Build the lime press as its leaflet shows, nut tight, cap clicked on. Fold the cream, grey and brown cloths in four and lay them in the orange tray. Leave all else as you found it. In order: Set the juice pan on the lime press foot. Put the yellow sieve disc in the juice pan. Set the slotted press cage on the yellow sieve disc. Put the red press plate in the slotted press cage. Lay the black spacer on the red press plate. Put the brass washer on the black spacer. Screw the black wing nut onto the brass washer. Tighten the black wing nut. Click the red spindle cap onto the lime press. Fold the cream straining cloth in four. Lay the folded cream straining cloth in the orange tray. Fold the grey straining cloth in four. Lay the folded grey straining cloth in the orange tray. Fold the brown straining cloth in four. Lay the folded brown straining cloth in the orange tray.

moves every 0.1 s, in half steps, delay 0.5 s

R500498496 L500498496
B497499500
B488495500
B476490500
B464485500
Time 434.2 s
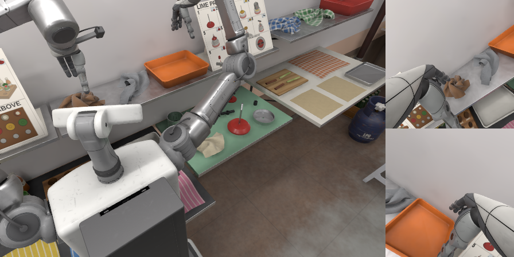C544 R488591493500600500444500583104t509490633i525612635m507613635r489613631e543611451 L412594407500600500556500417104t509510633i525388635m507387635r489387631e349557348

B455482500
B447479500
B442476500
B439475501
B439475501
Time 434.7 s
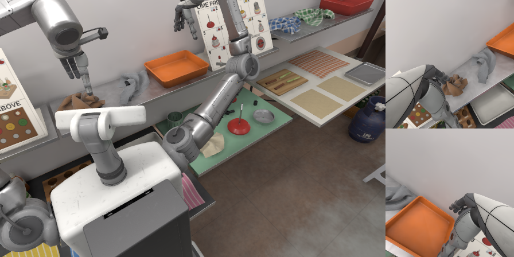C544 R493591490500600499444501583104t509490633i525612635m507613635r489613631e547611448 L417594404501600500556499417104t509510633i525388635m506387635r489387631e354557345

B441476500
B447478500
B454482500
B463486500
B474490500
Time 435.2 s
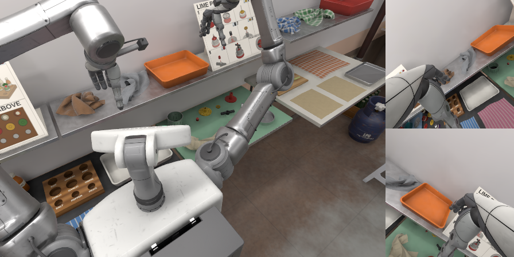C544 R520591472500600500444500583104t509490633i525612635m507613635r489613631e572611432 L444594386500600500556500417104t509510633i525388635m507387635r489387631e379557328

B487494500
B497496500
B501492500
B501485500
B500476500
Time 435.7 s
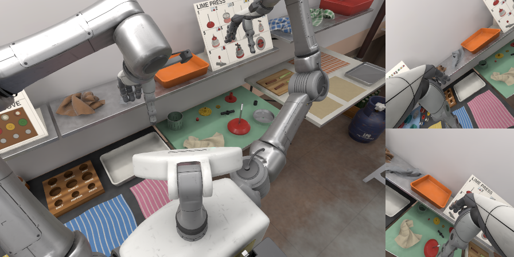C544 R542591456500600500444500583104t509490633i525612635m507613635r489613631e595611416 L467594371500600500556500417104t509510633i525388635m507387635r489387631e402558312

B499468500
B499461500
B500455500
B500449500
B500444501
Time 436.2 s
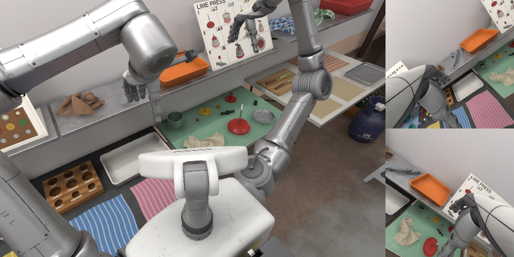C544 R545591459500600500444501583104t509490633i525612635m507613635r489613631e600611416 L470594373501600500556499417104t509510633i525388635m506387635r489387631e407558312

B500441501
B501438500
B500436500
B500436500
B500437500
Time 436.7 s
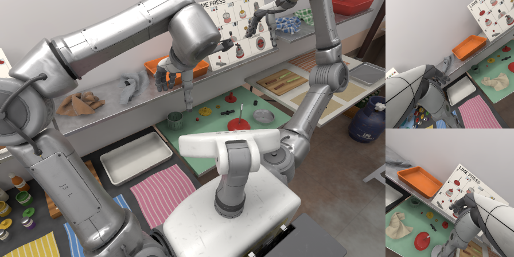C544 R566591471500600500444500583104t509490633i525612635m507613635r489613631e618611427 L490594385500600500556500417104t509510633i525388635m506387635r489387631e425557324

B500438500
B500440501
B500444501
B500449500
B500454500
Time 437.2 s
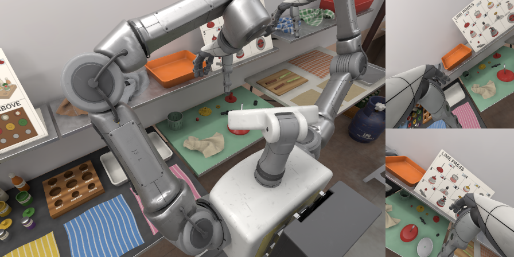C544 R596591491500600500444500583104t509490633i525612635m507613635r489613631e650611450 L520594406500600500556500417104t509510633i525388635m507387635r489387631e457557346

B500461500
B500468500
B500475500
B500483500
B500492500
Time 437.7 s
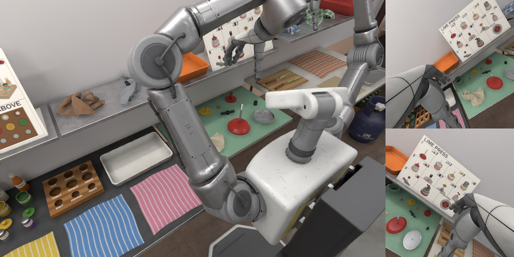C544 R618591506500600500444500583104t509490633i525612635m507613635r489613631e670611463 L542594420500600500556500417104t509510633i525388635m507387635r489387631e477557359

R496496494
hold
hold
hold
L504500500
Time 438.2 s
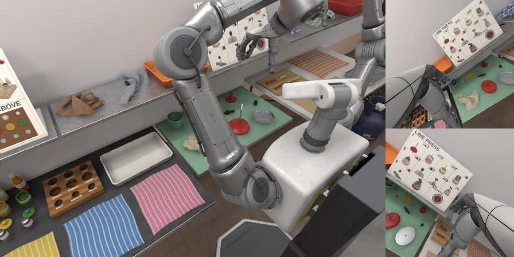C544 R629591514500600500444500583104t509490633i525612635m507613635r489613631e683611472 L554594428500600500556500417104t509510633i525388635m507387635r489387631e490557367

hold
hold
hold
hold
Rt499495498i500507497m500503498r500501500
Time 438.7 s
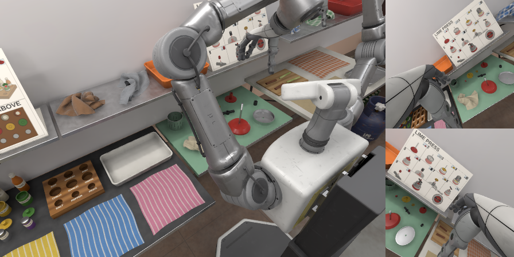C544 R629591514500600500444500583104t509490633i525612635m507613635r489613631e683611472 L553594428500600500556500417104t509510633i525388635m507387635r489387631e491557368

Rt498486494i500515493m500512494r500507496
Rt497477487i500524484m500522485r500513492
Rt498476484i500522481m500522483r500522485
Ri500515484m500518483r500521484
Ri500508491m500510490r500513488
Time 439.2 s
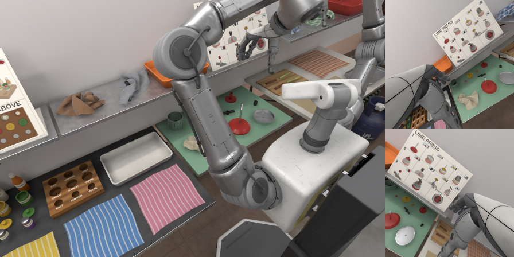C544 R628591514500600500444500583104t509490633i525612635m507613635r489613631e683611473 L553594428500600500556500417104t509510633i525388635m507387635r489387631e490557368

Rt500497496r500506493
Rr500505495
L500500496
R500506496r500502498e500508500 L500506496e502508504
R500518496e500520500 L500518496e502520504
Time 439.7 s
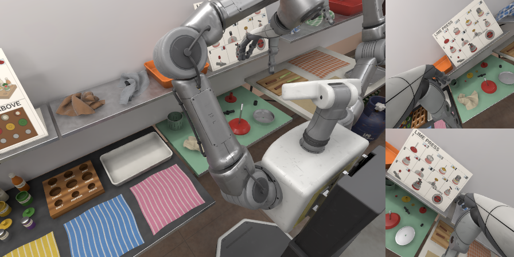C544 R628591514500600500444500583104t506462617i525640614m507640615r489637615e683611473 L553594428500600500556500417104t509510633i525388635m507387635r489387631e490557368

R500530496e498534502 L500532496e502534504
R500540498e500544500 L500542498e500542504
R498550498e506548496 L498552498e498546506
R498550496e508548496 L498550496e498546506
R500544494e502546498 L500544496e500544504
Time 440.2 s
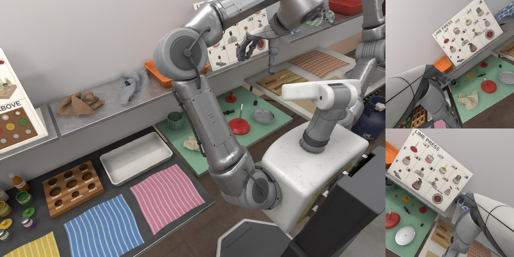C544 R628592514500600500444500583104t506462615i525642612m507643612r488643608e683612472 L553595428500600500556500417104t509510633i525388635m507387635r489387631e490558368

R500540494e498544502 L500540496e502544502
R500540496e498544502 L500540496e502544502
R498540498e498544502 L500540496e500544504
R498540498e498544502 L500542496e500544504
R500540496e498544502 L498542496e500544504
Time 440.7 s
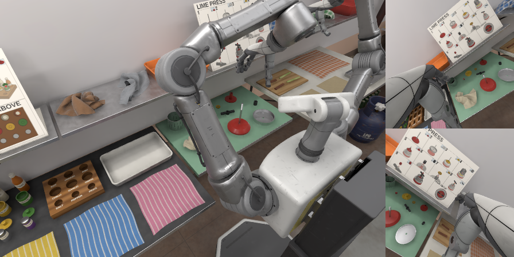C544 R628605514500600500444500583104t506462615i525642612m507643612r488643608e685622472 L553607428500600500556500417104t509510633i525388635m507387635r489387631e490568369

R500538496e498542502 L498540496e502542502
R500540496e500542500 L500540496e502542502
R498538496e498542502 L500540496e502542504
R500538496e498542502 L500540496e500542504
R498538498e498542502 L500538498e500542504
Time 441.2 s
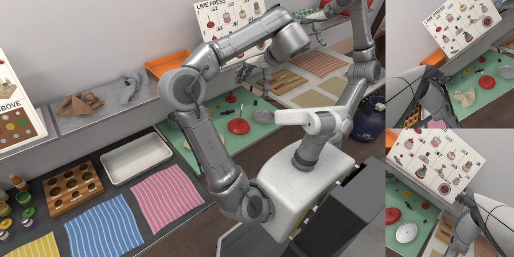C544 R628616514500600500444500583104t506462615i525642612m507643612r488643608e685634472 L553619428500600500556500417104t509510633i525388635m507387635r489387631e490580369

R500534498e496540504 L500534496e502542502
R500522496e488534506 L500524496e504536500
hold
hold
R500498496
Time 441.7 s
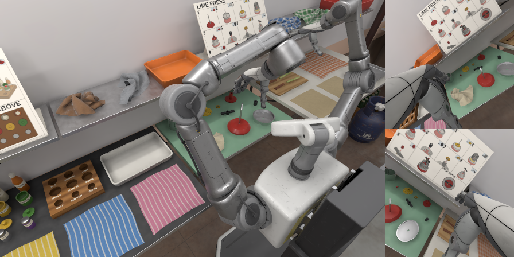C544 R629627514500600500444500583104t506462615i525642612m507643612r488643608e685645472 L553630428500600500556500417104t509510633i525388635m507387635r489387631e490591369

hold
hold
R494512496500506502500e514502488 L490504494500504500500
R486526494498512506500e530504475 L482508490500508500500
R478544492496518510500e541510465 L472510487500512500500
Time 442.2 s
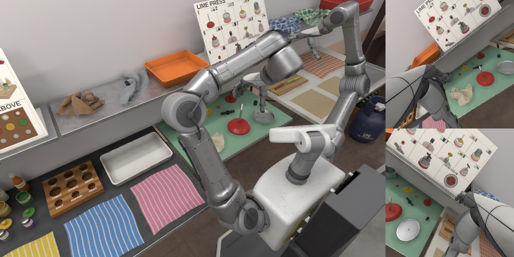C544 R628631514500600500444500583104t506462615i525642612m507643612r488643608e683651473 L553634428500600500556500417104t509510633i525388635m507387635r489387631e491597368

R474556492496524512500 L466512483500516500500
R474564492496528514500 L462516483500518500500
R472564491496528514500 L462514483500518500500
R474564490494528514500 L462514483500516500500
R474564490494528514500 L462516483500516500500
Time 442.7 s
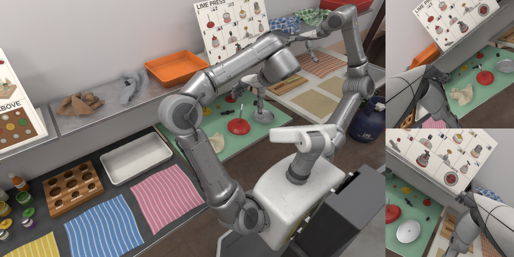C544 R627635514497600499449499586104t506462615i525642612m507643612r488643608e686652470 L551635427500600500553500415104t509510633i525388635m507387635r489387631e488598367

R472564493496526514500 L462516483500518500500
R472566493496526514500 L462514483500518500500
R474568492496526516500 L462514483500516500500
R476570494496524516500 L462516483500516500500e459530471
R478572496498518516500 L464514483500518500500
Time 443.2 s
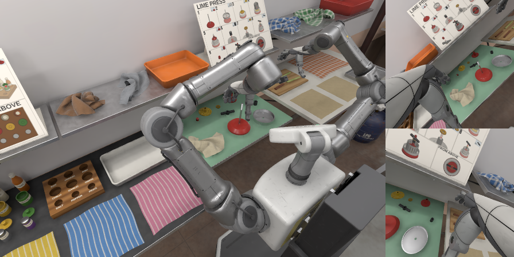C544 R619652512485599497472499596104t506462615i525642612m507643612r488643608e697651458 L541639423500600500539500408104t509510633i525388635m507387635r489387631e475605363

R480576498500514518500 L464514483500518500500
R480578498502514520500 L462516483500518500500
R480580498502514520500 L462514483500516500500
R480580498500514520500 L462514483500516500500
R480580498500512518500 L464514483500516500500
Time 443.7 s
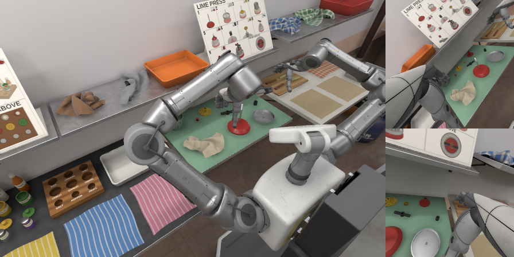C544 R612670511472596498494500600104t506462615i525642612m507643612r488643608e702646448 L531643419500600500524500403104t509510633i525388635m507387635r489387631e463613356

R482572498500510516500 L466514485500516500500
R484560498500510514500 L472512487500514500500
R488544498500508510500 L480508490500510500500
R492530498502506506500 L486504492500506500500
R496514496 L492502494
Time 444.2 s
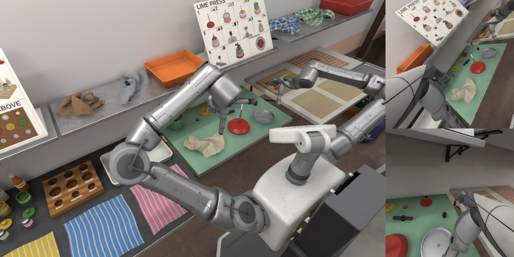C544 R606692512456590503507500600104t506462615i525642612m507643612r488643608e703643442 L521647416500600500508500400104t509510633i525388635m507387635r489387631e454622348

hold
R500498498500500500500
hold
hold
hold
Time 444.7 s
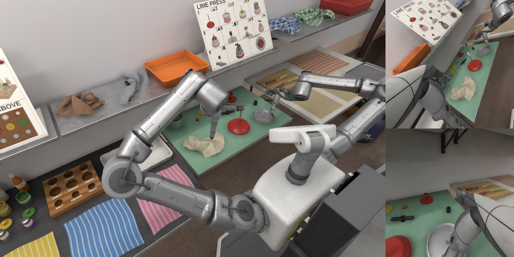C544 R602705512448585507514500599104t506462615i525642612m507643612r488643608e702645446 L515650414500600501499501400104t509510633i525388635m507387635r489387631e448629342

hold
R500496496 L500498494
Le502498494
R500496496 L500498494
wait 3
R500504498i500499501m500499501r500499501
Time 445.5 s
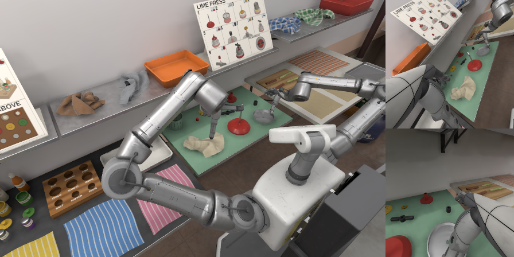C544 R602705512448585507514500599104t506462615i525642612m507643612r488643608e702645446 L515650413500600500499500400104t509510633i525388635m507387635r489387631e448629341

R498512496500500498500t500501501i500498502m500498502r500499502
R496522496500500496500i500499500m500500501r500496504
R494528498500500496500t499505504i500497502m500499501r500494505
R494530498500500496500t500501500i500499501m500499501r500498501
R494530498500500494500t500504502i500496504m500495504r500497503
R496530498500500494500t500504503i500496504m500495505r500496504
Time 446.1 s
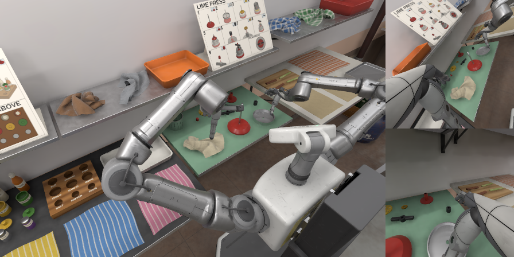C544 R602705512448585507514500599104t506462615i525642612m507642612r488643608e702645446 L515650413500600500499500400104t509510633i525388635m507387635r489387631e448629340

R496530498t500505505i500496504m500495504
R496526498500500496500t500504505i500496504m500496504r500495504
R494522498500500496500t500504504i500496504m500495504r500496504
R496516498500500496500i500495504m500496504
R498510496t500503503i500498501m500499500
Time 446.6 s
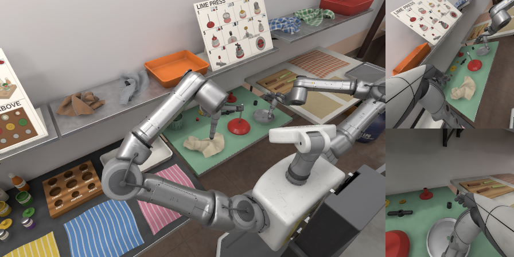C544 R601712512451587507513500599104t506464617i525639615m507640615r489638613e701649451 L515650413500600500499500400104t509510633i525388635m507387635r489387631e448629340

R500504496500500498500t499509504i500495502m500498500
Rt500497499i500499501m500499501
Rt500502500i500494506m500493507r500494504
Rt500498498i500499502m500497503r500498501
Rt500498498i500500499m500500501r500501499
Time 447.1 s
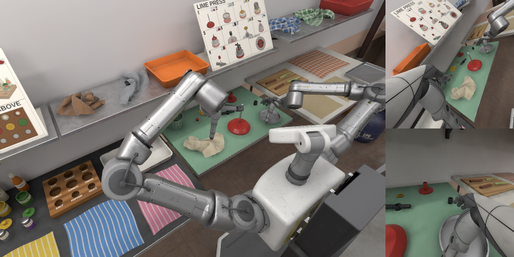C544 R600720512454589506513500599104t507471624i525632622m507632622r489631620e699654456 L515650413500600500499500400104t509510633i525388635m507387635r489387631e448629340

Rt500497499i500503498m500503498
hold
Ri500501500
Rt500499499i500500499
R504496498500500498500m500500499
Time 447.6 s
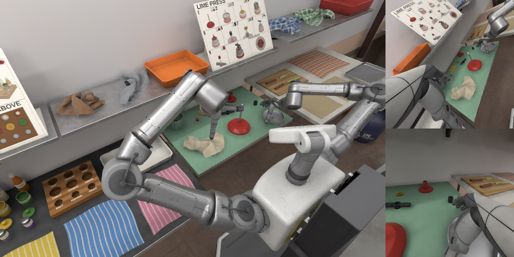C544 R600720512455589506513500599104t507475626i525627626m507627626r489627623e699654456 L515650413500600500499500400104t509510633i525388635m507387635r489387631e448629340

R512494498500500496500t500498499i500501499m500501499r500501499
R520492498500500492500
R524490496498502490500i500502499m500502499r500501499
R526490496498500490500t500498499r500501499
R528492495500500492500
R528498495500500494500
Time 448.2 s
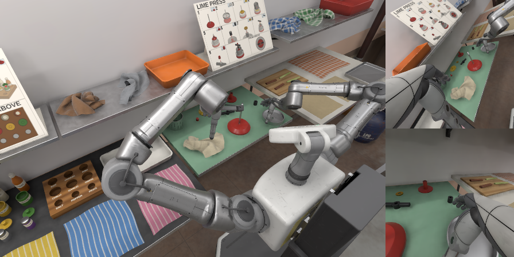C544 R600720512456589506513500599104t507473625i525630623m507630624r489630620e699654456 L515650413500600500499500400104t509510633i525388635m507387635r489387631e448629340

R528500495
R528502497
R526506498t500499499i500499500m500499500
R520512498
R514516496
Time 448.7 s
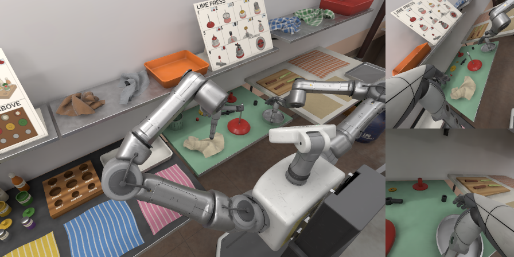C544 R607719511462593506514500599104t506471625i525631622m507632623r488632619e701650452 L515650413500600500499500400104t509510633i525388635m507387635r489387631e448629340

R508518498
R502518498t500501501i500500501r500499501
R500514498t500503501i500500501
R500510498t500501500
hold
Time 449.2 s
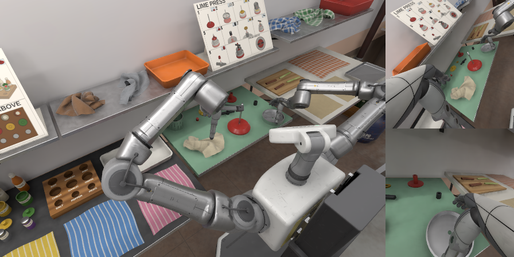C544 R614722511463593505514500599104t506470624i525630622m507631623r488632619e702645446 L515650413500600500499500400104t509510633i525388635m507387635r489387631e448629340

R500500496t500499500
hold
hold
hold
R500500498t500503501i500495503m500497503r500496503
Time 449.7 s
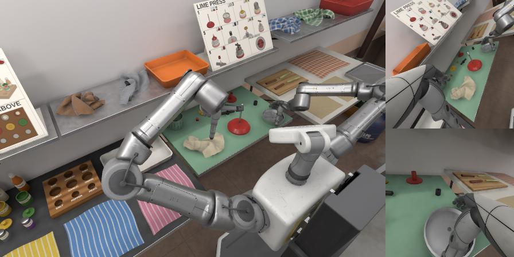C544 R614725511463593505514500599104t507471624i525631623m507631623r489631619e702646447 L515650413500600500499500400104t509510633i525388635m507387635r489387631e448629340

Rt501507502i500492505m500494505r500493505
Rt501511504i500489507m500491507r500490507
Rt501510504i500490507m500489507r500490507
Rt499499501i500502499m500501499r500497502
Rt498497499i500500499m500502497
Rt498498499i499498500m500500499
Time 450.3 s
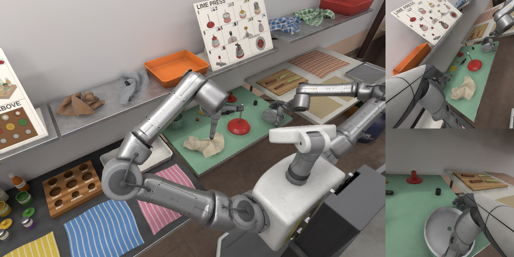C544 R614726511463593505514500599104t506471624i525630624m507630623r489630620e702646447 L515650413500600500499500400104t509510633i525388635m507387635r489387631e448629340

Rt499508502i500494502m500495502r500497502
Rt499510503i500494503
Rt499509502i500494502
Rt499508502i499494502m500497501r500498501
Rt499509502i499493502m500496501
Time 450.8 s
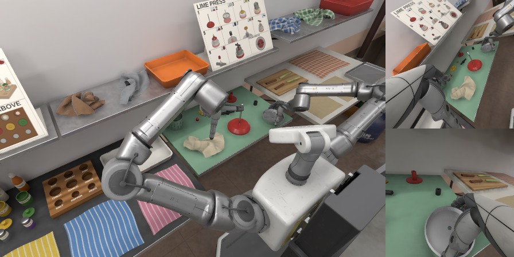C544 R614726511463593505514500599104t507476628i525623629m507624628r489621627e702646447 L515650413500600500499500400104t509510633i525388635m507387635r489387631e448629340

Rt499510503i499492503m500496501r500498501
Rt499515504i499489505m500493503r500495502
Rt499515504i499488505m500492503
R500496498t499517504i499487505m500491503r500496501
R500496498t499519504i499486504
R500494498t499520504
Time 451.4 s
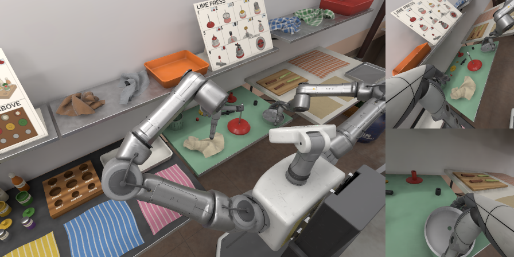C544 R614726511463593505514500599104t508481628i525619630m507621630r489618629e702646447 L515650413500600500499500400104t509510633i525388635m507387635r489387631e448629340

R500490498t499521504i498485504m500491502
R500486498t499521504i498484504m500490502r501496501
R500484498t498522504i498483505m500489502r501495501
R500480496t498522504
R500476498t498522504
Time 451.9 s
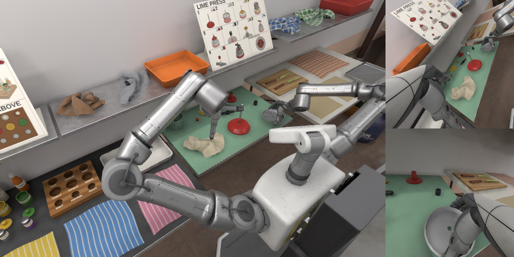C544 R614725511463593506514500599104t508482629i526619632m507620632r488617629e702646447 L515650413500600500499500400104t509510633i525388635m507387635r489387631e448629340

R500474498t498521504
R498474498t498521504r501496501
R500474498t498520504m500490502
R500478498t498520504i498484505
Rt498520503i498484504
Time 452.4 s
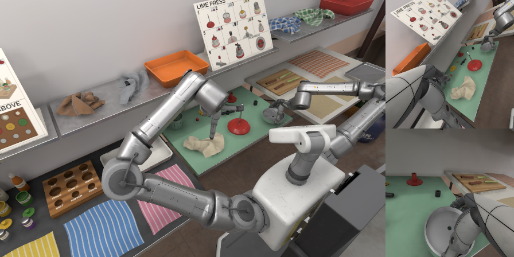C544 R614722511463593505514500599104t508483629i525619631m507621632r488617629e702645445 L515650413500600500499500400104t509510633i525388635m507387635r489387631e448629340

Rt498519504i498485504m500491501
Rt498519503
Rt498519503
R500492496t498521504i498484505m500490502r501495501
R496480496t497522504i498483505
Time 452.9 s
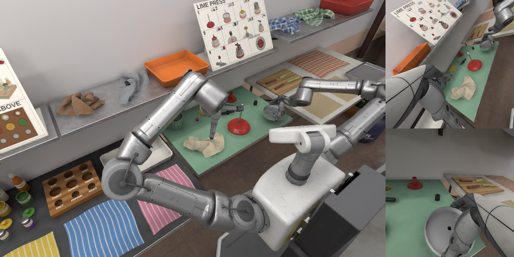C544 R614717511463593505514500599104t508483629i525619632m507620632r488617629e702643443 L515650413500600500499500400104t509510633i525388635m507387635r489387631e448629340

R490464494t497522504i498482505m500489502
R484448492t497522504r502495501
R482436490t497521504i498483505m500490502
R480432490t497521503i498484504
R480430490t497521503
R478430490t497520503
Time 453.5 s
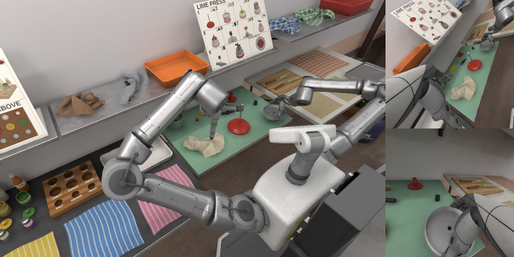C544 R614715511463593505514500599104t508483629i525620631m507621632r488618629e702642443 L515650413500600500499500400104t509510633i525388635m507387635r489387631e448629340

R478432490t497521504i497483505
R476436490t497522504i497482505
R474440490t497523504
R468448487t497523504m501490501
R462456485t497523504i498483505
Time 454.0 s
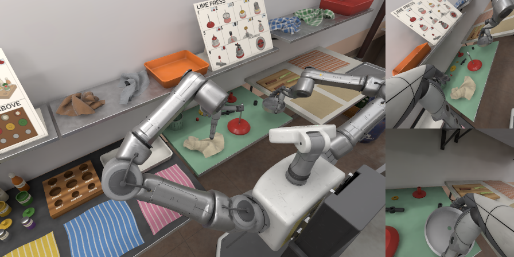C544 R609698509463593505514500599104t508484629i526620631m507621632r489618629e702642443 L515650413500600500499500400104t509510633i525388635m507387635r489387631e448629340

R456466483t497522504
R448474483t497523504
R442482479t497523504e430550595
R436488475t497523504
R434492473t497522504r501494502
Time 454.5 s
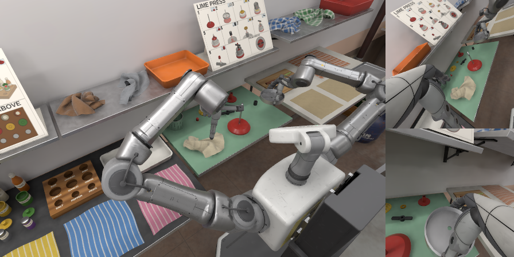C544 R602683507463593505514500599104t508483629i525620631m507621632r489618629e699651455 L515650413500600500499500400104t509510633i525388635m507387635r489387631e448629340

R434494475t497522504
R434494475t497522504i497484504m500491501e423494549
R434494475t497522504e431472533
R436492473t497522504r501493502e436462523
R438494475t497523504i497483505e438468521
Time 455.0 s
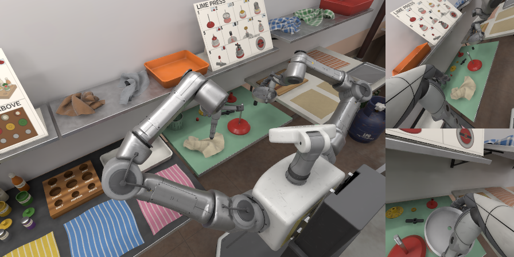C544 R589679503463593505514500599104t508483629i526620631m507621631r489618629e686662474 L515650413500600500499500400104t509510633i525388635m507387635r489387631e448629340

R448502479t497524504e446480519
R458508483t497524504e458488515
R470510487t497524504e472488509
R482508490t497524504e484492504
R492502494t496523504
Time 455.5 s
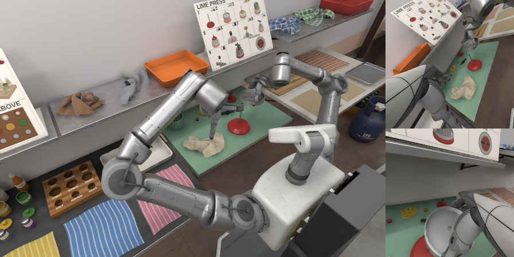C544 R572678497464593505514500599104t508483629i525620631m507621631r489617629e666659486 L515650413500600500499500400104t509510633i525388635m507387635r489387631e448629340

Rt496523504
Rt496523504
R502498498t496523504i497484504
Rt496523504
Rt496523504
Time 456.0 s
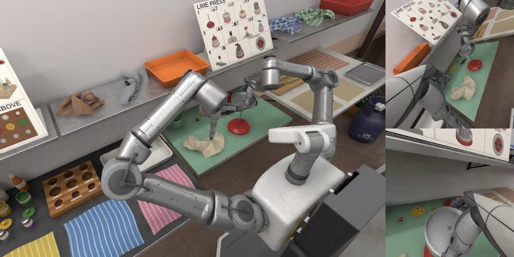C544 R561680493463593505514500599104t508483629i525620631m507621631r489617629e656654489 L515650413500600500499500400104t509510633i525388635m507387635r489387631e448629340

Rt496524504
Rt496524504i497483505
Rt496524504
R500500498t496524504r502492502
R500502496t496524504
R500502496t496524504
R502500496t496524504m501491501
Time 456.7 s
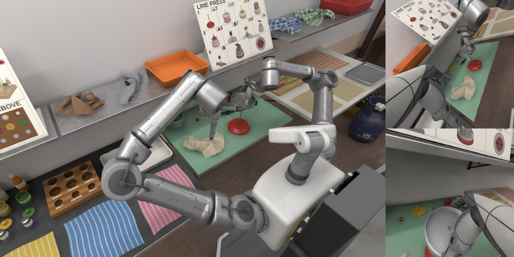C544 R561680493463593505514500599104t508483629i525620631m507621631r489617629e656654489 L515650413500600500499500400104t509510633i525388635m507387635r489387631e448629340

R502502498t496524504i497484504
R502502498t496524504
R500502498t496524504
R500502498t496525504
R500502498t496525504
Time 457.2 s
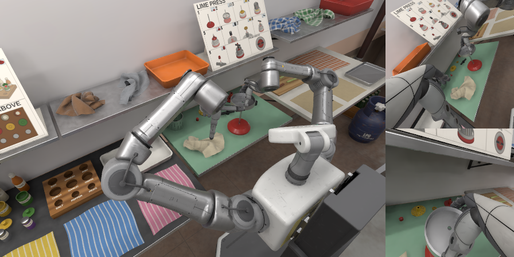C544 R561681493463593505514500599104t508483629i525620631m507621631r489617629e656655490 L515650413500600500499500400104t509510633i525388635m507387635r489387631e448629340

R502502498t496525504
R502502498t496525504
R500504498t496525504
R500504498t496525504
R500506498t496525504
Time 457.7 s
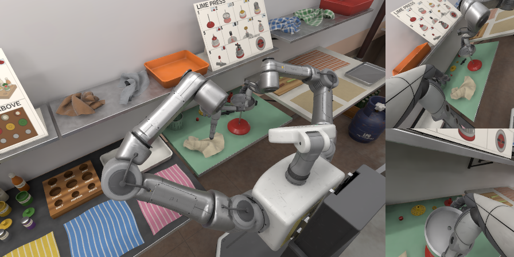C544 R561683493463593505514500599104t508483629i525620631m507621631r489617629e656655490 L515650413500600500499500400104t509510633i525388635m507387635r489387631e448629340

R502508498t496525504
R502510498t495525504
R502510498t495525504
R500508498t495525504
R500504498t495525504
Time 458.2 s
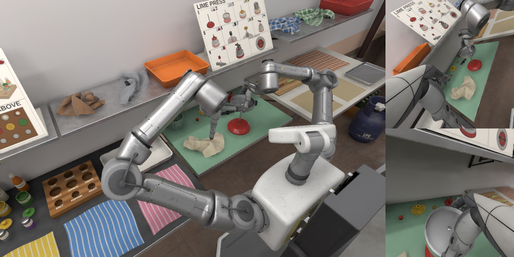C544 R561684493463593505514500599104t508483629i525620631m507621631r489617629e656656490 L515650413500600500499500400104t509510633i525388635m507387635r489387631e448629340

Rt495525504
Rt495525504
Rt495525504
R502498498t495525504
R502502498t495525504
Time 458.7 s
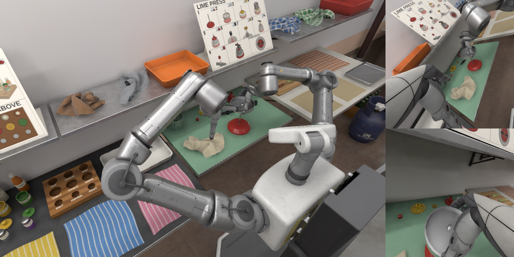C544 R561687493463593505514500599104t508483629i525620631m507621631r489617629e656657490 L515650413500600500499500400104t509510633i525388635m507387635r489387631e448629340

R502506496t495525504m501492501
R502508496t495525504
R502508498t495525504
R500508498t495525504
R500510498t495525504
R502510498t495525504
R502508498t495525504
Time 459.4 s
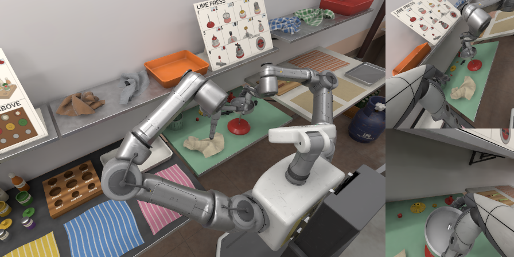C544 R561688493463593505514500599104t508483629i525620631m507621631r489617629e657657490 L515650413500600500499500400104t509510633i525388635m507387635r489387631e448629340

R502508498t495525504
R500510498t495525504
R500510498t495525504
R500510498t495525504
R502508498t495525504r502491502
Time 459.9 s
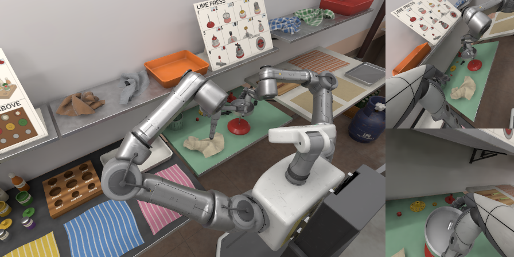C544 R561691493463593505514500599104t508483629i525620631m507621631r489617629e657659490 L515650413500600500499500400104t509510633i525388635m507387635r489387631e448629340

R502508498t495525504
R502508498t495525504m500492501
R502510498t495525504
R502510498t495525504
R500510498t495525504
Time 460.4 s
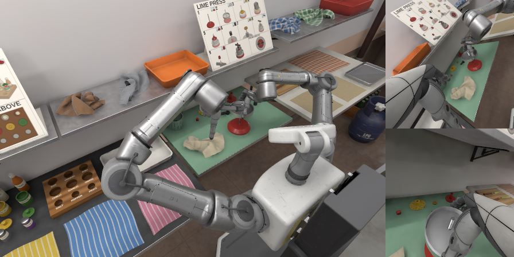C544 R561695493463593505514500599104t508483629i525620631m507621631r489617629e657660491 L515650413500600500499500400104t509510633i525388635m507387635r489387631e448629340

R500510498t495525504
R502510498t495525504
R502508498t495525504i498484505
R502508498t495525504
R500510498t495525504
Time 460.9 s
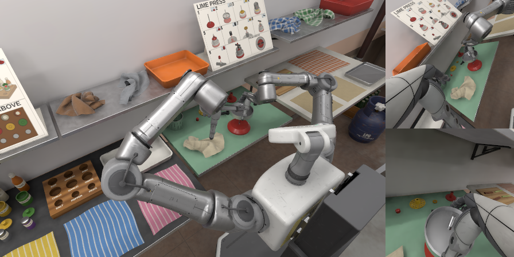C544 R561698493463593505514500599104t508483629i525620631m507621631r489617629e657661491 L515650413500600500499500400104t509510633i525388635m507387635r489387631e448629340

R500510498t495525504
R502510498t495525504i497484504
R502508498t495525504
R502508498t495525504
R500510498t495525504
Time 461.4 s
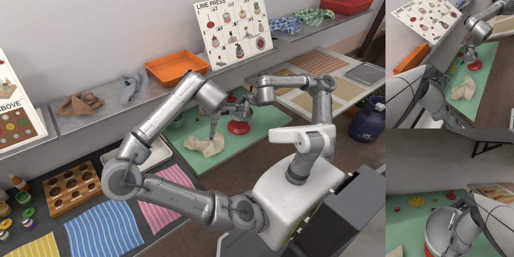C544 R561701493463593505514500599104t508483629i526620631m507621631r490617629e657663491 L515650413500600500499500400104t509510633i525388635m507387635r489387631e448629340

R500510498t495525504
R502508498t495526504
R502508498t495526504
R502508498t495526504
R500510498t495526504
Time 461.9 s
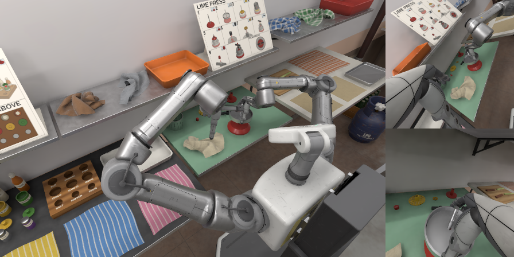C544 R561704493463593505514500599104t508483629i526620631m507621631r490617629e658664492 L515650413500600500499500400104t509510633i525388635m507387635r489387631e448629340

R500510498t495525504
R502510498t495525504m501492501
R502508498t495525504r501491503
R502508498t495526504
R500510498t495526504
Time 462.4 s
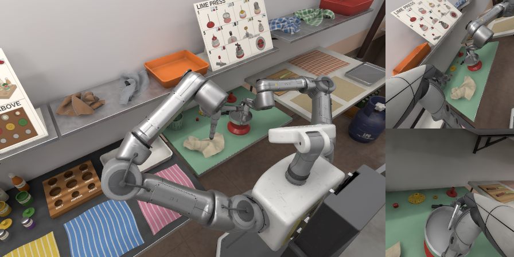C544 R561707493463593505514500599104t508483629i526620631m507621631r490617629e658666492 L515650413500600500499500400104t509510633i525388635m507387635r489387631e448629340

R500510498t495526504r501489503
R500510498t495526504
R502508498t495526504
R502508498t495526504
R500508498t495526504
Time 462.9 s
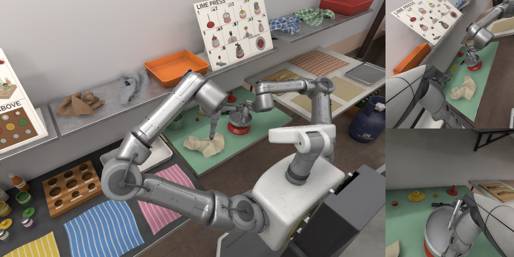C544 R561710493463593505514500599104t508483629i526620631m508621631r489617630e658667492 L515650413500600500499500400104t509510633i525388635m507387635r489387631e448629340

R500510498t495526504
R500508498t495526504
R502508498t495526504m500492501
R502508498t495526504
R502510498t495526504r502489503
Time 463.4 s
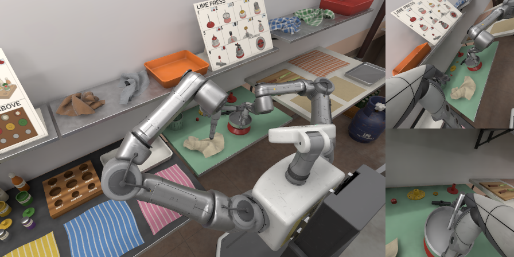C544 R561714493463593505514500599104t508483629i526620631m508621631r489617630e657669492 L515650413500600500499500400104t509510633i525388635m507387635r489387631e448629340

R500510498t495526504
R500508498t495526504
R500506498t495526504r502488503
R502508498t495526504
R502510498t495526504
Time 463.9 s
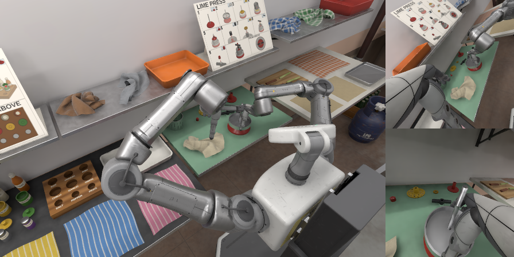C544 R561716493463593505514500599104t508483629i526620631m507621631r489617630e657670493 L515650413500600500499500400104t509510633i525388635m507387635r489387631e448629340

R500498500t496526504
R500496500498500500500t496526504
Rt496526504
R502498498t496526504
Rt496526504
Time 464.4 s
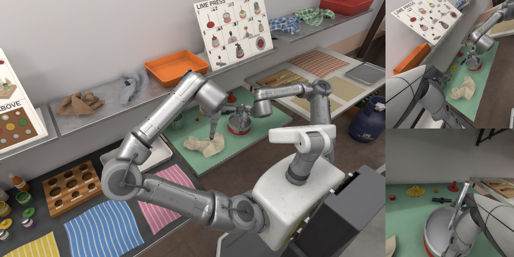C544 R561718493463593506514499599104t508483629i526620631m508621631r490617630e657671493 L515650413500600501499501400104t509510633i525388635m507387635r489387631e448629340

Rt496526504
Rt497517503i497490503m500495501r501492502
Rt499504501i499498501m500499500r500498501
Rt500499500i500501500m500501500r500501500
Rt500499499m500501499
Rt500499499i500500499r500500499
Rt500499499i500500499m500501499r500501499
Rt500497498i500504497m500503497r500504497
Rt499492497i499508493m500507495r500508494
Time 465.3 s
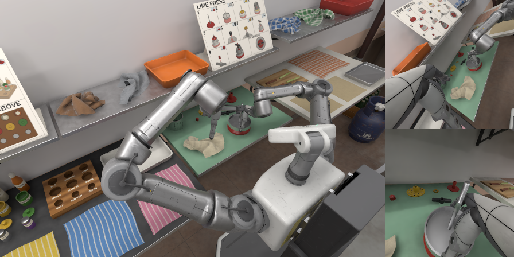C544 R561718493463593506514499599104t508483629i526620631m508622631r489618630e657671493 L515650413500600500499500400104t509510633i525388635m507387635r489387631e448629340

Rt498488495i499510492m499510493r500511491
Rt499490495r500507493
Rm499503497r500507494
Rt500499498
Rt500501500
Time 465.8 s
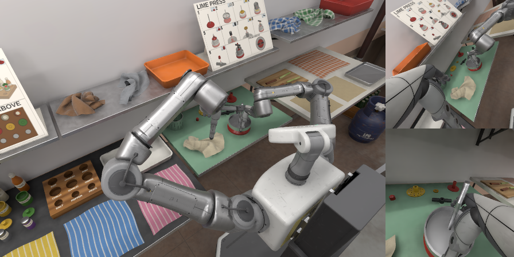C544 R561718493463593506514500599104t508480627i526624628m508624628r489621628e657671493 L515650413500600500499500400104t509510633i525388635m507387635r489387631e448629340

hold
hold
hold
hold
Lr500504501
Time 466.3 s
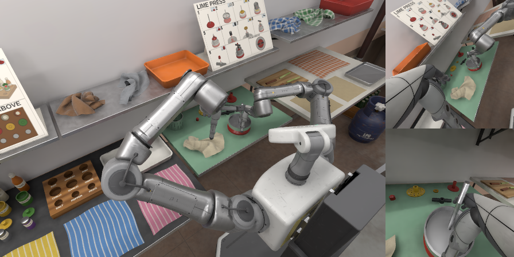C544 R561718493463593505514500599104t506469622i525632621m507632622r489633618e657671493 L515650413500600500499500400104t509510633i525388635m507387635r489387631e448629340

Lr499525499
Li501500500r499561478
Lr500563450
Lr502538444
Lr502510463
hold
Lr500500496
R502496498 L500504500t500499500i500501500m500501500
R502488498 L500516510500496498500
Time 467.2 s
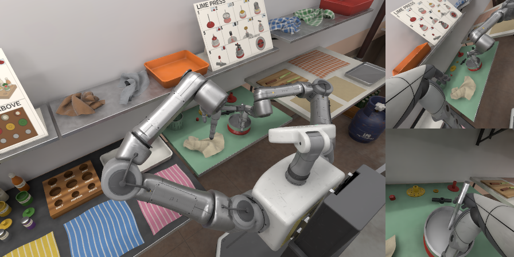C544 R561718493463593505514500599104t506469622i525632621m507632622r489633618e657671493 L515650413500600500499500400104t509510633i526388635m507387635r488454596e448629340

R504476498 L500534522502490494500t501496501i500503501m500502500
R506464500 L501554534502486490500m500501500
R508458498 L501566542504482488500t500490502i500506501m500504500r500500499
R514460500500498500500 L501572546504482488500t500498500i500502500m500502500r501500500
R524468500 L501574546504482488500t501497499i500503499m500505500r501500500e493520528
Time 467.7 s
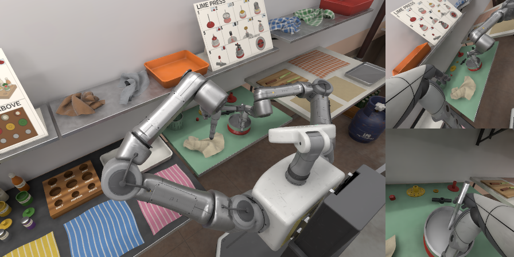C544 R561718493463593505514500599104t506469622i525632621m507632622r489633618e657671493 L515650413500600500499500400104t509510633i526388635m507388635r489457572e448629340

R534478501500496500500 L501572546504480488500t500500499i500502499m500505500r500500501e493518530
R540484501500494498500 L501572546504480488500t501497500i500504500m500505500e495520536
R544488501500492498500 L501572548504480488500t501495500i500505500m500505500
R546490501500494498500 L499574548504482488500i500505500m500505500
R548490501500494498500 L499572546504482488500t501496500i500504500m500505500
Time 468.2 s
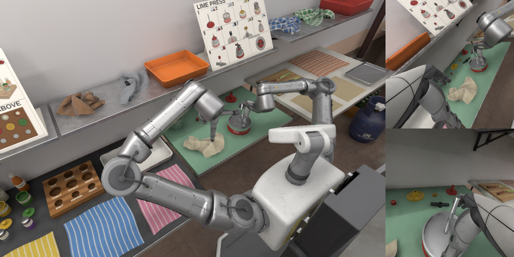C544 R563709493463593505513500599104t506469622i525632621m507632622r489633618e660667491 L515665423508600502512501401093t510502635i526394636m506391635r489456571e446634346

R546490501500494498500 L499572548504480488500t501495500i500505500m500505500
R546490503498494498500 L499566552504480488500t501495500i500505500m500505500
R544490505498492498500t500501502r499499501 L499560558504482488500t501495500i500505500m500505500
R540488511500492496500t500504502i499498501m500499500 L499550566506484488500t501495500i500505500m500505500e505530552
R538488517502490492500t500501502i499498502m500498502r500498502 L499544572508486488500t501495500i500505500m500505500
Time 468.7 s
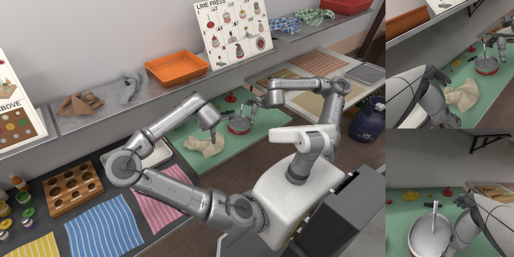C544 R573706493464593504509499600104t506469622i525632621m507632622r489633618e674663483 L516684436518598507529501404082t511498634i526400635m506399635r489456572e445639355

R534486521502488490500t500503502i500498501m500499500r500498502 L499538576510486488500t501495500i500505500m501505500
R532486523502488490500t500498499i500501500m500501500r500499501 L497536578510486488500t501496500i500505500m501505500
R530484525502488490500t500502501i500497502m500498502r500497502 L497536578510486488500t501496500i500505500m500505500
R531486527504488490500t499502501i500498501m500499501r500496502 L499534578510486488500t501496500i500505500m500505500
R530486525504488490500t500499499i500499500m500500501r500499501 L501528580508490492500t501496500m500504500
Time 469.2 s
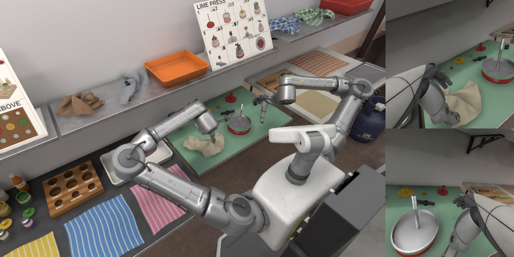C544 R585703495466594501502500600104t506470623i525632621m507632622r488633618e689658470 L516701451528595513544499410068t512491634i526407635m506406635r489456572e444648368

R530486525502488490500t500502500i500498502m500498502r500497502 L501522582504494496500t500494500i500503500r500500499
R530484525502486490500t501504501i500497503m500495504 L502518584t500501500i500501500
R530484525502486488500m500494504r500496503 L500516586t500499500i500502500m500503500
R530486525504488488500t501504501i500496503m500495503 L500512586t500498500m500502500
R530486525504488490500t500505502i500496501m500498500r500497502 L496508586t500501500i500501500m500501500
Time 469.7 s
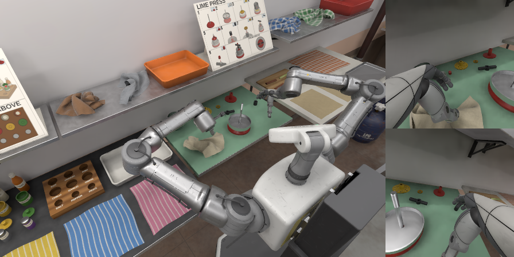C544 R594700502475597499491498600104t507472625i525629624m507630624r489629621e695655462 L517711472537590523554499416054t513484634i526415635m507414635r489456572e447658381

R532486525502488490500t500500499i500499500m500500501r500499500 L494504588t500498500i500501500m500501500
R532484525502488490500t500502501i500498502m500497503r500497502 L492500586t500495499i500503499m500503499
R530486525502488490500t500502501m500496503 L490496588t500500501i500501500m500501500
R528486523504488490500t500504503i500497503m500495503r500496503 L488496584t500501500
R526488522502490490500t500503500i500498500m500499500 L489496574t500497500i500502500m500502500
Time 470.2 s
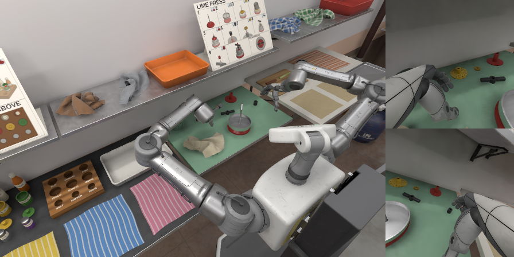C544 R603697510485599499479498598104t507477626i525626627m507625628r489625624e698653457 L517717495538589524556499417047t513481634i525418636m507418635r489456571e455665396

R522488518502492492500t499507502i500496501m500498500 L491496560t500499500i500501500m500500501
R516492512502492494500t499495498i500497502m500499501 L493494546t500499500m499500500
R510492506t500497499m500499501 L495494530i500499500m500499500
R504494502502498498500t500499500i500501500m500501500 L496494514
R500496498i501500500m500500499 L498496502
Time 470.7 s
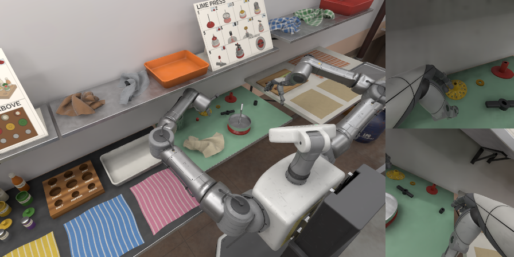C544 R611694517495600499467499594104t508481628i525622629m507620631r489621627e700651454 L515718518538590524556499417044t514480634i526420635m507420635r489456571e466670409

Rm500499500
Rm500499501
Rt500501500i500499500
hold
hold
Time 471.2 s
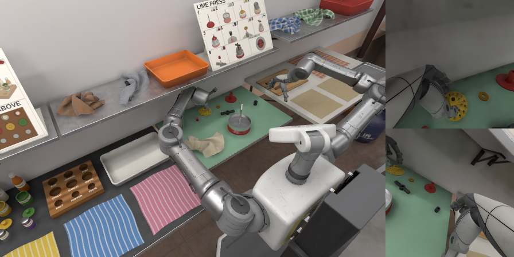C544 R615693521499600500462500593104t508481628i524619632m507619632r489619628e700651453 L514718529537589525556499417042t514478634i526420635m507420635r489456571e473673415

hold
hold
L500496498
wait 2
L500506498m500501500
L500514498t500497500i500501500
R500498498 L502520498t501490499i500504500m500505499r500500498
L502518498502500498500t500498500i500502500m500502500r500500501
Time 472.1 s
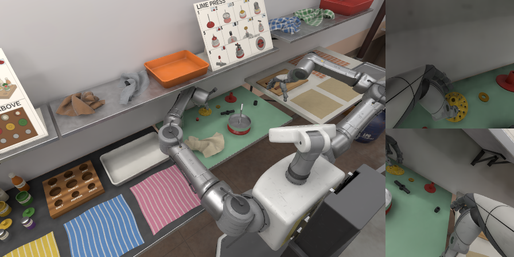C544 R615693520500600500462500593104t508484629i525618631m507619632r489619628e700651453 L514717529537589525556500417042t514478634i525420635m507420635r489456571e473672415

L502518498t500497500i500502500m500502500r500500501
L500516498t499503500
L502510498t500502500
hold
hold
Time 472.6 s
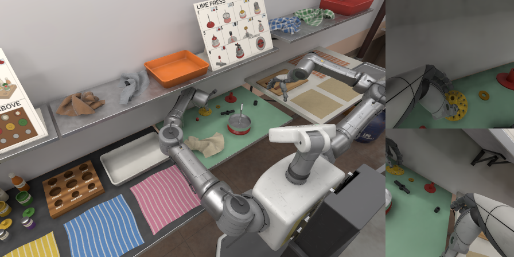C544 R615693521500600500462500593104t508484629i525618631m507619632r489619628e700651453 L514721530538589525556500417033t515472634i525423635m507424635r489456570e473675416

hold
Lt500498500i500503500m500503500
Lt501494500i500506500m500506500
Lt501491500i500509500m500509500
Lt502490500i500510500m500510500
Lt501495500i500505500m500505500
Lt500501500i500504500m500501500
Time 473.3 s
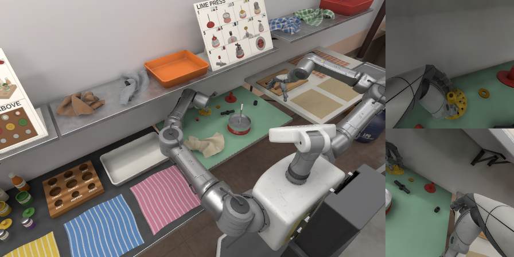C544 R615693521500600500462500593104t508484629i525618631m507619632r489619628e700651453 L515724530538589526556500417035t514475634i525424635m507424635r489456571e473676416

Lt500496499i500501499m500502499r500500499
Lt501489496i499504498m500505497r500500497
Lt501489497
Lt501490497i499505499m499506498r500500497
Lt500491498r500500497
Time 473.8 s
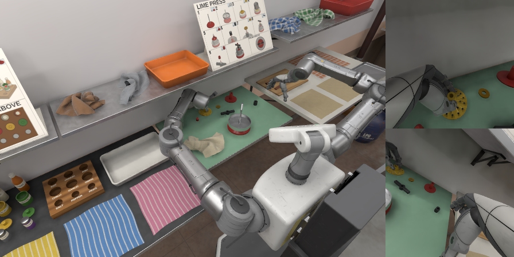C544 R615693521500600500462500593104t508484629i525618631m507619632r489619628e700651453 L515724530538589526556500417017t516467634i526434636m507433636r489456571e473676416

Lt500491498r500500497
Lt500490497r500500497
Lt500490497r500499497
Lt500490497r500499497
Lt500490497r500499497
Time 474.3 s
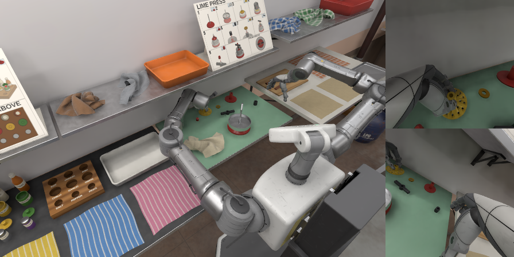C544 R615693521500600500462500593104t508484629i525618631m507619632r489619628e700651453 L515724530538589526556500417015t516465633i525435635m507434635r489456568e473676416

Lt500490497
Lt500490497r500499498
Lt500490497
L500490496t500490497r500498499
L498476492t500490497
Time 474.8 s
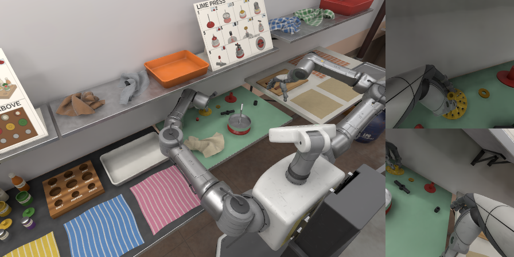C544 R615693521500600500462500593104t508484629i525618631m507619632r489619628e700651453 L515724530538589526556500417014t516465634i525435635m506435635r489455563e473676416

L502466478500500502500t500491497
L505468458t499491497
L511478440t499491497
L513490428t499490497i499505498
L515494422t500488497i499506498m500505498
L515496420t500486496i499507498m500506498
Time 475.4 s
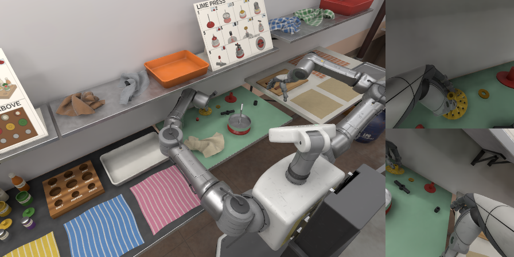C544 R615693521500600500462500593104t508484629i525618631m507619632r489619628e700651453 L514722530538589526556500417014t516465633i525435635m506435635r489453560e473675415

L517496422t500486496
L519494422t500485496i499508498m500508497
L523490424t500485496
L527486426t499485495i498508497
L529482429t499485495
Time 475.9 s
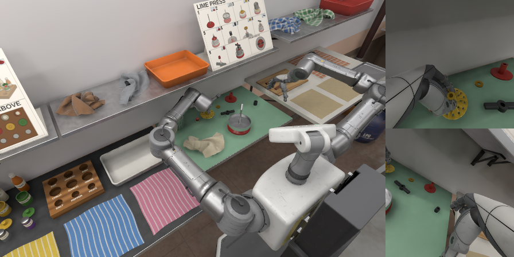C544 R615693521500600500462500593104t508484629i525618631m507619632r489619628e700651453 L517717515537589526556501417014t516465633i525435635m506435635r489453560e464668407

L531476433t499485495
L529468441t499485495
L529456451t499485495
L527444463498500500500t499485495
L526434476t499485495e516454498
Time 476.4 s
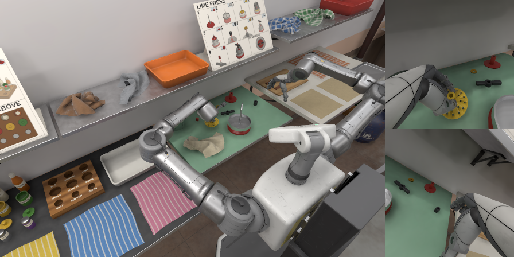C544 R615693521500600500462500593104t508484629i525618631m507619632r489619628e700651453 L523716495537589526556501417013t516465634i526436635m506435635r489453560e457663398

L526428482t499485495
L526426484t498490497i499505498m500505498
L526426484t498490497
L526426486t498490497
L528434493t498490497
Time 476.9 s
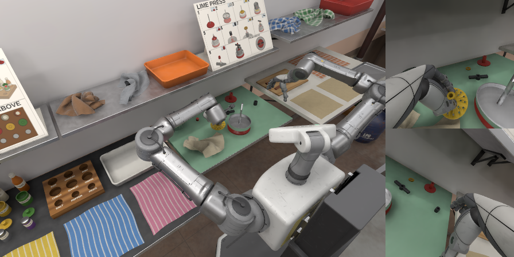C544 R615693521500600500462500593104t508484629i525618631m507619632r489619628e700651453 L530706482537589526557501418013t516465634i525435635m506435635r489453560e456655394

L536442503t498490497
L544454515t498490497
L550464525t498490497
L557474535t498490497
L559482539t498490497i499505499
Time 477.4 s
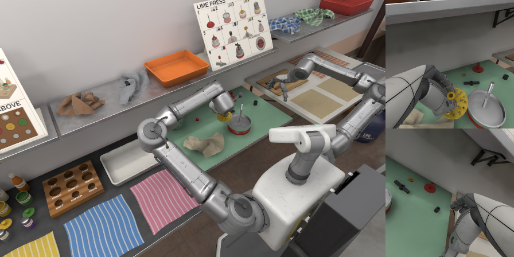C544 R615693521500600500462500593104t508484629i525618631m507619632r489619628e700651453 L537688478537589526557500418013t516465634i525435635m506435635r489453560e461643393

L555492537t498489497i499506499
L549500533t498487496i499507498m500506497
L538506525t498486495m500507497
L526508518t498487496
L516504510t497489496i499505498m500505498
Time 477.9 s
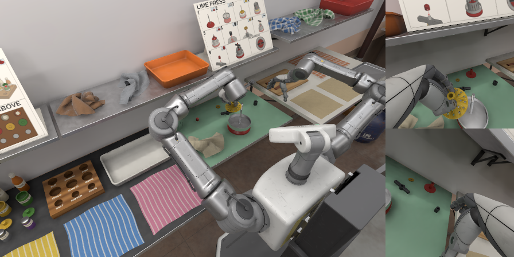C544 R615693521500600500462500593104t508484629i525618631m507619632r489619628e700651453 L549677483537589525556500417014t516465634i525435635m506435635r489453560e472637401

L506500504t497490497
Lt497490497
Lt497490497i499505499
Lt497489497
Lt497489497
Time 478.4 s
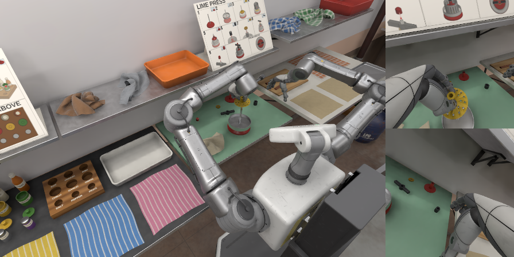C544 R615693521500600500462500593104t508484629i525618631m507619632r489619628e700651453 L560677492537589525556500417013t516465634i526436635m506435635r489453560e483637409

L500498496t497489497
Lt497489497
Lt497490497
L500498496500500502500t497490497
L500500496498500506500t497489497
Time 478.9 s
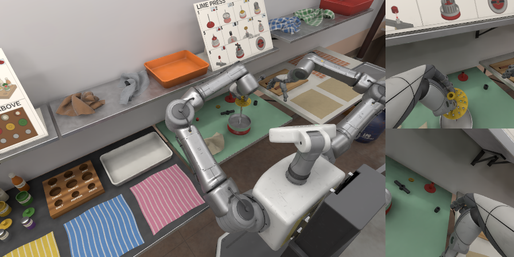C544 R615693521500600500462500593104t508484629i525618631m507619632r489619628e700651453 L561677493537589525556500417014t516465634i526436635m507435635r489453560e484637410

L500502498496500508500t497489497
L500502498496500508500t497489497
L500500498498500508500t497489497
L500500496498500506500t497489497
L500500496498500504500t497489497
L500500496t497489496
L500502498t497489496
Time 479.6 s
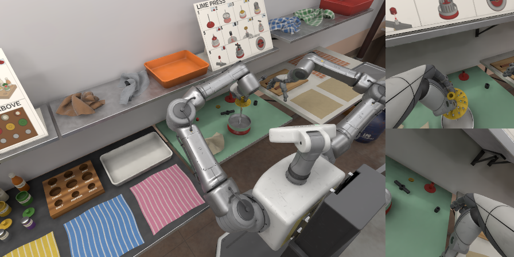C544 R615693521500600500462500593104t508484629i525618631m507619632r489619628e700651453 L561678492534591524556501417014t516465634i526436635m507435635r489453560e486636411

L500502498t496490497
L500504498t496490497
Lt496490497
L500502496t496489497
L500502496t496489497
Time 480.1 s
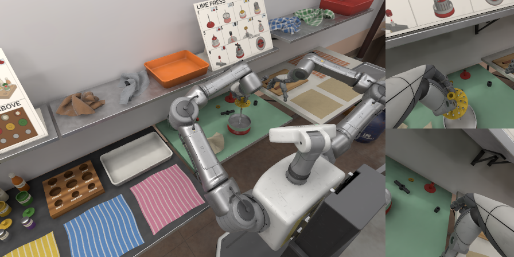C544 R615693521500600500462500593104t508484629i525618631m507619632r489619628e700651453 L561679492530593522556502417014t516465634i526436635m507435635r489453560e488635411

L498504496t496489497
L498506498t496489497
L500506498t496489497
L500506496t496489497
L500508496t496489497
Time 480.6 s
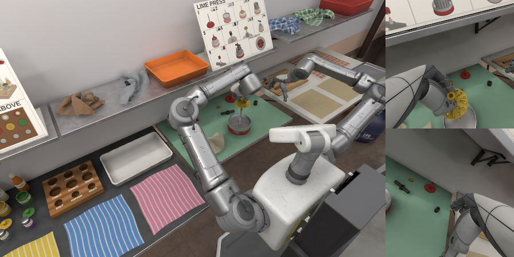C544 R615693521500600500462500593104t508484629i525618631m507619632r489619628e700651453 L561680492530593522556502417014t516465634i526436635m507435635r489453560e488636411

L500508496t496489496
L500510496t496489496
L500510498t496490496
L498510498t496490497
L498510498t496490497
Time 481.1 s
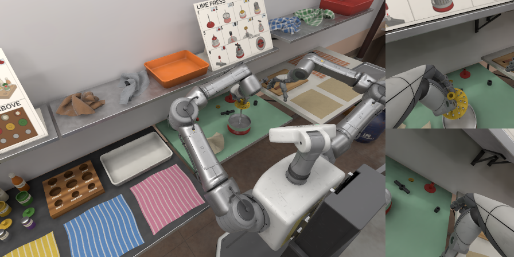C544 R615693521500600500462500593104t508484629i525618631m507619632r489619628e700651453 L561682492530593522556502417014t516465634i526436635m507435635r489453560e487636412

L500508496t496490497
L500508496t496489497
L500510496t496489497
L500508498t496490497
L500504498t496490497
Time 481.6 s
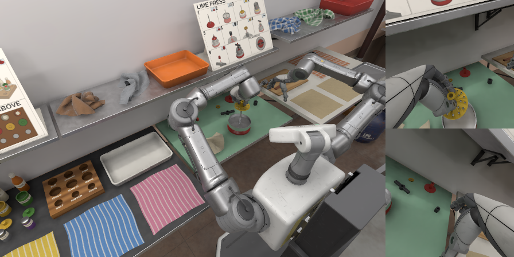C544 R615693521500600500462500593104t508484629i525618631m507619632r489619628e700651453 L561685492530593522556502417014t516465633i526436635m507435635r489453560e487638412

Lt496490497
Lt495490497
Lt495490497
Lt495490497
L500504496t495490497
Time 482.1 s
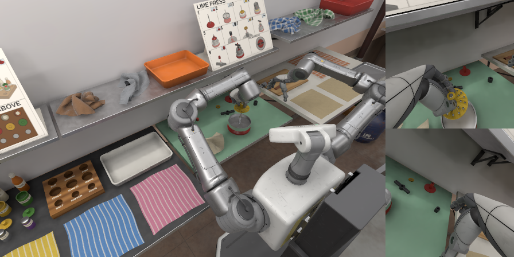C544 R615693521500600500462500593104t508484629i525618631m507619632r489619628e700651453 L561688492530593522556502417014t516465633i526436635m507435635r489453560e487639413

L500508496t495490497
L500510498t495490497
L498510498t495490497
L498510498t495490497
L498510498t495490497
L500510496t495490497
L500510496t495490497
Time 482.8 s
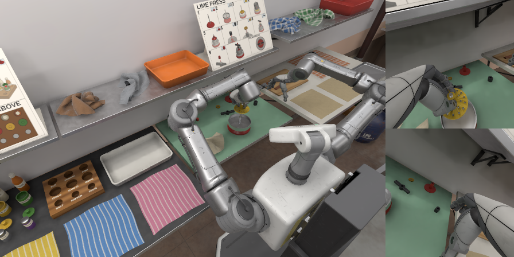C544 R615693521500600500462500593104t508484629i525618631m507619632r489619628e700651453 L561689492530593522556502417014t516465633i526436635m507435635r489453560e487640413

L500508496t495490497
L500508498t495490497
L500510498t495490497
L500510498t495490497
L500510496t495490497
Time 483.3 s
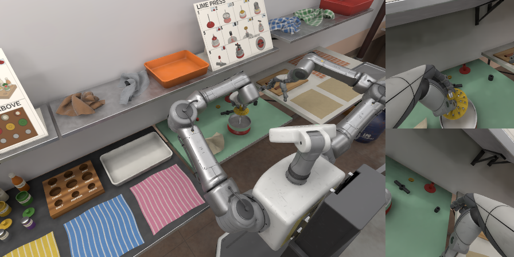C544 R615693521500600500462500593104t508484629i525618631m507619632r489619628e700651453 L561692492530593522556502417014t516465633i526436635m507435635r489453560e486641414

L498510496t495490497
L498510498t495490497
L498510498t495490497
L500510498t495490497
L500510496t495490497
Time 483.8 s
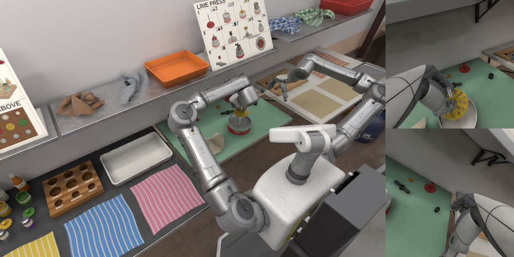C544 R615693521500600500462500593104t508484629i525618631m507619632r489619628e700651453 L561696493530593522556502417014t516465633i526436635m507435635r489453560e486643415

L500510496t495490497
L500510498t495490497
L500510498t495490497
L500508498t495490497i499506498
L500508496t495490497
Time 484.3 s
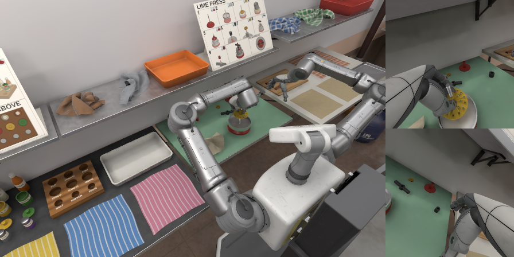C544 R615693521500600500462500593104t508484629i525618631m507619632r489619628e700651453 L561699493530593522556502417014t516465634i526436635m507435635r489453560e486644415

L500510496t495490497
L500510498t495490497
L498510498t495490497
L498510498t495490497
L498510496t495490497
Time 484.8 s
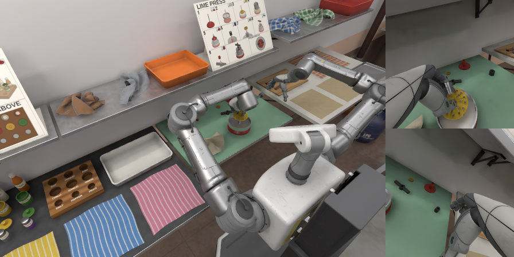C544 R615693521500600500462500593104t508484629i525618631m507619632r489619628e700651453 L561702493530593522556502417014t516466634i526436635m507435635r489453560e486646416

L500510496t495489497
L500510498t495490497
L500510498t495489497
L498510498t495489497
L498508496t495489497
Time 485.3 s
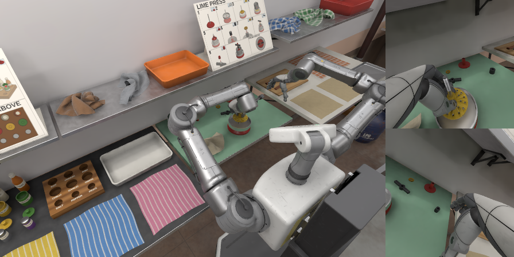C544 R615693521500600500462500593104t508484629i525618631m507619632r489619628e700651453 L561705493530593522556502417014t516466634i526436635m507436635r489453560e486647416

L500508496t495489497
L500510498t495489497m500504499
L500510498t495489497
L500510498t495489497
L500510498t495489497
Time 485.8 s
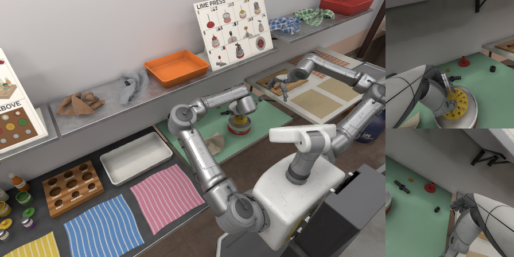C544 R615693521500600500462500593104t508484629i525618631m507619632r489619628e700651453 L561708493530593522556502417014t516466634i526436635m507436635r489453560e486648417

L500510498t495489497
L498510496t495489497
L498510496t495489496
L500508498t495489497
L500506498t495489497
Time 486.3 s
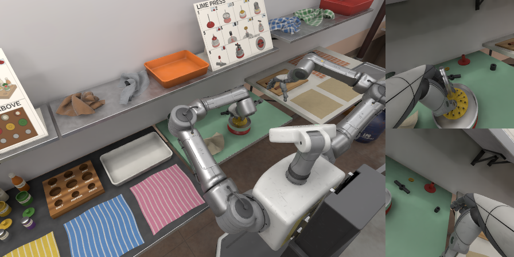C544 R615693521500600500462500593104t508484629i525618631m507619632r489619628e700651453 L561711493530593522556502417014t516466634i526436635m507435635r489453560e486650417

L500504498t495489497
L500504498t495489497
L500504498t495489496m500505498
Lt495489496
L500504498t495488496
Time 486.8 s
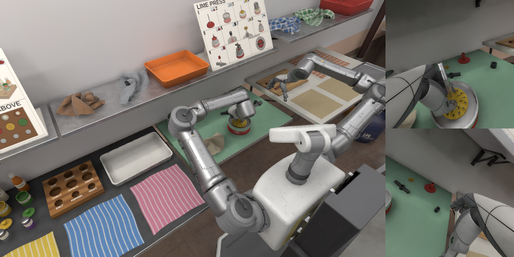C544 R615693521500600500462500593104t508484629i525618631m507619632r489619628e700651453 L561714492530593522556502417014t516466634i526436635m507435635r489453560e486651418

L500506498t496486495i498507497m500506497
L500498498t496484495
Lt496484495
Lt496485495
Lt496484495
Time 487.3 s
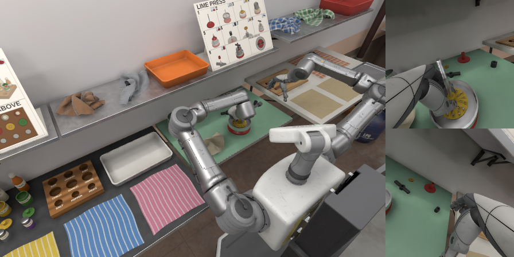C544 R615693520500600500462500593104t508484629i525618631m507619632r489619628e700651453 L561715493530593522556502417014t516466634i526436635m507436635r489453560e486652418

Lt496484495
Lt496484495
L498498496t496488496i499506498m500505498
Lt499496499i500502499m500502499
Lt500501500i500499500m500499500
hold
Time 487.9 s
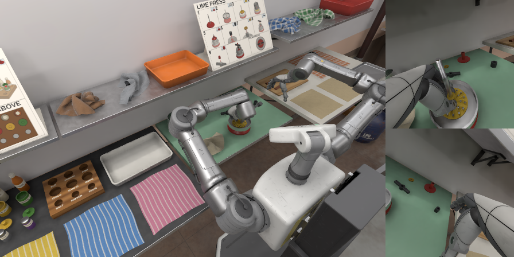C544 R615693521500600500462500593104t508484629i525618631m507619632r489619628e700651453 L561715493530593522556502417013t516465633i525436635m507436635r489453560e486652418

L500498498t500501500m500499500
Lt500501500i500499500m500499500
Lt500503500i500497500m500497500
Lt499507500i500491500m500490500r500501503
Lt498510500i500488500m500487500r500503507
Lt499507500m500491500r500503507
Lr500502507
hold
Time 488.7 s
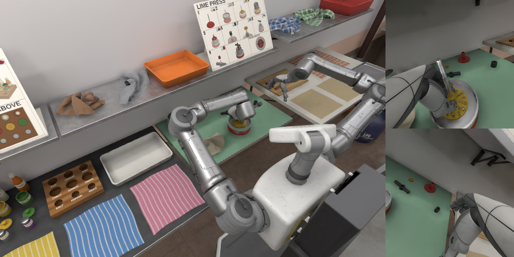C544 R615693521500600500462500593104t508484629i525618631m507619632r489619628e700651453 L561715493530593522556502417017t516468634i526434635m507434635r489453560e486652418

Lr500500503
hold
hold
hold
L496480494t500501500i500498500m500498500
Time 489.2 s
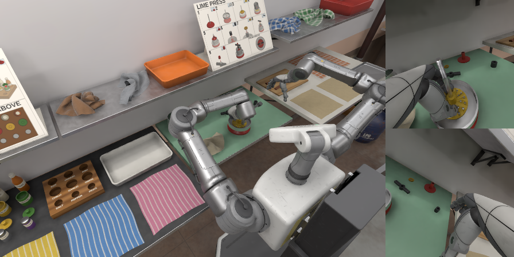C544 R615693521500600500462500593104t508484629i525618631m507619632r489619628e700651453 L561715493530593522556502417039t514477634i526422635m507422635r489456568e486652418

L488464490t500503500i500497500m500497500
L470458477504496494500t499506500i500494500m500494500
L451464463508492488500t500502500i500498500m500498500
L435476453510490484500t499504500i500496500m500496500
L425488453510488482500t500502500i500498500m500498500
L419496457510488484500t499505500i500495500m500495500
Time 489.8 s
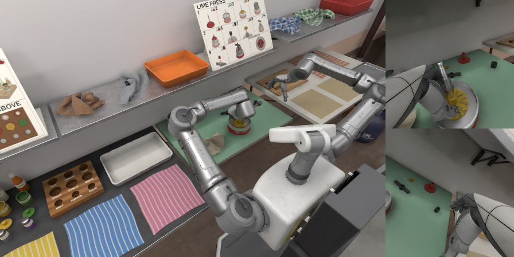C544 R615693521500600500462500593104t508484629i525618631m507619632r489619628e700651453 L561713492530593522556502417041t514478634i526421635m507421635r489456571e486651418

L417498463508490488500t500501500i500499500m500499500
L415500468508492492500t499504500i500496500m500496500
L415500470508492492500t500501500i500499500m500499500
L415502470508492492500t499505500i500496500m500495500
L413502470508492492500t500501500i500499500m500499500
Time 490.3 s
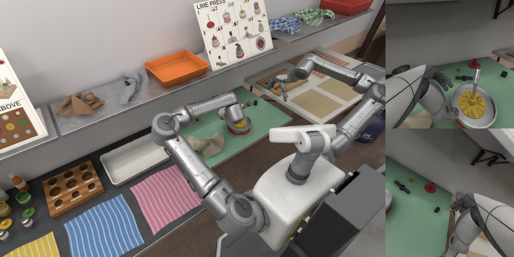C544 R615693520499600500462500592104t508484629i525618631m507619632r489619628e700651453 L546706483539587532563500422052t513483634i526415635m507415635r489456571e470649406

L413502472508492492500t499504500i500496500m500496500
L413502472510492490500t500501500i500499500m500499500e454514415
L413502472510492492500t499504500i500496500m500496500e460514415
L416500474508492492500t500501500i500499500m500499500
L416500482508492492500t499504500i500496500m500496500
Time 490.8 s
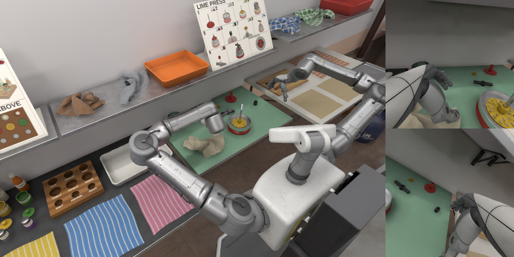C544 R615693521499600500462500593104t508484629i525618631m507619632r489619628e700651453 L524706476543580542569501427061t512488634i526411635m507410635r489456571e452654388

L416500494508492492500t499506500i500494500m500494500
L416500508506492494500t498509500i500491500m500491500
L418498517504492496500t498511500i500489500m500489500
L420498527504492498500t498511500i499493501m500489500
L421498531504492498500t498510499i500493500m500490500
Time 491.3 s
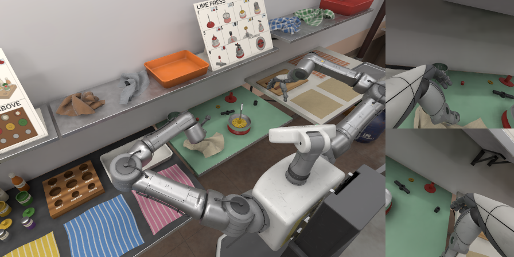C544 R615693520499600500462500593104t508484629i525618631m507619632r489619628e700651453 L502707469546573551574500433068t512491634i526407635m507407635r489456571e440659365

L421498535504492498500i500496500e498506500
L425498537504492498500i500495499
L437498539
L451500539i500498500
L465500533i500499500
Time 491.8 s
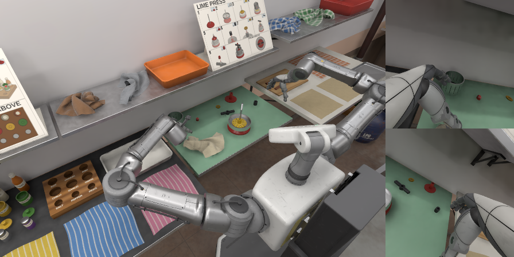C544 R615693521500600500462500593104t508484629i525618631m507619632r489619628e700651453 L478707475545568558579500438099t509507634i525393636m507391635r489456571e436663353

L476500522
L488498510
hold
hold
hold
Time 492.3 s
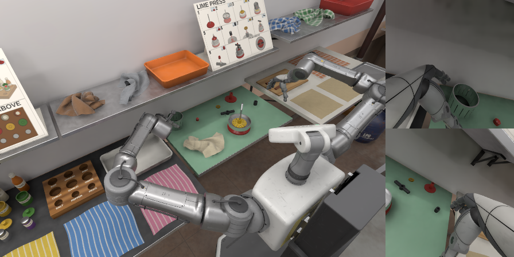C544 R615693521500600500462500593104t508484629i525618631m507619632r489619628e700651453 L463707485544567560581500441104t509510633i526388635m507388635r489456571e436665356

L500498498
hold
hold
L504502502
L508506508
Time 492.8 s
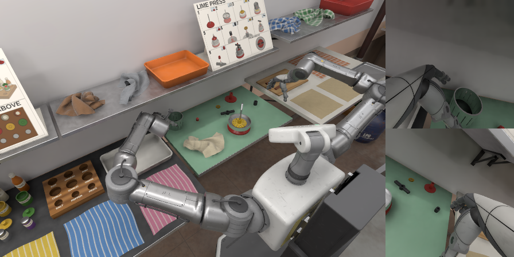C544 R615693520500600500462500593104t508484629i525618631m507619632r489619628e700651453 L461707487544567560581500441104t509510633i526388635m507388635r489456571e436666358

L512510514
L514512518
L514512520
L516512520
L516514520
L516514520500498498500
L516514520
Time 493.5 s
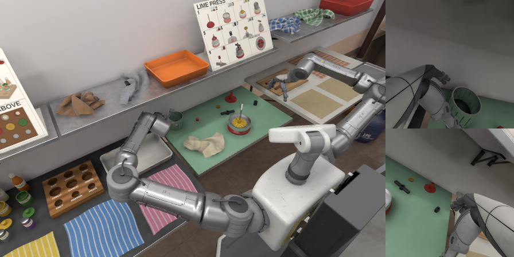C544 R615693521500600500462500593104t508484629i525618631m507619632r489619628e700651453 L462708489544567560581500441104t509510633i526388635m507388635r489456571e437667361

L514512518
L514512516
L512510514
L508506510
L504504506
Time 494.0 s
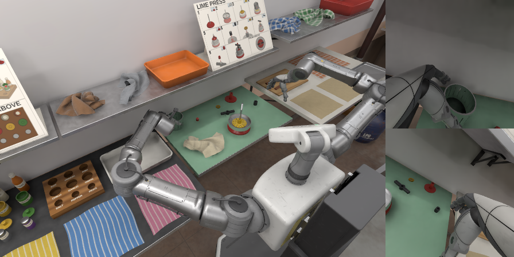C544 R615693521500600500462500593104t508484629i525618631m507619632r489619628e700651453 L467712495544567560581500441104t509510633i526388635m507388635r489456571e438669367

hold
hold
hold
Lt501494501i500504501m500504501
Lt501491501i500508501m500508501
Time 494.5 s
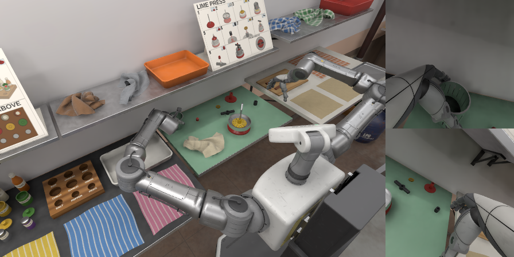C544 R615693521500600500462500593104t508484629i525618631m507619632r489619628e700651453 L470715500544567560581499442104t509510633i526388635m507388635r489456571e440671373

Lt502489500i500510500m500510500
Lt501496500i500509500m500510500
Lt500502500i500498500m500504500
Lt500494501i500500501m500501500
Lt501483502i500504501m499503500r500500498
Lt501476501i499510501m499507500r500500497
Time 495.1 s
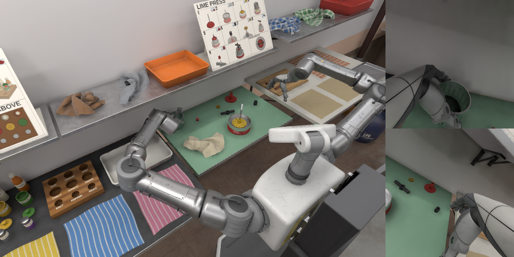C544 R615693521500600500462500593104t508484629i525618631m507619632r489619628e700651453 L470716500544567560581499442093t510503634i525394636m507394636r489456571e440672373

Lt501477500i499510500m500510499r500500497
Lt501479500i499511501r500500497
Lt500479500m500511500r500500497
Lt500480500m500511500r500500497
Lt500480500r500499497
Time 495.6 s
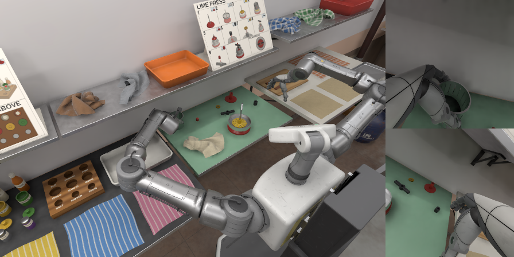C544 R615693521500600500462500593104t508484629i525618631m507619632r489619628e700651453 L470716500544567560581499442087t510500634i526396636m507397636r489456570e440672373

Lt500479500r500499497
Lt500479500r500499497
Lt500479500r500499497
Lt500479500
L502488496t500479500i500510501r500499499
L504472494t500479500r500499499e502482498
L510460484t500479500e502472494
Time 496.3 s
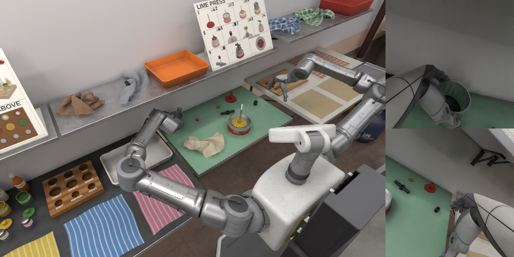C544 R615693521500600500462500593104t508484629i525618631m507619632r489619628e700651453 L470716500544567560581499442086t510499634i525397636m507397635r489455562e440672373

L523458468t500479500
L535466451t500479500
L545478441t500479500
L551486439t500479500
L555486439t500479500
L557478445t500479500i499510501
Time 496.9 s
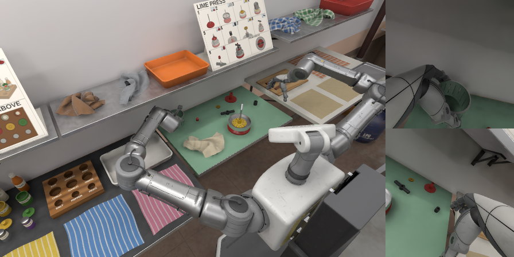C544 R615693521500600500462500593104t508484629i525618631m507619632r489619628e700651453 L472711498544567560581499442086t510499634i526397636m507397635r489454560e440668372

L561470451t500479500
L563464457t500479500
L563462461t499479500
L565460463500502500500t499479500
L565458465t499479500e516464516
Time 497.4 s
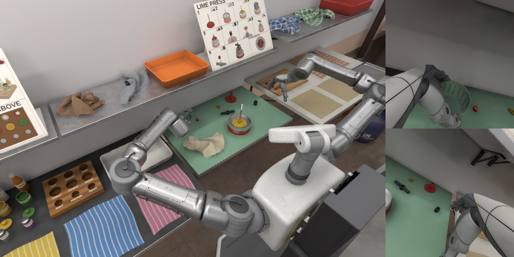C544 R615693521500600500462500593104t508484629i525618631m507619632r489619628e700651453 L484705484543566561582500442086t510499634i526397636m507397635r489454560e439664365

L564454473t499479500
L562450485t499479500
L562448497t499479500
L562446507t499479500
L562446509t499479500
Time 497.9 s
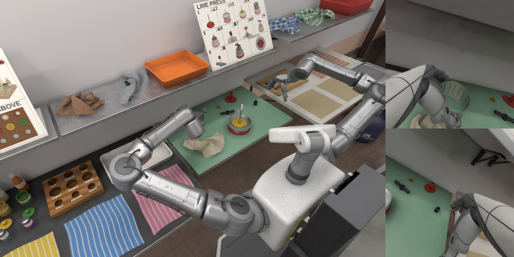C544 R615693521500600500462500593104t508484629i525618631m507619632r489619628e700651453 L501696474544566561581500442086t510499634i526397636m507397635r489454560e440658365

L562444511t499479500
L562444511t499479500
L562444509t499479500
L562450511t499479500
L562458517t499479500
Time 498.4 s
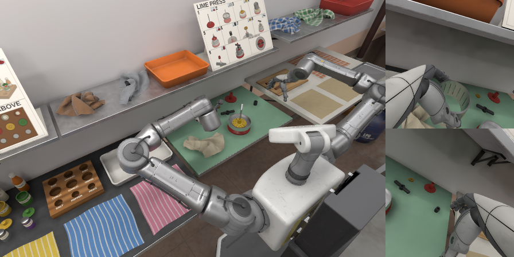C544 R615693521500600500462500593104t508484629i525618631m507619632r489619628e700651453 L517683472544567560581500442086t510499634i526397636m507397635r489454560e447648373

L564470525t499479500
L567484533t499479500
L571494537t499479500
L571498539t499479500e565488557
L569500539t499479500
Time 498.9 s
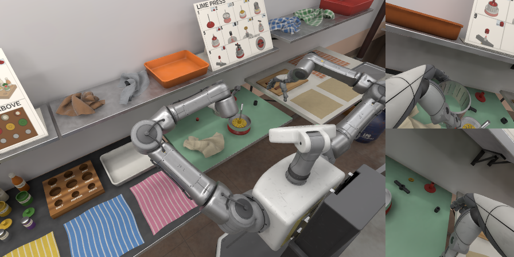C544 R615693521500600500462500593104t508484629i525618631m507619632r489619628e700651453 L534670476544567560581500442086t510499634i526397636m507397635r489454560e458638385

L565502537t499480500
L550518527t499480500
L530542515t499479500
L512562506t499479500m500510500
L504574500t499479500
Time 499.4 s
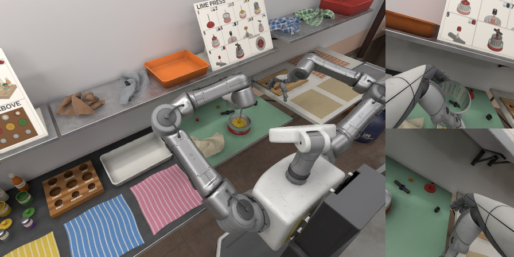C544 R615693521500600500462500593104t508484629i525618631m507619632r489619628e700651453 L552668486544567560581500442086t510499634i526397636m507397635r489454560e473633399

L500580496t499479500
L500580496t499479500
L500576496t499479500
L498566498t499479500
L498550498t499479500
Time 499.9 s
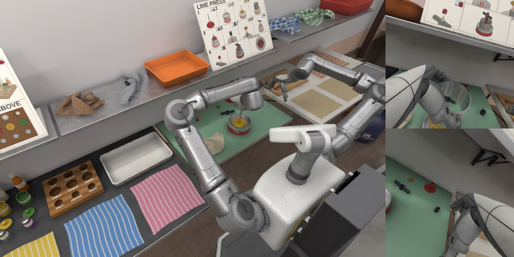C544 R615693521500600500462500593104t508484629i525618631m507619632r489619628e700651453 L562678492544567560581500441086t510499634i526397636m507397635r489454560e483636409

L500538496t499479500
L500522496t499479500
Lt499479500
Lt499480500
Lt498480500
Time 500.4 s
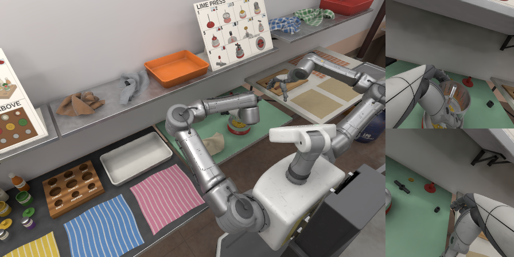C544 R615693521500600500462500593104t508484629i525618631m507619632r489619628e700651453 L562698492544567560581500441086t510499634i526397636m507397635r489454560e483646414

Lt498480500
Lt498479500
Lt498479500
Lt498479500
Lt498480500
L498500496t498480500
L498504496t498480500
L496506494t498479500
L496506494t498479500
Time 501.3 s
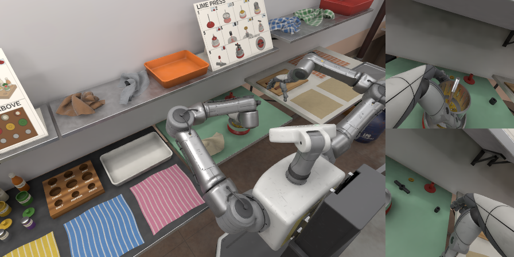C544 R615693521500600500462500593104t508484629i525618631m507619632r489619628e700651453 L562702492544567560581500441086t510499634i526397636m507397635r489454560e483649416

L496506494t498480500
L498508496t498480500
L500506496t498480500
L500506498t498480500
L500504498t498480500
L500502498t498480500
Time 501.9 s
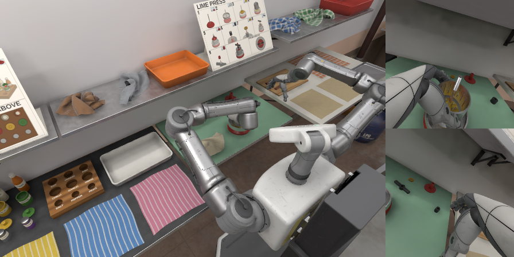C544 R615693521500600500462500593104t508484629i525618631m507619632r489619628e700651453 L561704491544567560581500441086t510499634i526397636m507397635r489454560e483650416

L500502496t498480500
L500502496t498480500
L500502496t498480500
L500502496t498480500
L500502496t498480500
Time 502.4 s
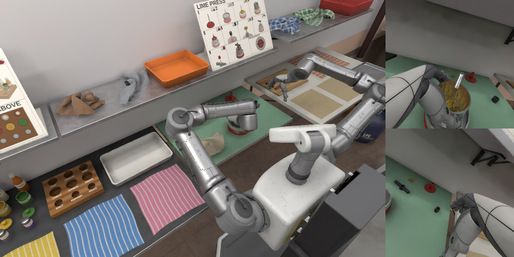C544 R615693521500600500462500593104t508484629i525618631m507619632r489619628e700651453 L561706492544567560581500441086t510499634i526397636m507397636r489454560e483652416

L498502498t498480500
L498502498t498480500
L500504496t498480500
L500498498t498480500
L500496498t498480500i499511501
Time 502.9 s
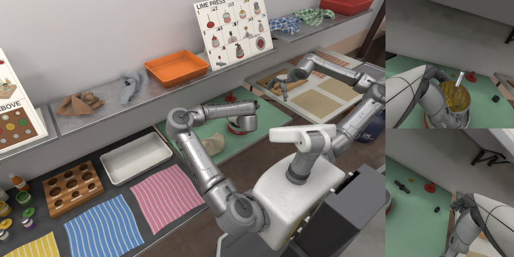C544 R615693521500600500462500593104t508484629i525618631m507619632r489619628e700651453 L561707491544567560581500441086t510499634i526397636m507397636r489454560e483652417

Lt498480500
Lt498480500
Lt498480500
Lt498480500
Lt498486500i499507501m500507500
L500498496t499496500i500502500m500502500
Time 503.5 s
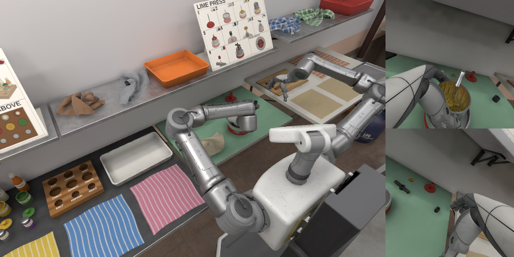C544 R615693521500600500462500593104t508484629i525618631m507619632r489619628e700651453 L561708492544567560581499441086t510499634i526397636m507397636r489454560e483653417

Lt500501500i500499500m500499500
hold
Li500499500m500499500
Lt500500501i500499500m500499500
Lt500503500i500497500m500496500
Lt499507500i500493500m500493500r500501504
Lt499508499m500493500r500503507
Li500496499r500502508
Lm499498500r500501506
Lr500500504
hold
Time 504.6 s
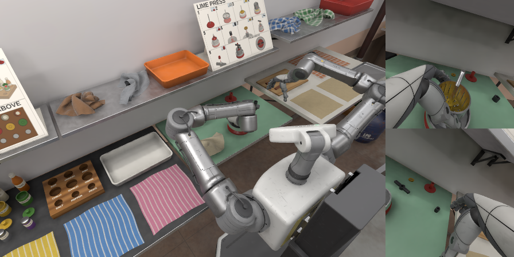C544 R615693521500600500462500593104t508484629i525618631m507619632r489619628e700651453 L561708491544567560581500441092t510502634i526394636m508395636r489454560e483652417

Lr500500502
hold
hold
hold
Rt500501501i500499501r500497501
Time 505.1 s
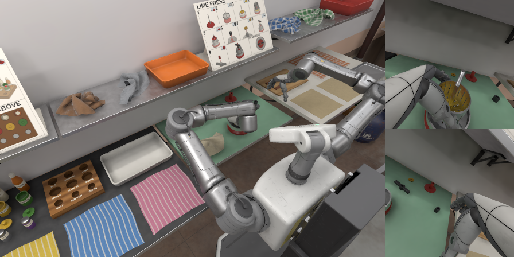C544 R615693521500600500462500593104t508484629i525618631m507619632r489619628e700651453 L561708491544567560581500441104t509510633i526388635m507387636r489456570e483652417

Rt500503502i500497502m500498501r498477501
Rt501506503i500495503m500496502r499438484
Rt501506503i500495503m500495503r500431457
Rt501505502m500496502r501452448
Rt500502501r502484463
Rt500499500
Rr501500494
R498500498t500502501i500498501m500498500r500501496 L498496496
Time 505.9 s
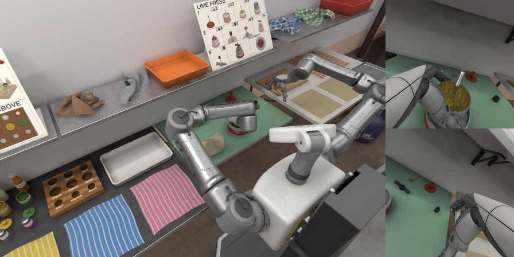C544 R615693521500600500462500593104t509488632i525615634m507616634r488573622e700651453 L561708491544567560581500441104t509510633i526388635m507387636r489456571e483652417

R490508500498502506500t500506502r500501496 L492486486
R480520504496504512500t500512502i500496501m500496500r500500497 L484472474
R468532509494506518500t500502500i500498500r500500499 L471458459498502502500
R460542513492508522500t500502499i500496500m500495500 L463452447496504504500
R456548515490508524500t500500499i500494499m500495500 L457452441492510508500
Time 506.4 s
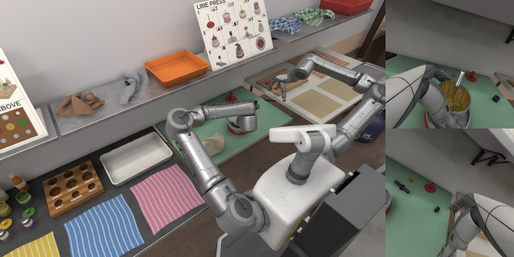C544 R615693521500600500462500593104t509489633i525612635m507613635r490543574e700651453 L561707491544567560581500441104t509510633i526388635m507387636r489456571e483652417

R456546515492508526500t501504500i501491500m500494500 L457454439488516512500
R454544517492508526500t501506500i501490500m500492500 L457458437484520512500
R454540523492508524500t501509500i500490500m500490500 L459462435484520514500t500499501i500501501m500501500
R455534531494506518500t502510500i500496500m500489500 L457468437488520518500
R455526541498504512500t502510500i500496500m500490500 L459474437492518522500t500497501i500502501m500502500
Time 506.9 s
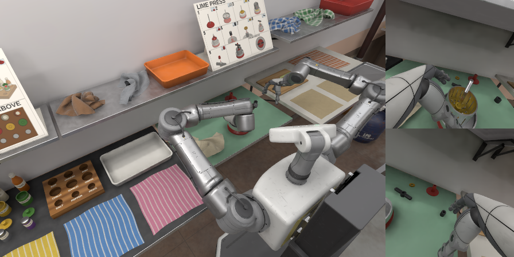C544 R608701523486599495467500594094t510497634i525606636m506607635r489543571e699653457 L554699482544568558580500440104t509510633i526388635m507387636r489456571e476647410

R453518549498504508500t501503500i500496500m500495500 L459480437494518524500t500497501i499503501m500501500
R451512553498504506500t501503500i500494500m500495500 L459484437496518526500t500490502i499507501m500505500r500500498
R451510555500504506500t501503500m500495500 L459486439498518526500t500499500i500502500m500502500r500501500e473478432
R451510555i500495500 L461486439498518526500t500497501i500501500m500503500
R451506555502502504500t501504500i500495500m500495500 L461486437496516526500t500486501i500505501m500509500r500500498
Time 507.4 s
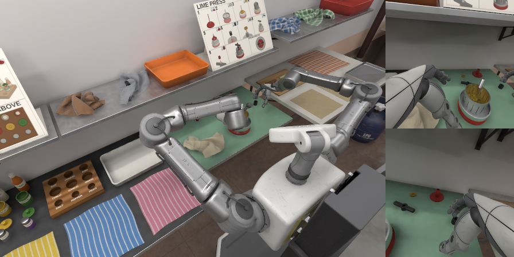C544 R595711530466594490472500596069t512508634i526593636m506593635r489543571e695660465 L543690466542580543569503427104t509510633i526388635m507388636r489456571e463638392

R451504557t501504500i500495500m500495500 L461488437496516526500t500500499i500502499m500503499r500500501
R451504559t501504500i500496500e435524545 L461488437496518526500t499500500i500501500m500501500r500499500
R453502557t501504500i500497500 L461488439496518526500t499494500i500504500m500504500r500499498
R459500549t501504500i500498500 L465490445498514522500t500502499i500500499m501500500r500500501
R467500541t500505499i500496499m500497499 L471492455498512518500t499500500i500501500m500503500r500500501
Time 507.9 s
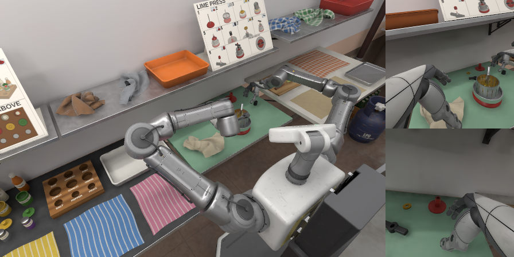C544 R582715545461592489475501597055t513514634i526586636m506585635r489543571e684670478 L532687450528589536554516417095t510504635i525393636m507392636r489457571e456631375

R475500530t501513498i499492498m500492498r500500497 L479492464498510514500t499492500i500505500m500506500r500500499
R480498520t500501500i500499500m501500500r500500501 L486494474498506510500t500503499i500499500m500498500r500500501
R490496510i500502501r500500501
Rm500504501 Lm500495500
Ri500502500
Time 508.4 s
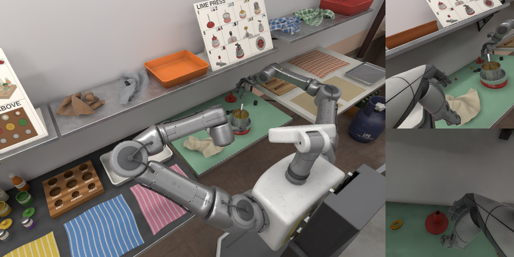C544 R570717559460591489475501597044t514520634i526581636m506581635r489543571e669677489 L522684434513594532537525411083t511497635i525398636m507398635r489456570e450630355

hold
hold
hold
R490498494t500501500
R482500492i500499500m500499500
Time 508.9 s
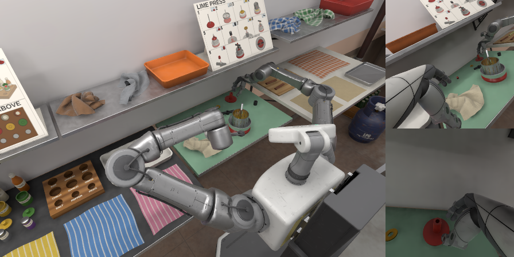C544 R567717564460591490475500597041t514522634i525579636m507580635r489543571e663678492 L519684430508595530532526409088t510501634i525397636m507397635r489456572e448630348

R476500490t500504500
R476500490500500498500t500501500
R476500490t500502500i500499500m500499500
R478500492t500507499i500496500m500496500r500500498
Rt500501500i500499500m501500500r499500500
Rt500498500m500500501r500500501
Rm500501500r500500501
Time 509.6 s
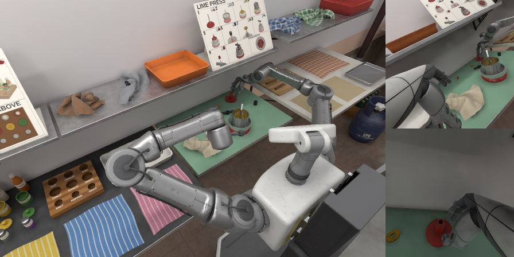C544 R564718563460591490475500597039t514523634i525579635m506579635r489543571e661679492 L519684430508595530532526409089t510501634i525397636m507397635r489456572e448630348

hold
hold
Rt500501500i500499500m500498500
Rt501504500i500495500m500495500
Rt501508500i500492500m500492500
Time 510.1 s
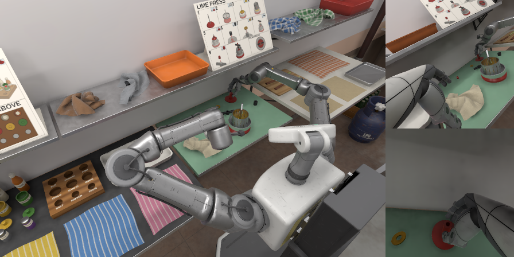C544 R560718562461592490475500597035t515527634i525577635m507577635r489543571e658679493 L519684431508595530532526409089t510501634i525397636m507397635r489456572e448630349

Rt502510500i500490500m500490500
Rt501509501m500495500
Rt500502500i500495500m500495500
Rt500498500i500499500m500499500
Rt500504498i499496499m500497499r500500499
Rt501513496i499494498m500495498r500500497
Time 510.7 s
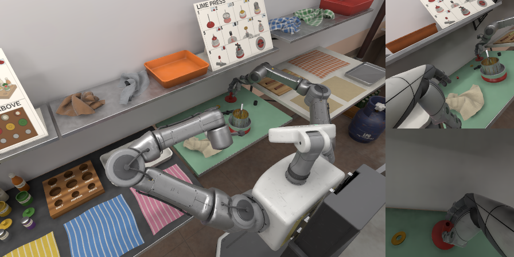C544 R560718562461592490475500597026t515530634i525572635m507571635r489543571e658679493 L519684430508595530532526409089t510501634i525397636m507397635r489456572e448630349

Rt501511497i499495498r500500497
Rt500510497i499494498m500495498r500500497
Rt500509497r500500497
Rt500509497r500500497
Rt500509498r500500497
Rt500510498r500501497
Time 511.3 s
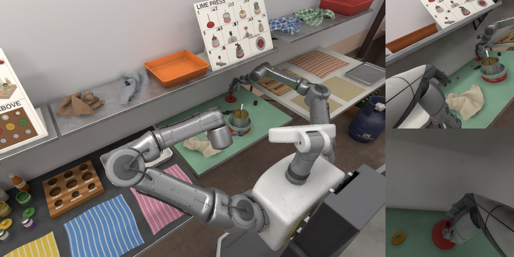C544 R560718562461592490475500597015t516535633i525566635m507565635r489544569e658679493 L519684431508595530532526409089t510501634i525397636m507397635r489456572e448630349

Rt500510498r500501497
Rt500510497r500501497
Rt500510497
Rt500510497r500501498
R498494496t500510497
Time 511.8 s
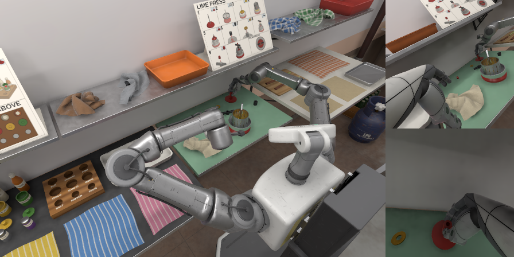C544 R560718562461592490475500597014t516534634i525566635m507564634r489544565e658679493 L519684430508595530532526409089t510501634i525397636m507397635r489456572e448630349

R502482492t500510497r500502499
R508470486t500510497
R521472466t500509497
R535482443t500509497
R543490431t500510497 L500498496
R545494429t500512497i499493498m500495498
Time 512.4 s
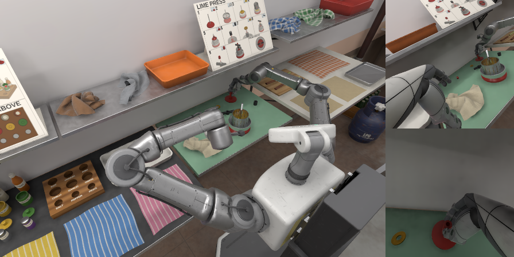C544 R560718562461592490475500597014t516535634i525566635m507565635r489545561e658679493 L519684431508595530532526409089t510501634i525397636m507397635r489456572e448630349

R545494429t500514496i499492498m499494498
R543492429t500515496
R543484429t500515495i499491497m499492497
R541480429498500500500t500515495m500492497
R541474429t500514496
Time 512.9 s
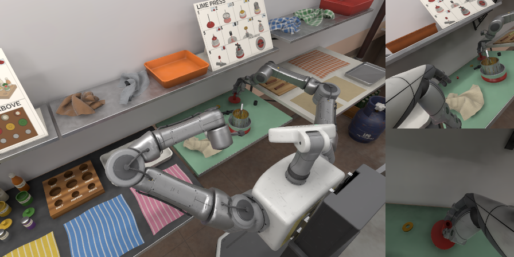C544 R568713550461592491476499597014t516535633i525566635m507564635r489547560e672673487 L519684430508595530532526409089t510501634i525397636m507397635r489456572e448630348

R539468429t500515496
R535462433t500515496
R527456440t500515495
R517444450t500515495
R507434458t500515495
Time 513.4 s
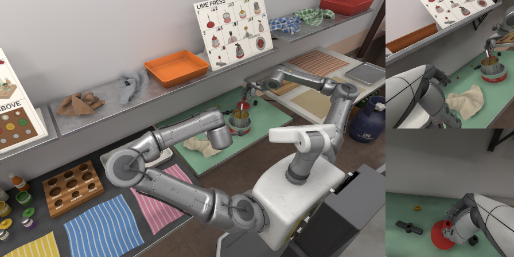C544 R578711534461592491476499597013t516536634i526565635m506564635r489547560e683667478 L519684430508595530532526409089t510501634i525397636m507397635r489456572e448630348

R501426464t500515495
R497422468t500515495
R495420470t500515495
R493422470t500515495
R487426468t500515495
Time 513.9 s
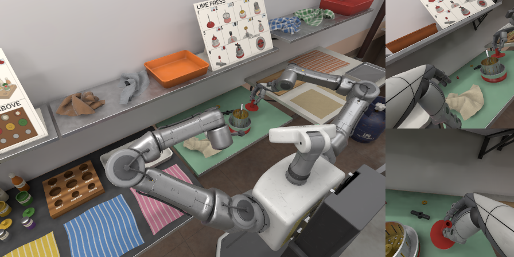C544 R586699517461592491476500597013t516535634i526565635m506564635r489547560e693658466 L519684430508595530532526409089t510501634i525397636m507397635r489456572e448630348

R477436464t500515495e476492522
R463452463t500515495
R449464459t499515495
R437478457t499515495
R435488455t499515495
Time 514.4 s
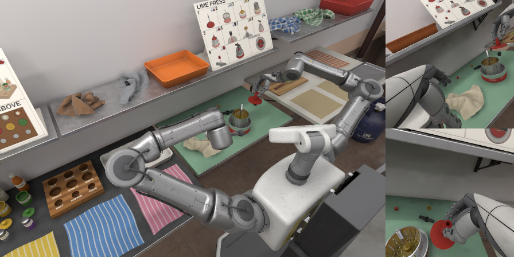C544 R585682510461591490476500597013t516536634i526565635m506564635r489547560e693655465 L519684430508595530532526409089t510501634i525397636m507397635r489456572e448630348

R441498459t499515495
R451504465t499515495
R463508473t499515495
R474506480t499515495
R486504488t499515495
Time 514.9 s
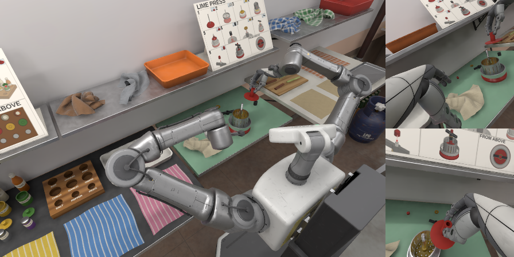C544 R575670501461592490476500597013t516536634i526565635m506564635r489547560e682654475 L519684430508595530532526409089t510501634i525397636m507397635r489456572e448630349

Rt499515495
Rt499515495
Rt499515495
Rt499515495
Rt499515495
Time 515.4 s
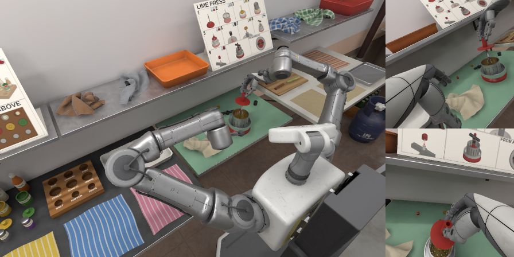C544 R563672493461592490476500597013t516536634i526565635m506564635r489547560e671654483 L519684430508595530532526409089t510501634i525397636m507397635r489456572e448630348

Rt499515495
Rt499515495
Rt499515495
R500498496504500496500t499515495
R500500496506500492500t499515495m500492496
R500500496508500490500t499515495
R500500496508500490500t499515495
R500500494508500492500t499515495
R498500494506500492500t499515495
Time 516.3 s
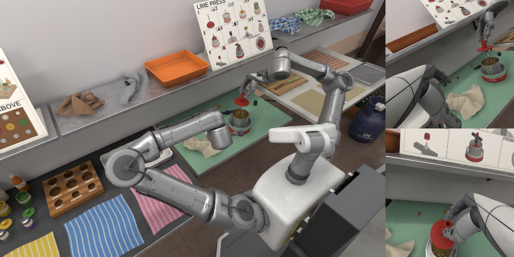C544 R562672493461592490476500597013t516536634i526565635m506564635r489547560e670654483 L519684430508595530532526409089t510501634i525397636m507397635r489456572e448630348

R500500496t499515495
R500502498502500498500t499515495
R502504498t499515495
Rt499515495
R500502498t499515495
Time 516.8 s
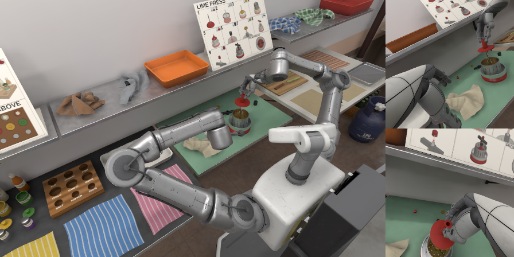C544 R563673492469595496476496597013t516535634i526565635m507564635r489547560e667653484 L519684430508595530532526409089t510501634i525397636m507397635r489456572e448630348

R500502498t499515495
R500504498t499515495
R500502496t499515495
R500502496t499515495
R500504498t499515495
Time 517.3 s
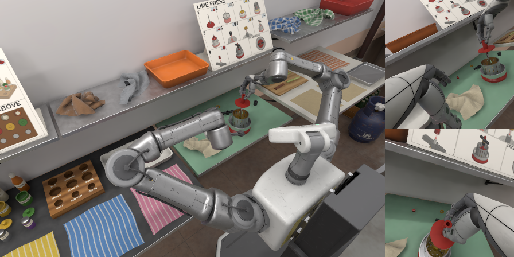C544 R563674493470595497476495597013t516535634i526565635m507564635r489547560e666652485 L519684430508595530532526409089t510501634i525397636m507397635r489456572e448630348

R500506498t499515495
R500506498t499515495
R500508498t499515495
R500510498t499515495
R502510498t499515495
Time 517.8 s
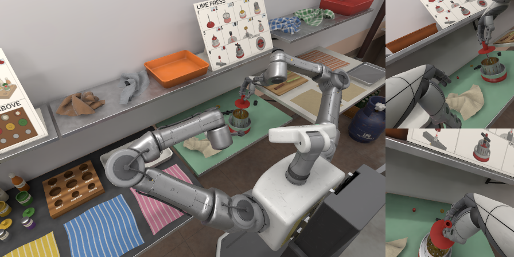C544 R562675492470595497476495597013t516535634i526565635m507564635r489547560e666653485 L519684430508595530532526409089t510501634i525397636m507397635r489456572e448630348

R502508498t499515495
R500508496t499515495
R500510496t499515495
R500510498t499515495e502498498
R500508498t499515495
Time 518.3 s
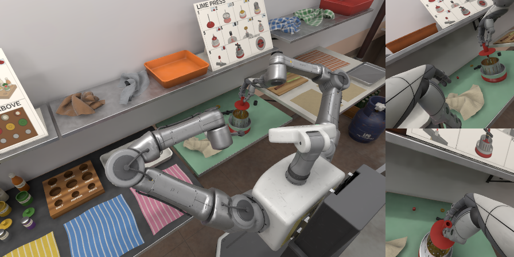C544 R562678493470595497476495597013t516535634i526565635m507564635r489547560e666654485 L519684430508595530532526409089t510501634i525397636m507397635r489456572e448630348

R502508498t499515495
R502510498t499515495
R500510498t499515495
R500510496t499515495
R500510496t499515495
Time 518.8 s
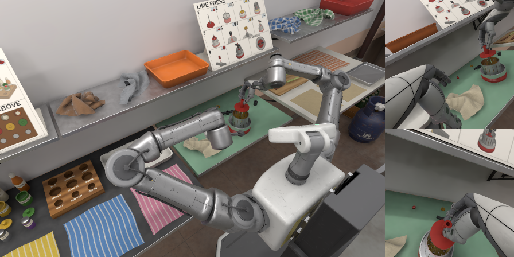C544 R562681493470595497476495597013t516535634i526565635m507564635r489547560e667654485 L519684430508595530532526409089t510501634i525397636m507397635r489456572e448630348

R500508498t499515495
R500508498t499515495
R500510498t499515495
R502508498t499515495
R502504498t499515495
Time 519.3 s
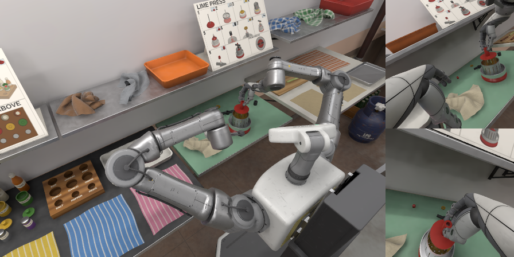C544 R563684492470595497476495597013t516535634i526565635m507564635r489547560e668655485 L519684430508595530532526409089t510501634i525397636m507397635r489456572e448630348

Rt499515495
Rt499515495
Rt499515495
Rt499515495
R498502496t499515495
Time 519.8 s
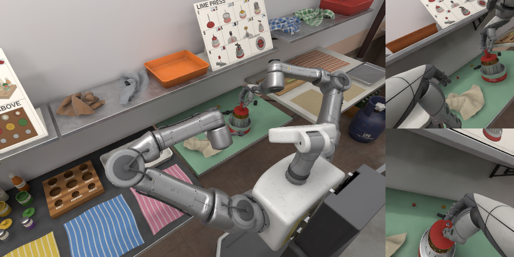C544 R563687493470595497476495597013t516535634i526565635m507564635r489547560e668656485 L519684430508595530532526409089t510501634i525397636m507397635r489456572e448630348

R498508496t499515495
R500510498t499515495i498492498
R500510498t499515495
R500510498t499515495
R500510498t499515495
R500510498t499515495
R500510498t499515495
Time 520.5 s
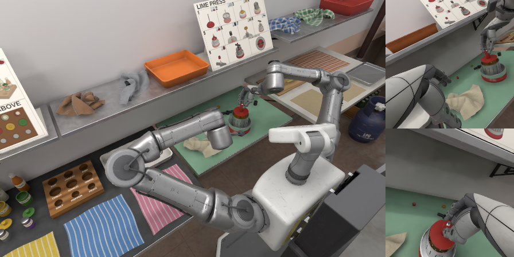C544 R562688492470595497476495597013t516535634i526565635m507564635r489547560e668656485 L519684430508595530532526409089t510501634i525397636m507397635r489456572e448630348

R500510496t499515495
R500510496t498515495
R500510498t498515495
R500510498t498515495
R500510498t498515495i498491497
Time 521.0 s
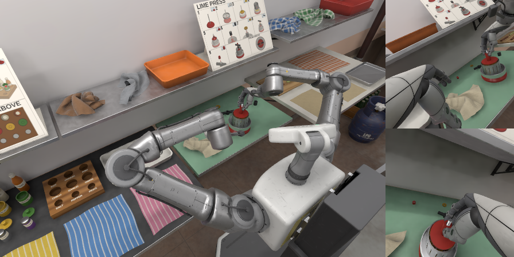C544 R562692493470595497476495597013t516535634i526565636m507564635r489547560e668658485 L519684430508595530532526409089t510501634i525397636m507397635r489456572e448630348

R500508496t498515495
R500508498t498515495
R500508498t498515495
R500510498t498515495
R500510496t498515495
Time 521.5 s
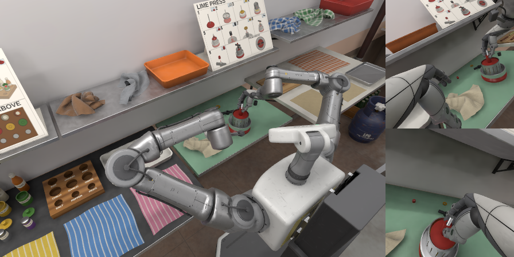C544 R562695493470595497476495597013t516535634i526565636m507564635r489547560e669659485 L519684430508595530532526409089t510501634i525397636m507397635r489456572e448630348

R500510496t498515495
R500510498t498515495
R500510498t498514495
R500508498t498515495
R500506498t498515495
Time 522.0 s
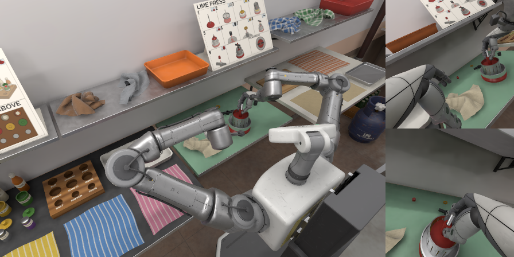C544 R562698492470595497476495597013t516536634i526565636m507564635r489547560e669660485 L519684430508595530532526409089t510501634i525397636m507397635r489456572e448630348

R500504498t498515495
R500504498t498515495
Rt498515495
R500502496t498515495
R500502496t498515495
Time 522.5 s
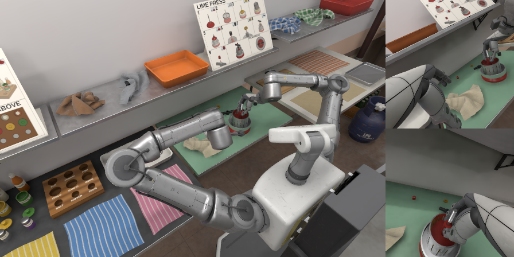C544 R562701493470595497476495597013t516535634i526565636m507564635r489547560e669661486 L519684430508595530532526409089t510501634i525397636m507397635r489456572e448630348

R500504498t498514496
R500504498t498514496
R500498498t498515495
Rt498515495
Rt498515495
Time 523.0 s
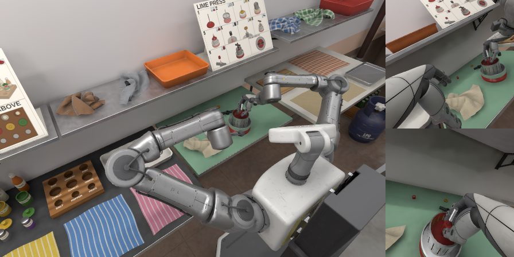C544 R562702492470595497476495597013t516535634i526565636m507564635r489547560e669661486 L519684430508595530532526409089t510501634i525397636m507397635r489456572e448630348

Rt498515495
Rt498515495
Rt498515495
Rt498513496i498492497m500493497
Rt499506499i499497499m500497499
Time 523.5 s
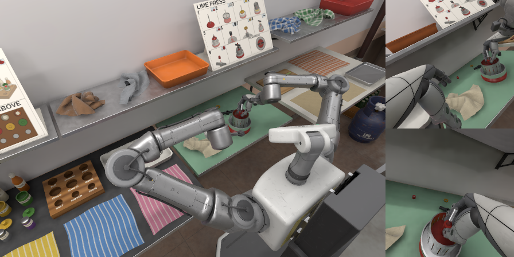C544 R562702493470595497476495597013t516535634i526565635m507564635r489547560e669661486 L519684430508595530532526409089t510501634i525397636m507397635r489456572e448630348

Rt500499500i500501500m500501500
hold
Rm500501500
Rt500499500i500501500m500501500
Rt500498500i500502500m500502500
Rt499494500i500507500m500508500r500499502
Rt499492500i500509500m500511500r500498505
Rt499494500m500508500r500499506
Rt500498500r500499506
Rr500499505
Rr500498504
Rr500499503
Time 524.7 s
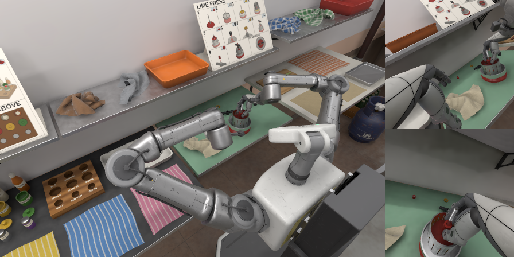C544 R562702493470595497476495597025t515530634i526571636m507570635r489546561e669661486 L519684430508595530532526409089t510501634i525397636m507397635r489456572e448630348

hold
hold
R504482498t500498500i500501499m500501500
R508466500m500502500
R520456506500500498500t499496500i500503500m500503500
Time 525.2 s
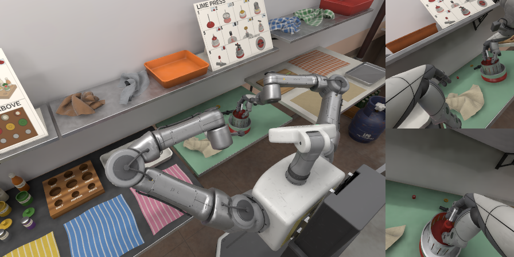C544 R562702492470595497476495597034t515526634i526576636m507576635r489543570e669661486 L519684430508595530532526409089t510501634i525397636m507397635r489456572e448630348

R536458513498500496500t500498500
R554472521496500494500t500497500i499503500m500502500
R567490529496500494500m500502500
R565500537498500492500
R559508545498500490500
R545516553500500488500
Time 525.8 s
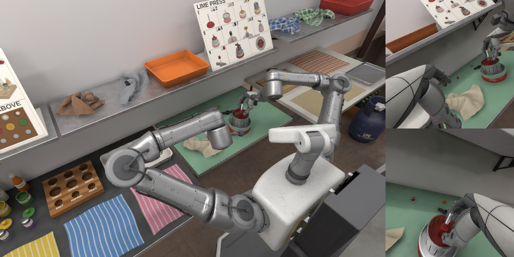C544 R564697493471596497476495597037t514524634i526577635m507578635r489544571e671659484 L519684430508595530532526409089t510501634i525397636m507397635r489456572e448630348

R535522559502500488500t500499500i500501500
R529526563504500488500
R529528565506502488500
R527528566506500488500
R527526566504500488500m500501500
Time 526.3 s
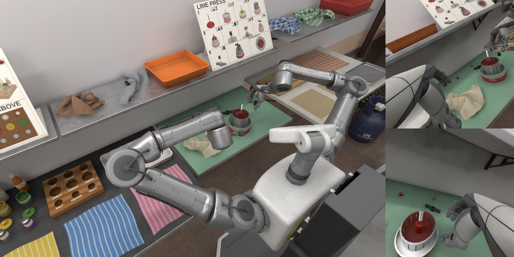C544 R580694502477597494475500597043t514521634i525580635m507581635r489544571e684657474 L519684430508595530532526409089t510501634i525397636m507397635r489456572e448630348

R527528566504500486500
R527528566506500486500
R525530566506502488500
R521532564504502490500
R511538558e484514516
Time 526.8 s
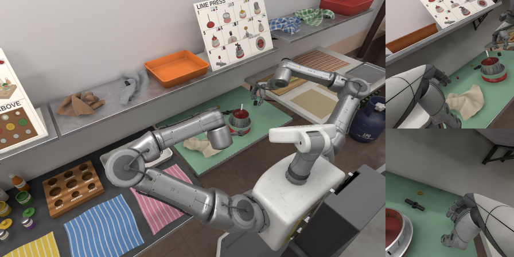C544 R589702519488599496475500597044t514521634i525581635m507581635r489544571e686660474 L519684430508595530532526409089t510501634i525397636m507397635r489456572e448630348

R503546552
R501548534m500499500
R498548514
R498538502502500500500t500503500
R500528498t500508499i500497500m500497499r500500498
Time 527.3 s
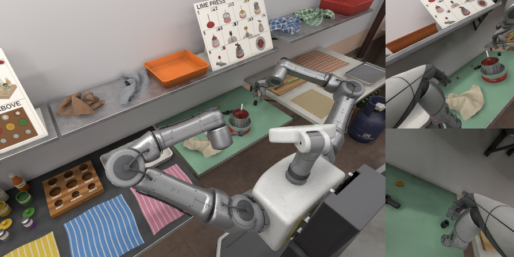C544 R596710537499600499476501597045t514521634i525581635m507582635r489544571e683664477 L519684430508595530532526409089t510501634i525397636m507397635r489456572e448630348

R500516496t500501500i500501500m500500501r500500501
Rt500498500i500500501m500501500r500500501
hold
hold
hold
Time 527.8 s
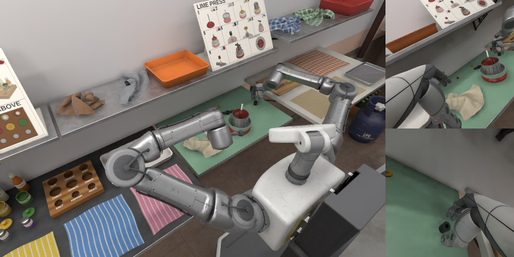C544 R597722546500600499476501597044t514521634i525581635m507581635r489544571e680668480 L519684430508595530532526409089t510501634i525397636m507397635r489456572e448630348

Rt500502500i500496499m500497500
Rt501506500i500492499m500493500
Rt501509501i500490500m500490501
Rt502510500i500489500m500489500
Rt502510500i500494500m500490500
Rt501504500i500495500m500495500
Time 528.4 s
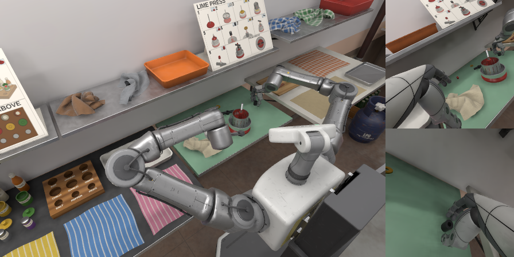C544 R597725545500600499476501597043t514522634i525581636m507581635r489544572e681668480 L519684430508595530532526409089t510501634i525397636m507397635r489456572e448630348

Rt500498500i500499500m499500500
Rt500504499i500496499m500498499r500500499
Rt501512496i499494498m500495497r500500497
Rt501511497i499495498
Rt500507498i499496499m500497499r500500497
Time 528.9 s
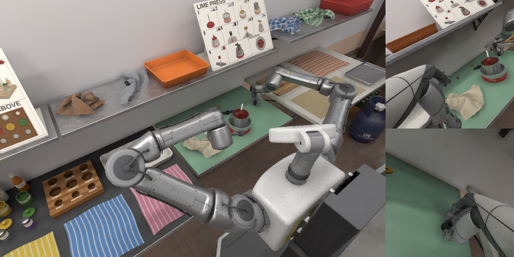C544 R597725545500600499476501597018t516533634i525568635m507567635r489544572e681668480 L519684430508595530532526409089t510501634i525397636m507397635r489456572e448630348

Rt500508498i499495499m500497499r500500497
Rt500509498r500500497
Rt501511497i499493498m500494498r500500497
Rt501511497i499492498r500501497
Rt501512497r500501497
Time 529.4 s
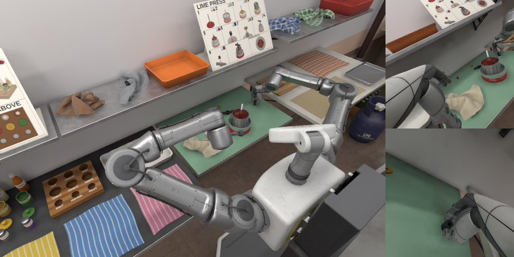C544 R597725545500600499476501597016t516534634i525567635m507566634r489544568e681668480 L519684430508595530532526409089t510501634i525397636m507397635r489456572e448630348

Rt501512497r500501497
Rt501513496r500501497
Rt501513496m499494498
R500488496t501514496i499492497r500501499
R500474492t501514496r500501499
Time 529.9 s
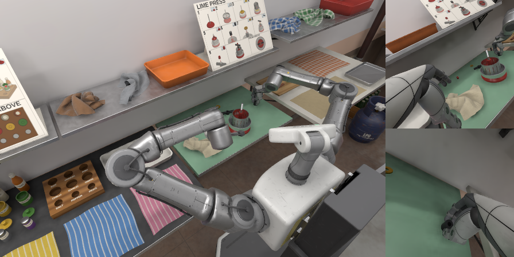C544 R597725545500600499476501597015t516534634i526566636m507565635r489545563e681668480 L519684430508595530532526409089t510501634i525397636m507397635r489456572e448630348

R500456482502500500500t501514496
R497440470t501514496
R493434458t501515495i498491497
R487438448t501515495m500494497
R485444442t501515495
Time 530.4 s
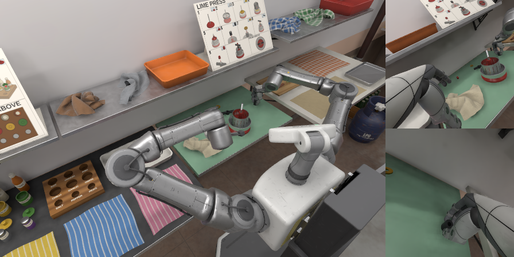C544 R597724545500600499476501597015t516534634i526566635m506565635r489546561e681668480 L519684430508595530532526409089t510501634i525397636m507397635r489456572e448630348

R485446440t501515495
R485446440t501515495m500494498
R483446440t501515495
R481444440t501515495
R477446440t501515495
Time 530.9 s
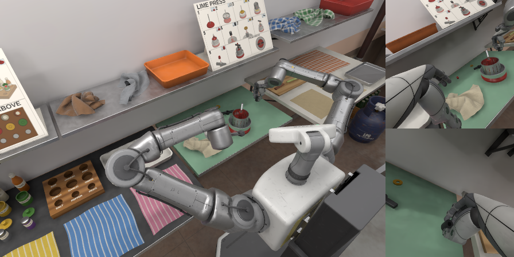C544 R595709536500600501476499597014t516535634i526566635m506564635r489546560e682663478 L519684430508595530532526409089t510501634i525397636m507397635r489456572e448630348

R471448445t501515495
R465450447t501515495
R459448451t501515495
R455450453t501515495e450478525
R453452453t501515495e444476525
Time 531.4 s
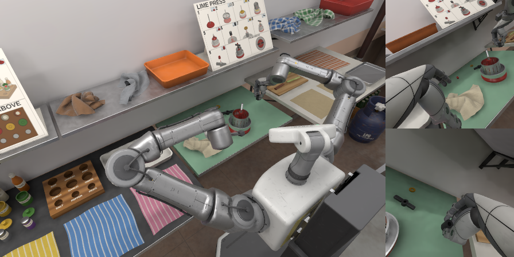C544 R591695521500600501476499597014t516535634i526566635m506564635r489546560e682659477 L519684430508595530532526409089t510501634i525397636m507397635r489456572e448630348

R453454451t501515495i498490497e438482527
R451466453t501515495e436486527
R445480453t501515496
R445496457t501515496
R449506463t501515496e444490517
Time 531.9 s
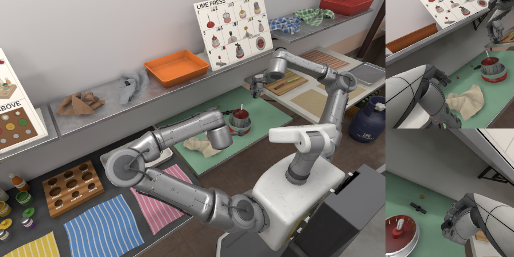C544 R581683508500600501476499597014t516535634i526566635m506564635r489546560e673655481 L519684430508595530532526409089t510501634i525397636m507397635r489456572e448630348

R459508471t501515495e458486509
R472506477t501515495e470486505
R482504482t501515496i498491497e482490502
Rt501515496
Rt501515495
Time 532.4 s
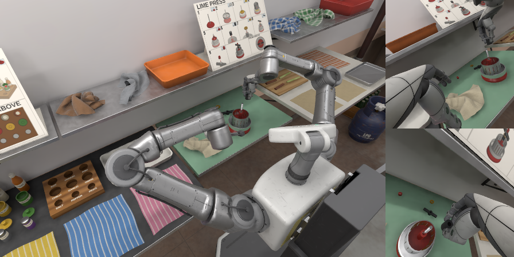C544 R567677497500600500476500597014t516534634i526566635m506564635r489546560e657651488 L519684430508595530532526409089t510501634i525397636m507397635r489456572e448630349

Rt501515495
Rt501514496m500495498
Rt501514496
Rt501514496
Rt501515496
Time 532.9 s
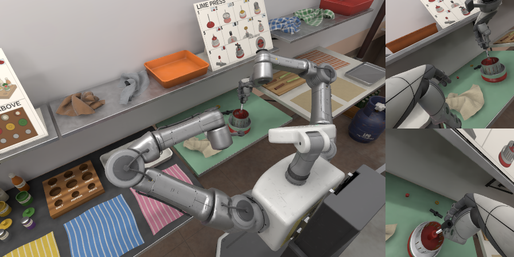C544 R562679492500600500476500597015t516534634i526566635m506564635r489546560e650647489 L519684430508595530532526409089t510501634i525397636m507397635r489456572e448630348

Rt501515496
R502500498t501514496
R502502498500500504500t501514496
R502504498t501513496
R504504498500500506500t501513496
R502504498t501512496i498492497m500496498
R502502498t501512496
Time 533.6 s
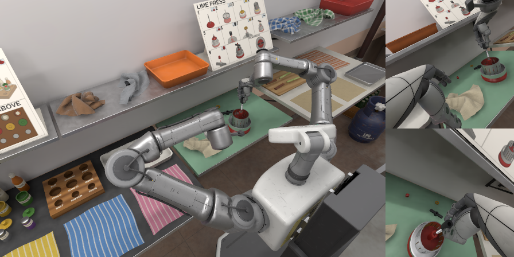C544 R562679493500600500476500597015t516534634i526566635m507564635r489546560e650647489 L519684430508595530532526409089t510501634i525397636m507397635r489456572e448630348

R500502498t501513496
R500504498t501515495i498491497m500495498
R500504498t501516495
R500502498t501516495i498490497
R502502498t501515495m500494498
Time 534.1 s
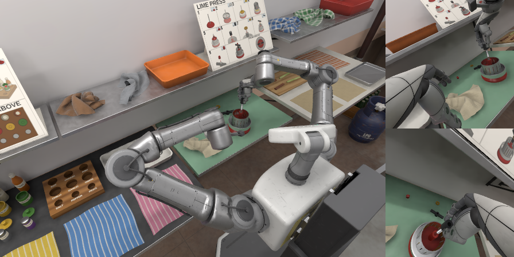C544 R562680493496600500476499597015t516534634i526566635m507564635r489546560e653649489 L519684430508595530532526409089t510501634i525397636m507397635r489456572e448630348

R502504498t501515496
R500506498t501515496
R500508498t501515495
R500508498t501516495
R502508498t500515495i499490497
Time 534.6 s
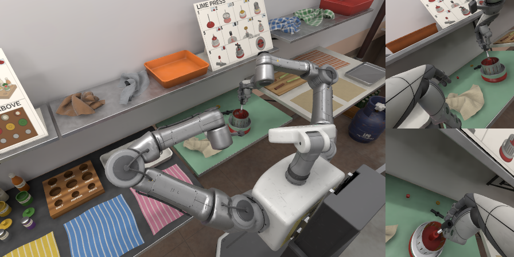C544 R562681493496600500476499597015t516534634i525566635m507565635r489546560e653649489 L519684430508595530532526409089t510501634i525397636m507397635r489456572e448630348

R502510498t500515495
R500510498t500515495
R500510498t500515496
R500510498t500514496
R500510498t500514496m500495498
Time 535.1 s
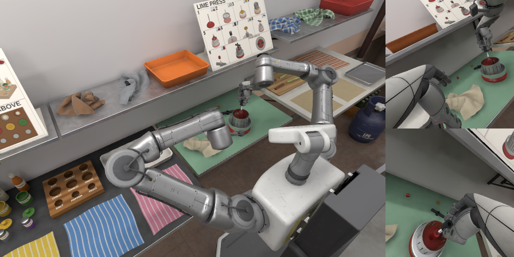C544 R562684493496600500476499597015t516534634i525566635m507564635r489546560e653650489 L519684430508595530532526409089t510501634i525397636m507397635r489456572e448630348

R500510498t500514496i498491497
R500510498t500513496
R502510498t500513496m500496498
R502510496t500513496
R500510498t500513496
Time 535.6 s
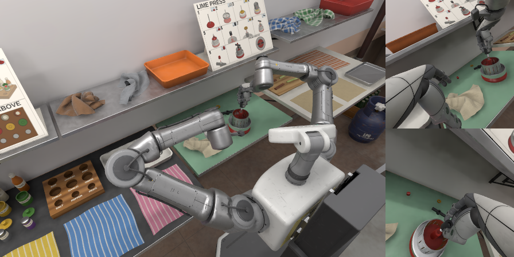C544 R562687493496600500476499597015t516534634i526565636m507564635r489546560e653651489 L519684430508595530532526409089t510501634i525397636m507397635r489456572e448630348

R500510498t500514496
R500510498t500514496m500495498
R500510498t500514496
R500510498t500514496
R502510498t500514496
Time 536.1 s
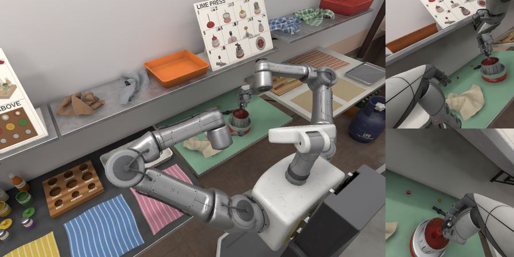C544 R562690493496600500476499597015t516534634i526565635m507565635r489546560e654652490 L519684430508595530532526409089t510501634i525397636m507397635r489456572e448630348

R502510498t500514496
R500510498t501514496
R500508498t501514496
R500506498t501514496
R502504498t501514496
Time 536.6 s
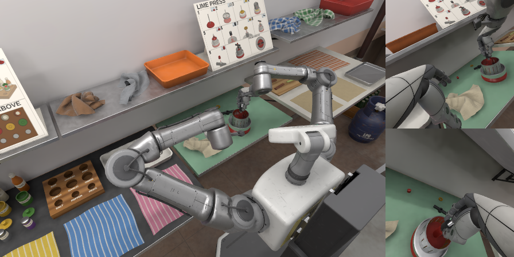C544 R562693493496600500476499597015t516534634i526565636m507565635r489546560e654654490 L519684430508595530532526409089t510501634i525397636m507397635r489456572e448630348

R500504498t501514496
R500504498t501514496
Rt501514496
R502504498t501514496
R500498498t501514496
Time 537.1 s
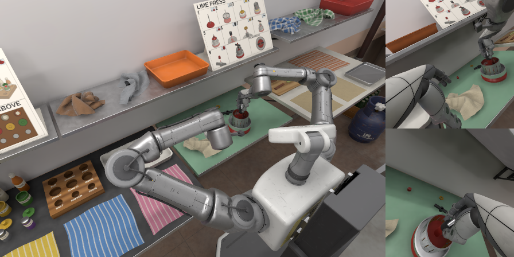C544 R562696493496600500476499597015t516534634i526565635m507564635r489546560e654655490 L519684430508595530532526409089t510501634i525397636m507397635r489456572e448630348

Rt501514496
Rt501514496
Rt501514496
Rt501514496
Rt501514496
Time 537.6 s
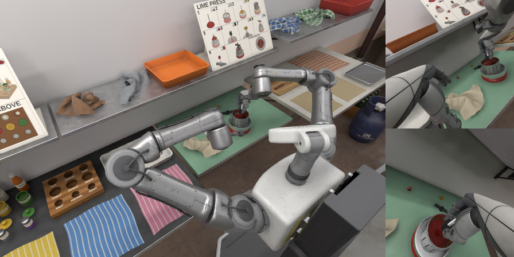C544 R562697493496600500476499597015t516534634i526565635m507564635r489546560e654655490 L519684430508595530532526409089t510501634i525397636m507397635r489456572e448630348

Rt500507498i499495498m500498499
Rt500501500i500499500m500499500
Rt500499500i500501500m500501500
hold
R502500498t500499500i500501500m500501500
Ri500501500m500502500
Rt499495500i500505500m500506500r500500501
R500498498t499492500i499510500m500510500r500498505
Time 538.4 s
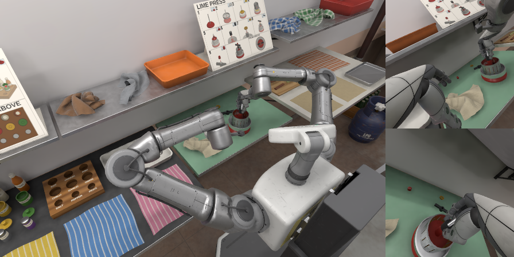C544 R562696493496600500476499597017t516533634i526566636m507565635r489546560e654655490 L519684430508595530532526409089t510501634i525397636m507397635r489456572e448630348

Rt499491500i499510500m500511500r500497507
Rt499495500r500497507
Rr500499506
Rr500500504
hold
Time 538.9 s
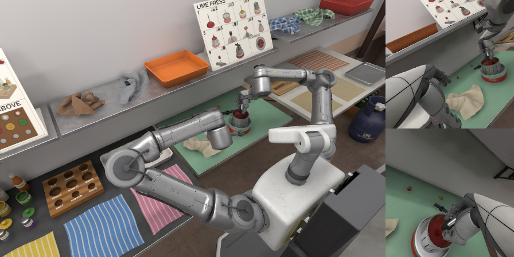C544 R562697493496600500476499597028t515528634i526572636m507571635r489546561e654655490 L519684430508595530532526409089t510501634i525397636m507397635r489456572e448630348

Rr500500501
Rr500500501
hold
hold
hold
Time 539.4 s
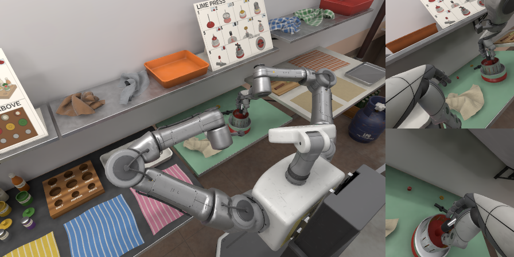C544 R562696493496600500476499597040t514523634i525579636m507579635r489543570e654655490 L519684430508595530532526409089t510501634i525397636m507397635r489456572e448630348

R516494502t500498500i500502500m500502501
R532490509t500499500i500501500m500501501
R552488521500500498500t500497500i500503500m500503500
R563494531498498496500t500499500i500501500m500500499
R561500539500498496500t499496500i500504500m500503500
R551508543500498496500t500499500i500501500m500501500
R535520549500494496500t499496500i500503500m500504500
R519532556500488498500t500499500i500500499m500501500
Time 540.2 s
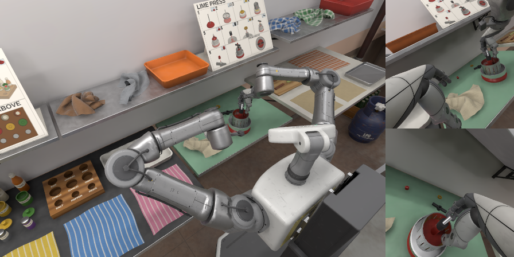C544 R566695494497600500476499597042t514522634i525580636m507580636r489543571e658655489 L519684430508595530532526409089t510501634i525397636m507397635r489456572e448630348

R507538562502486500500t499496500i500504500m500504500
R501540562502486502500t500499500i500501500m500501500
R501538554502486502500t499496500i500504500m500504500
R501532546502488500500t500499500i500501500m500501500
R499524534502492500500t500497500i500503500m500503500
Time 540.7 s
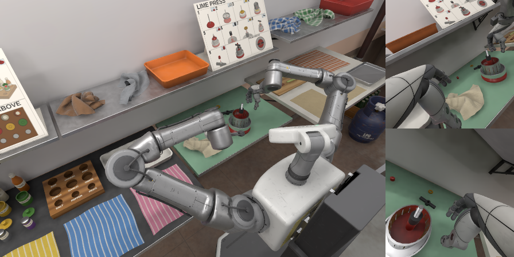C544 R579698506500600499472501596049t513518634i525583636m507584635r489543571e673657482 L519684430508595530532526409089t510501634i525397636m507397635r489456572e448631348

R498516524500494500500
R500506512
R500500502
hold
hold
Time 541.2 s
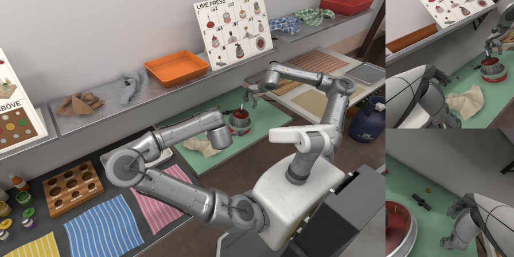C544 R580708521500600500460501592056t513515634i525587635m507587635r489543571e676662482 L519684430508595530532526409089t510501634i525397636m507397635r489456572e448630348

hold
hold
R498498496
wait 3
Rt500499500i500502500m500499500
Rt499494500i498507501m499489497
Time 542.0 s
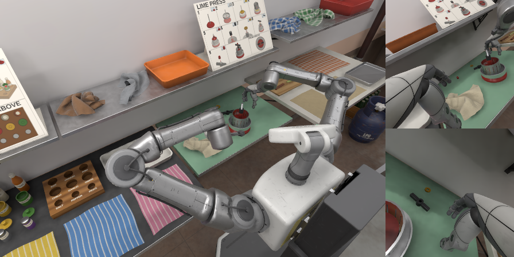C544 R580710524500600499459501591059t512513634i525588636m507589635r489543571e676663482 L519684430508595530532526409089t510501634i525397636m507397635r489456572e448630348

Rt498486501i495515501m498468478
Rt497481499i494519499m499462458
Rt497483498i493515498m501474453
Rm501490469
Ri497503499m501499488
Rm500499495
hold
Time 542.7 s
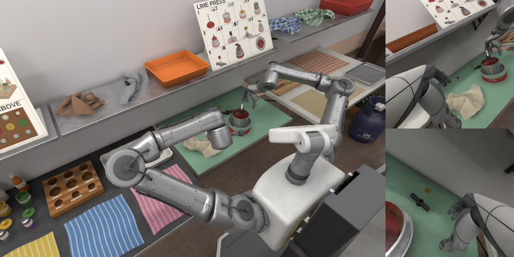C544 R580710523500600499459501591062t511507635i523597637m506574629r489543571e676663482 L519684430508595530532526409089t510501634i525397636m507397635r489456572e448630348

R496500502t501504501i500497501
R488506508t500507502i500496501
R478512516t500516503i500487503m500500498r500500498
R468518527t500503500i500499500m500500501r500500501
R463520531502502502500t500502499i500499500m500500501r500500501
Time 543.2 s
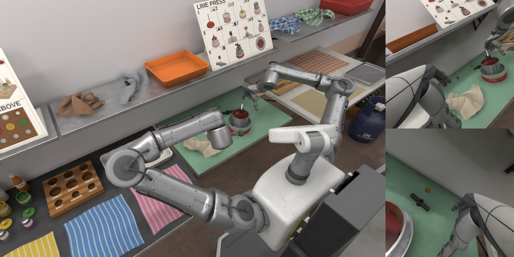C544 R580710523500600499459501591074t509490633i516612634m507548582r489543571e676663482 L519684430508595530532526409089t510501634i525397636m507397635r489456572e448630348

R461520531t500501498i500498499r500500501
R458516527t501507499i500492499e458512523
R456514525t502510497i500490499
R452510523t502510494i500490496
R450508521t502508494i500490493
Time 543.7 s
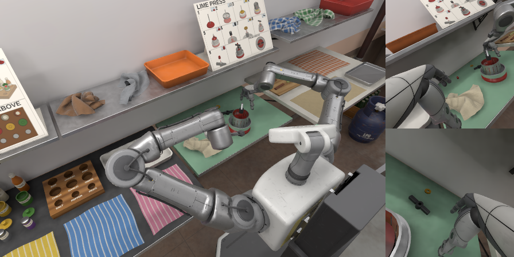C544 R574713528500600499459501591059t510500635i516605636m506547580r489543571e669666487 L519684430508595530532526409089t510501634i525397636m507397635r489456572e448630348

R448506519t501505495i500490490
R448504519502500500500t501505495i500496495
R448504517t501504495i500496495
R448504517t501503496i500496497
R448506515i500496498
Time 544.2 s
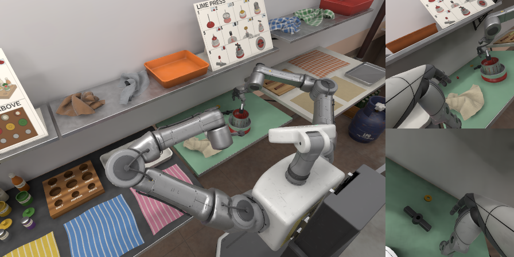C544 R563718536500600499459500591042t513511630i516592633m506547580r489543572e657670493 L519684430508595530532526409089t510501634i525397636m507397635r489456572e448630348

R448508509t500502499i500497500
R450510503t500503500
R456510499
R466508497i501497499
R476506496t500506499i501492498m500500497r500500498
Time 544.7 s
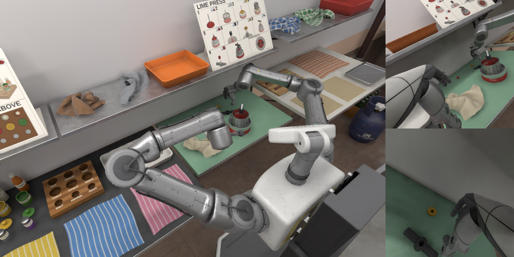C544 R551719541500600500459500591031t514518623i516582624m506547580r489543572e646672496 L519684430508595530532526409089t510501634i525397636m507397635r489456572e448630348

R484502496t500501500i500501500m501500500r500500499
Rt500501500i499503501m500500501r500500501
Rm500500501r500500501
Ri500501500
hold
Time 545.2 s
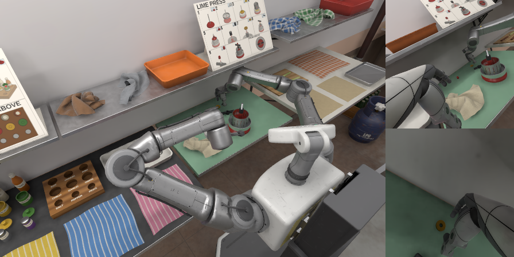C544 R539722542500600500459500591026t515521622i517579623m506547580r489543572e634674498 L519684430508595530532526409089t510501634i525397636m507397635r489456572e448630348

hold
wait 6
R502498500
hold
hold
R502498498
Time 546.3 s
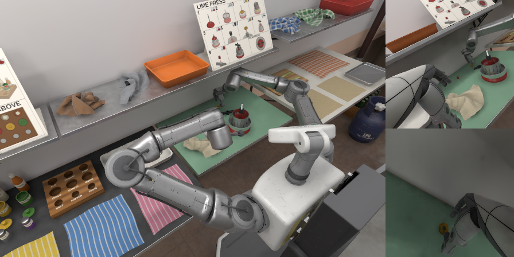C544 R536723542500600500459500591024t515522622i517579623m507547580r489543571e633674499 L519684430508595530532526409089t510501634i525397636m507397635r489456572e448630348

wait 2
R500504498
R500512496
R500516496
R500514498
R500514498
R500514496
R500508496
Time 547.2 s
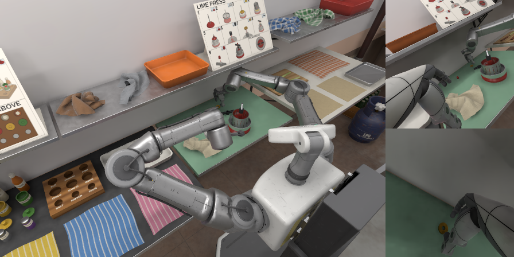C544 R537723542500600500459500591024t515522622i517579623m507547580r489543571e633675499 L519684430508595530532526409089t510501634i525397636m507397635r489456572e448630348

hold
hold
hold
hold
R500500498
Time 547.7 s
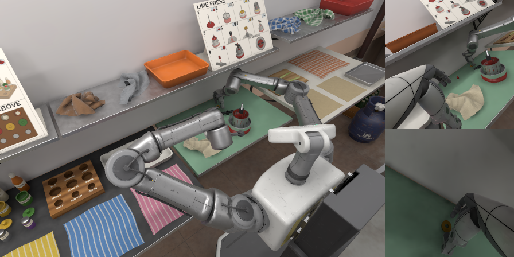C544 R537728542500600500459500591024t515522622i517579623m507547580r489543571e633677499 L519684430508595530532526409089t510501634i525397636m507397635r489456572e448630348

R500502498
hold
R502500498
R502500498
R500500498
R500502498
hold
R500502498
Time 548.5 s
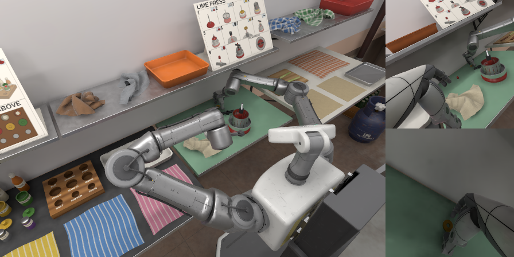C544 R536729542500600500459500591024t515522622i517579623m507547580r489543571e633677499 L519684430508595530532526409089t510501634i525397636m507397635r489456572e448630348

hold
R500502498
hold
Ri500500501
hold
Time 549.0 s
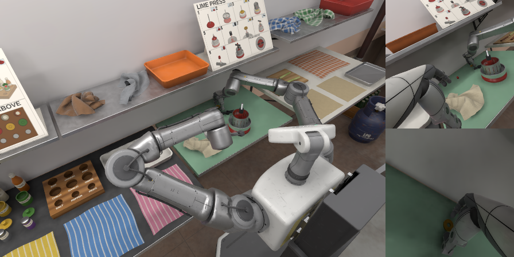C544 R536729542500600500459500591024t515522622i517579623m507547580r489543571e633677499 L519684430508595530532526409089t510501634i525397636m507397635r489456572e448630348

hold
Rt500503500i500497500
Rt501505500i501495500
hold
Rt501505500i501496500
R502500498t501504500i500496500
Rt501504500i500496501
R502502498t501504500i500496501
Rt501504500i501496500
Rt500501500i500499500
R500502498t500503499i500497499m500500499r500500499
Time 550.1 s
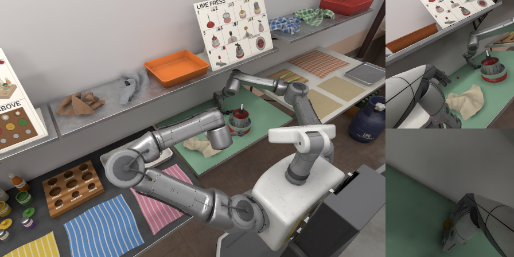C544 R536729542499600500459499591016t516528622i518574623m507547580r489543571e633677499 L519684430508595530532526409089t510501634i525397636m507397635r489456572e448630348

Rt500504499i500495498m500500496r500500497
R502500498r500500497
R502500498t500504499m500500497r500500497
Rt500504499m500500497r500500497
Rt500504499m500500497r500500497
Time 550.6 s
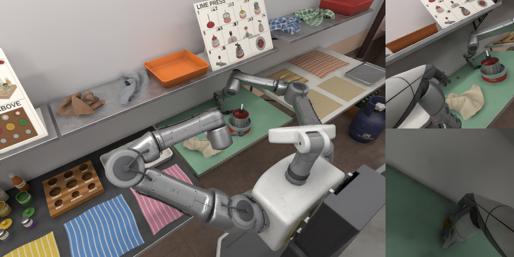C544 R536729542499600500459499591011t517531622i518571623m507547580r489543571e633677499 L519684430508595530532526409089t510501634i525397636m507397635r489456572e448630348

hold
Rt500504499m500500497r500501497
hold
hold
Rt500504499m500501498r500501498
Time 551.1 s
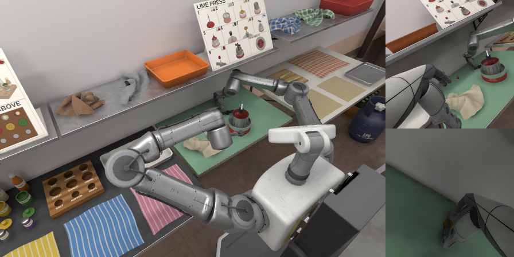C544 R537729542500600500459500591010t517532622i518570623m507547574r489543567e633677499 L519684430508595530532526409089t510501634i525397636m507397635r489456572e448630348

R500500498
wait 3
R500490498
R500484498
R502478498t500504499r500501500
R502478498t500502500i500498500m500500501r500500501
R500478498t500502500m500500502r500500502
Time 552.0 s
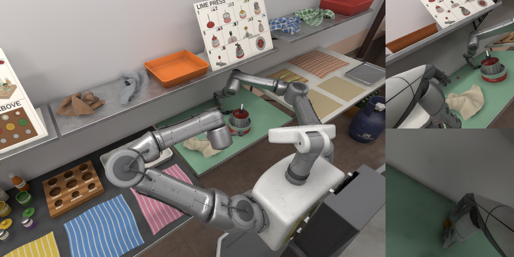C544 R536729542500600500459500591011t517532622i518570623m507548569r489545562e633677499 L519684430508595530532526409089t510501634i525397636m507397635r489456572e448630348

R500480498t500502500m500500503r500499502
Ri501497499r500499502
Rt500503499
Rt500503499m500500501r500500501
Rt500503499i500497499
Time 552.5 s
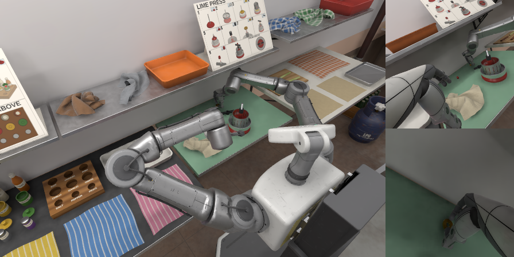C544 R537726542500600500459500591010t517532622i518570623m507548570r489546562e633676499 L519684430508595530532526409089t510501634i525397636m507397635r489456572e448630348

Rt500502500
Rt500501500i500499500
Rt500501501i500499501m500499507r500499507
Rt500503501i500497501
Rt500504501i500497501r500499505
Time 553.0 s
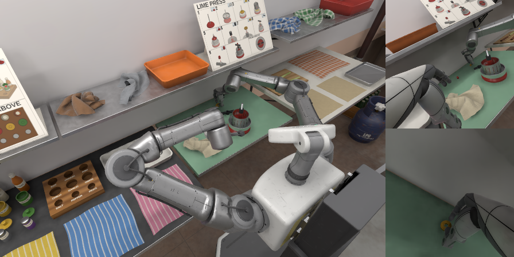C544 R536724542500600500459500591007t517534622i519567623m507548573r489545565e633675499 L519684430508595530532526409089t510501634i525397636m507397635r489456572e448630348

Rt501505500i501496500
Rt501505500i501495500
Rt501505500i500495500
Rt501505500i500495500
R502492498502498500500t499495500i499504500
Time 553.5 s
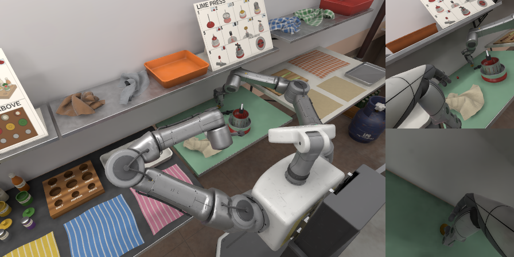C544 R536724542500600500459500591004t517536622i519566623m507547578r489544570e633675499 L519684430508595530532526409089t510501634i525397636m507397635r489456572e448630348

R504486500504498500500t498490500i499508500
R506484500t498487500i499511500
R504490500t498488500i499511500
hold
hold
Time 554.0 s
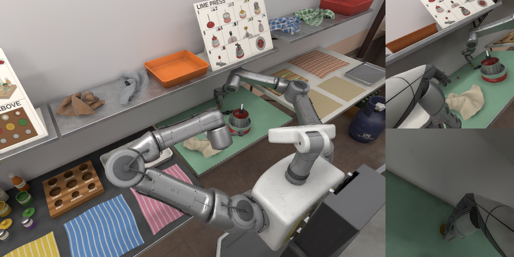C544 R536724542500600500459500591000t519544623i519559624m507547580r489543571e633675499 L519684430508595530532526409089t510501634i525397636m507397635r489456572e448630348

hold
Ri500501501m500500501
Rt499495505i500509507m499501510
Rt496482511i502522512m499508531
Rt494469511i505531510m499536550
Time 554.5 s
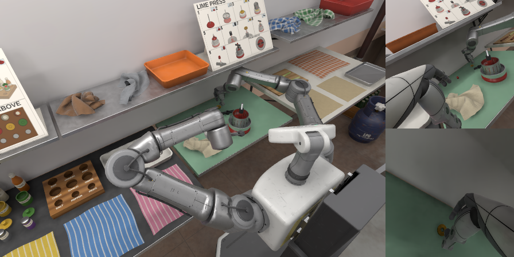C544 R537722542500600502459498591016t516528622i518574624m507547580r489543571e634674498 L519684430508595530532526409089t510501634i525397636m507397635r489456572e448630348

Rt495469505i506526503m501557542
Ri504511500m501551522
Rt499491498i503505499m501531504
Rm500515500
hold
Rt501503501i501499500m500494500
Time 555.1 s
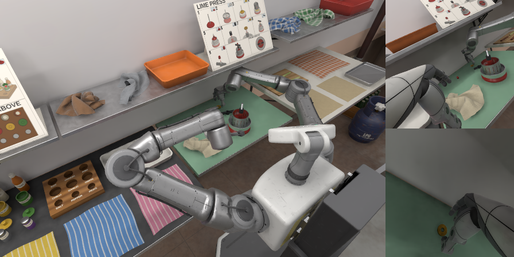C544 R537722542500600502459498591050t512510634i520598636m506555613r489543571e634674498 L519684430508595530532526409089t510501634i525397636m507397635r489456572e448630348

Rt501507501i501496500m500488500
Rt502510501i501493500m500488500
Rt502511500i500495499m500491500
Rt502509499i500497498m500491500
Rt501509500i500496499m500490500
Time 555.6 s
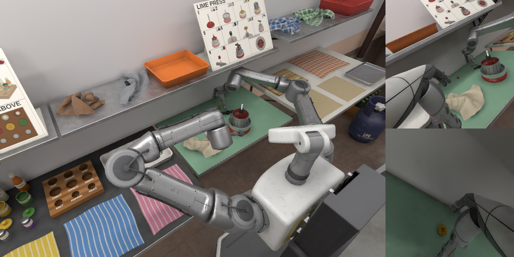C544 R537722542500600502459498591104t509490633i525610636m507612635r489543571e634674498 L519684430508595530532526409089t510501634i525397636m507397635r489456572e448630348

Rt501509500i500493499m500489500
Rt502510500i500490500m500489500
Rt502510500i500490500m500490500
Rt502510500i500490500m500495500
Rt501508500i500489500m500497500
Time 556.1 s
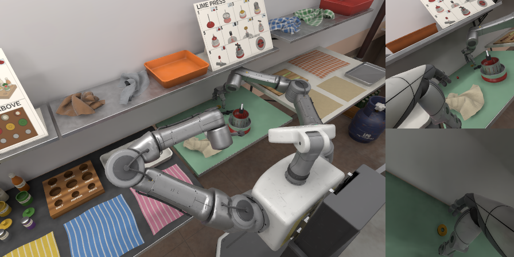C544 R537722542500600502459498591078t511504634i525600636m507596635r489543571e634674498 L519684430508595530532526409089t510501634i525397636m507397635r489456572e448630348

Rt500502500i500495500
Rt500502500i500495500
Rt500504499m500497499
Rt500499500i500499500m500499500
Rt500501500i500499500m500499500
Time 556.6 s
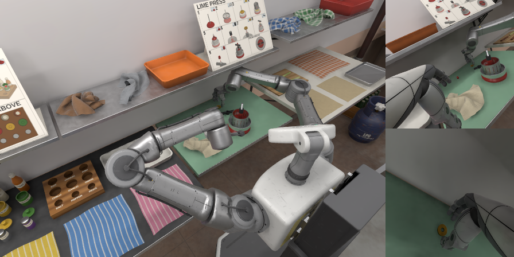C544 R537722542500600502459498591050t513518634i525587636m507580635r489543571e634674498 L519684430508595530532526409089t510501634i525397636m507397635r489456572e448630348

Rt500499501m500501501
Rm500501500
hold
hold
R500504496
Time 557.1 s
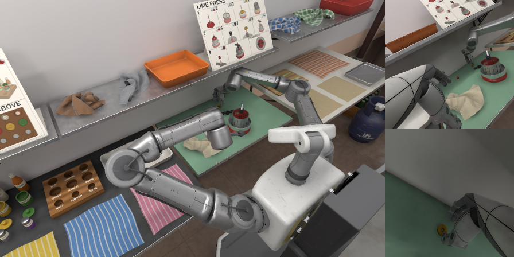C544 R537722542500600502459498591040t514523634i525579635m507578635r489543571e634674498 L519684430508595530532526409089t510501634i525397636m507397635r489456572e448630348

R502510496
R502512496
R502512496502500502500
R500512494
R500510496
R500506496
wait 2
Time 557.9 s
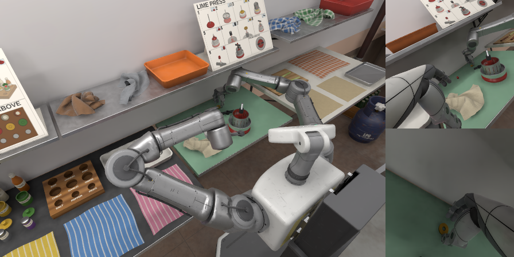C544 R537724542500600502459498591040t514523634i525579635m507579635r489543571e634675498 L519684430508595530532526409089t510501634i525397636m507397635r489456572e448630348

hold
R500500498
R500502498500502500500t500500499
R502504498
R500504498500500500500
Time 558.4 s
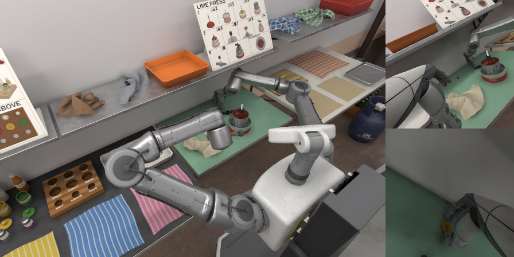C544 R537726541499600503459497591040t514523634i525579635m507579635r489543571e634676498 L519684430508595530532526409089t510501634i525397636m507397635r489456572e448630348

hold
R500502500
hold
Rt500500501
hold
Rt500501501
R502504498
hold
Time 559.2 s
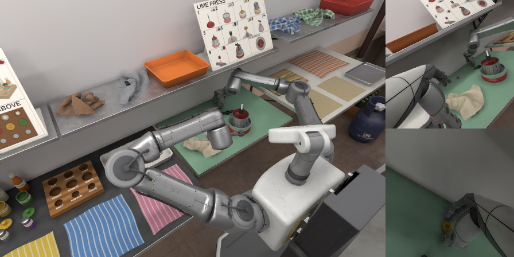C544 R537726541499600502459498591040t514522633i525579635m507579635r489543571e634676499 L519684430508595530532526409089t510501634i525397636m507397635r489456572e448630348

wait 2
Rt501504500i500496500m500497500
R500504500t501507500i500493500m500493500
R500502500t502511500i500490500m500490500
Rt501506500i500495500m500495500
Rt501506500i500495500m500495500
Rt500502499i500499500m500499500
Rt501507498i500496499m500497499r500500499
Rt501512497i499494498m500495498r500500497
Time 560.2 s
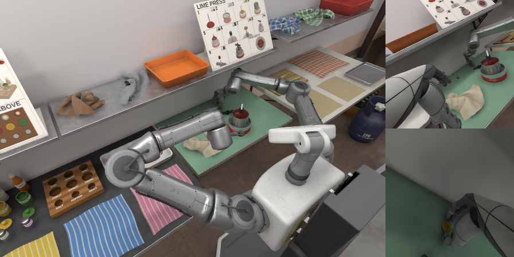C544 R537726541499600502459498591035t514524635i525575636m507576635r489543571e634676499 L519684430508595530532526409089t510501634i525397636m507397635r489456572e448631348

Rt501512497r500500497
Rt500505499i500498500m500498500r500500497
R502502498t500503499m500498499r500500497
Rt500504499i500499500m500497499r500500497
R502504498t500505499m500496499r500500497
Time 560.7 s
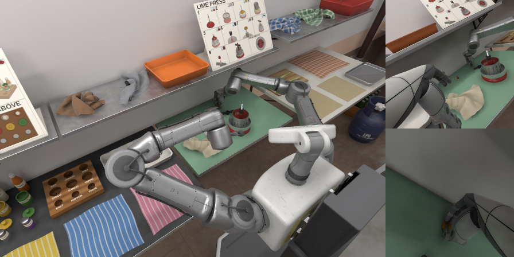C544 R537726541499600502459498591018t516533634i525567635m507568635r489543571e634676499 L519684430508595530532526409089t510501634i525397636m507397635r489456572e448631348

Rt500506498i500498499r500501497
Rt500506498r500501497
Rt500505498r500501497
Rt500505499i499499500r500501498
Rt500505499r500501498
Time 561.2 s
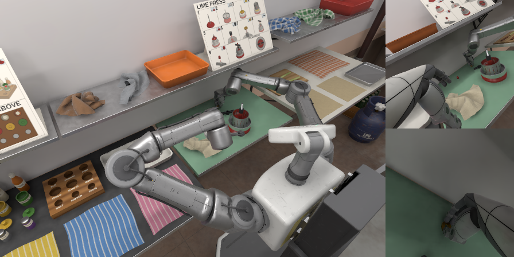C544 R537726542499600502459497591012t517538633i525564634m507567635r489543566e634676499 L519684430508595530532526409089t510501634i525397636m507397635r489456572e448630348

Rt500506498m500496498r500501499
Rt500505498r500501499
Rt500504499
Rt500504499
Rt500505499
Rt500506498
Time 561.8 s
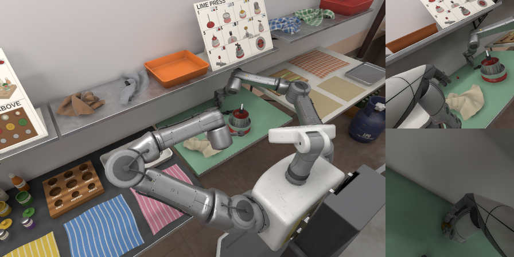C544 R537726541499600503459497591011t517538633i525564634m507567635r489546561e634676499 L519684430508595530532526409089t510501634i525397636m507397635r489456572e448630348

Rt500506498
R500496498t500505498
R500494498
R500488500498500500500t500504499i500499500m500497499r500500501
R498478502496500498500t499498500i501503500m500501499r500499505
R498478504496500498500t498492502i501508501m500506501r500500507
R498486500t498489502i501509501m500508501r500498509
Rr500498507
Ri500503500
hold
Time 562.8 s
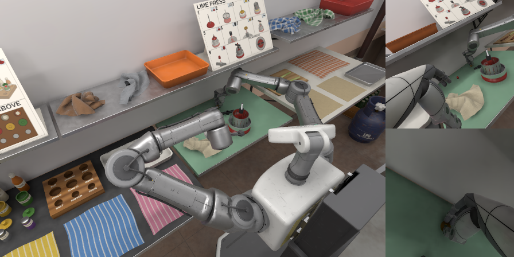C544 R537725542499600501459498591011t517539632i525564635m507566634r489546561e634675498 L519684430508595530532526409089t510501634i525397636m507397635r489456572e448630348

Rt500498500i500502500m500499500
Rt498491501i498512502m499492496
Rt496478502i496524503m499477476
Rt495471500i493531499m499475458
Rt495472497i494526496m502486457
Rt497482497i494515496m502495474
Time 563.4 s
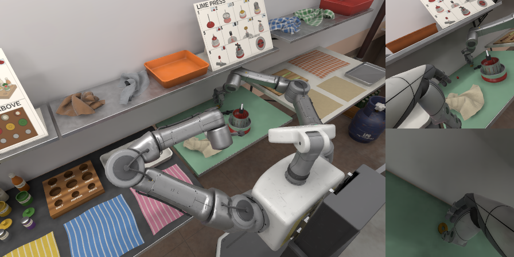C544 R537723542500600500459500591029t515528634i526573635m507574635r489543572e633674498 L519684430508595530532526409089t510501634i525397636m507397635r489456572e448630348

Ri497506498m500498490
Rm500499494
hold
Rt500502501i500499501
Rt501505500i500492501
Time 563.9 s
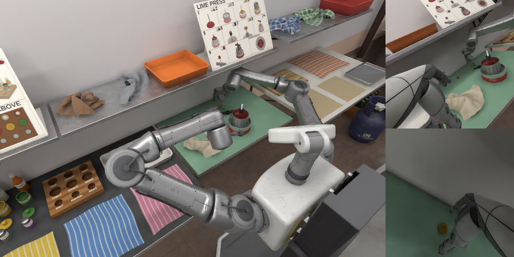C544 R537723542500600500459500591061t510499635i519606636m506547594r489543572e633674499 L519684430508595530532526409089t510501634i525397636m507397635r489456572e448630348

Rt501509500i500488501
Rt502510500i500490500
Ri500495499
Rt501505499i500495499
Rt501506499i500492496
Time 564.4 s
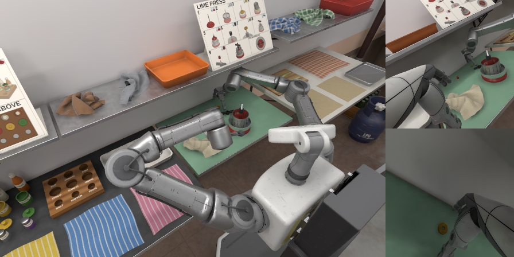C544 R537723542500600500459500591072t509491633i516612634m506547581r489543572e633674499 L519684430508595530532526409089t510501634i525397636m507397635r489456572e448630348

Rt502509496i500490492
Rt502510493i500490490
Rt502510491i500491492
Rt502510492i500496495
Rt501503496i500496498
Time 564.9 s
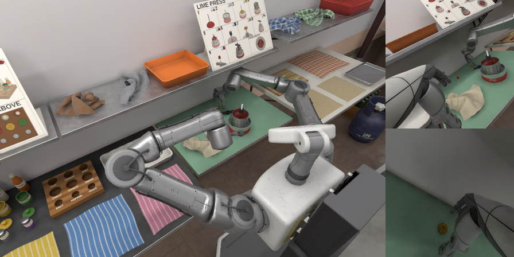C544 R537723542500600500459500591054t511502634i516598636m506547581r489543572e633674499 L519684430508595530532526409089t510501634i525397636m507397635r489456572e448630348

Rt500501498i500497500
hold
Rt500502499
Rt500503500
Rt500501500i500499499
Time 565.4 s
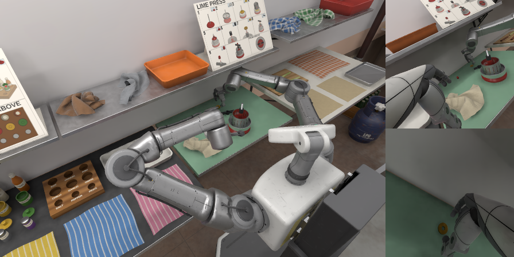C544 R537723542500600500459500591028t515520623i517581623m506547581r489543572e633674499 L519684430508595530532526409089t510501634i525397636m507397635r489456572e448630348

Rt500504500i501495499m500500498r500500498
Rt500501500i500500499m500500499r500500499
Rt500502500i500499500
Ri499503501m500500501r500500501
hold
hold
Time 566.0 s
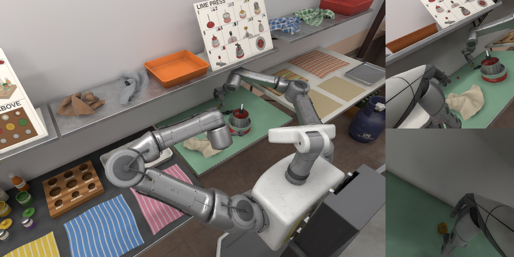C544 R537723542500600500459500591026t515520622i517579624m506547581r489543572e633674499 L519684430508595530532526409089t510501634i525397636m507397635r489456572e448630348

R502506498
R502514498
R500518500
R500516498
R500516498
R502516498
R500510498
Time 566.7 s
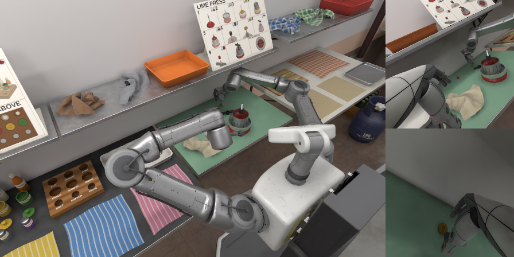C544 R537723542500600500459500591024t515523622i517579624m506547580r489543571e633675499 L519684430508595530532526409089t510501634i525397636m507397635r489456572e448630348

hold
hold
hold
R502498498
R502502498
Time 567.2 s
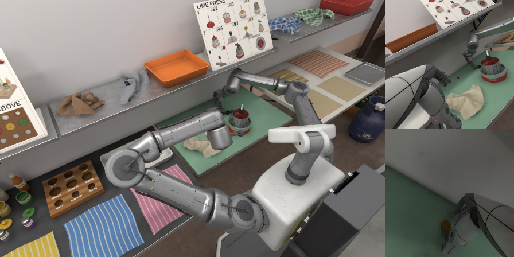C544 R537729542500600500459500591024t515523622i517579624m506547580r489543571e633677499 L519684430508595530532526409089t510501634i525397636m507397635r489456572e448630348

R500504498
R500504498
R500506498500500498500
hold
hold
hold
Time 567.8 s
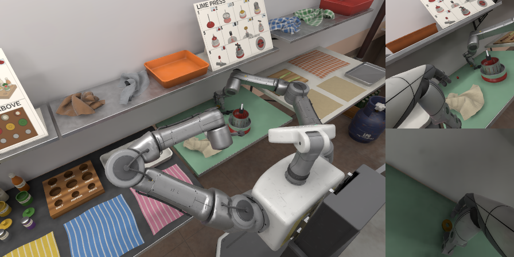C544 R537729542500600500459500591024t515523622i517579624m506547580r489543571e633677499 L519684430508595530532526409089t510501634i525397636m507397635r489456572e448630348

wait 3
Ri500500501
hold
hold
Rt500504500i500497501
Rt501505500i501495500
Rt501505500
R502506496t501505500i501495500
Rt501505500i500496501
Ri500496501
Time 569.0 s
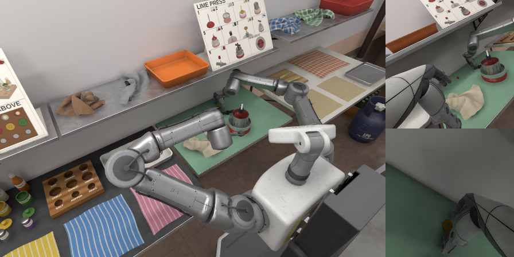C544 R537729542500600500459500591023t515523622i517578623m506547580r489543571e633677499 L519684430508595530532526409089t510501634i525397636m507397635r489456572e448631348

Rt501504500i500496501
Rt501504500i501496501
R502506498t500501500i500496500
Rt500502499i500498499
Rt500504499i500496499m500500498r500500498
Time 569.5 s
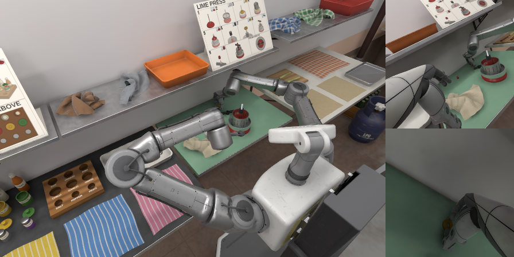C544 R537729542500600500459500591013t516530622i518573623m506547580r489543571e633677499 L519684430508595530532526409089t510501634i525397636m507397635r489456572e448630348

Rm500500497r500500497
Rt500505499m500500496r500500497
R502504498t500504499m500500497r500500497
Rt500504499m500500497r500501497
hold
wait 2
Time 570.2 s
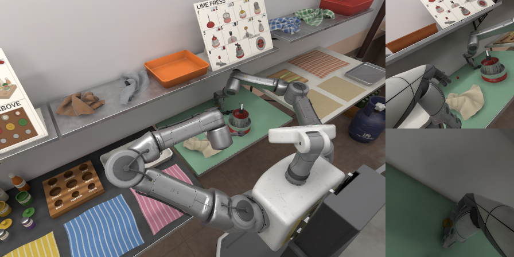C544 R537729542500600500459500591010t517533622i518571623m507547577r489543569e633677499 L519684430508595530532526409089t510501634i525397636m507397635r489456572e448630348

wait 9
R502502498
hold
R500504498
hold
hold
hold
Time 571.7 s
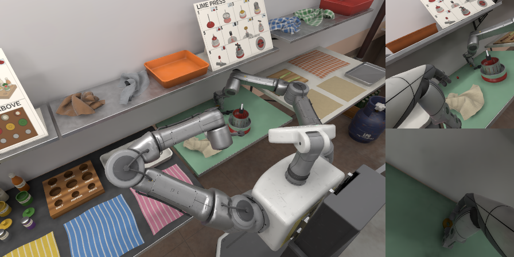C544 R537729542500600500459500591010t517533622i518571623m507547574r489544566e633677499 L519684430508595530532526409089t510501634i525397636m507397635r489456572e448630348

R502502498
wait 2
R500498498
R500496498
R500494498t500504499i501496498m500501499
R502490498t500505499i501495498
R502488498t500506499i501494498m500501499r500500499
R500486498t500507499m500500498r500501498
Rt500508498i501492498r500501498
Rt500509497i501491497m500500497r500501498
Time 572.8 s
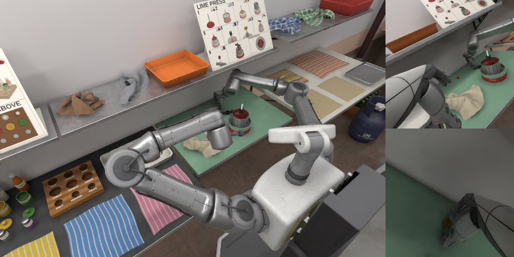C544 R537729542501600500459500591009t517533622i518570623m507547574r489544566e633677499 L519684430508595530532526409089t510501634i525397636m507397635r489456572e448630348

Rt501510497i502489496r500501498
Rt501511496m500501498r500501498
Rt501511496m500501498r500501498
Rt501511496
Rt501511497
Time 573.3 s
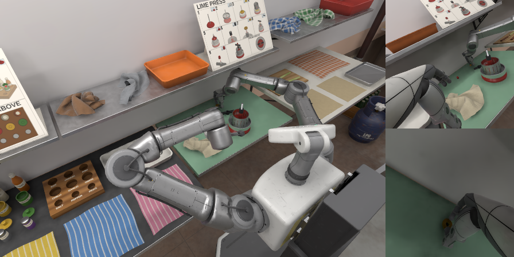C544 R537727542501600500459500591009t517534623i518570624m507547572r489545564e633676499 L519684430508595530532526409089t510501634i525397636m507397635r489456572e448630348

Rt501511497
R504496498t501511497r500500499
R514486502t501510496
R528476503500502502500t501510496m500500499
R548474503t501510496
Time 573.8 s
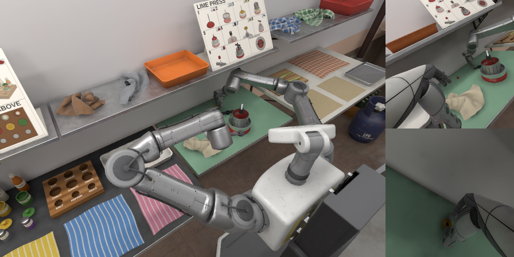C544 R537727542501600500459500591009t517534622i518570624m507549568r489547561e633676499 L519684430508595530532526409089t510501634i525397636m507397635r489456572e448630348

R566480499t501510497
R578486497t501510497i502488495
R580492491t501510497
R578494483t501510497
R576494475t501510496
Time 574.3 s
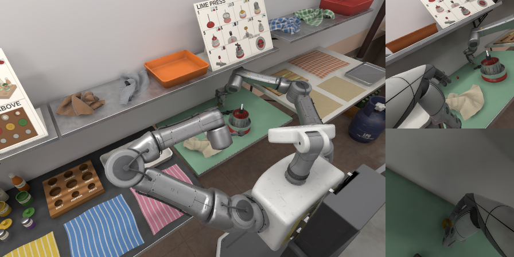C544 R541724543500600500460500592009t517534623i518570624m507549568r489547560e635675498 L519684430508595530532526409089t510501634i525397636m507397635r489456572e448630348

R571490465t501511496
R567488457t501511496
R561482451t500511497
R557478447t500511497
R549470447t500511496
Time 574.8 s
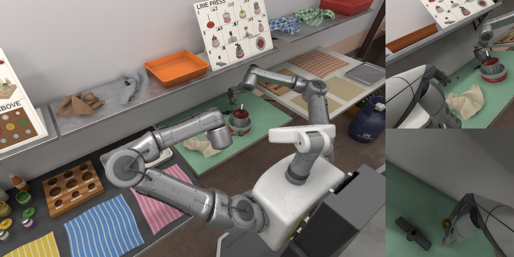C544 R561722541499600500460500592009t517534623i518570624m507549567r489547560e654672494 L519684430508595530532526409089t510501634i525397636m507397635r489456572e448631348

R539460449t501511496
R527448450t501511496i502489495
R519438452t500511496
R515432452t500511496
R511428454t500511496
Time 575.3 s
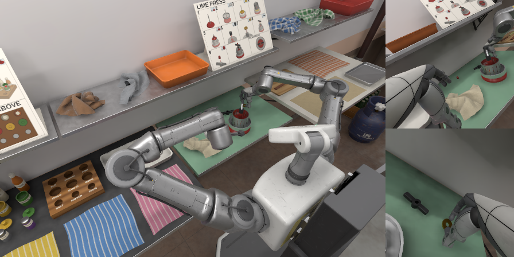C544 R577718529499600500460499592009t517534623i518570624m507549567r489547560e672667486 L519684430508595530532526409089t510501634i525397636m507397635r489456572e448631348

R507430454t500511496
R501430456t500511496
R487434456t500511496
R473438456t500511496
R461444459t500511496e454480525
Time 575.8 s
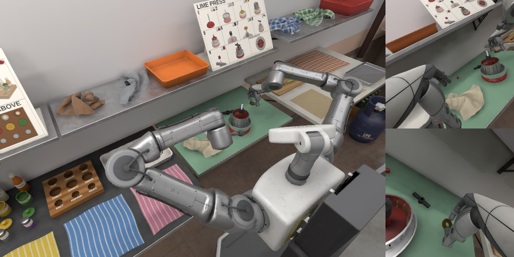C544 R584704517500600500460499592009t517534623i518570624m507549567r489547560e680661478 L519684430508595530532526409089t510501634i525397636m507397635r489456572e448631348

R451450459t500511496
R445464457t500511496
R441480457t500511496
R445494461t500511496
R451504465t500511496
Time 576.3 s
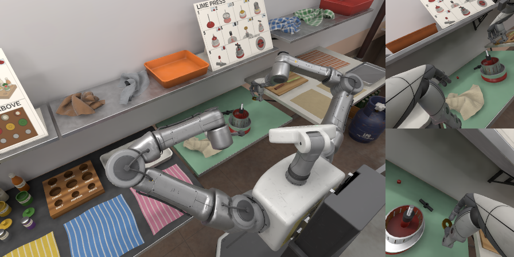C544 R581687506500600500460500592009t517534623i518570624m507549567r489547560e678656478 L519684430508595530532526409089t510501634i525397636m507397635r489456572e448631348

R463508473t500511496
R476506480t500511496
R488502488t500511496
R496500494t500511496
Rt500511496
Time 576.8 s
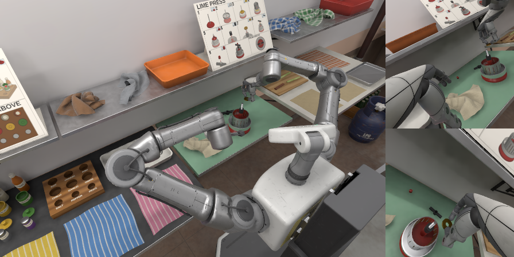C544 R567682496500600500460500592009t517534623i518570624m507549567r489547560e663652486 L519684430508595530532526409089t510501634i525397636m507397635r489456572e448630348

Rt500511496
Rt500511496
Rt500511496
Rt500511496
R500502498502500502500t500511496
R500504498504500506500t500511496
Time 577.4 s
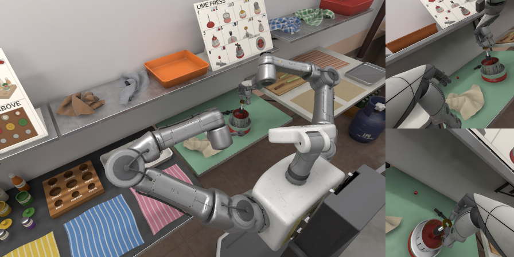C544 R563683492500600500460500592009t517534623i518570624m507549567r489547560e656651489 L519684430508595530532526409089t510501634i525397636m507397635r489456572e448630348

R502504498504500506500t500511496
R502504500504500506500t500511496
Rt500511496
R500502498t500511496
R502502498t500511496
R502504498t500511496
Rt500511496
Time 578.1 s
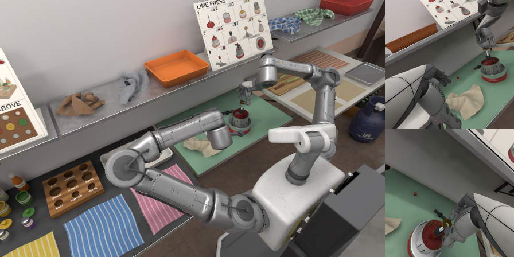C544 R563684493497600502460497591009t517534623i518570624m507549567r489547560e657652488 L519684430508595530532526409089t510501634i525397636m507397635r489456572e448630348

R500502496t500511496
R500504498t500511496
R500506498t500511496
R500506498t500511496
R500506498t500511497
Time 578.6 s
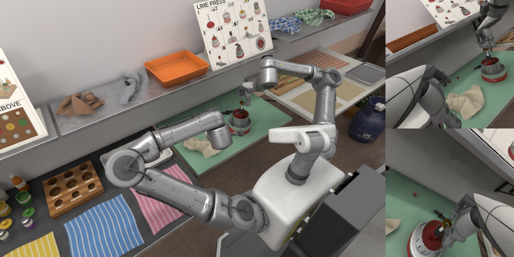C544 R563685493495600503460496591009t517534623i518570624m507549567r489547560e658653488 L519684430508595530532526409089t510501634i525397636m507397635r489456572e448630348

R500508498t500511497
R500510498t500511496
R500510498t500511496
R502510498t500511496
R502510498t500511496
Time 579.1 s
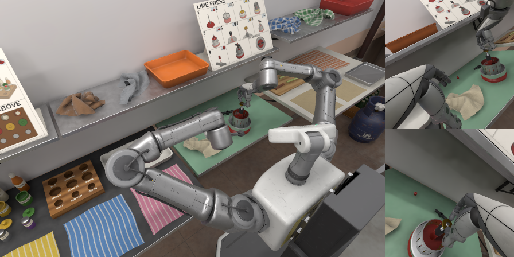C544 R563687493496600503460496591009t517534623i518570624m507549567r489547560e659653488 L519684430508595530532526409089t510501634i525397636m507397635r489456572e448630348

R500510498t500511496
R500510496t500511496
R500510496t500510496
R500510498t500507497i502492497
R500508498t499505498i501494498m500500501r500500501
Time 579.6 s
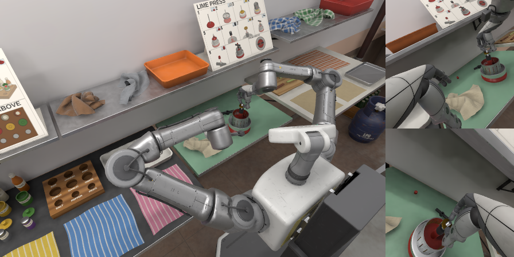C544 R563690493496600503460496591009t517534623i518569624m507549567r489547560e659654488 L519684430508595530532526409089t510501634i525397636m507397635r489456572e448630348

R500506498t500505498m500500502r500499501
R500504498t500505499r500499502
Rt500505499
Rt500505499m500499501
Rt500506498
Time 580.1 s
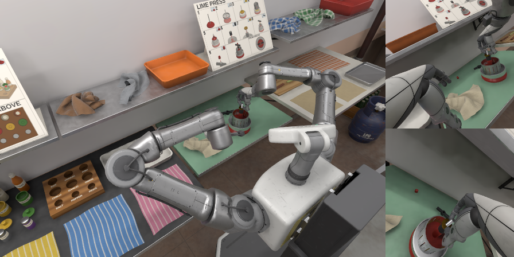C544 R563693493496600503460496591009t517533623i518569624m507549567r489547560e659656489 L519684430508595530532526409089t510501634i525397636m507397635r489456572e448630348

R502500498t500506498i501495498
Rt500506498
Rt500504499i501496499
Rt500501500i500499500
Rt500499500i499500500
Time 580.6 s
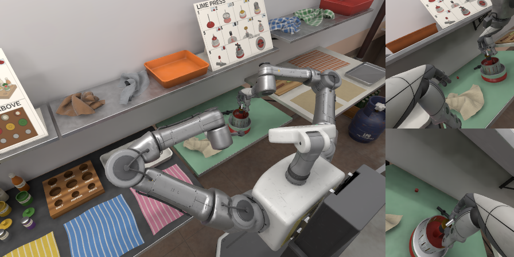C544 R563694493496600503460496591009t517533623i518569624m507548570r489546562e659656489 L519684430508595530532526409089t510501634i525397636m507397635r489456572e448630348

Ri500501500
Rt500498500
Rt500498500i500502500
Rt499496500i499504500
Rt499492500i499507500m500499504r500499504
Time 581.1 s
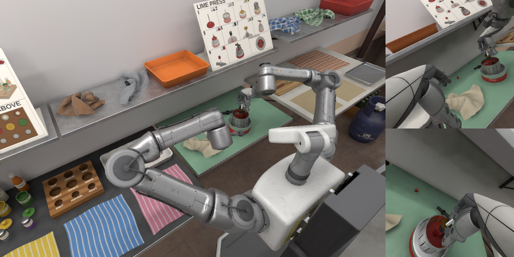C544 R563694493496600503460496591009t517533623i518570624m507548570r489546562e659656489 L519684430508595530532526409089t510501634i525397636m507397635r489456572e448630348

Rt499490500i499509500m500500506r500499506
Ri499507499m500500507r500498507
Rm500500506r500499505
Rr500499503
hold
Rm500500501r500500501
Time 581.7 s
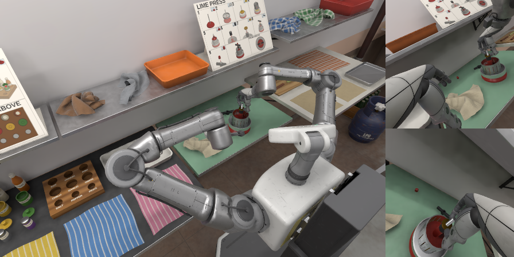C544 R563694493496600503460496591018t516527623i517576624m507547572r489545564e659656489 L519684430508595530532526409089t510501634i525397636m507397635r489456572e448630348

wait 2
R514496504t500498499i500501500
R530494511
R548496523500500498500t499496502i500503502
R559500533498500496500t500498501i500502501
R559506541496498494500t500497502i500504503
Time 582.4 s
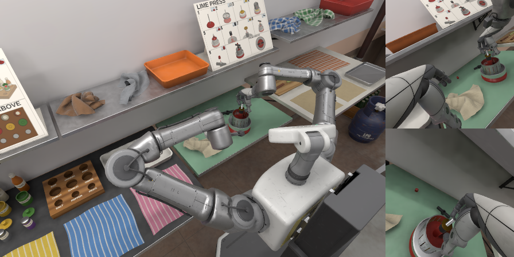C544 R563694493496600503460496591027t515521623i517581623m507547580r489544571e659656489 L519684430508595530532526409089t510501634i525397636m507397635r489456572e448630348

R553510545496500494500t500499501i500502501
R537520549498504496500t500498503i500503503
R523530554500510498500t500499502i500500501
R513536558500512498500t500498502i500502502e502508502
R507538558502512500500i500501501
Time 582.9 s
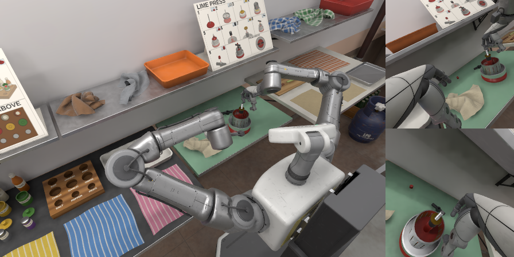C544 R572694498497600502460497591032t514518623i516584625m507547580r489544571e669657484 L519684430508595530532526409089t510501634i525397636m507397635r489456572e448630348

R503534552502512500500t500498502i500502502
R503530544502510500500i500500501
R501522532502508500500t500498501i500500501
R502516522
R500506510
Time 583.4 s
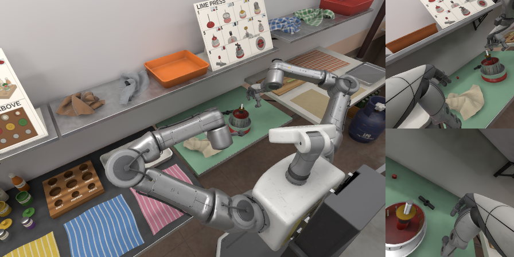C544 R581701512500600499464501593035t514516626i516587627m507547580r489544571e676659480 L519684430508595530532526409089t510501634i525397636m507397635r489456572e448631348

R500500502
hold
hold
hold
hold
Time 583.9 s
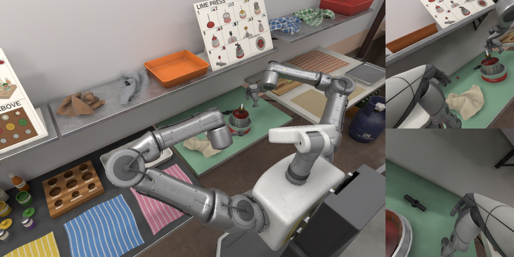C544 R581708523500600500472500596038t513513628i516588629m507547580r489544571e675662482 L519684430508595530532526409089t510501634i525397636m507397635r489456572e448631348

R498498496
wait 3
Ri500502501m500500501
Rt499495503i502507504m499501512
Rt497487506i505516506m499511534
Rt497482505i505519504m499541550
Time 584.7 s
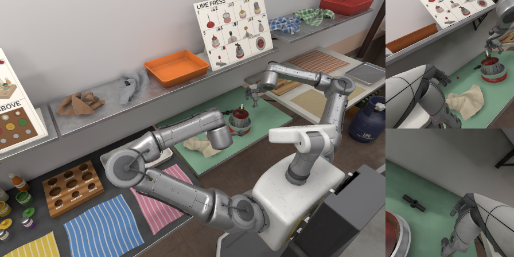C544 R581708523500600500472500596039t513513628i516588629m507547580r489544571e675662483 L519684430508595530532526409089t510501634i525397636m507397635r489456572e448631348

Rt497485502i506515501m501556541
Ri505507500m501548519
Rt499495499i504502500m501527503
Rm501514500
hold
Rm500504500
R498500500498502502500t500503501i500497501m500497500
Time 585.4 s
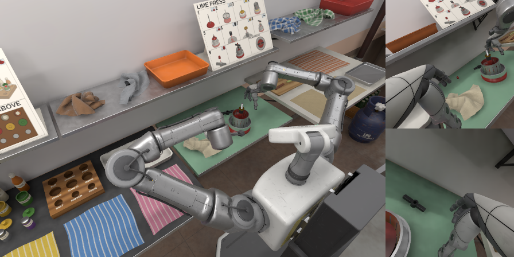C544 R581708523500600500472500596085t509495634i522610635m506582632r489544571e675662483 L519684430508595530532526409089t510501634i525397636m507397635r489456572e448631348

R494506504496502502500t500508502i500498501m500497500
R488512510494502504500t500503501i500499500m500499500
R482520516492502506500t501504500i500498500m500498500
R480524520490502506500t501505499i500496499m500494500
R480526520490500506500t501509500i500494499m500491500
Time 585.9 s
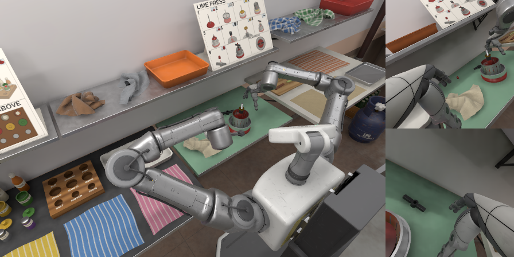C544 R581708523500600500472500596104t509490633i526612635m507612636r489544571e675662483 L519684430508595530532526409089t510501634i525397636m507397635r489456572e448631348

R478524520490502508500t501509500m500490500
R478524516490502508500t502509500i500494499m500489500
R474520512492502508500t502509500i500493500m500489500
R474518506494502506500t502509500i500491500m500489500
R470514501496500504500t502510500i500490500m500489500
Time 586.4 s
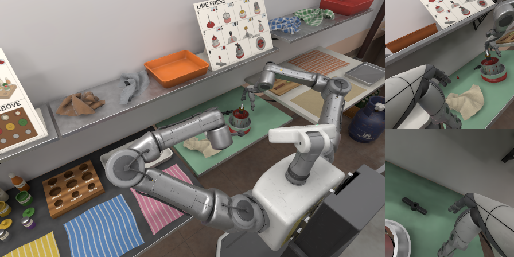C544 R578713526496600494473505596093t510498634i525605637m507608635r489544571e672665485 L519684430508595530532526409089t510501634i525397636m507397635r489456572e448631348

R468512495t501509500i500489500m500495500
R464508489500500500500t501507500i500489500m500495500
R462506485t500502500i500495500m500495500
R462506483t500503500i500495500m500495500
R464508485t500503499m500498499
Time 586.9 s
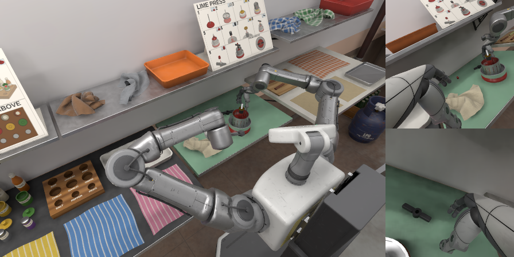C544 R571719531490598485474512596065t512511634i525594636m507591636r489544571e667669488 L519684430508595530532526409089t510501634i525397636m507397635r489456572e448630348

R464508487t501513498i500492499m500495499r500500498
R462508487t500501500i500499500m500498500r500500501
R464506487t500502500i500498500m500498500r500499500
R468504489t499495501i500502500r500500501
R476504490
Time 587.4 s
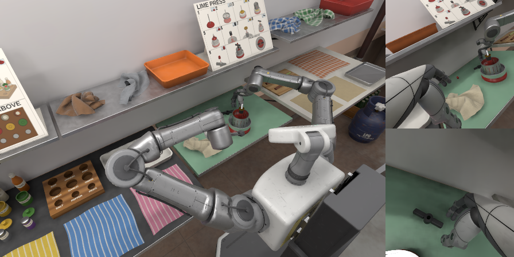C544 R562722528489598484474513596044t514520634i525581636m507581636r489544571e659672492 L519684430508595530532526409089t510501634i525397636m507397635r489456572e448630348

R482502492
R490500494
hold
R500498498
hold
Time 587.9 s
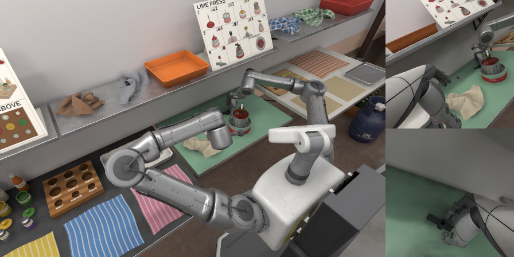C544 R552725525490598484474513596035t514526634i525576635m507577635r489543571e651674495 L519684430508595530532526409089t510501634i525397636m507397635r489456572e448630348

hold
R500498498504500498500t500501500i500499500
R498498496508500496500t500502500m500499500
R498500496508498496500t500504499
R498500496508498496500t501508499i500497500m500497500r500500498
R500500496508500496500t499500500i500501500m500501500r500500501
R498498496508500496500t500504500i500498500m500498500r500500499
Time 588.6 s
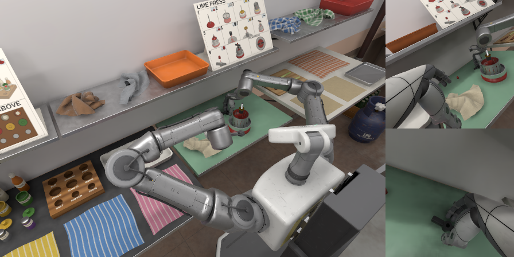C544 R550725525489598484474513596038t514523634i525578635m507577635r489544571e649674496 L519684430508595530532526409089t510501634i525397636m507397635r489456572e448630348

Rt499497500i500501500m500500501r500500501
R500498498502500498500t500498500
hold
Rt500503500i500497500m500497499
Rt501507500i500493500m500494499
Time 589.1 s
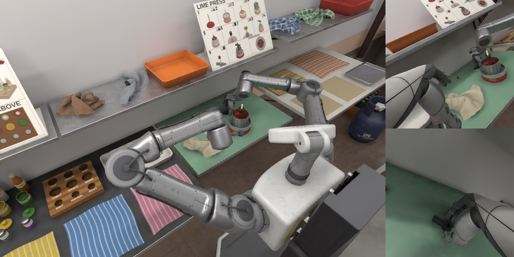C544 R550726525493599491474507596030t515529634i525575635m507576635r489544570e647673496 L519684430508595530532526409089t510501634i525397636m507397635r489456572e448630348

Rt502510500i500490500
Rt500503500i500495500m500496500
Rt500502500i500495500m500496500
Rt499497500i500501500m500496500
Rt500499500i500499500m500501500
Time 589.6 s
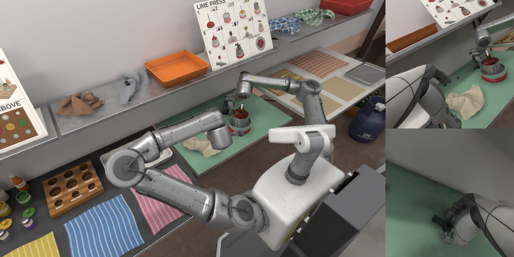C544 R550726525495600493474505596032t515527634i525576635m507575636r489544571e647673496 L519684430508595530532526409089t510501634i525397636m507397635r489456572e448630348

Rt501508498i499496499m500499499r500500499
Rt501516495i499491497m500494497r500500497
Rt502518495i499491497m500492497
Rt501516495i499490497r500500497
Rt501516495r500500497
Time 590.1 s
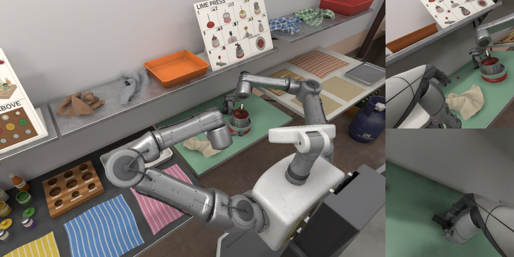C544 R549726525495600493474505596019t516532634i526568636m507568635r489544571e647673496 L519684430508595530532526409089t510501634i525397636m507397635r489456572e448630348

R500498498t501516495i498490497r500500497
Rt501516495r500500497
Rt501516495r500501497
Rt501516495r500501497
Rt501516495r500501497
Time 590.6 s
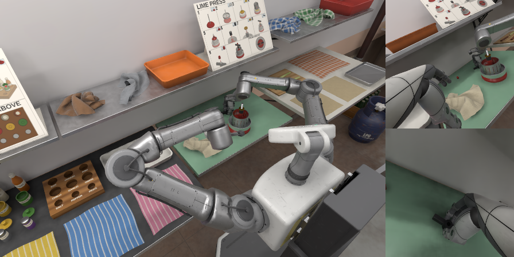C544 R549726525495600493474505596016t516535633i526567635m507566634r489544568e647673496 L519684430508595530532526409089t510501634i525397636m507397635r489456572e448630348

Rt501516495
Rt501516495r500501498
Rt501516495
Rt501516495r500502499
R502500498t501516495
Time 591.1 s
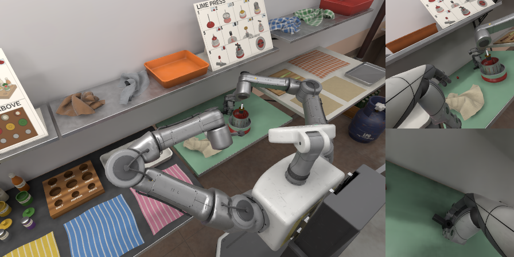C544 R549726525495600493474505596016t516535633i526567635m507566634r489544563e647673496 L519684430508595530532526409089t510501634i525397636m507397635r489456572e448630348

Rt501516495
Rt501516495
Rt501516495
Rt501516495
R502496500t501516495
R508486504t501516495
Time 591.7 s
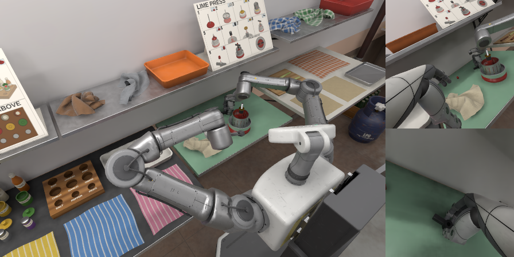C544 R550726525495600493474505596016t516535633i526567635m507566634r489547560e647673496 L519684430508595530532526409089t510501634i525397636m507397635r489456572e448630348

R518476508502498500500t501516495
R540476511t500513496i499492497m499496498
R562482515t500512497m499496499
R574488517t500512497
R574490517t500512497i498492498
R570486513t500513496
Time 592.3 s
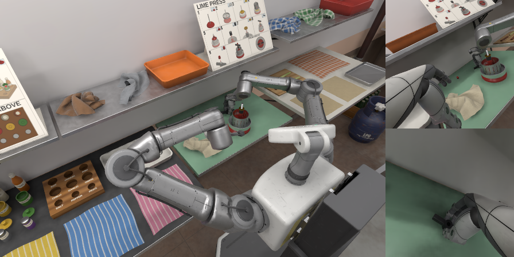C544 R551724525495600493473505596016t516535633i526567635m507566634r489547560e647673496 L519684430508595530532526409089t510501634i525397636m507397635r489456572e448630348

R568482505t500513496
R562474491498494500500t500515496i499490497m500494498
R554468479498486500500t500514496
R545460467500480500500t500514496
R541452459500480498500t500516495i498490497
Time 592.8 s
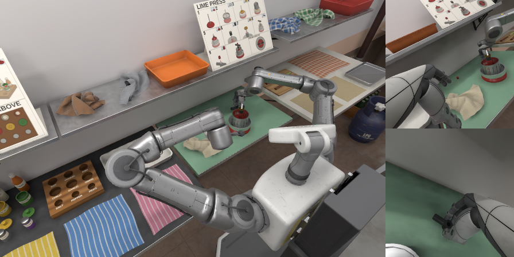C544 R567721530495600494473505596016t516534634i526567635m506566635r489547560e661670491 L519684430508595530532526409089t510501634i525397636m507397635r489456572e448631348

R535448453500478498500t501518494i498489496m500493497
R529446453500478500500t501520493i498488496m500492496
R519442456498478500500t501520493
R509438460498478500500t501520493
R497434462498478500500t501520493i497488496
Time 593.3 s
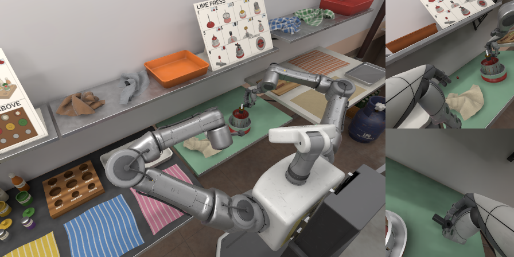C544 R583712524496600493461505592016t516535634i526566635m506566635r489547560e679664480 L519684430508595530532526409089t510501634i525397636m507397635r489456572e448631348

R489432464500478500500t501520493
R485430464500478500500t501520493m500493497e488484504
R483430464500478500500t500516495i498489497m500494498
R477438464498476500500t500513496i499491497m500496499
R471450465498476500500t500513496
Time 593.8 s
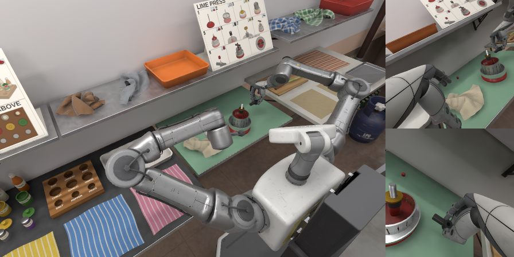C544 R587697514497600492444505583015t516535634i526566635m507566634r489547560e686659473 L519684430508595530532526409089t510501634i525397636m507397635r489456572e448631348

R459466465500476500500t500514496i498490497m499495498
R449478465500474500500t500513496i498491497
R441486463500472500500t500513496
R439494463500472500500t500513496
R445502467500476500500t500513496
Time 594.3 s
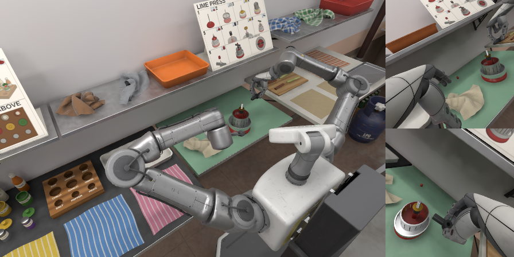C544 R583682506499600492429505570015t516535634i526567636m507566635r489547560e683656474 L519684430508595530532526409089t510501634i525397636m507397635r489456572e448630348

R453506471500482500500t500513496e460502523
R466506477500486500500t500513496
R476506482500490500500t500513496
R488502490t500513496
Rt499513496
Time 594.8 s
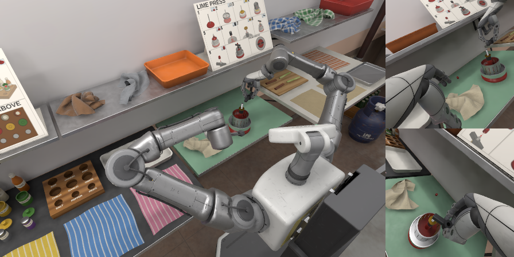C544 R569678497501600492414505551015t516535634i526567636m506566635r489547560e672657482 L519684430508595530532526409089t510501634i525397636m507397635r489456572e448630348

R500498498500500502500t499513496
Rt499513496
Rt499514496
Rt499514496
Rt499513496
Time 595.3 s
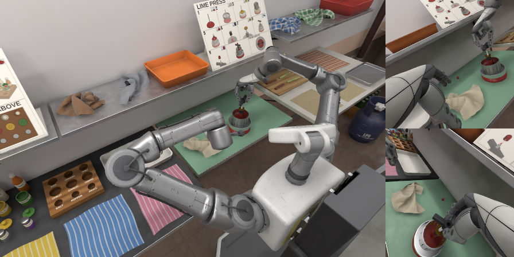C544 R562680493502600492410506543015t516535634i526567636m506566635r489547560e665657486 L519684430508595530532526409089t510501634i525397636m507397635r489456572e448630348

Rt499514496
Rt499514496
R500502498500500502500t499514496
R500504498500500504500t499514496
R500504496500500504500t499514496
R500504496500500504500t499514496
R500504498t499514496
R500502498500500502500t499514496
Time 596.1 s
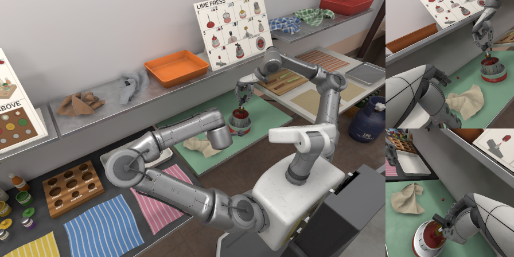C544 R562680493501600492410505543016t516535634i526567636m506566635r489547560e666658486 L519684430508595530532526409089t510501634i525397636m507397635r489456572e448630348

R500502498t499514496
Rt499514496
R502502498t499514496
R502502496t499514496
R500502496t499514496
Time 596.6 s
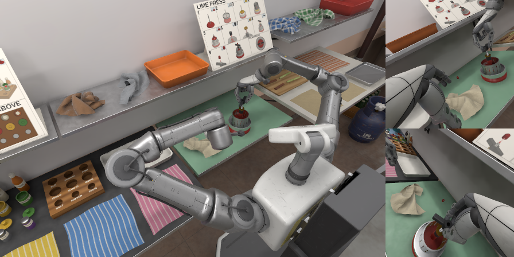C544 R562682493498600492410502543016t516535634i526567636m506566635r489547560e667658486 L519684430508595530532526409089t510501634i525397636m507397635r489456572e448630348

R500502498t498514496
Rt498514496
R500500498t498514496
R500500498t498514496
R500502498t498514496
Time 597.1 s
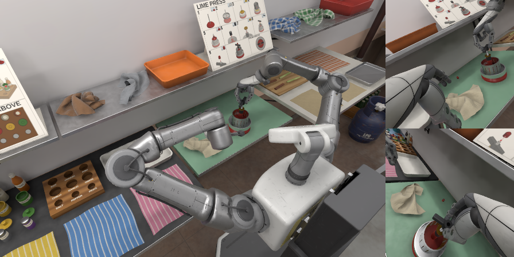C544 R562683493498600492410502543015t516535634i526567636m506566635r489547560e668659486 L519684430508595530532526409089t510501634i525397636m507397635r489456572e448630348

R500502498t498514496
R500502496t498514496
R500502496t498513496
R500504498t498513496m500496498
R500504498t498513496
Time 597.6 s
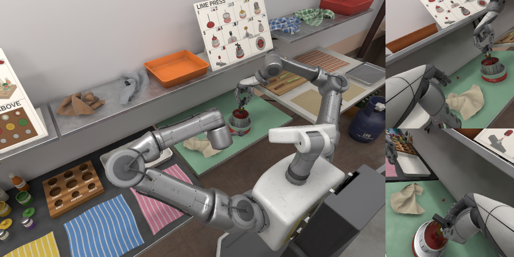C544 R562683493498600491410502543016t516534634i526566636m506566635r489547560e668659486 L519684430508595530532526409089t510501634i525397636m507397635r489456572e448630348

R500504498t498514496
R500504498t498514496
R502506498t498514496
R502506498t498514496
R500506496t498514496
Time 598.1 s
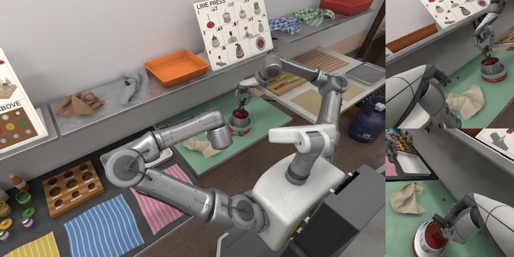C544 R562685493498600491410502543016t516534634i526566635m506566634r489547560e668660486 L519684430508595530532526409089t510501634i525397636m507397635r489456572e448630348

R500506498t498513496
R500506498t498514496
R500504498t498514496
R500504496t498514496
R500504498t498514496
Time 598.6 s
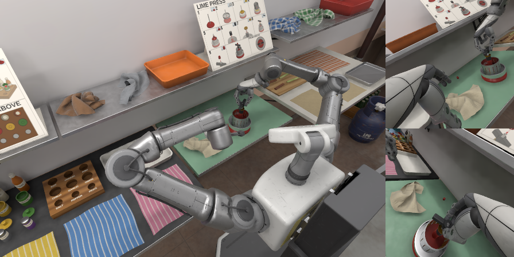C544 R562686493498600492410502543015t516535634i526567636m506566634r489547560e669660485 L519684430508595530532526409089t510501634i525397636m507397635r489456572e448630348

R502504498t497514496
R502506498t497513496i498490497
R500508498t498515495i498489497m500495499
R500498498t498517494i498488496m500494498
Rt498518494
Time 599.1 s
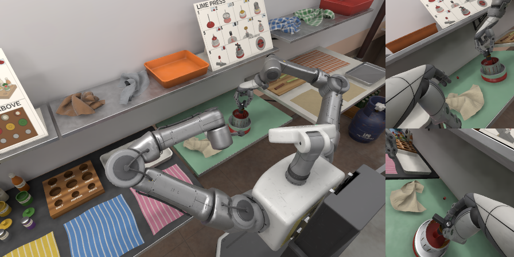C544 R562688493498600492410502543015t516535634i526567636m506566634r489547560e669661486 L519684430508595530532526409089t510501634i525397636m507397635r489456572e448630348

Rt498518494i498487496
Rt498518494i498488496
Rt498518494
Rt498518494
Rt497514496i498490497m500496499
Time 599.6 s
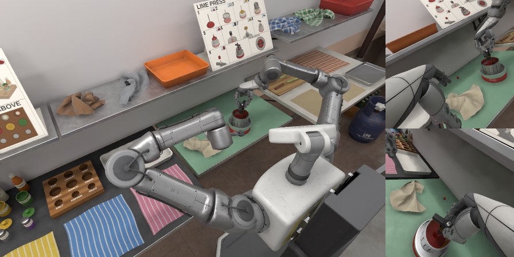C544 R562689493498600492410502543015t516535634i526567636m507566635r489547560e669661486 L519684430508595530532526409089t510501634i525397636m507397635r489456572e448630348

R500500498500508500500t497512496m500497499
R500500498500516500500t497513496
R500500498502524500500t497515495m500495498
R502500498502530500500t497517494i498489496
R502502498500534500500t497512496i498492497m500497499
R500500498500536500500t497512496i498491497
R500500498500536500500t497515495i498490497m500496499
R500500496500536500500t498518494i498489496m500495498
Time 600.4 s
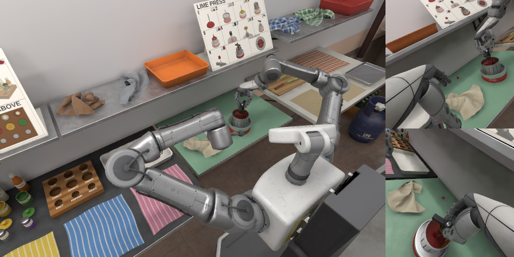C544 R562689493497600491412502548015t516534634i526566636m507566635r489547560e669661485 L519684430508595530532526409089t510501634i525397636m507397635r489456572e448630348

R502500496500536500500t498521493i498488496m500494498
R500500498502534498500t498520493
R500500496502534498500t497517495i498490497m500496499
R500500496500536500500t498519494i498489496m499495498
R500500498500536500500t498520493i497488496
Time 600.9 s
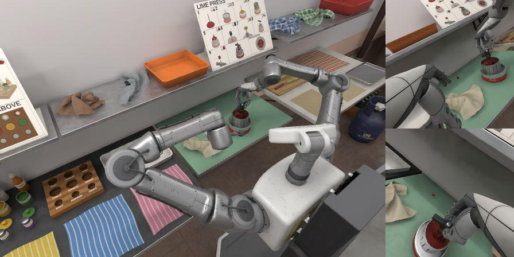C544 R562689493495600493431502572015t516534634i526566635m507565634r489547560e667657485 L519684430508595530532526409089t510501634i525397636m507397635r489456572e448630348

R500500498500534498500t498520493
R500500498500534498500t498520493
R500500498500536500500t498520493i498488496e464484507
R500500498502536500500t498520493
R500500498500534500500t498520493m500495498
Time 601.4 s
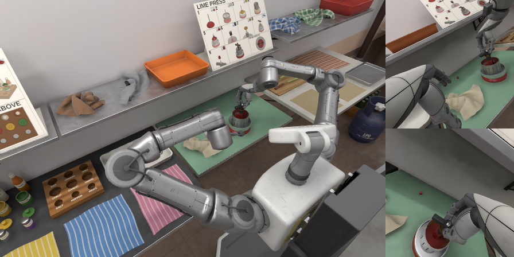C544 R562689493492600495460501592015t516534634i526566635m507565635r489547560e660653488 L519684430508595530532526409089t510501634i525397636m507397635r489456572e448630348

R500500498500534498500t498520493e464480505
R500500498500536498500t498520493e464470499
R500500498500536498500t498521493e464464495
R500500498500536500500t498520493e466468495
R500500498500534500500t497520493e468470495
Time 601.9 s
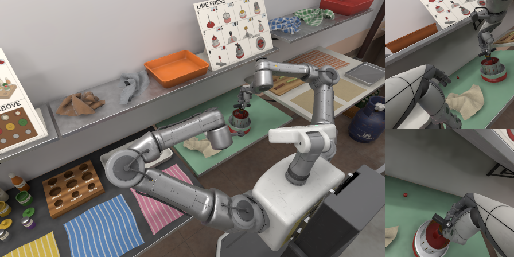C544 R562689493491600498488501599015t516534634i525566635m506565634r489547560e653650489 L519684430508595530532526409089t510501634i525397636m507397635r489456572e448631348

R500500498500534500500t497520493e466470493
R500500498500536500500t497520493e466468491
R500500498500534500500t497521493e466468489
R500500500500530500500t497520493e470470489
R500500498500526500500t497521493e474472488
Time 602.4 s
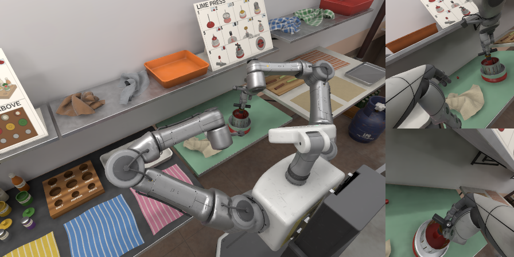C544 R562689492491600500520502598015t516534634i525566635m507565634r489547560e645643488 L519684430508595530532526409089t510501634i525397636m507397635r489456572e448630348

R500500500500520500500t497521493e480478490
R500500500498514500500t497520493
R500500500498508500500t497521493
Rt497520493
Rt497521493
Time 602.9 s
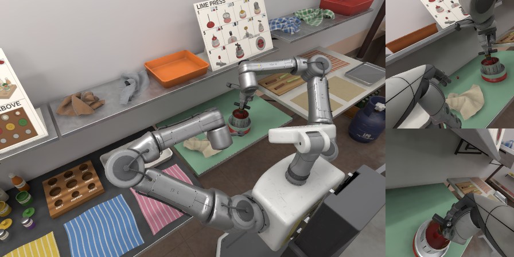C544 R562689492491600503548501587015t516534634i525566635m507565634r489547560e638635486 L519684430508595530532526409089t510501634i525397636m507397635r489456572e448630348

Rt497521493
Rt497516495i499491497m500496499
Rt499505498i500497499m500499499
Rt500499500i500501500m500501500
hold
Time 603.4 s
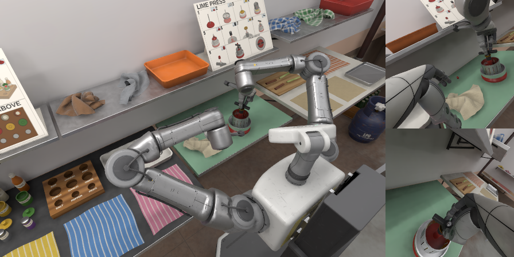C544 R562689492492600504558502581016t516533634i526566635m507565634r489547560e635632484 L519684430508595530532526409089t510501634i525397636m507397635r489456572e448630348

Ri499501500m500501500
Rt500500499i500501500m500501500
Rt500498500i500503500m500503500
Rt499494500i500507500m500509500r500499503
Rt498490500i500510500m500511501r500497506
Rt498490500i500510500m500511501r500497507
Rt499494500r500498507
Rt500498500r500499505
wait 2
Rr500500501
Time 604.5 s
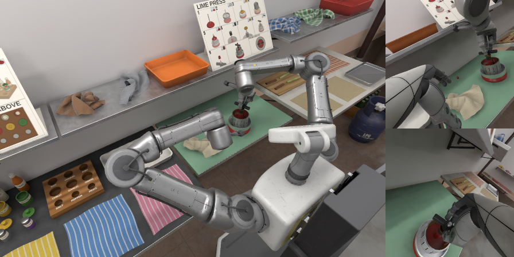C544 R562689493492600503558502581032t515526634i525574635m507574635r489546563e635632484 L519684430508595530532526409089t510501634i525397636m507397635r489456572e448630348

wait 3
R502482498e498478486
R502466498e502462476
R504458494500494498500e509460472
R508464492500486498500e516466474
R512478490500478498500e524472476
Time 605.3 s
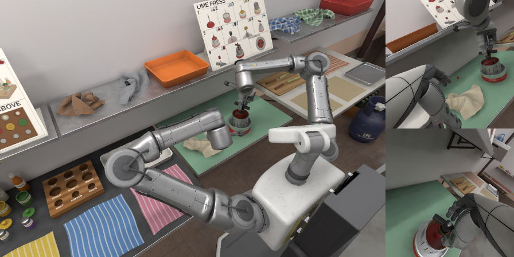C544 R562689493492600503558502581044t514521634i525580635m507580635r489543571e635632484 L519684430508595530532526409089t510501634i525397636m507397635r489456572e448630348

R514488488502474498500e528478477
R516494486502472498500e530490483
R514494486500472496500
R516496488498472496500
R516496488500472496500
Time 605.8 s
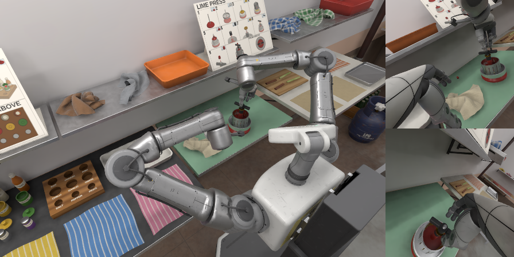C544 R563682492493600503554501584044t514521634i525580635m507580635r489543571e637624479 L519684430508595530532526409089t510501634i525397636m507397635r489456572e448630348

R516494486500474498500
R514494486500474498500
R514496486500472498500
R514496486500472496500
R516496486500472496500
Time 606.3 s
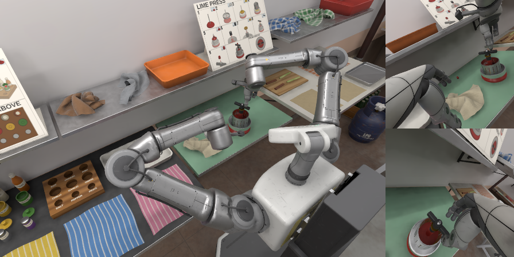C544 R567680489495600501530500596044t514521634i525580635m507580635r489543571e648622475 L519684430508595530532526409089t510501634i525397636m507397635r489456572e448630348

R514494486500474498500
R514496488500476498500
R512496490498480498500
R508496492498484498500
R506496494500488498500
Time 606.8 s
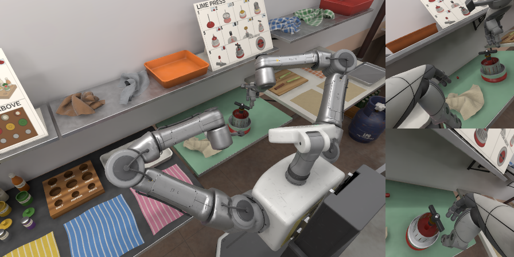C544 R570680486498600501507499600044t514521634i525580635m507580635r489543571e655624474 L519684430508595530532526409089t510501634i525397636m507397635r489456572e448630348

hold
hold
hold
Rt500503501i501505500m500501500
Rt503519500i502524499m500514503r500499507
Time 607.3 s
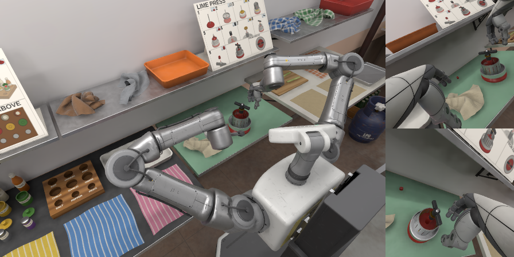C544 R573679483500600500487500599044t514521634i525580635m507580635r489543571e663627473 L519684430508595530532526409089t510501634i525397636m507397635r489456572e448630348

Rt508547493i503548490m500538502r498509536
Rt514570475i502557479m499562491r494553557
Rt513563469i501547473m498563477r492601534
Rt509539474i500526480m498539480r494599500
Rt503514488i500511489m499516488
Ri500502498m500502498
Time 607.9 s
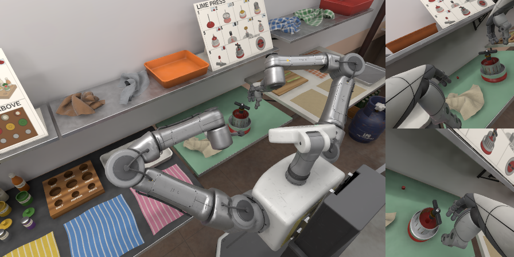C544 R574679483500600500484500599044t514525635i526588636m507584636r489543573e663628472 L519684430508595530532526409089t510501634i525397636m507397635r489456572e448630348

Rt499497501i501493507m500478512r501492505
Rt499493501i502482516m500419514r503441520
Rt498488498i503476518m501390474r507397492
Rt499489497i502475516m501415439r507406448
Rt498490499m501466441r505450438
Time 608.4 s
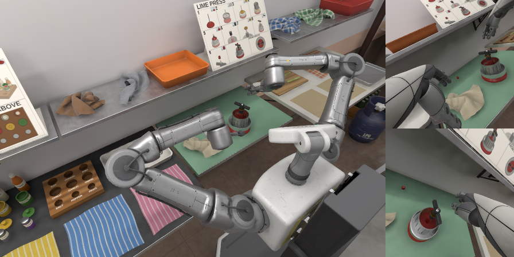C544 R574679483500600500484500599038t530601604i529652608m505658618r481649614e663628472 L519684430508595530532526409089t510501634i525397636m507397635r489456572e448630348

Ri500491504
Rt499497501m500501492r500500490
Rt500499500m500501497r500501494
R500498498498500500500t500499501m500500497
R500498498494500500500t500499500r500501496
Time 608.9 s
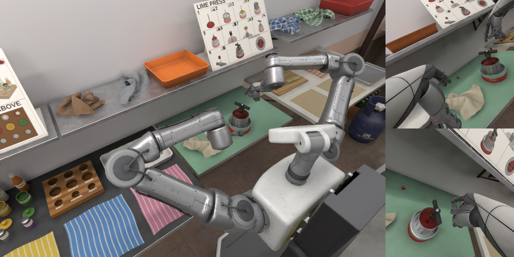C544 R574679483500600500484500599000t528591602i531628627m506546599r488549605e663628472 L519684430508595530532526409089t510501634i525397636m507397635r489456572e448630348

R500498500488500498500e498500500
R500498502482500496500
R498496504480500496500
R498496504478500496500
R500496502478500498500
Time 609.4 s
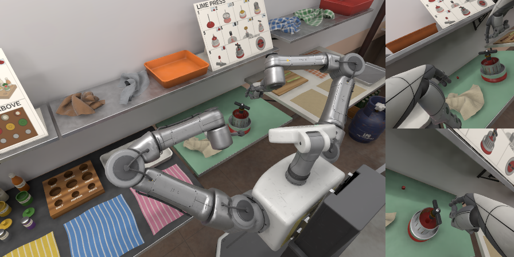C544 R574679483500600500484500599000t527586602i531619631m506544571r489540565e663628473 L519684430508595530532526409089t510501634i525397636m507397635r489456572e448630348

R500496502480500498500
R500498502480500496500
R500502502480500496500
R500512502484500498500
R502524498
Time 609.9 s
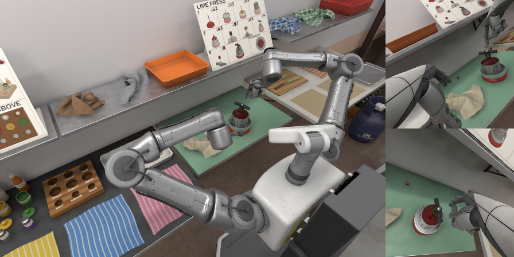C544 R573678483503598482485518597000t527585602i531619631m505544571r489541563e663629474 L519684430508595530532526409089t510501634i525397636m507397635r489456572e448631348

R504528496
R504524494
R506516492
R508508488
R510500480
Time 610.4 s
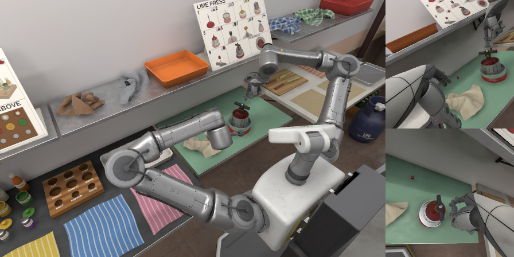C544 R573680484505594466485534593000t527585602i531619631m505544571r489541563e662632476 L519684430508595530532526409089t510501634i525397636m507397635r489456572e448631348

R511498470e508492492
R509498464
R501498462
R491498464
R483498468
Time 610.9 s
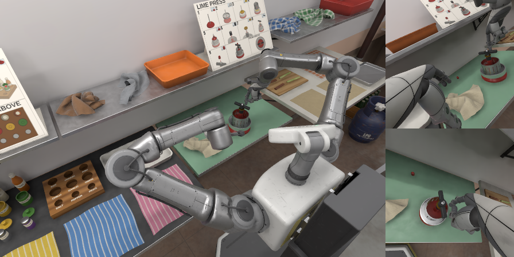C544 R574685482505594466485534593000t527585602i531619631m505544571r489541563e663633476 L519684430508595530532526409089t510501634i525397636m507397635r489456572e448631348

R477498470i500498501
R472498475
R468498483i500497501
R464498491i501498501
R464498501
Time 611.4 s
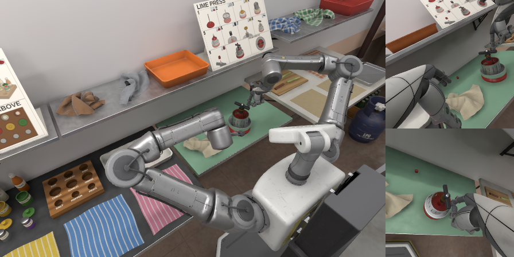C544 R575685474505594467485534593000t527585602i531620630m505544571r489541563e664631475 L519684430508595530532526409089t510501634i525397636m507397635r489456572e448630348

R466498509
R470500517e470496507
R474500522i502501500e476496504
R483498528
R491498532i501502499
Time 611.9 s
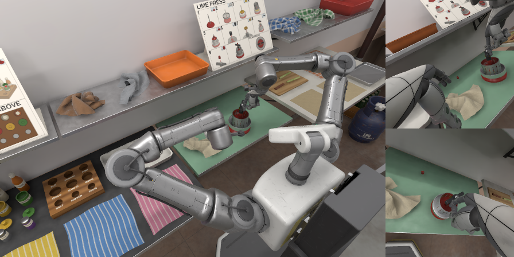C544 R568685469505594466485534593000t527585602i530618631m505544571r489541563e655628477 L519684430508595530532526409089t510501634i525397636m507397635r489456572e448630348

R499498534
R505500534500500500500
R515500532i500504498
R523498528
R528498521
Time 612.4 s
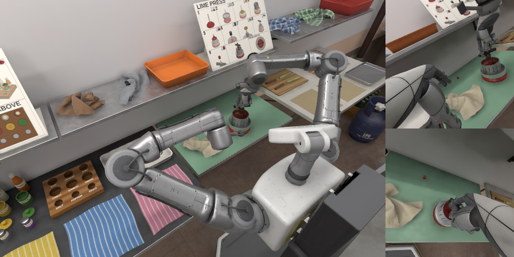C544 R560685474505594466485534593000t527585602i532616632m505544571r489541563e648627478 L519684430508595530532526409089t510501634i525397636m507397635r489456572e448630348

R532498515
R536498507i499502500
R536498499
R536498491i498500500
R534498483i498500500
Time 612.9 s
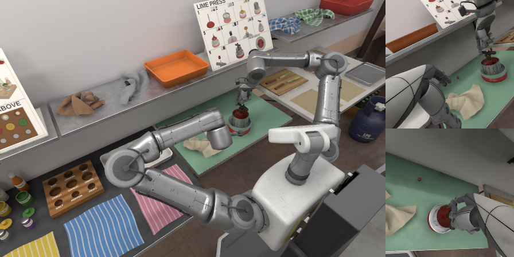C544 R562685483505594466485535593000t527585602i532618631m505544571r489541563e651630479 L519684430508595530532526409089t510501634i525397636m507397635r489456572e448630348

R530498475i498499500
R523498470i498498501e518496488
R515498468i498496501
R507498468i498496502
R502498474i499496502
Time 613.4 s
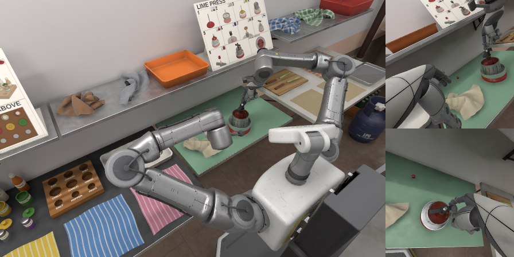C544 R571685485505594466485534593000t527585602i532621630m505544571r489541563e660632478 L519684430508595530532526409089t510501634i525397636m507397635r489456572e448630348

R500498480i500496502
R500498486
R500498492i501497501
hold
hold
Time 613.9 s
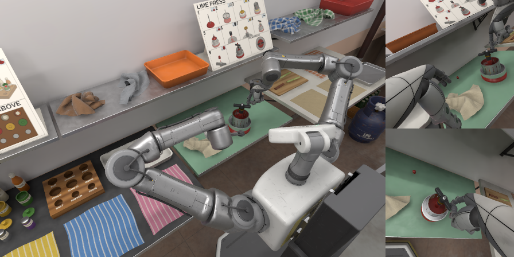C544 R576685478505594466485534593000t527585602i530620630m505544571r489541563e665632475 L519684430508595530532526409089t510501634i525397636m507397635r489456572e448631348

R496498490i501498500
R492498482500498500500
R486498476
R479498472i501499500
R472498475
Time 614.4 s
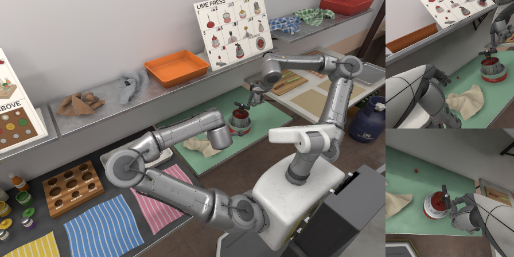C544 R576685475505594466485534593000t527585602i530618632m505544571r489541563e664632475 L519684430508595530532526409089t510501634i525397636m507397635r489456572e448631348

R468498481
R464498491i501498501
R464498499i502500500
R466498509i502501500e466490507
R468500515i502501500
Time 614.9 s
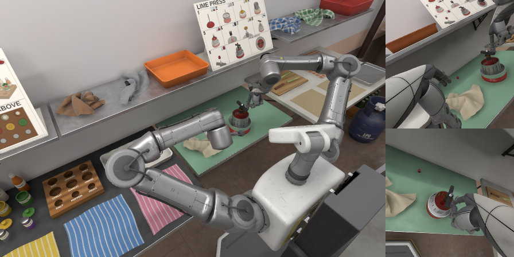C544 R573685471506594466485534593000t527585602i530617631m505544571r489541563e659629476 L519684430508595530532526409089t510501634i525397636m507397635r489456572e448630348

R474500522i501501500
R481500528i501502499
R489498532i500503499
R497498534i500504499
R507498534i500504499
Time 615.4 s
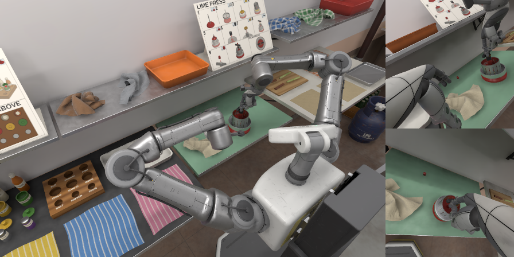C544 R564685471506594466485535593000t527585602i531616632m505544571r489541563e650627478 L519684430508595530532526409089t510501634i525397636m507397635r489456572e448630348

R515498532
R521498528i500503499
R526500524i499503499
R532500515
R536498507i499503498e532504489
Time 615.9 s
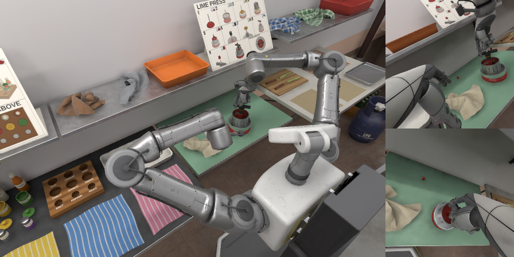C544 R560685478506594466485535592000t527585602i532617632m505544571r489541563e648628479 L519684430508595530532526409089t510501634i525397636m507397635r489456572e448630348

R538498499
R538498491i498501499
R534498483i498498501
R528498475i498498501
R521498470i498497501
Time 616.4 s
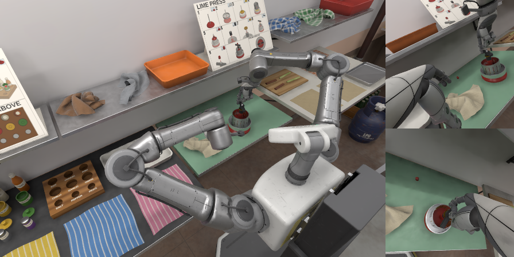C544 R566685485506594466484535593000t527585602i532621631m505544571r489541563e656631478 L519684430508595530532526409089t510501634i525397636m507397635r489456572e448630348

R515498466i498496501
R507498462
R501498462
R498498476i500497502
R500498490i501496502
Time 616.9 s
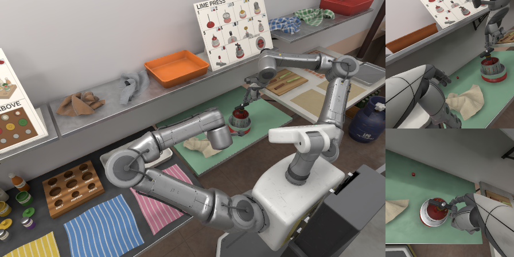C544 R574685483505594466484534593000t527585602i532622629m505544571r489541563e663632476 L519684430508595530532526409089t510501634i525397636m507397635r489456572e448631348

hold
hold
R492498484i501497501
R481500472
R473500470
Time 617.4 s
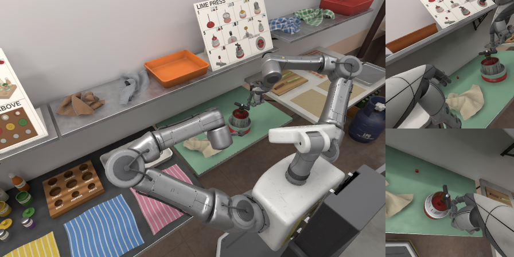C544 R576685475506594466485534593000t527585602i530620630m505544571r489541563e664632475 L519684430508595530532526409089t510501634i525397636m507397635r489456572e448631348

R470498477500500500500i501498501e466482505
R466498485
R464498495i502500500
R464498505
R466498513i502502499
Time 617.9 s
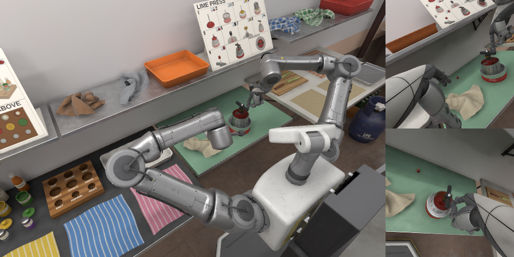C544 R574685472506594466485534593000t527585602i530618631m505544571r489541563e662631475 L519684430508595530532526409089t510501634i525397636m507397635r489456572e448631348

R472500519
R476500524i501503499
R485498530i501503499
R493498532i500504499
R501500534
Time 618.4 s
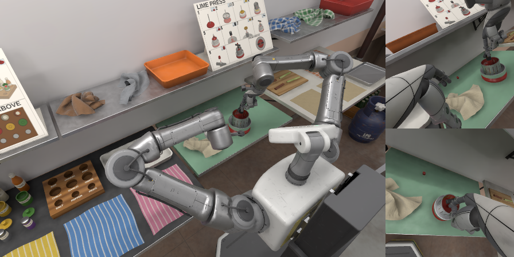C544 R565685470506594466485535593000t527585602i531616632m505544571r489541563e652627477 L519684430508595530532526409089t510501634i525397636m507397635r489456572e448630348

R509500534e510504500
R519498530i499503499
R524498526
R530498519i499503499
R534498513i499501499
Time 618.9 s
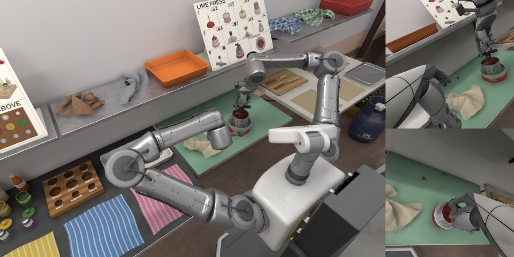C544 R560685477506594466485535593000t527585602i532617632m505544571r489541563e648628479 L519684430508595530532526409089t510501634i525397636m507397635r489456572e448630348

R538498503
R538500495
R536498487
R532498479i498499500
R525498472i498498501
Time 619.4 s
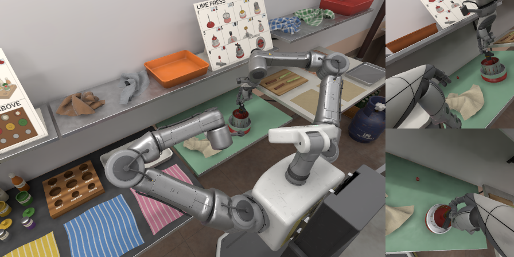C544 R564685485506594466485535593000t527585602i532620631m505544571r489541563e653630479 L519684430508595530532526409089t510501634i525397636m507397635r489456572e448631348

R519498468
R511498468i499497501
R505498470i499496502
R502498476i499496502
R500498482i500496502
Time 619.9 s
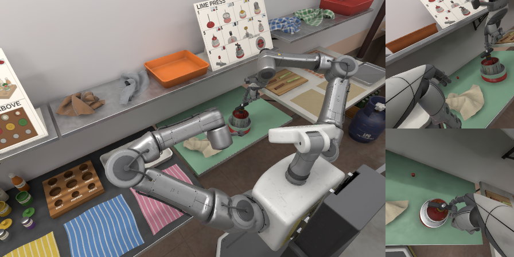C544 R573685483505594466485534593000t527585602i532622630m505544571r489541563e662633476 L519684430508595530532526409089t510501634i525397636m507397635r489456572e448631348

Ri500496501
hold
Ri501497501
hold
R498498496
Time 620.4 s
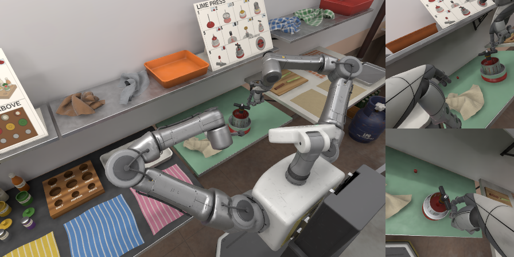C544 R576685476505594466485534593000t527585602i530620631m505544571r489541563e665632475 L519684430508595530532526409089t510501634i525397636m507397635r489456572e448631348

R496498490i501499500
R494498484e492490498
R488498476i501500500
R481498472
R474500474
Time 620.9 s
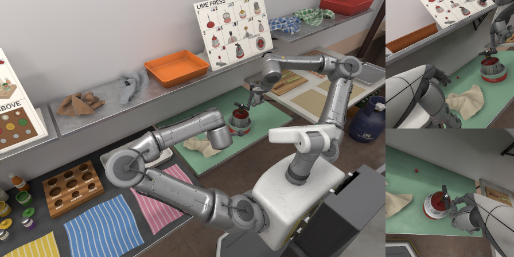C544 R576685475506594466485534593000t527585602i530617632m505544571r489541563e664632475 L519684430508595530532526409089t510501634i525397636m507397635r489456572e448631348

R470498481
R468498489i501499500
R468498497
R468500505
R468500511i502501500
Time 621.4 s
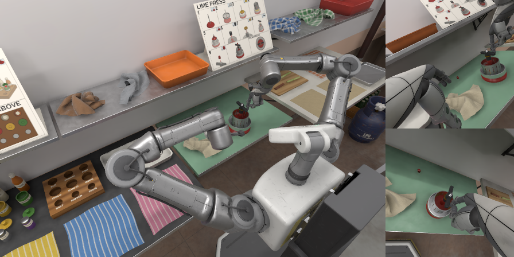C544 R573685471506594466485534593000t527585602i531618631m505544571r489541563e660629476 L519684430508595530532526409089t510501634i525397636m507397635r489456572e448630348

R472498517
R476498522i501502499
R484498526i501503499e488500504
R491500528e494500502
R497498528
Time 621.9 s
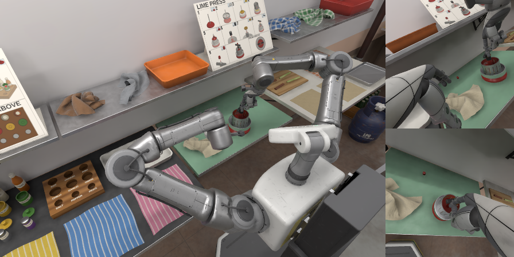C544 R565685470506594466485535593000t527585602i531616632m505544571r489541563e652627477 L519684430508595530532526409089t510501634i525397636m507397635r489456572e448630348

R502498524i500503499
R506500518
R506500512i499503499
hold
hold
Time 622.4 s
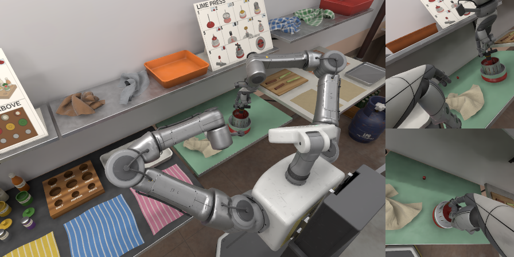C544 R560685476506594466485535593000t527585602i532618632m505544571r489541563e648627479 L519684430508595530532526409089t510501634i525397636m507397635r489456572e448630348

Ri499502499
hold
R500496500
R500484500i499501499
R498470498i499500499
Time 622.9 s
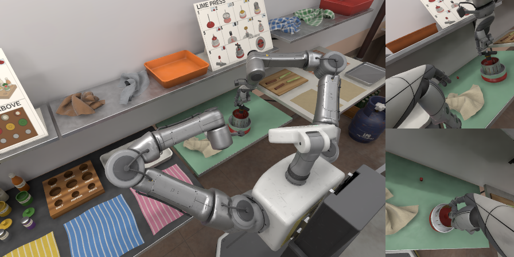C544 R560685481506594466485535593000t527585602i532620631m505544571r489541563e649629479 L519684430508595530532526409089t510501634i525397636m507397635r489456572e448631348

R498464500504498502500
R498464502506492504500i500499500
R500476506508486504500i500499501
R502490510510482504500
R504500512512480506500
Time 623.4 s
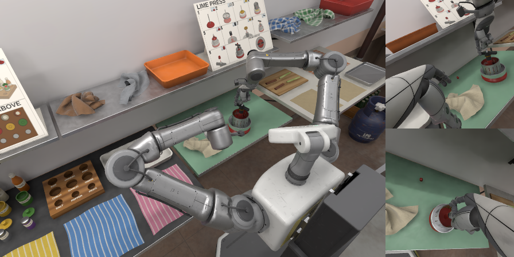C544 R560683481506594466485534593000t527585602i531620630m505544571r489541563e649628479 L519684430508595530532526409089t510501634i525397636m507397635r489456572e448631348

R504500512512478506500
R504500512512478506500
R504500512512480506500
R504500512512480506500
R504500510512478506500
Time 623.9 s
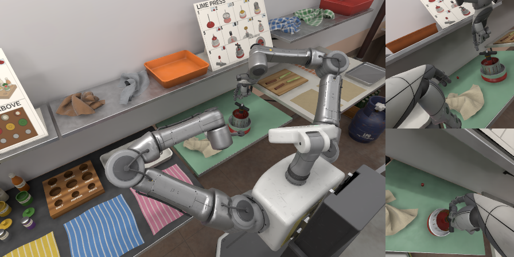C544 R560678483506596472476529593000t527585602i531619631m505544571r489541563e650627478 L519684430508595530532526409089t510501634i525397636m507397635r489456572e448631348

R504500510512478506500e526508496
R504500512512480506500
R506498512512480506500
R504498510510478506500
R504500510510480506500
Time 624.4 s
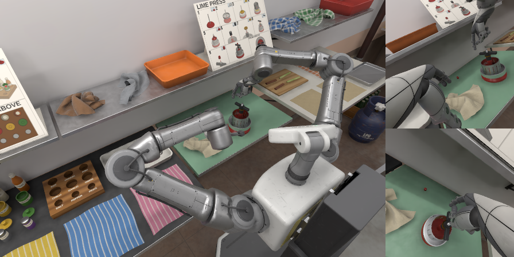C544 R561678487505598484457517589000t527585602i531619631m505544571r489541563e656630478 L519684430508595530532526409089t510501634i525397636m507397635r489456572e448631348

R504500508508484506500
R504500506506490504500
R502500504504492502500
hold
hold
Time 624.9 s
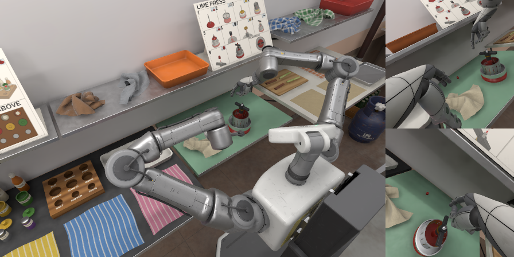C544 R561678491503600495439506579000t527585602i531619631m505544571r489541563e663633477 L519684430508595530532526409089t510501634i525397636m507397635r489456572e448630348

hold
Rt499498502i500499500
Rt496486515i499498502m500498511r500500501
Rt489450533i497496503m500510542r500501503
Rt485423531i496498503m501544561r500501505
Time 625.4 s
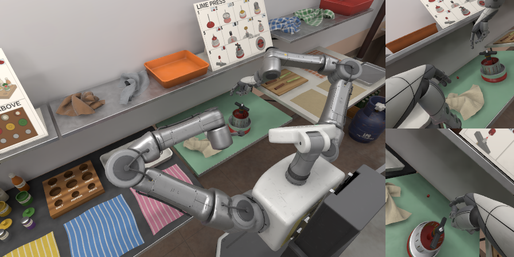C544 R562679493500600500432500573000t527585602i531619631m505544571r489541563e666635476 L519684430508595530532526409089t510501634i525397636m507397635r489456572e448630348

Rt487429517i496494503m502568551r500502506
Rt493456501i498496502m501551523
Rt496474495m500524503r500502503
Rm500512499
Rt499492498
hold
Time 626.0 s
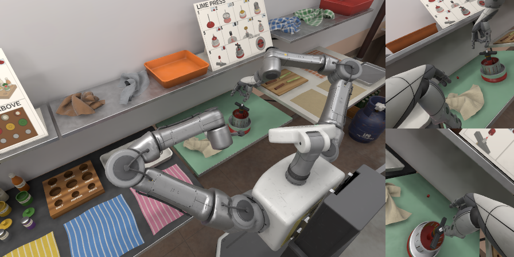C544 R562679493500600500432500573048t514527637i527617633m506566625r489541567e666635476 L519684430508595530532526409089t510501634i525397636m507397635r489456572e448630348

hold
R500508496
R498522496500502502500
R498530496502504502500
R498532496502506500500
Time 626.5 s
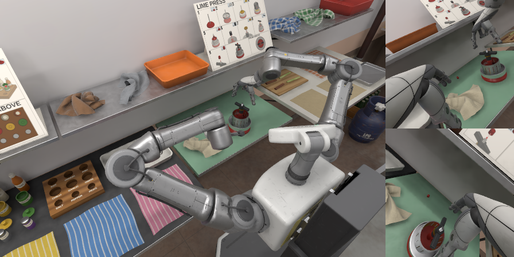C544 R562679493500600500432500573104t509490633i526610636m507612635r489544571e666635476 L519684430508595530532526409089t510501634i525397636m507397635r489456572e448630348

R498532496
R498532496500504500500
R500524496
hold
hold
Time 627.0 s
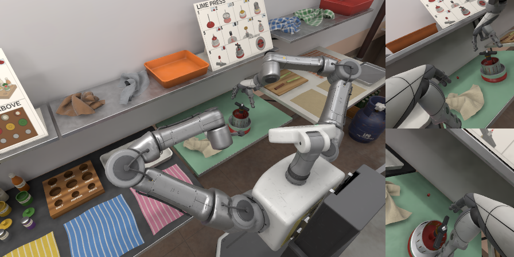C544 R562684493499600501433499575104t509490633i526610636m507612635r489544571e666636477 L519684430508595530532526409089t510501634i525397636m507397635r489456572e448630348

Rt500502500m500499500
Rt501505501i500498500m500495500
Rt500507502i500499501m500496501
Rt500501500i500503499m500499500
Rt500500499i500502499m500499500
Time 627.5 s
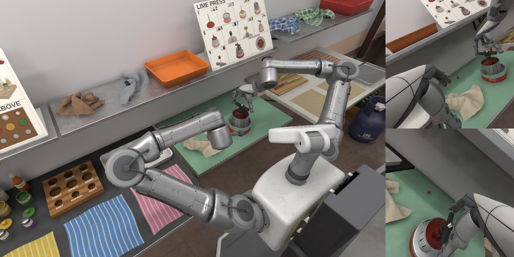C544 R561690492500600501435499576104t509490633i526610636m507612635r489544571e665638478 L519684430508595530532526409089t510501634i525397636m507397635r489456572e448630348

Rt500504501m500497500
Rt500499500i500499500m500499500
Ri500499500
Rt500498499i500498500
hold
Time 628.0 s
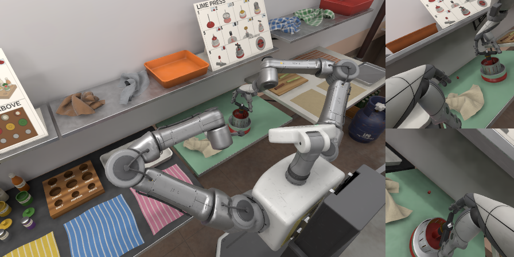C544 R561690492500600501435499576098t509495634i526610635m507609635r489544571e665638478 L519684430508595530532526409089t510501634i525397636m507397635r489456572e448630348

hold
Rm500499500
Rt501503500i500497500m500496500
Rt501507500i500495500m500495500
Rt501505500m500495500
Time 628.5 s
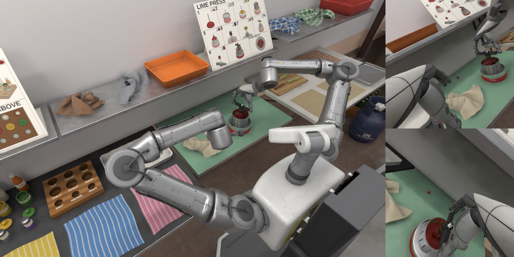C544 R561690492500600501435499576097t509495634i525607636m507608635r489544571e665638478 L519684430508595530532526409089t510501634i525397636m507397635r489456572e448630348

Rt500499500i500496500m500495500
Rt500499500i500496500m500495500
Rt500503500i500499500m500499500
Rt501519501i500493501m500493500r500500499
Rt502534499i499486501m500485499r500500497
Rt502543497i499480501m500479498
Rt502541496r500500497
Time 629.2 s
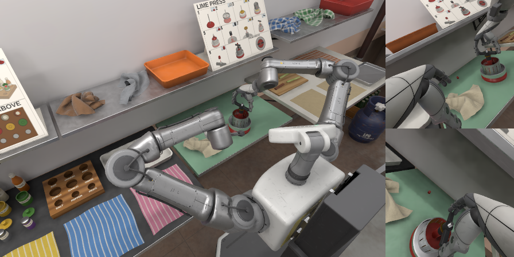C544 R561690492500600501435499576088t510498634i525602636m507602635r489544571e665638478 L519684430508595530532526409089t510501634i525397636m507397635r489456572e448630348

Rt502541496i498480500m500479497r500500497
Rt502541496r500500497
Rt502538496i497496499m502481498r500500497
Rt501530498i498502500m502484499r500501497
Rt500521500i498507500m502489500r500501497
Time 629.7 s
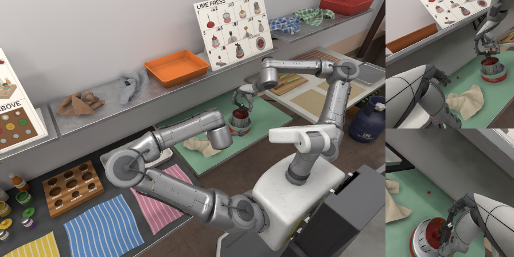C544 R561690492500600501435499576083t510501634i526599636m506601635r489544569e665638478 L519684430508595530532526409089t510501634i525397636m507397635r489456572e448630348

Rt499515500i498509499m503491499r500501497
Rt499512500i498509499m503492499
Rt499515500i498507499m502487499r500501498
Rt499516500i498503500m502486499r500502499
R498500500500506500500t499523500i498499500m502483499
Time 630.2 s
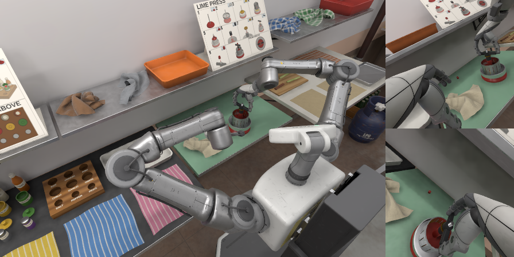C544 R562690492500600500435499576076t511502634i527588636m505602635r489544564e665638478 L519684430508595530532526409089t510501634i525397636m507397635r489456572e448631348

R498502500500510500500t499523500
R498504500500514500500t499523500i498500500m502484499
R500504500500514500500t499523500i498501500
R500504500500514500500t499523500
R500504498500514500500t499522500
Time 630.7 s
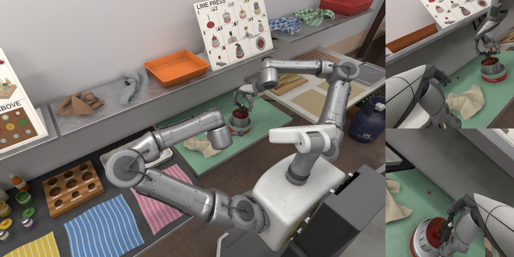C544 R561690492500600500435499576080t511502634i527592636m506602635r489546560e665638478 L519684430508595530532526409089t510501634i525397636m507397635r489456572e448631348

R500504498500516500500t499523500
R498504500500516500500t499523500
R498504500500514500500t499523499i497500500m502483499
R500506500500514500500t499523499
R500506500500516500500t499524499
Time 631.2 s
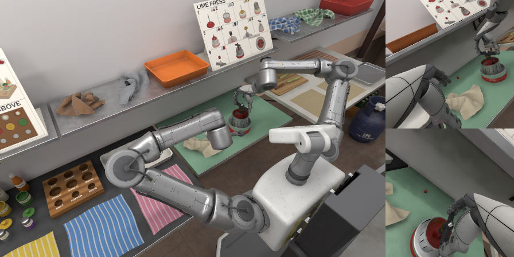C544 R561690492499600501444499583079t511502634i527591636m506602635r489547560e663636478 L519684430508595530532526409089t510501634i525397636m507397635r489456572e448631348

R498504500500516498500t498522500m503487500
R498504500500514498500t498521500i498501500m503488500
R500504500500514500500t498520500
R500504500500514500500t498520500m502484499
R498504500500516500500t498521500
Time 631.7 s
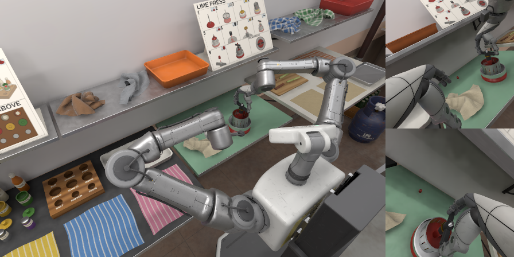C544 R561690492499600501457499590079t511502634i526592636m506602635r489547560e659634479 L519684430508595530532526409089t510501634i525397636m507397635r489456572e448631348

R498504500498516500500t498521500
R500504500498514500500t498521500
R500504500500514500500t498521500
R498504500500514500500t498521500i497501500
R498504500500516500500t497521500
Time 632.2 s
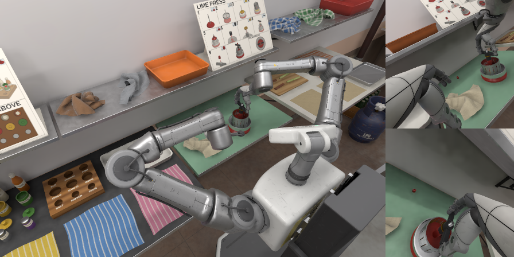C544 R561690492500600501467499594079t511502634i526592636m506603635r489547560e656633479 L519684430508595530532526409089t510501634i525397636m507397635r489456572e448631348

R500506500500516500500t497521500
R500506500500514500500t497522500i498500500m503484499
R500504500498514500500t497523499m503483499
R500504500498514500500t497524499i498499500
R498504500500516500500t497524499m502482499
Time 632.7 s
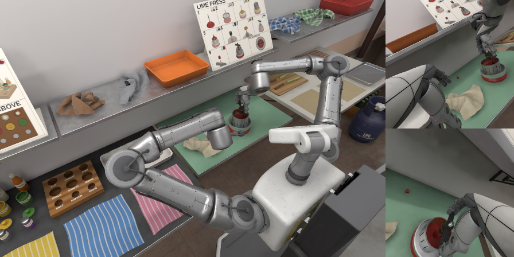C544 R561690492499600501481499598079t511502634i526592636m506602635r489547560e652631480 L519684430508595530532526409089t510501634i525397636m507397635r489456572e448631348

R498506500500516500500t497523500i497500500m502484500
R498504500500514500500t497522500m503485500
R500504500500514500500t497521500m503484500
R500504502500514500500t497524499i498498500m501483499
R500504500500514500500t497526499
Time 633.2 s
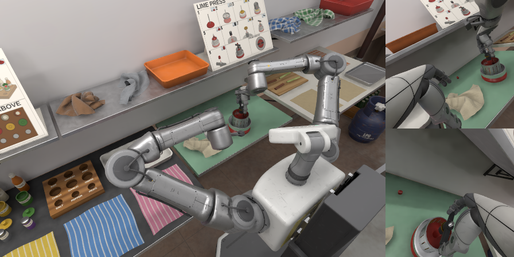C544 R561690492499600500493500600079t511502634i526592636m506603635r489547560e649630480 L519684430508595530532526409089t510501634i525397636m507397635r489456572e448631348

R500506500500516500500t497526499m501482499
R500504500500516500500t497526499
R500504500500514500500t497527499i499498500m501481498
R500506500500514500500t497527499
R500504500500516500500t497527499
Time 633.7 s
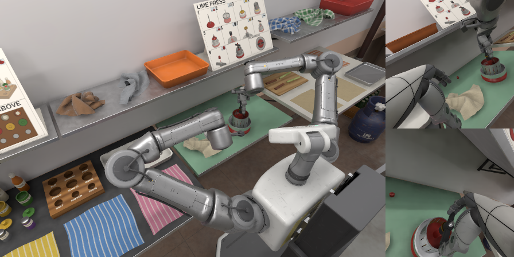C544 R561690492499600501506499600079t511502634i525592636m508602636r489547560e645629481 L519684430508595530532526409089t510501634i525397636m507397635r489456572e448631348

R500504502500516500500t497527499
R500504500500514500500t497527499
R500504500500514500500t496526499
R500506500500514500500t496525499i499499500
R500506500500516500500t496525499
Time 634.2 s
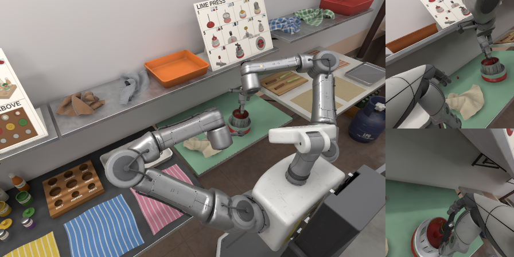C544 R561690492499600501519499598079t511502634i525592636m507603635r489547560e641628481 L519684430508595530532526409089t510501634i525397636m507397635r489456572e448630348

R500504500500516500500t496524499m501482499
R500504500500514500500t496524499
R500504500500514500500t496524499
R500504500500510500500t496524499
Rt496524499i499499500
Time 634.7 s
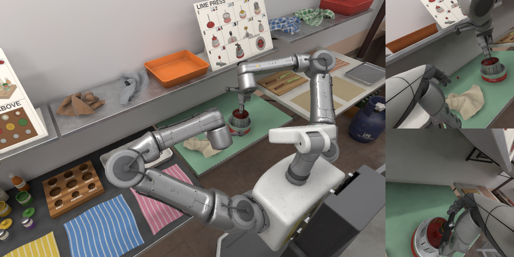C544 R561690492499600501532500595079t511502634i525592636m507603635r489547560e637627481 L519684430508595530532526409089t510501634i525397636m507397635r489456572e448630348

R500504500500502500500t496524499
Rt496523499
Rt496523499
R500504500500504500500t496523499
R500506500500508500500t496523499
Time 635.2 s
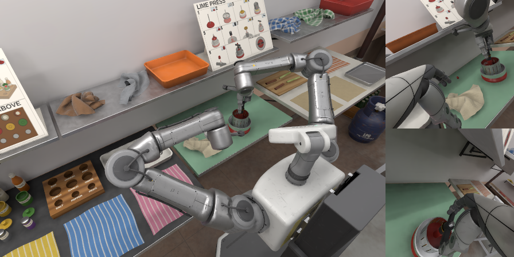C544 R561690493499600501543500590079t511502634i526592636m507603635r489547560e634627482 L519684430508595530532526409089t510501634i525397636m507397635r489456572e448630348

R500504500500512500500t495523499
R500504502500514500500t495523499i499500500
R500506502500514500500t495523499
R500504500500514500500t495523499
R500504502500514500500t495523499
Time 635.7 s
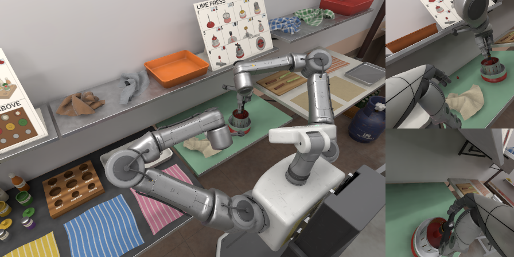C544 R561690493499600501545500589079t511502634i526592636m507603635r489547560e634627482 L519684430508595530532526409089t510501634i525397636m507397635r489456572e448630348

R500506502500514500500t495523499
R500506500500514500500t495523499i499499500
R500504500500514500500t495523499i499500500
R500504502500510500500t495522499
Rt495522499
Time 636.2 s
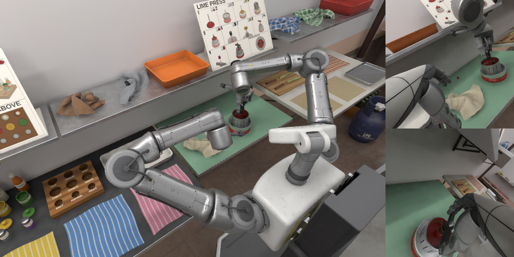C544 R561690493500600501555500583079t511502634i526592636m507603635r489547560e631627482 L519684430508595530532526409089t510501634i525397636m507397635r489456572e448630348

Rt495522499
Rt495522499
R502500500t495522499
Rt495522499m500483499
R500500500t495522499
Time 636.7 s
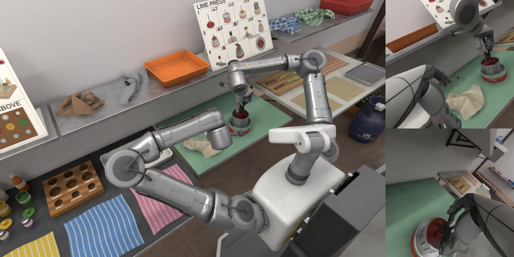C544 R561690493500600501564499577079t511502634i526592636m507603635r489547560e628627482 L519684430508595530532526409089t510501634i525397636m507397635r489456572e448630348

Rt495522499
Rt495522499m501482499
R502498498t495522499
Rt494522499
Rt494522499
Rt494522499
Rt496513500i499500500m500489500
Rt499502500i499500500m500498500
Rt500499500i500501500m500501500
hold
Rt500499500i500502500m500501500
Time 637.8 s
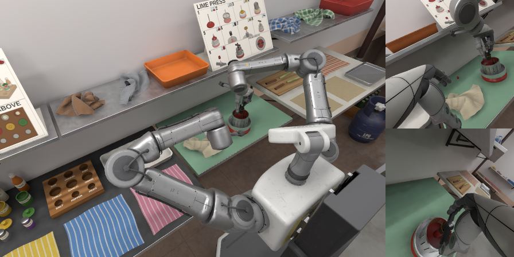C544 R561690493500600501564499577079t511502634i526592636m507603635r489547560e628627482 L519684430508595530532526409089t510501634i525397636m507397635r489456572e448630348

hold
Rt499496500i500506500m500504500
Rt499493500i499513500m500507500r500498504
Rt499492500i499518499r500497507
Ri499515498r500497507
Rr500499506
Ri501500500r500500504
Ri500498501m500499500r500500503
Ri500498501
hold
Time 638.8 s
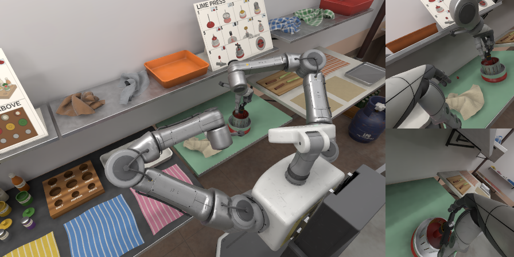C544 R561690493500600501564499577100t509493634i525606636m507611635r489545564e628627482 L519684430508595530532526409089t510501634i525397636m507397635r489456572e448630348

Rm500499500
hold
R502500500500496500500
R502502502498490500500e506498498
R504504504498482500500e514492494
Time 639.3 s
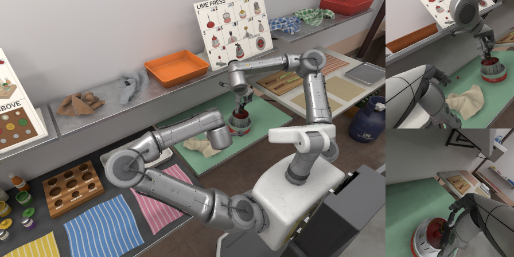C544 R561690493500600501564499577104t509491633i525611635m507611635r489543571e628627482 L519684430508595530532526409089t510501634i525397636m507397635r489456572e448630348

R502502502500474502500e520488490
R502500498500468502500
R502498496500464500500
R502498498500464500500
R502498498500464500500
R502498498500466500500t501503500i500498500m500497500
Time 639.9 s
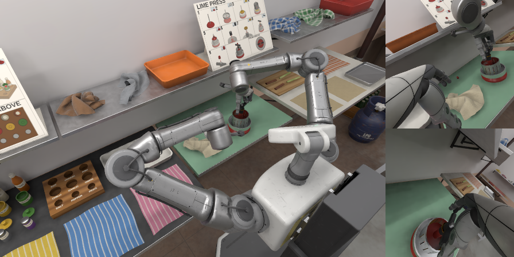C544 R561691494500600500554500584104t509491633i525611635m507611635r489543571e631626481 L519684430508595530532526409089t510501634i525397636m507397635r489456572e448630348

R502498496500466500500t500503501m500499500
R500498498500464502500t500512502i500495501m500494500r500500499
R502498498500464502500t500502500i500499500m500498500r500500501
R502498498500464502500t501504499i500496500m500495500e536508495
R502498496500466500500t501503499i500494499m500495500r500500501
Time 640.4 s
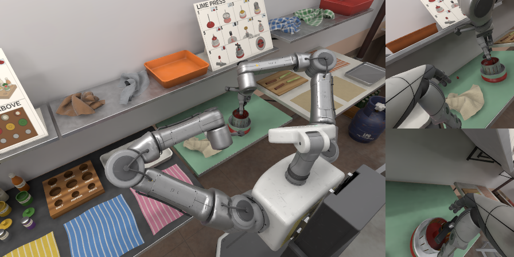C544 R561691493500600500527500596103t509491633i525611635m507611635r489543571e638626480 L519684430508595530532526409089t510501634i525397636m507397635r489456572e448631348

R502498498500466500500i500491500m500493500
R502498498500464502500t501504499i500491500
R502498498500464502500t501506500i500496500m500494500
R502498498500466502500t501509500i500496500m500495500
R500498498500466500500t502510500i500495500m500493500
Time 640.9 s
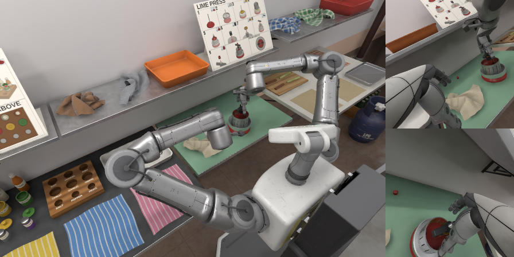C544 R561691493500600500495500600090t510499635i525605636m507605635r489543572e647629480 L519684430508595530532526409089t510501634i525397636m507397635r489456572e448631348

R502500498500464500500t501509500i500492500m500492500
R502500498500464502500t501508500i500490500
R502498498500466502500t500503500i500495500m500495500
R502498498500466500500t501504500i500496500m500494500
R502498498500464500500i500495500m500491500
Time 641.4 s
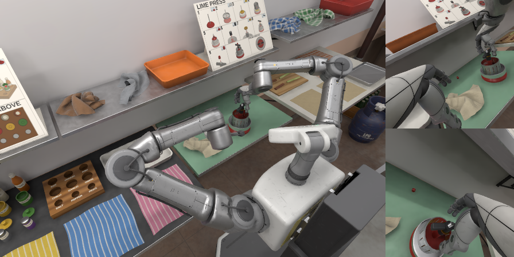C544 R561691493500600500463500593070t512509634i525595636m507596635r489543572e657633479 L519684430508595530532526409089t510501634i525397636m507397635r489456572e448631348

R500498498500466502500t501505500m500490500e522514496
R500498498500470502500i500495500m500495500
R500498498500476500500t501504500i500494500m500496500
R502498498498482500500t501504500
R500498498498488500500t500501500i500499500m500499500
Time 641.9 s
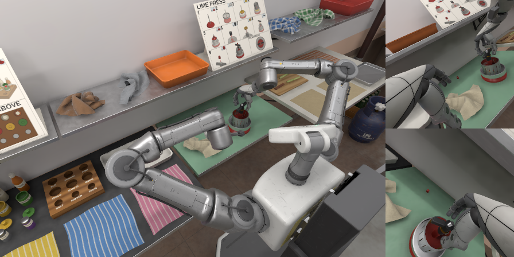C544 R562691493500600500436500577051t513518634i525585636m507585635r489543572e665638478 L519684430508595530532526409089t510501634i525397636m507397635r489456572e448631348

Rt501509499i500495499m500495499r500500498
Rt500501500i501500500m500499500r500500499
Rt500501500
Ri500502500r500500501
R502498498t500502500i500497500m500498500
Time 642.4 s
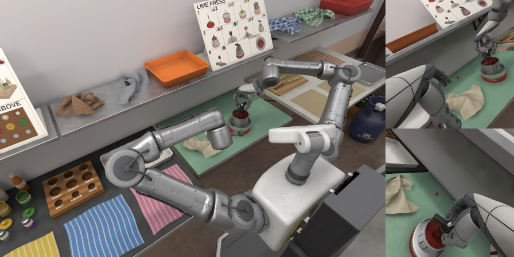C544 R562691493500600500420500560037t514524634i525576636m507577635r489543572e669641478 L519684430508595530532526409089t510501634i525397636m507397635r489456572e448631348

R504494496502502502500t500504499
R504492494t500501500i500499500m500499500
R502494494502502500500t500502500i500498500m500497500
Rt500503501i500496500m500496500
Rm500496500
Rt500504499m500498499
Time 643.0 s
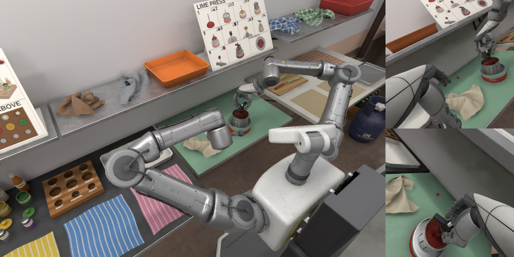C544 R562691493500600499419500559033t515526634i526575635m507575635r489543571e669641478 L519684430508595530532526409089t510501634i525397636m507397635r489456572e448631348

Rt501516495i499492497m500492497r500500497
Rt500502500i500497500m500498500r500500499
Rt499497501i500501500m500500501r500500501
Rt500509498i499495499m500497499r500500501
Rt502525491i498488496m499490496r500500497
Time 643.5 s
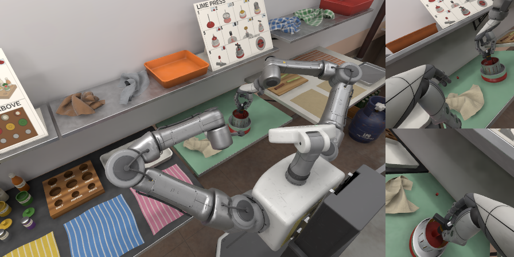C544 R562690493500600501420499560022t515531635i526569636m507569635r489543571e670641477 L519684430508595530532526409089t510501634i525397636m507397635r489456572e448631348

Rt504535484i497482493m499485492r500500497
Rt503532485m499486493r500500497
Rt503532486i497482493m499485493r500500497
Rt503531486m499486494
Rt503530487i497483494m500487494r500500497
Rt502528488i498484494m501489495r500501497
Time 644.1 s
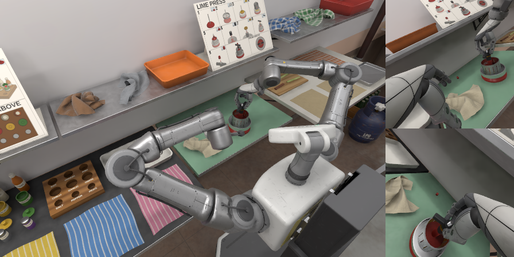C544 R562690493500600501420499560016t516535634i526567635m507566634r489543570e670641477 L519684430508595530532526409089t510501634i525397636m507397635r489456572e448631348

Rt502526490i498485495r500501497
Rt502525490i498486495m500490496r500501497
Rt501523491i497487496r500501498
R498498496500502500500t501521492i497488496m499491496r500501498
R498502496500510500500t501521492r500501499
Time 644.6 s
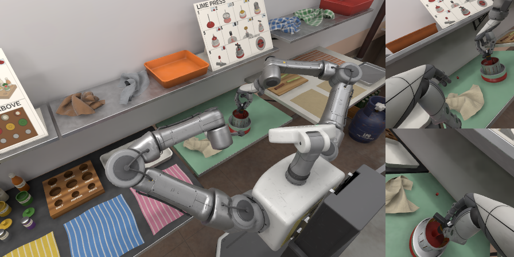C544 R562690493499600500420499560014t516536633i525567635m506565634r489544565e670641477 L519684430508595530532526409089t510501634i525397636m507397635r489456572e448631348

R500506496500516500500t501520493i498488496m499492497r500501499
R500508496500518500500t501521493
R500506498500518500500t501523492i498487496m500491496
R500506498500520498500t501524491
R500506498500520498500t501524491
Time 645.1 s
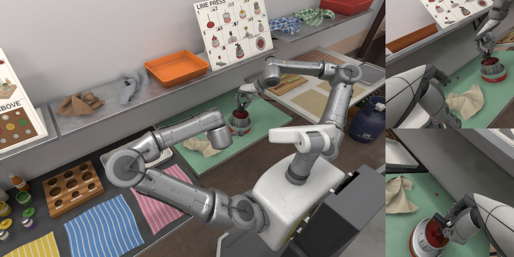C544 R562690493499600501420499560015t516535633i526567635m507565634r489545561e670641477 L519684430508595530532526409089t510501634i525397636m507397635r489456572e448631348

R498506496500518498500t501524491
R500506496500518500500t501524491
R500506496500520500500t501524491
R500504496500520500500t501524491i498487495
R498504498500518498500t501524491
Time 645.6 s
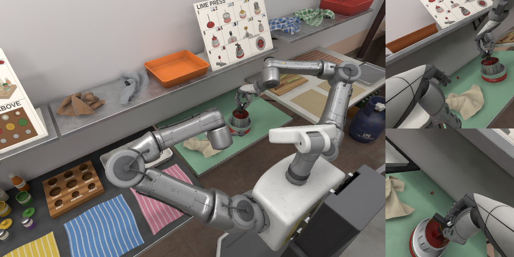C544 R562690493499600501430499572014t516535633i525566635m507565634r489546560e668639478 L519684430508595530532526409089t510501634i525397636m507397635r489456572e448631348

R498506498500518498500t501524491m499490496
R500506496500520500500t501525490
R500506496500520500500t501526490
R498504498500520498500t501526490i498486495
R498504498498520498500t501526490m499489496
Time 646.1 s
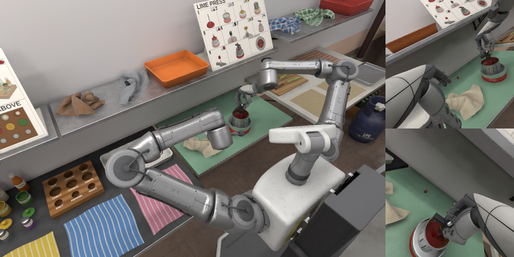C544 R562690492499600501443499582015t516535633i526566635m507566634r489546560e664637478 L519684430508595530532526409089t510501634i525397636m507397635r489456572e448631348

R498506498500518500500t501526490
R498506498500516500500t501526491i497487496
R500506498500514500500t501525491i497488496m500490496
R500506498500510500500t500524491
R500506498500508498500t500523491i497489496m500491496
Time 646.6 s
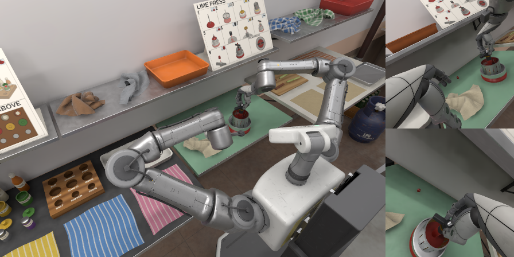C544 R562690492499600501458499591015t516535633i526566635m507566634r489546560e660635479 L519684430508595530532526409089t510501634i525397636m507397635r489456572e448631348

R498504498500506498500t500522492
R498506498500506500500t500522492
R500506498500510500500t500522492
R500504498500514500500t500523491
R500504498500518500500t500524491i497488496m500490496
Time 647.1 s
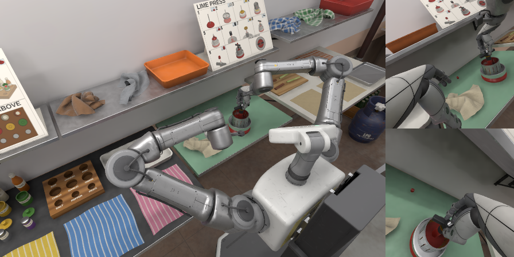C544 R562690492499600501469499595015t516535634i527566635m506566634r489546560e657634480 L519684430508595530532526409089t510501634i525397636m507397635r489456572e448631348

R500506498500520500500t500524491m500489496
R500506498500520498500t500525491
R502504498498520498500t500525490m500488495
R502504498498518500500t500525491
R502506498500512500500t500524491i498489496
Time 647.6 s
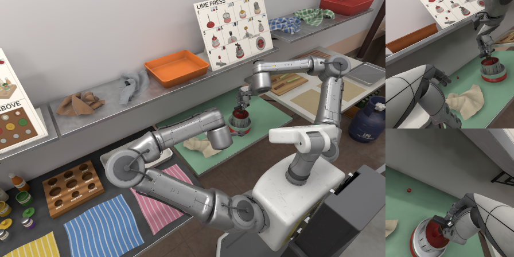C544 R562691492499600501476499597015t516535633i526565635m506566634r489546560e655633480 L519684430508595530532526409089t510501634i525397636m507397635r489456572e448631348

R502506498500508500500t500524491
R502506498500508500500t499523491m499489495
R502506498500508500500t499523492m499489496
R502506498498508498500t499523492
R502506498498510498500t499524491
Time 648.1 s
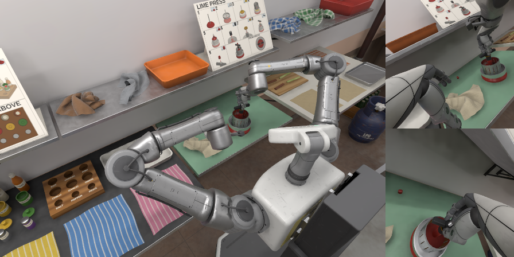C544 R562691492499600500492500600014t516535633i525565635m507567634r489546560e650631481 L519684430508595530532526409089t510501634i525397636m507397635r489456572e448631348

R502506498500514500500t499523491m500488495
R502506498500516500500t499523491
R502506498500512500500t499523491
R502506498498510500500t499524491
R502504498498508500500t499524491
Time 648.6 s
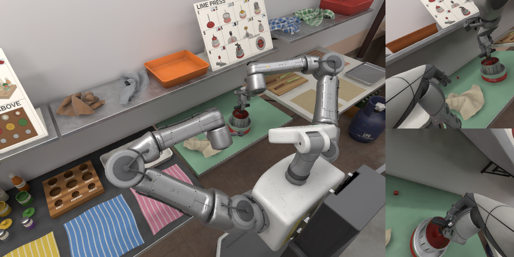C544 R562691492499600500499500600014t516535634i526564634m506567635r489546560e647630481 L519684430508595530532526409089t510501634i525397636m507397635r489456572e448631348

R502506498500508498500t499524491
R502506498500508498500t499524491
R502506498500508500500t499524491
R502506498498508500500t499524491
R502506498498508500500t499524491i498490497
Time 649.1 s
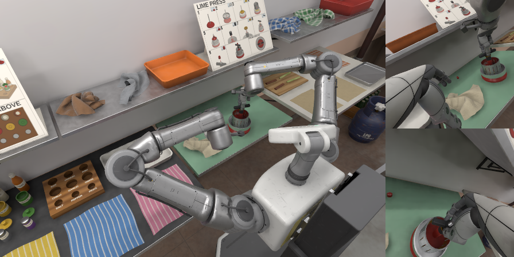C544 R562691492499600501508499600014t516535633i526564634m507567634r489546560e645630481 L519684430508595530532526409089t510501634i525397636m507397635r489456572e448631348

R502506498500508500500t499523491
R502506496500508500500t499524491
Rt498523491
R502506498498508500500t498523491
R502506498498514500500t498522492i498491497
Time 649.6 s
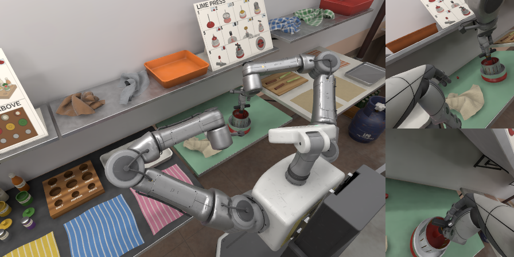C544 R561691492499600501514499599014t516536633i526564634m507567634r489546560e643629481 L519684430508595530532526409089t510501634i525397636m507397635r489456572e448631348

R502504498500520500500t498522492
R502504496500520500500t498522492
R502506496500520500500t498522492
R502506496498520498500t498522492
R502506498498520498500t498522492
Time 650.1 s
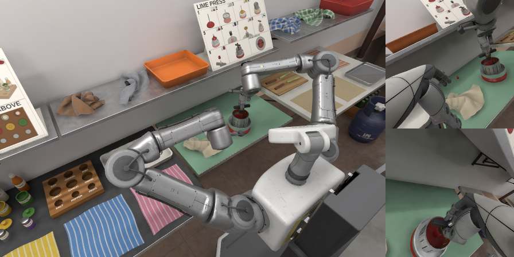C544 R561691492499600501519499598014t516536633i526564635m507568634r489546560e642629481 L519684430508595530532526409089t510501634i525397636m507397635r489456572e448631348

R502506498498520500500t498521492
R502506496500518500500t498522492i498492497
R504506496500514500500t498522492
R504506496498512500500t498522492m499486495
R502498498500500500500t498522492
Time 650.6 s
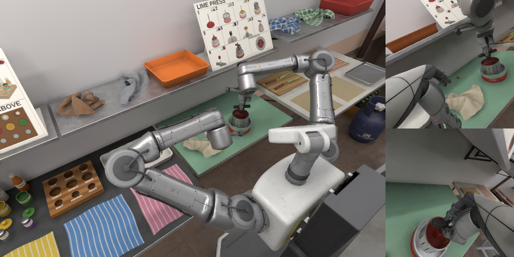C544 R561691492499600501534499594014t516536633i526564635m507568635r489546560e637628482 L519684430508595530532526409089t510501634i525397636m507397635r489456572e448630348

Rt498522492
Rt498523491
Rt498523491
Rt498523491
Rt499524491m498485494
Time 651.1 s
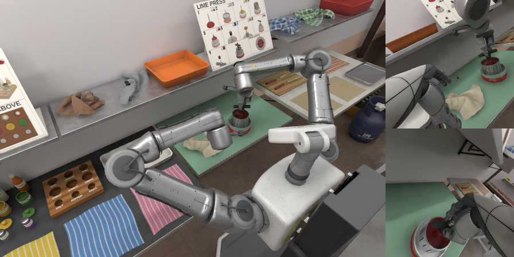C544 R561691492499600501546500589014t516536633i526563634m508569635r489546560e634628482 L519684430508595530532526409089t510501634i525397636m507397635r489456572e448630348

R502502498t500532486i497488495m498481492
R502504498t500533485i497487495m498481491
R502506498t501533485
Rt500533485
R502506498t500533485
Rt500533485
R502506498500506500500t500533485
R502508498500510500500t500533485
R502506498498512500500t500533485m498480491
R502506498498514500500t500533485
R502506498500514500500t500533485
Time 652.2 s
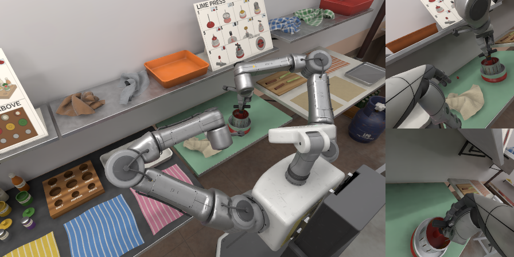C544 R561691492499600501544499590013t516536633i527563634m507568635r489546560e634628482 L519684430508595530532526409089t510501634i525397636m507397635r489456572e448630348

R502506498500514500500t500533485
R502506498498514500500t500533485
R502504498498516500500t500533485
R502506498500516500500t500533485
R502506498500516500500t500533485
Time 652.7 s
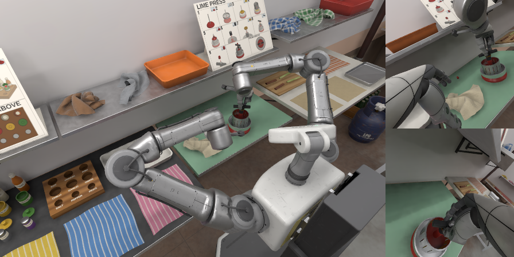C544 R561691493500600501550499586013t516536633i526563634m507568635r489546560e633628482 L519684430508595530532526409089t510501634i525397636m507397635r489456572e448631348

R502506498500514500500t500533485
R502506498498514500500t500533485
R502506498498512500500t500533485
Rt500533485
Rt500533485
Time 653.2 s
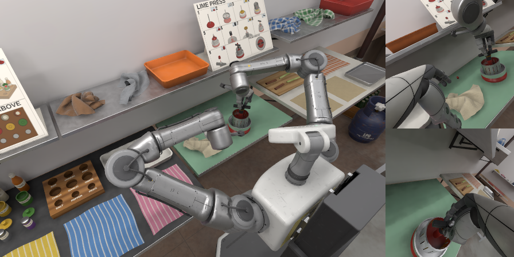C544 R561691493500600502559499580013t516536633i526562634m507568635r489546560e630628482 L519684430508595530532526409089t510501634i525397636m507397635r489456572e448630348

Rt500533485i497489496
Rt500533485
Rt500533485
Rt500533485
Rt500533485
Rt500533485
Rt500533485
Rt500533485
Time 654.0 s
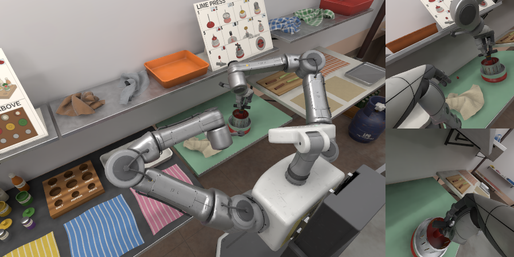C544 R561691493500600501565499576013t516536633i526563634m507568635r489546560e628628483 L519684430508595530532526409089t510501634i525397636m507397635r489456572e448630348

Rt500533485
Rt500533485
Rt500533485
Rt499533485
Rt499533485m499479490
Rt499533485
Rt499533485
R502498498500500500500t499529488i497490496m499481492
Rt499514496i499495499m499491497
R504496500498502500500t500500499i501500500m499500500e500494496
Rt500499500i500501500m499500500e500488492
R504496500m500501500
R504496498498500502500t500501500i499501500e502488492
R504496500498494502500t500500499i500502500m500502500e504484490
R504496500500488500500t499495499i500507500m500506499r500499502e506484490
R502496500502484500500t499491499i500513500m500509499r500499505
R502496500500480500500t498487500i500514501m500511500r500499506e512494494
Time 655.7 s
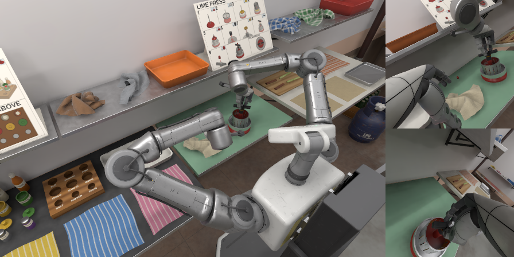C544 R561690493500600500564500577017t516533634i527563634m507570635r489546560e629627482 L519684430508595530532526409089t510501634i525397636m507397635r489456572e448631348

R500498498500476500500t498489501i500513501m500511501r500499506
R502498498500474500500t498490501i500511501m500511501r500499505
R502498498500472500500t498491500i500511500m500511500r500499505
R500498498500472502500t498490500i500511500m500511500r500499503
R500498498500474502500t498489500i500511500m500511500
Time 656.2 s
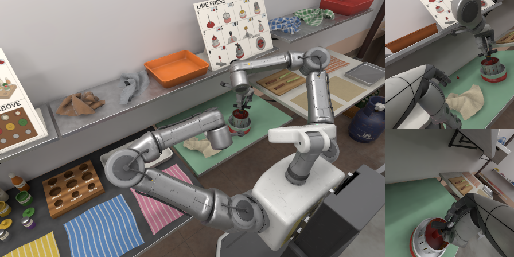C544 R562690493500600500557500582034t515526633i526574635m507577634r489545563e632623479 L519684430508595530532526409089t510501634i525397636m507397635r489456572e448630348

R500498498500474498500t498489500i500511500m500511500
R500498498500472496500t498489500i499511500m500511500
R500498498500472496500t498489500i499510500m500511500
R500498498500474496500t498489499i500510499m500509500
R500498498500474494500i500507499
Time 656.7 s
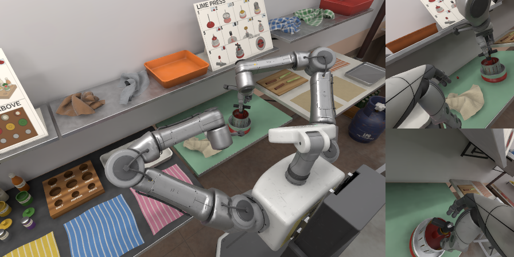C544 R562690493500600500538500593064t512511634i526591636m507593635r489544571e636624479 L519684430508595530532526409089t510501634i525397636m507397635r489456572e448630348

R500498498500474494500
R498498498500474494500
R498500496500472494500
R500500496500472496500
R500498498500474496500
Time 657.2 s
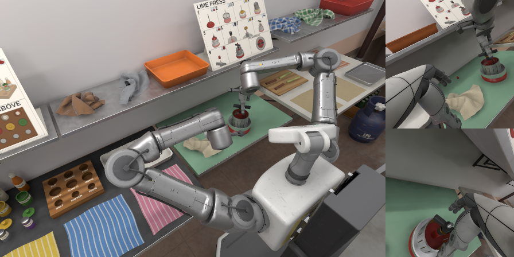C544 R561690493503600500514500599100t509493634i525608636m507611636r489543571e641625479 L519684430508595530532526409089t510501634i525397636m507397635r489456572e448630348

R500498498502474494500
R500498496502472494500
R500498496502472496500
R500500496502474496500
R500500496502474494500
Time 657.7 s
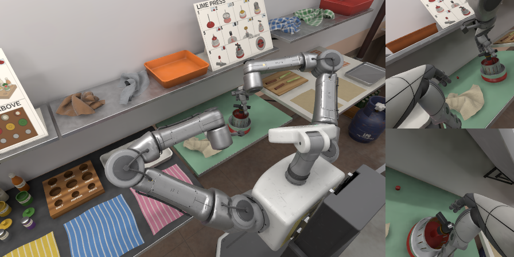C544 R561690493509600501489500599104t509490633i526613635m507613635r489543571e645627479 L519684430508595530532526409089t510501634i525397636m507397635r489456572e448630348

R500498496502474494500
R500498496502472496500
R500500494502472496500
R502500496504474496500
R502498496504474496500
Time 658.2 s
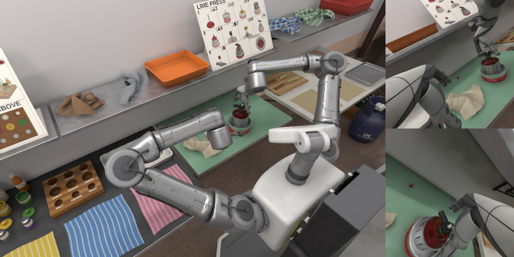C544 R561690493513599505465500594104t509490633i525613635m507613635r489543571e649629479 L519684430508595530532526409089t510501634i525397636m507397635r489456572e448630348

R500498496504472496500
R500500494504472496500
R502500494504472496500
R502500496504468496500
R502500496506466496500
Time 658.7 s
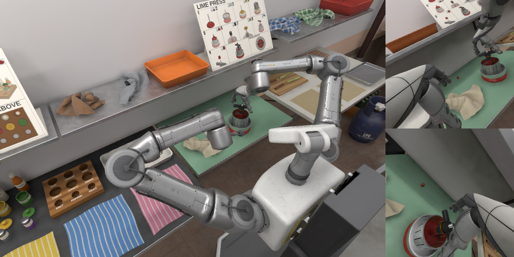C544 R561690492516598511443500582104t509490633i525613635m507613635r489543571e653631479 L519684430508595530532526409089t510501634i525397636m507397635r489456572e448630348

R504500494506464496500e524510494
R504500494506464498500
R502498494506466498500
R502500494506470498500
R502500496506474498500
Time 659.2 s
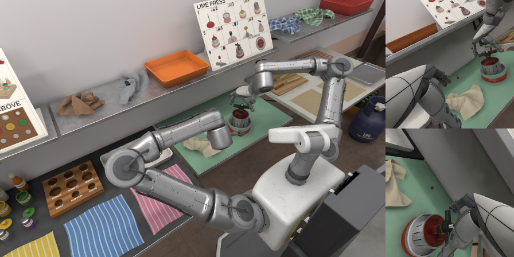C544 R561690492516597519423500564104t509490633i525613635m507613635r489543571e658634479 L519684430508595530532526409089t510501634i525397636m507397635r489456572e448630348

R502500498504480500500
R502500496502484500500
R502500496502490500500
R502498498
hold
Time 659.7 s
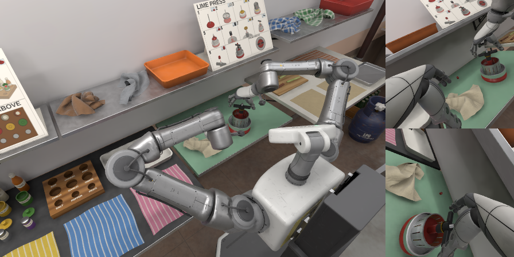C544 R561690491511595530406500535104t509490633i525613635m507613635r489543571e666637478 L519684430508595530532526409089t510501634i525397636m507397635r489456572e448631348

hold
R500498496500498498500t500503501i500497501m500499500
R500500494500494498500t501505501i500494501m500496500
Rt501506501i500494501m500495500
Ri500496500m500495500
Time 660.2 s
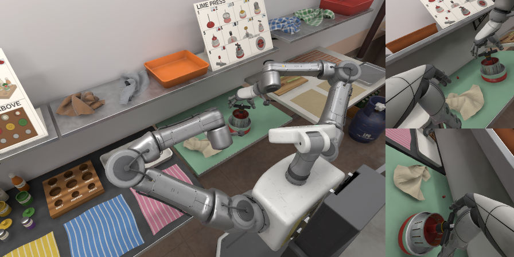C544 R562691491508594533403499525104t509490633i525613635m507613635r489543571e668639477 L519684430508595530532526409089t510501634i525397636m507397635r489456572e448631348

Rt501503500i500497500m500495500
Rt500502500i500499500m500498500
Rt500515501i500494501m500493500r500500498
R500498498t500500499i500499500m500498500r500500501
Rt500507501i500498500m500496500r500500499
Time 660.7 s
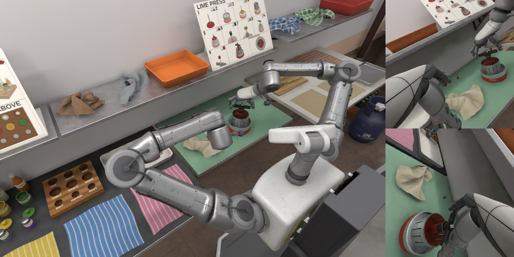C544 R562691491508594533403500523097t509495634i525607636m507609635r489543571e668639477 L519684430508595530532526409089t510501634i525397636m507397635r489456572e448631348

Rt500515501i500495500m500492500r500501497
Rt501529500i499488501m499486499r500500497
Rt501538498i499484501m499481499r500500497
Rt501538497i499488501r500500497
Rt502540495i499492499m500476497
Rt502539495i499498499m500475497r500501497
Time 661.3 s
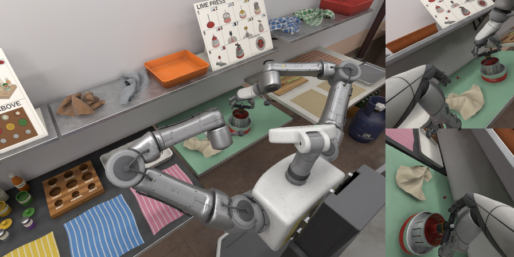C544 R562691491508594533403500523086t510500634i525602636m507603635r489543570e668639477 L519684430508595530532526409089t510501634i525397636m507397635r489456572e448631348

Rt501539495r500501497
Rt501539495
Rt501539495r500501497
R496498498500502500500t501539495
R496498498500506500500t501539495r500501498
R496500498500510500500t501539495i500499500r500501499
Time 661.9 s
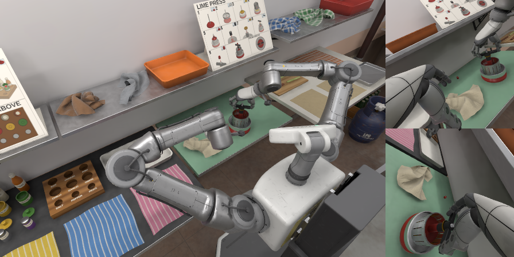C544 R562691491508594533403500523075t511504635i525587636m507604635r489544565e668639477 L519684430508595530532526409089t510501634i525397636m507397635r489456572e448631348

R496500498500512500500t501538495
R496502498500514500500t500538495
R496504498500514500500t500538495
R498504498500514500500t500538495
R498504498500514500500t500538495i499500500
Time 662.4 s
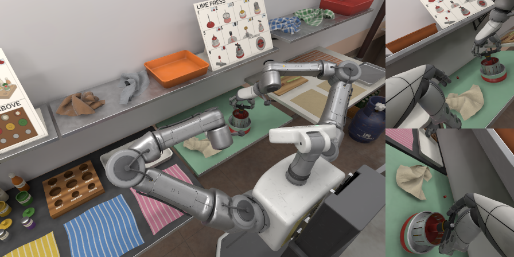C544 R562691491509594533403501526076t511504635i525588636m507604635r489546560e667639477 L519684430508595530532526409089t510501634i525397636m507397635r489456572e448631348

R496504498500516500500t500537496
R496504498500516500500t500534496i499501500m499475497
R496504498500514500500t499533497m499476498
R496504498500512500500t499534497
Rt500535497
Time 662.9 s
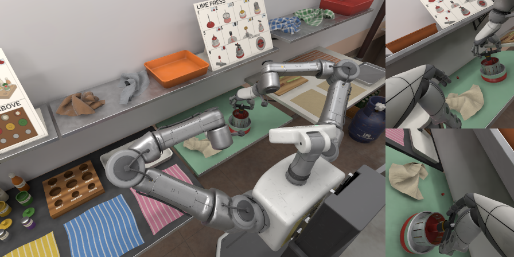C544 R562691491512594532406500534075t511505634i526588636m507604635r489546560e665638478 L519684430508595530532526409089t510501634i525397636m507397635r489456572e448631348

R498504498500508500500t499535497
R498504498500508500500t500537496i499500501m500475498e488490500
R498504498500508500500t500538495i499499500
R498504498500508500500t500539495m499474497
R498504498500508500500t500538495
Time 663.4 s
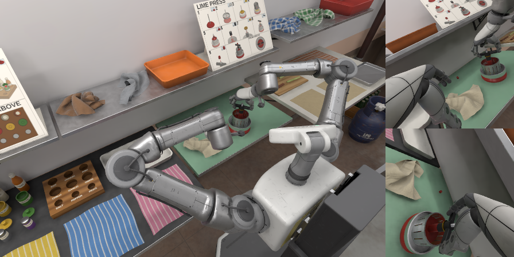C544 R562691491515594531410500543076t511504634i525588636m507604635r489546560e663636478 L519684430508595530532526409089t510501634i525397636m507397635r489456572e448631348

R498504498500508500500t499538495
R498502498500508500500t499535496i500501500m499475497
R498502498500508500500t499534497m499476498
R498504498500508500500t499534497
R498504498500508500500t499534497i499501500
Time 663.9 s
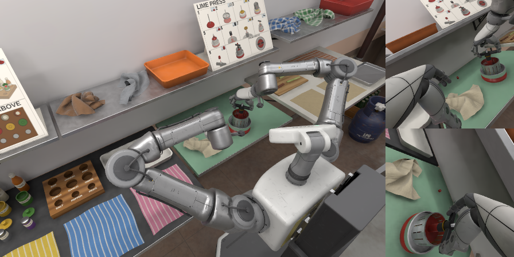C544 R562691491516594530411500546076t511504634i525588636m507604635r489546560e662635478 L519684430508595530532526409089t510501634i525397636m507397635r489456572e448631348

R498502498500508500500t499535496
R498504498500510500500t499536496i499500500m499475498
Rt499536496
R498502498500508500500t499536496
R498502498498508500500t499536496
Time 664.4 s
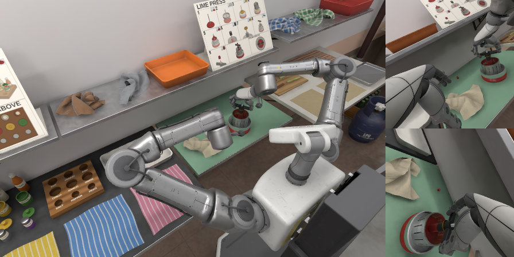C544 R562691491517594530413500549076t511504634i526588636m507604635r489546560e660634478 L519684430508595530532526409089t510501634i525397636m507397635r489456572e448631348

R498504498498510500500t499535496
R498504498500512500500t499535496
R496504498500514500500t499535496
R496504498500514500500t499535496
Rt498535496i499501500
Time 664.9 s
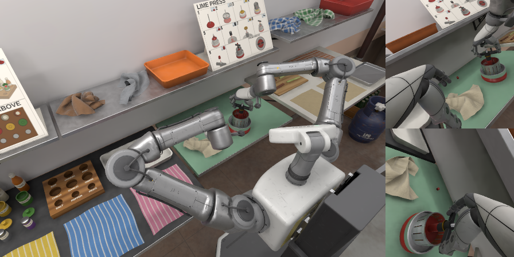C544 R562691491518594529415500552076t511504634i526588636m508604635r489546560e659633479 L519684430508595530532526409089t510501634i525397636m507397635r489456572e448631348

R498504498500510500500t498535496
Rt498535496m499476498
R498504500500510500500t498535496
Rt498535496
R498504498500510500500t498535496
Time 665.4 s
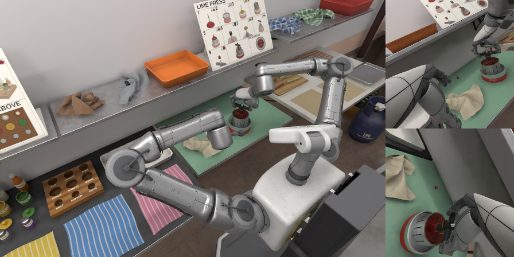C544 R561691491520594528418500557076t511504634i526588636m508604635r489546560e657633479 L519684430508595530532526409089t510501634i525397636m507397635r489456572e448631348

Rt498535496
R498504500500510500500t498534496
Rt498535496
R498502498500510500500t498535496
R498502498500510500500t498535496
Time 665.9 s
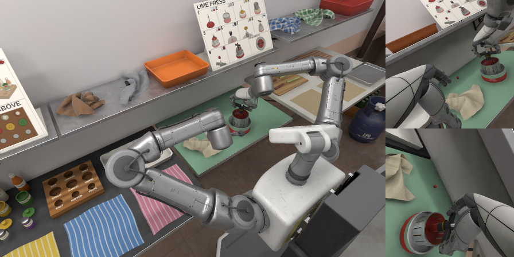C544 R561691491521594527420500560076t511504634i526588636m508604635r489546560e656632479 L519684430508595530532526409089t510501634i525397636m507397635r489456572e448631348

R498504500500514500500t498534496
R500498498500498500500t498534496
Rt498534496
Rt498534497
Rt498533497
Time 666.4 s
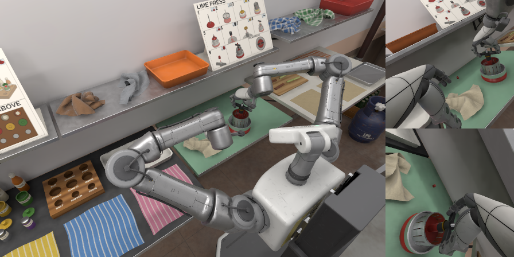C544 R561691491522594527422500563076t511504634i526588636m508604635r489546560e655631479 L519684430508595530532526409089t510501634i525397636m507397635r489456572e448631348

Rt498533497
R500498498500500500500t498535496m500475498
Rt498535496
Rt498535496
Rt498534496i500499500
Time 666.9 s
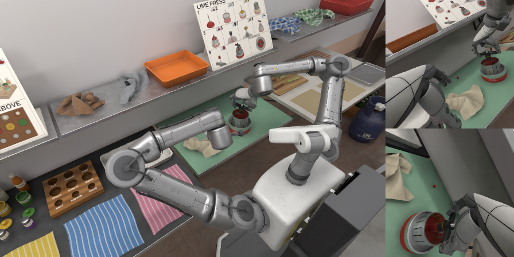C544 R561691491521594527421500561076t511505634i525589636m507605635r489546560e655632479 L519684430508595530532526409089t510501634i525397636m507397635r489456572e448631348

R500498498500500500500t497534496
Rt497534496
Rt497534496
Rt497534496
Rt498524499m500482499
Rt499507500m500495500
Rt500499500i500501500m500501500
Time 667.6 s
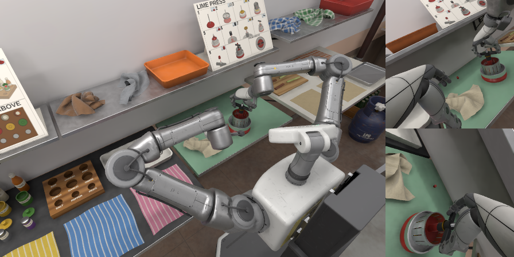C544 R562691491521594527420500561076t511505634i526589636m507605635r489546560e656632479 L519684430508595530532526409089t510501634i525397636m507397635r489456572e448630348

hold
Ri500502500
Rt500500501i500502500m500501500
Rt500498500i500505500m500503500
Rt499493499i500512499m500507500r500499504
Rt499491499i499520498m500505500r500497507
Rt499494499i499518498r500497507
Ri499514498r500499506
Ri500501500r500500504
Ri500496501m499499500r500500503
Rm499498500
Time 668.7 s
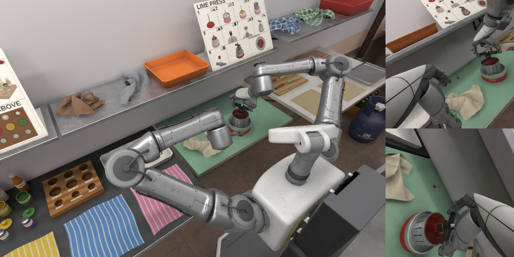C544 R561691491521594527421500561090t510498634i526598636m507612635r489546562e656632479 L519684430508595530532526409089t510501634i525397636m507397635r489456572e448630348

Rr500500501
Rm500497500
hold
Rt500499500 L502500500t500499500i500501500m500502500
R500490498500502500500 L502510512500504500500t500497500r500500499
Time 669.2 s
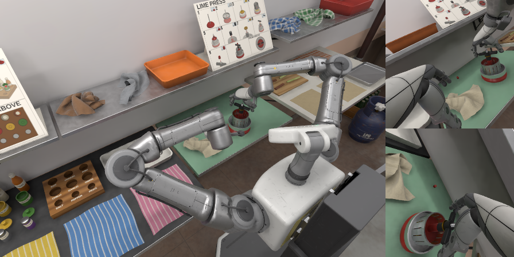C544 R561691491521594527421500561101t509494633i525610635m507613635r489544570e656632479 L519684430508595530532526409089t510501634i525397636m507397635r489456572e448630348

R498482498500504500500 L504520526502506498500t500489501i500505501m500506500r500500497
R498472498m500501500 L507534544504510498500t500498500i500502500m500502500r500500499
R498464498t500499500i500501500 L509542556504514498500t500498500i500504500m500505500r500500501
R498460498 L509546560504514498500t500500499i500506499m500505500
R500462496 L509546560504514496500t501496500i500503500
R504466496500502502500 L509546560504514496500t501493500i500503500m500505500
R512472496t501504500i500497500m500498500 L509546562506514498500t501495500i500505500m500505500
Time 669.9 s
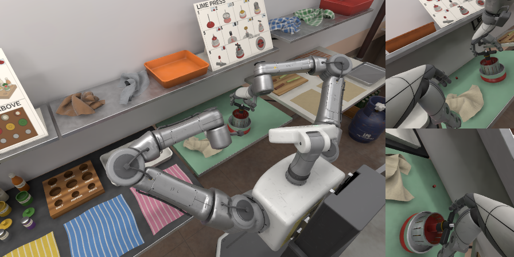C544 R561689490522594526422501562100t509493633i525609635m507609635r489544571e655631479 L519686433509595530530526408083t511498634i525398636m507399635r489456571e448632351

R524482498500504506500t500505501i500497501 L509544562506514498500t501494500i500509500m500505500e497542546
R534490497498506508500t500513502i500494501m500493500r500500498 L507544562504514496500t501493500i500510500m500505500e501540542
R538496495498508510500t500503500i500497500m500497500r500500501 L499540564502510498500t501496500i500504500m500505500
R538498495496508510500t500502499i500497499m500495500r500500501 L489534566500508500500t501497500i500504500m500505500
R540498495496506508500t500500499i500498499m500495500r500500501 L481530568496506502500t501497500i500505500m500505500
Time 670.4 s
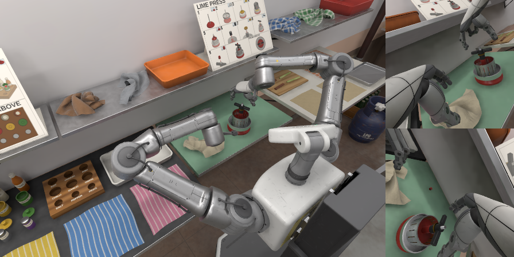C544 R561680490521594526422500563102t509492633i525610635m507610635r489544571e656629477 L522698449515594531519528406071t512492634i525404636m507406635r489456572e446642364

R540498497496506508500t501503500i500496500 L475526568494506504500t501496500m500505500
R540498497498508508500t501505500i500494500m500495500 L473524570494504504500t501496500i500504500m500505500
R538496495498508510500t501505500i500494500m500495500 L473524568496504504500t501496500i500504500m500505500
R538496495498506510500t501505500i500495500m500495500 L473524568496504504500t501496500
R538498495496506508500t501505500i500495500m500495500 L473522568494504504500t501496500i500503500m500503500
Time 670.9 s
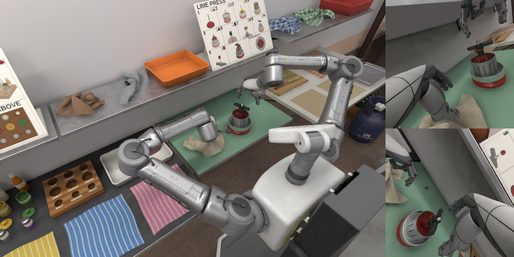C544 R569678490516596524426495567088t510500634i525604636m506604635r489544571e666632474 L522709466520593530509529405054t513485634i525415636m507414635r489456572e446651375

R540498495496508508500t501505500i501495500m500495500 L471518569490502506500t500496499i500504499m500502499
R538498495498508508500t501504500i501494500m500495500 L469512567486500510500t501490498i500506498m500506498r500500497
R538496495498506510500t501505500i500495500m500495500 L467508565482500514500t500499500i501500500m501500500r500501500
R538496495496506510500t501505500i500495500m500495500 L469504563482498516500t499500500i500499500m500500501r500501500
R534496497496506508500i500495500m500495500 L473502556484498516500t499504501i500497501m500497501r500500501
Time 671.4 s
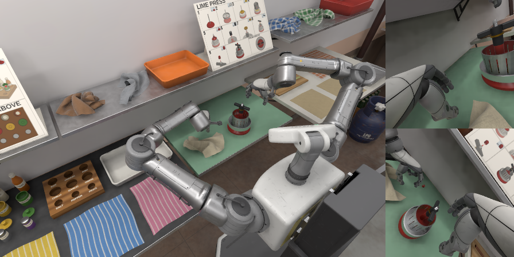C544 R579678489508597521430491571074t511506634i525596635m506596635r489544571e679638469 L516716485518596524504523403041t514479634i525422636m507422635r489456572e450656385

R528498497498506506500t501504500i500495500m500495500 L477500546486498514500
R520498496t501504500i500495500m500495500 L481500532488498510500
R514498496500502502500t501504500i500496500 L484498522492498506500
Rt500500501i500499500m501500500 L492498510498500504500
Rt500508499i499496499m500496499r500500499
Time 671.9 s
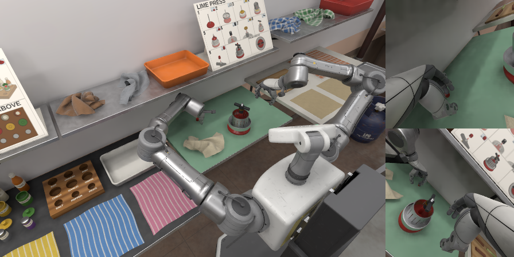C544 R590678489501598518437487576057t513514634i526587635m506588635r489544571e693645460 L507720504507599508502508400033t515474634i526425635m507424635r489457571e461660402

Rt500501500i500499500m500499500r500499500
Rt500504500i500498500m500498500r500499500
Rt500498501i500501501m500501501r500500501 L500500498t500498500i500502500m500502500
Rt500499500 L498510496t500496500m500501500
Ri500501500 L498518496t501491499i500504499m500504499r500500498
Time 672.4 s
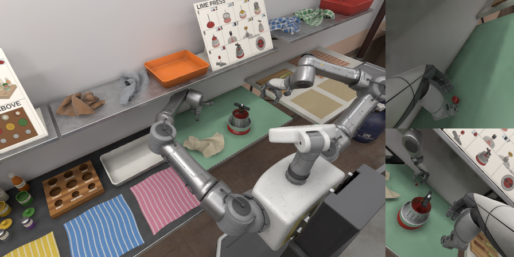C544 R594678489498599517439485578048t513518634i526582635m507583635r489544571e696648458 L503721511500600500502500400036t514475634i525424635m507423635r489457571e466661407

L498520496t500498500i500502500m500502500r500500501
L500514496t500498500i500502500m500502500r500500501
L500510496t500492498i499505499m500505499r500500499
L500506498t500500501i500501500m500502500r500500501
Lt500495499i500503499m500503499r500500499
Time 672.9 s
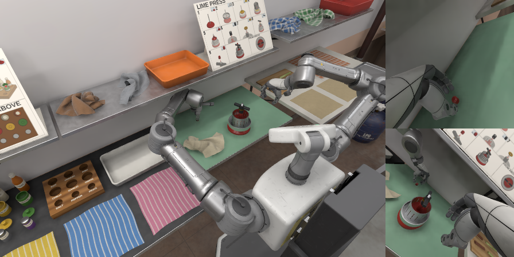C544 R594678489498599517439486578044t514521634i525581636m507581636r489543572e696648458 L503722511500600500502500400033t515474634i525425635m507424635r489457571e466662407

Lt499505501i501498501m500499501r500500501
Lt500501501i500500501m500500501
Lt500499501i500502501m500503501
Lt501496500i500505500m500505500
Lt501494500i500506500m500505500
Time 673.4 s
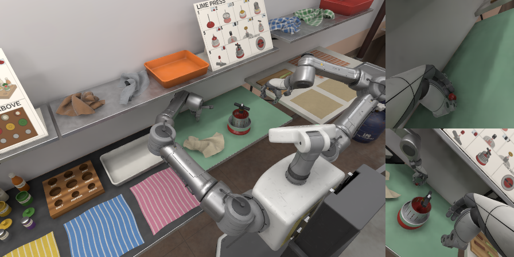C544 R594678489498599517439486578045t514520634i525581635m507581636r489543572e696648458 L503726510500600500502500400021t516467634i525430635m507429634r489457571e465664407

Lt501495500i500506500m500505500
Li500506500m500505500
Lt500501500m500500499
Lt501490497i499504498m500504498r500500499
Lt502481493i498507496m499507496r500500497
Lt502478492i498508496m499509496
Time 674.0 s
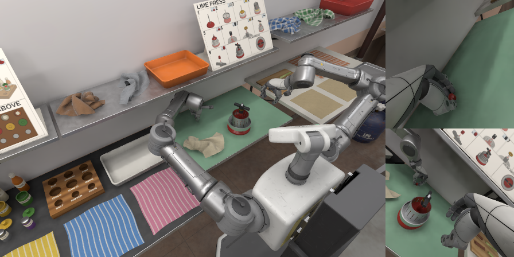C544 R594678489498599517439486578045t514520634i525581635m507581636r489543572e696648458 L503726510500600500502500400015t516465634i526434636m507433635r489457571e465664407

Lt501484494i499507497m500507497r500500497
Lt501486495i499508497r500500497
Lt501486495r500500497
Lt501485495r500500497
Lt501484495m499508497r500499497
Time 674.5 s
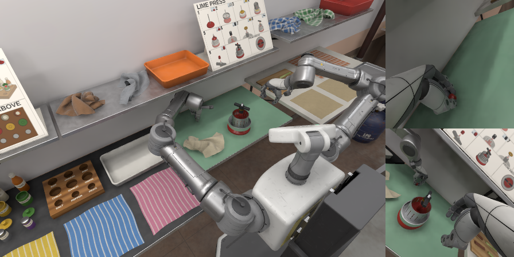C544 R594678489498599517439486578045t514520634i525581635m507581636r489543572e696648458 L503726510500600500502500400010t516463634i526437635m507436635r489457570e465664407

Lt501484495i498508498r500499497
Lt501483495r500499497
L500494496t501483494i498509497r500499498
L504480492t501482493m500509496r500499498
L508468484502500498500t501482493i498510496r500499499e498478492
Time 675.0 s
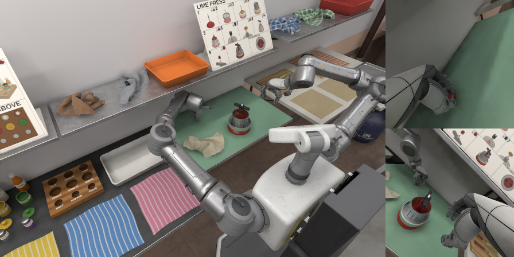C544 R594678489498599517439486578045t514520634i525581635m507581636r489543572e696648458 L503726510500600500502500400009t517462634i526437635m507436635r489457565e465664407

L517468466508500494500t501482493r500498499
L527474446516500488500t501481493
L533482433522502484500t501481493m499510496
L535486431522502482500t501479492i497511496m499511495
L539486431520502484500t501479492
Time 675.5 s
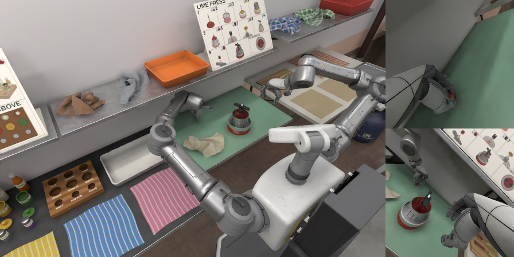C544 R594678489498599517439486578045t514520634i525581635m507581636r489543572e696648458 L503725510500600500502500400009t517461634i526437635m506436635r489455561e465663407

L543478435516502486500t501479492
L547470437508504492500t501479492
L547464441504504498500t501479492m500510496
L549458443502504500500t501479492
L547458445t501479492
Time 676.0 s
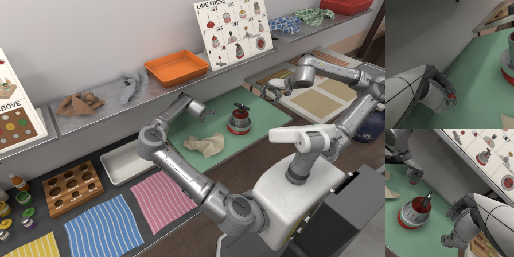C544 R594677489498599517439486578045t514520634i525581635m507581636r489543572e696648458 L510719498511598515502514401008t517461634i526437635m506436635r489453560e456656395

L547456447502504500500t501479492
L547454455t501479492e514460494
L546444473494502504500t501479492
L548436491488500506500t501479492
L546432505486500508500t500479492
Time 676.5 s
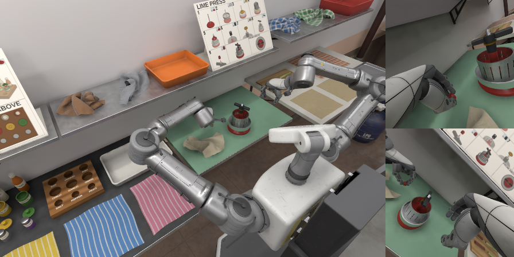C544 R594678489498599517439486578045t514520634i525581635m507581636r489543572e696648458 L522711482517596523501523403008t517461634i525437635m506436635r489453560e453650387

L546430511486500508500t500479492
L544430515486500508500t500479492
L544432517488498506500t500479492
L546444523488498508500t500479492
L551460531490500508500t500479492
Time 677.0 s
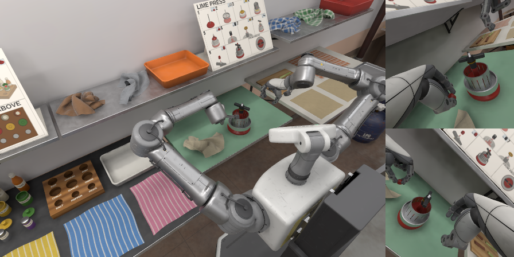C544 R594678489498599517439486578045t514520634i525581635m507581636r489543572e696647458 L535698474515597520499521402008t517461634i525437635m506436635r489453560e458639387

L555480543492500508500t500479492
L555496551492500508500t500479492
L551504549494500506500t500479492m500510495
R500498496 L543506539496500506500t499480492
L528508525t499480492
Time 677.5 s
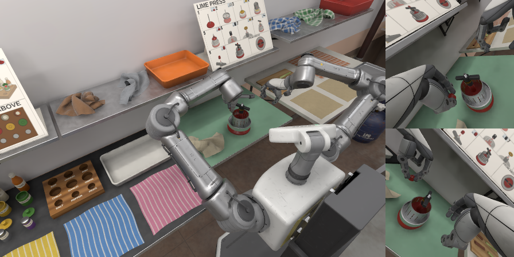C544 R594678489498599517439486578045t514520634i525581635m507581636r489543572e696647458 L546681478508599508499508400008t517461634i525437635m506436635r489453560e473629395

L516508514500500502500t499479492
Lt499479492
L500500500t499479492
Lt499479492
Lt499479492
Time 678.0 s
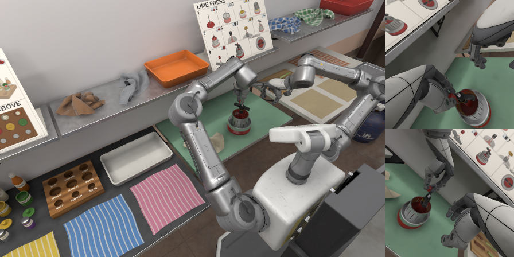C544 R594678489498599517439486578045t514520634i525581635m507581636r489543572e696647458 L561680491500600500498500400008t517461634i525437635m506436635r489453560e493629410

Lt500475490i498513495m500512495
L500500496t501469486i497516493m500515493
L500504496t501468485i497517493
L498506496t501468485m499516492
L498508496t501468485
L500506496t501468485
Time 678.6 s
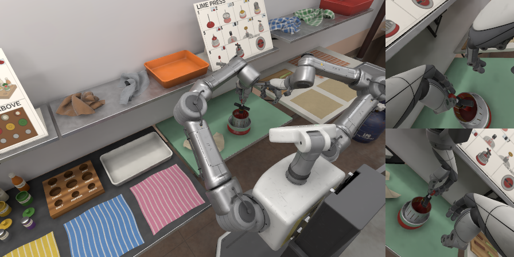C544 R594678489498599517439486578045t514520634i525581635m507581636r489543572e696647458 L562681493500600500498500400008t517461634i525437635m506436635r489453560e494629411

L500506498t501468485
L500506498t500468485
L500506496t500468485
L500504496t500468485
L500504498t500468485
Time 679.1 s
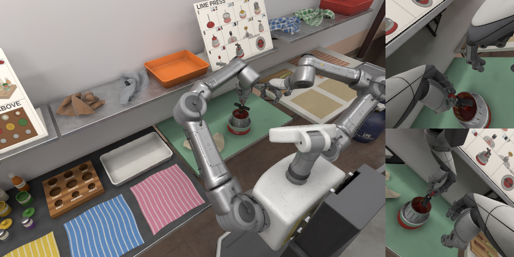C544 R594678489498599517439486578045t514520634i525581635m507581636r489543572e696647458 L562682492500600500499500400008t517461634i526438635m507436635r489453560e494630411

L500506498t500468485
L500508498t500468485
L500510498t500468485
L500498498500500500500t500468485
Lt500468485
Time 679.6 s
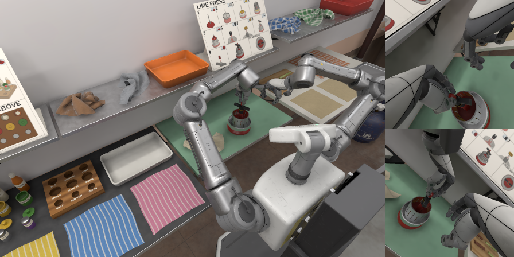C544 R594678489498599517439486578045t514520634i525581635m507581636r489543572e696647458 L562684492500600500498500400008t517461634i526438635m507436635r489453560e493631411

Lt500468485
Lt500468485
Lt500468485
Lt500468485
Lt500467484i496517493
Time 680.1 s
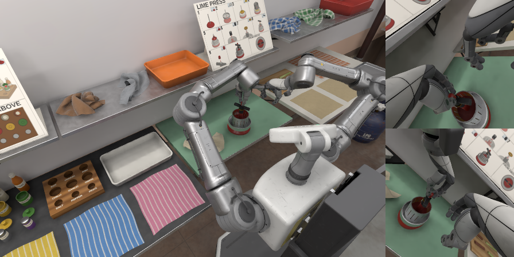C544 R594678488498599517439485578045t514520634i525581635m507581636r489543572e696647458 L562684492500600500499500400008t517461634i526438635m507436635r489453560e494631411

L500504496t501466484m499517492
L500510496t501466483m499517491
L498514498t500466483i497518492
L498516498t500466483
L498518498t500466484
Lt500466484m499517492
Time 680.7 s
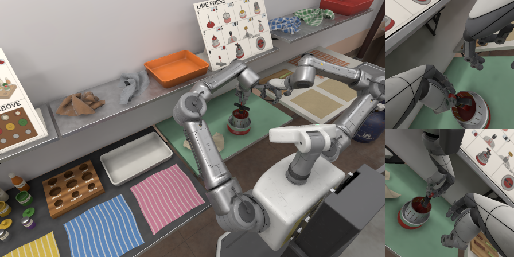C544 R594678489498599517439486578045t514520634i525581635m507581636r489543572e696647458 L562684492500600500499500400008t517461634i525438635m507436635r489453560e494631411

L498520498t504465483
Lt504465483
Lt504465483
Lt504465483
L500520498t504465483
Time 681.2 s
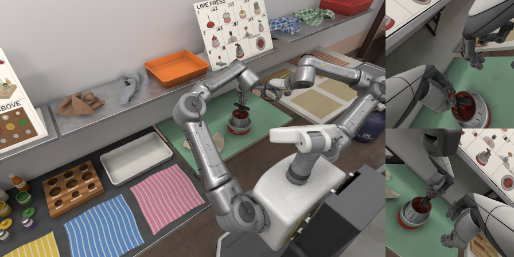C544 R594677488498599517439485578045t514520634i525581635m507581636r489543572e696647458 L562685492500600501499501400007t517461633i526438635m507436634r489453560e493631411

Lt504465483
Lt504465483
Lt504465483
Lt504465483
Lt504465483
L500500500500500500500t504465483
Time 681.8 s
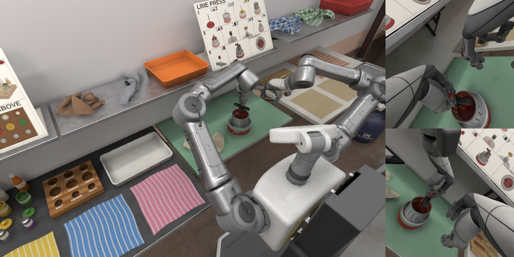C544 R594677488498599517439485578045t514520634i525581635m507581636r489543572e696647458 L562685492500600501499501400007t517461633i526438635m506436634r489453560e493631412

L500502498t504465483
L500510498498500500500t504465483
L500510498496500500500t504465483
L500506498t504465483
L500504498t504465483
Lt504465483
Lt504465483
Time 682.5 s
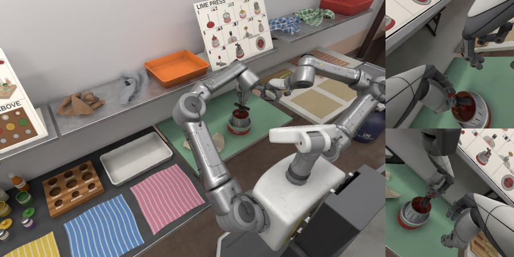C544 R594678489498599517439486578045t514520634i525581635m507581636r489543572e696648458 L562685492500600502499502400007t517461634i526438635m506436635r489453560e493631411

L500502498t504465483
Lt504465483
Lt504465483
Lt504465483
Lt504465483
Lt504465483
Lt504465483
Lt504465483
L500500498t504465483
L500496498t504465483
L500494498t504465483
Lt504465482
Lt504465482
Lt504465482
Lt504465483
Lt504465483
Lt504465483
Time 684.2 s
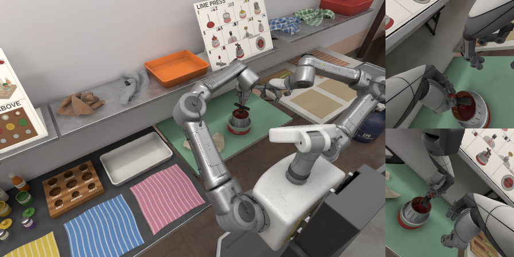C544 R594678489498599517439486578045t514520634i525581635m507581636r489543572e696647458 L562684492500600500499500400008t517461634i526438635m506436635r489453560e493631412

Lt505464482
Lt504468486i497515494m499515492
L500496498t501485495i499507498m500507497
L500498498t500501500i500500499m501500500
L498500498i500499500m501499500
L500500496m500499500
Lt500500499i500499500m500499500
Lt500501500i500498500m500498500
Lt499506500i499494500m500494500r500501502
Lt499508500i499491500m500491500r500502505
Lt499505500i500494500m500493500r500501506
Lm500499500r500501506
Lr500501505
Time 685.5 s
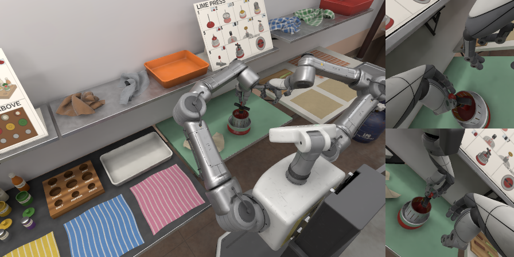C544 R594678489498599517439486578045t514520634i525581635m507581636r489543572e696647458 L562684492500600500499500400013t516464634i526436635m506434635r489453560e493631412

Lr500502504
Lr500501503
Lr500501502
Rm500499500
Rt500502500i500499500r500500499 L498484496t500497500i500503500m500503500
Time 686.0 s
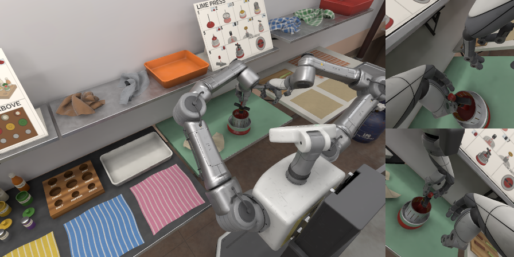C544 R594678489498599517439486578045t514520634i525581635m507581636r489543572e696647458 L562685492500600500499500400027t515471634i526428635m507427635r489455567e493631412

Rt501508499i500496500m500496499r500500498 L496466496t500501500i500499500m500499500
Rt500501500i500498500m500498500r500500499 L486456484t500501500i500499500m500499500
Rt500502500i500499500m500498500 L471456471500504500500t500501500i500499500m500499500
R492496490498500502500r500500501 L457468455500508500500
R482492482494500504500t500499500 L445486441500510500500
R467490473490498506500 L439500435500510500500
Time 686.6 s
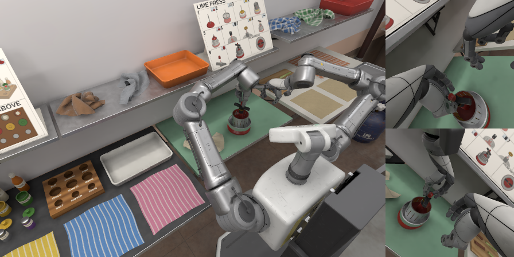C544 R594678489498599517439486578044t514521634i525581635m507581636r489543572e696647458 L562684492500600500499500400025t515470634i526429635m506429635r489457571e493631411

R457488467486498506500t500499500m500499500 L437502433500512500500
R451488463484498508500 L439508435498512502500
R447490465484500508500t500508499i500496499m500496499r500500499 L441520439498512502500e435516449
R443496469486502506500t500501500i500498500m500498500r500501500 L445532443498512500500
R440500475490504504500t500503500i500496500m500497500r500500501 L445542445498510500500
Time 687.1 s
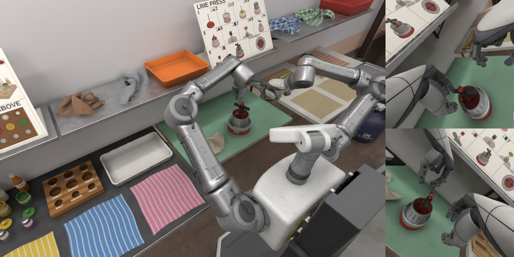C544 R592677486496599514439487578038t514524634i525579635m507578635r489543571e694646460 L552676482500600500493500400026t515470634i526428635m506428635r489457571e479628401

R438502479490504502500t500501501i500497501r500500501 L445548447498510500500
R438504479490506502500t500508499i500497500m500496499r500500499e435468529 L447548447500512500500
R440506479490506502500t500499500i501500500m501500500r500500499 L447546445500512500500
R440508479492506502500t500500501i500498500m500499500 L447546445498512500500
R444516485494504500500t500505499i500496499m500498499 L449548449498512500500e455538443
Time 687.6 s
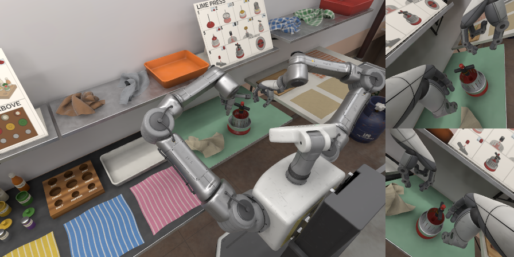C544 R579675478491600502439493579032t515527633i525576635m507575635r489544571e685641466 L538680468500600501483501401026t515470634i526428635m506428635r489457571e465631389

R446528491498506500500t500499500i500499500m500500501r500500501 L453552453498510500500
R450538495500506498500t500499500m500500501 L463560463498508500500
R452542497502506498500t500498501i500501501 L474570474
R454544499504506498500 L484572486
R456544499 L490566490
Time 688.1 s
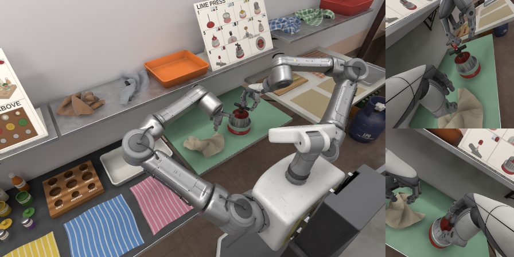C544 R563677473489599494443499582029t515528634i526573635m507573635r489544571e668633473 L524692455499600501473501404026t515470634i526428635m506428635r489457571e450642375

R454544497502504498500e432494515 L496552494
R454544497502506498500 L498538494
R458540497502506498500 L498520496
R464534499502504500500 L500508498
R472526499502504500500 Le500496502
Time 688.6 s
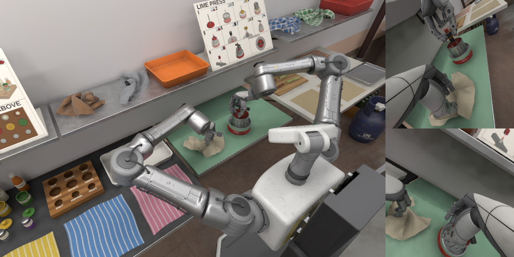C544 R549687472491599494448500585026t515530634i526572636m507572636r489544572e651630480 L515709447500600500468500405026t515470634i526428635m506428635r489457571e442652366

R480518498
R490510498
L500498498
hold
hold
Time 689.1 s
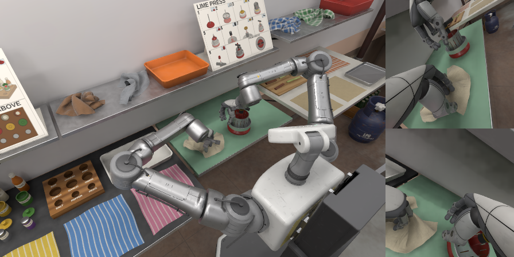C544 R537699472492600495452500588026t515530634i526572636m507572636r489544572e632630483 L514719446500600500468500405026t515470634i526428635m506428635r489457571e441656366

hold
hold
hold
L504500500
hold
hold
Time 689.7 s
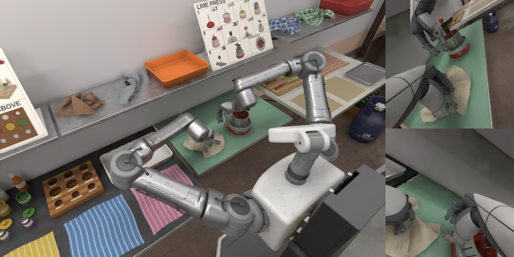C544 R535701472492600496452500588026t515530634i526572636m507572636r489544572e630630484 L514718446500600500468500405026t515470634i526428635m506428635r489457571e441655366

hold
L500510500502500500500
L500522500502500498500
L500528498
L502524498
L502518498
L502510498
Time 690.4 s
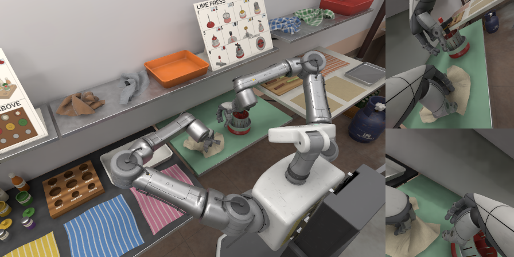C544 R535701472492600496452500588026t515530634i526572636m507572636r489544572e630630484 L514719446500600500468500405026t515470634i526428635m506428635r489457571e441655366

L502504498
hold
hold
hold
L500502500
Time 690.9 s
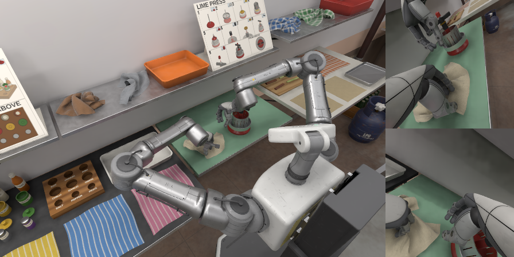C544 R535701472492600496452500588026t515530634i526572636m507572636r489544572e630630484 L514725446501600500468500405026t515470634i526428635m506428635r489457571e440659367

L500504500
L502506498
L502504498
L502506498
L502506498t500499500m500501500
L502508498t501496500i500504500m500504500
hold
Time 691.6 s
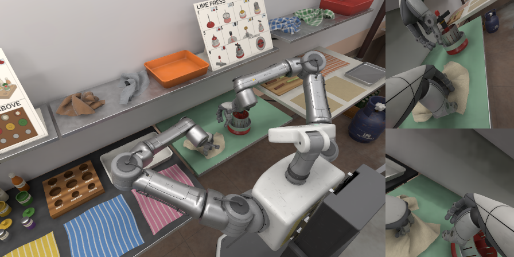C544 R535701472492600496452500588026t515530634i526572636m507572636r489544572e630630484 L514726446501600500468501405026t515470634i526428635m506429635r489457571e440660367

L500506498m500504500
Lt501495500i500504500m500504500
hold
L502504500t501495500i500504500m500504500
Lt501494500i500504501m500504501
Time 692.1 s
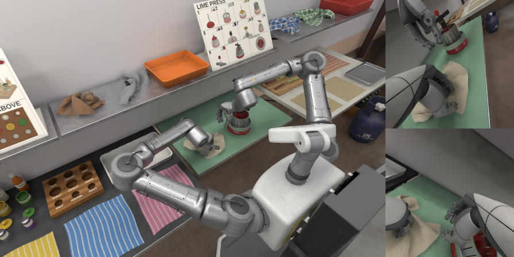C544 R535701472492600496452500588026t515530634i526572636m507572636r489544572e630630484 L514727446500600501468501405023t515470634i526430635m506431635r489457571e440660367

Lt501494500i500504501m500504501
Lt501493500i500505500m500505500
L500506498t501493500i500507500m500505500
Lt501493500i500507500m500505500
L500506498t501492499i500507499m500505500
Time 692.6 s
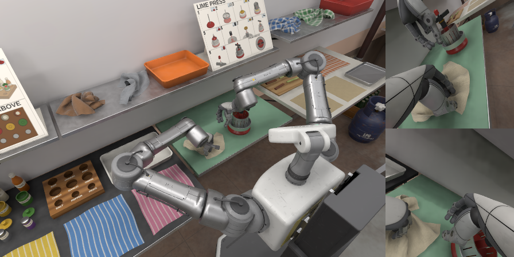C544 R535701472492600496452500588026t515530634i526572636m507572636r489544572e630630484 L514726446500600500468500405015t516467635i526436635m506437635r489457571e440660368

Lt502491499i499506498m500506499
L500504500t501494498i499503499m500502499
Lt502480493i497508497m499508496r500500499
L500506498t504466485i495515493m499515491r500500497
Lt506457478i493520490m498519488
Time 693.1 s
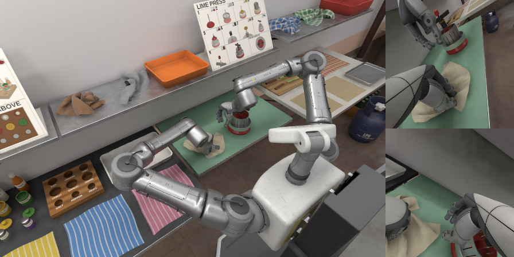C544 R535701472492600496452500588026t515530634i526572636m507572636r489544572e630630484 L514726446500600500468500405002t516462636i526444636m506443636r489457571e440660368

Lt506458479r500500497
Lt506458479r500500497
Lt506458479r500500497
Lt506459479i493519491r500500497
Lt506459479r500499497
Lt506459479r500499497
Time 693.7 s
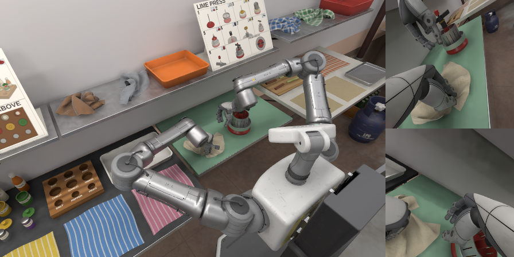C544 R535701472492600496452500588026t515530634i526572636m507572636r489544572e630630484 L514726446500600500468500405000t517460635i526446636m504446635r489457569e440660367

Lt506459479m498517490r500499497
Lt506459479r500499498
Lt506459479r500499498
Lt506459479r500498499
Lt506459479
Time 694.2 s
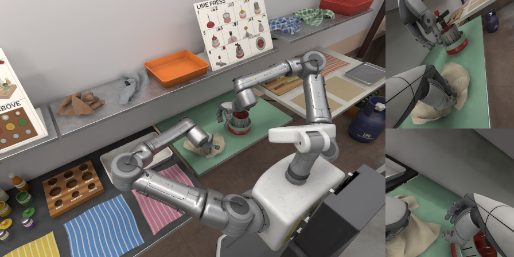C544 R535701472492600496452500588026t515530634i526572636m507572636r489544572e630630484 L514726446500600500468501405000t517459635i526447635m507446635r489456564e440660367

L500498498t506459479
L500494498t506459479
L500492498t506459479
L500482496t506459479
L498472494t506459479
L494468490500498498500t505459479
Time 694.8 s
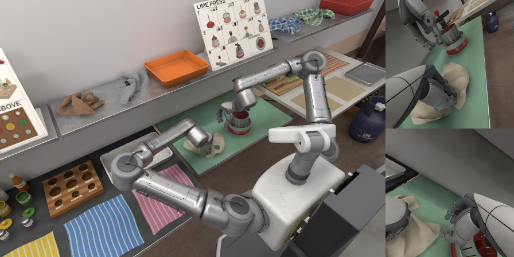C544 R535701472492600496452500588026t515530634i526572636m507572636r489544572e630630484 L514726446500600500468501405000t517459635i526447635m506446635r489454561e440660367

L490472488498496496500t505459479
L486474484498496494500t505459479
L484476482498496494500t505459479
L484478484498496496500t505459479
L488482486498496496500t505459479
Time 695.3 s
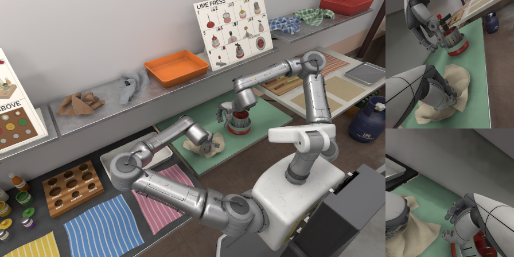C544 R535701472492600496452500588026t515530634i526572636m507572636r489544572e630630484 L514722445501600500468501405000t517459635i526447635m506446635r489453561e440658366

L492486490t505459479
L494490492500498498500t505459479
Lt505459479
L500496498t505459479
Lt505459479
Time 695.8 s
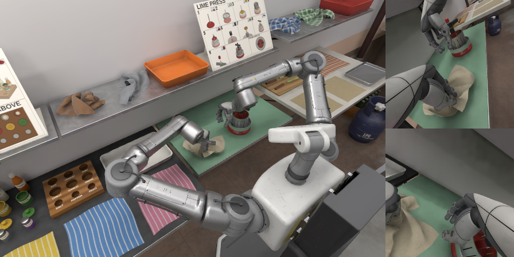C544 R535701472492600496452500588026t515530634i526572636m507572636r489544572e630630484 L509715441505600499472500404000t517459635i526447635m506446635r489453561e438657357

Lt505459479
R500500498 Lt505459479
R500504498500496500500 Lt505459479
R500508498502490498500 Lt505459479
R500512496502484498500 Lt505459479
R498516494502478498500 Lt505459479
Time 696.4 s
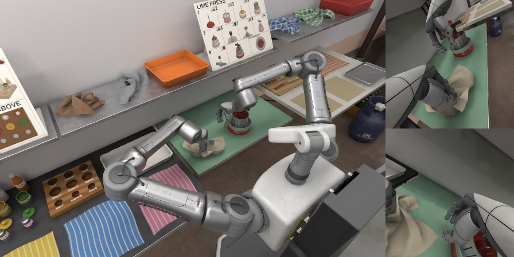C544 R535701472492600496452500588026t515530634i526572636m507572636r489544572e630630484 L508714441506600499473500404000t517459635i526447635m506446635r489453561e438656355

R498518494502476498500 Lt505459479
R498520496502476498500 Lt505459479
R498520496502476500500 Lt505459479
R498520494502476500500i500499500m500499500 Lt505459479
R500518494502476498500 Lt505459479
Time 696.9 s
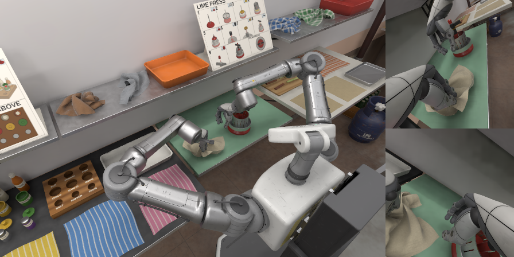C544 R535703472494600496445500584026t515530634i526572636m507572636r489544572e630631485 L508714441506600499473500404000t517459635i526447635m506446635r489453561e438656355

R498518494502476498500 Lt505459479
R498520494502476498500 Lt505459479
R498520494504476498500 Lt505459479
R498520494502476498500e502514506 Lt505459479
R498520494502476498500 Lt505459479
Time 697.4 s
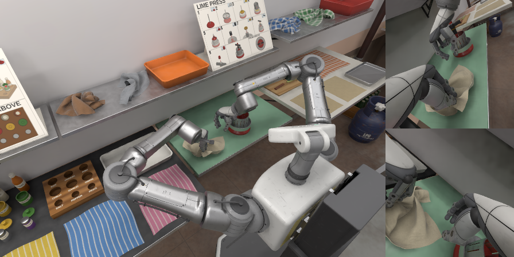C544 R534709471497600497426499568025t515530634i526571636m507571636r489544572e632636487 L508714441506600499473500404000t517459635i526447635m506446635r489453561e438656355

R498522494502476500500 Lt505459479
R500526496502478500500 Lt505459479
R500534498 Lt505459479
R500536498500496500500 Lt505459479
R502534496 Lt505459479
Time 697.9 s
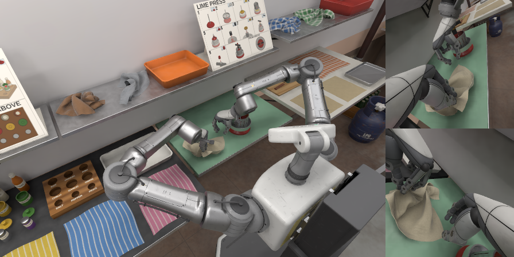C544 R533714470499600499414500552025t515530634i526571636m507571636r489544572e633640489 L508714441506600499473500404000t517459635i526447635m506446635r489453561e438656355

R502524498 Lt505459479
R502514498 Lt505459479
Lt505459479
Lt505459479
Lt505459479
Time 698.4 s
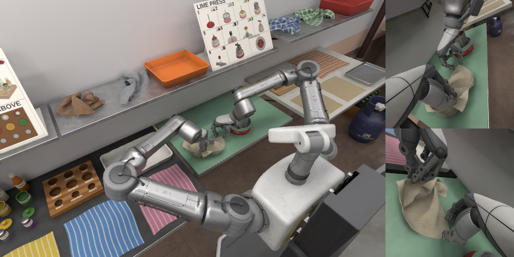C544 R532723469500600500409500541025t515530634i526571636m507571636r489544572e632645491 L508714441506600499473500404000t517459635i526447635m506446635r489453561e438657355

Lt505459479
R500500500 Lt505459479
R500502500 Lt505459479
R502504498 Lt505459479
R502506498 Lt505459479
R502506498 Lt505459479
R502506498t500502500i500497500m500498500 Lt505459479
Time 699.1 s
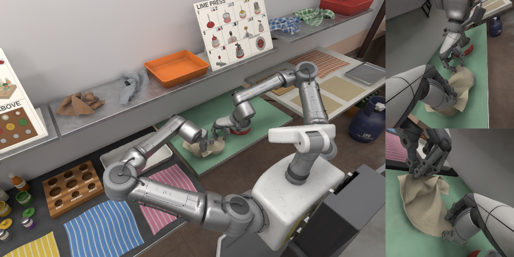C544 R533725469500600500409500541025t515530634i526571636m507571636r489544572e632647492 L508714441506600499473500404000t517459635i526447635m506446635r489453561e438657355

Rt501505500i500494500m500494500 Lt505459479
Ri500494500 Lt505459479
Rt501505500i500494500m500494500 Lt505459479
Rt501505500i500494500m500494500 Lt505459479
R502504500t501505500i500494500m500494500 Lt505459479
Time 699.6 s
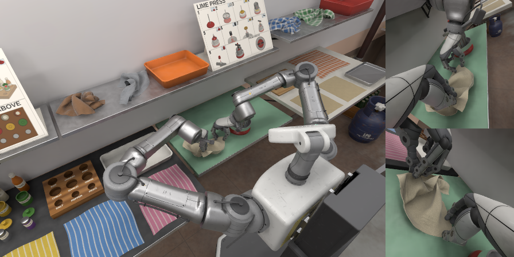C544 R532726469500600500409499541025t515530634i526571636m507571636r489544572e631647492 L508714441506600499473500404000t517459635i526447635m506446635r489453561e438657355

Rt501505500i500494500m500494500 Lt505459479
Rt501505500i500494500m500494500 Lt505459479
Rt501505500i500494499m500494500 Lt505459479
Rt501505500i500494499m500494500 Lt505459479
Rt501505500 Lt505459479
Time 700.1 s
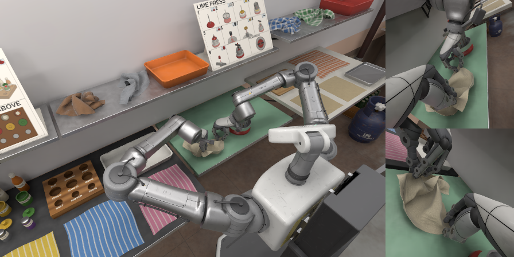C544 R532726469500600500409500541009t516536634i526561636m507562636r489544572e631647492 L508714441506600499473500404000t517459635i526447635m506446635r489453561e438657355

Rt501506500 Lt505459479
R502506498t501510497i498495498m500495498r500500499 Lt505459479
Rt503525490i496489495m499489493r500500497 Lt505459479
R502506498t505537481i494483492m497483489 Lt505459479
Rt505540479i493482491m497484489r500500497 Lt505459479
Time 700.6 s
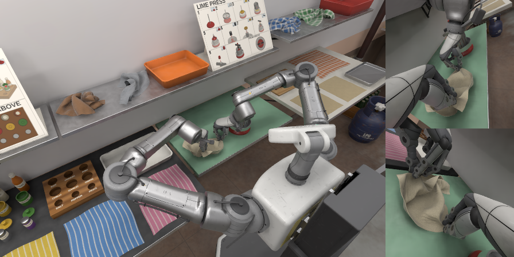C544 R532726469500600500409500541000t517542635i526553635m507553636r489544572e631647492 L508714441506600499473500404000t517459635i526447635m506446635r489453561e438657355

Rt505538479m497485490r500500497 Lt505459479
R502502498t505537480r500500497 Lt505459479
R502502498t504533481m499494496r500500497 Lt505459479
Rt504531482m500498499r500501497 Lt505459479
Rt504531482r500501497 Lt505459479
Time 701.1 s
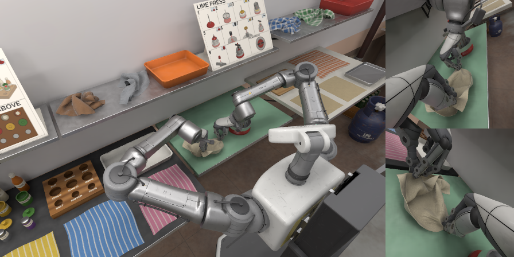C544 R533726469500600500409500541000t518546634i526552635m507548634r489544569e631647492 L508714441506600499473500404000t517459635i526447635m506446635r489453561e438657355

Rt504531482r500501497 Lt505459479
Rt504531482r500501497 Lt505459479
Rt504531482 Lt505459479
R502492498t504531482r500501498 L500496498t505459479
R502482498t504531482r500501499 L500494496500498500500t505459479
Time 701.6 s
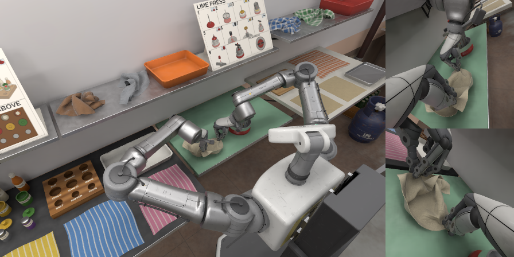C544 R533726469500600500409500541000t519551633i528554636m505537626r489544564e631647492 L508714441506600499473500404000t517459635i526447635m506446635r489453561e438657355

R502470498500502500500t504531482 L500492494t505459479
R504464496500506500500t504531482 L500490494500498500500t505459479
R506466494500512500500t504530482 L500488494498498500500t505459479
R508472494500516500500t504530482 L498488494498496500500t505459479
R508476494500518500500t504530482 L498488494t505459479
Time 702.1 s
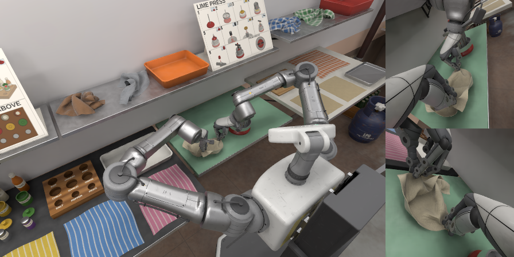C544 R533725469500600500409500541000t519552633i528555636m505537627r489546560e632647492 L508714441506600499473500404000t517459635i526447635m506446635r489453561e438657355

R510478494500518500500t499494502i498500500m502518509r500499503 L498490494500496500500t505459479
R510476492502516498500r500498506 L498490494t505459479
R510476492502516498500r500498507 L500488494500498500500t505459479
R508476492500518500500r500499506 L500488494500498500500t505459479
R508476492500518500500t500498500i499497499m500507503r500499504 L500488494500496500500t505459479
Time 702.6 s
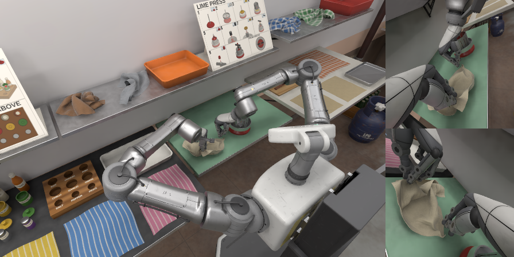C544 R534718468500600500413500549000t519552632i528555636m505537627r489546560e633643490 L508711439507600498475500403000t517459635i526447635m506446635r489453561e438655354

R508478494500514500500t499497500i499498499m500507503 L500490496t505459479
R508482494500512500500r500500502e494482492 L500490496t505459479
R506488496500510498500t500499500i499497499m500506503r500500501 L498492496500498500500t505459479
R504490496500506498500t500500499m500505503r500500498 Lt505459479
R504494498500504500500r500500497 L500498498t505459479
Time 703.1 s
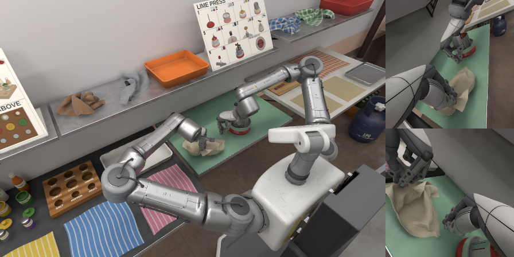C544 R536712467500600500422500562000t518549634i527557637m506547632r489544568e632638488 L507709438507600498478500403000t517459635i526447635m506446635r489453561e438654352

Rr500500497 Lt505459479
Rr500501498 Lt505459479
Rr500501498 Lt505459479
Ri499498499 Lt505459479
Rt499494502i501506502m499503500 Lt505459479
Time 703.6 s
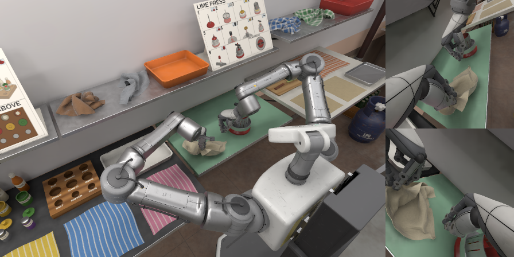C544 R537708466500600500428500569000t518549632i527557636m506549632r489544568e631634486 L506707437507600498479500402000t517459635i526447635m506446635r489453561e438653351

Rt495475505i500524504m498495486r500500501 Lt505459479
Rt494464505i496542502m499493466r500499503 Lt505459479
Rt493455501i492545496m498498458r500499505 Lt505459479
Rt494461496i490534494m501504468r500499505 Lt505459479
Ri494516496 Lt505459479
Ri497509497m501503495 Lt505459479
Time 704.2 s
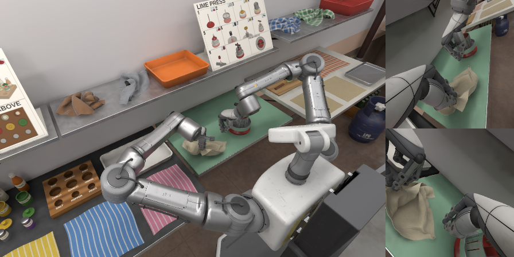C544 R537708466500600500428500569000t518548632i528561637m505548631r489545565e631634486 L507707437507600498479500402000t517459635i526447635m506446635r489453561e438653351

Rt499495499i498504499m501502496 Lt505459479
Rt500503500i498499500 Lt505459479
R500502496t501508501i499494501 Lt505459479
R498504494t502511500i500491501 Lt505459479
R498508492t502511500i500489500m501499500 Lt505459479
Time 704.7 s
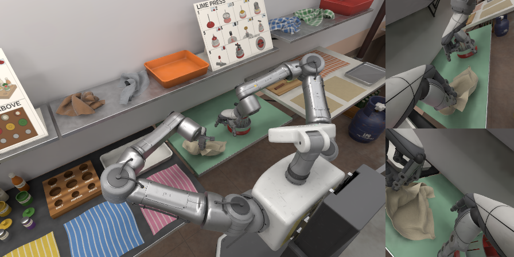C544 R537708466500600500428500569071t509491633i518611635m505547584r489543572e631634486 L507707437507600498479499402000t517459635i526447636m506446635r489453561e438653351

R496510492t502511500i500489500 Lt505459479
R496510492t502511501i500489500 Lt505459479
R496510492t502511500i500489500 Lt505459479
R496512490t502510500i500489500 Lt505459479
R496512490t502509500i500490500 Lt505459479
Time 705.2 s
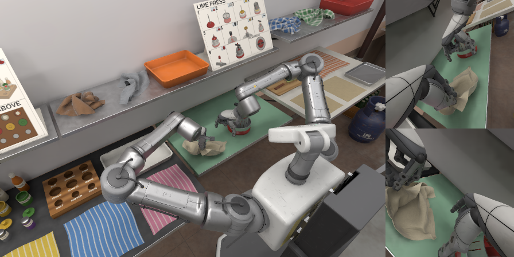C544 R537709465500600500428500570060t510499634i517604636m506548580r489543572e630634486 L507707437507600498479499402000t517459635i526447636m506446635r489453561e438653351

R496510490t502509500i500490500 Lt505459479
R496510492t501508500i499489500 Lt505459479
R496512492t501507500i500490500 Lt505459479
R496512492t501507500i500495500 Lt505459479
R496510490t499500500i501496499 Lt505459479
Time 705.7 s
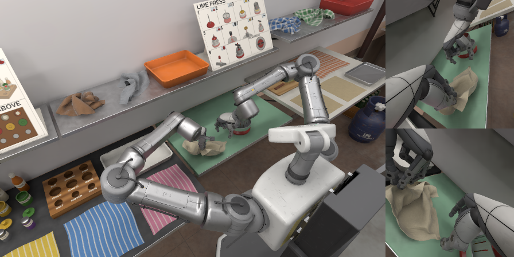C544 R535712463500600500428500569035t513516634i517586635m507547581r489543572e626635487 L507707437507600498479499402000t517459635i526447636m506446635r489453561e438653351

R496510490t501512497i502484496m500500498r500500498 Lt505459479
R498512492t500500501i499499500m500500499r500500499 Lt505459479
R498512494t500501500i499501500 Lt505459479
R500512494t501511498i501493498m500500499r500500499 Lt505459479
R500514496t500500501i500503501m500500501r500500501 Lt505459479
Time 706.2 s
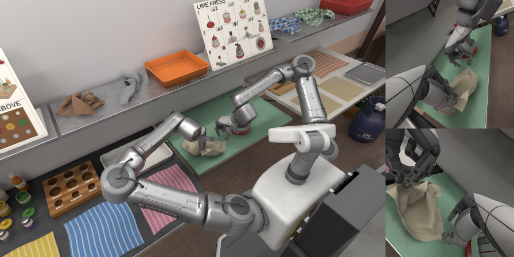C544 R534716461500600500428500569017t515527634i517573636m507547580r489543572e622636487 L507707437507600498479499402000t517459635i526447636m506446635r489453561e438653351

R500514498t499498501 Lt505459479
R500514498 Lt505459479
R502514498 Lt505459479
R502514498i499501500 Lt505459479
R502512498 Lt505459479
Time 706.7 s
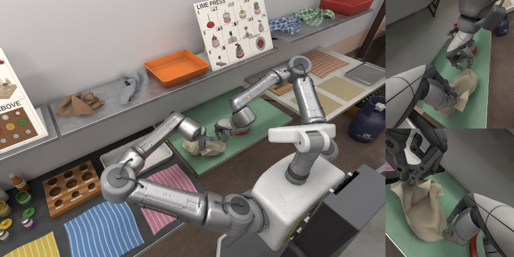C544 R533719460500600500428500570004t516535633i518563633m507547579r489543570e619637488 L507707437507600498479499402000t517459635i526447635m506446635r489453561e438653351

R502510498 Lt505459479
R502506500 Lt505459479
R502504500 Lt505459479
Lt505459479
Lt505459479
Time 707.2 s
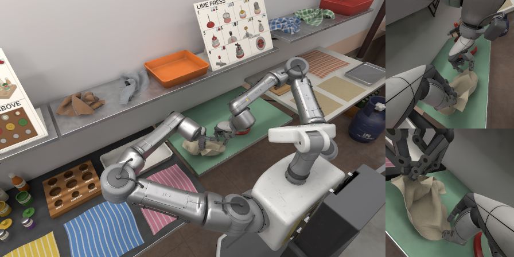C544 R533723460500600500428500569013t515530634i516571635m507547580r489543571e617639489 L507707437507600498479500402000t517459635i526447635m506446635r489453561e438653351

Lt505459479
Lt505459479
R500500498 Lt505459479
R500502498 Lt505459479
R502504500 Lt505459479
R502504500 Lt505459479
R502504498 Lt505459479
R502504498 Lt505459479
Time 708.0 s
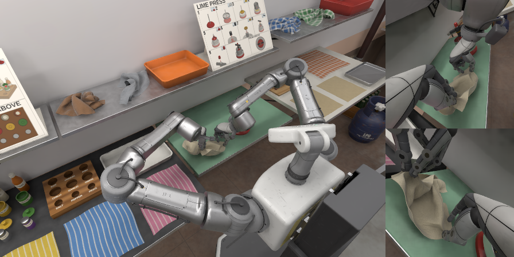C544 R533725460500600500428500569013t515530634i516571635m507547580r489543571e616640489 L507707437507600498479500402000t517459635i526447636m506446635r489453561e438653351

R502504498t500503500i500498500 Lt505459479
R502504498t501506500i501495500 Lt505459479
Lt505459479
R502506500t501505500i501494500 Lt505459479
Rt501505500i500495500 Lt505459479
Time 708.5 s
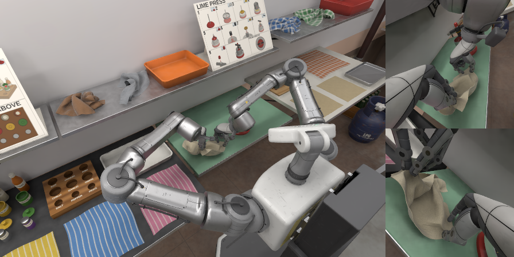C544 R533726460500600500428500569013t515530634i516571635m507547580r489543571e616641490 L507707437507600498479500402000t517459635i526447636m506446635r489453561e438653351

R502504500t501505500i500495500 Lt505459479
Rt501505500i501494500 Lt505459479
Rt501505500i501494500 Lt505459479
Rt501505500i501493500 Lt505459479
Rt501505500i501493499 Lt505459479
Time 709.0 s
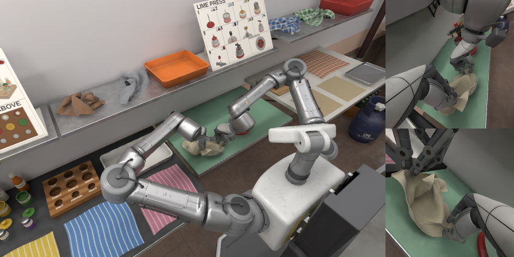C544 R533726460500600500428500569006t516535634i517567636m507547580r489543571e615641490 L507707437507600498479500402000t517459635i526447636m506446635r489453561e438653351

Rt501505500i501493498 Lt505459479
Rt501506500i501492498 Lt505459479
Rt501505498i501493498 Lt505459479
R502504498t502514494i503483494m500500498r500500498 Lt505459479
Rt503523490i505474489m500500496r500500497 Lt505459479
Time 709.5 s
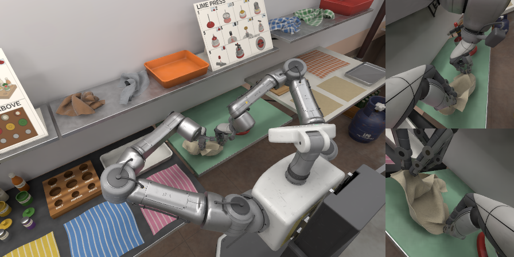C544 R532726460500600500428500570000t517542635i518560636m507547580r489543571e615641490 L507707437507600498479500402000t517459635i526447635m506446635r489453561e438653351

Rt503526489i505472488r500500497 Lt505459479
Rt503526489m500500497r500500497 Lt505459479
Rt503526489m500500497r500500497 Lt505459479
Rt503527489m500500497r500500497 Lt505459479
Rt503527489m500500497r500500497 Lt505459479
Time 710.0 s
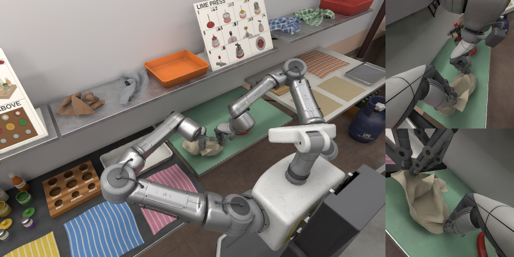C544 R533726460500600500428500569000t517544635i518559637m507547580r489543571e615641490 L507707437507600498479500402000t517459635i526447636m506446635r489453561e438653351

Rt503527489m500500497r500501497 Lt505459479
Rt503527489m500500497r500501497 Lt505459479
Rt503527489m500500497r500501497 Lt505459479
R502498500t503527489m500500497r500501498 Lt505459479
R502492498t503527489m500501498 Lt505459479
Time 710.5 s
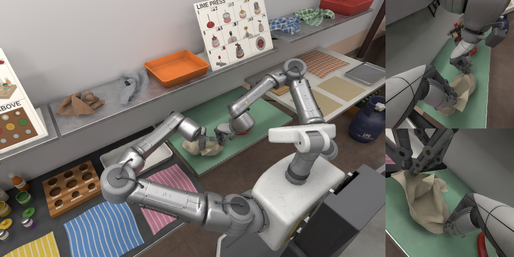C544 R532726460500600500428500569000t517543635i518557636m507547574r489543565e615641490 L507707437507600498479500402000t517459635i526447636m506446635r489453561e438653351

R504486498t503527489m500501498r500502499 Lt505459479
R506472498t503527489 Lt505459479
R508460500500504500500t503527489 Lt505459479
R510456500500508500500t503527489 Lt505459479
R514458500500512500500t503527489 Lt505459479
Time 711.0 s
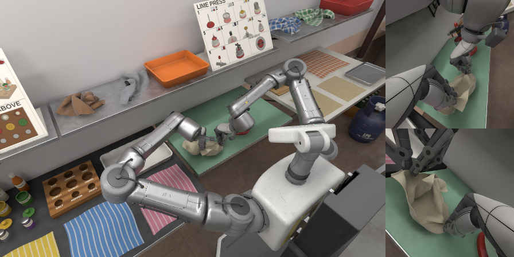C544 R532726460500600500428500569000t517543635i518557636m507547569r489545561e616641490 L506707437507600498479500402000t517459635i526447636m506446635r489453561e438653351

R516458502500514500500t503526489 Lt505459479
R518458502500514500500t503526489 Lt505459479
R516462502500512500500t503526489 Lt505459479
R512468500500510500500t503526489 Lt505459479
R510476500500508500500t503526489 Lt505459479
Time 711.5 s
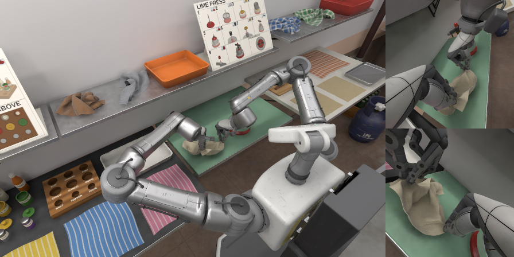C544 R534719460500600500430500571000t517543635i518557636m507548568r489547560e619637488 L507707437507600498479500402000t517459635i526447636m506446635r489453561e438653351

R508482500t503526489 Lt505459479
R504490500500502500500t503526489 Lt505459479
Rt503526489 Lt505459479
R502500498t503526489 Lt505459479
Rt503526489 Lt505459479
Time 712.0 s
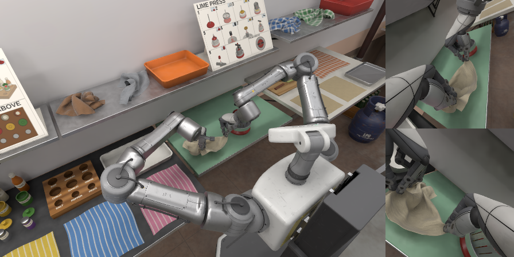C544 R538709460500600500439500579000t517543635i518557636m507548568r489547560e623632485 L507707437507600498479500402000t517459635i526447636m506446635r489453561e438653351

Rt503526489 Lt505459479
Rt503526489 Lt505459479
R502496498t503526489 L502496498t505459479
R504484498500502500500t503526489 L502484496t505459479
R506470498500506502500t503526489e510484490 L502468494t505459479
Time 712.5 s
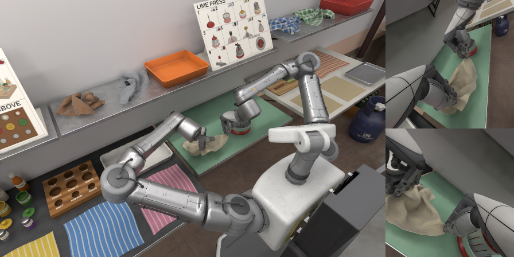C544 R538707460500600500440500580000t517543635i518557636m507548568r489547560e624631485 L507707437507600498479499402000t517459635i526447635m506446635r489453561e438653351

R508454496498508504500t503526489e520478486 L504452492500498500500t505459479
R510442494498508504500t503526489 L504442492500496500500t505459479
R512436494496508504500t503526489 L504436492t505459479
R512436494496508504500t503526489 L504436490500496502500t505459479
R510436494498510506500t503526489 L504434490t505459479
R510438494498510504500t503526489 L502434492500498500500t505459479
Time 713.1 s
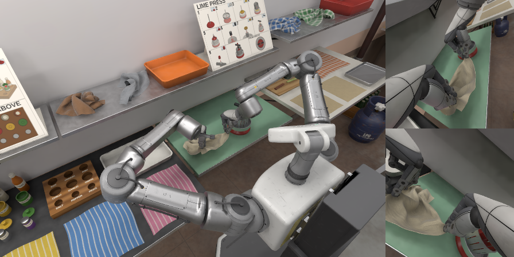C544 R539703460499600500442500582000t517543635i518557636m507548568r489547560e625629484 L506703437507600498480500402000t517459635i526447635m506446635r489453561e439651350

R510436494496508504500t503527489 L502436490500498500500t505459479e510474492
R512436496496508504500t503527489 L502436490500496500500t505459479e512472492
R512436496498510506500t503526489 L504436490t505459479e512474496
R512438494498510504500t503526489 L504438492500498500500t505459479
R510446494498508504500t503526489 L504444492500498500500t505460479
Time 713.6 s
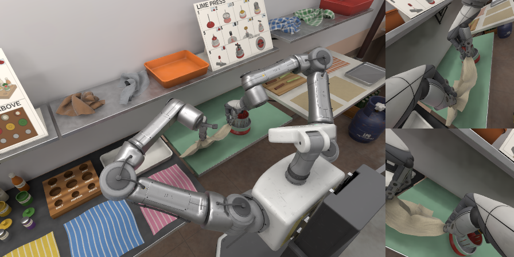C544 R541686459494600497449499586000t517543635i518557636m507548568r489547560e632624480 L507686435506600499483500402000t517459635i526447636m506446635r489453561e441645347

R508456496498506504500t503527489e512488488 L502454494500498500500t505460479
R506464496t503527489e510488490 L502464494500498500500t505459479
R506474496498504502500t503526489 L502474496t505459479
Rt503526489 L502488496t505459479
Rt503526489 Lt505460479
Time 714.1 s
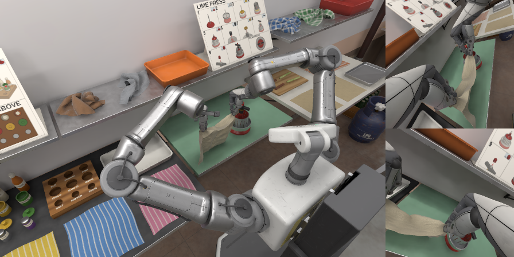C544 R544670457490599495456500590000t517543635i518557636m507548568r489547560e638619476 L507670433507600499485500401000t517459635i526447636m506446635r489453561e443639345

Rt503527489 Lt505460479
Rt503527489 Lt505459479
R502498498t503526489 Lt505459479
Rt503526489 Lt505459479
Rt503526489 Lt505460479
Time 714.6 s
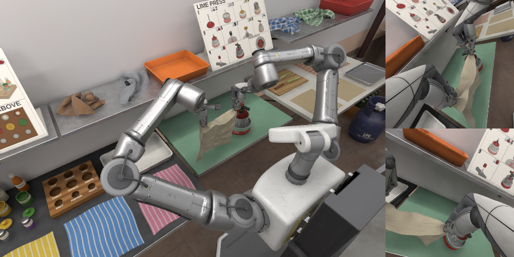C544 R545663457487599494460500591000t517543635i518557636m507548568r489547560e640617473 L507663432507600499486500401000t517459635i526447636m506446635r489453561e445636345

Rt503526489 Lt505460479
Rt503527489 Lt505460479
Rt503527489 Lt505459479
Rt503526489 Lt505459479
Rt503526489 Lt505460479
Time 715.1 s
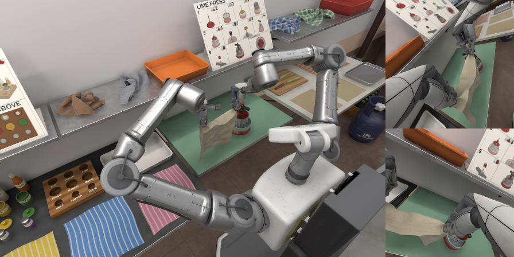C544 R544664457488599494460500591000t517543635i518557636m507548568r489547560e640617473 L507664432507600499486500401000t517459635i526447636m506446635r489453561e445636345

Rt503526489 Lt505460479
Rt503526489 Lt505460479
Rt503526489 Lt505459479
Rt503526489 Lt505459479
Rt503526489 Lt505460479
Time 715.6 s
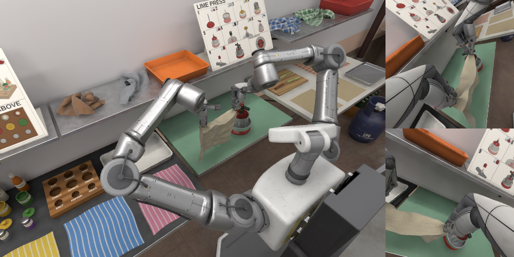C544 R544664457488599494459500591000t517543635i518557636m507548568r489547560e640617473 L507664432507600499486500401000t517459635i526447636m506446635r489453561e445636345

Rt503526489 Lt505460479
Rt503526489 Lt505460479
Rt503526489 Lt505459479
Rt503526489 Lt505459479
Rt503526489 Lt505460479
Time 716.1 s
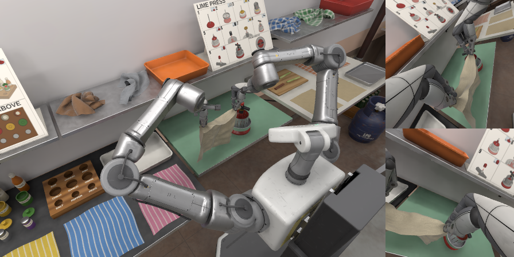C544 R544664457488599494459500591000t517543635i518557636m507548568r489547560e640617473 L507664432507600499486500401000t517459635i526447636m506446635r489453561e445636345

Rt503526489 Lt505460479
Rt503526489 Lt505460479
Rt503526489 Lt505459479
Rt503526489 Lt505459479
Rt503526489 Lt505460479
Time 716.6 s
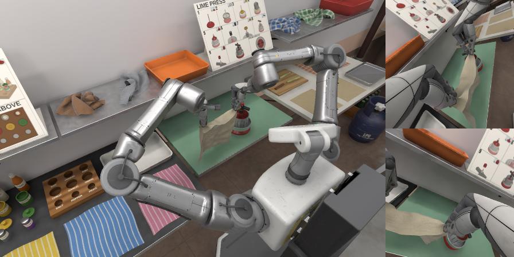C544 R544664457488599494459500591000t517543635i518557636m507548568r489547560e640617473 L507664432507600499486500401000t517459635i526447636m506446635r489453561e445636345

R504502498t503526489 L504500498t505460479
R510506496t503526489 L508504496500498500500t505460479
R516512494500502500500t503526489 L514512492t505459479
R524516490502506500500t503526489 L522518488500496502500t505459479
R528522487502506500500t503526489 L524522486t505460479
R528522487500506500500t503526489 L524522486500496500500t505460479
R524522494t503526489 L520522490t505460479
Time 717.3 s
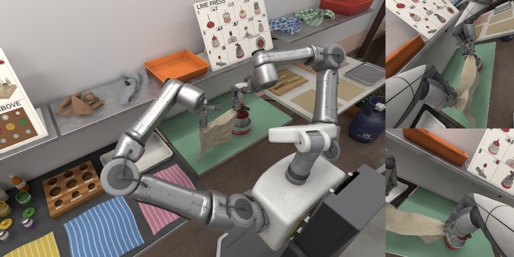C544 R545664457488599494459500591000t517543635i518557636m507548568r489547560e640617473 L507664432507600499486500401000t517459635i526447636m506446635r489453561e445636345

R516522498500504500500t503526489 L514522496t505460479
R506522506500504500500t503526489 L506522506500498500500t505460479
R496520512t503526489 L494520514t505460479
R490520520t503526489 L488520518t505460479
R486520522t503526489 L484520522t505460479
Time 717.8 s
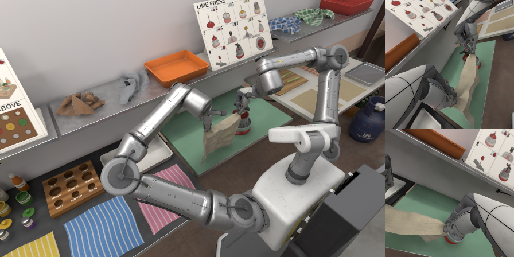C544 R550669455487599496463499593000t517543635i518557636m507548568r489547560e643618473 L512669429506600499489500401000t517459635i526447636m506446635r489453561e445635345

R484520524t503526489 L484520524t505460479
R482520524t503526489e488508508 L484520524t505460479e496510508
R484518524t503526489 L484518522t505460479
R484518522t503527489 L484516522502500500500t505460479
R484518522t503527489 L484518524t505460479
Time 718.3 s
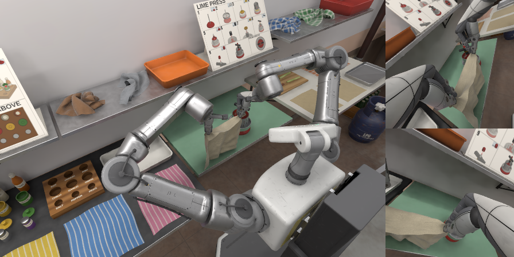C544 R551675457487599495465500594000t517543635i518557636m507548568r489547560e644620475 L512675431507600499490500400000t517459635i526447636m506446635r489453561e444637347

R484518524t503527489 L482520524t505460479
R484518524t503527489 L482520524t505460479
R484520524t503527489 L484518524t505460479
R484520524t503527489 L484518522t505460479
R484518524t503527489 L484518524t505460479
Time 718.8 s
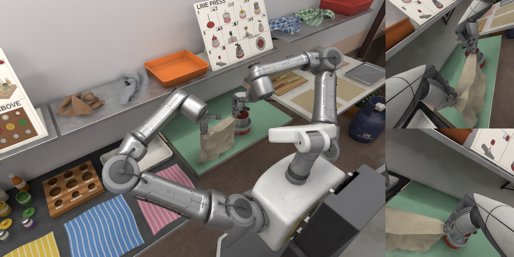C544 R546680464487599495465500594000t517543635i518557636m507548568r489547560e641623478 L508680438507600499490500400000t517459635i526447636m506446635r489453561e443640350

R484518524t503527489 L484520524t505460479
R484518524t503527489 L484520524t505460479
R482518524t503527489 L484518524t505460479
R484518522t503527489 L484518522t505460479
R484518524t503527489 L482518522t505460479
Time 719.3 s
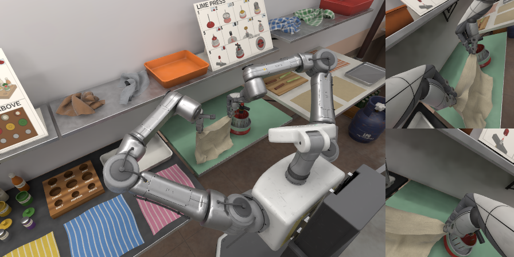C544 R542686471487599495465500594000t517543635i518557636m507548568r489547560e638626481 L503685445507600499490500400000t517459635i526447636m506446635r489453561e442644353

R484518524t503527489e486510506 L482518524t505460479e500510514
R484518524t503527489e484508506 L484518524t505460479
R484518524t503527489 L484518524t505460479
R484518522t503527489 L484516522t505460479
R486516518t503527489 L486516520t505460479
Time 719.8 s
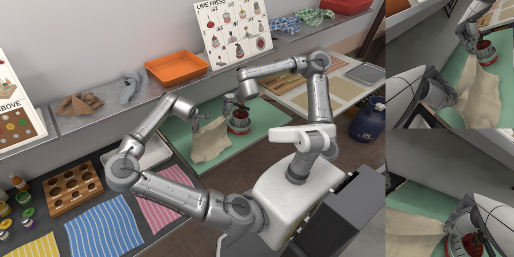C544 R537691478487599495465500594000t517543635i518557636m507548568r489547560e635630483 L499691452507600499490500400000t517459635i526447636m506446635r489453561e441648357

R490510514t503527489 L490510514t505460479
R494506510t503527489 L494508510t505460479
R496504506t503527489 L498504506t505460479
Rt503527489 Lt505460479
Rt503527489 L500498498t505460479
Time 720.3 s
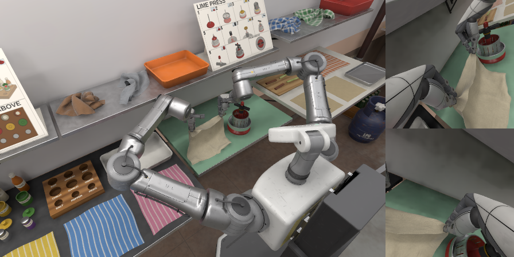C544 R532696484487599495465500594000t517543635i518557636m507548568r489547560e631632485 L494696458507600499490500400000t517459635i526447636m506446635r489453561e441650361

Rt503527489 Lt505460479
Rt503527489 Lt505460479
Rt503527489 Lt505460479
R502496498t503527489 L502498498t505460479
R510490490t503527489 L510492492500498500500t505460479
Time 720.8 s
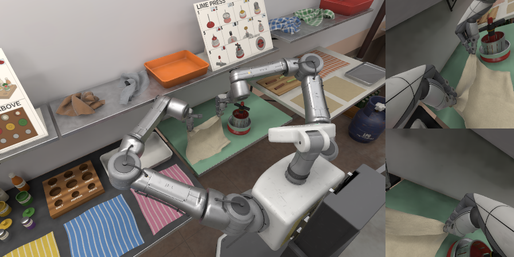C544 R530698487487599495465500594000t517543635i518557636m507548568r489547560e630634486 L492698461507600500490500400000t517459635i526447636m506446635r489453561e441652363

R520484480t503527489 L520484482500496500500t505460479
R529474469t503527489 L531474469500494500500t505460479
R537466463t503527489 L539466463500494500500t505460479
R539462459t503527489 L541462459500494500500t505460479
R537462459t503527489 L539462459498494500500t505460479
R533460459t503527489 L535460459498496500500t505460479
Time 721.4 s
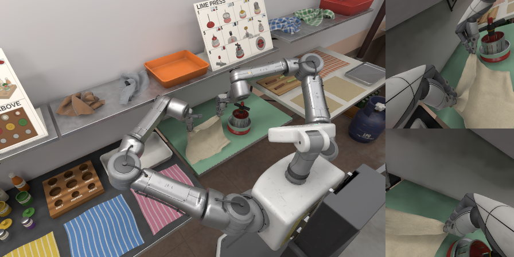C544 R531698487487599495465500594000t517543635i518557636m507548568r489547560e630633486 L493698461507600500491500400000t517459635i526447636m506446635r489453561e441652362

R531458459t503527489e522478480 L531456459t505460479
R529454457t503527489e520476480 L529454459t505460479e510472482
R527452457t503527489e518478482 L529454459t505460479e510470482
R527452459t503527489e516480484 L529454459t505460479
R527456459t503527489e516482482 L529456457t505460479
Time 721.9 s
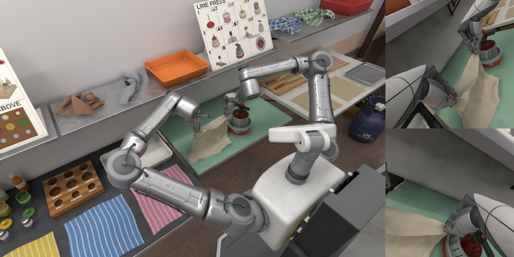C544 R540690477486599496465499594000t517543635i518557636m507548568r489547560e638629483 L502690452507600500496500400000t517459635i526447636m506446635r489453561e443645359

R529462455t503527489 L529462455t505460479
R531470453t503527489 L531468453t505460479
R535480449t503527489 L535478449t505460479
R537488445t503527489 L537490447t505460479
R537494445t503527489 L537496445t505460479
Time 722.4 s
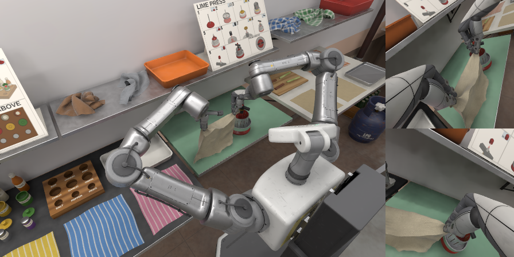C544 R547678467486599496466499594000t517543635i518557636m507548568r489547560e644623478 L509678441507600500497500400000t517459635i526447636m506446635r489453561e445637354

R535500449t503527489e512486486 L535500447t505460479e506484482
R529516457498500498500t503527489e506490490 L529514457t505460479
R521532468t503527489e498496498 L521532468t505460479
R514550478t503527489 L514550480t505460479
R510558484t503527489 L510558486t505460479
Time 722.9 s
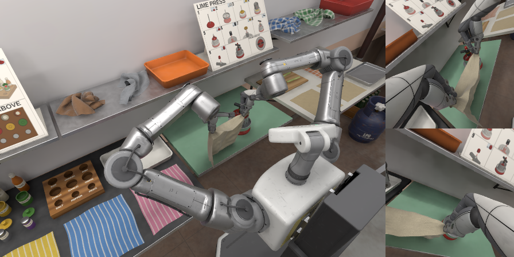C544 R556671455487599496465499594000t517543635i518557636m507548568r489547560e648619473 L518672429507600500497500400000t517459635i526447636m506446635r489453561e447632349

R508554488t503527489 L508554488t505460479
R508546490t503527489 L508544488t505460479
R508534490t503527489 L506534490t505460479
R506524492t503527489 L506524494t505460479
R502512496t503527489 L504512496t505460479
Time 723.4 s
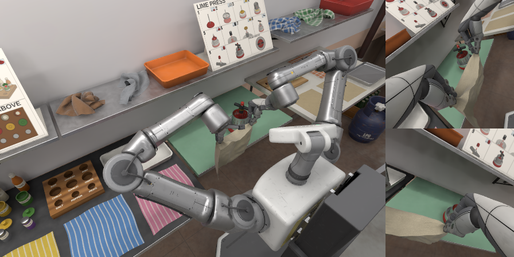C544 R563679444487599495465500594000t517543635i518557636m507548568r489547560e648618472 L525680419507600500497500400000t517459635i526447636m506446635r489453561e447632346

Rt503527489 L502504498t505460479
Rt503527489 Lt505460479
Rt503527489 Lt505460479
Rt503527489 Lt505460479
Rt503527489 Lt505460479
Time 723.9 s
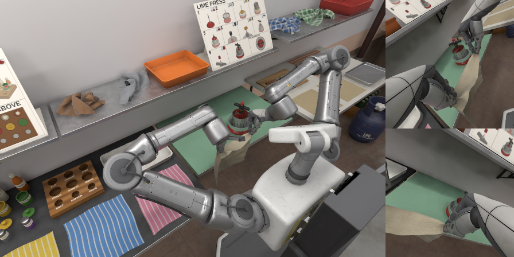C544 R564689442487599495465500594000t517543635i518557636m507548568r489547560e644619474 L526689417507600499497500400000t517459635i526447636m506446635r489453561e446634348

Rt503527489 Lt505460479
Rt503527489 Lt505460479
Rt503527489 Lt505460479
R498500504t503527489 L498500502t505460479
R494502510t503527489e502502502 L494502508t505460479e500500498
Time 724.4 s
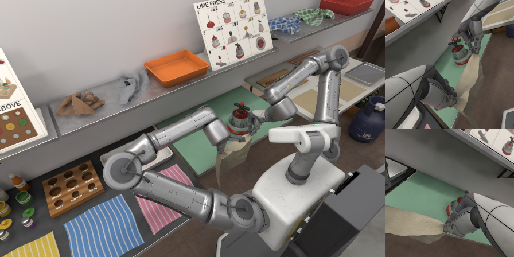C544 R564690442487599495465500594000t517543635i518557636m507548568r489547560e644619474 L526690417507600499497500400000t517459635i526447636m506446635r489453561e446634348

R488504518t503527489 L488504518t505460479
R484506524t503527489 L482506524t505460479
R481508528t503527489 L481508528t505460479
R481510528t503527489 L481508530t505460479
R481508528t503527489 L481508530502498500500t505460479
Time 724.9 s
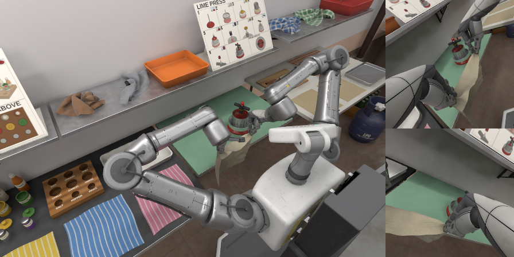C544 R564690443487599495465500594000t517543635i518557636m507548568r489547560e644619474 L526690417507600499497500400000t517459635i526447636m506446635r489453561e446634348

R481508528t503527489 L481508528t505460479
R481508528502500502500t503527489 L479508528t505460479
R481508528t503527489 L481508528t505460479
R481508528t503527489 L481508528502500500500t505460479
R481508528t503527489e492508506 L481506528t505460479
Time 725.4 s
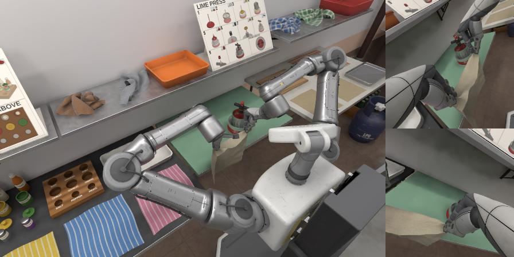C544 R559692449488599495465501594000t517543635i518557636m507548568r489547560e643622476 L521692424507600499496499400000t517459635i526447636m506446635r489453561e445636350

R481508528502502502500t503527489 L481506528504500500500t505460479
R481506528504502502500t503527489 L480506526506498500500t505460479
R483506528504502502500t503526489 L480508526506498500500t505460479e494510500
R481506528t503527489 L479508528506498498500t505460479e496510502
R481508528502502502500t503527489 L481506528506498498500t505460479
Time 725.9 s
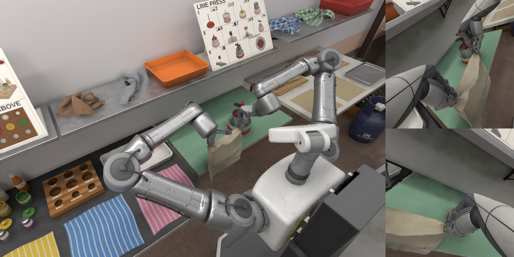C544 R554694458487599495465500594000t517543635i518557636m507548568r489547560e642625479 L516694432507600500497500400000t517459635i526447636m506446635r489453561e443640352

R481508528504502502500t503527489 L481506528506498500500t505460479
R481508530t503526489 L481508528506500500500t505460479
R481506530t503526489 L481508528506500498500t505460479
R481506528504502502500t503527489 L481506528506498498500t505460479
R483506528t503527489 L479506528506498500500t505460479
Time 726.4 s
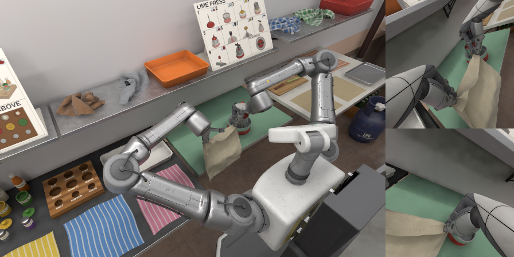C544 R548696466486599497467498594000t517543635i518557636m507548568r489547560e639627481 L510697440508600504498504400000t517459635i526447636m506446635r489453561e442643353

R483508528t503527489 L480506526506498500500t505460479
R481508528502502502500t503526489 L480508526506498500500t505460479
R482506526504502502500t503526489 L482508526506498500500t505460479
R484504522t503527489 L484506522t505460479
R488504516t503527489e490502500 L488504516504500498500t505460479
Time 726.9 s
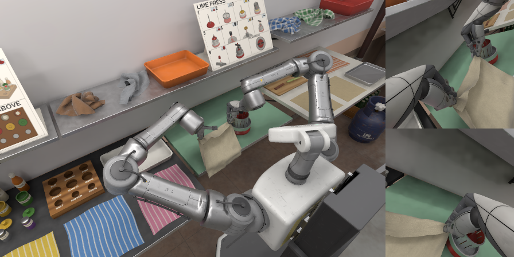C544 R543699474486599499468496595000t517543635i518557636m507548568r489547560e636630483 L505699448509599508499508400000t517459635i526447635m506446635r489453561e441647354

R492502512t503527489 L492502512t505460479e500502502
Rt503526489 L496500506t505460479e500500502
R500498500502500502500t503526489 Lt505460479
Rt503527489 Lt505460479
Rt503527489 Lt505460479
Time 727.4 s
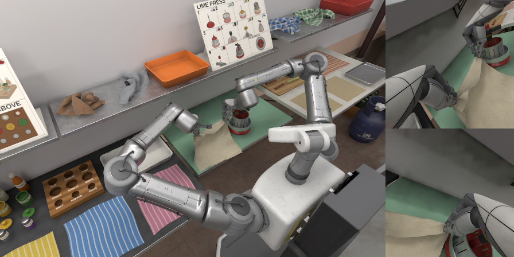C544 R538701481485599502469494595000t517543635i518557636m507548568r489547560e633632485 L499701455510599513500513401000t517459635i526447635m506446635r489453561e440651356

R502498500t503527489 L500498498t505460479
R498496506t503526489 L498500500t505460479
R492496512t503526489 L498502502t505460479
R488496516t503527489 L496504504t505460479
R488494520t503527489 L494504506t505460479
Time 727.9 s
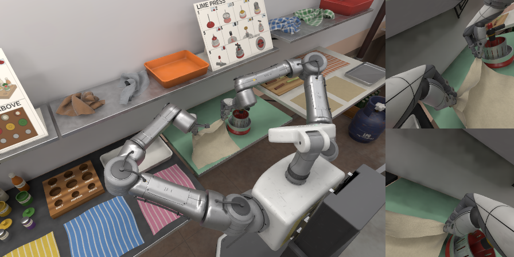C544 R536702483484599502469493595000t517543635i518557636m507548568r489547560e632632485 L498702457510599514500514401000t517459635i526447635m506446635r489453561e440651356

R488492520500502500500t503527489 L496504506t505460479
R488494518t503526489 L496502504502498500500t505460479
R492496512t503526489 L498502502t505460479
Rt503527489 Lt505460479
Rt503527489 Lt505460479
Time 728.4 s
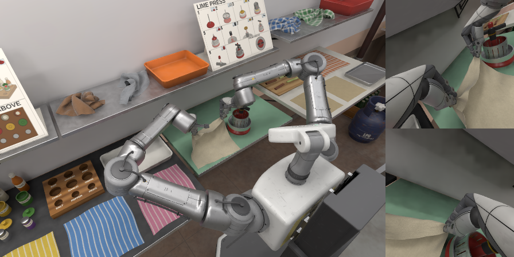C544 R535701486484599502469493595000t517543635i518557636m507548568r489547560e632632485 L497702458510599514500514401000t517459635i526447635m506446635r489453561e440652357

Rt503527489 Lt505460479
Rt503526489 Lt505460479
R504498494t503526489 L502498496500502502500t505460479
R508498488500502498500t503527489 L504500492498504502500t505460479
R514500478500504498500t503527489 L506502488498504502500t505460479
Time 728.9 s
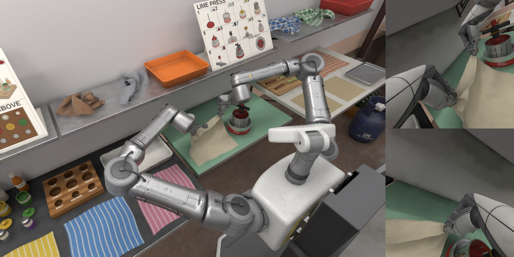C544 R532700490485599502470493595000t517543635i518557636m507548568r489547560e630633486 L496703459510598514501514401000t517459635i526447635m506446635r489453561e439652357

R517502470500506498500t503527489 L508504484496506502500t505460479
R521502466500506498500t503526489 L510504482496508502500t505460479
R521504464498506496500t503526489 L512504482496508500500t505460479
R519506466498506496500t503527489 L512508482496508502500t505460479
R519510468498508496500t503527489 L512512482496506502500t505460479
R519514468498508496500t503527489 L512514480496506502500t505460479
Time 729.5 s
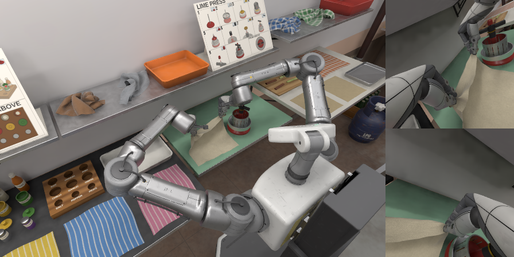C544 R534701487485599503471493596000t517543635i518557636m507548568r489547560e630633486 L497704458509599513498513401000t517459635i526447635m506446635r489453561e439652357

R519516470498510496500t503526489 L510514478496506502500t505460479
R517518470498510496500t503526489 L512516478496506502500t505460479
R517518470498508496500t503527489e478494496 L512516478496506504500t505460479
R517520470498508498500t503527489 L512516480496506504500t505460479
R517520470498508498500t503527489 L512516480496506502500t505460479
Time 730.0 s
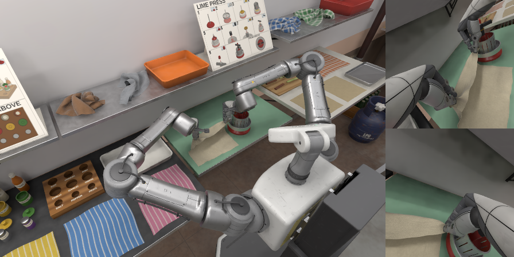C544 R539703478488599502477495597000t517543635i518557636m507548568r489547560e629631485 L499706453508599509491510401000t517459635i526447635m506446635r489453561e439653356

R515524472498508496500t503527489 L510518482496506502500t505460479
R514526476498508496500t503527489 L508520482496506502500t505460479
R514528480498508498500t503527489 L510522482496506502500t505460479
R514530480498508498500t503527489 L510524482496506502500t505460479
R512528482498508498500t503527489 L508522486496506502500t505460479
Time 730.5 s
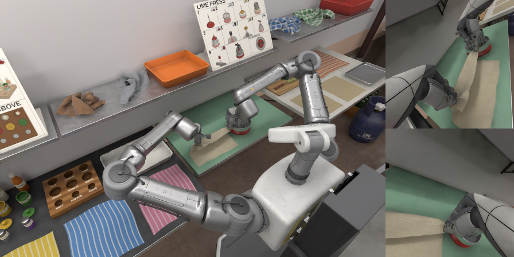C544 R544708470490600501485497599000t517543635i518557636m507548568r489547560e624629484 L502711447506600505486506401000t517459635i526447636m506446635r489453561e438654355

R510524484500506498500t503527489 L508518488496506502500t505460479
R508518488500506498500t503526489 L506512490496504502500t505460479e502498506
R506514490t503526489 L506508492498502502500t505460479
R504508494t503526489 L504504494t505460479
Rt503527489 Lt505460479
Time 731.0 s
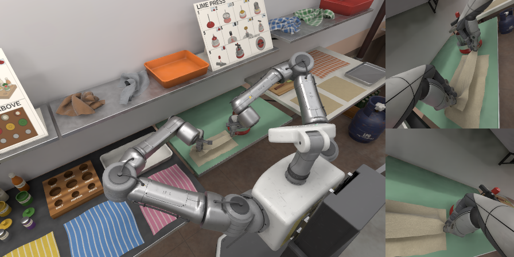C544 R547716464493600500493499600000t517543635i518557636m507548568r489547560e616631485 L504718443504600501480502402000t517459635i526447636m506446635r489453561e438657354

Rt503527489 Lt505460479
R502498498t503526489 Lt505460479
Rt503526489 Lt505460479
R504500498t503526489 L502500498t505460479
R504502496t503527489 L504502494t505460479
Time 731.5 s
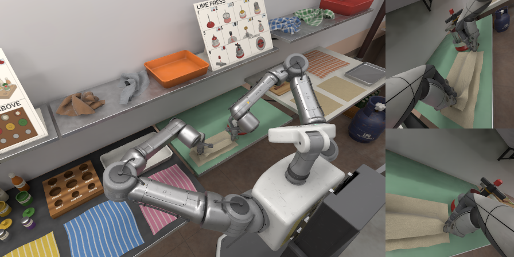C544 R548720462494600500496500600000t517543635i518557636m507548568r489547560e613633485 L505720441503600499478500402000t517459635i526446636m506446635r489453561e438656355

R506506492500502500500t503527489 L506506488t505460479
R508510490t503526489 L506508484t505460479
R510512490498500502500t503526489 L506510484498502500500t505460479
R510512490t503527489 L508510484t505460479
R510512492t503527489 L508510486t505460479
R508512492500502500500t503526489 L504510488t505460479
R506508496t503527489 L502508490t505460479
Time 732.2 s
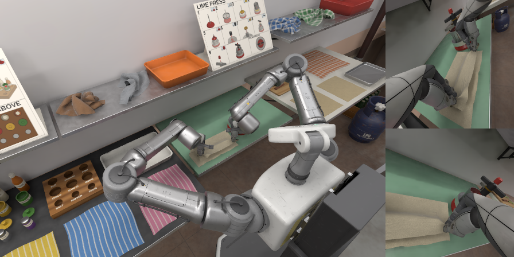C544 R549721461494600500496500600000t517543635i518557636m507548568r489547560e611633485 L505721439503600499478500402000t517459635i526446636m506446635r489453561e438657354

R504506498t503527489 L502506494t505460479
R504504498t503527489 L502502496t505460479
Rt503527489 Lt505460479
Rt503527489 Lt505460479
Rt503527489 Lt505460479
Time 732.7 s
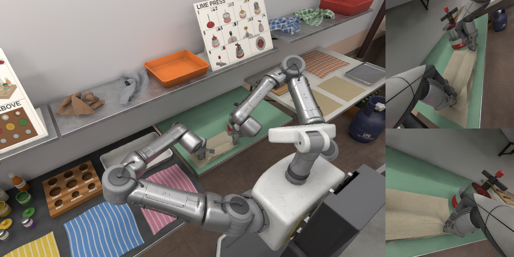C544 R550724459493600499497501600000t517543635i518557636m507548568r489547560e610635486 L506724436504600499477499403000t517459635i526446636m506446635r489453561e437657353

Rt503527489 Lt505460479
R498498498t503527489 L498500496502500502500t505460479
R492498494502498500500t503527489e484494494 L494500492t505460479
R492498492t502521491i504479491m500500502r500499501 L496500490t504466484i495515493m499512492r500501501
Rt500505496i501496497m500499506r500498505 L498498494t501487493i499498499m500498497r500502505
Rt498489499i498515501m500498509r500498508 Lt498508499i500486500m500485500r500503508
Rt498485499i499515499m500500507r500500507 L502498500500498500500t498514500i500483500m499483501r500501506
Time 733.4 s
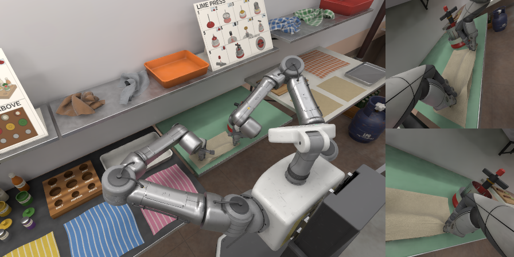C544 R551725459493600499497501600000t517543635i518557636m507548568r489547560e610636486 L506725436503600499477499403000t517459635i526446636m506446635r489453561e437658353

Rt497484500i498516499m500500503r500499506 Lt497518501i500483499m499483501r500501506
Rt499492500i500506499m500500502r500499504 Lt498510501i500492500m499493501
Rt500498500m500500502 Lt500502500i500498500
Rm500500502 Lm500502500
Rm500500502 Li500501500
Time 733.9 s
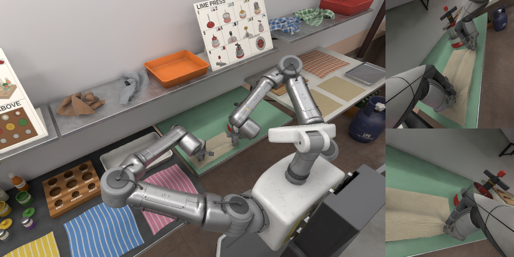C544 R549725458493600500496500600000t517539634i517563636m507547575r489544566e607635485 L505725434503600499477500403005t517459633i525438636m507437634r489456567e437658351

Rm500500502
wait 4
R502500500
hold
hold
R502486500t500499500i500501500 L502492500
R502472500 L502486500
R498462498500504498500 L502478498
R494462496500508498500i499500500 L502472498500502500500
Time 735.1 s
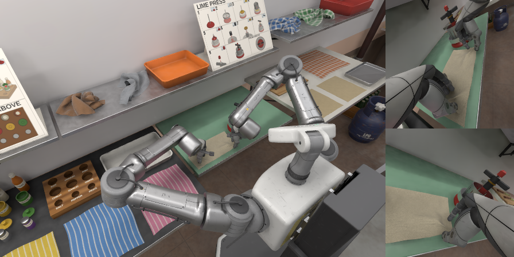C544 R549725458493600500496500600016t515528634i517573635m507547580r489544571e607635485 L505725434503600499478500402028t515471634i525427636m507427635r489457571e437658351

R488474494500514498500 L500472498
R482488494500518500500t500501500 L500472496500500498500
R480496496500522500500t500506499i501495499m500500499r500500499 L496474492502498498500
R482496494498522498500t500501500i500499500m499500500r500499500 L490476488502496496500
R482496494500522498500t500499500i500501500r500499500 L488480484504496496500
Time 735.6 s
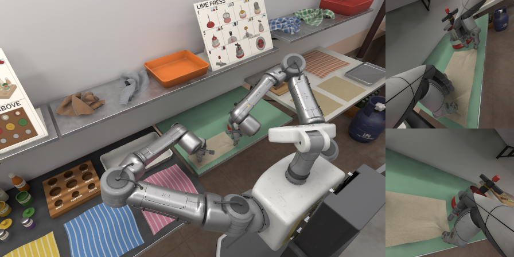C544 R549719458494600500498500600017t515527634i517574635m507547580r489544571e609632484 L505722434503600500478500402028t515471634i525427636m507427635r489457571e437657350

R480496494500522500500t499496501m500500501r500500501 L488482482504496496500
R480496496500522500500 L488480482504496496500
R480498496498522498500 L488480484504494494500
R482498494500522498500 L488480484504494494500
R482498494500522500500 L486480482502496496500
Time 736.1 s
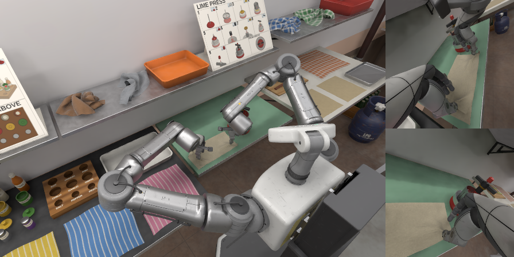C544 R544717457495600500516501599013t515530634i517572635m507547580r489543571e602631482 L503715433505600501479502402028t515471634i525427636m507427635r489457571e437655346

R482496496500522500500e472502487 L486480482502496496500
R482496496498522498500e472500487 L488480482504496496500
R482496496498522498500e472492481 L488480482504496496500
R480496494500522500500e470484475 L488480482504494494500
R480496494500522500500e472490477 L488482484504494494500
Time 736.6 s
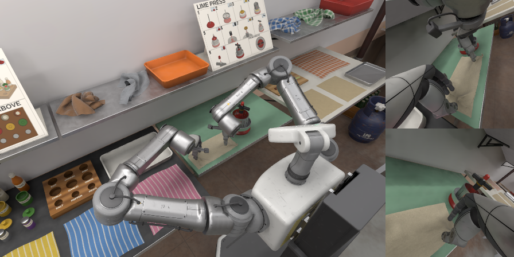C544 R538716456496600501535500594018t515526634i516574635m507547581r489543572e593632479 L500711429510599505484506402028t515471634i525427636m507427635r489457571e437654335

R482496496500522500500 L488482484504496496500
R482496496500522500500 L488482484504496496500
R482496496500522498500i500501501 L488480482504496496500
R482496494498522498500e472498481 L488478482504496496500
R482496496498522500500i500501500e474488474 L488480482504496496500
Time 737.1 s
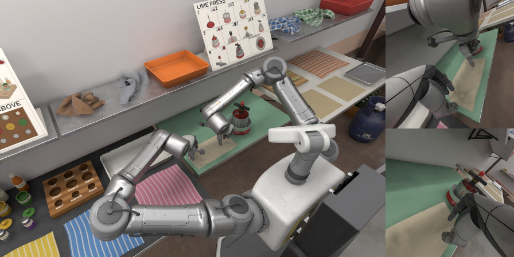C544 R533716455498600501554500584018t515526634i516574635m507547581r489543572e585630474 L496706424514599509489510401028t515471634i525427636m507427635r489457571e438654324

R480496496500522500500e476494478 L488480482502494494500
R482496496500520500500 L488482482502494494500
R484498496500518500500t500499500 L488484486504496496500
R486496496500516500500 L492484488504498498500
R490496496500512500500 L496488490502498498500
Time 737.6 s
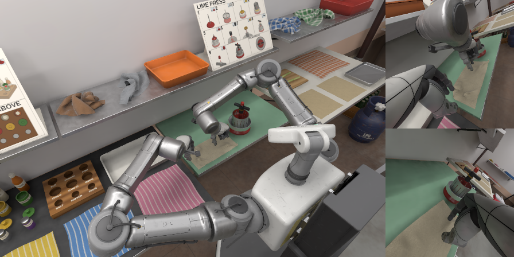C544 R527715454499600500570500572019t515526634i517575636m507547580r489543572e578630470 L492701420517598513493514401028t515471634i525427636m507427635r489457571e440654313

R494498498500510500500 L498492494500498498500
L500494496
hold
hold
hold
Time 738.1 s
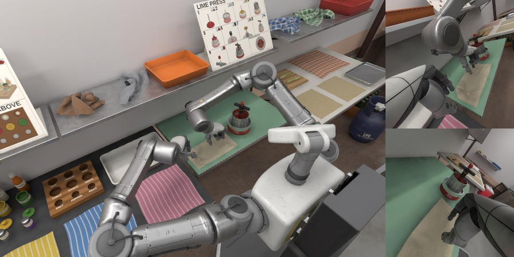C544 R522714453500600501581500559019t514526634i517575635m507547581r489543572e573630466 L488697416520597516497517402028t515471634i525427636m507427635r489457571e443653304

hold
hold
hold
L504498502
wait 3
R500500494500496500500 L498496494500496500500
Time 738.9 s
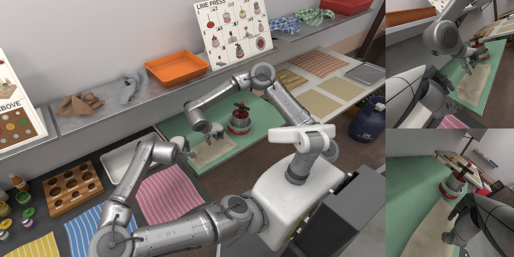C544 R521714453500600500583500556020t514526634i517575635m507547581r489543572e572631466 L488696416521596516498517402028t515471634i525427636m507427635r489457571e444653303

R494500488500492500500t500499500i500501500 L492492488500492502500
R490500480500486500500 L486486480500488504500
R486502476500482500500i500501500 L482482476500484504500
R486504474500480500500 L478480476500482504500
R486504474498480502500t500499500i500501500 L478480476498482504500
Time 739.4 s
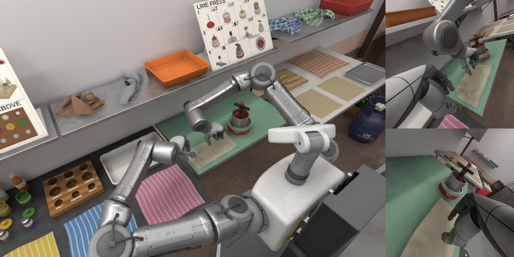C544 R521714453500600500583500556020t514526634i517575635m507547581r489543572e572631466 L488696416521596516498517401028t515471634i525427636m507427635r489457571e444653303

R486504474498482502500 L480480476498482504500
R486502474500482500500t500499500i500501500 L480480476498482506500
R484502474500480500500t500499500 L478480476498482506500
R484502474500480500500t500499500i500501500 L478480476500482506500
R486504476500482502500t500499500 L478482476500482504500
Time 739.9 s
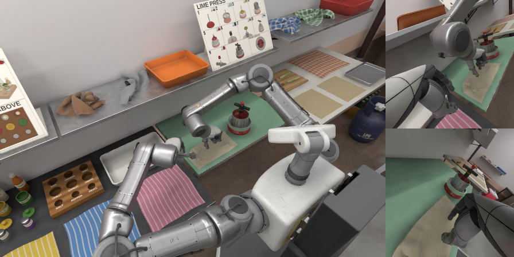C544 R518715447501600500574499568021t514525634i517576635m507547581r489543572e568631463 L482692411516597519511517402028t515471634i525427636m507427635r489457571e448652296

R486504476500482502500t500499500i500501500 L480482474498482504500
R488510478500482500500t500499500 L480480476498482504500
R490516482500486500500 L480480476498482506500
R496524488500492502500i499501500 L482484478498484506500
R500528494e488512496 L486486482498486504500
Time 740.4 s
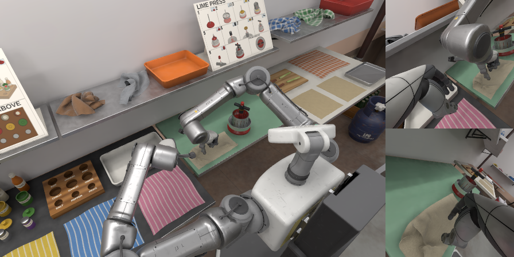C544 R513716441501600500561500579023t514524634i517578635m507547581r489543572e564631459 L476688405509598520526517405028t515471634i525427636m507427635r489457571e452651288

R502526500 L490488488500490502500
R502520500 L492492490500494502500
R502510500
hold
hold
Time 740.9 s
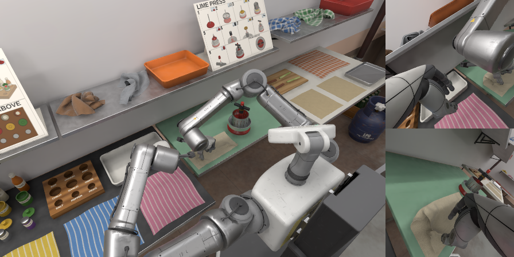C544 R510722436500600500551500586024t514523634i516579635m507547581r489543572e560634456 L469683398502598520541517410028t515471634i525427636m507427635r489457571e457651282

hold
hold
R502500498
R502502498
R502502500
R502502500
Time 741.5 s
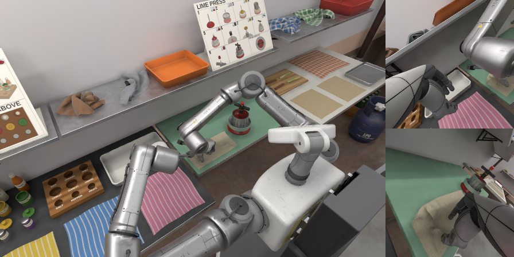C544 R510725436500600500551500586024t514523634i516579635m507547581r489543572e559635456 L467682397501598520543518412028t515471634i525427636m507427635r489457571e458651281

hold
R502502498t499497500i500503500
R502502496
R500502496
R500500494t499496500i500503500
R500500494t499497500i500502500
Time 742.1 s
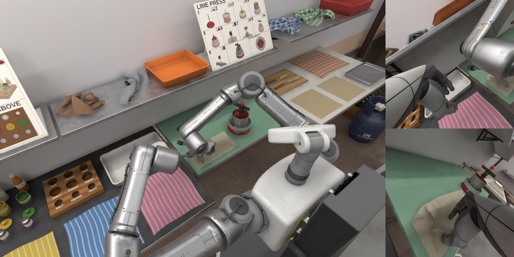C544 R509725436500600500551500586024t514523634i516579635m507547581r489543572e559635456 L467682397501598520543518412028t515471634i525427636m507427635r489457571e458651281

R500500494t499494500i500505500
R498502494t500498500i500501500
R498502494t499495499i500504500
R500502494i500502500
R500502494t499492499i500506500
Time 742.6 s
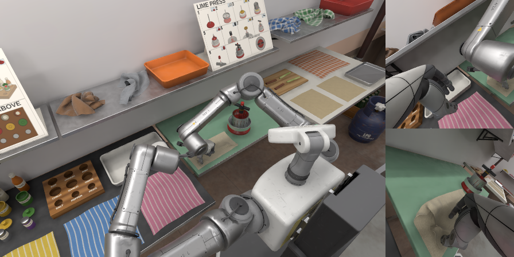C544 R509726435500600500551500586030t513519634i516583635m507547581r489543572e558636455 L467682397501598520543518412028t515471634i525427636m507427635r489457571e458651281

R500502492t499496500i500503500
R500502492t499493500i500506500
R500500496t499492500i501508500
R500502498t499491500i501508500
Ri500507500
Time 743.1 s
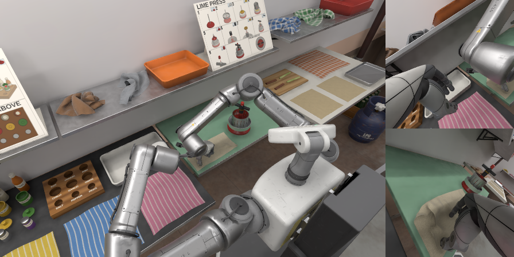C544 R508726434500600500551500586037t513514634i516587635m507547581r489543572e557636454 L467682397501598520543518412028t515471634i525427636m507427635r489457571e458651281

hold
Rt500500501i500501500r500500499
Rt500510500i500491500m500500498r500500498
Rt501519500i501481500m500500496r500500497
Rt501526498i501476498r500500497
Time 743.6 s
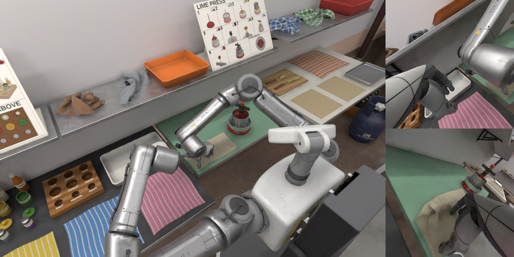C544 R507726433500600500551500586051t511504634i517596635m507547581r489543572e556637453 L467682397501598520543518412028t515471634i525427636m507427635r489457571e458651281

Rt501520498m500500497r500500497
Rt501514498i501487498m500500497r500500497
Rt500506499i500495499m500500497r500500497
Rt499502500i499499500m500500497r500500497
Rt499500501i499500501m500500497r500501497
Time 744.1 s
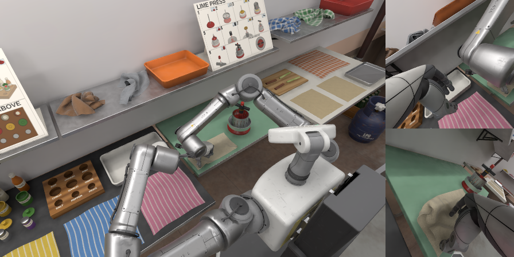C544 R507726433500600500551500586036t513514634i517586636m507547578r489543569e556637453 L468682397501598520543518412028t515471634i525427636m507427635r489457571e458651281

Rt499499501i499501501m500500497
Rt499498501i500501501m500501498r500502499
Rt500499501m500500501r500501501
Rm500500503r500500502
Rt499498501m500500504r500499503
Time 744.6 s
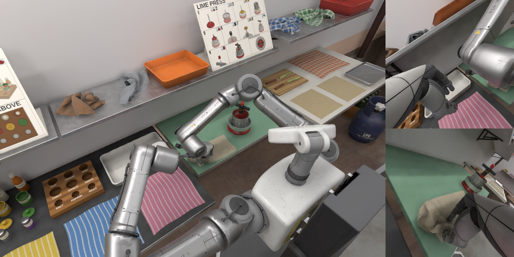C544 R507727433500600500551500586012t515531632i517570634m507547573r489544565e556637453 L467682397501598520543518412028t515471634i525427636m507427635r489457571e458651281

Rm500500504r500499503
Rm500500503r500499503
R502498500t499496501i499503501
Rt498486501i499513501m500500502r500500502
Rt496477501i499523501m500500502r500500503
Rt496477500i500524500m500500502
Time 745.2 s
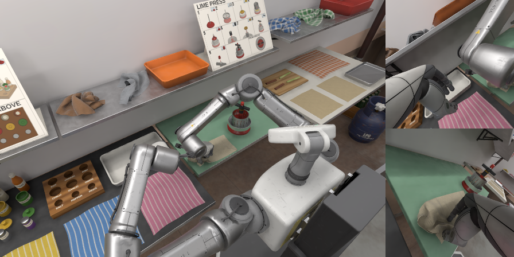C544 R507726433500600500551500586012t515531633i517571635m507547573r489545565e556637453 L467682397501598520543518412028t515471634i525427636m507427635r489457571e458651281

Rt497481499i500519499m499500503
Rt498487498i500511499r500500501
Rt499493499i500502500
Rt500501500i500498500
Rt501511501i501491501m500500499r500500499
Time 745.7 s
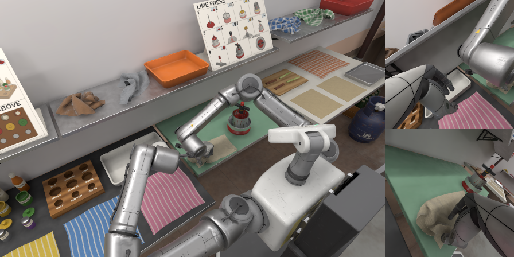C544 R507726433500600500551500586037t513514635i516588636m507547578r489544570e556637453 L467682397501598520543518412028t515471634i525427636m507427635r489457571e458651281

Rt501519501i501484501m501500496r500500497
Rt501523500i501479500
Rt500514499i500487499m500500497r500500497
R502496500t499504499i500496499
R504486500t498491500i500510500m500500501r500500501
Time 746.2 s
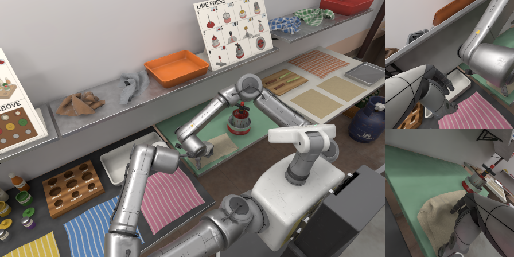C544 R507726433500600500551500586058t510499633i516600635m506547580r489544571e556637453 L467682397501598520543518412028t515471634i525427636m507427635r489457571e458651281

R504470500t497482500i500518500m500500503r500500503
R504458500t497481500i499518500m500500504r500500504
R502464500
R502480498
hold
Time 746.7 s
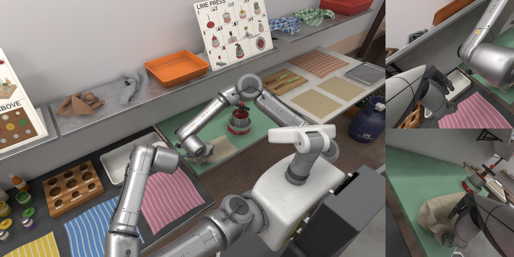C544 R507726433500600500551500586026t514522634i517580635m507547576r489544567e556636453 L467682397501598520543518412028t515471634i525427636m507427635r489457571e458651281

hold
hold
R506498504500502500500t500503500i500497500
R508498508500506500500t501506500i500494500
R510498512500512500500t501509500i500491500
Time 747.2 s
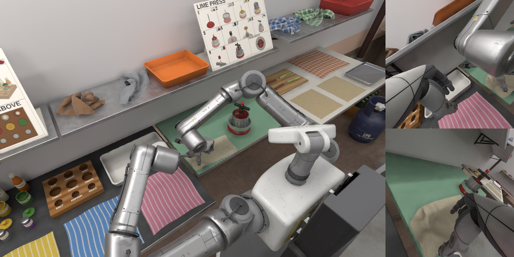C544 R508719433500600500551500586058t510500634i516601636m507547580r489544571e558632453 L468682397501598520543518412028t515471634i525427636m507427635r489457571e458651281

R512498514500514500500t501510500i500490500
R514498514500516500500t502511500i500489500
R514498514500516500500t501510500i500489500
R514500514500516500500t501510500i500489500
R512500516500516500500t501508500i500495500
R512498516500516500500t501507500i500494500
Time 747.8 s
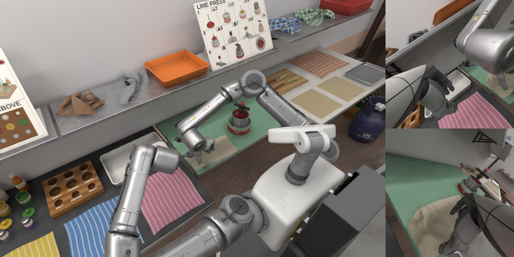C544 R508719434500600500555500584050t511505634i516595636m507547580r489544571e559633454 L467682397501598520543518412028t515471634i525427636m507427635r489457571e458651281

R514498516500516500500t499499500i500495500
R514498514500514500500t500506499i501487498m500500498r500500498
R514498514500514500500t500501500i500499500m500500501r500499500
R514498516500516500500t500501500i500501500m500500501
R514498516500516500500t500501501i499505501r500500501
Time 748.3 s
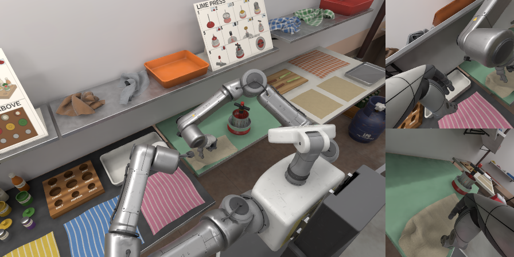C544 R511719438500600500566500575027t514520634i516579636m507547580r489544571e561634457 L467682397501598520543518412028t515471634i525427636m507427635r489457571e458651281

R512498514500516498500t500501500
R512498514500516500500
R514498516500516500500
R514500516500516500500
R512506512500512500500
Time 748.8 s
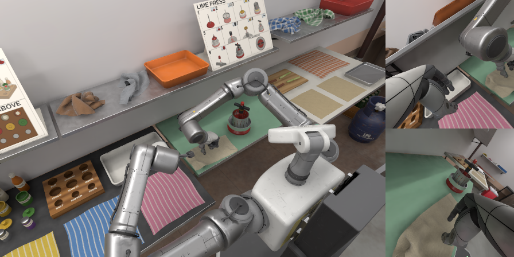C544 R514719442500600500576500565020t514524634i517574635m507547580r489543571e563634460 L467682397501598520543518412028t515471634i525427636m507427635r489457571e458651281

R510512508500510500500
R506520504
R504524502
R504522500
R502516500e492506496
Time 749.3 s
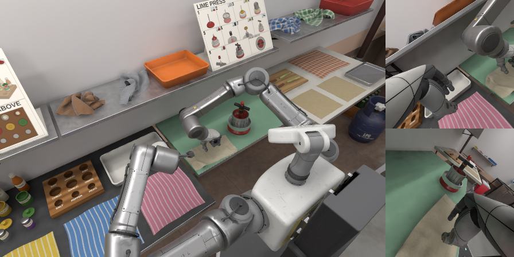C544 R518719447500600500586500552020t514525634i516575636m507547580r489543571e566636464 L468682397501598520543518412028t515471634i525427636m507427635r489457571e458651281

hold
hold
hold
hold
R504500500
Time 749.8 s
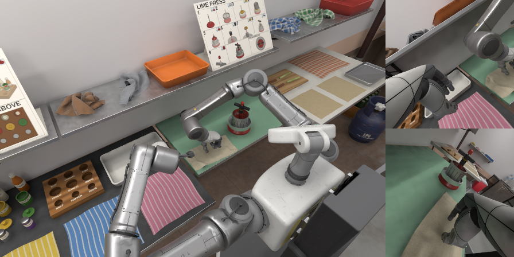C544 R518724448500600500587500549020t514525634i516575636m507547581r489543571e565639466 L467682397501598520543518412028t515471634i525427636m507427635r489457571e458651281

R504502498
R502504498
R502504500
hold
R502502500
Rt500503500i500495500
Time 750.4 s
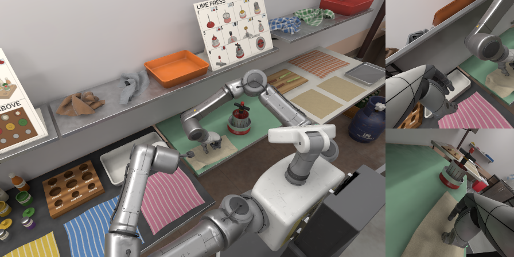C544 R518725448500600500587500549020t514525634i516575636m507547581r489543571e565639465 L467682397501598520543518412028t515471634i525427636m507427635r489457571e458651281

Rt501505500i500494500
Ri501493499
R504502500t501504500i501493499
R504504500t500504500i500494500
R502504500
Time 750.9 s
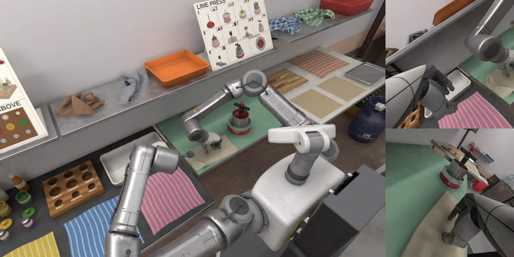C544 R518726448500600500587500549020t514526634i516575636m507547580r489543571e564639465 L467682397501598520543518412028t515471634i525427636m507427635r489457571e458651281

R502506500t501504500i500496500
Rt501504500i501494500 L502498500
R502504500t501504500i501494500
Rt501505500i501493500
Rt501505500i501492499
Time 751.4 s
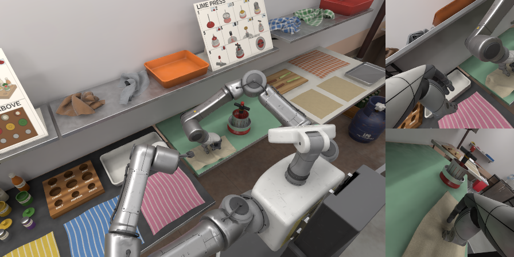C544 R518726448500600500587500549009t515531634i517566636m507547580r489543571e565639465 L467682397501598520543518412028t515471634i525427636m507427635r489457571e458651281

Ri501491498
R502504498t501504500i502492498
Rt501505500i501495499
hold
Rt500505499i500495499
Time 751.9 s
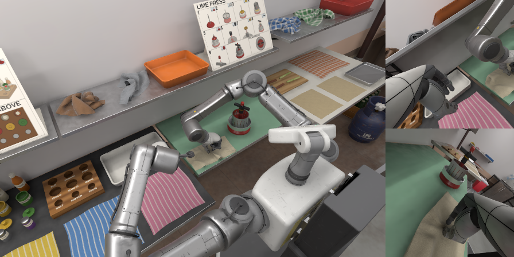C544 R519726448501600500587500549003t516536634i517562637m507547580r489543571e564639465 L468682397501598520543518412028t515471634i525427636m507427635r489457571e458651281

Rt501514495i502486495m500500497r500500498
Rt503523491i504478490r500500497
Rt503525490i505475489m500500496r500500497
Rt503525490m500500497r500500497
Rt503525490m500500497r500500497
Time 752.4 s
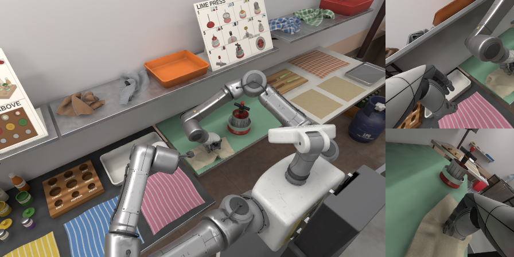C544 R518726448500600500587500549000t517540635i518556636m507547580r489543571e565639465 L467682397501598520543518412028t515471634i525427636m507427635r489457571e458651281

Rt503526490i505475488m500500497r500500497
Rt503526490m500500497r500500497
Rt503526490m500500497r500501497
Rt503526490m500500497r500501497
R502498500500500500500t503526490m500500497r500501497
R502496500t503526490m500500497
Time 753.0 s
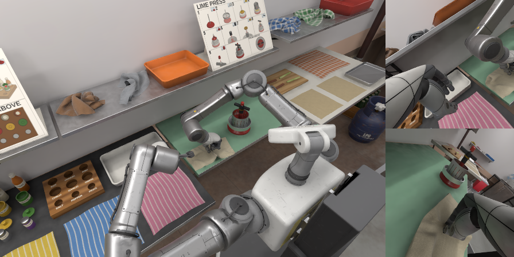C544 R518726448500600500587500549000t517540635i518554635m507547575r489544567e565639465 L467682397501598520543518412028t515471634i525427636m507427635r489457571e458651281

R502494500t503526490m500501498r500501498
R504486500t503526490m500501498
R504474500t503526490m500501499r499502499
R502468498t503526490
R502468498t503525490
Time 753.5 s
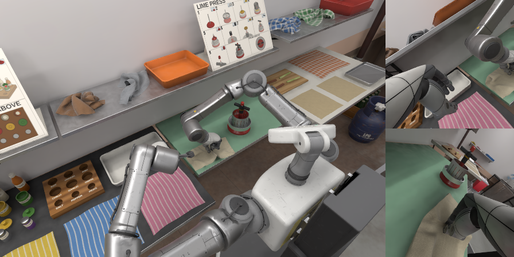C544 R518726448500600500587500549000t517540635i518555636m507547571r489545562e565639465 L467682397501598520543518412028t515471634i525427636m507427635r489457571e458651281

R502470500t503525490
R502470500t503525490e504478488
R502472500t503525490e504472482
R504474500t503525490e502472480
R504480500t503525490e502482486
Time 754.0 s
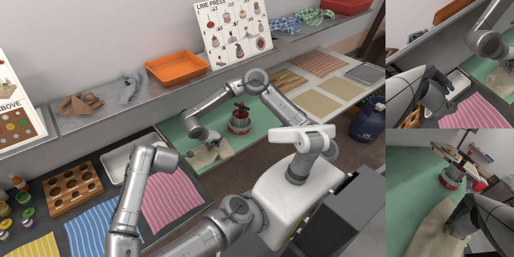C544 R518721448500600500587500549000t517541635i518555636m507548568r489547560e566637465 L467682397501598520543518412028t515471634i525427636m507427635r489457571e458651281

R502486500t503525490
R502492500t503525490
Rt503525490
Rt503525490
Rt503525490
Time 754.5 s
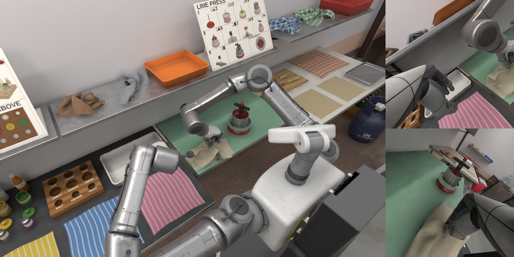C544 R518714448500600500587500549000t517541635i518555636m507548568r488547560e568630462 L467682397501598520543518412028t515471634i525427636m507427635r489457571e458651281

Rt503525490
R502502500t503525490
R502508500t503525490
R504514498t503525490
R504520498t503525490
R504524498t503525490
R502524500t503525490
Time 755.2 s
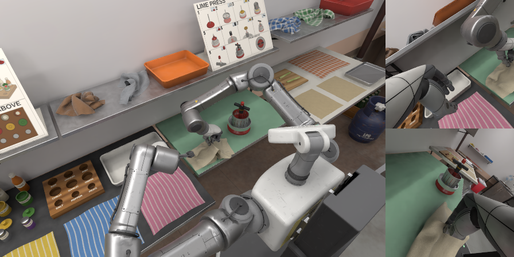C544 R518713448500600500587500549000t517541635i518555636m507548568r488547560e568629461 L467682397501598520543518412028t515471634i525427636m507427635r489457571e458651281

R502524500t503525490
R502524498t503525490
R504522498t503525490
R502518498t503525490
R502514500t503525490
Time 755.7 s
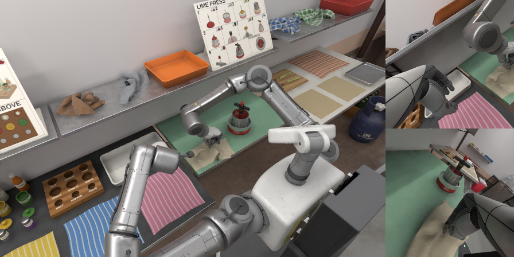C544 R518717447500600500587500549000t517541635i518555636m507548568r488547560e567631462 L467682397501598520543518412028t515471634i525427636m507427635r489457571e458651281

R502510500t503525490
Rt503525490
Rt503525490
R504500500t503525490
Rt503525490
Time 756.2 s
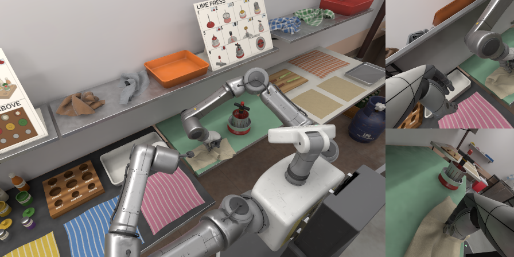C544 R518723447500600500587500549000t517541635i518555636m507548568r488547560e565635462 L467682397501598520543518412028t515471634i525427636m507427635r489457571e458651281

Rt503525490
Rt503525490
Rt503525490
R502504500t503525490
R502508500t502523491i504477490
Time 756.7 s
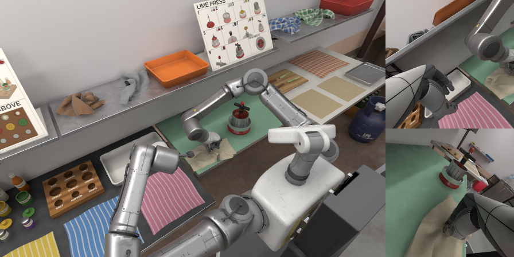C544 R518725447500600500587500549000t517541635i518555636m507548568r488547560e565636463 L467682397501598520543518412028t515471634i525427636m507427635r489457571e458651281

R502508500t499502500i501500500m500499503r501498503
R504502502t494469502i498536503m500498508r501499505
R504500504t493453499i498555499m500499508r500498507
R504502504t492447496i498553496m500500507r500499506
R504504504t495463492i500541491m500500505r500499506
R506500504t498485496i501523492m500500504r500499504
R506498504t500499500i500504499
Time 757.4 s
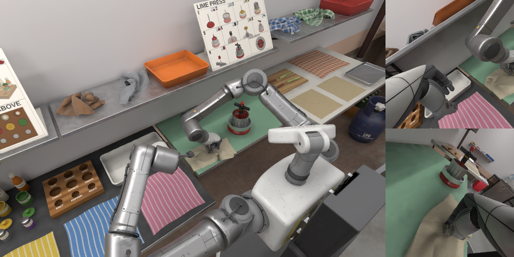C544 R518726447500600500587500549000t517541635i519555636m507548568r489546561e564637463 L467682397501598520543518412028t515471634i525427636m507427635r489457571e458651281

Rt501505502i500493503
R504498504i500491504
R504498504i500495502
R504498504
R504498502t500501500
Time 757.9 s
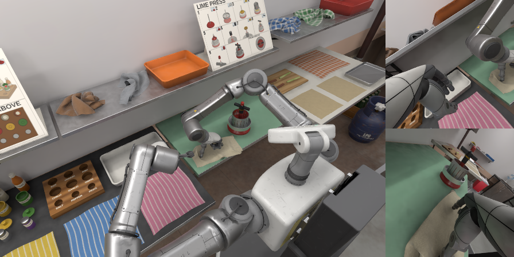C544 R519726449500600500587500549084t508484631i517621631m507547579r489544570e565637464 L467682397501598520543518412028t515471634i525427636m507427635r489457571e458651281

R504498502
R504500504
R506500504
hold
R504498502
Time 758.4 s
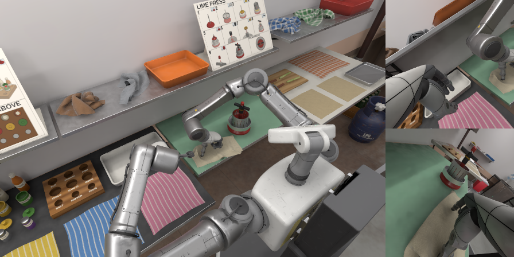C544 R519726450500600500587500549075t509489633i517613634m507547580r489544571e566637464 L467682397501598520543518412028t515471634i525427636m507427635r489457571e458651281

R504498504
R504498504
R504498504
R504498504
R506498504
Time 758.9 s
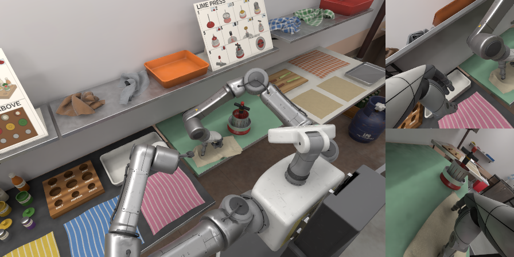C544 R520727450500600500587500549073t509490633i517612634m507547580r489544571e566637465 L467682397501598520543518412028t515471634i525427636m507427635r489457571e458651281

hold
R504498502
R504498504
R504500504
R504500504
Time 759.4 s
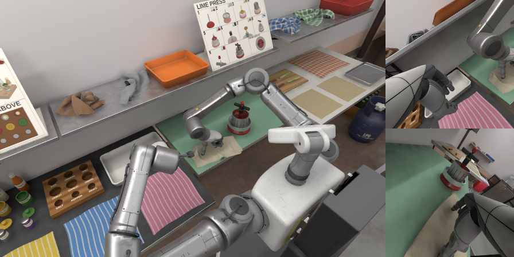C544 R520726452500600500587500549073t509490633i517612634m507547580r489544571e567637465 L467682397501598520543518412028t515471634i525427636m507427635r489457571e458651281

R504498504
R504498504
R506498502
R506498502
R504494502
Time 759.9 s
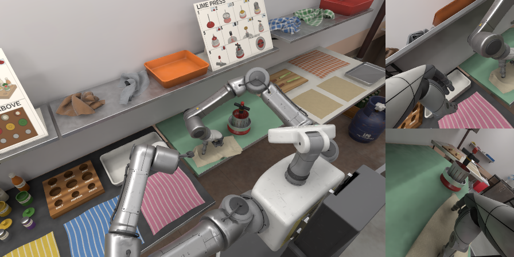C544 R521727453500600500587500549073t509490633i517612634m507547580r489544571e568637466 L467682397501598520543518412028t515471634i525427636m507427635r489457571e458651281

R502482502
R502470500
R502458500e508476490
R502458500
R504474500
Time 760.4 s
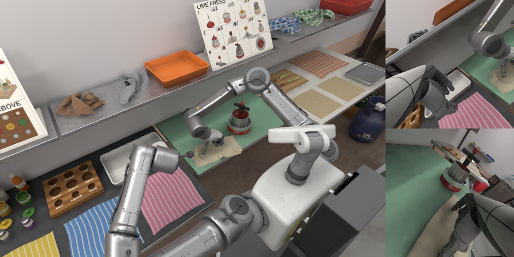C544 R522726453500600500587500549073t509490633i517612634m507547580r489544571e568636467 L467682397501598520543518412028t515471634i525427636m507427635r489457571e458651281

hold
R502500500
hold
Rt501506501i500498501
R504500498500502500500t501509501i499494501
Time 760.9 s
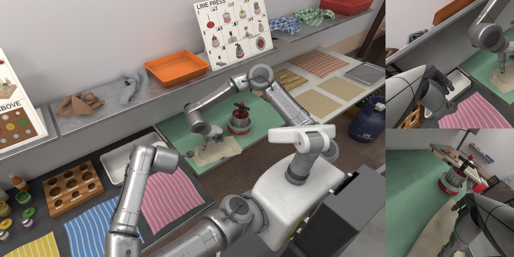C544 R522719454500600500587500549073t509490633i517612634m507547580r489544571e571632465 L467682397501598520543518412028t515471634i525427636m507427635r489457571e458651281

R504502498500504500500t502511501i500491501
R504502498500504500500t502510500i500490500
R506502498500506500500t501504500i500490500
R506504498500506500500t501504500i500495500
R506504498500506500500
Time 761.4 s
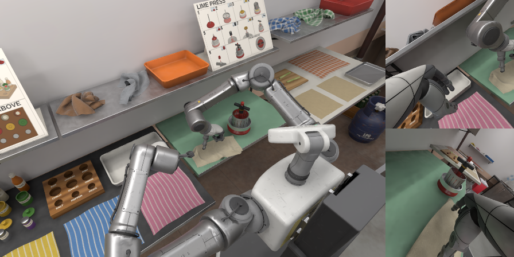C544 R522718454500600500587500549072t509491633i517612634m507547580r489544571e571631465 L467682397501598520543518412028t515471634i525427636m507427635r489457571e458651281

R506504496500506500500t500509500i500494500m500500499r500500499
R506504496500506500500t500501500i500498500m500501500r500500501
R504504498500506500500
R504504498500506500500r500500501
R506506498500506500500
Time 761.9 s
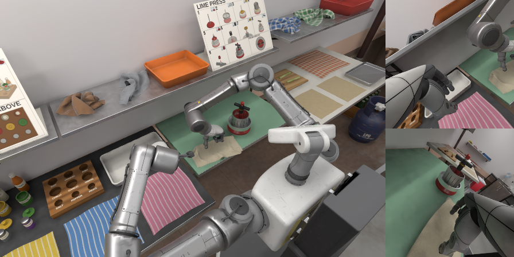C544 R522719453500600500589500545052t511504634i516597635m507547580r489544571e571632465 L467682397501598520543518412028t515471634i525427636m507427635r489457571e458651281

R506508498m500499500
R504510498
R502512498
R502512500
R502510500
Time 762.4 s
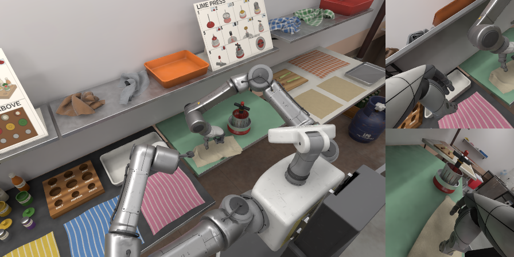C544 R523720453501600500592500540049t511507634i516595635m507548580r489544572e570633466 L467682397501598520543518412028t515471634i525427636m507427635r489457571e458651281

R504506500
R504504500
hold
hold
hold
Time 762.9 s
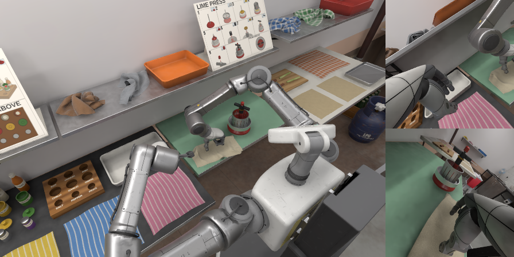C544 R523724452501600500592499539049t511506634i516595635m507547580r489544572e569635467 L467682397501598520543518412028t515471634i525427636m507427635r489457571e458651281

R502500498
R502502498
R502504500
R502504500
R502504500
R504506500
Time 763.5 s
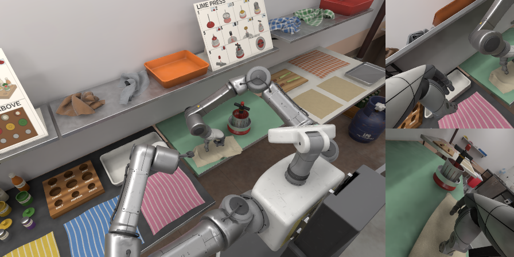C544 R523725453501600500592500539049t511506634i516595635m507547580r489544572e569636467 L467682397501598520543518412028t515471634i525427636m507427635r489457571e458651281

R504506500t500501500i500498500
Rt501504500i500495500
hold
R502504500i500495500
Rt501504500i500495500
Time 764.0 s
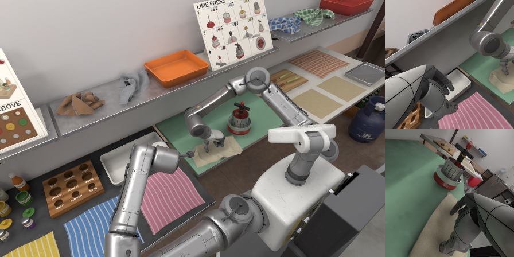C544 R523726453501600500592500539049t511506634i516595635m507547580r489544572e569636467 L467682397501598520543518412028t515471634i525427636m507427635r489457571e458651281

Rt501504500i500495500
R502506500i500495500
Rt500504500i500495500
hold
Ri501495500
Rt501504500i501495500
hold
R502504500i500495500
Ri500495500
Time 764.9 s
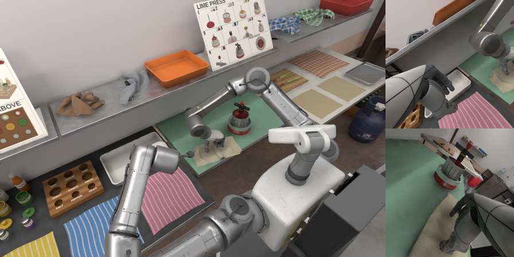C544 R523726453500600500592500539043t512509634i516589635m507547580r489544572e569637467 L467682397501598520543518412028t515471634i525427636m507427635r489457571e458651281

Rt500504500i500495500
R504506500i500495500
hold
Rt501504500i501495500
R502506498
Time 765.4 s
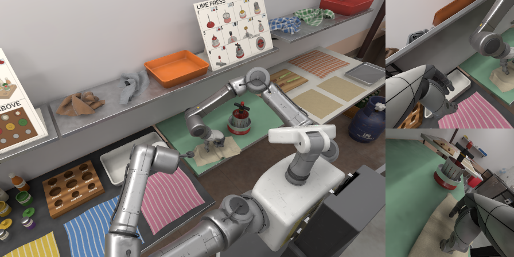C544 R523726453501600500592500539039t512511634i516586635m507547580r489544572e569637467 L467682397501598520543518412028t515471634i525427636m507427635r489457571e458651281

hold
Rt500503500i500495500
R502504500t500503501
Ri500495500
Rt500504500i500495500
Ri500495500
Rt501504500i500495500
Rt501504500i501495500
Rt501504500i501494500
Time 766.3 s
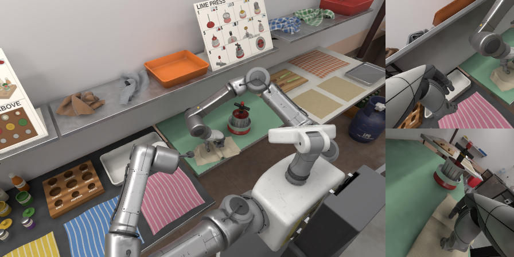C544 R523726452501600500592499539033t513515634i516582635m507547580r489544572e569637467 L467682397501598520543518412028t515471634i525427636m507427635r489457571e458651281

Rt501505500i500494500
Ri500494500
Rt501504500i500493499
Rt501504500i501492499
Rt501504500
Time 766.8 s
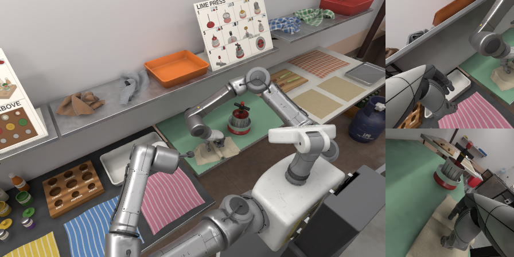C544 R524726453501600500592499539028t513518634i516578636m507547580r489544572e569637467 L467682397501598520543518412028t515471634i525427636m507427635r489457571e458651281

Ri500495500
Rt501504500i500496500
Rt501505500i500496500
Rt501505500i501495500
Rt501505500i501495500
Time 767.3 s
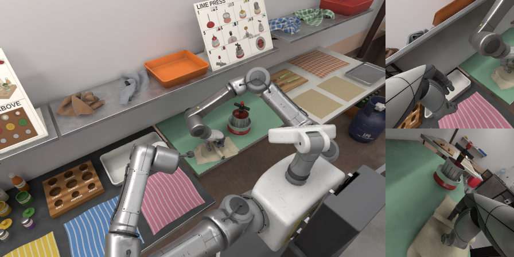C544 R523726452501600500592500539019t514523634i517570635m507547580r489544572e569637467 L467682397501598520543518412028t515471634i525427636m507427635r489457571e458651281

Rt501505500i501494500
Rt501505500i501493499
R500508500t501504500i501492499
Rt501504500i501493499
Rt501504500i501494500
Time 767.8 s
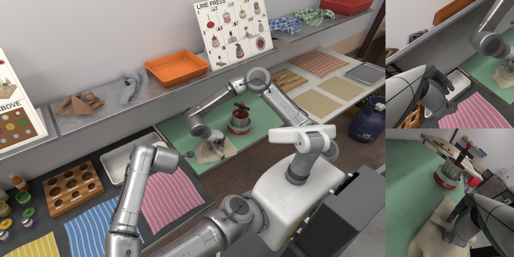C544 R524726453501600500592500539013t515528634i517567636m507547580r489544572e569637467 L468682397501598520543518412028t515471634i525427636m507427635r489457571e458651281

R502506500t501504500i501495499
Rt501505500i501494499
Rt501505500
Rt500502500i500496499
Rt501512496i502486494m500500498r500500498
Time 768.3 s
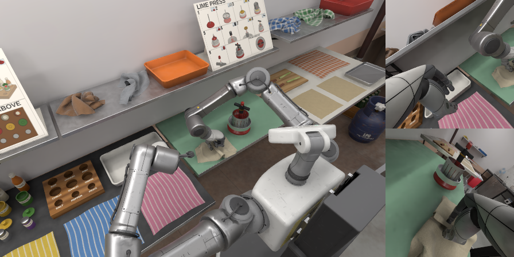C544 R523726452501600500592499539003t516534634i518559636m507547580r489544572e568637467 L467682397501598520543518412028t515471634i525427636m507427635r489457571e458651281

R504508500t502521492i504477489m500500496r500500497
Rt503526489i505473486r500500497
Rt503526490m500500497r500500497
Rt503526490m500500497r500500497
Rt503526490m500500497r500500497
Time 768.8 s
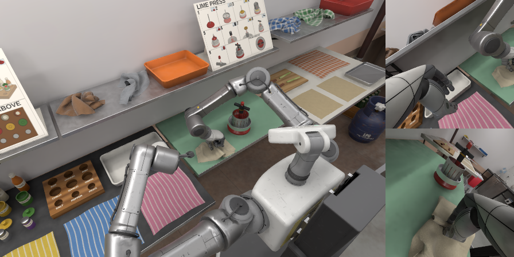C544 R523726452500600500592500539000t516537635i519554635m507547580r489544572e569637467 L467682397501598520543518412028t515471634i525427636m507427635r489457571e458651281

Rt503526490m500500497r500500497
Rt503526490m500500497r500501497
Rt503526490m500500497r500501497
Rt503526490m500500497r500501497
Rt503526490m500501497
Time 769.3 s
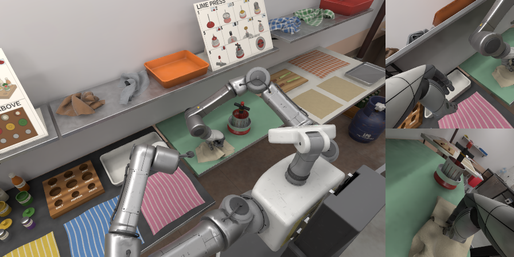C544 R523726452500600500592500539000t516537634i519552635m507547575r489544567e569637467 L467682397501598520543518412028t515471634i525427636m507427635r489457571e458651281

Rt503526490r500501498
R502498500500500500500t503526490
R504496500t503526490m500501499r500502499
R504490500t503526490
R504478498502500498500t503526490
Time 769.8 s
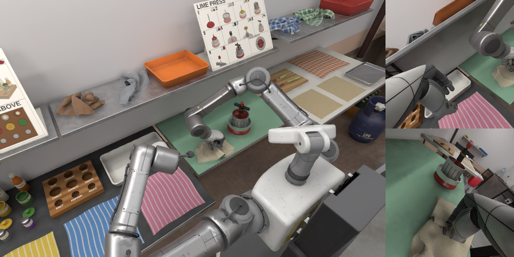C544 R523726452500600500592500539000t516537634i519552635m507547569r489545562e569637467 L467682397501598520543518412028t515471634i525427636m507427635r489457571e458651281

R504470498t503526490
R504468498t503526490
R504466498t503526490
R504466498t503526490
R502468498t503526490
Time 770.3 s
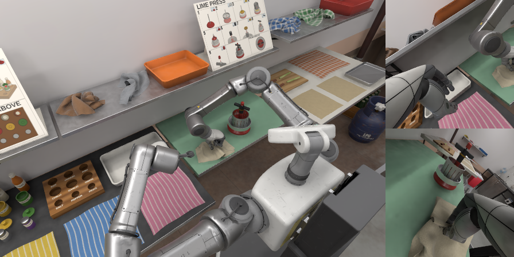C544 R523724452500600500592500539000t516537634i519552635m507549568r489547560e569636467 L467682397501598520543518412028t515471634i525427636m507427635r489457571e458651281

R502472498t503526490
R502476498t503526490
R502482500t503526490
R504488500t503526490
R504494500t503526490
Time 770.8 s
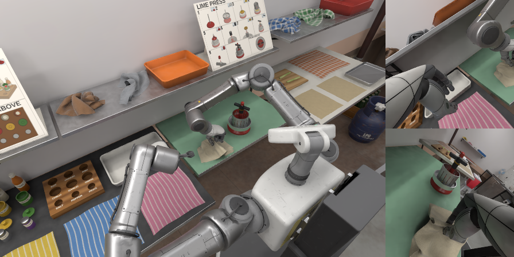C544 R524717452501600500592499539000t516537634i519552635m507549568r489547560e571632466 L467682397501598520543518412028t515471634i525427636m507427635r489457571e458651281

Rt503526490
Rt503526490
Rt503526490
Rt503526490
R502492498t503526490
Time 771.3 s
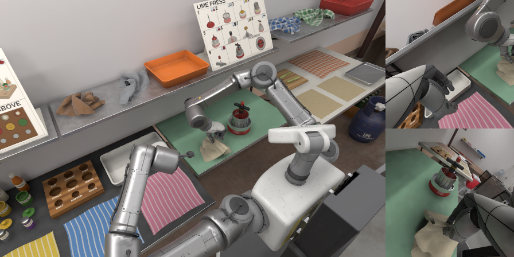C544 R524712452501600500592499539000t516537634i519552635m507549568r489547560e573629465 L467682397501598520543518412028t515471634i525427636m507427635r489457571e458651281

R504478494500498502500t503526490
R506460492500496502500t503526490e510470482
R508440488500492500500t503526490e515446464
R508430484500490500500t503526490e517446464
R506436486500488500500t503526490e517456472
R504452490500484500500t503526490e513462470
R500470494500478500500t503526490e507468470
R498484494500474500500t503526490e506480480
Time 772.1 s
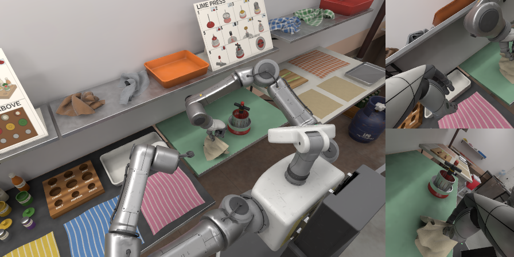C544 R524705450500600500591500542000t516537634i519552635m507549568r489547560e575623461 L467682397501598520543518412028t515471634i525427636m507427635r489457571e458651281

R498490496500472500500t503526490e504490490
R498492496500472500500t503526490e506492494
R498492496500472500500t503526490
R498492496500472502500t503526490
R498490496500472502500t503526490
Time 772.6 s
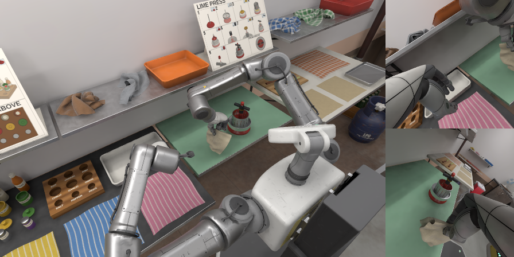C544 R524694448500600500584500554000t516537634i519552635m507549568r489547560e579614455 L467682397501598520543518412028t515471634i525427636m507427635r489457571e458651281

R498490496500472500500t503526490
R498490496500472500500t503526490
R498492496500472500500t503526490
R498492496502472502500t503526490
R498492496502472502500t503526490
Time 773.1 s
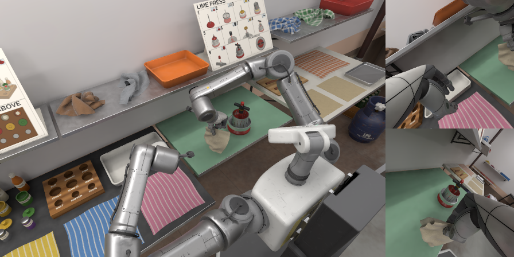C544 R523692447500600500567500574000t516537634i519552635m507549568r489547560e581611453 L467682397501598520543518412028t515471634i525427636m507427635r489457571e458651281

R498490496500472500500t503526490
R498490496500472500500t503526490
R498492496500472500500t503526490
R496494498500472500500t503526490e512496504
R496496500500472500500t503526490
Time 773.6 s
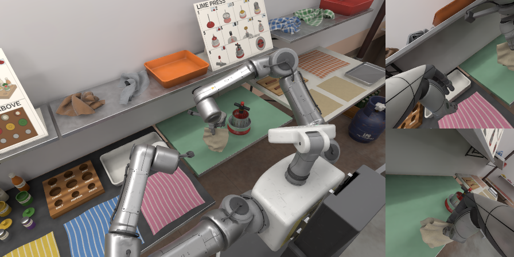C544 R522690446500600500546500589000t516537634i519552635m507549568r489547560e584610454 L467682397501598520543518412028t515471634i525427636m507427635r489457571e458651281

R496498500500472502500t503526490
R496498500500472502500t503526490
R496498502500472500500t503526490
R494496502500472500500t503526490e510512522
R494498500500472502500t503526490
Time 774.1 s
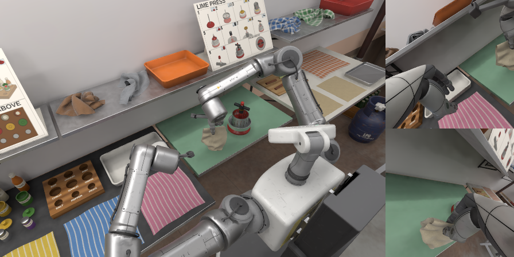C544 R520688446500600500522500598000t516537634i519552635m507549568r489547560e587608455 L467682397501598520543518412028t515471634i525427636m507427635r489457571e458651281

R496498502500472502500t503526490
R496496502500472500500t503526490
R496496500500472500500t503526490
R494498500500472500500t503526490
R494498502500472500500t503526490
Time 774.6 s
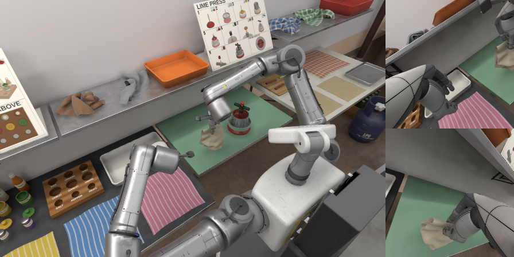C544 R518688446500600500496500600000t516537634i519552635m507549568r489547560e591609458 L467682397501598520543518412028t515471634i525427636m507427635r489457571e458651281

R496498500500472502500t503526490
R496498500500472502500t503526490
R496498500500474500500t503526490
R496498502500476500500t503526490
R498498502498480502500t503526490
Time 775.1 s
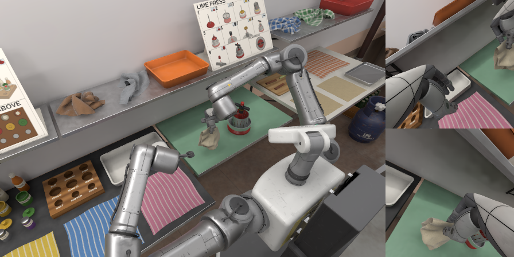C544 R516688446500600500471500596000t516537634i519552635m507549568r489547560e595611463 L467682397501598520543518412028t515471634i525427636m507427635r489457571e458651281

R500498500498486502500t503526490
R500498500500492500500t503526490
R502498500500496500500t503526490
Rt503526490
Rt503526490
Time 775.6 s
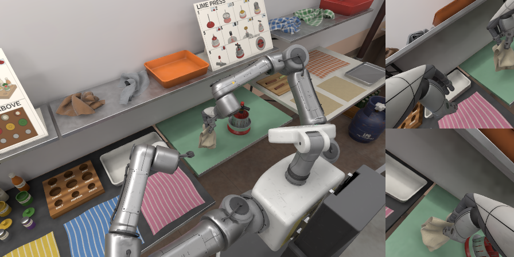C544 R514688447500600500449500586000t516537634i519552635m507549568r489547560e599614467 L467682397501598520543518412028t515471634i525427636m507427635r489457571e458651281

Rt503526490
R502498498t503526490
Rt503526490
Rt503526490
Rt503526490
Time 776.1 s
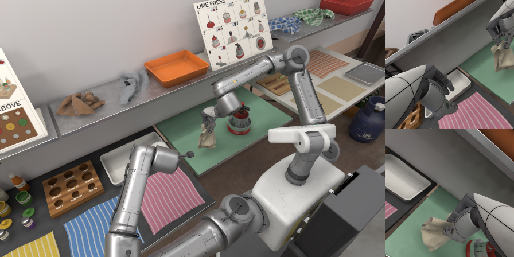C544 R514688447500600500444500583000t516537634i519552635m507549568r489547560e601615469 L467682397501598520543518412028t515471634i525427636m507427635r489457571e458651281

Rt503526490
Rt503526490
Rt503526490
R502496500t503526490 L504496500
R502492500t503526490e498490496 L504490500e496494504
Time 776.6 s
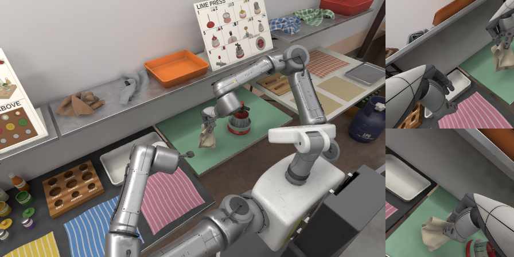C544 R514688447500600500444500583000t516537634i519552635m507549568r489547560e601615469 L467682397501598520543518412028t515471634i525427636m507427635r489457571e458651281

R504484500t503526490e498480496 L502482500e498484504
R504474500t503526490e498476498 L502474498e498474502
R504468500t503526490e498472500 L504468498e498468502
R502462500t503526490e496464500 L504462500e498462502
R502454498t503526490e496458500 L502454500e498456504
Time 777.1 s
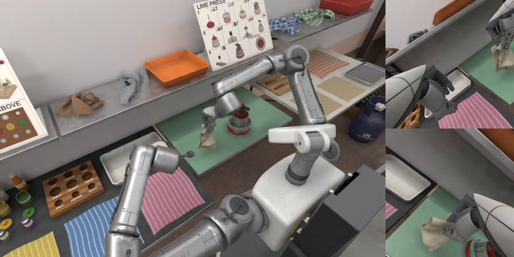C544 R514687447500600500444500583000t516537634i519552635m507549568r489547560e601615469 L468682397501598520543518412028t515471634i525427636m507427635r489457571e458651281

R502448498t503526490e498456500 L502448500e498454504
R504442500t503526490e502456500 L504442498e496454506
R504446500t503526490e500456500 L504444500e496454504
R504452500t503526490e498456500 L502450500e498454504
R502458500t503526490e496458500 L502456500e500454502
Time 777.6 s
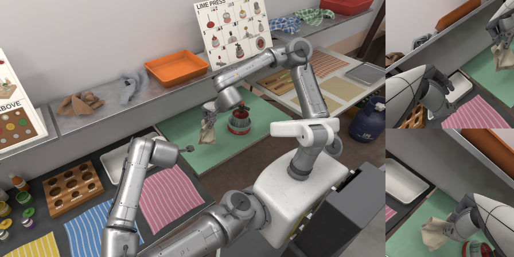C544 R514680447500600500444500583000t516537634i519552635m507549568r489547560e601608469 L467674397501598520543518412028t515471634i525427636m507427635r489457571e458644281

R502456500t503526490e496458500 L502456498e500456502
R504454498t503526490e496458500 L504456498e498456502
R504452498t503526490e496456500 L504452500e498454504
R504454500t503526490e496458500 L504452500e498454504
R502452500t503526490e498458500 L502452500e498454504
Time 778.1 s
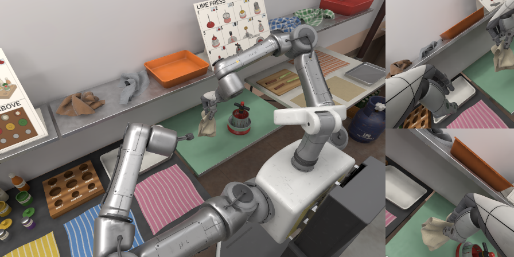C544 R514666447500600500444500583000t516537634i519552635m507549568r489547560e602595468 L467661397501598520543518412028t515471634i525427636m507427635r489457571e457632282

R502456500t503526490e496460500 L502454500e498456502
R504458500t503526490e496460500 L502458500e498456502
R504456500t503526490e498458500 L504454498e498456502
R504454500t503526490e496458500 L504456498e498456502
R504452498t503526490e496458500 L504454500e498454504
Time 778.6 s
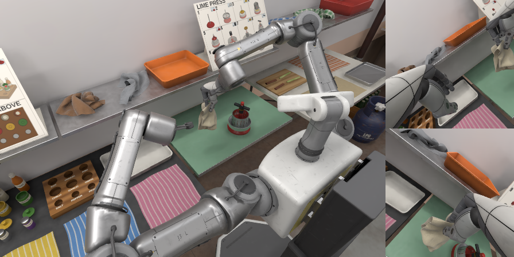C544 R514654447500600500444500583000t516537634i519552635m507549568r489547560e602584468 L468649397501598520543518412028t515471634i525427636m507427635r489457571e457620281

R504452498t503526490e496458500 L504452500e498454504
R502456500t503526490e496458500 L504454500e498454504
R502456500t503526490e496458500 L504454500e498454502
R504454500t503526490e496458500 L502454498e498454502
R504452498t503526490e498456500 L502452498e498454502
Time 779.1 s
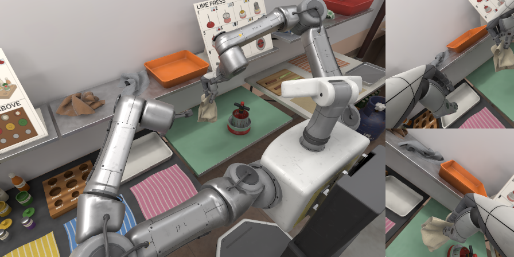C544 R514643447500600500444500583000t516537634i519552635m507549568r489547560e602572468 L467638397501598520543518412028t515471634i525427636m507427635r489457571e458609281

R504452498t503526490e498456500 L504450500e498454504
R504454500t503526490e496458500 L504452500e498454504
R504454500t503526490e496458502 L504454500e498454504
R504454500t503526490e496458500 L504454500e498454502
R504452500t503526490e496458500 L504454500e498456504
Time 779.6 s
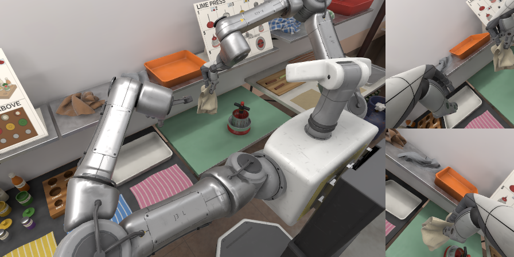C544 R514631447500600500444500583000t516537634i519552635m507549568r489547560e602560468 L467626397501598520543518412028t515471634i525427636m507427635r489457571e458597281

R504454500t503526490e496458500 L504454498e498456502
R502454498t503526490e496456500 L504454498e498454502
R504456498t503526490e494458500 L504456498e498454502
R504460500t503526490e494458502 L504458500e498454502
R504468500t503526490e494462502 L504466500e500456502
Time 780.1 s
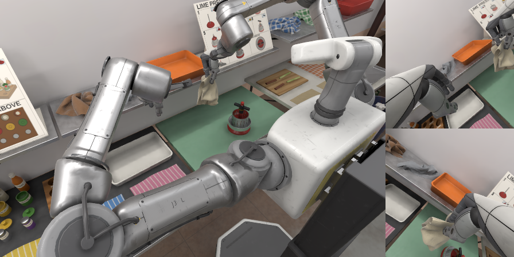C544 R514619447500600500444500583000t516537634i519552635m507549568r489547560e602548468 L467614397501598520543518412028t515471634i525427636m507427635r489457571e458585281

R504474500t503526490e494472500 L504474500e500468502
R504482500t503526490e496484500 L504482498e500484502
Rt503526490e498496500 Le498492504
R504494498t503526490
Rt503526490 L502496500
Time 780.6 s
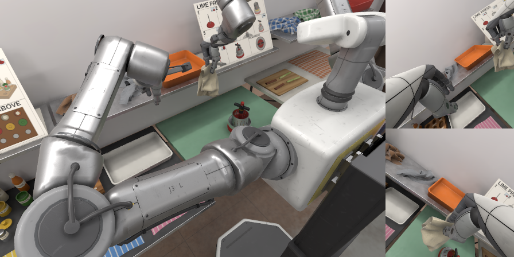C544 R514608447500600500444500583000t516537634i519552635m507549568r489547560e602536469 L467603397501598520543518412028t515471634i525427636m507427635r489457571e458573281

Rt503526490
Rt503526490
Rt503526490
Rt503526490
R502498500t503526490
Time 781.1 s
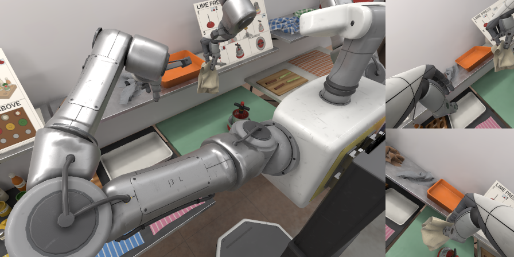C544 R514605447500600500444500583000t516537634i519552635m507549568r489547560e601532469 L467600397501598520543518412028t515471634i525427636m507427635r489457571e458568281

Rt503526490
Rt503526490
Rt503526490
Rt503526490
Rt503526490
Rt503526490
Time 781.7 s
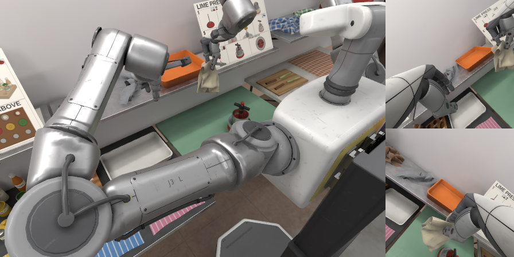C544 R514605447500600500444500583000t516537634i519552635m507549568r489547560e601532469 L467600397501598520543518412028t515471634i525427636m507427635r489457571e458568281

Rt503526490
R504498500t503526490
R502498504500504500500t503526490
R500500510500508500500t503526490
R498500514502510500500t503526490
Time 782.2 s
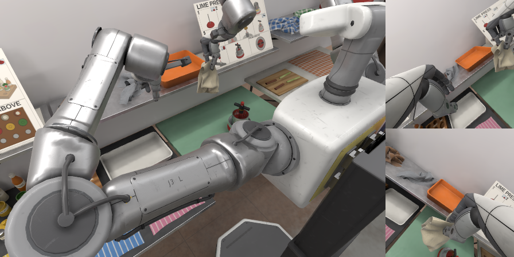C544 R514605447500600500444500583000t516537634i519552635m507549568r489547560e601532469 L467600397501598520543518412028t515471634i525427636m507427635r489457571e458568281

R496500518502512500500t503526490
R496500520500514500500t503526490
R496502520500516500500t503526490
R496502520500516500500t503526490
R496502520502514500500t503526490
R496502520502514502500t503526490
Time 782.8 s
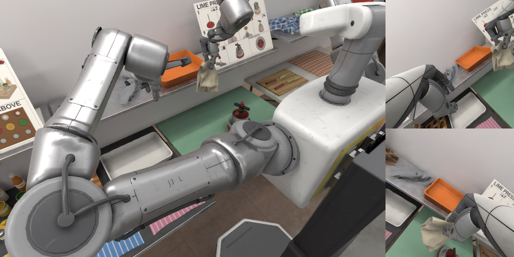C544 R513605450500600500450500587000t516537634i519552635m507549568r489547560e600532468 L467600397501598520543518412028t515471634i525427636m507427635r489457571e458568281

R496502518500514502500t503526490
R496502518500514500500t503526490
R496500520500516500500t503526490
R496500520500516500500t503526490
R496502520502514500500t503526490
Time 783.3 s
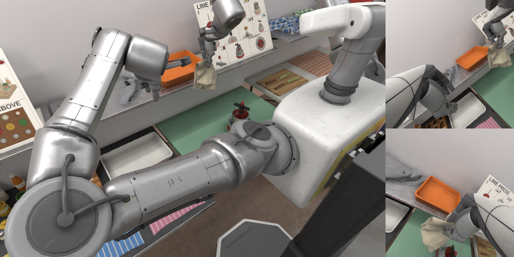C544 R511606455500600500461500592000t516537634i519552635m507549568r489547560e597533468 L467600397501598520543518412028t515471634i525427636m507427635r489457571e458568281

R496502520502514500500t503526490
R496502518500514500500t503526490
R496502518500514502500t503526490
R496502520500514502500t503526490
R496500520500514500500t503526490
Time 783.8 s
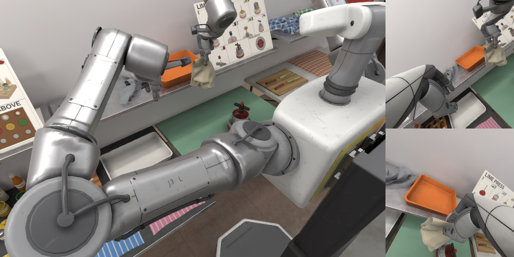C544 R509607461500600500476500597000t516537634i519552635m507549568r489547560e593534467 L467600397501598520543518412028t515471634i525427636m507427635r489457571e458568281

R496502520500516500500t503526490
R496502520502516500500t503526490
R496502520502514500500t503526490
R492502522500510500500t503526490
R490504524500508500500t503526490
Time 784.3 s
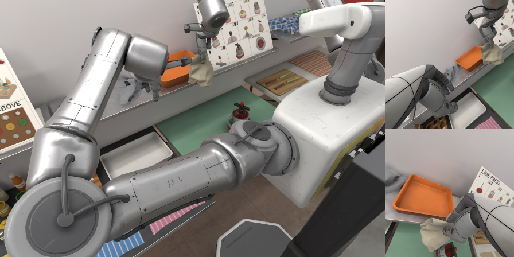C544 R507608466500600500488500599000t516537634i519552635m507549568r489547560e590536467 L467600397501598520543518412028t515471634i525427636m507427635r489457571e458568281

R486506526500502500500t503526490
R485508528502496502500t503526490
R483508530502494502500t503526490e488514504
R481508530500494500500t503526490e486514504
R481508530500494500500t503526490
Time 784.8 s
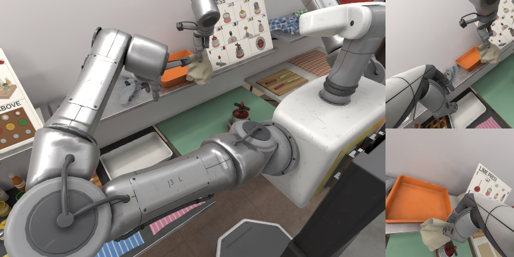C544 R504609471500600500499500600000t516537634i519552635m507549568r489547560e587537467 L467600397501598520543518412028t515471634i525427636m507427635r489457571e458568281

R481510530500492502500t503526490
R481510530500492502500t503526490
R481508530502494502500t503526490
R481510530502494502500t503526490
R483510528500492500500t503526490
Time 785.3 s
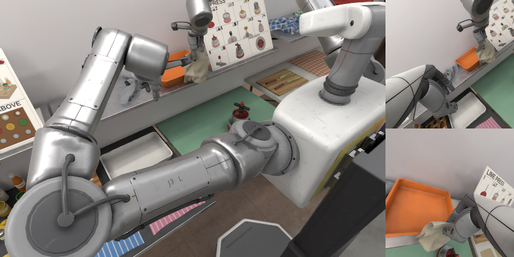C544 R498612480501600500495500600000t516537634i519552635m507549568r489547560e584542469 L467600397501598520543518412028t515471634i525427636m507427635r489457571e458568281

R483510528500488500500t503526490
R482508526500486502500t503526490
R482510526500486502500t503526490
R482508526502486502500t503526490
R482510526502486502500t503526490
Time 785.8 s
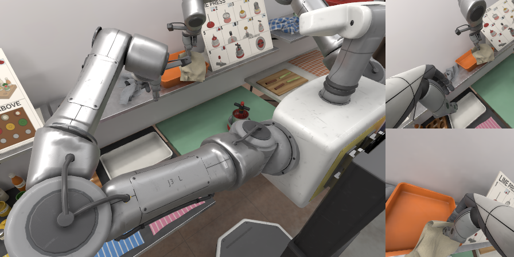C544 R493615488500600501490499599000t516537634i519552635m507549568r489547560e581546470 L467600397501598520543518412028t515471634i525427636m507427635r489457571e458568281

R482510524500484502500t503526490
R482510526500484500500t503526490
R484510526500486500500t503526490
R486508522500488502500t503526490
R488506516500490502500t503526490
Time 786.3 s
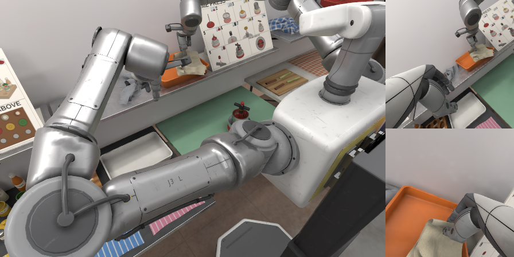C544 R487618495500600501477499597000t516537634i519552635m507549568r489547560e580551473 L467600397501598520543518412028t515471634i525427636m507427635r489457571e458568281

R492504512502492502500t503526490
R496502508t503526490
R500500502500498500500t503526490
Rt503526490
Rt503526490
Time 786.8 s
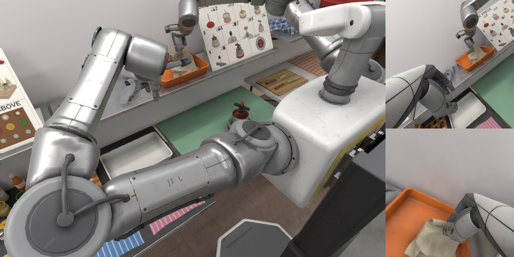C544 R482621502500600500465500594000t516537634i519552635m507549568r489547560e578556476 L467600397501598520543518412028t515471634i525427636m507427635r489457571e458568281

Rt503526490
Rt503526490
Rt503526490
R506498500t503526490
Rt503526490
Rt503526490
Rt503526490
Rt503526490
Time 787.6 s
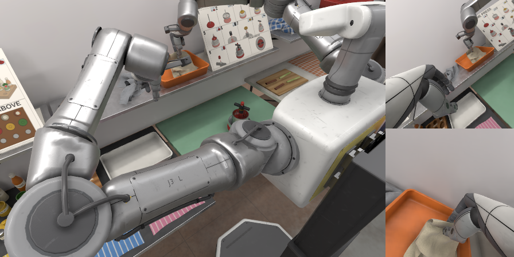C544 R480621503500600501462500593000t516537634i519552635m507549568r489547560e578558476 L467600397501598520543518412028t515471634i525427636m507427635r489457571e458568281

Rt503526490
R502500500500498500500t503526490
R502506502500496500500t503526490
R498514504500494502500t503526490
R496520506498492502500t503526490
R496522506498492500500t503526490
R496522506500490500500t503526490
R496524504500490502500t503526490
R496522504500490502500t503526490
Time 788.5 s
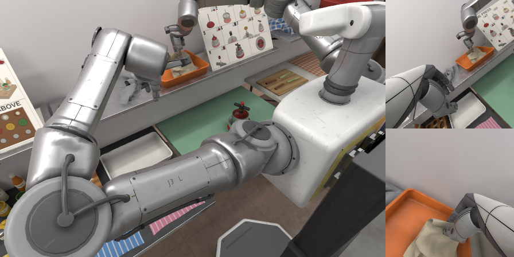C544 R480622503500600501461500592000t516537634i519552635m507549568r489547560e578559476 L467600397501598520543518412028t515471634i525427636m507427635r489457571e458568281

R496520504500492500500t503526490
R498518504500492500500t503526490
R500514502t503526490
R502508502500496500500t503526490
R502504500t503526490
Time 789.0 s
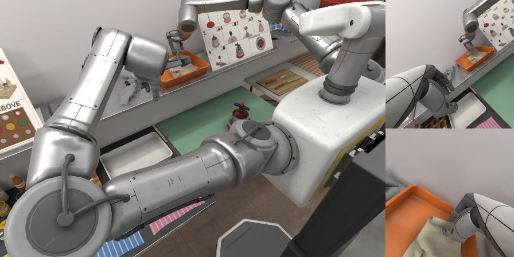C544 R478629505500600500453500588000t516537634i519552635m507549568r489547560e577564479 L467600397501598520543518412028t515471634i525427636m507427635r489457571e458568281

Rt503526490
Rt503526490
Rt503526490
Rt503526490
R506498496506500504500t502520493i503482491m500500502r500499501
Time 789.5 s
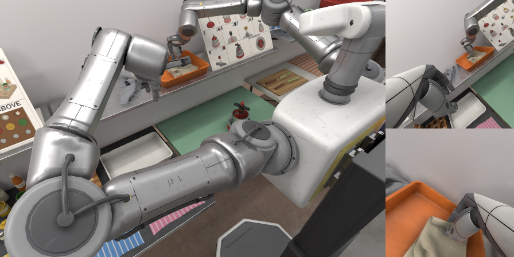C544 R477633506500600500448501586000t516537634i519552635m507549568r489547560e577567480 L467600397501598520543518412028t515471634i525427636m507427635r489457571e458568281

R508494490512500508500t499502498i499505500m500499506r500498505
R508492490516500510500t497485500i497526501m500500508r500496508
R504492496516500512500t497480500i498526501r500499507
R502496502516500510500t497480501i498527500m500501504r500499506
R502496504516500510500t498491500i499513499r500500504
R500496502516500510500i500505500m500500502e494484488
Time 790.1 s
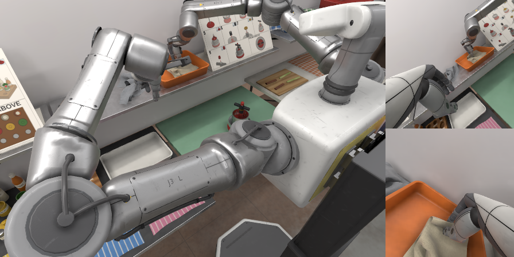C544 R477633506499600502448497586000t516537634i519552635m507549569r489546561e577566480 L467600397501598520543518412028t515471634i525427636m507427635r489457571e458568281

R502496502516500510500m500498503
R502494500516500510500
R504492500516500510500m500499502
R504494502516500510500
R502494502516500510500
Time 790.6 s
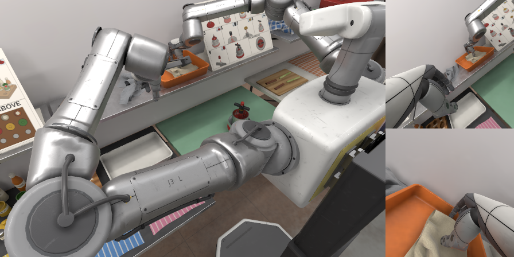C544 R476632506489598518449478584033t513517634i516584635m507549577r489544571e579560478 L467600397501598520543518412028t515471634i525427636m507427635r489457571e458568281

R502494500516500510500
R502494500516500510500
R502494500516500510500
R502494500516500510500
R504492500516500510500
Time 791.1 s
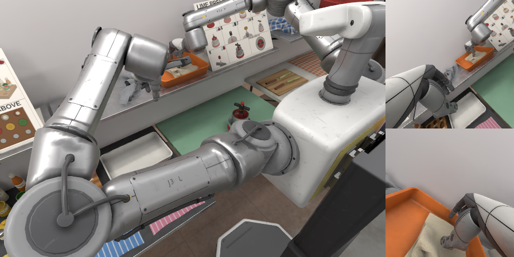C544 R476631507481593531452464580032t513517634i517584636m507547580r489544571e579557476 L467600397501598520543518412028t515471634i525427636m507427635r489457571e458568281

R504492500516502510500
R500494506
R496498512504500502500
R496500516
R496500516
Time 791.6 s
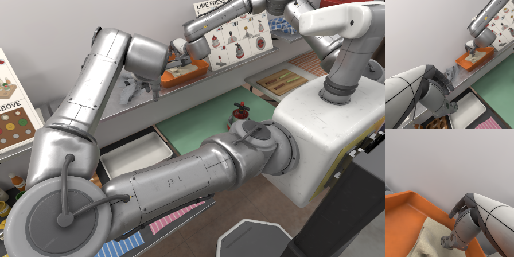C544 R475629508472585545456447572032t513517634i517584636m507547580r489544571e577556474 L467600397501598520543518412028t515471634i525427636m507427635r489457571e458568281

R496498514
R496498510
R500482504e496494494
R506460496
R512438488
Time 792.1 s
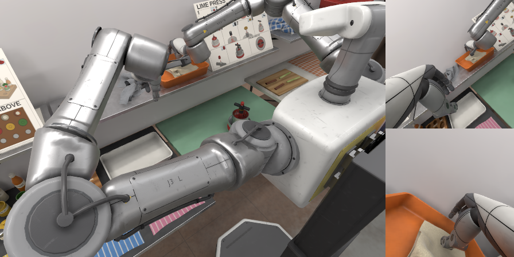C544 R474629511470582549457443570032t513517634i517584636m507547580r489544571e575557474 L467600397501598520543518412028t515471634i525427636m507427635r489457571e458568281

R512426482 L506498498
R510442486
R506474492
hold
hold
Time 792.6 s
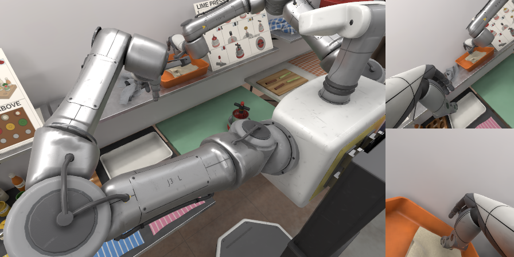C544 R473624512470582549457443570032t513517634i517584636m507547580r489544571e576555473 L467600397501598520543518412028t515471634i525427636m507427635r489457571e458568281

hold
hold
hold
Lt499506501i500492502m500506496
Lt497519502i497479502m499519482
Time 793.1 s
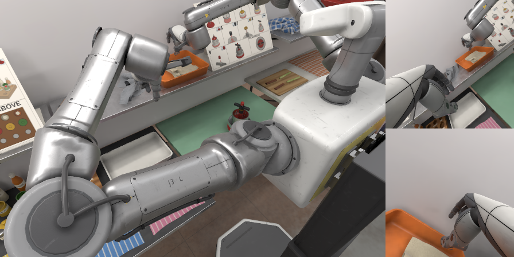C544 R474615510470582549457443570032t513517634i517584636m507547580r489544571e579549471 L467600397501598520543518412028t515471634i525427636m507427635r489457571e458568281

Lt495529501i494471501m499526461
Lt495529498i495470497m500519457
Lt497522497i494481496m501504469
Lm501501486
Lm501500494
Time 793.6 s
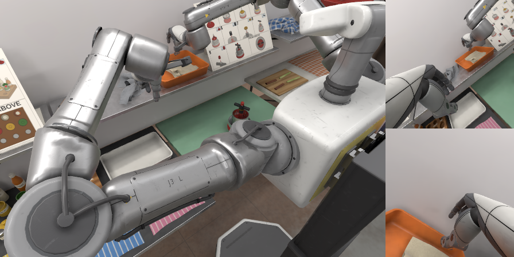C544 R474615510470582549457443570032t513517634i517584636m507547580r489544571e579549471 L467600397501598520543518412031t514474635i525422637m506431633r489457571e458568281

Lm500500496
R506496496 L502498504500498500500t500498501i499502501m500499497
R514494486498500502500t500501500 L494500516498496500500
R524490474496500502500t500500501i500499500 L483502530498496502500t501495501
R533486463494500502500t500504500i500495500m500500499r500500499 L473506548498494502500i500504500
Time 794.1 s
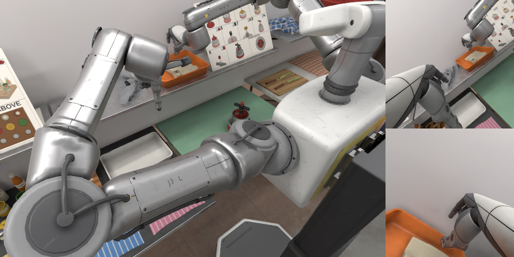C544 R474615510470582549457443570032t513517634i517584636m507547580r489544571e579549471 L467600397501598520543518412073t509510633i517388635m507454583r489457571e458568281

R539484453492498502500t500501500i499499500m500500501r500499500 L465508561498492502500t501495500i500506500
R543484447490498502500m500500501r500499500 L461508565496490502500t501493500i500506500
R545484445490500502500t500500499i500501500r500500501 L461506565496490504500t501494499i500506500
R545482445490500502500t500501500 L463506565498492504500t501494499i500506500
R543484445490498502500m500500499 L463508565498492504500t501493500i500507500
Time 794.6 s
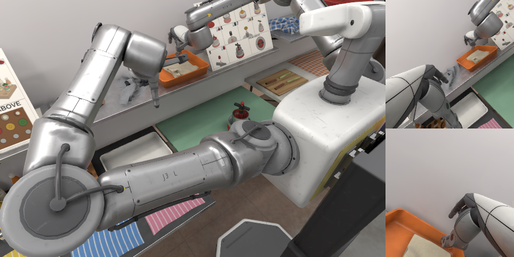C544 R477614506469582548458443571031t513518634i517583636m507547580r489544571e581547471 L464600401500598519545517412069t509507634i516391635m507453581r489457571e455568285

R543486447490498500500i500499500e528478493 L461508563498490504500t502491500i500506500
R545490447488500502500e526480492 L461510565496490504500t501494500i500507500
R545498447484502504500t500501500 L461510565496492502500t501496500i500506500
R543504449480504506500 L461512565498492502500t501495500i500506500
R543512451476504506500i500499500 L461514565498492502500t501492500i500506500
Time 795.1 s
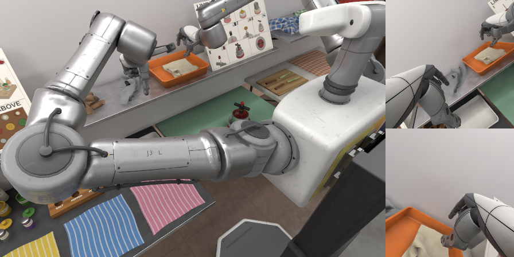C544 R487610492466585540459448575029t514520634i516582636m507547581r489543572e590540471 L454603418497599515551515415054t511497634i516402635m507453581r489457571e444568304

R541516451474504508500i500498500 L461516565496492502500t502490500i500505500e489506570
R541520451474506508500t500501500i500499500 L463516563496492500500t501492500i500505500
R543520451474506508500i500499500 L463514563498492500500t501493500i500506500
R543520451474504510500t500501500 L461516563498494502500t501494500
R541522451474504510500i500499500 L461516563498494502500t501494500i500506500
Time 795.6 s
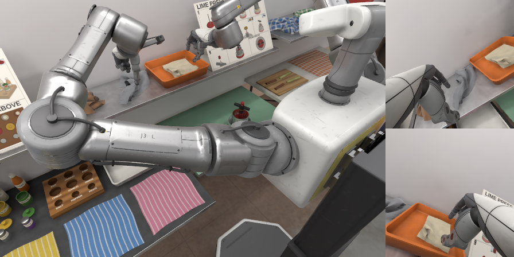C544 R498609478463588529462457582027t514521634i516581636m507547580r489543572e598535470 L442606435496599512558512419039t512488634i516411635m507453581r489457571e438571323

R541526453476506508500t500501500e512512514 L463516561496492500500t500499500
R537530453476506508500e506514512 L467518555t500498500i500504500
R533540455478506512500e494522516 L473520546498496502500t501497500i500505500
R527550459480508516500 L477520538500496502500
R523558462484510518500 L483522532t501497500i500505500
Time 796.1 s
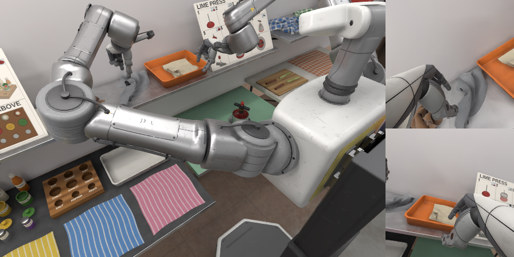C544 R507615465455589511468473591026t514521634i516580636m507547580r489543572e604537474 L432611452496600507563509422024t514476634i516419635m507453580r489457571e437573341

R519566464486510518500 L486526526500498500500t500495499i500506499m500500499
R517570466486510518500 L488526522t500501500i499500500m500500499
R515568468486510518500 L490524520500498500500t500499500i500501500m500500501
R515560472488510516500e448564515 L492520518t500491498i501510498m500500499r500500499
R514550476490508512500 L494516514t500501500i500499500m500500499
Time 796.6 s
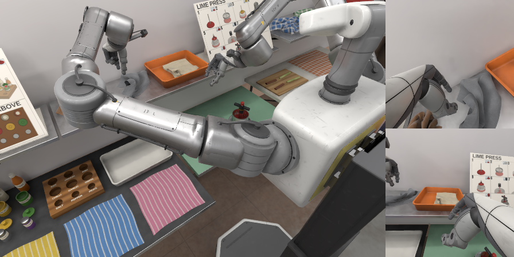C544 R515627452444583497478489597025t514522634i517579636m507547580r489543572e602544478 L423617466496600504566506425015t515471634i517427635m507453580r489457571e437577357

R512536480492506510500 L498510510t500501500i500499500m500499500r500500501
R510524486494504508500 L500506506t499504501i499495501m500500501r500500501
R506512492
hold
hold
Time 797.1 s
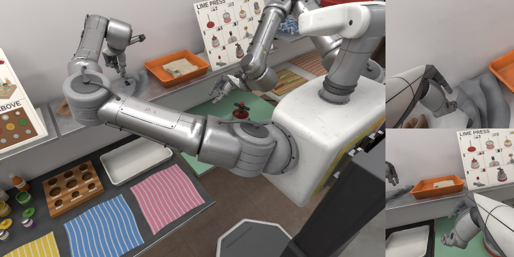C544 R518642445432573493487497599025t514522634i517579636m507547580r489543572e590557482 L420624471497600504567505426006t516466633i517434634m507453579r489457571e438580362

R504498500
hold
hold
hold
hold
L504508502
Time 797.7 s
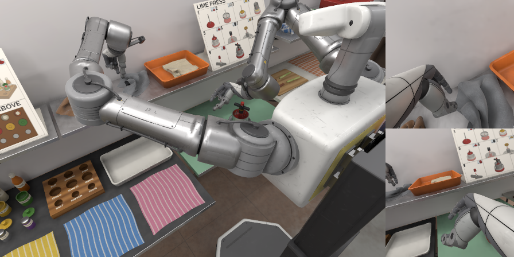C544 R519646443429570492489500599025t514522634i517579636m507547580r489543572e584565483 L419625472496600504567505426012t515469634i516429635m507453580r489457571e438581363

L504520506
L504528506
L504528506
L504528502
L506528498
L506516498
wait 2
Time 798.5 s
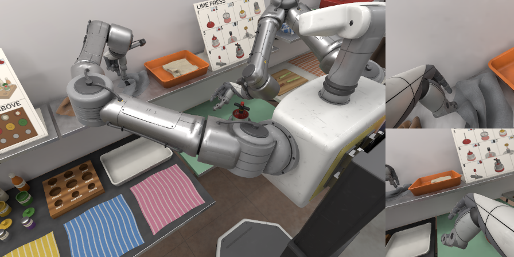C544 R519646443429570492489500599025t514522634i517579636m507547580r489543572e585565483 L419629473496600504567505426012t515469634i516429635m507453580r489457571e438583364

L504498500
L504500500
L504504498
L504504498
L502504500
L502504500
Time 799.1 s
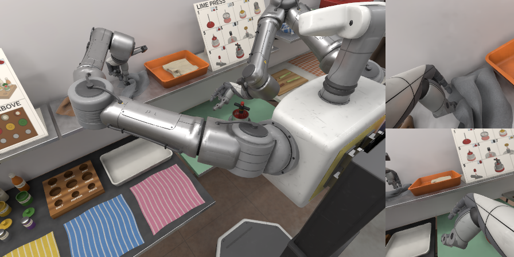C544 R519646443429570492489500599025t514522634i517579636m507547580r489543572e585565483 L420635473496600504567505426012t515469634i516429635m507453580r489457571e438585365

L504504500t500499500i500501500
L504502498t500496500i500504500
hold
Li500504500
Lt500497500i500504500
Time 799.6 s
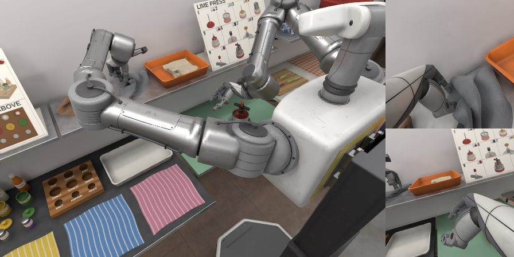C544 R519646443429570492489500599025t514522634i517579636m507547580r489543572e585565483 L419636474496600504567505426012t515469634i516429635m507453580r489457571e438586365

Li500504500
Lt500497500i500505500
Lt500497500i500505500
Li501505500
Lt501497501i501505500
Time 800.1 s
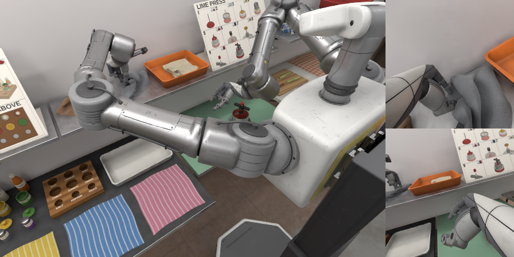C544 R519646443429570492489500599025t514522634i517579636m507547580r489543572e585565483 L420636473496600504567505426006t516466634i517433635m507453580r489457571e438586365

Li501505500
Lt501496500i501505499
L502504500t501495500i501506499
L502506500t501495500
Lt501495500i500503499
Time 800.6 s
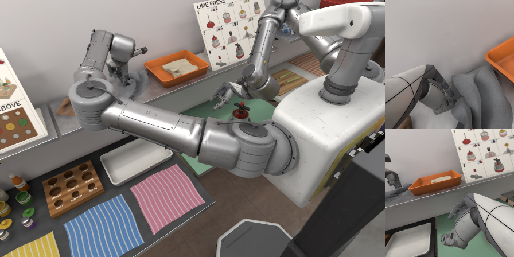C544 R519646443429570492489500599025t514522634i517579636m507547580r489543572e585565483 L420636473496600504567505426000t517462634i518441636m507453580r489457571e438586365

Lt501494500
Lt501493500i500504499
Lt501494498i500503499
Lt502487495i502511496m500500498r500500498
Lt503479491i504520492m500500496r500500497
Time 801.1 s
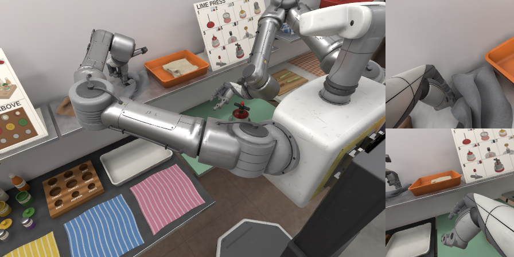C544 R519646443429570492489500599025t514522634i517579636m507547580r489543572e585565483 L420636473496600504567506426000t517458635i519445636m507453580r489457571e438586365

Lt503474489i505525489r500500497
Lt503474489m500500497r500500497
Lt503475489i505525488m500500497r500500497
Lt503475489m500500497r500500497
Lt503475489m500500497r500500497
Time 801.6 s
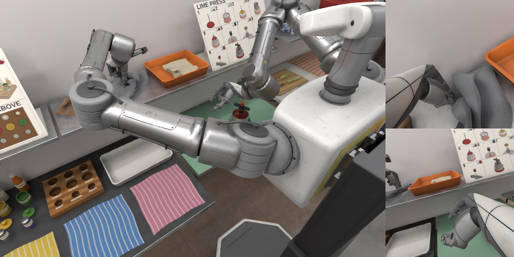C544 R519646443429570492489500599025t514522634i517579636m507547580r489543572e585565483 L420636474496600504567505426000t517455635i518444636m507453579r489457570e438586365

Lt503475490m500500497r500499497
Lt503475490m500500497r500499497
Lt503475490m500500497r500499497
Lt503475489m500499497r500499498
Lt503475489
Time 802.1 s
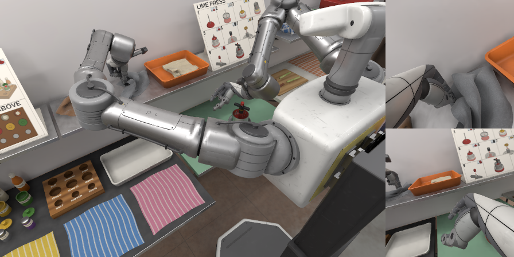C544 R519646443429570492489500599025t514522634i517579636m507547580r489543572e585565483 L420636474496600504567506426000t518454635i518445636m507453573r489457566e438586365

Lt503475489m500499498r500498499
Lt503475489
Lt503475489
Lt503475489
Lt503475489
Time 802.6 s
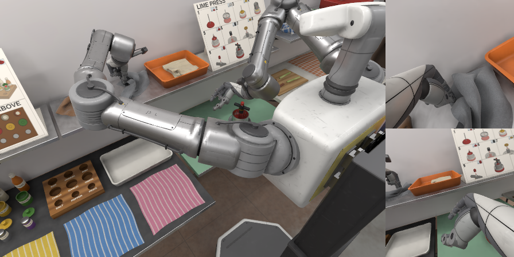C544 R519646443429570492489500599025t514522634i517579636m507547580r489543572e585565483 L420636474496600504567506426000t518454635i518444636m507452568r489455561e438586365

Lt503475489
Lt503475489
Lt503475489
Lt503475489
Lt503475489
Lt503475489
Lt503475489
Lt503475489
Lt503475489
Lt503475489
Lt503475489
Lt503475489
Lt503475489
Lt503475489
Lt503475489
Lt503475489
Lt503475489
Lt503475489
Lt503475489
Lt503475489
Lt503475489
Lt503475489
L502498500t503475489
Lt503475489
L504496498t503475489
L504490496498500500500t503475489
L504486496t503475489
L504482498t503475489
L504482500t503475489
Lt503475489
L504494500t502492497i502508497m500499499r499499499
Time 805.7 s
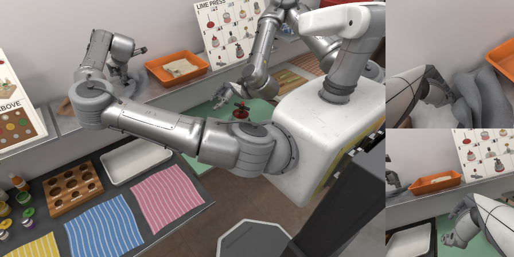C544 R519646443429570492489500599025t514522634i517579636m507547580r489543572e585565483 L419636474496600504567505426000t518454635i518444636m507452567r489453560e438586365

Lt501497498i501504499m500499500r499500500
Lt500498498i500502499m500501504r500502503
Li500503499m500502506r500503505
Lt501495498i501504499m500501506
Lt500497499i500499500m500500504r500501504
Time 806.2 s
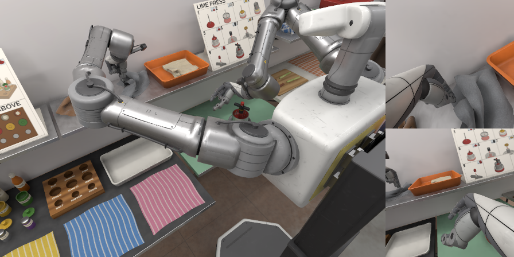C544 R519646443429570492489500599025t514522634i517579636m507547580r489543572e585565483 L419633473497600503567505426000t518454635i518444636m507452567r489453560e438584365

Lt501496499i500500499m500500504r500500503
Lt501494498i500502499m500500502
Lt501497499i500499500
Li500498501m500500501r500500501
L504498498500502500500t500499499i499495501m500500502r500501502
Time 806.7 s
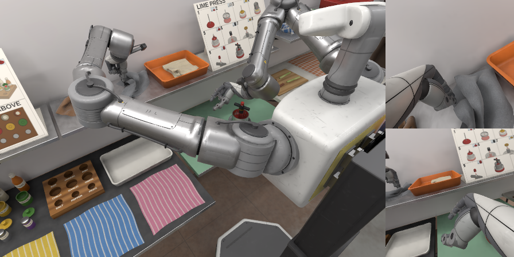C544 R519646443429570492489500599025t514522634i517579636m507547580r489543572e585565483 L419633473497600503567505426000t517458635i519445636m507453573r489456565e438584365

L504496500500504500500t500500499m500500504r500501503
Lt500504499i499490501r500501503
L504496500500502500500t500502500i500493501
L504498500500504500500t500504500i499489501
L504498500500504500500t500501500i499494500
L502496500500504500500t499504500i498491500
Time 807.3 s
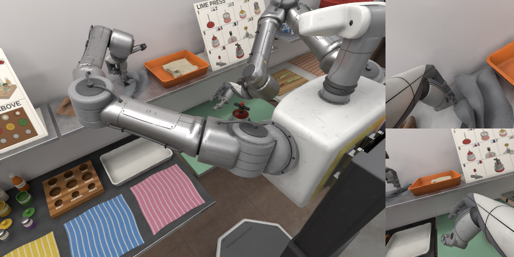C544 R519646443429570492489500599025t514522634i517579636m507547580r489543572e585565483 L419633473497600503567505426000t517458634i518445636m507453577r489456568e438584365

Lt500499500i499497499
L504496500500504498500t500502500i500496498
Lt500499500i500499499
L504498500500504500500t499503500i499496500
Li499496500
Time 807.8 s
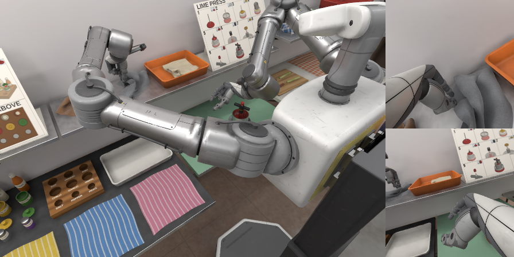C544 R519646443429570492489500599025t514522634i517579636m507547580r489543572e585565483 L419633474497600503564504424000t516462634i518440637m507453580r489457571e438585365

L504498500498502500500t499505500i499494500
L504496500498504500500t500502500i500497500
L504496500500504500500t499504500i499496500
L504498500500504500500i500497500
hold
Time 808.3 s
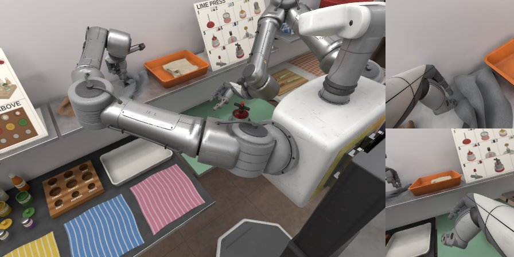C544 R519646443429570492489500599025t514522634i517579636m507547580r489543572e585565483 L419633474498600503562504422004t516464634i517435635m507452580r489457571e438585365

L504498500500502500500
L504498500500504500500
hold
L504498500500504500500
hold
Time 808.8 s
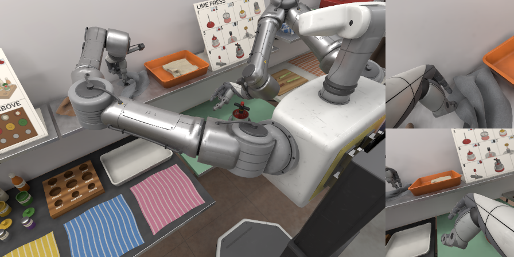C544 R519646443429570492489500599025t514522634i517579636m507547580r489543572e585565483 L419633474498600502559503420012t515469634i516429635m507452580r489457571e438586365

L504500500500504498500
hold
L504498500500504500500
L506496500
L506498500498502500500
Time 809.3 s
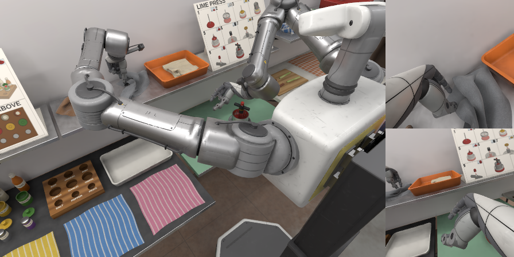C544 R519646443429570492489500599025t514522634i517579636m507547580r489543572e585565483 L419633474498600502557503418014t515470634i516428635m507452580r489457571e438586365

L504498498498504500500
L504498500
L504500500500502500500
L504502500500502500500
L504502498
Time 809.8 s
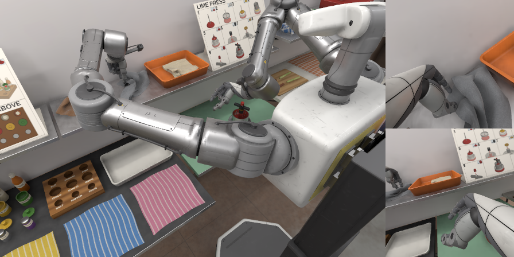C544 R519646443429570492489500599025t514522634i517579636m507547580r489543572e585565483 L420633474499600502555502416014t515470634i516428635m507452580r489457571e437587365

L504504498
hold
L504502500
L504502500
hold
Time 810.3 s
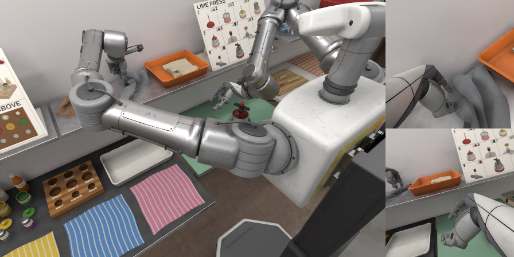C544 R519646443429570492489500599025t514522634i517579636m507547580r489543572e585565483 L420634475499600501552501415014t515470634i516428635m507452580r489457571e438587365

hold
hold
hold
hold
L502502498
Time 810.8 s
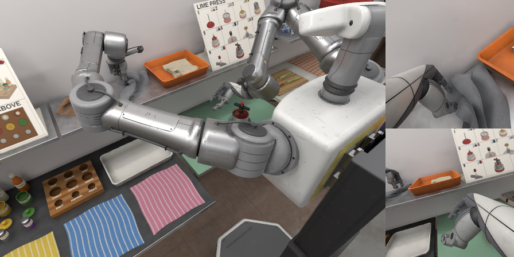C544 R519646443429570492489500599025t514522634i517579636m507547580r489543572e585565483 L420635475499600501552501415014t515470634i516428635m507452580r489457571e437588365

L502504498
L504506500
L504506500
L504506500
L504508498
Li499500500
Li500501500
hold
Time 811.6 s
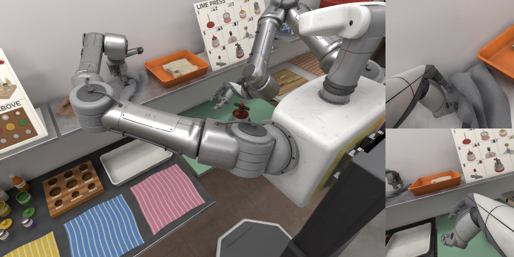C544 R519646443429570492489500599025t514522634i517579636m507547580r489543572e585565483 L420636474499600501552501415014t515470634i516428635m507452580r489457571e437589365

L502506500t500499501i500502500
Lt500497501i500505500
hold
Lt501495500i501505500
Lt501494500i501505500
Lt501494499i500505500
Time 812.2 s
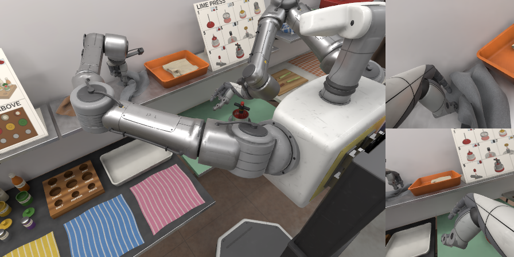C544 R519646443429570492489500599025t514522634i517579636m507547580r489543572e585565483 L420637474499600501552501415013t515470634i516429635m507452580r489457571e437589365

Lt501494500i500505500
L502506500t501495500i500505500
Lt501496500i501505500
Lt501495500i501505500
Lt501495500i501506500
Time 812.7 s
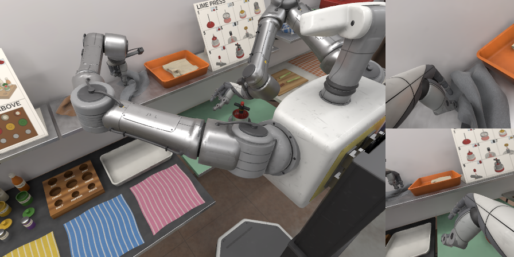C544 R519646443429570492489500599025t514522634i517579636m507547580r489543572e585565483 L420636474500600501552501415004t516464635i517436636m507453580r489457571e437589365

Lt501495500i501506499
Lt501495500i501506498
Lt501494500
Lt501493499i500503499
Lt502488495i502512496m500500499r500499499
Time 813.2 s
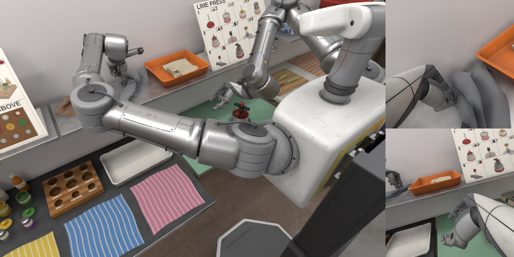C544 R519646443429570492489500599025t514522634i517579636m507547580r489543572e585565483 L420636475500600501552501415000t517458635i518442636m507453580r489457571e437589365

Lt502479491i503522491m500500496r500500497
Lt503476489i505527488
Lt503476489m500500497r500500497
Lt503476490m500500497r500500497
Lt503476490m500500497r500500497
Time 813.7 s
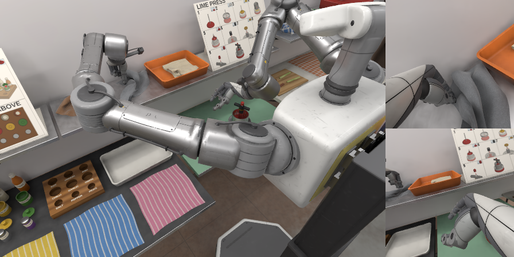C544 R519646443429570492489500599025t514522634i517579636m507547580r489543572e585565483 L420636474500600501552501415000t518454635i518443636m507453580r489457571e437589365

Lt503476490m500500497r500499497
Lt503476490m500500497r500499497
Lt503476490m500500497r500499497
Lt503476490m500500497r500499497
L502496500t503476490m500500497
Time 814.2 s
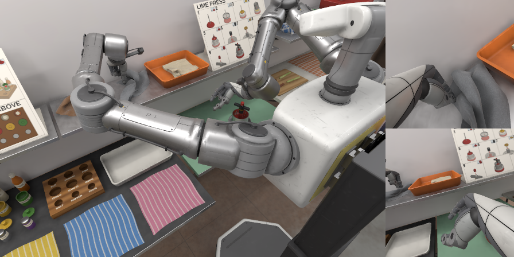C544 R519646443429570492489500599025t514522634i517579636m507547580r489543572e585565483 L420636475500600501552501415000t518454635i518444636m507452574r489457566e437589365

L502494498t503476490m500499498r500499498
L504490496t503476490m500499498r500498499
L506482494t503476490
L506476496500502502500t503476490r500499500
L506478498t503476490
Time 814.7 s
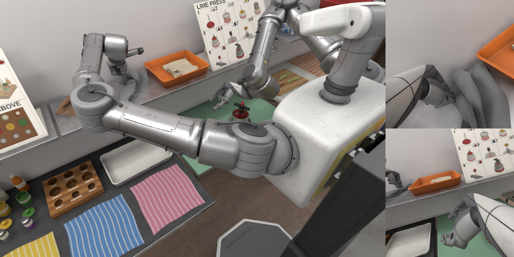C544 R519646443429570492489500599025t514522634i517579636m507547580r489543572e585565483 L420636475500600501552501415000t518455635i518445636m507452569r489455561e437589365

L504482498t501489496i502511496m500501502r500501502
Lt501489496m500501503r500501503
Lt502488495i502512495m500501504r500501503
Lt502489496i502511496m500499499r500500499
Lt501493497i501507497m500500497r500499497
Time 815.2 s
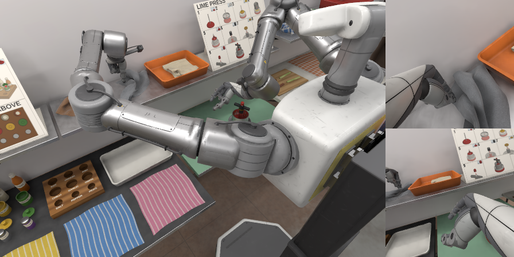C544 R519646443429570492489500599025t514522634i517579636m507547580r489543572e585565483 L420633474499600501552501414000t518455635i518445636m507451567r489453560e437587365

Lt501496498i501504499m500499498r500499498
L504496500t501497498i501503499m500500501r500500501
L504496500t500500499i501500500m500501505r500502504
L506494500500498500500t499504500i499496500m500500507r500503507
L506494500500494500500t499507500i498489501m500500507r500501506
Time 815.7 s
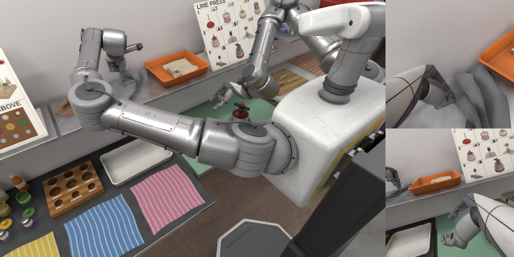C544 R519646443429570492489500599025t514522634i517579636m507547580r489543572e585565483 L420632474499600501552501414000t518455634i518444636m507452570r489454562e437587364

L508494500500494500500t500501500i499494501m500500507r500501506
L508494500500494500500t500502500i499491501m500501505r500501504
L506494500i499494500
L506494500500496500500t499504500i499492500
L506494500500494498500t500499500i499496499
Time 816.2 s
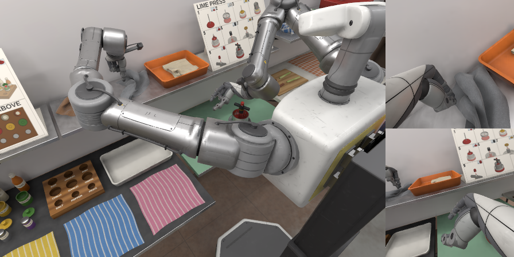C544 R519646443429570492489500599025t514522634i517579636m507547580r489543572e585565483 L420631474499600501553501415000t517460634i518444636m507452575r489456567e438586365

L506494500500494500500t500502500i500495499
L506494500500494500500t500499500i500499499
L508496500500494500500t499503500i499496500
L506500500500494500500
L506502500500496500500t499506500i499494500
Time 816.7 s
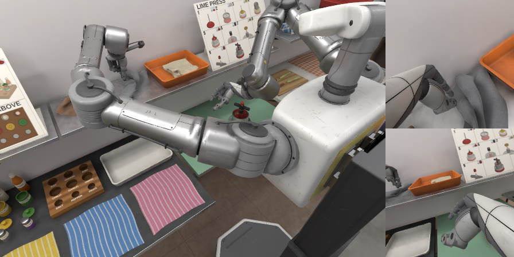C544 R519646443429570492489500599025t514522634i517579636m507547580r489543572e585565483 L421630474499600501557501418002t516463634i517438637m507453580r489457571e438585365

L506502500500496500500t500502500i500497500
L506500500500494500500t499504500i499495500
L506500500498494500500t500501500i500498500
L506504500t499505500i499495500
L504508500500498500500t499507500i500493500
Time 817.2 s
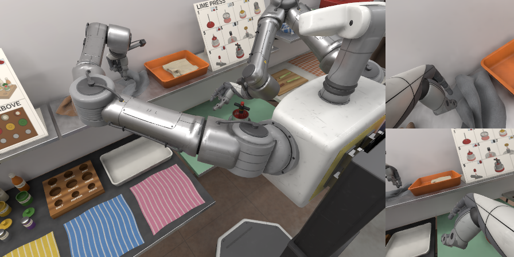C544 R519646443429570492489500599025t514522634i517579636m507547580r489543572e585565483 L421630474500600501561501421006t516465634i517434636m507453580r489457571e438584366

L504510500t499510500i500490500
L504510500
L504510500
L504508498i500499500
L504504498
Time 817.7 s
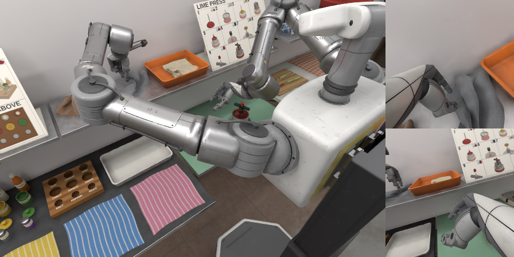C544 R519646443429570492489500599025t514522634i517579636m507547580r489543572e585565483 L422632475500600500564500423014t515471634i516428636m507453580r489457571e439584367

hold
L504500500
hold
hold
hold
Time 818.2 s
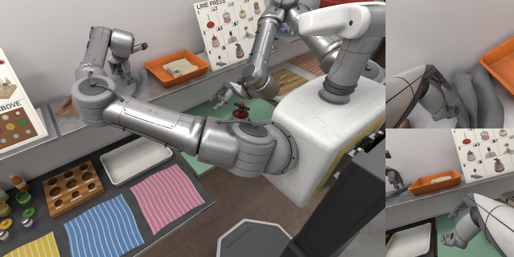C544 R519646443429570492489500599025t514522634i517579636m507547580r489543572e585565483 L422635475500600500564500423027t514479634i516419636m507453580r489457571e438586367

L504498498
L504502498
L502506498
L502506500
L504506500
L504508500
L504510498
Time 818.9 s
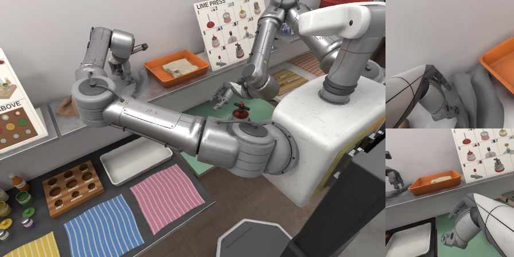C544 R519646443429570492489500599025t514522634i517579636m507547580r489543572e585565483 L422635475500600500564500423027t514479634i516419636m507453580r489457571e438586367

hold
hold
Li500501500
Lt500498500i500503500
Lt501492499i501507499m500500499
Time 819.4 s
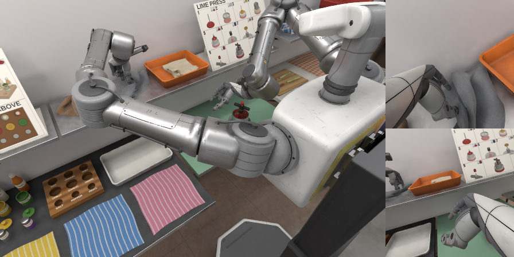C544 R519646443429570492489500599025t514522634i517579636m507547580r489543572e585565483 L422637475500600501564501423027t514479634i516419635m507453580r489457571e438587367

Lt501484497i502516497m500500497r500499497
L504508498t502476494i503522494m500500496r500500497
Lt501480495i502518495r500500497
L502504500t500489497i501509498m500500497r500500497
Lt498500501i499499502m500500497r500500497
L504502498t498503502i499496502m500500497r500499497
L504504498t498505503i499494503m500500497r500499497
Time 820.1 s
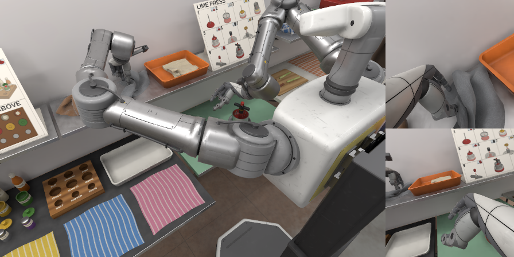C544 R519646443429570492489500599025t514522634i517579636m507547580r489543572e585565483 L422637475500600501564501423017t515473633i517426634m507453579r489457570e438587367

Lt498507503i499493503m500500497r500499497
L502508500t498508503i499492503m500499498r500499498
Lt498508502m500499500r500499500
Lm500500501r500500502
Lt498508502i498493502m500500502r500501504
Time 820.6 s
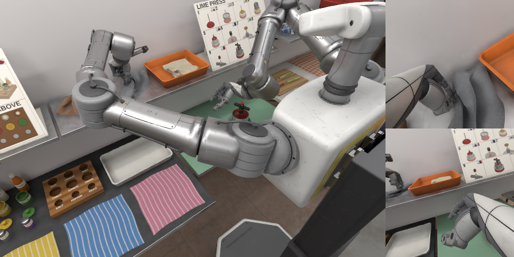C544 R519646443429570492489500599025t514522634i517579636m507547580r489543572e585565483 L422637475500600501564500423000t518458630i518440631m507453573r489456565e438587367

L502510498t498509502i498491502m499499505r500501506
L502508498t498510502m499499505r500501506
Lt498510502i499491502m500500504r500501505
Lt498510502i499492502m500500502
Lt499502501i499496501m500501504
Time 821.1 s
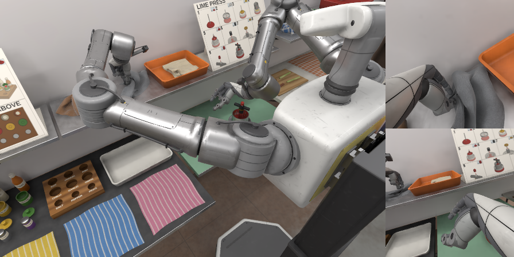C544 R519646443429570492489500599025t514522634i517579636m507547580r489543572e585565483 L422637475500600501564501423001t517462632i518436633m507452571r489455563e438587367

L502510498t500496499i500503499m500501502r500500499
L502510498t501490498i501508498m500500498r500500497
L502508498t501490498m500500496
Lt501487497i502510498r500500497
Lt501484494i502514495m500500497r500500497
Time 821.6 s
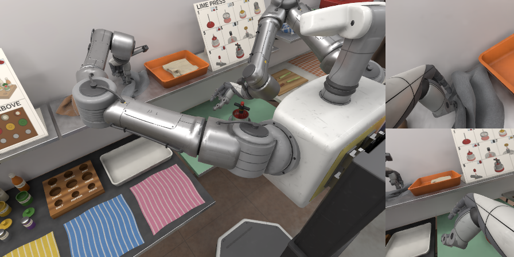C544 R519646443429570492489500599025t514522634i517579636m507547580r489543572e585565483 L422637475500600501564501423013t515469634i517429635m507452577r489457571e438587367

L502506500t501485495i502514495m500500497r500500497
L504506498t500488496m500500497r500499497
Lt500488496m500500497r500499497
Lt500487495i502513495m500500497r500499497
Lt500487495m500500497r500499497
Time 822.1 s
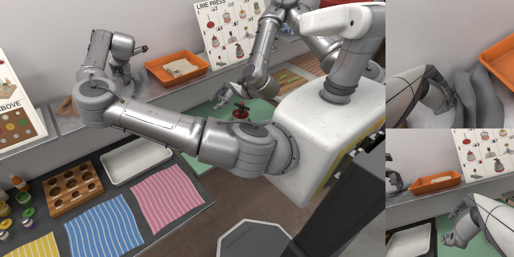C544 R519646443429570492489500599025t514522634i517579636m507547580r489543572e585565483 L422637475500600501564500423000t517457631i518439633m507453575r489457568e438587367

L502508500t500487495m500499497
Lt500486495r500499498
Lt501486495r500499499
Lt501486495i503514495r500498499
Lt501486495
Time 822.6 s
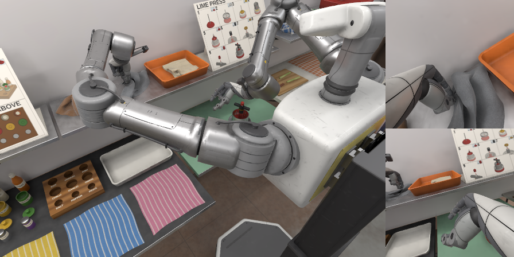C544 R519646443429570492489500599025t514522634i517579636m507547580r489543572e585565483 L422637475500600501564500423000t518456631i518440633m507453570r489456563e438587367

Lt501486495
Lt501485494i501515494
L504510498t501485494i501515494
Lt501484494
Lt501484494
Lt501484494i503515494
L502510498t501484494
L502498498t501484494
L502494498t501484493
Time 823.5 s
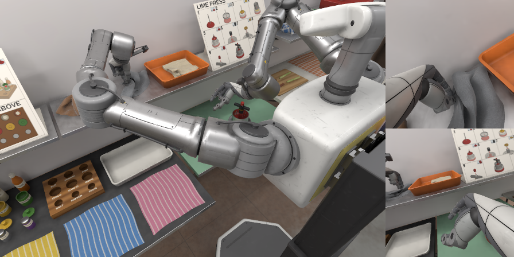C544 R519646443429570492489500599025t514522634i517579636m507547580r489543572e585565483 L422637475500600501564501423000t518456632i518441633m507452568r489453560e438587367

L502486498t501484493i502517493
L504472494498498502500t501484493
L506458490t501484493
L506454490500496502500t501483493
L506456490502494502500t502483493
L506458492502494502500t501483493i503517493
L506458492502494502500t501483493
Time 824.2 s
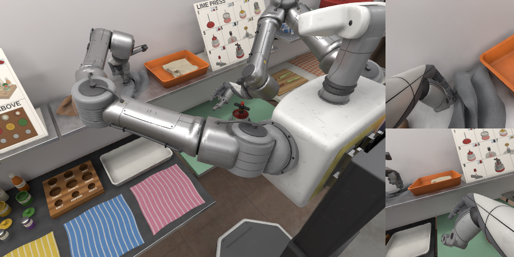C544 R518647443429570492489500599025t514522634i517579636m507547580r489543572e585565483 L422636475500600500564500423000t518455632i518440634m507452568r489453560e438586367

L506464492t501483493
L506470494502496502500t501485494
L506478494t501485494i501516493
L506486496500498502500t499505503i497496502m500501513r500504511
L504492498t500502502i499498502
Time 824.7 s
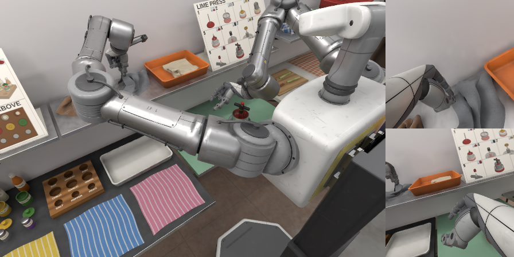C544 R519646443429570492489500599025t514522634i517579636m507547580r489543572e585565483 L422624472498600501568502427000t518453632i519443634m507452568r489453560e439580365

Lt500500502i500500502
Lt500500501m500500502
L504500498t499506500i500498500
L502504498500502500500t500504500i500499500
L500510498i500499499
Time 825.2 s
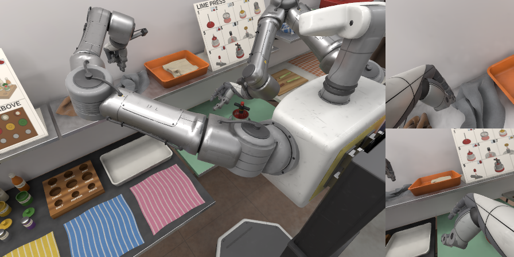C544 R519646443429570492489500599025t514522634i517579636m507547580r489543572e585565483 L423619471497600502570503428000t518455634i518441635m507453575r489456566e439578364

L498514498500504498500t500501500i500499500
L498518498t499503500i499497500
L498520498500504498500i499496500
L500518498
L500518498t500502500i500498500
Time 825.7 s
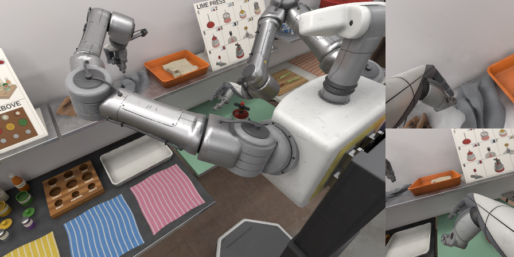C544 R519646443429570492489500599025t514522634i517579636m507547580r489543572e585565483 L422620471497600502569503428000t517459635i518440636m507453580r489457571e439578364

L500520498t500502500i500498500
L500520498t499505500i499495500
L502518498t499508500i499492500
L502518498t499508499i500492500
L504518498i500494500
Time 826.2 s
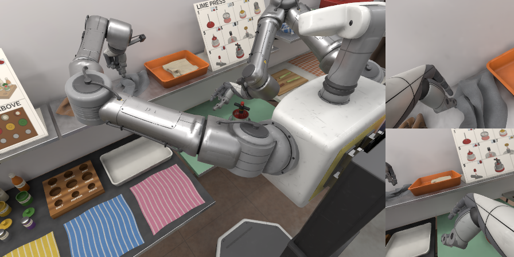C544 R519646443429570492489500599025t514522634i517579636m507547580r489543572e585565483 L421626471499600502567502426002t516463635i517436635m507453580r489457571e438581363

L504518500
L504516500t500501500
L504514500
L504512500
L504508498
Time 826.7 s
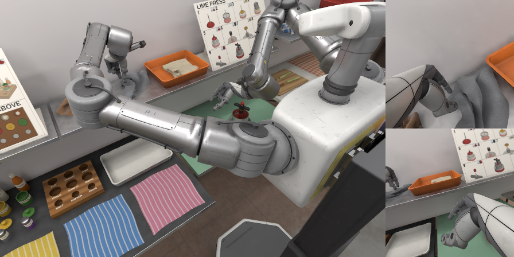C544 R519646443429570492489500599025t514522634i517579636m507547580r489543572e585565483 L420631471499600502567502426014t515471634i517428635m507453580r489457571e438583363

L504504498
hold
hold
hold
Lt501497500i500504500
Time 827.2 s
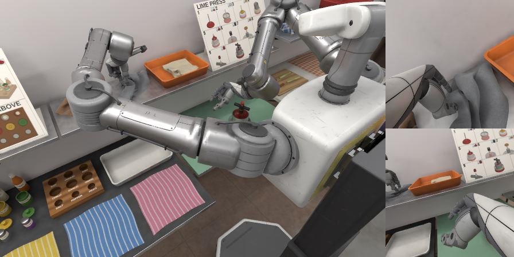C544 R519646443429570492489500599025t514522634i517579636m507547580r489543572e585565483 L421636471499600502567502426017t515472634i517426635m507453580r489457571e437585363

Lt501495500i500505500
Li500505500
Lt501496500i500505500
Li500505500
Lt500497500i500505500
Lt500497500i500506500
Lt501497500i501506500
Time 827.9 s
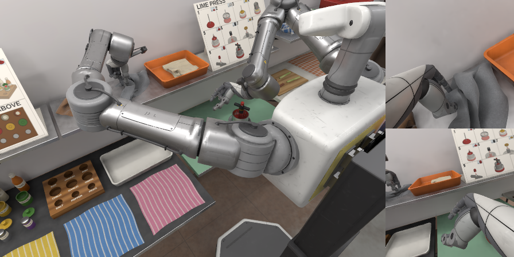C544 R519646443429570492489500599025t514522634i517579636m507547580r489543572e585565483 L421636471499600502567502426011t515469634i517430636m507454580r489457571e437586363

Lt501497500i501506500
Lt501497501i501506500
Lt501497500i501506499
Lt501496500i501506498
Lt501495500i501505499
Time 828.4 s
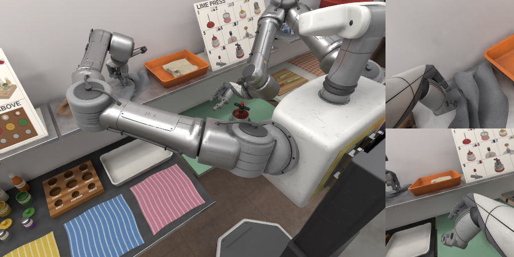C544 R519646443429570492489500599025t514522634i517579636m507547580r489543572e585565483 L421636471499600502567502426004t516465634i517436636m507454580r489457571e437586363

Lt501495500
Lt501494500i500504499
Lt501492499
Lt501489496i501509497
Lt503476491i504522491m500500497r500499497
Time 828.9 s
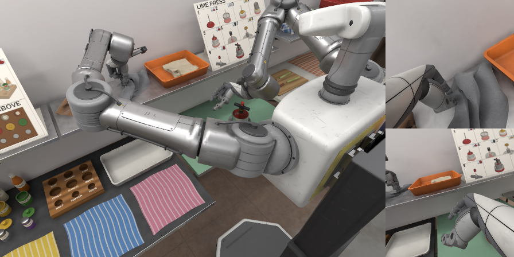C544 R519646443429570492489500599025t514522634i517579636m507547580r489543572e585565483 L421636471499600502567502426000t517461634i518445635m507454580r489457571e437586363

Lt504466484i506532483r501500497
Lt505464484i507533483m500500496r500500497
Lt505464484m500500497r500500497
Lt505465484m500500497r500500497
Lt505464484m500500497r500500497
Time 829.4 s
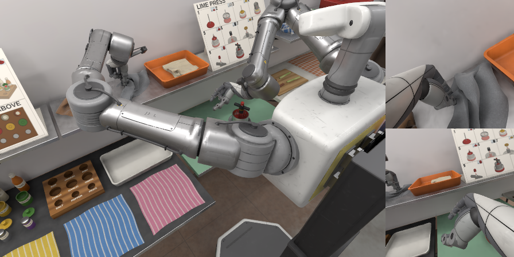C544 R519646443429570492489500599025t514522634i517579636m507547580r489543572e585565483 L421636471499600502567502426000t517460636i518444636m507453580r489457571e437586363

Lt505464484m500500497r500499497
Lt505464484m500500497r500499497
Lt505464484m500500497r500499497
Lt505464484m500500497
Lt505464484m500499498r500499498
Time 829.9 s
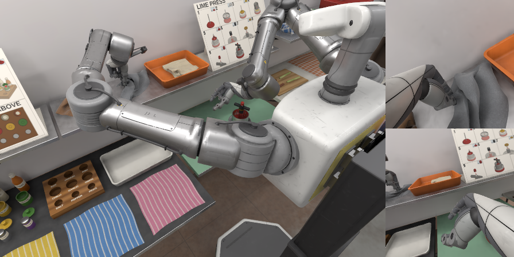C544 R519646443429570492489500599025t514522634i517579636m507547580r489543572e585565483 L421636471499600502567502426000t517460635i518445636m507453574r489457566e437586363

Lt505464484m500499498
L504492498t505464484m500498499r500498499
L504484498t505464484m500499499
L504472498498500500500t505465484
L506462496t505465484
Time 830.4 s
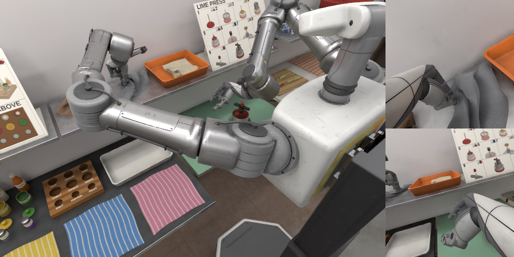C544 R519646443429570492489500599025t514522634i517579636m507547580r489543572e585565483 L421636471499600502567502426000t517460636i518444636m507453569r489455561e437586363

L510456494500496502500t505465484
L514454492502492504500t505464484
L516456490502490504500t505464484
L516456490502488504500t505465484
L514458490502488502500t505465484
L516456492502490502500t505465484
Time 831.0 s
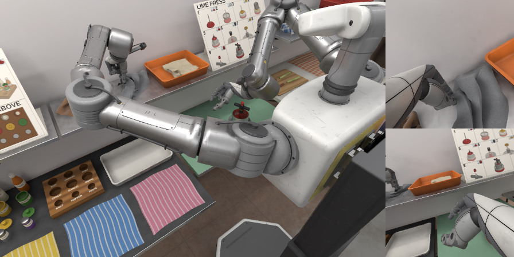C544 R519646443429570492489500599025t514522634i517579636m507547580r489543572e585565483 L421631470499600501567501426000t517460636i518444636m507452568r489453560e438583363

L516458490502490504500t505465484
L516456490502490504500t505465484
L516458490502490504500t505465484
L516456492502488504500t505465484
L516462492502490502500t505465484
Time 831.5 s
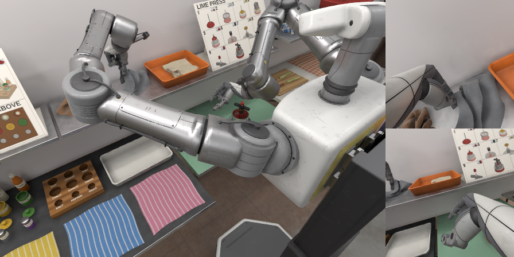C544 R519646443429570492489500599025t514522634i517579636m507547580r489543572e585565483 L423620468496600503573505432000t517460636i518444636m507452568r489453560e439577362

L514466492502492502500t505465484
L512472494500494502500t505465484
L510478496500494502500t505465484
L508486498t505465484
Lt505465484
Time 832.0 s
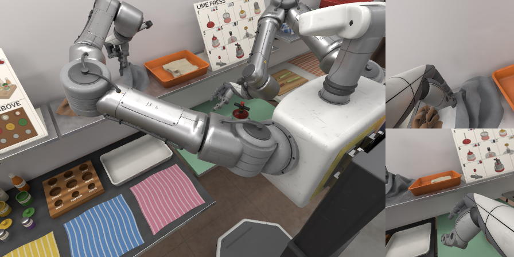C544 R519646443429570492489500599025t514522634i517579636m507547580r489543572e585565483 L427608466492600505580509441000t517460636i518444636m507452568r489453560e440570361

Lt505465484
Lt505465484
L504498498t505465484
L506492494t505465484
L510482490502500502500t505465484
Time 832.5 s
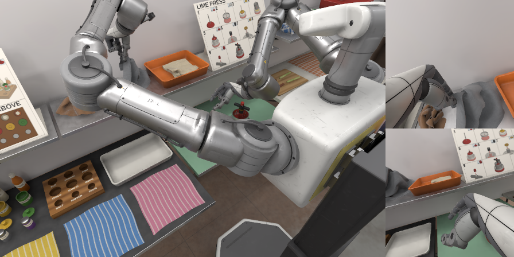C544 R519646443429570492489500599025t514522634i517579636m507547580r489543572e585565483 L428603464491599505583510445000t517459636i518444636m507452568r489453560e441568361

L516466486504500504500t505465484
L520454480504498506500t505465484
L522446476504498508500t505465484
L524446474504500508500t505465484
L524446476504500506500t505465484
L524448476504498506500t505465484
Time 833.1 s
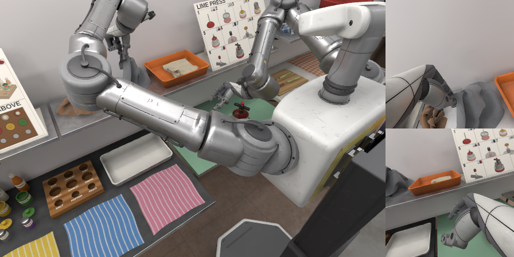C544 R519646443429570492489500599025t514522634i517579636m507547580r489543572e585565483 L429601463490599506582511445000t517459636i518444636m507452568r489453560e441567360

L526450476504498506500t505465484
L526452474504498508500t505465484
L527456471504500508500t505465484
L531460469504500506500t505465484
L533464467504498504500t505464484
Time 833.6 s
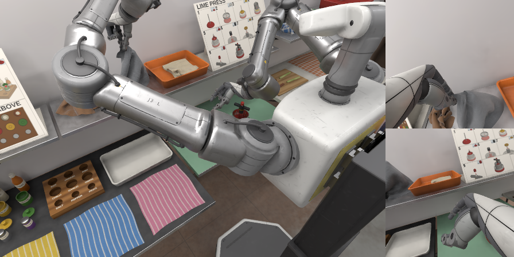C544 R519646443429570492489500599025t514522634i517579636m507547580r489543572e585565483 L434588457484598510582519446000t517460636i518444636m507452568r489453560e442562355

L535470465502498504500t505464484
L541474465502500506500t505465484
L543480463t505465483
L545482461502498504500t505465484
L547486461502498504500t505465484
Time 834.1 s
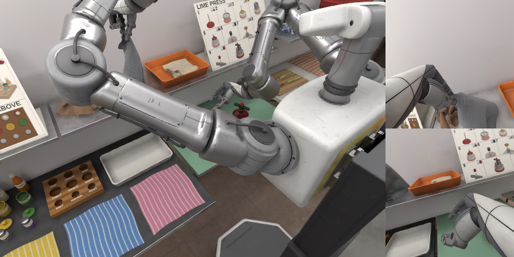C544 R519646443429570492489500599025t514522634i517579636m507547580r489543572e585565483 L440577450478597514581526448000t517460636i518444636m507452568r489453560e444557350

L547490463502498504500t505465484
L547494463502498504500t505465484
L547498467t505465484
L547504469500500502500t505465484
L550510473t505465484e508488502
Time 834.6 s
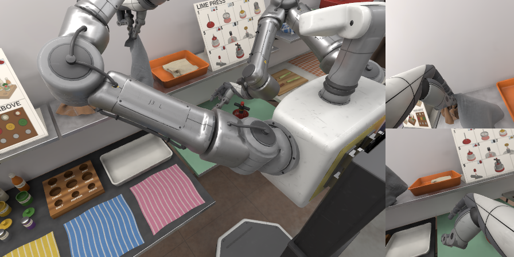C544 R519646443429570492489500599025t514522634i517579636m507547580r489543572e585565483 L450572441474595517581531449000t517460636i518444636m507452568r489453560e445553344

L550514475498498498500t505465484e510482502
L550518477t505465484e514478504
L550524481t505465484e514476504
L550528481498500498500t505465484e516476506
L550528481t505465484e514480512
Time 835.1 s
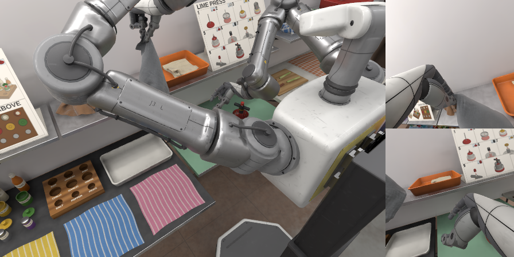C544 R519646443429570492489500599025t514522634i517579636m507547580r489543572e585565483 L461572432471594519580535451000t517460636i518444636m507452568r489453560e446550341

L548526483498498498500t505465484e514480514
L542522485t505465484e516476512
L534518489498500498500t505465484e514480508
L526512492498500498500t505465484
L516506494t505465484
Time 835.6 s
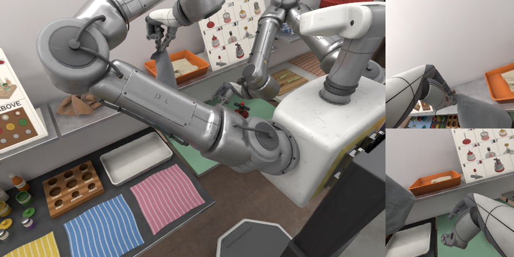C544 R519646443429570492489500599025t514522634i517579636m507547580r489543572e585565483 L473578426472594518581533451000t517460636i518444636m507452568r489453560e450545341

Lt505465484
Lt505465484
Lt505465484
Lt505465484
L504498498t505465484
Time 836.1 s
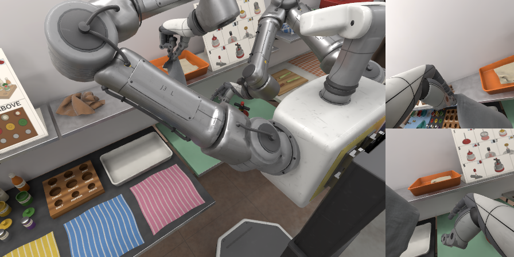C544 R519646443429570492489500599025t514522634i517579636m507547580r489543572e585565483 L482583424473595516582532451000t517459636i518444636m507452568r489453560e453539343

Lt505465484
Lt505465484
Lt505465484
Lt505465484
Lt505465484
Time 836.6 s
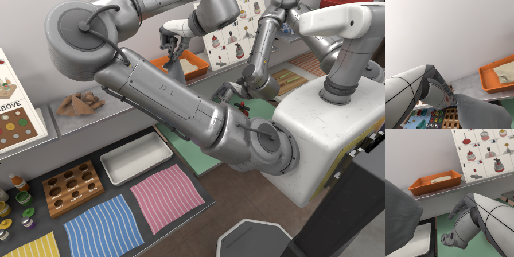C544 R519646443429570492489500599025t514522634i517579636m507547580r489543572e585565483 L482584423473595516582531451000t517459636i518444636m507452568r489453560e454539343

Lt505465484
Lt505465484
Lt505465484
Lt505465484
Lt505465484
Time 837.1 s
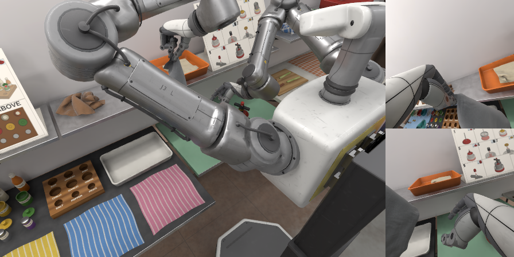C544 R519646443429570492489500599025t514522634i517579636m507547580r489543572e585565483 L482584423473595516582531451000t517459636i518444636m507452568r489453560e454539343

Lt505465484
Lt505465484
Lt505465484
Lt505465484
Lt505465484
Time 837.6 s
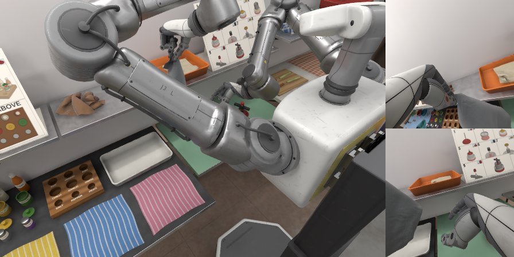C544 R519646443429570492489500599025t514522634i517579636m507547580r489543572e585565483 L482584423473595516582531451000t517459636i518444636m507452568r489453560e454539343

Lt505465484
Lt505465484
Lt505465484
Lt505465484
Lt505465484
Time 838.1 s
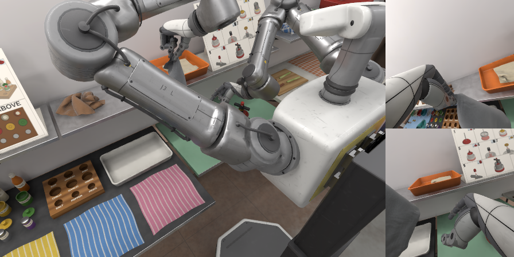C544 R519646443429570492489500599025t514522634i517579636m507547580r489543572e585565483 L482584423473595516582531451000t517459636i518444636m507452568r489453560e454539343

Lt505465484
Lt505465484
Lt505465484
Lt505465484
Lt505465484
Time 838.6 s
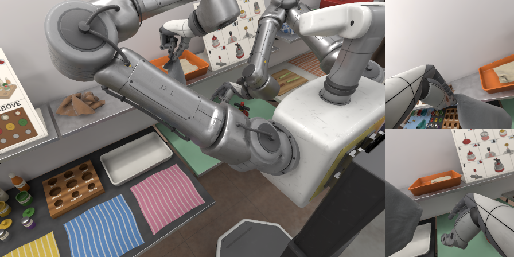C544 R519646443429570492489500599025t514522634i517579636m507547580r489543572e585565483 L482584423473595516582531451000t517459636i518444636m507452568r489453560e454539343

Lt505465484
Lt505465484
Lt505465484
Lt505465484
Lt505465484
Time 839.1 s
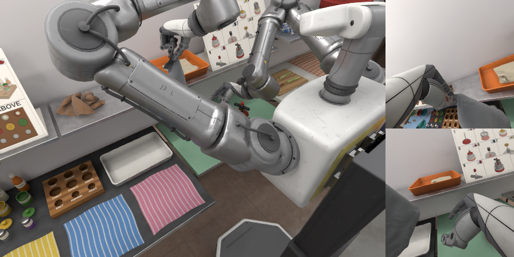C544 R519646443429570492489500599025t514522634i517579636m507547580r489543572e585565483 L482584423473595516582531451000t517459636i518444636m507452568r489453560e454539343

Lt505465484
Lt505465484
Lt505465484
Lt505465484
Lt505465484
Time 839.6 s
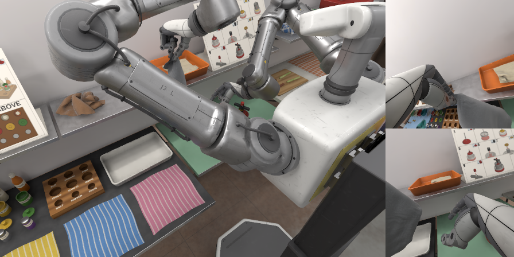C544 R519646443429570492489500599025t514522634i517579636m507547580r489543572e585565483 L482584423473595516582531451000t517459636i518444636m507452568r489453560e454539343

Lt505465484
Lt505465484
Lt505465484
Lt505465484
Lt505465484
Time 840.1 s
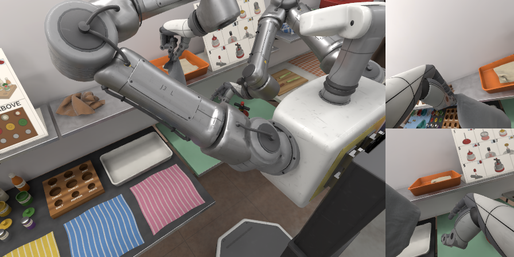C544 R519646443429570492489500599025t514522634i517579636m507547580r489543572e585565483 L482584423473595516582531451000t517459636i518444636m507452568r489453560e454539343

Lt505465484
Lt505465484
Lt505465484
Lt505465484
Lt505465484
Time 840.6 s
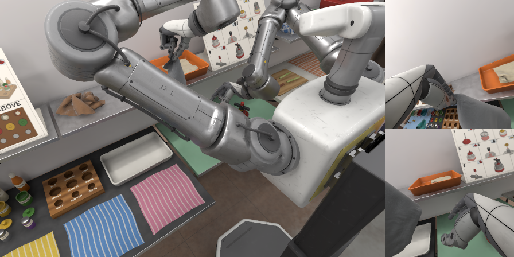C544 R519646443429570492489500599025t514522634i517579636m507547580r489543572e585565483 L482584423473595516582531451000t517459636i518444636m507452568r489453560e454539343

Lt505465484
Lt505465484
Lt505465484
Lt505465484
Lt505465484
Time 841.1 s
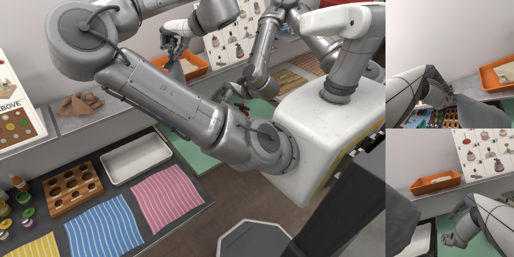C544 R519646443429570492489500599025t514522634i517579636m507547580r489543572e585565483 L482584423473595516582531451000t517459636i518444636m507452568r489453560e454539343

Lt505465484
Lt505465484
Lt505465484
Lt505465484
Lt505465484
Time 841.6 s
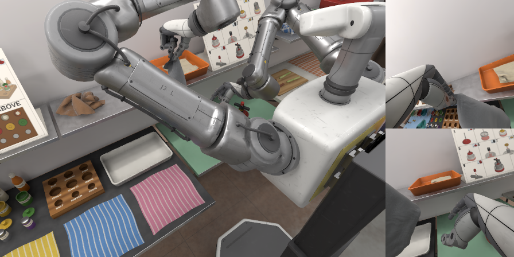C544 R519646443429570492489500599025t514522634i517579636m507547580r489543572e585565483 L482584423473595516582531451000t517459636i518444636m507452568r489453560e454539343

L504498500500498498500t505465484
L504500500500494496500t505465484e502496504
L502500500500490492500t505465484e508488500
L502498500500488490500t505465484
L502498500500484486500t505465484
L502500500498482486500t505465484e506494508
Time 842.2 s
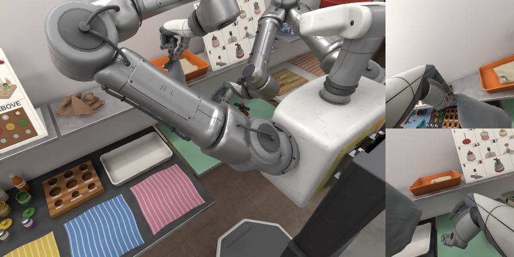C544 R519646443429570492489500599025t514522634i517579636m507547580r489543572e585565483 L482584423473595516582531451000t517459636i518444636m507452568r489453560e454539343

L500500500498482486500t505465484e512486502
L502500500498484486500t505465484
L502500498500484486500t505465484e504494506
L500500500500484486500t505465484
L500500500500484486500t505465484
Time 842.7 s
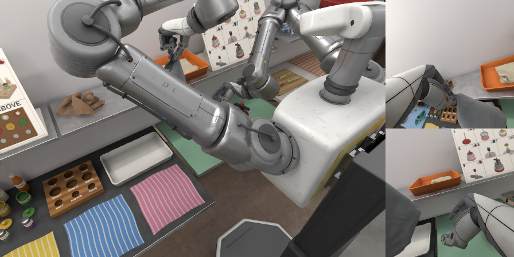C544 R519646443429570492489500599025t514522634i517579636m507547580r489543572e585565483 L482584423480597514588524459000t517459636i518444636m507452568r489453560e455538344

L502500500498484486500t505465484e508492504
L502500500498482488500t505465484
L502498498500482488500t505465484
L502500498500484486500t505465484
L500500500498484486500t505465484
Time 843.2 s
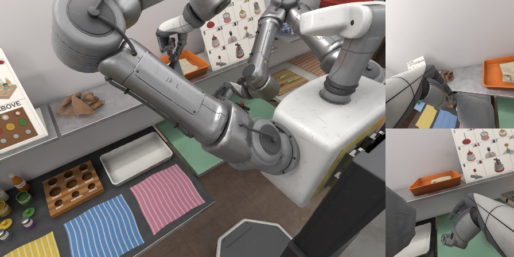C544 R519646443429570492489500599025t514522634i517579636m507547580r489543572e585565483 L482585424491599510596512473000t517459635i518444636m507452568r489453560e457535345

L500502500498484486500t505465484e500502508
L500502500500484486500t505465484
L500500498500482486500t505465484
L500500498498482486500t505465484
L502500498498484486500t505465484
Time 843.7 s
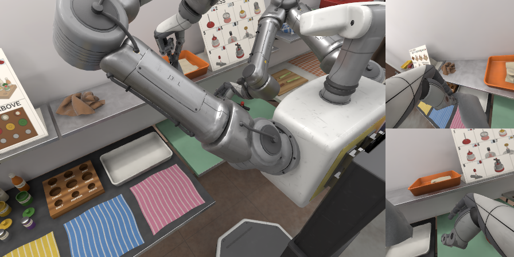C544 R519646443429570492489500599025t514522634i517579636m507547580r489543572e585565483 L482585424503600508599498490000t517459635i518444636m507452568r489453560e457535346

L502500500500484486500t505465484
L500502500500484486500t505465484
L500502498498482486500t505465484
L500500498498484486500t505465484
L502500498500484486500t505465484
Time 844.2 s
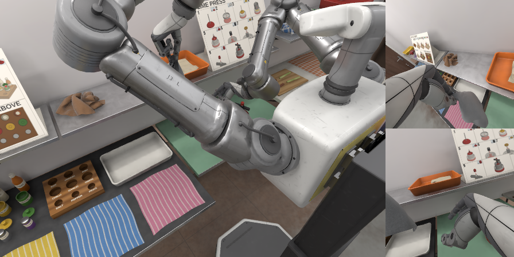C544 R519646443429570492489500599025t514522634i517579636m507547580r489543572e585565483 L481586424514599508599486504000t517459635i518444636m507452568r489453560e457536346

L502502498500484486500t505465484
L502502498498484486500t505465484
L502500500498486490500t505465484
Lt505465484
Lt505465484
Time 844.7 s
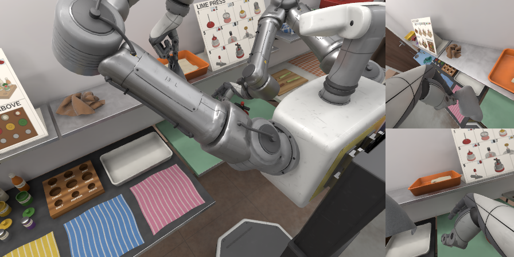C544 R519646443429570492489500599025t514522634i517579636m507547580r489543572e585565483 L481586424525596510595474519000t517459635i518444636m507452568r489453560e455538347

Lt505465484
L504498498t505465484
Lt505465484
L502498498502496498500t505465484
L502498498502488494500t505465484
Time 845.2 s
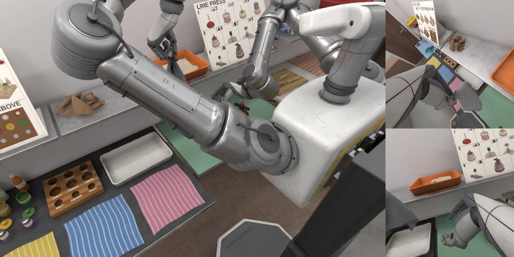C544 R519646443429570492489500599025t514522634i517579636m507547580r489543572e585565483 L481587424533594512589465530000t517459635i518444636m507452568r489453560e454539347

L502500496504484492500t505465484
L504500496506482492500t505465484
L504498496506480492500t505466484e498500492
L504498498506480494500t505466484
L504498498506480494500t505466484
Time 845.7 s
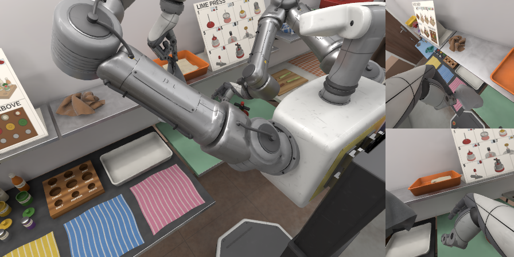C544 R519646443429570492489500599025t514522634i517579636m507547580r489543572e585565483 L481587424533593513588464531000t517459635i518444636m507452568r489453560e454540347

L502500498506480494500t505466484
L502500496508480494500t505466484
L504500496508480494500t504466484
L504498496506480494500t504466484
L504498498506480494500t504466484
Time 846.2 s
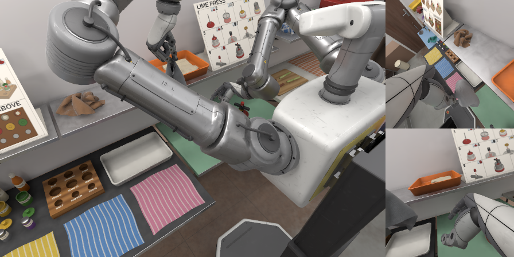C544 R519646443429570492489500599025t514522634i517579636m507547580r489543572e585565483 L481587424537590523579457543000t517459635i518444636m507452568r489453560e453540344

L504500498506480494500t504466484
L504500498506480494500t504466484
L504500498508480494500t504466484
L504498496508480494500t504466484
L504498496506480494500t504466484
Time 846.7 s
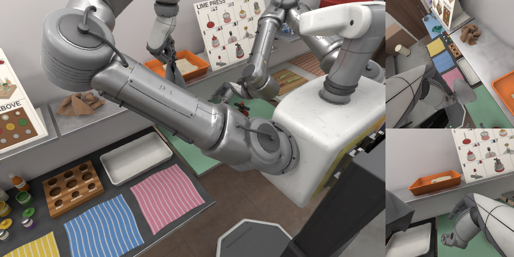C544 R519646443429570492489500599025t514522634i517579636m507547580r489543572e585565483 L481587424536586536566449555000t517458635i518444636m507452568r489453560e451542340

L504498498506480494500t504466484
L506500498506482494500t504466484
L506500498508482494500t504466484e502500488
L504500498506480494500t504466484
L504498496506480494500t504466484
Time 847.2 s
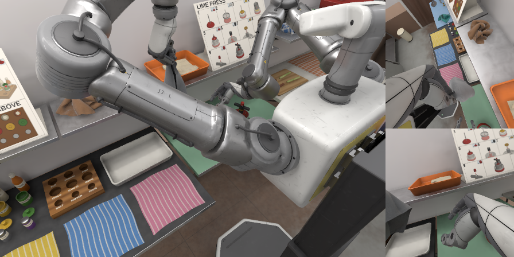C544 R519646443429570492489500599025t514522634i517579636m507547580r489543572e585565483 L481587424533582547554442562000t517458635i518443636m507452568r489453560e450543337

L504498496508480494500t504466484
L506498498508480494500t504466484
L506498498506482494500t504466484
L504498500506484496500t504466484
L504500500504488496500t504466484
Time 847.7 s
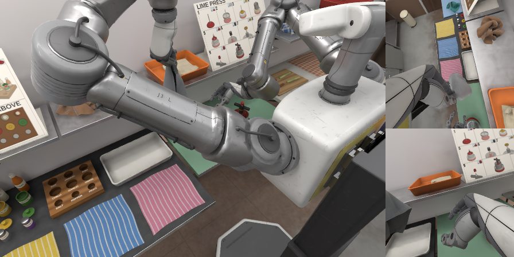C544 R519646443429570492489500599025t514522634i517579636m507547580r489543572e585565483 L481587424528577557538436567000t517458635i518443636m507452568r489453560e450544334

L504500498502492498500t504466484
L504498498502494498500t504466484
Lt504466484
Lt504466484
Lt504466484
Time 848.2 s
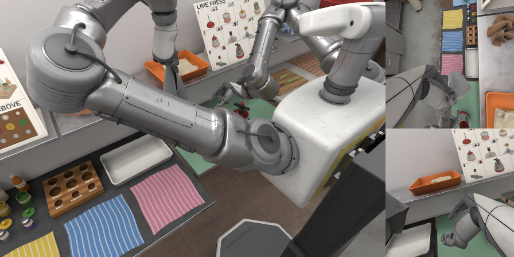C544 R519646443429570492489500599025t514522634i517579636m507547580r489543572e585565483 L481587424522572566523430568000t517458635i518443636m507452568r489453560e450545330

Lt504466484
Lt504466484
Lt504466484
R502498500 Lt504466484
R496500500498496502500t500501500i500499500 Lt504466484
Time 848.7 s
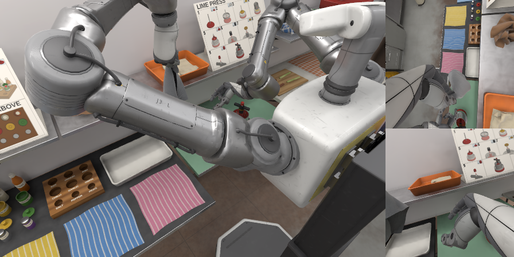C544 R519646443429570492489500599025t514522634i517579636m507547580r489543572e585565483 L481587424520570568519429568000t517458635i518443636m507452568r489453560e450545329

R488502500498492504500t501502500i500498500 Lt504466484
R480504502496488506500t500505499i500495499r500500499 Lt504466484
R474504502494486508500t500501500i500499500 Lt504466484
R472504503492486508500t500501500i500498500 Lt504466484
R474504502494486508500t500506499i500493499m500500499r500500499 Lt504466484
R472504503494484510500t500501500i499498500m500500501r500500501 Lt504466484
R472506503494484510500t500503500i500497500m500500501r501500500 Lt504466484
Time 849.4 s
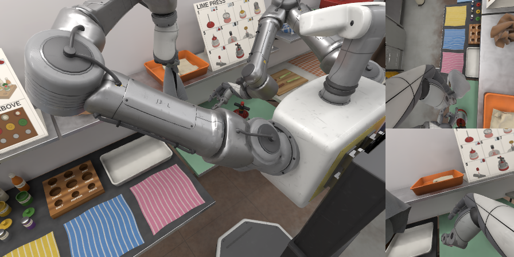C544 R516647443428569489485501599023t514523634i517578636m507547580r489543572e586565484 L481587424520570568519429568000t517458635i518443636m507452568r489453560e450545329

R472506503494486508500t500497501i500502501r500500501 Lt504466484
R472504503492486508500t500499500i500499500 Lt504466484
R472504501492486510500t500501500i499500500 Lt504466484
R472504501492488510500t500501500e510520510 Lt504466484
R472504497490488510500t500501500e506522508 Lt504466484
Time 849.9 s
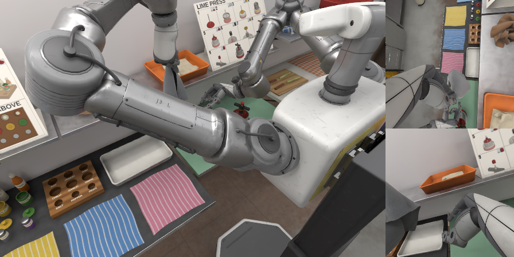C544 R507648443426562474471505595017t515527634i516574635m507547580r489543571e592570489 L481587424520570568519429568000t517458635i518443636m507452568r489453560e450545329

R470504495490488512500t500501500i500499500e506530510 Lt504466484
R470502495490490512500e512544516 Lt504466484
R470504495490490512500t500499500e524576524 Lt504466484
R470504497490490512500t500501500e532602525 Lt504466484
R472504497488490512500t500499500i500499500e534612521 Lt504466484
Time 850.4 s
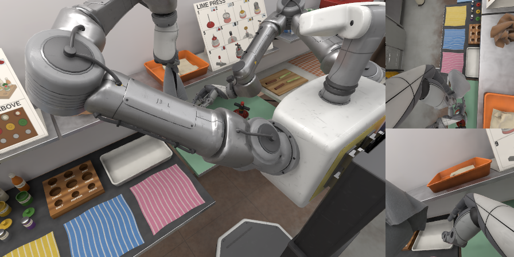C544 R499650443425555463460508591017t515528634i516574636m507547580r489543572e595574491 L481587424520570568519429568000t517458635i518443636m507452568r489453560e450545329

R472502497488490512500t500505499i501494499m500500499r500500499e530606513 Lt504466484e500498504
R472504495490490512500t500501500i500499500m499500500e524594508 Lt504466484
R474502494492492510500i500501500e514574502 Lt504466484
R478502494492492510500i500502500m500500501e508558498 Lt504466484
R484502496494494508500i500501500r500500501e506544498 Lt504466484
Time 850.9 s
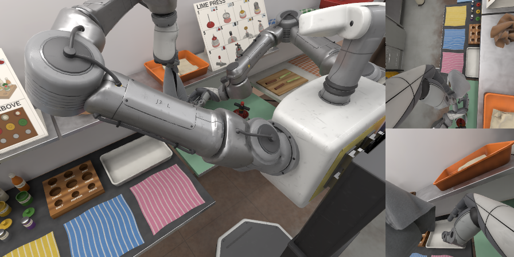C544 R490651441425543451450512586016t515528634i516573636m507547580r489543572e599589495 L481587424520570568519429568000t517458635i518443636m507452568r489453560e450545329

R492500498496496506500e506532498 Lt504466484
Re502514498 Lt504466484
R502498498 Lt504466484
Lt504466484
Lt504466484
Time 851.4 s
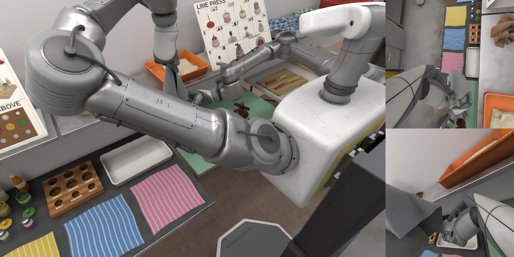C544 R483651440426533442442514581014t515529634i517572635m507547581r489543571e603610496 L481587424520570568519429568000t517458635i518443636m507452568r489453560e450545329

Lt504466484
Lt504466484
Lt504466484
Lt504466484
Lt504466484
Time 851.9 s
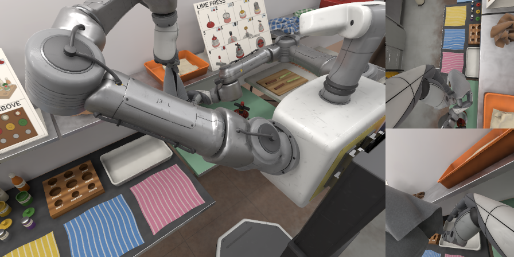C544 R482651440426531440441513580014t515529634i517572635m507547581r489543572e604614496 L481587424520570568519429568000t517458635i518443636m507452568r489453560e450545329

Lt504466484
Lt504466484
R500500496 Lt504466484
R494500494e494518496 Lt504466484
R486504488e488530492 Lt504466484
R482506484498502500500e484542488 Lt504466484
R478506482e482544486 Lt504466484
R480506480500500500500e482546484 Lt504466484
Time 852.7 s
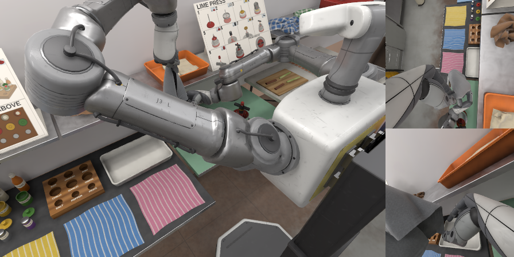C544 R482651440426531440441513580014t515529634i517572635m507547581r489543572e604614496 L481587424520570568519429568000t517458635i518443636m507452568r489453560e450545329

R480504480e482540484 Lt504466484
R484504484e484534486 Lt504466484
R488502488e486520490 Lt504466484
R494500490e490510494 Lt504466484
R498498494e494504496 Lt504466484
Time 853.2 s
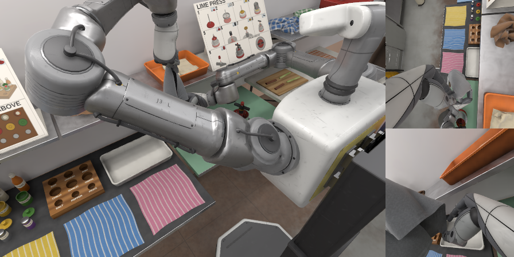C544 R478653437425530441442514580014t515529634i517572635m507547581r489543572e600622494 L481587424520570568519429568000t517458635i518443636m507452568r489453560e450545329

Lt504466484
Lt504466484
Lt504466484
Lt504466484
Rt500501500i499499500 Lt504466484
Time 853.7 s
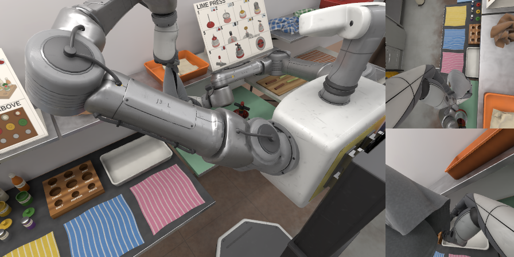C544 R473654433426531441442514580014t515529634i517572635m507547581r489543572e596629491 L480587424520570568519429568000t517458635i518443636m507452568r489453560e450545329

Rt501504500i500496500 Lt504466484
Ri500495500 Lt504466484
Rt500504500i500495500 Lt504466484
Rt500503500i500495500 Lt504466484
Rt500503500i500495500 Lt504466484
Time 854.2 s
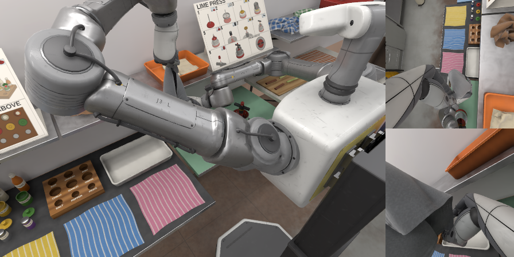C544 R473654433426531441442514580014t515529634i517572635m507547581r489543572e596629490 L481587424520570568519429568000t517458635i518443636m507452568r489453560e450545329

Rt501503500i501495500 Lt504466484
Rt501504500i501495500 Lt504466484
Ri501495500 Lt504466484
Rt500504500i500495500 Lt504466484
Rt500504500i500495499 Lt504466484
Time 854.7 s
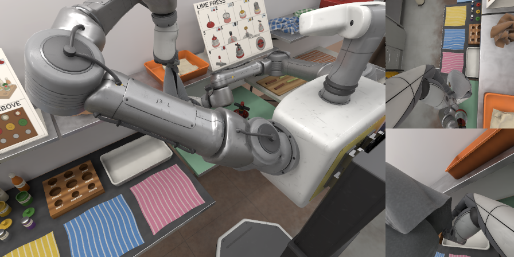C544 R473654433426531441442514580006t516534634i517566636m507547581r489543572e596629490 L481587424520570568519429568000t517458635i518443636m507452568r489453560e450545329

Ri501494499 Lt504466484
Rt501504500i501495499 Lt504466484
Rt501505500 Lt504466484
Rt501506500i501495499 Lt504466484
Rt501505498 Lt504466484
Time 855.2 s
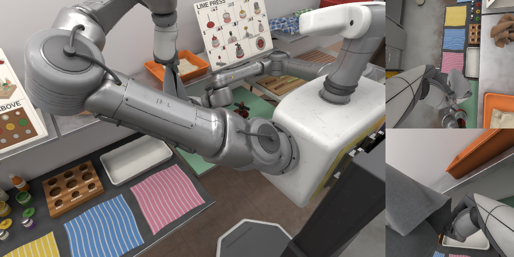C544 R473654433426531441442514580000t517540634i518558636m507547581r489543572e596629490 L481587424520570568519429568000t517458635i518443636m507452568r489453560e450545329

Rt502517493i503482493m500500497r500500497 Lt504466484
Rt503528487i505471486 Lt504466484
Rt504534485i505466482m500500496r500500497 Lt504466484
Rt504533485m500500497r500500497 Lt504466484
Rt504533485m500500497r500500497 Lt504466484
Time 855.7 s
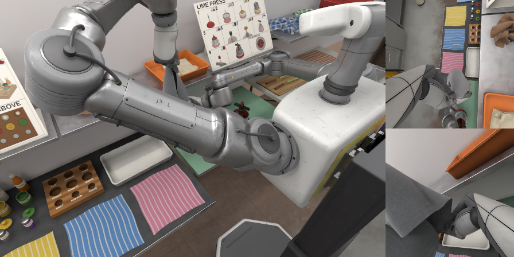C544 R473654433426531441442514580000t517541635i518557636m507547581r489543572e596629490 L481587424520570568519429568000t517458635i518443636m507452568r489453560e450545329

Rt504533484m500500497r500500497 Lt504466484
Rt504533484m500500497r500501497 Lt504466484
Rt504533484m500500497r500501497 Lt504466484
Rt504533484m500500497r500501497 Lt504466484
Rt504533485m500500497r500501497 Lt504466484
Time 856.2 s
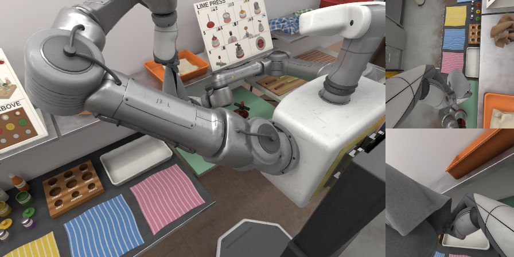C544 R473654433426531441442514580000t517541635i519555636m507547576r489543568e596629490 L481587424520570568519429568000t517458635i518443636m507452568r489453560e450545329

Rt504533485m500500497 Lt504466484
Rt504533484m500501498r500501498 Lt504466484
Rt504533484m500501498r500502499 Lt504466484
Rt504533484m500501499 Lt504466484
Rt504533485m500501499 Lt504466484
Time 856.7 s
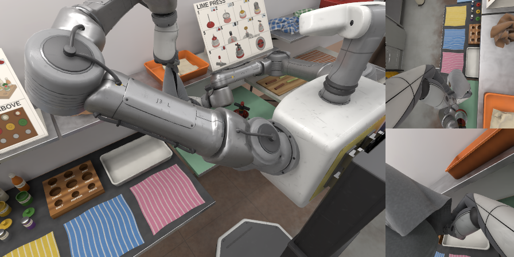C544 R473654433426531441442514580000t517541635i519555636m507547572r489544563e596629490 L481587424520570568519429568000t517458635i518443636m507452568r489453560e450545329

Rt504533485 Lt504466484
Rt504533485 Lt504466484
R512494504502500498500t504533484 L504500500498504502500t504466484
R524488510504502494500t504533484 L502502500498508502500t504466484
R536482517506504490500t504533484 L502506502496514502500t504466484
R546478523508504488500t504533485 L500508502494518504500t504466484
R552476525510504486500t504533485 L500508502492520504500t504466484
R552476525510504484500t504533484 L500508502492520504500t504466484
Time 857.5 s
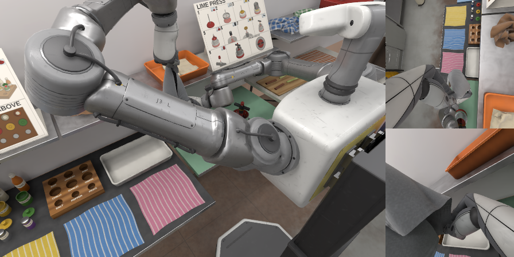C544 R473654433426531441442514580000t517541635i519555636m507549568r489547560e596629490 L481587424520570568519429568000t517458635i518443636m507452568r489453560e450545329

R550474525510504484500t504533484 L498508502492520504500t504466484
R550474525508502486500t504533484e532426515 L498508502494520506500t504466484
R550476525508502486500t504533485e534432511 L500508502494520506500t504466484
R552476525510504484500t504533485e532436509 L500508502494520504500t504466484
R550474525510504484500t504533484 L502510502492520504500t504466484
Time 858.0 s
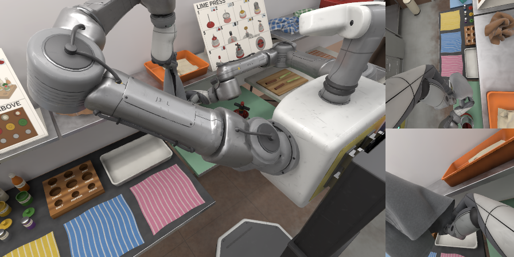C544 R483650438427542446446514583000t517541635i519555636m507549568r489547560e603616496 L480590424528575561531433568000t517458635i518443636m507452568r489453560e449546332

R546474521508504484500t504533484 L502512502492520504500t504466484
R542470519506508484500t504533484 L504510506496520508500t504466484e502494520
R540470517504512484500t504533485 L506514506500518510500t504466484e502492516
R536468515502514484500t504533485 L510514506502518512500t504466484
R532466513500514482500t504533484 L512516508502518512500t504466484
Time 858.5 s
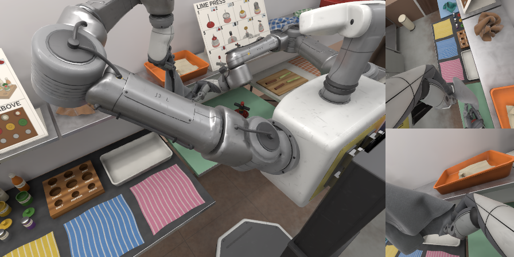C544 R495645445431554452451515586000t517541635i519555636m507549568r489547560e610602498 L479592425534579551545438565000t517458635i518443636m507452568r489453560e449546335

R532468511500514482500t504533484 L512516508502518512500t504466484
R532466513500514482500t504533484 L512516510502516512500t504466484
R532466513500514482500t504533485 L510516510502516512500t504466484
R530466513500514484500t504533485 L512516508502518512500t504466484
R530468513500514484500t504533485 L512518506502518512500t505466484
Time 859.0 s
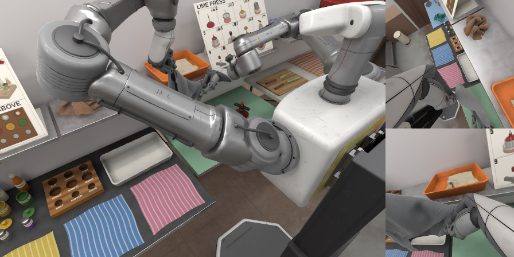C544 R506638451436565460461517590000t517541635i519555636m507549568r489547560e616588498 L480596426537583543560444557000t517458635i518443636m507452568r489453560e449545339

R530466513500516482500t504533484 L512518508502518512500t504466484
R532466513502516482500t504533484 L512516508502518510500t505466484
R530468513502514484500t504533484 L510516508502518510500t505466484
R530468513500514484500t504533485 L510516508502516512500t505466484
R530466513500514482500t504533485 L512516508502516512500t505466484
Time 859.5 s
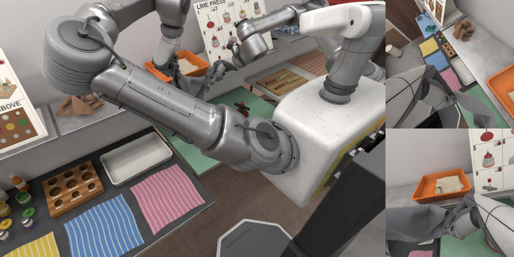C544 R514630455442575467476523594000t517541635i519555636m507549568r489547560e619577496 L482601428534586538574450546000t517458635i518444636m507452568r489453560e450545343

R532468513500514482500t504533485 L512516508502518512500t505466484
R530470511500514484500t504533484e504468488 L510516508502518510500t505466484e506496516
R520478508500510490500t504533484e500478490 L508510504502512508500t505466484e504496510
Rt504533485 Lt505466484
Rt504533485 Lt505466484
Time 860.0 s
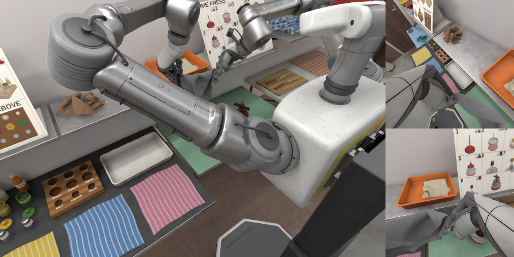C544 R523622460451584476495525597000t517541635i519555636m507549568r489547560e621566493 L485607431531589534586459531000t517458635i518444636m507452568r489453560e450544348

Rt504533485 Lt505466484
Rt504533484 Lt505466484
Rt504533484 Lt505466484
R502500498t504533485 Lt505466484
Rt504533485 L502500498t505466484
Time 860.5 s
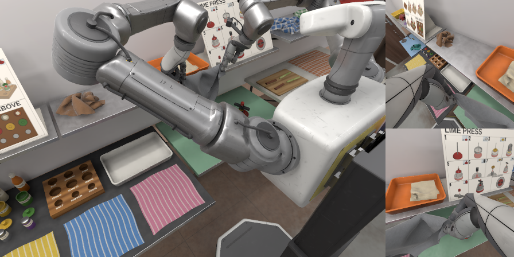C544 R528617462457588479505525597000t517541635i519555636m507549568r489547560e622561491 L486610432528590532591464521000t517459635i518444636m507452568r489453560e451544350

R500500498t504533485 Lt505466484
Rt504533484 Lt505466484
Rt504533485 L502498498t505466484
Rt504533485 Lt505466484
Rt504533485 Lt505466484
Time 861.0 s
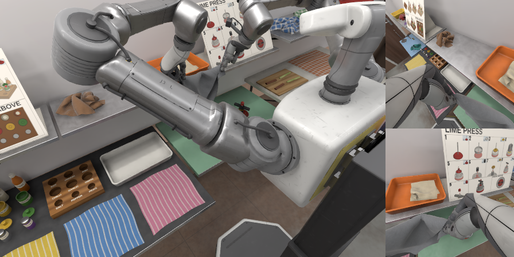C544 R528617462457588479505525597000t517542635i519556636m507549568r489547560e622561491 L486610432528590532591464521000t517459635i518444636m507452568r489453560e451544349

R508492500500504496500t504533485 L504500500500504500500t505466484
R518482504500510492500t504533484 L510506504502510504500t505466484
R522474506498514490500t504533484 L514512506506514506500t505466484
R522472508494518492500t504533484 L518514508510516506500t505465484
R520472508490520496500t504533485 L518516510512514506500t505465484
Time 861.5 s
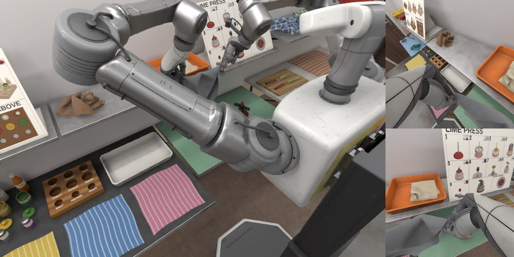C544 R528617462457588479505525597000t517542635i519556636m507549568r489547560e622561491 L486610432528590532591464521000t517459635i518444636m507452568r489453560e451544350

R518474506488518496500t504533485 L520516510514514506500t505465484
R518474508488518496500t504533485 L520516510514514504500t505465484
R516474508490518496500t504533484 L520516508512514504500t505465484
R516474506490520496500t504533484 L518518508512514506500t505465484
R516476506490520498500t504533485 L518516510512514506500t505465484
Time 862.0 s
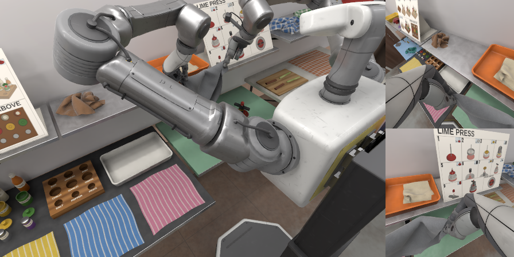C544 R531613464460590481516527595000t517541635i519556636m507549568r489547560e622558490 L488612434528590533593466512000t517459635i518444636m507452568r489453560e451544351

R516476506488520498500t504533485 L520516510514516506500t505465484
R516474506488518496500t504533485 L522516510514516504500t505465484
R516474508490518496500t504533485 L520516510512514504500t505465484
R516476508490518496500t504533485 L518516508512514506500t505465484e502504512
R516476506488520496500t504533484 L518516508514514506500t505465484e502504514
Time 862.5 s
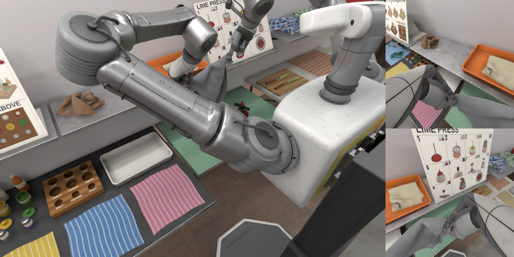C544 R536606466460589479532535588000t517542635i519556636m507549568r489547560e625556489 L493617437529587539595470496000t517459635i518444636m507452568r489453560e450546352

R516474506488520498500t504533484 L520516510514514506500t505465484e498508516
R516474506490518498500t504533485 L520516510512514504500t505465484e496510518
R516476506490518496500t504533485e508488494 L520516510512514504500t505465484
R516476506490518496500t504533485e512478488 L518516508512514506500t505465484
R516474506488520496500t504533485e514478486 L518518508514514506500t505465484
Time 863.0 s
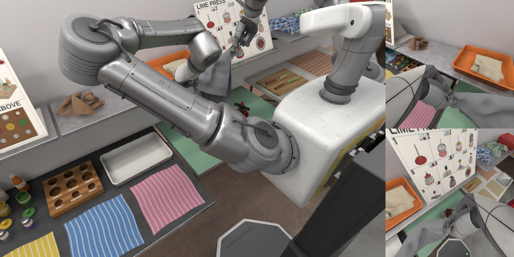C544 R539600468458588477548543577000t517542635i518556636m507549568r489547560e627555488 L498622440531584545595476480000t517459635i518444636m507452568r489453560e450547355

R518474506488518496500t504533484 L520516508514514506500t505465484
R516474506490518496500t504533484 L518516510512514504500t505465484
R516478508490518498500t504533484 L516516510512514504500t505465484
R514480506490516498500t504533485e506492496 L514514508510512504500t505465484
R510484504492512498500t504533485e506486492 L514512506508510504500t505465484
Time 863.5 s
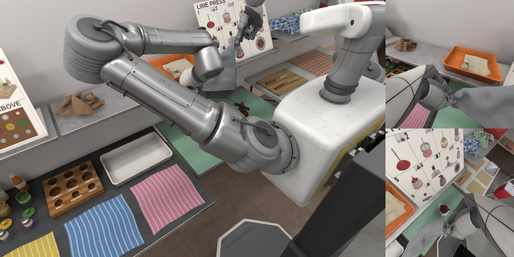C544 R543594470456587476561548562000t517542635i518556636m507549568r489547560e630552486 L503626444533580550592483465000t517459635i518444636m507452568r489453560e450549359

R508486500496510498500t504533485e502484490 L512508502506508504500t505465484
R506492498498506498500t504533485e502490494 L506504500506504502500t505465484
R504494498t504533484 Lt505465484
Rt504533484 L502500498t505465484
Rt504533484 Lt505465484
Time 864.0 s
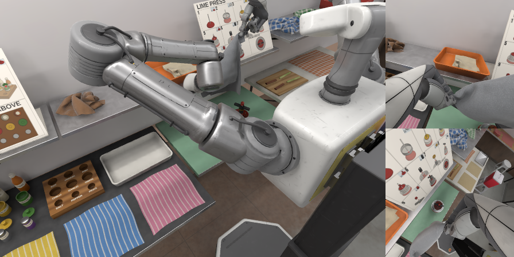C544 R547588473454585474572552546000t517542635i518556636m507549568r489547560e633549485 L507631447537575554587491452000t517459635i518444636m507452568r489453560e449553364

Rt504533484 Lt505465484
Rt504533485 Lt505465484
Rt504533485 Lt505465484
Rt504533484 Lt505465484
Rt504533484 Lt505465484
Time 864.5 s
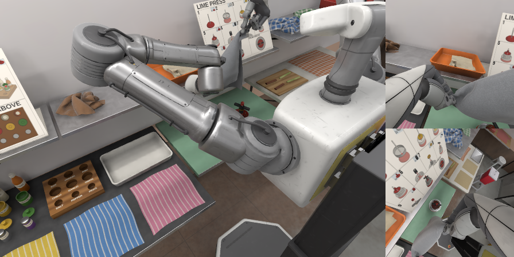C544 R548586473454585474574552542000t517542635i518556636m507549568r489547560e634546483 L509632448538574556586495449000t517459635i518444636m507452568r489453560e448555366

Rt504533484 Lt505465484
Rt504533484 L510506502t505465484
Rt504533485 L522516506504500498500t505465484
Rt504533485 L530524509506500496500t505465484
Rt504533484 L530524511506500496500t505465484
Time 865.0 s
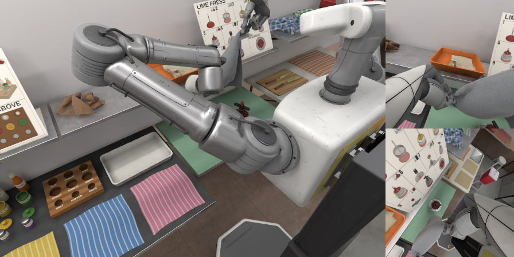C544 R548586473454585474574552542000t517542635i518556636m507549568r489547560e634546483 L509632448538574556586494449000t517459635i518444636m507452568r489453560e448555366

Rt504533484 L530524511506500498500t505465484
Rt504533484 L530524509506500498500t505465484
Rt504533484 L522516504t505465484e511514534
Rt504533485 Lt505465484
Rt504533485 Lt505465484
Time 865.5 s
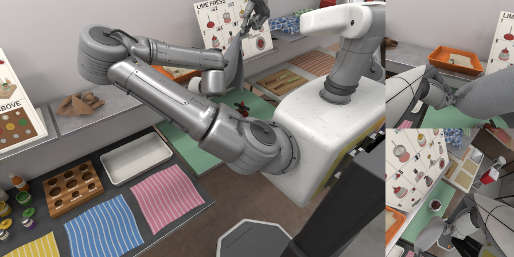C544 R548586473454585474574552542000t517542635i518556636m507549568r489547560e634546483 L512635449539572557586494449000t517459635i518444636m507452568r489453560e449558372

Rt504533484 Lt505465484
Rt504533484 L500498498t505465484
Rt504533484 Lt505465484
Rt504533484 Lt505465484
Rt504533485 L498498498t505465484
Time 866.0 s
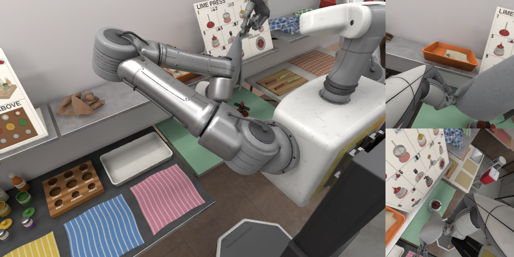C544 R548586473454585474574552542000t517542635i518556636m507549568r489547560e634546483 L518640452540570559586495449000t517459635i518444636m507452568r489453560e452562382

Rt504533485 L498498498t505465484
Rt504533484 Lt505465484
R500498496t504533484 Lt505465484
Rt504533484 Lt505465484
Rt504533484 Lt505465484
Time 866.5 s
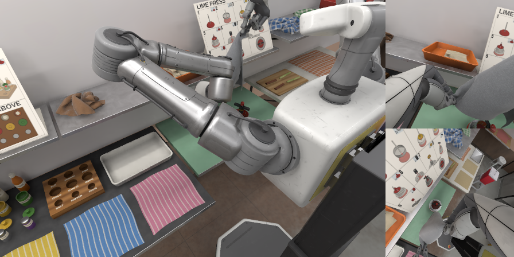C544 R548586473454585474574552542000t517542635i518556636m507549568r489547560e634546483 L518640452540570559586495449000t517459635i518444636m507452568r489453560e452562382

Rt504533485 Lt504467485i506531484
Rt504533485 Lt502481491i503517492m500501504r500502503
Rt504533484 Lt499503497i499491500m500501506r500503507
Rt504533484 Lt498515499i498479501m500502509r500501508
Rt504533484 Lt497517500i497479500m500501508r500501506
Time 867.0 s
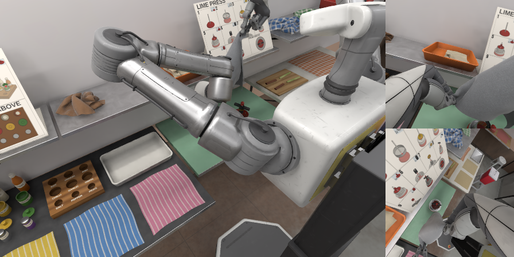C544 R548586473454585474574552542000t517542635i518556636m507549568r489547560e634546483 L518640452540570559586495449000t517459635i518444636m507452568r489453560e452562381

Rt504533485 Lm500502504r500501505
Rt504533485 Lt499505500i499497499m499500502
Rt504533484 Lm499499502
Rt504533484 Lt500499500i500501500
Rt504533484
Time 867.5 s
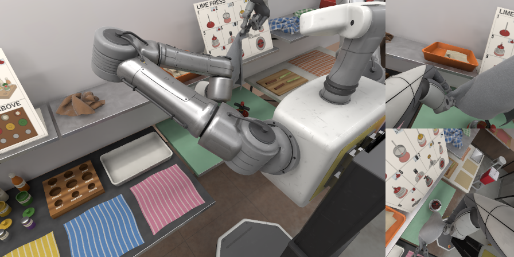C544 R548586473454585474574552542000t517542635i518556636m507549568r489547560e634546483 L518640452540570559586495449001t517462633i518437636m507453574r489456566e452562381

Rt504533485
Rt504533485 Li500501500
Rt504533484
Rt504533484
Rt504533484
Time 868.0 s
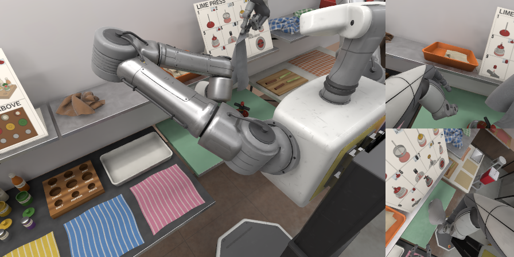C544 R548586473454585474574552542000t517542635i518556636m507549568r489547560e634546483 L518640452540570559586495449020t514475634i516423635m506454580r489457571e452562381

Rt504533485
Rt504533485
Rt504533484
Rt504533484 L502500496
Rt504533484
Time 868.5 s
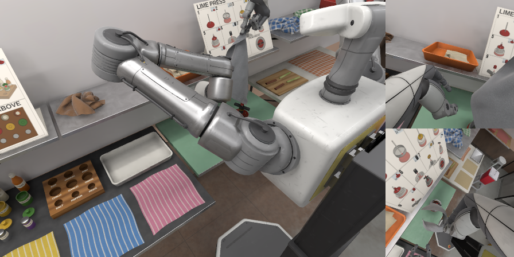C544 R548586473454585474574552542000t517542635i518556636m507549568r489547560e634546483 L518640452540570559586495449020t514474634i516423636m506453580r489457571e452562381

Rt504533485
Rt504533485
Rt504533484
Rt504533484
Rt504533484
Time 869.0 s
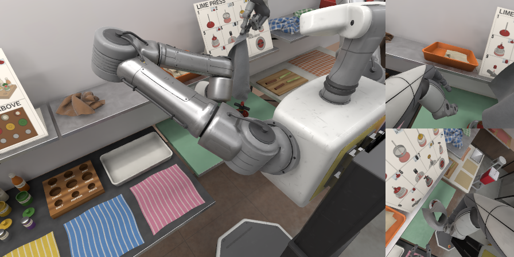C544 R548586473454585474574552542000t517542635i518556636m507549568r489547560e634546483 L518640452540570559586495449020t514474634i516423636m506453580r489457571e452562381

Rt504533485
Rt504533485
Rt504533484
Rt504533484
Rt504533484
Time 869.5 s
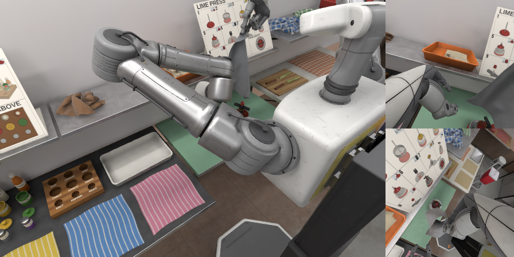C544 R548586473454585474574552542000t517542635i518556636m507549568r489547560e634546483 L518640451540570559586495449020t514474634i516423636m506453580r489457571e452562381

Rt504533485
Rt504533485
Rt504533484
Rt504533484
Rt504533484
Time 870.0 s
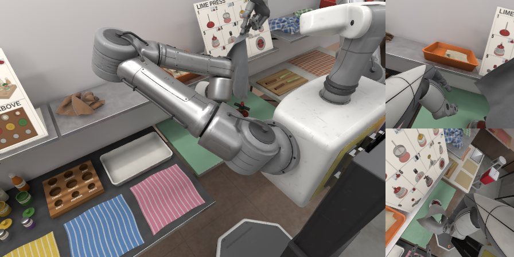C544 R548586473454585474574552542000t517542635i518556636m507549568r489547560e634546483 L518640451540570559586495449020t514474634i516423636m506453580r489457571e452562381

Rt504533485
Rt504533485
Rt504533484
Rt504533484
Rt504533484
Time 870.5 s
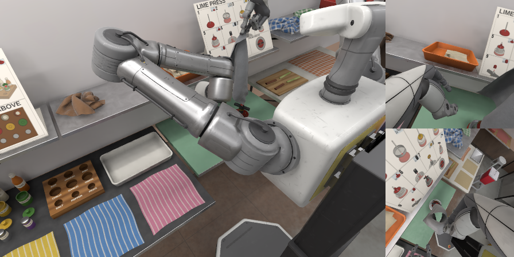C544 R548586473454585474574552542000t517542635i518556636m507549568r489547560e634546483 L518640451540570559586495449020t514474634i516423636m506453580r489457571e452562381

Rt504533485
Rt504533485
Rt504533484
Rt504533484
Rt504533484
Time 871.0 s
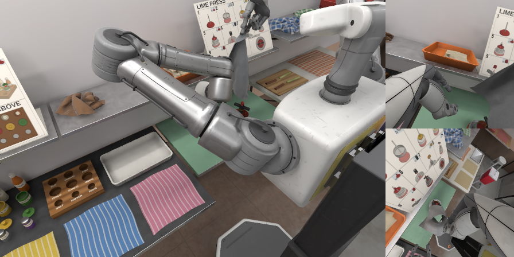C544 R548586473454585474574552542000t517542635i518556636m507549568r489547560e634546483 L518640451540570559586495449020t514474634i516423636m506453580r489457571e452562381

Rt504533485
Rt504533485
Rt504533484
Rt504533484
Rt504533484
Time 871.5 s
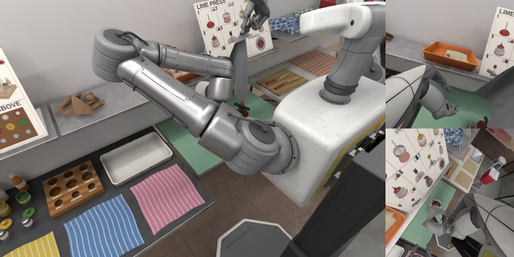C544 R548586473454585474574552542000t517542635i518556636m507549568r489547560e634546483 L518640451540570559586495449020t514474634i516423636m506453580r489457571e452562381

Rt504533485
Rt504533485
Rt504533484
Rt504533484
Rt504533484
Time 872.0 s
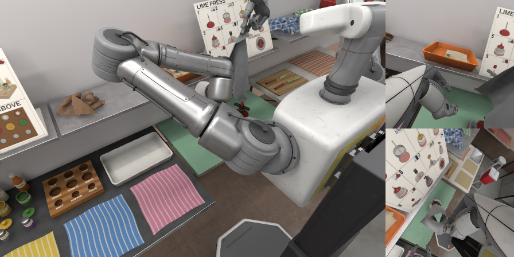C544 R548586473454585474574552542000t517542635i518556636m507549568r489547560e634546483 L518640451540570559586495449020t514474634i516423636m506453580r489457571e452562381

Rt504533485
Rt504533485
Rt504533484
Rt504533484
Rt504533484
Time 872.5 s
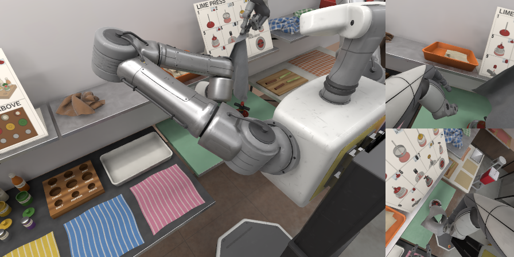C544 R548586473454585474574552542000t517542635i518556636m507549568r489547560e634546483 L518640451540570559586495449020t514474634i516423636m506453580r489457571e452562381

Rt504533485
Rt504533485
Rt504533484
Rt504533484
Rt504533484
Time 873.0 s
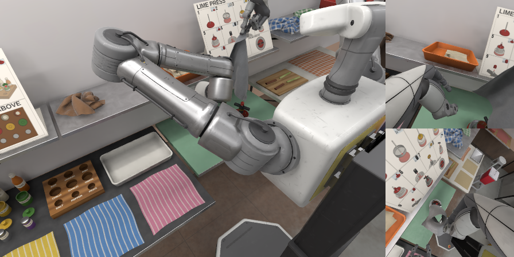C544 R548586473454585474574552542000t517542635i518556636m507549568r489547560e634546483 L518640451540570559586495449020t514474634i516423636m506453580r489457571e452562381

Rt504533485
Rt504533485
Rt504533484
R502498496t504533484 L502498498502502500500
R504498494t504533484 L502498498504504500500i500501500
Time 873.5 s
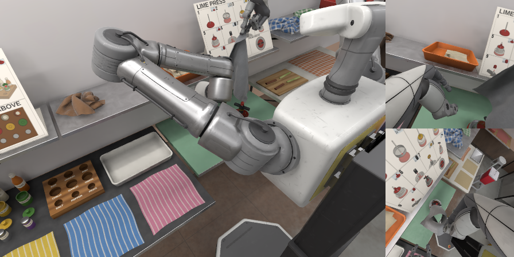C544 R548586473454585474574552542000t517542635i518556636m507549568r489547560e634546483 L518640451540570559586495449020t514474634i516423636m506453580r489457571e452562381

R504498492t504533485 L502498500504506500500
R504498492t504533485 L502498500506506500500
R504498492t504533484 L502498500506506500500
R504498492t504533484 L502498500506506500500i500501500
R504498492t504533484 L504498500504506500500t500499500
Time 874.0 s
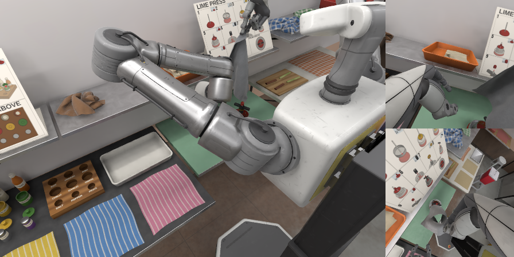C544 R548586473454585474574552542000t517542635i518556636m507549568r489547560e634546483 L518640452540569560585495448020t514474634i516423636m506453580r489457571e452562381

R504498492t504533485 L504498500506506500500
R504498492500502502500t504533485 L502498500506506500500
R504498492t504533484 L502498502506506500500i500501500
R504498494t504533484 L502498502506508500500
R504498494t504533484 L504498500506508500500
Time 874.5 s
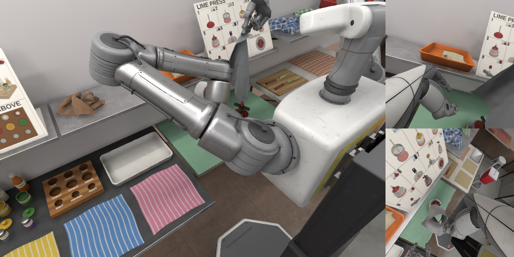C544 R549586472454585474574552542000t517542635i518556636m507549568r489547560e635546483 L518640452544567560582497443020t514474634i516424636m506453580r489457571e450564380

R504500492t504533485 L502498500504506500500
R504500492t504533485 L502498500504506500500i500501500
R504498492t504533484 L502498500506506500500
R504498492t504533484 L504498500506506500500
R504498492t504533484 L504498502506506500500
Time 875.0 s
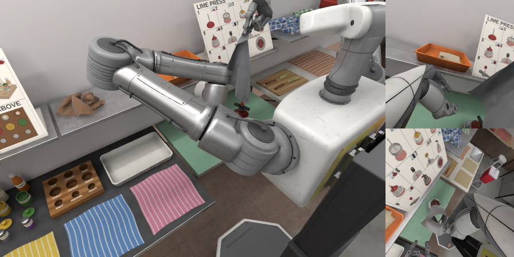C544 R550586471453585475574553541000t517542635i518556636m507549568r489547560e636546483 L519640453547564561579500438019t515474634i517424636m506453580r489457571e448566378

R504498492498500500500t504533485 L504498502506508500500t500499500i499501500
R504498492t504533485 L502500500506508500500
R504498494t504533484 L502500500504506500500
R504498492t504533484 L502498500504506500500
R506498492t504533484 L502496502506506500500i500501499e486524486
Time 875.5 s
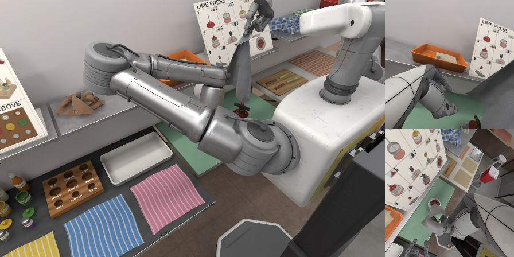C544 R550586469453585475574553541000t517542635i518556636m507549568r489547560e636546482 L520639454551561561575503434019t515474634i517425636m506453580r489457571e446568376

R506498492t504533485 L504498500506506498500
R504498492t504533485 L502500500506506498500i500501500e484530484
R504500492t504533484 L502500500506506500500e486530484
Rt504533484 L502498502506506500500t500499500e486530484
R504498494t504533484 L504498502506506498500i500501500
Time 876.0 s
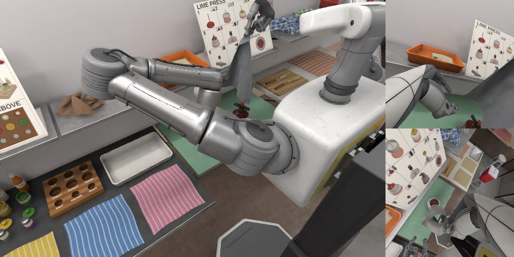C544 R551586468453585474574553541000t517542635i518556636m507549568r489547560e637546482 L520639455555559560571506430018t515473634i516425636m506453580r489457571e445570374

Rt504533485 L504498502504506498500e488522486
Rt504533485 L502498500502504500500
Rt504533484
Rt504533484
Rt504533484
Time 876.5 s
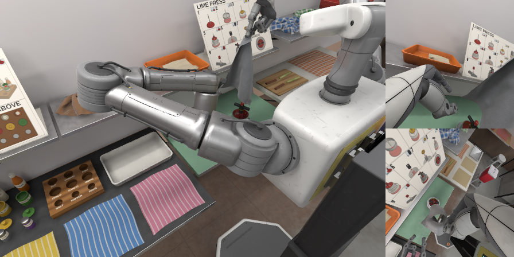C544 R552586467453585474574553541000t517542635i518556636m507549568r489547560e638546482 L521639456559555559566509426017t515472634i516425636m506453580r489457571e441579369

Rt504533485
Rt504533485 L502500498
R504498496t504533484 L504500500502504498500e492524490
R504500496502498500500t504533484 L504500502504506498500i500501500e488540484
R504500496t504533484 L502500502506506498500e486548480
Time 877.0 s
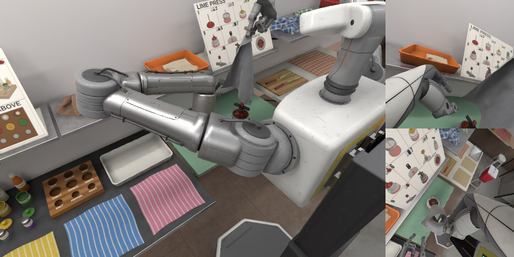C544 R552586466453585474574553541000t517542635i518556636m507549568r489547560e638546482 L521639456560554559565510424016t515472634i516426636m506453580r489457571e440580368

R502498494t504533484 L502500500506506498500e488546480
R504498494t504533485 L504500500506508498500e490546480
R504498494t504533485 L504498502506508498500i500501500e492542482
R504498494t504533484 L504498502506506498500e492542482
R504498494t504533484 L502500502504506498500e494538484
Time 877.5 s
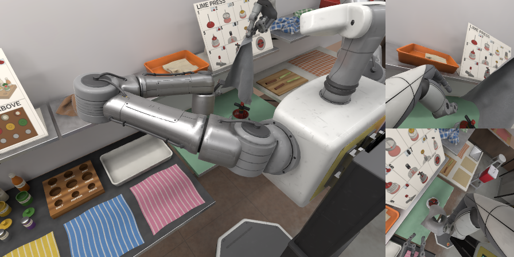C544 R553586466454585474574553542000t517542635i518556636m507549568r489547560e638546482 L522639457562553558563511423016t515472634i516426636m506453580r489457571e438586366

Rt504533484 L504500502504506498500e494536488
R504498496t504533484 L504498502506508498500
R504500494t504533485 L502500502506506498500
R504500494t504533485 L502500502506506498500
Rt504533484 L504498502506506498500
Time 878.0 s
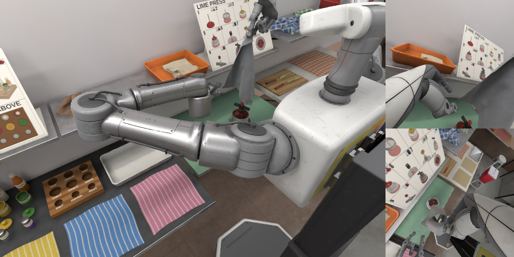C544 R553586465454585474574553542000t517542635i518556636m507549568r489547560e638546482 L522639457566549557559513420016t515472634i517426636m506453580r489457571e436595362

R504498496t504533484 L504498502506508498500t500499500i499501500
R504498494t504533484 L502498504504506498500
R504498494t504533484 L502498504504506498500
Rt504533485 L506498502506506498500
R504498496t504533485 L504500502506508498500
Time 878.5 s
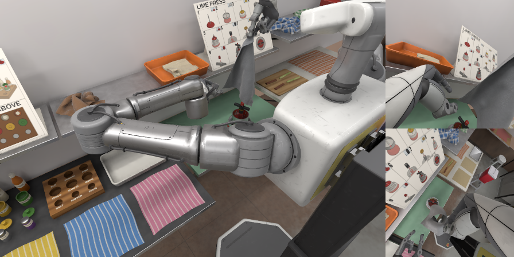C544 R554586465454585474574553542000t517542635i518556636m507549568r489547560e639545482 L523639458570546555554516417016t515472634i517426636m506453580r489457571e435603358

R504498494t504533484 L504500502506508498500
R504498494t504533484 L504498502504506498500
Rt504533484 L504500502504506498500
R504498496t504533484 L504498502506506498500i500501499
R504498494t504533485 L504500502506506498500
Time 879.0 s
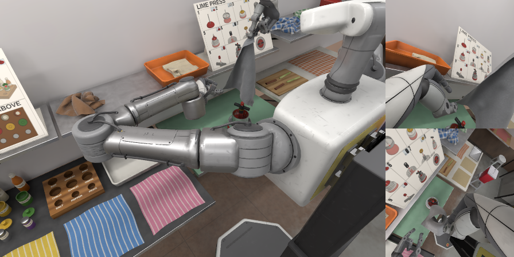C544 R554586464454585474574553542000t517542635i518556636m507549568r489547560e639545482 L524639460574542552549519415015t515471634i516427636m506453580r489457571e435609356

Rt504533485 L504498502504506498500i500501500
R504498496t504533484 L502498502504506500500t500499500e500512500
R504500496t504533484 L502498502504504500500e502518500
Rt504533484 Le502520498
Rt504533484 L502498500502502500500
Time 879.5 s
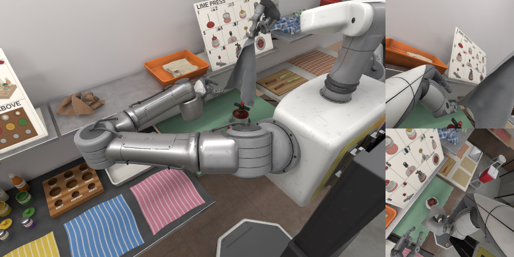C544 R555586463454585474574553542000t517542635i518556636m507549568r489547560e640545482 L525639461578539549544522413015t515471634i516427636m506453580r489457571e435613355

Rt504533485
Rt504533485
Rt504533484
Rt504533484
Rt504533484
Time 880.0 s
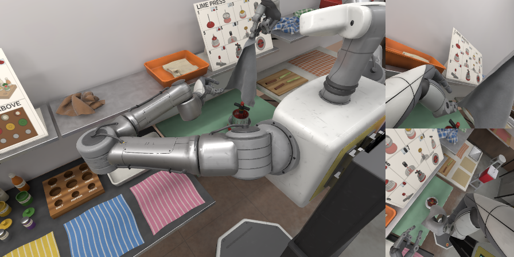C544 R555586463454585474574553542000t517542635i518556636m507549568r489547560e640546482 L525639461580537547540524412014t515470634i516428636m506453580r489457571e435618354

Rt504533484
Rt504533485 L506500498
Rt504533485 L512502500e504516508
Rt504533484 L518504502e508528512
Rt504533484 L524506504e510536516
Rt504533484 L526508506500500498500e514542518
Rt504533484 L528510509e516546520
Rt504533485 L526508510500500500500e516542520
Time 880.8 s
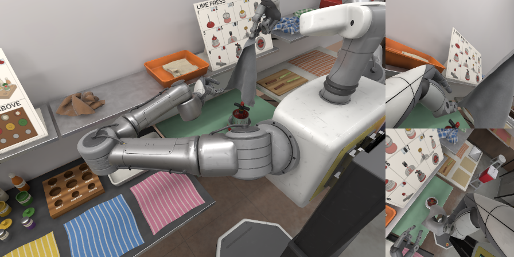C544 R555586463454585474574553542000t517542635i518556636m507549568r489547560e640546482 L526639462581536547540524412014t515470634i516428636m506453580r489457571e435618354

Rt504533485 L522508508e514536516
Rt504533484 L516506506e512528512
Rt504533484 L512502504e510524508
Rt504533484 L508502502e506516506
Rt504533484 Le504506504
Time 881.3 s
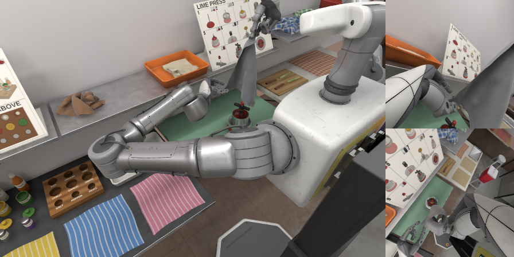C544 R555586463454585474574553542000t517542635i518556636m507549568r489547560e640546482 L532641464581536546540524412014t515470634i516428636m506453580r489457571e438628358

Rt504533485
Rt504533485
Rt504533484
Rt504533484 Li500502500
Rt504533484 Lt500496500i500505500
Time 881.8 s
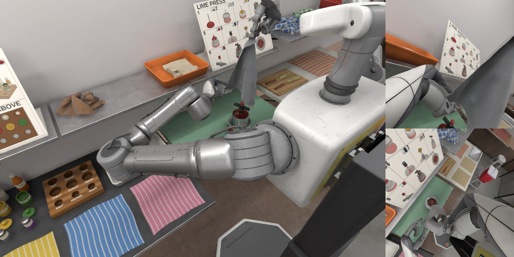C544 R555586463454585474574553542000t517542635i518556636m507549568r489547560e640546482 L535643465581536546540524412014t515470634i516428636m506453580r489457571e441635361

Rt504533484 Lt501495500i501506500
Rt504533485 Li501507500
Rt504533485 Lt501496500i501507500
Rt504533484 Lt500496500i500506500
Rt504533484 Li500507499
Rt504533484 Lt501496500i501507499
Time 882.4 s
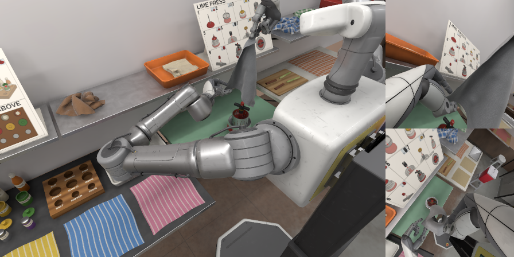C544 R555586463454585474574553542000t517542635i518556636m507549568r489547560e640546482 L535643465581536546540524412011t515469634i516430636m506453580r489457571e441635361

Rt504533485 Lt501496500
Rt504533485 Lt501496500
Rt504533484 Lt501496500i500502500
Rt504533484 Lt501495500i500504499
Rt504533484 Lt501495500
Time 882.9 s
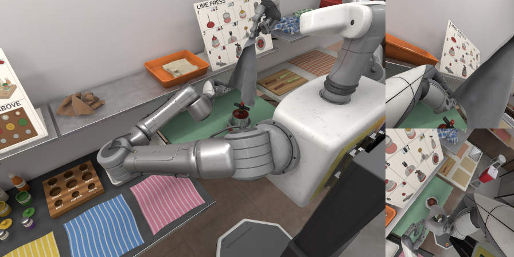C544 R555586463454585474574553542000t517542635i518556636m507549568r489547560e640546482 L535643465581536546540524412000t516462634i517441636m506453580r489457571e441635361

Rt504533484 Lt501493500i500505499
Rt504533485 Li500503499
Rt504533485 Lt502488496i502511497m500500499r500500499
Rt504533484 Lt503476490i504524490m501500497r500500497
Rt504533484 Lt505466483i507534483
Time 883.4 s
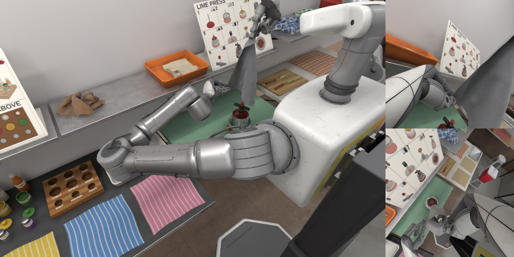C544 R555586463454585474574553542000t517542635i518556636m507549568r489547560e640546482 L535643465581536546540524412000t517459635i518443636m506453580r489457571e441635361

Rt504533484 Lt504465483i506534482m500500496r500500497
Rt504533485 Lt504466483m500500497r500500497
Rt504533485 Lt504466483m500500497r500500497
Rt504533484 Lt504466483m500500497r500500497
Rt504533484 Lt504466484m500500497r500499497
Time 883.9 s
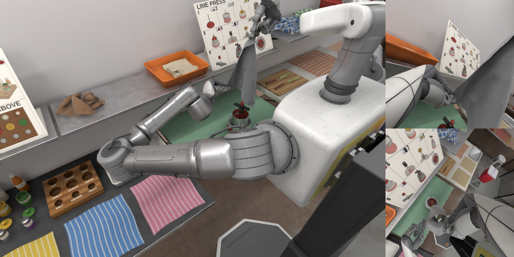C544 R555586463454585474574553542000t517542635i518556636m507549568r489547560e640546482 L535643465581536546540524412000t517457635i519443636m507453578r489457569e441635361

Rt504533484 Lt504466484m500500497r500499497
Rt504533485 Lt504466484m500500497r500499497
Rt504533485 Lt504466484m500500497
Rt504533484 Lt504466484m500499497r500499498
Rt504533484 Lt504467484
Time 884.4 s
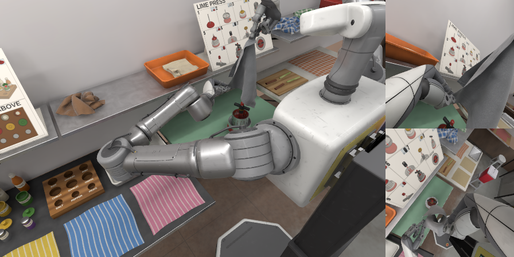C544 R555586463454585474574553542000t517542635i518556636m507549568r489547560e640546482 L535643465581536546540524412000t517457635i518443636m507453573r489457565e441635361

Rt504533484 Lt504468484i506532483r500498499
Rt504533485 Lt504468484m500499499
Rt504533485 Lt504468484
Rt504533484 Lt504468484
Rt504533484 Lt504468484
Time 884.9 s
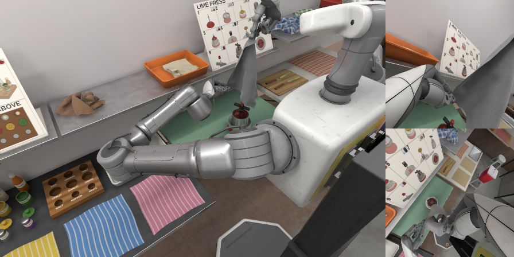C544 R555586463454585474574553542000t517542635i518556636m507549568r489547560e640546482 L535643465581536546540524412000t518455635i518445636m507452569r489455561e441635361

Rt504533484 Lt504468484
Rt504533485 Lt504468484
Rt504533485 Lt504468484
Rt504533484 Lt504468484
Rt504533484 Lt504468484
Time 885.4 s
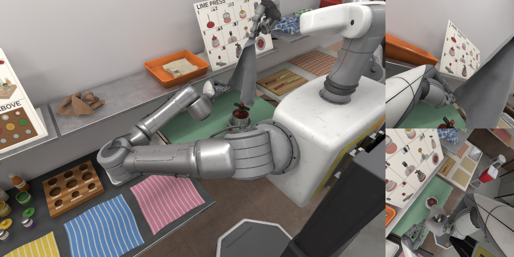C544 R555586463454585474574553542000t517542635i518556636m507549568r489547560e640546482 L535643465581536546540524412000t518455635i518444636m507451567r489453560e441635361

Rt504533484 Lt504468484
Rt504533485 Lt504468484
Rt504533485 Lt504468484
Rt504533484 Lt504468484
Rt504533484 Lt504468484
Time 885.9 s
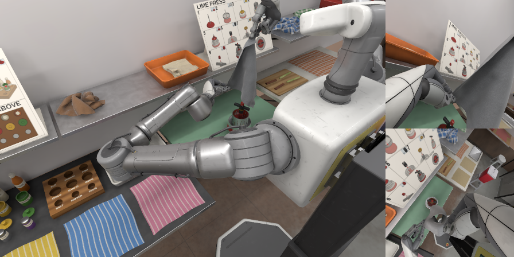C544 R555586463454585474574553542000t517542635i518556636m507549568r489547560e640546482 L535643465581536546540524412000t518455635i518444636m507451567r489453560e441635361

Rt504533484 Lt504468484
Rt504533485 Lt504468484
Rt504533485 Lt504468484
R502498496500498500500t504533484 L498494494498500502500t504468484e498494500
R502500496502494500500t504533484 L494490490496500504500t504468484e494488496
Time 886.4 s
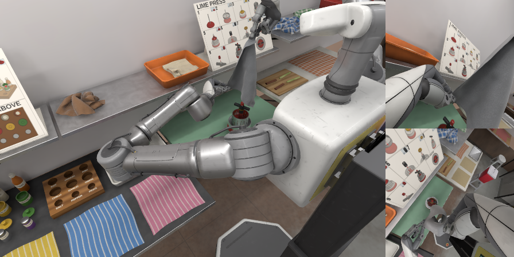C544 R555586463454585474574553542000t517542635i518556636m507549568r489547560e640546482 L535643465581536546540524412000t518455635i518444636m507451567r489453560e441635361

R502500498502488500500t504533484 L490486486494498506500t504468484e490478494
R502500498504484500500t504533484 L486480480492498510500t504468484e486464492
R502502498504480500500t504533485 L482478478490498512500t504468484e482448490
R502502496506478498500t504533484 L482476478490496512500t504468484e480438492
R504502498506480498500t504533484 L482476476490496512500t504468484e482432492
R504502498504480500500t504533484 L482476476490498512500t504468484e486438490
R502502498504480500500t504533484 L482476478488498510500t504468484e488438490
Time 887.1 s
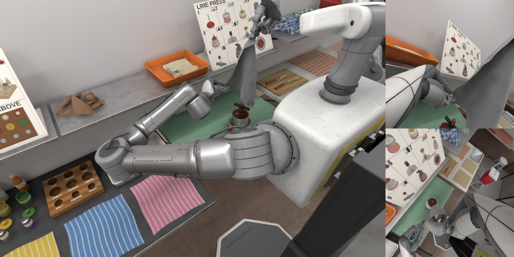C544 R555586463455585473572553545000t517542635i518556636m507549568r489547560e640546482 L534642464580539546540523411000t518455635i518444636m507451567r489453560e440633360

R502502498504480500500t504533484 L482478478488496512500t504468485e488436490
R502502498506480500500t504533484 L482478478490496512500t504468485
R504502496506478500500t504533484 L484476478490498512500t504468485
R504502496504478498500t504533484 L484476478490498512500t504468484
R502502496504480498500t504533484 L484476476488498512500t504468484
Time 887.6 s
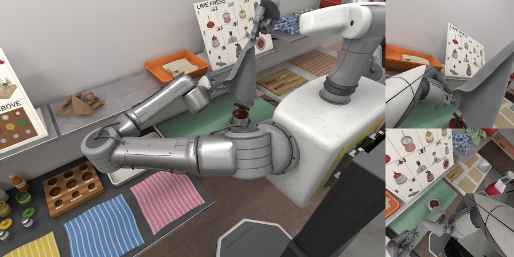C544 R556587463461587469563550560000t517542635i519556636m507549568r489547560e640547482 L528636458573552544541519411000t518455635i518444636m507451567r489453560e436619357

R500502494504480500500t504533484 L486476476488498510500t504468485
R500502492506480502500t504533484e504498500 L488476476488498510500t504468485
R502504492506480502500t504533484 L490476476488500510500t504468485
R502502492506480502500t504533484 L490474476486500510500t504468484
R502502492506480502500t504533484 L490474476486500510500t504468484
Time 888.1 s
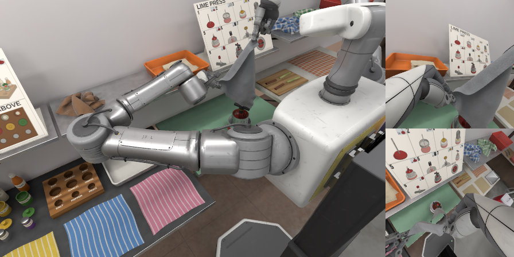C544 R556588462468588465550546573000t517542635i519556636m507549568r489547560e640548483 L522631453566563541542515410000t518455635i518444636m507451567r489453560e434604353

R502502492506480502500t504533484 L490476476486500510500t504468484
R500504490504480502500t504533484 L492476474488500510500t504468484
R500504490504480502500t504533484 L492474474488498510500t504468484
R502504490506478502500t504533484 L490474474488498510500t504468484
R502504490506478502500t504533484 L490476476486500510500t504468484
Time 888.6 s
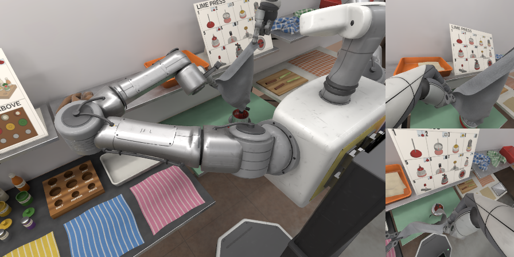C544 R556589461475590464535543583000t517542635i519555636m507549568r489547560e641548483 L518626447559573535542509410000t518454635i518444636m507451567r489453560e434591349

R500502490504480502500t504533485 L492476476486500510500t504469484
R500502490504480502500t504533485 L492476476488500510500t504469484
R502504490506480504500t504533484 L490476476488500508500t504469485
R502504490506480504500t504533484 L490474474486500508500t504468485
R502502490504480502500t504533484 L492474474486498510500t504468485
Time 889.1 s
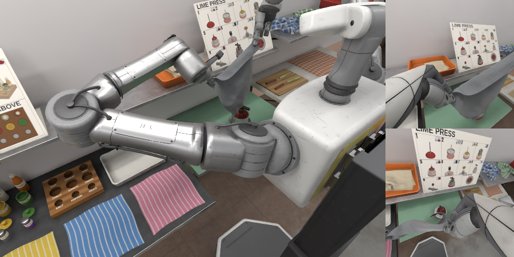C544 R556591459480591464518539590000t517542635i519555636m507549568r489547560e641549483 L515620440551581527543503410000t518454635i518444636m507451567r489453560e435581346

R502502488504480502500t504533484 L496476474488498510500t504469485
R504504486506480502500t504533485e508500500 L500478474488500510500t504469485
R508504484504480504500t504533485 L501478472488502510500t504469485
R510502480504480504500t504533484 L505478472488502508500t504469485
R512502480502480506500t504533484 L509478472490502508500t504469485
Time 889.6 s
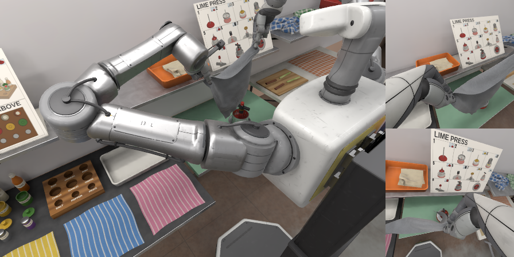C544 R556592457485593466498535594000t517542635i519555636m507549568r489547560e643550484 L511613433543589516543495410000t518454634i518444636m507451567r489453560e437573342

R512502478502478506500t504533484 L509478472490502508500t504469485e510474504
R512504478502478506500t504533485 L509478470488502508500t504469485
R512504478504480504500t504533485 L509478470488502508500t504469485
R512502480504480504500t504533484 L509478470490502510500t504469485
R510502480502480506500t504533484 L509476470490502510500t504469485
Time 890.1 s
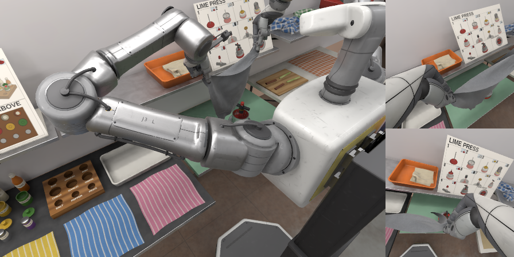C544 R557593454489594467482531593000t517542635i519555636m507549568r489547560e645551483 L510608427536593508543491410000t518454635i518444636m507451567r489453560e438569342

R510502478502480506500t504533484 L509478470488502508500t504469485
R512502478502480504500t504533485 L509478472488502508500t504469485
R512502478502480504500t504533485 L509478472490502508500t504469485
R510504480502480504500t504533485 L509480472490502508500t504469485
R510502482502482504500t504533484 L508484474490502506500t504469485
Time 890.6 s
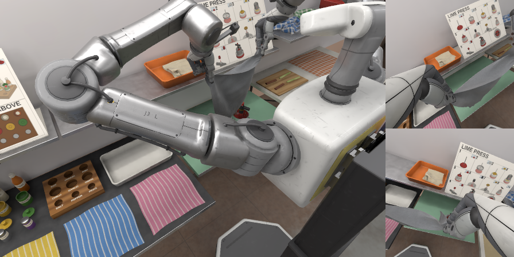C544 R560594449491594468463527589000t517542635i519555636m507549568r489547560e649553483 L512603419529596499543486411000t518454634i518443636m507451567r489453560e440562343

R508502486502488504500t504533484 L506486480492502506500t504469485
R506500488502492504500t504533484 L504490486t504469485
R504500492500494502500t504533485 L504494490496500502500t504469485
Rt504533485 Lt504469485
Rt504533485 Lt504469485
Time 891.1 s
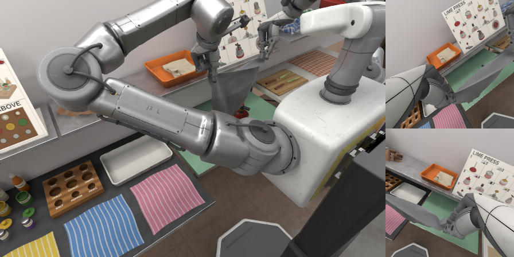C544 R562595443493595469446523581000t517542635i519555636m507549568r489547560e653555483 L514598412522597490543481412000t518454634i518443636m507451567r489453560e443557345

Rt504533484 Lt504469485
Rt504533484 Lt504469485
Rt504533485 Lt504469485
R502498496t504533485 Lt504469485
Rt504533485 Lt504469485
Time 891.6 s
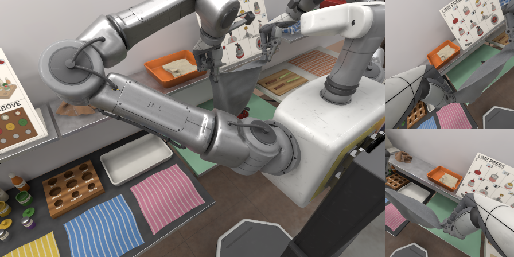C544 R563596441493595469440521577000t517542635i519555636m507549568r489547560e655556483 L514596408518597485543479412000t518454634i518443636m507451567r489453560e444555346

R500498496t504533484 Lt504469485
Rt504533484 Lt504469485
Rt504533485 Lt504469485
Rt504533485 Lt504469485
Rt504533485 Lt504469485
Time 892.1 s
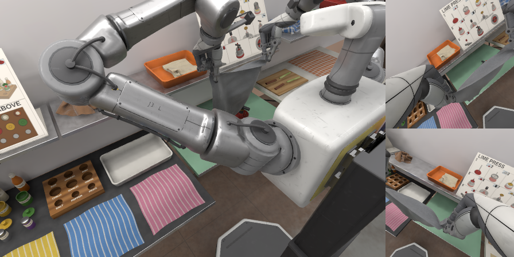C544 R563596441493595469440521577000t517542635i519555636m507549568r489547560e655556483 L514596408519597485543479412000t518454634i518443636m507451567r489453560e444555346

Rt504533484 Lt504469485
Rt504533484 Lt504469485
Rt504533485 Lt504469485
Rt504533485 Lt504469485
Rt504533485 Lt504469485
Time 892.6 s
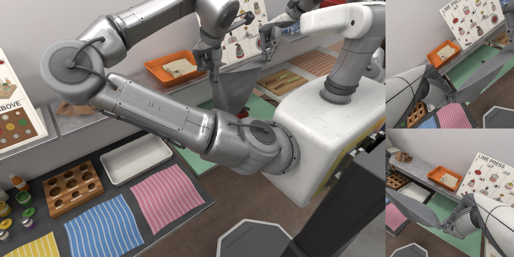C544 R563596441493595469440521577000t517542635i519555636m507549568r489547560e655556483 L514596408519597485543479412000t518454634i518443636m507451567r489453560e444555346

Rt504533484 Lt504469485
Rt504533484 Lt504469485
Rt504533485 Lt504469485
Rt504533485 Lt504469485
Rt504533485 Lt504469485
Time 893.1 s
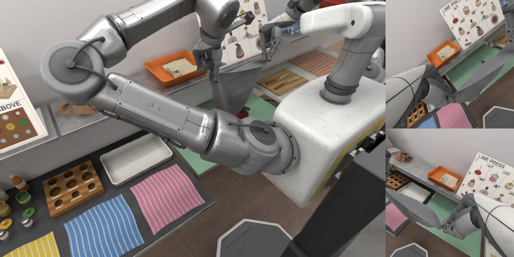C544 R563596441493595469440521577000t517542635i519555636m507549568r489547560e655556483 L514596408519597485543479412000t518454634i518443636m507451567r489453560e444555346

Rt504533484 Lt504469485
Rt504533484 Lt504469485
Rt504533485 Lt504469485
Rt504533485 Lt504469485
R504500496t504533485 Lt504469485
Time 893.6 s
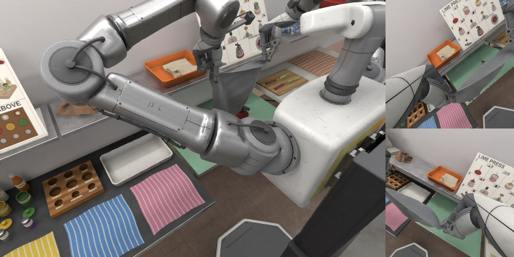C544 R563596441493595469440521577000t517542635i519555636m507549568r489547560e655556483 L514596408519597485543479412000t518454634i518443636m507451567r489453560e444555346

R506502490500502498500t504533484 L504502496500502500500t504469485
R512508482498506498500t504533484e498492496 L504508494t504469485
R515512472496510496500t504533485e498490496 L506514490500504500500t504469485
R519516466494512496500t504533485e494492496 L506516488498506500500t504469485
R519518464494512496500t504533485e490492498 L508516488498506498500t504469485
R519518466492512494500t504533484 L508516490498506498500t504469485
R519518468492512494500t504533484 L508518490498506498500t504469484
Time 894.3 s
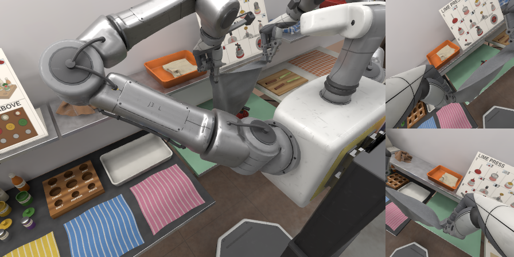C544 R564596440493595469441522578000t517542635i519555636m507549568r489547560e655556483 L515596408518597485542479412000t518454634i518443636m507451567r489453560e444555346

R519516468494510494500t504533485 L506518490498506500500t504469484
R517514470494510496500t504533485 L506514490500506500500t504469485
R516512474496508496500t504533485 L506510492t504469485
R514508480496506498500t504533484 L506508494500504500500t504469485
R510504486496504498500t504533484 L504506494t504469485
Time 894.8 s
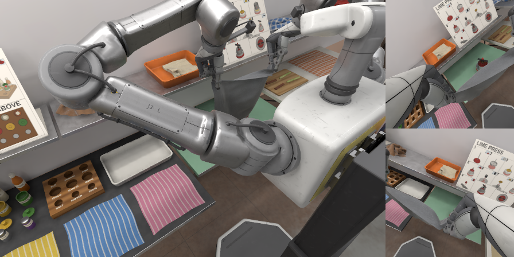C544 R569602431493593463452529582000t517542635i519555636m507549568r489547560e652552482 L516601406518597483537477410000t518454634i518443636m507451567r489453560e443557346

Rt504533485 Lt504469485
R502500496t504533485 Lt504469485
Rt504533485 Lt504469485
Rt504533485 Lt504469485
Rt504533484 Lt504469485
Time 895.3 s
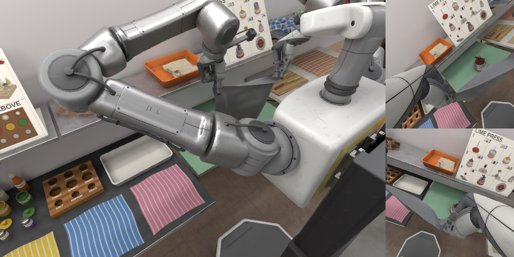C544 R572605425493591460458534584000t517542635i519555636m507549568r489547560e650551482 L517605404518597482533477409000t518454634i518444636m507451567r489453560e442559346

Rt504533484 Lt504469485
R502500498t504533485 L502500498t504469485
R502504498t504533485 L502504498t504469485
R502512498t504533485e502510498 L502510498t504469485e500510496
R502520498t504533484e502520498 L502518498t504469485e502520496
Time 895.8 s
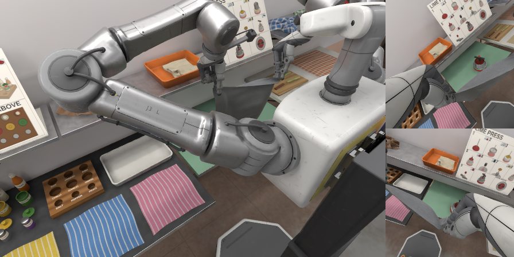C544 R572605425493591460458534584000t517542635i519555636m507549568r489547560e650551482 L517605404518597482533477409000t518454634i518444636m507451567r489453560e442559346

R502526498t504533484e502532500 L502526498t504469485e500532498
R502532498t504533485e500538500 L502534498t504469485e500540500
R500542500t504533485e500544502 L500542498t504469485e498546500
R500548500t504533485e496546504 L500548498t504469485e498548500
R502552498t504533484e496546504 L502552498t504469485e498548502
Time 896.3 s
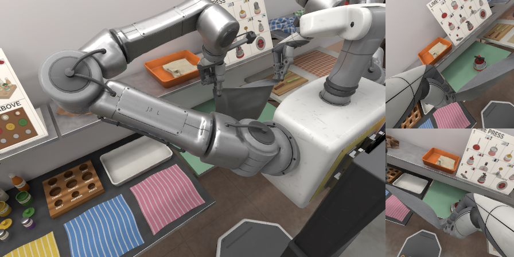C544 R572607425493591460458534584000t517542635i519555636m507549568r489547560e650551482 L517606404518597482533477409000t518454634i518444636m507451567r489453560e442559345

R502548496t504533484e498546502 L502548498t504469485e498546502
R502542496t504533485e498544502 L502542498t504469485e500546500
R502538498t504533485e500544500 L502538498t504469485e500544500
R502538498t504533485e500544502 L502538498t504469485e500544500
R502542498t504533484e500544502 L502540498t504469485e498546500
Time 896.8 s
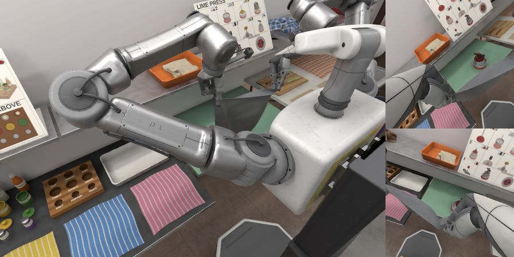C544 R572618425493591460458534584000t517542635i519555636m507549568r489547560e650561482 L517617404518597482534477409000t518454634i518444636m507451567r489453560e442569345

R502540498t504533484e500544502 L502540498t504469485e498546500
R502540498t504533485e500544502 L500542498t504469485e498546500
R502540498t504533485e500544502 L502540498t504469485e500544500
R502544498t504533485e498544502 L502542498t504469485e500544500
R502542498t504533485e498544502 L502540498t504469485e500544500
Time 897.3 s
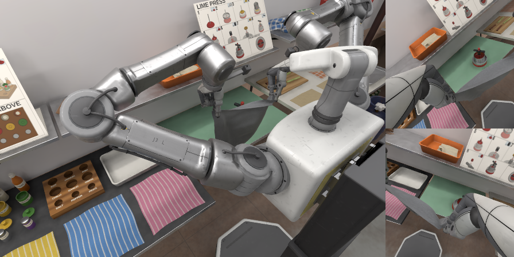C544 R572630425493591460458534584000t517542635i519555636m507549568r489547560e650575482 L517630404518597482533477409000t518454634i518444636m507451567r489453560e442583345

R502540498t504533484e500544500 L500540498t504469485e498544500
R502538498t504533484e500542500 L500538498t504469485e500544500
R502538498t504533485e500542500 L502538498t504469485e500544500
R502538498t504533485e500544500 L502538498t504469485e500544500
R502540498t504533485e498546502 L502542498t504469485e500546502
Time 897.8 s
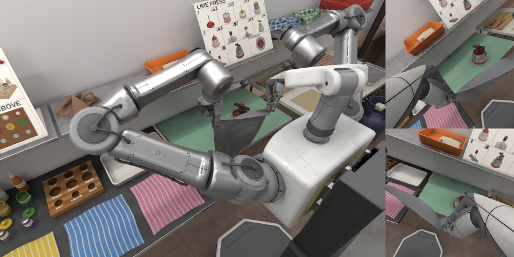C544 R572641425493591460458534584000t517542635i519555636m507549568r489547560e650584482 L517640404518597482533477409000t518454634i518444636m507451567r489453560e442592345

R500540498t504533485e498544502 L502542498t504469485e498544500
R500544498t504533484e498544502 L502542498t504469485e498546500
R502540498t504533484e500544500 L500540498t504469485e500544500
R502542498t504533485e500544500 L500540498t504469485e498546500
R502542500t504533485e500544502 L502542498t504469485e498544500
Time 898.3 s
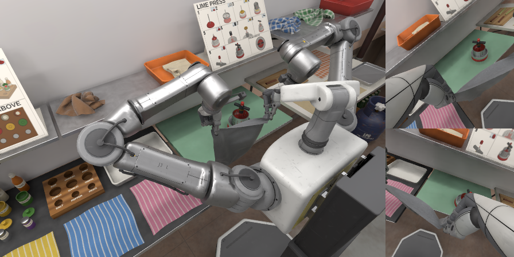C544 R573652425493591460458534584000t517542635i519555636m507549568r489547560e650597482 L517652404518597482534477409000t518454634i518444636m507451567r489453560e442605345

R502540498t504533485e500542502 L502540498t504469485e500542502
R502536498t504533485e500542500 L502538498t504469485e500542500
R502540498t504533485e498544500 L502540498t504469485e500544500
R502540498t504533484e500544500 L502540498t504469485e500544500
R502540498t504533484e500544500 L500538500t504469485e500544500
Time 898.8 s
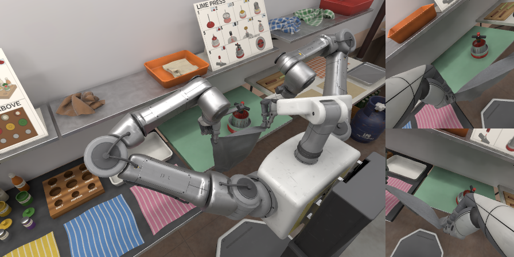C544 R572663425493591460458534584000t517542635i519555636m507549568r489547560e650606482 L517662404518597482534477409000t518454634i518444636m507451567r489453560e442614345

R500540498t504533485e500544500 L500540500t504469485e498546500
R500544498t504533485e498546502 L502544498t504469485e498548500
R502544498t504533485e498546502 L502544498t504469485e498546500
R502538500t504533485e500544500 L502538498t504469485e500544500
R502530500t504533485e502540498 L502530498t504469485e500542498
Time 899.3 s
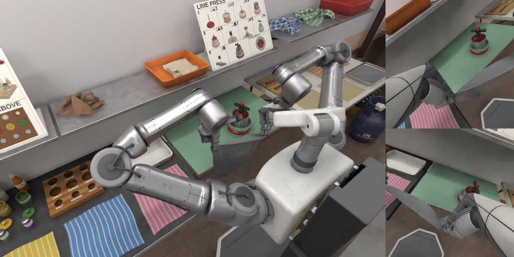C544 R572673425493591460458534584000t517541635i519555636m507549568r489547560e650617482 L517673404518597482533477409000t518454634i518444636m507451567r489453560e442625345

R502524498t504533484e502534498 L502522498t504469485e500534498
R502516498t504533484e500522500 L500516498t504469485e500522498
Rt504533485e498510502 Lt504469485e498514500
Rt504533485 Lt504469485
Rt504533485 Lt504469485
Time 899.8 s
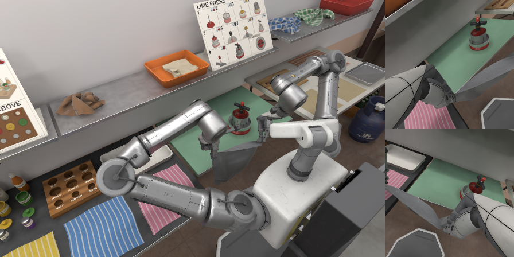C544 R572684425494591460458534584000t517542635i519555636m507549568r489547560e650628482 L517684404518597482533477409000t518454634i518444636m507451567r489453560e442636345

Rt504533485 L502500498t504469485
Rt504533485 Lt504469485
Rt504533484 Lt504469485
Rt504533484 Lt504469485
R500500498t504533485 L500500500t504469485
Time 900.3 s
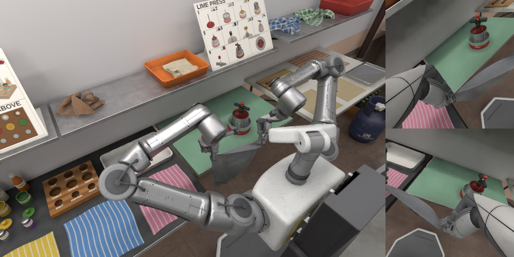C544 R572687425493591460458534584000t517542635i519555636m507549568r489547560e650633482 L517687404518597482533477409000t518454634i518444636m507451567r489453560e442641345

R496502506502500500500t504533485 L496502506t504469485
R488504516504502502500t504533485 L490504514502500500500t504469485
R481506530506502502500t504533485 L482506524t504469485
R475508538506500504500t504533485 L477506532504500502500t504469485
R473508543506500504500t504533484 L475508536506500502500t504469485
R473508545508500504500t504533484 L475508538506500502500t504469485e496512500
R471508543508500504500t504533485 L475510536506500502500t504469485
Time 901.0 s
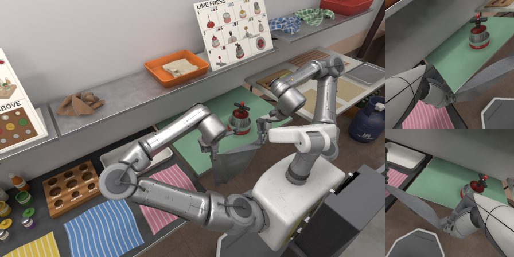C544 R572687425493591460458534584000t517542635i519555636m507549568r489547560e650633482 L517687405518597482533477409000t518454634i518444636m507451567r489453560e442641346

R471508543508500504500t504533485e498510506 L473508537506500502500t504469485
R471508545508500504500t504533485 L473508537506500502500t504469485
R471508545508502506500t504533485 L475508536506500502500t504469485
R473508543508502506500t504533485 L477510534508498504500t504469485
R473508543512500506500t504533484 L477508534510498504500t504469485
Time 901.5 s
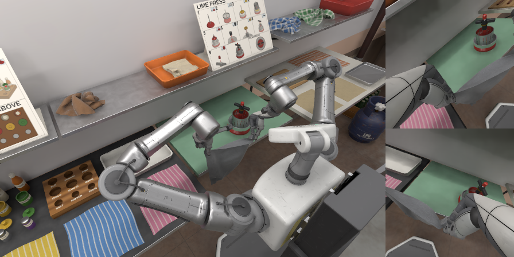C544 R565689436491593465458529586000t517541635i519555636m507549568r489547560e649637484 L511689413517597485533480408000t518454634i518444636m507451567r489453560e441645346

R473508543516498506500t504533484 L477508532512498506500t504469485
R473508543518498508500t504533485 L477508532514496506500t504469485
R475508542518498508500t504533485 L479508532516496506500t504468485
R475510542520500508500t504533485 L481510530516496506500t504468485
R473510543520500510500t504533485e490502504 L479510530516496508500t504468485
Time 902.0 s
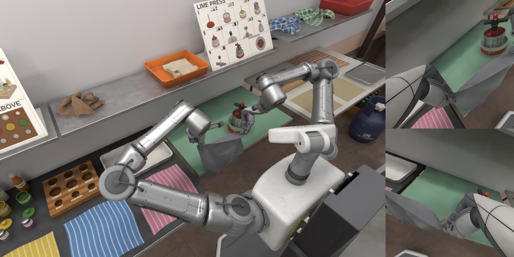C544 R556692449487595471457521588000t517541635i519555636m507549568r489547560e648641487 L503692425515598491534486407000t518454634i518444636m507451567r489453560e439649348

R473508541520498510500t504533485 L479510530516496508500t504468484
R475508542520498508500t504533484 L479508530516496506500t504468484
R475508542518498508500t504533484 L479508532514496506500t504468484
R473508543518498508500t504533485 L479508532514496506500t504468484
R473508543518498508500t504533485 L479508534516496508500t504468484e498508506
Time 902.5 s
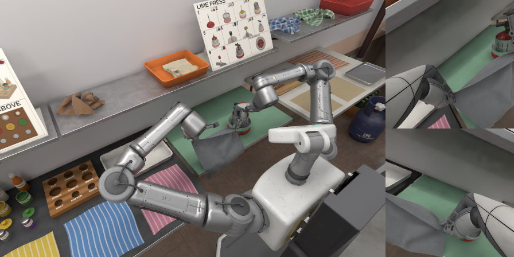C544 R550695461483597485455506589000t517541635i519555636m507549568r489547560e646643488 L497695433511599502537498407000t518454635i518444636m507451567r489453560e439651348

R473508543518500508500t504533485 L477508534516496508500t504468484e498508506
R473508541516500508500t504533485 L477508534514498506500t504468484
R471508543514498508500t504533485 L477508534514498506500t504468484
R471508543514498506500t504533484 L475508536514498506500t504468484
R473508543514498506500t504533484 L475508536514496508500t504468484
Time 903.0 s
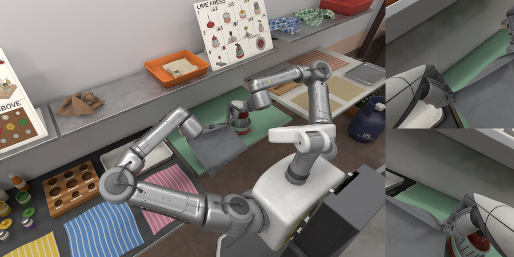C544 R541698474476597502453487587000t517541635i519555636m507549568r489547560e643645490 L490698444504599516540513409000t518455635i518444636m507451567r489453560e438654349

R473506543514498506500t504533485 L475508536514496508500t504468484
R477506538512500506500t504533485 L479506532512498506500t504468484
R479506532512500506500t504533485 L483504528512498504500t504468484
R484504522510500504500t504533485e488504504 L486504520510498504500t504468484
R488502516506500502500t504533484 L490502514t504468484
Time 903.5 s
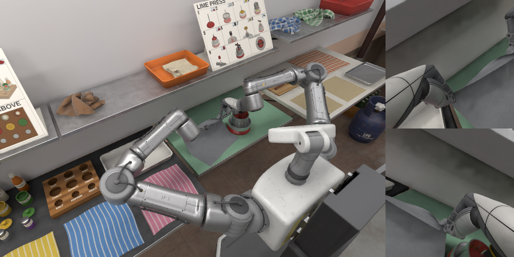C544 R534700485471595513453474585000t517541635i519555635m507549568r489547560e640648492 L484700453499596527541525412000t518455635i518444636m507451567r489453560e437657351

R494498508504500502500t504533484 L494500506504500502500t504468484
Rt504533485 Lt504468484
Rt504533485 L502498498t504468484
Rt504533485 Lt504468484
Rt504533485 Lt504468484
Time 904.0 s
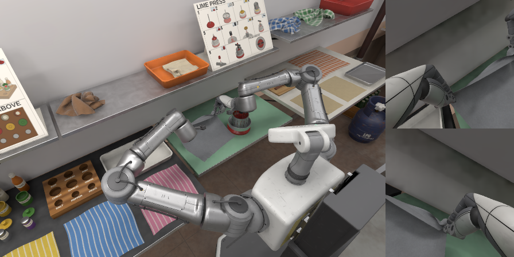C544 R527702495467592522454464581000t517541635i519555635m507549568r489547560e637651493 L478702462494593537541536416000t518455635i518444636m507451567r489453560e437660354

Rt504533485 Lt504468484
Rt504533484 Lt504468484
R502498500t504533484 Lt504468484
Rt504533485 Lt504468484
Rt504533485 Lt504468484
Rt504533485 Lt504468484
Rt504533485 Lt504468484
Rt504533485 L502496498t504468484
R500496494t504533484 L502490496t504468484
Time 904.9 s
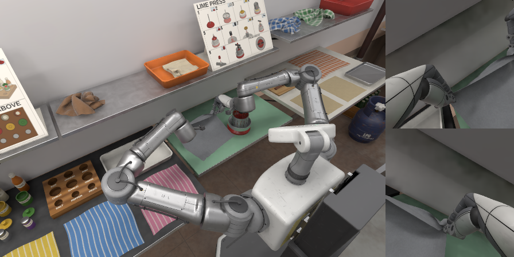C544 R526702497467591524454462580000t517541635i519555635m507549568r489547560e637651493 L477702463493592538541537417000t518455635i518444636m507451567r489453560e436661354

R502492490498500500500t504533484 L502484492t504468484
R502486488t504533485 L502476490498500500500t504468484
R502484486498500498500t504533485 L502472488t504468484
R502484486t504533485 L502470488498500500500t504468484
R502486486498498498500t504533485 L502470488498500500500t504468484
R502486486t504533485 L504470488t504468484
R502486484498500500500t504533485 L504470488498498498500t504468484
R500484484498500500500t504533484 L502472486t504468484
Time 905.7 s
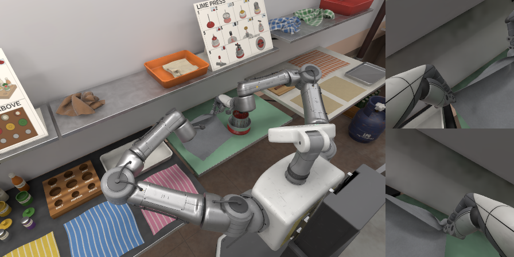C544 R526700495467591523454463581000t517541635i519555635m507549568r489547560e636650493 L477699462493592538541537416000t518455635i518444636m507451567r489453560e437659353

R500484484498500498500t504533484 L500472484498500498500t504468484
R498484482498500498500t504533485 L498472484t504468484
R498484480498500498500t504533485 L498474484496500500500t504468484
R498486478496500498500t504533485 L496476482496500500500t504468484
R496486480t504533485 L496476482498500498500t504468484
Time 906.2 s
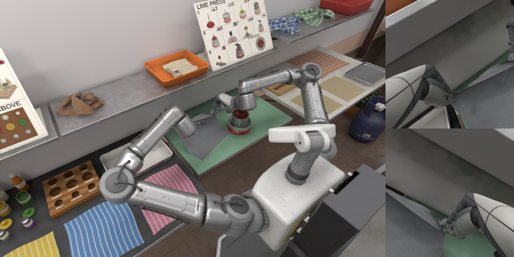C544 R526697492468592521453465581000t517541635i519555635m507549568r489547560e636648492 L478692459494593536541535416000t518455635i518444636m507451567r489453560e437656351

R496486482498500498500t504533485 L496480482498500498500t504468484
R498488486t504533485 L496484486t504468484
R500492488t504533485 L496486490498500500500t504468484
R500496492498500500500t504533485 L500490494t504468484
Rt504533485 Lt504468484
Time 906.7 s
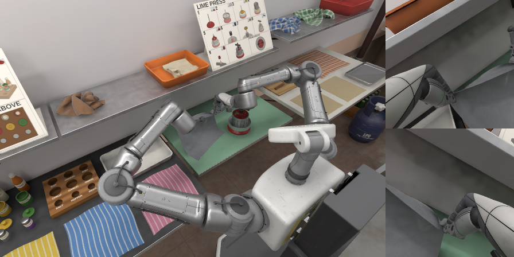C544 R526693487469593519452468582000t517541635i519555635m507549568r489547560e633645491 L477685455495594534542533415000t518455635i518444636m507451567r489453560e438653347

Rt504533485 L502498498t504468484
Rt504533485 Lt504468484
Rt504533485 Lt504468484
R500500500t504533485 L502500500t504468484
R496504504502498500500t504533485 L502506500500498500500t504468484
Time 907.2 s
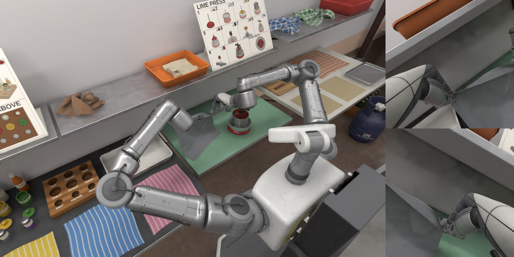C544 R525691484470594517452469582000t517541635i519555635m507549568r489547560e631644491 L476682452496595532542531415000t518455635i518444636m507451567r489453560e438651343

R490512512502496500500t504533485 L500514502500494500500t504468484
R486518518502496500500t504533484 L500522502500492500500t504468484
R484522520504496500500t504533484 L500526504500492500500t504468484
R482522520504494500500t504533485 L500526504500492502500t504468484e500502516
R482522520504494500500t504533485 L500526504500492502500t504468484
R482522522504496502500t504533485 L502524504500492502500t504468484
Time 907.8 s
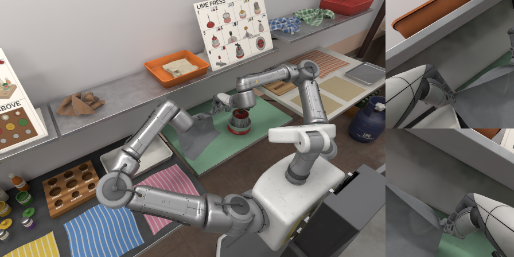C544 R524692484470594517451469582000t517541635i519555635m507549568r489547560e631644491 L476683452495595532543531415000t518455635i518444636m507451567r489453560e438651344

R484522520504496502500t504533485 L500528502498492500500t504468484
R486522516504494500500t504533485 L502526500500492500500t504468484
R490522512502494498500t504533485 L508526498500492502500t504468484
R496520506498496496500t504533485 L512524494500492502500t504468484
R502518502496498496500t504533485 L514524490500492502500t504468484
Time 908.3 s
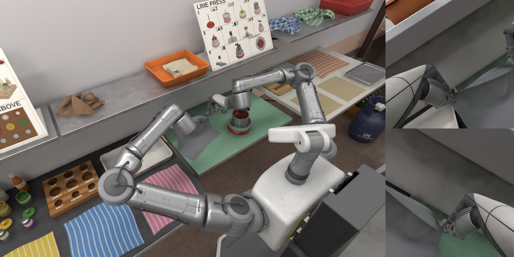C544 R519698490470593519447467579000t517541635i519555635m507549568r489547560e629648493 L475690454492595532549531418000t518455635i518444636m507451567r489453560e438652347

R508520498494498494500t504533485 L518526486500494502500t504468484
R512520494494498492500t504533485 L522526482500494502500t504468484
R514520492492498492500t504533485 L524524480500494502500t504468484
R514520490492498492500t504533485 L524524482500494502500t504468484
R514520492492498490500t504533485 L524526482500494502500t504468484
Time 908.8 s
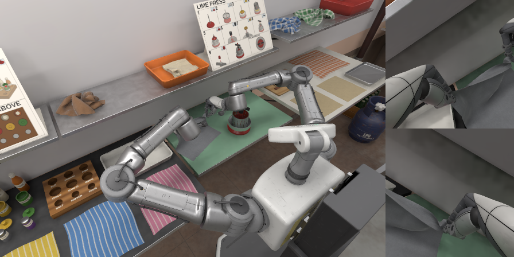C544 R516704494471594518444468576000t517541635i519555635m507549568r489547560e627652494 L476697453490595531554531422000t518455635i518444636m507451567r489453560e438654351

R514520490494498492500t504533485 L522526482t504468484
R514518490494500492500t504533485 L522526482t504468484
R516518488494500494500t504533485 L522528482500498500500t504468484
R516520488492500494500t504533485 L522530482t504468484
R516522488492500494500t504533485 L520528484500498502500t504468484
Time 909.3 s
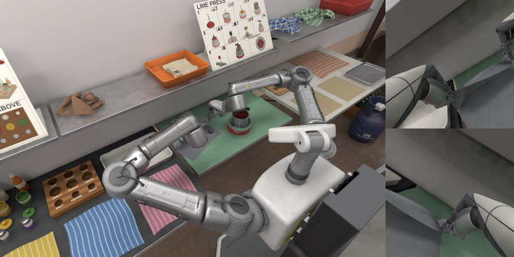C544 R519710492477597511440477577000t517541635i519555635m507549568r489547560e628654495 L482704449486594530558532425000t518455635i518444636m507451567r489453560e438656356

R514520490494500494500t504533485e498504500 L520528484t504468484
R514520490494500494500t504533485e500502500 L520528482t504468484
R514518488492500494500t504533485 L520530482500498500500t504468484
R514518488494500496500t504533485 L520528484t504468484
R514518492494500496500t504533485 L518524488t504468484
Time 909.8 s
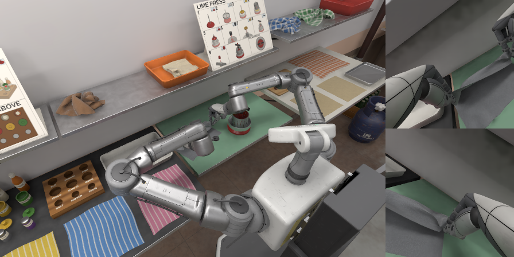C544 R523716489483598505439486578000t517541635i519555636m507549568r489547560e629656495 L487712444485594530559533426000t518455635i518444636m507451567r489453560e438659360

R510514494496500496500t504533485 L516518488t504468484
R508508494496500496500t504533485 L510512490t504468484
R506504494t504533485 L508508494t504468484
Rt504533485 L504504496t504468484
Rt504533485 L502500498502500502500t504468484
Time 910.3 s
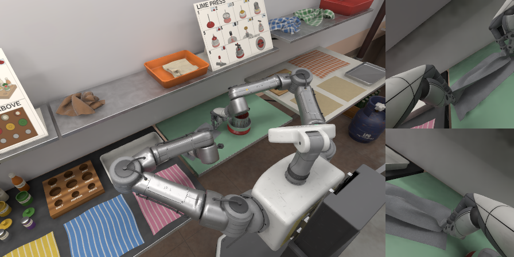C544 R526721487488599499438493578000t517541635i519555636m507549568r489547560e630657496 L491720440485594530559533427000t518455635i518444636m507451567r489453560e439663366

Rt504533485 Lt504468484
Rt504533485 Lt504468484
R502500496t504533485 Lt504468484
R504502494t504533485 L502500498t504468484
R506502492t504533485 L504502498t504468484
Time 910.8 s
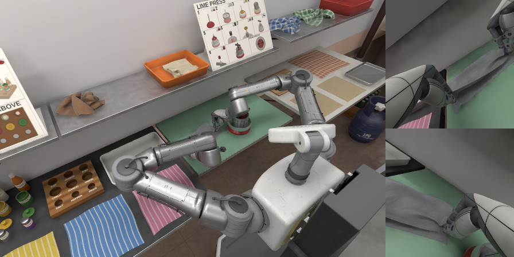C544 R528723486490599497438496579000t517541635i519555636m507549568r489547560e630658496 L493723439484594530559533427000t518455635i518444636m507451567r489453560e440665369

R508502492t504533485 L504502496t504468484
R506500494t504533485 Lt504468484
Rt504533485 Lt504468484
R502498498t504533485 Lt504468484
Rt504533485 Lt504468484
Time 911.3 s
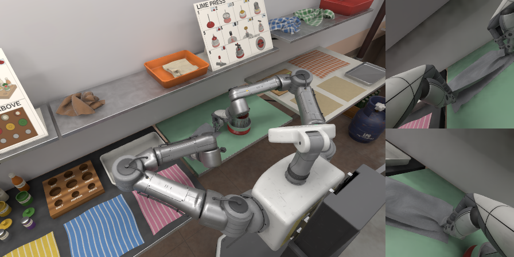C544 R528724485490599497438496579000t517541635i519555636m507549568r489547560e630658496 L493723439484594531559534427000t518455635i518444636m507451567r489453560e440666369

Rt504533485 Lt504468484
Rt504533485 Lt504468484
Rt503529487i505472486m500500501r500499501 Lt503472487i505529486m500501501r500500501
Rt501513494i502489495m500499505r500498504 Lt500489494i502512494m500501505r500502505
Rt499494498i499510499m500501508r500497509 Lt498509499i499491500m500501509r500503507
Rt498488499i497521501m500499510r500499507 Lt498516500i498481501m500499508r500501506
Rt498486500i497520499m500499508r500499506 Lt497518500i498482499m500500504r500501506
Rt498490501i498512500r500499503 Lt498511500i499489499m500500502r500501505
Rt500497501i500501500 Lt500503500i500498499m500500502r500501503
Rr500500501
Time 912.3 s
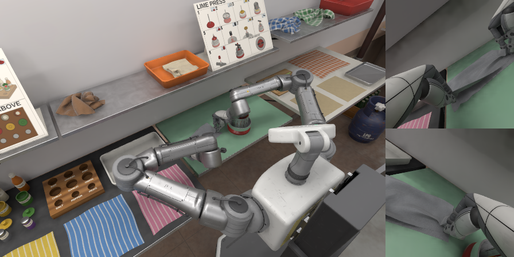C544 R529724484490599497438496579000t517541635i519555636m507548569r489546562e631658496 L494723439484594531559534427000t518455635i518444636m507452569r489454562e440666370

Rt500501500 Lm500500502
hold
Lm500501501
Lm500501501
hold
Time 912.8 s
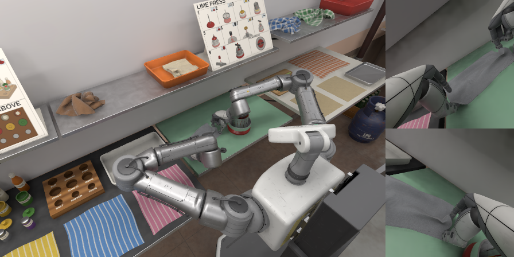C544 R529724484490599497438496579017t515528634i516575635m507547580r489543571e631658496 L494723439484594531559534427017t515472634i516426635m507452578r489457571e440666370

R502496498 L504498496498500498500
R502492500 L506498492496500496500
R504484500500500502500 L510496486492502494500
R508478502 L516494478488504490500
R508474500 L516488474486504488500e498478478
R504472496500504500500 L509482472486504488500e495476468
R500468494500508502500t500499500i500501500 L501474472488504490500
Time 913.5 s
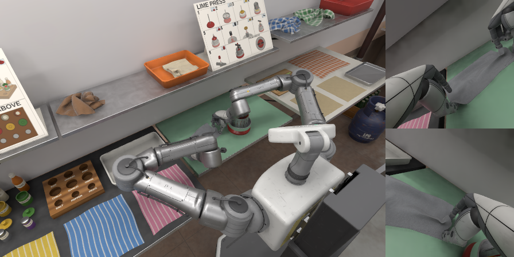C544 R529724484490599497438496579015t515529634i517573636m507547580r489544571e631658496 L494723438485594530560533427015t515471634i517427635m507453580r489457571e440666370

R498466488500510502500 L495464470490502492500
R498468486500512502500t500498500i500502500 L491458468490502492500
R496470486500512502500 L487458468490502492500
R494476486500514502500t500497500i500502500 L485464472492502494500
R492484486502518502500 L484470478
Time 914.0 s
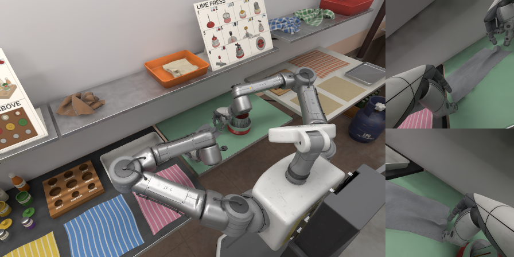C544 R530718484489599497440496580015t515529634i517573636m507547580r489544571e633655495 L497721432494598520559520422015t515471634i517427635m507453580r489457571e439662365

R490492486502520502500t500498500i500502500 L482474482498502498500
R490496486500520502500 L480476480498502498500
R490496486500518502500t500498500i500502500 L480476480
R492496486502518502500i500502500 L480476482498500498500
R492496488502520502500t499498500i499502500 L480476482
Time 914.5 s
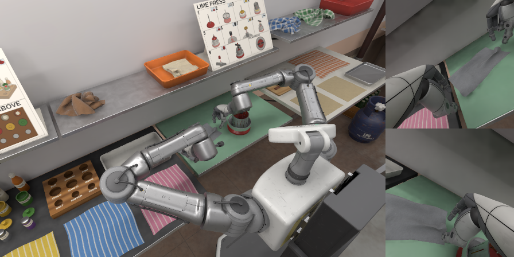C544 R529711481486599498450495586019t514526634i517575636m507547580r489544571e630651494 L494711424500599512559510420015t515471634i517427635m507453580r489457571e438655351

R492496488500520502500t499498500i499502500 L480476480498502500500
R490496486500520502500t500498500i500502500 L482474482498502500500
R492496486500520502500t500497500i500503500 L482474482
R492496488502520500500t500498500i500502500 L482476482498500498500
R492496488502518500500t500497500i500502500 L482476482498502498500
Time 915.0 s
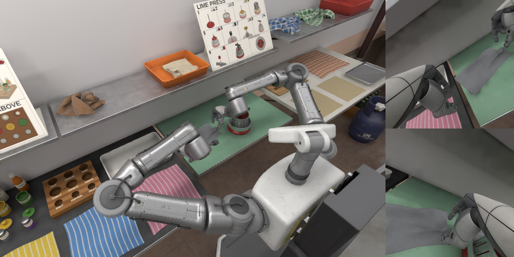C544 R526710478484599502466493594023t514523634i517578636m507547580r489544571e620649493 L489705420501599511558508419015t515471634i517427635m507453580r489457571e437653338

R490496488502518502500 L480476482t500501500
R492496488500520502500t500497500i500503500 L482476480498500498500
R492496488500520502500i500502500 L482474482498500498500
R492496488500520502500t500498500i500503500 L482474482
R492498488500520502500e464486483 L482478482498502500500
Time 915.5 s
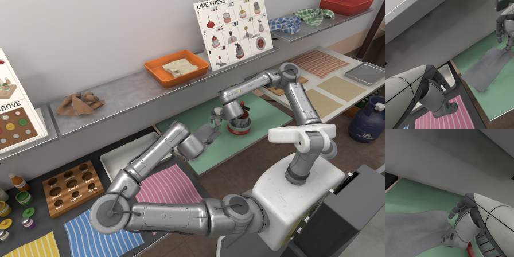C544 R523709476483598505484492598028t514520634i516581636m507547580r489544571e610647491 L483699415502600509558506418015t515471634i517427635m507453580r489457571e439652326

R490500488500520502500t500498500i500502500e464474477 L484480482
R488500490500518502500t500498500i500502500e466478479 L486482484498500500500
R488502492500518502500t500497500i500502500e466486483 L490486486498500500500
R488504494498520504500i500502500e468492485 L490488490498500502500
R488506494498520504500t500498500i500502500e468492483 L490488488498500502500
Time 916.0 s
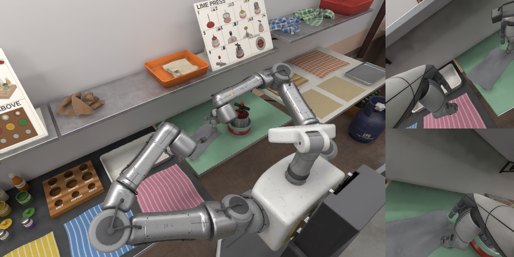C544 R520709473483598508502492600033t513517634i516585636m507547580r489544571e601646489 L478693410503600508557504418016t515472634i517427635m507453580r489457571e441651315

R488506494498518504500t500497500i500503500e470486479 L490488488498500502500
R488506492498518504500e470480475 L490490486498500502500
R488506492498520502500t500497500i500502500e468486477 L490490486496500502500
R486506494498520502500e468498483 L490488486
R486506494498518504500t500498500i500502500 L490488488
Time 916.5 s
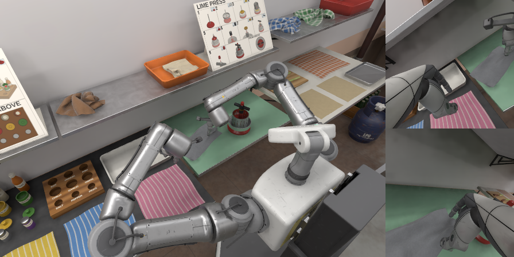C544 R516710470482598511521493597037t513514634i516588636m507547580r489544571e590640483 L473689406503600506556503417016t515472634i517427635m507453580r489457571e443650307

R488506494498518504500e472506487 L490488488498500500500
R488506492498518504500t500498500i500503500e472502483 L490488488498500502500
R488504494498520504500e472498481 L490488488498500502500
R486504494498520504500t500498500i500502500e472498481 L492488488498500502500
R486506494498518502500t500498500 L492488488498500502500
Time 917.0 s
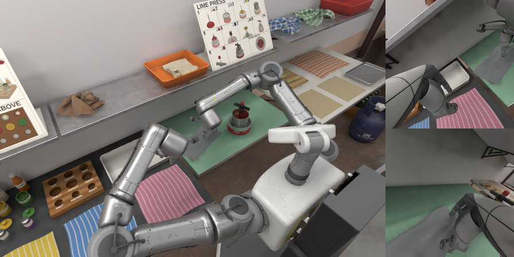C544 R512712469482598512537495593042t512511634i516591636m507547580r489544571e584637478 L470687403502600504556502417016t515472634i517427635m507453580r489457571e445650304

R488506494498516502500t500498500i500502500 L490490488498500502500
R492506494498516504500e478504486 L492490490
R494504496500514504500t500499500e482498486 L496492492498500500500
R496500496500510502500t500499500 L498492492
R498500498 L498496496
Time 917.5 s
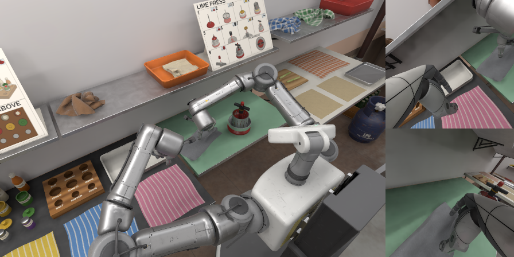C544 R508714468481597514553498585046t512509634i516594636m507547580r489544571e577637474 L467684400501600502556501417016t515472634i517427635m507453580r489457571e447650300

hold
R502498500 L502498500
hold
hold
hold
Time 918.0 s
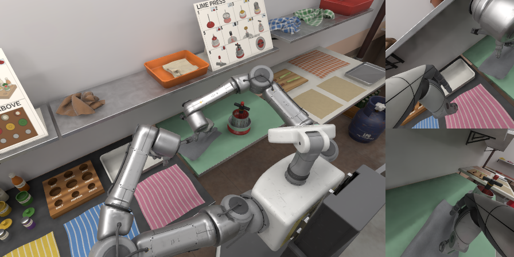C544 R505715467481597515562500578048t511507634i516595636m507547580r489544571e572638471 L464682398500600500556500417016t515472634i517427635m507453580r489457571e448650297

hold
L504498502
hold
L504496500
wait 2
R502512500500504500500
R502524500500508500500
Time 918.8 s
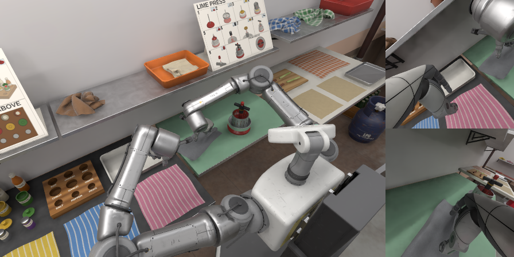C544 R505715467481597515562500578049t511507634i516595636m507547580r489544571e572638470 L464682398501600500556500417016t515472634i517427635m507453580r489457571e448650297

R502530500500508500500
R502528500498508502500
R502528500498508502500
R502524502500506500500 L504498500
R502516500500504500500
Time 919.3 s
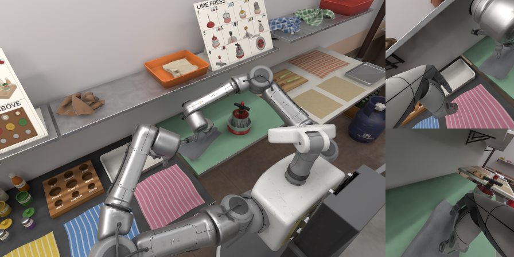C544 R505716467481597515563500578049t511507634i516595636m507547580r489544571e571639470 L464682398500600500556500417016t515472634i517427635m507453580r489457571e448650297

hold
hold
hold
hold
hold
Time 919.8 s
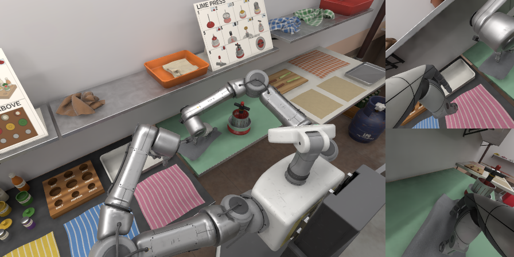C544 R505724467482597516569501573049t511507634i516595636m507547580r489544571e568644471 L464682398501600500556500417016t515472634i517427635m507453580r489457571e448650297

R502502500
R502504500
R502506502
R502506502
R502506500
R500504500
R500506500t500506500i500494500m500500499r500500499
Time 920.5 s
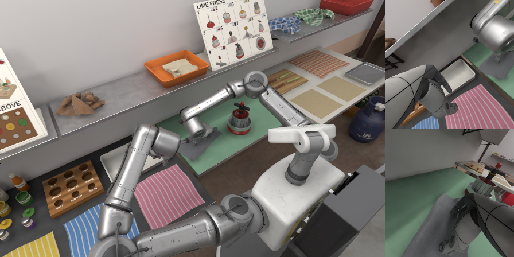C544 R505725467482597516569501572049t511507634i516595636m507547580r489544571e568645471 L464682398501600500556500417016t515472634i517427635m507453580r489457571e448650297

Rt500512500i500489500m500500496r500500497
Rt501514500i501486500
R502506502t501517499i501483499m500500497r500500497
Rt502527495i502474495m500500497r500500497
Rt503531492i503470492m500500497r500500497
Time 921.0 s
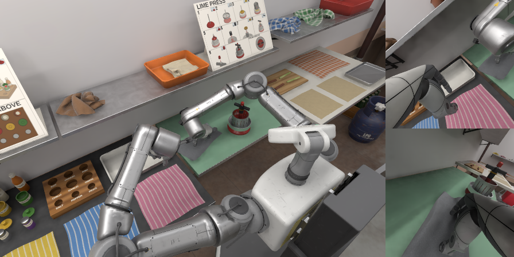C544 R505726467482597516569501572049t511507634i516596636m507547580r489544571e567646471 L464682398500600500556500417016t515472634i517427635m507453580r489457571e448650297

Rt502528492i502475492m500500497r500500497
Rt501518494i502484495m500500497r500501497
Rt499507499i500495500m500500497r500501497
R502502500t499500502i500501502m500500497r500501497
Rt498500501m500500497r500501497
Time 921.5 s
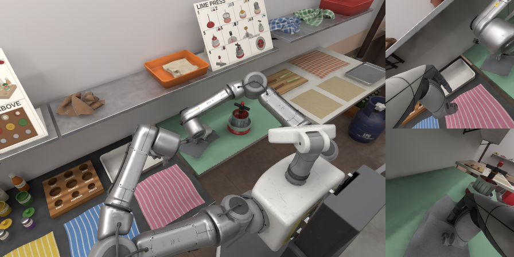C544 R505727467482597516569501572012t515531632i518570633m507547575r489544567e567646471 L464682398501600500556500417016t515472634i517427635m507453580r489457571e448650297

Rt499502500i500499500m500501497
Rt499505499i500495499r500502499
Rt500508497i501492497m500501499
R502498500t500513495i502487495
Rt501517493i503484493
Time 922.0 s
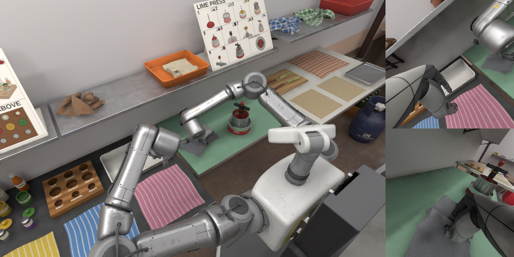C544 R505727467482597516569501572000t518543630i518559632m507547570r489545562e567646471 L464682398501600500556500417016t515472634i517427635m507453580r489457571e448650297

Rt501518492i503481492
R504496498t500512496i502487495
R504494498t500509497i499490496
R504492498t499504499i495495498r500500499
Rt500505499
R504496500t500506499
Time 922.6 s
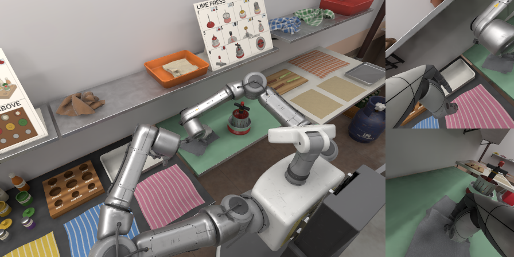C544 R505727468482597516569501572000t518544631i518559632m507548568r489547560e567646471 L464682398501600500556500417016t515472634i517427635m507453580r489457571e448650297

Rt500506498
Rt500507498i501493498r500500501
R502498498t500507498
Rt500507498
Rt500508498
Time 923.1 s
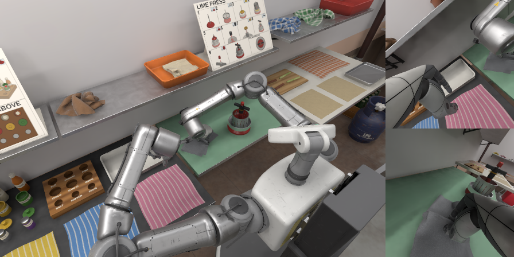C544 R505726467482597516569501572000t517543632i518559633m507548568r489547560e568645471 L464682398501600500556500417016t515472634i517427635m507453580r489457571e448650297

R502498500t500508497i501492497
Rt500508497
Rt500508497
Rt500508497
Rt500508497
Rt500508497
Rt500508497
Rt500508497
Rt500508497
Rt500508497
Rt500508497
Rt500508497
Rt500508497
Rt500508497
Rt500508497
Rt500508497
Rt500508497
Rt501511496i502490496
Rt501511496i502489496
Rt501511496
Rt500511496
Rt501511496
Rt501512496
Rt501512496
Rt501512496
Rt501512496i502488496
Rt501512496
Rt501512495
Rt501513495i501487495
Rt501513495
R504496500t501513495
R504492498t501514495
R504488498t501514495
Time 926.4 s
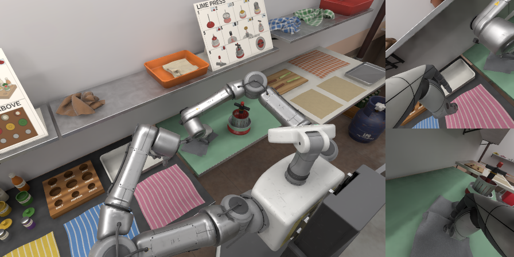C544 R505726467482597516569501572000t517543633i518558634m507548568r489547560e568645471 L464682398501600500556500417016t515472634i517427635m507453580r489457571e448650297

R504484498t501514495
R504484496t501514495
R504484496t501514495
R506482496t501514495
R506482498t501514495
R506484498t501514495
R504486498t501514495e500484490
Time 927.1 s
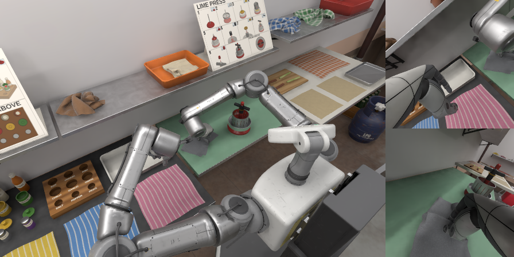C544 R505724467482597516569501572000t517543633i518558634m507548568r489547560e568644471 L464682398501600500556500417016t515472634i517427635m507453580r489457571e448650297

R504488498502498500500t501514495e498478486
R502490498t501514495e496482486
R502494498500500500500t501514495e498490492
Rt501514495e498496496
Rt501514495
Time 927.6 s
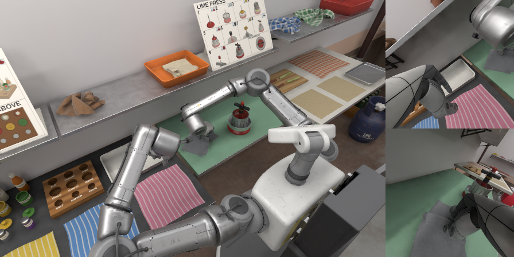C544 R506720466482597516569501572000t517543633i518558634m507548568r489547560e569642471 L464682398501600500556500417016t515472634i517427635m507453580r489457571e448650297

Rt501514495
Rt501514495
Rt501514495
Rt501514495
Rt501514495
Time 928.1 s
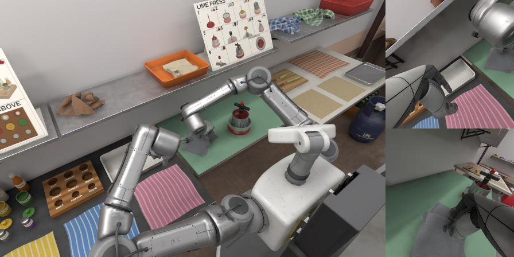C544 R506718466482597516569500573000t517543633i518558634m507548568r489547560e569637468 L464682398501600500556500417016t515472634i517427635m507453580r489457571e448650297

Rt501514495
Rt501514495
Rt501514495
Rt501514495i502487495
Rt501514495
Rt501514495
Rt501514495i502486495
Rt501514495
Rt501515494
Rt501516494
Rt501516494
Rt501516494
Rt501516494
Rt502516494
Rt502516494
Rt502516494
Rt502516494
Rt502516494
Rt502516494
Rt502516494
Rt502516494
Rt502516494
Rt502516494
Rt502516494
Rt502516494
Rt502516494
Rt502516494
Rt502516494
Rt502516494
Rt502516494
Rt502516494
Rt502516494
Rt502516494
Rt502516494
Rt502516494
Rt502516494
Rt502516494
Rt502516494
Rt502516494
Rt502516494
Rt502516494
Rt502516494
Rt502516494
R504492498t502516494
R506484494500498500500t502516494
R508474490500496498500t502516494
R508466486498496498500t502516494
R508462484498496498500t502516494
R510462484498496498500t502516494
R510462486498496498500t502516494e510472486
R508462486498496498500t502516494e508462476
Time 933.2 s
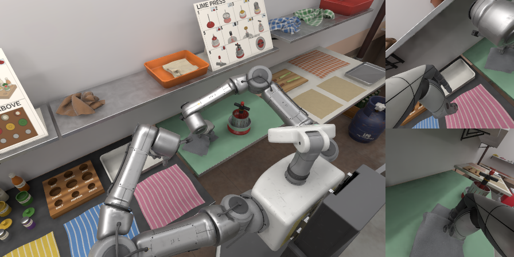C544 R507717465482597516568500573000t517543634i518558635m507548568r489547560e570636468 L464682398501600500556500417016t515472634i517427635m507453580r489457571e448650297

R508466486498494498500t502516494e508466478
R506470486498490496500t502516494
R506476488498488496500t502516494
R506478490498486496500t501516494
R506480490498486496500t501516494
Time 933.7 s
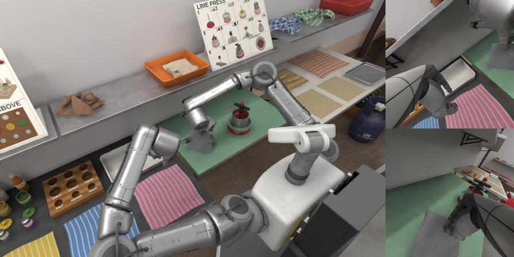C544 R508707461483598514565500576000t517543634i518558635m507548568r489547560e573630466 L464682398501600500556500417016t515472634i517427635m507453580r489457571e448650297

R504482490498486496500t501516494
R504482488498486496500t501516494
R504482488498486496500t501516494
R504482490498486498500t501516494
R504482490498486498500t501516494
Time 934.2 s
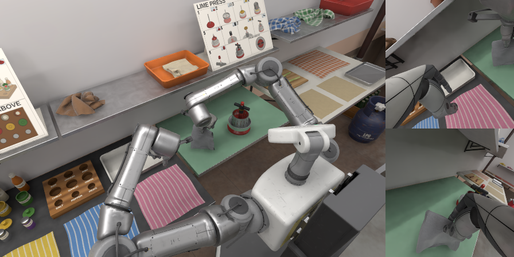C544 R509700458485598511557500582000t517542634i518558635m507548568r489547560e575624463 L464682398501600500556500417016t515472634i517427635m507453580r489457571e448650297

R506482490498486496500t501516494
R506482490498486496500t501516494
R504484490498486496500t501516494
R504486490498486496500t501516494
R502490490498486498500t501516494
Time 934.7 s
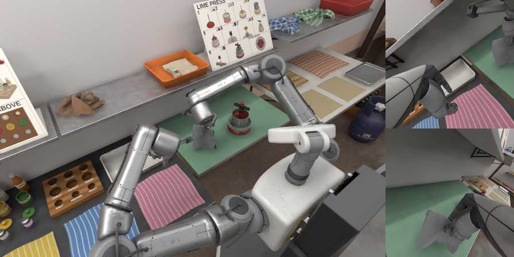C544 R510696455487599507546500589000t517542634i518558635m507548568r489547560e578621462 L464682398501600500556500417016t515472634i517427635m507453580r489457571e448650297

R502492492498486498500t501516494
R502494494500486498500t501516494
R502494494500486498500t501516494
R502496494500486498500t501516494
R502496494500486498500t501516494
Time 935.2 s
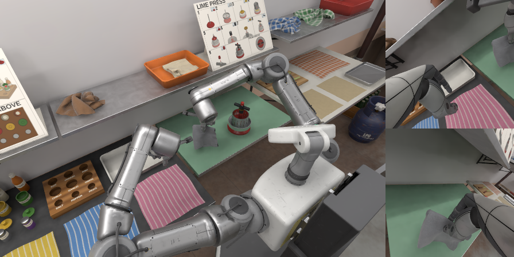C544 R510692452491599504534500594000t517542634i518558635m507548568r489547560e580619462 L464682398501600500556500417016t515472634i517427635m507453580r489457571e448650297

R502496494500484498500t501516494
R502496494500484498500t501516494
R502496494500486498500t501516494
R502496492500486498500t501516494
R502496492500486498500t501516494
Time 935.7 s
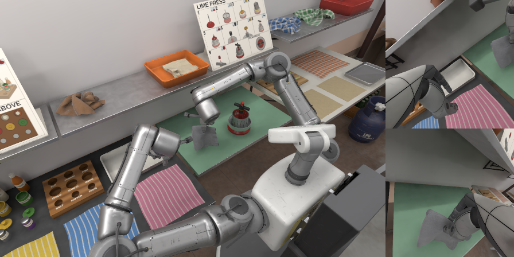C544 R510691451492600502522499598000t517543634i518558635m507548568r489547560e582619462 L464682398501600500556500417016t515472634i517427635m507453580r489457571e448650297

R502496494500486498500t501516494
R502496494500486498500t501516494
R502496494500486498500t501516494
R502496494500486498500t501516494
R500494494500484498500t501516494
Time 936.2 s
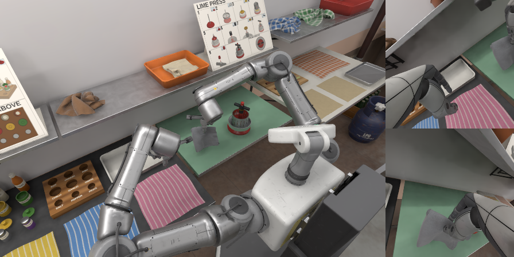C544 R510691449494600501508499600000t517543634i518558635m507548568r489547560e583618463 L464682398501600500556500417016t515472634i517427635m507453580r489457571e448650297

R500494492500484498500t501516494
R502496492500486498500t502516494i503486494
R502496494500486498500t502516494
R502496494498486498500t501516494
R502496494498486498500t501516494
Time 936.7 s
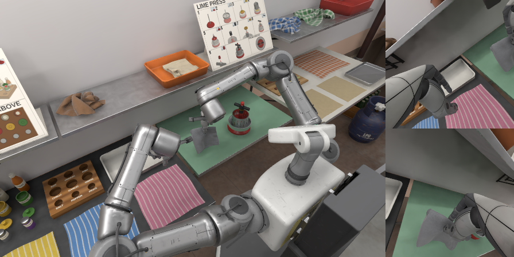C544 R509690447497600501494499600000t517543634i518558635m507548568r489547560e585618464 L464682398501600500556500417016t515472634i517427635m507453580r489457571e448650297

R502496496500488498500t501516494
R502496496500492498500t501516494
R502496496500494500500t501516494
R502498498500496500500t501516494e500496496
Rt501516494
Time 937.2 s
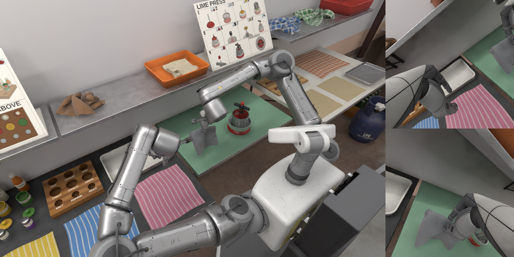C544 R509689446499600500482500598000t517543634i519558635m507548568r489547560e586618465 L464682398501600500556500417016t515472634i517427635m507453580r489457571e448650297

R504498498t501516494
Rt501516494
Rt501516494
Rt501516494
Rt501516494
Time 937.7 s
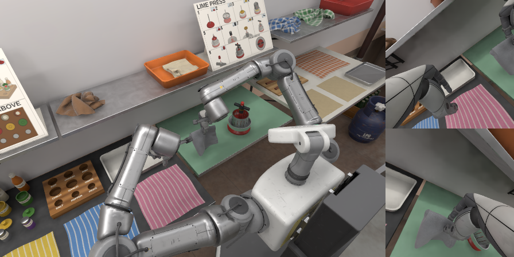C544 R509689445500600500475500597000t517543634i519558635m507548568r489547560e587617465 L464682398501600500556500417016t515472634i517427635m507453580r489457571e448650297

R504498500t501516494
Rt501516494
Rt501516494
Rt501516494
Rt501516494
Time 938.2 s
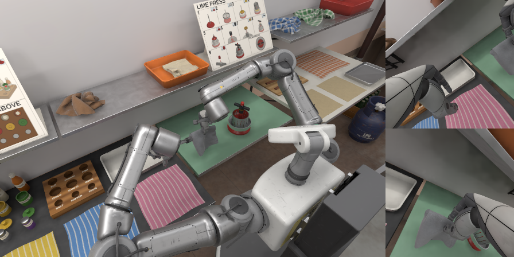C544 R509689445500600500475500597000t517543634i519558635m507548568r489547560e587617465 L464682398501600500556500417016t515472634i517427635m507453580r489457571e448650297

Rt501516494
R504494500t501516494 L504494500
R504486500t501516494e498490502 L504486500e498488504
R502478500t501516494e496480502 L502476500e498478502
R502470500t501516494e496472500 L502470498e498468502
R502464500t501516494e496468500 L502464498e500464502
R504456500t501516494e498462500 L504456498e498458504
R504450498t501516494e498458500 L504448500e498456504
R504444498t501516494e500454498 L504442500e498454506
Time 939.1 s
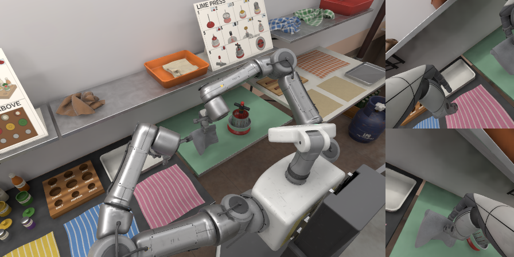C544 R509687445500600500476500597000t517543634i519558635m507548568r489547560e588617465 L464680398501600500556500417016t515472634i517427635m507453580r489457571e448649298

R502446500t501516494e500456498 L502446500e498454506
R502452500t501516494e498458500 L502454500e498456504
R502454500t501516494e496458500 L502456500e498456504
R502454500t501516494e496458500 L504454500e498454502
R504454500t501516494e498458500 L504452498e500454502
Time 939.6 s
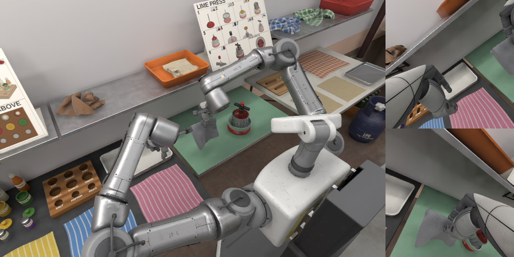C544 R509676445500600500476500597000t517543634i519558635m507548568r489547560e588607465 L464669398501600500556500417016t515472634i517427635m507453580r489457571e448639298

R504454498t501516494e498458500 L504452498e498456502
R504452498t501516494e498458500 L504454500e498456504
R502456500t501516494e496460500 L502456500e498456504
R502456500t501516494e496460500 L502454500e498456504
R502456500t501516494e496458500 L504456498e498456502
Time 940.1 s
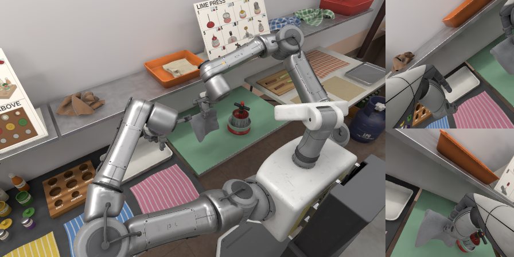C544 R509664445500600500476500597000t517543634i519558635m507548568r489547560e588594465 L464657398501600500556500417016t515472634i517427635m507453580r489457571e447627298

R504454498t501516494e498458500 L504454498e498454502
R504454498t501516494e498458500 L504454500e500454502
R504454500t501516494e498460500 L504452500e498456504
R504456500t501516494e498460500 L504454500e498458504
R504458500t501516494e496460502 L502458500e498458502
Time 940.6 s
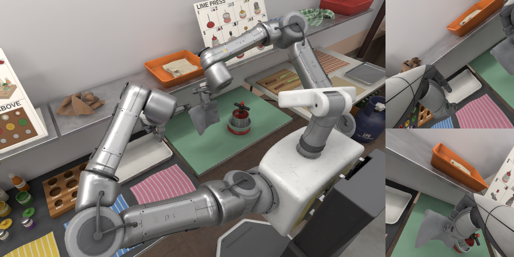C544 R509652445500600500476500597000t517543634i519558635m507548568r489547560e588583465 L464645398501600500556500417016t515472634i517427635m507453580r489457571e448616298

R502456500t501516494e496460500 L502456498e498456502
R502452500t501516494e496458500 L504454498e498454502
R504452498t501516494e498458500 L504452498e498454504
R504454498t501516494e498458500 L504454500e498454504
R504452500t501516494e498458500 L504452500e498456504
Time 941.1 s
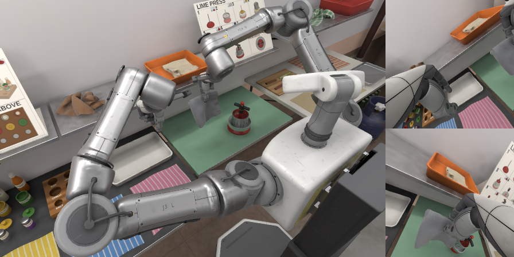C544 R509641445500600500476500597000t517543634i519558635m507548568r489547560e588571465 L464634398501600500556500417016t515472634i517427635m507453580r489457571e448604298

R504454500t501516494e498458500 L504452500e498456504
R504454500t501516494e498458500 L504454500e498456504
R504456498t501516494e496460500 L504456500e498456502
R502454498t501516494e496460500 L504454498e498456502
R504456500t501516494e496460500 L502454498e500456502
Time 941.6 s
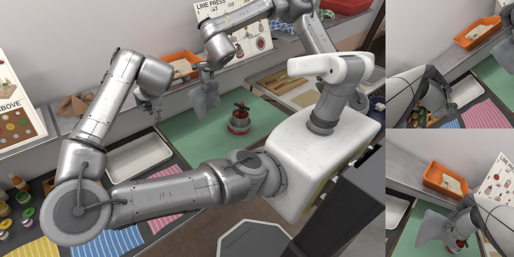C544 R509629445500600500475500597000t517543634i519558635m507548568r489547560e588559465 L464622398500600500556500417016t515472634i517427635m507453580r489457571e448592298

R504456500t501516494e498460500 L502456498e498456502
R504458500t501516494e496460500 L504456500e498456504
R504462500t501516494e494462502 L504462500e498456502
R504468500t501516494e494466502 L504468500e500460500
R504476498t501516494e494476500 L504476498e500472500
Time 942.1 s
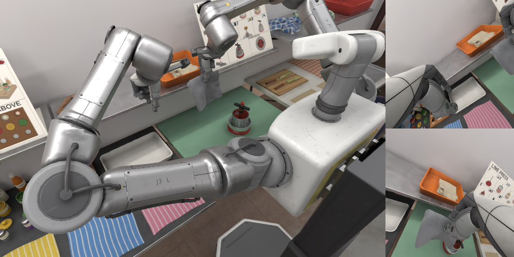C544 R509617445500600500475500597000t517543634i519558635m507548568r489547560e588548465 L464610398501600500556500417016t515472634i517427635m507453580r489457571e448581298

R504486498t501516494e496488500 L504484498e498484502
R504492500t501516494
Rt501516494
Rt501516494 L504496500
Rt501516494
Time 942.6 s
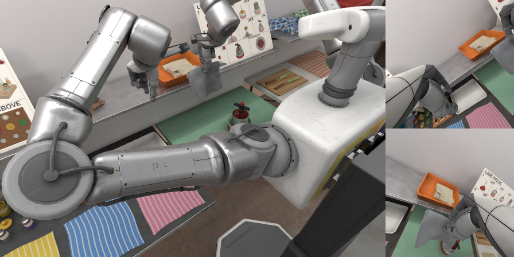C544 R509608445500600500475500597000t517543634i519558635m507548568r489547560e588537465 L464601398500600500556500417016t515472634i517427635m507453580r489457571e448569298

Rt501516494
Rt501516494
Rt501516494
Rt501516494
Rt501516494
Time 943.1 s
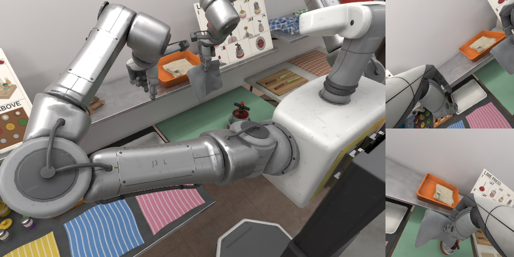C544 R509607445500600500475500597000t517543634i519558635m507548568r489547560e587535465 L464600398501600500556500417016t515472634i517427635m507453580r489457571e448567297

R500498502t501516494
R494500508500496504500t501516494
R486502516498492506500t501516494
R478502524498490510500t501516494
R475502530498490512500t501516494
R473504533498488512500t502518493i502484493
R473502533498488514500t502521491i502481491
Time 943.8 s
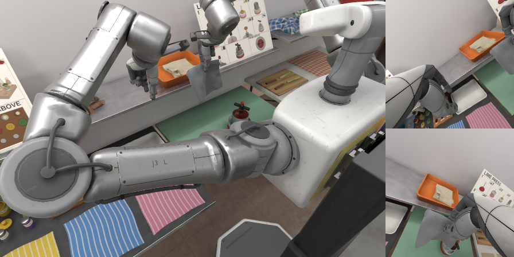C544 R509607446500600500475500597000t517543634i519558635m507548568r489547560e587535465 L464600398501600500556500417016t515472634i517427635m507453580r489457571e448567297

R471504531498488514500t502517493i501484493
R473504531498488512500t502521492i501481491
R473504533498490512500t502517493i501484493
R473504535498490512500t502521491i503481491
R475508532498490510500t503525489i505477489
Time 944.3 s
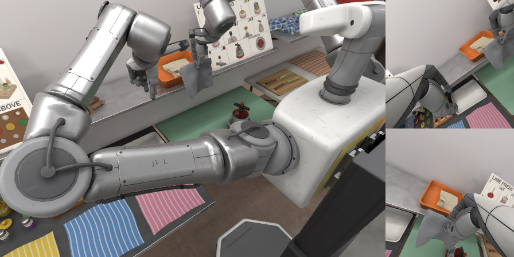C544 R501608453491600498466499594000t517543634i521558635m507548568r489547560e589539470 L464600398501600500556500417016t515472634i517427635m507453580r489457571e448567297

R475508532498492508500t503528487i502474486
R475510534498494506500t503531485i501471484
R475510534t503525489i504477488r500500499
R477512534500496502500t503525489i504477489
R479510534500496504500t502518493i503483493m500501499
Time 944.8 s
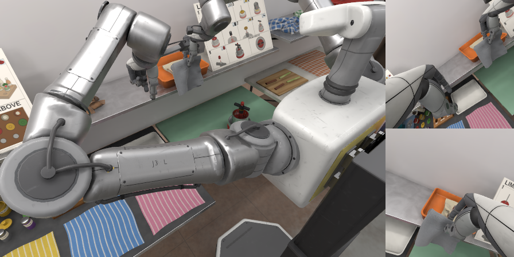C544 R492610462482598494457497590000t517544633i523558635m507548568r489547560e592545476 L464600398501600500556500417016t515472634i517427635m507453580r489457571e448567297

R479510536500496504500t501516494i502486494
R477510536500496504500t502516494
R477512534498496502500t501516494m500500501
R477512534498496502500t502518493i503484493r500500501
R477512534t502516494i503485494
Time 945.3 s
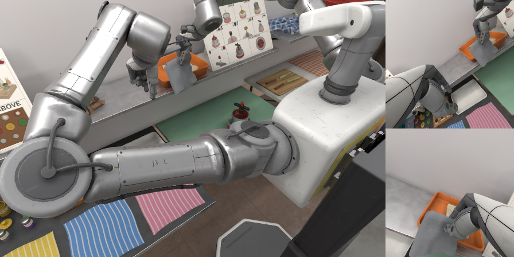C544 R485613471479598492452497588000t517543634i518558635m507548568r489547559e590552479 L464600398501600500556500417016t515472634i517427635m507453580r489457571e448567297

R479512534502498502500t502518493i503484493
R479512534502498502500t501516494i502485494
R479512536t501516494i502485494
R477512536500498502500t502516494
R479512534t502516494
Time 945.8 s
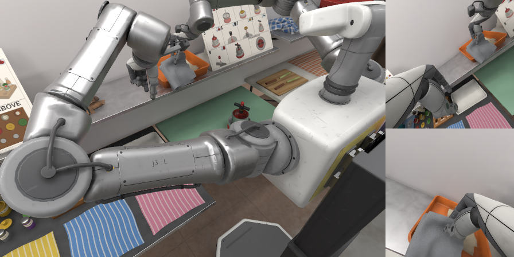C544 R478616480478597490449497586000t517543634i518558635m507549568r489547560e588558482 L464600398500600500556500417016t515472634i517427635m507453580r489457571e448567297

R479516532500498502500t502520492i503482492
R481518530t502519492
R483524528t502518493i503484493
R486526524t502518493
R490526520t502516494i503485494
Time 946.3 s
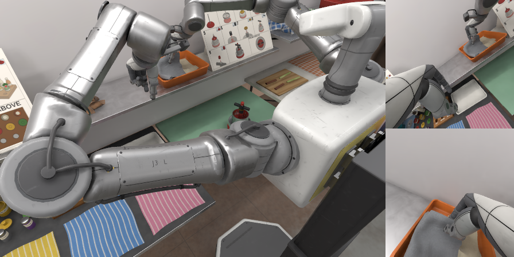C544 R471620490478597490448497585000t517543634i518558635m507549568r489547560e583565483 L464600398500600500556500417016t515472634i517427635m507453580r489457571e448567297

R494522516t502516494
R496516512t501516494
R498510506t502516494
Rt501516494
Rt501516494
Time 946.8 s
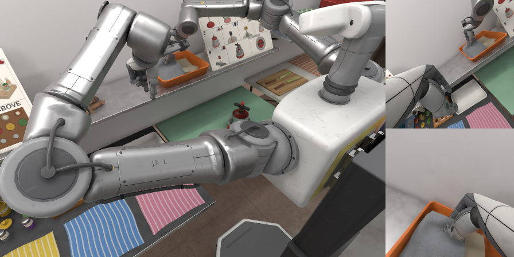C544 R465627498478597489447497585000t517543634i518558635m507549568r489547560e579571483 L464600398501600500556500417016t515472634i517427635m507453580r489457571e448567297

Rt501516494
Rt501516494
R504498500t501516494
Rt501516494m500499500
R504498500504498500500t501512496i501489496m500499502r500499502
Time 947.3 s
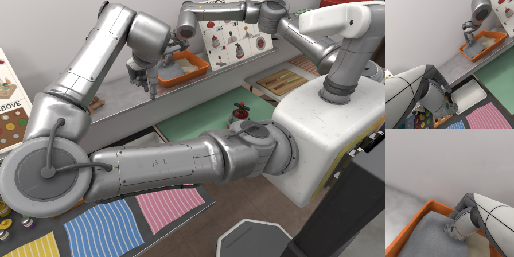C544 R464630500477597490447497585000t517543634i519558635m507549568r489547560e577575483 L464600398501600500556500417016t515472634i517427635m507453580r489457571e448567297

R502496500506498502500t500504499i499497499m500498507r500499505
R500496500510500506500t499495500i499505500r500496508
R500496502514502508500t500497500i499503500r500498506e494484492
R500494500516500508500t499493500i499507500m500500502r500499505
R500492500518500506500t499497501i499504501m500500502r500500504
R500496500518500506500t499495500i499506500m500500502
R502494500516500508500t500498500i500502500m500500502
R504494500516502508500t499495500i499504500m500500502
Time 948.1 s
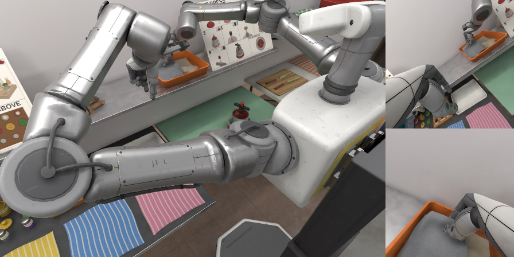C544 R463630500476597494447492584000t517542634i518559635m507547574r489545565e577574482 L464600398501600500556500417016t515472634i517427635m507453580r489457571e448567297

R504496498516502508500t500498500i500501500m499500502
R502494498516500506500t499496500i499504500m499500502
R502494498516500506500t500499500i500501500m500500502
R502496500516502506500t499496500i499505500m500500501
R502496500516502508500t500499500i500502500
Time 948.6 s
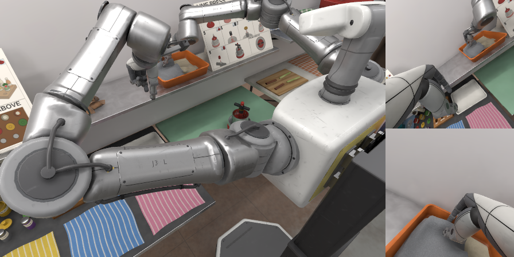C544 R462629501470595508448476582006t516535634i517566635m507547577r489544572e577569481 L464600398501600500556500417016t515472634i517427635m507453580r489457571e448567297

R502494500516502508500t499496500i499505500
R504492498516502506500t500499500i500501500
R506484496514502506500t499496500i500505500
R508476494510502504500t499495500i500505500
R514466494506502502500
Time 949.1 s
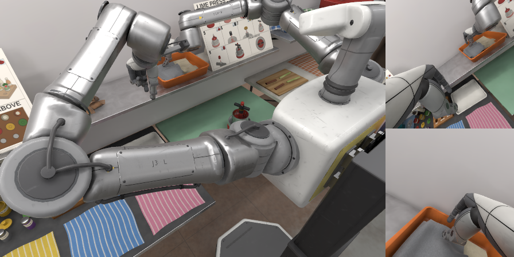C544 R462628502464591522450462578011t515531634i517570635m507547580r489544572e576566479 L464600398501600500556500417016t515472634i517427635m507453580r489457571e448567297

R518458492504502500500
R518458490502504498500
R516464492
R512470494
R510480494
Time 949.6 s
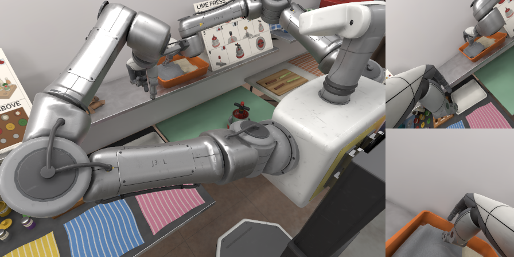C544 R462625502460585534454449573019t515526634i517576635m507547580r489544572e575563477 L464600398501600500556500417016t515472634i517427635m507453580r489457571e448567297

R508488496
hold
hold
hold
R512496492498500500500 L490500504500498502500t500499500i500499500
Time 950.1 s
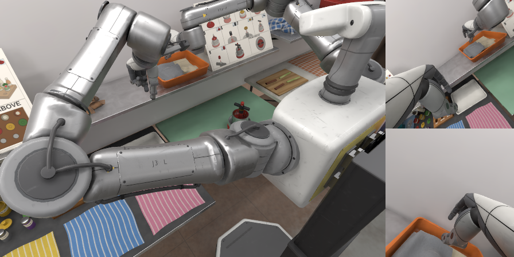C544 R465615500461585536455448573023t514524634i516578635m507547580r489544572e579556476 L464600398501600500556500417016t515472634i517427635m507453580r489457571e448567297

R522492484496502500500 L474504508t500494499i500504499m500500499r500500499
R532486473494502502500 L456506515502496504500t500498500i499500500m499500500r500500501
R539486463492500502500 L442508519504496504500t501498500i500503500r500500501
R543484461492500500500 L438510521504494504500t500499500i500500501m500500501
R543484461490502500500t500501500i500499500 L436510521504494504500t500491498i501508498m500500498r500500498
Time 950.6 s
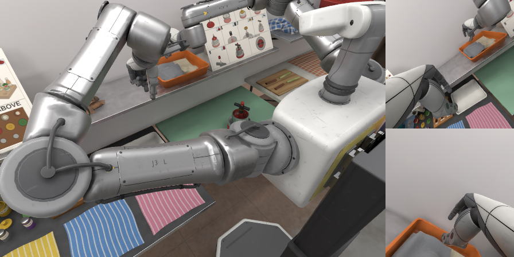C544 R466614500462585536455449573023t514524634i516578635m507547580r489544572e579556476 L464600398500600500556500417016t515472634i517427635m507453580r489457571e448567297

R543484461490502500500 L436510521504494504500t500500501i499500500m500500501r500500499
R543484461490500500500 L436512521506496506500t500499501i499502501m500500501
R545486461490500500500e528480499 L436510523506496506500t500501501i500500501r500500501
R545488461490500500500i500499500 L438512523504494504500t501497500i501504500
R545496461486502502500t500505499i500496499m500500499r500500499 L438514525504494504500t501493498i501506498m500500499r500499500
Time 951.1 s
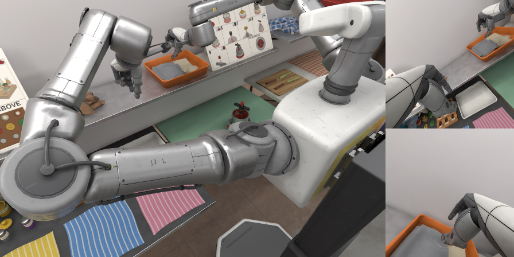C544 R474611491461586531456452576023t514524634i516578635m507547580r489544572e585552477 L450602403498600502560503420012t515469634i517428635m507453580r489457572e447569298

R545504461482502504500t500501500i499499500m500500501 L440518525502496504500t501487496i501512496m500500497r500500497
R547512463480502506500t500503500i500498500m500499500 L440520527502496504500t500499500i499501500m500499500r500501500
R549518463478504508500t500506499i500495499m500500498r500500498 L443522529502494502500t500501502i500499502m500500501r500500501
R551520461476504508500t499500500i500499500m500501500r500500501 L443524529502494502500t499504502r500500502e485510534
R549520461476502506500m500501501r500500501 L445524529t500499501i500502501
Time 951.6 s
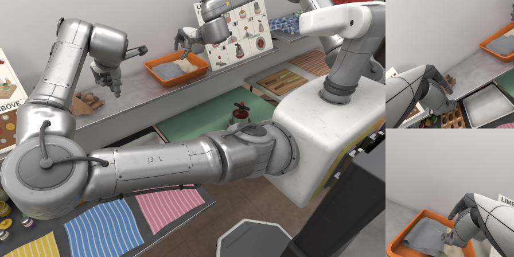C544 R485608481460588524457459580021t514525634i517577635m507547580r489544572e593546477 L432606409495600506563507423006t516465634i517433635m507453580r489457571e445571300

R549520461478502506500m500500502 L445522529502496502500t500495499i500505499r500500499
R549522461478502506500t500499500 L443524529502494502500t501487496i502512496m500500497r500500497
R547522463476502508500t500504500i500497500m500500499e530516515 L445524529502494504500t500498500i500502500m500499500r501500500
R545526465476502508500t500501500i500499500m499500500e528518515 L450522527t500499501i500501501m500500501r500500501
R541534469478502510500t500503500i500497500m500500499 L460522521500496502500i500501501
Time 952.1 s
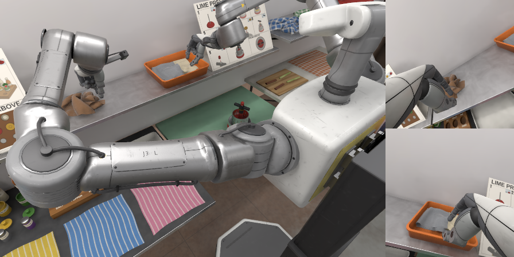C544 R496612470454588509462472588015t515529634i516573635m507547579r489543571e602547481 L415612417494600506566509426000t517461634i517436636m507453580r489457571e441574307

R538542473482500514500t500498500i500501500m500500501 L470522515t500497500i500504500
R532552477482500518500 L482520510t500493498i501507498m500500499
R528558481482498520500i500501500 L490518508502500502500t502482493i503518493m500500497r500500497
R526560484484498522500 L494518506t502479492i504521491m500500496
R526560486484498520500 L496518506t501488496i502511496r500500497
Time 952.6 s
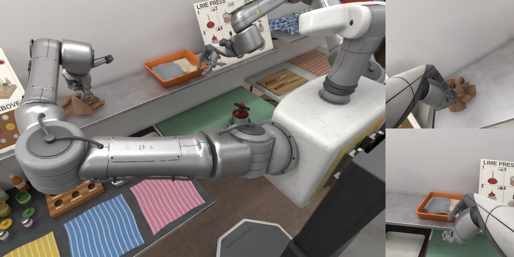C544 R508619460447585492466487593015t515529634i517573635m506547580r489544571e611550485 L400619424493600507569510428000t517456634i518441636m507453580r490457571e438578316

R522554486486500518500e510570524 L496516506t501497499i501503499m500500497r500500497
R520546488488500516500e510560518 L496514504m500500497r500500497
R516534490492500512500 L498510500t501498499i501503499m500500497r500500497
R512524492494500508500 L500506500t501497498m500499497r500499498
Lt501492497i501508497m500500499r500499500
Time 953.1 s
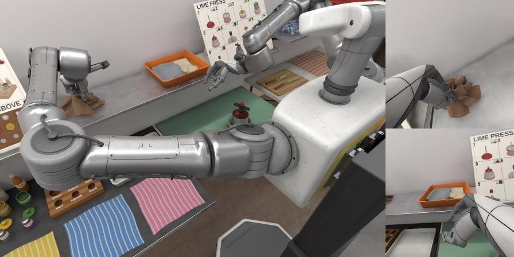C544 R514633455434572479466496594017t515527634i517574635m507547580r489544571e616565492 L395625427492599507569510429000t518454634i518444635m507453577r489457569e436581320

R506504498498500502500 Lt504480492i503520491r500499500
R504498500 Lt506470486i505530484m500500499r500499499
Li506529484m500499497r500499497
Lm500500497
Lt504471486i506530484m500499497r500499497
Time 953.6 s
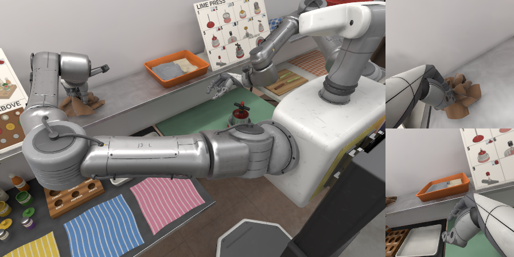C544 R517642452426562473466500594017t515527634i517574635m507547580r489544571e619579497 L394628428492599507569510429000t518456634i518443636m507453573r489456564e436582321

Lt503471486
L502502498t503471486m500499498
L498510496t506472486i506529485
L498518494i506529484m500500498r500499499
L498520492500500498500m500500499
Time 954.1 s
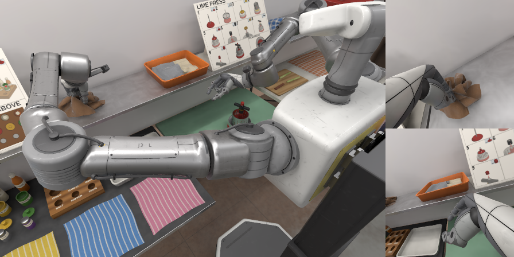C544 R517642452426562473466500594017t515527634i517574635m507547580r489544571e619580497 L394628428492599507569511429000t518454634i518444635m507452570r489455562e436583321

L502518494
L504518496t503471486i506530484
L504516498t503471486
Lt503471486
L504500500t503471486
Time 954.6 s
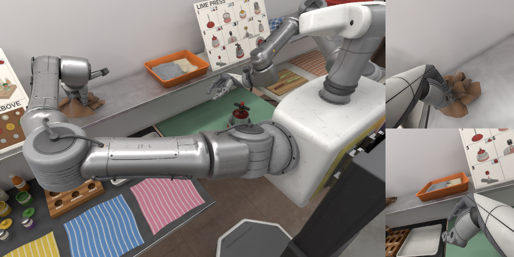C544 R517642452426562473466500594017t515527634i517574635m507547580r489544571e619580497 L393631427492599507569510429000t518453634i518444635m507451567r489453560e436583320

Lt503471486m500500501
Lt503471486
Lt503471486
L504498500t503471486
L504500500t503471486
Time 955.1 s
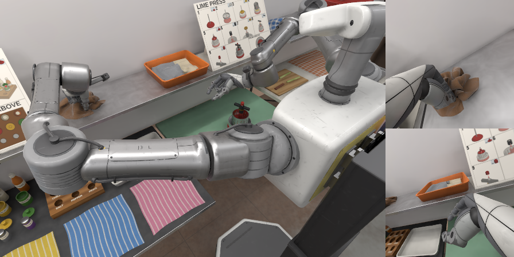C544 R517642452426562473466500594017t515527634i517574635m507547580r489544571e619580497 L393635426493600507569510429000t518453634i518444635m507451567r489453560e435585320

L504502500t503471486
L502502500t503471486
L506502496t503471486
L514504490t503471486
L518504484t503471486
L520504482t503471486
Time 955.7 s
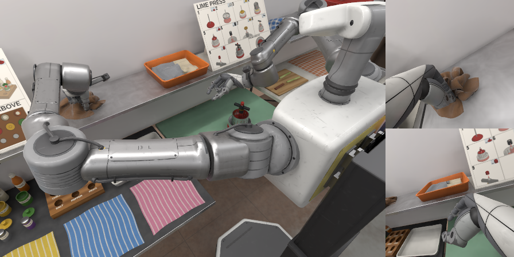C544 R517642452426562473466500594017t515527634i517574635m507547580r489544571e619580497 L393636426493600507569510429000t518453634i518444635m507451568r489453560e435585320

L518504482500500500500t503471486
L518506482t503472486
L518506482t503472486
L520506482t503472486
L520506482t503472486
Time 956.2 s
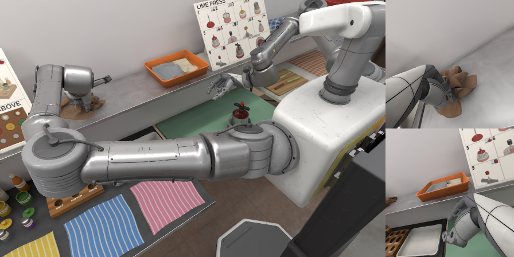C544 R517642452426562473466500594017t515527634i517574635m507547580r489544571e619580497 L395636424493599507569510429000t518453634i518443636m507451568r489453560e436584318

L518506482t503472486
L518506482t503472486
L518506482t503472486
L520506482t503472486
L520506482t503472486
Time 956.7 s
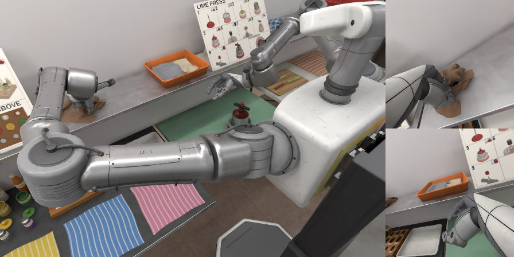C544 R517642452426562473466500594017t515527634i517574635m507547580r489544571e619580497 L399636420492599508570511429000t518452634i518443636m507451568r489453560e437583313

L520506482t503472486
L520506482t503472486
L516506486t503472486
Lt503472486
Lt503472486
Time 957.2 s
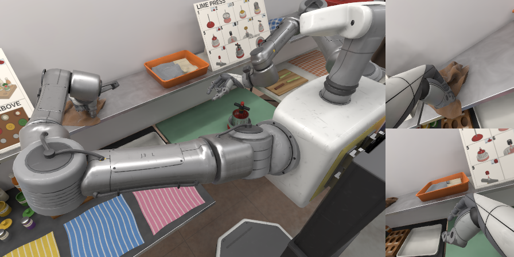C544 R517642452426562473466500594017t515527634i517574635m507547580r489544571e619580497 L403636416492599508569511429000t518452634i518443636m507451568r489453560e439581308

Lt503472486
Lt503472486
L502498500500500500500t503472486
L504492496502500502500t502478490i504524488m500500502r500501502
L508486494506500506500t501491497i502511496m500502507r500503507
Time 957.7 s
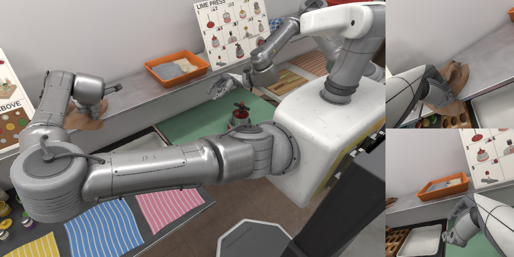C544 R517642452426562473466500594017t515527634i517574635m507547580r489544571e619580497 L406636413493599508569511429000t518453634i518443636m507451568r489453560e441580305

L514476490510498510500t499506500i499497499m500501508r500502507
L516468486512498514500t499504501i499499500m500500507r500503508
L518474486512498516500t499506500i499496500m500500506r500501506
L518486486514496516500t500503500i500498500m500500502
R502500500 L516498486514496514500t499505500i499495500m500501503
L514502484512496514500t500501500i500499500
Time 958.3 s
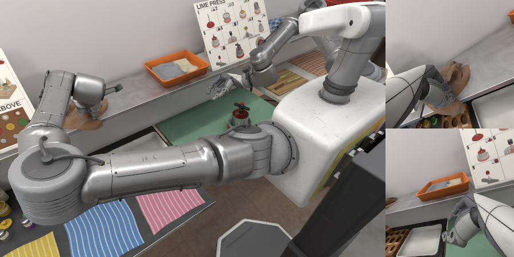C544 R517642452426562473466500594017t515527634i517574635m507547580r489544571e619580497 L406635412490599511569515429000t518454634i519443636m507453572r489455564e441579303

L516502484512496516500t499504500i499496500
L518500486514498516500t500501500i500499500
L518502486514498516500t499505500i499495500
L518502486514496516500t500501500i500498500
L516502484512496516500t499504500i499495500
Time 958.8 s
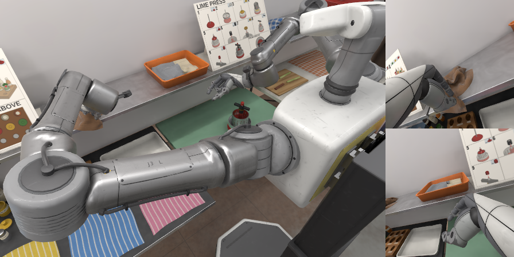C544 R517642452426562473466500594017t515527634i517574635m507547580r489544571e619580497 L409631409477595522568532434000t517461634i517438635m507453580r489457571e446575296

L516502486512498516500t500501500i500499500
L516504488514498514500t499504500i499496500
L514506490514496514500t499507500i500493500
L510502494508498510500
L506500498
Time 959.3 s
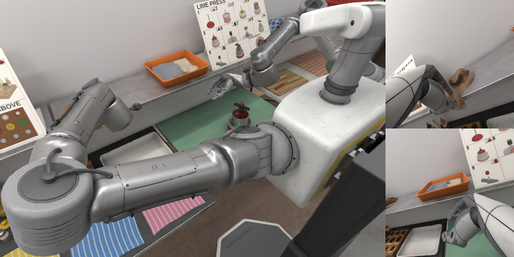C544 R517642452426562473466500594017t515527634i517574635m507547580r489544571e619580497 L412632406463587533564549441004t516464634i517434635m507453581r489456571e449573291

hold
hold
hold
Le496506504
Le496508502
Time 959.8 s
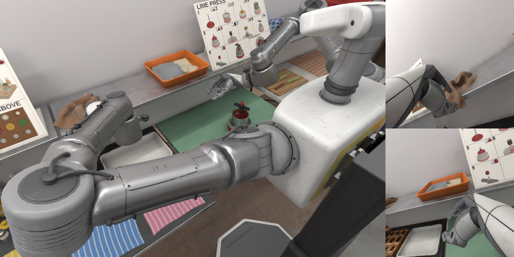C544 R517642452426562473466500594017t515527634i517574635m507547580r489544571e619580497 L414633404454579541559562448016t515472634i517427635m507453581r489456571e450573289

Le494516500
hold
Le496520496
hold
Le496522496
Le496528494
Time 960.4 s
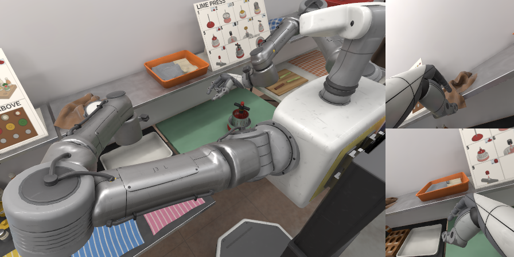C544 R517642452426562473466500594017t515527634i517574635m507547580r489544571e619580497 L414633404454579540559561448017t515473634i517426635m507453581r489456571e450573289

Le496534490
Le494546486
Le492566482
Le492586478
Le494602478
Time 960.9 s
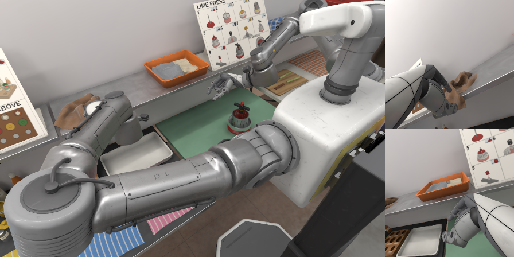C544 R517642452426562473466500594017t515527634i517574635m507547580r489544571e619580497 L414633404454579540559561448017t515473634i517426635m507453581r489456571e450577288

Le496610484
Le498610492
L504498498e502610498
Le506616508
Le508614516
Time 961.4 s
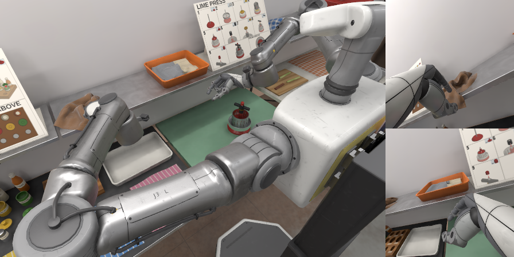C544 R517642452426562473466500594017t515527634i517574635m507547580r489544571e619580497 L414633404454579540559561448017t515473634i517426635m507453581r489456571e449588284

Le512614524
L504500500502500502500t500502500i500499500e517610528
L504508498506500508500e522586518
L504516498510500514500i500498500e528568501
L502520498514498516500t500502500i500497500e532560495
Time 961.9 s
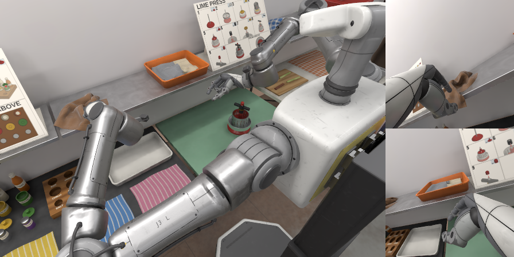C544 R517642452426562473466500594017t515527634i517574635m507547580r489544571e619580497 L414632403454579540559561448017t515473634i517426635m507453581r489456571e449617282

L500522498514498516500i500498500e536560497
L500522500514500516500t499503500i499497500e542572503
L500522502514502516500t500502500i500499500e566618527
L500520502512500514500t500503500i500497500e581636547
L500518500510500512500t500501500i500499500e579616553
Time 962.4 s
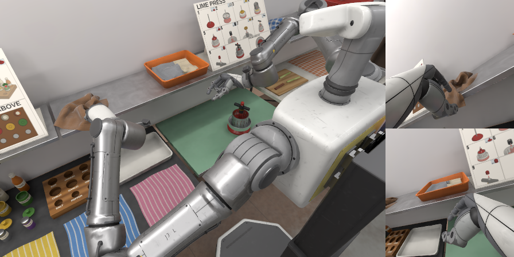C544 R517642452426562473466500594017t515527634i517574635m507547580r489544571e619580497 L414635404449574544555567451019t514474634i517425635m507453581r489456571e455641285

L502512500508500510500t500502500i500498500e559574537
L502508500506500508500e536544523
L502504498e516520512
Le506508506
hold
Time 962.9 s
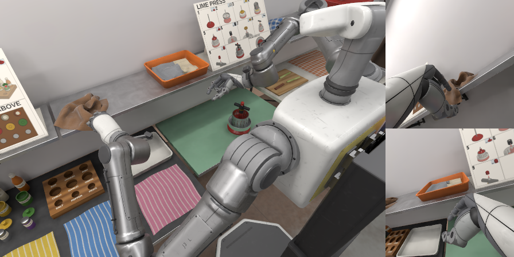C544 R517642452426562473466500594017t515527634i517574635m507547580r489544571e619580497 L413640404440561552546579460024t514478634i517421635m507453581r489456571e469665289

hold
L504496500502500502500t500501500i500499500
L502496500t500502500
L502498502504500504500i500498500e514518516
L502498502506498506500e522526522
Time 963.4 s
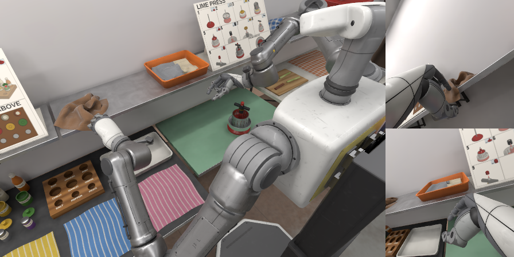C544 R517642452426562473466500594017t515527634i517574635m507547580r489544571e619580497 L412642404438557554542582462026t514479634i517420635m507453581r489456571e479676294

L502498500506498506500t500502500i500498500e522526522
L502496500504500506500e518520518
L500498500504500506500t500503500i500498500e518518518
L500496502506500508500t500501500e518518518
L500498502506500508500t500503500i500497500
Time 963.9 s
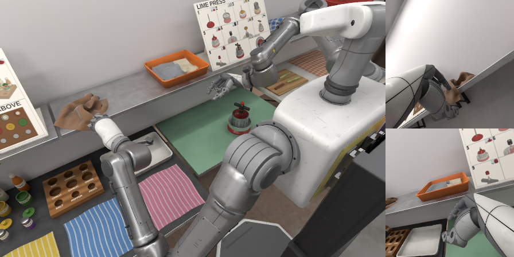C544 R517642452426562473466500594017t515527634i517574635m507547580r489544571e619580497 L412642405437554555541584464029t513480634i517418635m507453581r489456571e480678295

L500498500506500506500t500501500i500499500e514514514
L502498500506500506500t500503500i500497500
L502498500506500506500i500499500
L500498502506500506500t500503500i500497500e512514518
L498496504506500506500i500499500
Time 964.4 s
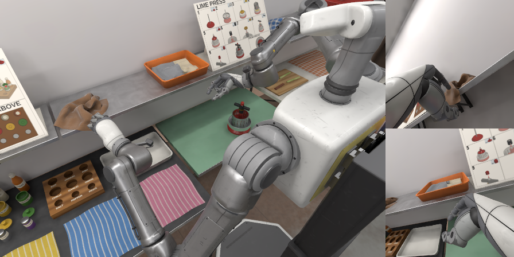C544 R517642452426562473466500594017t515527634i517574635m507547580r489544571e619580497 L411642405433548557536588469032t513483634i517416635m507453581r489456571e486683299

L498496506504500506500t500503500i500497500
L498496506504500506500t500502500
L498496506506500506500t500502500i500497500
L496496508506500506500t500502500
L496496508504500508500t500502500i500498500
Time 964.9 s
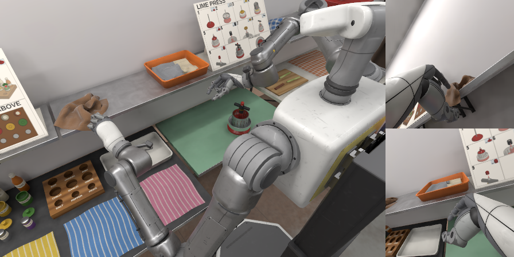C544 R517642452426562473466500594017t515527634i517574635m507547580r489544571e619580497 L410641406431540560531591474038t513486634i516412635m507453581r489456571e490687303

L496496510504500508500t500502500i500498500
L494496510504500504500
L494496512504500502500
L494494512
L494494510
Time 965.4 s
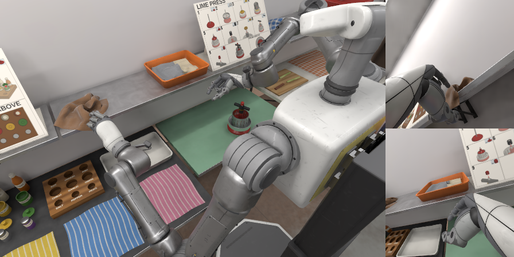C544 R517642452426562473466500594017t515527634i517574635m507547580r489544571e619580497 L409641408429535561527594478042t512489634i516409635m507453581r489456571e491688305

L494496508
L498498506
hold
L502496500
hold
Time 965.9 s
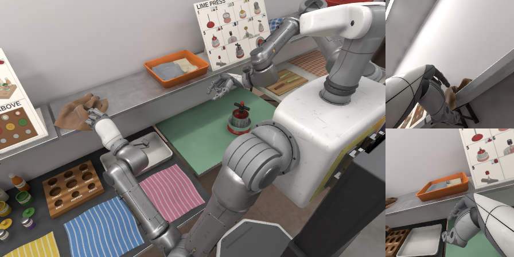C544 R517642452426562473466500594017t515527634i517574635m507547580r489544571e619580497 L407640411428531562524595480044t512490634i516407635m507453581r489456571e491690309

hold
L504498496i500502500
L506498494500500502500t501497500i500504500
L508496494i500504500
Li500504500
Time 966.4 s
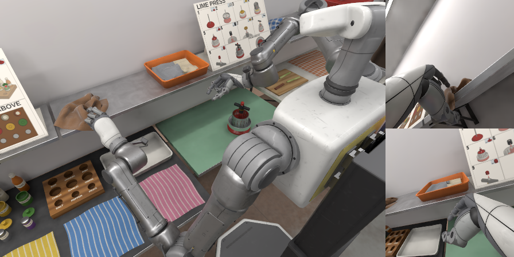C544 R517642452426562473466500594017t515527634i517574635m507547580r489544571e619580497 L406640412428531562524595480044t512490634i516407635m507453581r489456571e489690311

L506496494t501498500i500503500
L506496494t501498500i500504500
L508496492i500504500
L508498492t501498500i500504500
L508498494i500504500
L508498494t501496500i500504500
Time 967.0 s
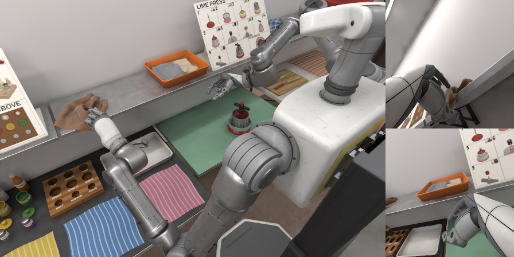C544 R517642452426562473466500594017t515527634i517574635m507547580r489544571e619580497 L406639411428530562523595480039t512488634i516412635m507453581r489456571e490689310

L506498494t501494500
L506496494t501496500i500504500
L506496494t501497500
L506498494t501497500i500504500
L506498496t501496500i500504500
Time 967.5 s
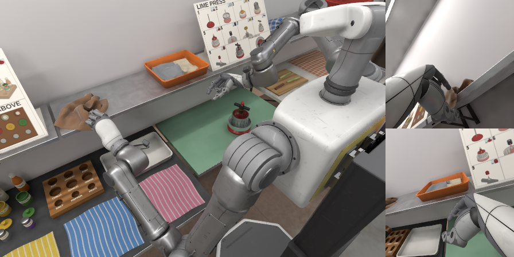C544 R517642452426562473466500594017t515527634i517574635m507547580r489544571e619580497 L408639410428530562523595480034t513485634i516418635m507453581r489456571e491690309

L506496496t501496500i500505500
Lt501496500
L506498496t501496500i500504500
Li500503500
L506498496t501496500i500504500
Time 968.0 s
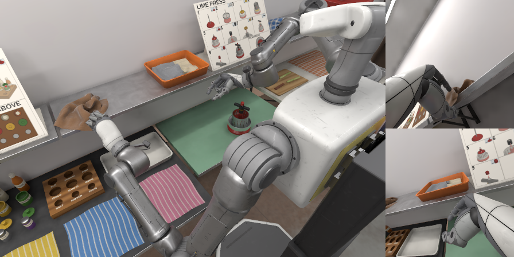C544 R517642452426562473466500594017t515527634i517574635m507547580r489544571e619580497 L409639408428530562523595480025t514480634i517423635m507453581r489456571e492690307

Li500504500
L504498498t501495500i500505500
L504498498
L506498498t501495500i500504500
L506498496i500503500
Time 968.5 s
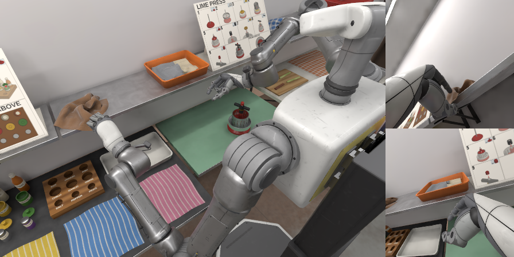C544 R517642452426562473466500594017t515527634i517574635m507547580r489544571e619580497 L409639408428530562523595480016t515474634i517429636m507453580r489456571e492690307

Lt500497501i500504500
Lt500497501
L504498498t501496500i501504500
Lt501494500i501506500
L504496498t501494500i501506500
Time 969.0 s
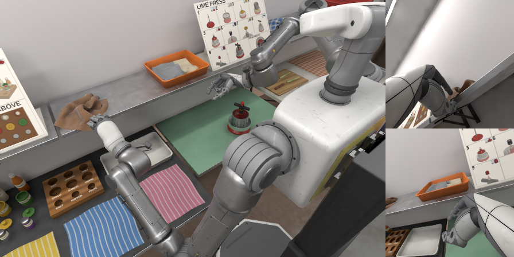C544 R517642452426562473466500594017t515527634i517574635m507547580r489544571e619580497 L410639407428530562523595480008t516468634i517435636m507453581r489456571e493690306

L504496498t501495500i501506499
Lt501495500i501506498
Lt501494499
Lt501493499
Lt501492497i501506498
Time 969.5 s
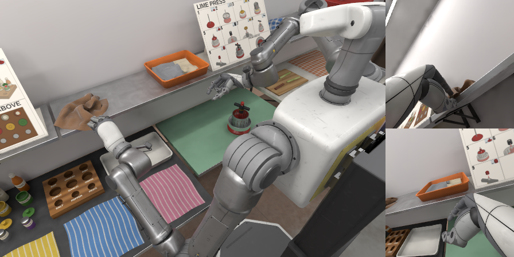C544 R517642452426562473466500594017t515527634i517574635m507547580r489544571e619580497 L410639407428530562523595480000t516462634i518440636m507453581r489456571e493690306

Lt502481493i503518493m500500497r500500497
Lt503470486i505529486
Lt504467484i505531483m500500496r500500497
Lt504468485m500500496r500500497
Lt504468485r500500497
Lt504468485m500500497r500500497
Lt504468485m500500497r500499497
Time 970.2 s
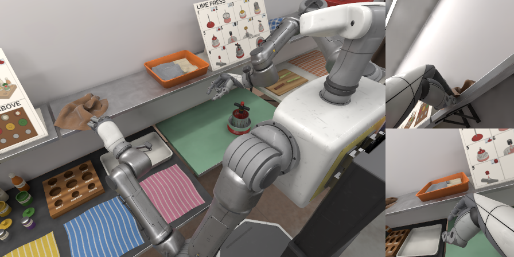C544 R517642452426562473466500594017t515527634i517574635m507547580r489544571e619580497 L410639407428530562523595480000t517457635i519444636m507453580r489456571e493690306

Lt504468485m500500497r500499497
Lt504468485m500500497r500499497
Lt504468485m500500497r500499497
Lt504468485m500499497
L504498498498500500500t504468485r500499499
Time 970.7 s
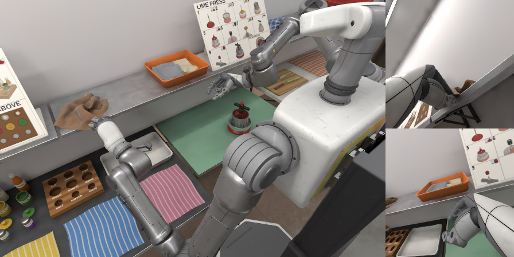C544 R517642452426562473466500594017t515527634i517574635m507547580r489544571e619580497 L410639407428530562523595480000t517456634i519446635m507453574r489456566e493690306

L504492500496500498500t504468485m500499499r500499499
L504484500496500496500t504468485m500499499e490498512
L502476502494500492500t504469485e480494514
L502472504492500490500t504469485
L502468504492502490500t504469485
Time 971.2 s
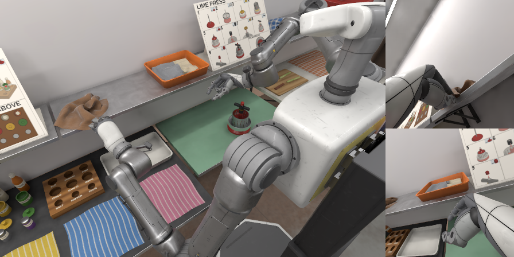C544 R517642452426562473466500594017t515527634i517574635m507547580r489544571e619580497 L410639407428530562523595480000t517456635i519446635m507453569r489455561e493690306

L502468504492502490500t504469485
L504468504490502490500t504469485i506530484
L506470502490502490500t504469485e452472503
L506470502492502490500t504469485e448466497
L506470502492502490500t504468485e448462495
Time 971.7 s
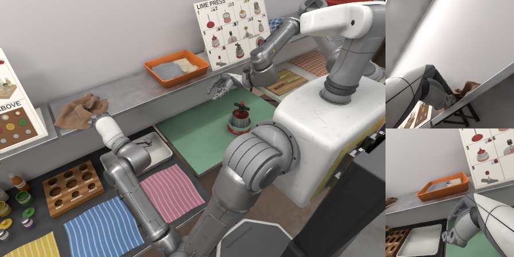C544 R517642452426562473466500594017t515527634i517574635m507547580r489544571e619580497 L410636407430537561528593476000t517456634i519446635m507451568r489454560e489688307

L508468504490502490500t504468485e446458497
L510470504490502490500t504468485e448456495
L510472504490502490500t504469485e448454495
L510472504490504490500t504469485e450450495
L510470504492504490500t504469485e450448495
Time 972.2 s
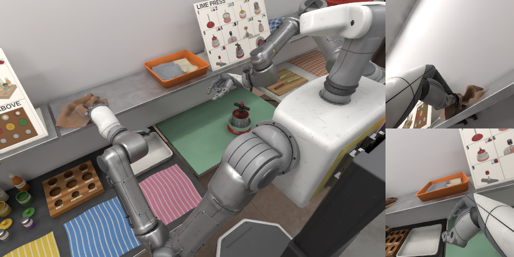C544 R517642452426562473466500594017t515527634i517574635m507547580r489544571e619580497 L411628408435549558536587467000t517456634i518446635m507451568r489454560e475680307

L510470504492502490500t504469485e452446495
L510476504492502492500t504469485e458448495
L510478502492502494500t504469485e464450493
L508482500494502494500t504469485e470454491
L506486500496502496500t504469485e478464492
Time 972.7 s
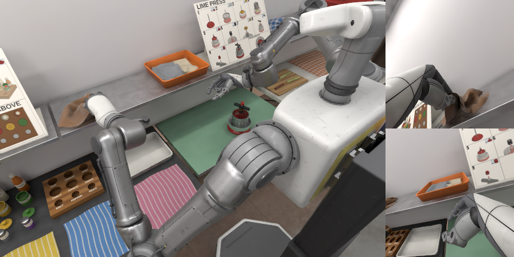C544 R517642452426562473466500594017t515527634i517574635m507547580r489544571e619580497 L413622409441559555542581459000t517456634i518445635m507451568r489454560e465670306

L504492500t504469485e488480496
L504496500t504469485
Lt504469485
Lt504469485
L504494500t504469485
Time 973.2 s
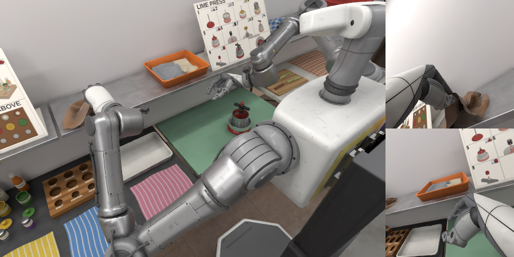C544 R517642452426562473466500594017t515527634i517574635m507547580r489544571e619580497 L414617410446566552547575454000t517456634i518445635m507451568r489454560e455657303

L508486502498502498500t504469485
L512472504494504494500t504469485
L516456508490506490500t504469485
L520444512488506488500t504469485
L524440512488508488500t504469485e457432535
L528442511488508488500t504469485
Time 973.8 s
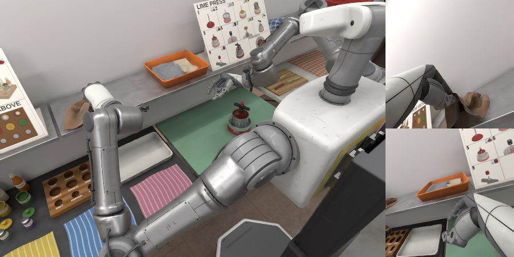C544 R517642452426562473466500594017t515527634i517574635m507547580r489544571e619580497 L414616410447567552548574453000t517456634i518445635m507451568r489454560e453654303

L530444511488508488500t504469485
L534448511488508490500t504469485
L538452509490508490500t504469485
L544456509492508492500t504469485e481448536
L548460509492508492500t504469485e483454538
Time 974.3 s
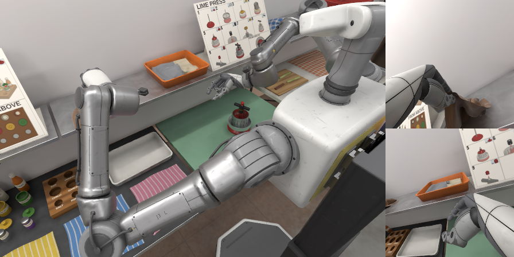C544 R517642452426562473466500594017t515527634i517574635m507547580r489544571e619580497 L419604413457576548551565443000t517456634i518445635m507451568r489454560e442637309

L550464509490508492500t504469485e485450542
L552466509490508492500t504469485e487450542
L556468509490508494500t504469485
L556472507492508494500t504469485e492446526
L556476503492508494500t504469485e494444510
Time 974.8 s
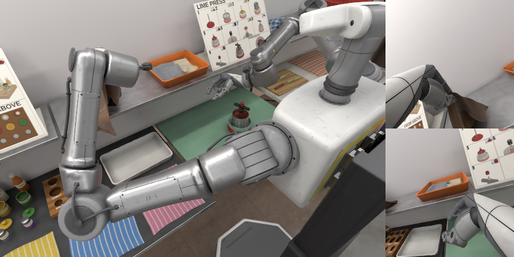C544 R517642452426562473466500594017t515527634i517574635m507547580r489544571e619580497 L427594415466584543552555435000t517456634i518445635m507451568r489454560e437623316

L558482501492508494500t504469485e496450514
Re500500500 L560486501494508494500t504469485e498454514
L562490501496508496500t504469485e500456508
L562494501494506496500t504469485e498462514
L564496499494506496500t504469485e500458512
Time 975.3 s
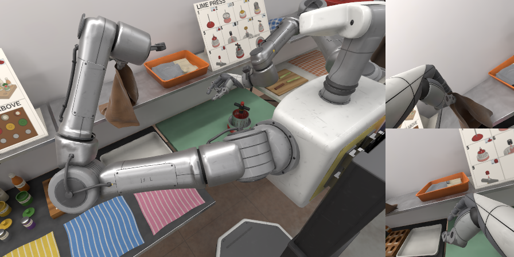C544 R517642452426562473466500594017t515527634i517574635m507547580r489544571e619580497 L442585418474589537551545426000t518456634i518445635m507451568r489454560e433606324

L562496499494508496500t504469485e502460516
L556496497496508496500t504469485e500476522
L548498497496506496500t504469485e500478518
L536498499496504496500t504469485e502476510
L526498500t504469485e502480504
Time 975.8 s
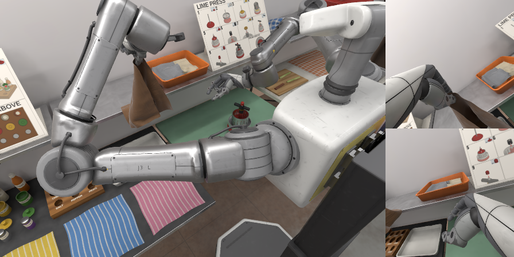C544 R517642452426562473466500594017t515527634i517574635m507547580r489544571e619580497 L456583418479592534548540422000t518456634i518445635m507451568r489454560e433597327

L516498498t504469485e500492500
L508498498500502500500t504469485
Lt504469485
Lt504469485
Lt504469485
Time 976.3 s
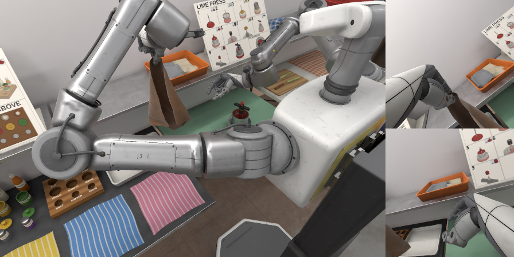C544 R517642452426562473466500594017t515527634i517574635m507547580r489544571e619580497 L469583417484594530545534418000t518456634i518445635m507451568r489454560e434587330

Lt504469485
Lt504469485
Lt504469485
Lt504469485
Lt504469485
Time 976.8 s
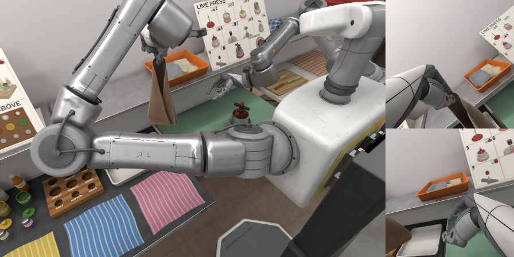C544 R517642452426562473466500594017t515527634i517574635m507547580r489544571e619580497 L470583417484594530544534417000t518456634i518445635m507451568r489454560e434586330

Lt504469485
Lt504469485
Lt504469485
Lt504469485
Lt504469485
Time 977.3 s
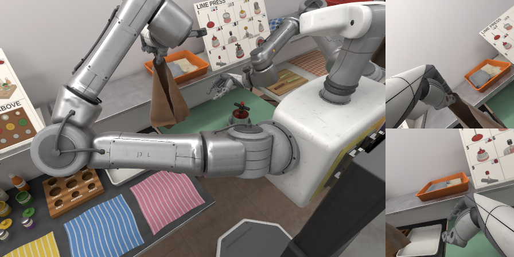C544 R517642452426562473466500594017t515527634i517574635m507547580r489544571e619580497 L470583417484594530544534417000t518456634i518445635m507451568r489454560e434586330

Lt504469485
Lt504469485
Lt504469485
Lt504469485
Lt504469485
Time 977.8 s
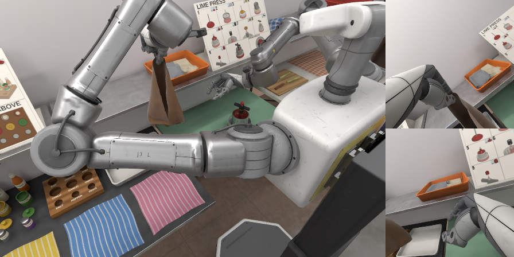C544 R517642452426562473466500594017t515527634i517574635m507547580r489544571e619580497 L470583417484594530544534417000t518456634i518445635m507451568r489454560e434586330

Lt504469485
Lt504469485
Lt504469485
Lt504469485
Lt504469485
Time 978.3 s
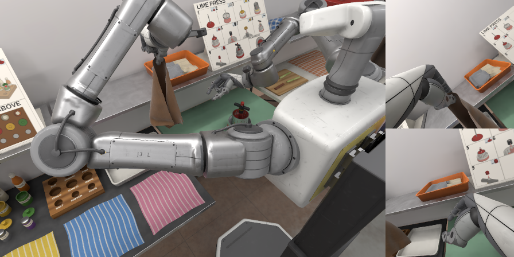C544 R517642452426562473466500594017t515527634i517574635m507547580r489544571e619580497 L470583417484594530544534417000t518456634i518445635m507451568r489454560e434586330

Lt504469485
Lt504469485
Lt504469485
Lt504469485
Lt504469485
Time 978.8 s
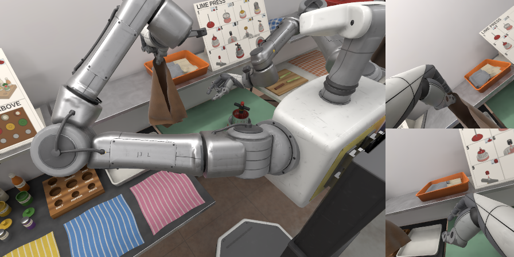C544 R517642452426562473466500594017t515527634i517574635m507547580r489544571e619580497 L470583417484594530544534417000t518456634i518445635m507451568r489454560e434586330

Lt504469485
Lt504469485
Lt504469485
Lt504469485
Lt504469485
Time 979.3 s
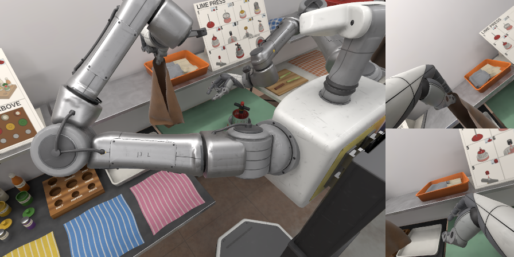C544 R517642452426562473466500594017t515527634i517574635m507547580r489544571e619580497 L470583417484594530544534417000t518456634i518445635m507451568r489454560e434586330

Lt504469485
Lt504469485
Lt504469485
Lt504469485
Lt504469485
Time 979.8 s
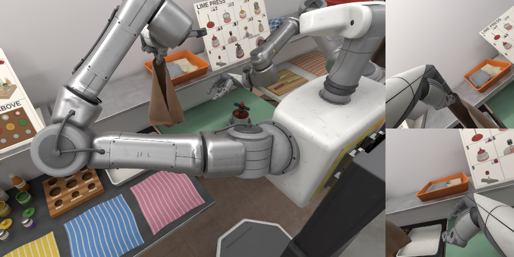C544 R517642452426562473466500594017t515527634i517574635m507547580r489544571e619580497 L470583417484594530544534417000t518456634i518445635m507451568r489454560e434586330

Lt504469485
Lt504469485
Lt504469485
Lt504469485
Lt504469485
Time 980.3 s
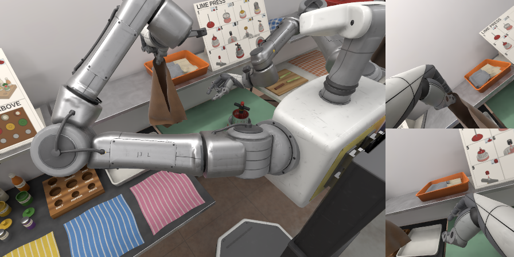C544 R517642452426562473466500594017t515527634i517574635m507547580r489544571e619580497 L470583417484594530544534417000t518456634i518445635m507451568r489454560e434586330

Lt504469485
Lt504469485
Lt504469485
Lt504469485
Lt504469485
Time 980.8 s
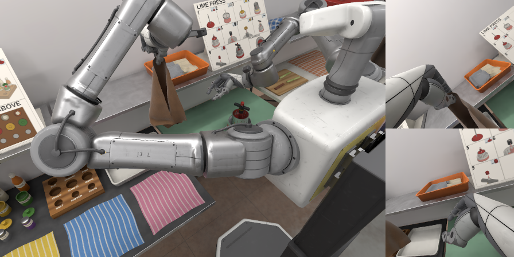C544 R517642452426562473466500594017t515527634i517574635m507547580r489544571e619580497 L470583417484594530544534417000t518456634i518445635m507451568r489454560e434586330

Lt504469485
Lt504469485
Lt504469485
Lt504469485
Lt504469485
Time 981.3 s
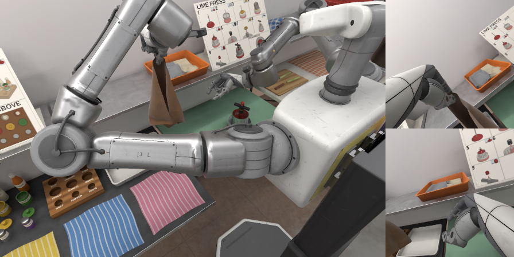C544 R517642452426562473466500594017t515527634i517574635m507547580r489544571e619580497 L470583417484594530544534417000t518456634i518445635m507451568r489454560e434586330

Lt504469485
Lt504469485
Lt504469485
Lt504469485
Lt504469485
Lt504469485
Lt504469485
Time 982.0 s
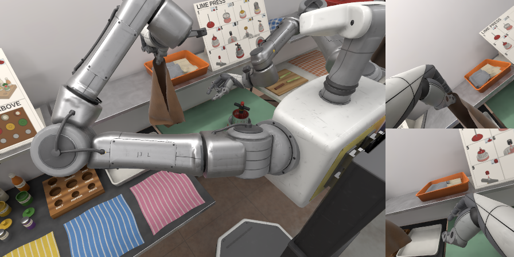C544 R517642452426562473466500594017t515527634i517574635m507547580r489544571e619580497 L470583417484594530544534417000t518456634i518445635m507451568r489454560e434586330

Lt504469485
Lt504469485
Lt504469485
Lt504469485
Lt504469485
Lt504469485
Lt504469485
Lt504469485
Lt504469485
Lt504469485
Lt504469485
Lt504469485
Lt504469485
Lt504469485
Lt504469485
Lt504469485
Lt504469485
Lt504469485
Lt504469485
Lt504469485
Lt504469485
R502498498t500504499i500497499m500500499 L504498500500498500500t504469485
R500496498500498502500t500501500i499500500m500501500 L506498500500494500500t504469485
R496494496500496504500t500503500i500498500m500500499 L506498502500488500500t504469485
R496494494498496504500t500499501i500501501m500500501 L506498502500486500500t504469485e504478516
R496494494498496504500t500501500i500498500 L506498504500484500500t504469485e504472512
R496492494498496504500t500498500i499500500 L506498502498484500500t504469485e506468514
R494492494498496504500 L506496502500484500500t504469485
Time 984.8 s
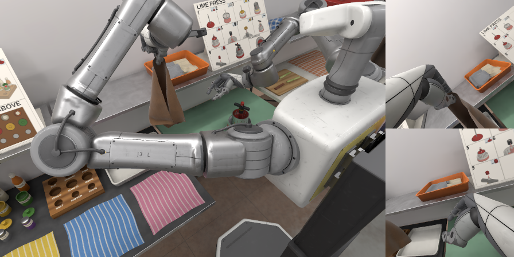C544 R517642452426562473466500594016t515528634i517574635m507547580r489544571e619580497 L470583417484594530545534417000t518456634i518445635m507451568r489454560e434586330

R494492496498496506500t500499500 L504496502500484500500t504469485e504478520
R494492496498496506500 L504498502500482500500t504469485e506474522
R496494494496498504500 L506498502500482500500t504469485e506472522
R496494494496498504500 L506498502500484502500t503469485
R494492494498496504500i500499500 L506498502500484502500t503469485e506478524
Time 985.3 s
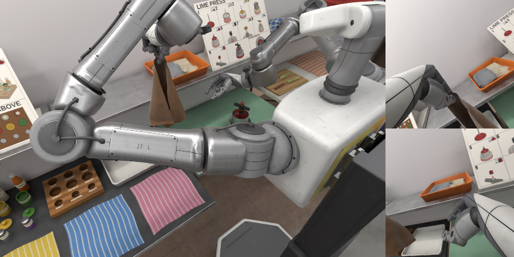C544 R515641451425559470463500593014t515529634i516573635m507547580r489544571e619581497 L471583418481594528555534424000t518456634i518445636m507451568r489454560e435580333

R494492494498496504500 L504498504500484500500t504469485e508476522
R494492494498496504500 L504498504500484500500t504469485
R496494494498496506500 L506498502500484500500t503469485e510476524
R496494494498496506500t500501500 L506498502500482500500t503469485e510472520
R496492494498496504500 L506496502500482500500t503469485e514464514
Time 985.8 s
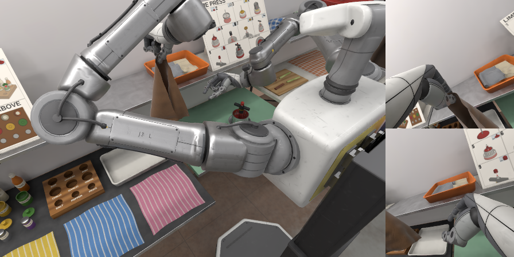C544 R513639449424555466460501592016t515528634i516573635m507547581r489544571e620582497 L471583419476594524566534433000t518455634i518445635m507451568r489454560e436573338

R494492494498496504500 L504498502500484500500t503469485e516462508
R494492494498496504500 L504498502500484500500t503469485e518458506
R494494494498496504500i500499500 L504498502500484500500t503469485e520456506
R494494494498496504500 L506498502500484500500t503469485e520458508
R494494494498496506500e504522504 L506498502500484500500t503469485e522460510
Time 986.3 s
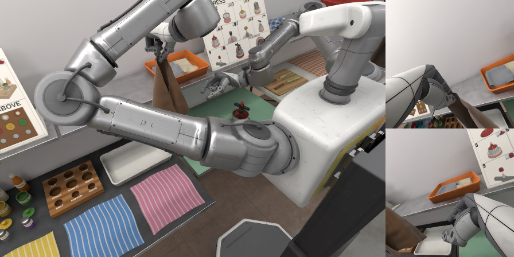C544 R511638448423551463457501590015t515528634i516573635m507547581r489544571e620583498 L471583420473594521575534444000t518455634i518445636m507451568r489454560e439566343

R494492494e506530504 L504498504500484500500t503469485e524460512
R494492494498498504500e506530504 L504496504500484500500t503469485e524462512
R494494494498496504500e506526504 L504496502500484500500t503469485e524464512
R494494492496496506500e506526504 L504498500500482500500t503469485e524464514
R494492492498496506500e506526502 L504498502500484500500t504469485e524466516
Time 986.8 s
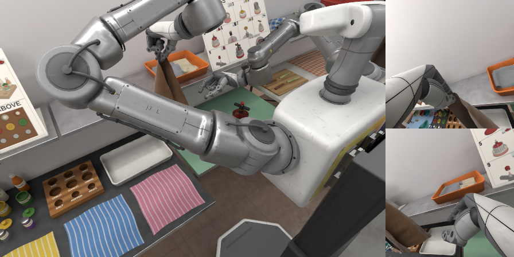C544 R508636447423548459454501589014t515529634i516572636m507547581r489544571e620584498 L472583421470594516583534455000t518455634i518445635m507451568r489454560e444555345

R494492494498496504500t500501500i500499500e506526502 L504498502500484502500t503469485e524468516
R494494494498496504500t500503499i500496499m500500499e506526502 L504498502500484500500t504469485e524470518
R494494494498496504500t500501500i500499500m500500499e504526502 L504498502500484500500t504469485e524472518
R494492494498496506500m499500500e504526502 L504498502500484500500t504469485e524472518
R494494494498496506500m500500501e504526502 L504498502500482500500t503469485e526474520
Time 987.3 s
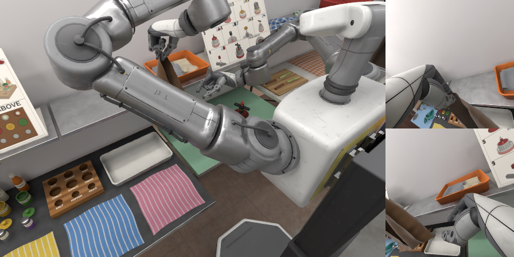C544 R506635446422544456451501587014t515529634i516572636m507547581r489544571e621591499 L472583421468594511589534469000t518455634i518445635m507451568r489454560e450545347

R494492494498496504500e502526500 L504498502500482500500t503469485e526476520
R494492494498496504500e502526500 L504498502500484500500t503469485e524478520
R494492494498498504500e502526500 L504498502500484500500t504469485e524478520
R494494492498498506500e500526500 L502498502500484500500t504469485e524480520
R494494492498496504500e502526500 L502498502500486502500t503469485
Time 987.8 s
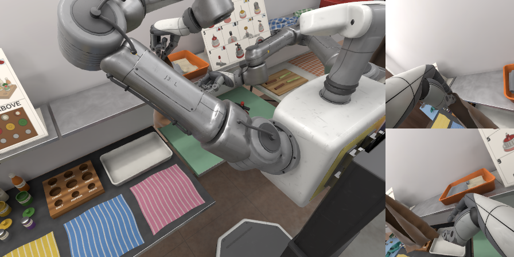C544 R504633444422541452448500585012t515531634i516571635m507547580r489544571e622597499 L472583422467594506592534482000t518455634i518445635m507451568r489454560e456536350

R494494494498496504500e502526500 L502498500500488502500t503469485e518486516
R496496496e502526498 L502498500500490500500t504469485
R498496496498500502500e502522498 L504498500500492500500t504469485e516488508
Lt504469485e510492506
Lt504469485
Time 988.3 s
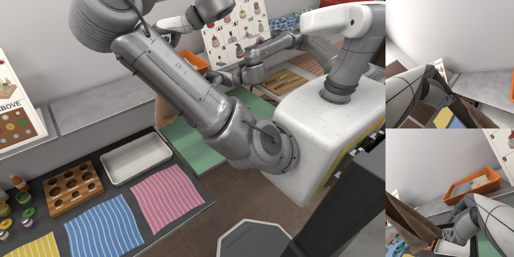C544 R502631443422537449445500584013t515530634i516571636m507547580r489544571e622603499 L473583423466594501594534496000t518455634i518445635m507451568r489454560e463530354

Lt504469485
Lt504469485
Lt504469485
Lt504469485
Lt504469485
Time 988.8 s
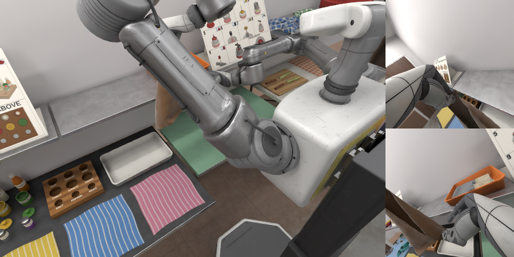C544 R501630442422534447444500583013t515530634i516571636m507547580r489544571e622609499 L473583424466594498594534503000t518455634i518445635m507451568r489454560e467527356

R500500496 L500498496t504469485
Lt504469485
Lt504469485
Lt504469485
Lt504469485
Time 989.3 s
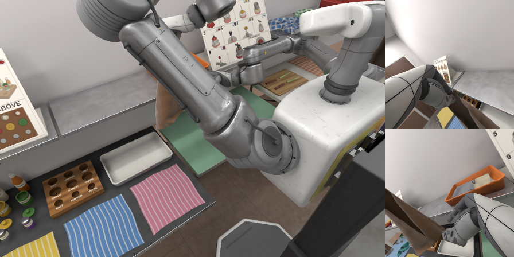C544 R501630442422534447444500583013t515530634i516571636m507547580r489544571e622609499 L473583424466594498594534503000t518455634i518445635m507451568r489454560e467527356

Lt504469485
Lt504469485
Lt504469485
Lt504469485
Lt504469485
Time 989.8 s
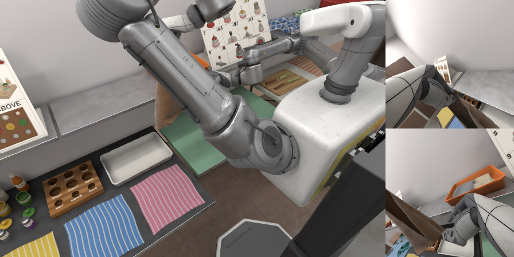C544 R500631442422534447444500583013t515530634i516571636m507547580r489544571e622609499 L473583424466594498594534503000t518455634i518445635m507451568r489454560e467527356

Lt504469485
Lt504469485
Lt504469485
Lt504469485
Lt504469485
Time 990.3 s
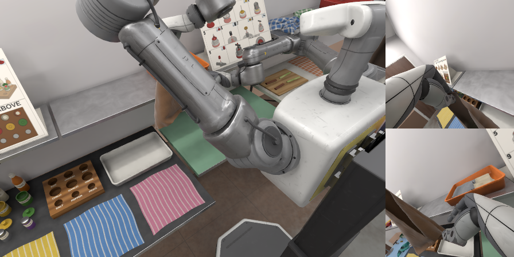C544 R500631442422534447444500583013t515530634i516571636m507547580r489544571e622609499 L473583424466594498594534503000t518455634i518445635m507451568r489454560e467527356

Lt504469485
Lt504469485
Lt504469485
Lt504469485
Lt504469485
Lt504469485
Lt504469485
Lt504469485
Lt504469485
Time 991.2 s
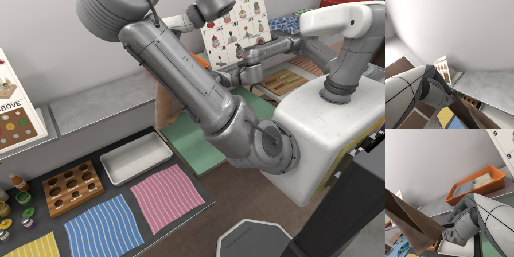C544 R500631442422534447444500583013t515530634i516571636m507547580r489544571e622609499 L473583424466594498594534503000t518455634i518445635m507451568r489454560e467527356

Lt504469485
Lt504469485
R500498496 Lt504469485
R496500492 Lt504469485
R488504488 Lt504469485
R482506484 Lt504469485
R478508482 Lt504469485
R478508480 Lt504469485
R478508482 Lt504469485
R478508482 Lt504469485
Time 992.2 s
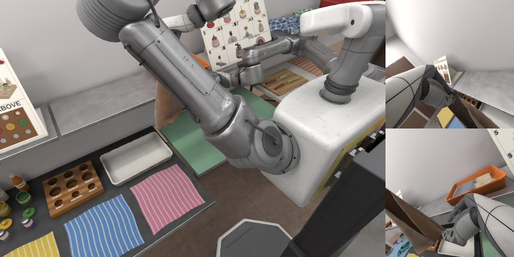C544 R500631441422534447444500583013t515530634i516571636m507547580r489544571e621609499 L473583424466594498594534503000t518455634i518445635m507451568r489454560e467527356

R478508482 Lt504469485
R482506484 Lt504469485
R486504488 Lt504469485
R490502490 Lt504469485
R494502492 Lt504469485
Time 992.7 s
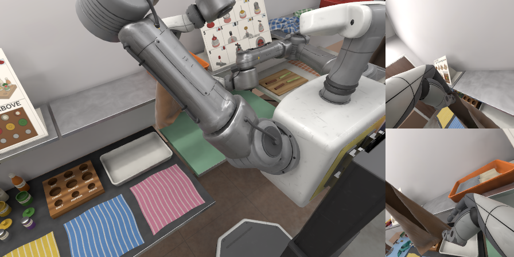C544 R493633437422534447444500583013t515530634i516571636m507547581r489544571e613613498 L473583424466594498594534503000t518455634i518445635m507451568r489454560e467527356

Lt504469485
R502498498 Lt504469485
Lt504469485
Lt504469485
Lt504469485
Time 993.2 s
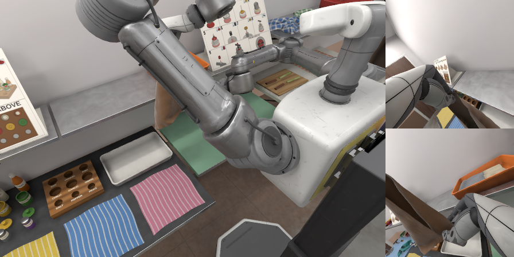C544 R489635434422534447444500583013t515530634i516571636m507547580r489544571e607617496 L473583424466594498594534503000t518455634i518445635m507451568r489454560e467527356

Rt500501500i500498500 Lt504469485
Rt501504500i500495500 Lt504469485
Ri500494500 Lt504469485
Rt501504500i501494500 Lt504469485
Rt501503500i501494500 Lt504469485
Rt501503500i501494500 Lt504469485
Rt500503500i500494500 Lt504469485
Rt500503501i500494500 Lt504469485
Rt501503500i501495499 Lt504469485
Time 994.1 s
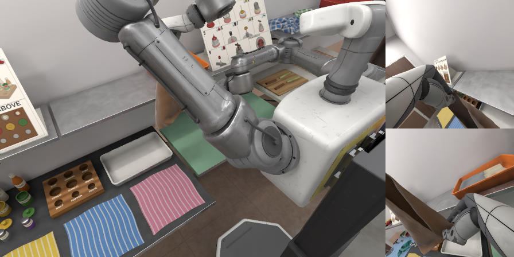C544 R489635434422534447444500583008t516533634i517567636m507547581r489544571e606617496 L473583424466594498594534503000t518455634i518445635m507451568r489454560e467527356

Rt501504500 Lt504469485
Rt501505500i500498500 Lt504469485
Rt501505500i500497499 Lt504469485
Rt501505500 Lt504469485
Rt501507500i501495499 Lt504469485
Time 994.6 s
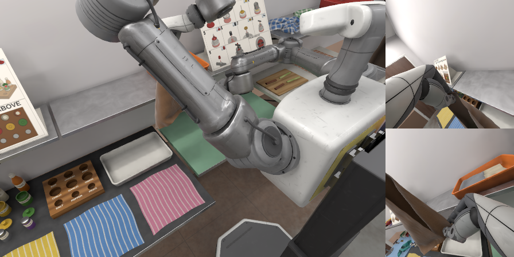C544 R489635434422534447444500583000t516538634i517559636m507547581r489544571e607617496 L473583424466594498594534503000t518455634i518445635m507451568r489454560e467527356

Lt504469485
Rt502508499 Lt504469485
Rt501510497i501492498m500500499 Lt504469485
Rt503522491i503480492m500500497r500500497 Lt504469485
Rt504533485i505469485m500500496 Lt504469485
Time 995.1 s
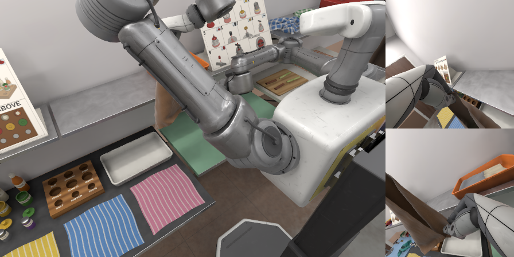C544 R489635434422534447444500583000t517541635i518557636m507547581r489544571e607617496 L473583424466594498594534503000t518455634i518445635m507451568r489454560e467527356

Rt505539483i505467482r500500497 Lt504469485
Rt505539483m500500497r500500497 Lt504469485
Rt505540483m500500497r500500497 Lt504469485
Rt505540482m500500497r500500497 Lt504469485
Rt505539483i506466482m500500497r500501497 Lt504469485
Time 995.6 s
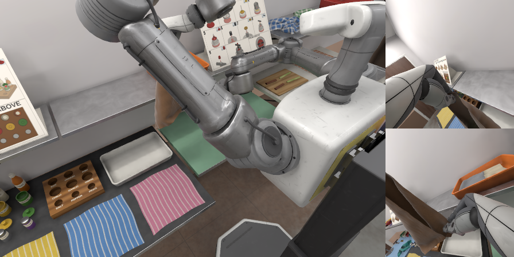C544 R489635434422534447444500583000t517542636i519556636m507547579r489544571e607617496 L473583424466594498594534503000t518455634i518445635m507451568r489454560e467527356

Rt505538483m500500497r500501497 Lt504469485
Rt505538483m500500497r500501497 Lt504469485
Rt505538483m500500497r500501497 Lt504469485
Rt505538483m500501497 Lt504469485
Rt505538483r500501499 Lt504469485
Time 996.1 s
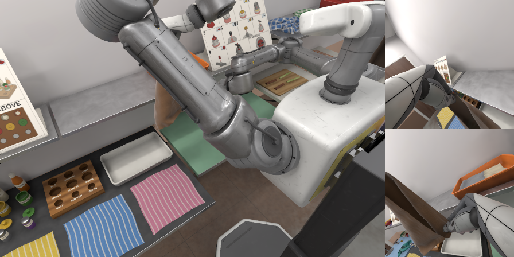C544 R489635434422534447444500583000t517544636i518557636m507547574r489544565e607617496 L473583424466594498594534503000t518455634i518445635m507451568r489454560e467527356

Rt505538483m500501498r500501499 Lt504469485
Rt505538483m500501499 Lt504469485
Rt505538483 Lt504469485
Rt505538483 Lt504469485
Rt505538483 Lt504469485
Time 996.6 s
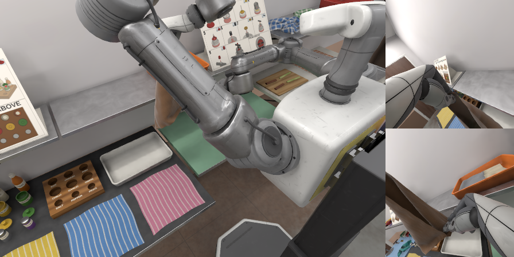C544 R489635434422534447444500583000t517544636i518557636m507547569r489545561e607617496 L473583424466594498594534503000t518455634i518445635m507451568r489454560e467527356

Rt505538483 Lt504469485
Rt505538483 Lt504469485
Rt505538483 Lt504469485
Rt505538483 Lt504469485
Rt505538483 Lt504469485
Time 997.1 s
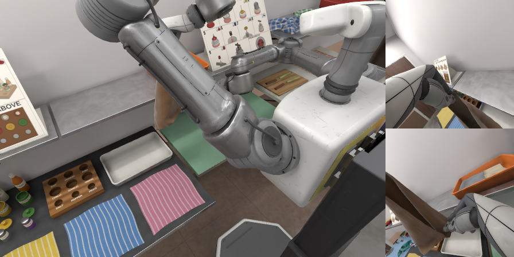C544 R489635434422534447444500583000t517544636i518557636m507549568r489546560e607617496 L473583424466594498594534503000t518455634i518445635m507451568r489454560e467527356

Rt505538483 Lt504469485
Rt505538483 Lt504469485
Rt505538483 Lt504469485
Rt505538483 Lt504469485
Rt505538483 Lt504469485
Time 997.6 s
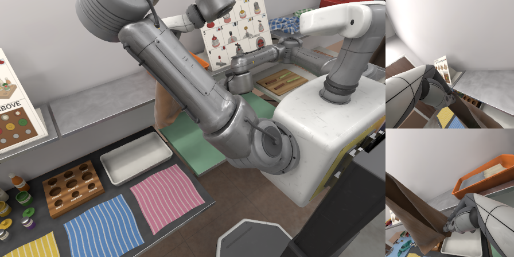C544 R489635434422534447444500583000t517544636i518557636m507549568r489546560e607617496 L473583424466594498594534503000t518455634i518445635m507451568r489454560e467527356

Rt505538483 Lt504469485
Rt505538483 Lt504469485
Rt505538483 Lt504469485
Rt505538483 Lt504469485
Rt505538483 Lt504469485
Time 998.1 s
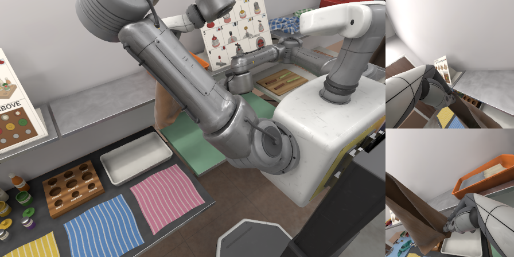C544 R489635434422534447444500583000t517544636i518557636m507549568r489546560e607617496 L473583424466594498594534503000t518455634i518445635m507451568r489454560e467527356

Rt505538483 L504500498t504469485
R510496502502498498500t505538483 L506500498500502498500t504469485
R518492506502498496500t505538483 L510500498502506496500t504469485e504496492
R528486511504498492500t505538483 L516502500502510492500t503469485e502496488
R538484513506498490500t505538483 L520502500502514490500t503469485
R542482517508498488500t505538483e536432509 L522502502502516490500t503469485
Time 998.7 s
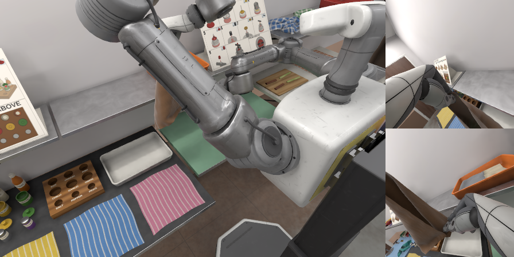C544 R489635434422534447444500583000t517544636i518557636m507549568r489546560e607617496 L473583424466594498594534503000t518455634i518445635m507451568r489454560e467527356

R540484517506498486500t505538483 L520504502500516490500t503469485
R540482517506496486500t505538483 L520504500500516490500t504469485
R540482517506496486500t505538483 L520504500502516490500t504469485
R540482517508496488500t505538483 L520502500502516490500t504469485
R540482515508498488500t505538483 L522502500502516490500t504469485
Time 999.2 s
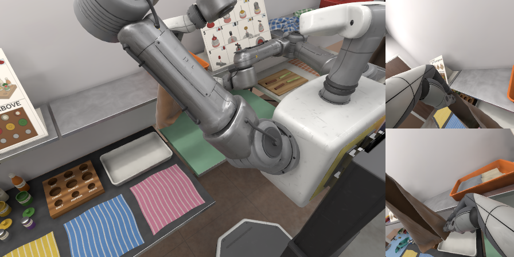C544 R495633437425541448443501582000t517544636i518557636m507549568r489546560e613606498 L476584424471596502596529496000t518455634i518445635m507451568r489454560e466526353

R540482513506498486500t505538483 L522504498502516490500t504469485
R540484511506498486500t505538483 L520506498500516490500t504469485
R540484507506496486500t505538483e538444489 L520506496500516488500t504469485
R540482507506496486500t505538483 L520506494502516488500t504469485
R538482505508498486500t505538483 L522504494502516490500t504469485
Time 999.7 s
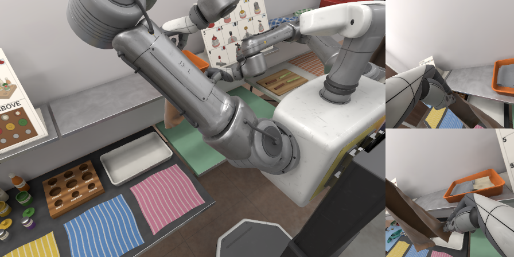C544 R505630442431551448441503581000t517544636i518557636m507549568r489546560e622593499 L481586425479598506596522483000t518456634i518445635m507451568r489454560e464528350

R538482505508498488500t505538483 L522504494502516490500t504469485
R538482505506496488500t505538483 L522506494502516490500t504469485
R540482505506496486500t505538483 L522506494500516490500t504469485
R538482505506496486500t505538483 L522506494500516490500t504469485
R538482503506496486500t505538483 L522506492502516488500t504469485
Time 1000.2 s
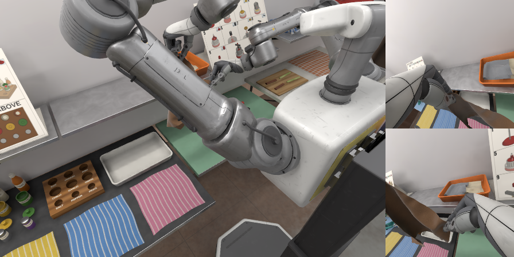C544 R516626445439562450440506580000t517544636i518557636m507549568r489546560e632579497 L486587425489599509594513470000t518456634i518445635m507451568r489454560e461530346

R536482499506498486500t505538483 L520506490502516488500t504469485
R534482497508498488500t505538483 L520508490502516490500t504469485
R532480495508496488500t505538483e522474486 L520508488502516490500t504469485e492510482
R532480495506496486500t505538483 L520508488500516490500t504469485
R532480493506498486500t505538483 L522508488500516490500t504469485
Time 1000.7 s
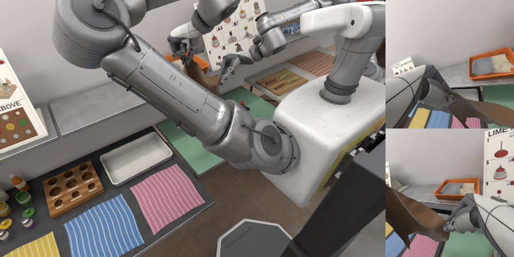C544 R526622447448571453439508579000t517544636i518557636m507549568r489546560e642570493 L492589424499600510590505456000t518456634i518445635m507451568r489454560e458533343

R532482493506498486500t505537483 L522508486500516488500t504469485
R532480493506496486500t505537483 L520510486502516488500t504469485
R530480491506496488500t505537483 L520508486502516490500t504469485
R530480489506498488500t505536483 L520508486502516490500t504469485
R530480489508498486500t505536483 L520510484500516490500t504469485
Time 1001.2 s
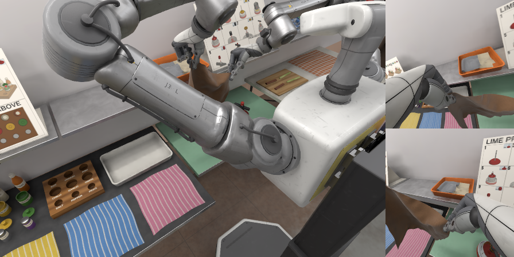C544 R535617447458579456438510578000t517544636i518556636m507549568r489546560e649563489 L498592422510599510583498444000t518456634i518445635m507451568r489454560e455536338

R528480487508496486500t505536483 L518510484500516490500t504469485
R526480486506496486500t505536483 L518510482502516488500t504469485
R524480484506498486500t505536483 L516510480502516488500t504469485
R524478482506498486500t505536483 L516512478500516490500t504469485
R522480482506498486500t505536483 L516512478500516490500t504469485
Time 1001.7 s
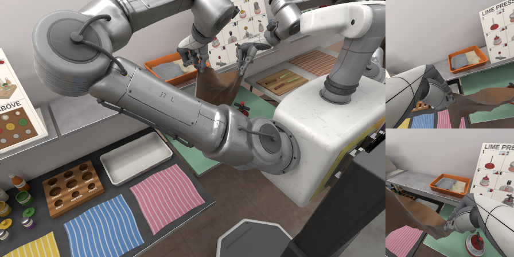C544 R544613446468586460438513578000t518545636i518556636m507549568r489546560e653558485 L504594418520598509573491432000t517456634i518445635m507451568r489454560e452541333

R522480482506498486500t505536483 L518510478500516490500t504469485
R524480482506496488500t505536483 L516510478502516490500t504469485
R524480482506496488500t505536483e494478486 L516512478502516488500t504469485
R520482482506498488500t505536483 L516510482502514490500t504469485
R518482484506498490500t505536483 L514506484500512492500t504469485
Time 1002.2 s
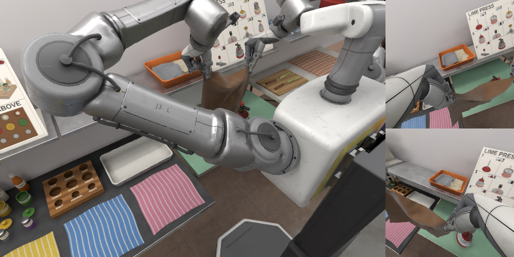C544 R551608443480591465439516577000t518546636i518556636m507549568r489546560e653554483 L508597414530595506562485423000t517456634i518445635m507451568r489454560e449546327

R514486488504498492500t505536483 L510504488500510494500t504469485
R510492492502498494500t505536483 L508504490500506494500t504469485
R506496496t505536483 Lt504469485
R504498498500500498500t505536483 L504500498500502500500t504469485
Rt505536483 L504500498500502500500t504469485
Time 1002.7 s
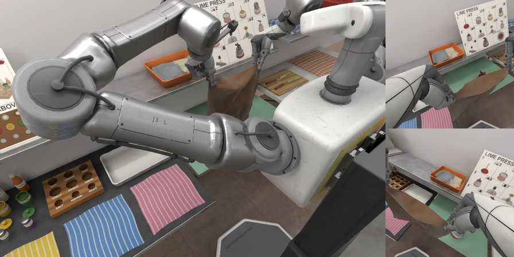C544 R557603439491595469439519577000t518546636i518556636m507549568r489546560e652548480 L512600409539592502549481415000t517456634i518445635m507451568r489454560e447552321

Rt505536483 Lt504469485
Rt505536483 L502498498t504469485
R502498498t505536483 Lt504469485
Rt505536483 Lt504469485
Rt505536483 Lt504469485
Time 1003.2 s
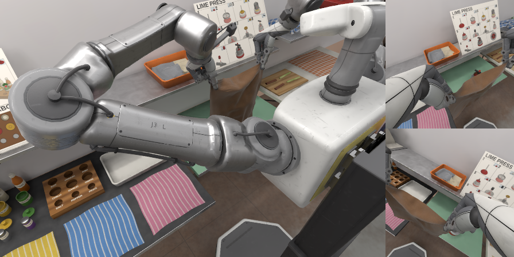C544 R559602437496596471439520577000t518546636i518556636m507549568r489546560e650546479 L514601407542591500544479412000t517456634i518445635m507451568r489454560e446554318

Rt505536483 Lt504469485
Rt505536483 Lt504469485
Rt505536483 Lt504469485
Rt505536483 Lt504469485
Rt505536483 Lt504469485
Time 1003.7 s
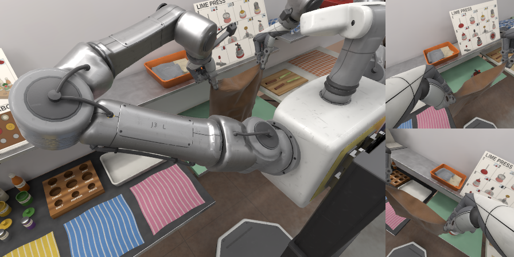C544 R559601437496596471439521577000t518546636i518556636m507549568r489546560e650546479 L514601407543590499543479412000t517456634i518445635m507451568r489454560e446554318

Rt505536483 Lt504469485
Rt505536483 Lt504469485
Rt505536483 Lt504469485
Rt505536483 Lt504469485
Rt505536483 Lt504469485
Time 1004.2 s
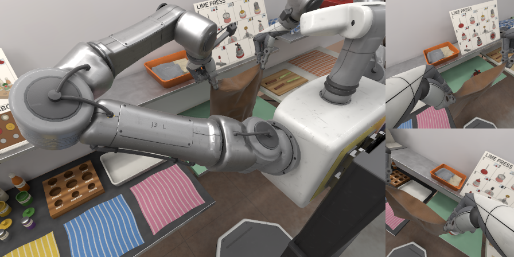C544 R559601437496596471439521577000t518546636i518556636m507549568r489546560e650546479 L514601407543590499543479412000t517456634i518445635m507451568r489454560e446554318

Rt505536483 Lt504469485
Rt505536483 Lt504469485
Rt505536483 Lt504469485
Rt505536483 Lt504469485
Rt505536483 Lt504469485
Rt505536483 Lt504469485
R502502498t505536483 L502502498t504469485
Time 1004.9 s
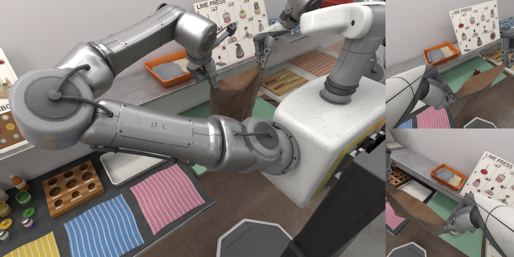C544 R559601437496596471439521577000t518546636i518556636m507549568r489546560e650546479 L514601407543590499543479412000t517456634i518445635m507451568r489454560e446554318

R502508498t505536483e500510500 L502508498t504469485e502504500
R502518498t505536483e500520500 L502518498t504469485e502514500
R502524498t505536483e500530500 L502524498t504469485e502526502
R502530498t505536483e500536502 L502532498t504469485e500534502
R502538498t505536483e500542502 L502538498t504469485e500540504
R502546498t505536483e498546502 L502544498t504469485e498544504
R502552498t505536483e498548504 L502552498t504469485e498546504
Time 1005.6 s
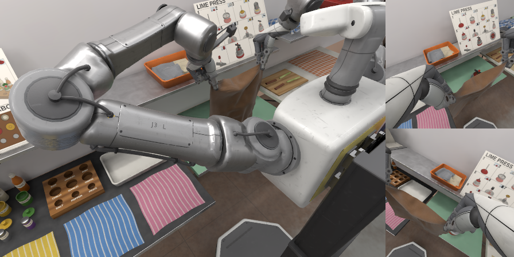C544 R559602437496596471439521577000t518546636i518556636m507549568r489546560e650546479 L514602407543590499543479412000t517456634i518445635m507451568r489454560e446554318

R502550498t505536483e498548504 L502550498t504469485e498544504
R502544498t505536483e500544502 L502542498t504469485e498542504
R502538498t505536483e500542500 L502538498t504469485e498542504
R502538498t505536483e500544500 L502540498t504469485e500542504
R502542498t505536483e500546502 L502542498t504469485e500542504
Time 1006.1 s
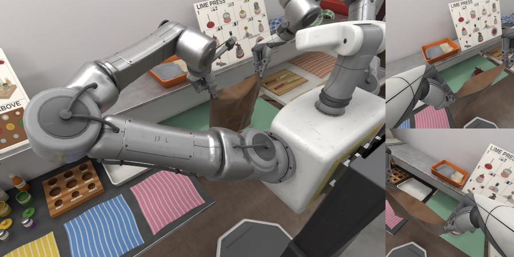C544 R559613437496596471439521577000t518546636i518556636m507549568r489546560e650558479 L514613407543590499543479412000t517456634i518445635m507451568r489454560e446566318

R502540498t505536483e500544502 L502538500t504469485e500542504
R502540500t505536483e500544502 L502540500t504469485e500542504
R502540500t505536483e500544500 L502540498t504469485e500542502
R502542498t505536483e500544502 L504542498t504469485e500542502
R502540498t505536483e500544502 L502540498t504469485e500544504
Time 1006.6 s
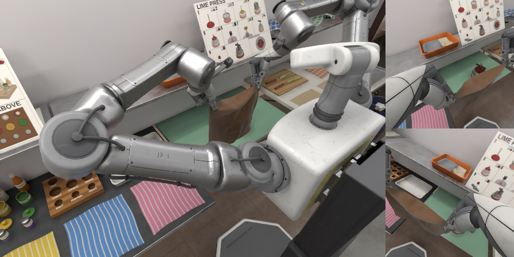C544 R559624437496596471439521577000t518546636i518556636m507549568r489546560e650567479 L514624406543590499543479412000t517456634i518445635m507451568r489454560e446575318

R502540498t505536483e500544502 L502540498t504469485e498544504
R502538498t505536483e500542500 L502538498t504469485e500542502
R502542498t505536483e500544502 L502542498t504469485e500542502
R502542498t505536483e500546502 L502542498t504469485e500542502
R502544498t505536483e498546502 L502542498t504469485e498544504
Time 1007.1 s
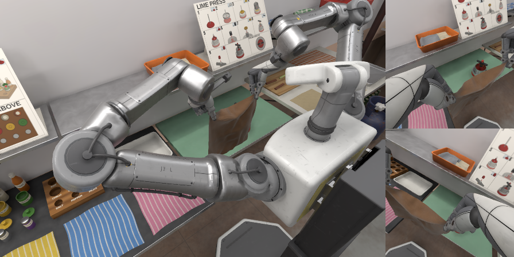C544 R559635437496596471439521577000t518546636i518556636m507549568r489546560e650578479 L514635407543590499543479412000t517456634i518445635m507451568r489454560e446586318

R502540498t505536483e500544502 L502540498t504469485e498544504
R502538498t505536483e500542500 L502540498t504469485e500542504
R502540498t505536483e500544500 L502540498t504469485e500542502
R502544498t505536483e500546502 L502542498t504469485e500542502
R502540500t505536483e500546502 L502540500t504469485e500542502
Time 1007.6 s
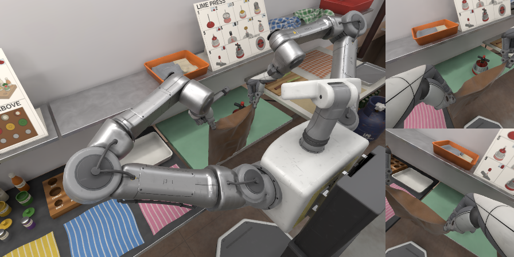C544 R559647437496596471439521577000t518546636i518556636m507549568r489546560e650589479 L514646407543590499543479412000t517456634i518445635m507451568r489454560e446597318

R502538500t505536483e500544500 L502540500t504469485e500542504
R502540498t505536483e500544500 L502538498t504469485e498544504
R502544498t505536483e498544502 L502542498t504469485e498544502
R502540498t505536483e500544502 L502540498t504469485e500542502
R502540498t505536483e500544502 L502542498t504469485e500542502
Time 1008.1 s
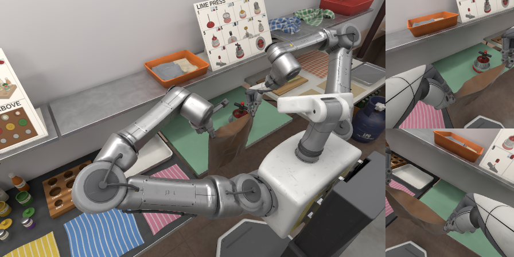C544 R559658437496596471439521577000t518546636i518556636m507549568r489546560e650601479 L514658406543590499543479412000t517456634i518445635m507451568r489454560e446608318

R502540498t505536483e500544500 L502540498t504469485e500542502
R502542498t505536483e500544500 L502542498t504469485e500544502
R502542500t505536483e500544500 L502542500t504469485e500544502
R502538500t505536483e500544500 L500538500t504469485e500544502
R500532498t505536483e500542500 L500532500t504469485e500542502
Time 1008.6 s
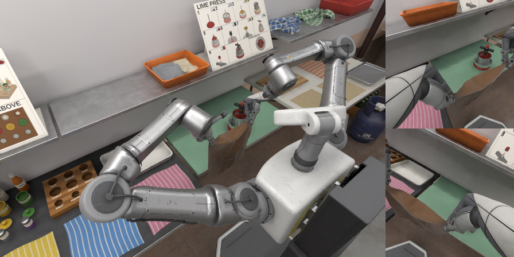C544 R559669437496596471439521577000t518546636i518556636m507549568r489546560e650612479 L514669407543590499543479412000t517456634i518445635m507451568r489454560e446619318

R502524498t505536483e500536500 L502524498t504469485e500534502
R502516498t505536483e500524500 L502516498t504469485e500522502
R502508498t505536483e500512500 L502508498t504469485e500510502
Rt505536483 Lt504469485
Rt505536483 Lt504469485
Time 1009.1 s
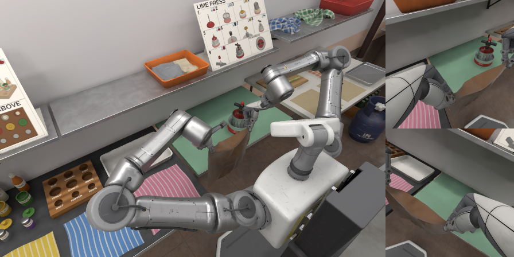C544 R559680437496596471439521577000t518546636i518556636m507549568r489546560e650623479 L514680407543590499543479412000t517456634i518445635m507451568r489454560e446631318

Rt505536483 Lt504469485
Rt505536483 Lt504469485
Rt505536483 Lt504469485
R502500500t505536483 Lt504469485
R500500502502500500500t505536483 L502500500t504469485
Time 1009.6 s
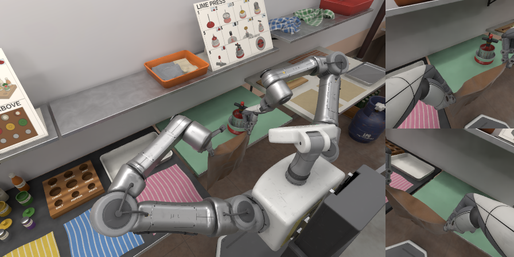C544 R559684437496596471439521577000t518546636i518556636m507549568r489546560e650628479 L514684407543590499543479412000t517456634i518445635m507451568r489454560e447636318

R500502506504500498500t505536483 L500502506502500502500t504469485
R498502510508500496500t505536483 L498504512502500504500t504469485
R496504516512500496500t505536483 L496504516504500506500t504469485
R494506518514500496500t505536483 L494504520504500506500t504469485
R492506520514500494500t505536483 L492506522504502506500t504469485
R490506522512500496500t505536483 L492508522506502506500t504469485
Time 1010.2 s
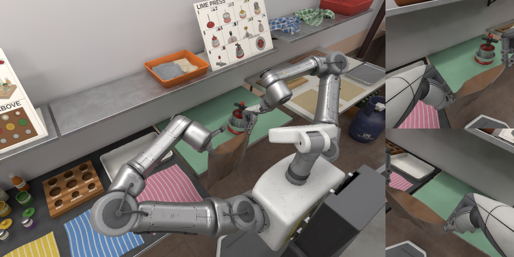C544 R559684438496596472439520577000t518546636i518556636m507549568r489546560e650628479 L514684407543591500543479412000t517456634i518445635m507451568r489454560e447636318

R488508524512500498500t505536483 L490508524508500508500t504469485
R488510524512500502500t505536483 L488508524510500508500t504469485
R486510526512500506500t505536483 L484510526510500506500t504469485
R484512526510500508500t505536483 L482512526512500506500t504469485
R483512528510500508500t505536483 L482512526512500506500t504469485
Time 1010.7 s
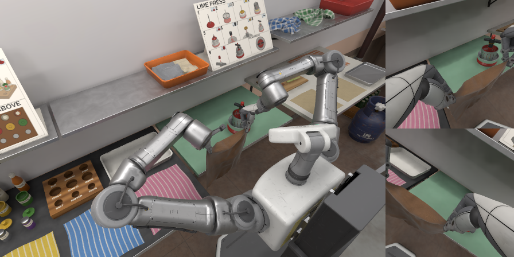C544 R557686444501598483440515579000t518545636i518556636m507549568r489546560e645627479 L512686413538593503543485411000t517456634i518445635m507451568r489454560e446635323

R483512528510500508500t505537483e496504504 L482512526512500506500t504469485
R483512528510500508500t505537483e496502504 L481512528512500506500t504469485
R481510528510500508500t505537483 L481512528512500506500t504469485
R481512528510500508500t505537483 L481510530510500506500t504469485
R481510528510500508500t505537483 L481510530510498504500t504469485
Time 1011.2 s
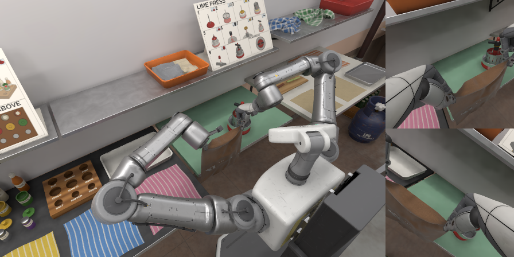C544 R553689451498600491440506579000t517545636i518556636m507549568r489546560e643627480 L507689420533594510544494410000t517456634i518445635m507451568r489454560e445636325

R483508528508500508500t505537483 L481510530510498504500t504469485
R481508530508502506500t505537483 L481508528508500506500t504468485e498502512
R481508530508502506500t505537483 L481508528508500506500t504468485e498502512
R481508530508500506500t505537483 L479508528510500504500t504468485e498504512
R483508530508500506500t505537483 L481508528510500504500t504468485e494508514
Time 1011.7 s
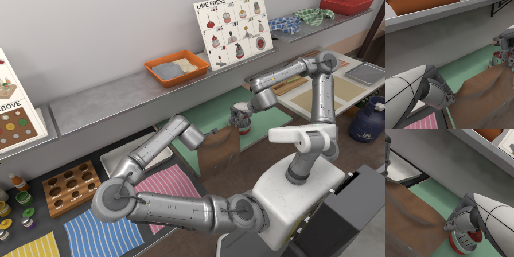C544 R547692459492600500439495579000t517545636i518555636m507549568r489546560e642629482 L502692428529594519544505410000t517456634i518446635m507451568r489454560e444638328

R483510530508500506500t505537483 L481508530508500504500t504468485
R481510528508500508500t505537483 L481508530508500504500t504468485
R481508528508500508500t505537483 L479508530508500504500t504468485
R481508528506500506500t505537483 L481508528508500506500t504468485
R481508530506500506500t505537483 L481506528510498506500t504468485
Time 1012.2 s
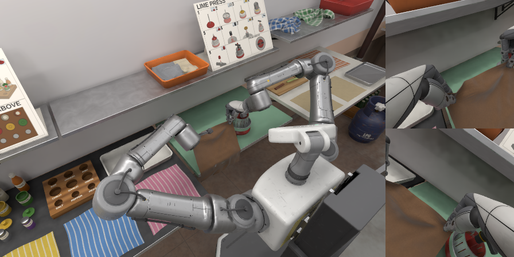C544 R541695468486599507440486579000t517545636i518555636m507549568r489546560e639632484 L495695437525593527544514411000t517456635i518446635m507451568r489454560e443639331

R481508530508500506500t505537483 L481508530510498504500t504468485
R481508530508500506500t505537483 L481506530508500504500t504468484
R481506530508500506500t505537483e490506504 L479506530508500504500t504468484
R481506530508500506500t505537483 L479508528508500504500t504468484
R481506528508500506500t505537483 L481508528508500504500t504468485e498506520
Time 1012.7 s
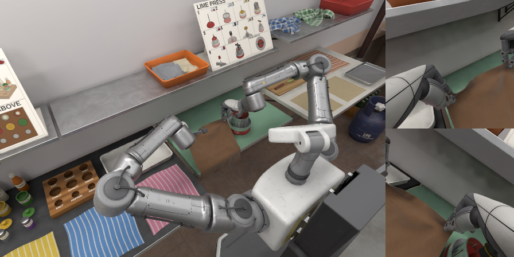C544 R536697476482598512441479578000t517545636i518555636m507549568r489546560e638635486 L490697445522592532543521412000t517456635i518446635m507451568r489454560e442641335

R483506528506500506500t505537483 L483506528508500504500t504468485
R484506524506500506500t505537483 L484504524508500504500t504468485
R488504518506500504500t505537483 L486504518506498504500t504468484
R492502514504500504500t505537483 L490502512t504468484
R496500508t505537483 L496500508504500502500t504468484
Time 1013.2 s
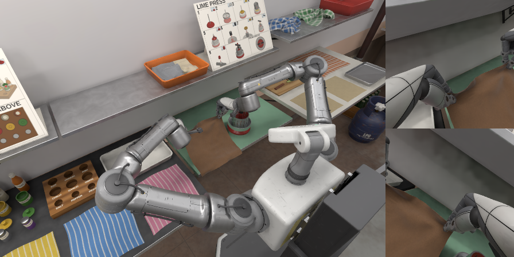C544 R530699485477596519442471576000t517545636i518555636m507549568r489546560e635637487 L484700454519590539542528414000t517456635i518446635m507451568r489454560e441644339

Rt505537483 Lt504468484
Rt505537483 Lt504468485
Rt505537483 Lt504468485
Rt505537483 Lt504468484
Rt505537483 Lt504468484
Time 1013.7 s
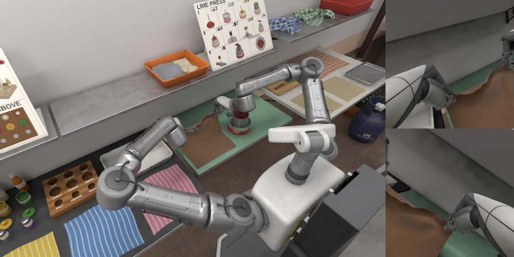C544 R526701491474594523443466575000t517545636i518555636m507549568r489546560e634640489 L480701460517588544542534416000t517457635i518446635m507451568r489454560e440646342

Rt505537483 Lt504468484
Rt505537483 Lt504468484
Rt505537483 Lt504468485
R502498498t505537483 L502498498t504468485
R506498492t505537483 L506498492498500500500t504468485
R510498484498500498500t505537483 L510498484496500498500t504468484
R516496476496498496500t505537483 L516496476496502496500t504468484
R519496472494498496500t505537483 L519496472494502496500t504468484
R521498470494498496500t505537483 L521496470492502496500t504468485
R521498472494498496500t505537483 L521498472492502496500t504468485
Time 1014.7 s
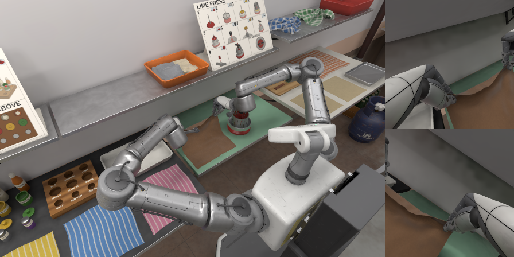C544 R526701491474594523443466575000t517545636i518555636m507549568r489546560e634640489 L480701460516588544541534416000t517457635i518446635m507451568r489454560e440646342

R519500472494498494500t505537483 L519500472494502496500t504468485
R519504470494498494500t505537483 L519502472494502496500t504468485
R519506470494498496500t505537483 L519506470494502496500t504468485
R521506472494498496500t505537483 L521508472494502496500t504468485
R521508472494498496500t505537483 L521508472492502496500t504468485e502494494
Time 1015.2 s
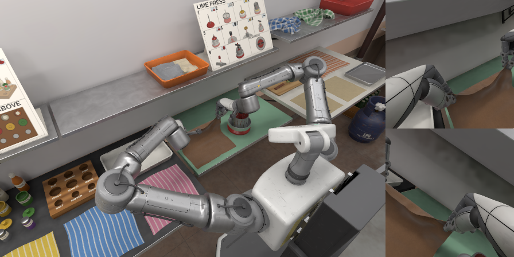C544 R530701484476595518441471575000t517545636i518555636m507549568r489546560e635639488 L484701453520590539541528413000t517456635i518446635m507451568r489454560e440645339

R519512472492498494500t505537483 L520510474492502496500t504468485e502494494
R518514474492498494500t505537483 L518514474492502496500t504468485
R518516476494498494500t505537483 L518516474494502496500t504468485
R518516476494498496500t505537483e500500500 L518518476494502496500t504468485
R518520476494498496500t505537483 L518518476492502496500t504468485
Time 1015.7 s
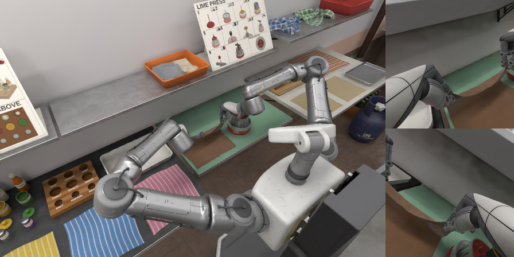C544 R535702476480597513439477576000t517545636i518555636m507549568r489546560e637638487 L490702445524591534541522412000t517456635i518446635m507451568r489454560e440644335

R516520478494498496500t505537483 L518522478492502496500t504468485
R516524478494498494500t505537483 L516524480494502496500t504468485
R514526480494498494500t505537483 L516526480494502496500t504468485
R514526482494498496500t505537483 L514526480494502496500t504468485
R514526482496498498500t505537483 L514526482496502498500t504468485
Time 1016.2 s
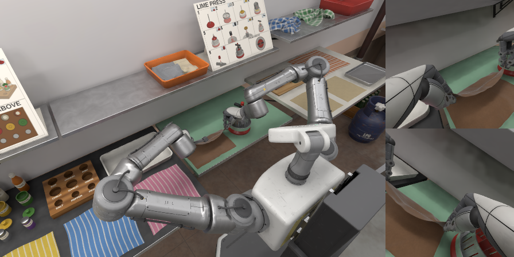C544 R540706470484598507437484576000t517545636i518555636m507549568r489546560e638638487 L494707439527592528540515410000t517456635i518446635m507451568r489454560e441644333

R514528484498498498500t505537483 L514528484t504468485
R512530484498498498500t505537483 L512530486498502500500t504468485
R510530486t505537483 L510528486498502498500t504468485
R508526488498498500500t505537483 L510526486t504468485
R508520488t505537483 L508520490t504468485
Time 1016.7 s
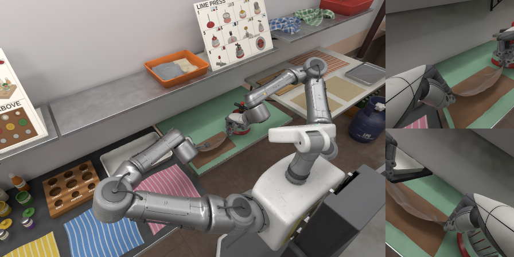C544 R544714464488599501435491575000t517545636i518556636m507549568r489546560e637640489 L498714433531593522539508408000t517456635i518446635m507451568r489454560e440646333

R506514490500498500500t505537483 L508516492t504468485
R504510494t505537483 L506510494t504468485e500500506
Rt505537483e498498500 Lt504468485
R502500498t505537483 Lt504468485
Rt505537483 Lt504468485
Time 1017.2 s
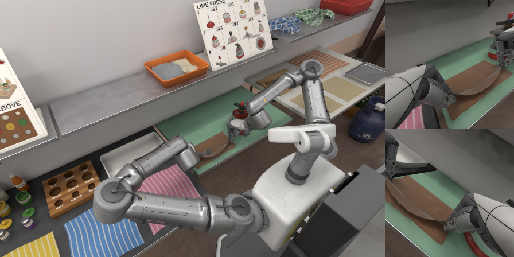C544 R546721461488599500434493575000t517545636i518556636m507549568r489546560e635643491 L500721430532592521538507408000t517456635i518445635m507451568r489454560e439649334

R502500498t505537483 Lt504468485
Rt504535484i506468483 Lt504470486i506529485
R504500498t503523490i504479490m500499504r500499503 L502500496t502480491i504518491m500501504r500501503
R504498496t501510496i501491497m500498508r500499507 L504498494t501493497i501505497m500500507r500501507
R506498494t500498499i500503500m500499507r500497510 L506498494t499504500i499493500m500501510r500502510
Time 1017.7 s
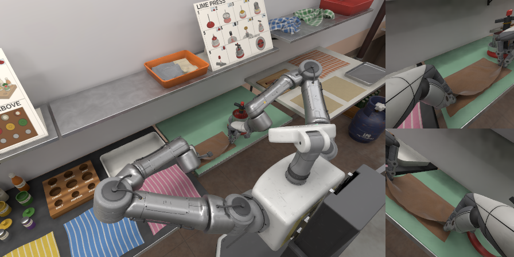C544 R546723460488599500433492574000t517545636i518556636m507549568r489546560e634644491 L501723429532593520538507408000t517456635i518445635m507451568r489454560e438649335

R506496492t500501498i500501500m500500507 L506496494t500502500i500496500m500501508r500502508
R506496492t500499498i499504500m500500506r500499505 L506496492t499505500i499494500m500501506
R506496490t501504498i500502500 L508496490
R508494490t500502498i499507499 L508496490t499506500i499494500
R510492488t500498498i499513498 L508494488498502500500t499507500i499493500
R510490486496500498500t499493498i498519497 L510490486496502498500t498509500i499491500
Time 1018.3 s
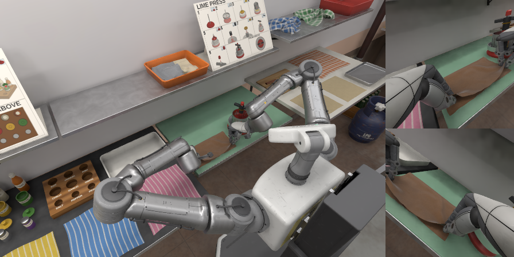C544 R547723459489599500433493574000t517541636i518555636m507547576r489543569e634644491 L501723428532593520538507408000t517458634i518441635m507453578r489456570e439649335

R510486486494500494500t498489500i498516499 L510486486494500496500
R508482488492500494500t498490501i499508501 L510482488492500494500
R506478490492500494500t499492502i500501502 L508478490492500494500
R502472494494504496500 L502470494494500496500
R496466498496508496500t499496501i500501501 L494462496494500498500
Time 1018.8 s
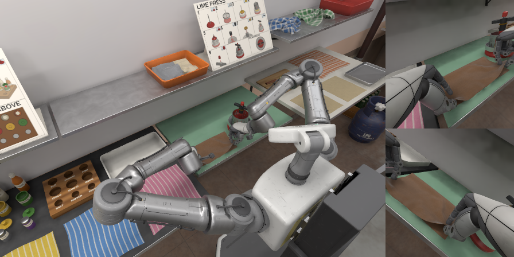C544 R549722456489599499433493574000t517540633i517563634m507547580r489544571e634643490 L503722425532593519538506408006t516466634i517433635m507453580r489457571e439649334

R492460500496512496500t500498500 L488456494494502500500
R490462500498514496500 L486456492494502500500
R494476498 L492472494
hold
hold
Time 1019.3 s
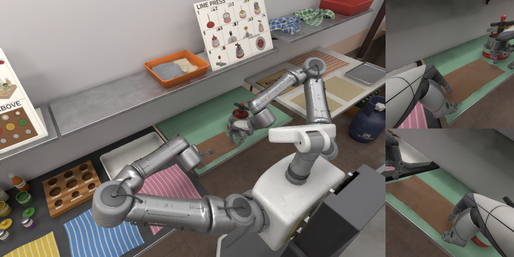C544 R550716454493600493435500576017t515527634i516575635m507547580r489544572e636640489 L504716423536592514538499408014t515471634i516428635m507453580r489457571e440646330

hold
hold
R498498498500506500500i500499500e490494498 L498496496
R494496500500512502500t500499500i500501500e482490496 L492490494
R490496498500518502500t500498500i500502500 L486486490
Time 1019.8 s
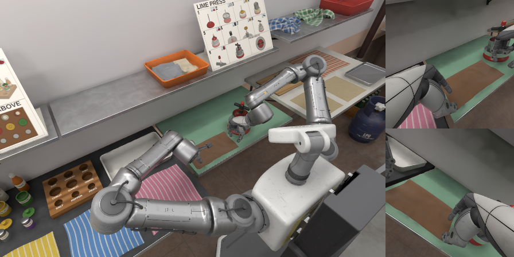C544 R548710454495600492440503580020t514526634i516576636m507547580r489544572e634636487 L502709422536593510537496407014t515471634i516428635m507453580r489457571e441645325

R488494498500522502500t500499500i500501500 L482482486498498500500
R484494498500524502500t500497500i500502500 L478480484
R484494498500526504500t500499500i500501500 L478480486
R486496498500526504500t500497500i500503500 L478482486500500502500
R486494498502526504500t500499500i500501500 L480480486498498502500
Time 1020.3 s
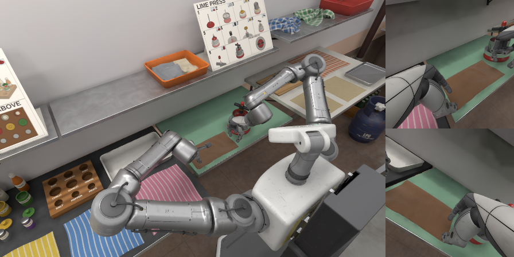C544 R547710454494600493445503583020t514525634i516576636m507547580r489544572e632635487 L500708421536593510537496407014t515471634i516428635m507453580r489457571e441645324

R486494498502526502500t500497500i500503500 L480480486
R486494498500524502500t500499500i500500499 L480480486
R486496498500524502500t500496500i500503500 L478480486
R486496498502526504500t500499500i500501500 L480480486498500500500
R486496498502526504500t500496500i500504500e460490487 L480482486498498502500
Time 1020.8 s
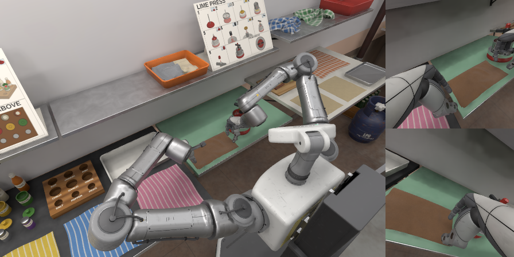C544 R543709454490599494465502594024t514523634i516579636m507547580r489544572e622632486 L494704418535593510538495408014t515471634i516428635m507453580r489457571e443646315

R486494498500524504500t500499500i500501500e464490487 L478482486
R486494498500524504500t500497500i500503500 L480480486
R486494500500526502500t500499500i500501500 L480480486498500500500
R486496498500526502500t500497500i500503500 L480482488498498500500
R486498498500526504500t500499500i500501500 L480482488
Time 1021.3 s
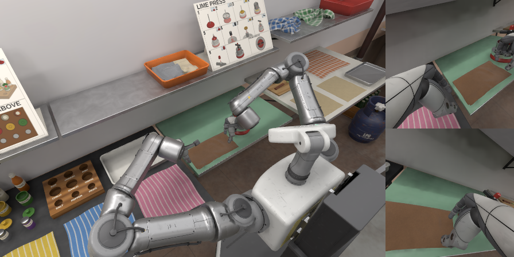C544 R538708454486599498490500599029t513520634i516582635m507547580r489544572e609629482 L487699414535593509540494408014t515471634i516428635m507453580r489457571e445647306

R488502496502524502500t500497500i500503500 L482486486498500502500
R490504496502524502500t500499500i500501500 L482488486
R488506496502526502500t500497500i500503500 L484490486
R490506498502526502500i500501500 L484490486500500502500
R490506496502524502500t500497500i500502500 L484492486
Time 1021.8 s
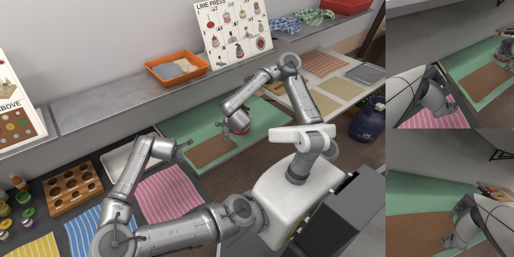C544 R534707454484599501511501599033t513517634i516585635m507547580r489544572e601628480 L482694411534594509541494409014t515471634i516428635m507453580r489457571e446648301

R490506496500524502500e468494479 L484492486
R490508496500526502500t500498500i500502500e468490475 L482490486
R490508494502526502500t500498500i500502500e468490475 L482490486498500502500
R490506496502526502500i500502500e468498479 L484490486
R490506498500524502500t500498500i500502500e470504485 L484492486500500502500
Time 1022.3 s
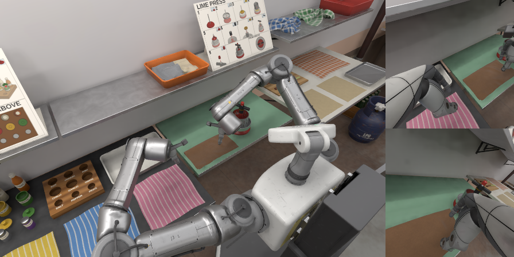C544 R530708454483598507533499594038t513514634i516588635m507547580r489544572e591629477 L476692407533594508541494409014t515471634i516428635m507453580r489457571e448649297

R490506496500524502500i500502500e472498481 L484492486500500502500
R490506496502526502500t500498500i500502500e469490471 L484490488
R488506496502526502500e470496475 L484490486500500502500
R488506496500524502500t500498500i500502500e472508485 L482490486
R490508496500524502500 L484492486498500502500
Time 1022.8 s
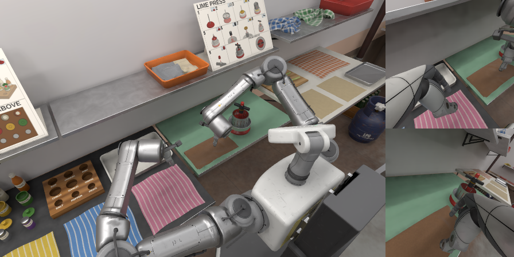C544 R527711453484598512555499584042t512511634i516591635m507547580r489544572e583627471 L471690404532594507541493409014t515471634i516428635m507453580r489457571e450651293

R490508496500524502500t500498500i500502500 L484492488
R490506496502526502500 L484490488
R490508496502526502500t500498500i500502500 L484490486500500502500
R490514496502522502500i500501500 L484492486
R492522498500518502500 L486492486498500502500
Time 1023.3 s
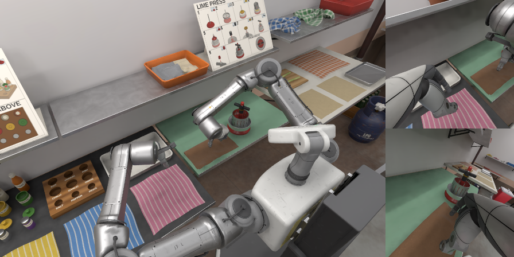C544 R523713452485598516572499569045t512509634i516593635m507547580r489544572e576627466 L466688400531595507541494409014t515471634i516428635m507453580r489457571e452652288

R496534500500512502500 L488494490498500504500
R500540500 L490496492
R504536498500500500500 L494498494
R504524498 L498498494
R502512498
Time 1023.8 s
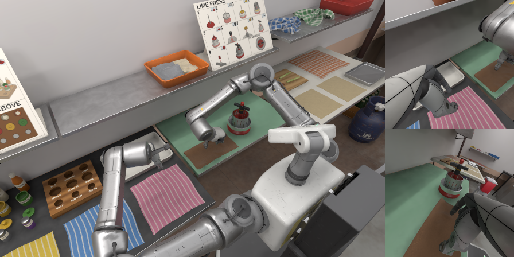C544 R520716451488597520586500552048t511507634i516595635m507547580r489544572e570631464 L461686397530595506541493409014t515471634i516428635m507453580r489457571e454652286

R502504500 L502498500
L502498500
hold
hold
hold
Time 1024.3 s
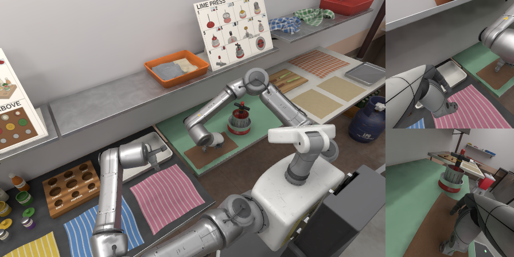C544 R520724451489597521587500548049t511507634i516595635m507547580r489544572e566637465 L458686395528596506541493409014t515471634i516428635m507453580r489457571e454653284

R504498500 L504496500
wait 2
L504498500
hold
L504498500500500502500
R502500500500498500500
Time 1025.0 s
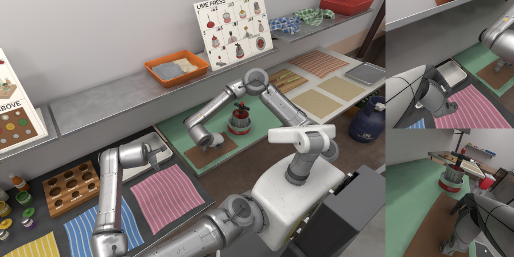C544 R520725451489597521587500549049t511507634i516595635m507547580r489544572e566637465 L458686395528596506541493409014t515471634i516428635m507453580r489457571e454653284

R502502500500494500500 L502498500
R502504502500494498500
R502506502
R502506502
R502506500
R502506500
hold
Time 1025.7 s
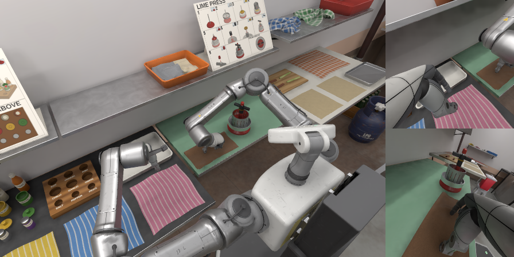C544 R520725451488597520586500551049t511507634i516595635m507547580r489544572e566637465 L458686396528596506541494409014t515471634i516428635m507453580r489457571e454653284

hold
hold
Rt500502500i500497500
Rt501503500i500495500
hold
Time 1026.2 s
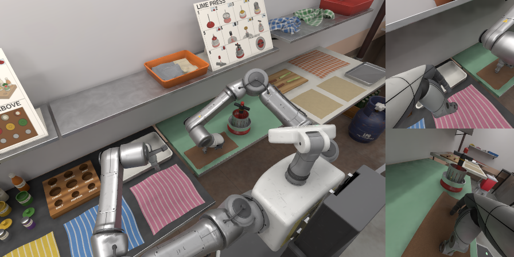C544 R520726452488597520586500551049t511506634i516595635m507547580r489544572e566638465 L458686395528596506541494409014t515471634i516428635m507453580r489457571e454653285

Rt501504500i500495500
Ri500495500
Rt501505500i500495500
Ri500495500
R502506502i500495500
Ri500495500
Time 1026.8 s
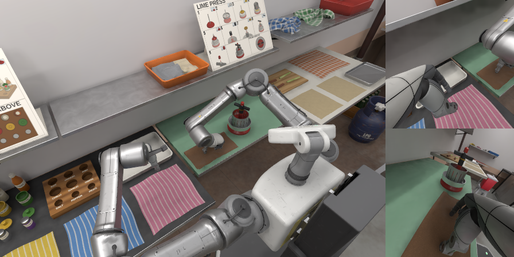C544 R520726452488597520586500551046t511507634i516591635m507547580r489544572e566638465 L458686395528596506541494409014t515471634i516428635m507453580r489457571e454653285

R502504502i500495500
Ri500495500
Rt501504500i500495500
R502504500502500500500t501504500i500495500
R502506500t501505501i500495500
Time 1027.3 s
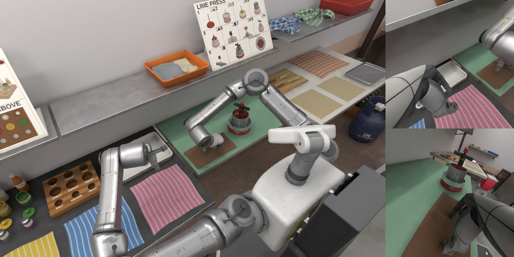C544 R520726452488597520586500551041t512508634i516584635m507547580r489544572e566638465 L458686395528596506541494409014t515471634i516428635m507453580r489457571e454653285

Ri500495500
Rt501505501i500495500
Rt501504500i500494500
Ri500494500
Rt501505500i500494500
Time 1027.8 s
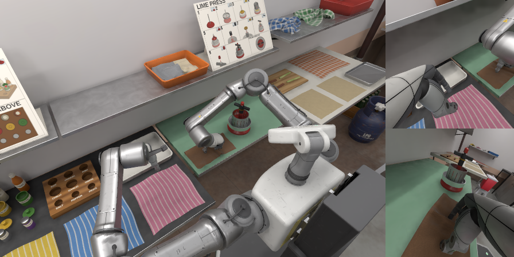C544 R520726452488597520586500551036t512510633i516579636m507547580r489544572e566638465 L458686395528596506541494409014t515471634i516428635m507453580r489457571e454653285

Rt501506500i500494500
Rt501506500i500494500
R502504500t501507500i500494500
R502506500t501507500i501494500
Rt501507500i501493500
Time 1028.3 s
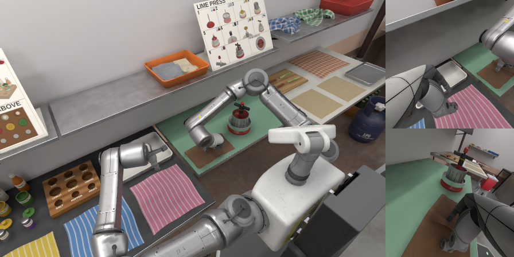C544 R520726452488597520586500551031t512512634i517571636m507547580r489544572e566638465 L458686395528596506541494409014t515471634i516428635m507453580r489457571e454653285

Rt501507500i501493500
Rt501507500i501493499
Rt501507500i501493498
Rt501507500i501494498
R504506502t501508500
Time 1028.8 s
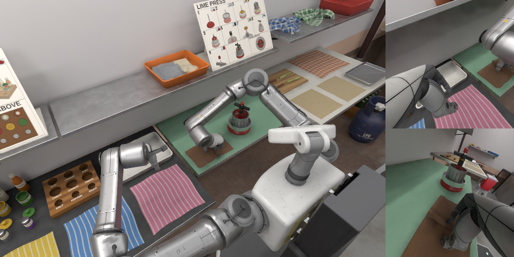C544 R519726452488597520586500551022t513517634i517563636m507547580r489544572e566638465 L458686395528596506541494409014t515471634i516428635m507453580r489457571e454653285

Rt501508500i500499500
Rt502508500
Rt502509500i500499500
Rt501509500
Rt501509500
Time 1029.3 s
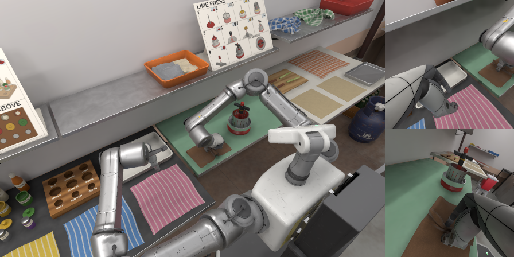C544 R519726452488597520586500551011t514523634i519553634m507547580r489544572e566638465 L458686395528596506541494409014t515471634i516428635m507453580r489457571e454653285

Rt501509499
Rt502509499
Rt501505499
Rt502517495i503486494m500500498r500500498
Rt504530488i506472486m500500496r500500497
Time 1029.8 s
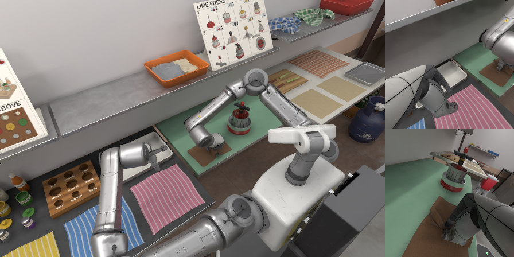C544 R519726452488597520586500551003t515531635i518553635m507547580r489544572e566638465 L458686395528596506541494409014t515471634i516428635m507453580r489457571e454653285

R502504502t505540481i505463477r500500497
Rt505539481i501466478m500500497r500500497
R502506500t505540481i506464477m500500497r500500497
Rt505541481m500500497r500500497
Rt505541481m500500497r500500497
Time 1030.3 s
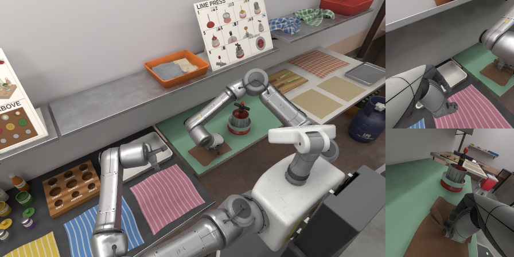C544 R519726452488597520586500551000t516536635i524551635m507547579r489544570e566638465 L458686395528596506541494409014t515471634i516428635m507453580r489457571e454653285

Rt505541481m500500497r500501497
Rt505541481m500500497r500501497
Rt505541481m500500497r500501497
Rt505541481m500500497
Rt505541481m500501498r500501498
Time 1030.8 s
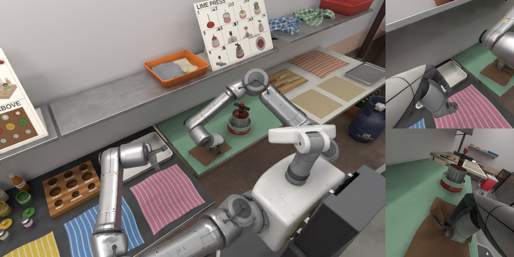C544 R520726452488597521586500551000t516536635i519551634m507547574r489544566e566638465 L458686395528596506541494409014t515471634i516428635m507453580r489457571e454653285

R502498500t505541481m500501498
Rt505541481m500501499r500502499
R502498500t505541481
R502496500t504534486i506470483m500501499
R502494500t504534486
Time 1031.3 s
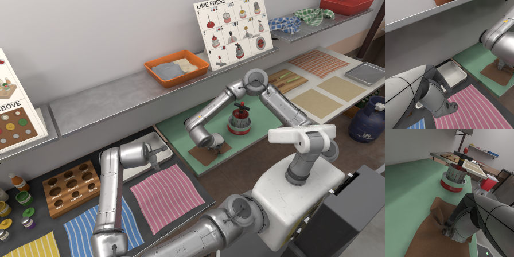C544 R520726452488597521586500551000t516536635i519551634m507547569r489545561e566638465 L458686395528596506541494409014t515471634i516428635m507453580r489457571e454653285

Rt503527490i504477488r500500499
Rt502522493i503483492
Rt502522493
Rt502522493r500500501
Rt502522493
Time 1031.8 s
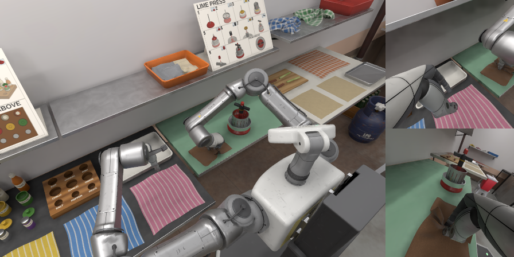C544 R519726452488597521586499551000t516536635i519551634m507549567r489547560e566637465 L458686395528596506541494409014t515471634i516428635m507453580r489457571e454653285

Rt502522493
Rt502522493
Rt502522493
Rt502522493m500500501
Rt502521493
Rt502521493
Rt502521493
Rt502521493
Rt502521493
Rt502521493
Rt502521493
Rt502521493
Rt502521493
Rt502521493
Rt502521493
Rt502521493
Rt502521493
Rt502521493
Rt502521493
Rt502521493
Rt502521493
Rt502521493
R502496500t502521493
R502492500t502521493
R502488500t502521493
R504486498t502521493
R504484498t502521493
R502482500t502521493
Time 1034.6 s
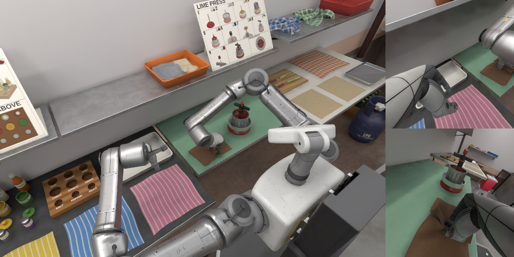C544 R519725452489597521586499551000t516536635i519552635m507549568r489547560e566637465 L458686395528596506541494409014t515471634i516428635m507453580r489457571e454653285

R502482500t502521493
R502482500t502521493
R504482500t502521493
R502482500t502521493e502482488
R502484498t502521493e500476482
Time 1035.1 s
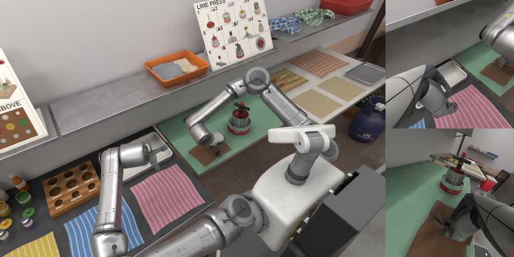C544 R520722452489597521586499551000t516536635i519552635m507549568r489547560e567635465 L458686395528596506541494409014t515471634i516428635m507453580r489457571e454653285

R502484498t502521493e500478482
R504488498t502521493e500486488
R504492500t502521493
R502494500t502521493
Rt502521493
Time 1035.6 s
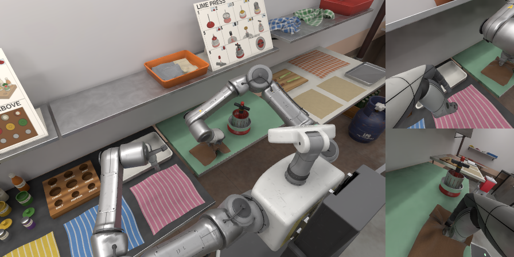C544 R520718452488597521586499551000t516536635i519552635m507549568r489547560e568632464 L458686396528596506541494409014t515471634i516428635m507453580r489457571e454653284

R502498500t502521493
Rt502521493
Rt502521493
R504490500t502521493
R504480500500498500500t502521493
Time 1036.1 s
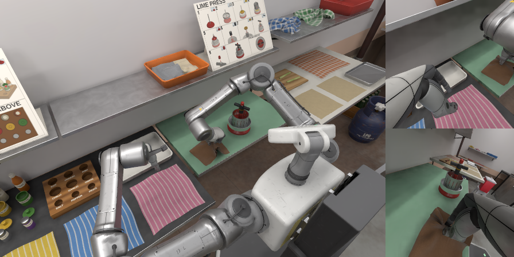C544 R519716452488597521586499551000t516536635i519552635m507549568r489547560e569629461 L458686396528596506541494409014t515471634i516428635m507453580r489457571e454653285

R502464500498496500500t502521493
R502450500498496500500t502521493
R502446500498496500500t502521493
R502452500500496500500t502521493e516470484
R502462500500490500500t502521493e516462474
R502468500500484500500t502521493e516466478
R502474500500482500500t502521493e516478490
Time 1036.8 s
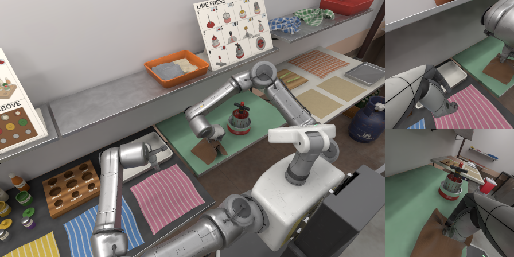C544 R520711452488597520585499553000t516536635i519552635m507549568r489547560e570627461 L458686395528596506541494409014t515471634i516428635m507453580r489457571e454653284

R504482500500480500500t502521493
R504486500500480500500t502521493
R502486500500480502500t502521493
R502486500500480502500t502521493
R504486500500480500500t502521493
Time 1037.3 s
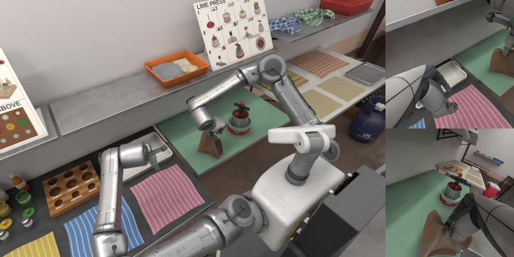C544 R519700452487597518580500560000t516536635i519552635m507549568r489547560e576618457 L458686395528596506541494409014t515471634i516428635m507453580r489457571e454653285

R504486500500480500500t502521493
R502486500500480500500t502521493
R504486500500480500500t502521493
R504488500500480500500t502521493
R504488500500480500500t502521493
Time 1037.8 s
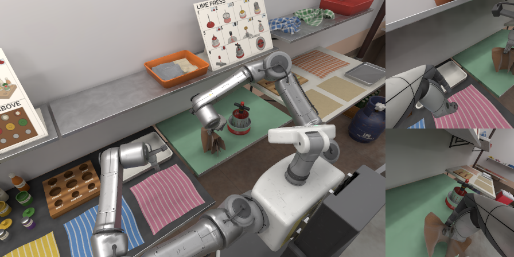C544 R519696452483597515566500575000t516536635i519552635m507549568r489547560e581614457 L458686395528596506541494409014t515471634i516428635m507453580r489457571e454653285

R502488500500480500500t502521493
R502490500500480502500t502521493
R504492500500480502500t502521493
R504492500500480500500t502521493
R504492500500480500500t502521493
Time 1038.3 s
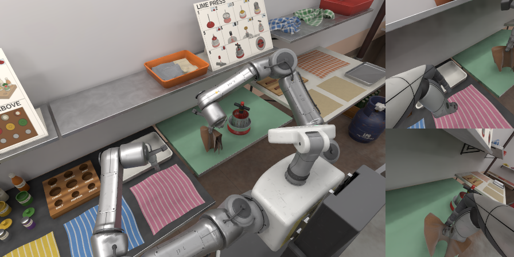C544 R519693452481598511551500586000t516536635i519552635m507549568r489547560e586613459 L458686395528596506541494409014t515471634i516428635m507453580r489457571e454653285

R502494500500480500500t502521493e516496506
R502494502500480500500t502521493
R504494500500480500500t502521493e516506516
R504494500500480502500t502521493
R502492502500480502500t502521493
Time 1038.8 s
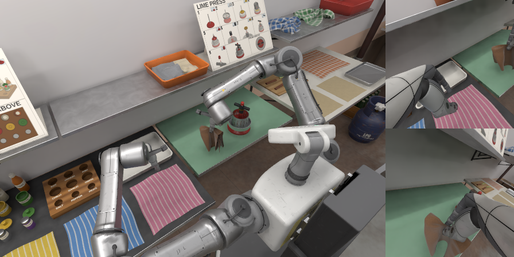C544 R519691452479597508536500593000t516536635i519552635m507549568r489547560e590612461 L458686396528596506541494409014t515471634i516428635m507453580r489457571e454653285

R504492500500480500500t502521493
R504494500500480500500t502521493
R502494500500480500500t502521493
R502494500500480500500t502521493
R504494500500480500500t502521493
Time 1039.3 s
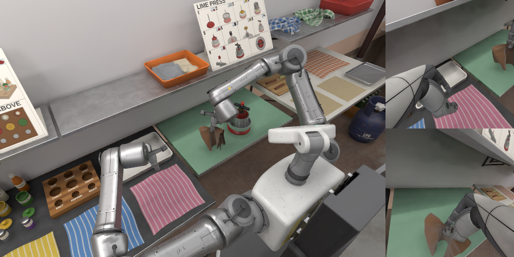C544 R519690452478597504518500598000t516536635i519552635m507549568r489547560e596612464 L458686396528596506541494409014t515471634i516428635m507453580r489457571e454653285

R504494500500480502500t502521493
R502492500500480502500t502521493
R502492500500480500500t502521493
R502494502500480500500t502521493
R502494500500480500500t502521493
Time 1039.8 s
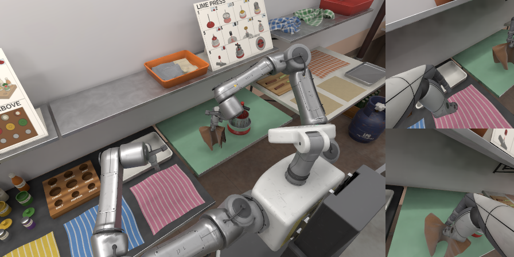C544 R519689452478598500500500600000t516536635i519552635m507549568r489547560e601613467 L458686396528596506541494409014t515471634i516428635m507453580r489457571e454653284

R504494500500480500500t502521493
R504494500500480502500t502521493
R502494500498480502500t502521493
R502494500498482500500t502521493
R502494500500484500500t502521493
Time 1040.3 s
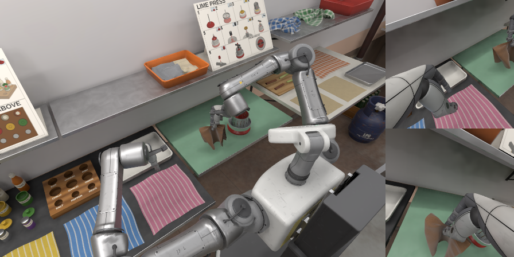C544 R519688452478598496481500598000t516536635i519552635m507549568r489547560e607615470 L458686395528596506541494409014t515471634i516428635m507453580r489457571e454653284

R502494500500488500500t502521493
R504496500500490500500t502521493
Rt502521493
Rt502521493
R502498500t502521493
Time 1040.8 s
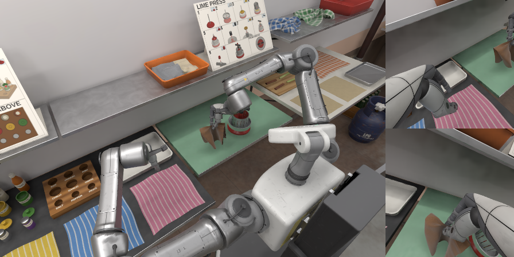C544 R519686452479597492464500593000t516536635i519552635m507549568r489547560e612617474 L458686396528596506541494409014t515471634i516428635m507453580r489457571e454653284

Rt502521493
Rt502521493
Rt502521493
Rt502521493
Rt502521493
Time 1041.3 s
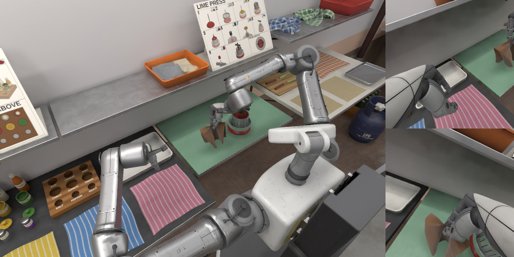C544 R519686452480597491459500591000t516536635i519552635m507549568r489547560e615618475 L458686395528596506541494409014t515471634i516428635m507453580r489457571e454653284

Rt502521493
R502496500t502521493 L504496500
R502490500t502521493e500492500 L504490500e498490504
R504482498t502521493e498482500 L502480500e498482504
R504474498t502521493e498474502 L502474498e498472502
R504466500t502521493e498468502 L504466498e498466502
R502460500t502521493e498462502 L504460500e498460504
R502454500t502521493e500458500 L502452500e498456504
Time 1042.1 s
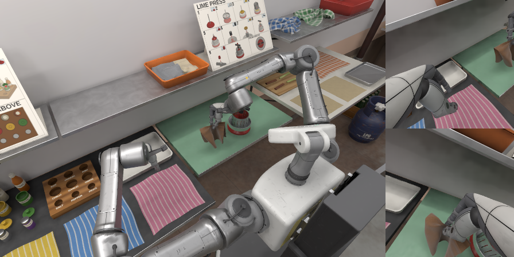C544 R519686452480597491459500591000t516536635i519552635m507549568r489547560e614618475 L458686396528596506541494409014t515471634i516428635m507453580r489457571e454653285

R502448500t502521493e500458500 L502446500e498456506
R504446500t502521493e502458500 L504446498e496456506
R504452498t502521493e500458502 L504450500e498456504
R504454498t502521493e498458500 L502454500e498456504
R502458500t502521493e498460502 L502458500e498458504
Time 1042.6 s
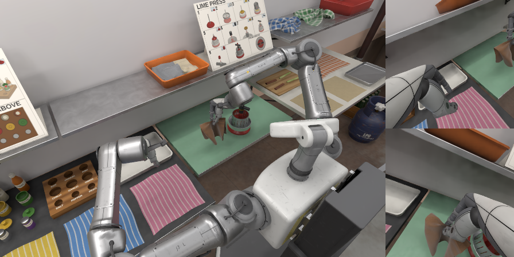C544 R519679452480597491459500591000t516536635i519552635m507549568r489547560e615611475 L458679396528596506541494409014t515471634i516428635m507453580r489457571e454646284

R502458500t502521493e498460502 L504458500e498458502
R502456500t502521493e498460502 L504456500e498456502
R504456498t502521493e498460502 L504456498e498456502
R504456498t502521493e498458502 L502454498e498456502
R504454500t502521493e498456500 L502452500e498456504
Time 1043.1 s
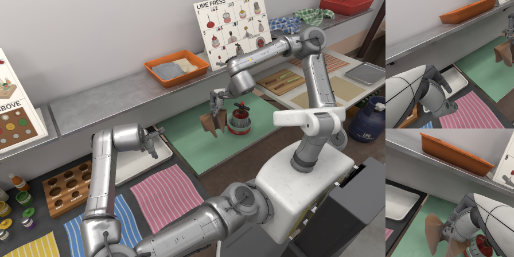C544 R519666452480597491459500591000t516536635i519552635m507549568r489547560e615599475 L458666396528596506541494409014t515471634i516428635m507453580r489457571e454634285

R502454500t502521493e498458500 L504454500e498454504
R502458500t502521493e498460502 L504458500e498456504
R504456500t502521493e498460502 L504456498e498458504
R504456498t502521493e498458502 L504454500e498456504
R504454498t502521493e498458500 L504454500e498456504
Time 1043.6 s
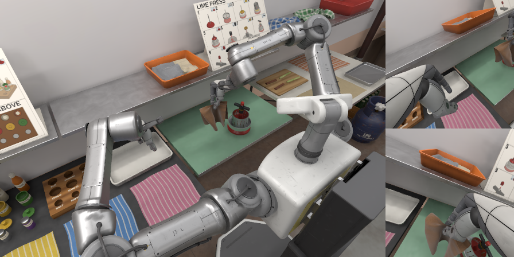C544 R519653452480597491459500591000t516536635i519552635m507549568r489547560e615586475 L458653395528596506541494409014t515471634i516428635m507453580r489457571e454621285

R502456500t502521493e498460500 L502456498e498458504
R502456500t502521493e498462502 L502456498e498458504
R504458500t502521493e498460502 L504458500e498458504
R504458498t502521493e498460502 L504456500e498456504
R504458500t502521493e498460502 L504456500e498456504
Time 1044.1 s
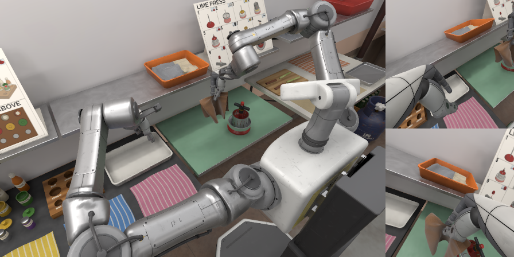C544 R519643452480597491459500591000t516536635i519552635m507549568r489547560e615577475 L458643396528596506541494409014t515471634i516428635m507453580r489457571e454611285

R504456500t502521493e498460502 L504458498e498458504
R504456500t502521493e498458502 L504456500e498458504
R502456498t502521493e498458500 L502456500e498456504
R502458498t502521493e498460500 L502458500e498458504
R504460500t502521493e498462502 L504460498e498460504
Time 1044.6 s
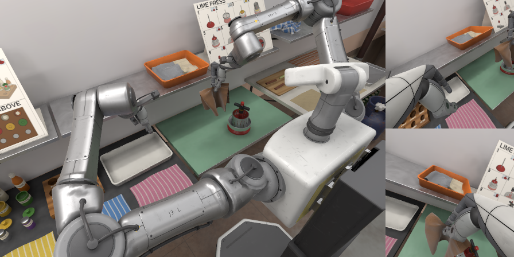C544 R519632452480597491459500591000t516536635i519552635m507549568r489547560e615566475 L458632396528596506541494409014t515471634i516428635m507453580r489457571e454600285

R504458500t502521493e498462502 L504456498e498458504
R504456500t502521493e498460502 L504454500e498456504
R504456498t502521493e498460502 L504456500e498458504
R504458498t502521493e498460502 L504456500e498458504
R504460500t502521493e498462502 L504460498e498458504
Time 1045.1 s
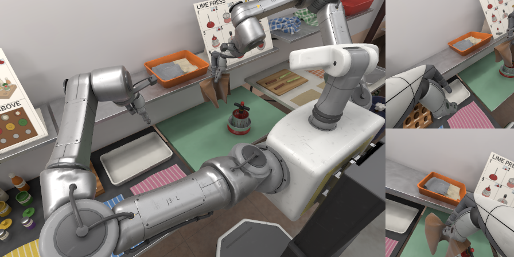C544 R519621452480597491459500591000t516536635i519552635m507549568r489547560e615554475 L458621396528596506541493409014t515471634i516428635m507453580r489457571e454589285

R502462500t502521493e496462502 L504464498e498458502
R504470500t502521493e494464504 L504470500e498460502
R504478498t502521493e496474504 L504476500e498470502
R504486500t502521493e498488502 L504486498e498484504
Rt502521493 L502494498
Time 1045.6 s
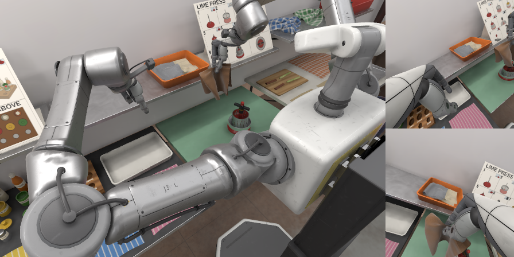C544 R519610452480597491459500591000t516536635i519552635m507549568r489547560e615544475 L458610396528596506541494409014t515471634i516428635m507453580r489457571e454578285

Rt502521493
Rt502521493 L504496500
Rt502521493
Rt502521493
R504498498t502521493
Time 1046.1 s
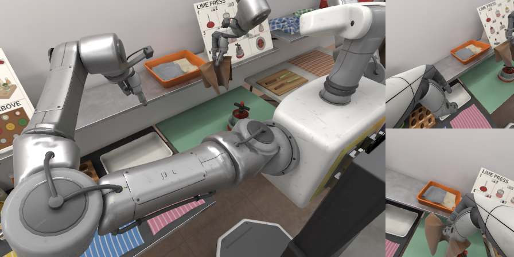C544 R519604452480597491459500591000t516536635i519552635m507549568r489547560e615536475 L458604395528596506541494409014t515471634i516428635m507453580r489457571e455570284

Rt502521493
Rt502521493
Rt502521493
R500496500t502521493
R492494502498506502500t502521493
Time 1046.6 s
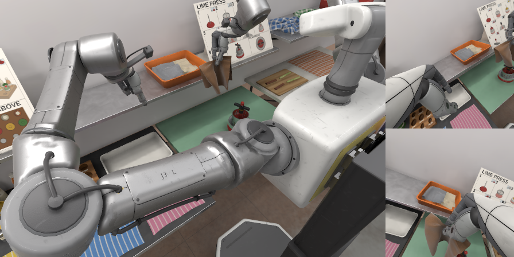C544 R519604452480597491459500591000t516536635i519552635m507549568r489547560e615536475 L458604396528596506541494409014t515471634i516428635m507453580r489457571e455570284

R482492506496512502500t502521493
R472492509494516502500t502521493
R464490511494518502500t502521493
R462488511494520502500t502521493
R462486511494522504500t503523492i504480491
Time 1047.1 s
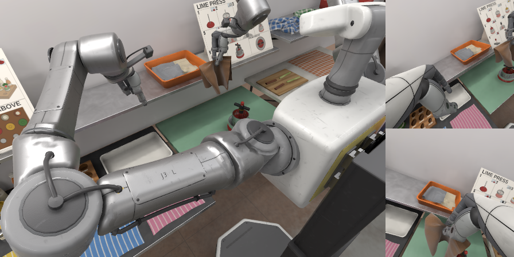C544 R519603452480597491459500591000t516536635i519552635m507549568r489547560e614536475 L458604396528596506541494409014t515471634i516428635m507453580r489457571e454570284

R464488511494520504500t503527490i504476488
R466488511494520504500t504531487i506473485
R464488511494520504500t504534485i506470483
R464488511494520504500t505538483i507467480
R464488509494520502500t505541480i508464477
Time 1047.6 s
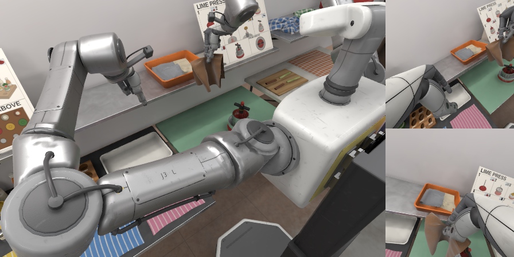C544 R510601455477597489473505596000t516536635i519552635m507549568r489547560e606536473 L458604396528596506541494409014t515471634i516428635m507453580r489457571e454570284

R462488511494522502500t505540480
R464488511494522504500t505540480
R464488511494520504500t505540480
R466490511494520504500t505540481
R466494509494520504500t505540481
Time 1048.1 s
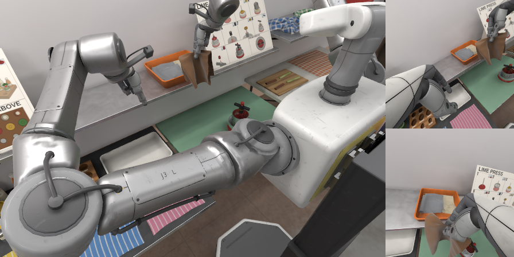C544 R500599458472595488491510599000t516537635i519552635m507549568r489547560e596536471 L458603396528596506541494409014t515471634i516428635m507453580r489457571e454570284

R466498509494520506500t505540481
R466500509494520506500t505540480e462510483
R468500509492520506500t505540480
R468500507492520506500t505540480
R468504507494520506500t505540481
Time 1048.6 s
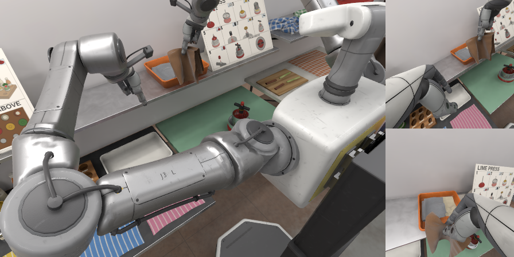C544 R488596461467594488511517598000t516537635i519552635m507549568r489547560e584538466 L458603396528596506541494409014t515471634i516428635m507453580r489457571e454570284

R468504507494520508500t505540481
R468504509494520508500t505540481
R470504509494518506500t505540480
R470504507494518506500t505540480
R468502507494520508500t505540481
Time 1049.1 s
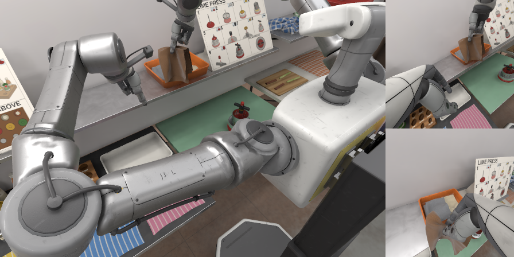C544 R479596463462592488527523594000t516537635i519552635m507549568r489547560e577541463 L458603395528596506541494409014t515471634i516428635m507453580r489457571e454570284

R468502507494520508500t505540481
R468504507494520506500t505540481
R468504507494520506500t505540480
R470506509494520506500t505540480
R470510509492520508500t505540481
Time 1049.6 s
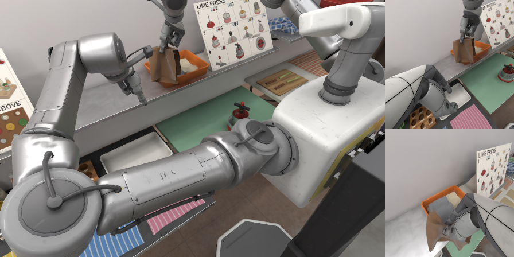C544 R469598465455589490541530586000t516537635i519552635m507549568r489547560e567545459 L458603396528596506541494409014t515471634i516428635m507453580r489457571e454570284

R474516510492520508500t505540481
R476526514494520506500t505540481
R480530514496518506500t505540480
R484532512496516506500t505540480
R490526510496514506500t505538482i508465479
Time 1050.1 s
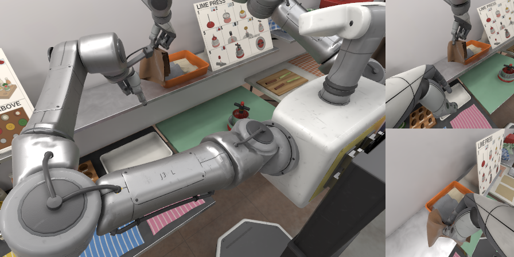C544 R459599468449586494554538575000t516537635i518552635m507549568r489547560e558552453 L458603396528596506541494409014t515471634i516428635m507453580r489457571e454570284

R494518508498510504500t504530488i506472485m500500499r500500499
R498510506498506504500t503522492i504480490m500500498
Rt502521493i503481492m500500499
Rt502521493
R506498498t502521493i503481491
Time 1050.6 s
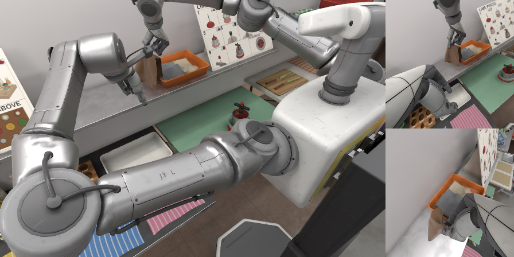C544 R452606471444583498564545563000t516537635i518552635m507549568r489547560e550561450 L458604396528596506541494409014t515471634i516428635m507453580r489457571e454570284

Rt502522493m500500501r500500501
Rt502522493
Rt502521493
Rt502521493
R508498498t502521493
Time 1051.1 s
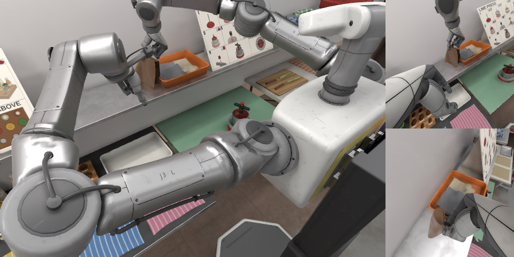C544 R450609473442581499566548558000t516536635i520552635m507549567r489547559e548564449 L458603396528596506541494409014t515471634i516428635m507453580r489457571e454570284

Rt502521493
Rt502521493
Rt502521493
Rt502521493
Rt502521493
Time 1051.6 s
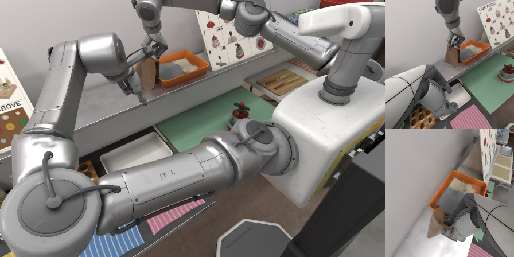C544 R450609473442581499566548558000t516537635i519553635m507549568r489547560e548564449 L458603396528596506541494409014t515471634i516428635m507453580r489457571e454570284

Rt502521493
R510500504t502521493
R516502508500502498500t502521493
R522504514t502521493
R526506518502502498500t502521493
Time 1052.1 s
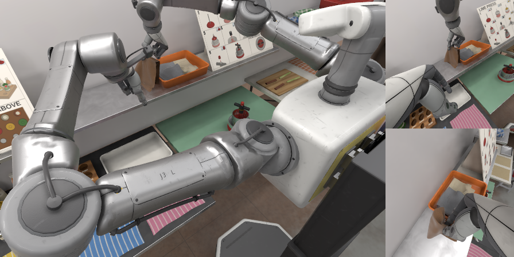C544 R451609473442581499566548558000t516537635i519553635m507549568r489547560e549563450 L458603396528596506541494409014t515471634i516428635m507453580r489457571e454570284

R530508519t502521493
R530508519502502498500t502521493
R530508519500504498500t502521493
R528508519500504498500t502521493
R528510519t502521493
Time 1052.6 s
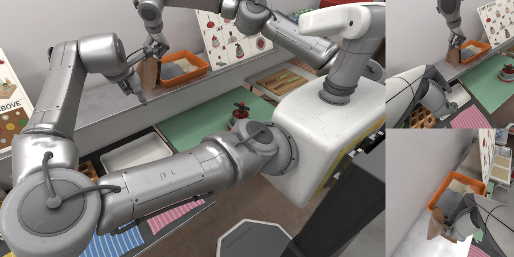C544 R452610474443582500567547558000t516537635i519553635m507549568r489547560e550563452 L458603395528596506541494409014t515471634i516428635m507453580r489457571e454570284

R528508519502502498500t502521493
R530508519502504498500t502521493
R530506519t502521493
R528506519502502496500t502521493
R528506519502502494500t502521493
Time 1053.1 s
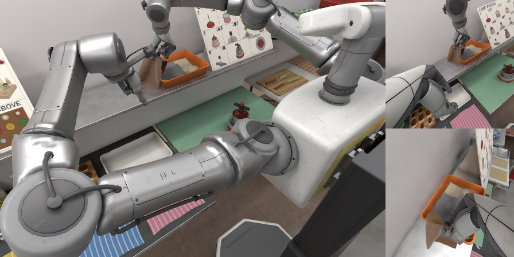C544 R459612480444583502569545557000t516537635i519553635m507549568r489547560e555561458 L458603396528596506541494409014t515471634i516428635m507453580r489457571e455570284

R528506515504500494500t502521493
R528506517506500492500t502521493
R530504517506500492500t502521493
R530504517506500492500t502521493
R530504517506500492500t502521493
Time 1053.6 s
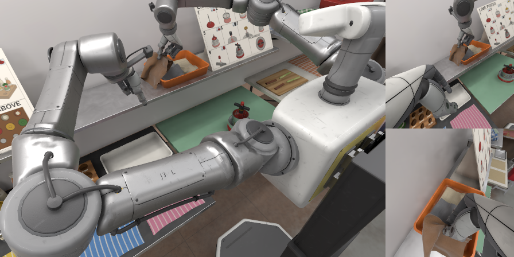C544 R466615486445584505571543556000t516537635i519553635m507549568r489547560e561560463 L458603396528596506541494409014t515471634i516428635m507453580r489457571e455570284

R530504517506500490500t502521493
R528504517506500492500t502521493
R528506515506500492500t502521493
R528506515506500492500t502521493
R528504515506500492500t502521493
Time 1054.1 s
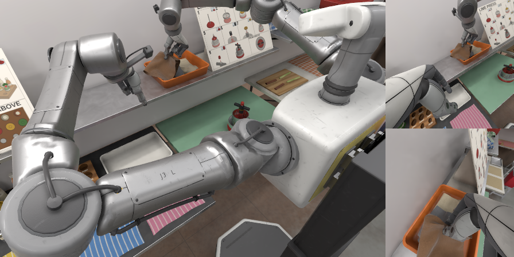C544 R473617491452587509574535558000t516537635i519553635m507549568r489547560e564559466 L458603396528596506541494409014t515471634i516428635m507453580r489457571e455570284

R526504514506500490500t502521493
R524504514506500490500t502521493
R520504512506500490500t502521493
R520506512506500490500t502521493
R520506510506500490500t502521493
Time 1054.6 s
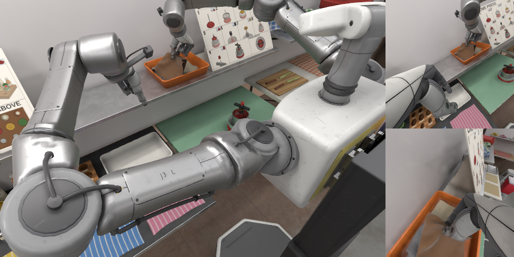C544 R479619495458590513576527559000t516537635i519553635m507549568r489547560e566558467 L458603396528596506541494409014t515471634i516428635m507453580r489457571e455570284

R518506510508500490500t502521493
R518506508508500490500t502521493
R518506508508500490500t502521493
R518506508506500490500t502521493
R516508508506500490500t502521493
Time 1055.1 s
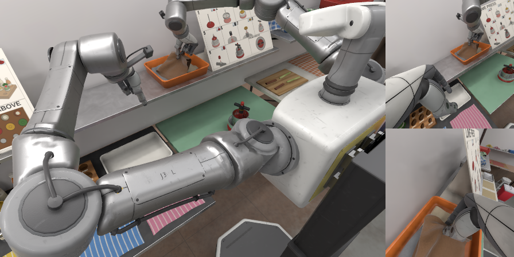C544 R485621499466592518578517561000t516537635i519553635m507549568r489547560e567558468 L458603396528596506541494409014t515471634i516428635m507453580r489457571e455570284

R516510508508500490500t502521493
R514512506508500490500t502521493
R514512506506500490500t502521493
R514514506506500490500t502521493
R512512506506500490500t502521493
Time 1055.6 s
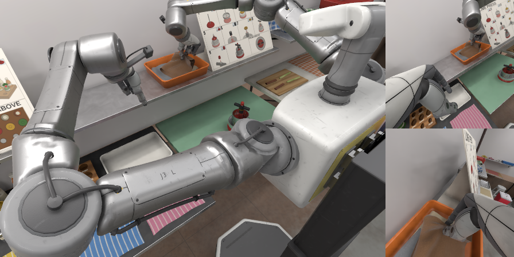C544 R489623502475594523579506562000t516537635i519553635m507549568r489547560e566558467 L458603395528596506541494409014t515471634i516428635m507453580r489457571e455570284

R510510504506500492500t502521493
R508506502504500494500t502521493
R508504500t502521493
R506502500502500498500t502521493
Rt502521493
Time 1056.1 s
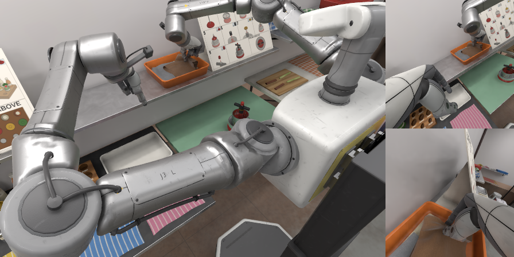C544 R492627504483594529579495562000t516537635i519553635m507549568r489547560e564559466 L458603395528596506541494409014t515471634i516428635m507453580r489457571e455570284

Rt502521493
Rt502521493
Rt502521493
Rt502521493
Rt502519493i502482492m500499501
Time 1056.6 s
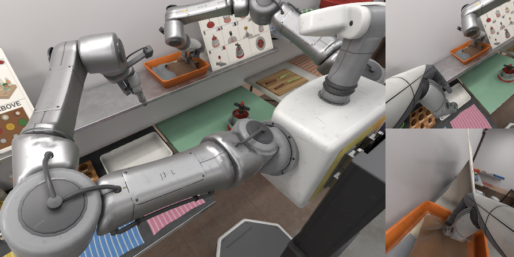C544 R494629505488594532578489562000t516537635i519553635m507549568r489547560e562561465 L458603396528596506541494409014t515471634i516428635m507453580r489457571e455570284

R500498496504500496500t501513496i500492496m500498505r500498504
R500498496508500492500t501506499i499503500m500500507r500497508
R502496498510500490500t500500499i498511500m500499510r500497510
R506496500510502490500t500502499i499507500m500499508
R508496502510500490500t500497500i499509500
R508496502508500488500t500498500i500503500
R508494502508500488500t499495500i499505500
R508496502510500490500
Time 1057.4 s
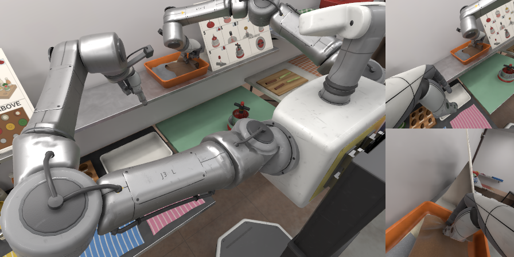C544 R493629505492593535577484561000t517539635i518556635m507548573r489544566e559561462 L458603396528596506541494409014t515471634i516428635m507453580r489457571e455570284

R508494504510500490500t499494500i499506500
R510494502510500488500t500497500i500503500
R510494502510500488500t499495500i500505500
R508492502508500490500t500497500
R506492502506500492500t499495500i499506500
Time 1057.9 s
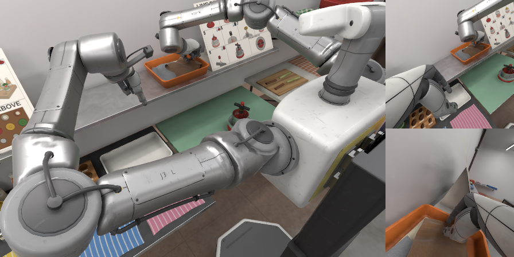C544 R495628506502591542575471559004t516536634i517566635m507547580r489543571e555563459 L458603396528596506541494409014t515471634i516428635m507453580r489457571e454570284

R506496502506500494500t499496500
R506498500
hold
hold
R502484498498500502500t500498500i500501500
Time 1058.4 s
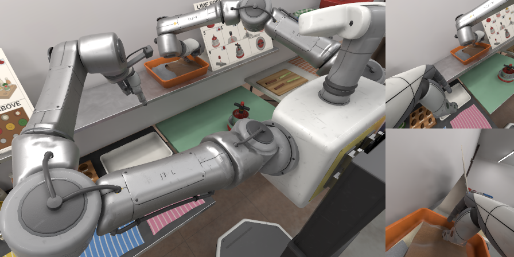C544 R496627507510587549572460557013t515530634i517571635m507547580r489543571e553564456 L458603395528596506541494409014t515471634i516428635m507453580r489457571e455570284

R500470494496500504500i500502500
R500456490494498508500t499497500i500503500
R502450486492496510500
R506454480488492510500t499496500i500504500
R508462476488486508500t500498500i500502500e530456503
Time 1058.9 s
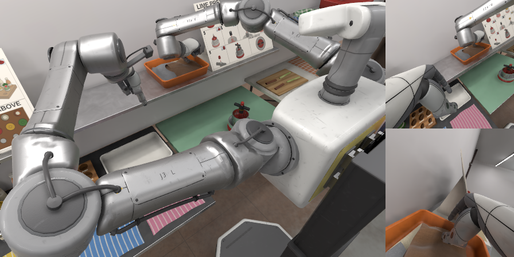C544 R497626507512585551571456556019t515526634i516575635m507547580r489543571e552564455 L458603396528596506541494409014t515471634i516428635m507453580r489457571e454570284

R510468476488482508500t499496500i500504500e534456505
R510470474486482508500t500498500i500501500
R511470472486482506500t499496500i500504500
R512470474486482506500t500499500i500501500
R514472474486482506500t499496500i500504500
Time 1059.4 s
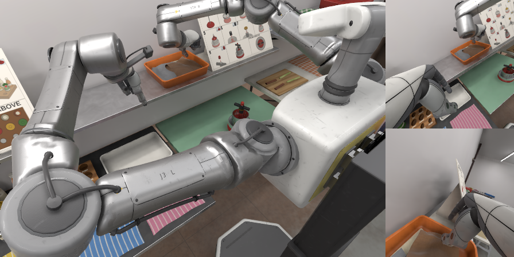C544 R495616504505589546572465560024t514523634i516579635m507547580r489543571e557556456 L458603395528596506541494409014t515471634i516428635m507453580r489457571e455570284

R518476476488482506500t500499500i500501500
R522482476490480504500t499496500i500504500
R526484476492478500500t500499500i500501500
R532488475492478498500t499496500i500504501
R532488475492478498500t500499500i500501501
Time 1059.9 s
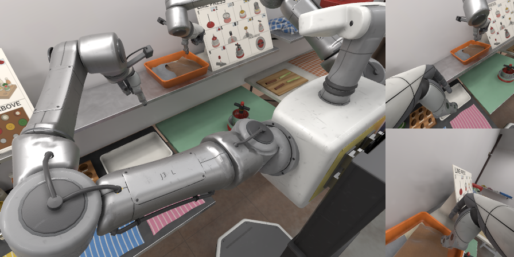C544 R497609497492593535562477575031t513518634i516583635m507547580r489543571e568544458 L458603396528596506541494409014t515471634i516428635m507453580r489457571e454570284

R532488477492478498500t499496500i500504500
R532488477494478498500t500498500i500501500
R534490477494478500500t499496500i500504500
R532490477492480500500i500502500
R528490479492482498500i500503500
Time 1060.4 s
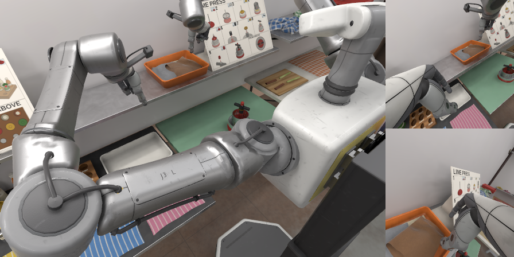C544 R501605490485596525547485587036t513515634i516587635m507547580r489543571e580537462 L458603396528596506541494409014t515471634i516428635m507453580r489457571e454570284

R524490482494484498500t499498500
R520494486496488498500
R514496490498490500500
R510496494
hold
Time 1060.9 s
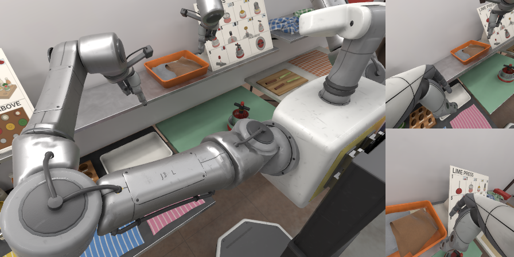C544 R509602484481597516529490595043t512510634i516592636m507547580r489543571e593533466 L458603396528596506541494409014t515471634i516428635m507453580r489457571e454570284

R504498500
hold
hold
hold
R510496496498498500500t500501500i501498500 L504496498t500502500i500497500
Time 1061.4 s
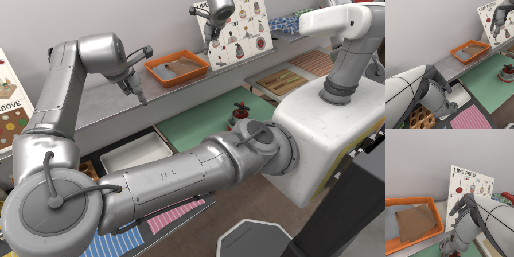C544 R512601480480597511519492598045t512508634i516593636m507547580r489543571e600532467 L458603396528596506541494409014t515471634i516428635m507453580r489457571e455570284

R516496490498494500500t500503500i501496500m500500499r500500499 L506496496i500498500
R524494484498490498500t500502500i501498500 L508494496t499505500i500495500
R530492481498488498500t500498500i500503500m500501500r500500501e528492501 L508494494t500502500i500498500
R532492479498486500500t499494500i499507500m500500501r500500501e532492501 L508494494t499504500i500495500
R532494479498486500500t499497500i499504500e532494505 L508494494t500501500i500498500
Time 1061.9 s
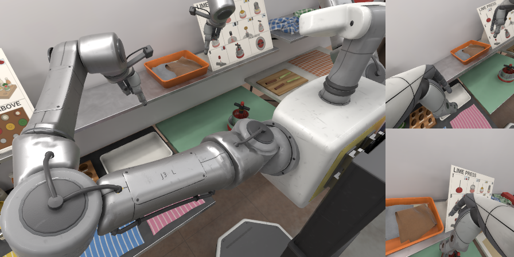C544 R512601480481597511519493598045t512508634i516593636m507547580r489543571e600532467 L458603396528596506541494409015t515471634i516428635m507453580r489457571e454570284

R532494479496486498500t499496500i499504500e532498505 L508494494t499505500i500495500
R532492479496486498500t499496500i500504500 L506494494t500502500i500499500
R532492479496486498500t499495500i500505500 L506494494t499505500i500496500
R532492477498486498500t499496499 L508492494t500501500i500499500
R532492479498486498500t499496499i500504499 L508492492t499504500i500496500
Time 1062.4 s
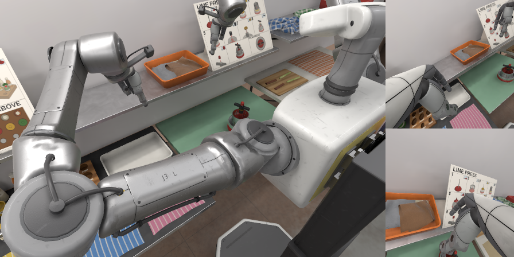C544 R518600476480598508508494599049t511507634i516595636m507547580r489543571e607530468 L459603394528596506541494409022t514476634i516422635m507453580r489457571e455571283

R530492479498486498500t499496500i500504500 L508494492t500501500i500499500
R530494479496486498500 L508494494t499505500i500496500
R532494479496486498500t500499500i500501500 L508494494t500501500i500499500
R532494479496488500500t500498500i501502500 L508494494t499504500i500496500
R532492479498488500500t499497500i500503500 L508494494t500501500i500499500
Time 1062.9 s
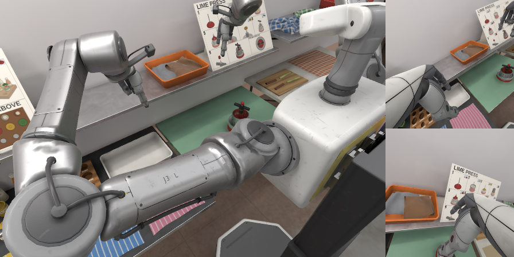C544 R526598470481598503496496600057t510501634i516601636m507547580r489543571e616529469 L460601393528596506541494409028t514480634i516418635m507453580r489457571e456571282

R528494481498488498500i500503500 L508494494t499504500i500496501
R524494484498490498500t500498500i500502500 L506494496t500501500i500499501
R518496488498492500500 L504496496t499504500i500496500
R514496492498494500500 Lt499507500i500494500
L504498498t499510500i500490500
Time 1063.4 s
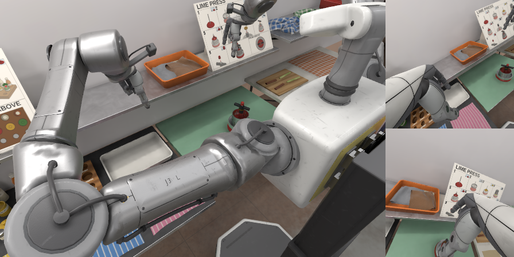C544 R533597465482598498484499599064t510496634i516606636m507547580r489543571e625530470 L461600391528596506541494409034t513484634i516414635m507453580r489457571e457571281

R506498498 Lt498511500i500489500
Lt498511499i500489499
Lt498511499i500489499
hold
hold
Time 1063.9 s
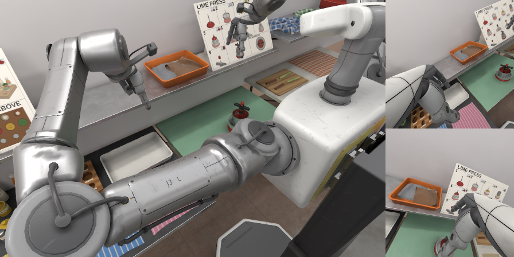C544 R537596462483598496476500597068t509494634i516609635m507547580r489543571e632531471 L461600390528596506541494409044t512490634i516408636m507453580r489457571e457571280

hold
hold
hold
hold
hold
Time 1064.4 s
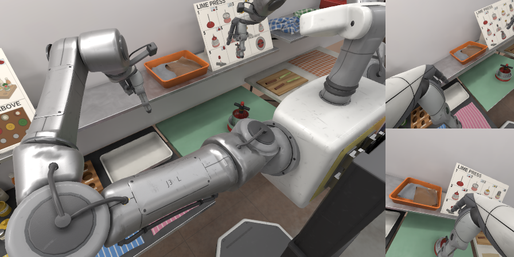C544 R537596461483598495476501597068t509494634i516609635m507547580r489543571e632531471 L461600390528596506541494409068t509506633i516391635m507453580r489457571e457571280

hold
hold
hold
hold
hold
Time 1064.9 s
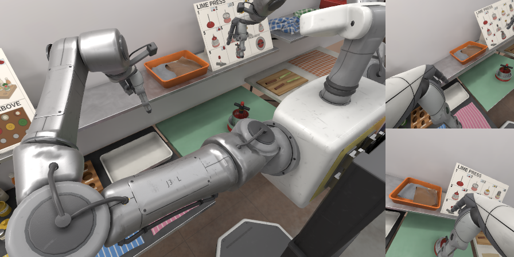C544 R537596461483598495476501597068t509494634i516609635m507547580r489543571e632531471 L461600390528596506541494409069t509507633i516391635m507453580r489457571e457571280

hold
hold
hold
hold
hold
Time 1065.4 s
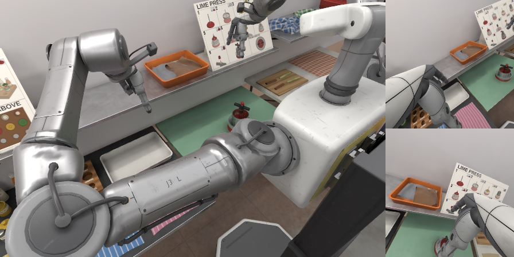C544 R537596461483598495476501597068t509494634i516609635m507547580r489543571e632531471 L461600390528596506541494409069t509507633i516391635m507453580r489457571e457571280

done
